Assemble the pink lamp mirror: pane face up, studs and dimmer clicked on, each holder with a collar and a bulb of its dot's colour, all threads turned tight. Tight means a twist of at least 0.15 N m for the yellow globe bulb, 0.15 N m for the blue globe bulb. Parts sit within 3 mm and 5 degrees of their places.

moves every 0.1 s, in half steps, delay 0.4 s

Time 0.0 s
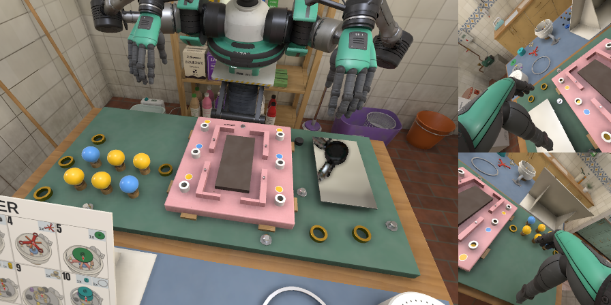C547 R446583407500600500481500402096t515488623i521606624m504606625r487607622l472604602e389571479 L557573362499600500518500598096t515512623i521394624m504394625r487393622l472396602e618572427

hold
B503500501
B510499503
B519499506
B527498509
B530498510
B529498510
B522499508
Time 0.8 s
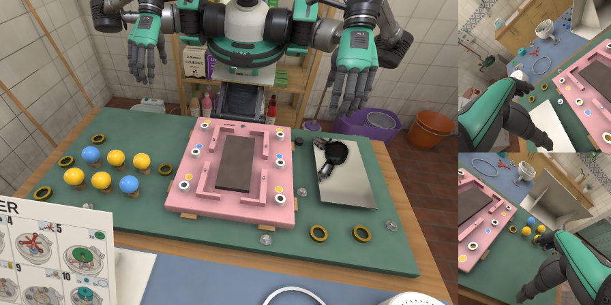C547 R446582405500600499482499402096t515488623i521606624m504606625r487607622l472604602e389571477 L557572361499600499517501599096t515512623i521394624m504394625r487393622l472396602e618572426

B513499504
hold
hold
hold
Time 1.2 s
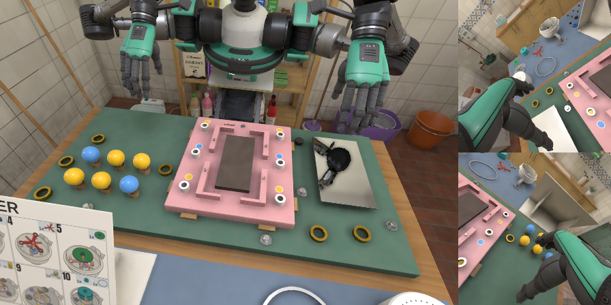C547 R445583390500600500485500401096t515488623i521606624m504606625r487607622l472604602e387572463 L558573349500600500514500599096t515512623i521394624m504394625r487393622l472396602e617573418

R500500500 L500500500
hold
hold
hold
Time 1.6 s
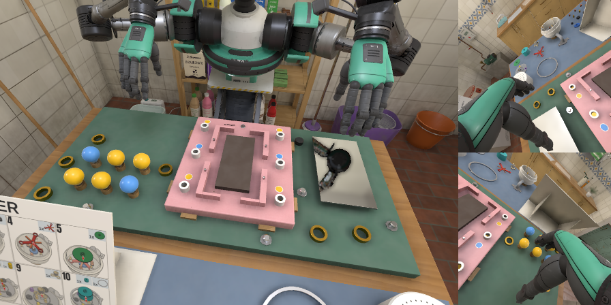C547 R445583389500600500485500401096t515488623i521606624m504606625r487607622l472604602e387571459 L558573348499600500514500599096t515512623i521394624m504394625r487393622l472396602e617572415

hold
hold
hold
hold
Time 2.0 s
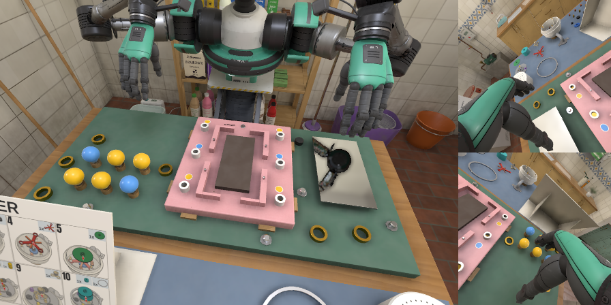C547 R445583389500600500485500401096t515488623i521606624m504606625r487607622l472604602e387572459 L558573348499600500514500599096t515512623i521394624m504394625r487393622l472396602e617572415

Li499500500m500507500r500502500
Li497500500m500533494r500520501l501508504
Li495500500m501556473r501552487l503537506
Li495500500m502551457r502563458l507561486
Lm502529460r502543447l506555457
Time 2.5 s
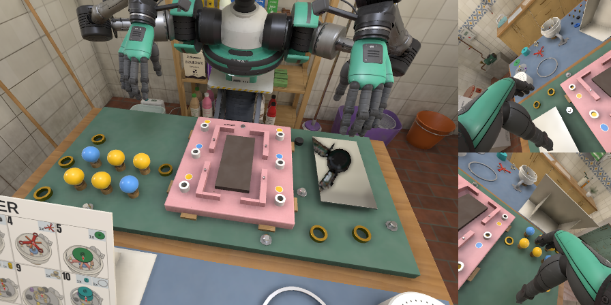C547 R445583389500600500485500401096t515488623i521606624m504606625r487607622l472604602e387571459 L558573348499600500514500599096t515512623i521394624m504395625r488394622l472396602e617572415

Lr502515460l505527453
Lm500503491r501501486
Lm500500494r500500498l500499493
Lr500500498l500500498
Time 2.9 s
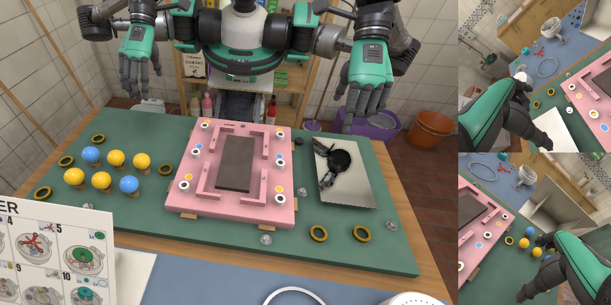C547 R445583389500600500485500401096t515488623i521606624m504606625r487607622l472604602e387571459 L558573348499600500514500599073t515512623i516395624m505453592r489455596l475448601e617572415

Lr500499497l500500498
Ri499500500m500491500r500498500 Ll500500498
Ri497500500m500470494r500475500l501490505 Lr500500498
Ri495500500m501447474r501445484l504460505
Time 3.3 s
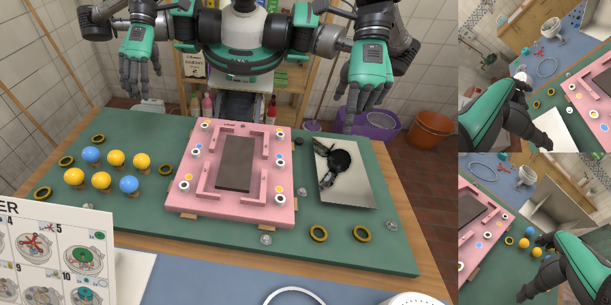C547 R445583389500600500485500401096t515488623i521606624m504606625r487607622l472604602e387571459 L558573348499600500514500599072t515512623i515395624m506456575r490460569l479461562e617572415

Ri495500500m502449453r502440459l507438484
Rm502469457r503461446l506447457
Rr502487461l503475456
Rm501499492l500497472
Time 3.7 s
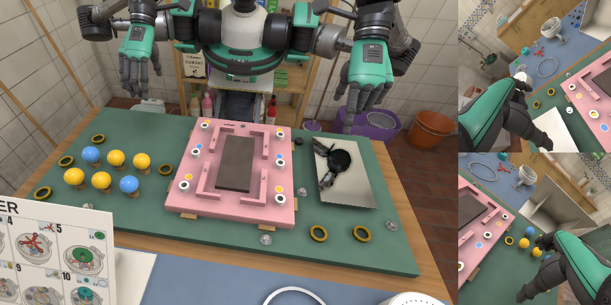C547 R445583389500600500485500401087t515488623i518605624m504574618r488579621l473590608e387571459 L558573348499600500514500599072t515512623i515395624m506456574r490460566l479461560e617572415

Rr500500496l500500493
Rm500500499l501500498
Rr500500499l501500498
R507502499t500504501i500491502 L503502500t500496501i500509502
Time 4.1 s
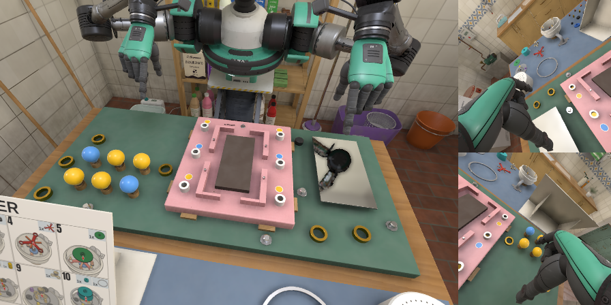C547 R445583389500600500485500401071t515488623i515605624m506544576r490540568l479538566e387571459 L558573348499600500514500599072t515512623i515395624m506456574r490460566l479461560e617572415

R529508494500500497500t500509502i500485502 L513512502500500503500t500491502i500515502
R555516487t500511501i500484501 L524522503501500504500t500489501i500516501
R582522479499500496500t500513500i500488500 L534528505501500504500t500487500i500512500
R600528475498500494500t500511500i500489500 L538532504502500506500t500490500i500511500
R606532472499500493500t500511500i500488500e549500419 L542538506501500507500t500489500i500512500
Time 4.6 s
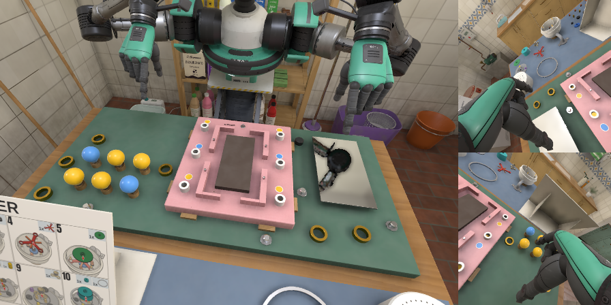C547 R448584388500600500485500401064t515492624i515597625m506544574r490540566l479539560e387572457 L559574348499600500514500599064t515508624i515403625m506456574r490460566l479461560e618573416

R607532474499500493500t500512500i500488500e554498422 L543542508501500507500t500488500i500512500
R607530474498500491500t500511500i500488500e562498425 L546542508501500507500t500489500i500512500
R607530474498500491500t500510500i500488500 L548542506502500509500t500490500i500512500
R608532473498500491500t500509500i500487500 L549544508502500509500t500491500i500513500
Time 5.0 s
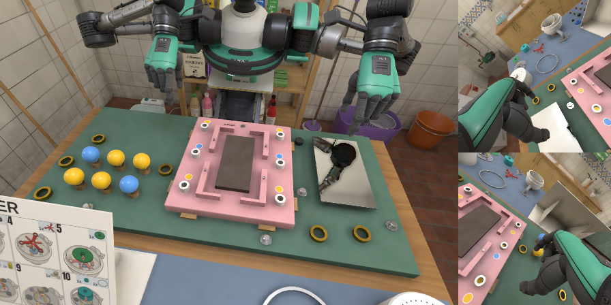C547 R467589383504600499485500401041t515506625i515581626m506544574r490540566l479539560e396572441 L566580349495600501514500599042t515494625i515419626m506456574r490460566l479461560e624576424

R608532473499500493500t500510500i501487500 L549546508502500509500t500490500i501513500
R607530474499498493500t500511500i500494500 L548544506502500509500t500490500i500506500
R607530474498498491500t500511500i501495500e580506452 L548544506501500507500t500489500i501505500
R607532474498500491500t500509500e583506458 L548544506501500507500t500488500i500502500
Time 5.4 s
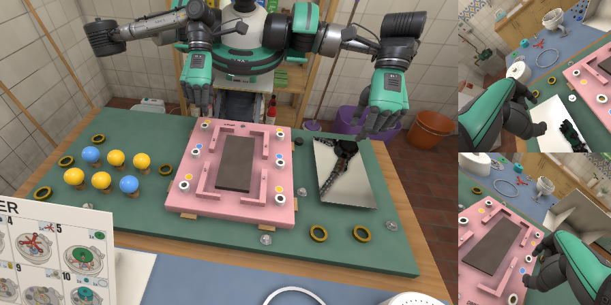C547 R489596378510600499485500401021t515519625i515566626m506544574r490540566l479539560e409572426 L576589350490599501514500599021t515481625i515434626m506456574r490460566l479461560e631578435

R606530472496500493500t500503499i501493498m500500499r500500499l500501499e585508464 L549544508502500509500t500497499i501506499
R606530472496500493500t500502500i500499500m499500500r499500500e587510470 L549544508502500509500i500501500
R607530471498500491500t500503499i500499499m499500500e587512475 L548544506499500508500t500498500
R607532471498500491500t501509498i501494498m500500499r500500499l500500499e589512481 L548546506501500507500t500496500
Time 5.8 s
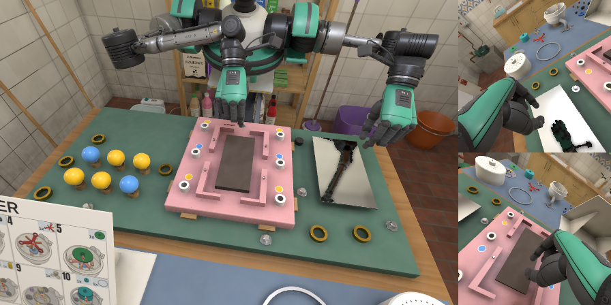C547 R509602373514599499486501401006t515530625i516559626m506544574r490540566l479539560e422574418 L584598351485599502514500599007t515470625i516441626m506456574r490460566l479461560e635577443

R607530471498500491500t500503500i500502500m501500500r500500501l500499500e592512487 L545542506501500507500
R606530472498500491500t500503499i500499499r501500500e593494494 L538540507501500507500
R600534475498500491500t499497501i499505501m500500501r500500501l500500501e585474501 L529540506
R577536479496500493500t499499501i499503501e565476505 L522536505501500504500
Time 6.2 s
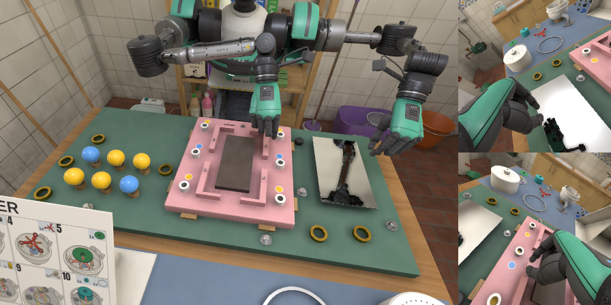C547 R534609366520598498486501401000t516536624i517554624m506544574r490540566l479540559e446576410 L595608353479598503514500599001t515466624i516443626m506456574r490460566l479461560e637575454

R548536485 L515532503
R521520490
R505506496 L500504500
hold
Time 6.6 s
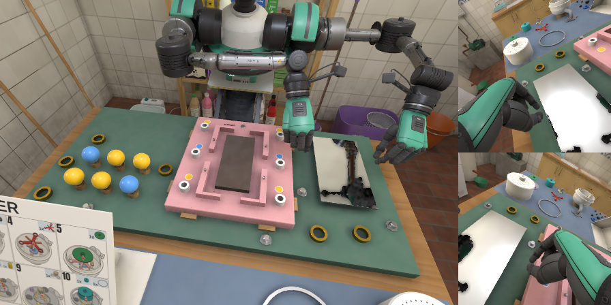C547 R555616362524597497486500401000t515536624i516556625m506544574r490540566l478539560e463573410 L602617354475597504514500599000t515464624i516443626m506456574r490460566l479461560e638573458

hold
hold
R500506497 L503506497
R500514497 L505514493
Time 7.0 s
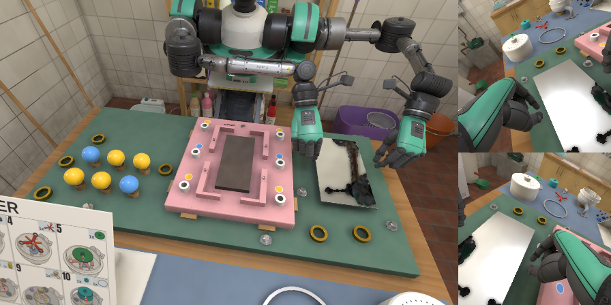C547 R557619360525597496486500401000t515537625i516557625m506544574r490540566l478539560e466574410 L603619354474597504515500599000t515464624i516443626m506456574r490460566l479461560e638573458

R502528499 L503526495
R500536500 L502534499
R500538500 L500536500
R502532499 L498532501
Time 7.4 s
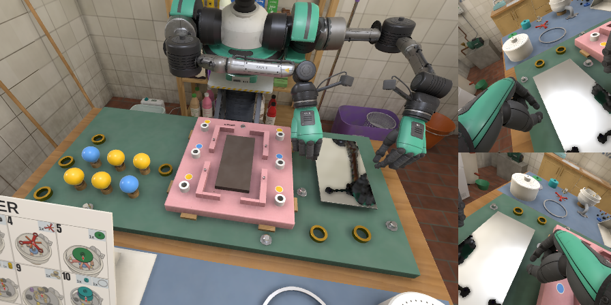C547 R557620360525597496486500401000t515537625i516557625m506544574r490540566l478539560e466575410 L603620354475597504515500599000t515464624i516443626m506456574r490460566l479461560e638574458

R504524499 L494524502
R506516500 L491514502
R510506499 L489506502
R511500498 L487502503
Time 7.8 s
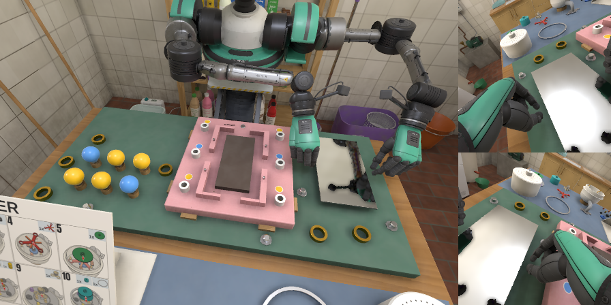C547 R558627360525597496486500401000t515537625i516557625m506544574r490540566l478539560e466578410 L604626353475597504515500599000t515464624i516443626m506456574r490460566l479461560e638574457

R514498498 L486498502
R516498500 L486498502
R513498500e515494503 L487498503
R511498501 L487498503
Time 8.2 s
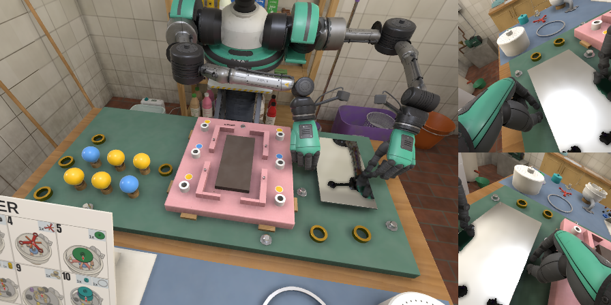C547 R560630360525597496486500401000t515537625i516557625m506544574r490540566l478539560e469580411 L601629354475597504515500599000t515464624i516443626m506456574r490460566l479461560e638574457

Rt502499500 Li500500499
Lt502500501
Rt503499500
Ri500499500 Lt502501501
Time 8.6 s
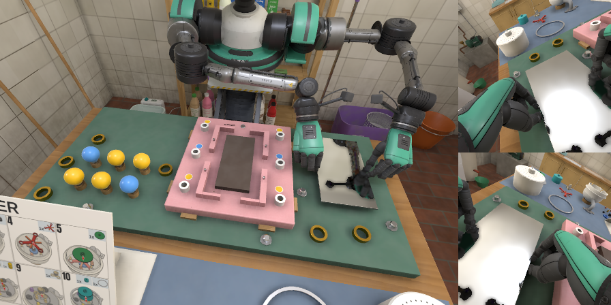C547 R561630359525597496485500401000t513537625i516558626m506544574r490540566l478539560e471580411 L600629354475597504514500599000t514463624i516442626m506456574r490460566l479461560e638574457

R510494505 L489494502
R510474505t503499500 L489474502t503501500i500501500
R508452503t504499500i500498499 L487452500i500502500
R503436503 L480438501t503501500
R491436505 L470438502
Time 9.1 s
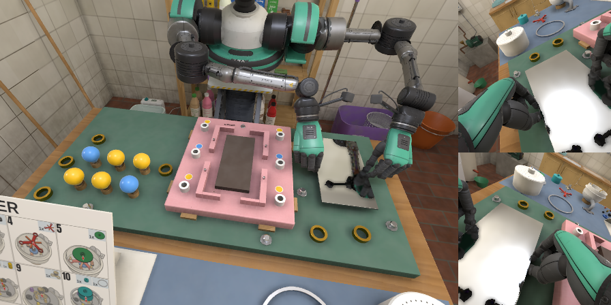C547 R561630359525597496485500401000t513537624i516558626m506544575r490540566l478539560e471579411 L600629354475597504514500599000t514463625i516442625m506456574r490460566l479461560e638574457

R471442506t505500501e466470495 L450444503t504501500
R451452505t503500500e445474494 L429454503
R430468505t502501500m500500499r500500499l501500499e427484494 L409468505
R416482506m500500498e414494498 L395482506
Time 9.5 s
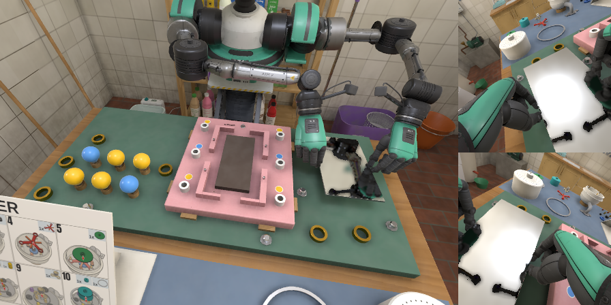C547 R560623359524597496485500401000t514536624i516558625m506544575r490540566l478539560e470576411 L600622354475597503514500599000t514464624i516442626m506456574r490460566l479461560e638573458

R410492506r500500498e408500503 L389494506t505501500
R410494506l500500499e406502510 L388496504
R410496506e410504514 L389496506t505500501
R412496508e412504520 L389496509i500501499
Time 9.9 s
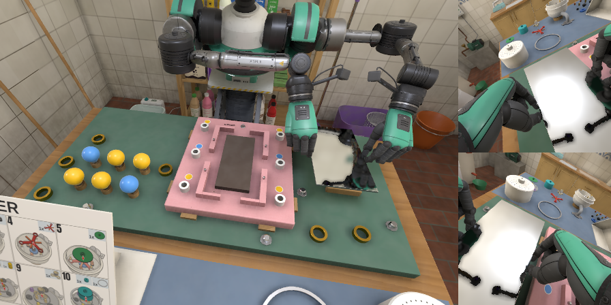C547 R550614359525597496485500401000t514536624i516558625m506544574r490540566l479539560e459572410 L589613354475597503513500599000t514464624i516442626m506456574r490460566l479461560e637575454

R412494508e414504526 L387496507
R409494507e415504533 L387496507t505499500e467520428
R409496507502498499500e419506538 L387498507e460518426
R410498506e425504541 L390496507498502501500
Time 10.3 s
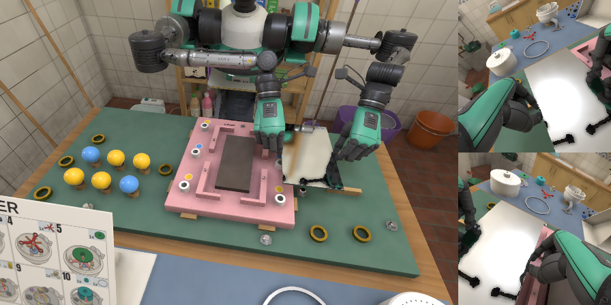C547 R527613360525597496485499401000t513537624i516558626m506544573r490540564l479539558e435573413 L567613354475597504514500599000t514465624i516443626m506456574r490460566l479461560e634580441

R412496508e424506547 L390496507
R414498508e430506550 L393498508t506499500
R427502504 L406502507i500500501
R446510504 L424510507
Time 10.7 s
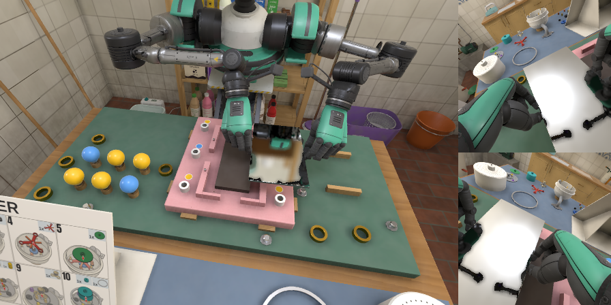C547 R507613360525597496484500401000t513537624i516558626m506544573r490540564l479539558e418573420 L546613354475597504514500599000t514464625i516443625m506456574r490460566l479461560e627584427

R473520505 L451522505
R494526505 L473526505
R508518503 L485518505
Li500501499
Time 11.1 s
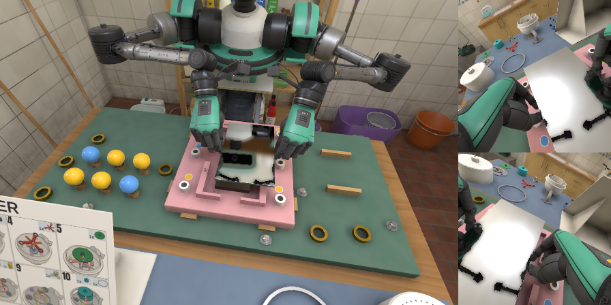C547 R490614361525597496484500401000t513537624i516559626m506544573r490540564l479539558e407575428 L530613355475597504514500599000t514464625i516443625m506456574r490460566l479461560e619587417

Lt506499499
R511496504
R510496502500498497500 L490498503
R510500502506498498500 L490502501506502500500
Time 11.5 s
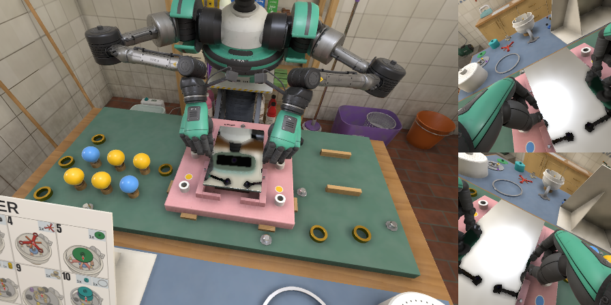C547 R485619361524597496484500401000t513537624i516559626m506544573r490540564l479539558e404577431 L524618355475597504513500599000t514464625i516442626m506456574r490460566l479461560e615589415

R510502502510500497500 L489504499511504501500t504500500
R510508502509500498500 L489506499510504502500t501500500r500500499l500500499
R510510502 L489510502m500500499
R510510502 L490510503
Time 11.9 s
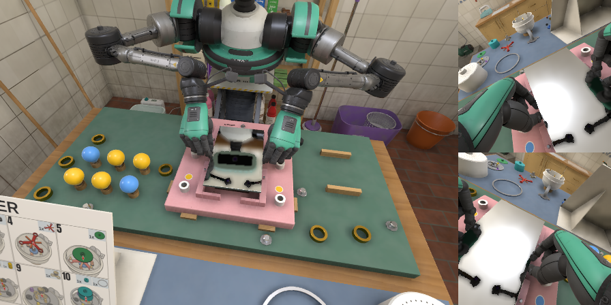C547 R485619361525597496484500401000t513537624i516559626m506544573r490540564l479539558e404577431 L524618355475597504514500599000t515464624i516443625m506456574r490460566l479461560e615589415

R511506504 L490506506r500500499
R511502506 L491502508
R512498508 L491500511
R512496508 L492498512
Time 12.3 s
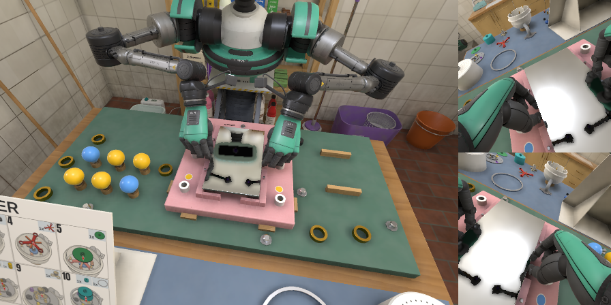C547 R485621361525597502483506402000t513537624i516559626m506544573r490540564l479539558e405578430 L524621354475596510514494599000t514464624i516442625m506456574r490460565l478461559e614590414

R512498508500496497500 L491498511501502502500
R511500506503496497500 L491500508503502500500
R511502504506498498500 L490502506506502500500
R510502502506498498500 L490502503506502500500
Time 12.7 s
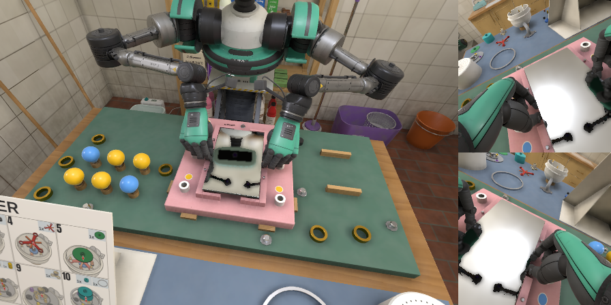C547 R485622362525597502483506402000t513537624i516559626m506544573r490540564l479539558e404579431 L524622355475596509514494599000t513464624i516442625m506456573r490460565l478461559e615591414

R508500501 L489502502506502500500
R510498502
R510498502502498499500
hold
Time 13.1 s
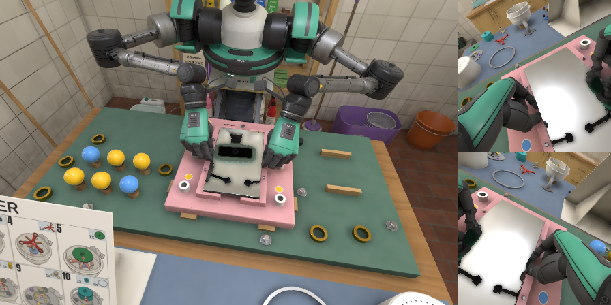C547 R485623362526597504483509402000t513537624i516559626m506544573r490540564l479539558e405579430 L524623356476596512514491599000t514464624i516442625m506456573r490460565l478461559e614591414

hold
R505498503 L497496503
R498498504e494494505 L504496502
R493498504 L508496501
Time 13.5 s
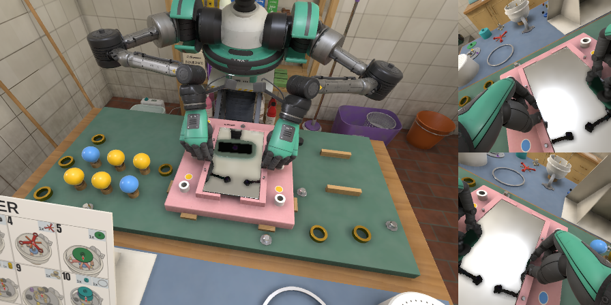C547 R485623362526596506483510402000t513537624i516559626m506544573r490540564l479539558e405579430 L524623355476596514514490598000t513464624i516442625m506456573r490460565l478461559e613591413

R488494505t501500500 L511494498m500500499l501499499
R490486503 L511488498
R491482502i500501500m500500502r500500502l500500501 L507482499
R496486501 L503486500
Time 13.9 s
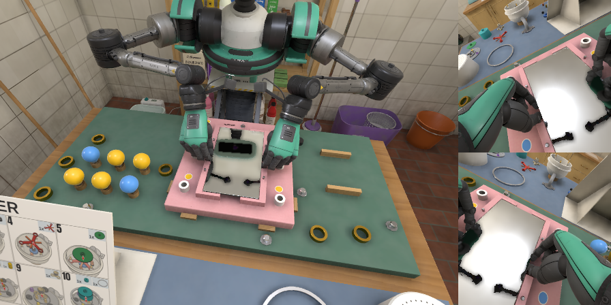C547 R485623362526596506484510402000t514537624i516558625m506544573r490540564l479539558e404579431 L525623355476596514515490598000t514464624i516442625m506456573r490460565l478461559e614591414

Rt500499500
hold
Ri500499500
L503494500
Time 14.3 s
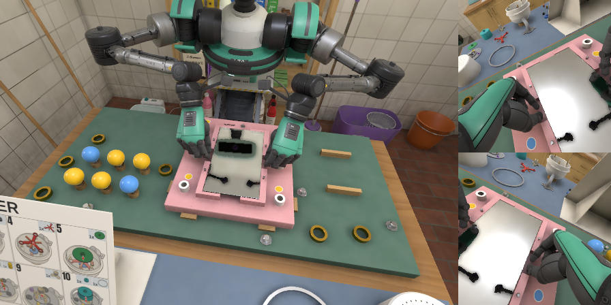C547 R483621363526596506485510402000t515537624i516557625m506544574r490540565l479539559e403577432 L526621355475596514515490598000t515464624i516443625m506456572r490460565l479460558e615590414

L509476495499498498500t500502500i500498500l500500501
Ri500500501 L519462486495494494500t499504500i499495500m500501501r500500501e503478497
L544474468490486485500t500506500i499493500m500500502
L567500453485478476500i499494500r500500501l500501501
Ri500501500 L578514443484472472500m500500501
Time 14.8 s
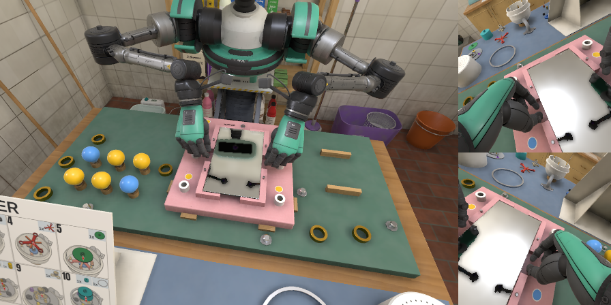C547 R483621363526596506485510402000t515536624i516557625m506544575r490540566l478539559e403577432 L527620355476596514515490598000t515464624i516443625m506456572r490460565l479460558e615589414

Ri500500499 L578518443484472472500
L560526456486478478500
L542532472490486485500
L521524487
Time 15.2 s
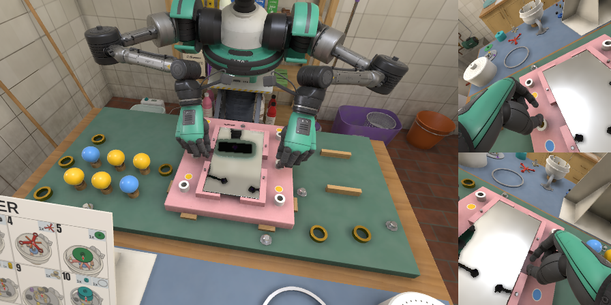C547 R483621363526596506485510402000t515536624i516557626m506544575r490540566l478539559e403578432 L538617347486599504502496600008t515470624i515437625m506456574r490460566l479461559e616586415

hold
L498502501
hold
L498500501
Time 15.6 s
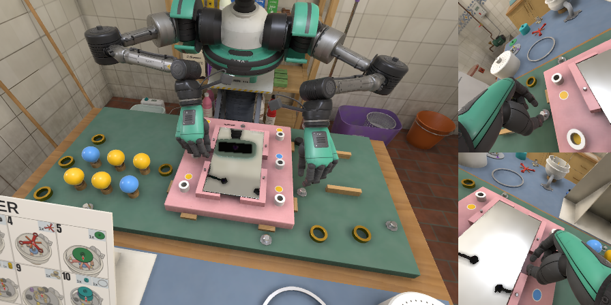C547 R483621363526596506485510402000t515536624i516557625m506544575r490540566l478539559e403578432 L549621340499600496489504599009t515470624i515437625m506456575r490460566l479461559e616587415

hold
L500508500
L502526499
L503540497
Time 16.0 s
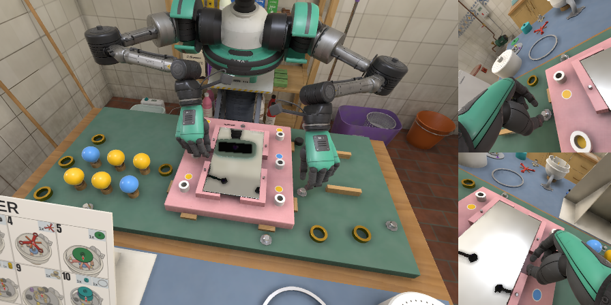C547 R483621363526596506485510402000t515536624i516557625m506544575r490540566l478539559e403578432 L550623339500600495489505599009t515470624i515437625m506456575r490460566l479461559e616588415

L502542499
L500532500e503502503
L500516500
hold
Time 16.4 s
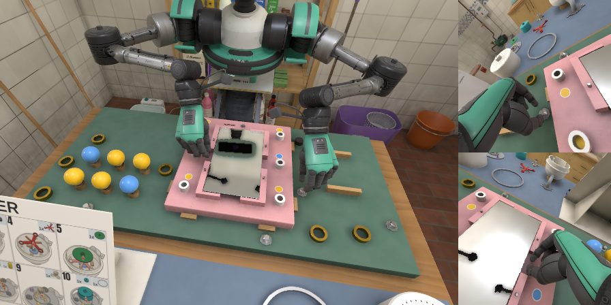C547 R483621363526596506485510402000t515536624i516557625m506544575r490540566l478539559e403578432 L550627339500600495489505599009t515470624i515437625m506456575r490460566l479461559e617589416

hold
Lt499496501i500503501
hold
Lt500496500i501504500
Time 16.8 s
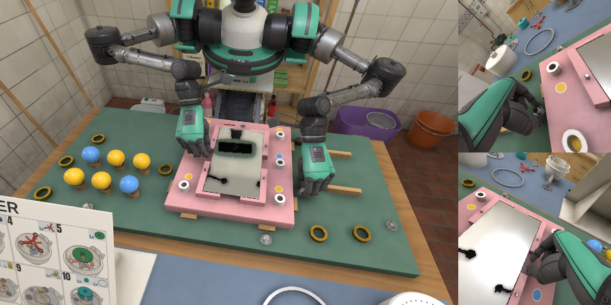C547 R483621363526596506485510402000t515536624i516557625m506544575r490540566l478539559e403578432 L550632338500600495489505599009t515470624i515437625m506456575r490460566l479461559e617590416

Lt500494500
Lt500493499i500502499
hold
Lt501494498i501507498m500500499
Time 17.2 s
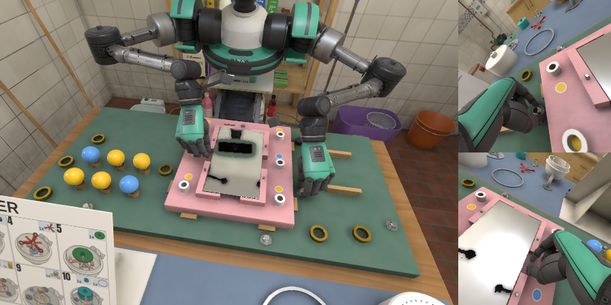C547 R483621363526596506485510402000t515536624i516557625m506544575r490540566l478539559e403578432 L550632339500600495489505599006t515468625i515438626m506456575r490460566l479461559e617590416

Lt501491497i502514496m500500497r500499498l500499498
Lt501487495i503518494r500500497l501500497
Lt501486495m500500497l501499497
Lm500500497r500500497l501499497
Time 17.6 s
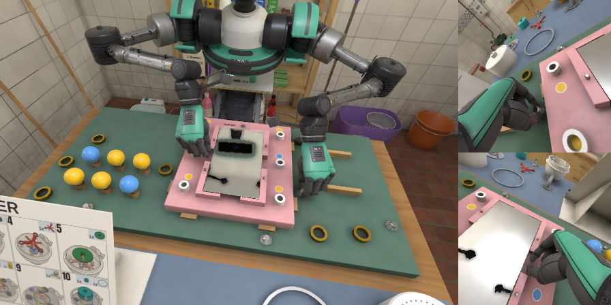C547 R483621363526596506485510402000t515536624i516557625m506544575r490540566l478539559e403578432 L550632339500600495489505599003t515465625i515438626m506456574r490460566l479461559e617590416

Lt500488496i502513496m500500497r500500497
Lt500493498i501509498m500500497l500500498
Lt500491498i502510497m500500497r500500497l500500498
Lt500490497i502512496m500500497l500500498
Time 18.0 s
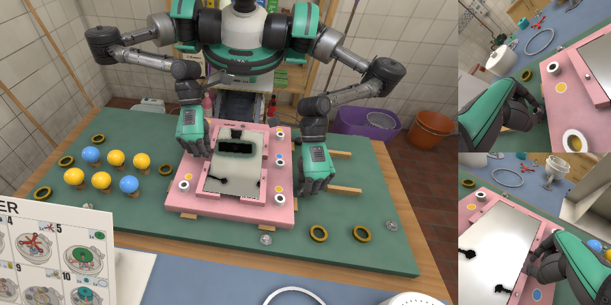C547 R483621363526596506485510402000t515536624i516557625m506544575r490540566l478539559e403578432 L550632339500600495489505599002t515465624i516440625m506456571r490460562l479460556e617590416

R499484498t500493500i499507500 L500488500t501487496i503514495m500500497r500499497l500499498
R495458497 L501466502t501486495i503515494m500500497l500499498
R471446485498496501500 L490444501t501488496i502513496m500500497
R437458470495488507500 L471432504499502498500t500492497i500508497r499499499l500499499
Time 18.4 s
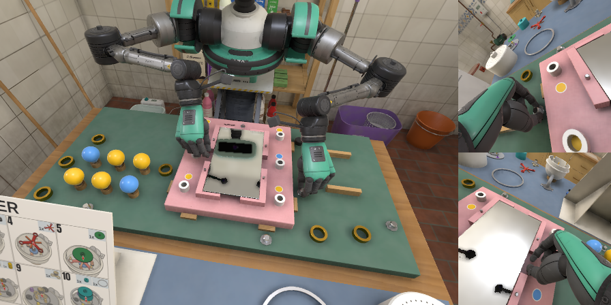C547 R483621363526596506485510402000t515536624i516557625m506544575r490540566l478539559e403578432 L550631339500600495489505599002t515465625i516440626m506456567r490460559l479460553e617590416

R410478456494484508500e474492531 L446436504499508498500t501494498i500506498m500499499
R398492448492482509500e475498529 L425448504500514500500i500507498m500500501r499499500
R396498447492482509500e480502525 L413466506502518499500l500500501
R399500447492482509500e484506522 L409476507500518500500t501493498
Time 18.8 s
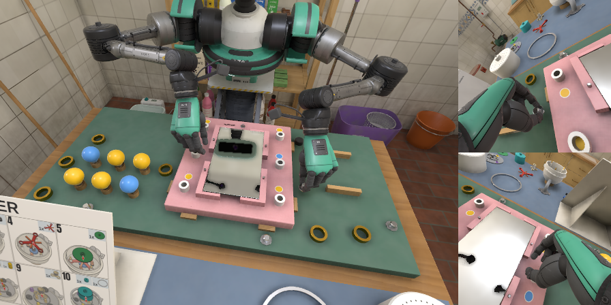C547 R477612359524597506488509401009t515529624i515563625m506544575r490540566l478539559e401575434 L548622339500600495489505599002t515465624i517440626m507456564r490459557l478459552e615587414

R398498448492482509500e489504515 L420488508500516500500
R399500450494482511500e495504507 L441508508500512500500
R398500448494482511500 L467518505
R399498447491482511500 L486510499
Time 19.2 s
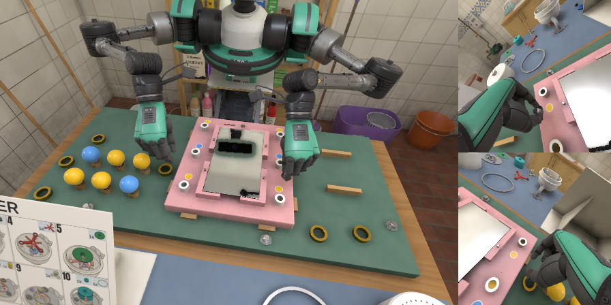C547 R458611350518598504499504400009t515529624i515563625m506544575r490540566l478539559e397575438 L533615340501600495499505600003t515466624i516440626m507456564r490458557l478458552e608586408

R400500449491482511500 L497504500
R399498450491482511500
R403510452491482511500
R408530455494484511500
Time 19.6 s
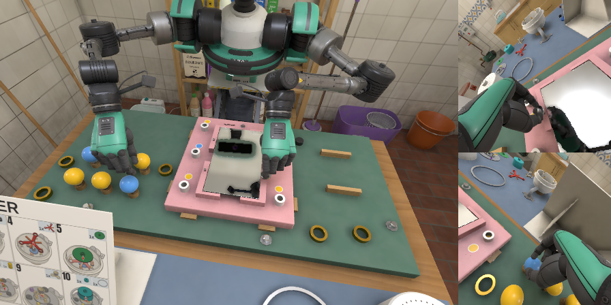C547 R437611339511599501512500401009t515529624i515563625m506544575r490540566l478539559e396576440 L522616341500600495506505600003t515466624i516440626m507456564r490458557l478458552e600586403

R432550464495488510500
R462558480
R486548493497498503500e502514499
R497524500
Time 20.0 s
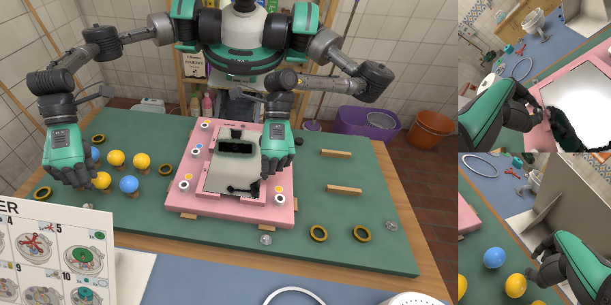C547 R414614327503600496526496403009t515529624i515563625m506544575r490540566l478539559e401579435 L522616341500600495505505600003t515466624i516440626m507456564r490458557l478458552e600587403

hold
hold
hold
L498500501
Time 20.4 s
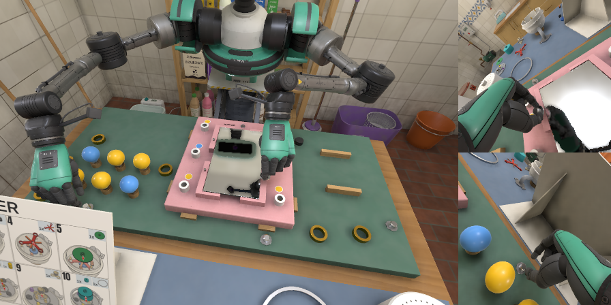C547 R408623325501600495528495404009t515529624i515563625m506544575r490540566l478539559e403582433 L522616341500600495505505600003t515466624i516440626m507456564r490458557l478458552e600587403

L495500504
L495502504
L498504501
L500506500
L500506500
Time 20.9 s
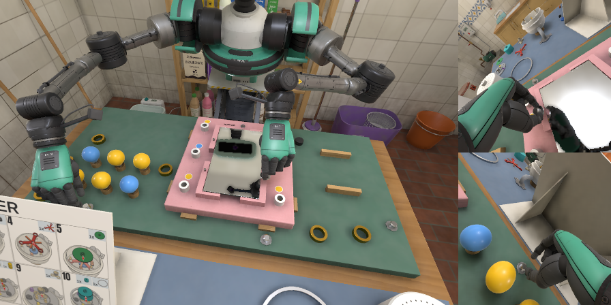C547 R409623325501600495528495404009t515529624i515563625m506544575r490540566l478539559e402582433 L522616341500600495505505600003t515466624i516440626m507456564r490458557l478458552e600587403

L500508500
L501508502
L501508502
hold
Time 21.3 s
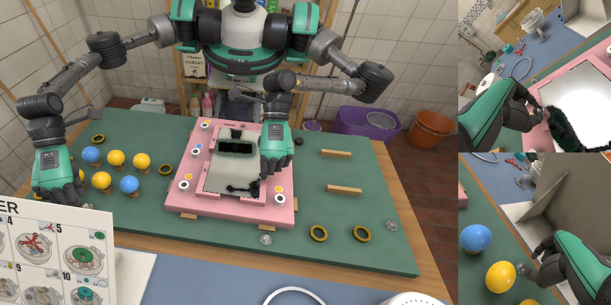C547 R409623325501600495528495404009t515529624i515563625m506544575r490540566l478539559e402582433 L522617341500600495505505600003t515466624i516440626m507456564r490458557l478458552e600587403

L500502500
hold
hold
hold
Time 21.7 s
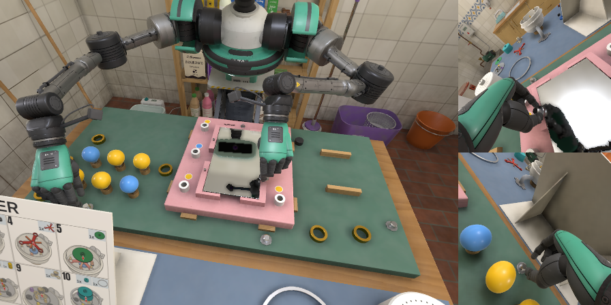C547 R409623325501600495528495404009t515529624i515563625m506544575r490540566l478539559e402582433 L522619341500600495505505600003t515466624i516440626m507456564r490458557l478458552e600588403

L500504500
L500510500
L501516502
L501522502t500492498i502510497
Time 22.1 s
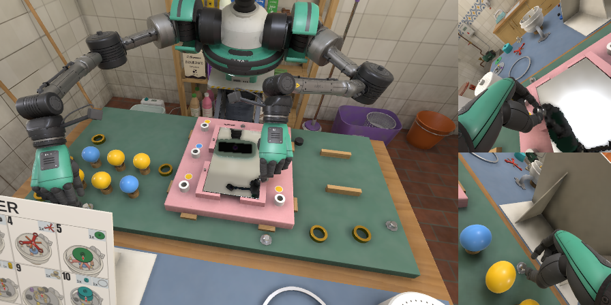C547 R409623325501600495528495404009t515529624i515563625m506544575r490540566l478539559e402582433 L522619341500600495505505600003t515466624i516440626m507456564r490458557l478458552e600588403

L500530500t500491498i502511496m500499500
L500534500503502500500t500490498i502513496m500499499r500499499l501500499
L500536500t501487496
L502534499t502487496i502515495m500500499l500500499
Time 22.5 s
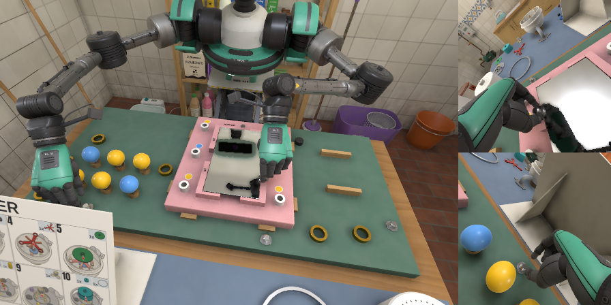C547 R409623325501600495528495404009t515529624i515563625m506544575r490540566l478539559e402582433 L522619341500600494505506600002t515465624i515440626m507456564r490458557l478458552e600588403

L503534497t502486496
L503532497m500500499
L503520497
L503506497
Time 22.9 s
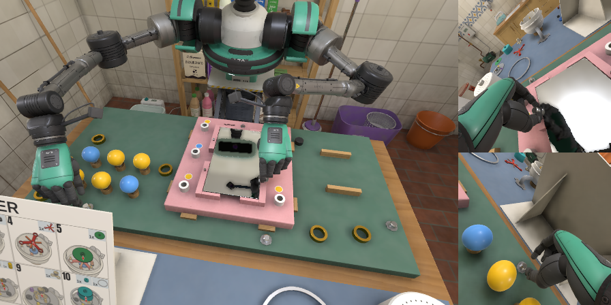C547 R409623325501600495528494404009t515529624i515563625m506544575r490540566l478539559e402582433 L521620341499600493506507600002t514464624i515439626m507455564r490457557l478458551e600589403

L503498497
L503494497
L503492500
Le503490500
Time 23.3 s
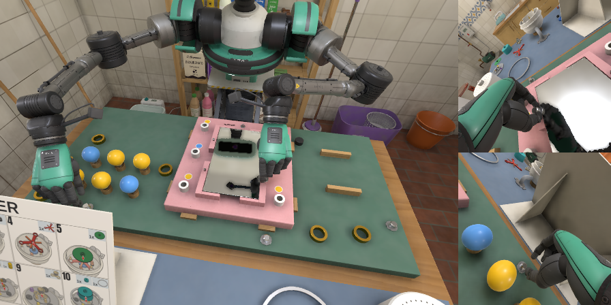C547 R409623325501600495528495404009t515529624i515563625m506544575r490540566l478539559e402582433 L521619341499600494506506600002t514464624i515439626m507455563r490457556l478458551e600589403

hold
hold
R503516503 L502496499
R504534505 L502498499t500489496i502511496
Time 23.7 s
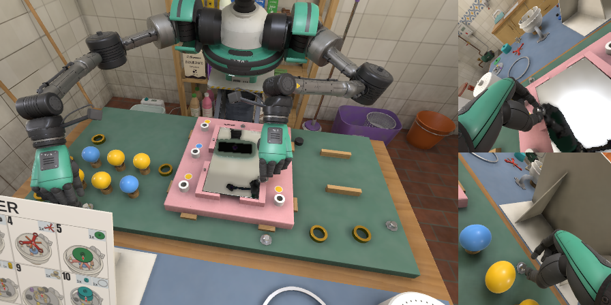C547 R409623325501600495528495404009t515529624i515563625m506544575r490540566l478539559e402582433 L521619341500600495506505600002t515464624i516440626m507455563r490457556l478458551e600589403

R503544503 Lt500496499i501504499
R501540502 L503498500t500501500i500499500
R501526502 Lt500501500i500499500
Lt500502500i500498500
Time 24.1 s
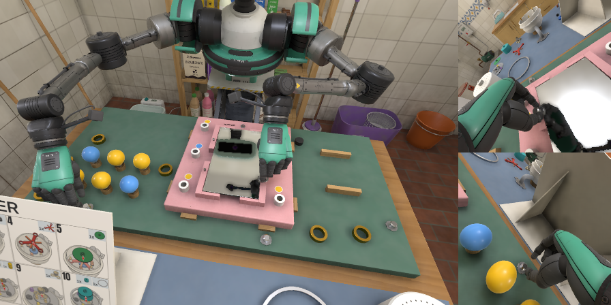C547 R409625325501600495528495404009t515529624i515563625m506544575r490540566l478539559e402582433 L521619341500600495506505600002t515464625i516440626m507455563r490457556l478458551e600588403

Li499498500
Rt500502500i500499500 Lt499506500i499495500m500500502r500501501l500501501
Rt500504500i500497500 Lt499506500i499494500r500502504l500500503
Li500497500m500501507r500501504l500501504
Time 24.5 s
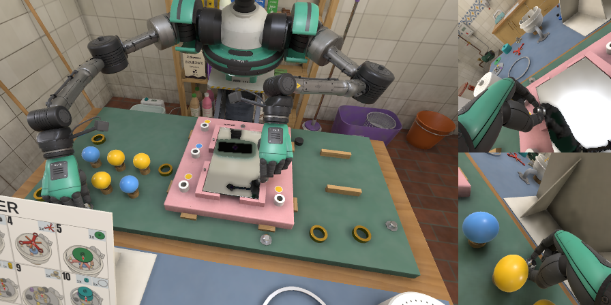C547 R409632325501600495528495404009t515529624i515563625m506544575r490540566l478539559e402585434 L522619341499600495506505600005t516467625i516438626m507455563r490457556l478458551e601588403

Rt500504500i500496500 Lm500503506r500502504l502503504
Ri501496500 Lm500501507r500501505l501502504
Rt500504500i500501500 Lm499500505r500501505l501501504
Rt500501499i500498499 Lr500499503
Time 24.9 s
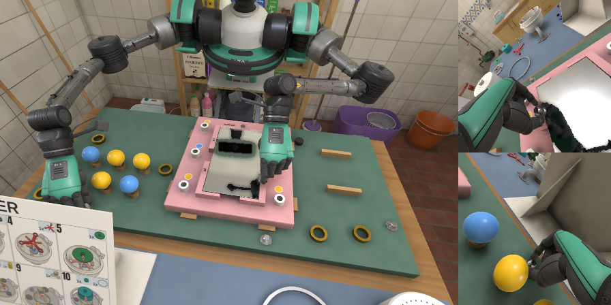C547 R409632325501600495528495404006t515532624i515562625m506544575r490540566l478539559e402585434 L522619341499600495506505600014t515473625i515433626m507455565r490459560l478459554e601588403

Rt501507498i501492498m500500498r500501498l501500499 Lm500500502r500500502
Rt501511497i502486496m500500497r500500497l501500497
Rt501513496i502486495m500500497 Lm500500501l500500501
Rt501514496i502486495m500500497r500500497
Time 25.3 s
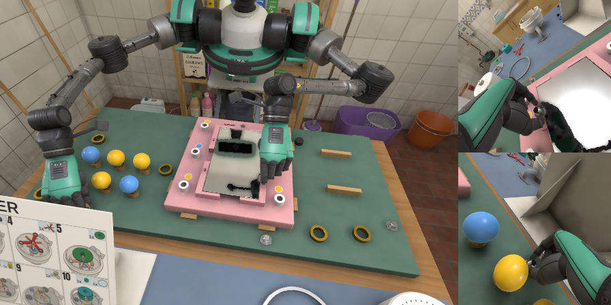C547 R409632325501600495528495404004t515533624i516562625m506544575r490540566l478539559e402585434 L522619341499600495506505600013t515473625i515433626m506457573r490460565l478461559e601588403

Rm500500497r500500497l501500498
Rm500500497l501501498
Rm500500497r500500497l500500498
Rm500500497l500500498
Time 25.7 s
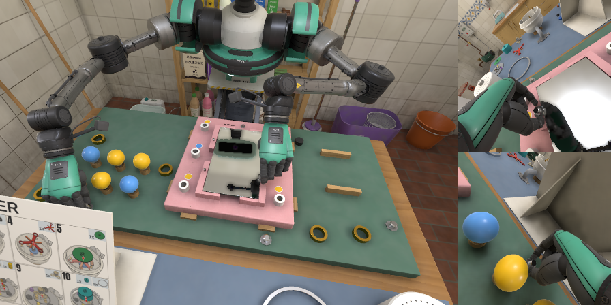C547 R409632325501600495528495404002t515534624i516559625m506544571r490540563l479539556e402585434 L522619341499600495506505600013t515473625i515433626m506457574r490460566l478461560e601588403

R500496500 L500496500t500498499i500503499
R500472500m500500497r500501497l500501498 L509478498
R503442500 L522462492t500498500
R515420505 L554470483
R535418513m500501497r499501499l500501499e492464507 L583492474
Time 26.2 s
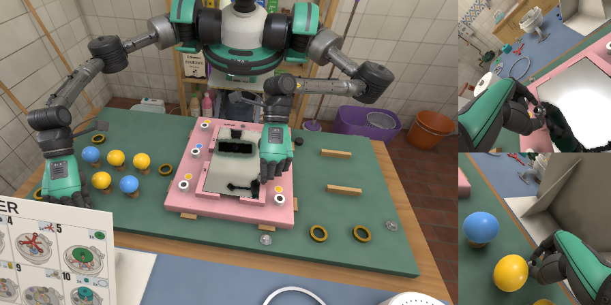C547 R409632325501600495528495404002t515534624i516559625m506544567r490540559l479540554e402585434 L522619341499600495506505600013t515473625i515433626m506457574r490460566l478461560e601588403

R561426519e489466509 L600506469
R585442525e489472512 L603508467
R600468530r500502499l500501499 L602508468
R607484532 L600506466
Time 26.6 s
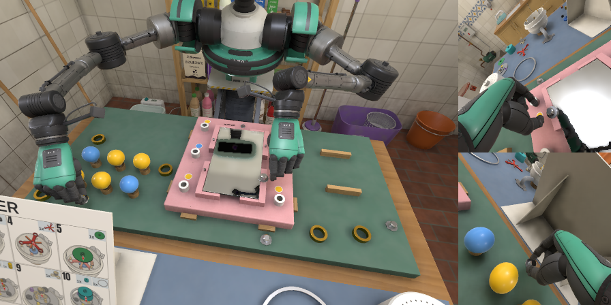C547 R412618326501600495528495404002t515534624i516559625m506545564r490541557l479541552e401580434 L532614338500600495506505600010t515471625i515435625m506457574r490460566l478461560e606586407

R609498535 L600508466
R611498534 L602508465
R611500534e508490491 L600508466
R610500532 L600506466e522488523
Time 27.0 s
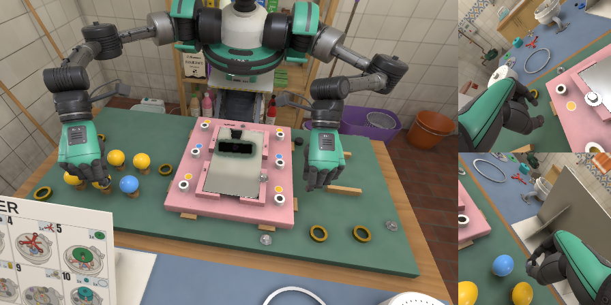C547 R431610332501600495528495404003t515534624i516559625m506545563r490543556l478542551e399576437 L553616331500600495506505600010t515471625i515435625m506457574r490460566l478461560e616585415

R608500534 L600506466
R610498532 L603504467
R610500532502500499500 L602508468
R604506532e534492468 L596510467
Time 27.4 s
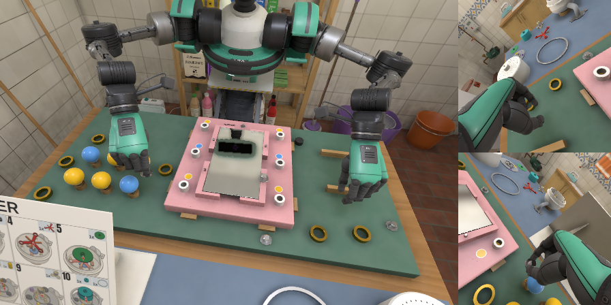C547 R451610338501600494528494404003t515534624i516559625m506545563r490543556l478542551e400575436 L571617325499600495506505600010t515471625i515435625m506457574r490460566l478461560e621585420

R576524524 L576520474
R544538515 L551526483
R519532507 L525520492
hold
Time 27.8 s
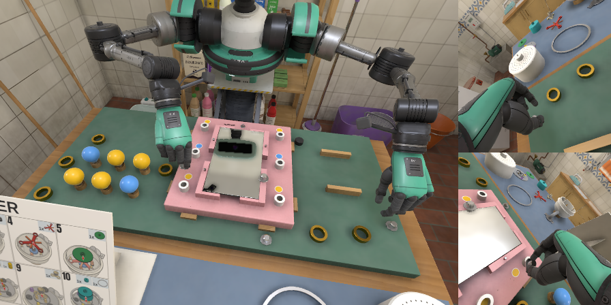C547 R476611345501600495528495404003t515534624i516559625m506545563r490543556l478542551e407574429 L595619318499600495506505600010t515471625i515436625m506457574r490460566l478461560e624584423

R498500501
hold
hold
R500500500t502514495i502487496
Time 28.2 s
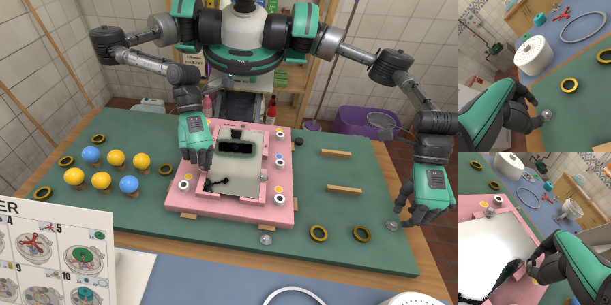C547 R483616347501600495528495404003t515534624i516559625m506545563r490543556l478542551e409575427 L602623315499600495506505600010t515471625i515436625m506457574r490460566l478461560e624585424

R500502500 L500500500
R503504500
R503506500
R500508500
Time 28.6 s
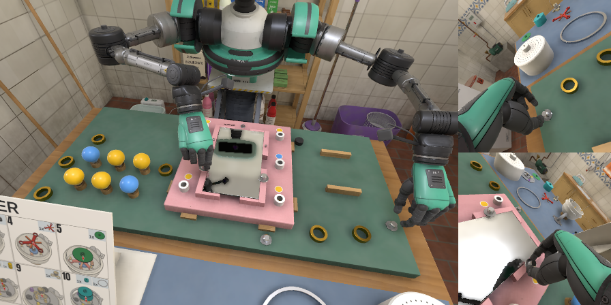C547 R482616347501600495528495404003t515534624i516559625m506545563r490543556l478542551e409575427 L602623315500600495506505600010t515471625i515436625m506457574r490460566l478461560e624585424

R500508500
R500508500
R500510500
R498512501
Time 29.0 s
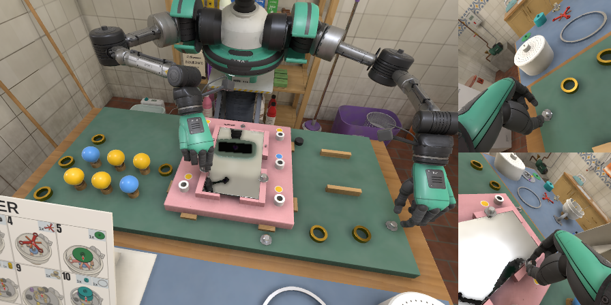C547 R483617347501600495528495404002t516535624i516559626m506545562r490543556l478542551e409576427 L602623315500600495506505600010t515471625i515436625m506457574r490460566l478461560e624585424

R498514501
hold
hold
R500506500
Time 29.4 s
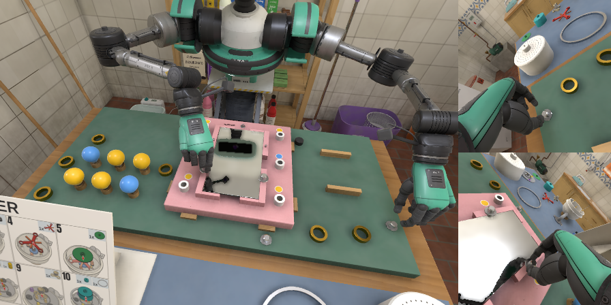C547 R483618347502600494528494404002t516535624i516560626m506545562r490543556l478542551e409576427 L602623315500600495506505600010t515471625i515436625m506457574r490460566l478461560e624585424

R500500500
R500496500
R500492500
hold
hold
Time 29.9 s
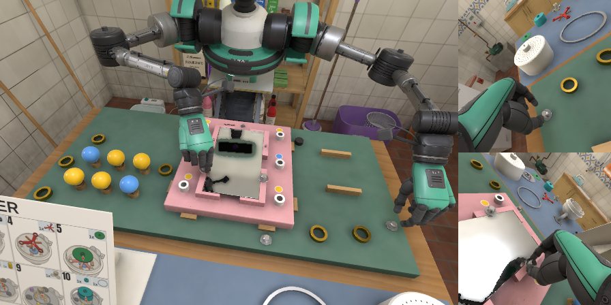C547 R483618347502600495528495404002t516535624i516560626m506545562r490543556l478542551e409576427 L602623315500600495506505600010t515471625i515436625m506457574r490460566l478461560e624585424

R498498501t501512496i502485494
hold
hold
hold
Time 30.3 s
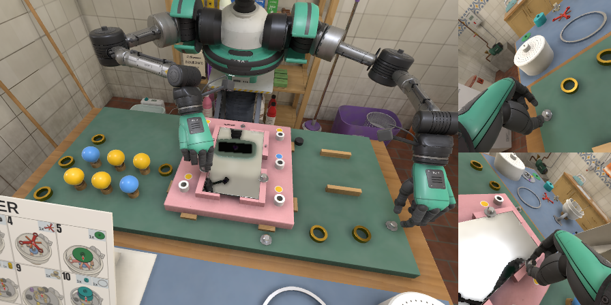C547 R483617347502600495528495404002t516535624i516560626m506545562r490543556l478542551e409576426 L602623315500600495506505600010t515471625i515436625m506457574r490460566l478461560e624585424

R501502502
hold
R500506500
R498506501
R498508501
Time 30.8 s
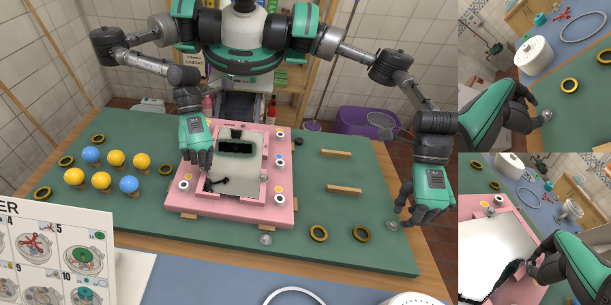C547 R483616347502600495528495404002t516534624i516559625m506545562r490543556l478542551e409576427 L602623315500600495506505600010t515471625i515436625m506457574r490460566l478461560e624585424

R500508500
R500508500
R500506500
Ri502487496
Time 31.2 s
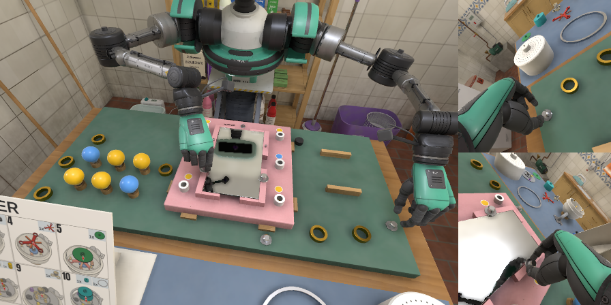C547 R483618347501600495528495404002t516534624i516559625m506545562r490543556l478542551e409576427 L602623315500600495506505600010t515471625i515436625m506457574r490460566l478461560e624585424

hold
hold
R500506500
R500512500
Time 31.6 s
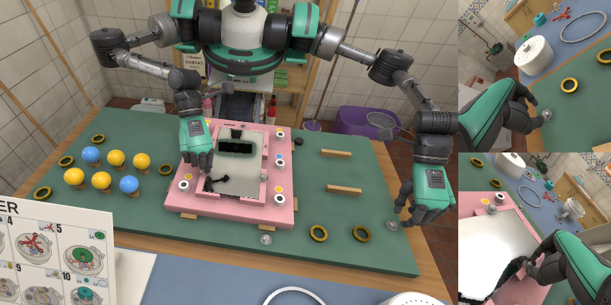C547 R483619347501600495528495404003t516534624i516558625m506545562r490543556l478542551e409577427 L602623315500600495506505600010t515471625i515436625m506457574r490460566l478461560e624585424

R500518500
R500526500
R500532500
R500538500
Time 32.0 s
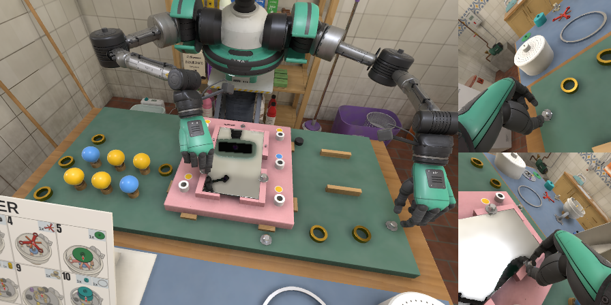C547 R483619347502600495528494404003t516534624i516558625m506545562r490543556l478542551e409577427 L602623315500600495506505600010t515471625i515436625m506457574r490460566l478461560e624585424

Re500506500
R497538500
R499536498
R499534498
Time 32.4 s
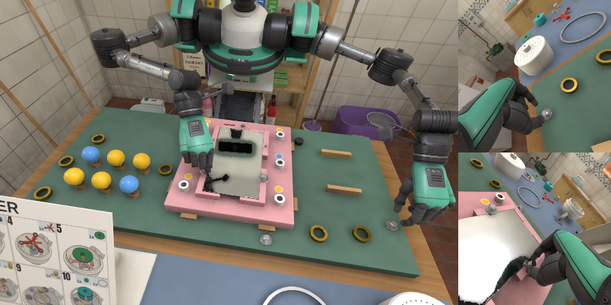C547 R483619347502600493528493404003t515534624i516558625m506545562r490543556l478542551e409578427 L602622316500600494506506600010t515471625i515436625m506457574r490460566l478461560e624585424

R499522498
R499508498
R499500498
R499494498
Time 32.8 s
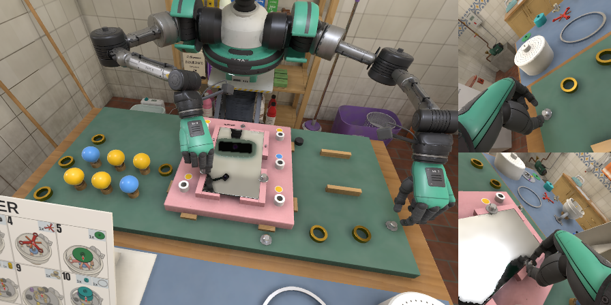C547 R483620348502600493528493404003t515534623i516559626m506545562r490543556l478542551e409577427 L602622316500600494506506600010t515471625i515436625m506457574r490460566l478461560e624585424

hold
R500494500
hold
hold
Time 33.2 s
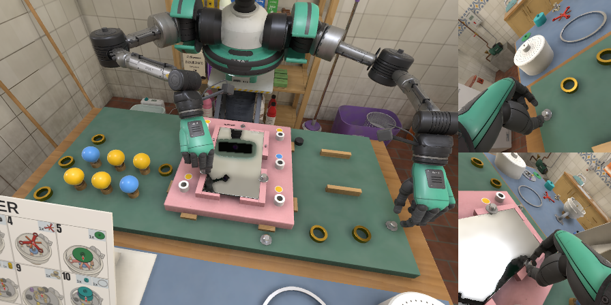C547 R483620347502600495528495404003t515534624i516559626m506545562r490543556l478542551e409577427 L602623315500600495506505600010t515471625i515436625m506457574r490460566l478461560e624585424

R500498500 L500518503
R500500500t500511497i501491497 L498534504
Rt500504499i500497499 L497544503
Rt500499500i500501500 L498540501
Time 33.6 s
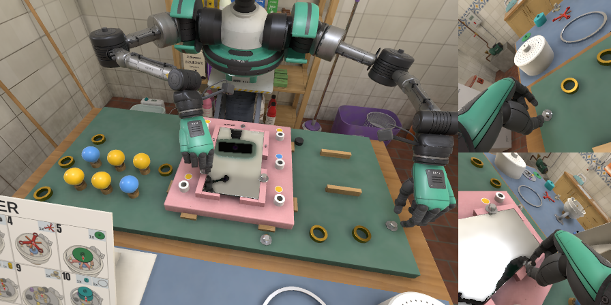C547 R483619347501600495528495404003t516534624i516558625m506545562r490543556l478542551e409577427 L602623315500600495506505600010t515471625i515436625m506457574r490460566l478461560e624585424

Rt500499500i500501500 L500526500
Rt500498500i500502500
Rt500498500i500502500
Rt500495500i499507500m500500502r500499501l500499501 Lt500497500
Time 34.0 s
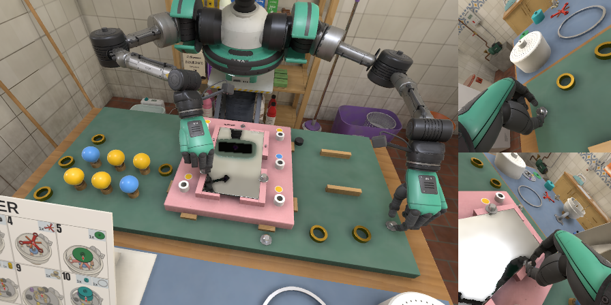C547 R483619347502600495528495404005t516532624i516559626m506545562r490543556l478542551e409577427 L601630316500600495506505600010t515471625i515436625m506457574r490460566l478461560e624587424

Rr500499502l501497503 Lt500495500i500503501
Rt500498500m500499507r500498506l500499504 Lt500495500
Rm500498508r500499504l501498504 Lt500495500i500505500
Rm500499507l501499506 Lt500494500i501507500
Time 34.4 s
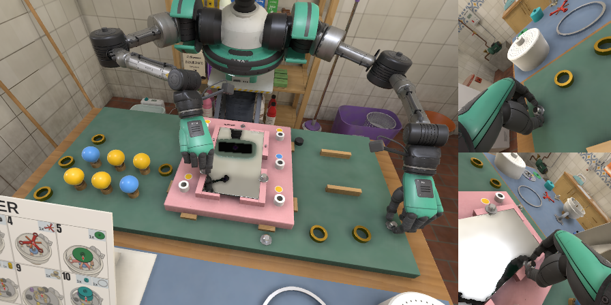C547 R483619347502600495528495404008t516530624i516561626m506545562r490543556l478542551e409577427 L601631316500600495506505600010t515471625i515436625m506457574r490460566l478461560e624587424

Rm500501503r500498503l501499504 Li500502499
Rm500500502r500498503l500500504 Lt501494498i501507498l501500499
Rm500500502r500499503 Lt501489496i501512496m500500497r500500498l501500498
Rr500500502 Lt502485494i503517494r500500497l501500497
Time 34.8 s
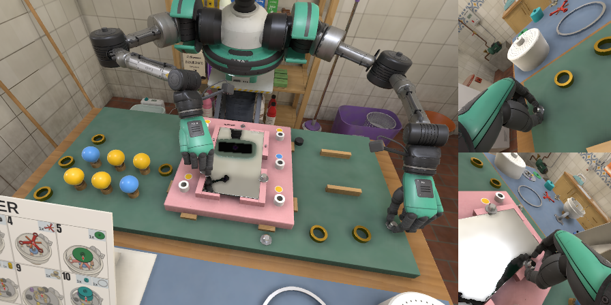C547 R483619347501600495528495404013t516527624i515567626m507543570r490541561l478540555e409577427 L601631316500600495506505600004t515466625i515438626m506457574r490460566l478461560e624587424

Rm500500502 Lm500500497
Rr500501501 Lt502484494i503516494m500500497r500500497l501500497
Rr500501501 Lt501485495m500500497r500500497
Lm500500497l501499498
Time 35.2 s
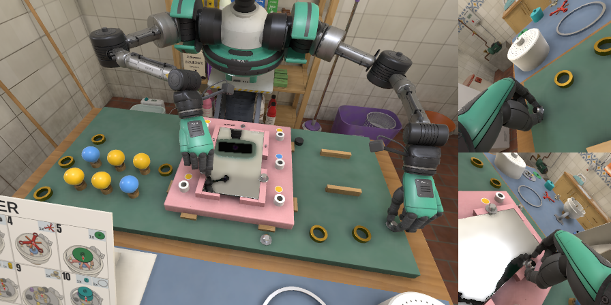C547 R483619347501600495528495404013t516527624i515567626m507544573r490539564l478539560e409577427 L601631316500600495506505600001t515465625i515440626m506457572r490460564l479461558e624587424

R498496501 L500496500m500500497r500500497l500500498
R491476505 L500470500
R478458511 L497442503t502485495m500500497r500499497l500500498
R447462524500504500500 L485420513
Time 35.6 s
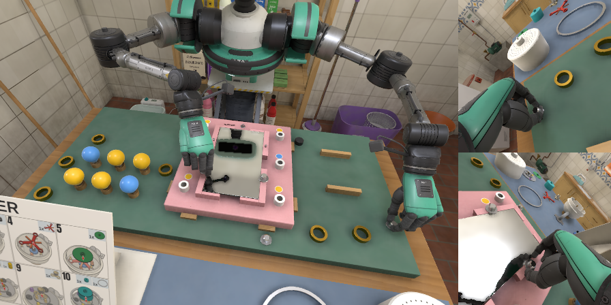C547 R483619347501600495528495404013t516527624i515567626m507543574r490540566l478539560e409577427 L601631316500600495506505600001t515464624i516440626m506456569r490460561l479461555e624587424

R416480538503508500500e445488558 L465420527m500500497l500499498
R399490545503508500500 L441434545
R397492546503508500500 L422452559500502500500i502515495m500499498r500499499l500499499
R400494546503508500500 L413478567502504499500
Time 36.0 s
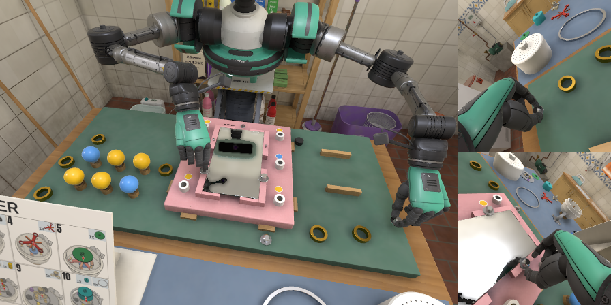C547 R478613350501600495527495404013t516527624i515567626m507543574r490540566l478539560e405575430 L600622316499600495506505600001t515464624i516440626m506456565r490460558l479460553e624585424

R402492545503508500500 L408492568501504502500
R400492544503508500500 L407502570501504502500r499499499l500499499
R399494545503508500500 L407502572501504502500e503494503
R399492545501510502500 L407500572
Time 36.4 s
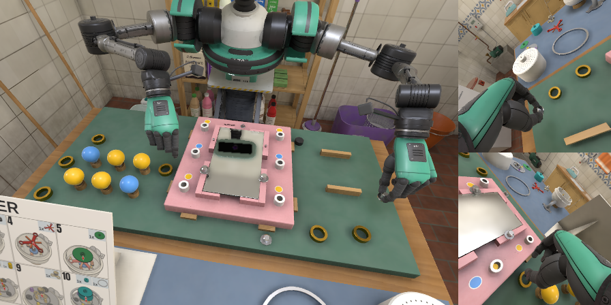C547 R457612359501600496521496402013t516527624i515567626m507543574r490540566l478539560e393575446 L586611327500600494508506600002t515464624i516440626m506456563r490459557l478459551e627582428

R400492546501510502500 L408498571502504499500
R402492545503508500500 L407500570
R400494544503508500500 L407500570501504502500
R400494544503508500500 L407500570501504502500
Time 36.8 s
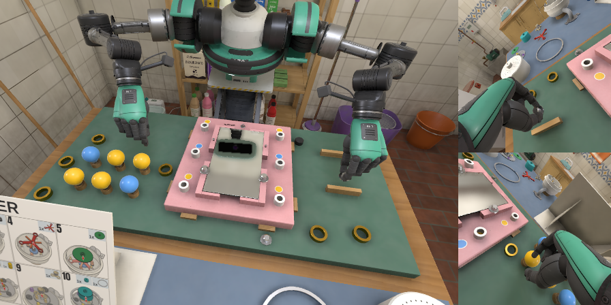C547 R436610368501600497515497401013t516527624i515567626m507543574r490540566l478539560e385576463 L566611341499600494510506599002t515464624i516440626m506455563r490458556l478458551e628582429

R399492545503508500500 L410500570t503484495r500499500
R399492545503508500500 L408500568502504499500e461502452
R403496544503508500500 L411502566
R424508534501508502500 L431514552500504500500
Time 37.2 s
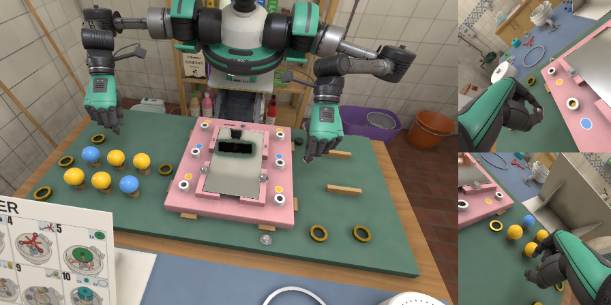C547 R415609377500600498509498400013t516527624i515567626m507543574r490540566l478539560e382576480 L547611355499600494512506599002t515464624i516440626m506455563r490458556l478458551e624583423

R446520523 L453530535
R475518511501502502500 L479526518
R493506504 Lt502489496i501512496
Lt501493498i500508498l500500501
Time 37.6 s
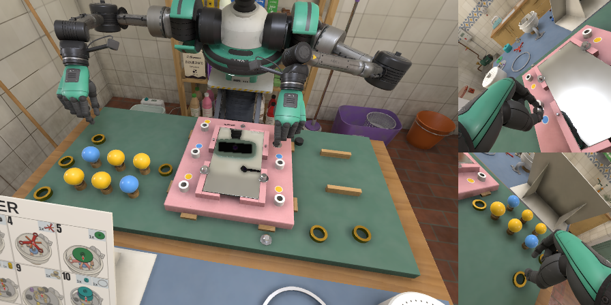C547 R398608385500600499504499400013t516527624i515567626m507543574r490540566l478539560e383576490 L531612367500600495514505599001t516464625i516440626m506455563r490457556l478458550e617584415

Lm500500501r500500501
hold
L499502498m500500502l501500501
L499504498
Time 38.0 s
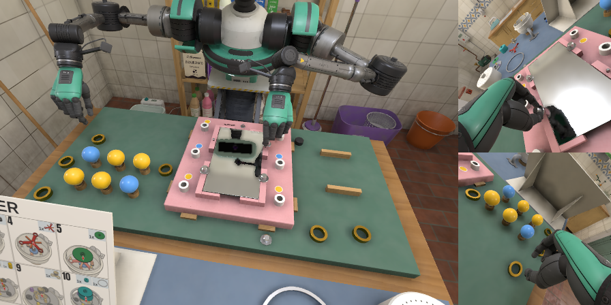C547 R393611388500600500503500400013t516527624i515567626m507543574r490540566l478539560e383576494 L527616371499600495515505599002t516465625i515440626m506455563r490457556l478458551e614586412

L498506501
L500506500
L500508500
L500508500
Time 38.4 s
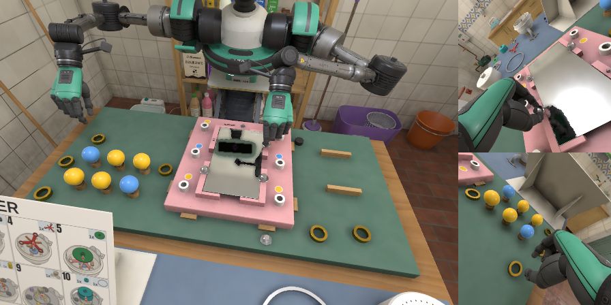C547 R393611388500600500503500400013t516527624i515567626m507543574r490540566l478539560e383576494 L526616370499600495515505599002t516465625i515440626m506455564r490457557l478458552e614586412

L501508502t500491497r500500501
L500508500t500490497i501510497r500501500
Lm500500499r500500499
Li502510497l500500499
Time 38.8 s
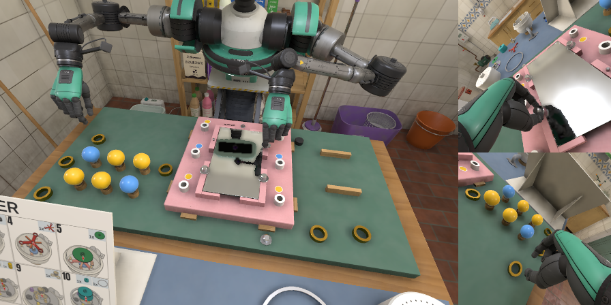C547 R393611388500600500503500400013t516527624i515567626m507543574r490540566l478539560e383576494 L526618370499600495515505599002t516465625i515440626m506455565r490457557l478458552e613587412

Li502511496
Lt501489497m500500499
Lr500499499
L500504500
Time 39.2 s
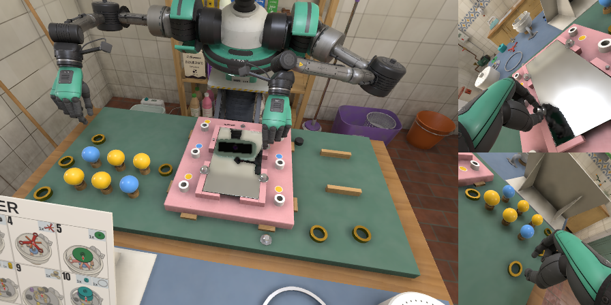C547 R393611388500600500503500400013t516527624i515567626m507543574r490540566l478539560e383576494 L526619370499600495515505599002t516465625i515440626m506455564r490457557l478458552e614587412

L500510500t500488496i501511496
L501516502i502512496
L503522500t501486496i502514496
L502528499t501485495i502516495
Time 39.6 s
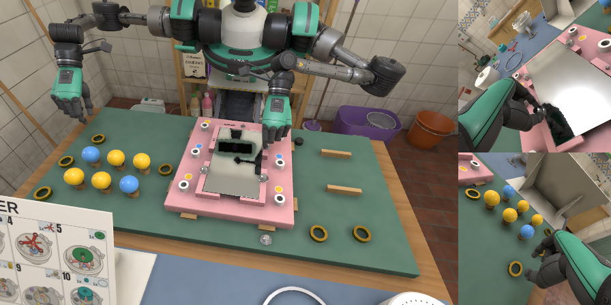C547 R393611388500600500503500400013t516527624i515567626m507543574r490540566l478539560e383576494 L526619370499600495515505599002t516465625i516440626m506455563r490457556l478458551e614587413

L502534499i503516495
L502534499
Li503516494
hold
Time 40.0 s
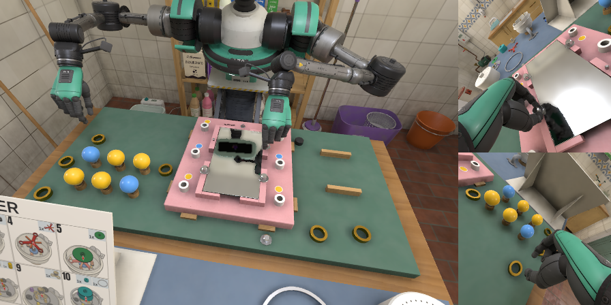C547 R393611388500600500503500400013t516527624i515567626m507543574r490540566l478539560e383576494 L526619371499600493515507599002t515464624i515440626m507455563r490457556l478458551e614588413

L502530499
L502520499
L503506497
L503498497
L502492499
hold
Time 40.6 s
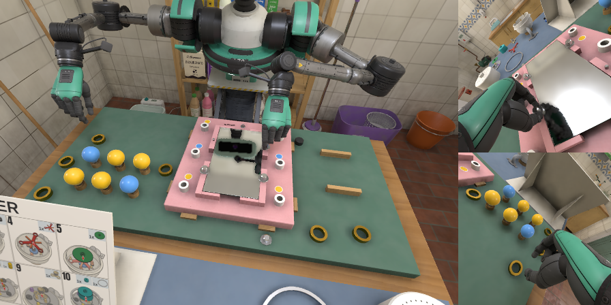C547 R393611388500600500503500400013t516527624i515567626m507543574r490540566l478539560e383576494 L526620371499600493515507599001t515463624i516440626m507455563r490457556l478458551e614588413

Lt500485495
hold
hold
hold
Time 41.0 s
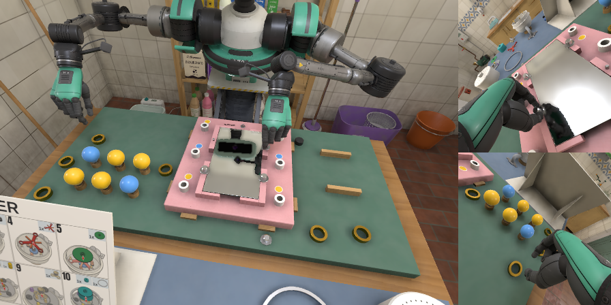C547 R393611388500600500503500400013t516527624i515567626m507543574r490540566l478539560e383576494 L526619371499600495515505599001t516464624i516440626m507456563r490457556l478458551e613588412

L502500499t500488496i501512496
Lt500496499i500504499
Lt500501500i500499500
Lt500501500i501499500
Lt500501500i500498500
Lt500502500i500498500
Lt499506500i499495500m500500502r500501501l500501501
Lt498507499m500502504r500500503
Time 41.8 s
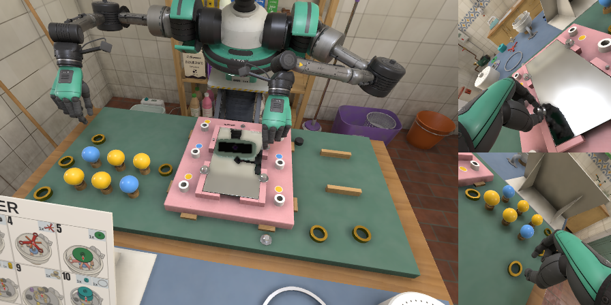C547 R393611388500600500503500400013t516527624i515567626m507543574r490540566l478539560e383576494 L526619370499600495515505599003t516466625i516439626m507455563r490457556l478458551e613588413

Lt499505500m500501507r500501504l501502505
Lt499502500m500500504r500503505l501501504
L500496500t500498500i500502499m500499507r500503507l501501507
L499474496t500497500m500500502r500500504l500500502e499484496
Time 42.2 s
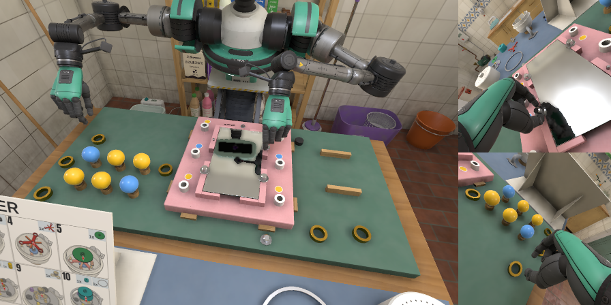C547 R393611388500600500503500400013t516527624i515567626m507543574r490540566l478539560e383576494 L526619370499600495515505599010t516470625i516435626m507456564r490457557l478459551e614588413

Re497506500 L498454486500504500500i500502500m500500502r500499503l500500502
L496458453500522500500m500500502r500500502l500500502
L495478417500540500500l500500502
L494490395500550500500e495496497
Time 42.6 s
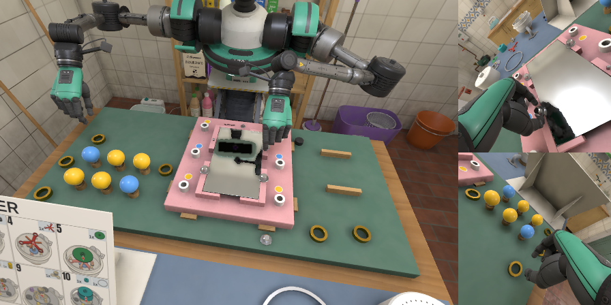C547 R393611388500600500503500400013t516527624i515567626m507543574r490540566l478539560e383576494 L526618370499600495515505599012t515473625i515435625m507457571r490460564l479461558e614588413

L493498390501552502500
L493498390498550501500l501500500
L493500390498550501500
L493500390498550501500
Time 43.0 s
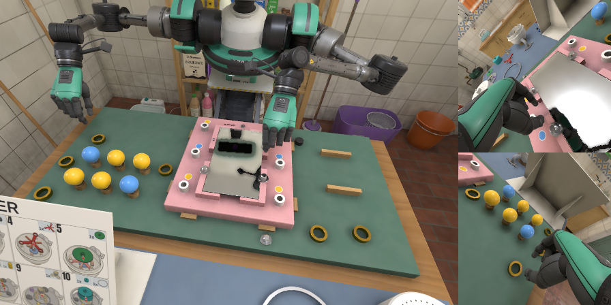C547 R393611388500600500503500400013t516527624i515567626m507543574r490540566l478539560e383577494 L525611359499600495533505594010t515471625i515435626m507457574r490460566l478461560e613585412

L493500390498550501500
L494500397497546503500
L493500406498544501500
L494506423497536500500
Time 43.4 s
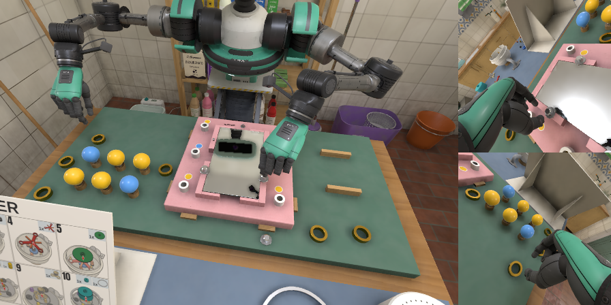C547 R393611388499600500503500400013t516527624i515567626m507543574r490540566l478539560e383577494 L524611334497600497568504574010t515471625i515436626m507457574r490460566l479461560e604586405

L494514444497526500500
L498524457497520500500
L499524462498518501500
L498528467500516500500
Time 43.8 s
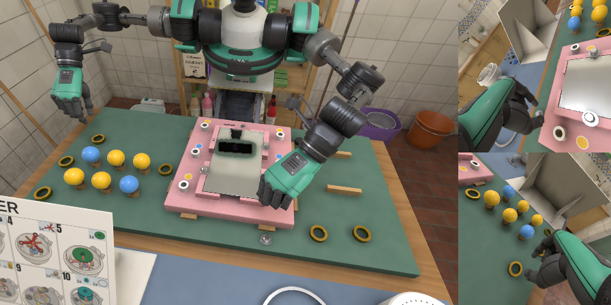C547 R393611388499600500503500400013t516527624i515567626m507543574r490540566l478539560e383577494 L523611316496600498585505552010t515471625i515436626m507457574r490460566l479461560e590585398

L497538479
L498546489499502498500
L503532495
hold
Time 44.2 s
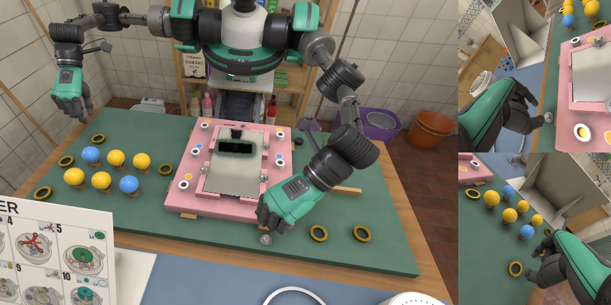C547 R393611388499600500503500400013t516527624i515567626m507543574r490540566l478539560e383577494 L522617307494600499593506538010t515471625i515436626m507457574r490460566l479461560e568580393

hold
hold
L500518503
L501536504
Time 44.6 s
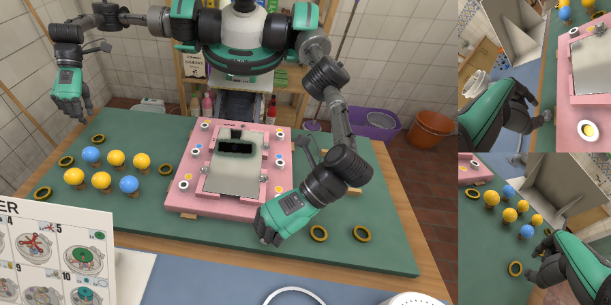C547 R393611388499600500503500400013t516527624i515567626m507543574r490540566l478539560e383577494 L522623305495600499593505537010t515471625i515436626m507457574r490460566l479461560e563580393

L503546503
L500540500
L498524501
L498508501
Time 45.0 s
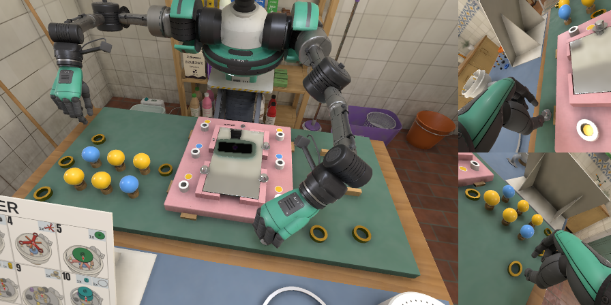C547 R393611388500600500503500400013t516527624i515567626m507543574r490540566l478539560e383577494 L522627306495600499593505537010t515471625i515436626m507457574r490460566l479461560e565583394

hold
Lt500496500i500504500
Lt499494500i500506500
Li500506500
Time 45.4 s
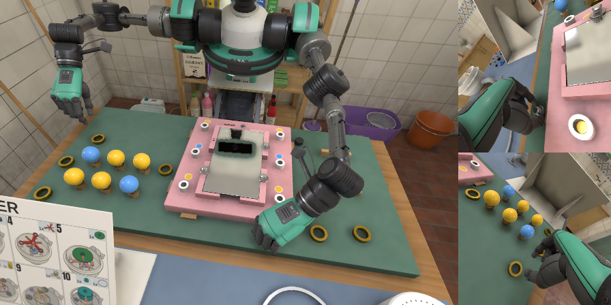C547 R393611388500600500503500400013t516527624i515567626m507543574r490540566l478539560e383577494 L522632306495600498593505537010t515471625i515436626m507457574r490460566l479461560e565586394

Lt500494500i500502500
Lt501497499i501504499
Lt501492497i501510497m500500499r500500498l500500499
Lt502487495i503516494m500500497r500500497l500500497
Lt502485495i503516494
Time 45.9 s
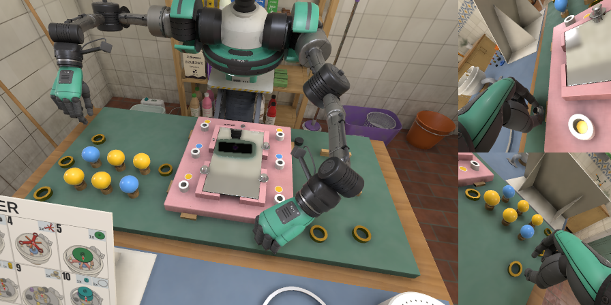C547 R393611388500600500503500400013t516527624i515567626m507543574r490540566l478539560e383577494 L522632306495600498593505537004t514467625i515439626m507457574r490460566l479461560e565585394

Lt501489497i502511496m500500497r500500497l501500497
Lt500493498i500506498m500500497r500500497l501499498
Lt501493498m500500497l501499498
Lm500500497r500500497l500500498
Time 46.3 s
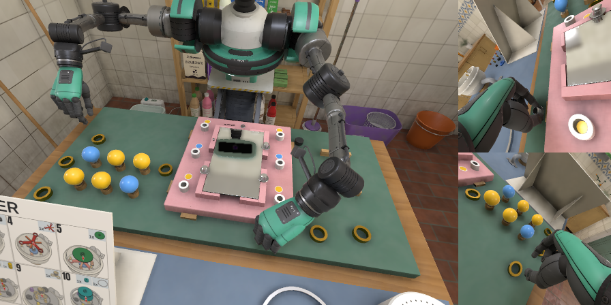C547 R393611388500600500503500400013t516527624i515567626m507543574r490540566l478539560e383577494 L522632306495600498593505537002t515466624i516441626m507456572r490460564l479461558e565585394

Li501507498m500500497l500500498
L500496500
L500472500m500499498r500499499l500499499
L500444503
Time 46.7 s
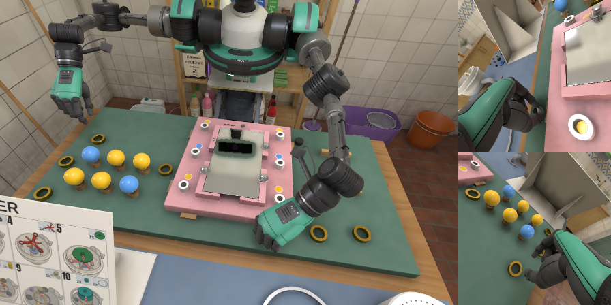C547 R393611388500600500503500400013t516527624i515567626m507543574r490540566l478539560e383577494 L522632306495600498593505537003t515466624i516441626m507456569r490460561l479460555e565586394

L492424518e544484499
L484422537r499499499e566492504
L474440559500498500500
L466454574500494500500t501491497i501509497r500499499
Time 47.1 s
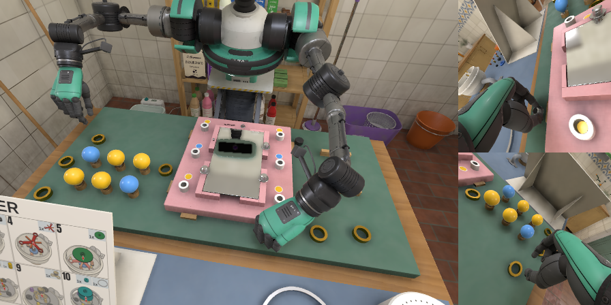C547 R393611388500600500503500400013t516527624i515567626m507543574r490540566l478539560e383577494 L522631306495600499593505537003t515466624i516441626m507456566r490460559l479460553e565585394

L458478589501494502500t502490497i502511497m500500498r500499499l500500499
L453488599501494502500t502488496i502512496r500499498
L451500606503494500500t502487496i502513495l500499498e554512520
L449500607503494500500t502486496i502515495r500499499
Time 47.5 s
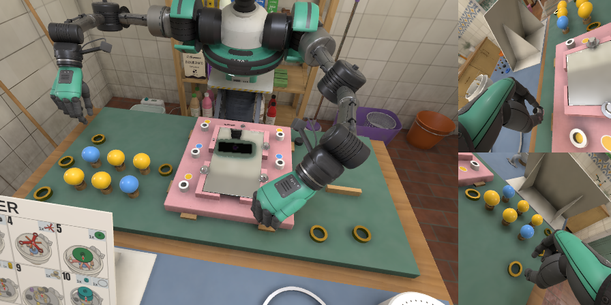C547 R393611388500600500503500400013t516527624i515567626m507543574r490540566l478539560e383576494 L519615312495600498593505537003t515466624i516441626m507455565r490459558l479459553e577583395

L450500604501494502500t502485495m500500499r500499499
L450500604501492502500
L451498603501492502500
L451500603502494499500
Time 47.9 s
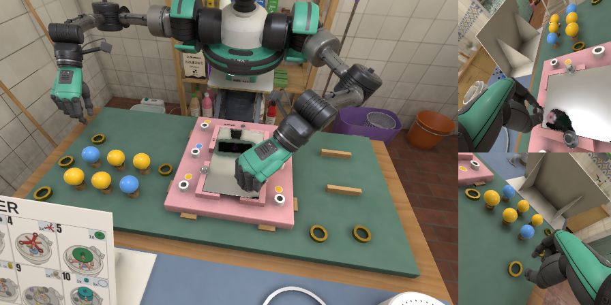C547 R393611388500600500503500400013t516527624i515567626m507543574r490540566l478539560e383576494 L509612334496600498590505543003t515466624i516441625m507455564r490458557l478458551e593587399

L451500603502494499500e496494495
L451500603500494500500e489492494
L460508585501494502500
L471520562501496502500
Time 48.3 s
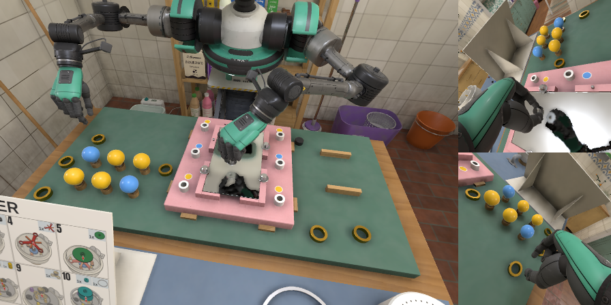C547 R393611388500600500503500400013t516527624i515567626m507543574r490540566l478539560e383576494 L500612352495600497588506547003t515466624i516441626m507455563r490457556l478458551e596588401

L485524534t502486496i502513495
Lt502491498i502509497
Lt501494499i501506498
Lt501493498m500500501r500500501l501501501
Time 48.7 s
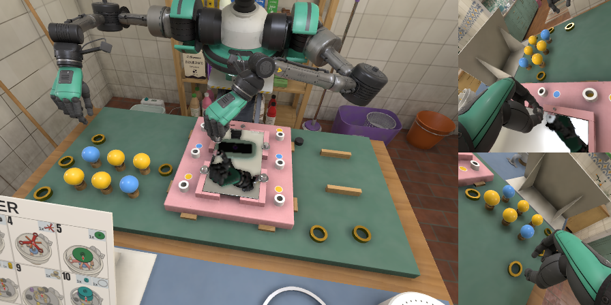C547 R393611388500600500503500400013t516527624i515567626m507543574r490540566l478539560e383576494 L490613372495600497586506551003t515466624i516441626m507455563r490457556l478458551e594587400

hold
L498502501m500500502
L498504501
L497506503
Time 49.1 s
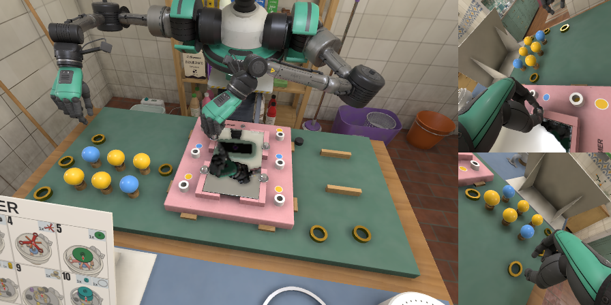C547 R393611388500600500503500400013t516527624i515567626m507543574r490540566l478539560e383577494 L488616376495600497585505552003t515467625i516441626m507455563r490457556l478458551e593589400

L498506501
L500508503
L501508502
L500508500i501508498r500501501l500500501
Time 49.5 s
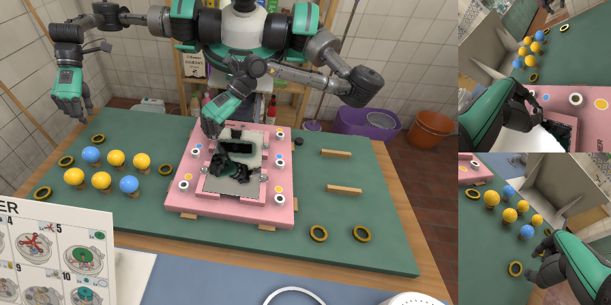C547 R393611388500600500503500400013t516527624i515567626m507543574r490540566l478539560e383577494 L487616376495600497585505552003t515466624i516441626m507455565r490457557l479459552e593589400

L500510500
Li501507498
hold
hold
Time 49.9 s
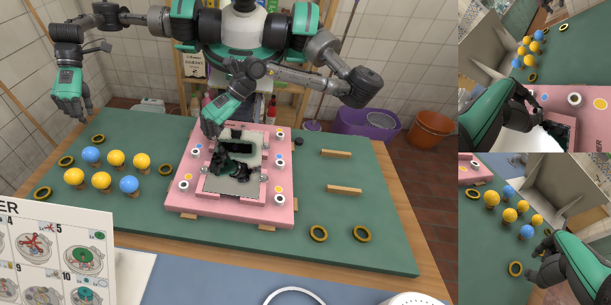C547 R393611388500600500503500400013t516527624i515567626m507543574r490540566l478539560e383576494 L487617376495600497585506552003t515466624i516441626m507455565r490457557l479459552e593590400

L500504500
L500510500
L500516500t502492498i501508498
L500522500t502491497i501509497m499500499r499499499l500500499
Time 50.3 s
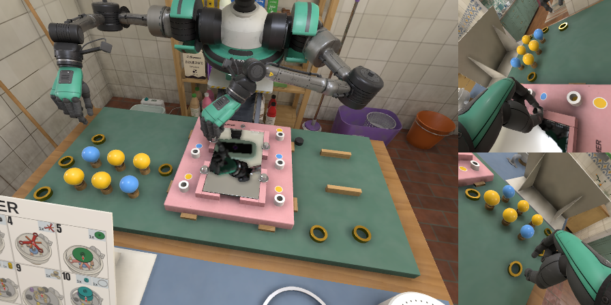C547 R393611388500600500503500400013t516527624i515567626m507543574r490540566l478539560e383577494 L487619376495600497585505552003t515466624i516441626m507455565r490458558l478459553e593590400

L502530499t502489497i502510496
L502534499t501488497i502512496m500500498r500499498l500499499
L502534499t501487496i502514495
L499534498t501486496i502516495
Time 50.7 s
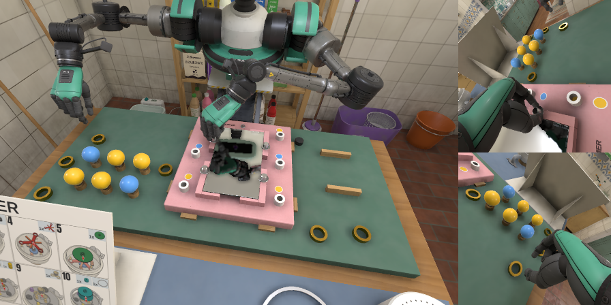C547 R393611388499600500503500400013t516527624i515567626m507543574r490540566l478539560e383576494 L487619376495600497585506552003t515466624i516441626m507455565r490458558l478459553e593591400

hold
L500532497
L500520497l500500499
L500506497
L500498497
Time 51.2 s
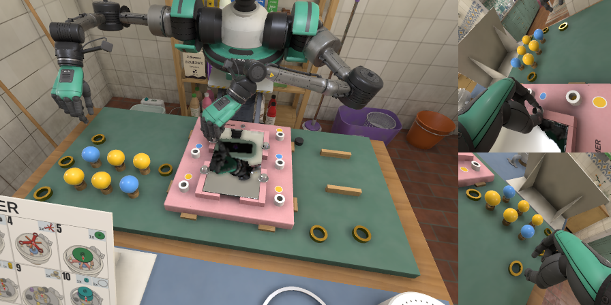C547 R393611388499600500503500400013t516527624i515567626m507543574r490540566l478539560e383576494 L487620377494600496585507552003t515466624i516441626m507455563r490457556l478458551e593591400

L502494499
L500492500
hold
Lt501485495i503514494
hold
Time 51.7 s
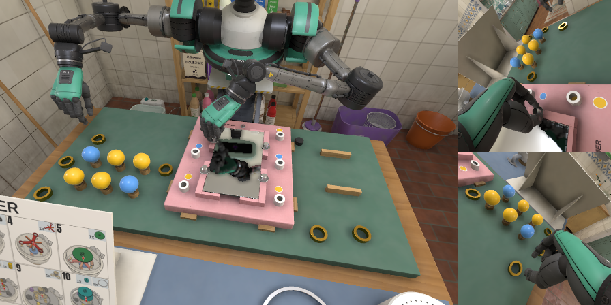C547 R393611388500600500503500400013t516527624i515567626m507543574r490540566l478539560e383577494 L487619376496600498585505552003t515466624i516441626m507455563r490457556l478458551e593591400

R504500502t499497500i500502500 Lt501483494i503515494
R524500500t499492500i500507500 L502496499t501482494
R551502501500502500500 L502498499t501486496i501512496
R582502500t500495500 Lt500495499i500504499
R602502499499504498500 L500500500t500501500i500499500
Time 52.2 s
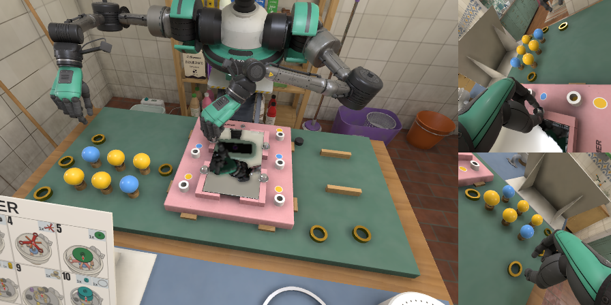C547 R393611388500600500503500400013t516527624i515567626m507543574r490540566l478539560e383577494 L487619376495600497585505552003t515466624i517442625m507455563r490457556l478458551e593591400

R613502500 L500500500t500502500
R615504502500504500500 Li500499500
R618504502 Lt500502500i500498500
R618502502500504500500 L503496500t500505500i500494500m500500502r500501501l500501501
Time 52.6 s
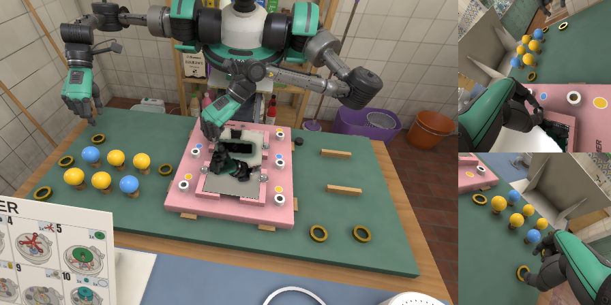C547 R405611388500600500501500400024t515520624i515574626m507544575r490540566l478539560e383576492 L487619376495600497585506552004t516467625i516441626m507455563r490457556l478458551e593591400

R618502502e503494418 L506478495500498500500t499505500i499494500r500501502
R616502500497504500500e510488410 L515460484m500502507r500502506l501502505e507476499
R616502500497504500500 L537462460502492499500t500501500m500502508r500501504l501501504
R618504502500504500500 L560478438502488499500i499499500m500502505r500503504l501501506
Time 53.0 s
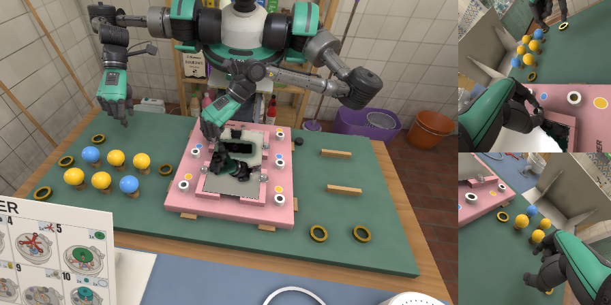C547 R426612388500600499499499400024t515520624i515574626m507544575r490540566l478539560e382577485 L487619376495600497585506552007t516469625i517440626m507455563r490457556l478458551e593591400

R616504500500504500500 L572492425502486499500m499501503r500502503
R616502500e551488385 L575494422502486499500m499500502r500501503l501501504
R616502500499504498500e565484386 L574494423502486499500l500500502
R616502500e581484388 L574492423500486497500r500500502l500500501
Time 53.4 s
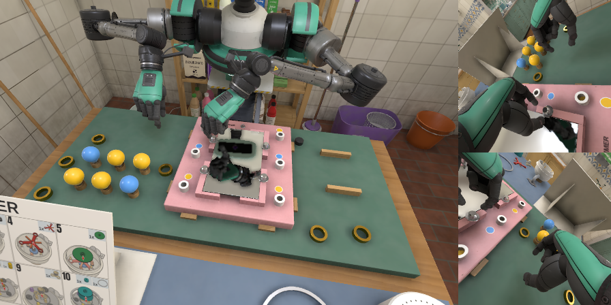C547 R450612388500600498496498400024t515520624i515574626m507544575r490540566l478539560e384575466 L491613373496600497584505554013t515474625i516434626m507457569r490459561l478460554e595587400

R618502502498504501500 L574492423500486497500m500499501r500499501
R618502502 L573492422502486499500m500499501r500499501
R618504502498502501500 L574494423502484499500r500499501
R616504500499504498500e613492429 L574492423499484498500m500499501
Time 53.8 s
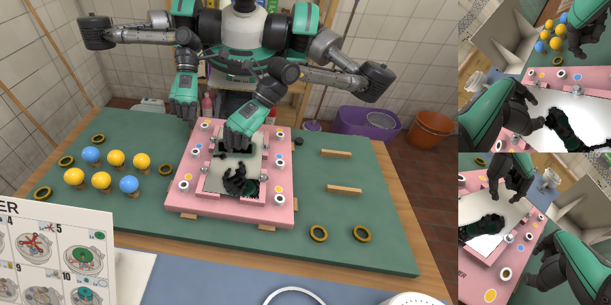C547 R477613388500600498493498400024t515520624i515574626m507544575r490540566l478539560e399572437 L508611355497600498578504563013t515473625i515433626m506458573r490461564l479461559e604586405

R615502502499504498500e616490442 L572492425499486498500
R618502502e618490454 L571492423500486497500
R618502502497502500500e620492465 L573492422500486497500
R616502500497504500500e621496475 L573494422500486500500
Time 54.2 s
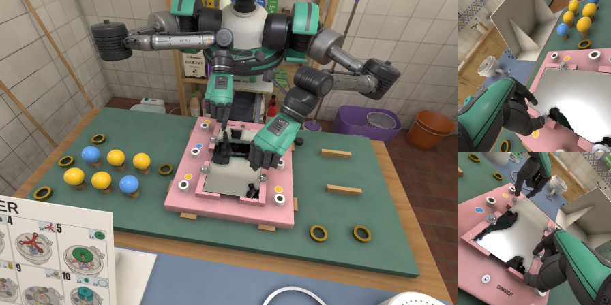C547 R501614388499600497491497400024t515520624i515574626m507544575r490540566l478539560e421570419 L524610339498600499571502571014t515473625i515433626m506457573r490460566l479461559e606585406

R615502502e617480489 L574492423500486500500
R616504503499502498500e616472500 L569496427500486497500
R615506502496504498500e616484509 L555504442499488498500
R606516501e610504514 L537518460499492498500
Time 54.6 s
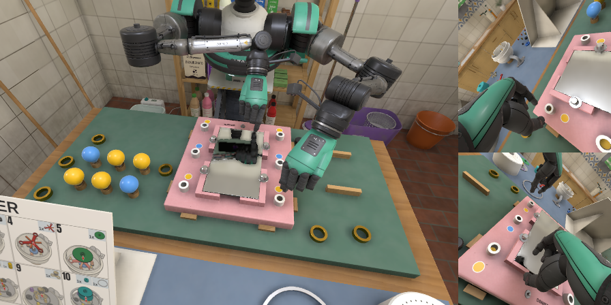C547 R525614388499600496488496401024t515520624i515574626m507544575r490540566l478539560e446569411 L539608323499600500563501577014t515473625i515433626m506456574r490460566l479461559e604584405

R577534500e574526510 L518518482
R540548500e541534504 L505506493
R511538501
hold
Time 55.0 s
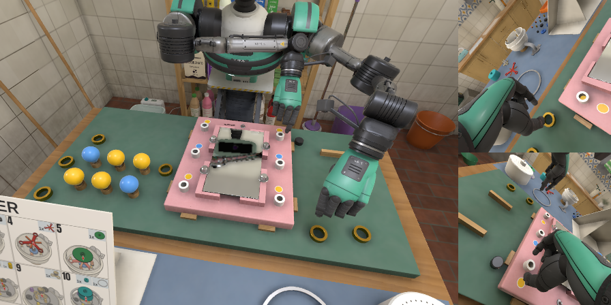C547 R546615388499600496486495401024t515520624i515574626m507544575r490540566l478539560e465565411 L551608311499600501557500582014t515473625i515433626m506456574r490460566l479461559e601582403

hold
hold
R501516502
R503534503
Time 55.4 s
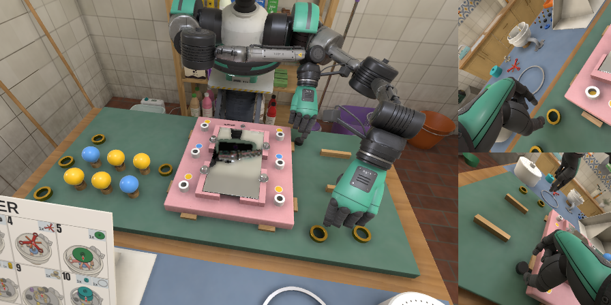C547 R557623388499600495485495401024t515520624i515574626m507544575r490540566l478539560e476570413 L554611308500600500556500583014t515473625i515433626m506456574r490460566l479461559e600583402

R501542504e504532499
R500538503e502542499
R498524501e499532498
hold
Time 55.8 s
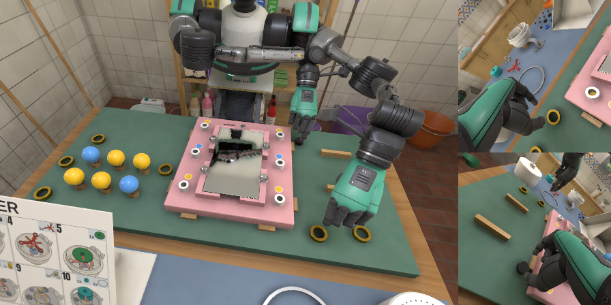C547 R557625388499600495485495401024t515520624i515574626m507544575r490540566l478539560e476572413 L553611309500600500556500583014t515473625i515433626m506456574r490460566l479461559e600583402

hold
Rt500503500i500496500
Rt500506500i500494500
R500500500i500494500
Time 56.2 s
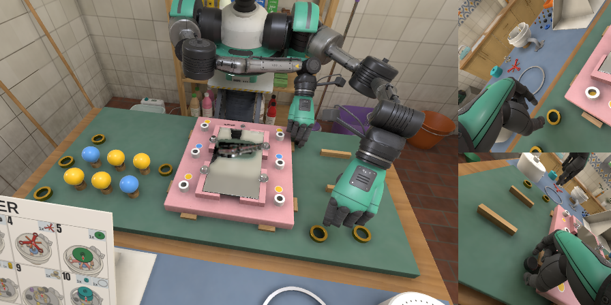C547 R557632389499600495485495401024t515520624i515574626m507544575r490540566l478539560e476578413 L553611309500600500556500583014t515473625i515433626m506456574r490460566l479461559e600583402

Rt500505500i500493500
Rt500504500i500493500
Rt500504500i500493500
Rt500503499i500495498
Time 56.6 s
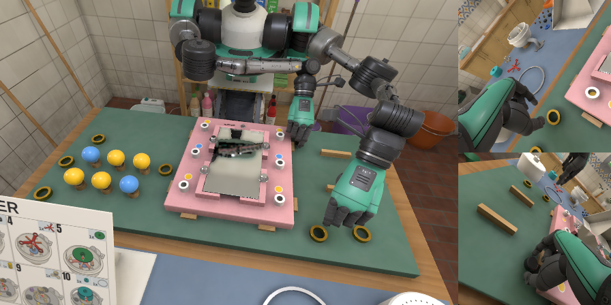C547 R557632389499600495485495401018t515523624i515570626m507543575r490540566l478539560e476578412 L553611309500600500556500583014t515473625i515433626m506456574r490460566l479461559e600583402

Rt501510498i502490497m500500498r500500498l501500498
Rt502516495i503484494m500500497r500500497l501500497
Rt502519495i503484495
Ri502483495m500500497r500500497l501500497
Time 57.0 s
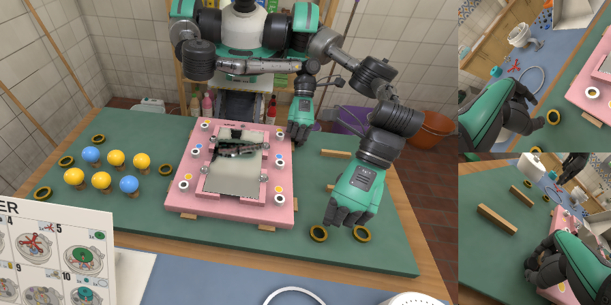C547 R557632389499600495485495401014t515525625i515565626m507544575r490540566l478539560e476578412 L553611309500600500556500583014t515473625i515433626m506456574r490460566l479461559e600583402

Rt501518495m500500497r500500497
Rm500500497l501500498
Ri503483494m500500497r500500497l500500498
hold
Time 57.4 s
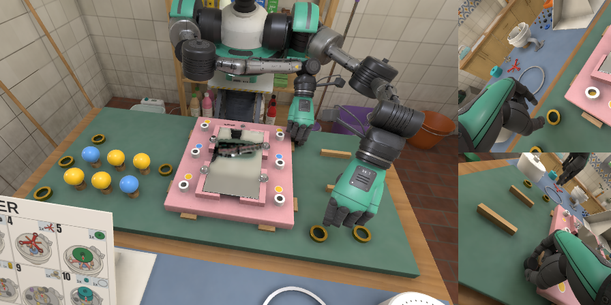C547 R557632389499600495485495401012t515527624i516564625m507544572r490540563l479539557e476578412 L553611309500600500556500583014t515473625i515433626m506456574r490460566l479461559e600583402

R500494500m500500497r500501497l500500498
R500470500
R496442501m500500497l500501498
R470428508e471464494
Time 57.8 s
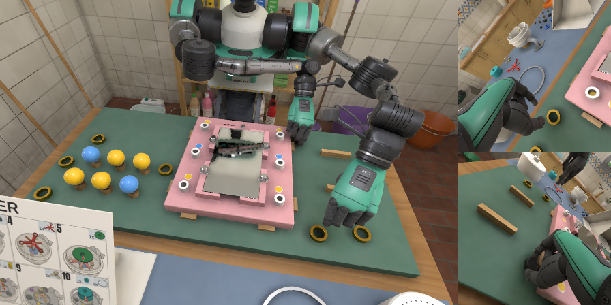C547 R557632389499600495485495401012t515527624i515564626m507544568r490540560l479539554e476578412 L553611309500600500556500583014t515473625i515433626m506456574r490460566l479461559e600583402

R441432514500498500500m500501498r499501499e441436493
R412452520500496500500e414424495
R395474525501494502500m500501498r499501499l500501499e395446498
R386494527501494502500e385476501
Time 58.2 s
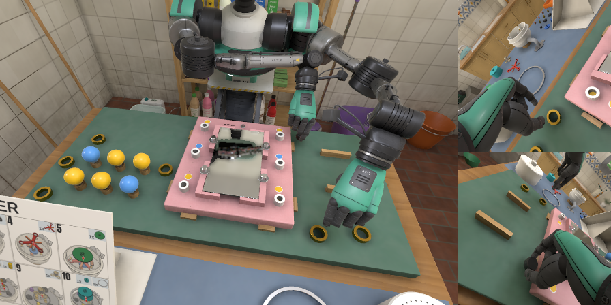C547 R556624389499600495485495401012t515527624i515564625m507544565r491541557l479540552e475576412 L554611309500600500556500583014t515473625i515433626m506456574r490460566l479461559e600583402

R384498528501494502500e383492508
R384500528501494502500r500501499l500501500e382500517
R389504527503494500500e386500527
R415520521e412512523
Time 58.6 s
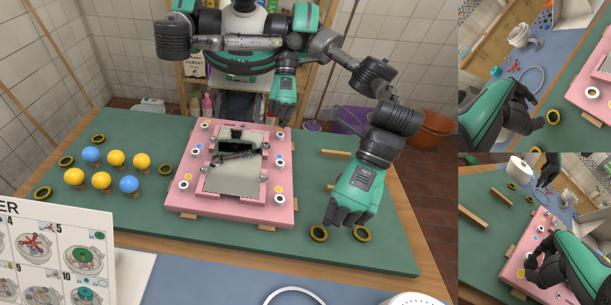C547 R538616393500600494489494401012t515527624i515564625m507545563r490542556l478541551e459564411 L553611309500600500556500583014t515473625i515433626m506456574r490460566l479461559e600583402

R444534514501498502500e445518516
R475530508e478516505
R491512502e493500504
Re498496501
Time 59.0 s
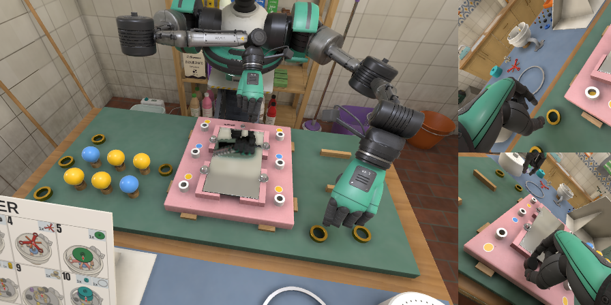C547 R515616398500600494493494400013t515527624i515564625m507545562r490543556l478542551e435563414 L553611309500600500556500583014t515473625i515433626m506456574r490460566l479461559e600583402

hold
hold
R502502499
R502504499
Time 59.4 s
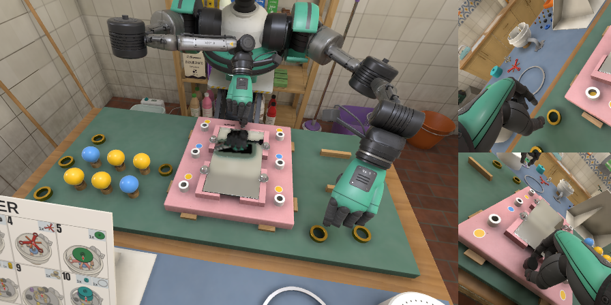C547 R510620399500600495493494400013t515527624i515564625m507545562r490543556l478542551e428565416 L554611309500600500556500583014t515473625i515433626m506456574r490460566l479461559e600582402

R500504500
R500506500
R500506500
R500506500
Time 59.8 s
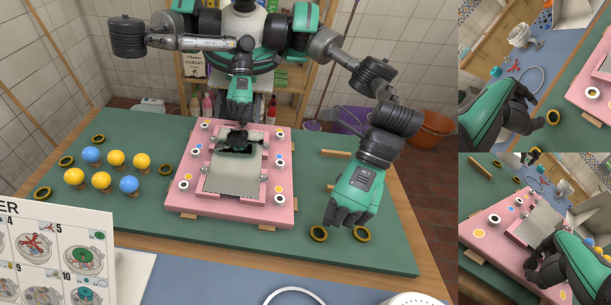C547 R511621399500600495493495400013t515527624i515564625m507545562r490543556l478542551e428565416 L553611309500600500556500583014t515473625i515433626m506456574r490460566l479461559e600583402

hold
R500502500
hold
hold
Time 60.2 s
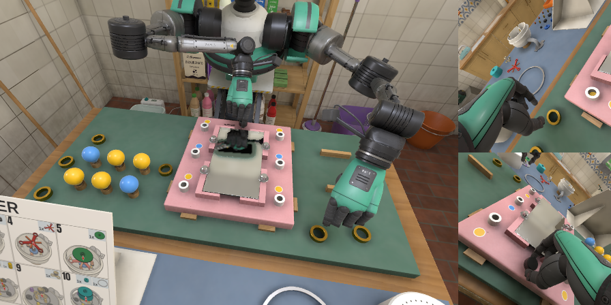C547 R511622399500600495493495400013t515527624i515564625m507545562r490543556l478542551e428566416 L553611309500600500556500583014t515473625i515433626m506456574r490460566l479461559e600583402

hold
R500502500t502515496i502486496
R500504500t501510497i501490497
R500504500t500504499i500497499
Rt499500500i500501500
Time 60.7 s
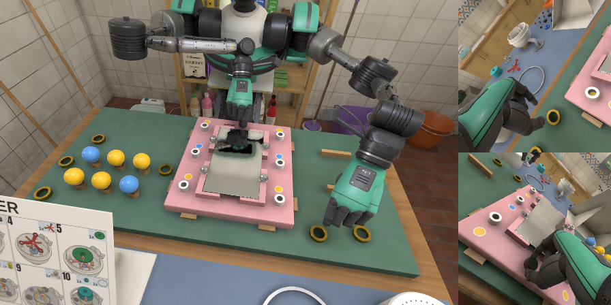C547 R511623399500600495493495400013t515527624i515563625m507545562r490543556l478542551e428566416 L553611309500600500556500583014t515473625i515433626m506456574r490460566l479461559e600583402

Rt500499500i500501500
Rt500499500i500502500
Rt500498500i500502500
Rt500497500i500503500
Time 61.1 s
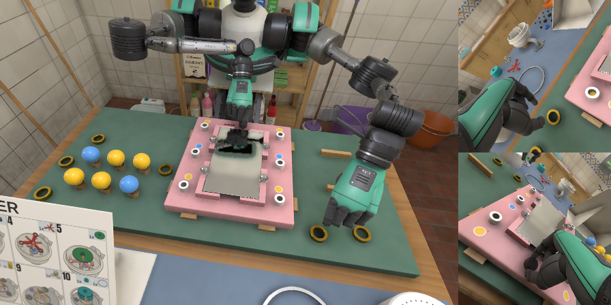C547 R511623399500600495493495400014t515526624i515564625m507545562r490543556l478542551e428566416 L553611309500600500556500583014t515473625i515433626m506456574r490460566l479461559e600583402

hold
Rt500499500i500503500m500499503r500499502l500499502
Rt500502500m500498507r500499503l500499503
R498496501i500501500m499499509r500498507l501498505
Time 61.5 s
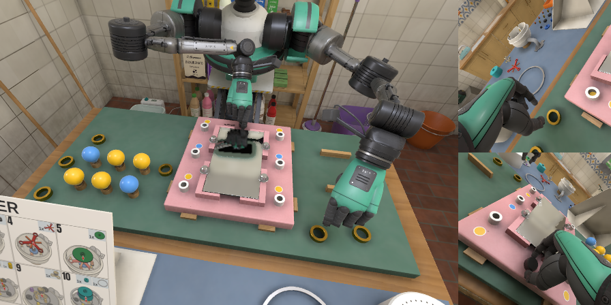C547 R511623399500600495493495400017t515523624i515567626m507545562r490543556l478542551e428566416 L553611309500600500556500583014t515473625i515433626m506456574r490460566l479461559e600583402

R499482498m499499507r500500505l501499503
R496470495m499500505r500499503l501498504
R496474495r500500502
Rr500500502l501499503
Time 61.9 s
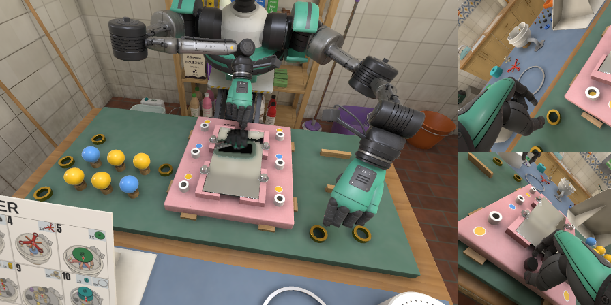C547 R511623399500600495493495400019t515523624i515570626m507543567r490542558l478541553e428566416 L553611309500600500556500583014t515473625i515433626m506456574r490460566l479461559e600583402

Rm500501501r500500502
Rt500503500i500496500m500501501r500500503
Rt500505500i500494500
Ri500494500
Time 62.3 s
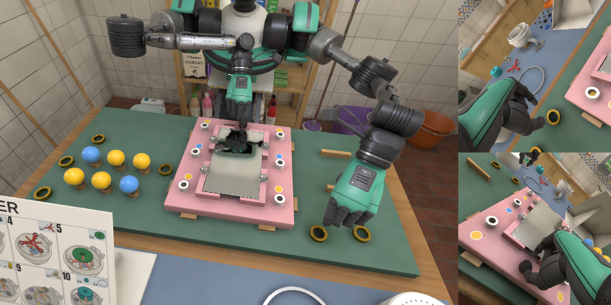C547 R510619398500600495493495400018t515524624i515570626m506543573r490540563l478539558e427565417 L553611309500600500556500583014t515473625i515433626m506456574r490460566l479461559e600583402

Rt500504500i500494500
Rt500504500i500494500
Rt500504500i501494500
Rt500504500i501493500
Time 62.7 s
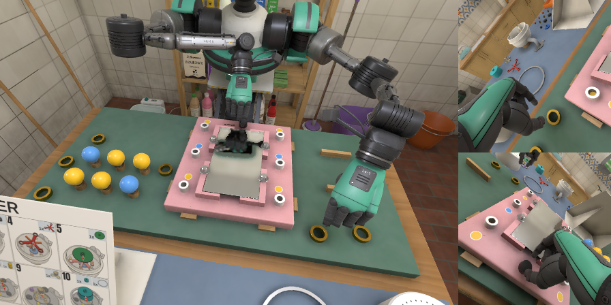C547 R510619398500600495493495400013t515527624i515566626m506544574r490541566l479539559e427565417 L553611309500600500556500583014t515473625i515433626m506456574r490460566l479461559e600583402

Rt500504500i501494500
Rt500504500i501493500
Rt500505500i501494499
Rt500505500i500496499
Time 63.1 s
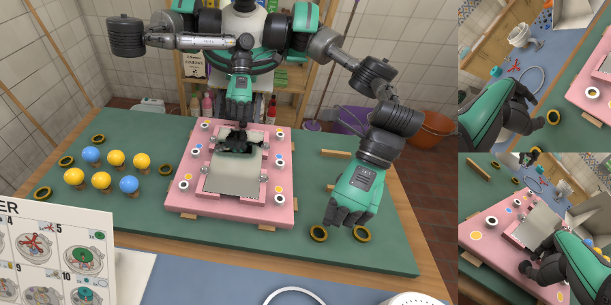C547 R510619398500600495493495400004t515532624i516558626m506544574r490541566l479539559e427565417 L553611309500600500556500583014t515473625i515433626m506456574r490460566l479461559e600583402

Rt500505500
R500500500t500505500
R500506500t500502499
R500510500t500506498i501493498m500500498r500500498l500501499
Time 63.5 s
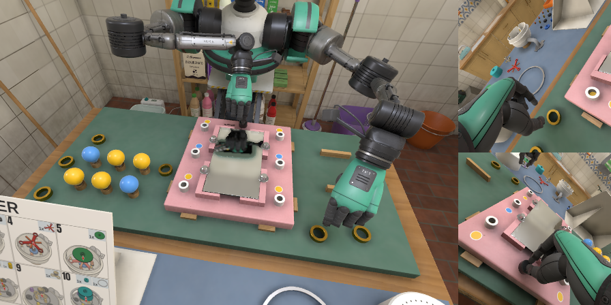C547 R510619398500600495493495400000t515537625i517551625m506544574r490541566l479539559e427565417 L553611309500600500556500583014t515473625i515433626m506456574r490460566l479461559e600583402

R500514500t500505498i501494498m500500497r500500497l500500498
R500520500t501508498i502491497m500500497r500500497l500500497
R500524500m500500497r500500497l501500497
R499528498t501507498m500500497r500500497
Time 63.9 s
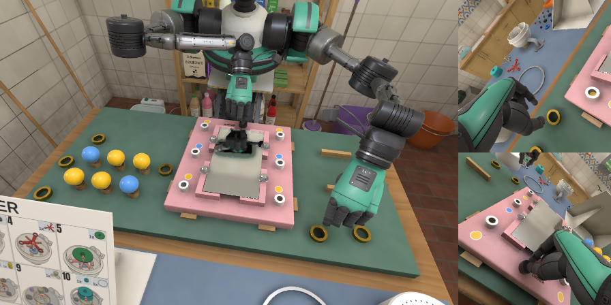C547 R510620398500600495493495400000t515540625i516552626m506544574r490541566l479539559e427565417 L553611309500600500556500583014t515473625i515433626m506456574r490460566l479461559e600583402

Ri501492497m500500497r500500497l501501498
R497528497t502505498i501492497m500500497r500500497l500501498
Rm500500497
Rm500500497r500501498l500501498
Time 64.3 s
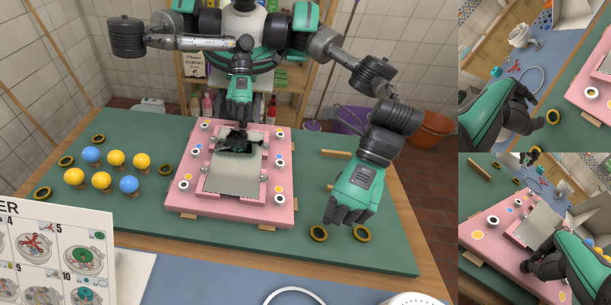C547 R510620399500600494493494400000t514542624i517551626m506544570r490540562l479539556e427566417 L553610309500600500556500583014t515473625i515433626m506456574r490460566l479461559e600582402

Rt502506499
Rr500501498
R497526497t502508498i501490496r500501499
R497518497t503513496i502484494
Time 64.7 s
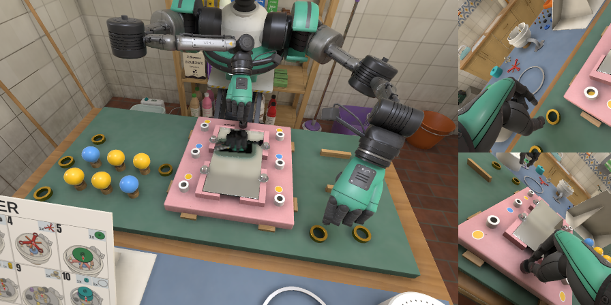C547 R510620399501600494493494400000t514541623i518551626m506544566r490541559l479540553e427566417 L553611309500600500556500583014t515473625i515433626m506456574r490460566l479461559e600583402

R496510495t503515494i502481492m500501499r499501499l500501499
R497502497
R497496497m500501499
R499494498t502508497i499491496m500500501r500500501l501499501
Rt501493500i497506500m500499506r500500504l501498505
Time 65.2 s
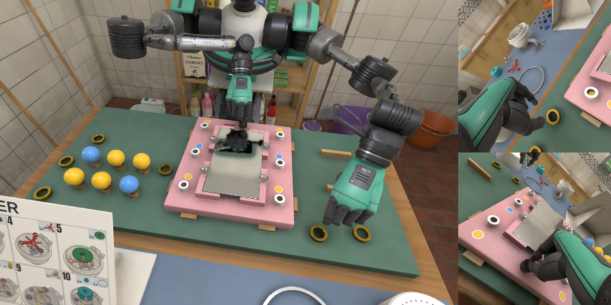C547 R510620399500600495493495400000t514542624i519550625m506544565r490542558l479541552e427566417 L553611309500600500556500583014t515473625i515433626m506456574r490460566l479461559e600583402

Rt501484501i496520501m500499508r501497506l501498507
Rt501484500i497519500m500500506r500498507
Rm500500502l500499504
Rt500495500m500500502r500500502
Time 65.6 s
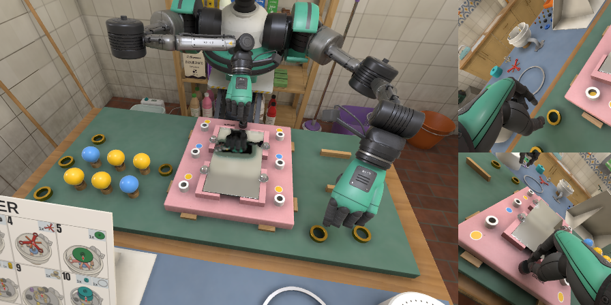C547 R510619398500600495493495400000t514541624i518550625m506545565r490542558l479541552e427566417 L553611308500600500556500583014t515473625i515433626m506456574r490460566l479461559e600583402

Rr500500501
Rm500500502r500500501
hold
R500502500m500500501
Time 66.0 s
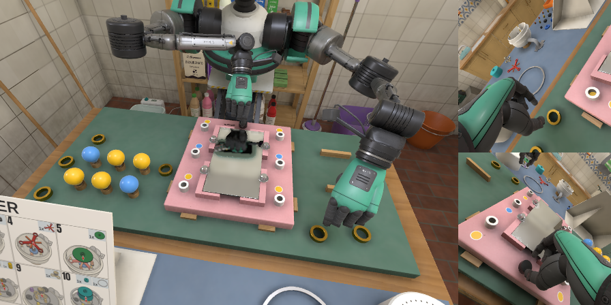C547 R510619398500600495493495400016t515525624i515569625m506544571r490540565l479539559e427565417 L553611309500600500556500583014t515473625i515433626m506456574r490460566l479461559e600582402

R503514503e503502497
R505524506e509506495
R504522507e505504496
R503514503
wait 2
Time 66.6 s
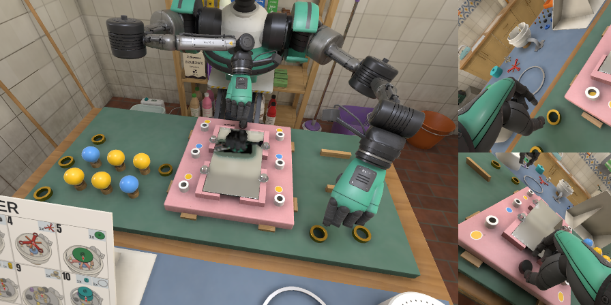C547 R510620399500600495493495400018t515524624i515570625m506544574r490540566l479539560e427566417 L553611309500600500556500583014t515473625i515433626m506456574r490460566l479461559e600583402

hold
Rt500505500i500495500
hold
Rt500501500i500495500
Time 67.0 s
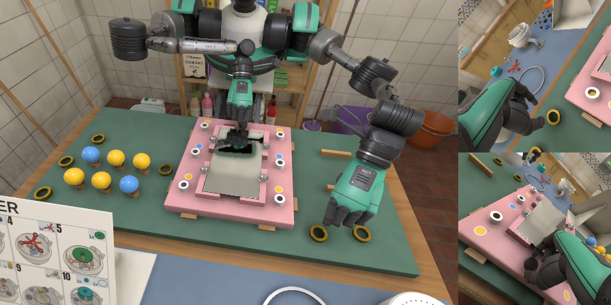C547 R511624399500600495493495400018t515524624i515570625m506544574r490540566l479539560e428566416 L553611309500600500556500583014t515473625i515433626m506456574r490460566l479461559e600583402

Rt500499500i500495500
Rt500505499i500497499
Rt501513497i501491497m500500498r500501498l500501498
R498500501t502519495i503486495m500500497r500500497l501500497
Rt502520494i503485495l501500497
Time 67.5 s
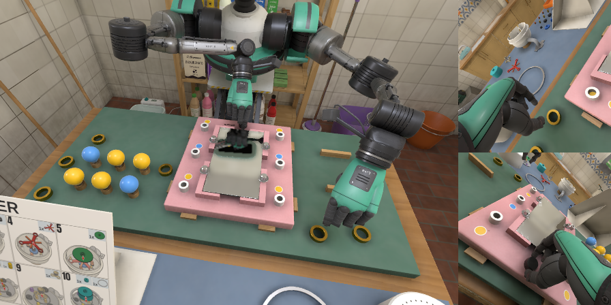C547 R511624399500600495493495400015t515524625i515565626m506544574r490540566l479539560e428566416 L553611309500600500556500583014t515473625i515433626m506456574r490460566l479461559e600583402

R500496500m500500497r500500497l501501497
R500494500t501518495m500500497r500500497l501500497
R500492500m500500497l500500498
Rm500500497r500500497l500500498
hold
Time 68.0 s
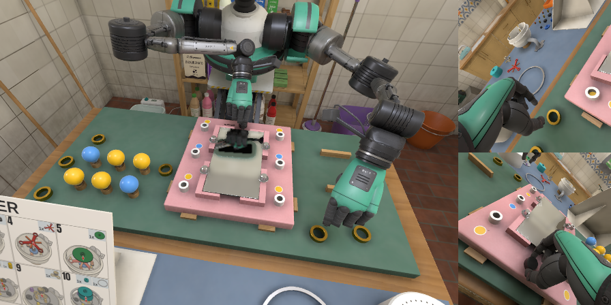C547 R511624399500600495493495400012t515527624i516564625m506544571r490540563l479539556e428566416 L553611309500600500556500583014t515473625i515433626m506456574r490460566l479461559e600583402

Rt502518495m500500497r500501497l500501498
hold
Rm500500497l500501498 Lt500501500i500498500m500500501
Rr500501499 Lt499509502i501489502m499499512
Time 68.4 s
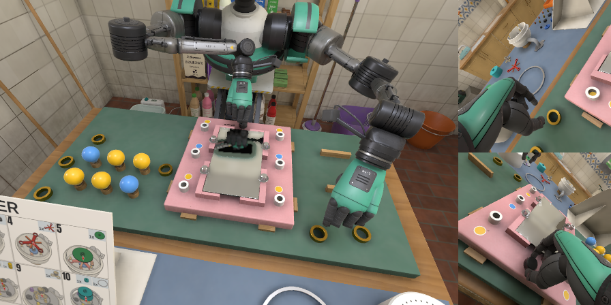C547 R511623399500600495493495400012t515527624i516564625m506544567r490540560l479540554e428566416 L553611308500600500556500583014t515473625i515433626m506456574r490460566l479461559e600583402

Lt499523502i501477502m499489533
Rm500501499r499501499l500501499 Lt500533499i504469499m499461547
Lt501529496i507473496m500441537
Lm501455518
Rr500502499 Li505493498m501472502
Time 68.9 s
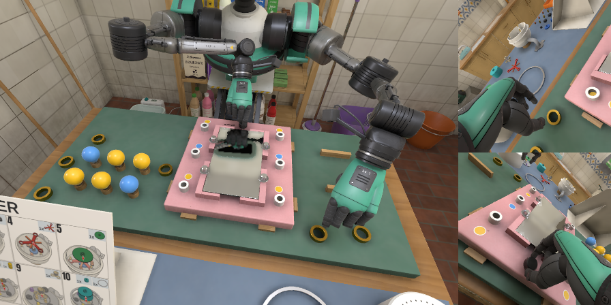C547 R510623399500600495493495400012t515527624i516564625m506544564r490541557l478541551e428566416 L553611309500600500556500583029t514483627i516421628m505456588r490460566l479461559e600583402

Lt500503499m501489499
Lm501493500
hold
Lm500499500
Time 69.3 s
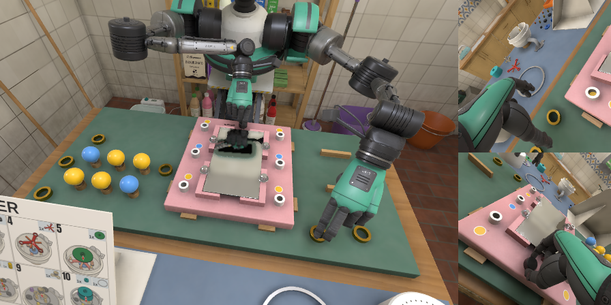C547 R510623399500600495493495400013t515527624i516564625m506545563r490542556l478542551e428566416 L553611309500600500556500583096t515510623i522395624m506402626r490460566l479461559e600583402

R500496500 L501512502500494500500t500489501i500510501m500507500
R500498500 L501536502500484500500t500483502i500515502m500512500
R500500500t501509498i500492498 L500556503500478500500t500484501i500514501m500512500
Rt500501500i500500501 L498562501500476500500t500486500i500512500m500512500
Rt500499500i500501500 L498548501500482500500t500489500i500510500m500512500e509512508
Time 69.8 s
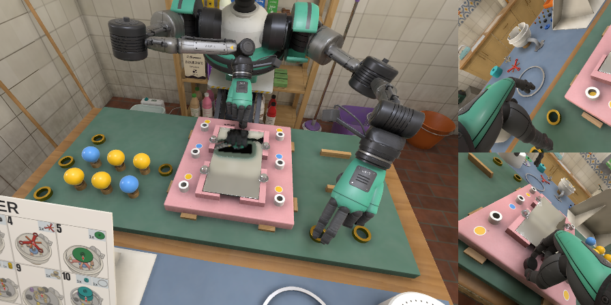C547 R510623399500600495493495400013t515527624i516564625m506545563r490543556l478542551e428566416 L553611309500600500555500583096t515512623i524394624m506394625r490460566l479461559e600583403

Rt500499500i501502500 L500524500t500495500i500509500m500512500
Rt500498499i500502499 Lt500496500i500504500m500505500
Rt500498500i500503500 Li500503500m500505500
Rt500497500i500503500 Lt500496500m500501500
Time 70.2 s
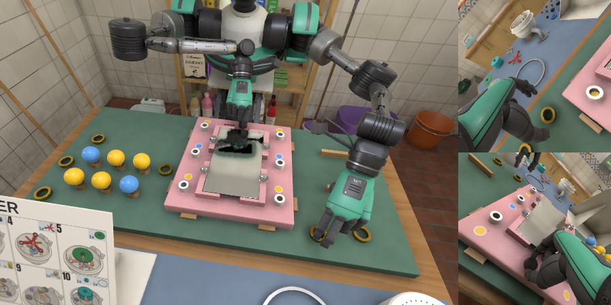C547 R511623399500600495493495400015t515525625i516565626m506545563r490543556l478542551e428566416 L553622309500600501542500591066t515492624i524413626m506409625r490460566l479461559e602587404

Rm500499502r500499502l500499501 Lt500499500i500501500m500502500
Rt500499500i499502500m500499506r500498504l500498504 Lm500501500
Ri499502500r500496505l501497504
Rt500501500m500500506r500498506l501499505 L500496500
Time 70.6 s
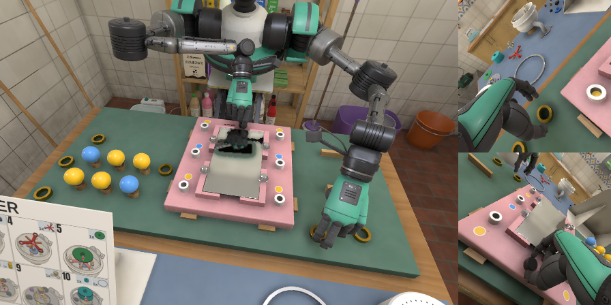C547 R511623399500600495493495400018t515523624i516567625m506545563r490543556l478542551e428566416 L554624309500600500540500591054t515487624i524419626m506417625r490460566l479461559e602587404

Rm500500506r500500504
Rm500500502r500501503l500500502
Rm500500502r500500502l500500502
Rm500500502r500500502 L500502503
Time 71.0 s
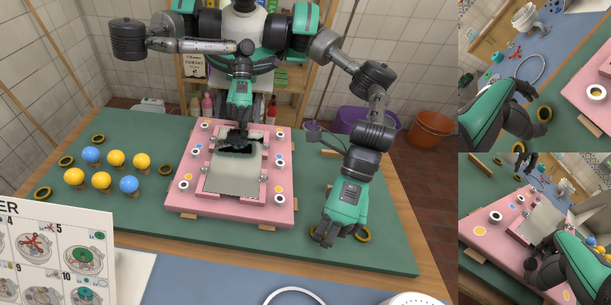C547 R510623399500600495493495400020t515521624i516570625m506544568r490541559l478540554e428566416 L554623309500600500541500591051t515486624i524420626m506419625r490460566l479461559e602587404

Rm500500502r500500502l501500502 L500516503
L501534504
L501542502
L501540502
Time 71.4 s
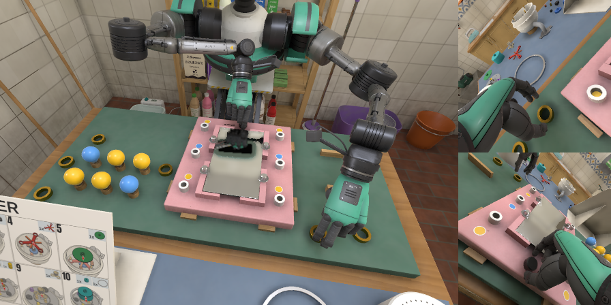C547 R510624399500600495493495400020t515522625i515571625m506544573r490540564l478539558e428566416 L553623309500600500541500591051t515486624i524420626m506419625r490460566l479461559e602587404

L498524501
hold
hold
Lt500498500i500503500m500503500
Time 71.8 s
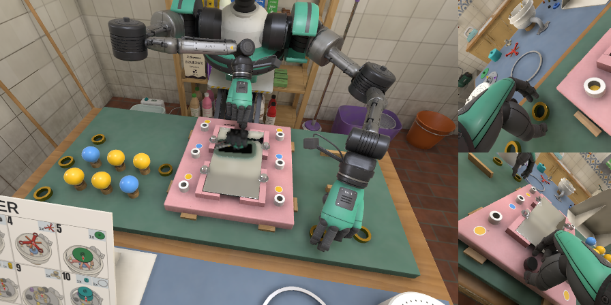C547 R511624399500600495493495400020t515522625i515571625m506544574r490541566l479539559e428566416 L554631309500600500541500591051t515486624i524420626m506419625r490460566l479461559e603590405

Lt500495500i500505500m500505500
Li500505500m500505500
Lt500496500i500506500m500505500
Lt500496500i500506500m500505500
Li500506500m500505500
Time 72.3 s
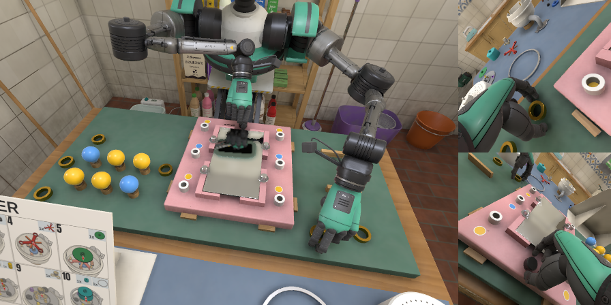C547 R510623399500600495493495400020t515522625i515571625m506544574r490541566l479539559e428566416 L554632309500600500541500591049t515485624i524421626m506421625r490460566l479461559e603590405

Lt499496500i500507500m500505500
Lt499496500i500507500m500502500
Lt500501500i500507500m500500499
Lt501494499i499504499m500503499
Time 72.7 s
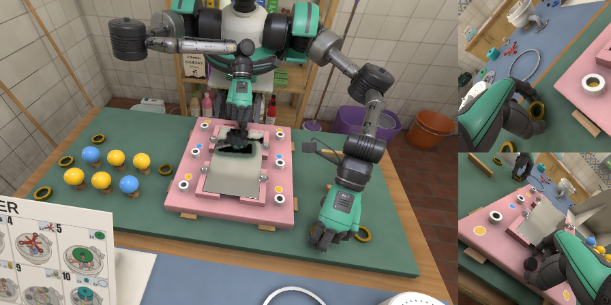C547 R510624399500600495493495400020t515522625i515571625m506544574r490541566l479539559e428566416 L554632309500600500541500591039t516481624i524427626m506426625r490460566l479461559e603590405

Lt502486497i499506498m500507498r500500497l500500498
Lt502482496i498506497m500507498l501500497
Lt501486497i499505498m500505498
Lm500505499r500500497l501499498
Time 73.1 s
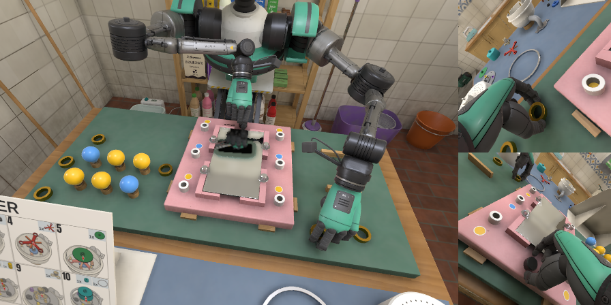C547 R510623399500600495493495400020t515522625i515571625m506544574r490541566l479539559e428566416 L554632309500600500541500591035t515480625i525432626m506429625r490460566l479461559e603590405

Lt501488498i499506499l501500498
Lr500500497l500500498
hold
R500496500 L500496500t501487497i499507498m500506498r499500497l500500498
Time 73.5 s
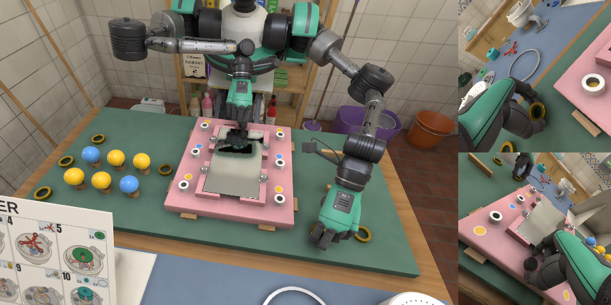C547 R510624399500600495493495400020t515522625i515571625m506544574r490541566l479539559e428566416 L554632309500600500541500591032t515479624i524432625m506430625r491460563l479461557e603590405

R496474498 L500478500t501486497l500499498
R485452497 L497454503498498501500m499507498r500499498l500499498
R451452492 L483438517496498501500i499507498r500499498l500499498
R417468487502502499500 L465438533493500504500
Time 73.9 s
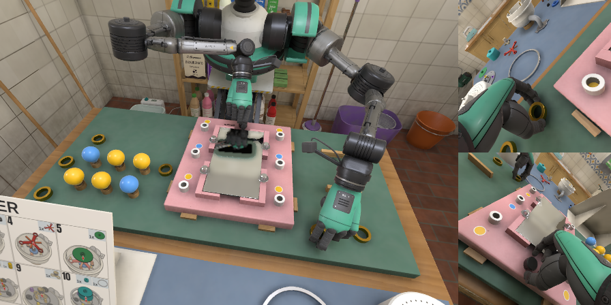C547 R510623399500600495493495400020t515522625i515571625m506544574r490541566l479539559e428566416 L554632309500600500541500591033t515479624i524432626m506430625r491460560l479460554e603590405

R396482484e396502569 L447450548488500505500t501485497i499508498m500507498r500499499l500499499e527488516
R392490482503502500500e398506580 L436464558485500507500t501484496e530492519
R392492482e407512588 L433476563484500509500t501483496i499509498m500508497r500498499
R395492482501502502500e412518594 L434484562485502507500
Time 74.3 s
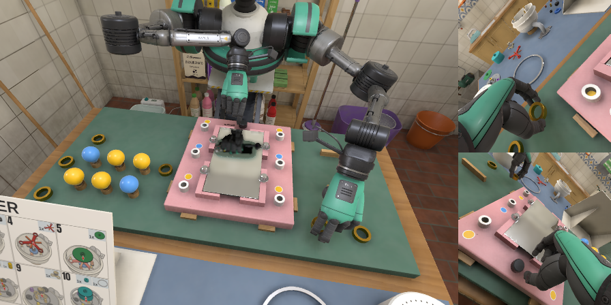C547 R504616398500600495493495400020t515522625i515571625m506544574r490541566l479539559e423564419 L552623311499600498540502592032t515478624i524432625m506430625r490459557l478459552e604588405

R392492482e426516601 L447502548490502506500
R392492482502504499500 L466514532493500504500
R392492485 L485516516
R392492488
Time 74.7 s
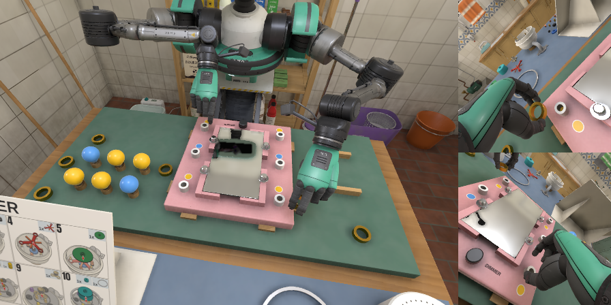C547 R482614394500600496492496400020t515522625i515571625m506544574r490541566l479539559e402566435 L538616322494599487539514591032t515478624i524432625m506430625r490458556l478458551e609587409

R392492488501502502500
R392492490501504502500 L500498500
R392490490
R391490493503502500500
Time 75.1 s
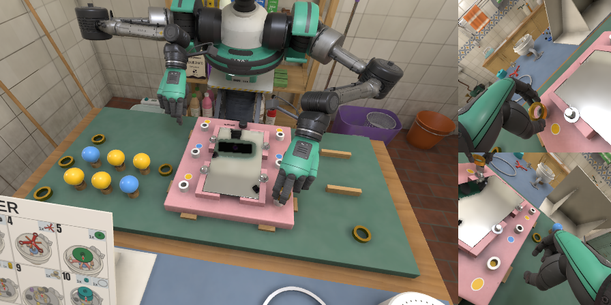C547 R460612391500600497490497401020t515522625i515571625m506544574r490541566l479539559e388570456 L532618327493598482539519590032t515478624i524433625m506430625r490457556l478458551e611588411

R391492496503502500500
R391492496
R391492499500504500500
R391492499
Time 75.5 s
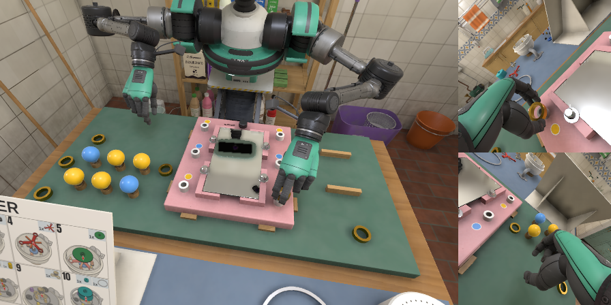C547 R434610388500600498488498401020t515522625i515571625m506544574r490541566l479539559e383575479 L532618327492598483539519590032t515478624i524433625m506430625r490457556l478458551e611588410

R391492499
R395494498501502502500
R418506500
R445518500501502502500e499508511
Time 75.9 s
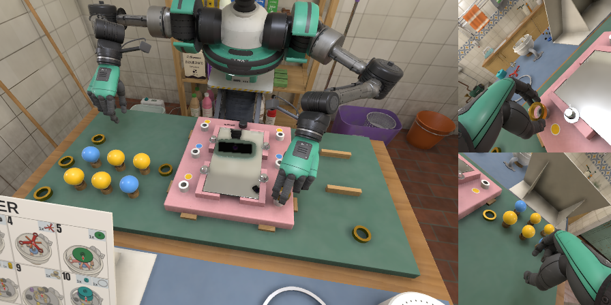C547 R412609388500600499486499401020t515522625i515571625m506544574r490541566l479539559e383577490 L532618327492598483539519590032t515478624i524433625m506430625r490457556l478458551e611588410

R473518499500502500500e500508506
R492506499e498504501
Re498500501
hold
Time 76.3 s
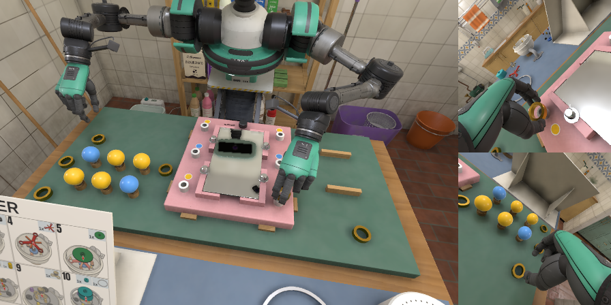C547 R395609388500600500486500401020t515522625i515571625m506544574r490541566l479539559e383577493 L532618327493598483539519590032t515478624i524433625m506430625r490457556l478458551e611588410

hold
R500500500
hold
L497502500
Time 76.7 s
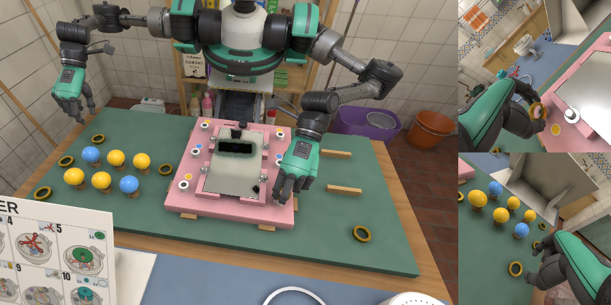C547 R393611388500600500485500401020t515522625i515571625m506544574r490541566l479539559e383578494 L532617327492598483539519590032t515478624i524433625m506430625r490457556l478458551e611589410

L496506498
L496508498
L499508498
L499506498
L498504494502500499500
L495502491507500496500
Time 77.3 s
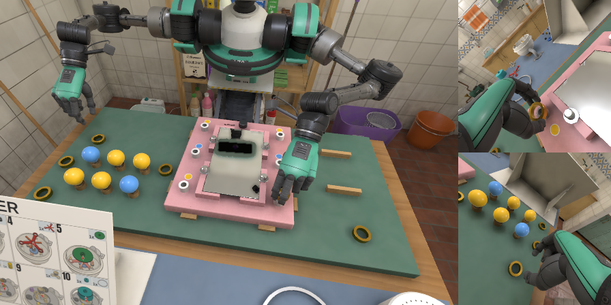C547 R393611388500600500485500401020t515522625i515571625m506544574r490541566l479539559e383578494 L531619327493598483539519590032t515478624i524433625m506430625r490457556l478458551e610589410

L497502490518500493500
L498502491523500490500
L498506494522500489500
L499508496515500493500
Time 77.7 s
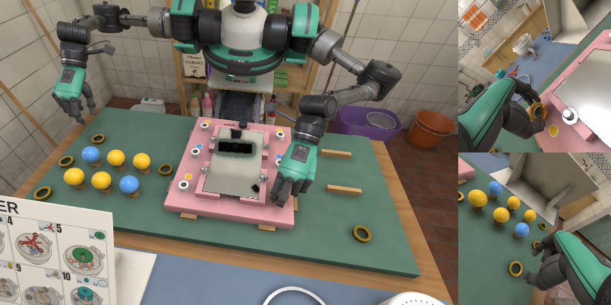C547 R393611388500600500485500401020t515522625i515571625m506544574r490541566l479539559e383578494 L531620326493598484540518590032t515478624i524433625m506430625r490457556l478458551e609589409

L500514500
L501516502
L501516502
L501510502
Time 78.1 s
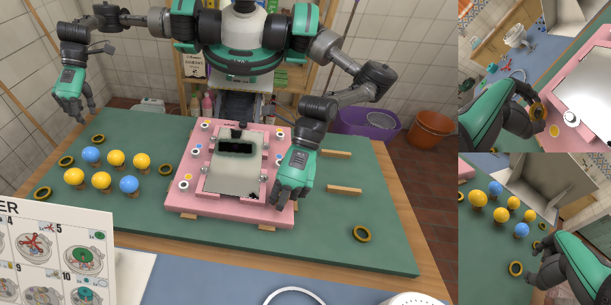C547 R393611388500600500485500401020t515522625i515571625m506544574r490541566l479539559e383578494 L530621326499600498540502592032t515479624i524433625m506431625r490457556l478458551e603588404

hold
L500500500
hold
hold
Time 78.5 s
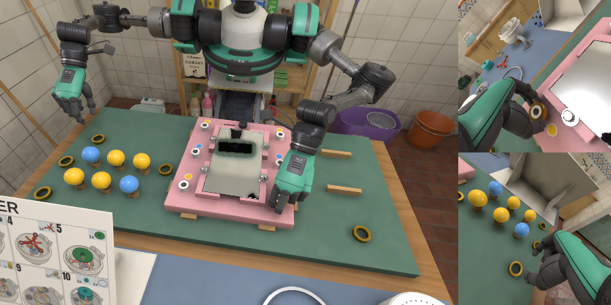C547 R393611388500600500485500401020t515522625i515571625m506544574r490541566l479539559e383578494 L531624326500600500540500592032t515479624i524433625m506431625r490457556l478458551e603589405

Rt500499500i500502500m500500501
Rt500492501i501511502m499501512
Rt500480502i503522502m498510533
Rt500471499i507529499m497537547
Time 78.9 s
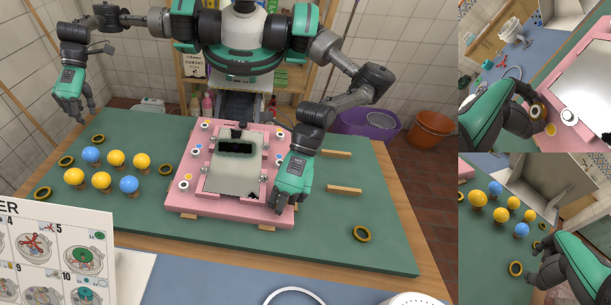C547 R393611388500600500485500401020t515522625i515571625m506544574r490541566l479539559e383578494 L531624326500600500540500592032t515479624i524433625m506431625r490457556l478458551e603589405

Rt500474497i506523497m500557538
Ri505513497m502546518
Rm503530502
Rm501513499
Rt500499500
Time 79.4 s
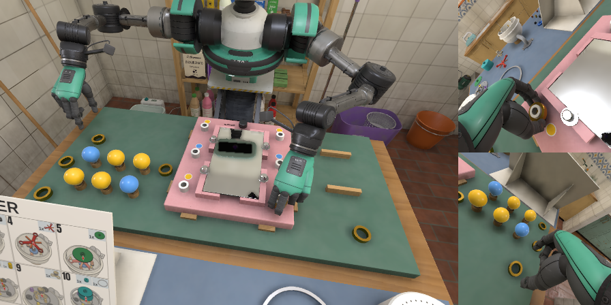C547 R393611388500600500485500401066t515499626i520597626m504564617r490541566l479539559e383578494 L531624326500600500540500592032t515479624i524433625m506431625r490457556l478458551e603589405

hold
hold
R500524500500504500500t500510501i501494500m500493500 Lt500491499i499504499m500504499
R500548500500510500500t500511501i501489500m500488500 Lt499500500i500501500m500501500
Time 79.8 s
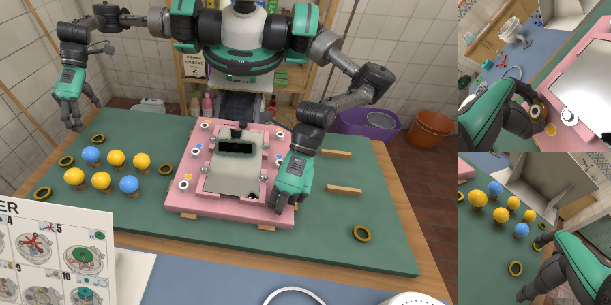C547 R393611388500600500485500401096t515488623i523604625m506605625r490541566l479539559e383578494 L531624326500600500540500592032t515479624i524433625m506431625r490457556l478458551e603589405

R500564500500512500500t500511501i500488500m500487500 Lt500501500i500499500m500499500
R500558500500510500500t500511500i500489500m500487500 Lt500501500i500498500m500498500
R500538500500506500500t500512500i500487500m500488500 Lt500501500i500497500m500497500
Rt500512500i500494500m500488500 Lt500502500i500497500m500497500
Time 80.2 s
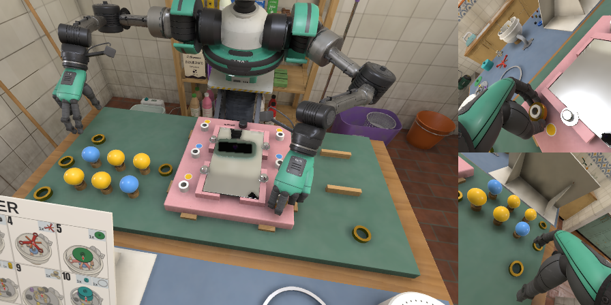C547 R393616388500600500482500402088t515496624i524598625m506600625r490541566l479539559e383578495 L531624326500600500540500592033t515480624i524433625m506431625r490457556l478458551e603589405

Rt500505500i500495500m500495500 Lt500504500i500493500m500496500r500500503l501502502
Rt500504500i500497500m500496500 Lt500502500r500501504l501503503
Rt500503500m500499500 Lt501500500m500497500r500502507l500502505
Rt500501500m500498500 Lt500499500
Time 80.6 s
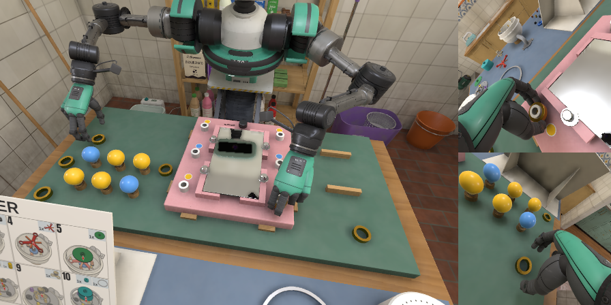C547 R393624388500600500477500403060t515509624i524583625m506584625r490541566l479539559e383578495 L531624326500600500540500592038t515482624i524430626m506428625r490457556l478458551e603589405

R500508500t500503500i500498500m500498500 Lr499500504l500501503
R502524499t500501500i500499500m500499500 Lr500500502l501500502
R502538499t500501500 Lr500500502
R500542500t500499500i500501500 Ll501500502
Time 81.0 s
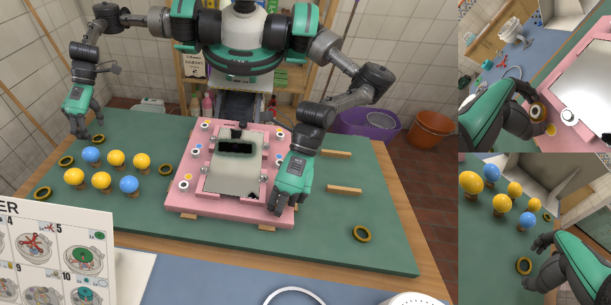C547 R393624388500600500477500403053t515513624i524581625m506581625r490541566l479539559e383578495 L531624326500600500540500592044t515483624i524424626m506424625r490459562l478461556e603589405

R500532500 Lr500500502l500500502
R501516502500502500500 Lr500501501
hold
hold
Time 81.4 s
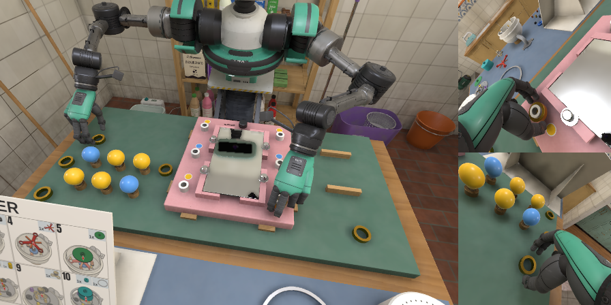C547 R393630387500600500477500403051t515514624i524580625m506580625r490541566l479539559e383579495 L531624326500600500540500592044t515483624i524424626m506424625r490459565l479461558e603589405

Rt500505500i500495500m500495500
hold
Rt500505500i500495500
Rt500505500i500495500m500495500
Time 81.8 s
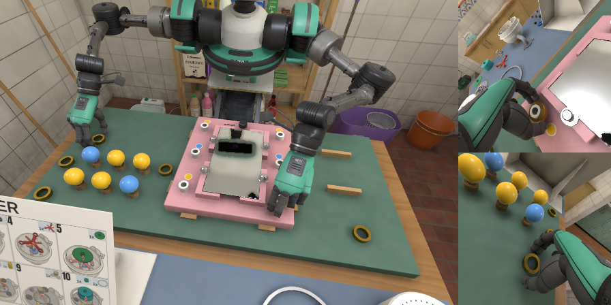C547 R393632387500600500476500403052t515513624i524580625m506580625r490541566l479539559e383579494 L531624326500600500540500592044t515483624i524424626m506424625r490460566l479461559e603589405

Ri500495500m500496500
Rt500504500i500495500m500496500
Rt500505500i500495500m500496500
Rt500505500i500495500m500496500
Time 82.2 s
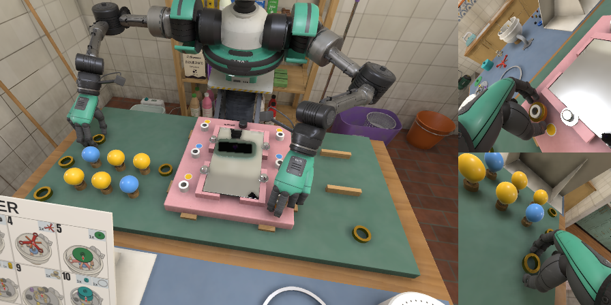C547 R393632387500600500476500403042t515518625i524575625m506575625r490541566l479539559e383579495 L531624326500600500540500592044t515483624i524424626m506424625r490460566l479461559e603589405

Rt500501500i500498500m500496500
Rt500505499m500499500
Rt501512498i499496499m500497499r500500498l500500498
Rt501519496i499493498m500494498r500500497
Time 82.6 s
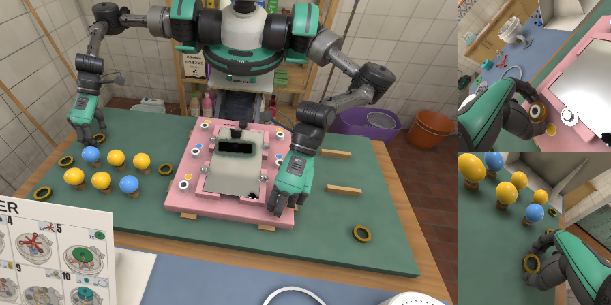C547 R393632387500600500476500403036t515520625i524570625m506571625r490541566l479539559e383579495 L531624326500600500540500592044t515483624i524424626m506424625r490460566l479461559e603589405

Rt501519496i499492498l501500497
Rt501519496i499490498m500491497r500500497
Rr500500497l501501498
Rl500500498
Rr500500497l500500498
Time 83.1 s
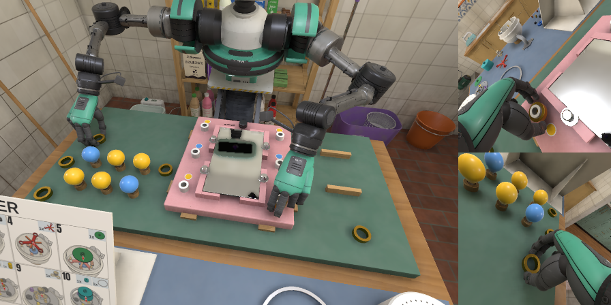C547 R393632387500600500476500403032t515522624i524569625m506570625r490541563l479539557e383579494 L531624326500600500540500592044t515483624i524424626m506424625r490460566l479461559e603589405

R500486500 L503486500t500504500i500496500m500496500
R500462500r500501497l500501498 L509462498
R505436496 L532454488500498500500e508476503
R516422491 L569474475500496500500e522482513
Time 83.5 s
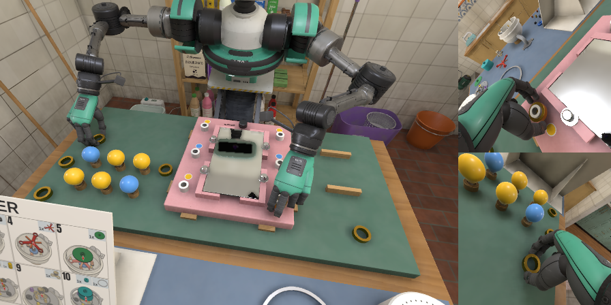C547 R393632387500600500476500403032t515522625i524569626m506570625r490540560l479540554e383579495 L531624326500600500540500592044t515483624i524424626m506424625r490460566l479461559e603589405

R536422477498498501500t502519496r499501498l500501498 L595494466500494500500e531492521
R558434463498496501500 L605506462e531500521
R575450452496494501500 L606504461500494500500
R583472447493494501500 L605504462500494500500
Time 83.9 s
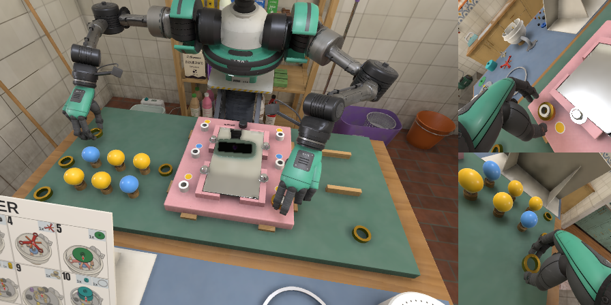C547 R394623387500600500476500403032t515522625i524568626m506570625r490541558l479540553e383578494 L535618324500600500539500592052t515487624i524420626m506420625r490460566l479461559e604587405

R588488443493494501500e501486425 L603504464500494500500
R591496443493494501500e507480420 L605504462500494500500
R589498441493494501500 L590512467
R591502443493494501500 L567526477499496498500
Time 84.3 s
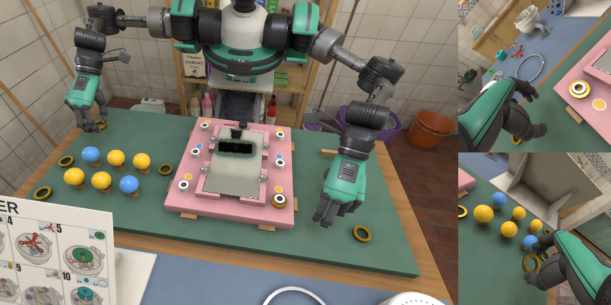C547 R408611377499600497479497402032t515522625i524569626m506570625r490542556l478541551e382576481 L559619316500600500535500594052t515487624i524420626m506420625r490460566l479461559e611586410

R589500441493494501500 L538524486
R589500441493494501500 L518512493
R591498443493494501500e535488418 L504500499500500500500
R591500443493494501500e540486421
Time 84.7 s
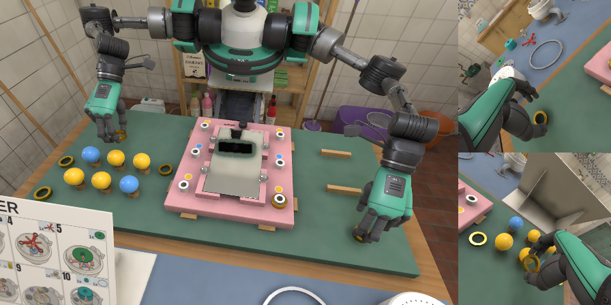C547 R427610365499600492484492402032t515522625i524569626m506570625r490542556l478541551e385573465 L577622310499600500533500595052t515487624i524420626m506420625r490460566l479461559e612586411

R591498443493494501500t503518496r500501500e544486425 L498500501
R591500443493494501500
R589504444490494501500
R586510444490494501500
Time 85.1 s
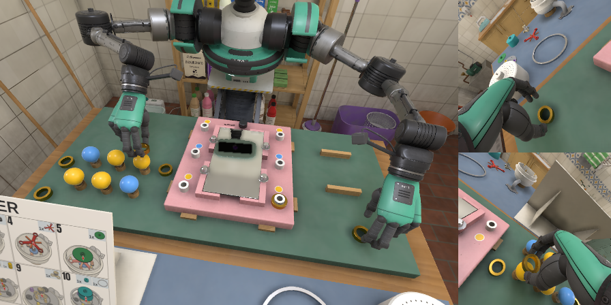C547 R443610354499599488488488401032t515522625i524569626m506570625r490542556l478541551e390572451 L580623309500600500532500595052t515487624i524420626m506420625r490460566l479461559e612587411

R570522456493494501500
R543538473
R515540490e512512487
R502522499
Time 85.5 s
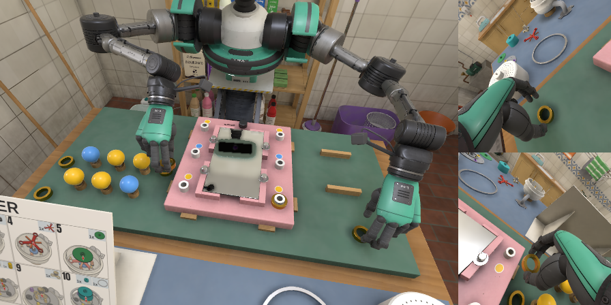C547 R462611342498599483492483402032t516522625i524569626m506569625r490543556l478541551e401570435 L580623309500600500532500595052t515487624i524420626m506420625r490460566l479461559e612587411

hold
hold
hold
R500500500
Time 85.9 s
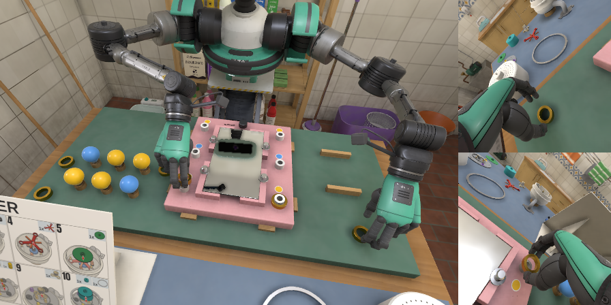C547 R470618337498598481494481402032t516522625i524569626m506569625r490543556l478541551e408573428 L580623309500600500532500595052t515487624i524420626m506420625r490460566l479461559e612587411

hold
R499504498
R500506500
R500508500
R500508500
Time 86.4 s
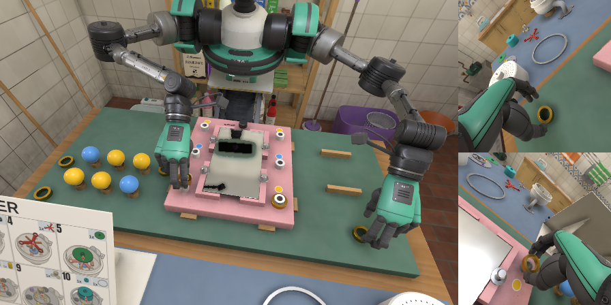C547 R470618337499598481494481402032t516522625i524569626m506569625r490543556l478541551e408573428 L580623309500600500532500595052t515487624i524420626m506420625r490460566l479461559e612587411

R499506496502500499500
R499502493504500499500
R499500490514500498500t501518495
R499502490523500499500
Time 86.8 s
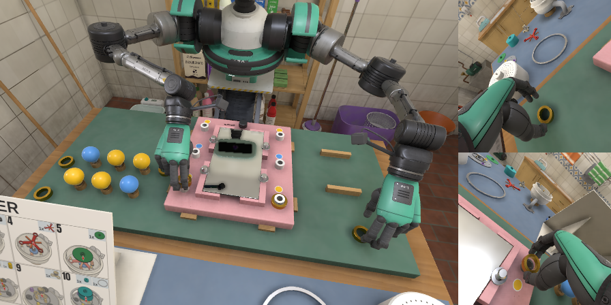C547 R470620337499598481494481402032t516522625i524569626m506569625r490543556l478541551e408573427 L580623309500600500532500595052t515487624i524420626m506420625r490460566l479461559e612587411

R499504493524500500500
R499506496520500499500
R499510498513500500500
R498514501
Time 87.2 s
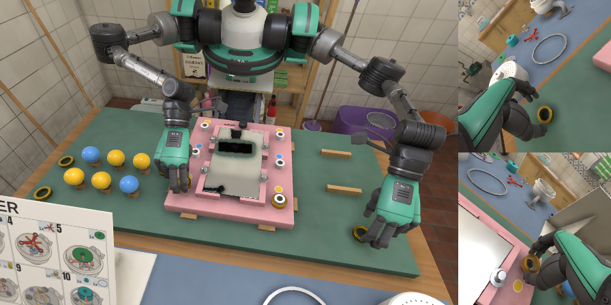C547 R470621336500600490494490401032t516521625i524568626m506569625r490543556l478541551e411573425 L580623309500600500532500595052t515487624i524420626m506420625r490460566l479461559e612587411

R500514503
R501512502
R501508502
hold
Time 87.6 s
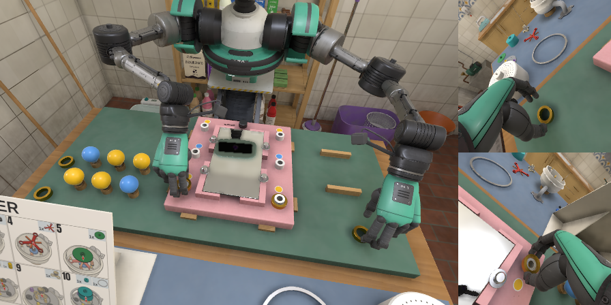C547 R470623335500600501494501400032t515521624i524568626m506569625r490543556l478541551e413573423 L580623309500600500532500595052t515487624i524420626m506420625r490460566l479461559e612587411

hold
Rt500514497i499493498m500494498 L503516503
Rt500505499i500498499m500498499 L504534505
R500500500t500499500i500501500m500501500 L501544504
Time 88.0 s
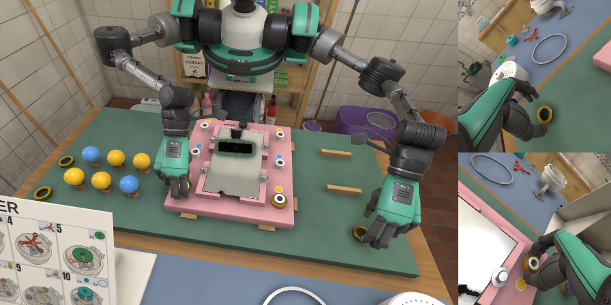C547 R470625336500600500494500400032t515521624i524568626m506569625r490543556l478541551e413574423 L580623309500600500532500595052t515487624i524420626m506420625r490460566l479461559e612587411

Ri500501500m500501500 L500538503
Rt501498500i500502500m500502500 L498524501
Rt500498500i500503500m500502500 L500508500
Rt500496500i500507500m500505500r500499501l500499501
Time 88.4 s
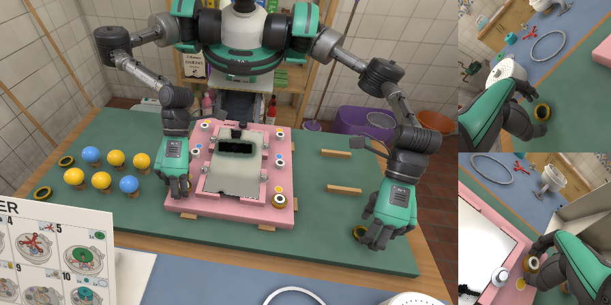C547 R470625336500600500494500400034t515520624i524569625m506570625r490543556l478541551e413574423 L580629309500600500532500595052t515487624i524420626m506420625r490460566l479461559e613589412

Rt500497500i499508500m500505500r500499504l501498503 Lt500496500i500503500m500502500
Rt500499500i499508500l500498505 Lt500494500i500505500m500504500
Rt500501500r500499507 Li500505500m500505500
Rl500500502 Lt500495500i500506500m500504500
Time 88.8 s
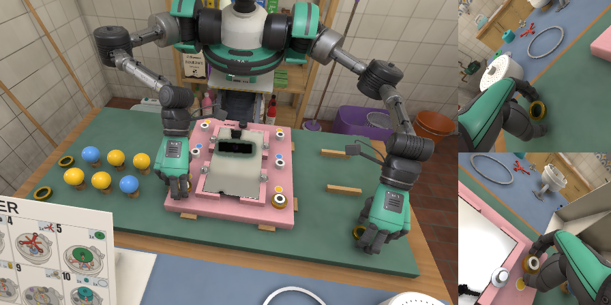C547 R470625336500600500494500400040t515517624i524572625m506573625r490542556l478541551e413574423 L580632309500600500532500595052t515487624i524420626m506420625r490460566l479461559e613590412

Rr500499505l501501503 Lt500496500i500506500m500504500
Ri501500500r500500502 Lt500496500i500506500m500504500
Ri500499500r500500502l500500502 Lt500496500i500506500m500504501
Rl500500502 Lt500501500i500501500m500504501
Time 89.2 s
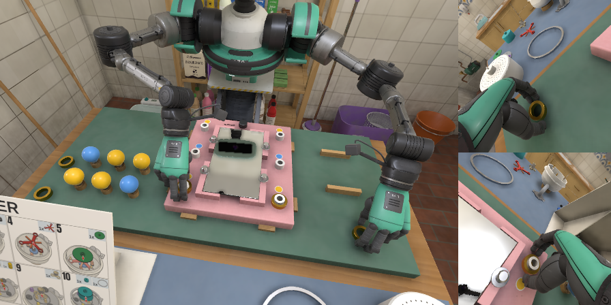C547 R470625336500600500494500400046t515516624i523579625m506576625r490541563l478539556e413574423 L580632309500600500532500595041t515481624i524425626m506424625r490460566l479461559e613590412

Ri500498500 Lm500505500
Ri500498500l501500501 Lt500494499i499504499m500501499
Ri500498500 Lt501486497i499508498m500503498r500499498l500499498
Ri500498500l500499500 Lt501484497m500503498r500500497l501500497
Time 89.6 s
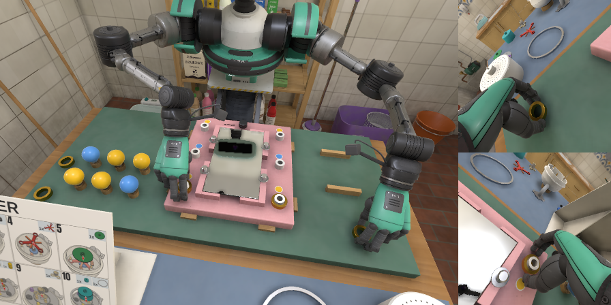C547 R470625336500600500494500400046t515517624i524579625m506576625r490541566l478540558e413574423 L580632309500600500532500595035t515479625i524430626m506428626r490460566l479461559e613590412

Lt501486497m500505498l501500497
Ri500498500 Li499508498r500500497l501499497
Lr500500497l501500498
Lt502486497r500500497l500500498
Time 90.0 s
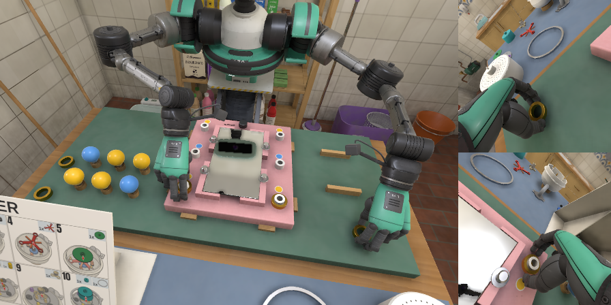C547 R470625336500600500494500400045t515517624i523577625m506576625r490541566l479539559e413574423 L580632309500600500532500595033t515478624i524431625m506429625r490460564l479461558e613590412

Ri501499500 Lm500506498r500500497l500500498
R500496500t500498500i501503500m500503500 L498494501l500500498
R500472500t500497500i501505500m500504500e501482502 L495472504t502485497r500499497l500499498e503484500
R496446501t500497500i500505500 L491450511i498509498l500499498
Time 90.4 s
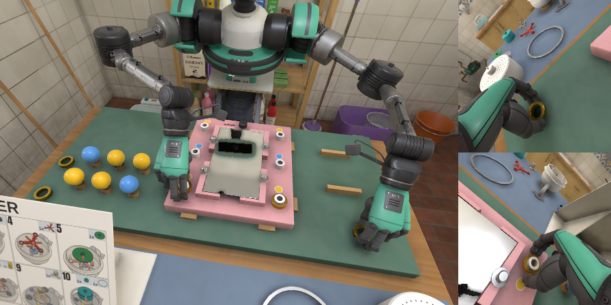C547 R470625336500600500494500400044t515517624i523576625m506576625r490541566l478539559e413574423 L580632309500600500532500595032t515478624i524431625m506429625r490460561l479460555e613590412

R471430509 L470442536496500501500t502484497
R443438520500502500500 L447452564494500502500r499499499l500499499
R417458526 L430464581493500504500t502483496m500507498
R403482531500504500500e440498557 L424476586491500505500t502482496i499510498r499499499l500499499
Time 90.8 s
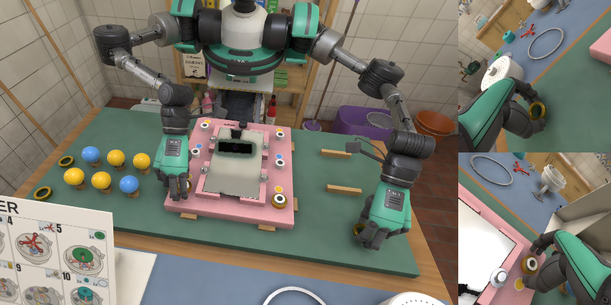C547 R470621335500600500494500400049t515515624i525579625m506579625r490541566l478539559e413573423 L579629310500600500532500595032t515478624i524431625m506429625r491459558l479460553e613589412

R395496532e442502561 L421486589491500505500r500499499
R395498532500504500500e447506561 L421488589493500504500r500498499
R395500532e453508562 L424486589493500504500
R395500532502502499500e457508563 L424486589493502504500
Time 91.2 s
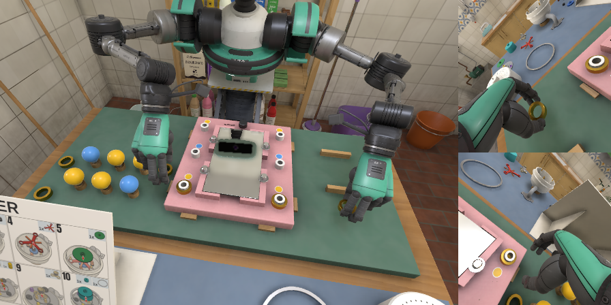C547 R454611340500600500492500400051t515514624i524581625m506580625r490540566l478539559e404569432 L566619324498600494532506595032t515477624i524431626m506429625r490458557l478459551e621586420

R394500533502502499500e461508565 L423486588493502504500
R395500532500504500500 L424490584493500504500
R395498532 L440502568493500504500
R395500532 L458516549
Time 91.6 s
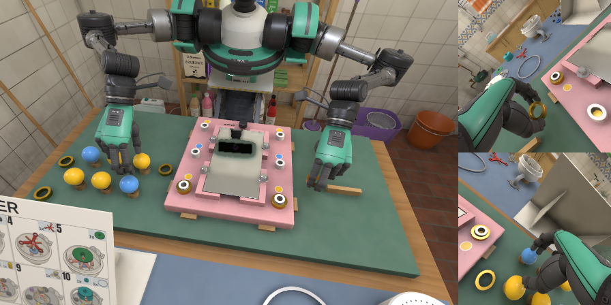C547 R433611347500600500490500400051t515514624i524581625m506580625r490541566l478539559e393571445 L550616342496599487532513594032t515477624i524431626m506429625r490457556l478458551e625585425

R397500531500504500500 L480514525498500501500
R397500531
R395500532501504502500
R398506532
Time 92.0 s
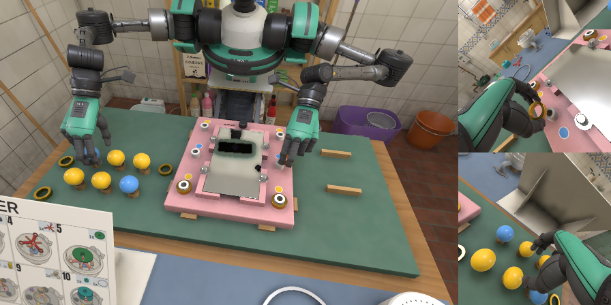C547 R411611353500600500488500401051t515514624i524581625m506580625r490541566l478539559e387573458 L537617356494598482531519593032t515477624i524431626m506429625r490457556l478458551e624587424

R409526529500502500500
R425550523500502500500
R454560514500502500500
R480556507
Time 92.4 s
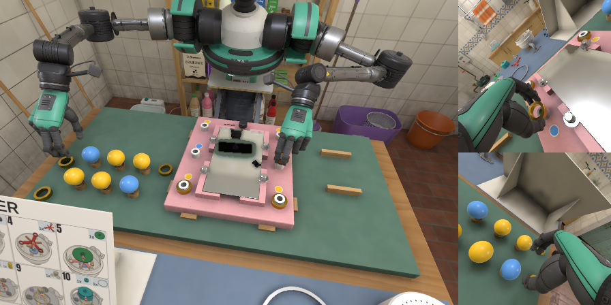C547 R390611360500600500486500401051t515514624i524581625m506580625r490541566l478539559e384575467 L536618357494598482531519593032t515477624i524431626m506429625r490457556l478458551e624587424

R497534503
R501512502
hold
hold
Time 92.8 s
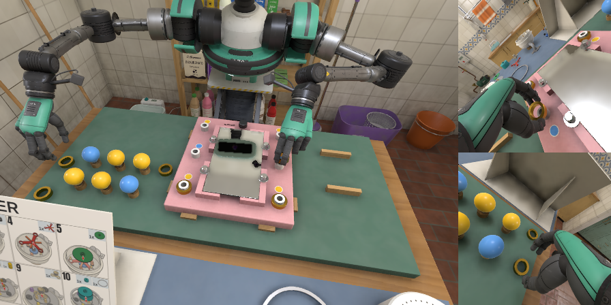C547 R379622363500600500485500401051t515514624i524581625m506580625r490541566l478539559e383578471 L536618357494598482531519593032t515477624i524431626m506429625r490457556l478458551e624587424

L497504503
L494508502
L496510501
L500508500
L499504496502500499500
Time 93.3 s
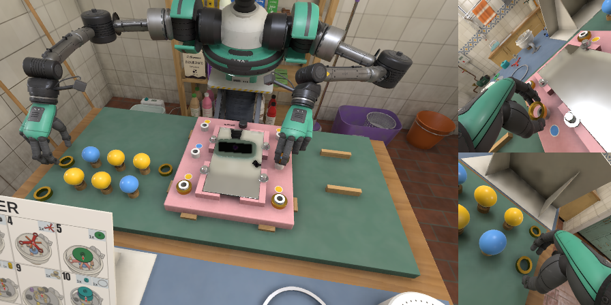C547 R379624363500600500485500401051t515514624i524581625m506580625r490541566l478539559e383578471 L536618357494598482531519593032t515477624i524431626m506429625r490457556l478458551e624587424

L498502494506500498500
L497502490513500494500
L498502491520500493500e479492473
Re500492503 L498504494522500492500
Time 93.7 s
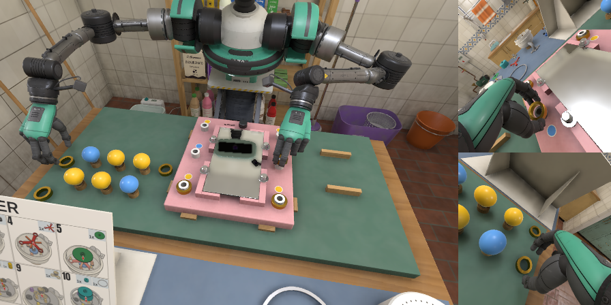C547 R379624363500600500485500401051t515514624i524581625m506580625r490541566l478539559e383578471 L536619357494598482531519593032t515477624i524431626m506429625r490457556l478458551e624588424

L499506496519500492500
L500510500512500495500
L501514502
R500500500 L501514502
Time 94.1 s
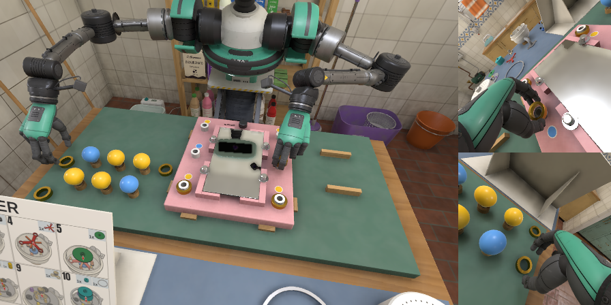C547 R379624363500600500485500401051t515514624i524581625m506580625r490541566l478539559e383578471 L535620356497600491532510594032t515477624i524432626m506429625r490457556l478458551e621587420

L501512502
L501508502
hold
hold
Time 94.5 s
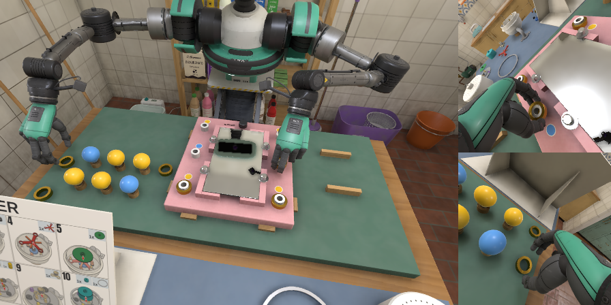C547 R379624363500600500485500401051t515514624i524581625m506580625r490541566l478539559e383577471 L535623356500600500532500595032t515477624i524431626m506429625r490457556l478458551e619587417

hold
R502516499 Lt501491498i499505498m500503499
R502534499 Lt500501500i500501500m500501500
R502542499 Li500499500m500499500
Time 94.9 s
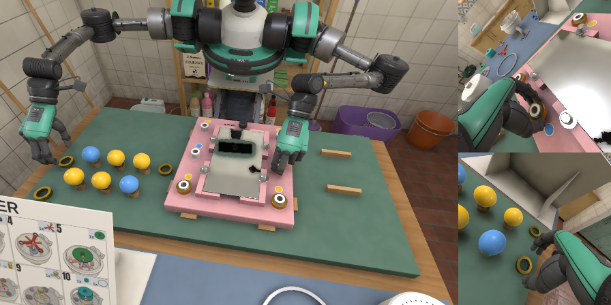C547 R379624363500600500485500401051t515514624i524581625m506580625r490540566l478539559e383577471 L535624356500600500532500595032t515477624i524431626m506429625r490457556l478458551e619588418

R500538500 Lt500502500i500499500m500499500
R500524500 Lt500502500i500498500m500498500
Lt500502500i500497500m500497500
Lt500504500i500493500m500495500r500502504l500501503
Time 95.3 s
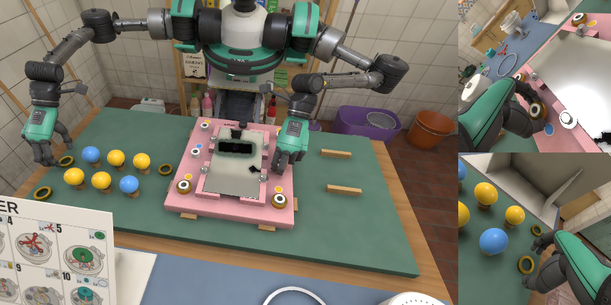C547 R379627363500600500485500401051t515514624i524581625m506580625r490541566l478539559e383577471 L535624356500600500532500595033t515478624i524431626m506429625r490457556l478458551e619588418

Rt500504500i500497500m500498500 Lt500503500i500495500r500501503
Rt500506500i500495500m500495500 Lm500499500r500502507l501502506
Lr500500504l500501503
Rt500505500i500495500m500495500 Li499500500r500500504
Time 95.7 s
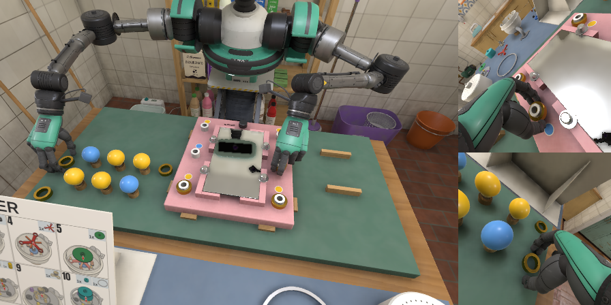C547 R379632363500600500485500401051t515514624i524581625m506580625r490540566l478539559e383578471 L535624356500600500532500595038t515480624i524428626m506426625r490457556l478458551e619588418

Rt500505500i499495500m500496500 Lr500500502l500500502
Ri499495500m500496500 Lt500499500r500500502
Rt500505500i500495500m500496500
Rt500505500i500495500m500496500 Lr500501501l501500502
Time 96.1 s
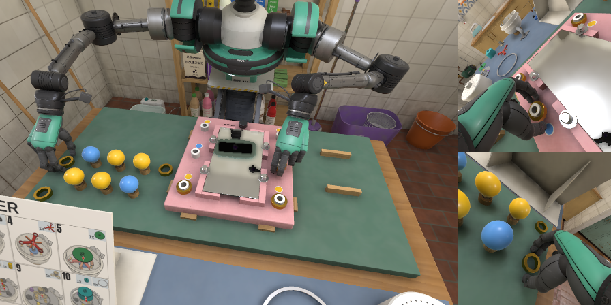C547 R379632363500600500485500401044t515517625i524577625m506576625r490541566l478539559e383578471 L535624356500600500532500595045t515483624i524423626m506423625r490459562l478460556e619588418

Rt500506500i500495500m500496500 Lr500501501
Rt500502500i500494500m500501500
Rt500505499i500498500m500499500 Lr500500501
Rt501512498i499496499m500496499r500500498l501501499 Lr500500501
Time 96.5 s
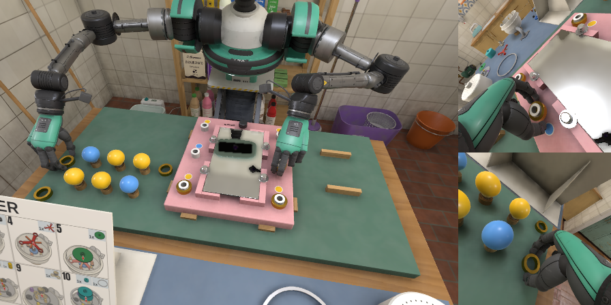C547 R379632363500600500485500401038t515519625i524572626m506571625r490540566l478539559e383578471 L535624356500600500532500595044t515483624i523423626m506424625r490459564l478460558e619588418

Rt501519496i499493498m500492498r500500497l501500497
Rt502520495i499492497m500492497l501501497
Rt502520495i499490497m500491497r500500497 Ll500501500
Rr500500497l501500498
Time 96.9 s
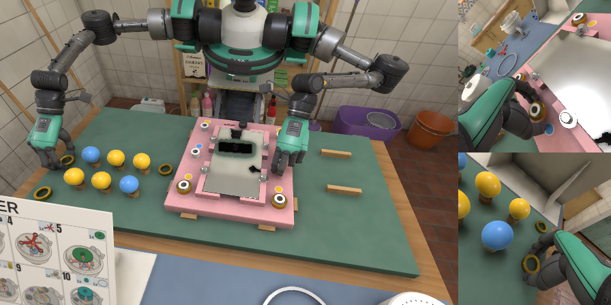C547 R379632363500600500485500401035t515519625i524568626m506571625r490540566l478539559e383578471 L535624356500600500532500595044t515483624i523423626m506424625r490460565l479460559e619588418

Rl500500498
Rr500500497l500500498
hold
R502496499r500501497l500501498 L500496500
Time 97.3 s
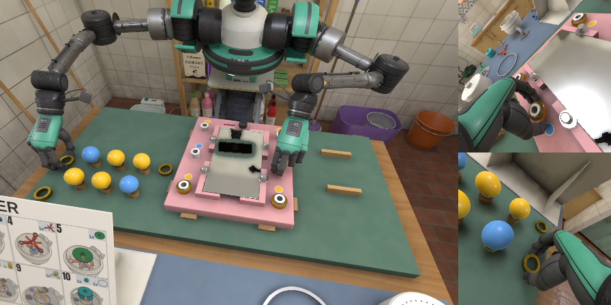C547 R379632363500600500485500401032t515521624i524568625m506569625r490540563l479540556e383578471 L535624356500600500532500595044t515483624i523423626m506424625r490460566l479461559e619588418

R502474499 L502474499
R502446499t501517497i499492499m500492498r500501497l500501498 L511452498
R514424501t501514497i499493499m500494498l500501498 L544448499500502500500
R531418502r500501498 L578460499500504500500
R561424503497498500500 L597466496500504500500
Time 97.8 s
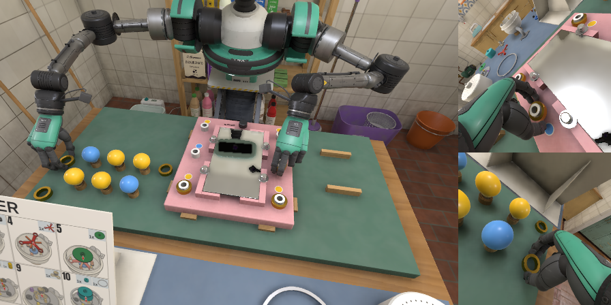C547 R379632363500600500485500401032t515522624i524568625m506569625r490540559l479540554e383578471 L535624356500600500532500595044t515483624i523423626m506424625r490460566l479461559e619588418

R585438504496494501500r499501499 L601470495500504500500
R600464506494494500500 L601472495500504500500
R606484507493494501500t502516497i499492498m499492498r500501500 L600472496501504502500
R609496507494494500500t502518496i498491497e500494494 L600470496501504502500
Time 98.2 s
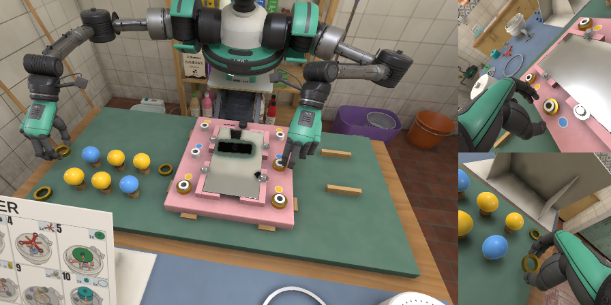C547 R382619363500600500485500401033t515521625i524569626m507570625r490542557l478541551e383576471 L543615355500600500533500594044t515483624i523423626m506424625r490460566l479461559e623584422

R612498507494494500500t502519495i498490497m499491497e503492485 L601470495500504500500
R613500506494494500500m500491497e505492478 L598472495502504499500
R613502506494492500500 L594474496502504499500
R610500505494492500500 L581474496500504500500
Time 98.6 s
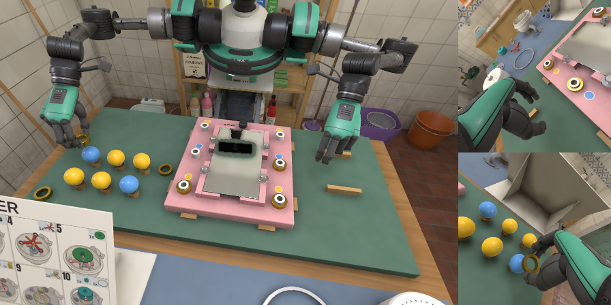C547 R401610364499600495489495401032t515521625i524569626m506570625r490542556l478542551e383575471 L564609355500600500536500593044t515483624i523423626m506424625r490460566l479461559e632580436

R609500507494494500500t501517496i499492498m500492497 L564484498
R610500505494494500500t501514498i499493499m500494498 L536490498
R610500505494494500500t501516497i499492498m500493498e520490443
R612500507493494501500t501514497i499493498m500494498e524484439
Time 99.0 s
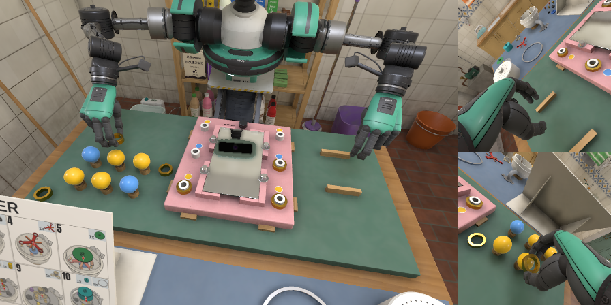C547 R424610365500600491493491401032t515522624i524568625m506569625r490543556l478542551e384574467 L585603354500600500539500592044t515483624i523423626m506424625r490460566l479461559e635576446

R612500507493494501500
R609506507494494500500
R602516505494494500500t501516497i499492499m500493498
R572532504t501514497i499493499
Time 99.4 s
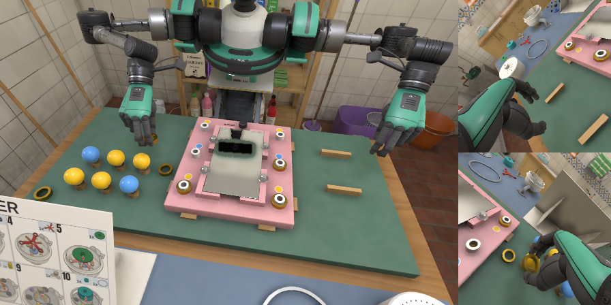C547 R447610366500599487497487401032t515521625i524569626m506569625r490543556l478542551e387573457 L593601354499600500540500592044t515483624i523423626m506424625r490460566l479461559e636576449

R537544503497498500500
R511534501t501515497i499492498
Rt501514497i499493498
hold
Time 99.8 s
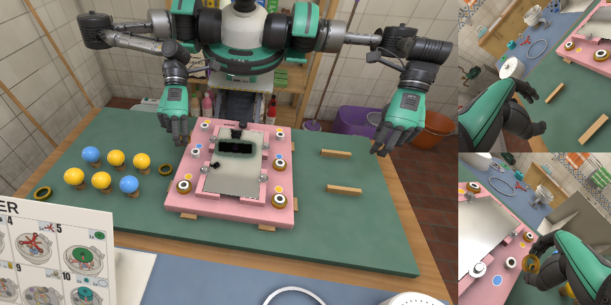C547 R471612367500598482502482402032t515521625i524569626m506569625r490543556l478542551e396573441 L593601354500600500540500592044t515483624i523423626m506424625r490460566l479461559e636576449

hold
hold
hold
R500502500
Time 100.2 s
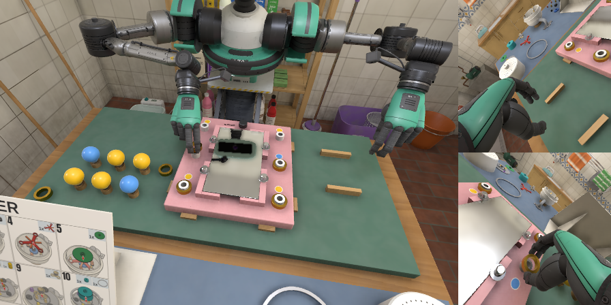C547 R474618367500598481502481402032t515521625i524568626m506569625r490543556l478542551e397575439 L593601354500600500540500592044t515483624i523423626m506424625r490460566l479461559e636576449

R500506500
R500508500
R500508500
R500506494503500500500
R501502492506500500500e506492492
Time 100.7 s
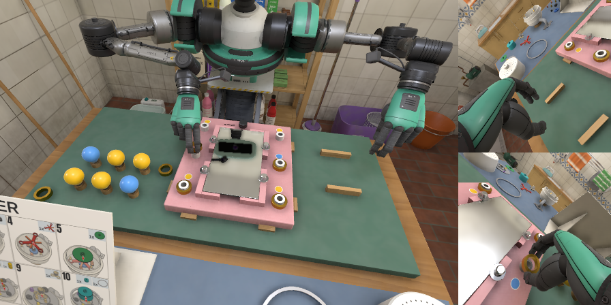C547 R474618367501598481502481402033t515521624i524569625m506569625r490543556l478542551e397575439 L593601354500600500540500592044t515483624i523423626m506424625r490460566l479461559e636576449

R499500490514500501500e512486487
R499502490521500500500
R499504493524500500500
R500506497520500501500t500516497
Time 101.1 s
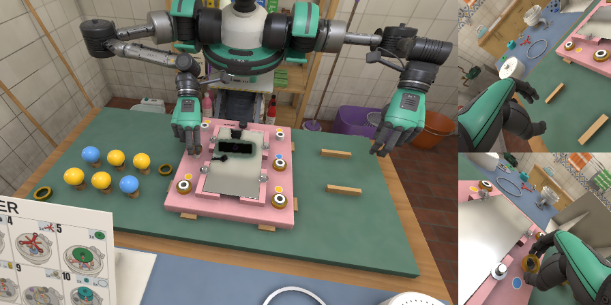C547 R474620366500598482502482402033t515521624i524569625m506569625r490543556l478542551e397575439 L593601354500600500540500592044t515483624i523423626m506424625r490460566l479461559e636576449

R500510500511500501500t500515497m500494498
R501514502
R500516503
R498512501
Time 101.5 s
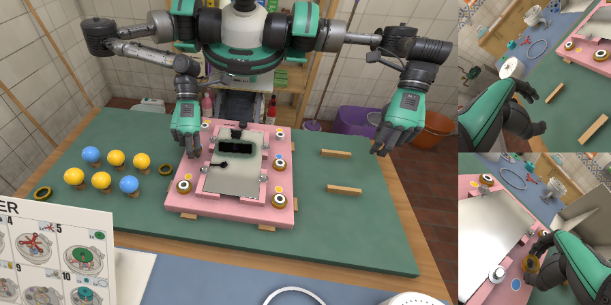C547 R474621365500600497502497400033t515521624i523568625m506569625r490543556l478542551e400573435 L593601354500600500540500592044t515483624i523423626m506424625r490460566l479461559e636575449

R500508500
hold
hold
hold
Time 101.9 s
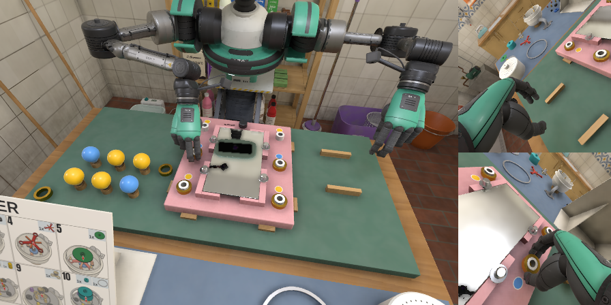C547 R474624365500600500502500400033t514521624i523568625m506569625r490543556l478542551e401574435 L593601354500600500540500592044t515483624i523423626m506424625r490460566l479461559e636575449

Rt501507499i500497499m500497499
Rt500499500i500499500m500499500
Ri500501500m500501500
Rt500499500i500502500m500502500
Rt500499500i500503500m500503500
Rt500497500i500503500m500503500
Rt500495500i500505500m500505500r500499502l500499503
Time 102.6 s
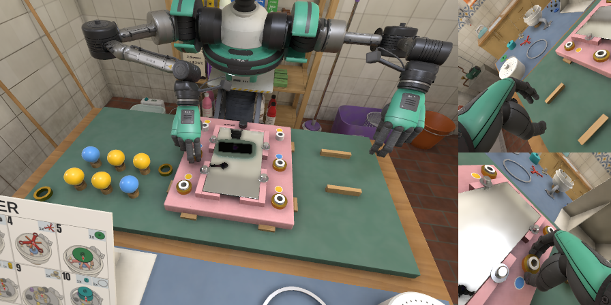C547 R474625365500600500502500400035t514519625i524569625m506570625r490543556l478542551e401574435 L593601354500600500540500592044t515483624i523423626m506424625r490460566l479461559e636575449

Rt501497500r500498506
Rt501499500i500503500r500499505l501498506
Rt501502500r500499503
R498484501t500498500i500505500m500505500r500500502l500500503
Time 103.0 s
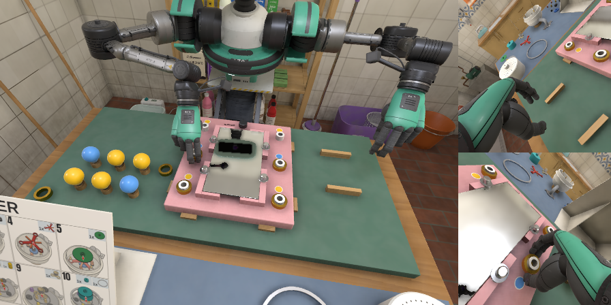C547 R474625365500600500502500400041t514517625i524573625m506574625r490543557l478541551e401574435 L593601354500600500540500592044t515483624i523423626m506424625r490460566l479461559e636575449

R497458500m500506500r500500502l500500502
R481438493500502500500m500504500r500500502l500500502
R450432485500508500500m500501500r500500502e484474522
R422446477502512499500m500499500r500500502e476476534
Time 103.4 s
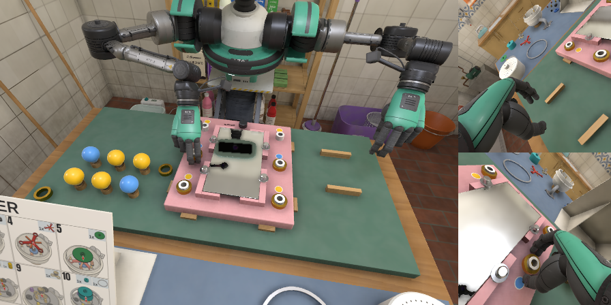C547 R474625365500600500502500400045t515516625i524576625m506576625r490541562l479539557e401574435 L593601354500600500540500592044t515483624i523423626m506424625r490460566l479461559e636575449

R401472471502516499500
R392492466500518500500r500499501
R389502466500518500500r500499501
R389498466498516501500
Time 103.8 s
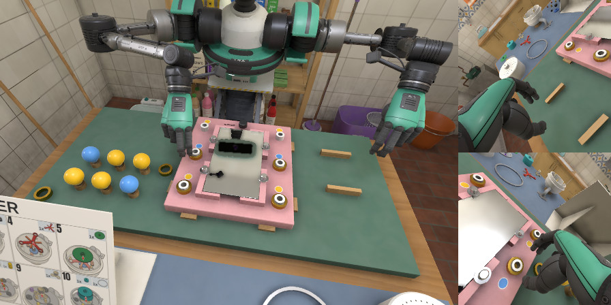C547 R465612363500600500498500400052t515514625i524580625m506581625r490541565l478539559e398570439 L593601354500600500540500592044t515483624i523423626m506424625r490460566l479461559e636576449

R389498466498516501500
R389500466500518500500
R390500468500518500500e492498515
R389498466498518501500
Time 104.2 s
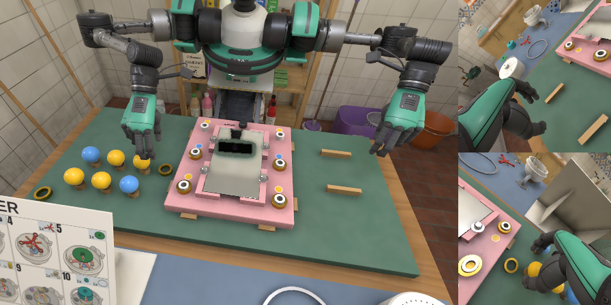C547 R443611356500600500486500401052t515513625i524580625m506580625r490540566l479539559e393571446 L593601354500600500540500592044t515483624i523423626m506424625r490460566l479461559e636575449

R389498466498516501500
R390500468498516501500
R390500468500518503500
R392498466500518503500
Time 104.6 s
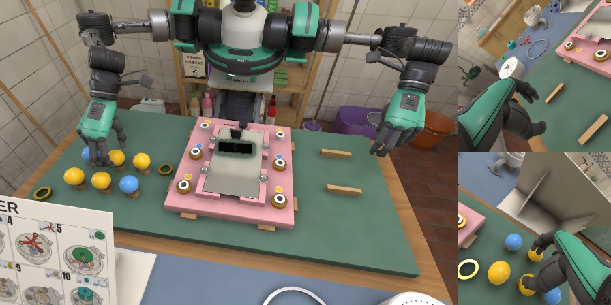C547 R423611349501600500475500403052t515513625i524580625m506580625r490540566l479539559e391572449 L593601354500600500540500592044t515483624i523423626m506424625r490460566l479461559e636576449

R391498465500518500500e515492474
R396514468498516501500
R407536472498516501500
R432558479498512501500
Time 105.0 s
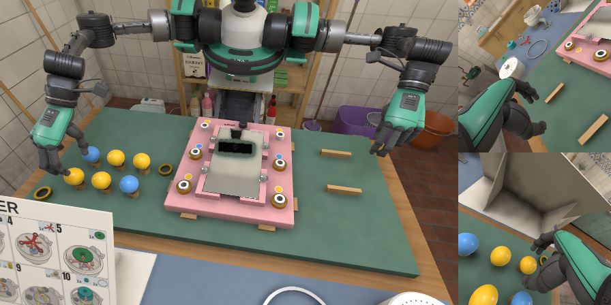C547 R400611343500600500463500407052t515513625i524580625m506580625r490540566l479539559e391573449 L593601354500600500540500592044t515483624i523423626m506424625r490460566l479461559e636576449

R463564487
R489550496
R500524500
hold
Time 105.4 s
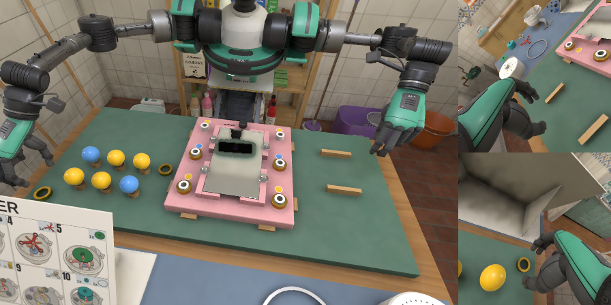C547 R378617336501600501452501412052t515513625i524580625m506580625r490540566l479539559e395574442 L593601354500600500540500592044t515483624i523423626m506424625r490460566l479461559e636576449

hold
hold
R502518499 L500500500
R502534496
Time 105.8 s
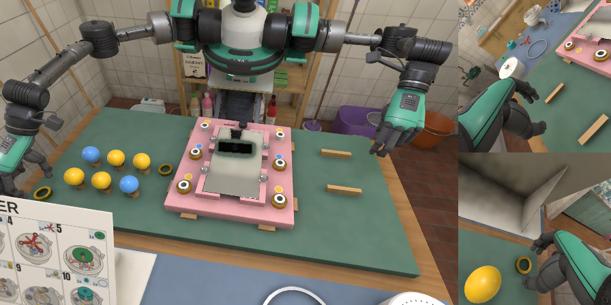C547 R376624335500600500452500412052t515513625i524580625m506580625r490540566l479539559e395577442 L593601354500600500540500592044t515483624i523423626m506424625r490460566l479461559e636576449

R502544496
R500538497
R500524500
R501508502
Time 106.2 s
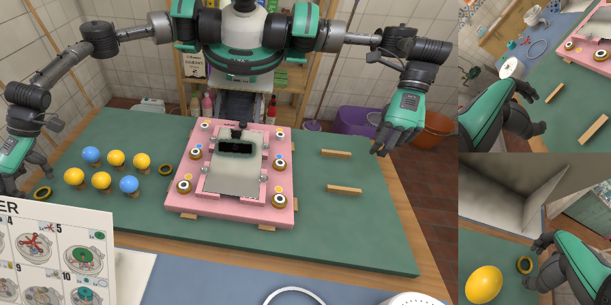C547 R377627335500600500452500412052t515513625i524580625m506580625r490540566l479539559e395578441 L593601354500600500540500592044t515483624i523423626m506424625r490460566l479461559e636576449

hold
Rt500503500i500497500m500497500
Rt500505500i500495500m500495500
Ri500495500
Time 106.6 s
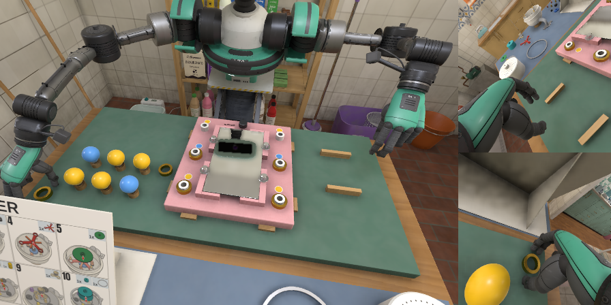C547 R377632335500600500452500412052t515513625i524580625m506580625r490540566l479539559e396580441 L593601354500600500540500592044t515483624i523423626m506424625r490460566l479461559e636576449

Rt500505500i500495500m500495500
Rt500505500i500495500m500495500
Ri500495500m500495500
Rt500505500i500495500m500495500
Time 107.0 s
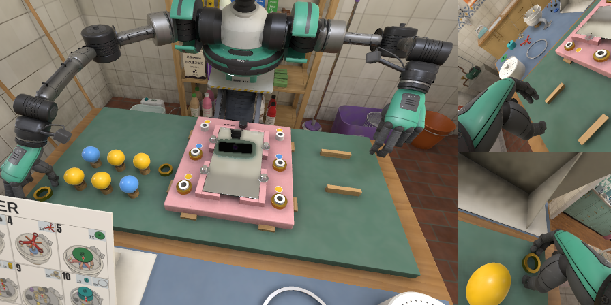C547 R377632335500600500452500412045t515516625i524576625m506577625r490540566l479539559e396580441 L593601354500600500540500592044t515483624i523423626m506424625r490460566l479461559e636576449

Rt500506500i500495500m500495500
Rt500506500i500495500m500495500
Rt500503500i500499500m500499500
Rt501509498i499497499m500497499r500500499
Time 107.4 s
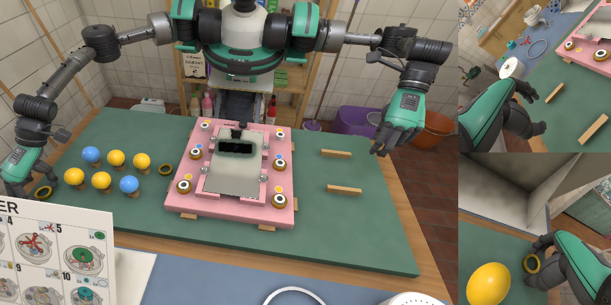C547 R377632335500600500452500412038t515518625i524571625m506572625r490540566l479539559e396580441 L593601354500600500540500592044t515483624i523423626m506424625r490460566l479461559e636576449

Rt501516496i499494498m500494497r500500497l500500498
Rt502521495i499492498m500492497l501500497
Rt501519496r500500497
Ri499491498m499491497r500500497l501501498
Rl500500498
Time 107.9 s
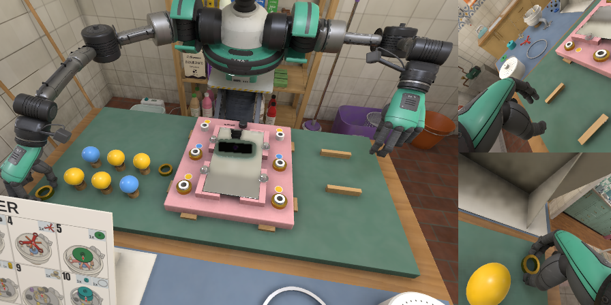C547 R377632335500600500452500412034t515520625i524568625m506569626r490540565l479539559e396580441 L593601354500600500540500592044t515483624i523423626m506424625r490460566l479461559e636576449

Rr500500497l500500498
R500496500
R500474500r500500497l500501498
R503444500
R514422507e494468508
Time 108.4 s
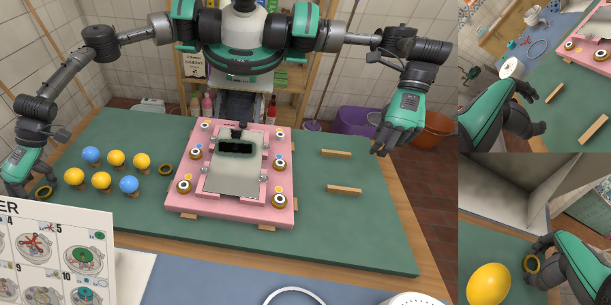C547 R377632335500600500452500412032t515521624i524567625m506569625r491540561l479540555e396580441 L593601354500600500540500592044t515483624i523423626m506424625r490460566l479461559e636576449

R528418518t502519496r499501499l500501498e489464518
R551428532498504501500
R572440544497508503500
R588466553497510503500r500501499
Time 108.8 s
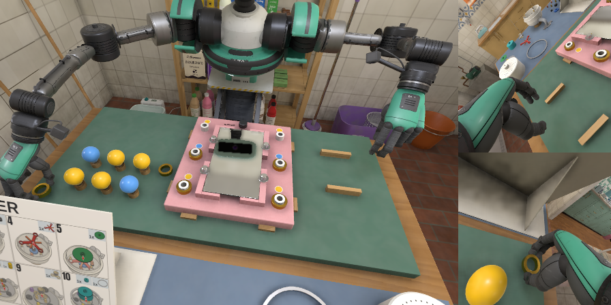C547 R377625335500600500452500412032t515521624i524567625m506569625r491540558l479541553e395577442 L593601354500600500540500592044t515483624i523423626m506424625r490460566l479461559e636576449

R595484558497510503500
R598498558497510503500
R598500558497510503500r500502499
R599500557497510503500e498490507
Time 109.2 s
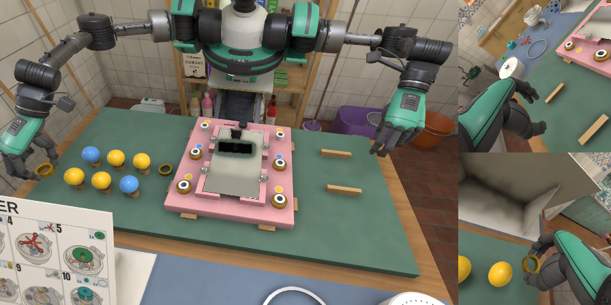C547 R387613340499600498450498414032t515521624i524567625m506569625r490541557l478541551e392573447 L593601354500600500540500592044t515483624i523423626m506424625r490460566l479461559e636576449

R601500559498510501500
R601500559498508501500
R599502560498508504500
R598502558498510504500
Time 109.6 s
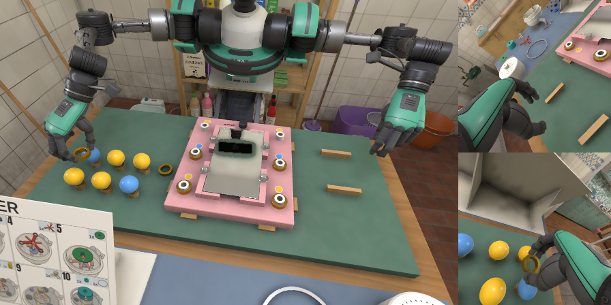C547 R409610354496600495443493418032t515521624i524567625m506569625r490542556l478542551e389572454 L593601354500600500540500592044t515483624i523423626m506424625r490460566l479461559e636576449

R599500557497510503500
R601500559498508501500e526490454
R601502559498508501500e537482445
R601502559497510503500e544474438
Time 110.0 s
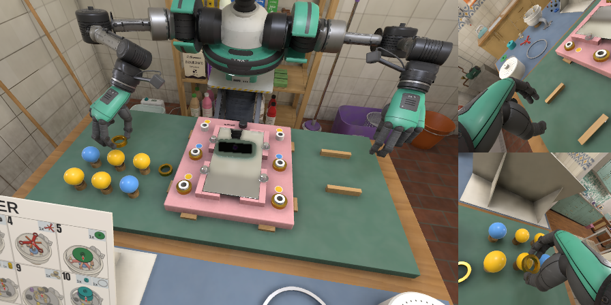C547 R429610366493599492438489422032t515521624i524567625m506569625r490543556l478542551e390571451 L593601354500600500540500592044t515483624i523423626m506424625r490460566l479461559e636576449

R601500559497510503500e557456435
R599498557498510504500e573432435
R599500557498510504500e588420437 Le501502502
R599506557498510504500e602418444
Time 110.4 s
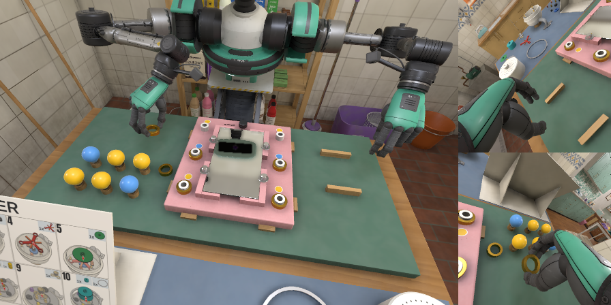C547 R446610376491599490434487426032t515521624i524567625m506569625r490543556l478542551e394569444 L593601354500600500540500592044t515483624i523423626m506424625r490460566l479461559e636576449

R592514555497510503500e608424454
R565532539e591442471
R534546521500504500500e564462485
R511536506e533478495
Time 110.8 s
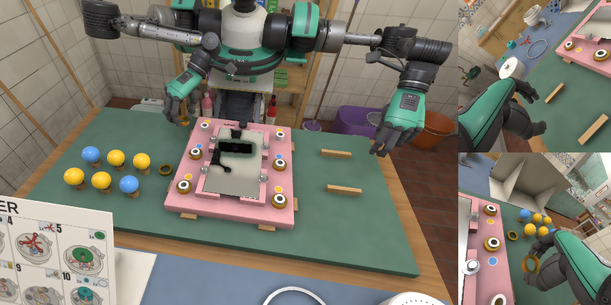C547 R469611389487598488429482432032t515521624i524567625m506569625r490543556l478542551e414553428 L593601354500600500540500592044t515483624i523423626m506424625r490460566l479461559e636576449

Re510492499
hold
R501498502
hold
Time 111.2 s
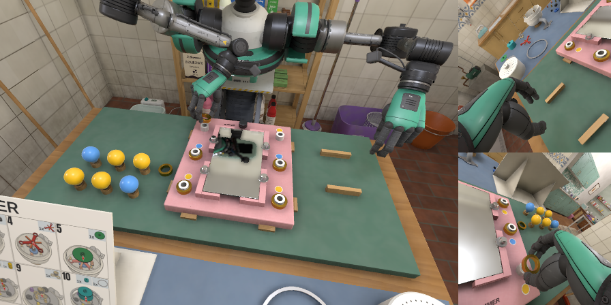C547 R480618396485598487426480436032t515521624i524567625m506569625r490543556l478542551e428544424 L593601354500600500540500592044t515483624i523423626m506424625r490460566l479461559e636576449

R500502500e504494502
R497506500e504488505
R497508500e510486505
R499508498e508488503
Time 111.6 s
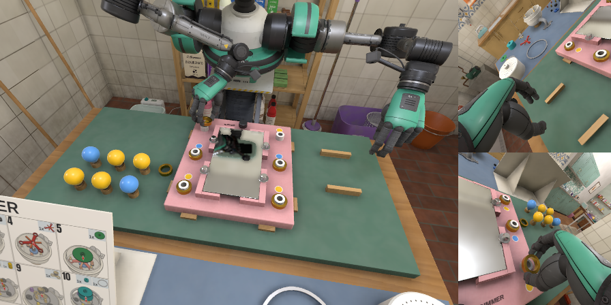C547 R480618396486598487426481435032t515521624i524567625m506569625r490543556l478542551e428544424 L593601354500600500540500592044t515483624i523423626m506424625r490460566l479461559e636576449

R497504497502500499500e501492504
R493502495505500496500
R492500494509500489500
R492502494514500483500t501518496i498490497m501491497
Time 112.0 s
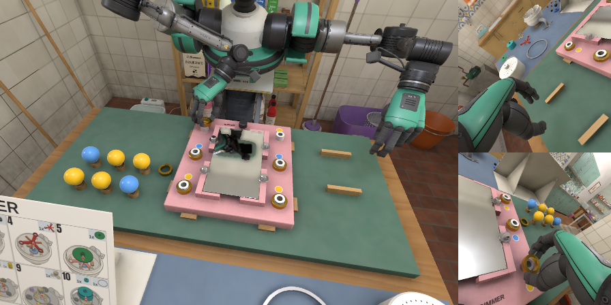C547 R480619396486598487426481435032t515521624i524567625m506569625r490543556l478542551e429542425 L593601354500600500540500592044t515483624i523423626m506424625r490460566l479461559e636576449

R493504495516500481500
R496508498513500484500
R500512500508500491500
R501514502t500513497i499494498m499494498
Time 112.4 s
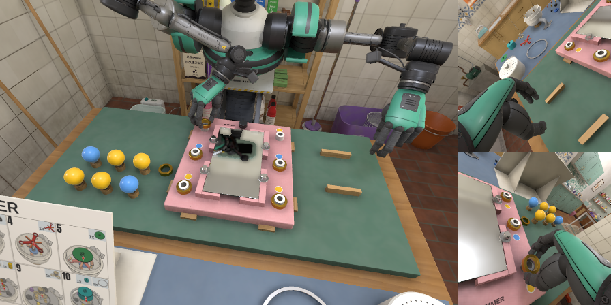C547 R479620395489599491426486435032t515521624i524567625m506569625r490543556l478542551e427542426 L593601354500600500540500592044t515483624i523423626m506424625r490460566l479461559e636576449

R501514502
R501514502
Rt501514498
hold
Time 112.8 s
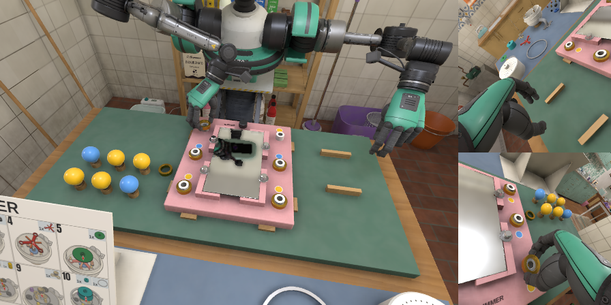C547 R479622395500600500425500434032t514521624i524567625m507569625r490543556l478542551e420545428 L593601354500600500540500592044t515483624i523423626m506424625r490460566l479461559e636576449

hold
hold
Rt501510498i499495499m500495498
Rt500503500i500498500m500498500
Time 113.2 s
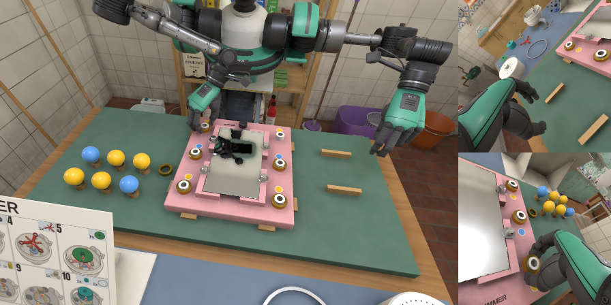C547 R479625395500600500425500434033t514521624i523568625m506569625r490543556l478542551e421546427 L593601354500600500540500592044t515483624i523423626m506424625r490460566l479461559e636576449

Rt500499500i500501500m500501500
Rt500499500i500501500m500501500
Rt500498500i500502500m500502500
Rt500498500i500502500m500502500
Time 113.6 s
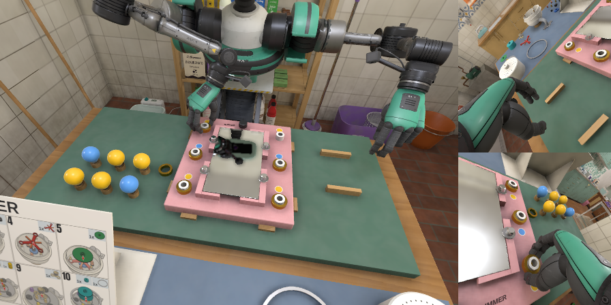C547 R479625395500600500425500434033t514520625i523568625m506570625r490543556l478542551e421546427 L593601354500600500540500592044t515483624i523423626m506424625r490460566l479461559e636576449

Rt500496500i500505500m500505500r500499501l500499501
Rt501498500i500505500r500499502l501498503
Ri500504500r500498506l500498505
Rt501501500i500502500r500499504
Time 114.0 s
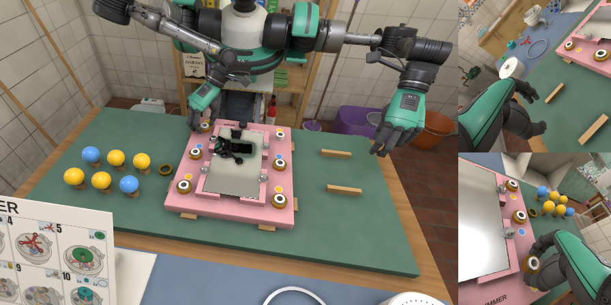C547 R479624395500600500425500434038t514518625i524570625m506572626r490543556l478542551e421546427 L593601354500600500540500592044t515483624i523423626m506424625r490460566l479461559e636576449

R500496500t501499500i500503500m500502500
R497474497t501497500i500505500m500504500r500498503l501500502
R491452489500494500500r500498503
R478456469502472499500r500499503l501500502e457486539
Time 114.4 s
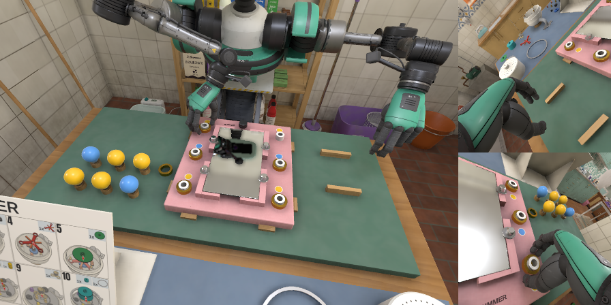C547 R479624395500600500425500434044t514516625i524575625m506576626r490541560l478539555e421546427 L593601354500600500540500592044t515483624i523423626m506424625r490460566l479461559e636576449

R464476449502448499500r500500502l500500502
R454492434500436500500
R450498430500434500500r500501501
R449500428499432498500r500501501l500500501
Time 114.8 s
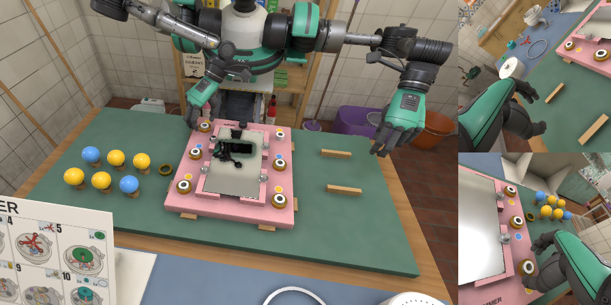C547 R477618392500600500430500428051t515514625i524580625m506580626r490539564l479539557e417544431 L593601354500600500540500592044t515483624i523423626m506424625r490460566l479461559e636576449

R449500428499432498500e442538552
R449500428497432500500e456536543
R450500427497432500500e468534530
R451506431499432498500e479534515
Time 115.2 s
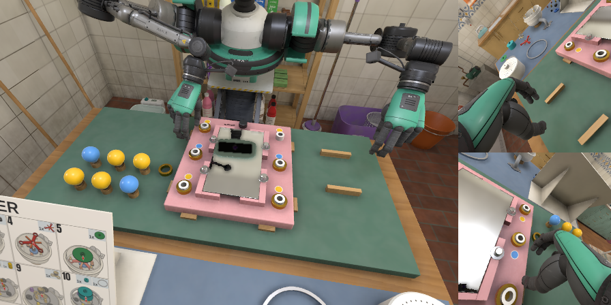C547 R469616380500600501463501407052t515513625i524580625m506580626r490540565l479539559e405548439 L593601354500600500540500592044t515483624i523423626m506424625r490460566l479461559e636576449

R455512436499438498500e490524503
R468530454499458498500e495526494
R482544473499480498500e498522491
R492532488e499516493
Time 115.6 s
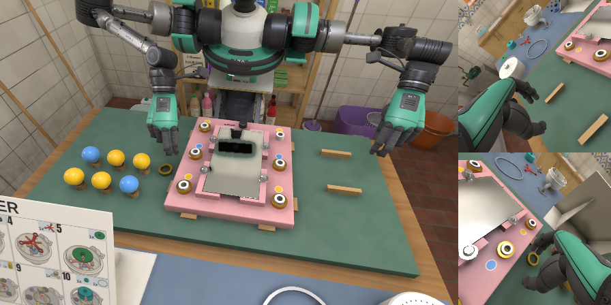C547 R458617363499600501517501401052t515513625i524580625m506580626r490540566l478539560e395557448 L593601354500600500540500592044t515483624i523423626m506424625r490460566l479461559e636576449

R497512497e500506497
hold
hold
R500516500
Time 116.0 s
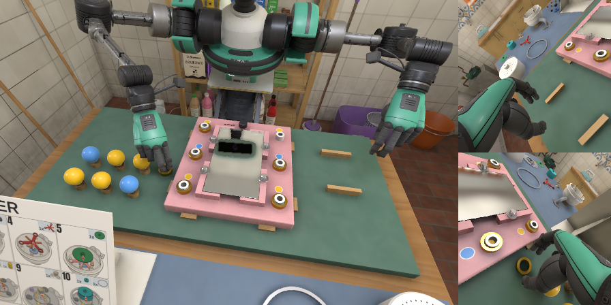C547 R453623357500600501536500407052t515513625i524580625m506580626r490540566l478539560e394561446 L593601354500600500540500592044t515483624i523423626m506424625r490460566l479461559e636576449

R502534499500498500500
R503544500
R503540500
R500524500
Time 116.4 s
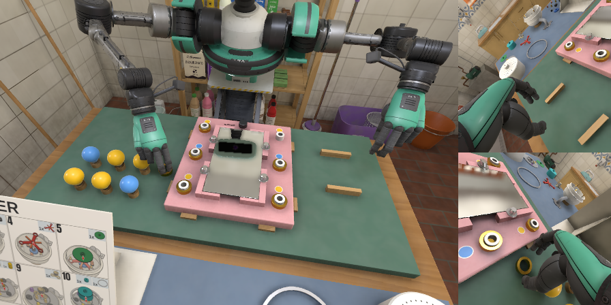C547 R453624357500600500536500407052t515513625i524580625m506580626r490540566l478539560e394562446 L593601354500600500540500592044t515483624i523423626m506424625r490460566l479461559e636576449

hold
R498502501
Rt500503500i500497500m500497500
Rt500505500i500495500m500495500
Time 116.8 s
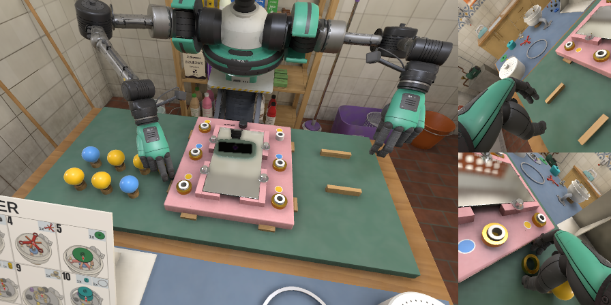C547 R453632356500600500537500407051t515513625i524580625m506580625r490540566l478539560e395564445 L593601354500600500540500592044t515483624i523423626m506424625r490460566l479461559e636576449

hold
Rt500505500i500495500m500495500
Rt500505500i500495500m500495500
Ri500495500m500495500
Rt500505499i500495500m500495500
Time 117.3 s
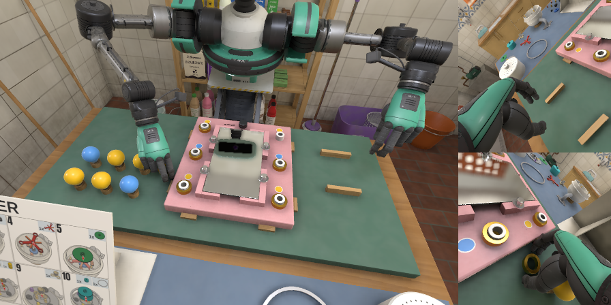C547 R453632356500600500537500407046t515516625i524577625m506578625r490540566l478539560e394564445 L593601354500600500540500592044t515483624i523423626m506424625r490460566l479461559e636576449

Rt500506499i500495500m500495500
Rt500506500i500495500m500495500
Rt500501500i500499500m500499500
Rt500507499i499497499m500497499r500500499l501500499
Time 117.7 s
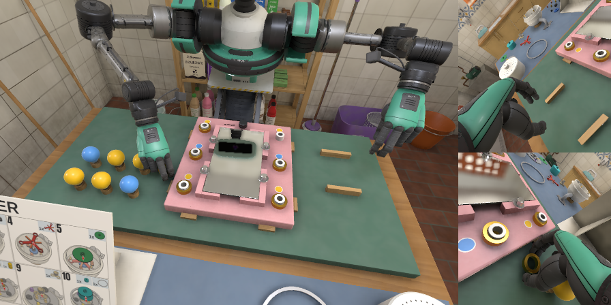C547 R453632357500600500537500407039t515518625i524571625m506573625r490540566l478539560e394564445 L593601354500600500540500592044t515483624i523423626m506424625r490460566l479461559e636576449

Rt501514497i499494499m500494498r500500497l501500497
Rt501518496i499492498m500492497
Rr500500497
Rt501518495i499490497m499490497r500500497l500500498
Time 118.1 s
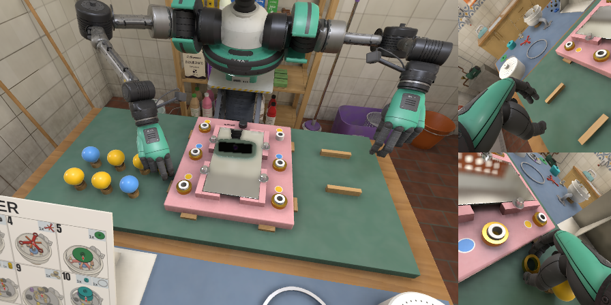C547 R453632356500600500537500407034t515520625i524569626m506571626r490540566l478539560e394564445 L593601354500600500540500592044t515483624i523423626m506424625r490460566l479461559e636576449

Rt501518496l501500498
Ri499490498r500500497l501501498
R500496500r500500497l500501498
R500472500
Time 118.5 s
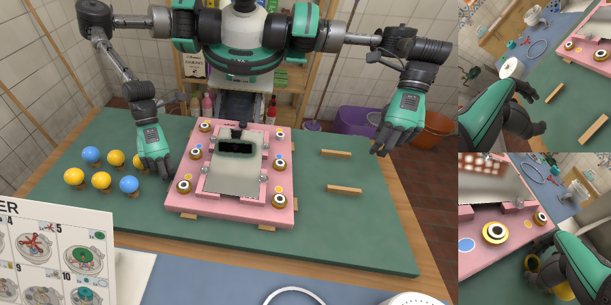C547 R453632356500600500537500407032t515522624i524568625m506570625r490540561l479539556e394564445 L593601354500600500540500592044t515483624i523423626m506424625r490460566l479461559e636576449

R504442502r499501498l500500498e499478508
R519422507e503466510
R541418514r500501498l500501498
R568436524497498500500
R588452532493494498500
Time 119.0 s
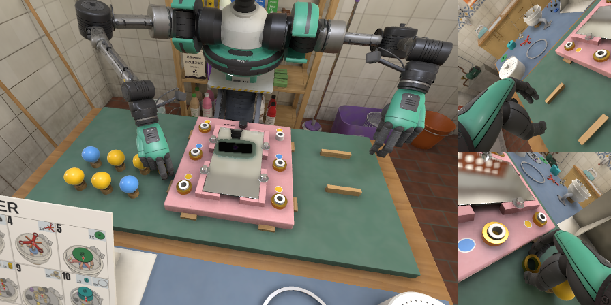C547 R453629356500600500537500407032t515522624i524568626m506570625r491540559l479540553e394563446 L593601354500600500540500592044t515483624i523423626m506424625r490460566l479461559e636576449

R602478539493492495500r499502499l500501499e523474480
R606490541493492495500
R608500539495494497500
R608500539495494497500
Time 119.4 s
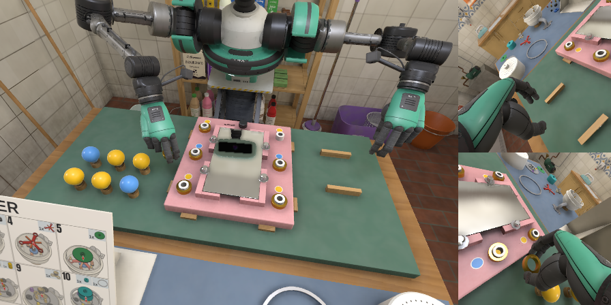C547 R463614360500600498537498407032t515522624i524568626m506570625r490541557l478541551e397557445 L593601354500600500540500592044t515483624i523423626m506424625r490460566l479461559e636576449

R608500539495494497500e550478457
R608500539493494495500e556476457
R608500539493494495500
R608500539495492497500
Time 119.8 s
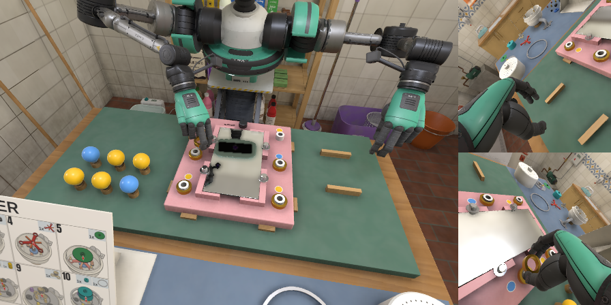C547 R482612367503600494542494409032t515522624i524568626m506570625r490543556l478542551e402553440 L593601354500600500540500592044t515483624i523423626m506424625r490460566l479461559e636576449

R608500539493492498500
R608500539492494497500e581490456
R608500539493494495500e582486464
R601502537495494497500e588494467
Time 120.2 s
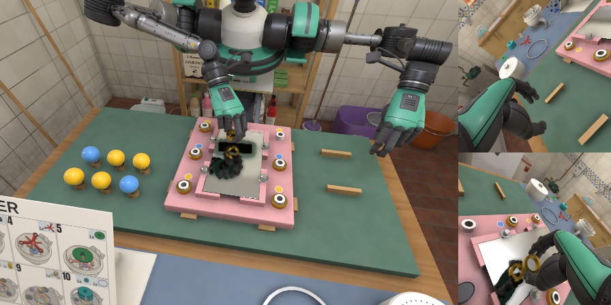C547 R505612375506599490545489412032t515522624i524568626m506570625r490543556l478542551e413549431 L593601354500600500540500592044t515483624i523423626m506424625r490460566l479461559e636576449

R576520530496496498500e570508471
R547536518496496498500e547516478
R521530509
R505512503
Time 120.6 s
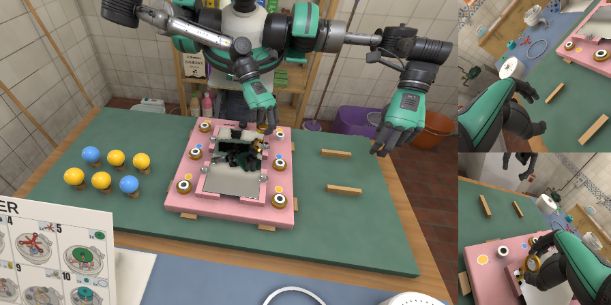C547 R527612383508599486549484414032t515522624i524568626m506570625r490543556l478542551e429546422 L593601354500600500540500592044t515483624i523423626m506424625r490460566l479461559e636576449

hold
hold
R500504500
R502508499
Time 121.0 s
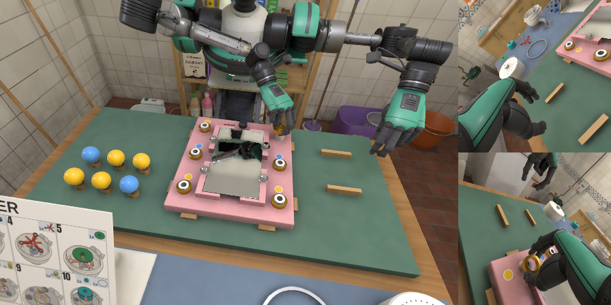C547 R539618387509598484551481416032t515522624i524568626m506570625r490543556l478542551e440548418 L593601354500600500540500592044t515483624i523423626m506424625r490460566l479461559e636576449

R502510499
R502508499m500492498
R503504497503500500500
R505502493504500502500
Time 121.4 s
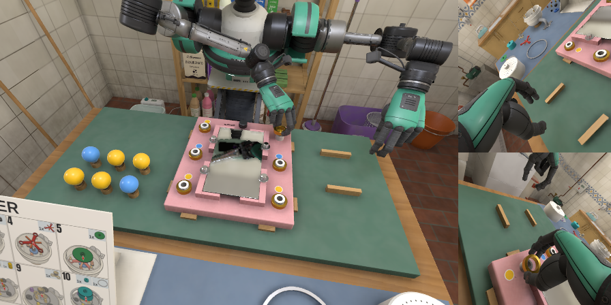C547 R539619387510598484551481416032t515522624i524568626m506570625r490543556l478542551e440549417 L593601354500600500540500592044t515483624i523423626m506424625r490460566l479461559e636576449

R505502490512502508500
R503504492519502513500
R503504492520500511500
R502506496516500510500
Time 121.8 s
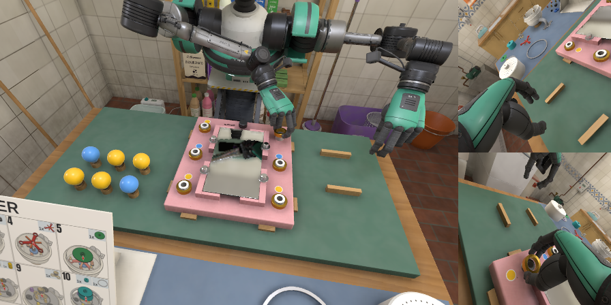C547 R540620386509598485551483416032t515522624i524568626m506570625r490543556l478542551e441550417 L593601354500600500540500592044t515483624i523423626m506424625r490460566l479461559e636576449

R502510499511500506500e511500498
R500514500e504500499
R498516501e502502499
R498512501
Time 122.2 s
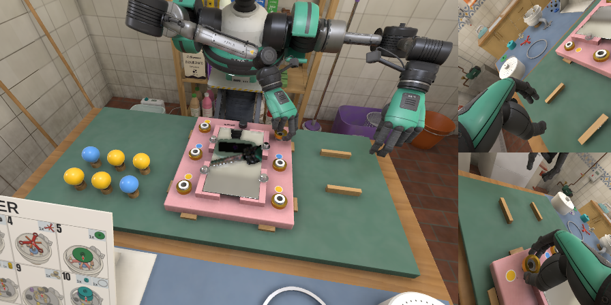C547 R540621386501600498552498414032t515521625i524567625m506569625r490543556l478542551e445550416 L593601354500600500540500592044t515483624i523423626m506424625r490460566l479461559e636576449

R498508501
hold
hold
Rt501510498i499496499m500496499
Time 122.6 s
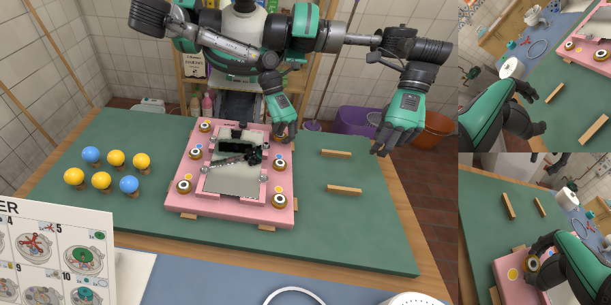C547 R540624386500600500552500414032t515522625i524567626m506569626r490543556l478542551e446550416 L593601354500600500540500592044t515483624i523423626m506424625r490460566l479461559e636576449

Rt500499500i500499500m500499500
Ri500501500m500501500
Rt500499500i500502500m500502500
Rt500499500i500503500m500503500
Rt500498500i500504500m500504500
Rt500495500i500509500m500507500r500499504l500499503
Rt500496500i500510500m500507500
Rt500498500i500509500m500506500r500498507l501498506
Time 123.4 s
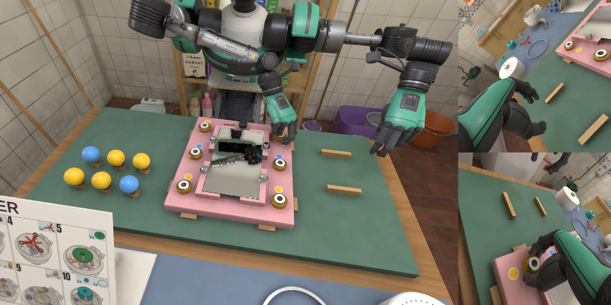C547 R540624386500600500552500414037t515519625i524569625m506571625r490543556l478542551e446550416 L593601354500600500540500592044t515483624i523423626m506424625r490460566l479461559e636576449

Rt500502500l500499503
R500488500r500500504l500500503
R501466502t500504500r500500504l501499503
R502446499t500509499i499495500m500496500r500500501l501499502
R500440500t501515497i499491499m500492498r500500498l501500499
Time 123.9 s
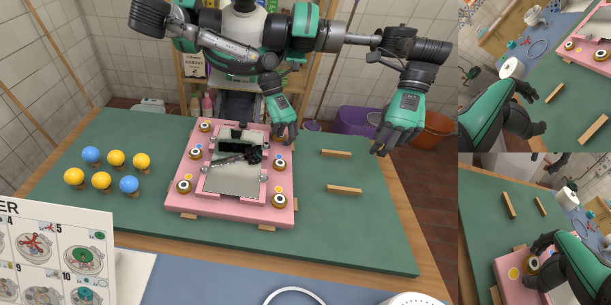C547 R540624386500600500552500414048t515515625i524579625m506578625r490541561l478540555e446550416 L593601354500600500540500592044t515483624i523423626m506424625r490460566l479461559e636576449

R500452500t500498500i500497500m500498500r500500501l500500501
R500476503
Rr500500502
R500500500r500500501
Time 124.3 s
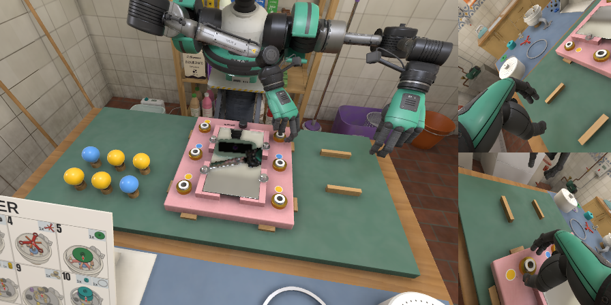C547 R540619386500600500552500414045t515519625i524580625m506579625r490541565l479539559e445548417 L593601354500600500540500592044t515483624i523423626m506424625r490460566l479461559e636576449

hold
B497501500
B489502499
B482504498
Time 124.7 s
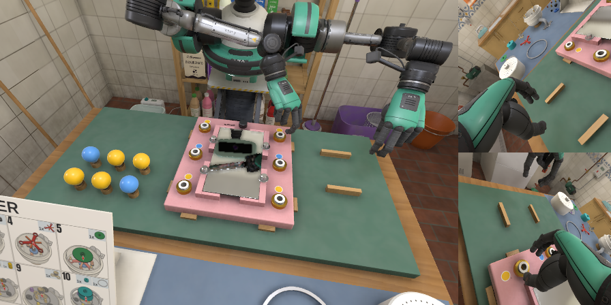C547 R540613386500600500552500414043t515518624i524576625m506577625r490541566l478539559e444547418 L593601354500600500540500592044t515483624i523423626m506424625r490460566l479461559e636576449

B483504498
hold
hold
hold
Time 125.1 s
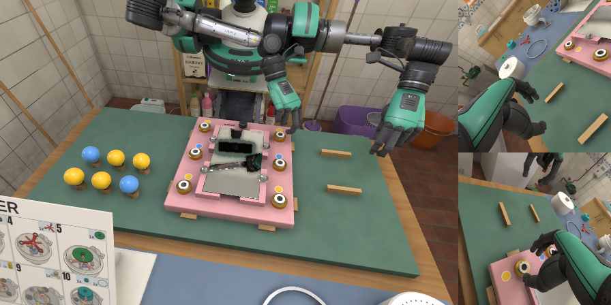C547 R540613387500600500552500414044t515518625i524576625m506577625r490541566l478539559e444547419 L593601354500600501540500592044t515483624i523423626m506424625r490460566l479461559e637576451

hold
hold
hold
hold
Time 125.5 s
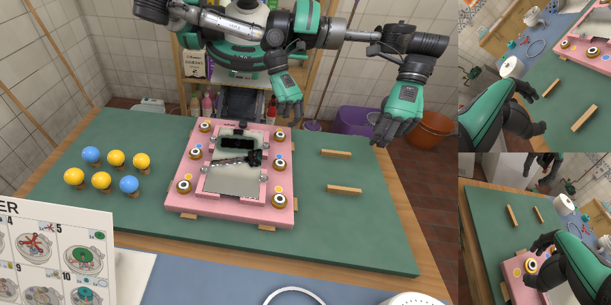C547 R542612392500600500551500414044t515518625i524576625m506577625r490541566l478539559e446547424 L595601360500600500540500592044t515483624i523423626m506424625r490460566l479461559e638576455

hold
hold
hold
R475498492t500498500i500502500m500502500
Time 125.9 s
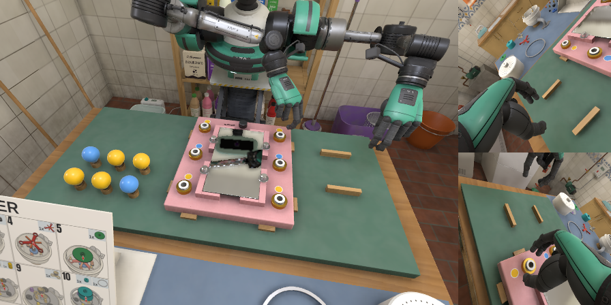C547 R542612392500600500551500414044t515518625i524576625m506577625r490541566l478539559e446547424 L595600359500600500540500592044t515483624i523423626m506424625r490460566l479461559e638576454

R446496483t500493500i500507500m500507500
R416496472500502500500t500493500
R400496467e416506528
R391496465500504500500e411510534
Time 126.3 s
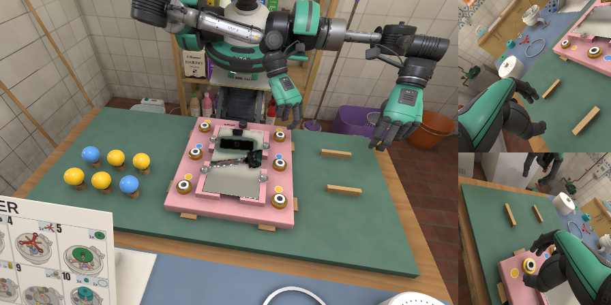C547 R542613391500600500551500414044t515518625i524576625m506577625r490541566l478539559e446547424 L595601359500600500540500592044t515483624i523423626m506424625r490460566l479461559e638576454

R389496463e410514540
R389496463500502500500e419514544
R388498465
R389494463500502500500
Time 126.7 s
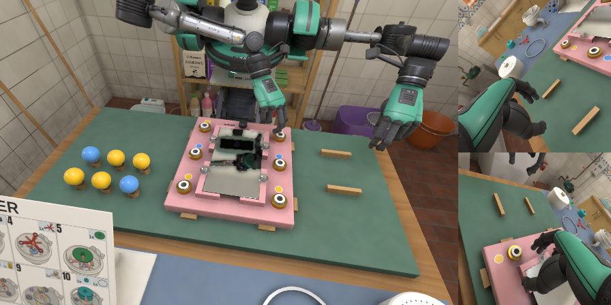C547 R527612386500600500551500414057t515511625i524583625m506583625r490541566l478539559e432548427 L595601359500600500540500592044t515483624i523423626m506424625r490460566l479461559e638576454

R388496462501504502500
R388496462e447522546
R389496463500502500500e453520546
R389496463500504500500e457520545
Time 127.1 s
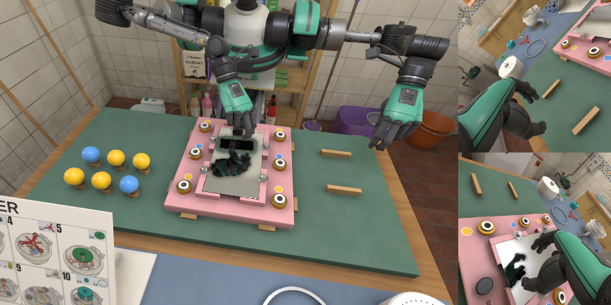C547 R504611378500600499549499413057t515511625i524583625m506583625r490541566l478539559e415551436 L595601359500600500540500592044t515483624i523423626m506424625r490460566l479461559e638576454

R389496463e463524540
R389496463e469524535
R388496462500502500500e477522528
R388494462e481516521
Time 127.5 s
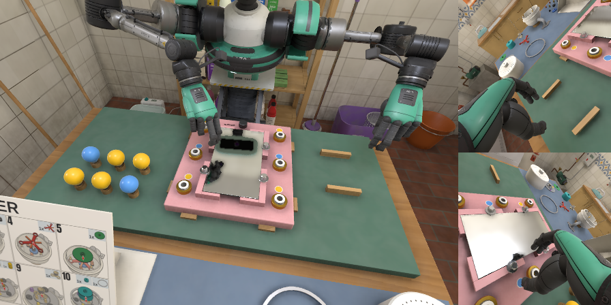C547 R478611370500600500547500412057t515511625i524583625m506583625r490541566l478539559e401558448 L595601359500600500540500592044t515483624i523423626m506424625r490460566l479461559e638576454

R393498465500504500500e487514516
R414510471e492512509
R438522480
R467518489
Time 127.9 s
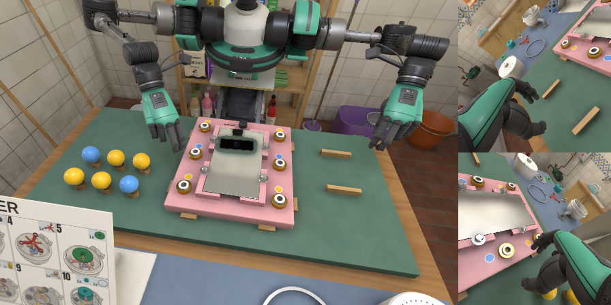C547 R455610362500600500546500411057t515511625i524583625m506583625r490541566l478539559e395562454 L595601359500600500540500592044t515483624i523423626m506424625r490460566l479461559e638576454

hold
hold
hold
hold
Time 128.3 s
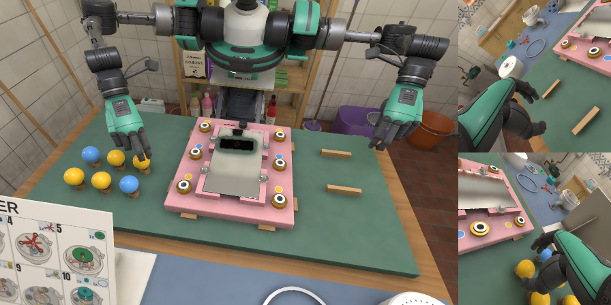C547 R439612357501600501544500410057t515511625i524583625m506583625r490541566l478539559e394564455 L595601359500600500540500592044t515483624i523423626m506424625r490460566l479461559e638576454

R502522499
R502542499
R500554500
R500546500
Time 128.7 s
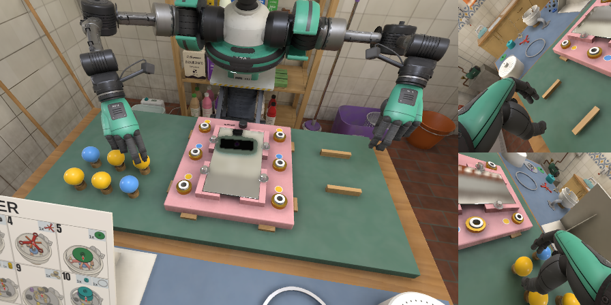C547 R438613356500600500544500410057t515511625i524583625m506583625r490541566l478539559e394565455 L595601359500600500540500592044t515483624i523423626m506424625r490460566l479461559e638576454

R500528500
R500510500
hold
Rt500504500i500497500m500497500
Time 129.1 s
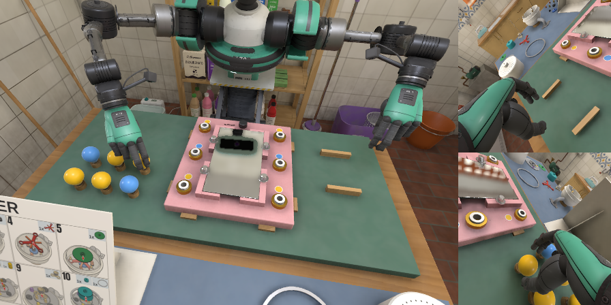C547 R438620356500600500544500410057t515511625i524583625m506583625r490541566l478539559e394567454 L595601359500600500540500592044t515483624i523423626m506424625r490460566l479461559e638576454

Rt500507500i500495500m500495500
Rt500506500i500495500m500495500
Rt500505500i500495500m500495500
Rt500504500i500495500m500495500
Rt500504500i500495500m500495500
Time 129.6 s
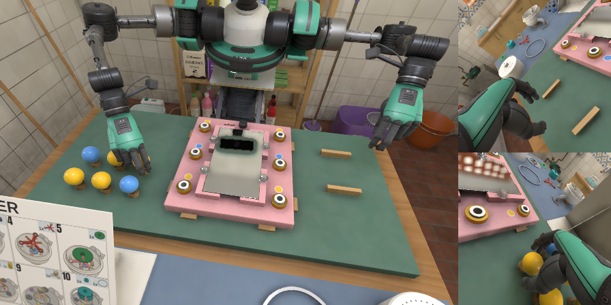C547 R438624356500600500544500410054t515512625i524582625m506582625r490541566l478539559e394568454 L595601359500600500540500592044t515483624i523423626m506424625r490460566l479461559e638576454

Rt500504500i500495500m500495500
Rt500499500i500495500m500495500
Rt500503499i500499499m500499499
Rt501511498i499497499m500497499r500500498l501500498
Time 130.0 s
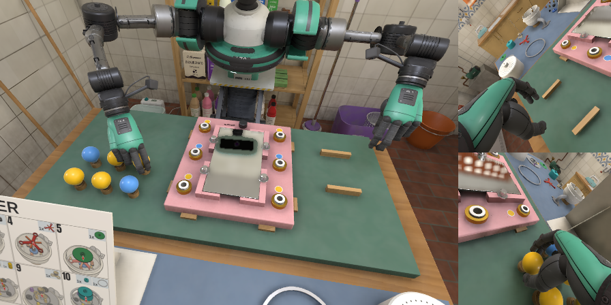C547 R438624356500600500544500410042t515519625i524575625m506576625r490541566l478539559e394568454 L595601359500600500540500592044t515483624i523423626m506424625r490460566l479461559e638576454

Rt501519496i499495499m500495498r500500497
Rt501518496i499493499m500493498l501500497
Ri499491499m500491498r500500497
Rr500500497l501500497
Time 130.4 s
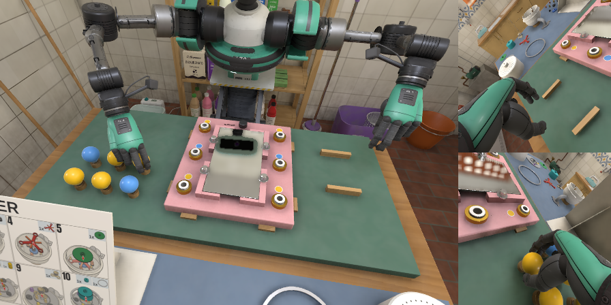C547 R438624356500600500544500410040t515518625i524572625m506573625r490541566l478539559e394568454 L595601359500600500540500592044t515483624i523423626m506424625r490460566l479461559e638576454

hold
Ri499491498r500500497l500500498
Rl500500498
R501494502
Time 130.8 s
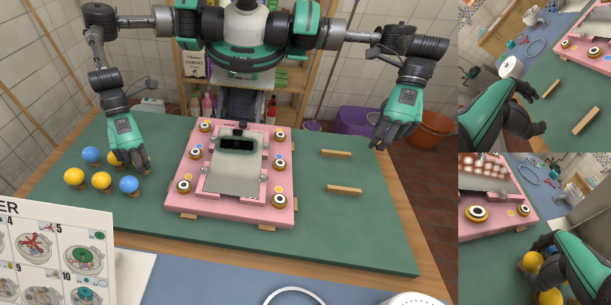C547 R438624356500600500544500410037t515522624i524573625m506574625r490540563l479539556e394568454 L595601359500600500540500592044t515483624i523423626m506424625r490460566l479461559e638576454

R500472500r500501497l500501498
R503444500
R515420495e507470496
R532416491e517462483
R560430480501494502500r500501499l500501499
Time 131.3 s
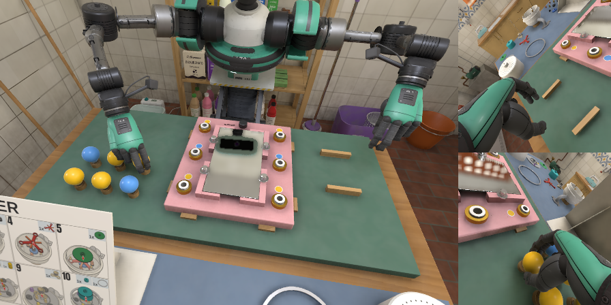C547 R438623356500600500544500410037t515521624i524573625m506573625r490540559l479539553e394568454 L595601359500600500540500592044t515483624i523423626m506424625r490460566l479461559e638576454

R586454474500488500500
R602480468500486500500
R605494468500488500500r499501499l500501500e551484443
R605500468498490501500e558484442
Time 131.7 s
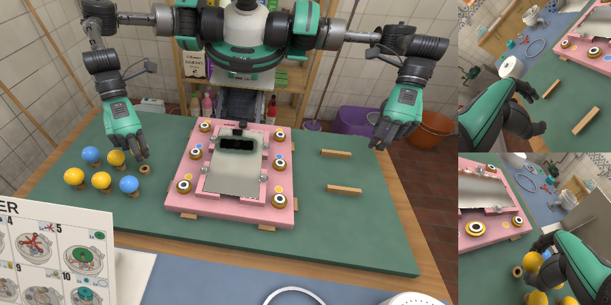C547 R442608354500600500545500410037t515521624i524573625m506573625r490541557l479540552e397562451 L595601359500600500540500592044t515483624i523423626m506424625r490460566l479461559e638576454

R605498468498490501500e564490442
R606500467499488498500e567500443
R606498467499488498500e574500445
R605502468500488500500e579504448
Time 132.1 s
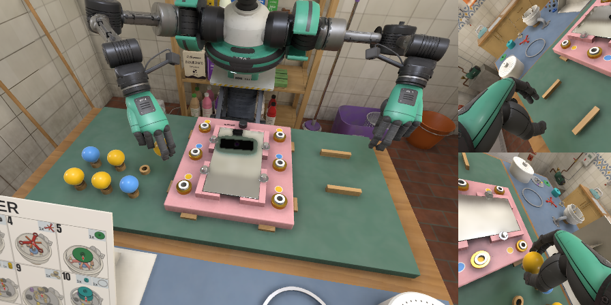C547 R463604348500600501553501415037t515521624i524573625m506573625r490542556l478542551e408558439 L595601359500600500540500592044t515483624i523423626m506424625r490460566l479461559e638576454

R605496465497488500500e584500454
R605500468497490500500
R605498468499490498500
R605498468499488498500
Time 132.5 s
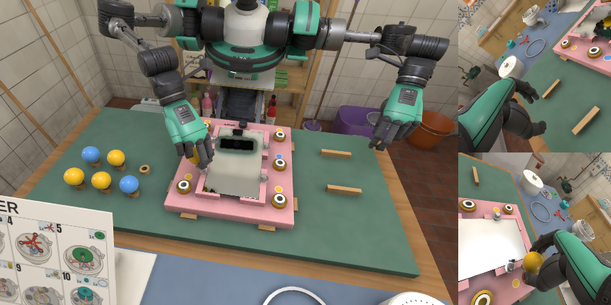C547 R485604341500600501559501420037t515521624i524573625m506573625r489543556l478542551e424558427 L595601359500600500540500592044t515483624i523423626m506424625r490460566l479461559e638576454

R602500468498488501500
R589500471497490500500
R573500477497492500500
R560502480497494500500
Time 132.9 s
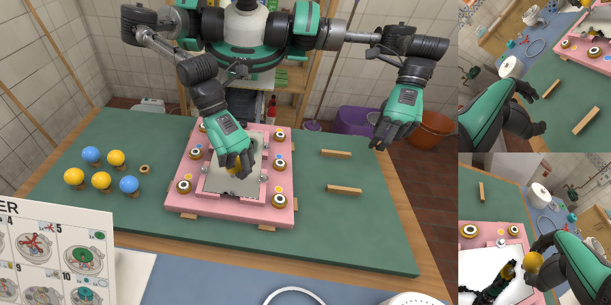C547 R506603334500600501566500425037t515521624i524573625m506573625r489543556l478542551e444561419 L595601359500600500540500592044t515483624i523423626m506424625r490460566l479461559e638576454

R549514484499496498500
R533536490500498500500
R519538494e556524513
Re523512509
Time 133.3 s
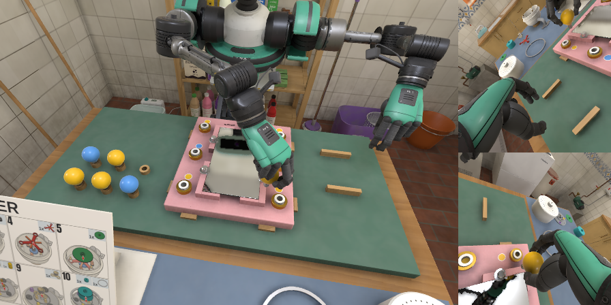C547 R522604329500600500571500429037t515521624i524573625m506573625r489543556l478542551e461565417 L595601359500600500540500592044t515483624i523423626m506424625r490460566l479461559e638576454

hold
hold
hold
hold
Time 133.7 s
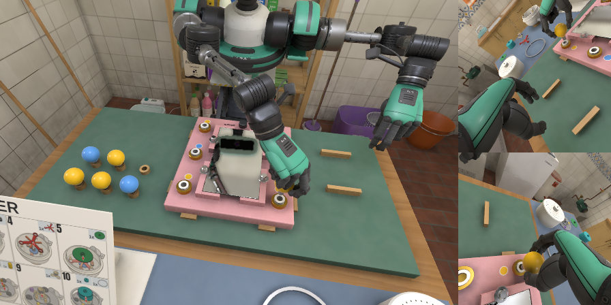C547 R530610328500600501572501431037t515521624i524573625m506573625r489543556l478542551e480570419 L595601359500600500540500592044t515483624i523423626m506424625r490460566l479461559e638576454

R499504498e507502502
R496508498e514506504
R499512498e506506500
R500512500e493506498
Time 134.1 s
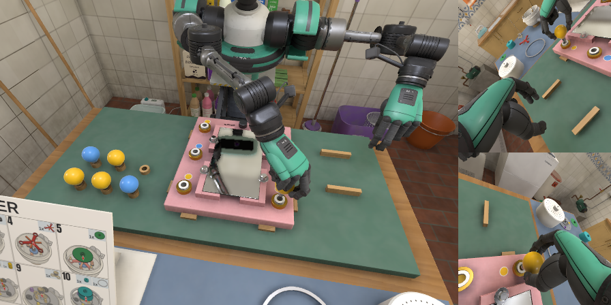C547 R530610327500600500572500431037t515521624i524573625m506573625r489543556l478542551e480570419 L595601359500600500540500592044t515483624i523423626m506424625r490460566l479461559e638576454

R499512498
R500512500
R500510500
R500506500e487502498
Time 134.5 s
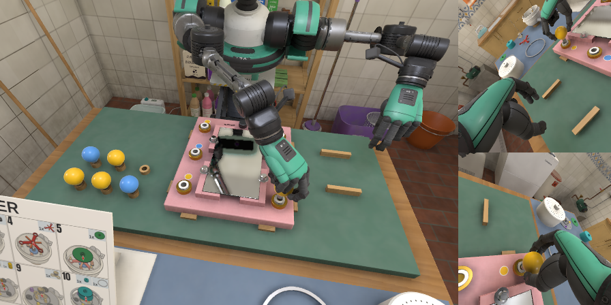C547 R530612327500600500572500431037t515521624i524573625m506573625r489543556l478542551e482571420 L595601359500600500540500592044t515483624i523423626m506424625r490460566l479461559e638576454

R500502500
hold
hold
hold
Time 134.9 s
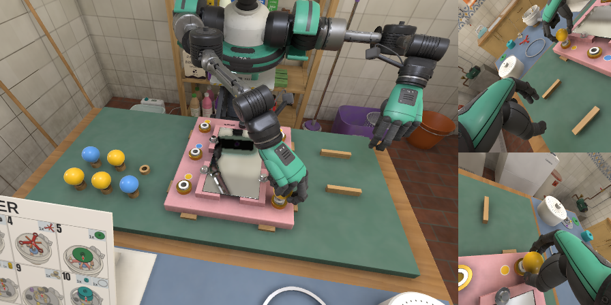C547 R530615327500600500572500431037t515520624i524572625m506572625r489543556l478542551e480572419 L595601359500600500540500592044t515483624i523423626m506424625r490460566l479461559e638576454

R500500500500518500500
R500500500500536500500
R498502501500544500500
R498502501500546500500t502519497i499494499e476488497
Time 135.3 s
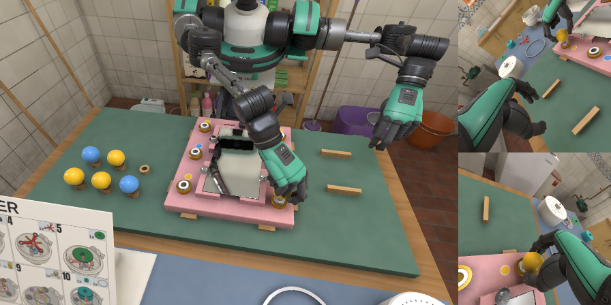C547 R530615327500600500572500431037t515520624i524572625m506572625r489543556l478542551e480572419 L595601359500600500540500592044t515483624i523423626m506424625r490460566l479461559e638576454

R500500503500550500500
R500500503500572500500e514498501
R501500502500590500500e549510508
R501500502500568500500
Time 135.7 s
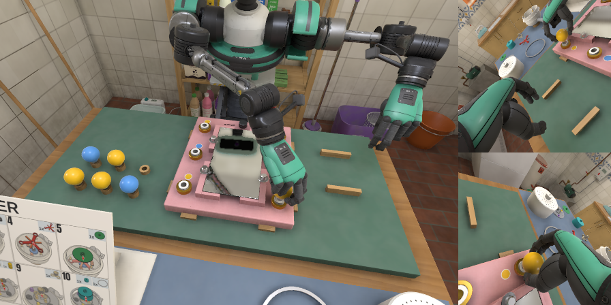C547 R530615327500600500550500413036t515520624i524571625m506572625r489543556l478542551e470569417 L595601359500600500540500592044t515483624i523423626m506424625r490460566l479461559e638576454

R501500502500532500500
hold
hold
hold
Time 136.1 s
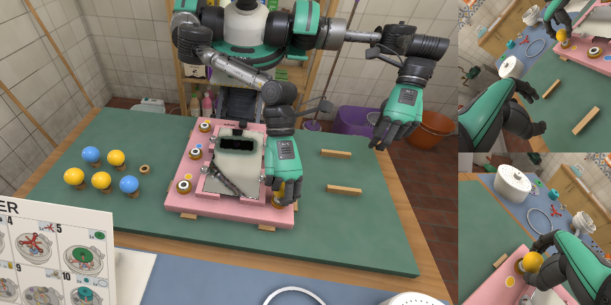C547 R530615327500600500502500400036t514521625i524573625m506573625r489543556l478542551e475569418 L595601359500600500540500592044t515483624i523423626m506424625r490460566l479461559e638576454

Rt503516496i499491498m500491497
Rt501509498i500495499m500495498
Rt500501500i500499500m500499500
Rt500499500i500501500m500501500
Rt500499500i499502500m500502500
Rt500498500i500502500m500502500
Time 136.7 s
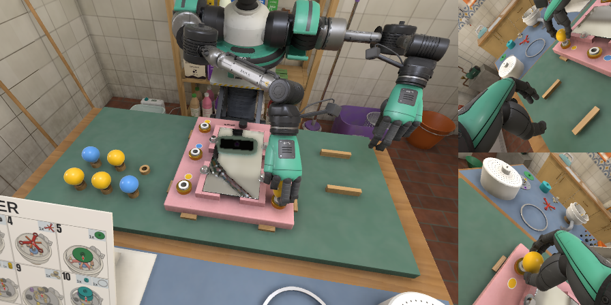C547 R530615327500600500498500400037t515521624i524573625m506573625r489543556l478542551e477569418 L595601359500600500540500592044t515483624i523423626m506424625r490460566l479461559e638576454

Rt500498500i500503500m500502500
Rt500493500i500506500m500506500r500498502l500499501
Rt500495500i500505500m500505500r500498506l501498505
Ri500503500m500503500r500500505l500499503
Rr500500503l501498505
Rr500500502l501499504
R500498500
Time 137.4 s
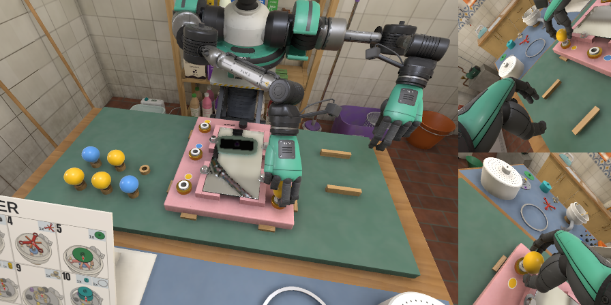C547 R530615327500600500498500400050t514514625i524580625m506580625r490541558l478541553e477569419 L595601359500600500540500592044t515483624i523423626m506424625r490460566l479461559e638576454

Rr500500502
R500496500r500500502l500500502
R498486501500488500500t501497500i500503500m500503500
R498466501500464500500r500500502
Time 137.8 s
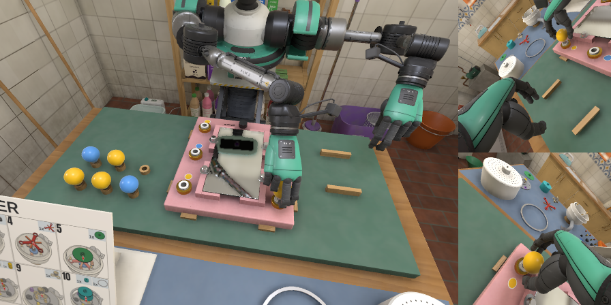C547 R530615327500600500498500400052t514513625i524580625m506580625r490541562l479539557e477569419 L595601359500600500540500592044t515483624i523423626m506424625r490460566l479461559e638576454

R490452503500448500500
R471452509500448500500t500499500r500499501
R442464516500462500500
R413482525502480499500
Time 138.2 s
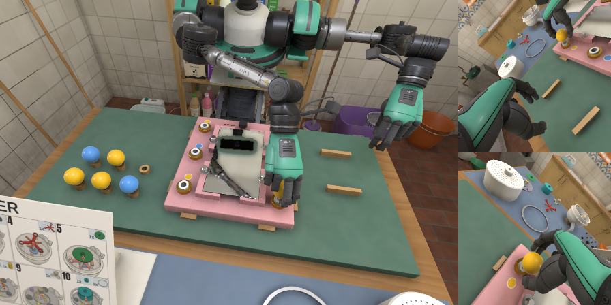C547 R530613327500600500504500400054t515512625i524582625m506582625r490541564l478539560e476569418 L595601359500600500540500592044t515483624i523423626m506424625r490460566l479461559e638576454

R393496532e366494510
R385502535e369496520
R385502535e383500527
R385504535e392506534
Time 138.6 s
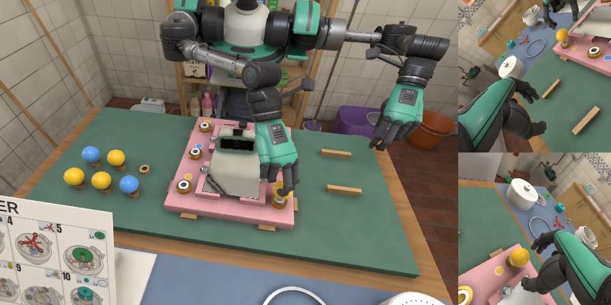C547 R522604329500600499535499406057t515510625i524583625m506583625r490540566l478539560e462566417 L595601359500600500540500592044t515483624i523423626m506424625r490460566l479461559e638576454

R385500535e399502545
R385500535
R385502535
R387504534
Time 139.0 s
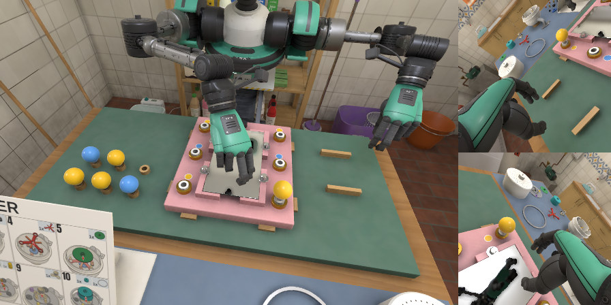C547 R497604337500600499536499407058t515510625i524583625m506583625r490540566l478539560e430566422 L595601359500600500540500592044t515483624i523423626m506424625r490460566l479461559e638576454

R387500531
R388500533e434504562
R387500534
R387498534
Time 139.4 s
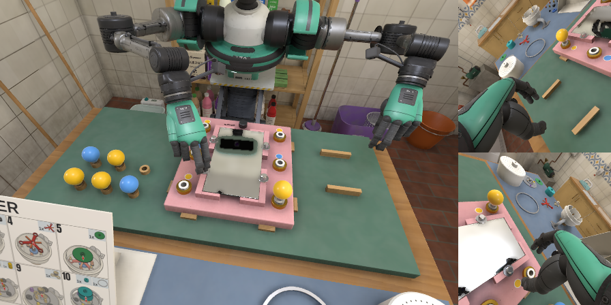C547 R476604343500600499536499407058t515510625i524583625m506583625r490540566l478539560e416568429 L595601359500600500540500592044t515483624i523423626m506424625r490460566l479461559e638575455

R388498533
R388500533
R391504533
R391512533e470506557
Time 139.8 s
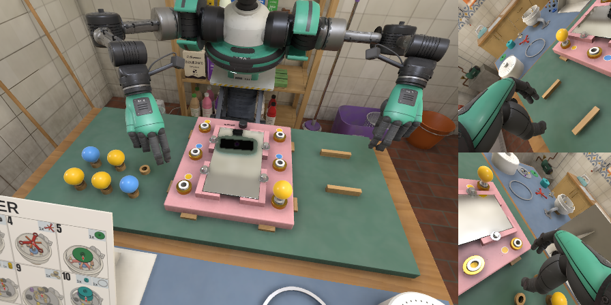C547 R450604350500600499536499407058t515510625i524583625m506583625r490540566l478539560e399570445 L595601359500600500540500592044t515483624i523423626m506424625r490460566l479461559e638576454

R409526526
R443544517
R477548507
R493528501
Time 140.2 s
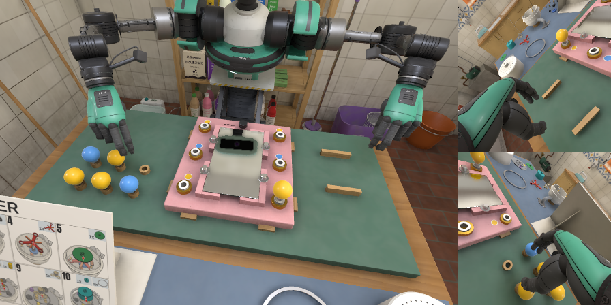C547 R430605356500600499536499407058t515510625i524583625m506583625r490540566l478539560e393573455 L595601359500600500540500592044t515483624i523423626m506424625r490460566l479461559e638576454

hold
hold
hold
hold
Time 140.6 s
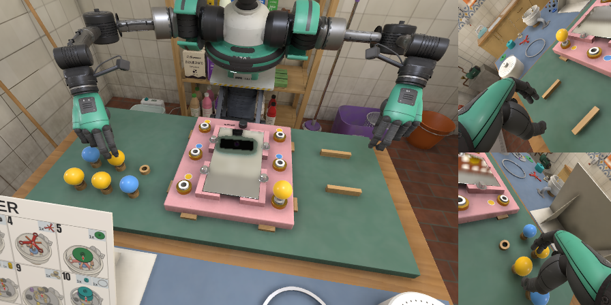C547 R419613359500600500536500407058t515510625i524583625m506583625r490540566l478539560e390575462 L595601359500600500540500592044t515483624i523423626m506424625r490460566l479461559e638575454

R502520499
R502540496
R500552497
R499548498
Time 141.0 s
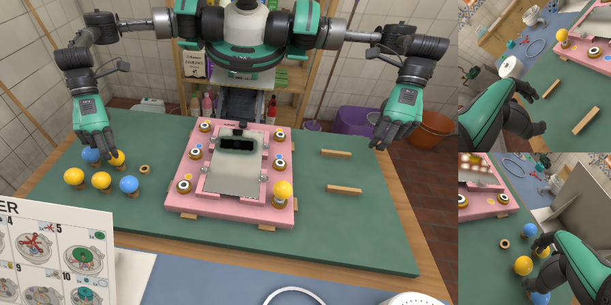C547 R419613359500600500536500407058t515510625i524583625m506583625r490540566l478539560e390575462 L595601359500600500540500592044t515483624i523423626m506424625r490460566l479461559e638575454

R500530500
hold
hold
Rt500503500i500497500m500497500
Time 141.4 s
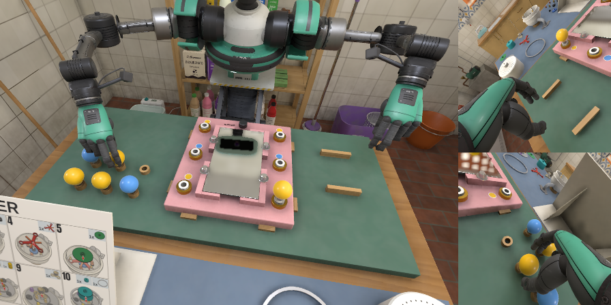C547 R419622359500600500536500407058t515510625i524583625m506583625r490540566l478539560e390578462 L595601359500600500540500592044t515483624i523423626m506424625r490460566l479461559e638575454

Rt500505500i500495500m500495500
Ri500495500m500495500
Rt500504500i500495500m500495500
Rt500504500i500495500m500495500
Rt500504500i500495500m500495500
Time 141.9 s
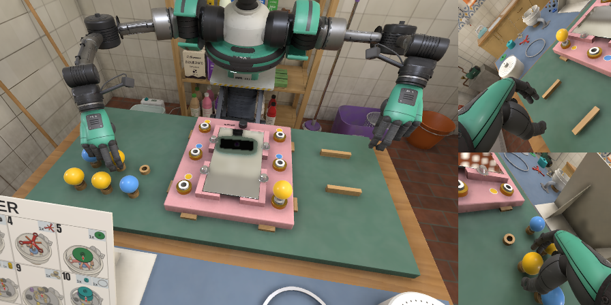C547 R419623359500600500536500407055t515512625i524582625m506582625r490540566l478539560e390578462 L595601359500600500540500592044t515483624i523423626m506424625r490460566l479461559e638575454

Rt500504500i500495500m500495500
Rt500504500i500495500m500495500
Rt500499500i500498500m500499500
Rt500507499i500498500m500498499l501500499
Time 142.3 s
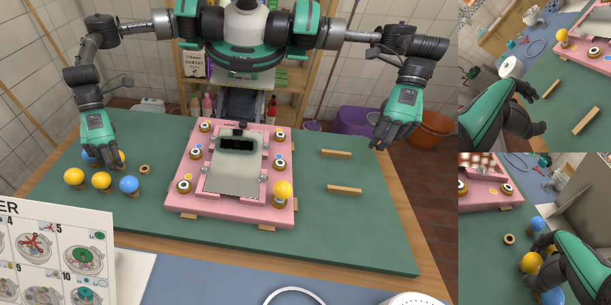C547 R419623359500600500536500407045t515516625i524576625m506576625r490540566l478539560e390578462 L595601359500600500540500592044t515483624i523423626m506424625r490460566l479461559e638575454

Rt501514497i499496499m500495498r500500497l501500497
Rt501519496i499493498m500492497
Ri499492498r500500497
Rt501517496i499490498m500490497r500500497l501500497
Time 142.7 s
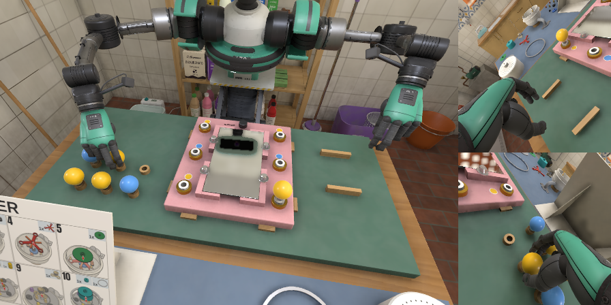C547 R419623359500600500536500407040t515517625i524572625m506572626r490540566l478539560e390578462 L595601359500600500540500592044t515483624i523423626m506424625r490460566l479461559e638575454

hold
Rt501517497r500500497
Rr500501497l500500498
R500496500 L496500498500498500500t500503500i500498500m500498500
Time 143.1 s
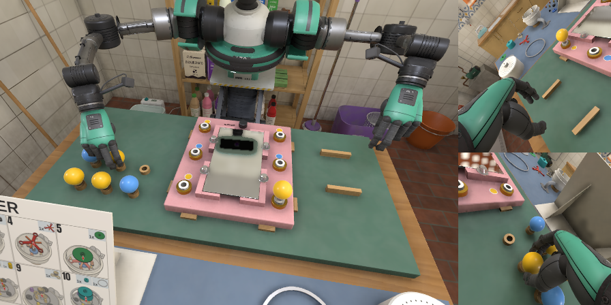C547 R419624359500600500536500407037t515520624i524572625m506572625r490540563l479539557e390578462 L595601359500600500540500592044t515483624i523423626m506424625r490460566l479461559e638575454

R500474500t501518496i499492498m500492498r500501498l500501498 L475500487500482500500t500507500i500493500m500493500
R504450499500498500500 L451502476500464500500
R525438489500486500500r500501498l500501498 L427504465499446498500
R551442477500470500500 L412506457499436498500
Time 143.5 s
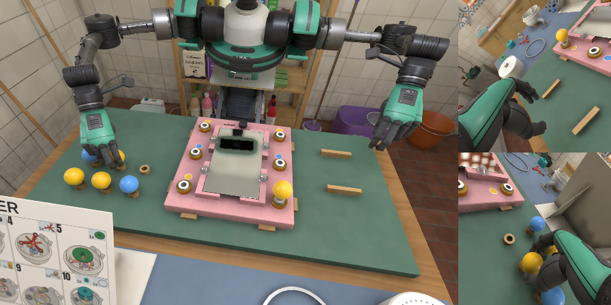C547 R419623359500600500536500407037t515520624i524571625m506572625r490540559l479539554e390578462 L595601359500600500540500592044t515483624i523423626m506424625r490460566l479461559e638575454

R575460465500456500500e532484436 L406504452499432498500
R588478458500448500500r500502499l500501499 L404504450499430498500
R595488458500446500500 L406504452499430498500
R598490458500444500500 L404504453499430498500e388502388
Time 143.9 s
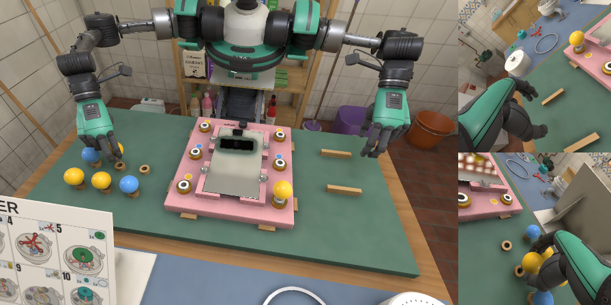C547 R423614357500600500542500409037t515520624i524571625m507572625r490541557l478540552e390577460 L584601354500600500513500599057t515489624i523417626m506417625r490460566l479461559e636578446

R598490458500444500500 L404504453499430498500e374492400
R597490456500444500500 L406504452499430498500e362488413
R594488456499446498500 L406504452499430498500e356468431
R590492460497448500500 L408508455499432498500e352450448
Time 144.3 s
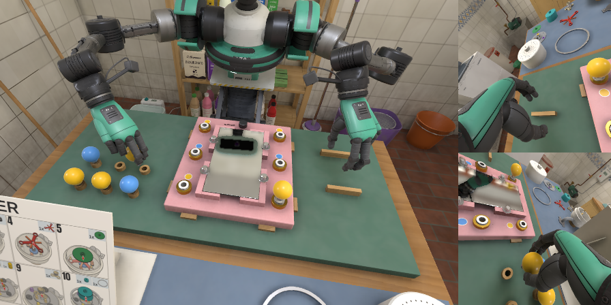C547 R441609349500600500572500430037t515520624i524571625m507572625r490543556l478541551e399575445 L565603343499600500464499593058t515489624i523416626m506417625r490460566l479461559e620583422

R569502470497460500500 L417506458499438498500e356446468
R547514481498474501500 L426508463497444500500e352464482
R525516489500486500500 L445522473497458500500e381490494
Rt502518496 L468548488e442516500
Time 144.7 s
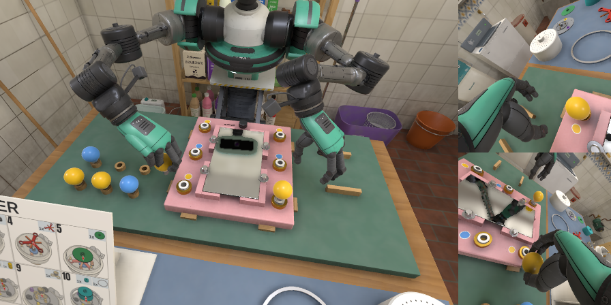C547 R463607339500600500595500468037t515520624i524571625m507572625r490543556l478541551e424573424 L543604332500600501420500560058t515489624i523416626m506417625r490460566l479461559e585577401

R502502499498498501500 L492554497498494501500e489524499
L502530499
R501498502
hold
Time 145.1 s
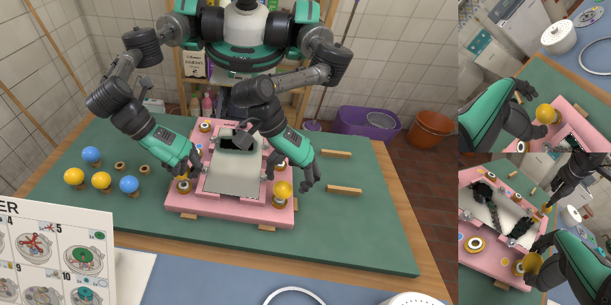C547 R469610336501600500598499481037t515520624i524571625m507572625r490543556l478541551e437573419 L531610327501600500406500534058t515489624i523416626m506417625r490460566l479461559e562573399

hold
hold
R500504500 L500500503
R498508501502500499500 L498500501t500496500i500502500m500503500
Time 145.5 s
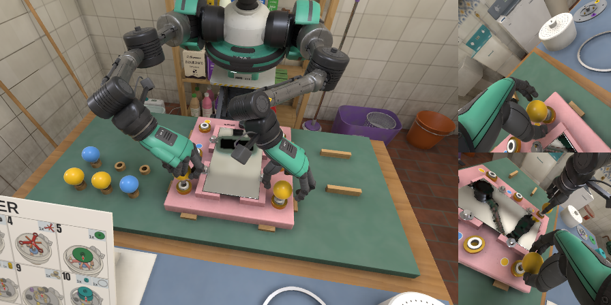C547 R470610336500600499598500481037t515520624i524572625m507572625r490543556l478541551e437573419 L531614326500600500406500534058t515489624i523416626m506417625r490460566l479461559e563575399

R498510501 L498500501t500493500i500504500m500505500
R500512503
R501514502 Lt500495500i500504500m500505500
R500512500 Lt500496500i500505500m500505500
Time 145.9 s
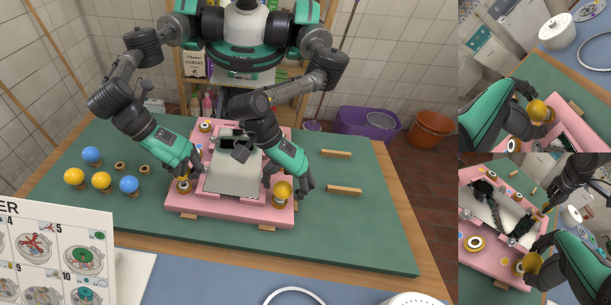C547 R469611336500600500598500481037t515520624i524572625m507572625r490543556l478541551e436573419 L531614326500600500406500534057t515489624i523417626m506417625r490460566l479461559e563575399

R500508500 Lt500496500i500505500m500505500
R501506502 Lt500496500i500506500m500505500
Lt500501500i500506500m500499500
Li500506500m500499500
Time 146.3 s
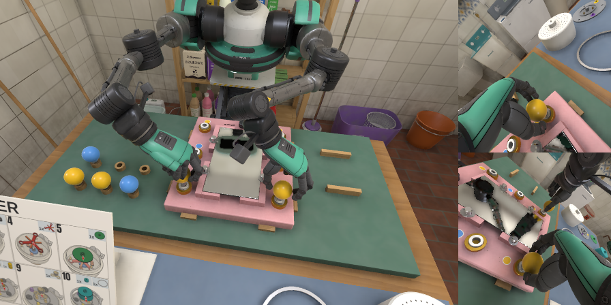C547 R469614336500600500598500481037t515520624i524572625m507572625r490543556l478541551e436575419 L531614326500600500406500534044t515482625i523422626m506424625r490460566l479461559e563575399

Lt501494499i500503499m500503499r500500499
Lt501488498i500506499m500507499r500500497l501499498
R498500501500504500500 L498498501500506500500t501491499i500504499m500505499
R498500501501530502500t503517496m499491497 L498498501502530499500t501491499i499506499r500500497l501500497
R498500501501558502500 L498498501502558499500t500490498i499507498m500505498r500500497l500500497
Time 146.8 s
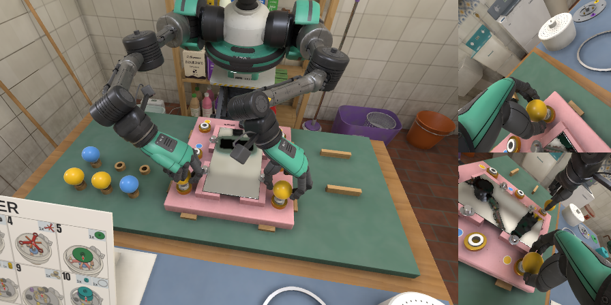C547 R469614336500600500598500481037t515520624i524571625m507572625r490543556l478541551e436575419 L531614326500600500406500534041t515482625i524427626m506424625r490460566l479461559e563575399

R498500501500574500500e412498542 L498498501500574500500t500489497m500506498r500500497
R498500501499584498500 L500498503501584502500t500489498r500500497l500500498
R498500501499592498500 L500498503501592502500r500500497l500499498e595502516
R500500503500596500500 L500498503501596502500l500499498
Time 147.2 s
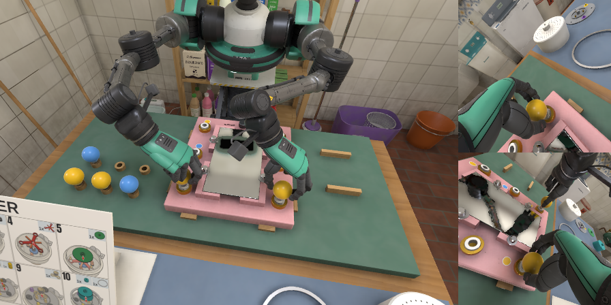C547 R469614336499600501593501462036t516520624i524572625m506572625r490543556l478541551e428576422 L531614326501600500415500552038t515480624i524427626m506426625r490460562l479461556e569576399

R500500503500598500500 L500498503501596502500t501487498i499507499m500506499r500499497l500499498
R500500503498600501500e507454502 L501498502501598502500t501486498i499508499l500499498
R500500503498608501500 L501498502501606502500t501484497i499509499m500508498
R500500503500614503500 L501500502501612502500i499509498r499499499l500499499e545512522
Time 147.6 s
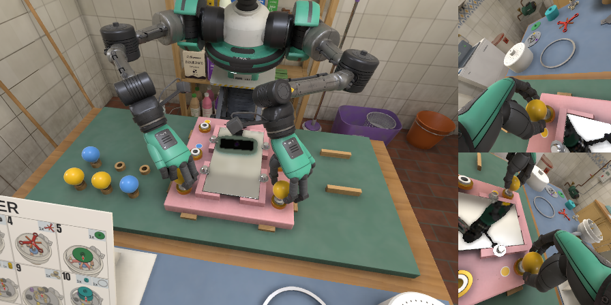C547 R469614336500600500560500420036t516520624i524572625m506572625r490543556l478541551e417574428 L531614326501600500454500589038t515480624i524427625m506426625r490460559l479460554e584577401

R501500502501614502500 L501500502500612503500
R501500502500610503500t501516497i499490498e586480463 L501498502500608503500r500499499
R500500503498610501500 L501498502501608502500
R500500503498610501500 L500498500500610500500
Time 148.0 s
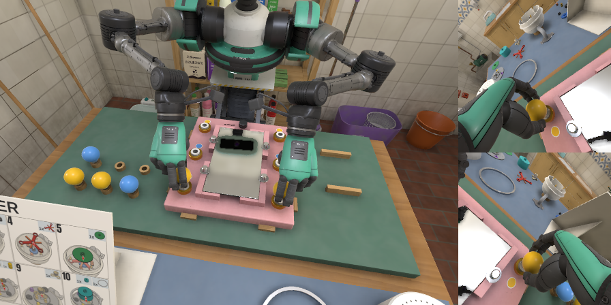C547 R470614336501600500491500400036t516521624i524572625m506572625r490543556l478541551e417565429 L531614326501600501525499597037t515479624i524427626m506427625r490459557l478459551e598579405

R500500503501600502500 L500498500500598500500
R501500502501582502500 L500498500500582500500
R503498500500572500500 L500498500500572500500t499483496r499499500
R503498503500556500500t500509498i499495499m500495499 L500498500500558500500t499491498i500505499m500504499r500499500
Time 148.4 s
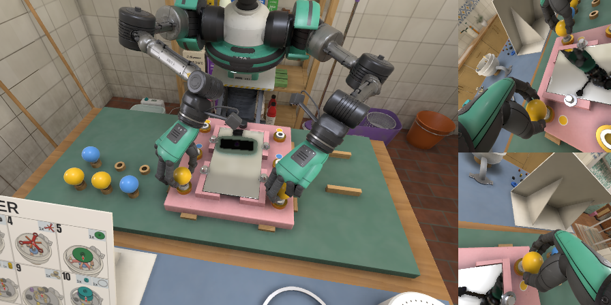C547 R470615336501600499424500436036t516520624i524572625m506572625r490543556l478541551e433562422 L531614326500600500586500552037t515479624i524427625m506427625r490458556l478458551e599582406

Rt500501500i500499500m500499500 Lt500499500i500501500m500501500r501500500
R503498503501504502500t500499500i500501500m500501500 L500496503499504498500t500501500i500499500m500499500r500501500
R503496503501494502500t500498500i500501500m500501500 L501496502499494498500t500501500i500498500m500498500
R501498502500480500500t500498500i500502500m500502500 L501498502499482498500t500501500i500497500m500497500
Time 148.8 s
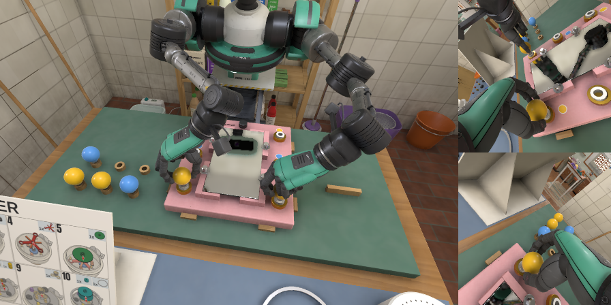C547 R470615336501600500401500488036t516520624i524572625m506572625r490543556l478541551e455566416 L531614326499600501600501497037t516479624i524428625m506427625r490458556l478458551e582580400

R500498500500452500500t500497500i500502500m500502500 L501500502499454498500t500502500i500497500m500497500
R498498501500430500500t500495500i499505500m500506500r500499502l500499501 L500500503500432500500t500506500i500494500m500495500r500500502l500501501e597522524
R500496503500412500500t499496500r500498506l501498505 L500498503500416500500t499505500r500501506l500501503
R498498501502398499500r500499505l500499504 L500498503500404500500t499503500l500501503
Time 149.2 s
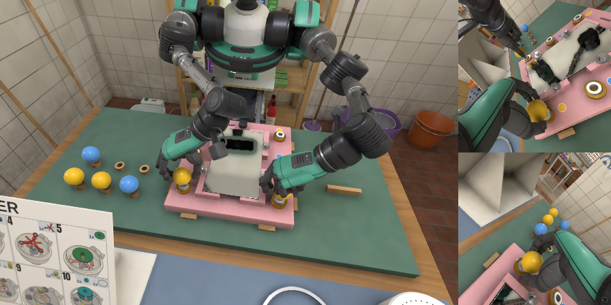C547 R470615336500600500400500493041t516518624i525575625m506574625r490543556l478541551e461568416 L531614326500600500600501492042t516482625i524426625m506425625r490458556l478458551e576578399

R498498501502390499500r500499503l501499506 L498500501498396501500r500501503l501502506
R498500501500388497500r500498504 L497500503498392501500r500500502
R498500501500388497500l501499504e413514540 L496498501498392501500r500500502l500500503
R498500501500388497500l500500502 L496498501498392501500l500500502e488476492
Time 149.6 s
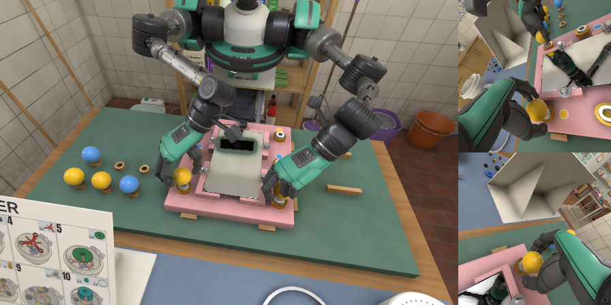C547 R470614336499600500418500443050t516514624i524579625m506580625r490541559l478540554e442564418 L531614326501600500591499541052t515487625i524420625m506420625r490459560l478459553e592582403

R499498498499390498500r500500502 L497498500498396501500r500500502
R499500498499396498500 L499498498500400500500r500500502
R497500497500400497500r500501501 L499498498500402500500r500500502
R499500498500402497500e514532488 L499498498502404499500e423484474
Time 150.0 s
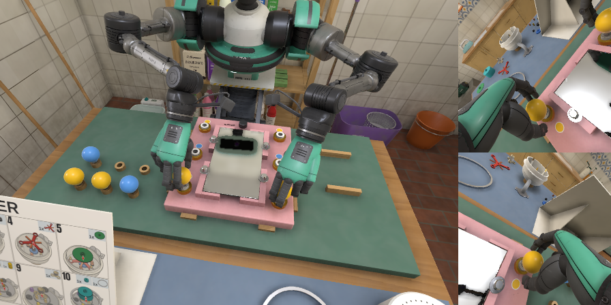C547 R470614337499600501483501402052t515513624i524580625m506581625r490539564l479539559e422566426 L531614326500600500538500592053t515487625i524419625m506420625r490459563l478461558e601580407

R500500497500402497500t500503500i500497500m500497500 L500500500500406497500t500497500i500503500m500503500
R502498499499406498500t500505500i500495500m500495500 L500498500500410497500t500495500i500505500m500505500
R502502499500410500500m500495500 L498500501502412499500
R500500500498428501500t500504500i500495500m500495500 L498500501502430499500t500495500i500505500m500505500
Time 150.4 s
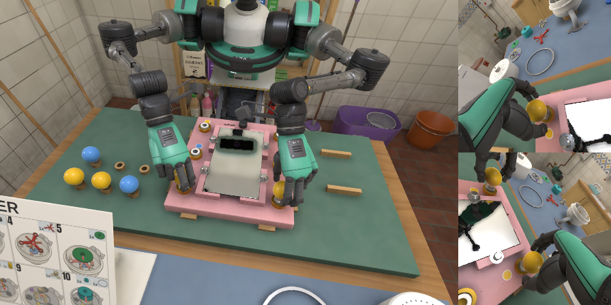C547 R469614336500600501560501420052t515513624i524580625m506581625r490540566l479539559e416574429 L531614326499600500461500592052t515487625i524419625m506420625r490459566l478461559e589577402

R501500502500460500500t500504500i500495500m500495500 L500500503502462499500t500495500i500505500m500505500
Rt500499500m500495500 Li500505500m501500500
Ri500501500m500495500 Lt500500499i500505500m500499500
R498498501498500501500t500505499i500498500m500498499 L498498504500500500500t500496499i499502500m500503499
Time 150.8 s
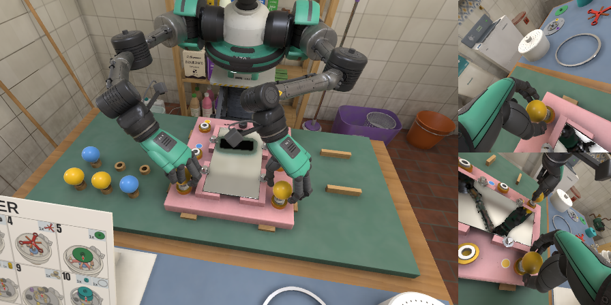C547 R469615336500600500595500469042t515518624i524575625m506575625r490540566l479539559e430577421 L530614326500600500417500555043t515482625i524425625m506424625r490459566l478461559e571576399

Rt500513498i499495499m500495498r500500498l500500498 Lt500489498i499505499m499507499r500500498l501500498
Ri499494499r500500497l501500497 Lt501487498i499506499r500500497
Rm500494498 Lt501486497i499507498m500508498l501499497
Rt500512498i499493499m500492498r500500497l501501497 Lt501485497i498508498r500500497
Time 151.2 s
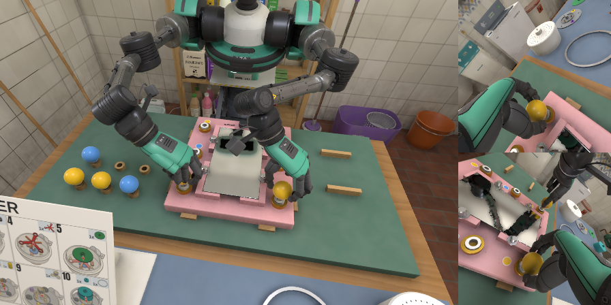C547 R470615336500600501597500475040t515517624i524573625m506572626r490540566l479539559e433576420 L531614326500600500414500551041t515481625i525427626m507424626r490459566l478461559e569576399

R500496503r500500497 Lt501484497i498509498m500509497r500500497l501500498
Rl500500498 Ll500500498
Rt501513498r499500497l500500498 Lr500500497l500500498
Rt501515497i500492498m500492497l500500498 Ll500500498
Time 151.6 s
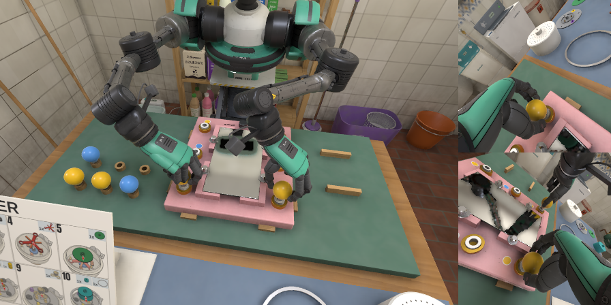C547 R469615336500600500597500475037t515520624i523572625m506572625r491540562l479540556e433576420 L531614326500600500414500551037t515479624i524427625m506426625r490459563l479460556e569576399

Rr500501497l500501498
R500496503500504500500m500491497r500501498l500501498 L500498503500504500500r500499497l500499498
R498496501500532500500t501517497i499492498 L501498502500530500500e535496501
R498496501500564500500r500501499l500501499e422496538 L501498502500560500500
R498496504500586500500 L501500504500580500500
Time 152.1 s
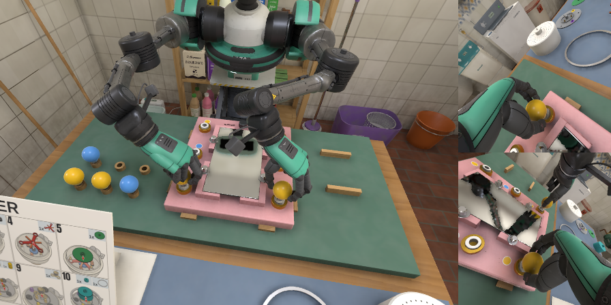C547 R469615336500600500597500475037t515520624i524572625m506572625r490540559l479540553e432576420 L531614326500600500414500551037t515479624i524427625m506426625r490460559l479460553e569576399

R500496503499594498500t501516497m500490497r500501499 L503500503501590502500t500484496r499499499l500499499
R500496503499598498500 L503500503501594502500
R500496503498600501500 L503500503500596500500e579506524
R500496503498600501500t502515497i498490499r499501499e501454504 L501500502500596500500
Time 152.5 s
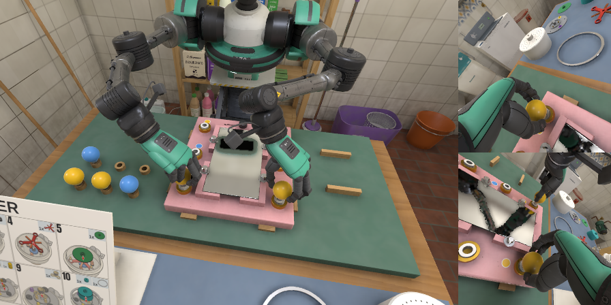C547 R469615336499600500585501448036t515521624i524572625m506572625r490541557l478541551e421576426 L531614326500600500431500573037t516479624i524428625m506426625r490459557l479459552e581576400

R500498503498604501500 L503500503501600502500t498484497r500499500
R500498503500610500500 L503500503501606502500
R500498503498614501500e565470468 L503500500501608502500
R500496503500614503500 L503500500501606502500
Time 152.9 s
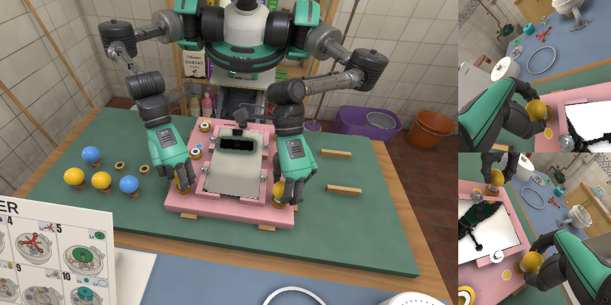C547 R469614336500600501541501409036t515521624i524573625m506573626r490542556l478542551e415571430 L531614326500600500482500598037t516479624i524428625m506426625r490458556l478458551e593577403

R500496503500614503500 L504500499501606502500
R501498502500614503500 L504500499500608503500
R501496502500604503500e614510467 L502498499500598503500
R503496503501586502500 L502498499500582500500
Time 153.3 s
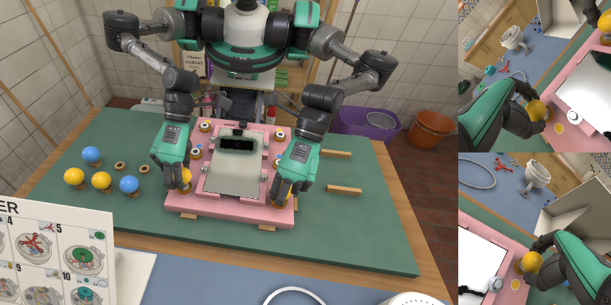C547 R469614336501600500458500409036t516521624i524573626m506573626r490542556l478542551e427563424 L531614326501600500560499580037t515479624i524428625m506426625r490457556l478458551e600580407

R501496502500574500500 L503498497500572500500
R503496503500558500500t500510498i499494498m500494498 L502498499500558500500t499490498i499505499m500505499
R501496504t500502500i500499500m500499500 Lt499498500i500501500m500501500
Rt500499500i500501500m500501500 L500498500500506500500t499501500i500499500m500499500
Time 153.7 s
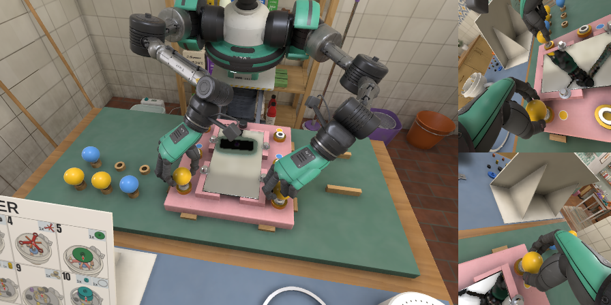C547 R470615336500600500407500463036t516520624i524572626m506572626r490542556l478542551e449565417 L531614327500600500598500521037t515479624i524428625m506427625r490457556l478458551e588582402

R503496503501496502500t500498500i500501500m500501500 L501498502500496500500t499502500i500499500m500498500
R501498502501482502500t500498500i500502500m500502500 L500498500502482499500t499502500i499499500m500498500
R500498500500454500500t500498500i500502500m500502500 L500500500502456499500t499503500i499498500m500498500e567514514
R498498501500430500500t499494500i499507499m500507499r500499502l500499502 L500500503500434500500t499505500i500494500m500495500r500501502l500501502
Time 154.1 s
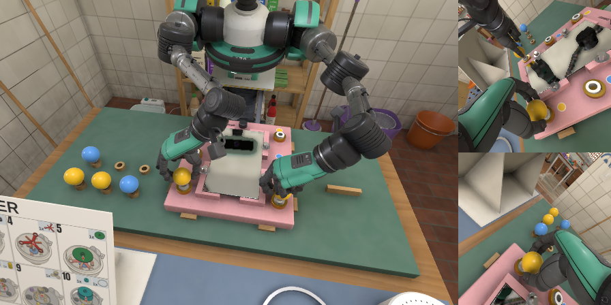C547 R470615336501600500400501495038t516519625i524573626m506573626r490542556l478542551e460568416 L531615326500600500599500489039t517480625i524427625m506426625r490457556l478458551e577578399

R500498503500414500500t499495499i499506499m500506499r500499503l501498503 L500500506500418500500i500493500m500496500r500503504l500501503
R501498502500400500500t499497500i500504500r500498507l501498506 L500498503498404501500i500496500r500502506l501503504
R498498501502392499500m500501500l500500504 L498500501500396503500r500501504l501501505
R498500501502388499500i500499500r500500504l500500503 L497500503500394503500i500501500
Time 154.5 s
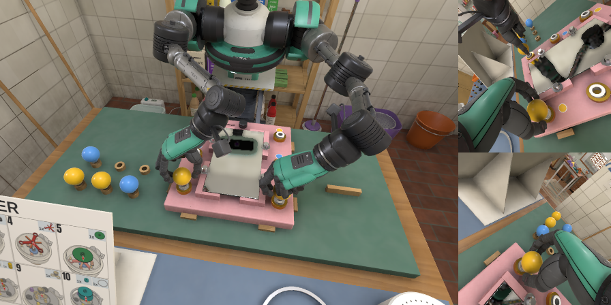C547 R470615336500600500402500481043t516518625i524576626m506575626r490542556l478542551e454567416 L531614326501600500600499504043t516483625i524425626m506424625r490457556l478458551e583580400

R498500501500386497500r500500502l500500502 L494498502498392501500r500500502l500500503e514476507
R498500501500386497500r500500502 L496498501500392500500r500500502
R497498500500390497500r500500502 L497498500500394500500r500500502l500500502
R499500498500396497500r500500502l501500501e472530514 L499500498500398500500r500500502
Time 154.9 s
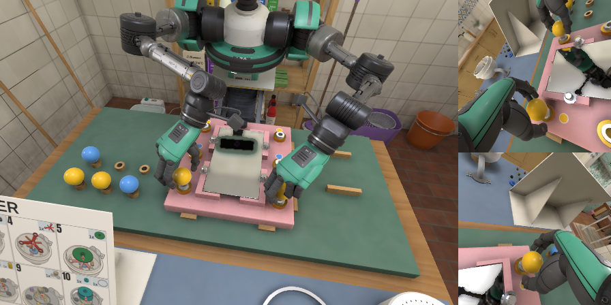C547 R470614336499600500436500423053t515513624i524582626m506581625r490540562l478540556e431565422 L532614326501600500577499564052t515487625i524419626m506420625r490460562l479461555e599581406

R499500496500400497500 L500498497499402498500r500500502e435482474
R500500497500402497500 L500498497499406498500
R499500498499404498500t500502500i500498500m500498500l500499501 L500498500499406498500t500498500i500502500m500502500
R500502500499406498500t500505500i500495500m500495500 L498500501502408499500t500495500i500505500m500505500
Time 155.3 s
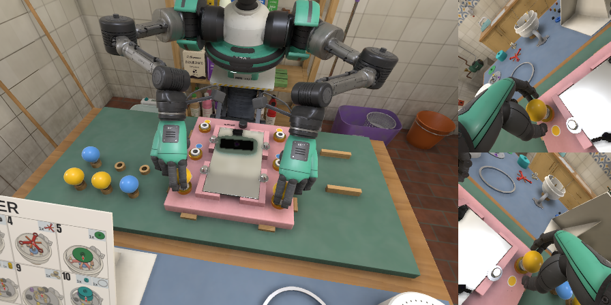C547 R469614337499600500520501402052t515513625i523580625m506581625r490540565l478540558e415571430 L531614326500600500504500600052t515487625i524420626m506420625r490460564l478461559e596577405

R500500497500410500500m500495500 L498500501502412499500i500505500m500505500e405492484
R502500499500424500500t500505500i500495500m500495500 L500500503502428499500t500495500i500505500m500505500
R503498500500456500500t500504500i500495500m500495500 L501500502502458499500t500496500i500506500m500505500
Rt500504500i500495500m500495500 L500498503t500496500i500506500m500505500
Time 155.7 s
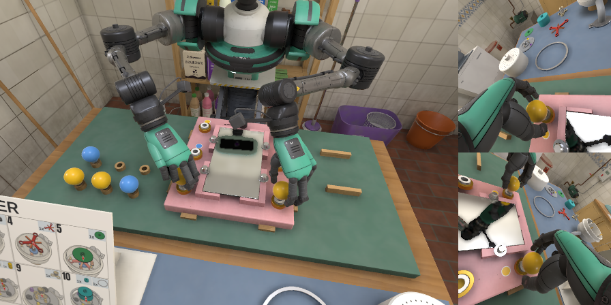C547 R469614336499600500572501430052t515513625i523580625m506581625r490540566l479540559e418576427 L531614326499600499448501586052t515487625i524420626m506420625r490460566l478460559e585575401

R500498503t499500500i500495500m500495500 Lt500500499i500506500m500500499
Rt500506499i500498500m500498499 Lt500495499i500503499m500502499
Rt500513497i500496499m500496498r500500497l501501498 Lt501488498i499506498m500506498r500500498l501500498
R498498501500514500500t501520495i499493498m500493497 L500498503500514500500t501484497i499507498m500508498r500500497
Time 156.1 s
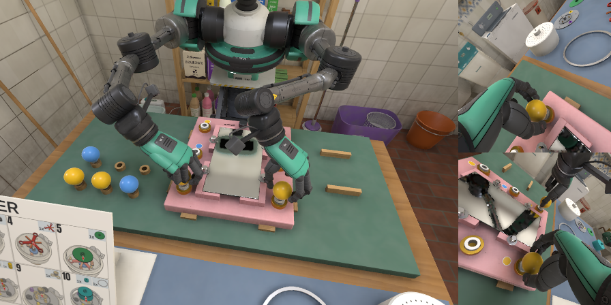C547 R469615336500600500597500475040t516518625i524573625m506574625r490540566l478539560e433577420 L531614326500600500414500551040t515482625i524427626m506426626r490460566l478460559e570574399

R498498501500546500500t501518496r500500497l501501497e440500528 L500498503500544500500t501488498i499506499m500507499l501500497
R500498503498574501500t501518496i499491498m500491497r500500497l501500497 L500498503500570500500i499507499r500500497
R500498503497588500500 L500498503501586502500m500507498r500500497l500500498
R500498503499596498500t502517497r500500497l500500498 L501498502501592502500t500488498l500500498
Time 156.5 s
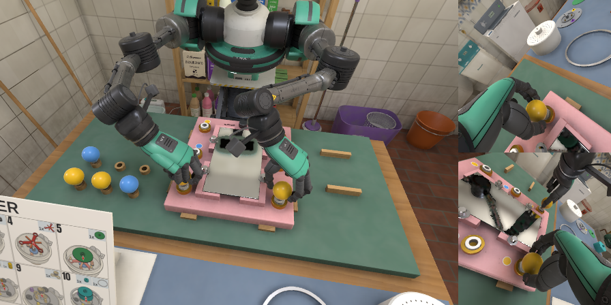C547 R469615336500600500597500474038t515520624i524572625m506573625r490540564l479539559e431577420 L531615326500600500414500551038t515480624i524428625m506426625r490460565l479460558e571574399

R500498503500600500500m499490498r500500497l500500498e466462524 L501498502501594502500r500500497l500500498e583504523
R500498503500600500500 L501498504501594502500t500485497i499508498m500507498l500499498
R500498503500600500500r500501497l500501498 L501498504501596502500t500483496i499509498m500508498r500499497l500499498
R500498503500606500500 L503498503501602502500l500499498
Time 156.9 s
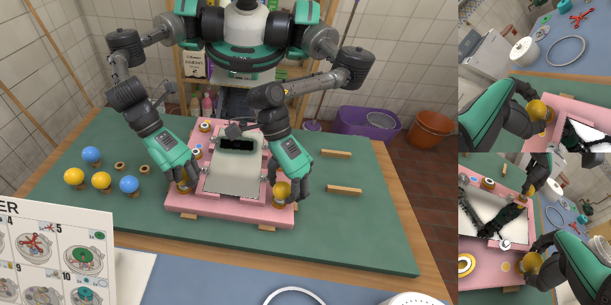C547 R469615336499600500577501436037t514521624i524572625m507573625r490540561l479540556e419576427 L531614326500600500443500582038t516480624i524428626m506427625r490460562l479460556e583575400

R500498503500612503500e555466471 L501498502501606502500l500499498
R500498503500614503500t503516496i498490498r500501499l500501498 L501498502501606502500r500499499
R498498501500612503500 L503498500500606503500
R498498501500614503500e604494458 L503498500501606502500
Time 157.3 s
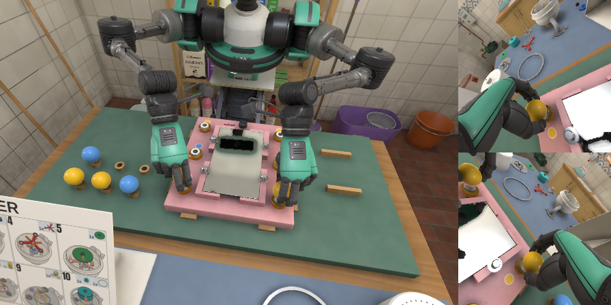C547 R470615336501600501508500400037t515521624i524573625m506573625r490541558l478540553e417568429 L531614326501600500515499599037t516479624i524428625m506427625r490460558l478459553e600578406

R500498503500612503500t500516496r500501499 L503498500501606502500r499499499
R503498503500598503500 L503498500501594502500
R501496502501582502500 L502498499500580500500
R500496503500572500500t499514497i499491498m500493497 L502498499502568499500t498486497i499508498m500507498r500499499
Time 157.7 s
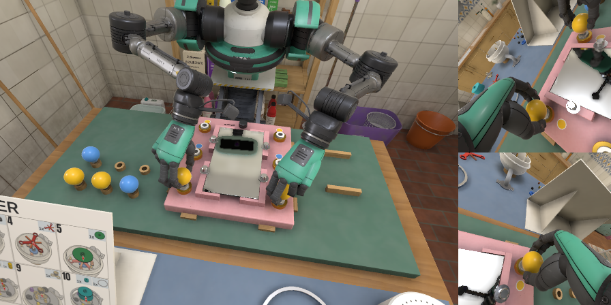C547 R470615336501600500443501418037t517521624i524573625m506573625r490542557l478541551e428565423 L531615326501600500573499569037t516480624i524428625m506427625r490459557l478459552e600581407

R501496504500548500500t500506499i500497499m500497499 L501496502502544499500t498494499i499503499m500503499r500499500
R501496504498518501500t501500500i500501500m500501500 Lt499500500i499500500m500499500r500501500
R501496504500498503500t500499500 L501496504500500500500t499501500i500499500r500501500
R501496502500490500500t500498500i499502500m500501500 L500498503502492499500t499502500i500499500m500498500
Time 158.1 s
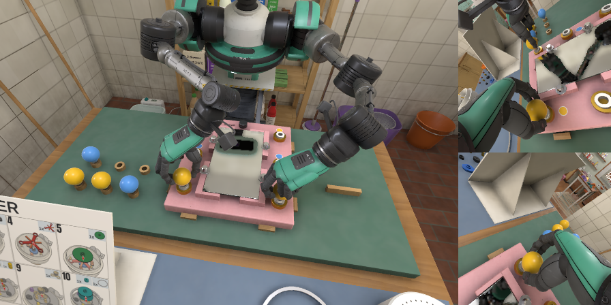C547 R470615336500600500402500481037t517521624i523573625m506572625r490542556l478542551e456568416 L531615326500600499600500503037t518479624i524428625m507427625r490458556l478458551e580580400

R500498500500468500500t499498500i500502500m500502500 L501498502502470499500t499502500i500498500m500498500e548508509
R500498500500442500500t499496500i500504500m500505500r500500501e411476510 L501498502502444499500t500504500i500495500m500496500r500500501
R498498501500422500500t499495500i500505500m500507500r500499502l500499501 L501500504500426500500t499505500i500494500m500495500r500501504l500500503
R500500503502406499500t498496500i500503500m500505500r500498506l501498505 L498500504500410500500l500501504
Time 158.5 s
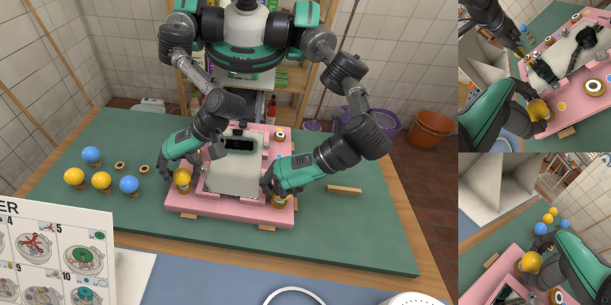C547 R470615337500600500400500494040t518519624i524575625m506574626r490542556l478542551e459569416 L531615326499600499600501490041t517481624i524426625m507425625r490458556l478458551e578579399

R498498501502396499500r500499504l500499504e387486537 L497500503498400501500t499502500r500501507l501503504
R498498501502392499500l501499506 L497500503498396501500l501502504
R498498501502390499500r500500502 L497498503500396503500t499500500r500500504l501501504e529474512
R500500500500390497500m500499500l501499504 L497498503501394502500r500500502
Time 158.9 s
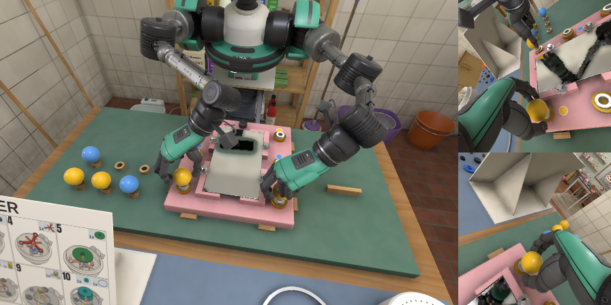C547 R470615336500600500408499460048t517515624i524579625m506579626r490542557l478541551e445565418 L532615326501600500597499524048t517485624i524421625m507422625r490459557l478459552e590581403

R499500498499388498500r500500502l500500502e437524534 L497498500500394500500r500500502
R499498498499392498500r500500502 L496498498499396498500l500500501
R499498498499398498500l500500501 L497498500499402498500
R497498497500402497500r500500502 L499498498499404498500
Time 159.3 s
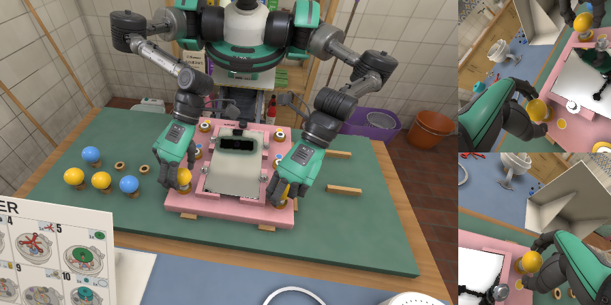C547 R470615337499600501460501408052t516513624i524580625m506581626r490541561l479539557e424565425 L531614326500600500558500582052t516487624i524419625m507420625r490460564l479461558e602579407

R497500497500402497500 L500500500500404500500e420486474
R500500497500404497500t499505500i500496500m501495500r500500502 L500500500500406500500t500495500i499505500m500505500
R502500499499408498500i500495500 L500498500500410500500
R502500499500412500500t500505500i500495500m500494500 L498500501502416499500t500495500i500505500m500505500
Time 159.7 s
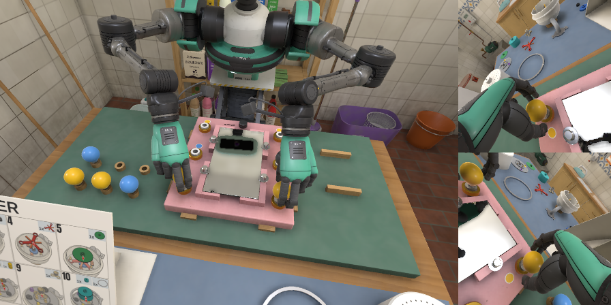C547 R469615337499600500543501410052t516513624i524580625m506580626r490541564l479539559e415573429 L531614326500600500481500598053t515487624i524419625m507420625r490460566l478461559e592575403

R501500502500436500500t500504500i500495500m500494500 L500500503502440499500t500496500i500505500m500505500
R501500502500470500500t500504500i500495500m500494500 L500500503502472499500t500496500i500505500m500505500
R498498501t500499500i500495500m500499500 Lt500496500i500505500m499500500
R498498501498500501500t500502500i500499500m500498499 Lt500499500i500501500m500501500
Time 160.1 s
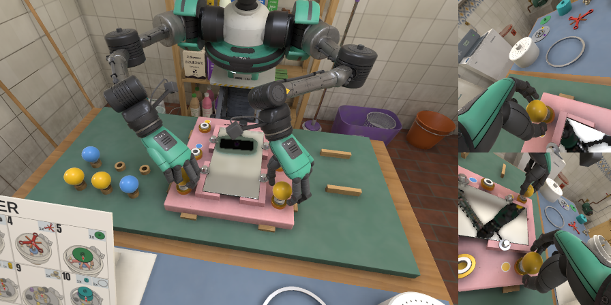C547 R469615336500600500586500448045t515516624i524577625m507576626r490541566l479539560e422577425 L531614326499600499431500572046t515484625i524423625m507423625r490460566l478461559e579574400

R498498501t500509498i499497499m500495498r500500498l500500498 Lt500492498i500503499m500505498r500500499l500500499
Rt501517497i499494499m500492497r500500497 Lt500486497i499507498m500509497r500500497l501500497
Rt501518496i499492498m500490497l501500497 Lt500488498i499506499m500507498
Rt501518496i499491498m500489497r499500497l501501497 Lt500488498i499507499m499507498r500500497
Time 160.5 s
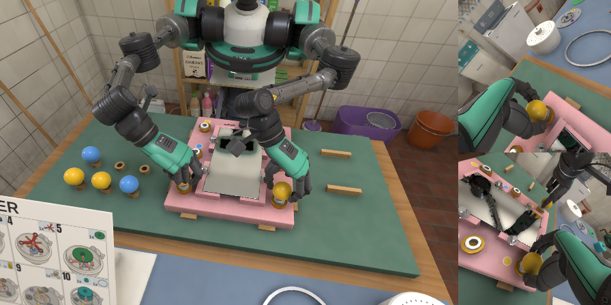C547 R470615336500600500597500475040t515518625i524573626m506573626r490541566l479539560e432577420 L531615326500600500414500551040t515481625i524427626m507426626r490460566l478461559e570574399

Rr499500497 L500496503r500500497l501499497
Rl500500498 Lm500508498
Rr500500497l500500498 Lt501487498r500500497
L498496504t501485497i499508498m500509498r500499497l500500498
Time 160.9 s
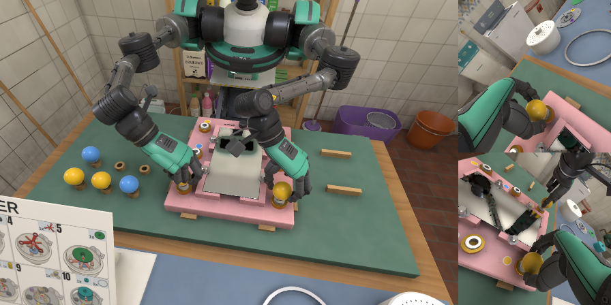C547 R469615336500600500597500475037t515520624i524572625m506573625r491541563l479539557e432577420 L531615326500600500414500551038t515480624i524428625m507426625r490460563l479461557e570574399

Rr500501497l500501498 Ll500500498
Lt500484496i499509498m499510497r500499497l500500498
R498496501500510500500r500501498l500501498 L500496503500510500500m500510497l500499498
R498498501500542500500e446496523 L500496503500540500500r500499498e545494503
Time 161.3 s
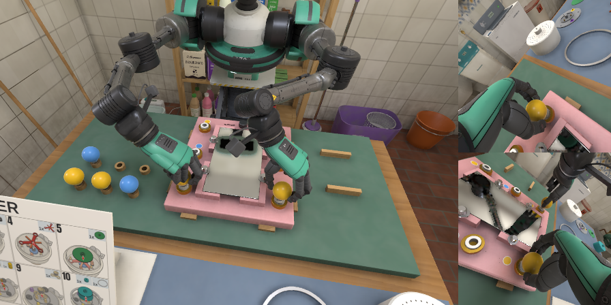C547 R469615336500600500597500475037t515520624i524572625m507572626r490540560l479540554e432577420 L531615326500600500414500551038t516480624i524428625m507426625r490460560l479460554e570574399

R498498501500572500500 L500496503500568500500
R498498504500588500500t500517496m499490497r500501499l500501499 L500496506500584500500
R498498504500596500500 L501498504501590502500t500484497r499499499l500499500
R498498504498600501500 L501498504501594502500e587504525
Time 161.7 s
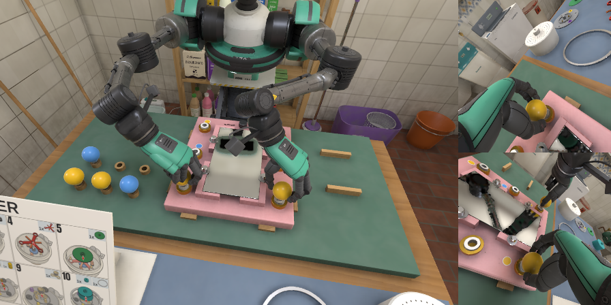C547 R469615336500600500595500469037t516520624i524572625m507572626r490541558l478541552e431577421 L531615326500600500417500556037t516479624i524428625m506426625r490459557l479459552e571574399

R498498504498600501500e485456516 L501498504501596502500
R500498503500600500500 L501498504501598502500
R500498503500606500500 L501498504501602502500
R500498503498612501500e550464475 L501498504501606502500
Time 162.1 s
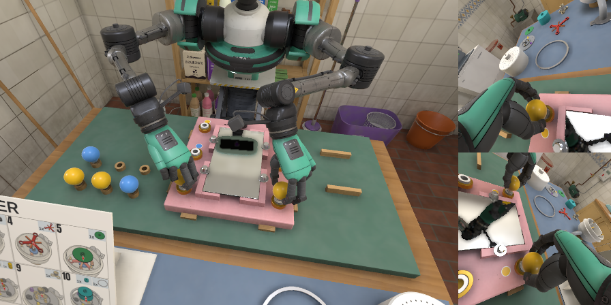C547 R469615336500600501552501414037t515520624i524572625m506573626r490542556l478542551e415573429 L531615326500600500470500595037t516479624i524428625m507427625r490458556l478458551e591575403

R498498504500614503500 L503498503501608502500
R498498504500614503500 L503498503500606503500
R498498504500614503500 L501498502500606503500
R500498503500612503500e615502462 L501498502501608502500
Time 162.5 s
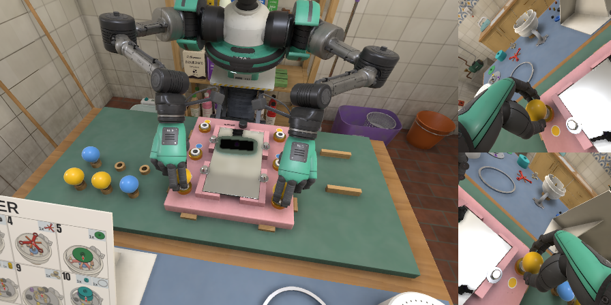C547 R470615336501600500481500402037t515521624i524573625m506573626r490542556l478542551e420565427 L531615326501600501540499592037t516479624i524428625m507426625r490458556l478458551e601577407

R501498504501600502500 L501496502501596502500
R501496504498584501500 L501496502501580502500
R501496504498572501500t499515497m500491497r500501499 L500496500500570500500t500486497i498508499m500509498r500499500
R501496504500548500500t500507499i500496500m500496499 L500496503499548498500t500493499i499504499m500504499
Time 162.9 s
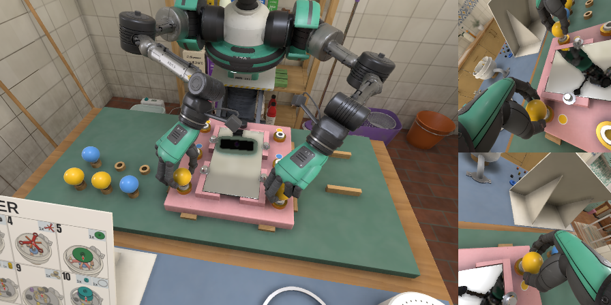C547 R470615336501600500416500445037t516520624i524572625m506572626r490542556l478542551e439564419 L531615326501600500592499539037t516479624i524428625m507427625r490458556l478458551e595581404

Rt500499500i500501500m500501500r500499500 Lt499500500i500500499m500499500r500501500
R501496504501500502500r500499501 L503496503500500500500t499501500i501499500m500498500r500501500
R501496504501492502500t500498500i499502500m500501500 L501496502500494500500t499501500i500498500m500498500
R501498502500470500500t500498500i500502500m500502500e448498500 L500498500500472500500t500502500i500498500m500498500
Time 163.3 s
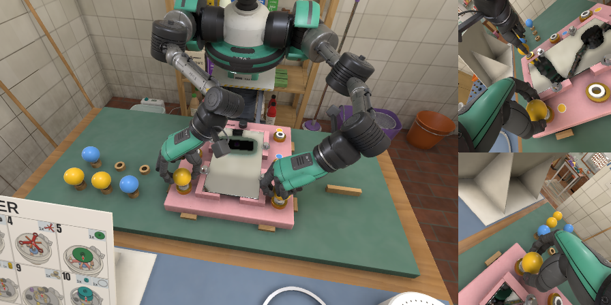C547 R470616336500600500400500491037t516520624i524572625m506572626r490543556l478542551e455567416 L531615326500600500600500493037t517480624i524428625m507427625r490457556l478458551e581579400

R500498500500442500500t500496500i500503500m500504500 L498498501500444500500t500504500i500496500m500496500e585514519
R498498501500420500500t499496500i500505500m500508500r500499502l501498502 L500500503500424500500t499506500i500495500m500495500r500500503l501502502
R498498501500406500500i500504500m500505500r500499506l500499503 L500498506500410500500t499504500m500497500r500501504l500501503
R500500503502394499500t499498500l501498505e387490534 L498500504500400500500i499497500r500501507l501502506
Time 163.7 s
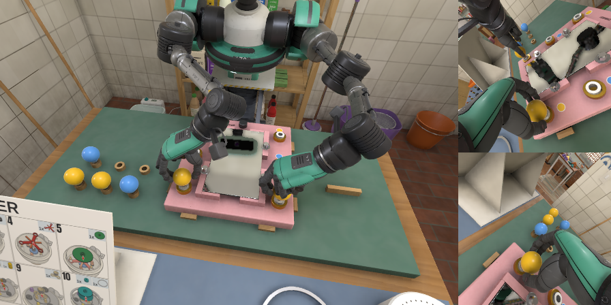C547 R470615337500600500400500491042t516518624i524575625m506574626r490542557l478542551e460568416 L531615327500600500600500493042t516482625i524426625m507424625r490458556l478458551e578578399

R500498500500390497500l500499503 L497500503498396501500l500501504
R498498501500390497500r500500502l501498503 L496498501498396501500r500501504
R498500501500390497500r500500502l501499503e420516539 L497498500498394501500r500500502l500500502e504472502
R500500500502390499500 L497498500500392500500r500500502
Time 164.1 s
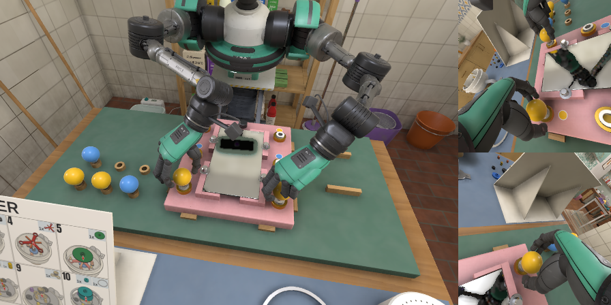C547 R470615337499600500429500430051t515514624i524580625m506581626r490541561l478540554e434566421 L532615327501600500583499556052t515487625i524420625m507420625r490459560l478460554e598580406

R499498498499394498500r500500502 L499498498500396500500r500500502
R497498497499398498500l500500501 L499498498499402498500l501500501
R497500497500400497500l500500501 L499498498499404498500e431484475
R500500497500402497500 L497498500499404498500l500500501
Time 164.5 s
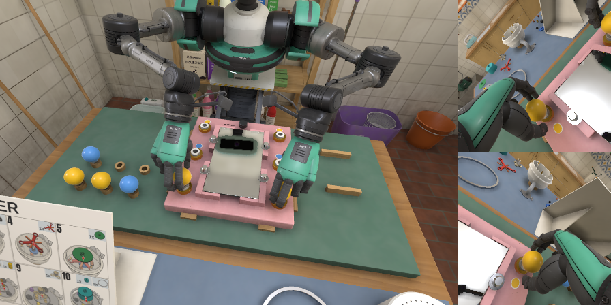C547 R469615337499600501489501401052t515513624i524580625m506581626r490541564l479539558e420567427 L531615327500600500533500595052t515487625i524420625m507420625r490460564l478461558e602577407

R502500499500404497500t500505500i500495500m500495499r500499501 L500498500500406500500t500495500i500504500m500505500
R500500500500408500500m500494499 L501502502502410499500i500505500
R502500499500412500500t500505500i500495500 L500500500502416499500t500495500m500505500e406496486
R502500499499436498500t500504500i500495500m500495500 L498500501502440499500t500495500i500504500m500505500
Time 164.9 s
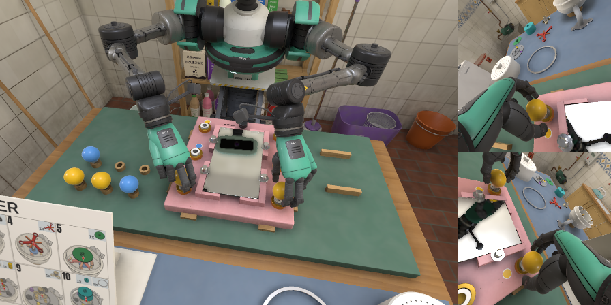C547 R469615336499600500558501418052t515513624i524580625m506581626r490541565l479539559e415574429 L531614326500600499465500594052t515487625i524420625m507420625r490460566l479461559e592574403

R501498502499470498500t500504500i500495500m500496500 L500498503502472499500i500504500m500501500
Rt500499500i500495500m500496500 Lt500496500i500504501
Rt500502500i500499500m500499500 Lt500499499i500499500m500502499
Rt500509499i499496499m500496499r500501498l500501499 Lt500492498i500503499m499506498r500500499l501500499
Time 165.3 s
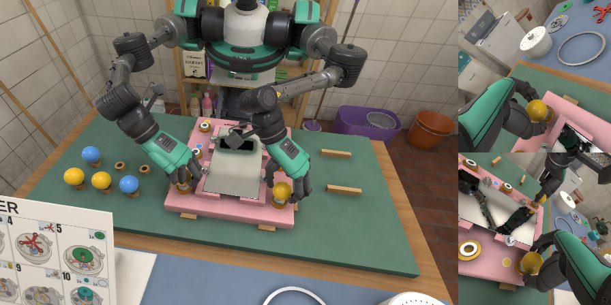C547 R469615336500600501595500468042t515518624i524575625m506575625r490540566l479539559e427578422 L530615326500600499417500556043t515482625i524424625m507424626r490460566l478461559e574573399

R498498501500524503500t501516497i499493498m500494498r500500497l500500497e466496516 L500500503500524500500t501486497i499507498m499509497r500500497l501500497
R498498501500558503500t501518496i499491498m500492497l501500497 L500500503500556500500t501483496i499509498m499510497
R500498503500582500500t501518496i499490498m500491497r500500497l501501497 L500498503500578500500t501484497i499508499r500500497
R500498503499594498500r500500497l501501497e429482543 L500498503501588502500t500484497r500500497l501500498
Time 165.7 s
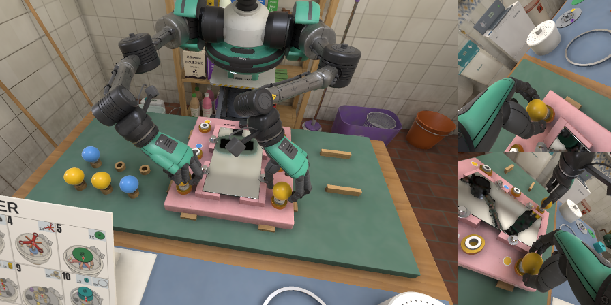C547 R469615336501600500597500475039t515519625i524573626m506573625r490540566l479539559e432577420 L531615326500600500414500551040t515480624i524426625m507425625r490460566l478461559e570573399

R500498503499598498500 L500498503501594502500l501499498
R500498503497600500500r500500497l500500498 L501498504501596502500r500500497l500499498e583506526
R500498503500600500500 L501498504501596502500m501509498r500500497l500500498
R500498503500604500500t503516497r499500497l500500498e515480493 L500498503501598502500
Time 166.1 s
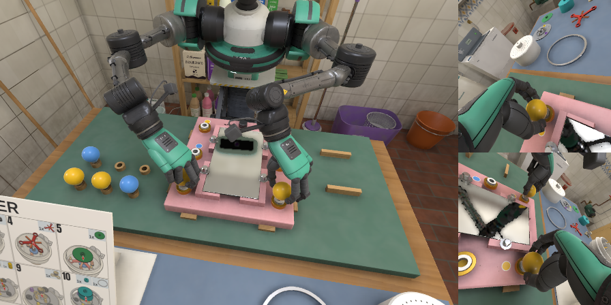C547 R469615336499600501572501431037t515521624i524572625m506573625r491540562l479540555e418576427 L531615326500600500448500585037t516479624i524427625m506426625r490460562l479460556e585573401

R500498503498610501500 L500498503501602502500t499485497r500499497l500499498
R500498503498614501500 L501498502501606502500
R500498503500614503500i498489498r500501499l500501499 L501498502501606502500
R500498503500612503500 L501498502501606502500r500499499l500499499
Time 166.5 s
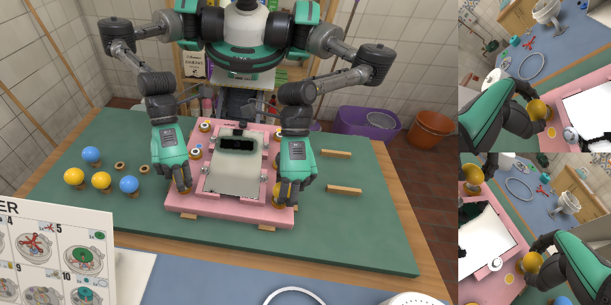C547 R470615336500600501510501401037t514521624i524572625m507573625r490540559l479540553e416570429 L531615326501600500514500599037t516479624i524426625m506426625r490460559l479460553e599575406

R500498503500614503500e609494459 L501498502501608502500
R500498503500608503500r500501499l500501499 L501498502498604501500
R501496504500594503500 L501498502498590501500r499499499
R501496504500580500500 L500498500500578500500
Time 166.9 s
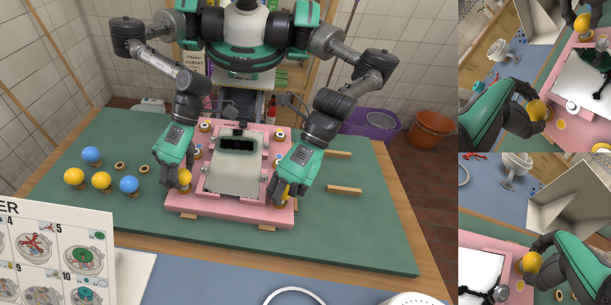C547 R470615336501600500444500417037t516521624i524573626m507573625r490540558l479540552e425568424 L531615326501600500571499570038t515479624i524427625m506426625r490459557l478459552e601579407

R501496504500562500500t500510498i499494499m500494499 L498498501499560498500t500490498i499505499m500505499r500499500
R501496504498534501500t500502500i500499500m500499500 L500498503499532498500t500498500i500501500m500501500r501500500
R501496504500508503500t500499500i500501500m500501500 L501498504499506498500t499500500i500499500m500499500
R501496504501494502500t500498500i500501500m500501500 Lt499501500i500498500m500498500r500501500
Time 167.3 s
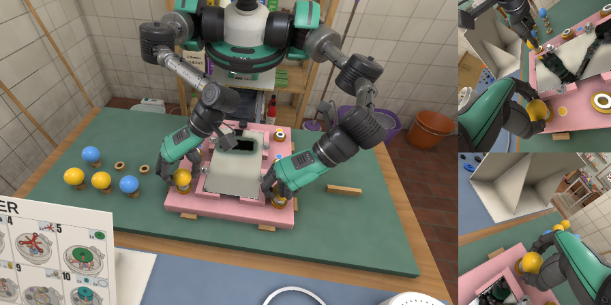C547 R470616336500600500403500474037t516520624i524572626m507573625r490541557l478542551e447569417 L531615326499600500600501510037t515479624i524427625m507426625r490458556l478458551e589581402

R501496502500480500500t499498500i500502500m500502500 L501498502499484498500t500501500i500497500m500497500e531500505
R500498500500454500500t499498500i500502500m500503500 L500498500502456499500t500502500i500497500m500497500
R498498501500430500500t499494500i499506500m500507500r500499502l500499501e397482512 L498498501500430500500t501506500i500495500m500495500r500501502l500501502
R500500503502410499500t499496500r500499504l501498505 L500500503500414500500t500505500r500501504l500501503
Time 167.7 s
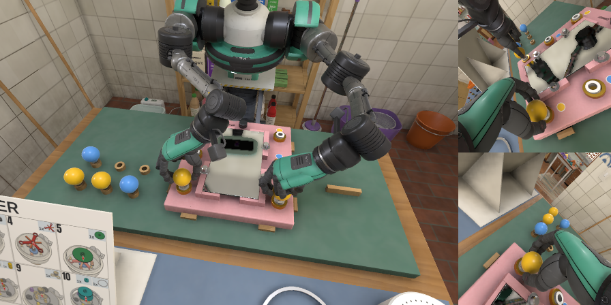C547 R470616337500600500400500495040t517519625i525574626m507574625r490541557l478542551e460571416 L531615327499600500600501490040t515481625i524426625m506426625r491458556l478458551e577578399

R498500501502398499500t499497500m500503500l500499504 L500500503498402501500t500503500i500497500l501502505
R498498501502392499500i500501500r500500506l501498504e391494539 L498496501498396501500r500500506l500501503e562480529
R498498501502390499500l500499505 L495498504498396501500l500500503
R500498500500390497500r500500504 L497496503500396500500r500500504l500500502
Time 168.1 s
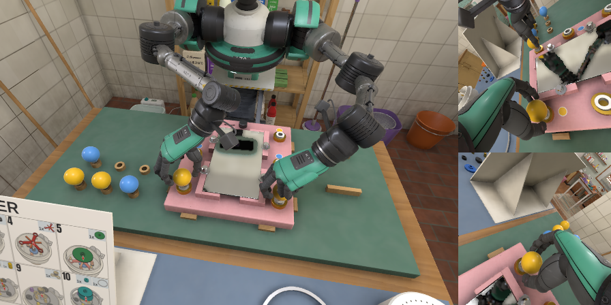C547 R470616337500600500413500451051t516514625i524580626m507580626r490540558l478541552e441568418 L531615327501600500594499533050t515486625i524421625m507420625r490459558l478459553e593581404

R500500500500390497500e430520539 L497500500500394500500
R499500498499390498500r500500502 L496500498498394501500r500500502l500500501
R499498498499392498500 L499498498498396501500l500500501
R499500498500396497500 L499498498499400498500e432480474
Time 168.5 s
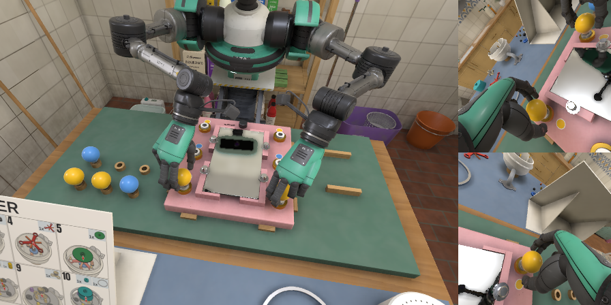C547 R470615337499600501462501407052t515513625i524581626m507581626r490540564l479539558e426567424 L531615327501600500556500583052t515487625i524420625m507419625r490460564l478460557e602577407

R497500497500398497500 L499498498500400497500l501501502
R499500496500400497500t500503500i500497500m500496500 L499498498500402497500t500496500i500503500m500504500
R500500497499404498500t500505500i500495500m500495500 L500498500502406499500t500495500i500505500m500505500
R502500499499408498500t500505500i500494500m500495500 L501500502500412500500t500495500i500505500m500505500
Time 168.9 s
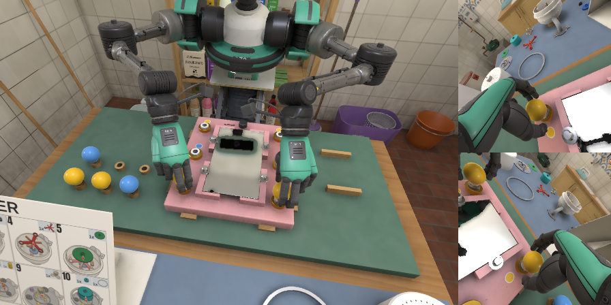C547 R469615337499600501546501411052t515513625i524581626m507581626r490540566l478539559e415574429 L531615326499600500478500597052t515487625i524420625m507419625r490460566l478460558e593573404

R501500502499430498500t500504500i500494500m500495500 L500500503500432500500t500495500i500505500m500505500e421496491
R503500503500464500500t500504500i500493500m500494500 L498500504502466499500t500496500i500505500m500505500
Rt500499500i500493500m500494500 Lt500496500i500505500m500501500
Rt500501499i500497499m500499499 Lt500497499i499501500m500503499
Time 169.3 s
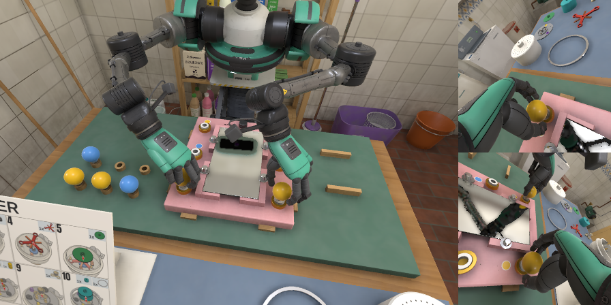C547 R469615336500600500592500460044t515517625i524576626m507576626r490540566l478539559e426579423 L531615326500600499423500563044t515483625i524424625m507424625r490460566l479461560e575572399

Rt500509498i499496498m500497498r500500499l501500499 Lt501490498i499504499m499506498r500500498l500500498
R497498500500520500500t501516497i499494498m500494498r500500497l501500497 L500498503500518500500t501484496i499508498m499509497r500500497
R497498500500552500500t501519497i499491498m499492498e434502530 L500498503500550500500t501483496i499509498l501500497
R498498501498578501500r500500497 L500498503501574502500i499510498m500510497r500500497l501500497
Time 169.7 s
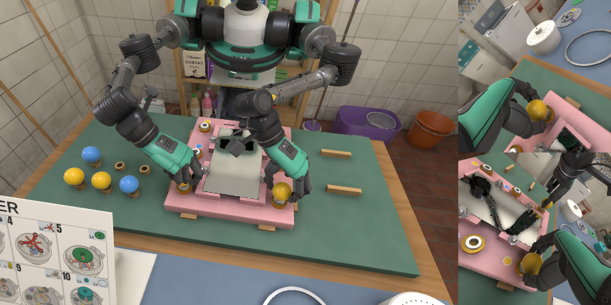C547 R470615336500600500597500475040t515517625i524571626m507573626r490540566l478539559e432578420 L531615326500600500414500551040t515481625i524426626m507425626r490460566l479461560e570572399

R500498503498592501500i499490498m499491498r500500497l501501497 L500498503501586502500r500500497
R500498503500598500500 L500498503501592502500t500484497l500500498e591504522
R500498503499598498500m500491497r500500497e469462522 L501498504500596500500r499500497l500500498
R500498503499600498500r500500497l500500498 L501498504500598500500
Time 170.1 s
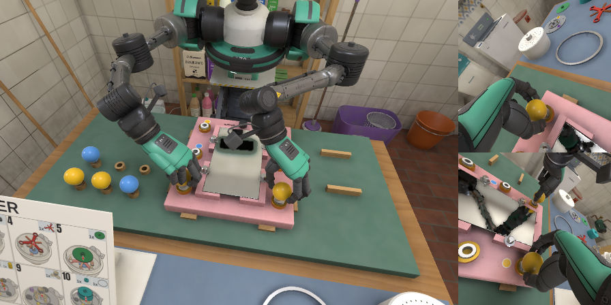C547 R469616336499600500585501447037t515520624i524572625m506573625r490540563l479539557e422578425 L531615326500600500432500574037t516479624i524427625m506426625r491460563l479461557e579572400

R500498503498602501500 L501498504501598502500t499484497r500500497l500499498
R500498503500608503500i498489498r500501497l500500498 L500498503501604502500
R500498503500612503500e558472469 L501498502501608502500e527518513
R500498503498612501500 L503498503501608502500r500499498l500499498
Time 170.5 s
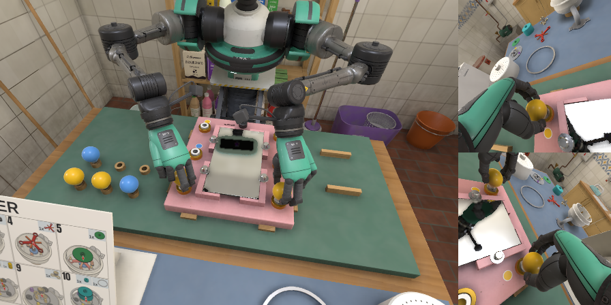C547 R470616336500600500531500405037t514521624i525572625m506573625r491540560l479540554e415572430 L531615326501600500492500600037t516479624i524427625m506426625r490460560l479461554e596573405

R500498503498612501500t503515497r499501499l500501499 L504498502501606502500
R500498503501612502500e605492460 L503498500500604503500
R500498503501606502500 L501498502500602503500r499499499l500499499
R501496504500592503500t500516497r500502499l500501500 L501498502501590502500
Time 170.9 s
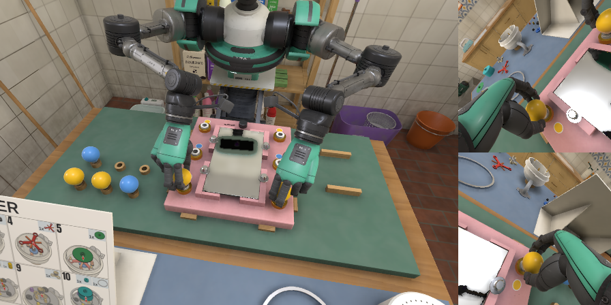C547 R470616336501600500465500406037t515521624i524572626m506573625r491541557l479540552e421568426 L531615326501600500554499584037t515479624i524427625m506426625r491460558l479460553e602576407

R501496504500580503500 L500498500501578502500
R501498504501570502500t500513497i498491498m500493498 L500498500500566500500t500487497i499507499m500507498r500499500
R501496504500544500500t500505499i499497499m500497499r500499500 L501496502500542500500t500495499i499503499m500503499
Rt501500500i500501500m500501500l500499500 L500496503500514500500t499500500i500499500m500499500r500501500
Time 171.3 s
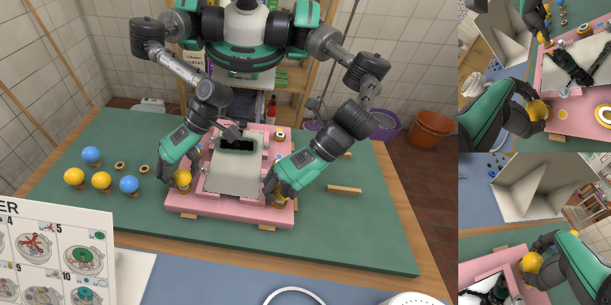C547 R470616336501600500410501456037t517520624i524572626m506573625r490542556l479541551e440566419 L531615326500600500596500527037t515479624i524427625m506426625r490459556l478458551e595580404

R501496504501498502500t500499500i500501500m500501500 L500496503499498498500t499501500i500499500m500498500r500501500
R503496503501490502500t500498500i500502500m500502500 L500498503499490498500t499501500i500498500m500498500
R501498502500464500500t499498500i500502500m500502500 L501498502500468500500t500502500i500498500m500498500
R500498500500436500500t499495500i500505500m500505500r500500501l501500501e400480510 L500498500500440500500t500505500i500495500m500495500r500500501l500501501e588512519
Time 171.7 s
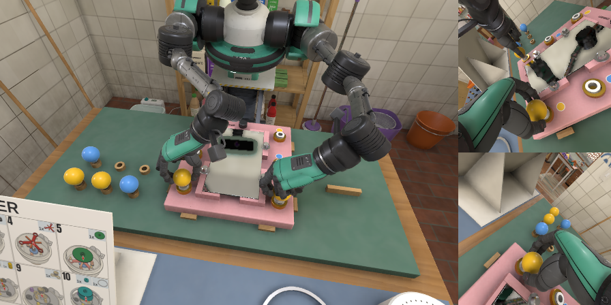C547 R470616336500600500400500495038t516520624i524573626m506573625r490542556l478542551e460570416 L531616327499600500599501489039t516480624i524427625m506426625r490458556l478458551e577578400

R498498501500416500500t499495500i500506500m500507500r500499502l500500503 L500498503500420500500t500506500i500495500r500501502l500500503
R500498503502404499500i499504500m500504500r500499506l500499503 L498500504500408500500t500504500m500497500r500501506l500501504
R500498503502394499500r500499504l501498506e387490537 L500500503498398501500r500501504l501502506e570484529
R498498501502390499500t499500500r500499503l501499504 L497498503498396501500r500500503
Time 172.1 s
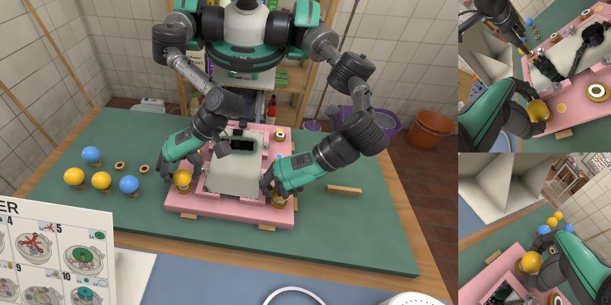C547 R470616336500600500404500472045t517517625i524577626m506577625r490542556l478541551e450568417 L531615326501600500599499512045t515483625i524424625m506422625r490459556l478458551e587580402

R498500501500390497500t499500500r500500502l501500504 L496498501498396501500r500499504l500500503
R500500500500390497500r500500502l500500502e425520538 L496498501500394503500l500500502
R499500498499390498500r500500502l500500502 L497498500498394501500r500499503
R499498498499394498500r500500502 L497498500500398500500r500500502
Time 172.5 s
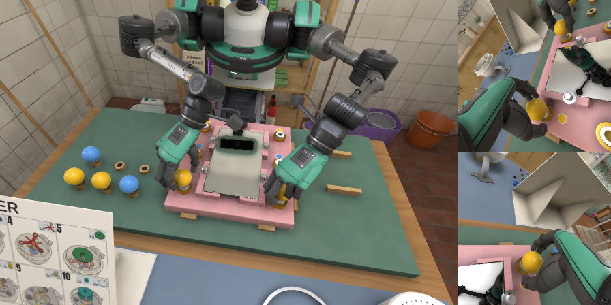C547 R470615337499600501447500415053t516513625i524581626m506581625r490540561l479539557e428566423 L532615327501600500569499572052t515487625i524420625m506419625r490460561l478460557e602577407

R499500498500398497500r500500502e482530510 L499498498499402498500l501501501e438480474
R499500498500402497500r500500502 L499498498499404498500
R500500497500402497500 L499498498500404497500
R500500497500404497500t500505500i500495500m500495500 L499500498502406499500t500495500i499505500m500505500
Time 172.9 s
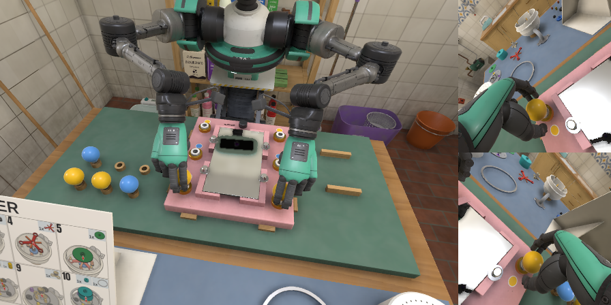C547 R469615337499600500521500402052t515513625i524581626m506581625r490540564l479539559e415571429 L531615327500600500503500600052t515487625i524420625m506419625r490459565l478460559e598573406

R500500497500408500500 L500500500502410499500e406496483
R500500500498416501500t500505500i500495500m500495500 L500500503502418499500t500495500i500505500m500505500
R503498503499444498500t500504500i500494500m500495500 L498498504500446500500t500495500i500505500m500505500
R501500502500476500500t500504500i500494500m500495500 Lt500496500i500504500m501505500
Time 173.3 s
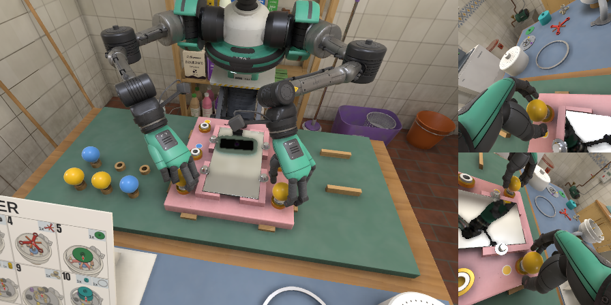C547 R469615336500600501579500438051t515514625i523580626m506580625r490540566l479539559e420577426 L531615326500600499440500580051t515486625i524421625m506420625r490459566l479461559e583571401

Rt500499500i500494500m500495500 L500500503502496499500t500496500i500499500m501500500
Rt500503499i500497499m500498499 L500500503502500499500t501495499i500502500m500502499
R498498501500500500500t500511498i500495499m500497499r500500498l500500498 Lt501489498i499506499m499506498r500500497l500500498
Rt501518497i499493498m500494498r500500497 Lt501483496i499510498m499510497
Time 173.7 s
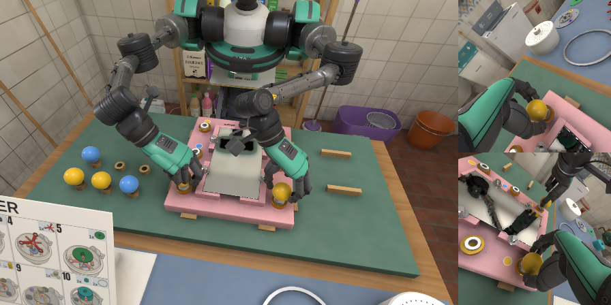C547 R469616336501600500597499475040t515518625i524573626m506574626r490540566l479539559e432577420 L531615326500600499414500551040t515481625i524426625m506425626r490459566l479461560e570571399

Rt501518497i499491498m500492498l501500497 Lr500500497l501500497
Rt501518497i499490498m500491498r500500497 Lt501483496i499510498m500510497r500500497l501499497
R500498500498516501500t501519496i499489498m500490497r500500497l501501498 L501498502500514500500t501483496r500500497
R498498501498548501500l501500498e436500526 L500498500500546500500t501482496r500500497l500500498
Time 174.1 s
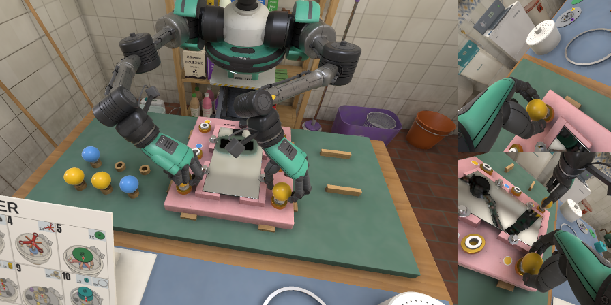C547 R469616336500600500597500475038t515519624i524572626m506573625r490540565l479539559e433577420 L530615326500600500414500551039t515479624i524426625m506425625r490459564l479461558e570571399

R498498501500576500500r500500497l500500498 L500498503500572500500i499510498m500510498r500500497l500500498
R498498501499590498500 L500498503501586502500e591496517
R498500501499598498500r500501497l500500498 L501500502501592502500r500499497l500499498
R498498504500600500500 L500500503501596502500
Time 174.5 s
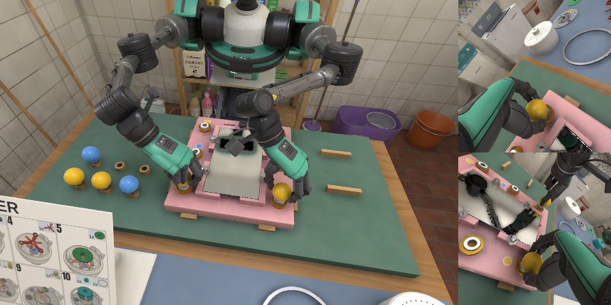C547 R469616336499600500594501467037t516520625i524571626m507572625r490540561l479540556e431578421 L531615326500600500418500557037t515479624i524427625m506426625r490459561l479460555e571571399

R500500503500600500500e491458511 L500500503501596502500
R500500503500602500500i498488497m499489497r499501499l500501498 L500500503501598502500r499499499l500499499
R500500503500608500500 L500500503501602502500e552514524
R498500501501612502500 L500500503501606502500
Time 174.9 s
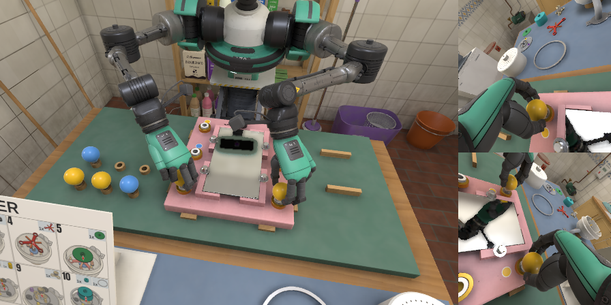C547 R469616336500600500549500413037t515521624i525572626m507573625r491541558l479540553e415574429 L531615326500600500474500597037t516479624i524427625m506426625r491459557l479460552e592572403

R500498503500612503500t503518496r500501499l500501499e574474463 L501500502501606502500r500499499l500499499
R498498504500612503500 L501498502501606502500
R498498504500612503500 L500498503501606502500
R498498504501610502500t508518496r500501499 L498498504501604502500t496482495
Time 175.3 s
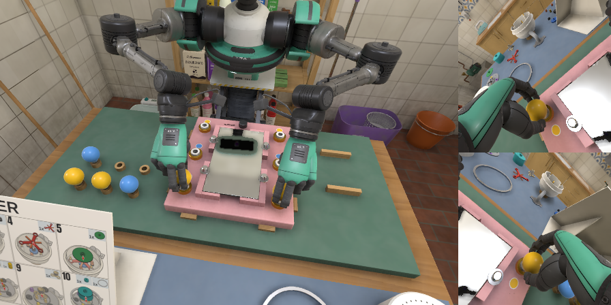C547 R470616336501600500477500403036t514521624i525572626m506573625r490542557l479541551e420567427 L531615326501600500544499590037t515479624i524427625m506426625r490458557l478459552e602575407

R500496503501598502500 L498498504501592502500t494482495i499511498
R501496502500584503500t515518496i497488497m500491497 L500496500500580503500t491483495
R504496499500574503500 L502496496500570500500t489483496i499507499
R506496498500550500500t517518496i497488497m500496498 L502496496500548500500
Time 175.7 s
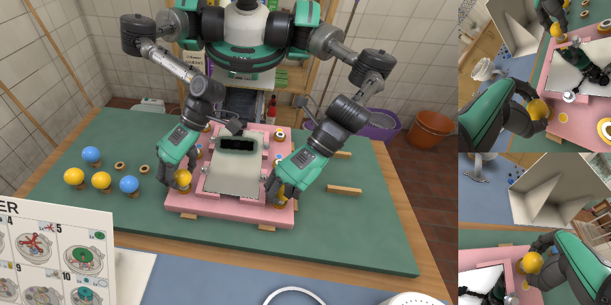C547 R469616336501600500415500447035t507522624i525572626m506572625r490542556l478541551e439566419 L531616326501600500593499537036t521478624i524428625m505427625r490457556l478458551e595579404

R506496498 L500496494500522500500t485485496i500504499m501510497
hold
R503496495
R503496495500502500500t514514497i498488497m500496499 Lt486488496m500508497
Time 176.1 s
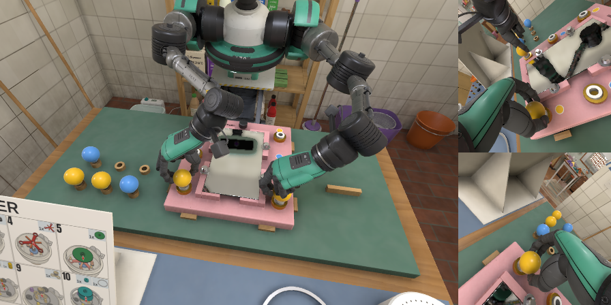C547 R469616337500600500400500494032t507523623i524572625m506568624r490543556l478541551e459570416 L531616328500600500600500491031t525475624i523431625m506428625r490457556l478458551e578578400

Rt506506499i499495499m500498499 L502496493t494495499i500501500m500503499
Rt500499500i500501500m500501500 Lt500501500i500499500m499500500
Ri500501500m500501500 Lm500499500
R503496495t502498500i500502500m500502500 Lt499502500i499499500m500499500
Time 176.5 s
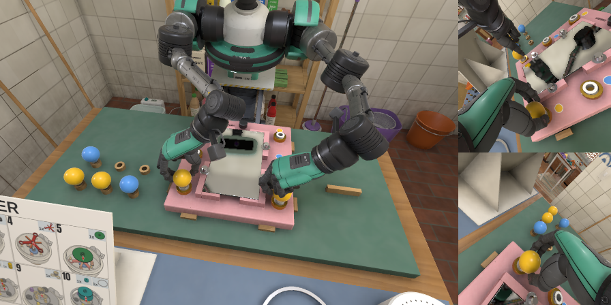C547 R469616338500600500400500496031t507524623i524572625m506569624r490543556l478541551e460570416 L531616328500600500599500489031t525475624i524431625m506427625r490457556l478458551e577578399

Rt502499500i500502500m500502500 Lt498501500i499499500m500498500
Rt502496500i500504500m500503500r500500501 Lt498504500i499497500m500496500
Rt506492501i500506500m500508500r500499502l501498503 Lt493509500i500492500m500493499r500503503l500501501
Rt507492501i500504500m501509500r500498506l500498505 Lt490510500i500491500m500496499r500502506l501502505
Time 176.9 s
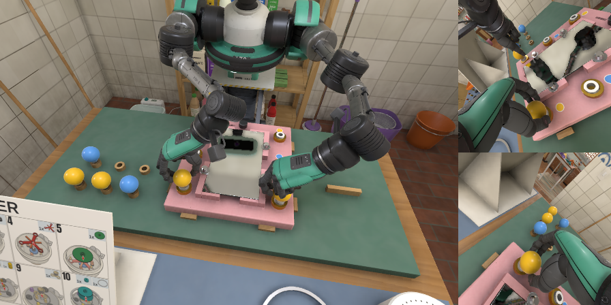C547 R469616337499600500400499496037t506521623i524575626m506572624r490543556l478541551e461570416 L531616327500600500599500488036t527478624i525428625m506425626r490457556l478458551e576577399

Rt506496501m501506501r500499504 Lt492506500i500494500m500498500r500501505l500502504
Rm500501501r500497504 Lt495501500i500499500r500500503l501502506
Rr500498504l500501503 Lr500500502
R501498502 Lr500500502l501501504
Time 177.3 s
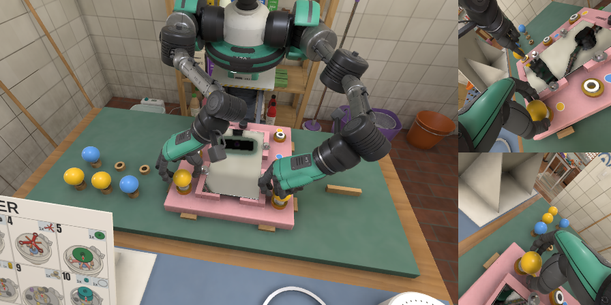C547 R470616336500600500400500496051t511514624i524580626m506579625r490542558l479540553e462570416 L531616327500600500599500488050t521485624i524421625m506419625r490460558l478459552e576577399

R500496500t501500500l500500503 Lt499500500r500500502
R500494500500498500500t501499500i500501500m500501500r500501502l501499502 L500494500r500500502
R498480501500480500500t501497500i500503500m500503500l501499502e462476501 L501476502500480500500r500500502
R498462501500458500500 L500454503500456500500r500500502e576494514
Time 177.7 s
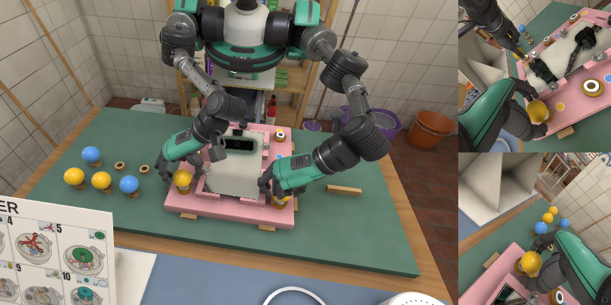C547 R470616337500600500400500496052t514513624i524580626m506580626r490539564l478540557e462570416 L531616327500600500599500488052t516487624i524420625m506419626r490460563l479461558e576577399

R491452502500442500500 L512442508500440500500e597490524
R484454503500436500500 L523444514498434501500e601484532
R463470503502436499500 L553460525498432501500
R440486501502436499500 L579476537500432500500
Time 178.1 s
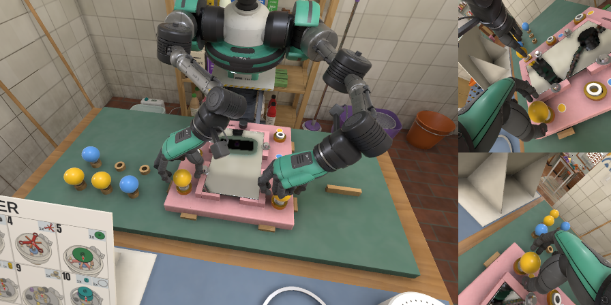C547 R470612336499600500402500482056t515511624i524582626m506583626r490540566l479539560e455566416 L531611326501600500600499503052t515487624i524420625m506419626r490460565l479461560e583577400

R425496501500436497500 L599486544501432502500
R420498503499436498500 L601488547501432502500
R420498503500436500500e405506555 L601488547501432502500
R422500501500436500500 L603488546500432500500
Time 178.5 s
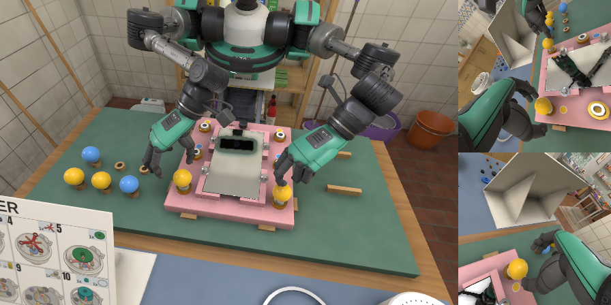C547 R463606337499600501420500441057t515510624i524583626m506583626r490540566l479539560e434561422 L542602331501600499588500548052t515487624i524420625m506419626r490460566l479461560e605574410

R425504501502436499500 L604490545500432500500
R429510500502438499500 L603490546502432499500
R448526500499456498500 L603488546503432500500
R469542500499480498500 L602488545503432500500
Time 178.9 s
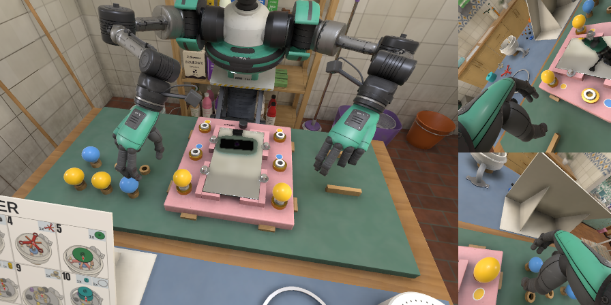C547 R448606337499600500449500414057t515510624i524583626m506583626r490540566l479539560e418562429 L560600339500600499560501580052t515487624i524420625m506419626r490460566l479461560e621574422

R487536500500494500500 L587502536502444499500
R497516500 L563516525502458499500
L536518514502476499500
hold
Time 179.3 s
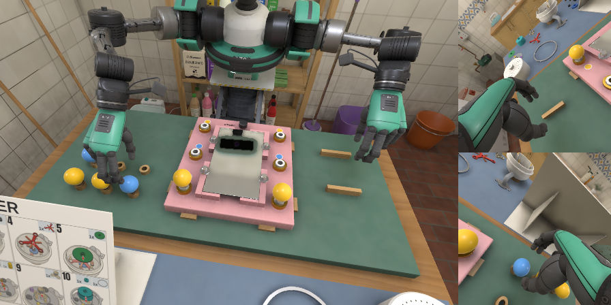C547 R435611337500600500484500401058t515510624i524583626m506583626r490540566l479539560e405568439 L584598350499600499509501600052t515487624i524420625m506419626r490460566l479461560e634574441

hold
hold
L500500500
hold
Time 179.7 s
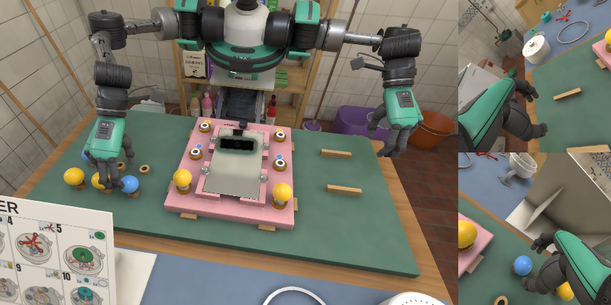C547 R435613337500600500485500401058t515510624i524583626m506583626r490540566l479539560e405569439 L593600354500600499489501599052t515487624i524420625m506419626r490460566l479461560e636575447

hold
R502500499 L500502500
hold
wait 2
R500520500
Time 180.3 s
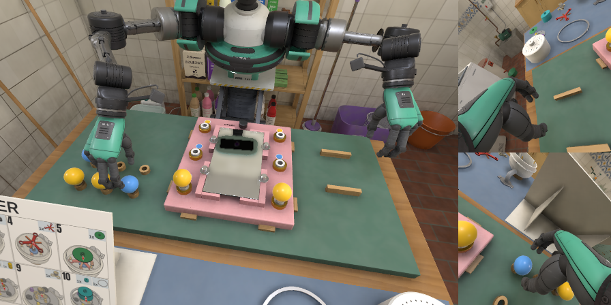C547 R435613337500600500485500401058t515510624i524583626m506583626r490540566l479539560e405569439 L593601354500600500489500599052t515487624i524420625m506419626r490460566l479461560e636575447

R502540499e498510501
R499554498e500512497 L500500500
R499546498
R500530500
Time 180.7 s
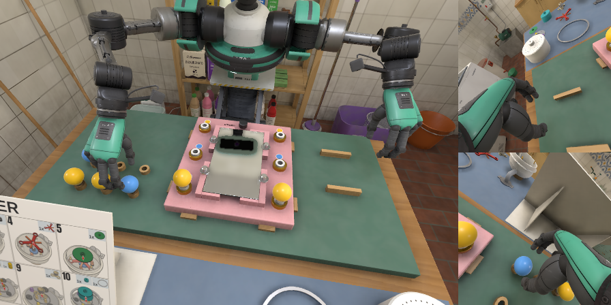C547 R435613336500600500485500401058t515510624i524583626m506583626r490540566l479539560e405569439 L593601354500600500489500599052t515487624i524420625m506419626r490460566l479461560e636575447

hold
hold
Rt500504500i500497500m500497500
Rt500506500i500495500m500495500
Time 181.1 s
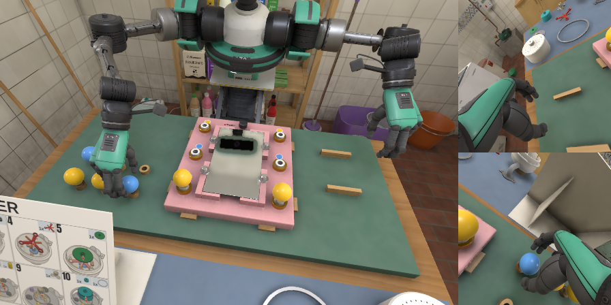C547 R435623336500600500485500401058t515510624i524583626m506583626r490540566l479539560e405572439 L593601354500600500489500599052t515487624i524420625m506419626r490460566l479461560e636575447

Rm500495500
Rt500505500i500495500m500494500
Rt500504500i500495500m500494500
Rt500504500i500494500m500494500
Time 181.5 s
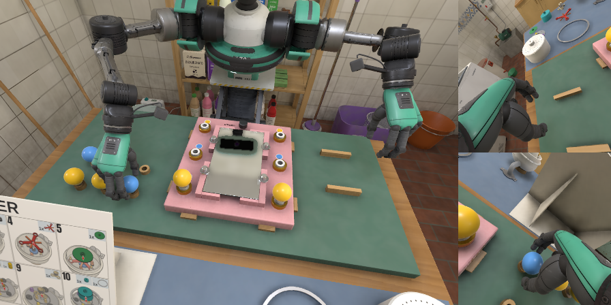C547 R435624336500600500485500401052t515513624i524581626m506581626r490540566l479539560e405572439 L593601354500600500489500599052t515487624i524420625m506419626r490460566l479461560e636575447

Rt500504500i500494500m500494500
Rt500499500i500494500m500499500
Rt500503499i499498499m500498499
Rt500510498i499496499m500495498r500500498l500500498
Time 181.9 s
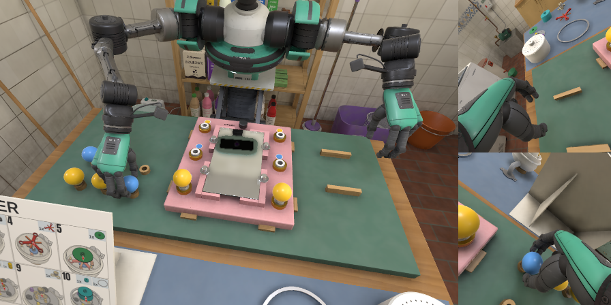C547 R435623336500600500485500401041t515518624i524574626m506574626r490540566l479539560e405572439 L593601354500600500489500599052t515487624i524420625m506419626r490460566l479461560e636575447

Rt501515498i499496499m500494498r500500497
Rt501513498i499495499l501500497
Ri499494499m500493498r500500497
Rr500500497l501501497
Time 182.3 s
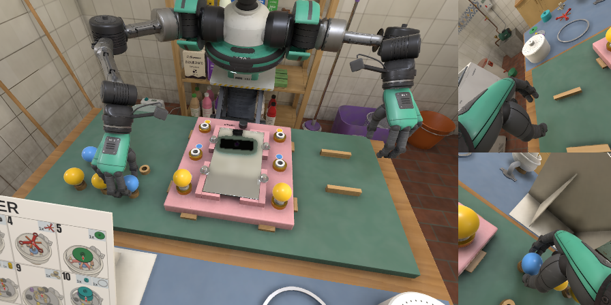C547 R435623336500600500485500401039t515518624i524572625m506572625r490540565l479539559e405572439 L593601354500600500489500599052t515487624i524420625m506419626r490460566l479461560e636575447

hold
Rr500500497l500500498
Rr500500497l500500498
R500494500
R500470500t500512498r499501498l500501498
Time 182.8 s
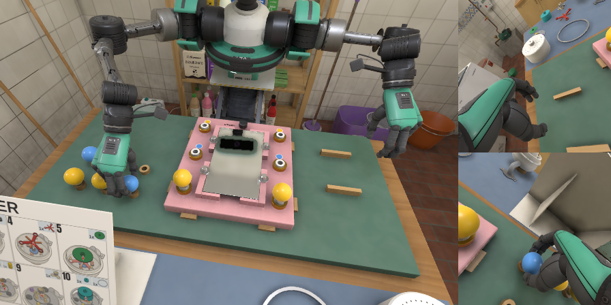C547 R435623336500600500485500401038t515519624i524572625m506572625r491540562l479539556e405572439 L593601354500600500489500599052t515487624i524420625m506419626r490460566l479461560e636575447

R501440502
R507414502
R518402506500498500500r500501499l500501499
R542406509500488500500e513464494
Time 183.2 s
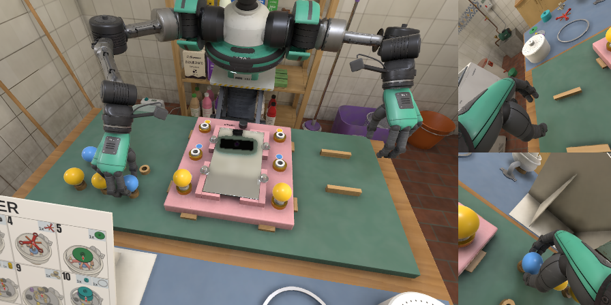C547 R435623336500600500485500401038t515519624i524572625m506572625r491540558l479540553e405572439 L593601354500600500489500599052t515487624i524420625m506419626r490460566l479461560e636575447

R567418514500476500500e515464495
R591444517500464500500r500502499e516476491
R605470521500456500500e518492484
R610490524500454500500e520500480
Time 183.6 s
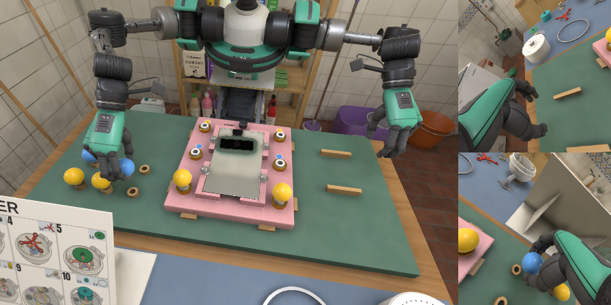C547 R437605337500600500486500401038t515519624i524572625m506572625r490541557l478541552e406567438 L593601354500600500489500599052t515487624i524420625m506419626r490460566l479461560e636575447

R613496524500456500500t501513498i500493499l500500499e523500480
R612500523502458499500e530500474
R615500523502458499500t501514498e535500473
R612502523500458500500t501515497m500492498
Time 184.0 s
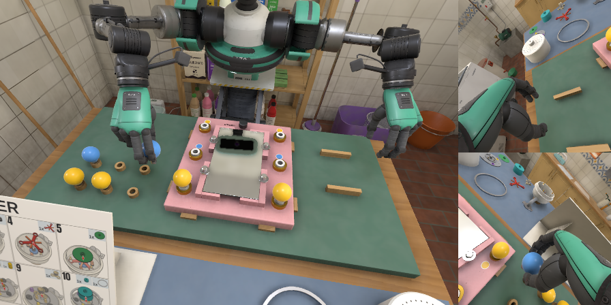C547 R456596340500600500512500401038t515519624i524572625m506572625r490543556l478542551e409562436 L593601354500600500489500599052t515487624i524420625m506419626r490460566l479461560e636575447

R612498523499458498500t501516497i499492498
R612500523500458497500
R612498523502458499500
R612498523500458500500e560502469
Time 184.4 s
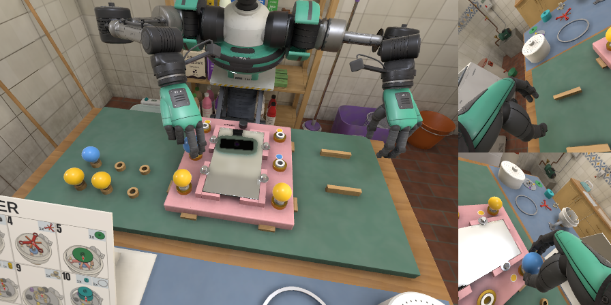C547 R483595346499600500545500411037t515519624i524572626m506572625r490543556l478542551e417562430 L593601354500600500489500599052t515487624i524420625m506419626r490460566l479461560e636575447

R613500524500456500500e566498472
R613500524499456498500
R610506524499458498500t501517497
R598530522500462500500m500491497
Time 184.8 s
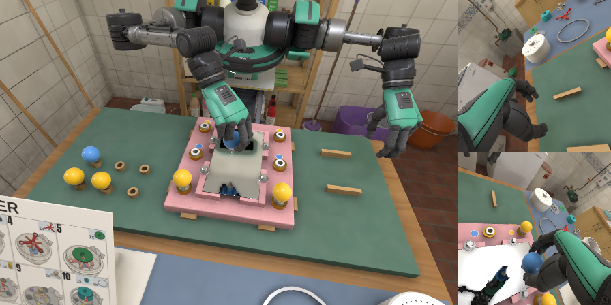C547 R506595350500600500570501428037t515519624i525571625m506572625r490543556l478542551e428564423 L593601354500600500489500599052t515487624i524420625m506419626r490460566l479461560e636575447

R580554516500470500500t502517496
R549566508499482498500i498492498
R520560504
R503536503
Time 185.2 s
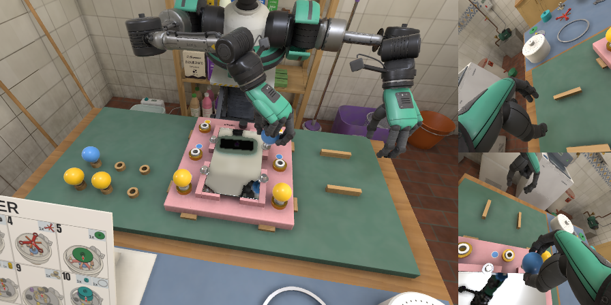C547 R528598355499600500588500452037t515520624i525571625m506572625r490543556l478542551e444566418 L593601354500600500489500599052t515487624i524420625m506419626r490460566l479461560e636575447

hold
hold
hold
R500502500e500494500
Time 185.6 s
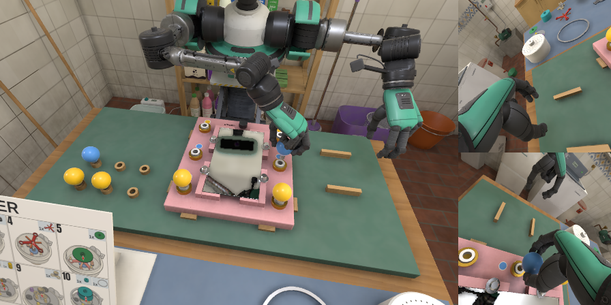C547 R535609356500600500591500460037t516519624i524571625m506572625r490543556l478542551e448573416 L593601353500600500489500599052t515487624i524420625m506419626r490460566l479461560e636575447

R497506500
R497510500
R498512501
R500512500
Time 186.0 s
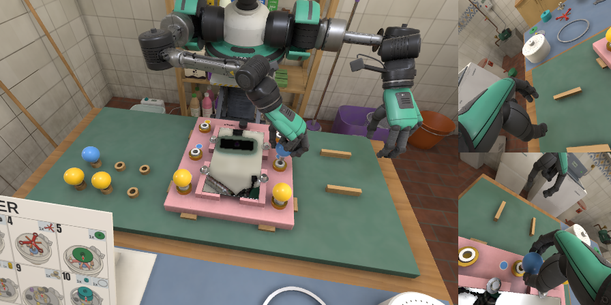C547 R535610356500600500591500459037t516519624i524571625m506572625r490543556l478542551e447573416 L593601354500600500489500599052t515487624i524420625m506419626r490460566l479461560e636575447

R500512500
R500510500
R498506501
hold
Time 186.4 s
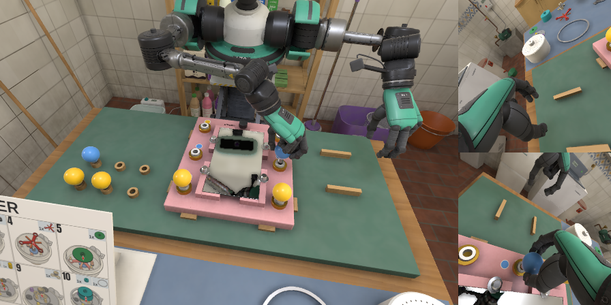C547 R534612356500600499591500459037t516519624i524571625m506572625r490543556l478542551e447573416 L593601354500600500489500599052t515487624i524420625m506419626r490460566l479461560e636575447

hold
hold
hold
hold
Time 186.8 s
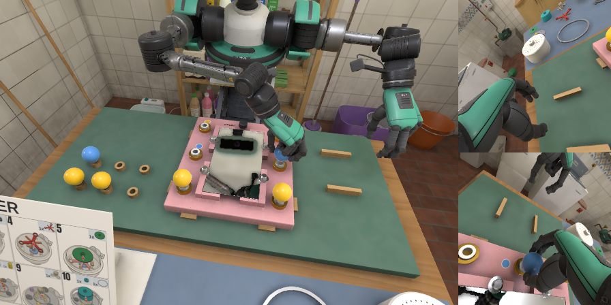C547 R534614356500600499591500459037t516519624i524571625m506572625r490543556l478542551e447574416 L593601354500600500489500599052t515487624i524420625m506419626r490460566l479461560e636575447

R498500501
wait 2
R498500501501540502500
R500498503501580502500
R500498503500600500500
R500498503500602500500e520464501
R500498503498604501500
R500498503498610501500
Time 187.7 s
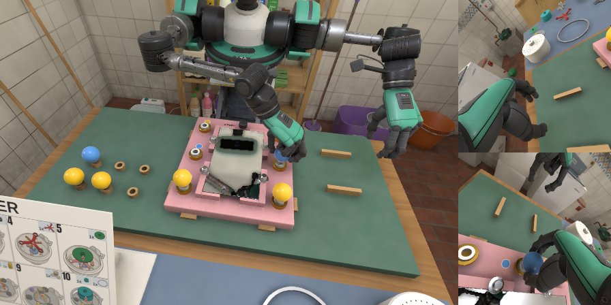C547 R534614356499600500583501444037t515520624i524572625m506573625r490543556l478542551e445570417 L593601353500600500489500599052t515487624i524420625m506419626r490460566l479461560e636575447

R501498504498616501500e590496497
R501498504498620501500
R501498504498598501500
R501498504498554501500t500515497i499490498
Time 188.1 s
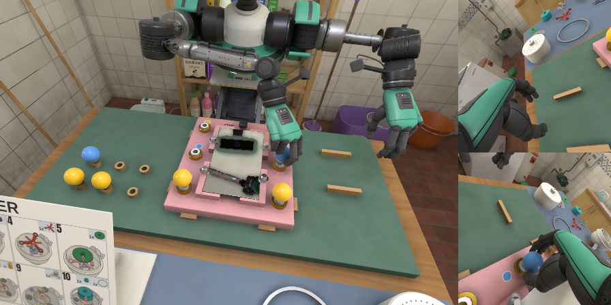C547 R534614356500600501525501403037t516521624i524573625m506573625r490543556l478542551e453564417 L593601353500600500489500599052t515487624i524420625m506419626r490460566l479461560e636576447

hold
hold
hold
Rt500509499i499495499m500494499 L524494503500502500500
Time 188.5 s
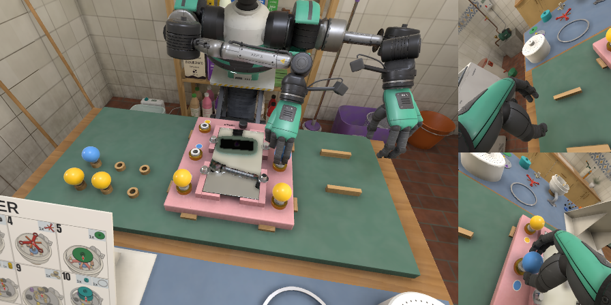C547 R535614356500600500454500411037t516521624i524573625m506573625r490543556l478542551e470566418 L593601353500600500489500599052t515487624i524420625m506419626r490460566l479461560e636575447

R501496504t500501500i500499500m500499500 L551490507
Rt500499500i500501500m500501500 L576484509500504500500
Rt500499500i500501500m500501500 L590482510500506500500
R500496503t500498500i500502500m500502500 L599482510500506500500
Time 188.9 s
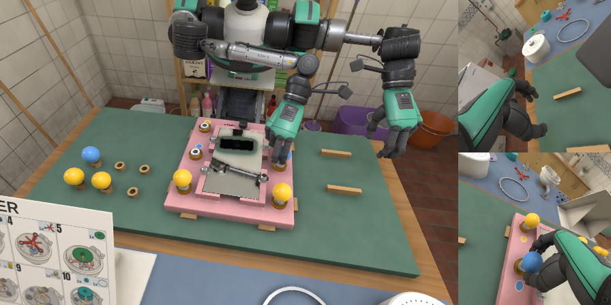C547 R535614356500600500452500412037t515521624i525572625m507573625r490543556l478542551e470566418 L593601353500600500490500599052t515487624i524420625m506419626r490460566l479461560e636575448

R500492503500496500500t500500499i499499500m500499500 L601482510500506500500
R501476502500476500500t500495500i499504500m500504499r500500501l500500501 L600480509500506500500
R498460501500452500500t500492500i499509499m500509499r500498504l500499503 L596484510500506500500
R484456503500444500500r500499503l501497504 L576498509500504500500
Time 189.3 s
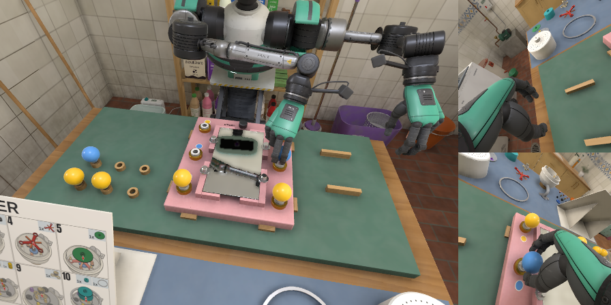C547 R535614356500600500452500412041t515519624i525575625m507575626r490543556l478542551e470566418 L607599355500600500492500600052t515487624i524420625m506419626r490460566l479461560e638576453

R464462502500448500500i499505500m500504500r500498506l501499504e419482501 L549512505
R433480502500464500500i500500501r500499505e405490506 L523514502499502498500
R405494503500478500500r500500504l500500502e390500513 Le501506504
R389504506502488499500i500499500r500500502l500500502e389506519 L500500500500500500500
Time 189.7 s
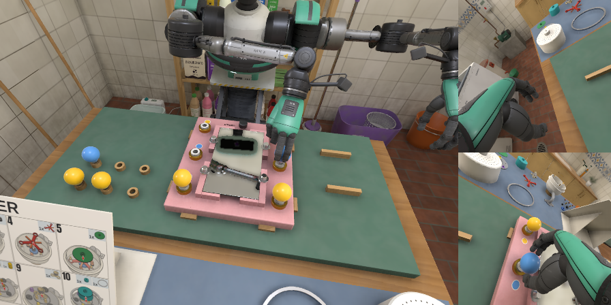C547 R534608357500600500472500404053t515513624i524581625m507582625r490542558l478541552e462563417 L630595357500600500497500600052t515487624i524420625m506419626r490460566l479461560e640576460

R389504506502490499500r500500502
R389504506502490499500l500500502
R389504506501488502500r500500502
R390502505501488502500e407512548
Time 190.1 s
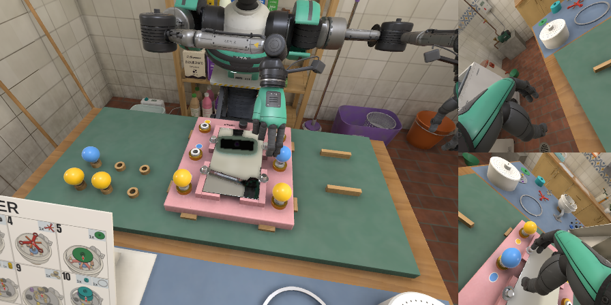C547 R523605357500600499494499400058t515511624i524584626m507584625r490541563l478540556e446562418 L634597358500600500498500600052t515487624i524420625m506419626r490460566l479461560e640576462

R390504505503488500500l501500501e414512553
R390504505502490499500e420512558
R390502505500490500500
R389502506500490500500
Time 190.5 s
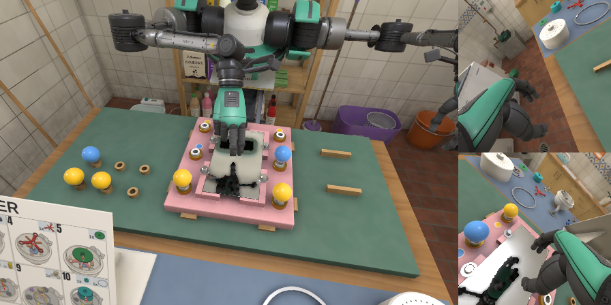C547 R497606358500600499503499400058t515510624i524583625m507584625r490541566l478540558e420565428 L634597358500600500498500600052t515487624i524420625m506419626r490460566l479461560e640576461

R389504506501488502500
R390504505500488500500
R390504505500490500500e456510562
R389502506500490500500
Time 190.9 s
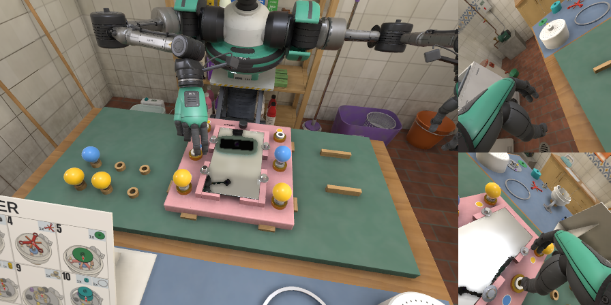C547 R474607359500600499511499401058t515510624i524583625m507584625r490541566l479540559e404568440 L634597358500600500498500600052t515487624i524420625m506419626r490460566l479461560e640576461

R389502506500490500500
R390502505500488500500
R389504503500488500500
R389502503500488500500
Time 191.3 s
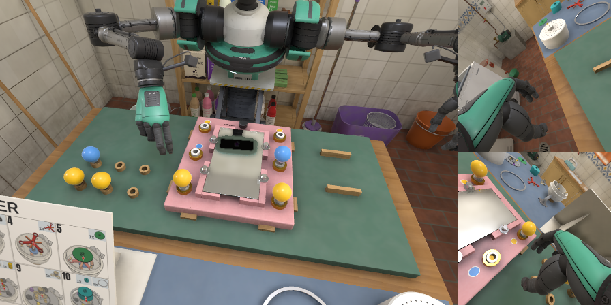C547 R454608360500600500518500402058t515510624i524583625m507584625r490541566l479540559e396571450 L634597358500600500498500600052t515487624i524420625m506419626r490460566l479461560e640576461

R390504505501490502500
R390502505500490500500e491500523
R395506506500490500500
R415516505500490500500
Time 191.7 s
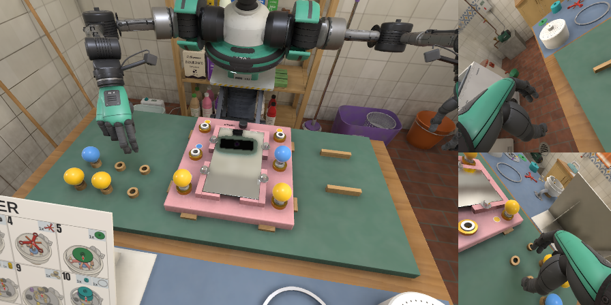C547 R431608361500600500526499403058t515510624i524583625m507584625r490541566l479540559e390574460 L634597358500600500498500600052t515487624i524420625m506419626r490460566l479461560e640576461

R442526503
R472520501
R490506501
hold
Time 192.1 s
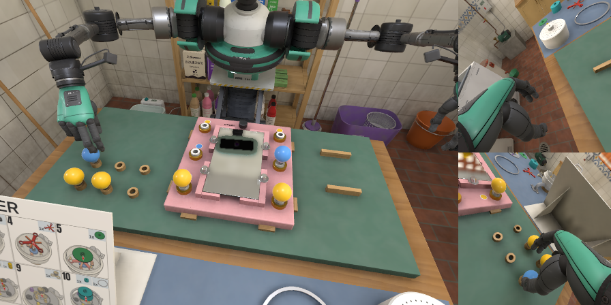C547 R406609362501600500534500406058t515510624i524583625m507584625r490541566l479540559e388575466 L634597358500600500498500600052t515487624i524420625m506419626r490460566l479461560e640576461

hold
hold
hold
R502500499
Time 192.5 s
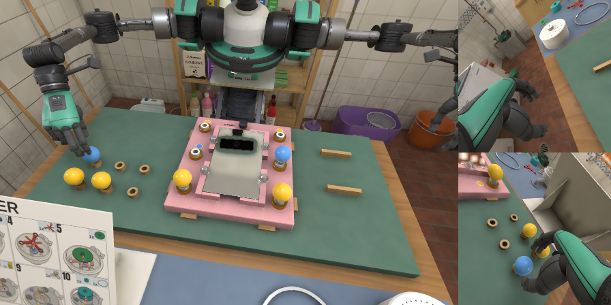C547 R401613362500600500536500407058t515510624i524583625m507584625r490541566l479540559e388576466 L634597358500600500498500600052t515487624i524420625m506419626r490460566l479461560e640576461

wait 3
R500522497
R500542497
R499554498
R499546498
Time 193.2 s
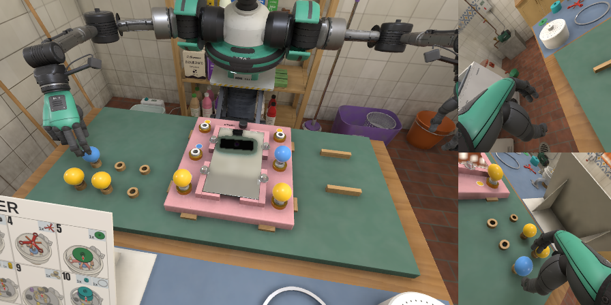C547 R401613362500600500536500407058t515510624i524583625m507584625r490541566l479540559e388576466 L634597358500600500498500600052t515487624i524420625m506419626r490460566l479461560e640576461

R500528500
R501510502
hold
Rt500504501i500497500m500497500
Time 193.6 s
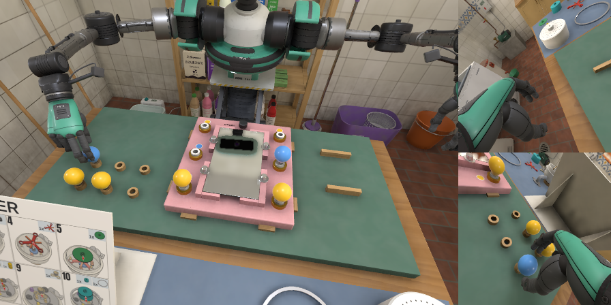C547 R401620362500600500536500407058t515510624i524583625m507584625r490541566l479540559e388578466 L634597358500600500498500600052t515487624i524420625m506419626r490460566l479461560e640576461

Rt500506501i500495500m500495500
Ri500495500m500495500
Rt500504500i500495500m500495500
Rt500504500i500495500m500495500
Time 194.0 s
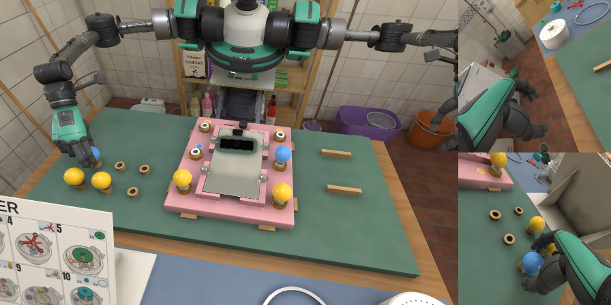C547 R401624362500600500536500407058t515510624i524583625m507584625r490541566l479540559e388579466 L634597358500600500498500600052t515487624i524420625m506419626r490460566l479461560e640576461

Ri500495500m500495500
Rt500504500i500495500m500495500
Rt499505500i500495500m500495500
Rt499500500i500498500m500499500
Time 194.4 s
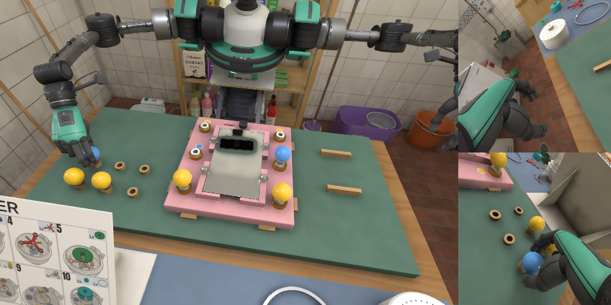C547 R401624362500600500536500407046t515517625i524577625m507578625r490541566l479540559e388579466 L634597358500600500498500600052t515487624i524420625m506419626r490460566l479461560e640576461

Rt500507498i500498499m500498499r500500499
Rt501514497i499495499m499495498r500500497l500500498
Rt502519495i499492498m499492497
Rt502517497r500500497l501500497
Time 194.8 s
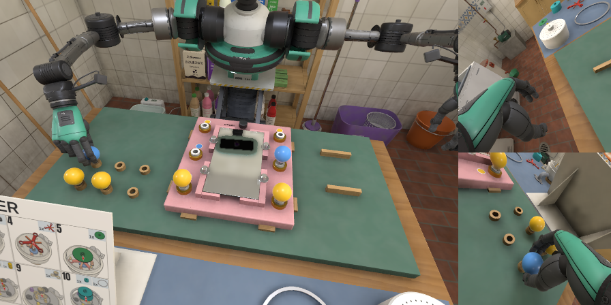C547 R401624362500600500536500407039t515518625i524572626m507573626r490541566l479540559e388579466 L634597358500600500498500600052t515487624i524420625m506419626r490460566l479461560e640576461

Ri499491499m500491498r500500497
Rl501500498
Rr500500497l500500498
hold
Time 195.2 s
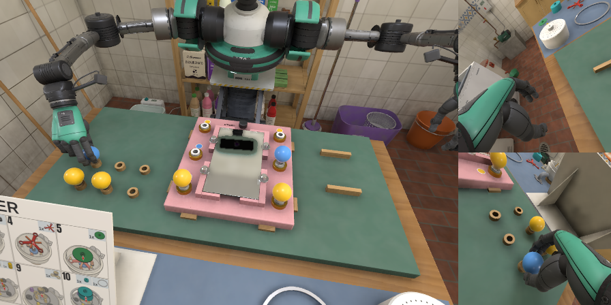C547 R401624362500600500536500407037t515521624i524573625m506573625r490541564l479540557e388579466 L634597358500600500498500600052t515487624i524420625m506419626r490460566l479461560e640576461

R500496500i499491498r499500497l500500498 L496500501t500503500i500497500m500498500
R500474500 L474500501500492500500m500497500
R503448500500496500500r500501497l500501498 L448502500500484500500
R523438502498484501500 L416502501500474500500
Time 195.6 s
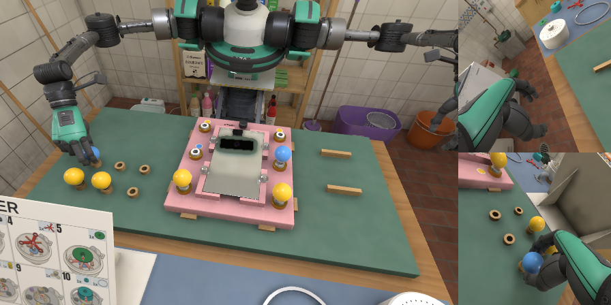C547 R401624362500600500536500407037t516520624i524572626m506572625r491540560l479540555e388579466 L634597358500600500498500600052t515487624i524420625m506419626r490460566l479461560e640576461

R551444504500470500500e507482481 L397504499500468500500
R578462504500454500500t501518496r499501499l500501499e509488474 L387504500500466500500
R593480504500442500500e514492464 L385504498500466500500
R602496505502438499500 L385508498502464499500
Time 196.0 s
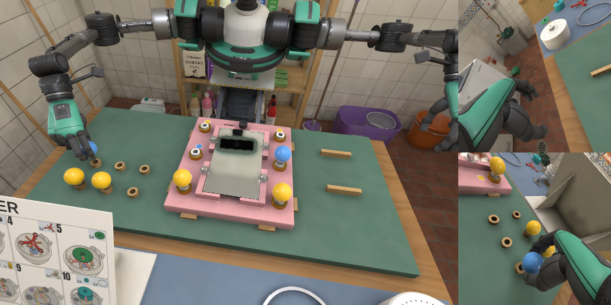C547 R402615362500600500540500408037t515520624i524572626m506572625r490541557l479541552e388577466 L625598358500600500487500599057t515489624i524417625m506417626r490460566l479461560e640576460

R600490503500438500500r500502499 L385502498500464500500
R600494506502438499500 L387506500500464500500e461486409
R600490506502436499500e533498443 L387504500500464500500
R602492505502438499500e539496440 L387502497500464500500
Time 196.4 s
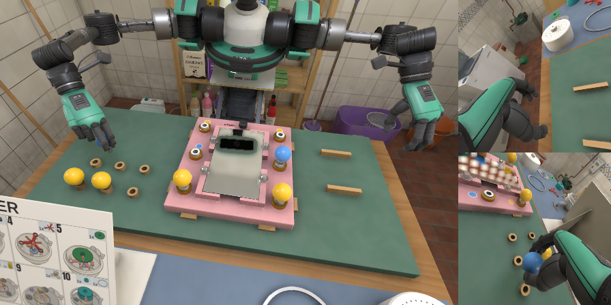C547 R420610362500600500571500429036t515520624i524572626m506572625r490542556l478542551e391576459 L601598357500600500463500593058t515489624i524417625m506417626r490460566l479461560e637575449

R602488505499438498500e544494438 L385502498500464500500
R602494508500438500500e550500436 L387508500500464500500
R600492506500438500500e557496435 L385506498500464500500e405468418
R602492505500438500500e567494434 L385504498500466500500e397446430
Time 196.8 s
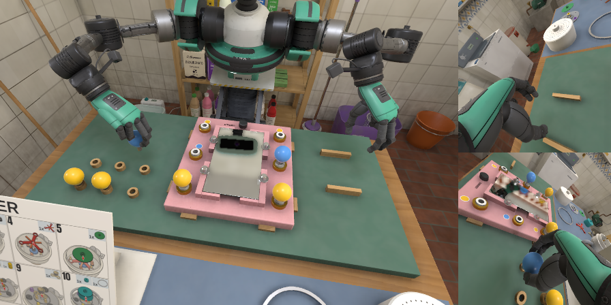C547 R441608364500600500594500467036t515520624i524572626m506572625r490543556l478542551e397575447 L577599356500600500441500581058t515489624i524417625m506417626r490460566l479461560e627571430

R597494506500440500500e573494437 L388504499500466500500e391436444
R577506507502454499500 L395520501500466500500e391444456
R554518504502468499500 L409538499498470501500e400456467
R525518502500484500500 L443554499498482501500e436472484
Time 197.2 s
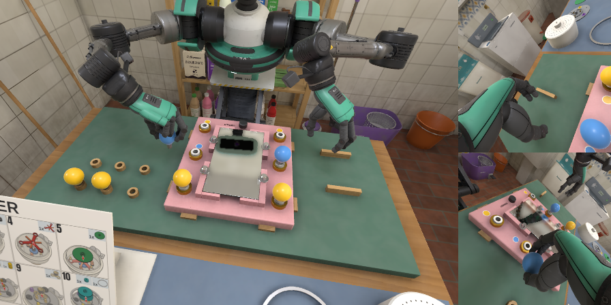C547 R459607365500600500600500506036t515520624i524572626m506572625r490543556l478542551e406575437 L556601356500600500425500566058t515489624i524417625m506417626r490460566l479461560e613568416

R508508501e506498495 L479562500e470484496
Re497502503 L500542503e494490502
hold
hold
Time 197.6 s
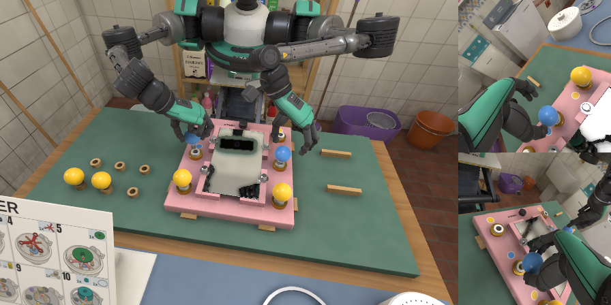C547 R474610366500600501593500536036t515520624i524572626m506572625r490543556l478542551e419575427 L535608355501600500412501547058t515489624i524417625m506417626r490460566l479461560e588555405

hold
hold
hold
R500502500 L500500500
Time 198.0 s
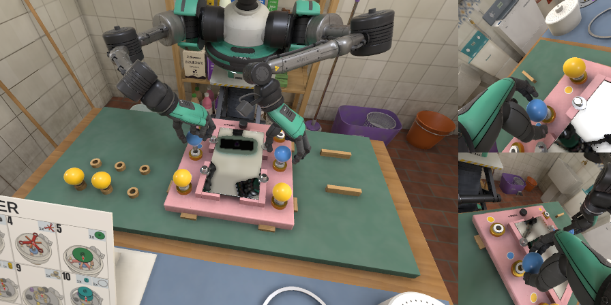C547 R474610366500600500593500536036t515520624i524572626m506572625r490543556l478542551e419576427 L535614356500600500411500547058t515489624i524417625m506417626r490460566l479461560e587554406

R497506500 L499500498t500496500i500503500m500503500e496494501
R497512500 Lt500494500i500505500m500505500e493492501
R497514500 Li500505500m500505500
R500514500 Lt500495500i500505500m500505500
R500510500 L500496500t500496500i500505500m500505500
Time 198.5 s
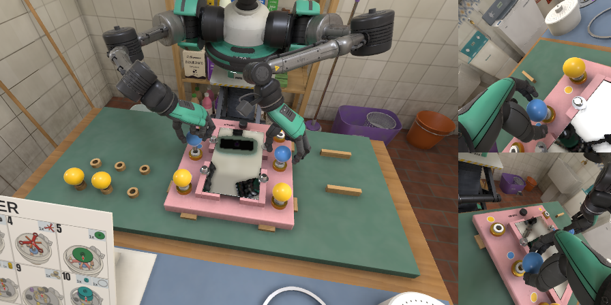C547 R474610365500600500593500536036t515520624i524572626m506572625r490543556l478542551e419576427 L535614356500600500412500547058t515489624i524417625m506417626r490460566l479461560e587554406

R501510502 Li500505500m500505500
R498508501 Lt500497500i500505500m500505500
Lt500502500i500504500m500506500
Lt500498500i500501500m500502499
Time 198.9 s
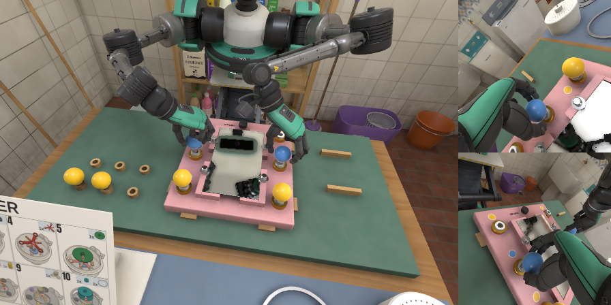C547 R474612365500600500593500536036t515520624i524572626m506572625r490543556l478542551e418577427 L535614355500600500412500547047t515484624i524422625m506422626r490460566l479461560e587553406

Lt500491498i499503499m500504498r500500498l500499498
Lt501483497i499506499m500506497r500500497l501500497
Lt501482497i499507499m500508498l501500497
Rt500517497 Lt501483497i499508499m500509498r500500497l501500497
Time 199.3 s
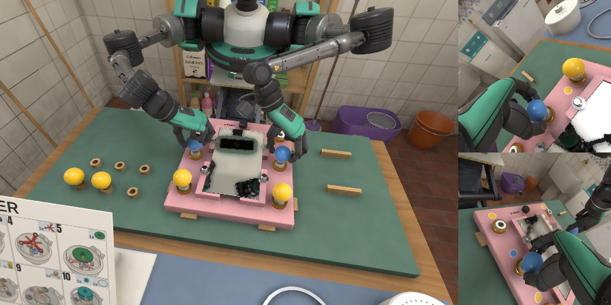C547 R474614366500600500593500536036t515521624i524572626m506572625r490543556l478542551e418578427 L535614355500600500412500547041t515483624i524427625m506427626r490460566l479461560e587553406

Lr500500497
Li499509498m500510497l500500498
Lr500500497l500500498
L498498501
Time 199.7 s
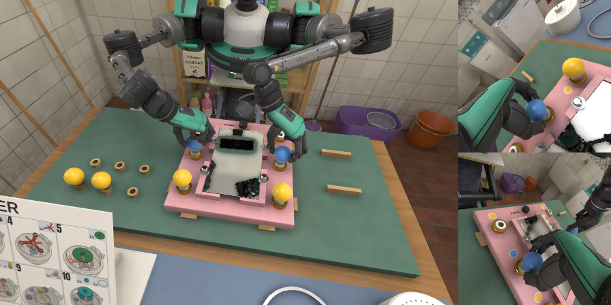C547 R474614366500600500593500536036t515521624i524572626m506572625r490543556l478542551e418578427 L535614355500600500412500547038t515480624i524427625m506427625r490460563l479461557e587553406

Lr500499497l500499498
hold
R500500500500524500500 L498498501500524500500
R500500500500568500500e444496543 L498498501501568502500r499499499l500499499e555494521
R500500500498604501500 L500498503501604502500
R500500500498618501500 L500498503501616502500e600506546
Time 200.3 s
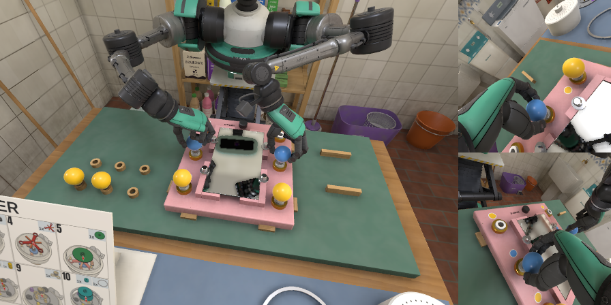C547 R474614366500600500593500536036t515521625i524572626m506573625r490543556l478542551e418578427 L535614355500600500412500547037t515480624i524428625m506427625r490459558l479460553e587553406

R500500500499616498500 L500498503500614500500r500499499l500499499
R500500500499608498500 L500498503500610500500
R500500500499604498500 L500498503501604502500
R501500502500602500500e493464514 L500498503503602503500e561530543
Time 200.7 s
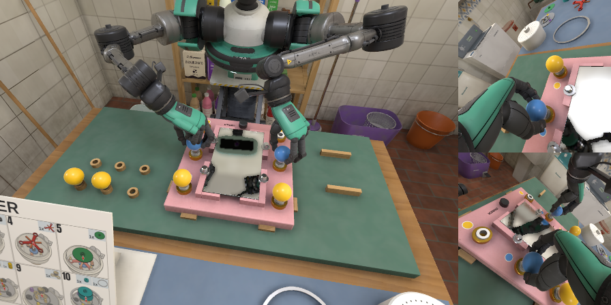C547 R474614366499600500597501475036t515521625i524572625m506573625r490543556l478542551e406576437 L535614355500600500455500589037t516480624i524428625m506427625r490458557l478459552e601553412

R501500502500602500500 L500498503501602504500
R500500500498600501500t502517496i498491498 L501498502500600503500
R500500500498598501500 L501498502501596502500
R498500501500598500500 L501498502501596502500
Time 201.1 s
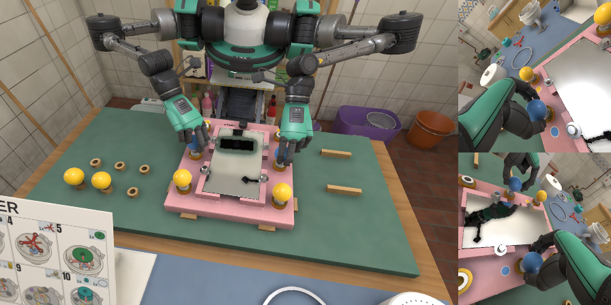C547 R474614365500600500561500421036t515521625i524572625m506572625r490543556l478542551e400573444 L535614355501600500519500598037t516479624i524428625m506427625r490458556l478458551e614558419

R500500503500600500500 L500498500501598502500e482544473
R501500502501602502500 L501498502501602502500
R501500502501608502500 L503498500504610502500
R501500502500614500500e591482443 L500498500503616500500
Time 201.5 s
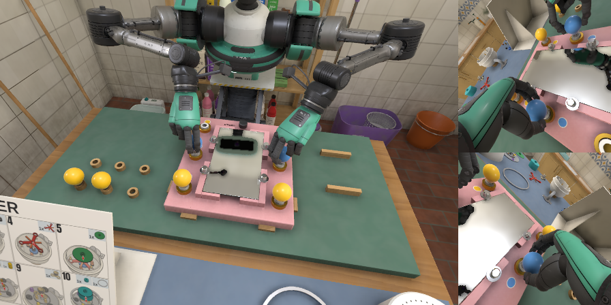C547 R474614365500600500496500400036t515521624i523572625m506573625r490543556l478542551e404567441 L535614355501600500578499563037t516479624i524428625m506427625r490458556l478458551e620564423

R501500502501618502500e597456456 L500498500501618502500
R500500503501606502500t501511498i499493499m500494498e596440470 L500498500501606502500t499488498i499506499m500506499
R500496503500564503500t500503500i500498500m500498500e563452488 L500496500500564500500t499497500i500502500m500502500
Rt500499500i500501500m500501500 Lt500501500i500499500m500499500
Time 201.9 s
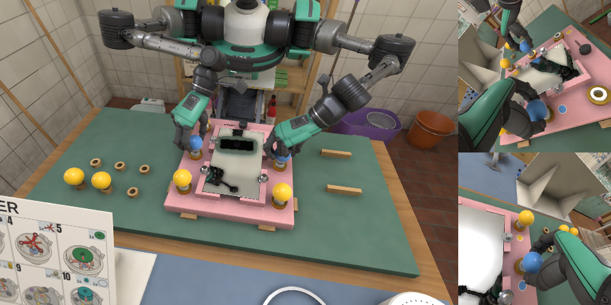C547 R474614365501600500422500437036t515521624i523572625m506573625r490543556l478542551e422564427 L535614355501600500599499483037t516480624i524428625m506427625r490458556l478458551e610572413

R500496503500498500500t500499500i500501500m500501500 L501496502500500497500t500501500i500499500m500499500
R501498502500484497500t500499500i500502500m500502500 L501498502502486499500t500502500i500498500m500498500
R501498502500446497500t500498500i500502500m500502500 L501500502500450500500t500502500i500498500m500498500
R500498500500408500500t500494500i500506500m500506500r500499502l500499501e436482539 L500500503499416498500t499506500i500494500m500494500r500501502l500501501e575496544
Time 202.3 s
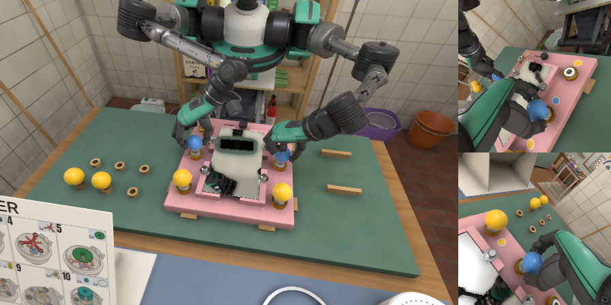C547 R474614365499600500402499481038t515520625i524573626m506573626r490543556l478542551e434555423 L535614355499600500579501439039t517480625i524427625m506427626r490458556l478458551e598573406

R500498503500388500500r500498504l500499503 L501498504499398498500t499505500r500501504l500502504
R498498504500386500500r500496505l500499503 L498496504500394500500t499503500l500501503
R497500503502384499500r500498506l501498506e409516560 L498500501498394501500r500501506l501501505e565486555
R499500498500384497500r500500504l500500503 L497500500498396501500r500501505
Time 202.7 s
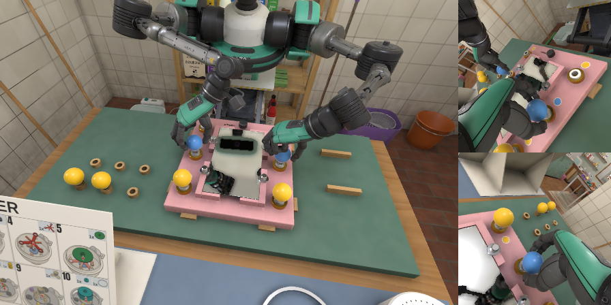C547 R475614365500600500414500448045t516517625i524577626m506577626r490543556l478541551e427553427 L536614355501600500594500466046t516484625i524423625m506423626r490458556l478458551e606573410

R500500500500386497500t499500500r500501503l500500503e428530557 L498498501498398501500r500501505l500500503e525488526
R500498500499390498500r500500502l500500502 L497496503498400501500r500500502l500500502e514474519
R500498500499396498500r500500502l501499503 L497498503498406501500r500500502l500500502
R499498498500400497500r500500502l501500501 L498498501498410501500
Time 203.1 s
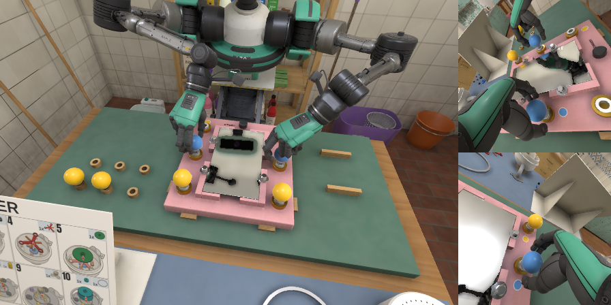C547 R474614366499600501479501402052t516513625i524580626m506581626r490540563l478539557e410555438 L536614355501600500592499539053t515487625i524420625m506419626r490460563l478460556e618570420

R497500497500404497500l501500501 L500502500500412500500
R499500496500404497500e500558484 L500500497500412497500l501501501e461474470
R500500497500402497500 L499500498500410497500
R500502500500394497500 L499498498499404498500
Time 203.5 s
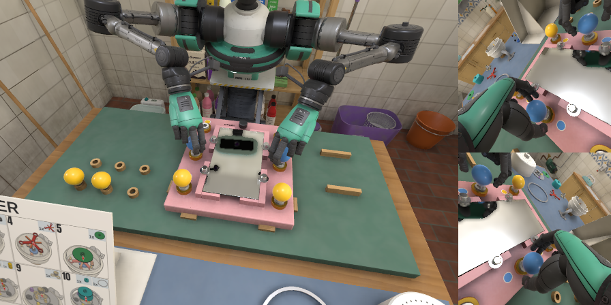C547 R474614366499600500543501410052t515513625i524580626m506581626r490540565l478539559e402560444 L535613356500600500555500584053t515487625i524420625m506419626r490460566l478460559e620567423

R500500500500388497500t500504500i500496500m500495500 L499500498499398498500t500496500i500504500m500505500e421474452
R502500499500384500500t500505500i500495500m500494500 L499500498500394497500t500495500i500505500m500506500
R502498499500398500500t500505500i500495500 L499500498500406497500i500505500
R502498499500438500500t500504500i500494500m500494500 L500500500502444499500t500495500i500505500m500506500
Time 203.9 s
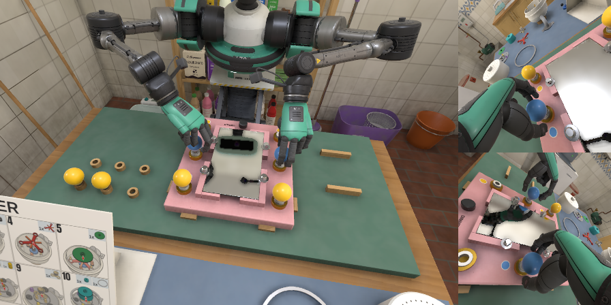C547 R474614365499600500591501458052t515513625i524580626m506581626r490541566l479539559e402570442 L535613356500600500495500600053t515487625i524420625m506419626r490460566l479461560e614562418

Rt500504500i500494500m500494500 L500500503502480499500t499496500i500505500m500501499
R500498503t500499500i500494500m500494500 Lt499496500i500505500
Rt500503499i500498499m500499499 Lt500499500i499501500m500503499
Rt501510498i500496499m500497498r500500499l500500499 Lt500493499i499504499m500507499r500500499l500499499
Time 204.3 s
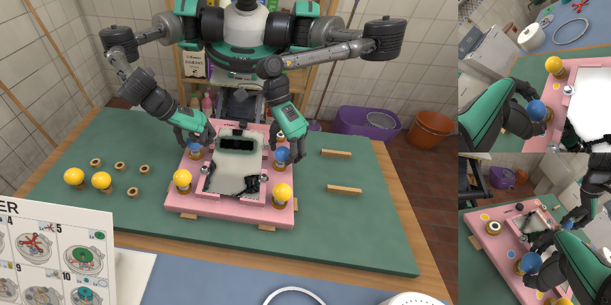C547 R474614365501600500594499533042t515517625i524575626m506574626r490541566l479539560e417576428 L534614355500600499432500574042t516482625i524425625m506424626r490460566l479461560e596559407

Rt502518496i499494498m500494497r500500497l500500497 Lt501487497i498508498m500510498r500500497l500500497
R498498501500532500500t502519496i499491498m500492497e471494522 L500498503500530500500t501483496i499510498m500511497l501500497e525494513
R500498503498578501500m500491497r500500497 L501500504501570502500r500500497l501500497
R498498504498608501500m500492498r500500497l501501498 L501498504501598502500r500500497l501499497
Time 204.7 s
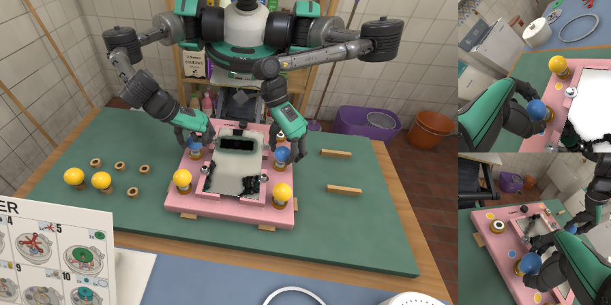C547 R475614365500600500594500534039t515517625i524572626m506571626r490541566l479539560e418576427 L534614355500600500431500573040t515480625i524426626m506425625r490460566l479461560e595559407

R498498504500616500500l501501498e430478568 L501498504501604502500r500500497e584520549
R500498503499612498500i499491498r500500497l501501498 L501500504501602502500r500500497l500500498
R501498504499604498500r500500497l500500498 L503498503501594502500r500500497l500500498
R501498504500600500500 L503498503500590503500
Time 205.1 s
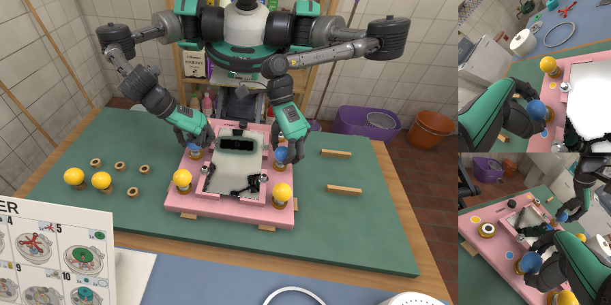C547 R474615365499600500600501500037t514520624i524572625m506571625r490540562l479539557e412575431 L535614355500600500457500590037t516479624i524428625m506426625r490460563l479461556e601559410

R501498504500598500500t504517497r500501497l500500498e498458513 L501498502500588503500e532518528
R503498503498598501500 L501498502500590503500t500484496r500499498l500499498
R504498505498600501500 L503498500501592502500
R503498503498604501500t505517496i498490498m500491497r499501499l500501499 L503500500501594502500
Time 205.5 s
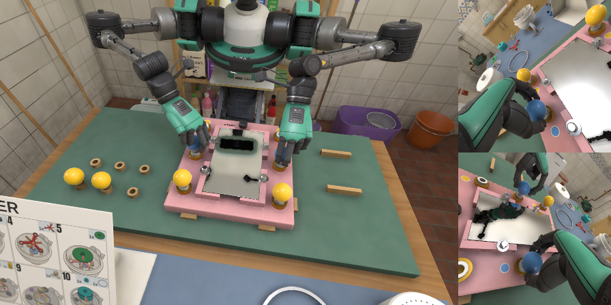C547 R474615365500600501566500425036t513520624i524572625m506571625r490540559l479540554e400568444 L535614355501600500533500594037t516479624i524428625m506427625r490460559l479460553e618565420

R504498502500610503500 L503500500501598502500m500509498r499499499l500499499
R504498502500614503500 L503498500501602502500
R504498502500618503500r500501499l500501499 L503498500501606502500e448514452
R504498502498618501500e594486438 L502498499500608500500t499483497i499507499m500508498r500498499
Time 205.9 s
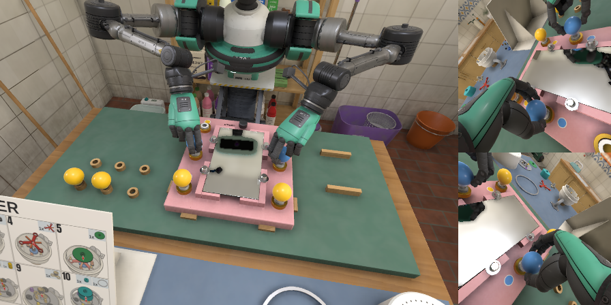C547 R474615365501600500501500400036t514520624i524572625m506571625r490541557l479541552e404562441 L535614355501600500583499556037t516480624i524428625m506427625r491459557l479459551e620569422

R506498500500618503500e601482445 L502498499500608500500
R506498500501616502500t503515497i499491498m500492498e607462458 L502498499500604500500t499485497
R504496499501584502500t501507499i500496499m500496499e582460479 L502498499500574500500t500493498i499503499m500503499r500501500
Rt500499500i500501500m500500501 Lt500500499i500500499m500500499
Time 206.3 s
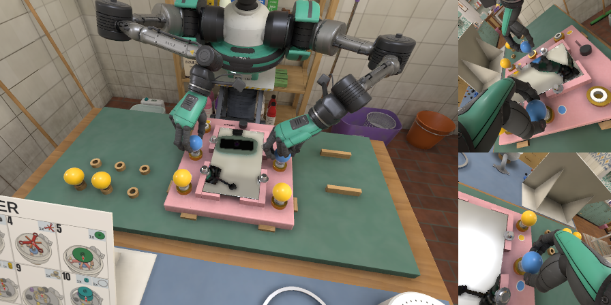C547 R474615366501600500435500424036t515520624i523572625m506571625r490542556l478542551e415559432 L535614356500600500600500495037t516479624i524428625m506427625r490459556l478458551e614572416

R503496500498504501500t501499500m500501500e514484501 L500498500500504497500t499501500i500499500m500499500
R503496500498494501500t501498500i500501500m500501499e507482505 L500498500500494497500t499502500i500499500m500499500
R500498500500464500500t501498500i500502500m500502499e482474518 L500498500499466498500t500502500i500498500m500498500
R500498500502422499500t501496500i500503500m500503499 L501500502499430498500t500503500i500497500m500496500
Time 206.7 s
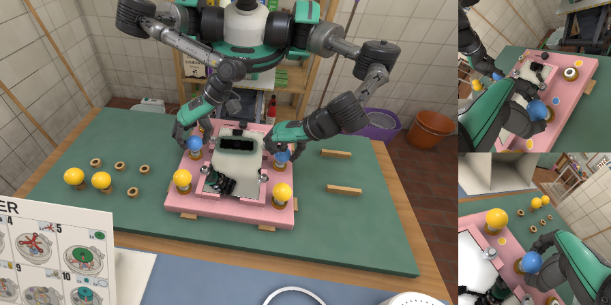C547 R474615366500600500402500480037t514520624i524573625m506572625r490543556l478542551e434553424 L536614356499600500579501439038t517480624i524427625m506426625r490458556l478458551e599573406

R498498501502394499500t500495500i500505500m500507500r500499504l500500503 L503498503500404500500t499505500i500494500m500495500r500501502l501502502
R500498503500384500500t500496500m500506500l501498505 L500498503500396500500i499495500r500501506l500502505e578488557
R500498503500384500500m500503500r500498507l501497506 L500498503500394500500r500501505
R498498501500384500500r500499504l500499503 L498498501498394501500t499501500
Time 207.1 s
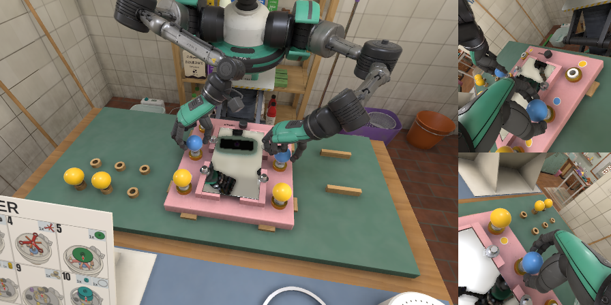C547 R475615365500600500410500456043t515517624i524576625m506575625r490543556l478542551e431548427 L536614355500600500591499459044t516483624i524424625m506423625r490458556l478458551e604573409

R498502501500386497500r500500504l500500502 L497502503498396501500r500499504l500499503
R499502498500388497500r500500502l500500502 L498500501497400500500e522476526
R499500498499394498500r500500502 L498498501499404498500l501500502
R497500500499402498500r500500502 L498498501500410500500r500500502
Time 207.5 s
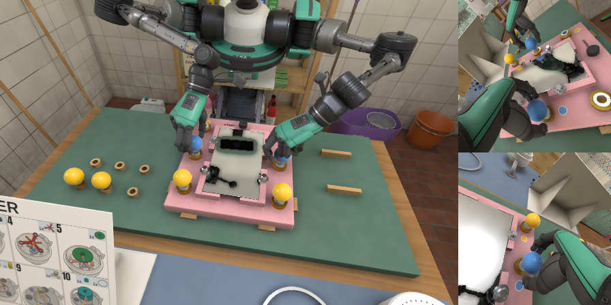C547 R475614366499600501471500404052t515513624i524580625m506580625r490541562l478540557e413551438 L536614355501600501595499532052t515487624i524420625m506420625r490460561l478460555e618570420

R499496498500408497500r500500502l501500501e482536507 L497498500500414500500r500501501l500500501
R500498497500408497500e495552488 L499498498500416500500l500500501e471472475
R500500497500408497500e505572475 L499498498499416498500r500501501
R499502498502402499500l500499501 L499498498499412498500
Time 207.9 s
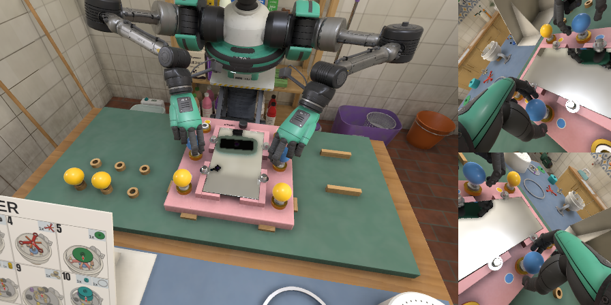C547 R474615366499600500537500407052t515513624i524580625m506580625r490541564l478540558e403558444 L535614356501600500560500580052t515487624i523420625m506420625r490459565l478460558e620567423

R500502500502394499500t500501500 L499502498499402498500t500499500i500501500m500501500l501501501
R502500499500386500500t500505500i500495500m500495500 L499500498500396497500t500495500i500505500m500505500e417478450
R502500499500384500500 L500500500500396497500
R501498502499412498500t500505500i500495500 L500500500500420497500t500495500i500505500m500505500
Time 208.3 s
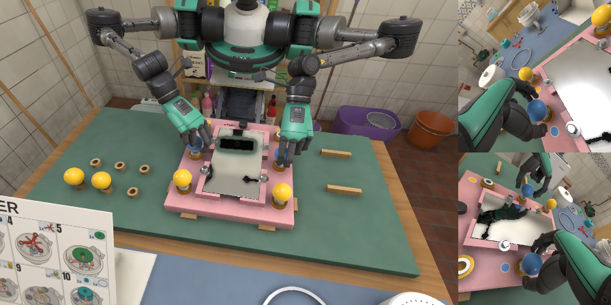C547 R474615365499600500590501457052t515513624i524580625m506580625r490541566l479539559e403571441 L535614356500600500497500600052t515487624i523420625m506420625r490460566l478460559e612560417

R501498502500456500500t500504500i500495500m500496500 L498500501502460499500t500496500i500505500m500505500
Rt500499500i500495500m500496500 Lt500496500i500505500m500505500
Ri500495500m500496500 Lt500501500i500505500m501500500
Ri500501500m500496500 Lt500497500i500501500m500502499
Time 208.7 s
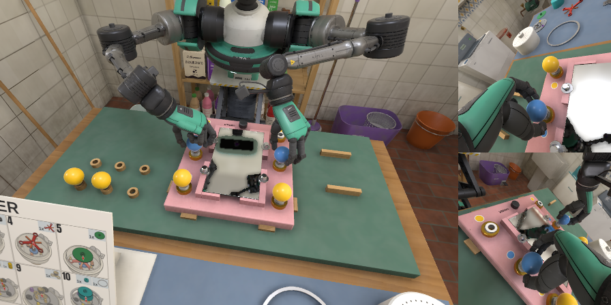C547 R474615365501600500596499530043t515517624i524575625m506576625r490541566l479539560e416576428 L535614355500600499435500576043t515483624i523424625m506425625r490460566l479461560e597558408

R498500501500530500500t500501500i500499500m501500500 L500500503500526500500t500490498i499504499m500506498r500500498l500500498e522496510
R497500500500574500500t501508499i499496499m500498499r500500499l500501499 L500500503501566502500t501483496i499507498m500509497r500500497l500500497
R497500503498606501500t501515498i499492498m500495498r500500497l501500497 L501498504501596502500t501483496i499508498m500509497
R500500503498616501500t501518497i499490498m499492498e428480567 L501498504501606502500t501483497i499509499m500510498r500500497l501500497e586518548
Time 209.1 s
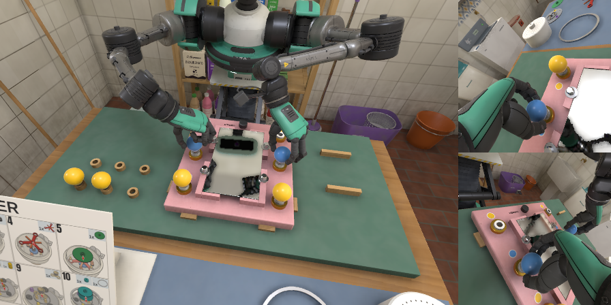C547 R474614365500600500594500535041t515516624i524572626m506572625r490541566l479539560e418576427 L535614355500600500431500573041t515482624i524427626m506426626r490460566l479461560e595558407

R500498503499612498500t502515497r500500497l501500497 L501498504500602500500t500484497r500500497
R500498503499606498500t503516497i499490498m500491498r500500497l501500497 L501498504500594503500r500500497l501499498
R500498503499600498500e482462528 L501498502500590503500i499509498m500510497r500500497l500500498
R500498503499598498500r500500497l500500498 L501500502501590502500e535518528
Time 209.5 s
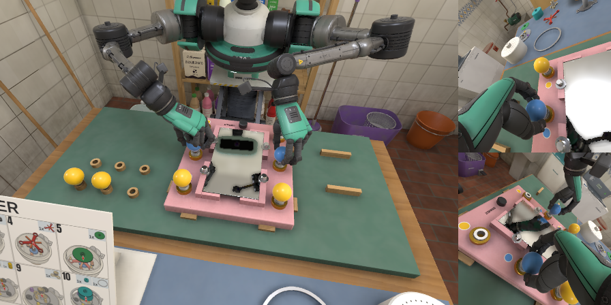C547 R474615365499600500598501482037t514519624i524572625m506572625r490541564l479539558e409575435 L535614355500600501473500596037t516479624i524427625m506427625r490460564l479461557e605559412

R501498504500598500500r500500497l500500498e507478496 L503498503501588502500r500500497l500500498
R503498503498600501500 L503498503501590502500
R503498503498604501500r500501497l500501498 L503500500501594502500
R503498503500610503500 L503498500501598502500r499499499l500499499
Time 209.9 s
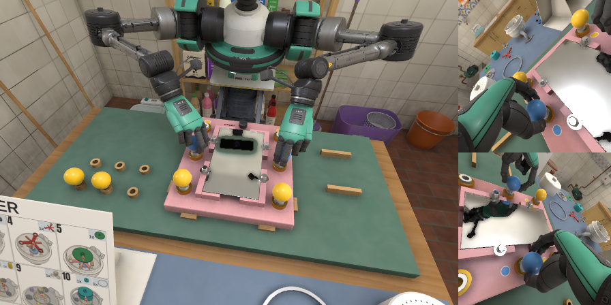C547 R474615365500600500561500421037t514520624i524571625m506571625r490540561l480539555e400569444 L535614355501600500539500592037t516479624i524428626m506427625r491460560l479461554e618564421

R503498503500614503500 L503498500503602503500
R503498503500618503500e584474438 L503498500503606503500e451518452
R503498503498618501500r499501499l500501499e594472440 L502498499501606502500t499484496r500499499l500499499
R504498502500618503500e600468448 L500498500501606502500
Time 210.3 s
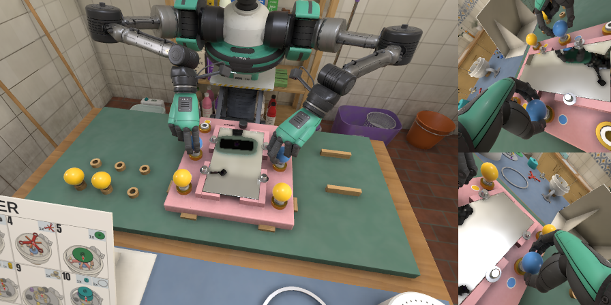C547 R474615365501600500484500401036t514520624i524572625m506572625r490541557l479540552e407564438 L535614355501600499591499542037t516479624i524428625m506427625r490460558l479460552e619569421

R504498502501616502500e608452460 L500498500503606500500t498485497m500509498
R504498502501588502500t501507499i499495499m500496499e588452480 L500498500503580500500t499493499i500504499m500504499
Rt500499500i500500501m500499500r501499500l500499501 Lt501500500i500499500m500500501r500500501l500501501
R503496503498508501500i500501500m500501500e518482500 L501498502500506500500t500501500m500499500
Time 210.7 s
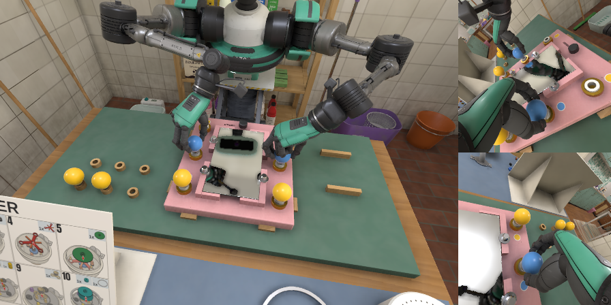C547 R474615366501600500416500445036t514520624i524571625m506572625r490542557l478541551e424559426 L535615355500600499595500470037t516479624i524428625m506427625r490459557l478459551e607572411

R501496502500496500500t501498500i500501500m500501500e508478506 L501498502502496499500t500501500i500498500m500498500
R501498502500466500500t501498500i500502499m500502499e483476517 L501498502502470499500t500502500i500498500m500498499
R500498500501424502500t500496500i500503500m500503500 L500498500499432498500t500503500i500497500m500497500
R500498503500396500500t500495500i499507499m500507499r499500503l500500502 L500498503499406498500t500506500i500495500m500495500r500500502l501501502e580492550
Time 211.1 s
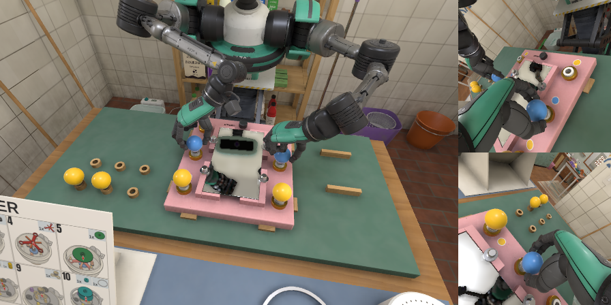C547 R474615366500600500402500481039t514519624i525573626m507573626r490541557l478540552e435552424 L535615355499600500579500439039t516481624i524427625m506426626r490459557l478459552e598572406

R500496503502386499500i499506500m500506500r500499504l501500503e407506548 L500496506500396500500t499504500i500495500r500500504l501502503
R500498503502384499500t501498500i499503500m500503500r500499507 L498496504498394501500i500497500r500501503l501501505
R498502501502384499500l501499505 L498500501498394501500r500500502
R497502500499388498500e419534556 L497500500498398501500r500500502l500500502
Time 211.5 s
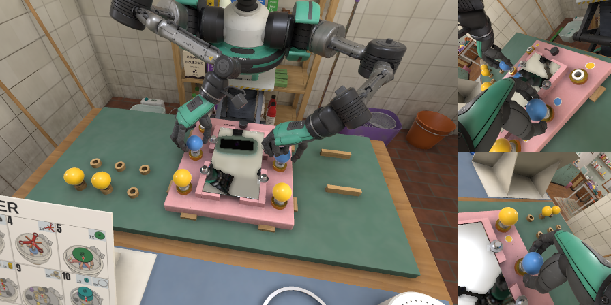C547 R475615365500600500415500448045t514516624i525576625m507576625r491541557l478540552e431548427 L536615355501600500594499466045t516483624i524424625m506423626r490459558l478460552e604572409

R497500500499392498500r500500502l500499504 L498500501500402500500r500500502l500500502
R497498500499396498500 L498498501500406500500r500500502e509474513
R499498498500402497500r500500502l500500501 L498498501498412501500r500500502l500500502
R499500498500406497500e481536508 L499498498498414501500r500500502
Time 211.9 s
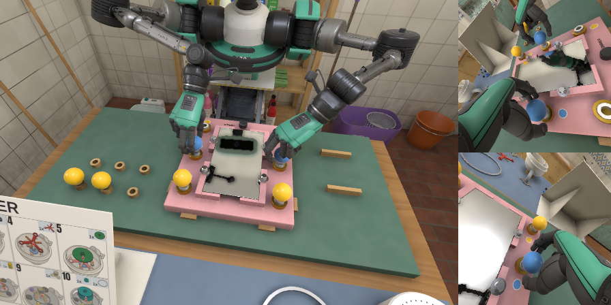C547 R475615366499600501489501401052t515513624i524580625m507580625r491540564l479539558e409553440 L536614355501600500588499547052t515487624i524420625m506420626r490460562l479461557e619568421

R500498497500408497500e492546494 L499498498499416498500r500500502
R500498497500408497500e502570477 L499500498500416497500
R499502498502404499500e519578460 L497500500499412498500
R499504498502396499500 L499500498500404500500
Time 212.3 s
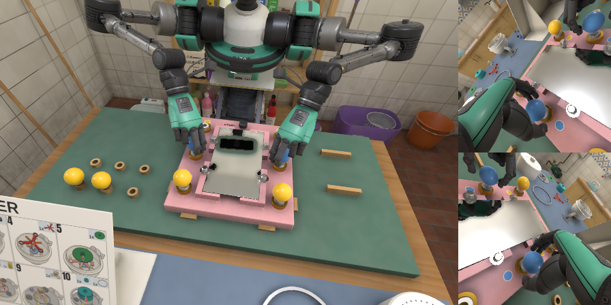C547 R474615366499600500556501417052t515513624i524580625m507580625r491540566l479539560e401560445 L535614356500600500544500590052t515487624i524420625m506420626r490460564l478461559e619564422

R502500499500388500500t500505500i500495500m500495500 L500500497502398499500t500495500i500505500m500506500e416474451
R503498500499384498500 L502500499502394499500
R501498502499404498500i500495500m500495500e574504439 L500500500500412497500t500495500i500505500
R501500502500448500500t500504500i500495500m500495500 L498500501500452497500t500496500i500505500m500506500
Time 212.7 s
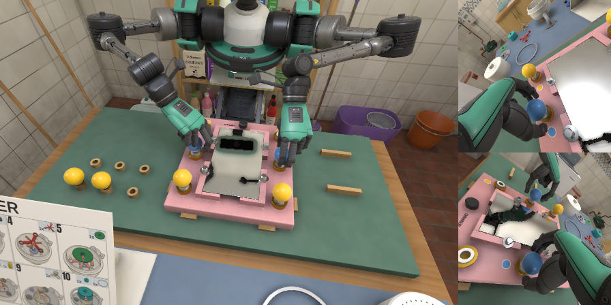C547 R474615365499600500596501471052t515513624i524580625m507580625r491540566l479539560e405574438 L535614356499600499483500598052t515487624i524420625m506420626r490460566l478461559e609559415

Rt500499500i500495500m500495500 Lt500496500i500505500m500506500
R500500503501498502500i500495500m500495500 Lt499500500i500505500m500501499
Rt500502500i500499500m500499500 Lt500497500i499502500m500503499
Rt501511499i500497499m500498499r499501498l500501499 Lt500490498i499504499m499506498r500500498l501499498
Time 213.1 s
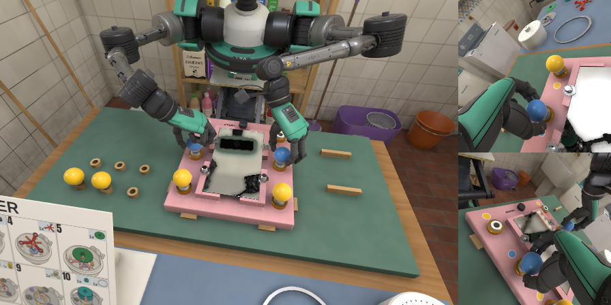C547 R474615365501600500595499532043t515517624i523575625m507575625r491540566l479539560e416576429 L535614355500600500433500574042t515482624i524425625m506425626r490460566l478461559e597556409

R497498500498522501500t501518498i499495499m500495498r500500497l501500497 L500500503500520500500t501483496i499507498m499509497r500500497
R498500501498564501500t501518496i499492498m500493497l501500497 L500500503501558502500t501483496i499508498m500510497l501500497
R500500503498600501500t501518497i499490498m499491497r500500497l501500497e424490562 L501498504501590502500t500483496i499510498m500511497r500500497l500500498e576508540
R500498503500614500500m499490498r500500497l501500497 L501498504501604502500r500500497l500500498
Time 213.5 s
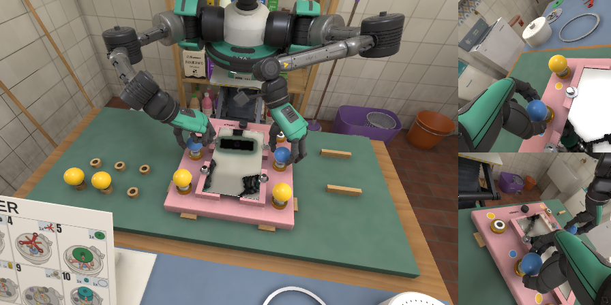C547 R474615365500600501594499535040t515517624i524572626m506572625r490540566l479539559e418576427 L535614355500600500431500573039t516481625i524427626m506426626r490460565l479461559e595556408

R500498503499614498500t503517497r500500497 L501498504501604502500l500500498
R500498503499608498500r500500497l500500498e461462550 L503498503501596502500r500500497l501499498e563526546
R500498503500600500500 L503498503501590502500
R500500503500598500500r500501497l500501498 L503498503500588503500r500499497l500499498
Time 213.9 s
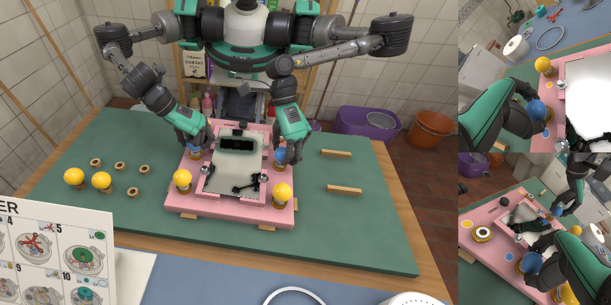C547 R474615365499600500597501476037t514520624i524572625m506572625r490540562l479539556e406574437 L535615355500600500478500598037t516479624i524428625m506427625r490460561l479460556e608558414

R503500503498598501500e506480498 L503498503500590503500
R503500503498600501500 L503498503501592502500
R503500503498604501500m500490497r499501499l500501499 L503498500501594502500r499499499l500499498
R503500503500608503500 L503498500501596502500
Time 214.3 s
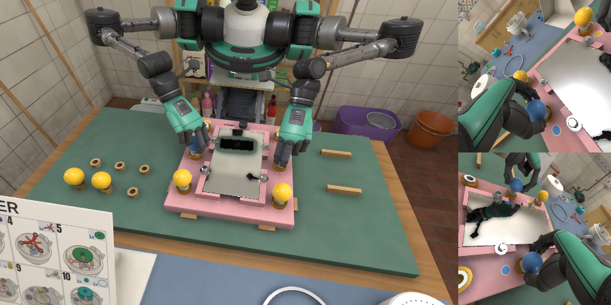C547 R474615365500600501564501423037t514520624i524572625m506572626r491540559l479539554e401568444 L535615355501600500536499593037t516479624i524428625m506427625r491460559l479460554e617562420

R503500503500612503500 L503498500501600502500e468516466
R503500503501616502500i498489498r500501499l500501499e583472437 L503498500501604502500r500499499
R503498503500618503500 L503498500501608502500
R503500503500618503500e599476444 L502498499503608500500
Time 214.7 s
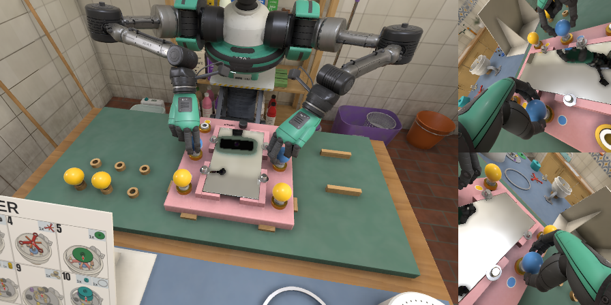C547 R474615365501600500487500401037t514520624i524572625m506572626r490541557l479541552e406564439 L535615356501600500589499545037t516479624i524428625m506427625r490458557l478458551e619568421

R504500502501618502500r500502499e608454457 L502498499503606500500
R503498503501596502500t502509498i499494499m500495498r500501500e600448475 L500498500501586502500t499491498i499505499m500506498
R503496503500552503500t500501500i500499500m500499500r500499500 L500496500501546502500t500499500i500501500m500501500
R501496502501514502500t500499500i500501500m500501500e523482499 L500496500502512499500t500501500i500499500m500499500
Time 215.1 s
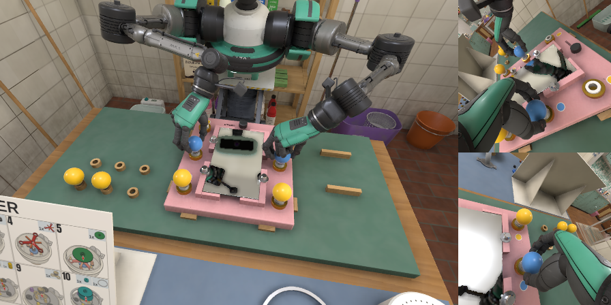C547 R474615366501600500425500434037t515520624i524572626m506572626r490542556l478542551e418560430 L536615356500600499598500482037t516479624i524428625m506427625r490458556l478458551e612571415

R501498502501496502500t500498500i500501500m500501500r500499500e508480506 L500498500500496497500t500501500i500498500m500498500
R501498502500474500500t500498500i500502500m500502500e492478512 L501498502502476499500t499502500i500498500m500498500
R501498502500434500500t500497500i500502500m500502500 L501498502500440500500t499502500i500498500m500497500
R498498501502400499500t500495500i500507500m500508500r500500503l500499501 L500498503500410500500t499505500i500493500m500495500r500502502l500501501e577490547
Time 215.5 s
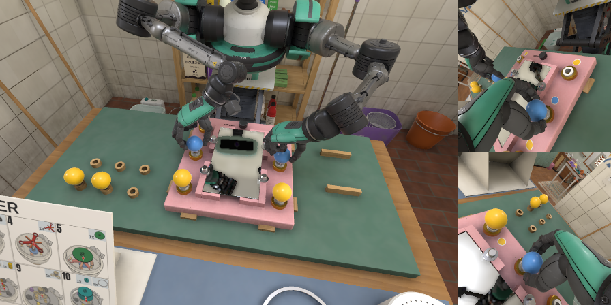C547 R474615366500600500402500481039t515519624i524574626m506573626r490542556l478542551e436552424 L536615356499600500579500439040t517481624i524427626m506426626r490458556l478458551e598572406

R500498503500386500500i500505499m500507499r500499503l501498505 L500498503500398500500i499493500r500502506l501502505
R498498501500386500500m500504499r500499507l500499504 L500498503500394500500i499496500l500501504
R498498501500386500500t500499500l500499503 L498498501498394501500l500501503e560482554
R498500501502386499500l500500502 L497498503497398500500i500501500r500500502l500500502
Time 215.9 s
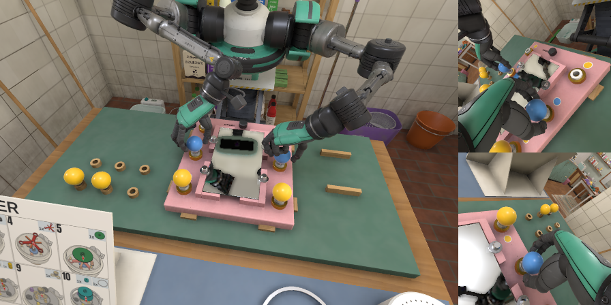C547 R475615366500600500418500443046t515516624i524577626m506577626r490541557l478542551e428548429 L536615355501600500596500471046t516483624i524423625m506422626r490458556l478458551e607572411

R500498500500390497500r500500502e431534552 L497498503498402501500r500500502
R499500498500394497500r500500502l500500502 L497500503500404500500r500500502l500500502
R497500497499402498500 L497500500500410500500r500500502e497474503
R497500497499406498500r500500502l500500502 L499498498499414498500r500500502l500500502
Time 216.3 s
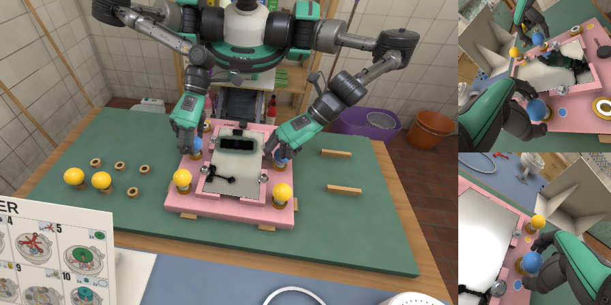C547 R475615366499600501475500403053t515513624i524580625m506581625r490540563l478540555e414551437 L536615355500600500594500535052t515486624i523419626m506420626r490460562l478460555e617569419

R499498498500408497500 L499498498499416498500r500500502
R500502500500408497500e497572481 L500500500499416498500e462472474
R499500498500406497500l501499501e511582467 L499500498500414500500
R499502498502396499500 L499500498500406500500l501501501
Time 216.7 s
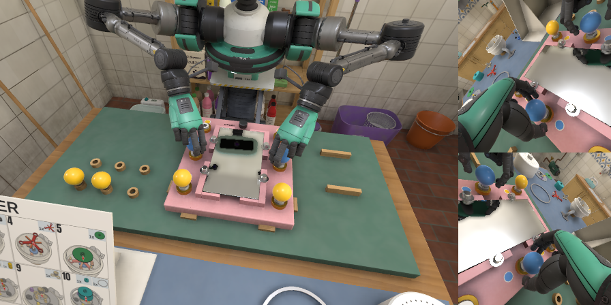C547 R474615366499600500553501415053t515513624i524580625m506581625r490540565l478540558e402559445 L535614356500600500546500589052t515487624i524420626m506420626r490460565l478460558e619563422

R500500500500388500500t500504500i500496500m501496500 L499500498500398497500t500496500i500504500m500504500
R503500500500384500500t500505500i500495500m501495500 L499500498500394497500t500495500i500505500m500505500e407478450
R502500499500398500500t500505500m500495500 L500500500500406497500i500505500m500505500
R502498499500438500500t500504500i500496500m500495500 L500498500500444497500t499496500i500505500m500505500
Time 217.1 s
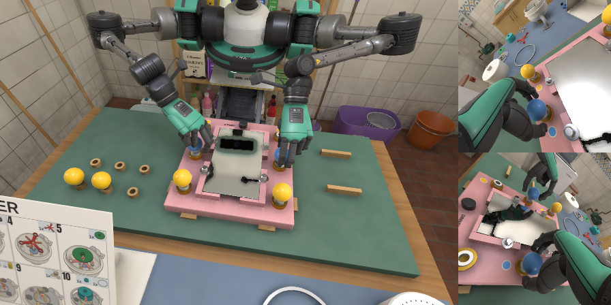C547 R474615366500600500595500467053t515513624i524580625m506581625r490540566l479539559e404573439 L535614356499600500487500599052t515487624i524420626m506420626r490460566l478460559e610558416

Rt500504500i500496500m500495500 Lt499496500i500505500m500506500
R500498503t500499500i500496500m500495500 Li500505500m500501500
Ri500496500m500495500 L500500503500500500500t500499500i500501500m500502499
R500500503500500500500t501505499i499500500m500499499 L500500503t501493499i499504499m500505498r500500499l500500499
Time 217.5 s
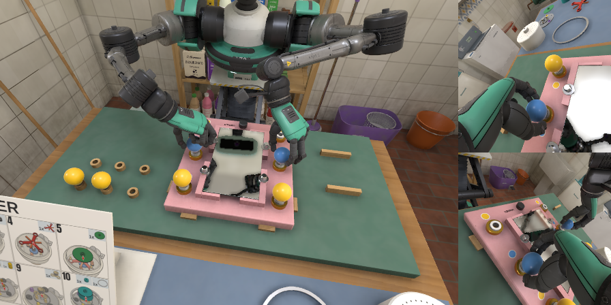C547 R474615365501600500595499531043t515517624i524576625m506576625r491540566l479539559e415576429 L535615355500600500434500575043t516482624i524425626m506424626r490460566l479461560e597555409

Rt501513498i499498500m500497499r500500497l500500498 Lt501486497i499508498m500509497r500500497l500500497
R498500501500514500500t502520496i499495499m500495498 L500500503500512500500t501483496i499509498m500510497l501500497
R500498500498554501500i500493499m500493498l501500497e455492533 L500500503501550502500i499509498r500500497
R500498500498594501500t502518497i500492499m500491498r500500497 L500498503501586502500t501484497i499510498m500510498r500500497l501499497
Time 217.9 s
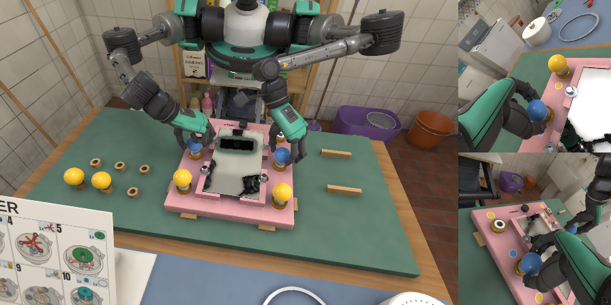C547 R474615365500600500594500534040t515516625i524572625m506571625r491540566l479539559e418576427 L535615355500600500432500573040t515481624i524427626m506426626r490460566l479461560e595555408

R500498503500614500500t501517497l501501497e425480570 L501498504501602502500e584516549
R500500503500614500500m499491498r499500497 L500500503501604502500r500500497
R500500503500608500500r499500497l500500498 L500500503501598502500r500500497l500500498
R500498503499602498500t503517496l500500498e475462535 L503500503500592503500e557524538
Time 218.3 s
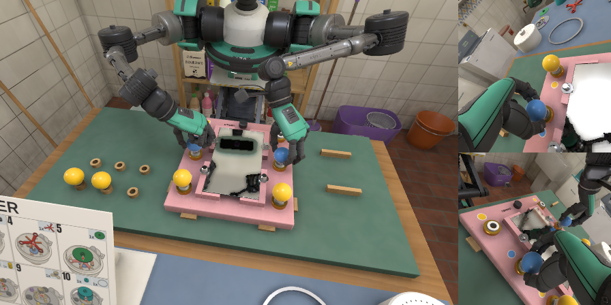C547 R474615365499600500600501501037t515520624i524572625m507572625r491540563l479539556e410575433 L535615355500600500457500590037t515479624i524428625m506427625r490460562l479461556e603556412

R500498503498598501500r500501497l500500498 L503500503500590503500
R500500503498596501500 L503498503501588502500t500484496r500499498l500499498
R503500503500598503500e517486483 L501500502501590502500
R503500503501604502500m500491497r500501498l500501499 L501500502501592502500
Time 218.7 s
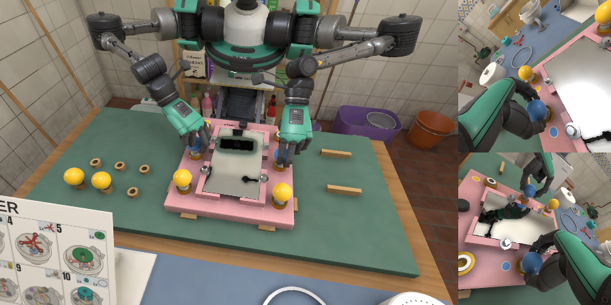C547 R474615365500600501578501437037t514520624i524572625m506572625r490540560l479540554e402571442 L535615355500600500517500598037t516479624i524428625m506427625r490460559l479460553e614560418

R501498502500608503500 L503500500501596502500r499499499l500499499
R501498502500612503500 L503500500501602502500
R503500500500616503500t503516497i498491498m500490497r500502499l500501499e581472435 L503500500501604502500
R503498500500618503500e593470436 L503500500501606502500r500498499e443516449
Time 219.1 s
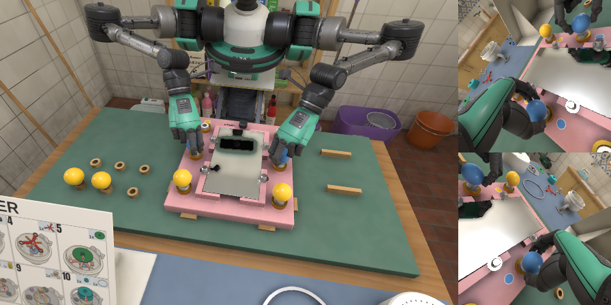C547 R474615365501600500510500401037t514521624i524572626m506572625r490541557l479540552e403565442 L535615355501600500578500563037t515480624i524428625m506427625r491459557l479459551e620565423

R503498500501618504500e599478441 L503498500503606500500
R504498502503618503500e603468454 L502498499503608500500
R503498503501604502500t501511498i500495499m500494499e596460467 L502498499501594502500t500489498i499506499m500506498
R501496502500560503500t500503500i500499500m500499500e561466485 L500498500500554500500t500497500i500501500m500501500r500501500
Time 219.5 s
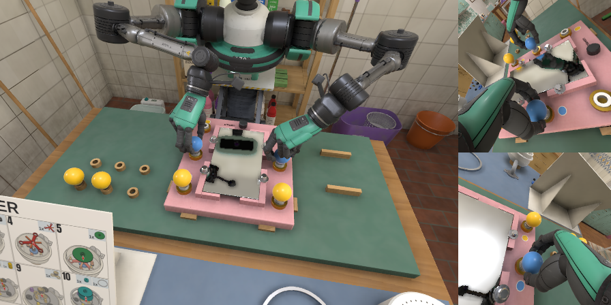C547 R474616366501600499435500424037t515520624i524572625m506572625r490543556l478542551e418560430 L535615355500600499600500495037t515480624i524428625m506427625r490458556l478458551e613570415

R501496502501518502500t500499500i500501500m500501500e526478499 L500498500499516498500t500501500i500499500m500499500
R501496502501498502500t500498500i500501500m500501500e510480505 L500498500500496497500t500501500i500499500m500499500
R501498502500482500500t501498500i500502500m500501500e497482508 L501498502502482499500t499502500i500499500m500498500
R500498500500442500500t500498500i500502500m500502500 L501500502500448500500t500502500i500498500m500498500
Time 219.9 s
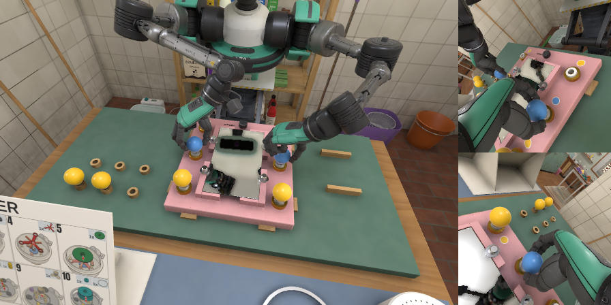C547 R474616366500600500402500480038t515520624i524573625m506573625r490543556l478542551e434554424 L535615355499600500579501439038t516480624i524427625m506427626r490457556l478458551e598571406

R500498500500406500500t500495500i499506500m500506500r500499502l500499501 L501498502499414498500t500506500i500494500m500494500r500501502l500501501
R500498503500388500500i500505500m500507500r500497503l501498505 L501498504499398498500t500504500i499494500r500501504l500501503
R500498503500384500500m500504500r500498506l500499504 L498496504498394501500l501502506e571482555
R498498501502384499500r500499504l501498504 L498498501498394501500r500501506l500500504
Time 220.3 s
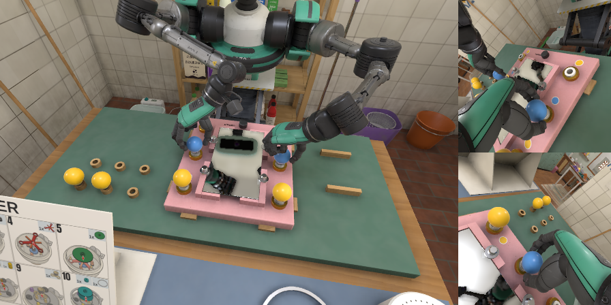C547 R475616366500600500404500471042t515518624i524575626m506575626r490543556l478542551e435551424 L535615355500600501584500446042t516482624i524426626m506425626r490458556l478458551e599571406

R498500501502386499500l500499505 L498498501498396501500l500501502
R497502500499390498500r500500502e429534553 L497500503498400501500r500501504l500500502e525490526
R499500498499394498500 L496498501498404501500i500501500e513472518
R499498498499400498500r500500502 L498500501500410500500r500500502
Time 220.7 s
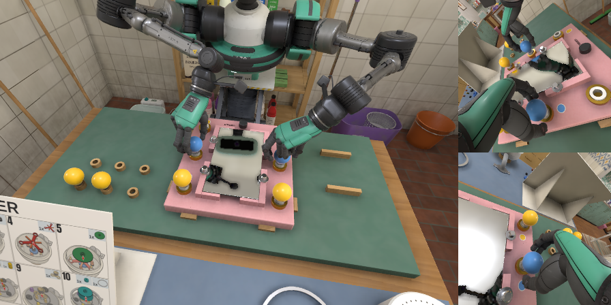C547 R475615366500600501462500408052t515514624i524580626m506581626r490540561l478540555e414551436 L536615355501600500597499523052t515486624i523419626m506419626r490459561l479460555e617568419

R499496498500404497500r500500502 L499496498499414498500l500500502
R497502500500408497500 L498502501499416498500
R499500496500408497500r500500502e496568483 L499500498499416498500r500500501e464472473
R499500496502406499500e509582468 L499500498500414500500
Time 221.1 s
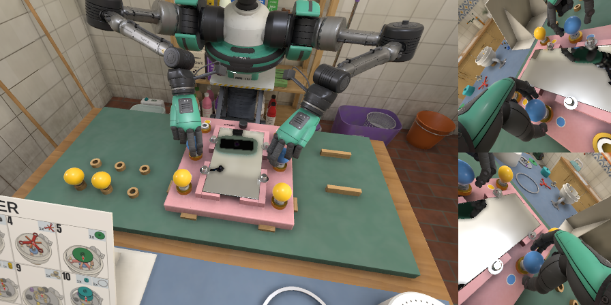C547 R475616366499600500527501404052t515513624i524580626m506581626r490541563l478539559e404556443 L535615356500600500567500574052t515486624i523420626m506419626r490460564l478460557e620565423

R499502498502398499500 L500500497500406500500l501501501
R500498500499390498500t500503500i500497500m500497500 L500498497500400497500t500497500i500503500m500504500
R503498500499386498500t500505500i500495500m500494500 L500500500500396497500t500495500i500505500m500506500e409474452
R503500500500392500500i500495500 L498500501500402497500i500505500
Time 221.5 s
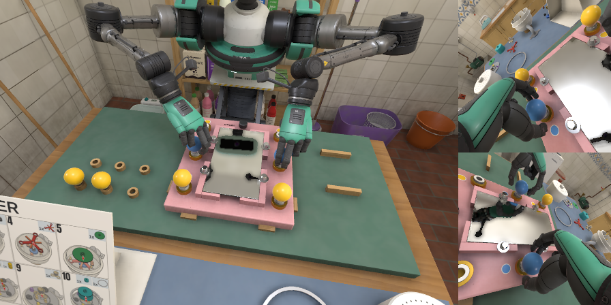C547 R474616366499600500585501448052t515513624i524580626m506581626r491540565l478539559e402570442 L535615356500600500506500600052t515486624i523420626m506419626r490460566l478460559e613558419

R503500500500430500500t500504500i500495500m500494500 L498498501500436497500t499496500i500505500m500506500
R501500502500472500500t500504500i500494500m500494500 L498500501502474499500t499496500i500506500m500506500
Rt500499500i500494500m500494500 Li500506500m500501499
Ri500497500m500499500 Lt501497500i500502500m500503499
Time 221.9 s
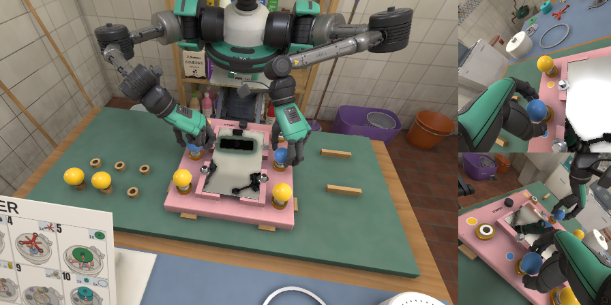C547 R474615365500600500597500522044t515517624i524576626m506576626r491540566l478539559e414576430 L535615355499600499440500580043t516483624i523424626m506424626r490460566l479461560e598553410

Rt500507499m500497499 Lt501490499i500504499m500506498r500499498l500499498
Rt501516498i499496499m500495498r499500497l501501498 Lt502484497i499508498m500510497r500500497l501500497
R497498500t501520496i499493498m500492497 Lt501484496i499509498l501500497
Ri499492498l501501497 Lt501483496i499510498m500512497r500500497l501500497
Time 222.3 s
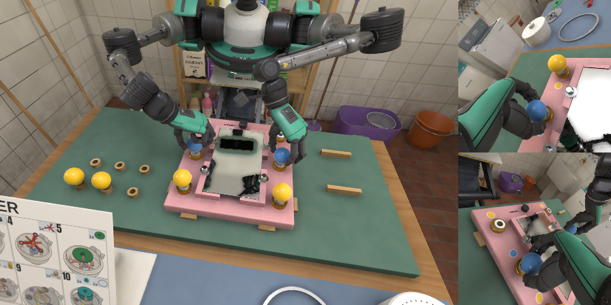C547 R475616366501600500594499534040t515516624i524571626m506571626r491540566l478539559e418577427 L534615355500600500432500573040t515481625i524427626m506425626r490460566l479461560e594554408

R498498501t501518496i499490498m500490497r500500497 Lr500500497
Rl500500498 Ll500500498
Rr500500497l500500498 Lm499511497r500500497l500500498
Rr500501497l500500498
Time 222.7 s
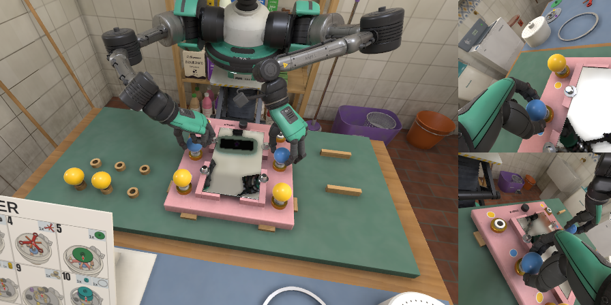C547 R474616365501600500594499534037t515519624i524572626m506571626r490540563l479540557e417577427 L534615355500600500432500573038t515479624i524428626m507426625r491460563l480461557e594554408

R498498501500524500500 L500498503500522500500t501482496i498510498m499512497r499500497l500499498
R498498501500568503500t501519496i499489498m500489497r500501497l500501498e444492543 L500500503501560502500e552502524
R497498503500602503500 L501500504501592502500
R497498503500616500500e427476571 L501500504501604502500t501481496m500511497r500499499l500499499
R497500503499614498500t503519496r500501499l500501498 L501500504501604502500
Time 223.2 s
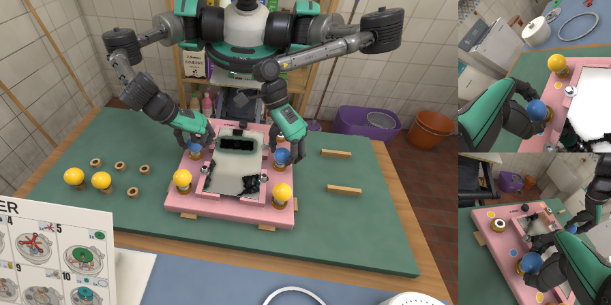C547 R474616365501600500594499533037t515520624i524572626m506571625r490541559l478540554e416577428 L534615355500600500433500574037t516479624i524428626m506427626r491460559l479461554e596554409

R497498503497606500500 L501500504501596502500
R498498504498600501500 L501500504500590503500t499481496i499511498r500499499l500499499e551526538
R498500504500598500500 L501500502500588503500
R500500503500598500500e504478499 L503500503501590502500
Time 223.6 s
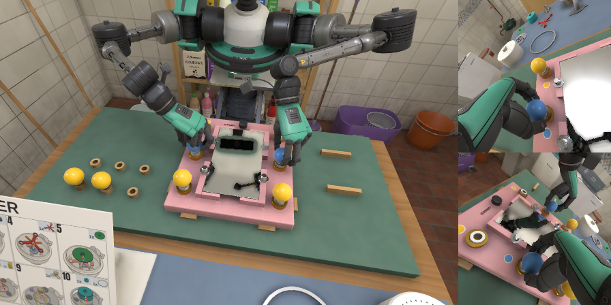C547 R474616365500600501593501464037t514520624i525571626m506572626r490541557l478541552e403573441 L535615355500600500489500599037t517480624i523428626m506427626r490460558l478459552e611557417

R500500503500600500500 L503500503501592502500r500499499
R500500503500604503500 L503500500501594502500
R501500504500610503500 L503500500501596502500
R503500503500614503500 L503500500501602502500
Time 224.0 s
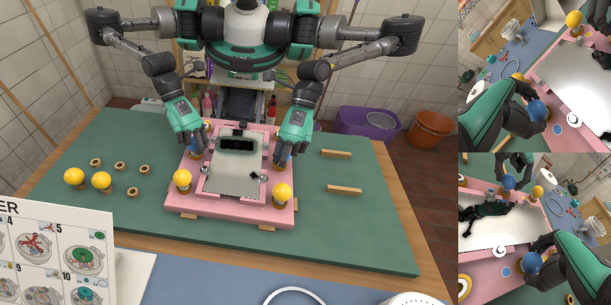C547 R474616365500600500548500412036t514520624i525572626m507572626r490542556l478542551e401567444 L535615355500600500551500586037t516480624i523428626m506427626r490459557l478458551e619562423

R503500503501618502500e583474434 L503500500501606502500e452518454
R501498502501618502500 L501500502503608500500t496481496r499499500
R501498504500618503500t505518496i498489497m499488496r500501499e601470445 L501500502503608500500
R501498504501618504500e605452460 L501498502501608502500t493482495
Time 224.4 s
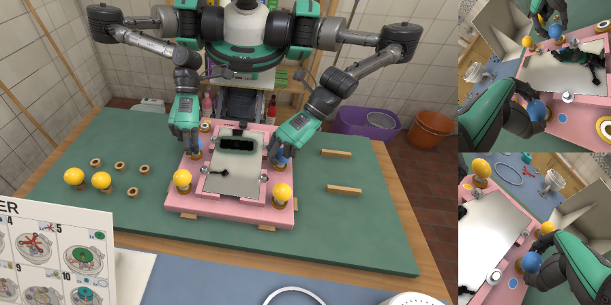C547 R474616365501600500476500403036t515520624i525572626m507572626r490542556l478542551e410564435 L535615355501600499593500536037t517480624i523428626m506428626r490458556l478458551e617568419

R500496503500594503500t509518496e588450474 L500496500500584503500t491483495
R501494502500550503500 L499496498500544500500t486484495
R502494499500516500500t513518496i497488497
L497494497499504498500t484485495m502511496
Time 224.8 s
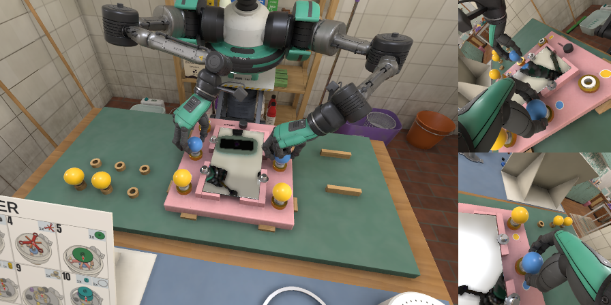C547 R474616365501600500418501443036t511521624i525571626m507572626r490543556l478542551e423560427 L535616355501600500596500471035t521478625i523428626m505428626r490457556l478458551e607570411

Rt515518497m500491497
hold
Rt508509499i498494499m500496499 Lt493492498i500504499m500505498
Rt499500500i500499500m499500500e507490502 L498494494t501500500i500499500m499500500
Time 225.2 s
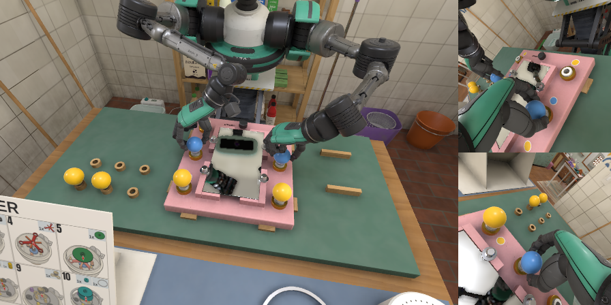C547 R474616366500600500402500482034t509522623i525572626m506570625r490543556l478542551e435554423 L536616356500600501579500438033t523477624i523430626m505428626r489457556l478458551e598571406

Rt500499500i500501500m500501500 Lt501500500m499499500
Rt500499500i500501500m500501500 Lt500501500i500499500m499499500
Rt501498500i500502500m500501500 Lt499501500i499499500m499499500
Rt501498500i500502500m500502500 Lt499502500i499498500m500498500
Rt504492500i500507499m500509499r500498504l501499503 Lt495508500i499491499m500493499r500501502l501502502
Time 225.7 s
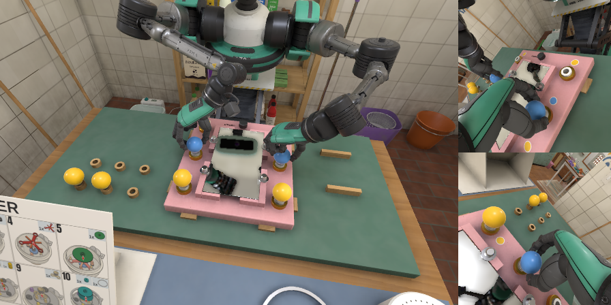C547 R474616366500600500402500482035t509521624i524572626m506570626r490543556l478542551e435554424 L536616356500600500578500438035t523478624i524429626m506427626r489457556l478458551e598571406

Rt505494500m501510498r500499504l500499503 Lt492509500i500491499m501494499r500502506l501502503
Rt504496500i499504500m501507499r500498507l501498506 Lt493506500i501494499r500501505l501502506
Rt503500500m500501500r500500504l500499504 Lt496501500i501499500m500499500r500501503
Rr500500503l500500503e503492503 Lr500500502l500501503
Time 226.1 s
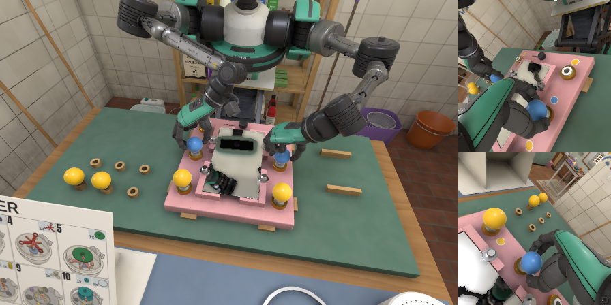C547 R474616366500600500402500482041t509518624i525575626m506573626r490543556l478542551e435553424 L535615356500600500578500437040t524480624i523426626m505425626r489457556l478458551e597570406

Rr500500502l500500502 Lt499499500r500500502l500500502
R500498500r500500502e505488503 L501498502i500501500m500501500r500500502l500500502
R500494500 Lr500500502
R501482502500488500500t501497500i500503499m500503500r500500502l501500501 L500484503500486500500r500500502l501500502
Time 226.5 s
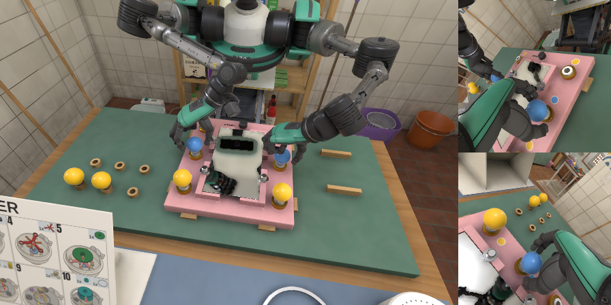C547 R474616366500600500402500482053t514513624i524581626m506581625r490541563l478540556e436552424 L535615355500600500578500437054t516487624i524419625m506419625r490459562l479461557e597571406

R500462503500464500500r500499501 L498466501500460500500
R492444497500444500500i500502500r500499501 L506450500500440500500
R478442493500436500500l500499501 L517450501500432500500r500501501e564480540
R452456481500440500500e433484545 L533462501500430500500e569480549
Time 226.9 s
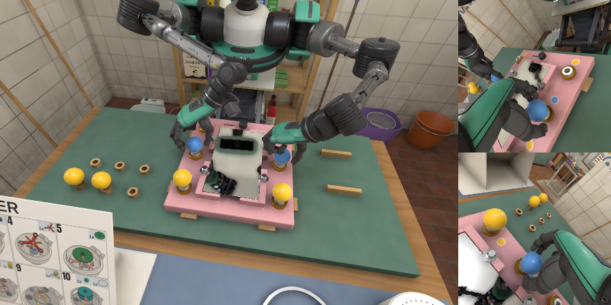C547 R474615366500600500402500482052t515513624i524581626m506580625r490541565l478540558e436550425 L535615355500600500578500438052t515487624i524419625m506420625r490459564l478461559e598570406

R422478467500448500500e424498547 L551476498498430501500e575488557
R401492456500454500500e423512548 L564484498498430501500
R396500455500456500500e426526545 L570492498500430500500
R394500454500456500500e433530545 L570492498500432500500
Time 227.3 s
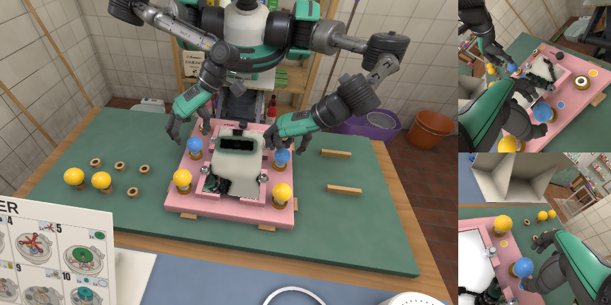C547 R473606365500600500413500451057t515511624i524583625m506583625r490540566l479540559e428546430 L537607355500600500595500469052t515487624i524420625m506420625r490459566l479461560e607567411

R394500454499456498500e445528540 L568488497500432500500
R394502454499458498500 L570490498500430500500
R394500454499458498500 L571490497500430500500
R396506452500456500500 L571490497500430500500
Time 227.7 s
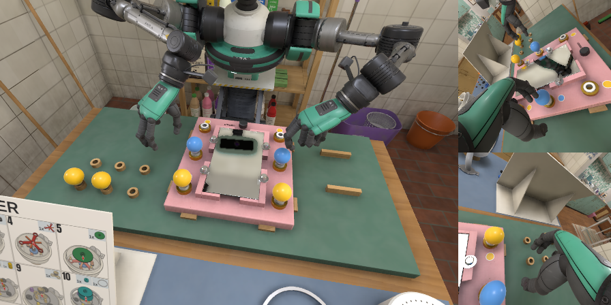C547 R454603357500600500435500424057t515511624i524583625m506583625r490540566l479539560e413548439 L549603355500600500598500519052t515487624i524420625m506420625r490460566l479461560e621566424

R400518454500456500500 L568490497502430499500
R420536466498466501500 L568488497502430499500
R453550479497482500500e493524498 L570490495500432497500
R482546492 L571488497499432498500
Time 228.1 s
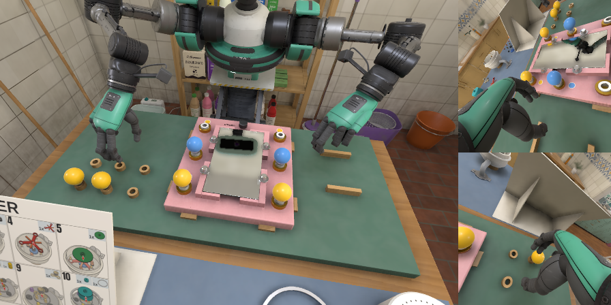C547 R433603347500600500462500408058t515511624i524583625m506583625r490540566l479539560e403555446 L564601355499600500578501563052t515487624i524420625m506420625r490460566l479461560e630568436

R496524498 L571490497500430500500
L562498499500438500500
L548514498502452499500
L530518498502468499500
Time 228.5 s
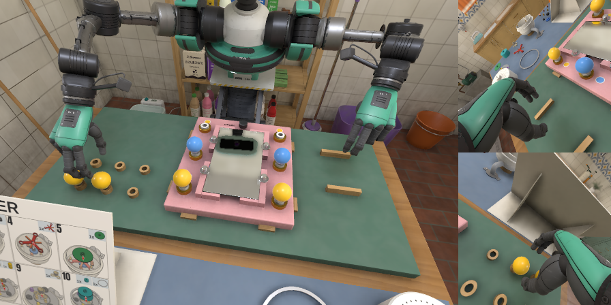C547 R417610340500600500485500401058t515511624i524583625m506583625r490540566l479539560e400561447 L578599354500600500538500592052t515487624i524420625m506420625r490460566l479461560e635571444

L513512500
R500500500
hold
hold
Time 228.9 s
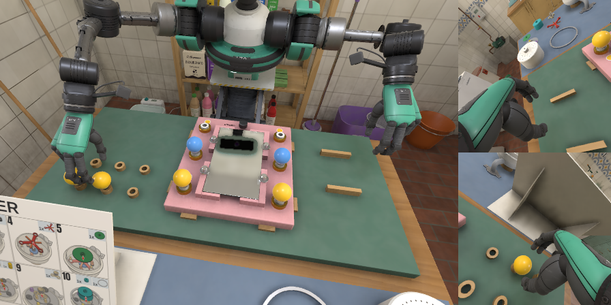C547 R416613340500600500485500401058t515511624i524583625m506583625r490540566l479539560e400562447 L592600354499600500493500600052t515487624i524420625m506420625r490460566l479461560e636572447

hold
hold
R503500500
hold
hold
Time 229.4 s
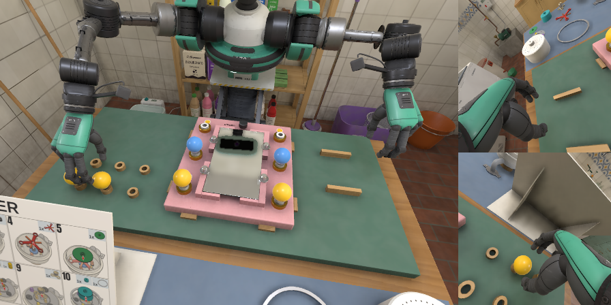C547 R416613340500600500485500401058t515511624i524583625m506583625r490540566l479539560e400562447 L593601353500600500489500599052t515487624i524420625m506420625r490460566l479461560e636572447

hold
R500520497
R502540496
R500552497
R499546498
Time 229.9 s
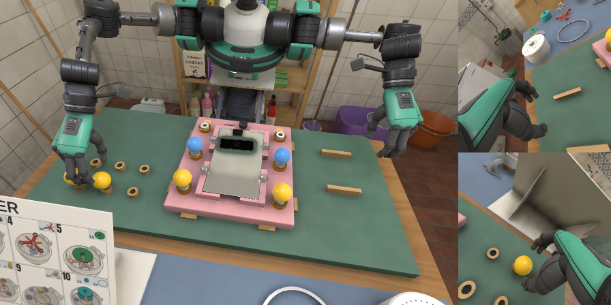C547 R416613340500600500485500401058t515511624i524583625m506583625r490540566l479539560e400562447 L593601353500600500489500599052t515487624i524420625m506420625r490460566l479461560e636572447

R500530500
hold
hold
Rt500504500i500497500m500498500
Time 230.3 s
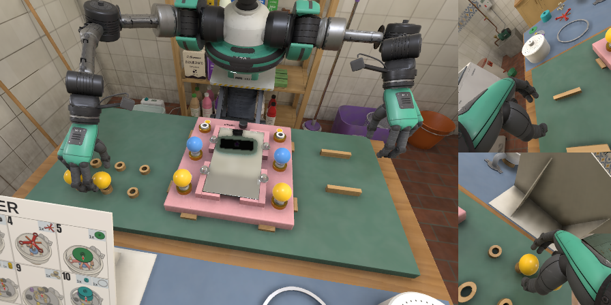C547 R416622339500600500485500401058t515511624i524583625m506583625r490540566l479539560e400566445 L593601353500600500490500599052t515487624i524420625m506420625r490460566l479461560e636572447

Rt500506500i500495500m500495500
Ri500495500
Rt500505500i500495500m500495500
Ri500495500m500495500
Rt500503500i500495500m500495500
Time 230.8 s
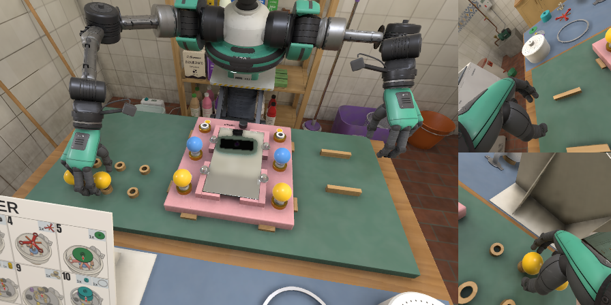C547 R417623339500600500485500401055t515512624i524582625m506582625r490540566l479539560e400566445 L593601353500600500490500599052t515487624i524420625m506420625r490460566l479461560e636572447

Rt499503500i500495500m500495500
Rt499499500i500495500m500495500
Rt499500500i500499500m501500500
Rt501507499i499497499m500498499r500500499l500500499
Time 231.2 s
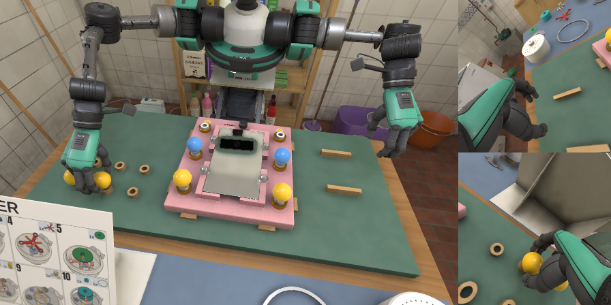C547 R417623339500600500485500401043t516518624i524575626m506576625r490540566l479539560e400566445 L593601353500600500490500599052t515487624i524420625m506420625r490460566l479461560e636572447

Rt502515498i499495499m500496499r500500497l501500497
Rt502519497i499493499m500493498
Ri499492498r500500497l501501497
Rt501517497i499490498m500490498r500500497l501501497
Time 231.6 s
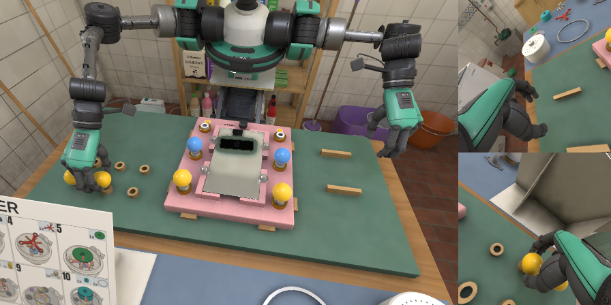C547 R417623339500600500485500401041t515517624i524572626m506573625r490540566l479539560e400566445 L593601353500600500490500599052t515487624i524420625m506420625r490460566l479461560e636572447

hold
Rr500500497l500500498
Rm500491497r500500497l500500498
R500494500
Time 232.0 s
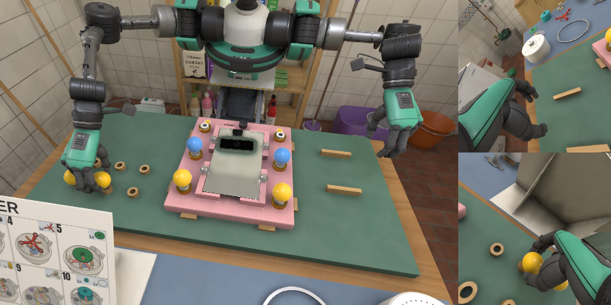C547 R417623339500600500485500401037t516520624i524572626m506573625r490540563l479539557e400566445 L593601353500600500490500599052t515487624i524420625m506420625r490460566l479461560e636572447

R500472500
R500442500r499501498l500501499e504476499
R504414502e505466503
R512400505e507466502
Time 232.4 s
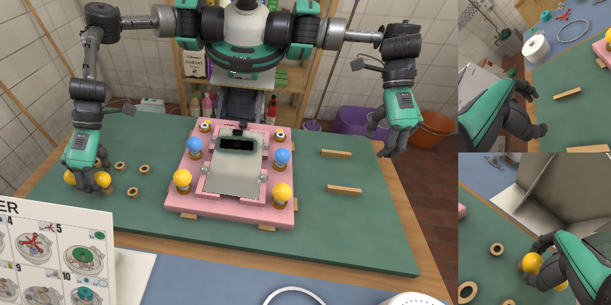C547 R417623339500600500485500401037t515520624i524571625m506572625r491540559l479540553e400566445 L593601353500600500490500599052t515487624i524420625m506420625r490460566l479461560e636572447

R532400512500494500500r500501499l500501499e508464503
R552410521500486500500
R577436531501476502500
R594462535502468499500r500502499
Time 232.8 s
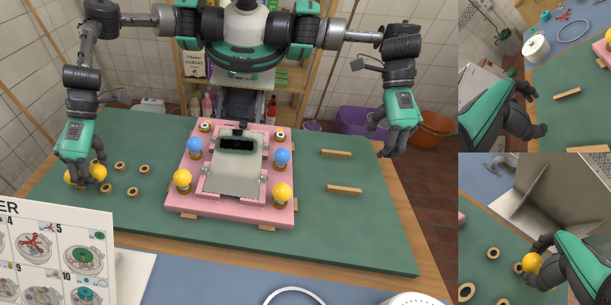C547 R417613339500600499485499401037t515520624i524571625m506572625r490541557l479541552e400562446 L593601353500600500490500599052t515487624i524420625m506420625r490460566l479461560e636573447

R602484539502464499500
R606494541502466499500e503492500
R606500541500468500500e506490498
R606500541500468500500e509492492
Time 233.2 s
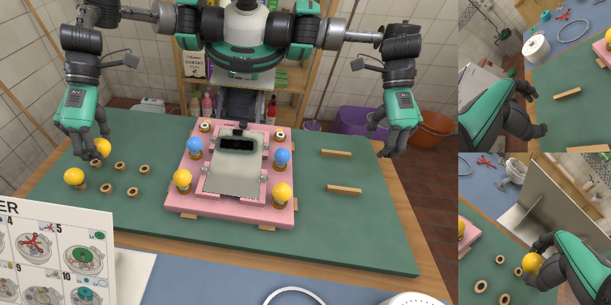C547 R427596343500600499494499400037t515520624i524571625m506572625r490542556l478542551e401556448 L593601353500600500490500599052t515487624i524420625m506420625r490460566l479461560e636573447

R606500541502468499500e512494487 L501500502
R606498541502468499500e515492484
R605500542502466499500e517496480
R605500542500466500500e522496476
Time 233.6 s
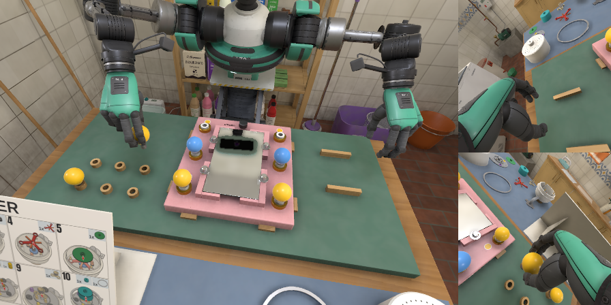C547 R451594352499600500521500402037t515520624i524571625m506572625r490543556l478542551e402554448 L593601353500600500490500599052t515487624i524420625m506420625r490460566l479461560e636573447

R606500541502468499500e524492476
R605500539500468497500e532488473
R606500541500468497500
R606498541500468500500
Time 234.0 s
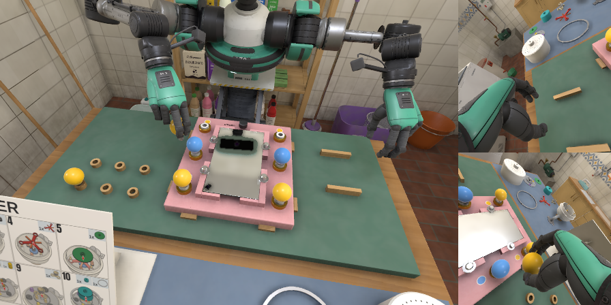C547 R470593359499600500540500408037t515520624i524571625m506572625r490543556l478542551e405553445 L593601354500600500490500599052t515487624i524420625m506420625r490460566l479461560e636573447

R606498541500468500500
R603500540500468500500
R603500540502468499500e551494467
R605500539502468499500e558494466
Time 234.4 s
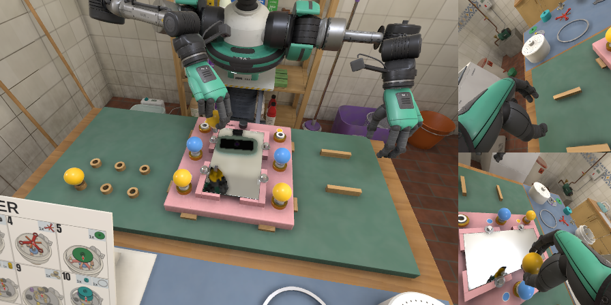C547 R492594368500600500560500420037t515520624i524571625m506572625r490543556l478542551e411551439 L593601354500600500490500599052t515487624i524420625m506420625r490460566l479461560e636573447

R605502539499466498500e562500465
R603512540499466498500e567508464
R588536535500472500500e556514470 L500500500
R570556527502480499500
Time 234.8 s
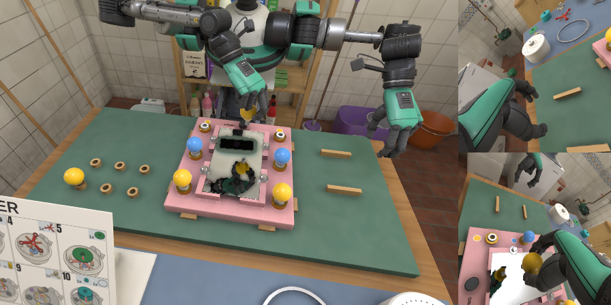C547 R516594377499600500579501438037t515520624i524571625m506572625r490543556l478542551e424550430 L593601354500600500490500599052t515487624i524420625m506420625r490460566l479461560e636573447

R539570514t502518496i499492498
R512566505
R498542501499500498500
hold
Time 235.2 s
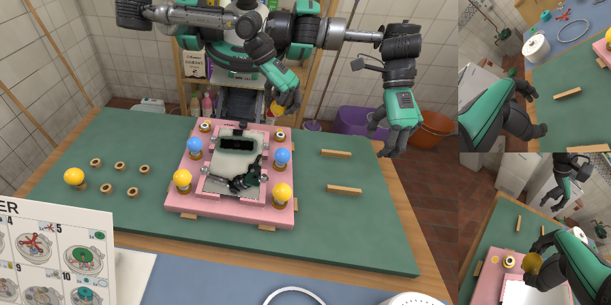C547 R536598385499600500590501457037t515520624i524571625m506572625r490543556l478542551e437553423 L593601354500600500489500599052t515487624i524420625m506420625r490460566l479461560e636573447

R498500501
hold
hold
R499502498
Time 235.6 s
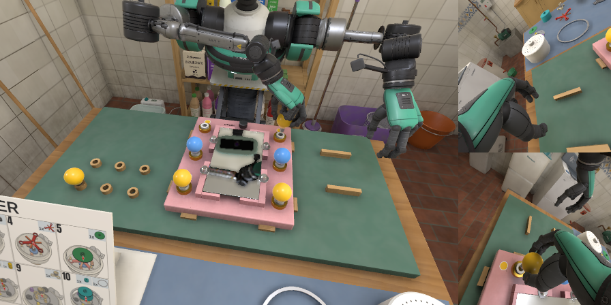C547 R540609386500600500591500460037t516520624i524571625m506572625r490543556l478542551e437557422 L593601353500600500490500599052t515487624i524420625m506420625r490460566l479461560e636573447

R499506498
R499510498
R500512500
R498512501
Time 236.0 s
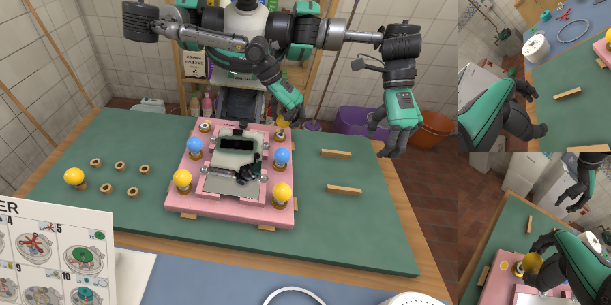C547 R540609386500600500591500460037t516520624i524571625m506572625r490543556l478542551e437557422 L593601353500600500490500599052t515487624i524420625m506420625r490460566l479461560e636573447

R500512503
R498510501
R501506502
R500502500
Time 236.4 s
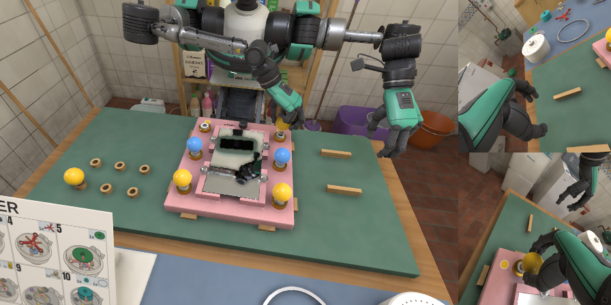C547 R539612386500600500591500460037t516520624i524571625m506572625r490543556l478542551e437558421 L593601353500600500490500599052t515487624i524420625m506420625r490460566l479461560e636573447

hold
hold
R500500500500536500500e508460509
R500500503500570500500e520442514
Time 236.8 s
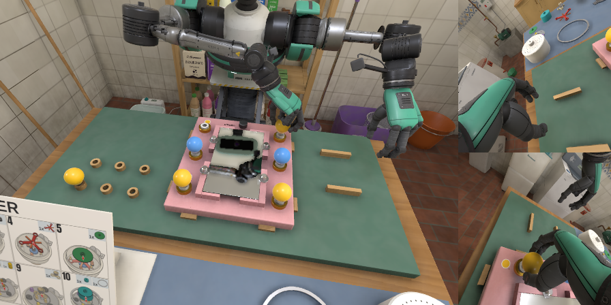C547 R539614386500600500591500459037t516520624i524572625m506573625r490543556l478542551e437559421 L593601353500600500490500599052t515487624i524420625m506420625r490460566l479461560e636573447

R500500503498592501500e530466504
R501500502498604501500e552488493
R501500502500614500500
R501500502498618501500
R501500502498618501500e604508489
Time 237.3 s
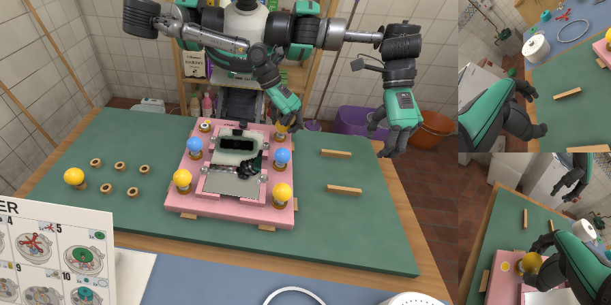C547 R539614386500600500575500433037t516520624i524572625m506573625r490543556l478542551e440552423 L593601354500600500489500599052t515487624i524420625m506420625r490460566l479461560e636573447

R503498503498618501500e599554481 Le502498499
R501498504498598501500e585564482
R501500504500554500500
hold
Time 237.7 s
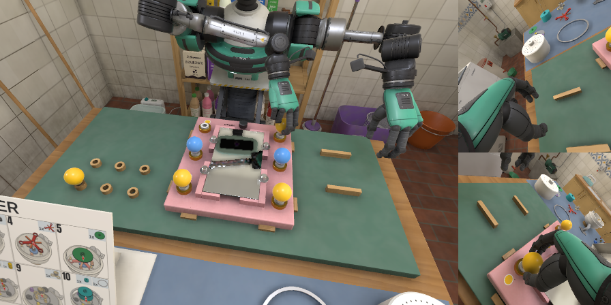C547 R540614386500600501515501401037t516520624i524572625m506573625r490543556l478542551e452549422 L593601353500600500489500599052t515487624i524420625m506420625r490460566l479461560e636573447

hold
R501498504501500502500
hold
hold
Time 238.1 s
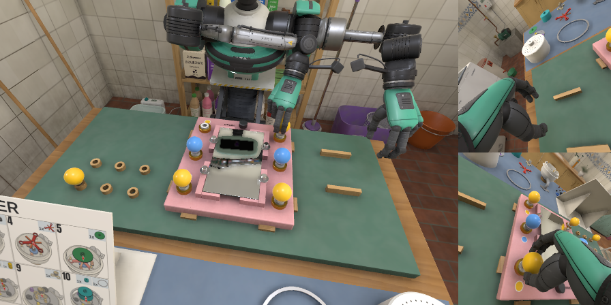C547 R540614386501600499452500413037t515521624i524572625m506573625r490543556l478542551e467558419 L593601353500600500490500599052t515487624i524420625m506420625r490460566l479461560e636572447

Rt501509498i500495499m499494498
Rt500501500i500499500m500499500
Rt500499500i500501500m500501500
Rt500498500i499501500m500501500
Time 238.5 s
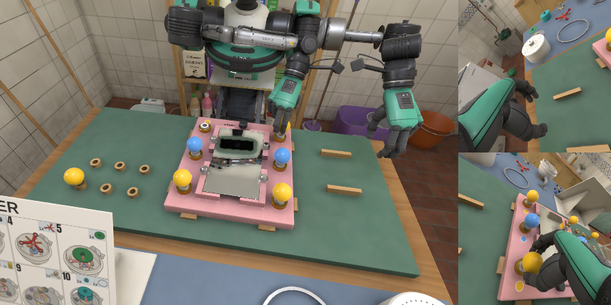C547 R540614386500600500451500413038t516521624i525573625m506574625r490543556l478542551e468558419 L593601353500600500490500599052t515487624i524420625m506420625r490460566l479461560e636573447

Rt500498500i500502500m500501500
Rt500497500i500502500m500502500
Rt500495500i500505500m500505500r500499502l500499502
Rt500495500i499505499m500505499r500498506l500499503
Ri499503500m500503499r500499504l501497504
Rm500500499r500497504l501499505
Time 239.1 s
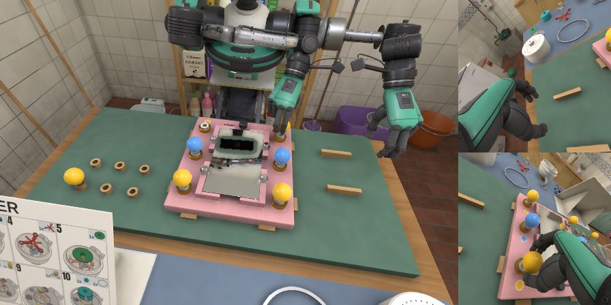C547 R540614386500600500451500413043t516518624i524576625m506577626r490543556l478542551e468558419 L593601353500600500489500599052t515487624i524420625m506420625r490460566l479461560e636572447

Rm500499500r500498504l500500503
Rl500500503
R500498500
Rr500500502l500500502
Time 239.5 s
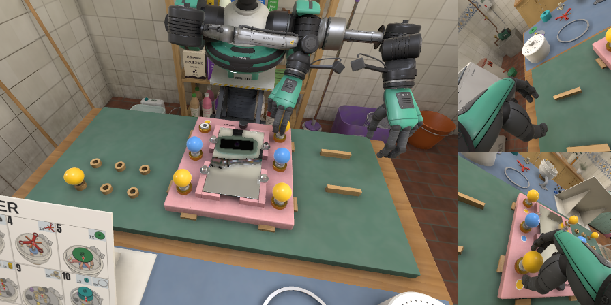C547 R540614386500600500452500413052t515513624i524581625m506581625r490541561l479539555e468558419 L593601353500600500489500599052t515487624i524420625m506420625r490460566l479461560e636573447

R500488500500488500500t500497500i500503500m500503500
R500470500500464500500r500501501l500500501
R492456499500446500500r500501501
R478456495500444500500
R451470486500456500500
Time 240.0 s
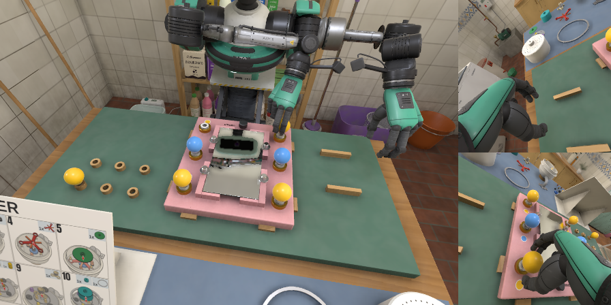C547 R540613386500600500452500412052t515513624i524581625m506581625r490539565l478539559e467558419 L593601353500600500490500599052t515487624i524420625m506420625r490460566l479461560e636573447

R422486477502472499500e400500510
R400500470502486499500e391504517
R392504466500492500500
R393504468500492500500
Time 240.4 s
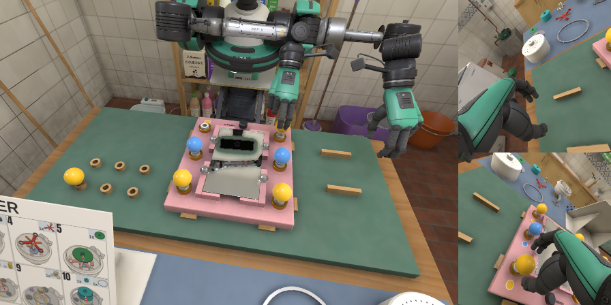C547 R537605385500600500485500401058t515511624i524583625m506583625r490540566l478539559e453555419 L593601354500600500490500599052t515487624i524420625m506420625r490460566l479461560e636572447

R393502468500492500500
R393502468500492500500e407516543
R393502468500492500500e416518546
R393504468500492500500e424516550
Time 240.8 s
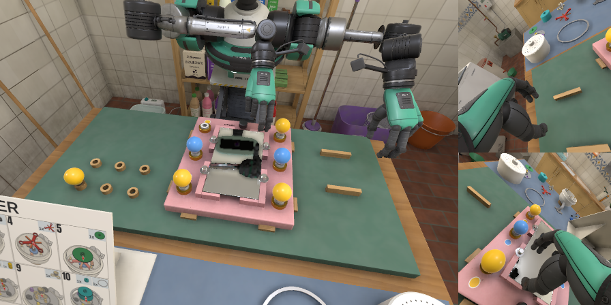C547 R517605379500600500496500400058t515510624i524583625m506583625r490540566l478539559e431557424 L593601353500600500490500599052t515487624i524420625m506420625r490460566l479461560e636572447

R392504466500492500500
R393502468500492500500
R393502468500492500500
R393502468500492500500
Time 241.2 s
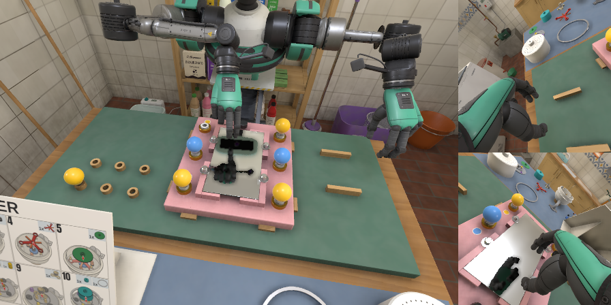C547 R495606372500600500502500400058t515510624i524583625m506583625r490540566l478539559e413561433 L593601353500600500490500599052t515487624i524420625m506420625r490460566l479461560e636573447

R392504466500492500500
R393504468500492500500e469512540
R393504468500492500500e475510535
R393502468500492500500e478512532
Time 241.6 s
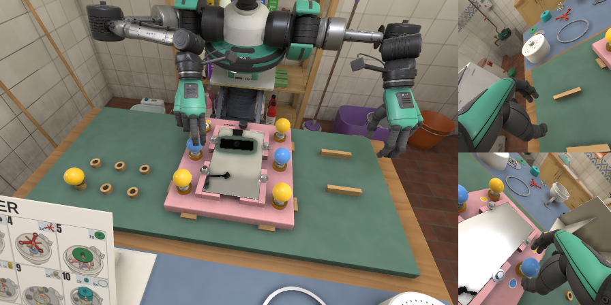C547 R475607366500600500507500400058t515510624i524583625m506583625r490540566l478539559e404565441 L593601354500600500490500599052t515487624i524420625m506420625r490460566l479461560e636573447

R392502466500492500500e484510524
R392502466498492501500
R393502468498492501500
R393504468498492501500
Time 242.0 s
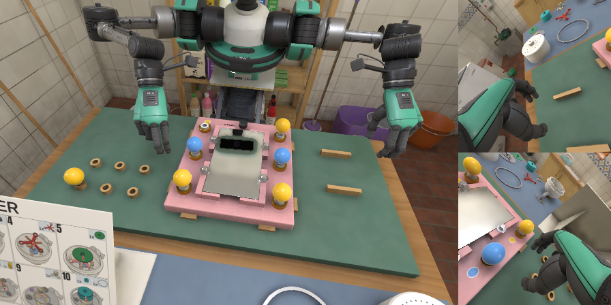C547 R450608359500600500514500401058t515510624i524583625m506583625r490540566l478539559e396569451 L593601353500600500490500599052t515487624i524420625m506420625r490460566l479461560e636573447

R393502468500492500500
R393504468500492500500
R393502468498492501500
R404510472498492501500e515502474
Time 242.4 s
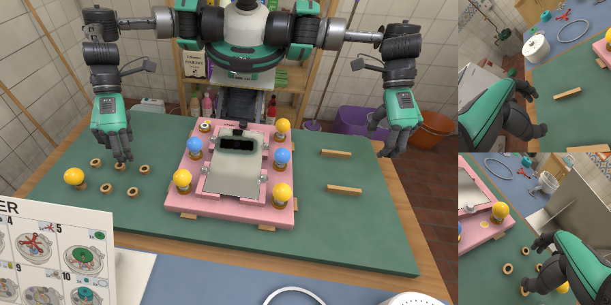C547 R431608353500600500519500402058t515510624i524583625m506583625r490540566l478539559e394570454 L593601353500600500490500599052t515487624i524420625m506420625r490460566l479461560e636573447

R428520478498494501500
R453524485
R479514494
hold
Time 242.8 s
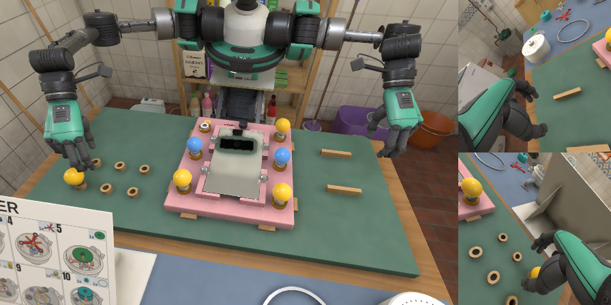C547 R409609346501600500525500403058t515510624i524583625m506583625r490540566l478539559e395573451 L593601353500600500490500599052t515487624i524420625m506420625r490460566l479461560e636573447

hold
hold
R500520497
R499542496
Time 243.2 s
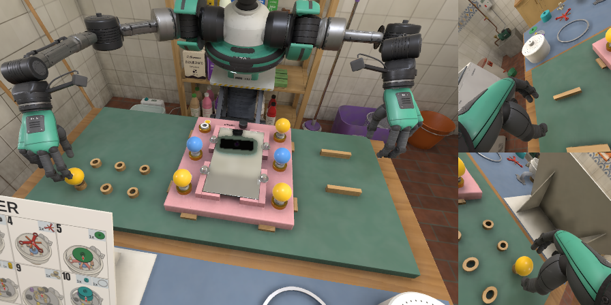C547 R398613342500600500527500404058t515510624i524583625m506583625r490540566l478539559e397574447 L593601353500600500489500599052t515487624i524420625m506420625r490460566l479461560e636573447

R499554496
R499546498500498500500
R500530500
R501510502500500500500
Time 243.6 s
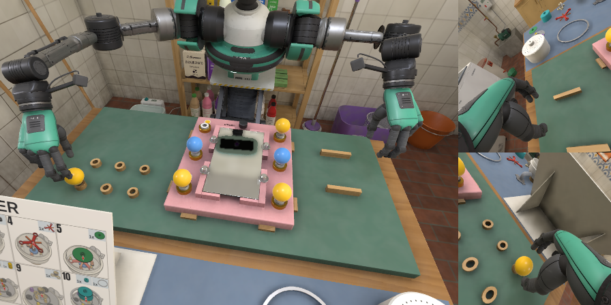C547 R398615342500600500527500404058t515510624i524583625m506583625r490540566l478539559e397575447 L593601354500600500490500599052t515487624i524420625m506420625r490460566l479461560e636573447

hold
Rt500504500i500497500m500498500
Rt500506500i500495500m500495500
hold
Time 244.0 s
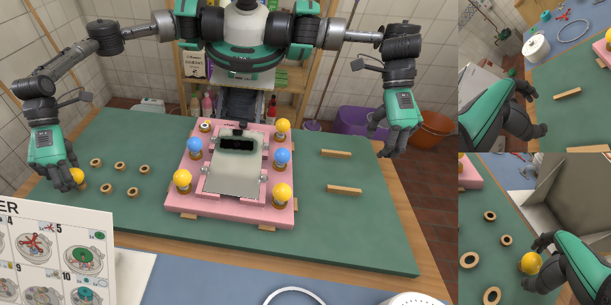C547 R398624342500600500528500404058t515510624i524583625m506583625r490540566l478539559e397578447 L593601353500600500490500599052t515487624i524420625m506420625r490460566l479461560e636573447

Rt500505500i500495500m500496500
Ri500495500m500496500
Rt499503500i500495500m500496500
Rt499503500i500495500m500496500
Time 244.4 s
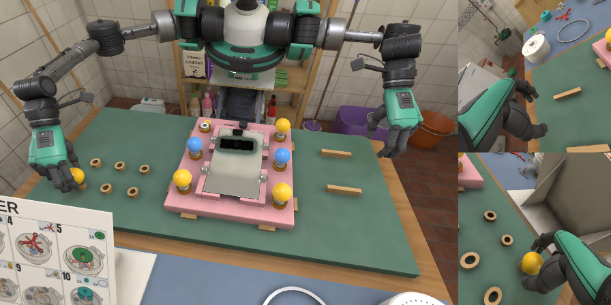C547 R398624342500600500528500404051t516514624i524580625m506580625r490540566l478539559e397578447 L593601353500600500490500599052t515487624i524420625m506420625r490460566l479461560e636573447

R500500500t500504500i500495500m500496500
Rt500499500i500499500m500496500
Rt500501500i500499500m500501500
Rt501507499i500496499m500498499r500500499l501500499
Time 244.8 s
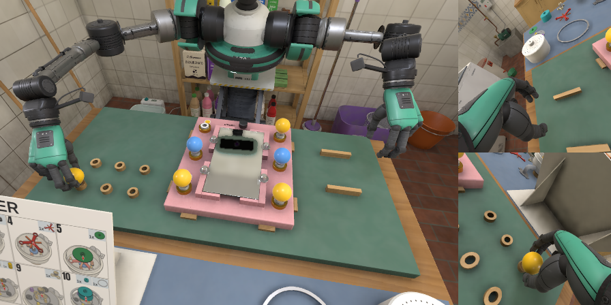C547 R398624342500600500528500404042t515518624i524574626m506575625r490540566l478539559e397578447 L593601353500600500490500599052t515487624i524420625m506420625r490460566l479461560e636573447

Rt501515498i499493499m500496499r500500497l501500497
Rt501518496i499491498m500492498
Rt501517497i499491498r500500497
Rt501517497i499489498m500491498r500500497l501500498
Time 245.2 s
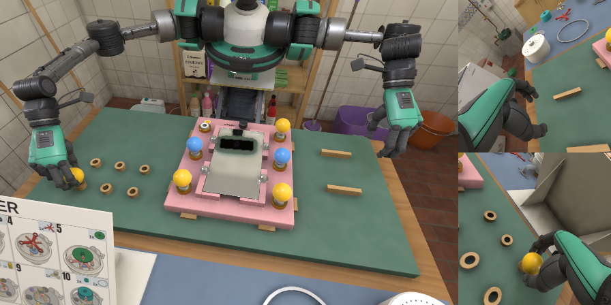C547 R398624342500600500528500404041t515517624i524573626m506574625r490540566l478539559e397578447 L593601353500600500490500599052t515487624i524420625m506420625r490460566l479461560e636573447

Rl501501498
Rr500500497l500500498
R500494500i499491498m500493498r500500497l500500498 L497500503500498500500t500503500i500497500m500497500
R500470500 L478498514500488500500
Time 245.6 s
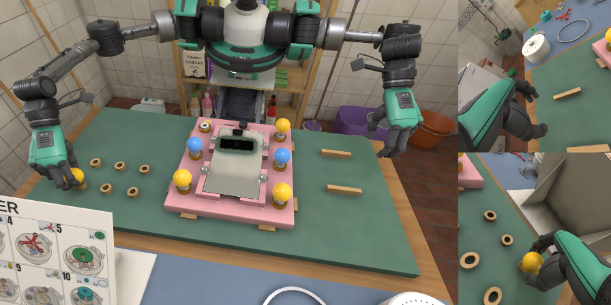C547 R398624342500600500528500404037t515521624i524572625m506573625r490540563l479539557e397578447 L593601353500600500490500599052t515487624i524420625m506420625r490460566l479461560e636573447

R505444503500496500500r500501497l500501498 L454498529499476498500
R531436521500482500500 L427496544499462498500e484478472
R558446540500466500500 L412496554500454500500e474464454
R578466554500454500500t502518496r499501499l500501499 L405496558500448500500e462454438
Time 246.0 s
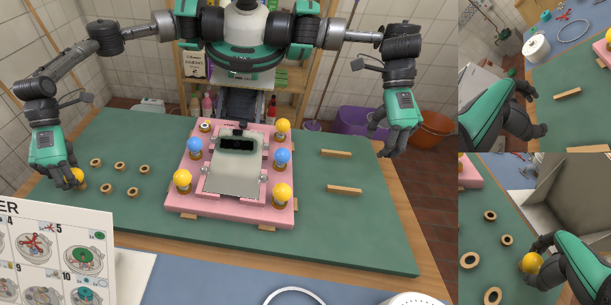C547 R398623342500600500528500404037t515520624i524571626m506572625r491540559l479540554e398577447 L592601354500600500488500599055t515488624i524418625m506419625r490460566l479461560e636572447

R589484561500446500500 L403498559502448499500e449452425
R596492563502444499500e487500525 L401496559502448499500e432446418
R597496564502442499500r500502499l500501499e490500516 L401496559502448499500e417440416
R597492564502442499500e495500510 L402496561502448499500e405428426
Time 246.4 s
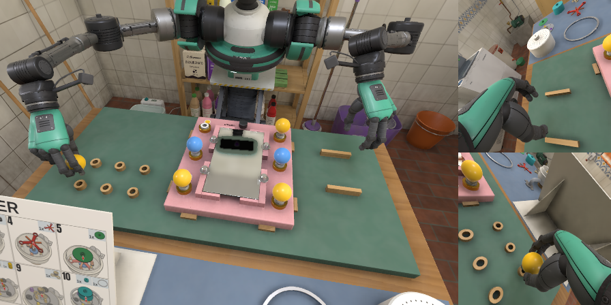C547 R406611347500600500543500410037t515520624i524571626m506572625r491541557l479541552e395575451 L577600363500600499462501592058t515490624i524417625m506417625r490460566l479461560e631566439

R596494565502442499500e498502504 L405500558502448499500e395416442
R597494564502444499500 L415520552500454500500e392418461
R597494564502444499500 L429546543500462500500e401432474
R599494566502442499500 L460564527503476500500e429454488
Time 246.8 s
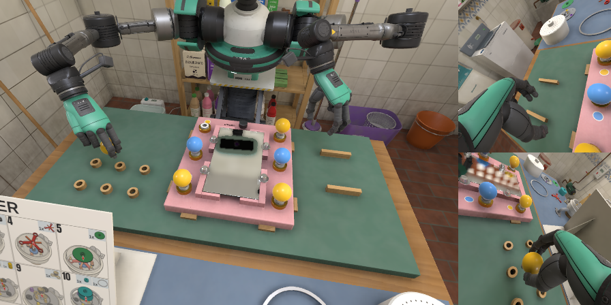C547 R425609360499600499574500433037t515520624i524571626m506572625r490542556l478542551e393575455 L556600375500600499431501572058t515490624i524417625m506417625r490460566l479461560e616554422

R600494564502442499500 L486564512e462480493
R600494564502442499500 L501542502e489496496
R600492564502444499500
R597492564502444499500
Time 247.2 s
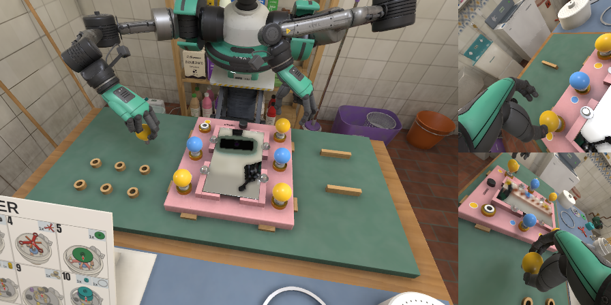C547 R442608371499600499593500463037t515520624i524571626m506572625r490543556l478542551e393575455 L541604384501600499414501551058t515490624i524417625m506417625r490460566l479461560e600542417

R592496561502446499500
R574510550502456499500
R551520535502468499500
R526516518502484499500e509502489
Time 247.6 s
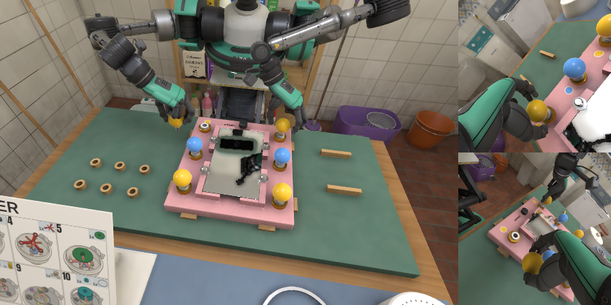C547 R462607384500600499600501503037t515520624i524571626m506572625r490543556l478542551e396575449 L539613385501600500412500547058t515490624i524417625m506417625r490460566l479461560e594540416

R508506506
R501500502500500500500
hold
hold
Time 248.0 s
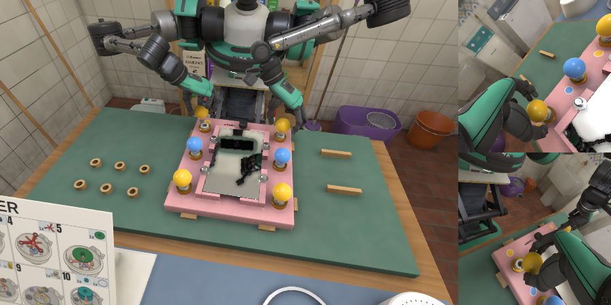C547 R479609395500600500593500536037t515520624i524571626m506573625r490543556l478542551e402577442 L539613385500600500412500547058t515490624i524417625m506417625r490460566l479461560e594540416

hold
R497502500 L498500501
R497506500 L497500500t500496500i500503500m500503500
R497510500 Lt500494500i500506500m500505500
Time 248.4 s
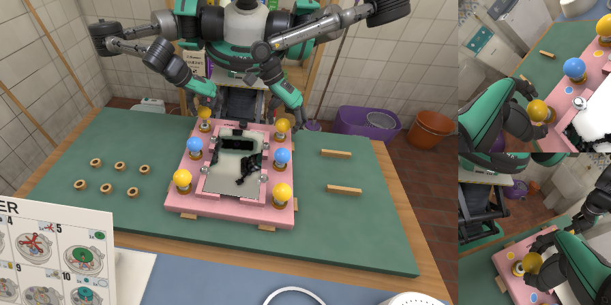C547 R479610395500600500593500536037t515520624i524571626m506573625r490543556l478542551e402576442 L539613385500600500412500547058t515490624i524417625m506417625r490460566l479461560e594539416

R499512498
R500514500 Lt500495500i500505500m500505500
R500512500 Lt500496500i500505500m500505500
R501508502 Lm500505500
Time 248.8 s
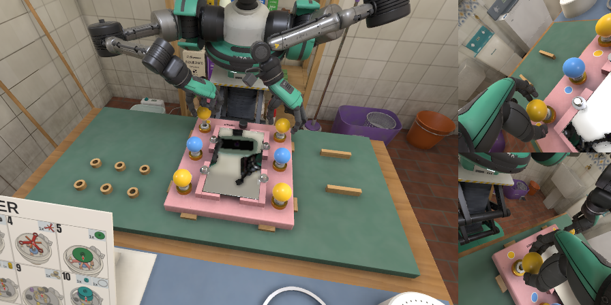C547 R479611395500600500593500536037t515520624i524571626m506572625r490543556l478542551e402577442 L539613385500600500412500547055t515488624i524418625m506418625r490460566l479461560e594540416

R500506500 Lt500497500i500504500m500505500
Lt500496500i500504500m501500500
Lt500498500i500501500m500502499
Lt500491498i499503499m500505498r500499498l500500498
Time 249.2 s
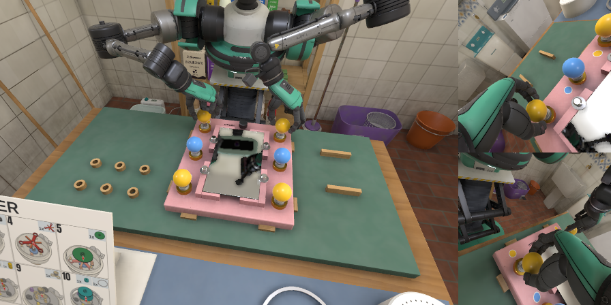C547 R479613395500600500593500536037t515520624i524571626m506573625r490543556l478542551e401578442 L539613385500600500412500547042t515482624i524426625m506425625r490460566l479461560e594540416

Lt500488498i499505499m500507498r500500497
R500500500500508500500 L500498500500508500500l501500497
R500500500500546500500 L498498501500546500500i499506499m500507498r500500497
R500500500500588500500e457486561 L500498503501588502500r500500497l501499497
R501500502500610500500 L501498504500610503500t501489498
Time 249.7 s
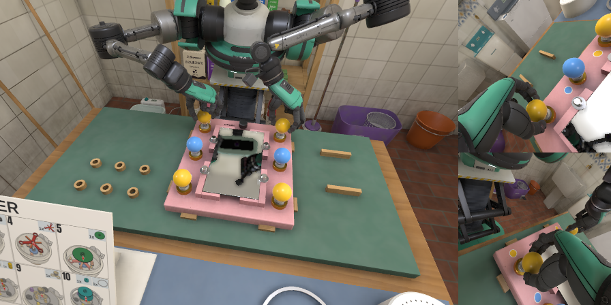C547 R479614395500600500593500536037t515520624i524572626m507573625r490543556l478542551e401578442 L539614385500600500412500547039t515480624i524427625m506426625r490460565l479461559e594540416

R501500502498614501500 L500498503500612503500t501486497i500507499m500508498r500500497l500500498
R501500502500610500500 L500500503501610502500t500485497i500508499m500509498l500500498
R501500502500604500500 L500498503501606502500t500484497i499509499r500499497l500500498
R501500502500604500500e498480504 L500498503500604503500l500499498
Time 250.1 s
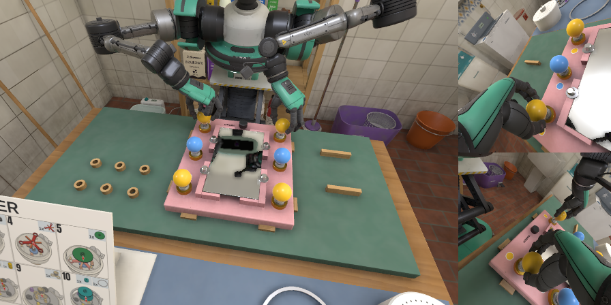C547 R479614395500600500599500486037t515520624i525572626m507573625r490543556l478542551e395576452 L539613385500600500446500584038t516480624i523427625m506426625r490460561l479460555e606543421

R500500500500606500500 L500498503500606503500m500510498r500499498l500499498
R500500500500606500500 L500498503501606502500
R501500502500602503500e542468435 L500498500501602502500
R501500502500600503500 L500500500503598503500m500510497r500499499l500499499
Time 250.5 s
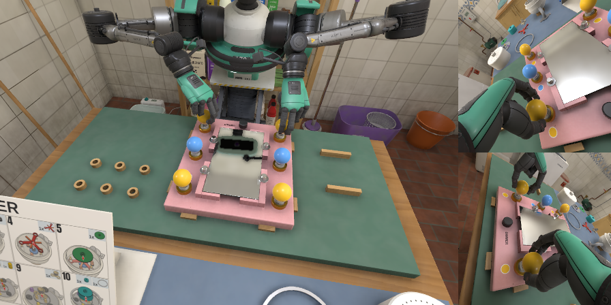C547 R479614395500600500570500428037t515520624i524572625m507573625r490543556l478542551e391573458 L539613385501600500509500600037t516479624i524427625m506426625r490460558l479460553e622552430

R501500502500598503500 L501498502501598504500
R501500502501600502500e573476419 L503498500500598503500e488518476
R501500502501604502500e586454426 L503500500500604500500i500507498r499499499
R501500502503610503500t504517497i498490498m500492498e597426438 L503500500500612500500
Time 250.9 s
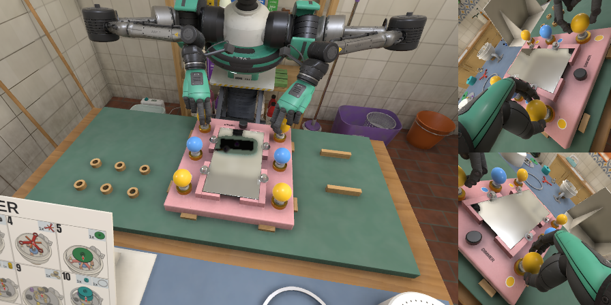C547 R479614395501600500495500400037t514520624i524572625m507573625r490543556l478542551e398567447 L540614385501600500579499562037t515480625i523428625m506427625r490459557l478459552e632566441

R500500503503616503500e602402459 L502498499501616502500
R500500503503618503500t504516497e604402477 L502498499501618502500m500508498r500499500
R501498502503590503500t501508499i499495499m500496499e583422492 L500498500501588502500t500493499i499503500m500504499
R501496502501542502500t498500500i501500500m500501500 Lt500501500i499500500m500501500r500501500
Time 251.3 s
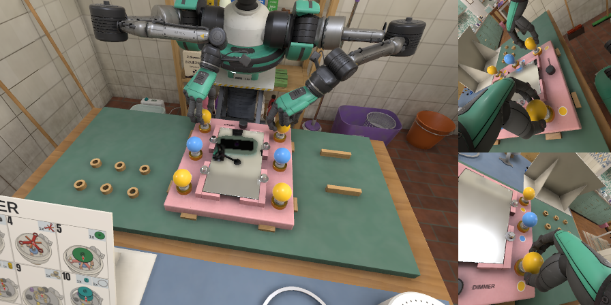C547 R479614395501600499430501429037t514521624i524572625m507573625r490543556l478542551e414558433 L540614385501600500600499493037t516480625i524428625m506427625r490458556l478458551e628566433

R500496503500508500500t499499500i500501500e511480506 Lt500501500i500499500m500499500r500501500
R500496503500494500500t499498500i500501500m500501500 L500498503499494498500t499502500i500499500m500499500
R501498502501466502500t499498500i500502500m500502500 L501498502499468498500t500502500i500498500m500498500
R500498500500426500500t499497500i500503500m500503500 L501500502500432500500t500503500i500497500m500497500
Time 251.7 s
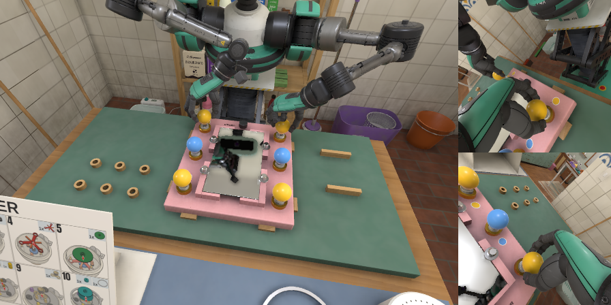C547 R479614395500600500402500480038t515520624i524572626m507573625r490543556l478542551e429544431 L540614385500600501579501439038t516480625i524427625m506426625r490457556l478458551e619565422

R498498501500396500500t500495500i500507500m500506500r500499502l500499501e432498543 L501500502500406500500t500505500i500494500m500494500r500502502l500500502
R500498503500386500500i499505500m500504500r500498506l501497503 L500498503497396500500t499504500m500496500r500501506l500501503
R500498503500384500500r500498504l501498506e406520565 L497496503497396500500i500497500r500501505l500501503
R498500501502384499500t501499500r500497504l500499504 L497498503500396500500r500500504l501502506
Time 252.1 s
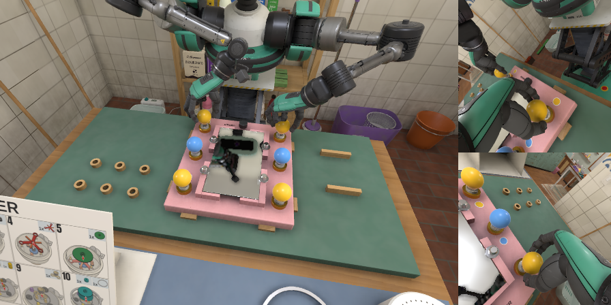C547 R479614395500600500410500457043t514517625i525575626m507576625r490543556l478542551e426542433 L540614385500600500591500458044t516483625i524424625m506424626r490458556l478458551e623566426

R497500500500386497500r500498504l500500502e404546582 L498500501500398500500r500500502
R497500500500388497500l500500502 L498498501500398500500r500500502
R500498500499392498500 L498498501499404498500r500500502
R500500500499400498500r500500502 L497498500499410498500r500500502l500500501
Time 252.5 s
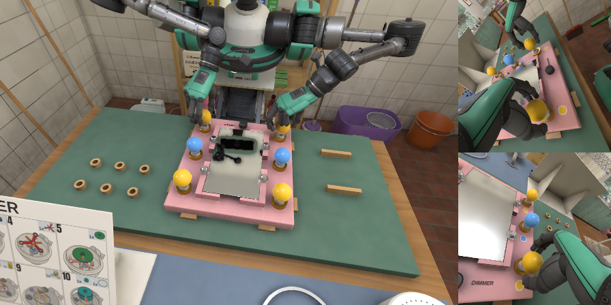C547 R479614395500600500460500408052t514513624i524580626m507580625r490541560l479540555e413544442 L540614385500600500598500521052t515487625i524420625m506420626r490460561l478459554e630568436

R499500498500406497500r500501501l500500502e472536532 L497500497499414498500r500500502e476466466
R497500497500408497500r500501501 L500500497499414498500r500500502
R500498497500410497500r500501501 L500500497499416498500
R500498497500406497500e502548472 L499500498499412498500e435448434
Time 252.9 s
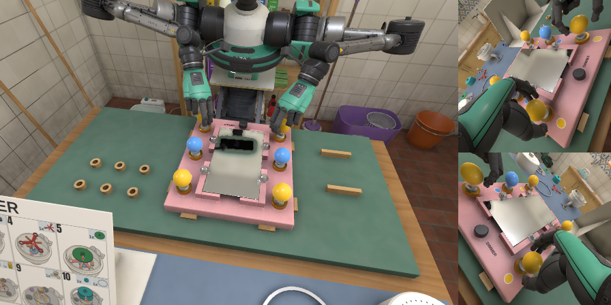C547 R479614396499600500543501410052t515513624i524580626m507580625r490539564l478540557e395556459 L540613385500600500556500583052t515487625i524420625m506420626r490460564l478461559e632567439

R499500498502398499500l501499501 L499500498500406497500
R499502498502390499500t500505500i500495500m500495500 L499500498500400497500t500495500i500505500m500506500e410446429
R502500499502386499500 L499500498500398497500
R503498500500404497500t500505500i500495500m500495500 L500500500500414497500t500495500i500505500m500506500e420468453
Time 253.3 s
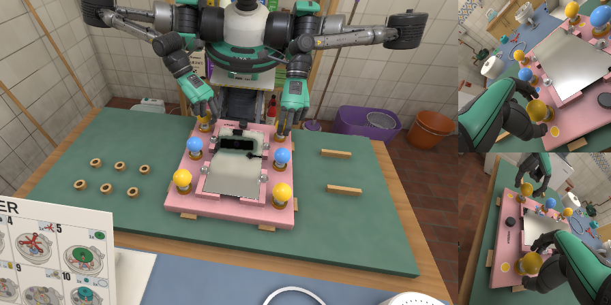C547 R479614395499600500589501455052t515513624i524580626m507580625r490540566l478540559e393563458 L539613385499600500499500600052t515487625i524420625m506420626r490460566l478461559e623558429

R503500500499448498500t500504500i500494500m500495500 L501500502502452499500t500495500i500505500m500506500
R501500502500484500500t500504500i500494500m500495500 Lt500496500i500505500m500501500
Rt500499500i500497500m500495500 Lt500499500i500505500m500500499
Rt500504499i500497499m500499499 Lt500497499i499501499m500504498
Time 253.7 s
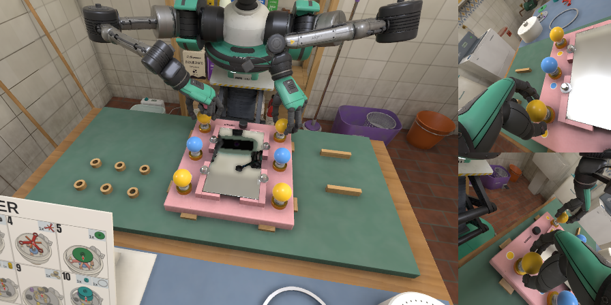C547 R479614395500600500598500521044t515517625i524576626m507576625r490540566l479539560e398568448 L539613385500600499441500581044t515483625i524424625m506424626r490460566l478461559e609551418

R498500501498522501500t501512498i499495499m500497499r500500498l500501498 L500500503502518499500t500491498i499505499m500508498r500500498l501500499
R498500501498564501500t501519496i499492498m499495498r500500497l500500497e468486549 L500500503500558500500t500484497i498508499m500510498r500500497l501500497
R497498503498598501500t502519496i499491498m499493498l501500497 L501500504501590502500t500482496i499509498m500510497
R500498503500608500500i499490498m499492498r500500497l501500497 L501500504501600502500r500500497
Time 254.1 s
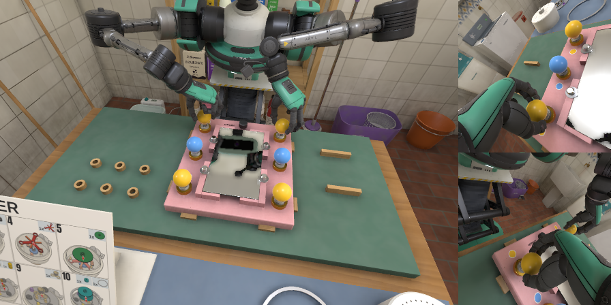C547 R479614395500600500594499534040t515517625i524572626m507572626r490540566l479539560e401569443 L539614385500600500431500573040t516481625i525427626m506425626r490460566l478461559e604549416

R500498503500606500500i499489498m500491498r500500497 L501500504501596502500i499509498m500510497r500500497l501500498
R500498503500600500500l500500498 L500498503500590503500l501499498
R501498504498596501500r500500497l500500498e495470525 L500498503500588503500r500500497l500499498
R501498504498596501500 L500498503501588502500
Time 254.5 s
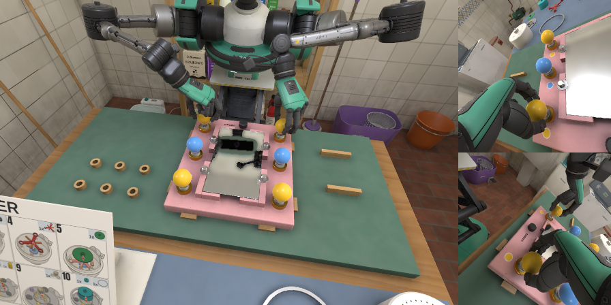C547 R479614395499600500599501487037t514520624i524572626m506572625r490540563l479539557e396567451 L539614385500600500469500595037t516479624i524427625m506427625r490460563l479461557e613552421

R501498504498596501500t504517497r500501497l500501498 L501498502501588502500r500499497l500500498
R503498503500600503500 L503498503500588503500
R503498503500606503500 L503500503500594503500r500499498l500499498e510514521
R503498503500610503500t505517497m500491497r499501498l500501498 L504500502501600502500
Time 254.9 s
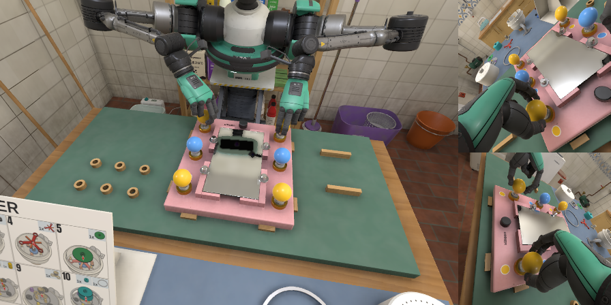C547 R479614395500600500560500420037t513520624i524572626m506572625r491540559l479539554e392561460 L539614385501600500539499592037t516479624i524428625m506427625r490460559l479460554e630565436

R503498503500614503500 L503500500501604502500
R503498503500616503500e596460415 L503500500501604502500r499499499l500499499
R504498502500618503500r500502499l500501499 L503500500501606502500e465486441
R504498502500618503500e604460440 L503500500501606502500
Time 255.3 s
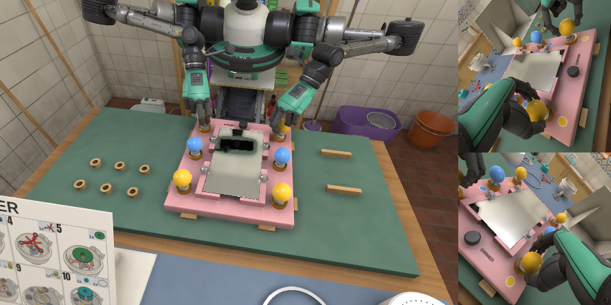C547 R479614395501600500501500400037t514520624i524572626m506572625r491541558l479540553e397556453 L540614385500600500583500556037t515480624i524428625m506427625r490459557l479459552e633569441

R504498502501618504500e611438463 L502498499500608500500
R503498500501602504500t502511498i499493498m500494498e605430487 L500498500502594499500t500489498i499506499m500506499r500499500
R503496500500560503500t500503500i500498500m500499500r500499500 L500498500502554499500t500497500i500501500m500502500r500499500
R503496500500518500500t500499500i500501500m500501500 Lt500501500i500499500m500499500r500501500
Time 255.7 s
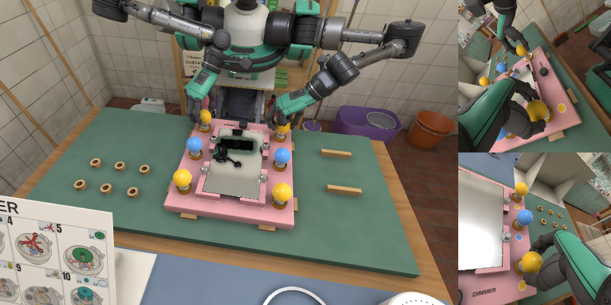C547 R479615395501600500421501439037t515520624i524572626m506572625r490543556l478542551e420546435 L540614385500600500597500477037t516479624i524428625m506427625r490458556l478458551e626567430

Rt501498500i500501500m500501500 L501498502500498500500t499501500i500499500m500499500r500501500
R501498502500482500500t501498500i500502500m500501500e495492507 L501498502500484500500t499502500i500498500m500498500
R500498500501442502500t500498500i500502500m500502500 L501500502500448497500t499502500i500498500m500497500
R500498500500404500500t500494500i500507500m500506500r500499502l500498502e439492539 L501500502500414497500t500506500i500494500m500494500r500501502l500501501
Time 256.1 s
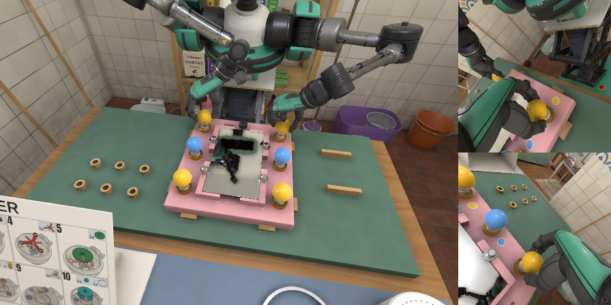C547 R479614395500600500402500481039t514519625i525574626m506574626r490542556l478542550e433537433 L540614385499600500579500439039t516481625i524427625m506426626r490458556l478458551e619566422

R500500503502388499500t500495500i499506500m500507500r500499503l500499503 L500500503500398500500t500505500r500501504l501502505
R497498503500386500500i499504500m500504500r500499507l501498506e406516560 L498498504498396501500t500503500m500497500l500501503e547508567
R498498501500384500500t500499500r500499506l500500504 L498498501499396498500r500500506l501502505
R498498501500384500500l500500502e399544573 L498498501500396500500l501501504
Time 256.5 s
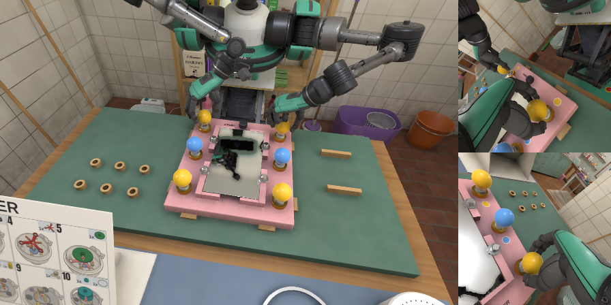C547 R480614395500600500411500455043t515517625i525576626m506576626r490542556l478542550e430536435 L540614385501600500591500460044t515483625i524424625m506423626r490459556l478458551e622566425

R498500501502388499500i500499500r500500502l500500502 L497498503500398500500r500500504
R497500500500392497500r500500502 L498498501500402500500l500500502
R499500498500398497500r500500502e442554555 L499500498499408498500r500500502
R499500498500404497500r500500502l500500502 L499500498499412498500l500500501
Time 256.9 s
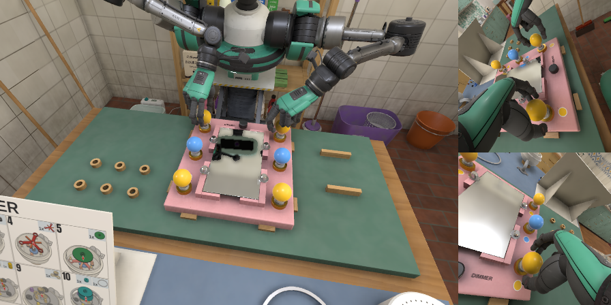C547 R479614395500600500472500404053t515513625i524581626m506581626r490540563l478540556e412540446 L540614385501600500595499532052t515487625i524420625m506419626r490460562l478460556e631568438

R500498497500408497500 L499498498499416498500e469462458
R500498497500410497500e485548497 L500498497499418498500
R500498497500410497500l501499501e489566478 L500500497500418497500
R499502498502404499500e500568460 L499500498500410497500e431444432
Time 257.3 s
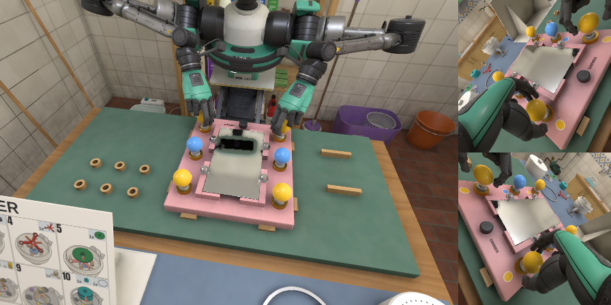C547 R479614395499600500545501411052t515513625i524580626m506581626r490540565l478540558e397551459 L540614385500600500554500584052t515487625i524420625m506419626r490460565l478461559e632567440

R499502498502396499500t500502500i500497500m500497500 L499500498500404497500t500498500i500502500m500503500
R500500500500388497500t500505500i500494500m500494500 L499498498499398498500t500495500i500505500m500506500e407446435
R503498500500390497500 L500500500500400497500t500495500
R503498500499424498500t500505500i500493500m500494500 L500500500500432497500t500495500i500505500m500506500
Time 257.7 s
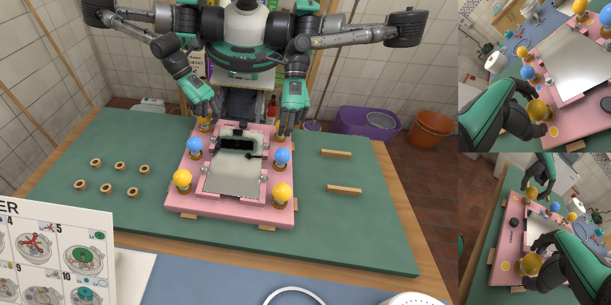C547 R479614395499600500593501463052t515513625i524580626m506581626r490540566l479539560e393564457 L539614385500600500490500600052t515487625i524420625m506419626r490460566l479461559e621556427

Rt500504500i500493500m500494500 Lt500496500i500505500m500506500
Rt500499500i500493500m500494500 L500498503502494499500t500496500i500505500m500501500
Rt500502499i500496499m500498499 Lt500501500i500505500
R498500501500500500500t501510498i499495498m500497498r500500499l500500499 Lt500495499i499503499m500505498
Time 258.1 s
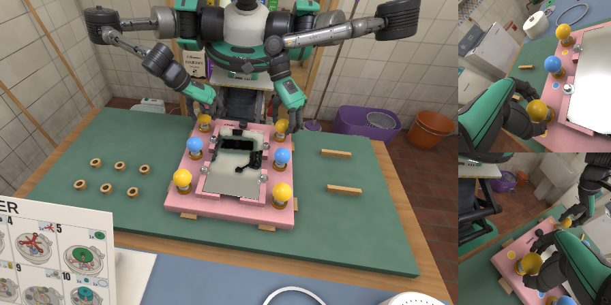C547 R479614395501600500595499532042t515517625i524574626m506575626r490540566l479539560e400569444 L539614385500600499433500575042t515482625i524425625m506425626r490460566l479461559e605549416

Rt501518497i499493498m500495498r500500497l500500497 Lt500489498i499506499m500509498r500500497l500500498
R498498501500504500500t501519497i499491498m500493498l501500497 L500500503500504500500t501482496i498509498m500511497l501500497
R498498501498542501500i499490498m500492498r500500497e479488531 L500500503501538502500r500500497
R498500501500586503500i499489498r500500497l501501497 L500500503501576502500t501483497i499510498m499511497r500500497l501499497
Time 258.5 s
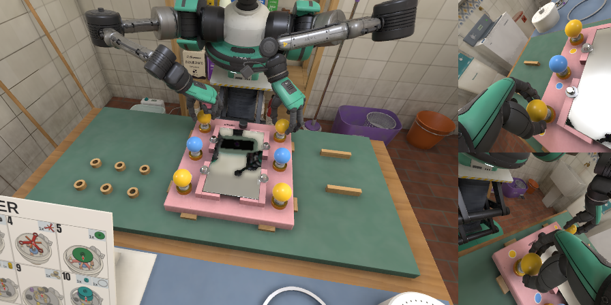C547 R479614395500600500594500534039t515517624i524571626m506572625r490540566l479539559e401569443 L539614385501600500431500573040t515482625i525427626m506426626r490460566l479461559e604549415

R500500503500608500500t502517497 L500500503501596502500e588534556
R500500503500608500500r500500497 L500500503501598502500r500500497l500500498
R498500501500602500500t504517497r500500497l500500498 L500500503501596502500t500483496r500499497l500500498
R500498503500598500500e490470535 L500500503500590503500
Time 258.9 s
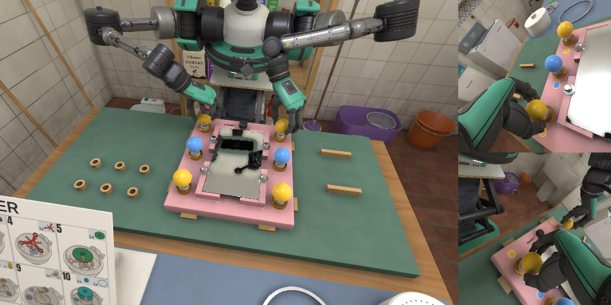C547 R479615395500600500599500516037t514520624i525572626m506572625r490540563l479539557e399568446 L539614385500600501445500584037t515480624i524428625m506427626r490460563l479461557e606549417

R500500503498596501500r499501497l500500498 L500500503500586503500r500499497l500499498
R500500503498596501500 L501500504501586502500
R501500504498598501500 L501500504501588502500
R501500504498604501500i498489497m499491497r500501499l500501499 L501500502501592502500r500499499l500499498e516518528
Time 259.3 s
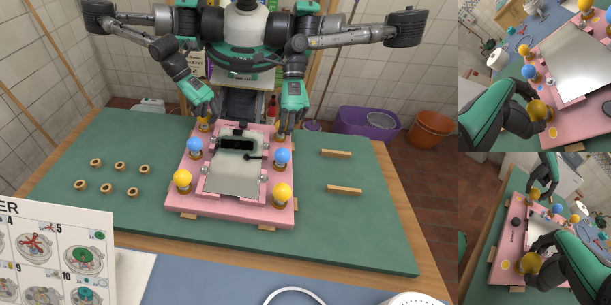C547 R479614395500600501579501438037t514519624i525571626m506572625r491540559l479540553e392564459 L539614385501600500517500599037t516480624i524428625m506428626r490459559l479460554e626561432

R503500503498608501500 L503500503501598502500
R503500503500612503500 L503500500501600502500
R503500503501612502500t504517497r500502499l500501499 L503500500501600502500
R503498503500614503500e594466419 L503500500501602502500
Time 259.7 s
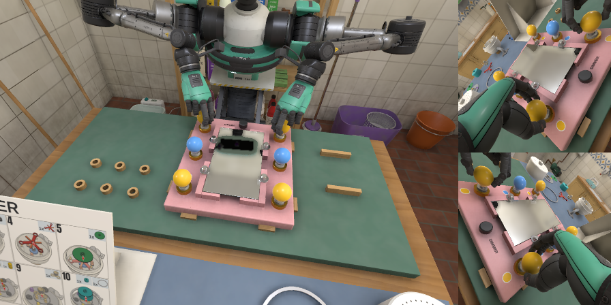C547 R479615395500600500530500405037t514520624i525572626m506572625r490541557l479540552e394559458 L540614385501600500566500576037t515480624i524428625m505428626r490459557l478459552e632567439

R503498503500616503500e597470429 L503500500501606502500
R504500502500616503500e607450450 L503500500503606500500
R504500502500616503500t502516497i498489498m500492498e610430474 L503500500503606500500t499484496m501510497r499499499
R504498502500588503500t501508499i499495499m500496499e588436492 L500498500503580500500t500492499i499504499m500505499r500499500
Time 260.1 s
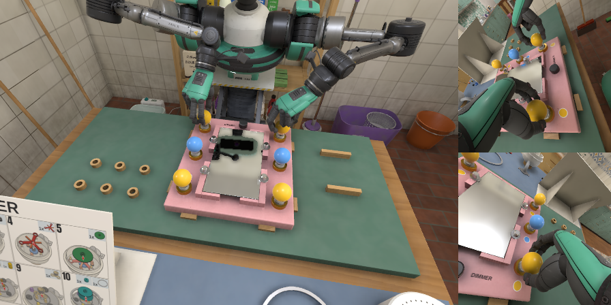C547 R479615395501600500445501416037t515520624i524572625m506572625r490543556l478542551e412550439 L540614385500600499600500506037t516480624i524428625m505428626r490458556l478458551e630567435

R503496500t500499500i500501500m500501500 L500498500t501500500i500499500m499500500r500501500
R501498502500508500500 L501498502499506498500t500501500m499499500r500501500
R501498502500496500500t501498500i500501500m500501500 L501498502499494498500t500501500i500499500m500498500
R501498502500468500500t501498500i500501500m500501500 L501498502500470500500t500502500i500498500m500498500
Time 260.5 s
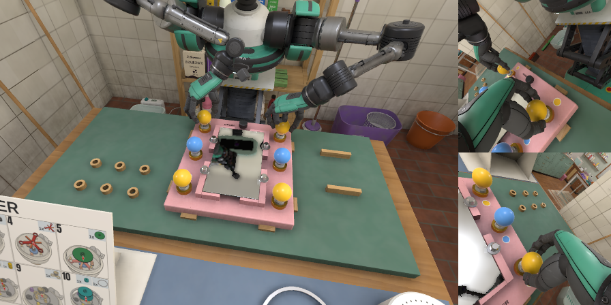C547 R479615395500600500403500476037t515520624i524572626m506572625r490543556l478542550e432538433 L540615385499600500581501441037t515480624i524428625m506428626r490457556l478458551e619565422

R500498500500426500500t500496500i500503500m500503500e458492528 L501500502500432500500t500503500i500497500m500497500
R501498502500396500500t500495500i500507500m500507500r500499502l500499501 L501500502499406498500t500506500i500492500m501494500r500500503l500500503
R500498503500386500500i500505500m501505500r500498506l501498505e415506555 L500498503499396498500t499504500i499494500r500501504l500501503
R497500503502384499500t500498500i499503500r500498505l500498504 L497498503500396500500i499497500r500501507l501502506e543510566
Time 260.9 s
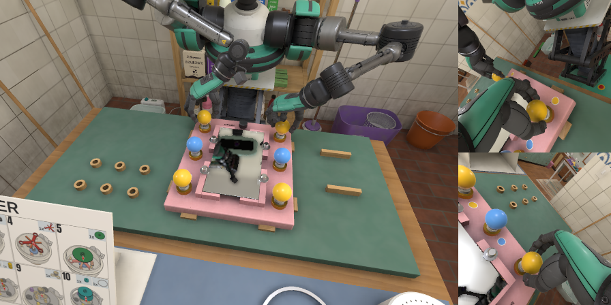C547 R479615395500600500403500477041t515518625i524575626m506574626r490543556l478542550e433537433 L540614385500600500581500441041t516482624i524426626m505425626r490458556l478458551e619565422

R497500500502384499500l501499506 L497498503498396501500m500499499l500501503
R500498500499386498500r500498503e402550574 L496498501500398500500m500500499r500501504l501502503
R498500501499388498500r500498503l501500504 L498498501500398500500r500500502l501501503
R498500501499394498500r500499503l500500502 L500498500499402498500r500500502
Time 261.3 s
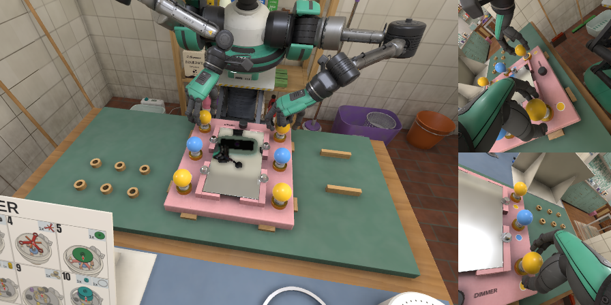C547 R479615395500600501451500413052t515513625i524580626m506580626r490541560l478540554e415539444 L540615385501600500599499512053t515487624i524419626m506419626r490459560l478459554e630568436

R497500500500402497500e451550547 L499498498499410498500r500500502e487476485
R499500498500406497500r500501501 L499500498499414498500l500500501
R499500496500410497500r500501501l500500501 L499500498499416498500l500500501
R500500497502412499500r500501501e488556489 L499500498499418498500e453450445
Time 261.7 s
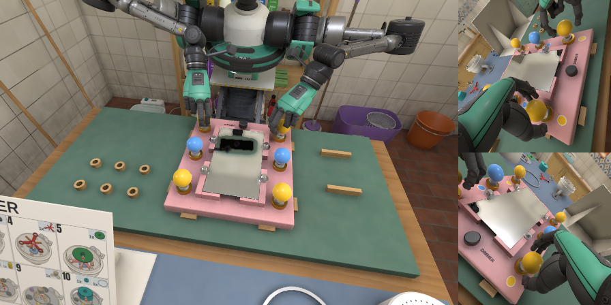C547 R479614395499600500518500402052t515513625i523580626m506580626r490539563l479539558e401546455 L540614385500600500573500568053t515487624i523420626m506419625r490460564l479461558e633568441

R500500497502408499500r500500501 L500500497500416497500
R499502498502398499500e508566454 L500500497500408497500
R502500499500392497500t500505500i500495500m500495500 L499498498502402499500t500495500i500504500m500504500
R500500500500388497500 L500500500500398497500i500505500m500505500e403454436
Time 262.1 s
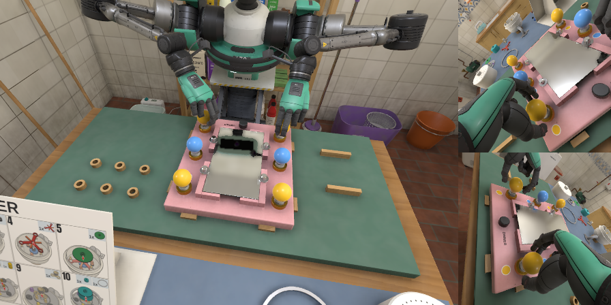C547 R479614395499600500580501440052t515513625i523580626m506580626r490540565l478539560e393558460 L539614385500600500515500599053t515487624i523420626m506419625r490460566l479461559e626560432

R503498500499402498500t500505500i500495500m500495500 L500502500500410497500t500495500i500505500
R503498500500442500500t500505500i500494500m500494500 L500500500500448497500t500496500i500506500m500504500
R500500500500480500500i500494500m500495500 Lt500496500i500506500m500504500
Rt500499500i500494500m500494500 L500498503500498500500t500496500i500506500m500504500
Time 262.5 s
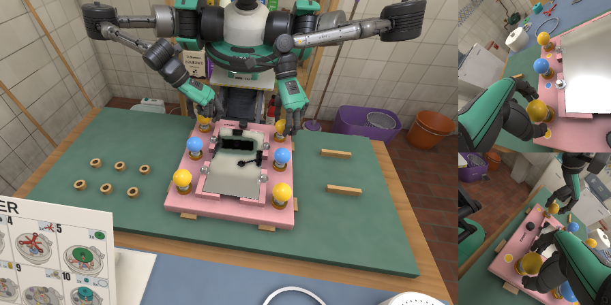C547 R479615395500600500600500509046t515516625i523577626m506576626r490540566l478539560e397569449 L539614385499600500450500587047t515484624i523423626m506422625r490460566l479461559e610550419

Rt500505499i500497499m500498499l500500499 Lt500498500i500502500m500501500
R500500500t500513498i499495499m500495498r500501498l500500498 Lt500491499i499505499m500503499r500500498l500500499
R498500501501518502500t501520496i499492498m500493497r500500497l501500497e492490512 L500500503502516499500t501485497i499508498m500506498r500500497l501500497
R498500501500560503500 L500500503503554500500t501483496i499510497m500508497
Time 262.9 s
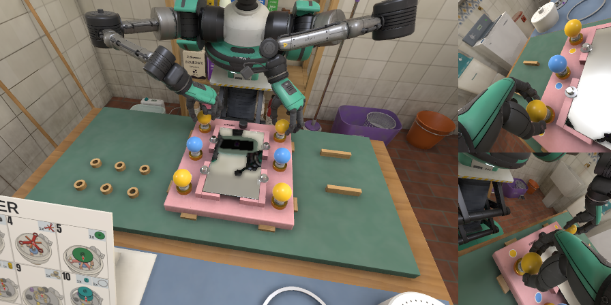C547 R479615395501600500594499535040t516518625i524573626m506572626r490540566l478539560e401570443 L539614385500600500432500573040t515482625i524427626m506426625r490460566l479461559e604548416

R498500501498596501500t501519496i499490498m499491497r500500497l501501497 L500500503501586502500t501482496i499512498m500510498r500500497l501499497e577526547
R500500503498608501500t502517496m499490497r500500497 L501500504500598503500i499511498r500500497l501500497
R500498503500606500500l500500498e471478559 L501498504500598503500m500509498
R498498501499602498500r499500497l500500498 L500500503501592502500r500500497l500500498
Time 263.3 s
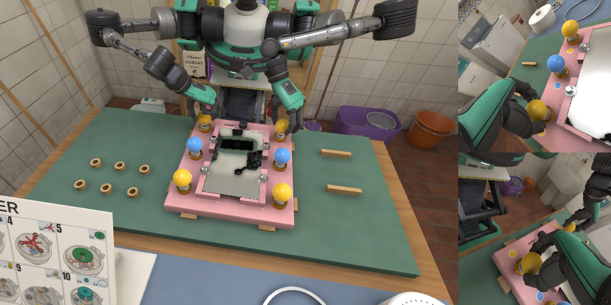C547 R479615395500600501597500526037t515520624i524572626m507572625r491540564l479539558e400569444 L539614385500600500438500578038t515480624i524427626m506426625r490460564l479461558e604548416

R500498503499598498500 L500500503500588500500
R500498503498596501500r500501497l500501498e505468506 L500500503501586502500r500499497l500499498e550544558
R501500502500596503500 L501500502501588502500
R501500502500600503500r500501498l500501498 L503498503501590502500
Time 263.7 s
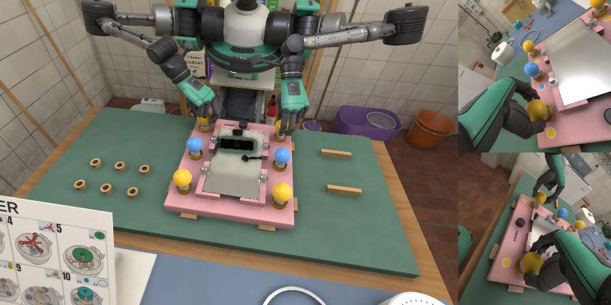C547 R479615395500600500584500446037t515520624i524572626m506572625r490540560l479540555e392565459 L539614385500600500508500600037t516479624i524428626m506427625r490460560l479461554e624559430

R500498503498606501500 L503500503501594502500r499499498l500499499
R500498503498610501500 L503500500503598503500
R503498503500612503500r500501499 L503500500503600503500
R503498503500612503500e591460416 L503500500501602502500r500498499l500499499e480484462
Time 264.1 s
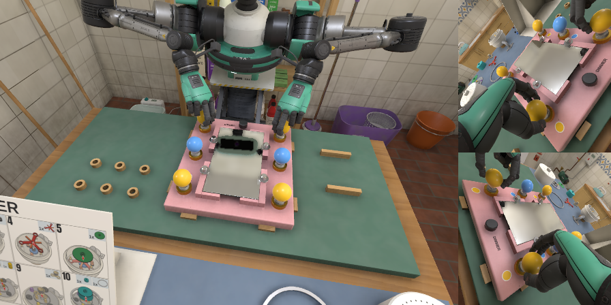C547 R479615395500600501532501405037t515520624i524572626m506572625r490541557l478541552e395558457 L540615385501600500564499576037t515479624i524428626m506427625r490459558l479460552e632567440

R503498503500614503500 L503500500501604502500
R503498503500616503500r499502499e598466436 L503500500501606502500
R503500503501618502500e608442460 L502500499503606500500
R501498502501610502500t502513498i499492498m500493498r500501500e608424484 L500498500503598500500t500487497i499508498m500507498
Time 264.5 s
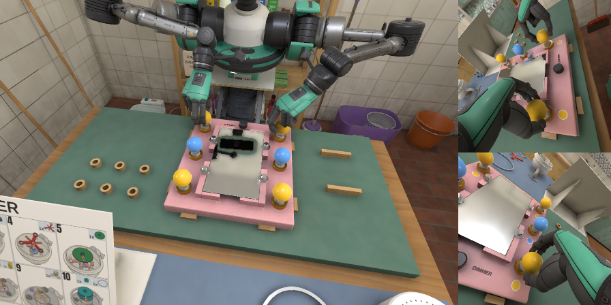C547 R479615395501600500456500410037t515520624i524572626m506572625r490542556l478542551e409551441 L540615385501600499599499517037t516479624i524428626m506427625r490458556l478459551e631567437

R501496502500570503500t501504500i500497500m500498500r500499500 L500498500503562500500t500496499i499503499m500502499
Rt500499500i500501500m500501500e530478501 Lt500501500i500499500m500499500
R501498502500500500500t500499500i500501500m500501500r500499500 L501498502500500500500t500501500i500499500m500499500
R501498502500486500500t500498500i500502500m500502500 L501498502500488500500t500502500i500498500m500498500
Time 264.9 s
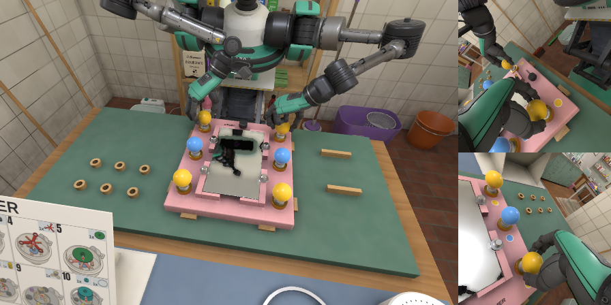C547 R479615395501600500408500461037t515520624i524572626m506572625r490543556l478542551e424544433 L540615385500600499589500454037t516479624i524428626m506427625r490457556l478458551e624565427

R501498502502450499500t500498500i500502500m500502500 L501498502500454500500t500502500i500498500m500498500
R500498500502412499500t500495500i500507500m500506500r500500502l500499501e446496533 L501500502500420497500t500505500i500493500m500495500r500501501l500501501
R498498501500390500500t500496500m500507500r500497503l500500503 L500498503499400498500m500495500r500501502
R500498503500386500500m500504500r500499506l500499503e411512556 L498496504500396500500t499504500i499496500r500502506l501502505
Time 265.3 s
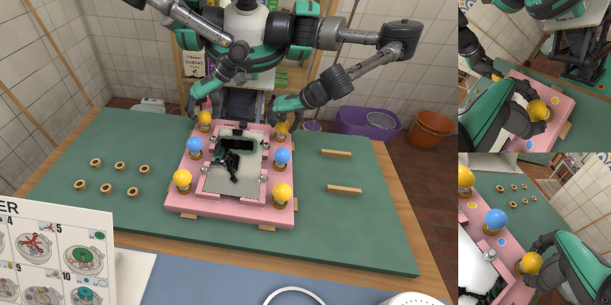C547 R479615395500600500403500477041t515518624i524574626m506574626r490542556l478542551e433538433 L540615385499600500581500441041t516481624i524426626m506424625r490457556l478458551e620564423

R498500501500386500500i500501500r500499504l501497504 L497498503500398500500m500499500r500501504l500501504
R497500500502388499500r500500503l501498504e403540571 L497500500500400500500r500501507l501502504
R497500500500390497500r500500502 L497500500500400500500l501502503
R498500501500392497500r500500502e419556572 L498498501499402498500r500501504l501501503e507492515
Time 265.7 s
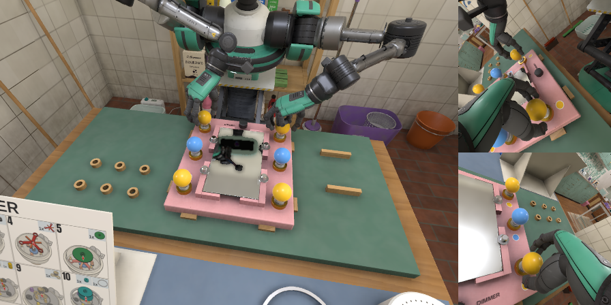C547 R479615395500600500432500426051t515514624i524580626m506580626r490540558l478541553e423537439 L540615385501600500600499492051t516486624i524420626m506420625r490458557l478459552e627566431

R498500501499398498500r500500502l500500502 L498498501499406498500
R499498498499404498500r500500502 L500498500499412498500r500500501
R500500497500410497500r500500502e473540523 L499500498499418498500l500499501
R500500497500412497500r500500502 L499500498499420498500
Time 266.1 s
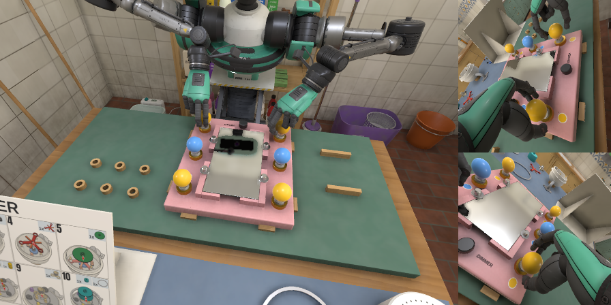C547 R479615395499600501514501401052t515513624i524581626m506580626r490540563l479539558e400548455 L540615385500600500576500565053t515487624i524419626m506419625r490460565l479462558e633568441

R500500497500412497500e488554486 L499500498499420498500e449444447
R499500498502406499500 L502500499500414500500l500500501
R499502498502398499500e511560451 L500498497500406497500
R502500499502390499500t500505500i500495500m500494500 L499500498500400497500t500495500i500505500m500505500
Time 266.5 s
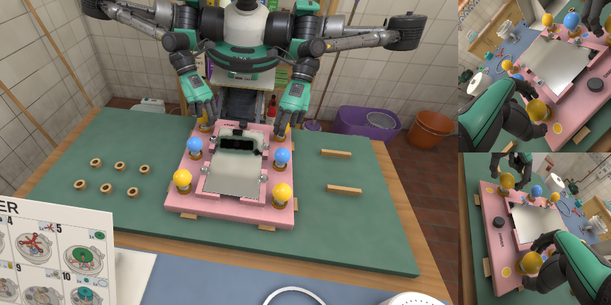C547 R479615395499600500566501425052t515513624i524581626m506580626r490540565l478539559e394554461 L540615385500600500533500594053t515487624i524419626m506419625r490460566l479461559e630564437

R500500500502386499500 L499500498500396497500
R503498500500410497500t500505500i500494500m500494500 L500502500502418499500t500495500i500505500m500505500e425476456
R503498500500452497500t500504500i500493500m500494500e524502466 L500500500502456499500t500496500i500506500m500505500
Rt500499500i500493500m500494500 Lt500496500i500506500m500505500
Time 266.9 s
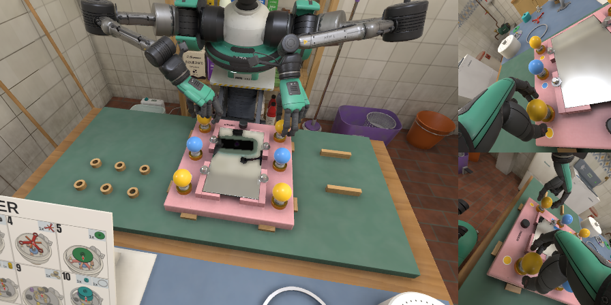C547 R479615395499600500600501494050t515514624i524580626m506579626r490540566l478539559e396567452 L539614385500600499463500593051t515486624i523420626m506420625r490460566l479461560e613550422

Ri500493500m500494500 Lt500496500i500506500m500505500
Rt500506499i499496499m500497499r500500499 L500498503t500497499i500503499m500501499
Rt501515498i499495498m500496498r500500497l501501498 Lt500490498i499505498m500504498r500500498l500500498
R497500500498508501500t501521496i499493498m500494497 L500498503500508500500t501484497i499508498m500507498r500500497l501500497
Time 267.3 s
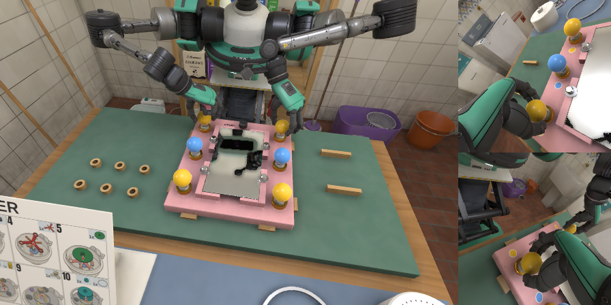C547 R479615395501600500594499535040t515517625i524573626m506572626r490540566l478539559e401569443 L539615385500600500431500573040t515482625i524427626m506426625r490460566l479461560e603547416

R498500501498546501500t501519496i499492498m500493497r500500497l501501497 L500498503500542500500t501483497i499509498m500508498
R500498503500588503500i499489498m500490497r500500497 L500498503501580502500t501483497i499510498m500509498r500500497l501499497
R500498503500608500500r500500497l500500498e459482572 L500498503501598502500i499510498r500500497e588538556
R500498503500608500500r500500497l500500498 L500498503500598503500l500500498
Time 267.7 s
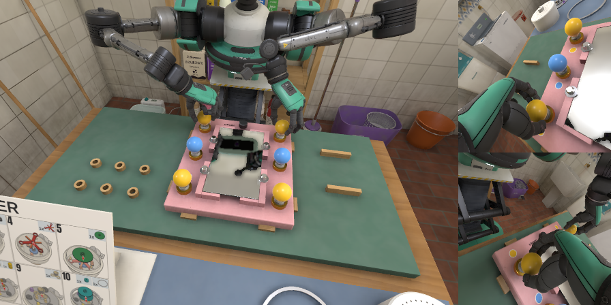C547 R479615395501600500594499534038t515518624i524572626m506571626r490540564l479539558e401569443 L539615385500600500432500573038t515480624i524427625m506427625r490460565l478461559e603547416

R500498503499602498500 L500498503500594503500r500500497l500500498
R500498503500598500500t504518497r500501497l500501498 L500498503500588503500
R500498503498596501500 L500498503498586501500r500499497l500499498e554550559
R500498503500596503500 L500498503500586503500
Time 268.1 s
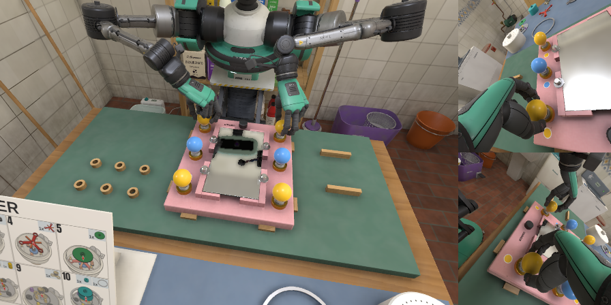C547 R479615395500600500597500476037t514519624i525571626m506571625r490540561l479540555e395567453 L539615385500600501479499598037t516479624i524428625m506427625r490460561l479460555e615552423

R501498504500598503500r499501498l500501498e522478465 L500498503501588502500
R501500504498600501500 L503498503501592502500r499499498l500499498
R501500504498604501500 L503498503501596502500e505508509
R503498503500608503500t505518497r500502499 L501498502500598503500
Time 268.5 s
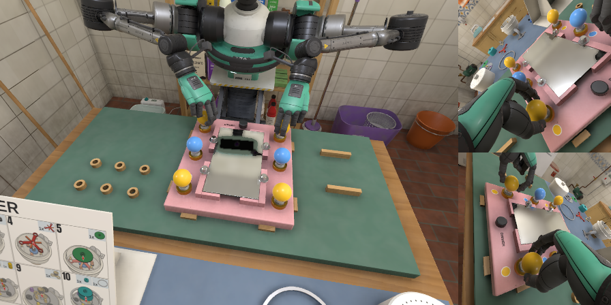C547 R479615395500600500559500419037t514519624i525571626m506571625r490541558l479541553e392563460 L540615385501600500540500592037t515480624i524428625m506427625r490459558l479460553e629563436

R503498503500610503500e589450416 L501498502498600501500r500498499
R503498503500614503500e598454421 L503500500500602500500
R503498503500616503500e603462430 L503498500501604502500
R504500502503616503500e607452447 L503498500501606502500
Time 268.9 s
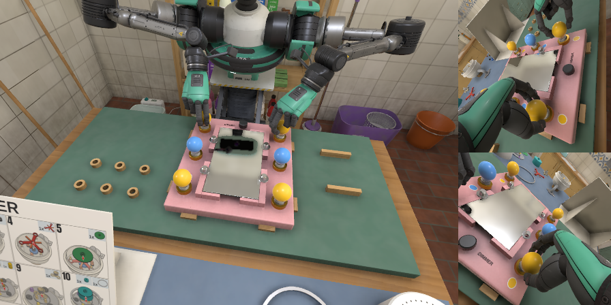C547 R479615395501600500482500402037t514519624i525572626m506571626r490542556l478542551e402555447 L540615385500600500591500540037t515480624i524428625m506427625r490458556l478459551e632567440

R504500502503616503500t503517496m500491497e611428473 L503498500501606502500t500484496
R504498502500588503500t501508499i499495499m500496499e588434492 L501498502500580500500t500492499i499505499m500504499
Rt500499500i500501500m500500501 Lt500501500i500501500m500501500
R501496502m500501500 L501498502500506500500t500501500i500499500m500499500
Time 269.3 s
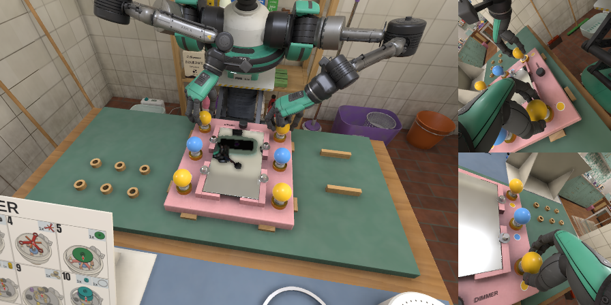C547 R479616395501600500416501445037t516520625i525572626m506571626r490543556l478542551e421547433 L540615385500600500595500469037t516479624i524428625m506427625r490457556l478459551e625565428

R501498502501496502500t501498500i500501500m500501500 L501498502500494500500t500502500i500498500m500498500
R503498500501466502500t501498500i500502500m500501499 L501498502500468500500t500502500i500498500m500498500
R500498500500424500500t500497500i500503500m500503500e458492528 L501498502499432498500t500503500i500497500m500497500
R498498501502396499500t500494500i499507499m500507499r500500503l500500502 L501498502499406498500t500505500i500494500m500494500r500501502l501502502
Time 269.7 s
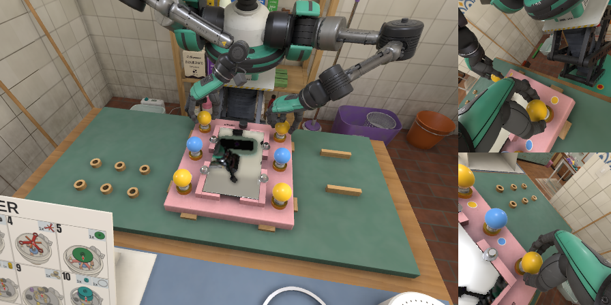C547 R479616395500600500402500480039t515519625i525574626m506573626r490543556l478542551e432538433 L540615385500600500579500438039t515481625i524427626m506426625r490457556l478459551e618564422

R498498504502386499500t500496500i499506499m500507499r500499504l500499503e415504555 L500498503500398500500i500494500m500494500r500502506l500502505
R500500503500386500500t500498500i499503500m500504500r500498507 L497500503498396501500i500496500m500497500r500502504l500501504
R500498500499388498500r500499504l501498505 L497498503498398501500t500501500i500499500r500503504l500501503
R498500501502390499500m500499500r500500503l500499503e404548572 L498500501500400500500m500501500r500502504
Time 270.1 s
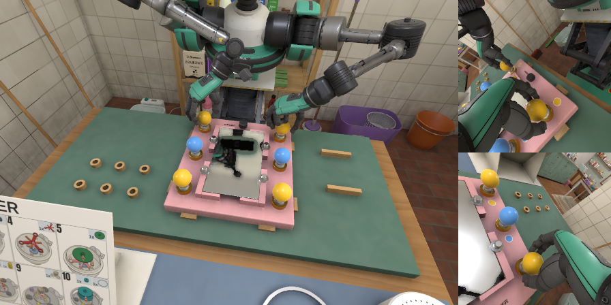C547 R479615395500600500420500440047t515515625i525577626m506577626r490543556l478542552e425538437 L540615385501600500597499475047t515484625i524423626m506422626r490457556l478459551e625565429

R497500500502390499500r500500502l500500503 L498498501500402500500l501500502
R497500500499394498500r500500502l500500502e431554567 L497498500499404498500l501500502
R499500498500402497500 L499498498499410498500r500500502e486472483
R499500498500410497500r500499501 L499500498499416498500r500499501l500500502
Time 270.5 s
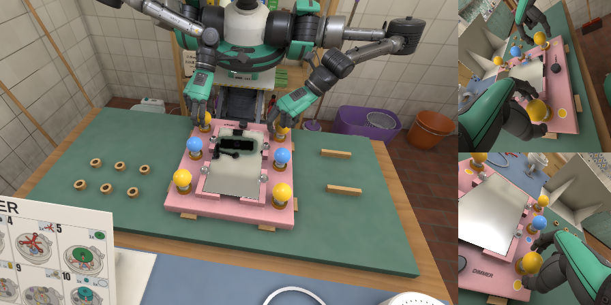C547 R480615395500600500478500403053t515513625i524581626m506581626r490541562l478540556e410541446 L540615385500600500593500537053t515487625i524419626m506419626r490460561l478461555e632567439

R500500497500412497500r500499501l501500501 L502500499499418498500r500499501
R500500497500412497500e486552493 L500500500500420500500r500499501l500500502
R500498497500408497500r500500501l501499501e492568475 L499500498502418499500e439442442
R499500498502402499500r500500501e505570456 L499500498500410497500
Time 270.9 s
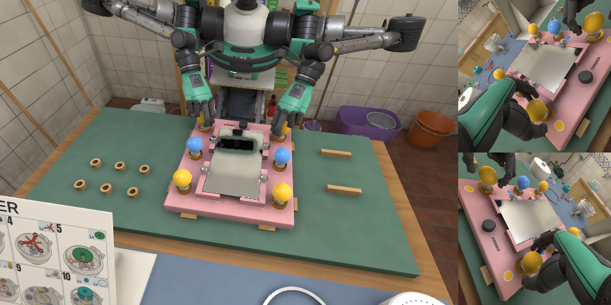C547 R479615395499600500555501417052t515513625i524580626m506580625r490541565l478540559e395553460 L540615385500600500545500590053t515487625i524419626m506419626r490461565l479461558e631564438

R497502500502394499500t500503500i500496500m500497500 L499500498500402497500t500497500i500503500m500504500
R500502500502388499500t500505500i500494500m500495500 L499500498500398497500t500495500i500505500m500505500e400454433
R503498500500394497500m500495500 L499498498500406497500i500505500m500505500
R503498500499434498500t500505500i500494500m500495500 L500498500500440497500t500495500i500506500m500505500
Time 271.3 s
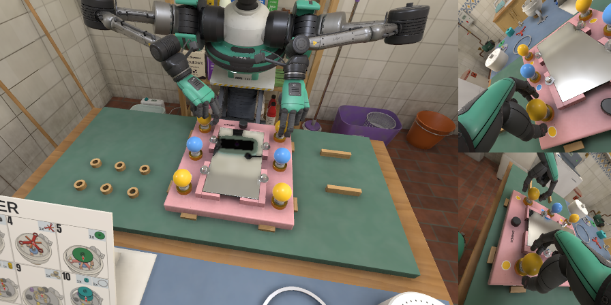C547 R479615395499600500591500459052t515513625i524580626m506580625r490540566l479539560e393562458 L539615385499600500496500600053t515487625i524419626m506419626r490460566l479461560e624557431

R501500502500474500500t500504500i500493500m500495500 L500500503502476499500t500496500i500506500m500505500
Rt499499500i500493500m500495500 L500498503500496500500t500496500i500506500m500506500
Ri500499500m500495500 Lt500499499i499502499m500502499
Rt500507499i499496499m500499499 L500500503t500492499i499504499m500505498r500500499l500500499
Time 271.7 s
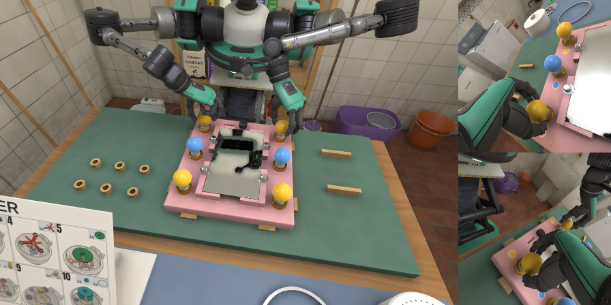C547 R479615395500600500595499530043t515517625i524575626m506576625r490540566l479539560e399569446 L539615385500600500435500576044t515483625i524424626m506424626r490460566l479461560e606547418

R498500501500512500500t501516497i499494498m500497498r500500497l500500498 L500500503500510500500t501485497i499507498m500507497r500500497l501500497
R497500500498552501500t502522495i499490497m500494497e474490538 L500500503501546502500t501481496i499510498m500510497e541506526
R498500501498590501500i499489498m500492498r500500497l501500497 L500500503501582502500r500500497l501499497
R500498503498608501500t502519496i498488497m500491498r500500497l501501497 L501498504501598502500t501482496i499510498m500510497r500500497l501500497
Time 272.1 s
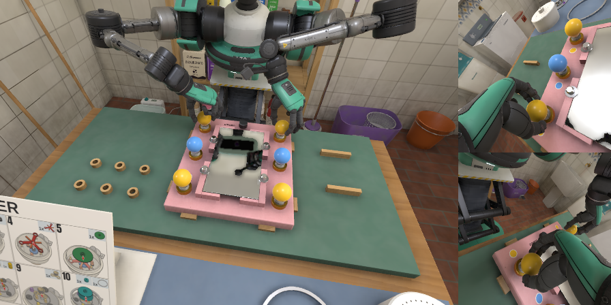C547 R479615395500600500594500535040t515516625i524572626m506571626r490540566l479539560e401570443 L539615385500600500431500573040t515481624i524427625m506426626r490460566l479461560e603547416

R501498502500608500500r500500497e468478561 L500498503500598500500r500500497
R501498502499602498500r500500497l500500498 L500498503500594500500m500511497r500500497l500500498e580556566
R500498503499598498500t503519496r500500497l500500498 L500498503501588502500t500482496r500500497l500500498
R500498503498596501500 L500498503501586502500
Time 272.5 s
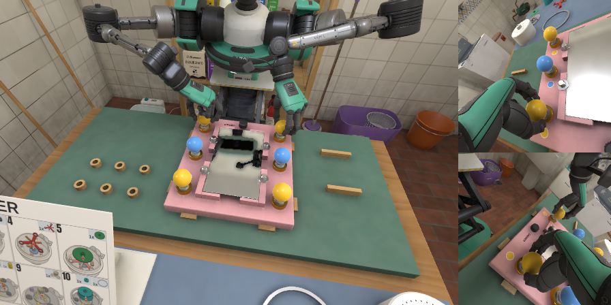C547 R479616395499600500599501483037t514520624i524572626m506572625r490540563l479539557e395568453 L539615385500600500472500596037t516479624i524428625m506427625r490460562l479460556e615551424

R500498503500596503500r500501497l500501498 L501498502500586503500r500499498l500499498
R500498503500598503500e521484463 L501498502500588503500e530534541
R501498504498602501500 L501498502503592503500
R503498503498604501500t504519496r499501499l500501498 L501498502501596502500r499499499l500499499
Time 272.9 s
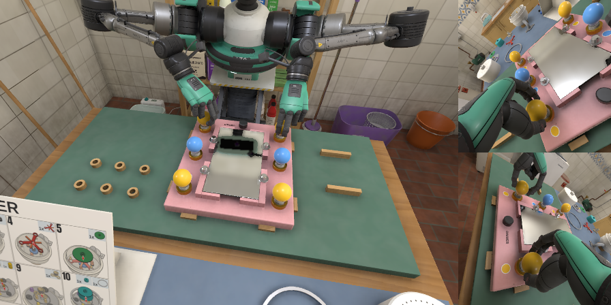C547 R479616395500600500570500429037t514520624i524571625m506572625r490540559l479539554e392563460 L539615385501600500527499596037t516479624i524428625m506427625r491460559l479461553e626560433

R503498503500608503500e576454416 L503500500501598502500
R503498503501610502500e590448417 L504500502501600502500e481490472
R503498503500614503500r500501499e599454422 L504498502501602502500t498482496m500509497r500499499l500499499
R503498503500616503500e601458434 L501498502501606502500
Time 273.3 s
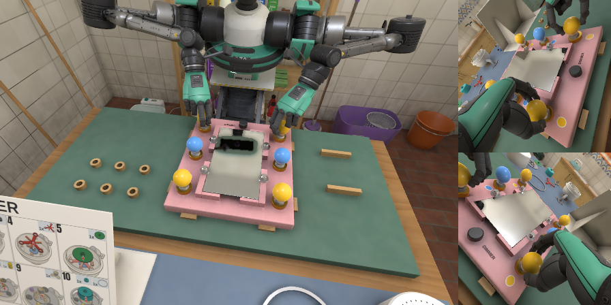C547 R479616395500600500508500400037t515520624i524572625m506572625r490541557l479540552e396559454 L540615385501600500579499561037t516480624i524428625m506427625r491459558l479460552e633567441

R501498504501618504500e610438456 L500498503501608502500t494483496i499512498r500499499
R501496504501618502500t511518497m499490497r500501499l500501500e611424479 L501498502500608500500
R501494504500586503500e580446492 L502496499498578501500t489484496i499510498
R503494500498542501500t513517496i498487497 L500496497498538501500
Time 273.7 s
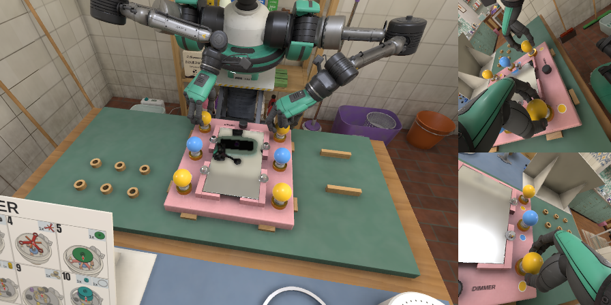C547 R479616395501600500436500424037t512520624i524571625m507573625r490542556l478541551e412550438 L540616385500600500600500496036t520479624i524427625m506428625r490458556l478458551e629566435

Lt484485496i499507498m501510497r500499500
Rt513517496i497486497
Rt512516497i497488497m500492497 Lt491488497i499505499
Rt505507499i499494499m500496499 Lt493494499i500502500m500504499
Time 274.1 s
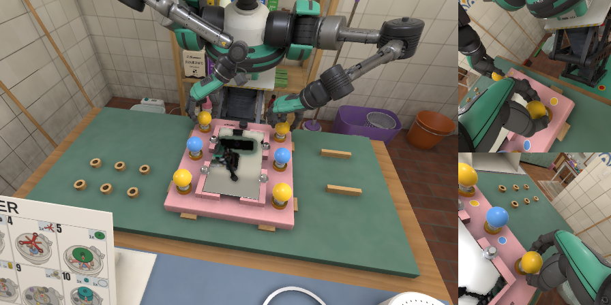C547 R479616396500600499402500480035t510521624i525572626m506571625r490543556l478542551e432539433 L540616386500600500579501439032t525476624i524431625m506428625r490458556l478458550e619563423

Rt499500500i501500500m500501500 Lt500501500i500499500m499500500r500501500
Rt499499500i500501500 Li500499500m500499500
Rt500499500i500502500m500502500 Lt499502500i500499500m500498500
Rt501498500i500502500m500502500 Lt498502500i500499500m500498500
R500498500t501497500i500504500m500503500 Lt498503500i500497500m500497500
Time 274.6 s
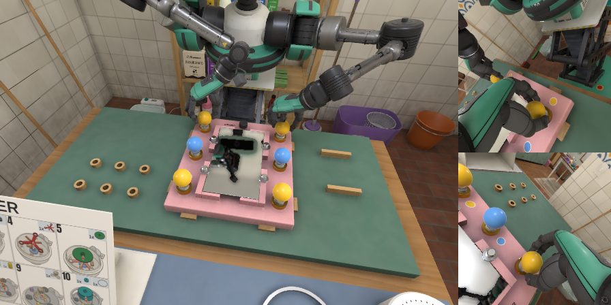C547 R479616396500600499402500482036t511521624i525572626m506572625r490543556l478542551e433538432 L540616386500600500578501438033t525476624i524431625m506427625r490457556l478458550e619563422

Rt503493500i499506500m500507500r500498504l500498503 Lt494508500i499491500m500494500r500501504l500502503
Rt503495500m500505499l501497505 Lt491508500i499490500m500496500l500501503
Rt503497500r500498507l500499503 Lt492505500i499494500r500501507l501502506
Ri499501500m500501500l501499505 Li500499500r500501505l501501503
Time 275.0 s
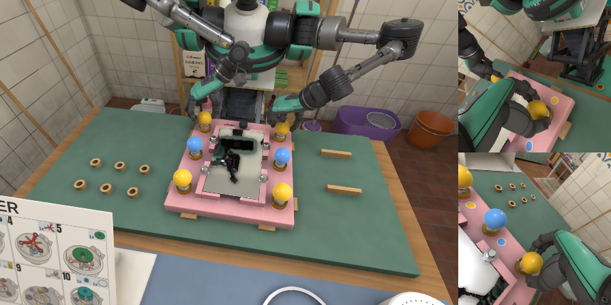C547 R479616395500600499402500482042t510518624i526575626m506575626r490543556l478542551e433538432 L540615385499600500578501437039t525480624i525427626m506425625r490458556l478458550e618563422

Rt502500500r500500504 Lr500501505l501502503
Rr500500502l501499504 Lr500500502l500501503
Rr500500502 L500498500t499500500i500501500r500500502
Rr500500502
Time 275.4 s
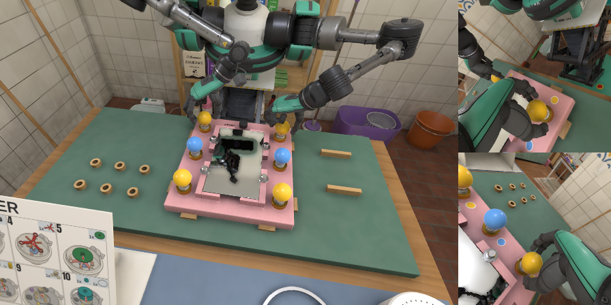C547 R479616395500600499402500482052t514513624i524580626m506580625r490540562l478540555e433538432 L540615385500600500578500437053t516487624i523418626m506420626r490459563l479460556e618563422

R500498500l500500501 Ll500500501
R500496500 L500496500
R500478500e506478513 L500478500
R498456501e509460526 L500454500
R479440500500500500500e489462536 L519438494
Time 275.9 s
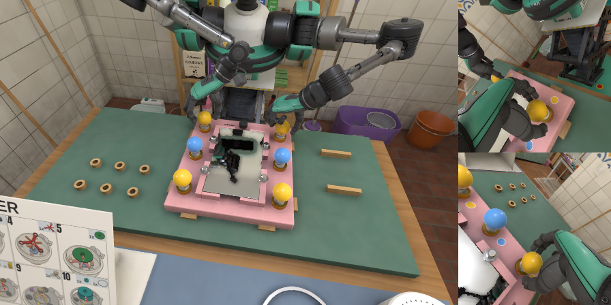C547 R479616395500600500402500482052t515513624i524581626m506581625r490541566l479539559e433538432 L540615385500600500578500437052t515487624i524420626m506420626r490460566l478461559e618563422

R449440499e459478541 L542434485
R422450496e437492546 L567444474
R408462495e430500550 L582460466
R403470494e430508550 L592474463
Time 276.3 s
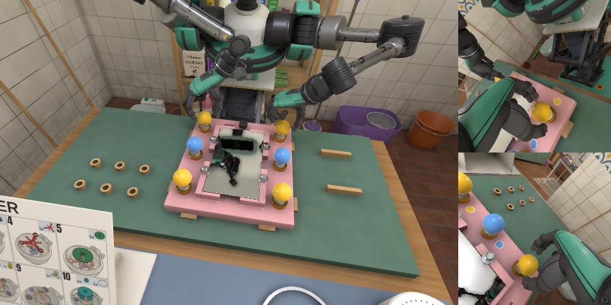C547 R479610395500600500402500482052t515513624i524581626m506581625r490541566l479539560e434534435 L540609385500600500578500437052t515487624i524420626m506420626r490460566l478461559e618562422

R404470493e431516549 L595474463
R414474495e440522541 L583478468
R431478496 L567482474
R456486498 L542490482
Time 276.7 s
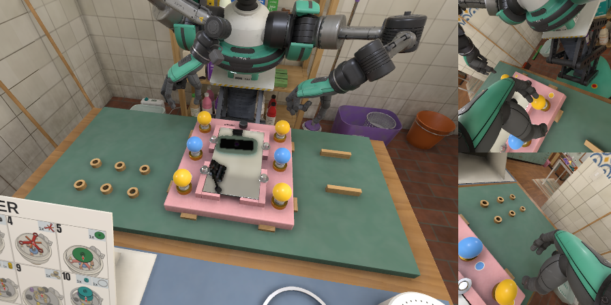C547 R463600394500600500402500482052t515513624i524581626m506581625r490541566l479539560e423532444 L555599379499600500578500437052t515487624i524420626m506420626r490460566l478461559e621561425

L520496493
R497498500
hold
hold
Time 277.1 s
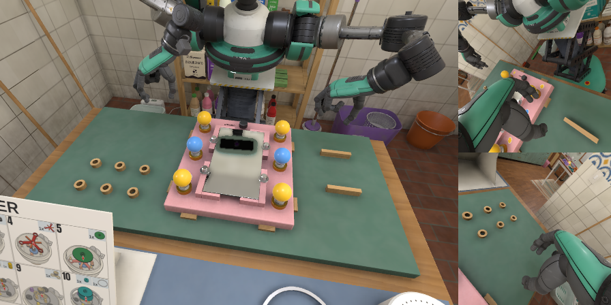C547 R446595393500600500402500482052t515513624i524581626m506581625r490541566l479539560e409536454 L571595373499600500578501437052t515487624i524420626m506420626r490460566l478461559e623561428

hold
hold
hold
L500500500
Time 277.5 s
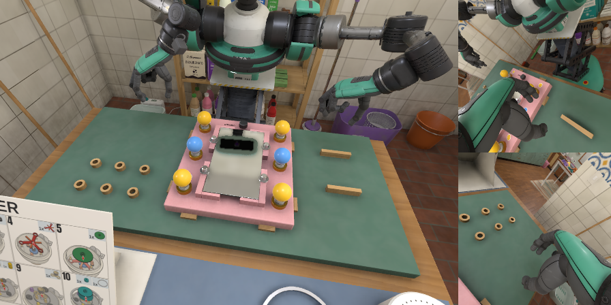C547 R445595393500600500402500482052t515513624i524581626m506581625r490541566l479539560e409536454 L572595373500600500578500437052t515487624i524420626m506420626r490460566l478461559e623561428

hold
hold
hold
hold
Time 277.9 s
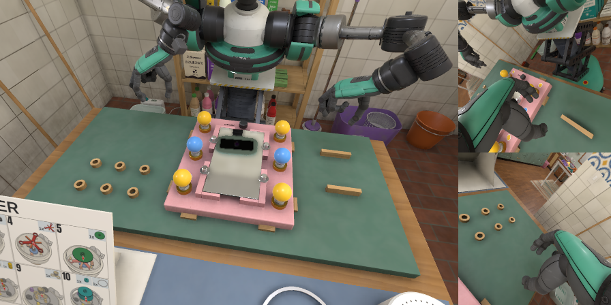C547 R445595393500600500402500482052t515513624i524581626m506581625r490541566l479539560e409536454 L572595373500600500578500437052t515487624i524420626m506420626r490460566l478461559e623561427

hold
hold
hold
hold
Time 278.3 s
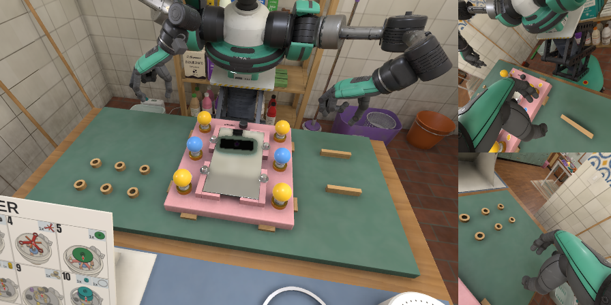C547 R445595393500600500402500482052t515513624i524581626m506581625r490541566l479539560e409536454 L572595373500600500578500437052t515487624i524420626m506420626r490460566l478461559e623561427

done
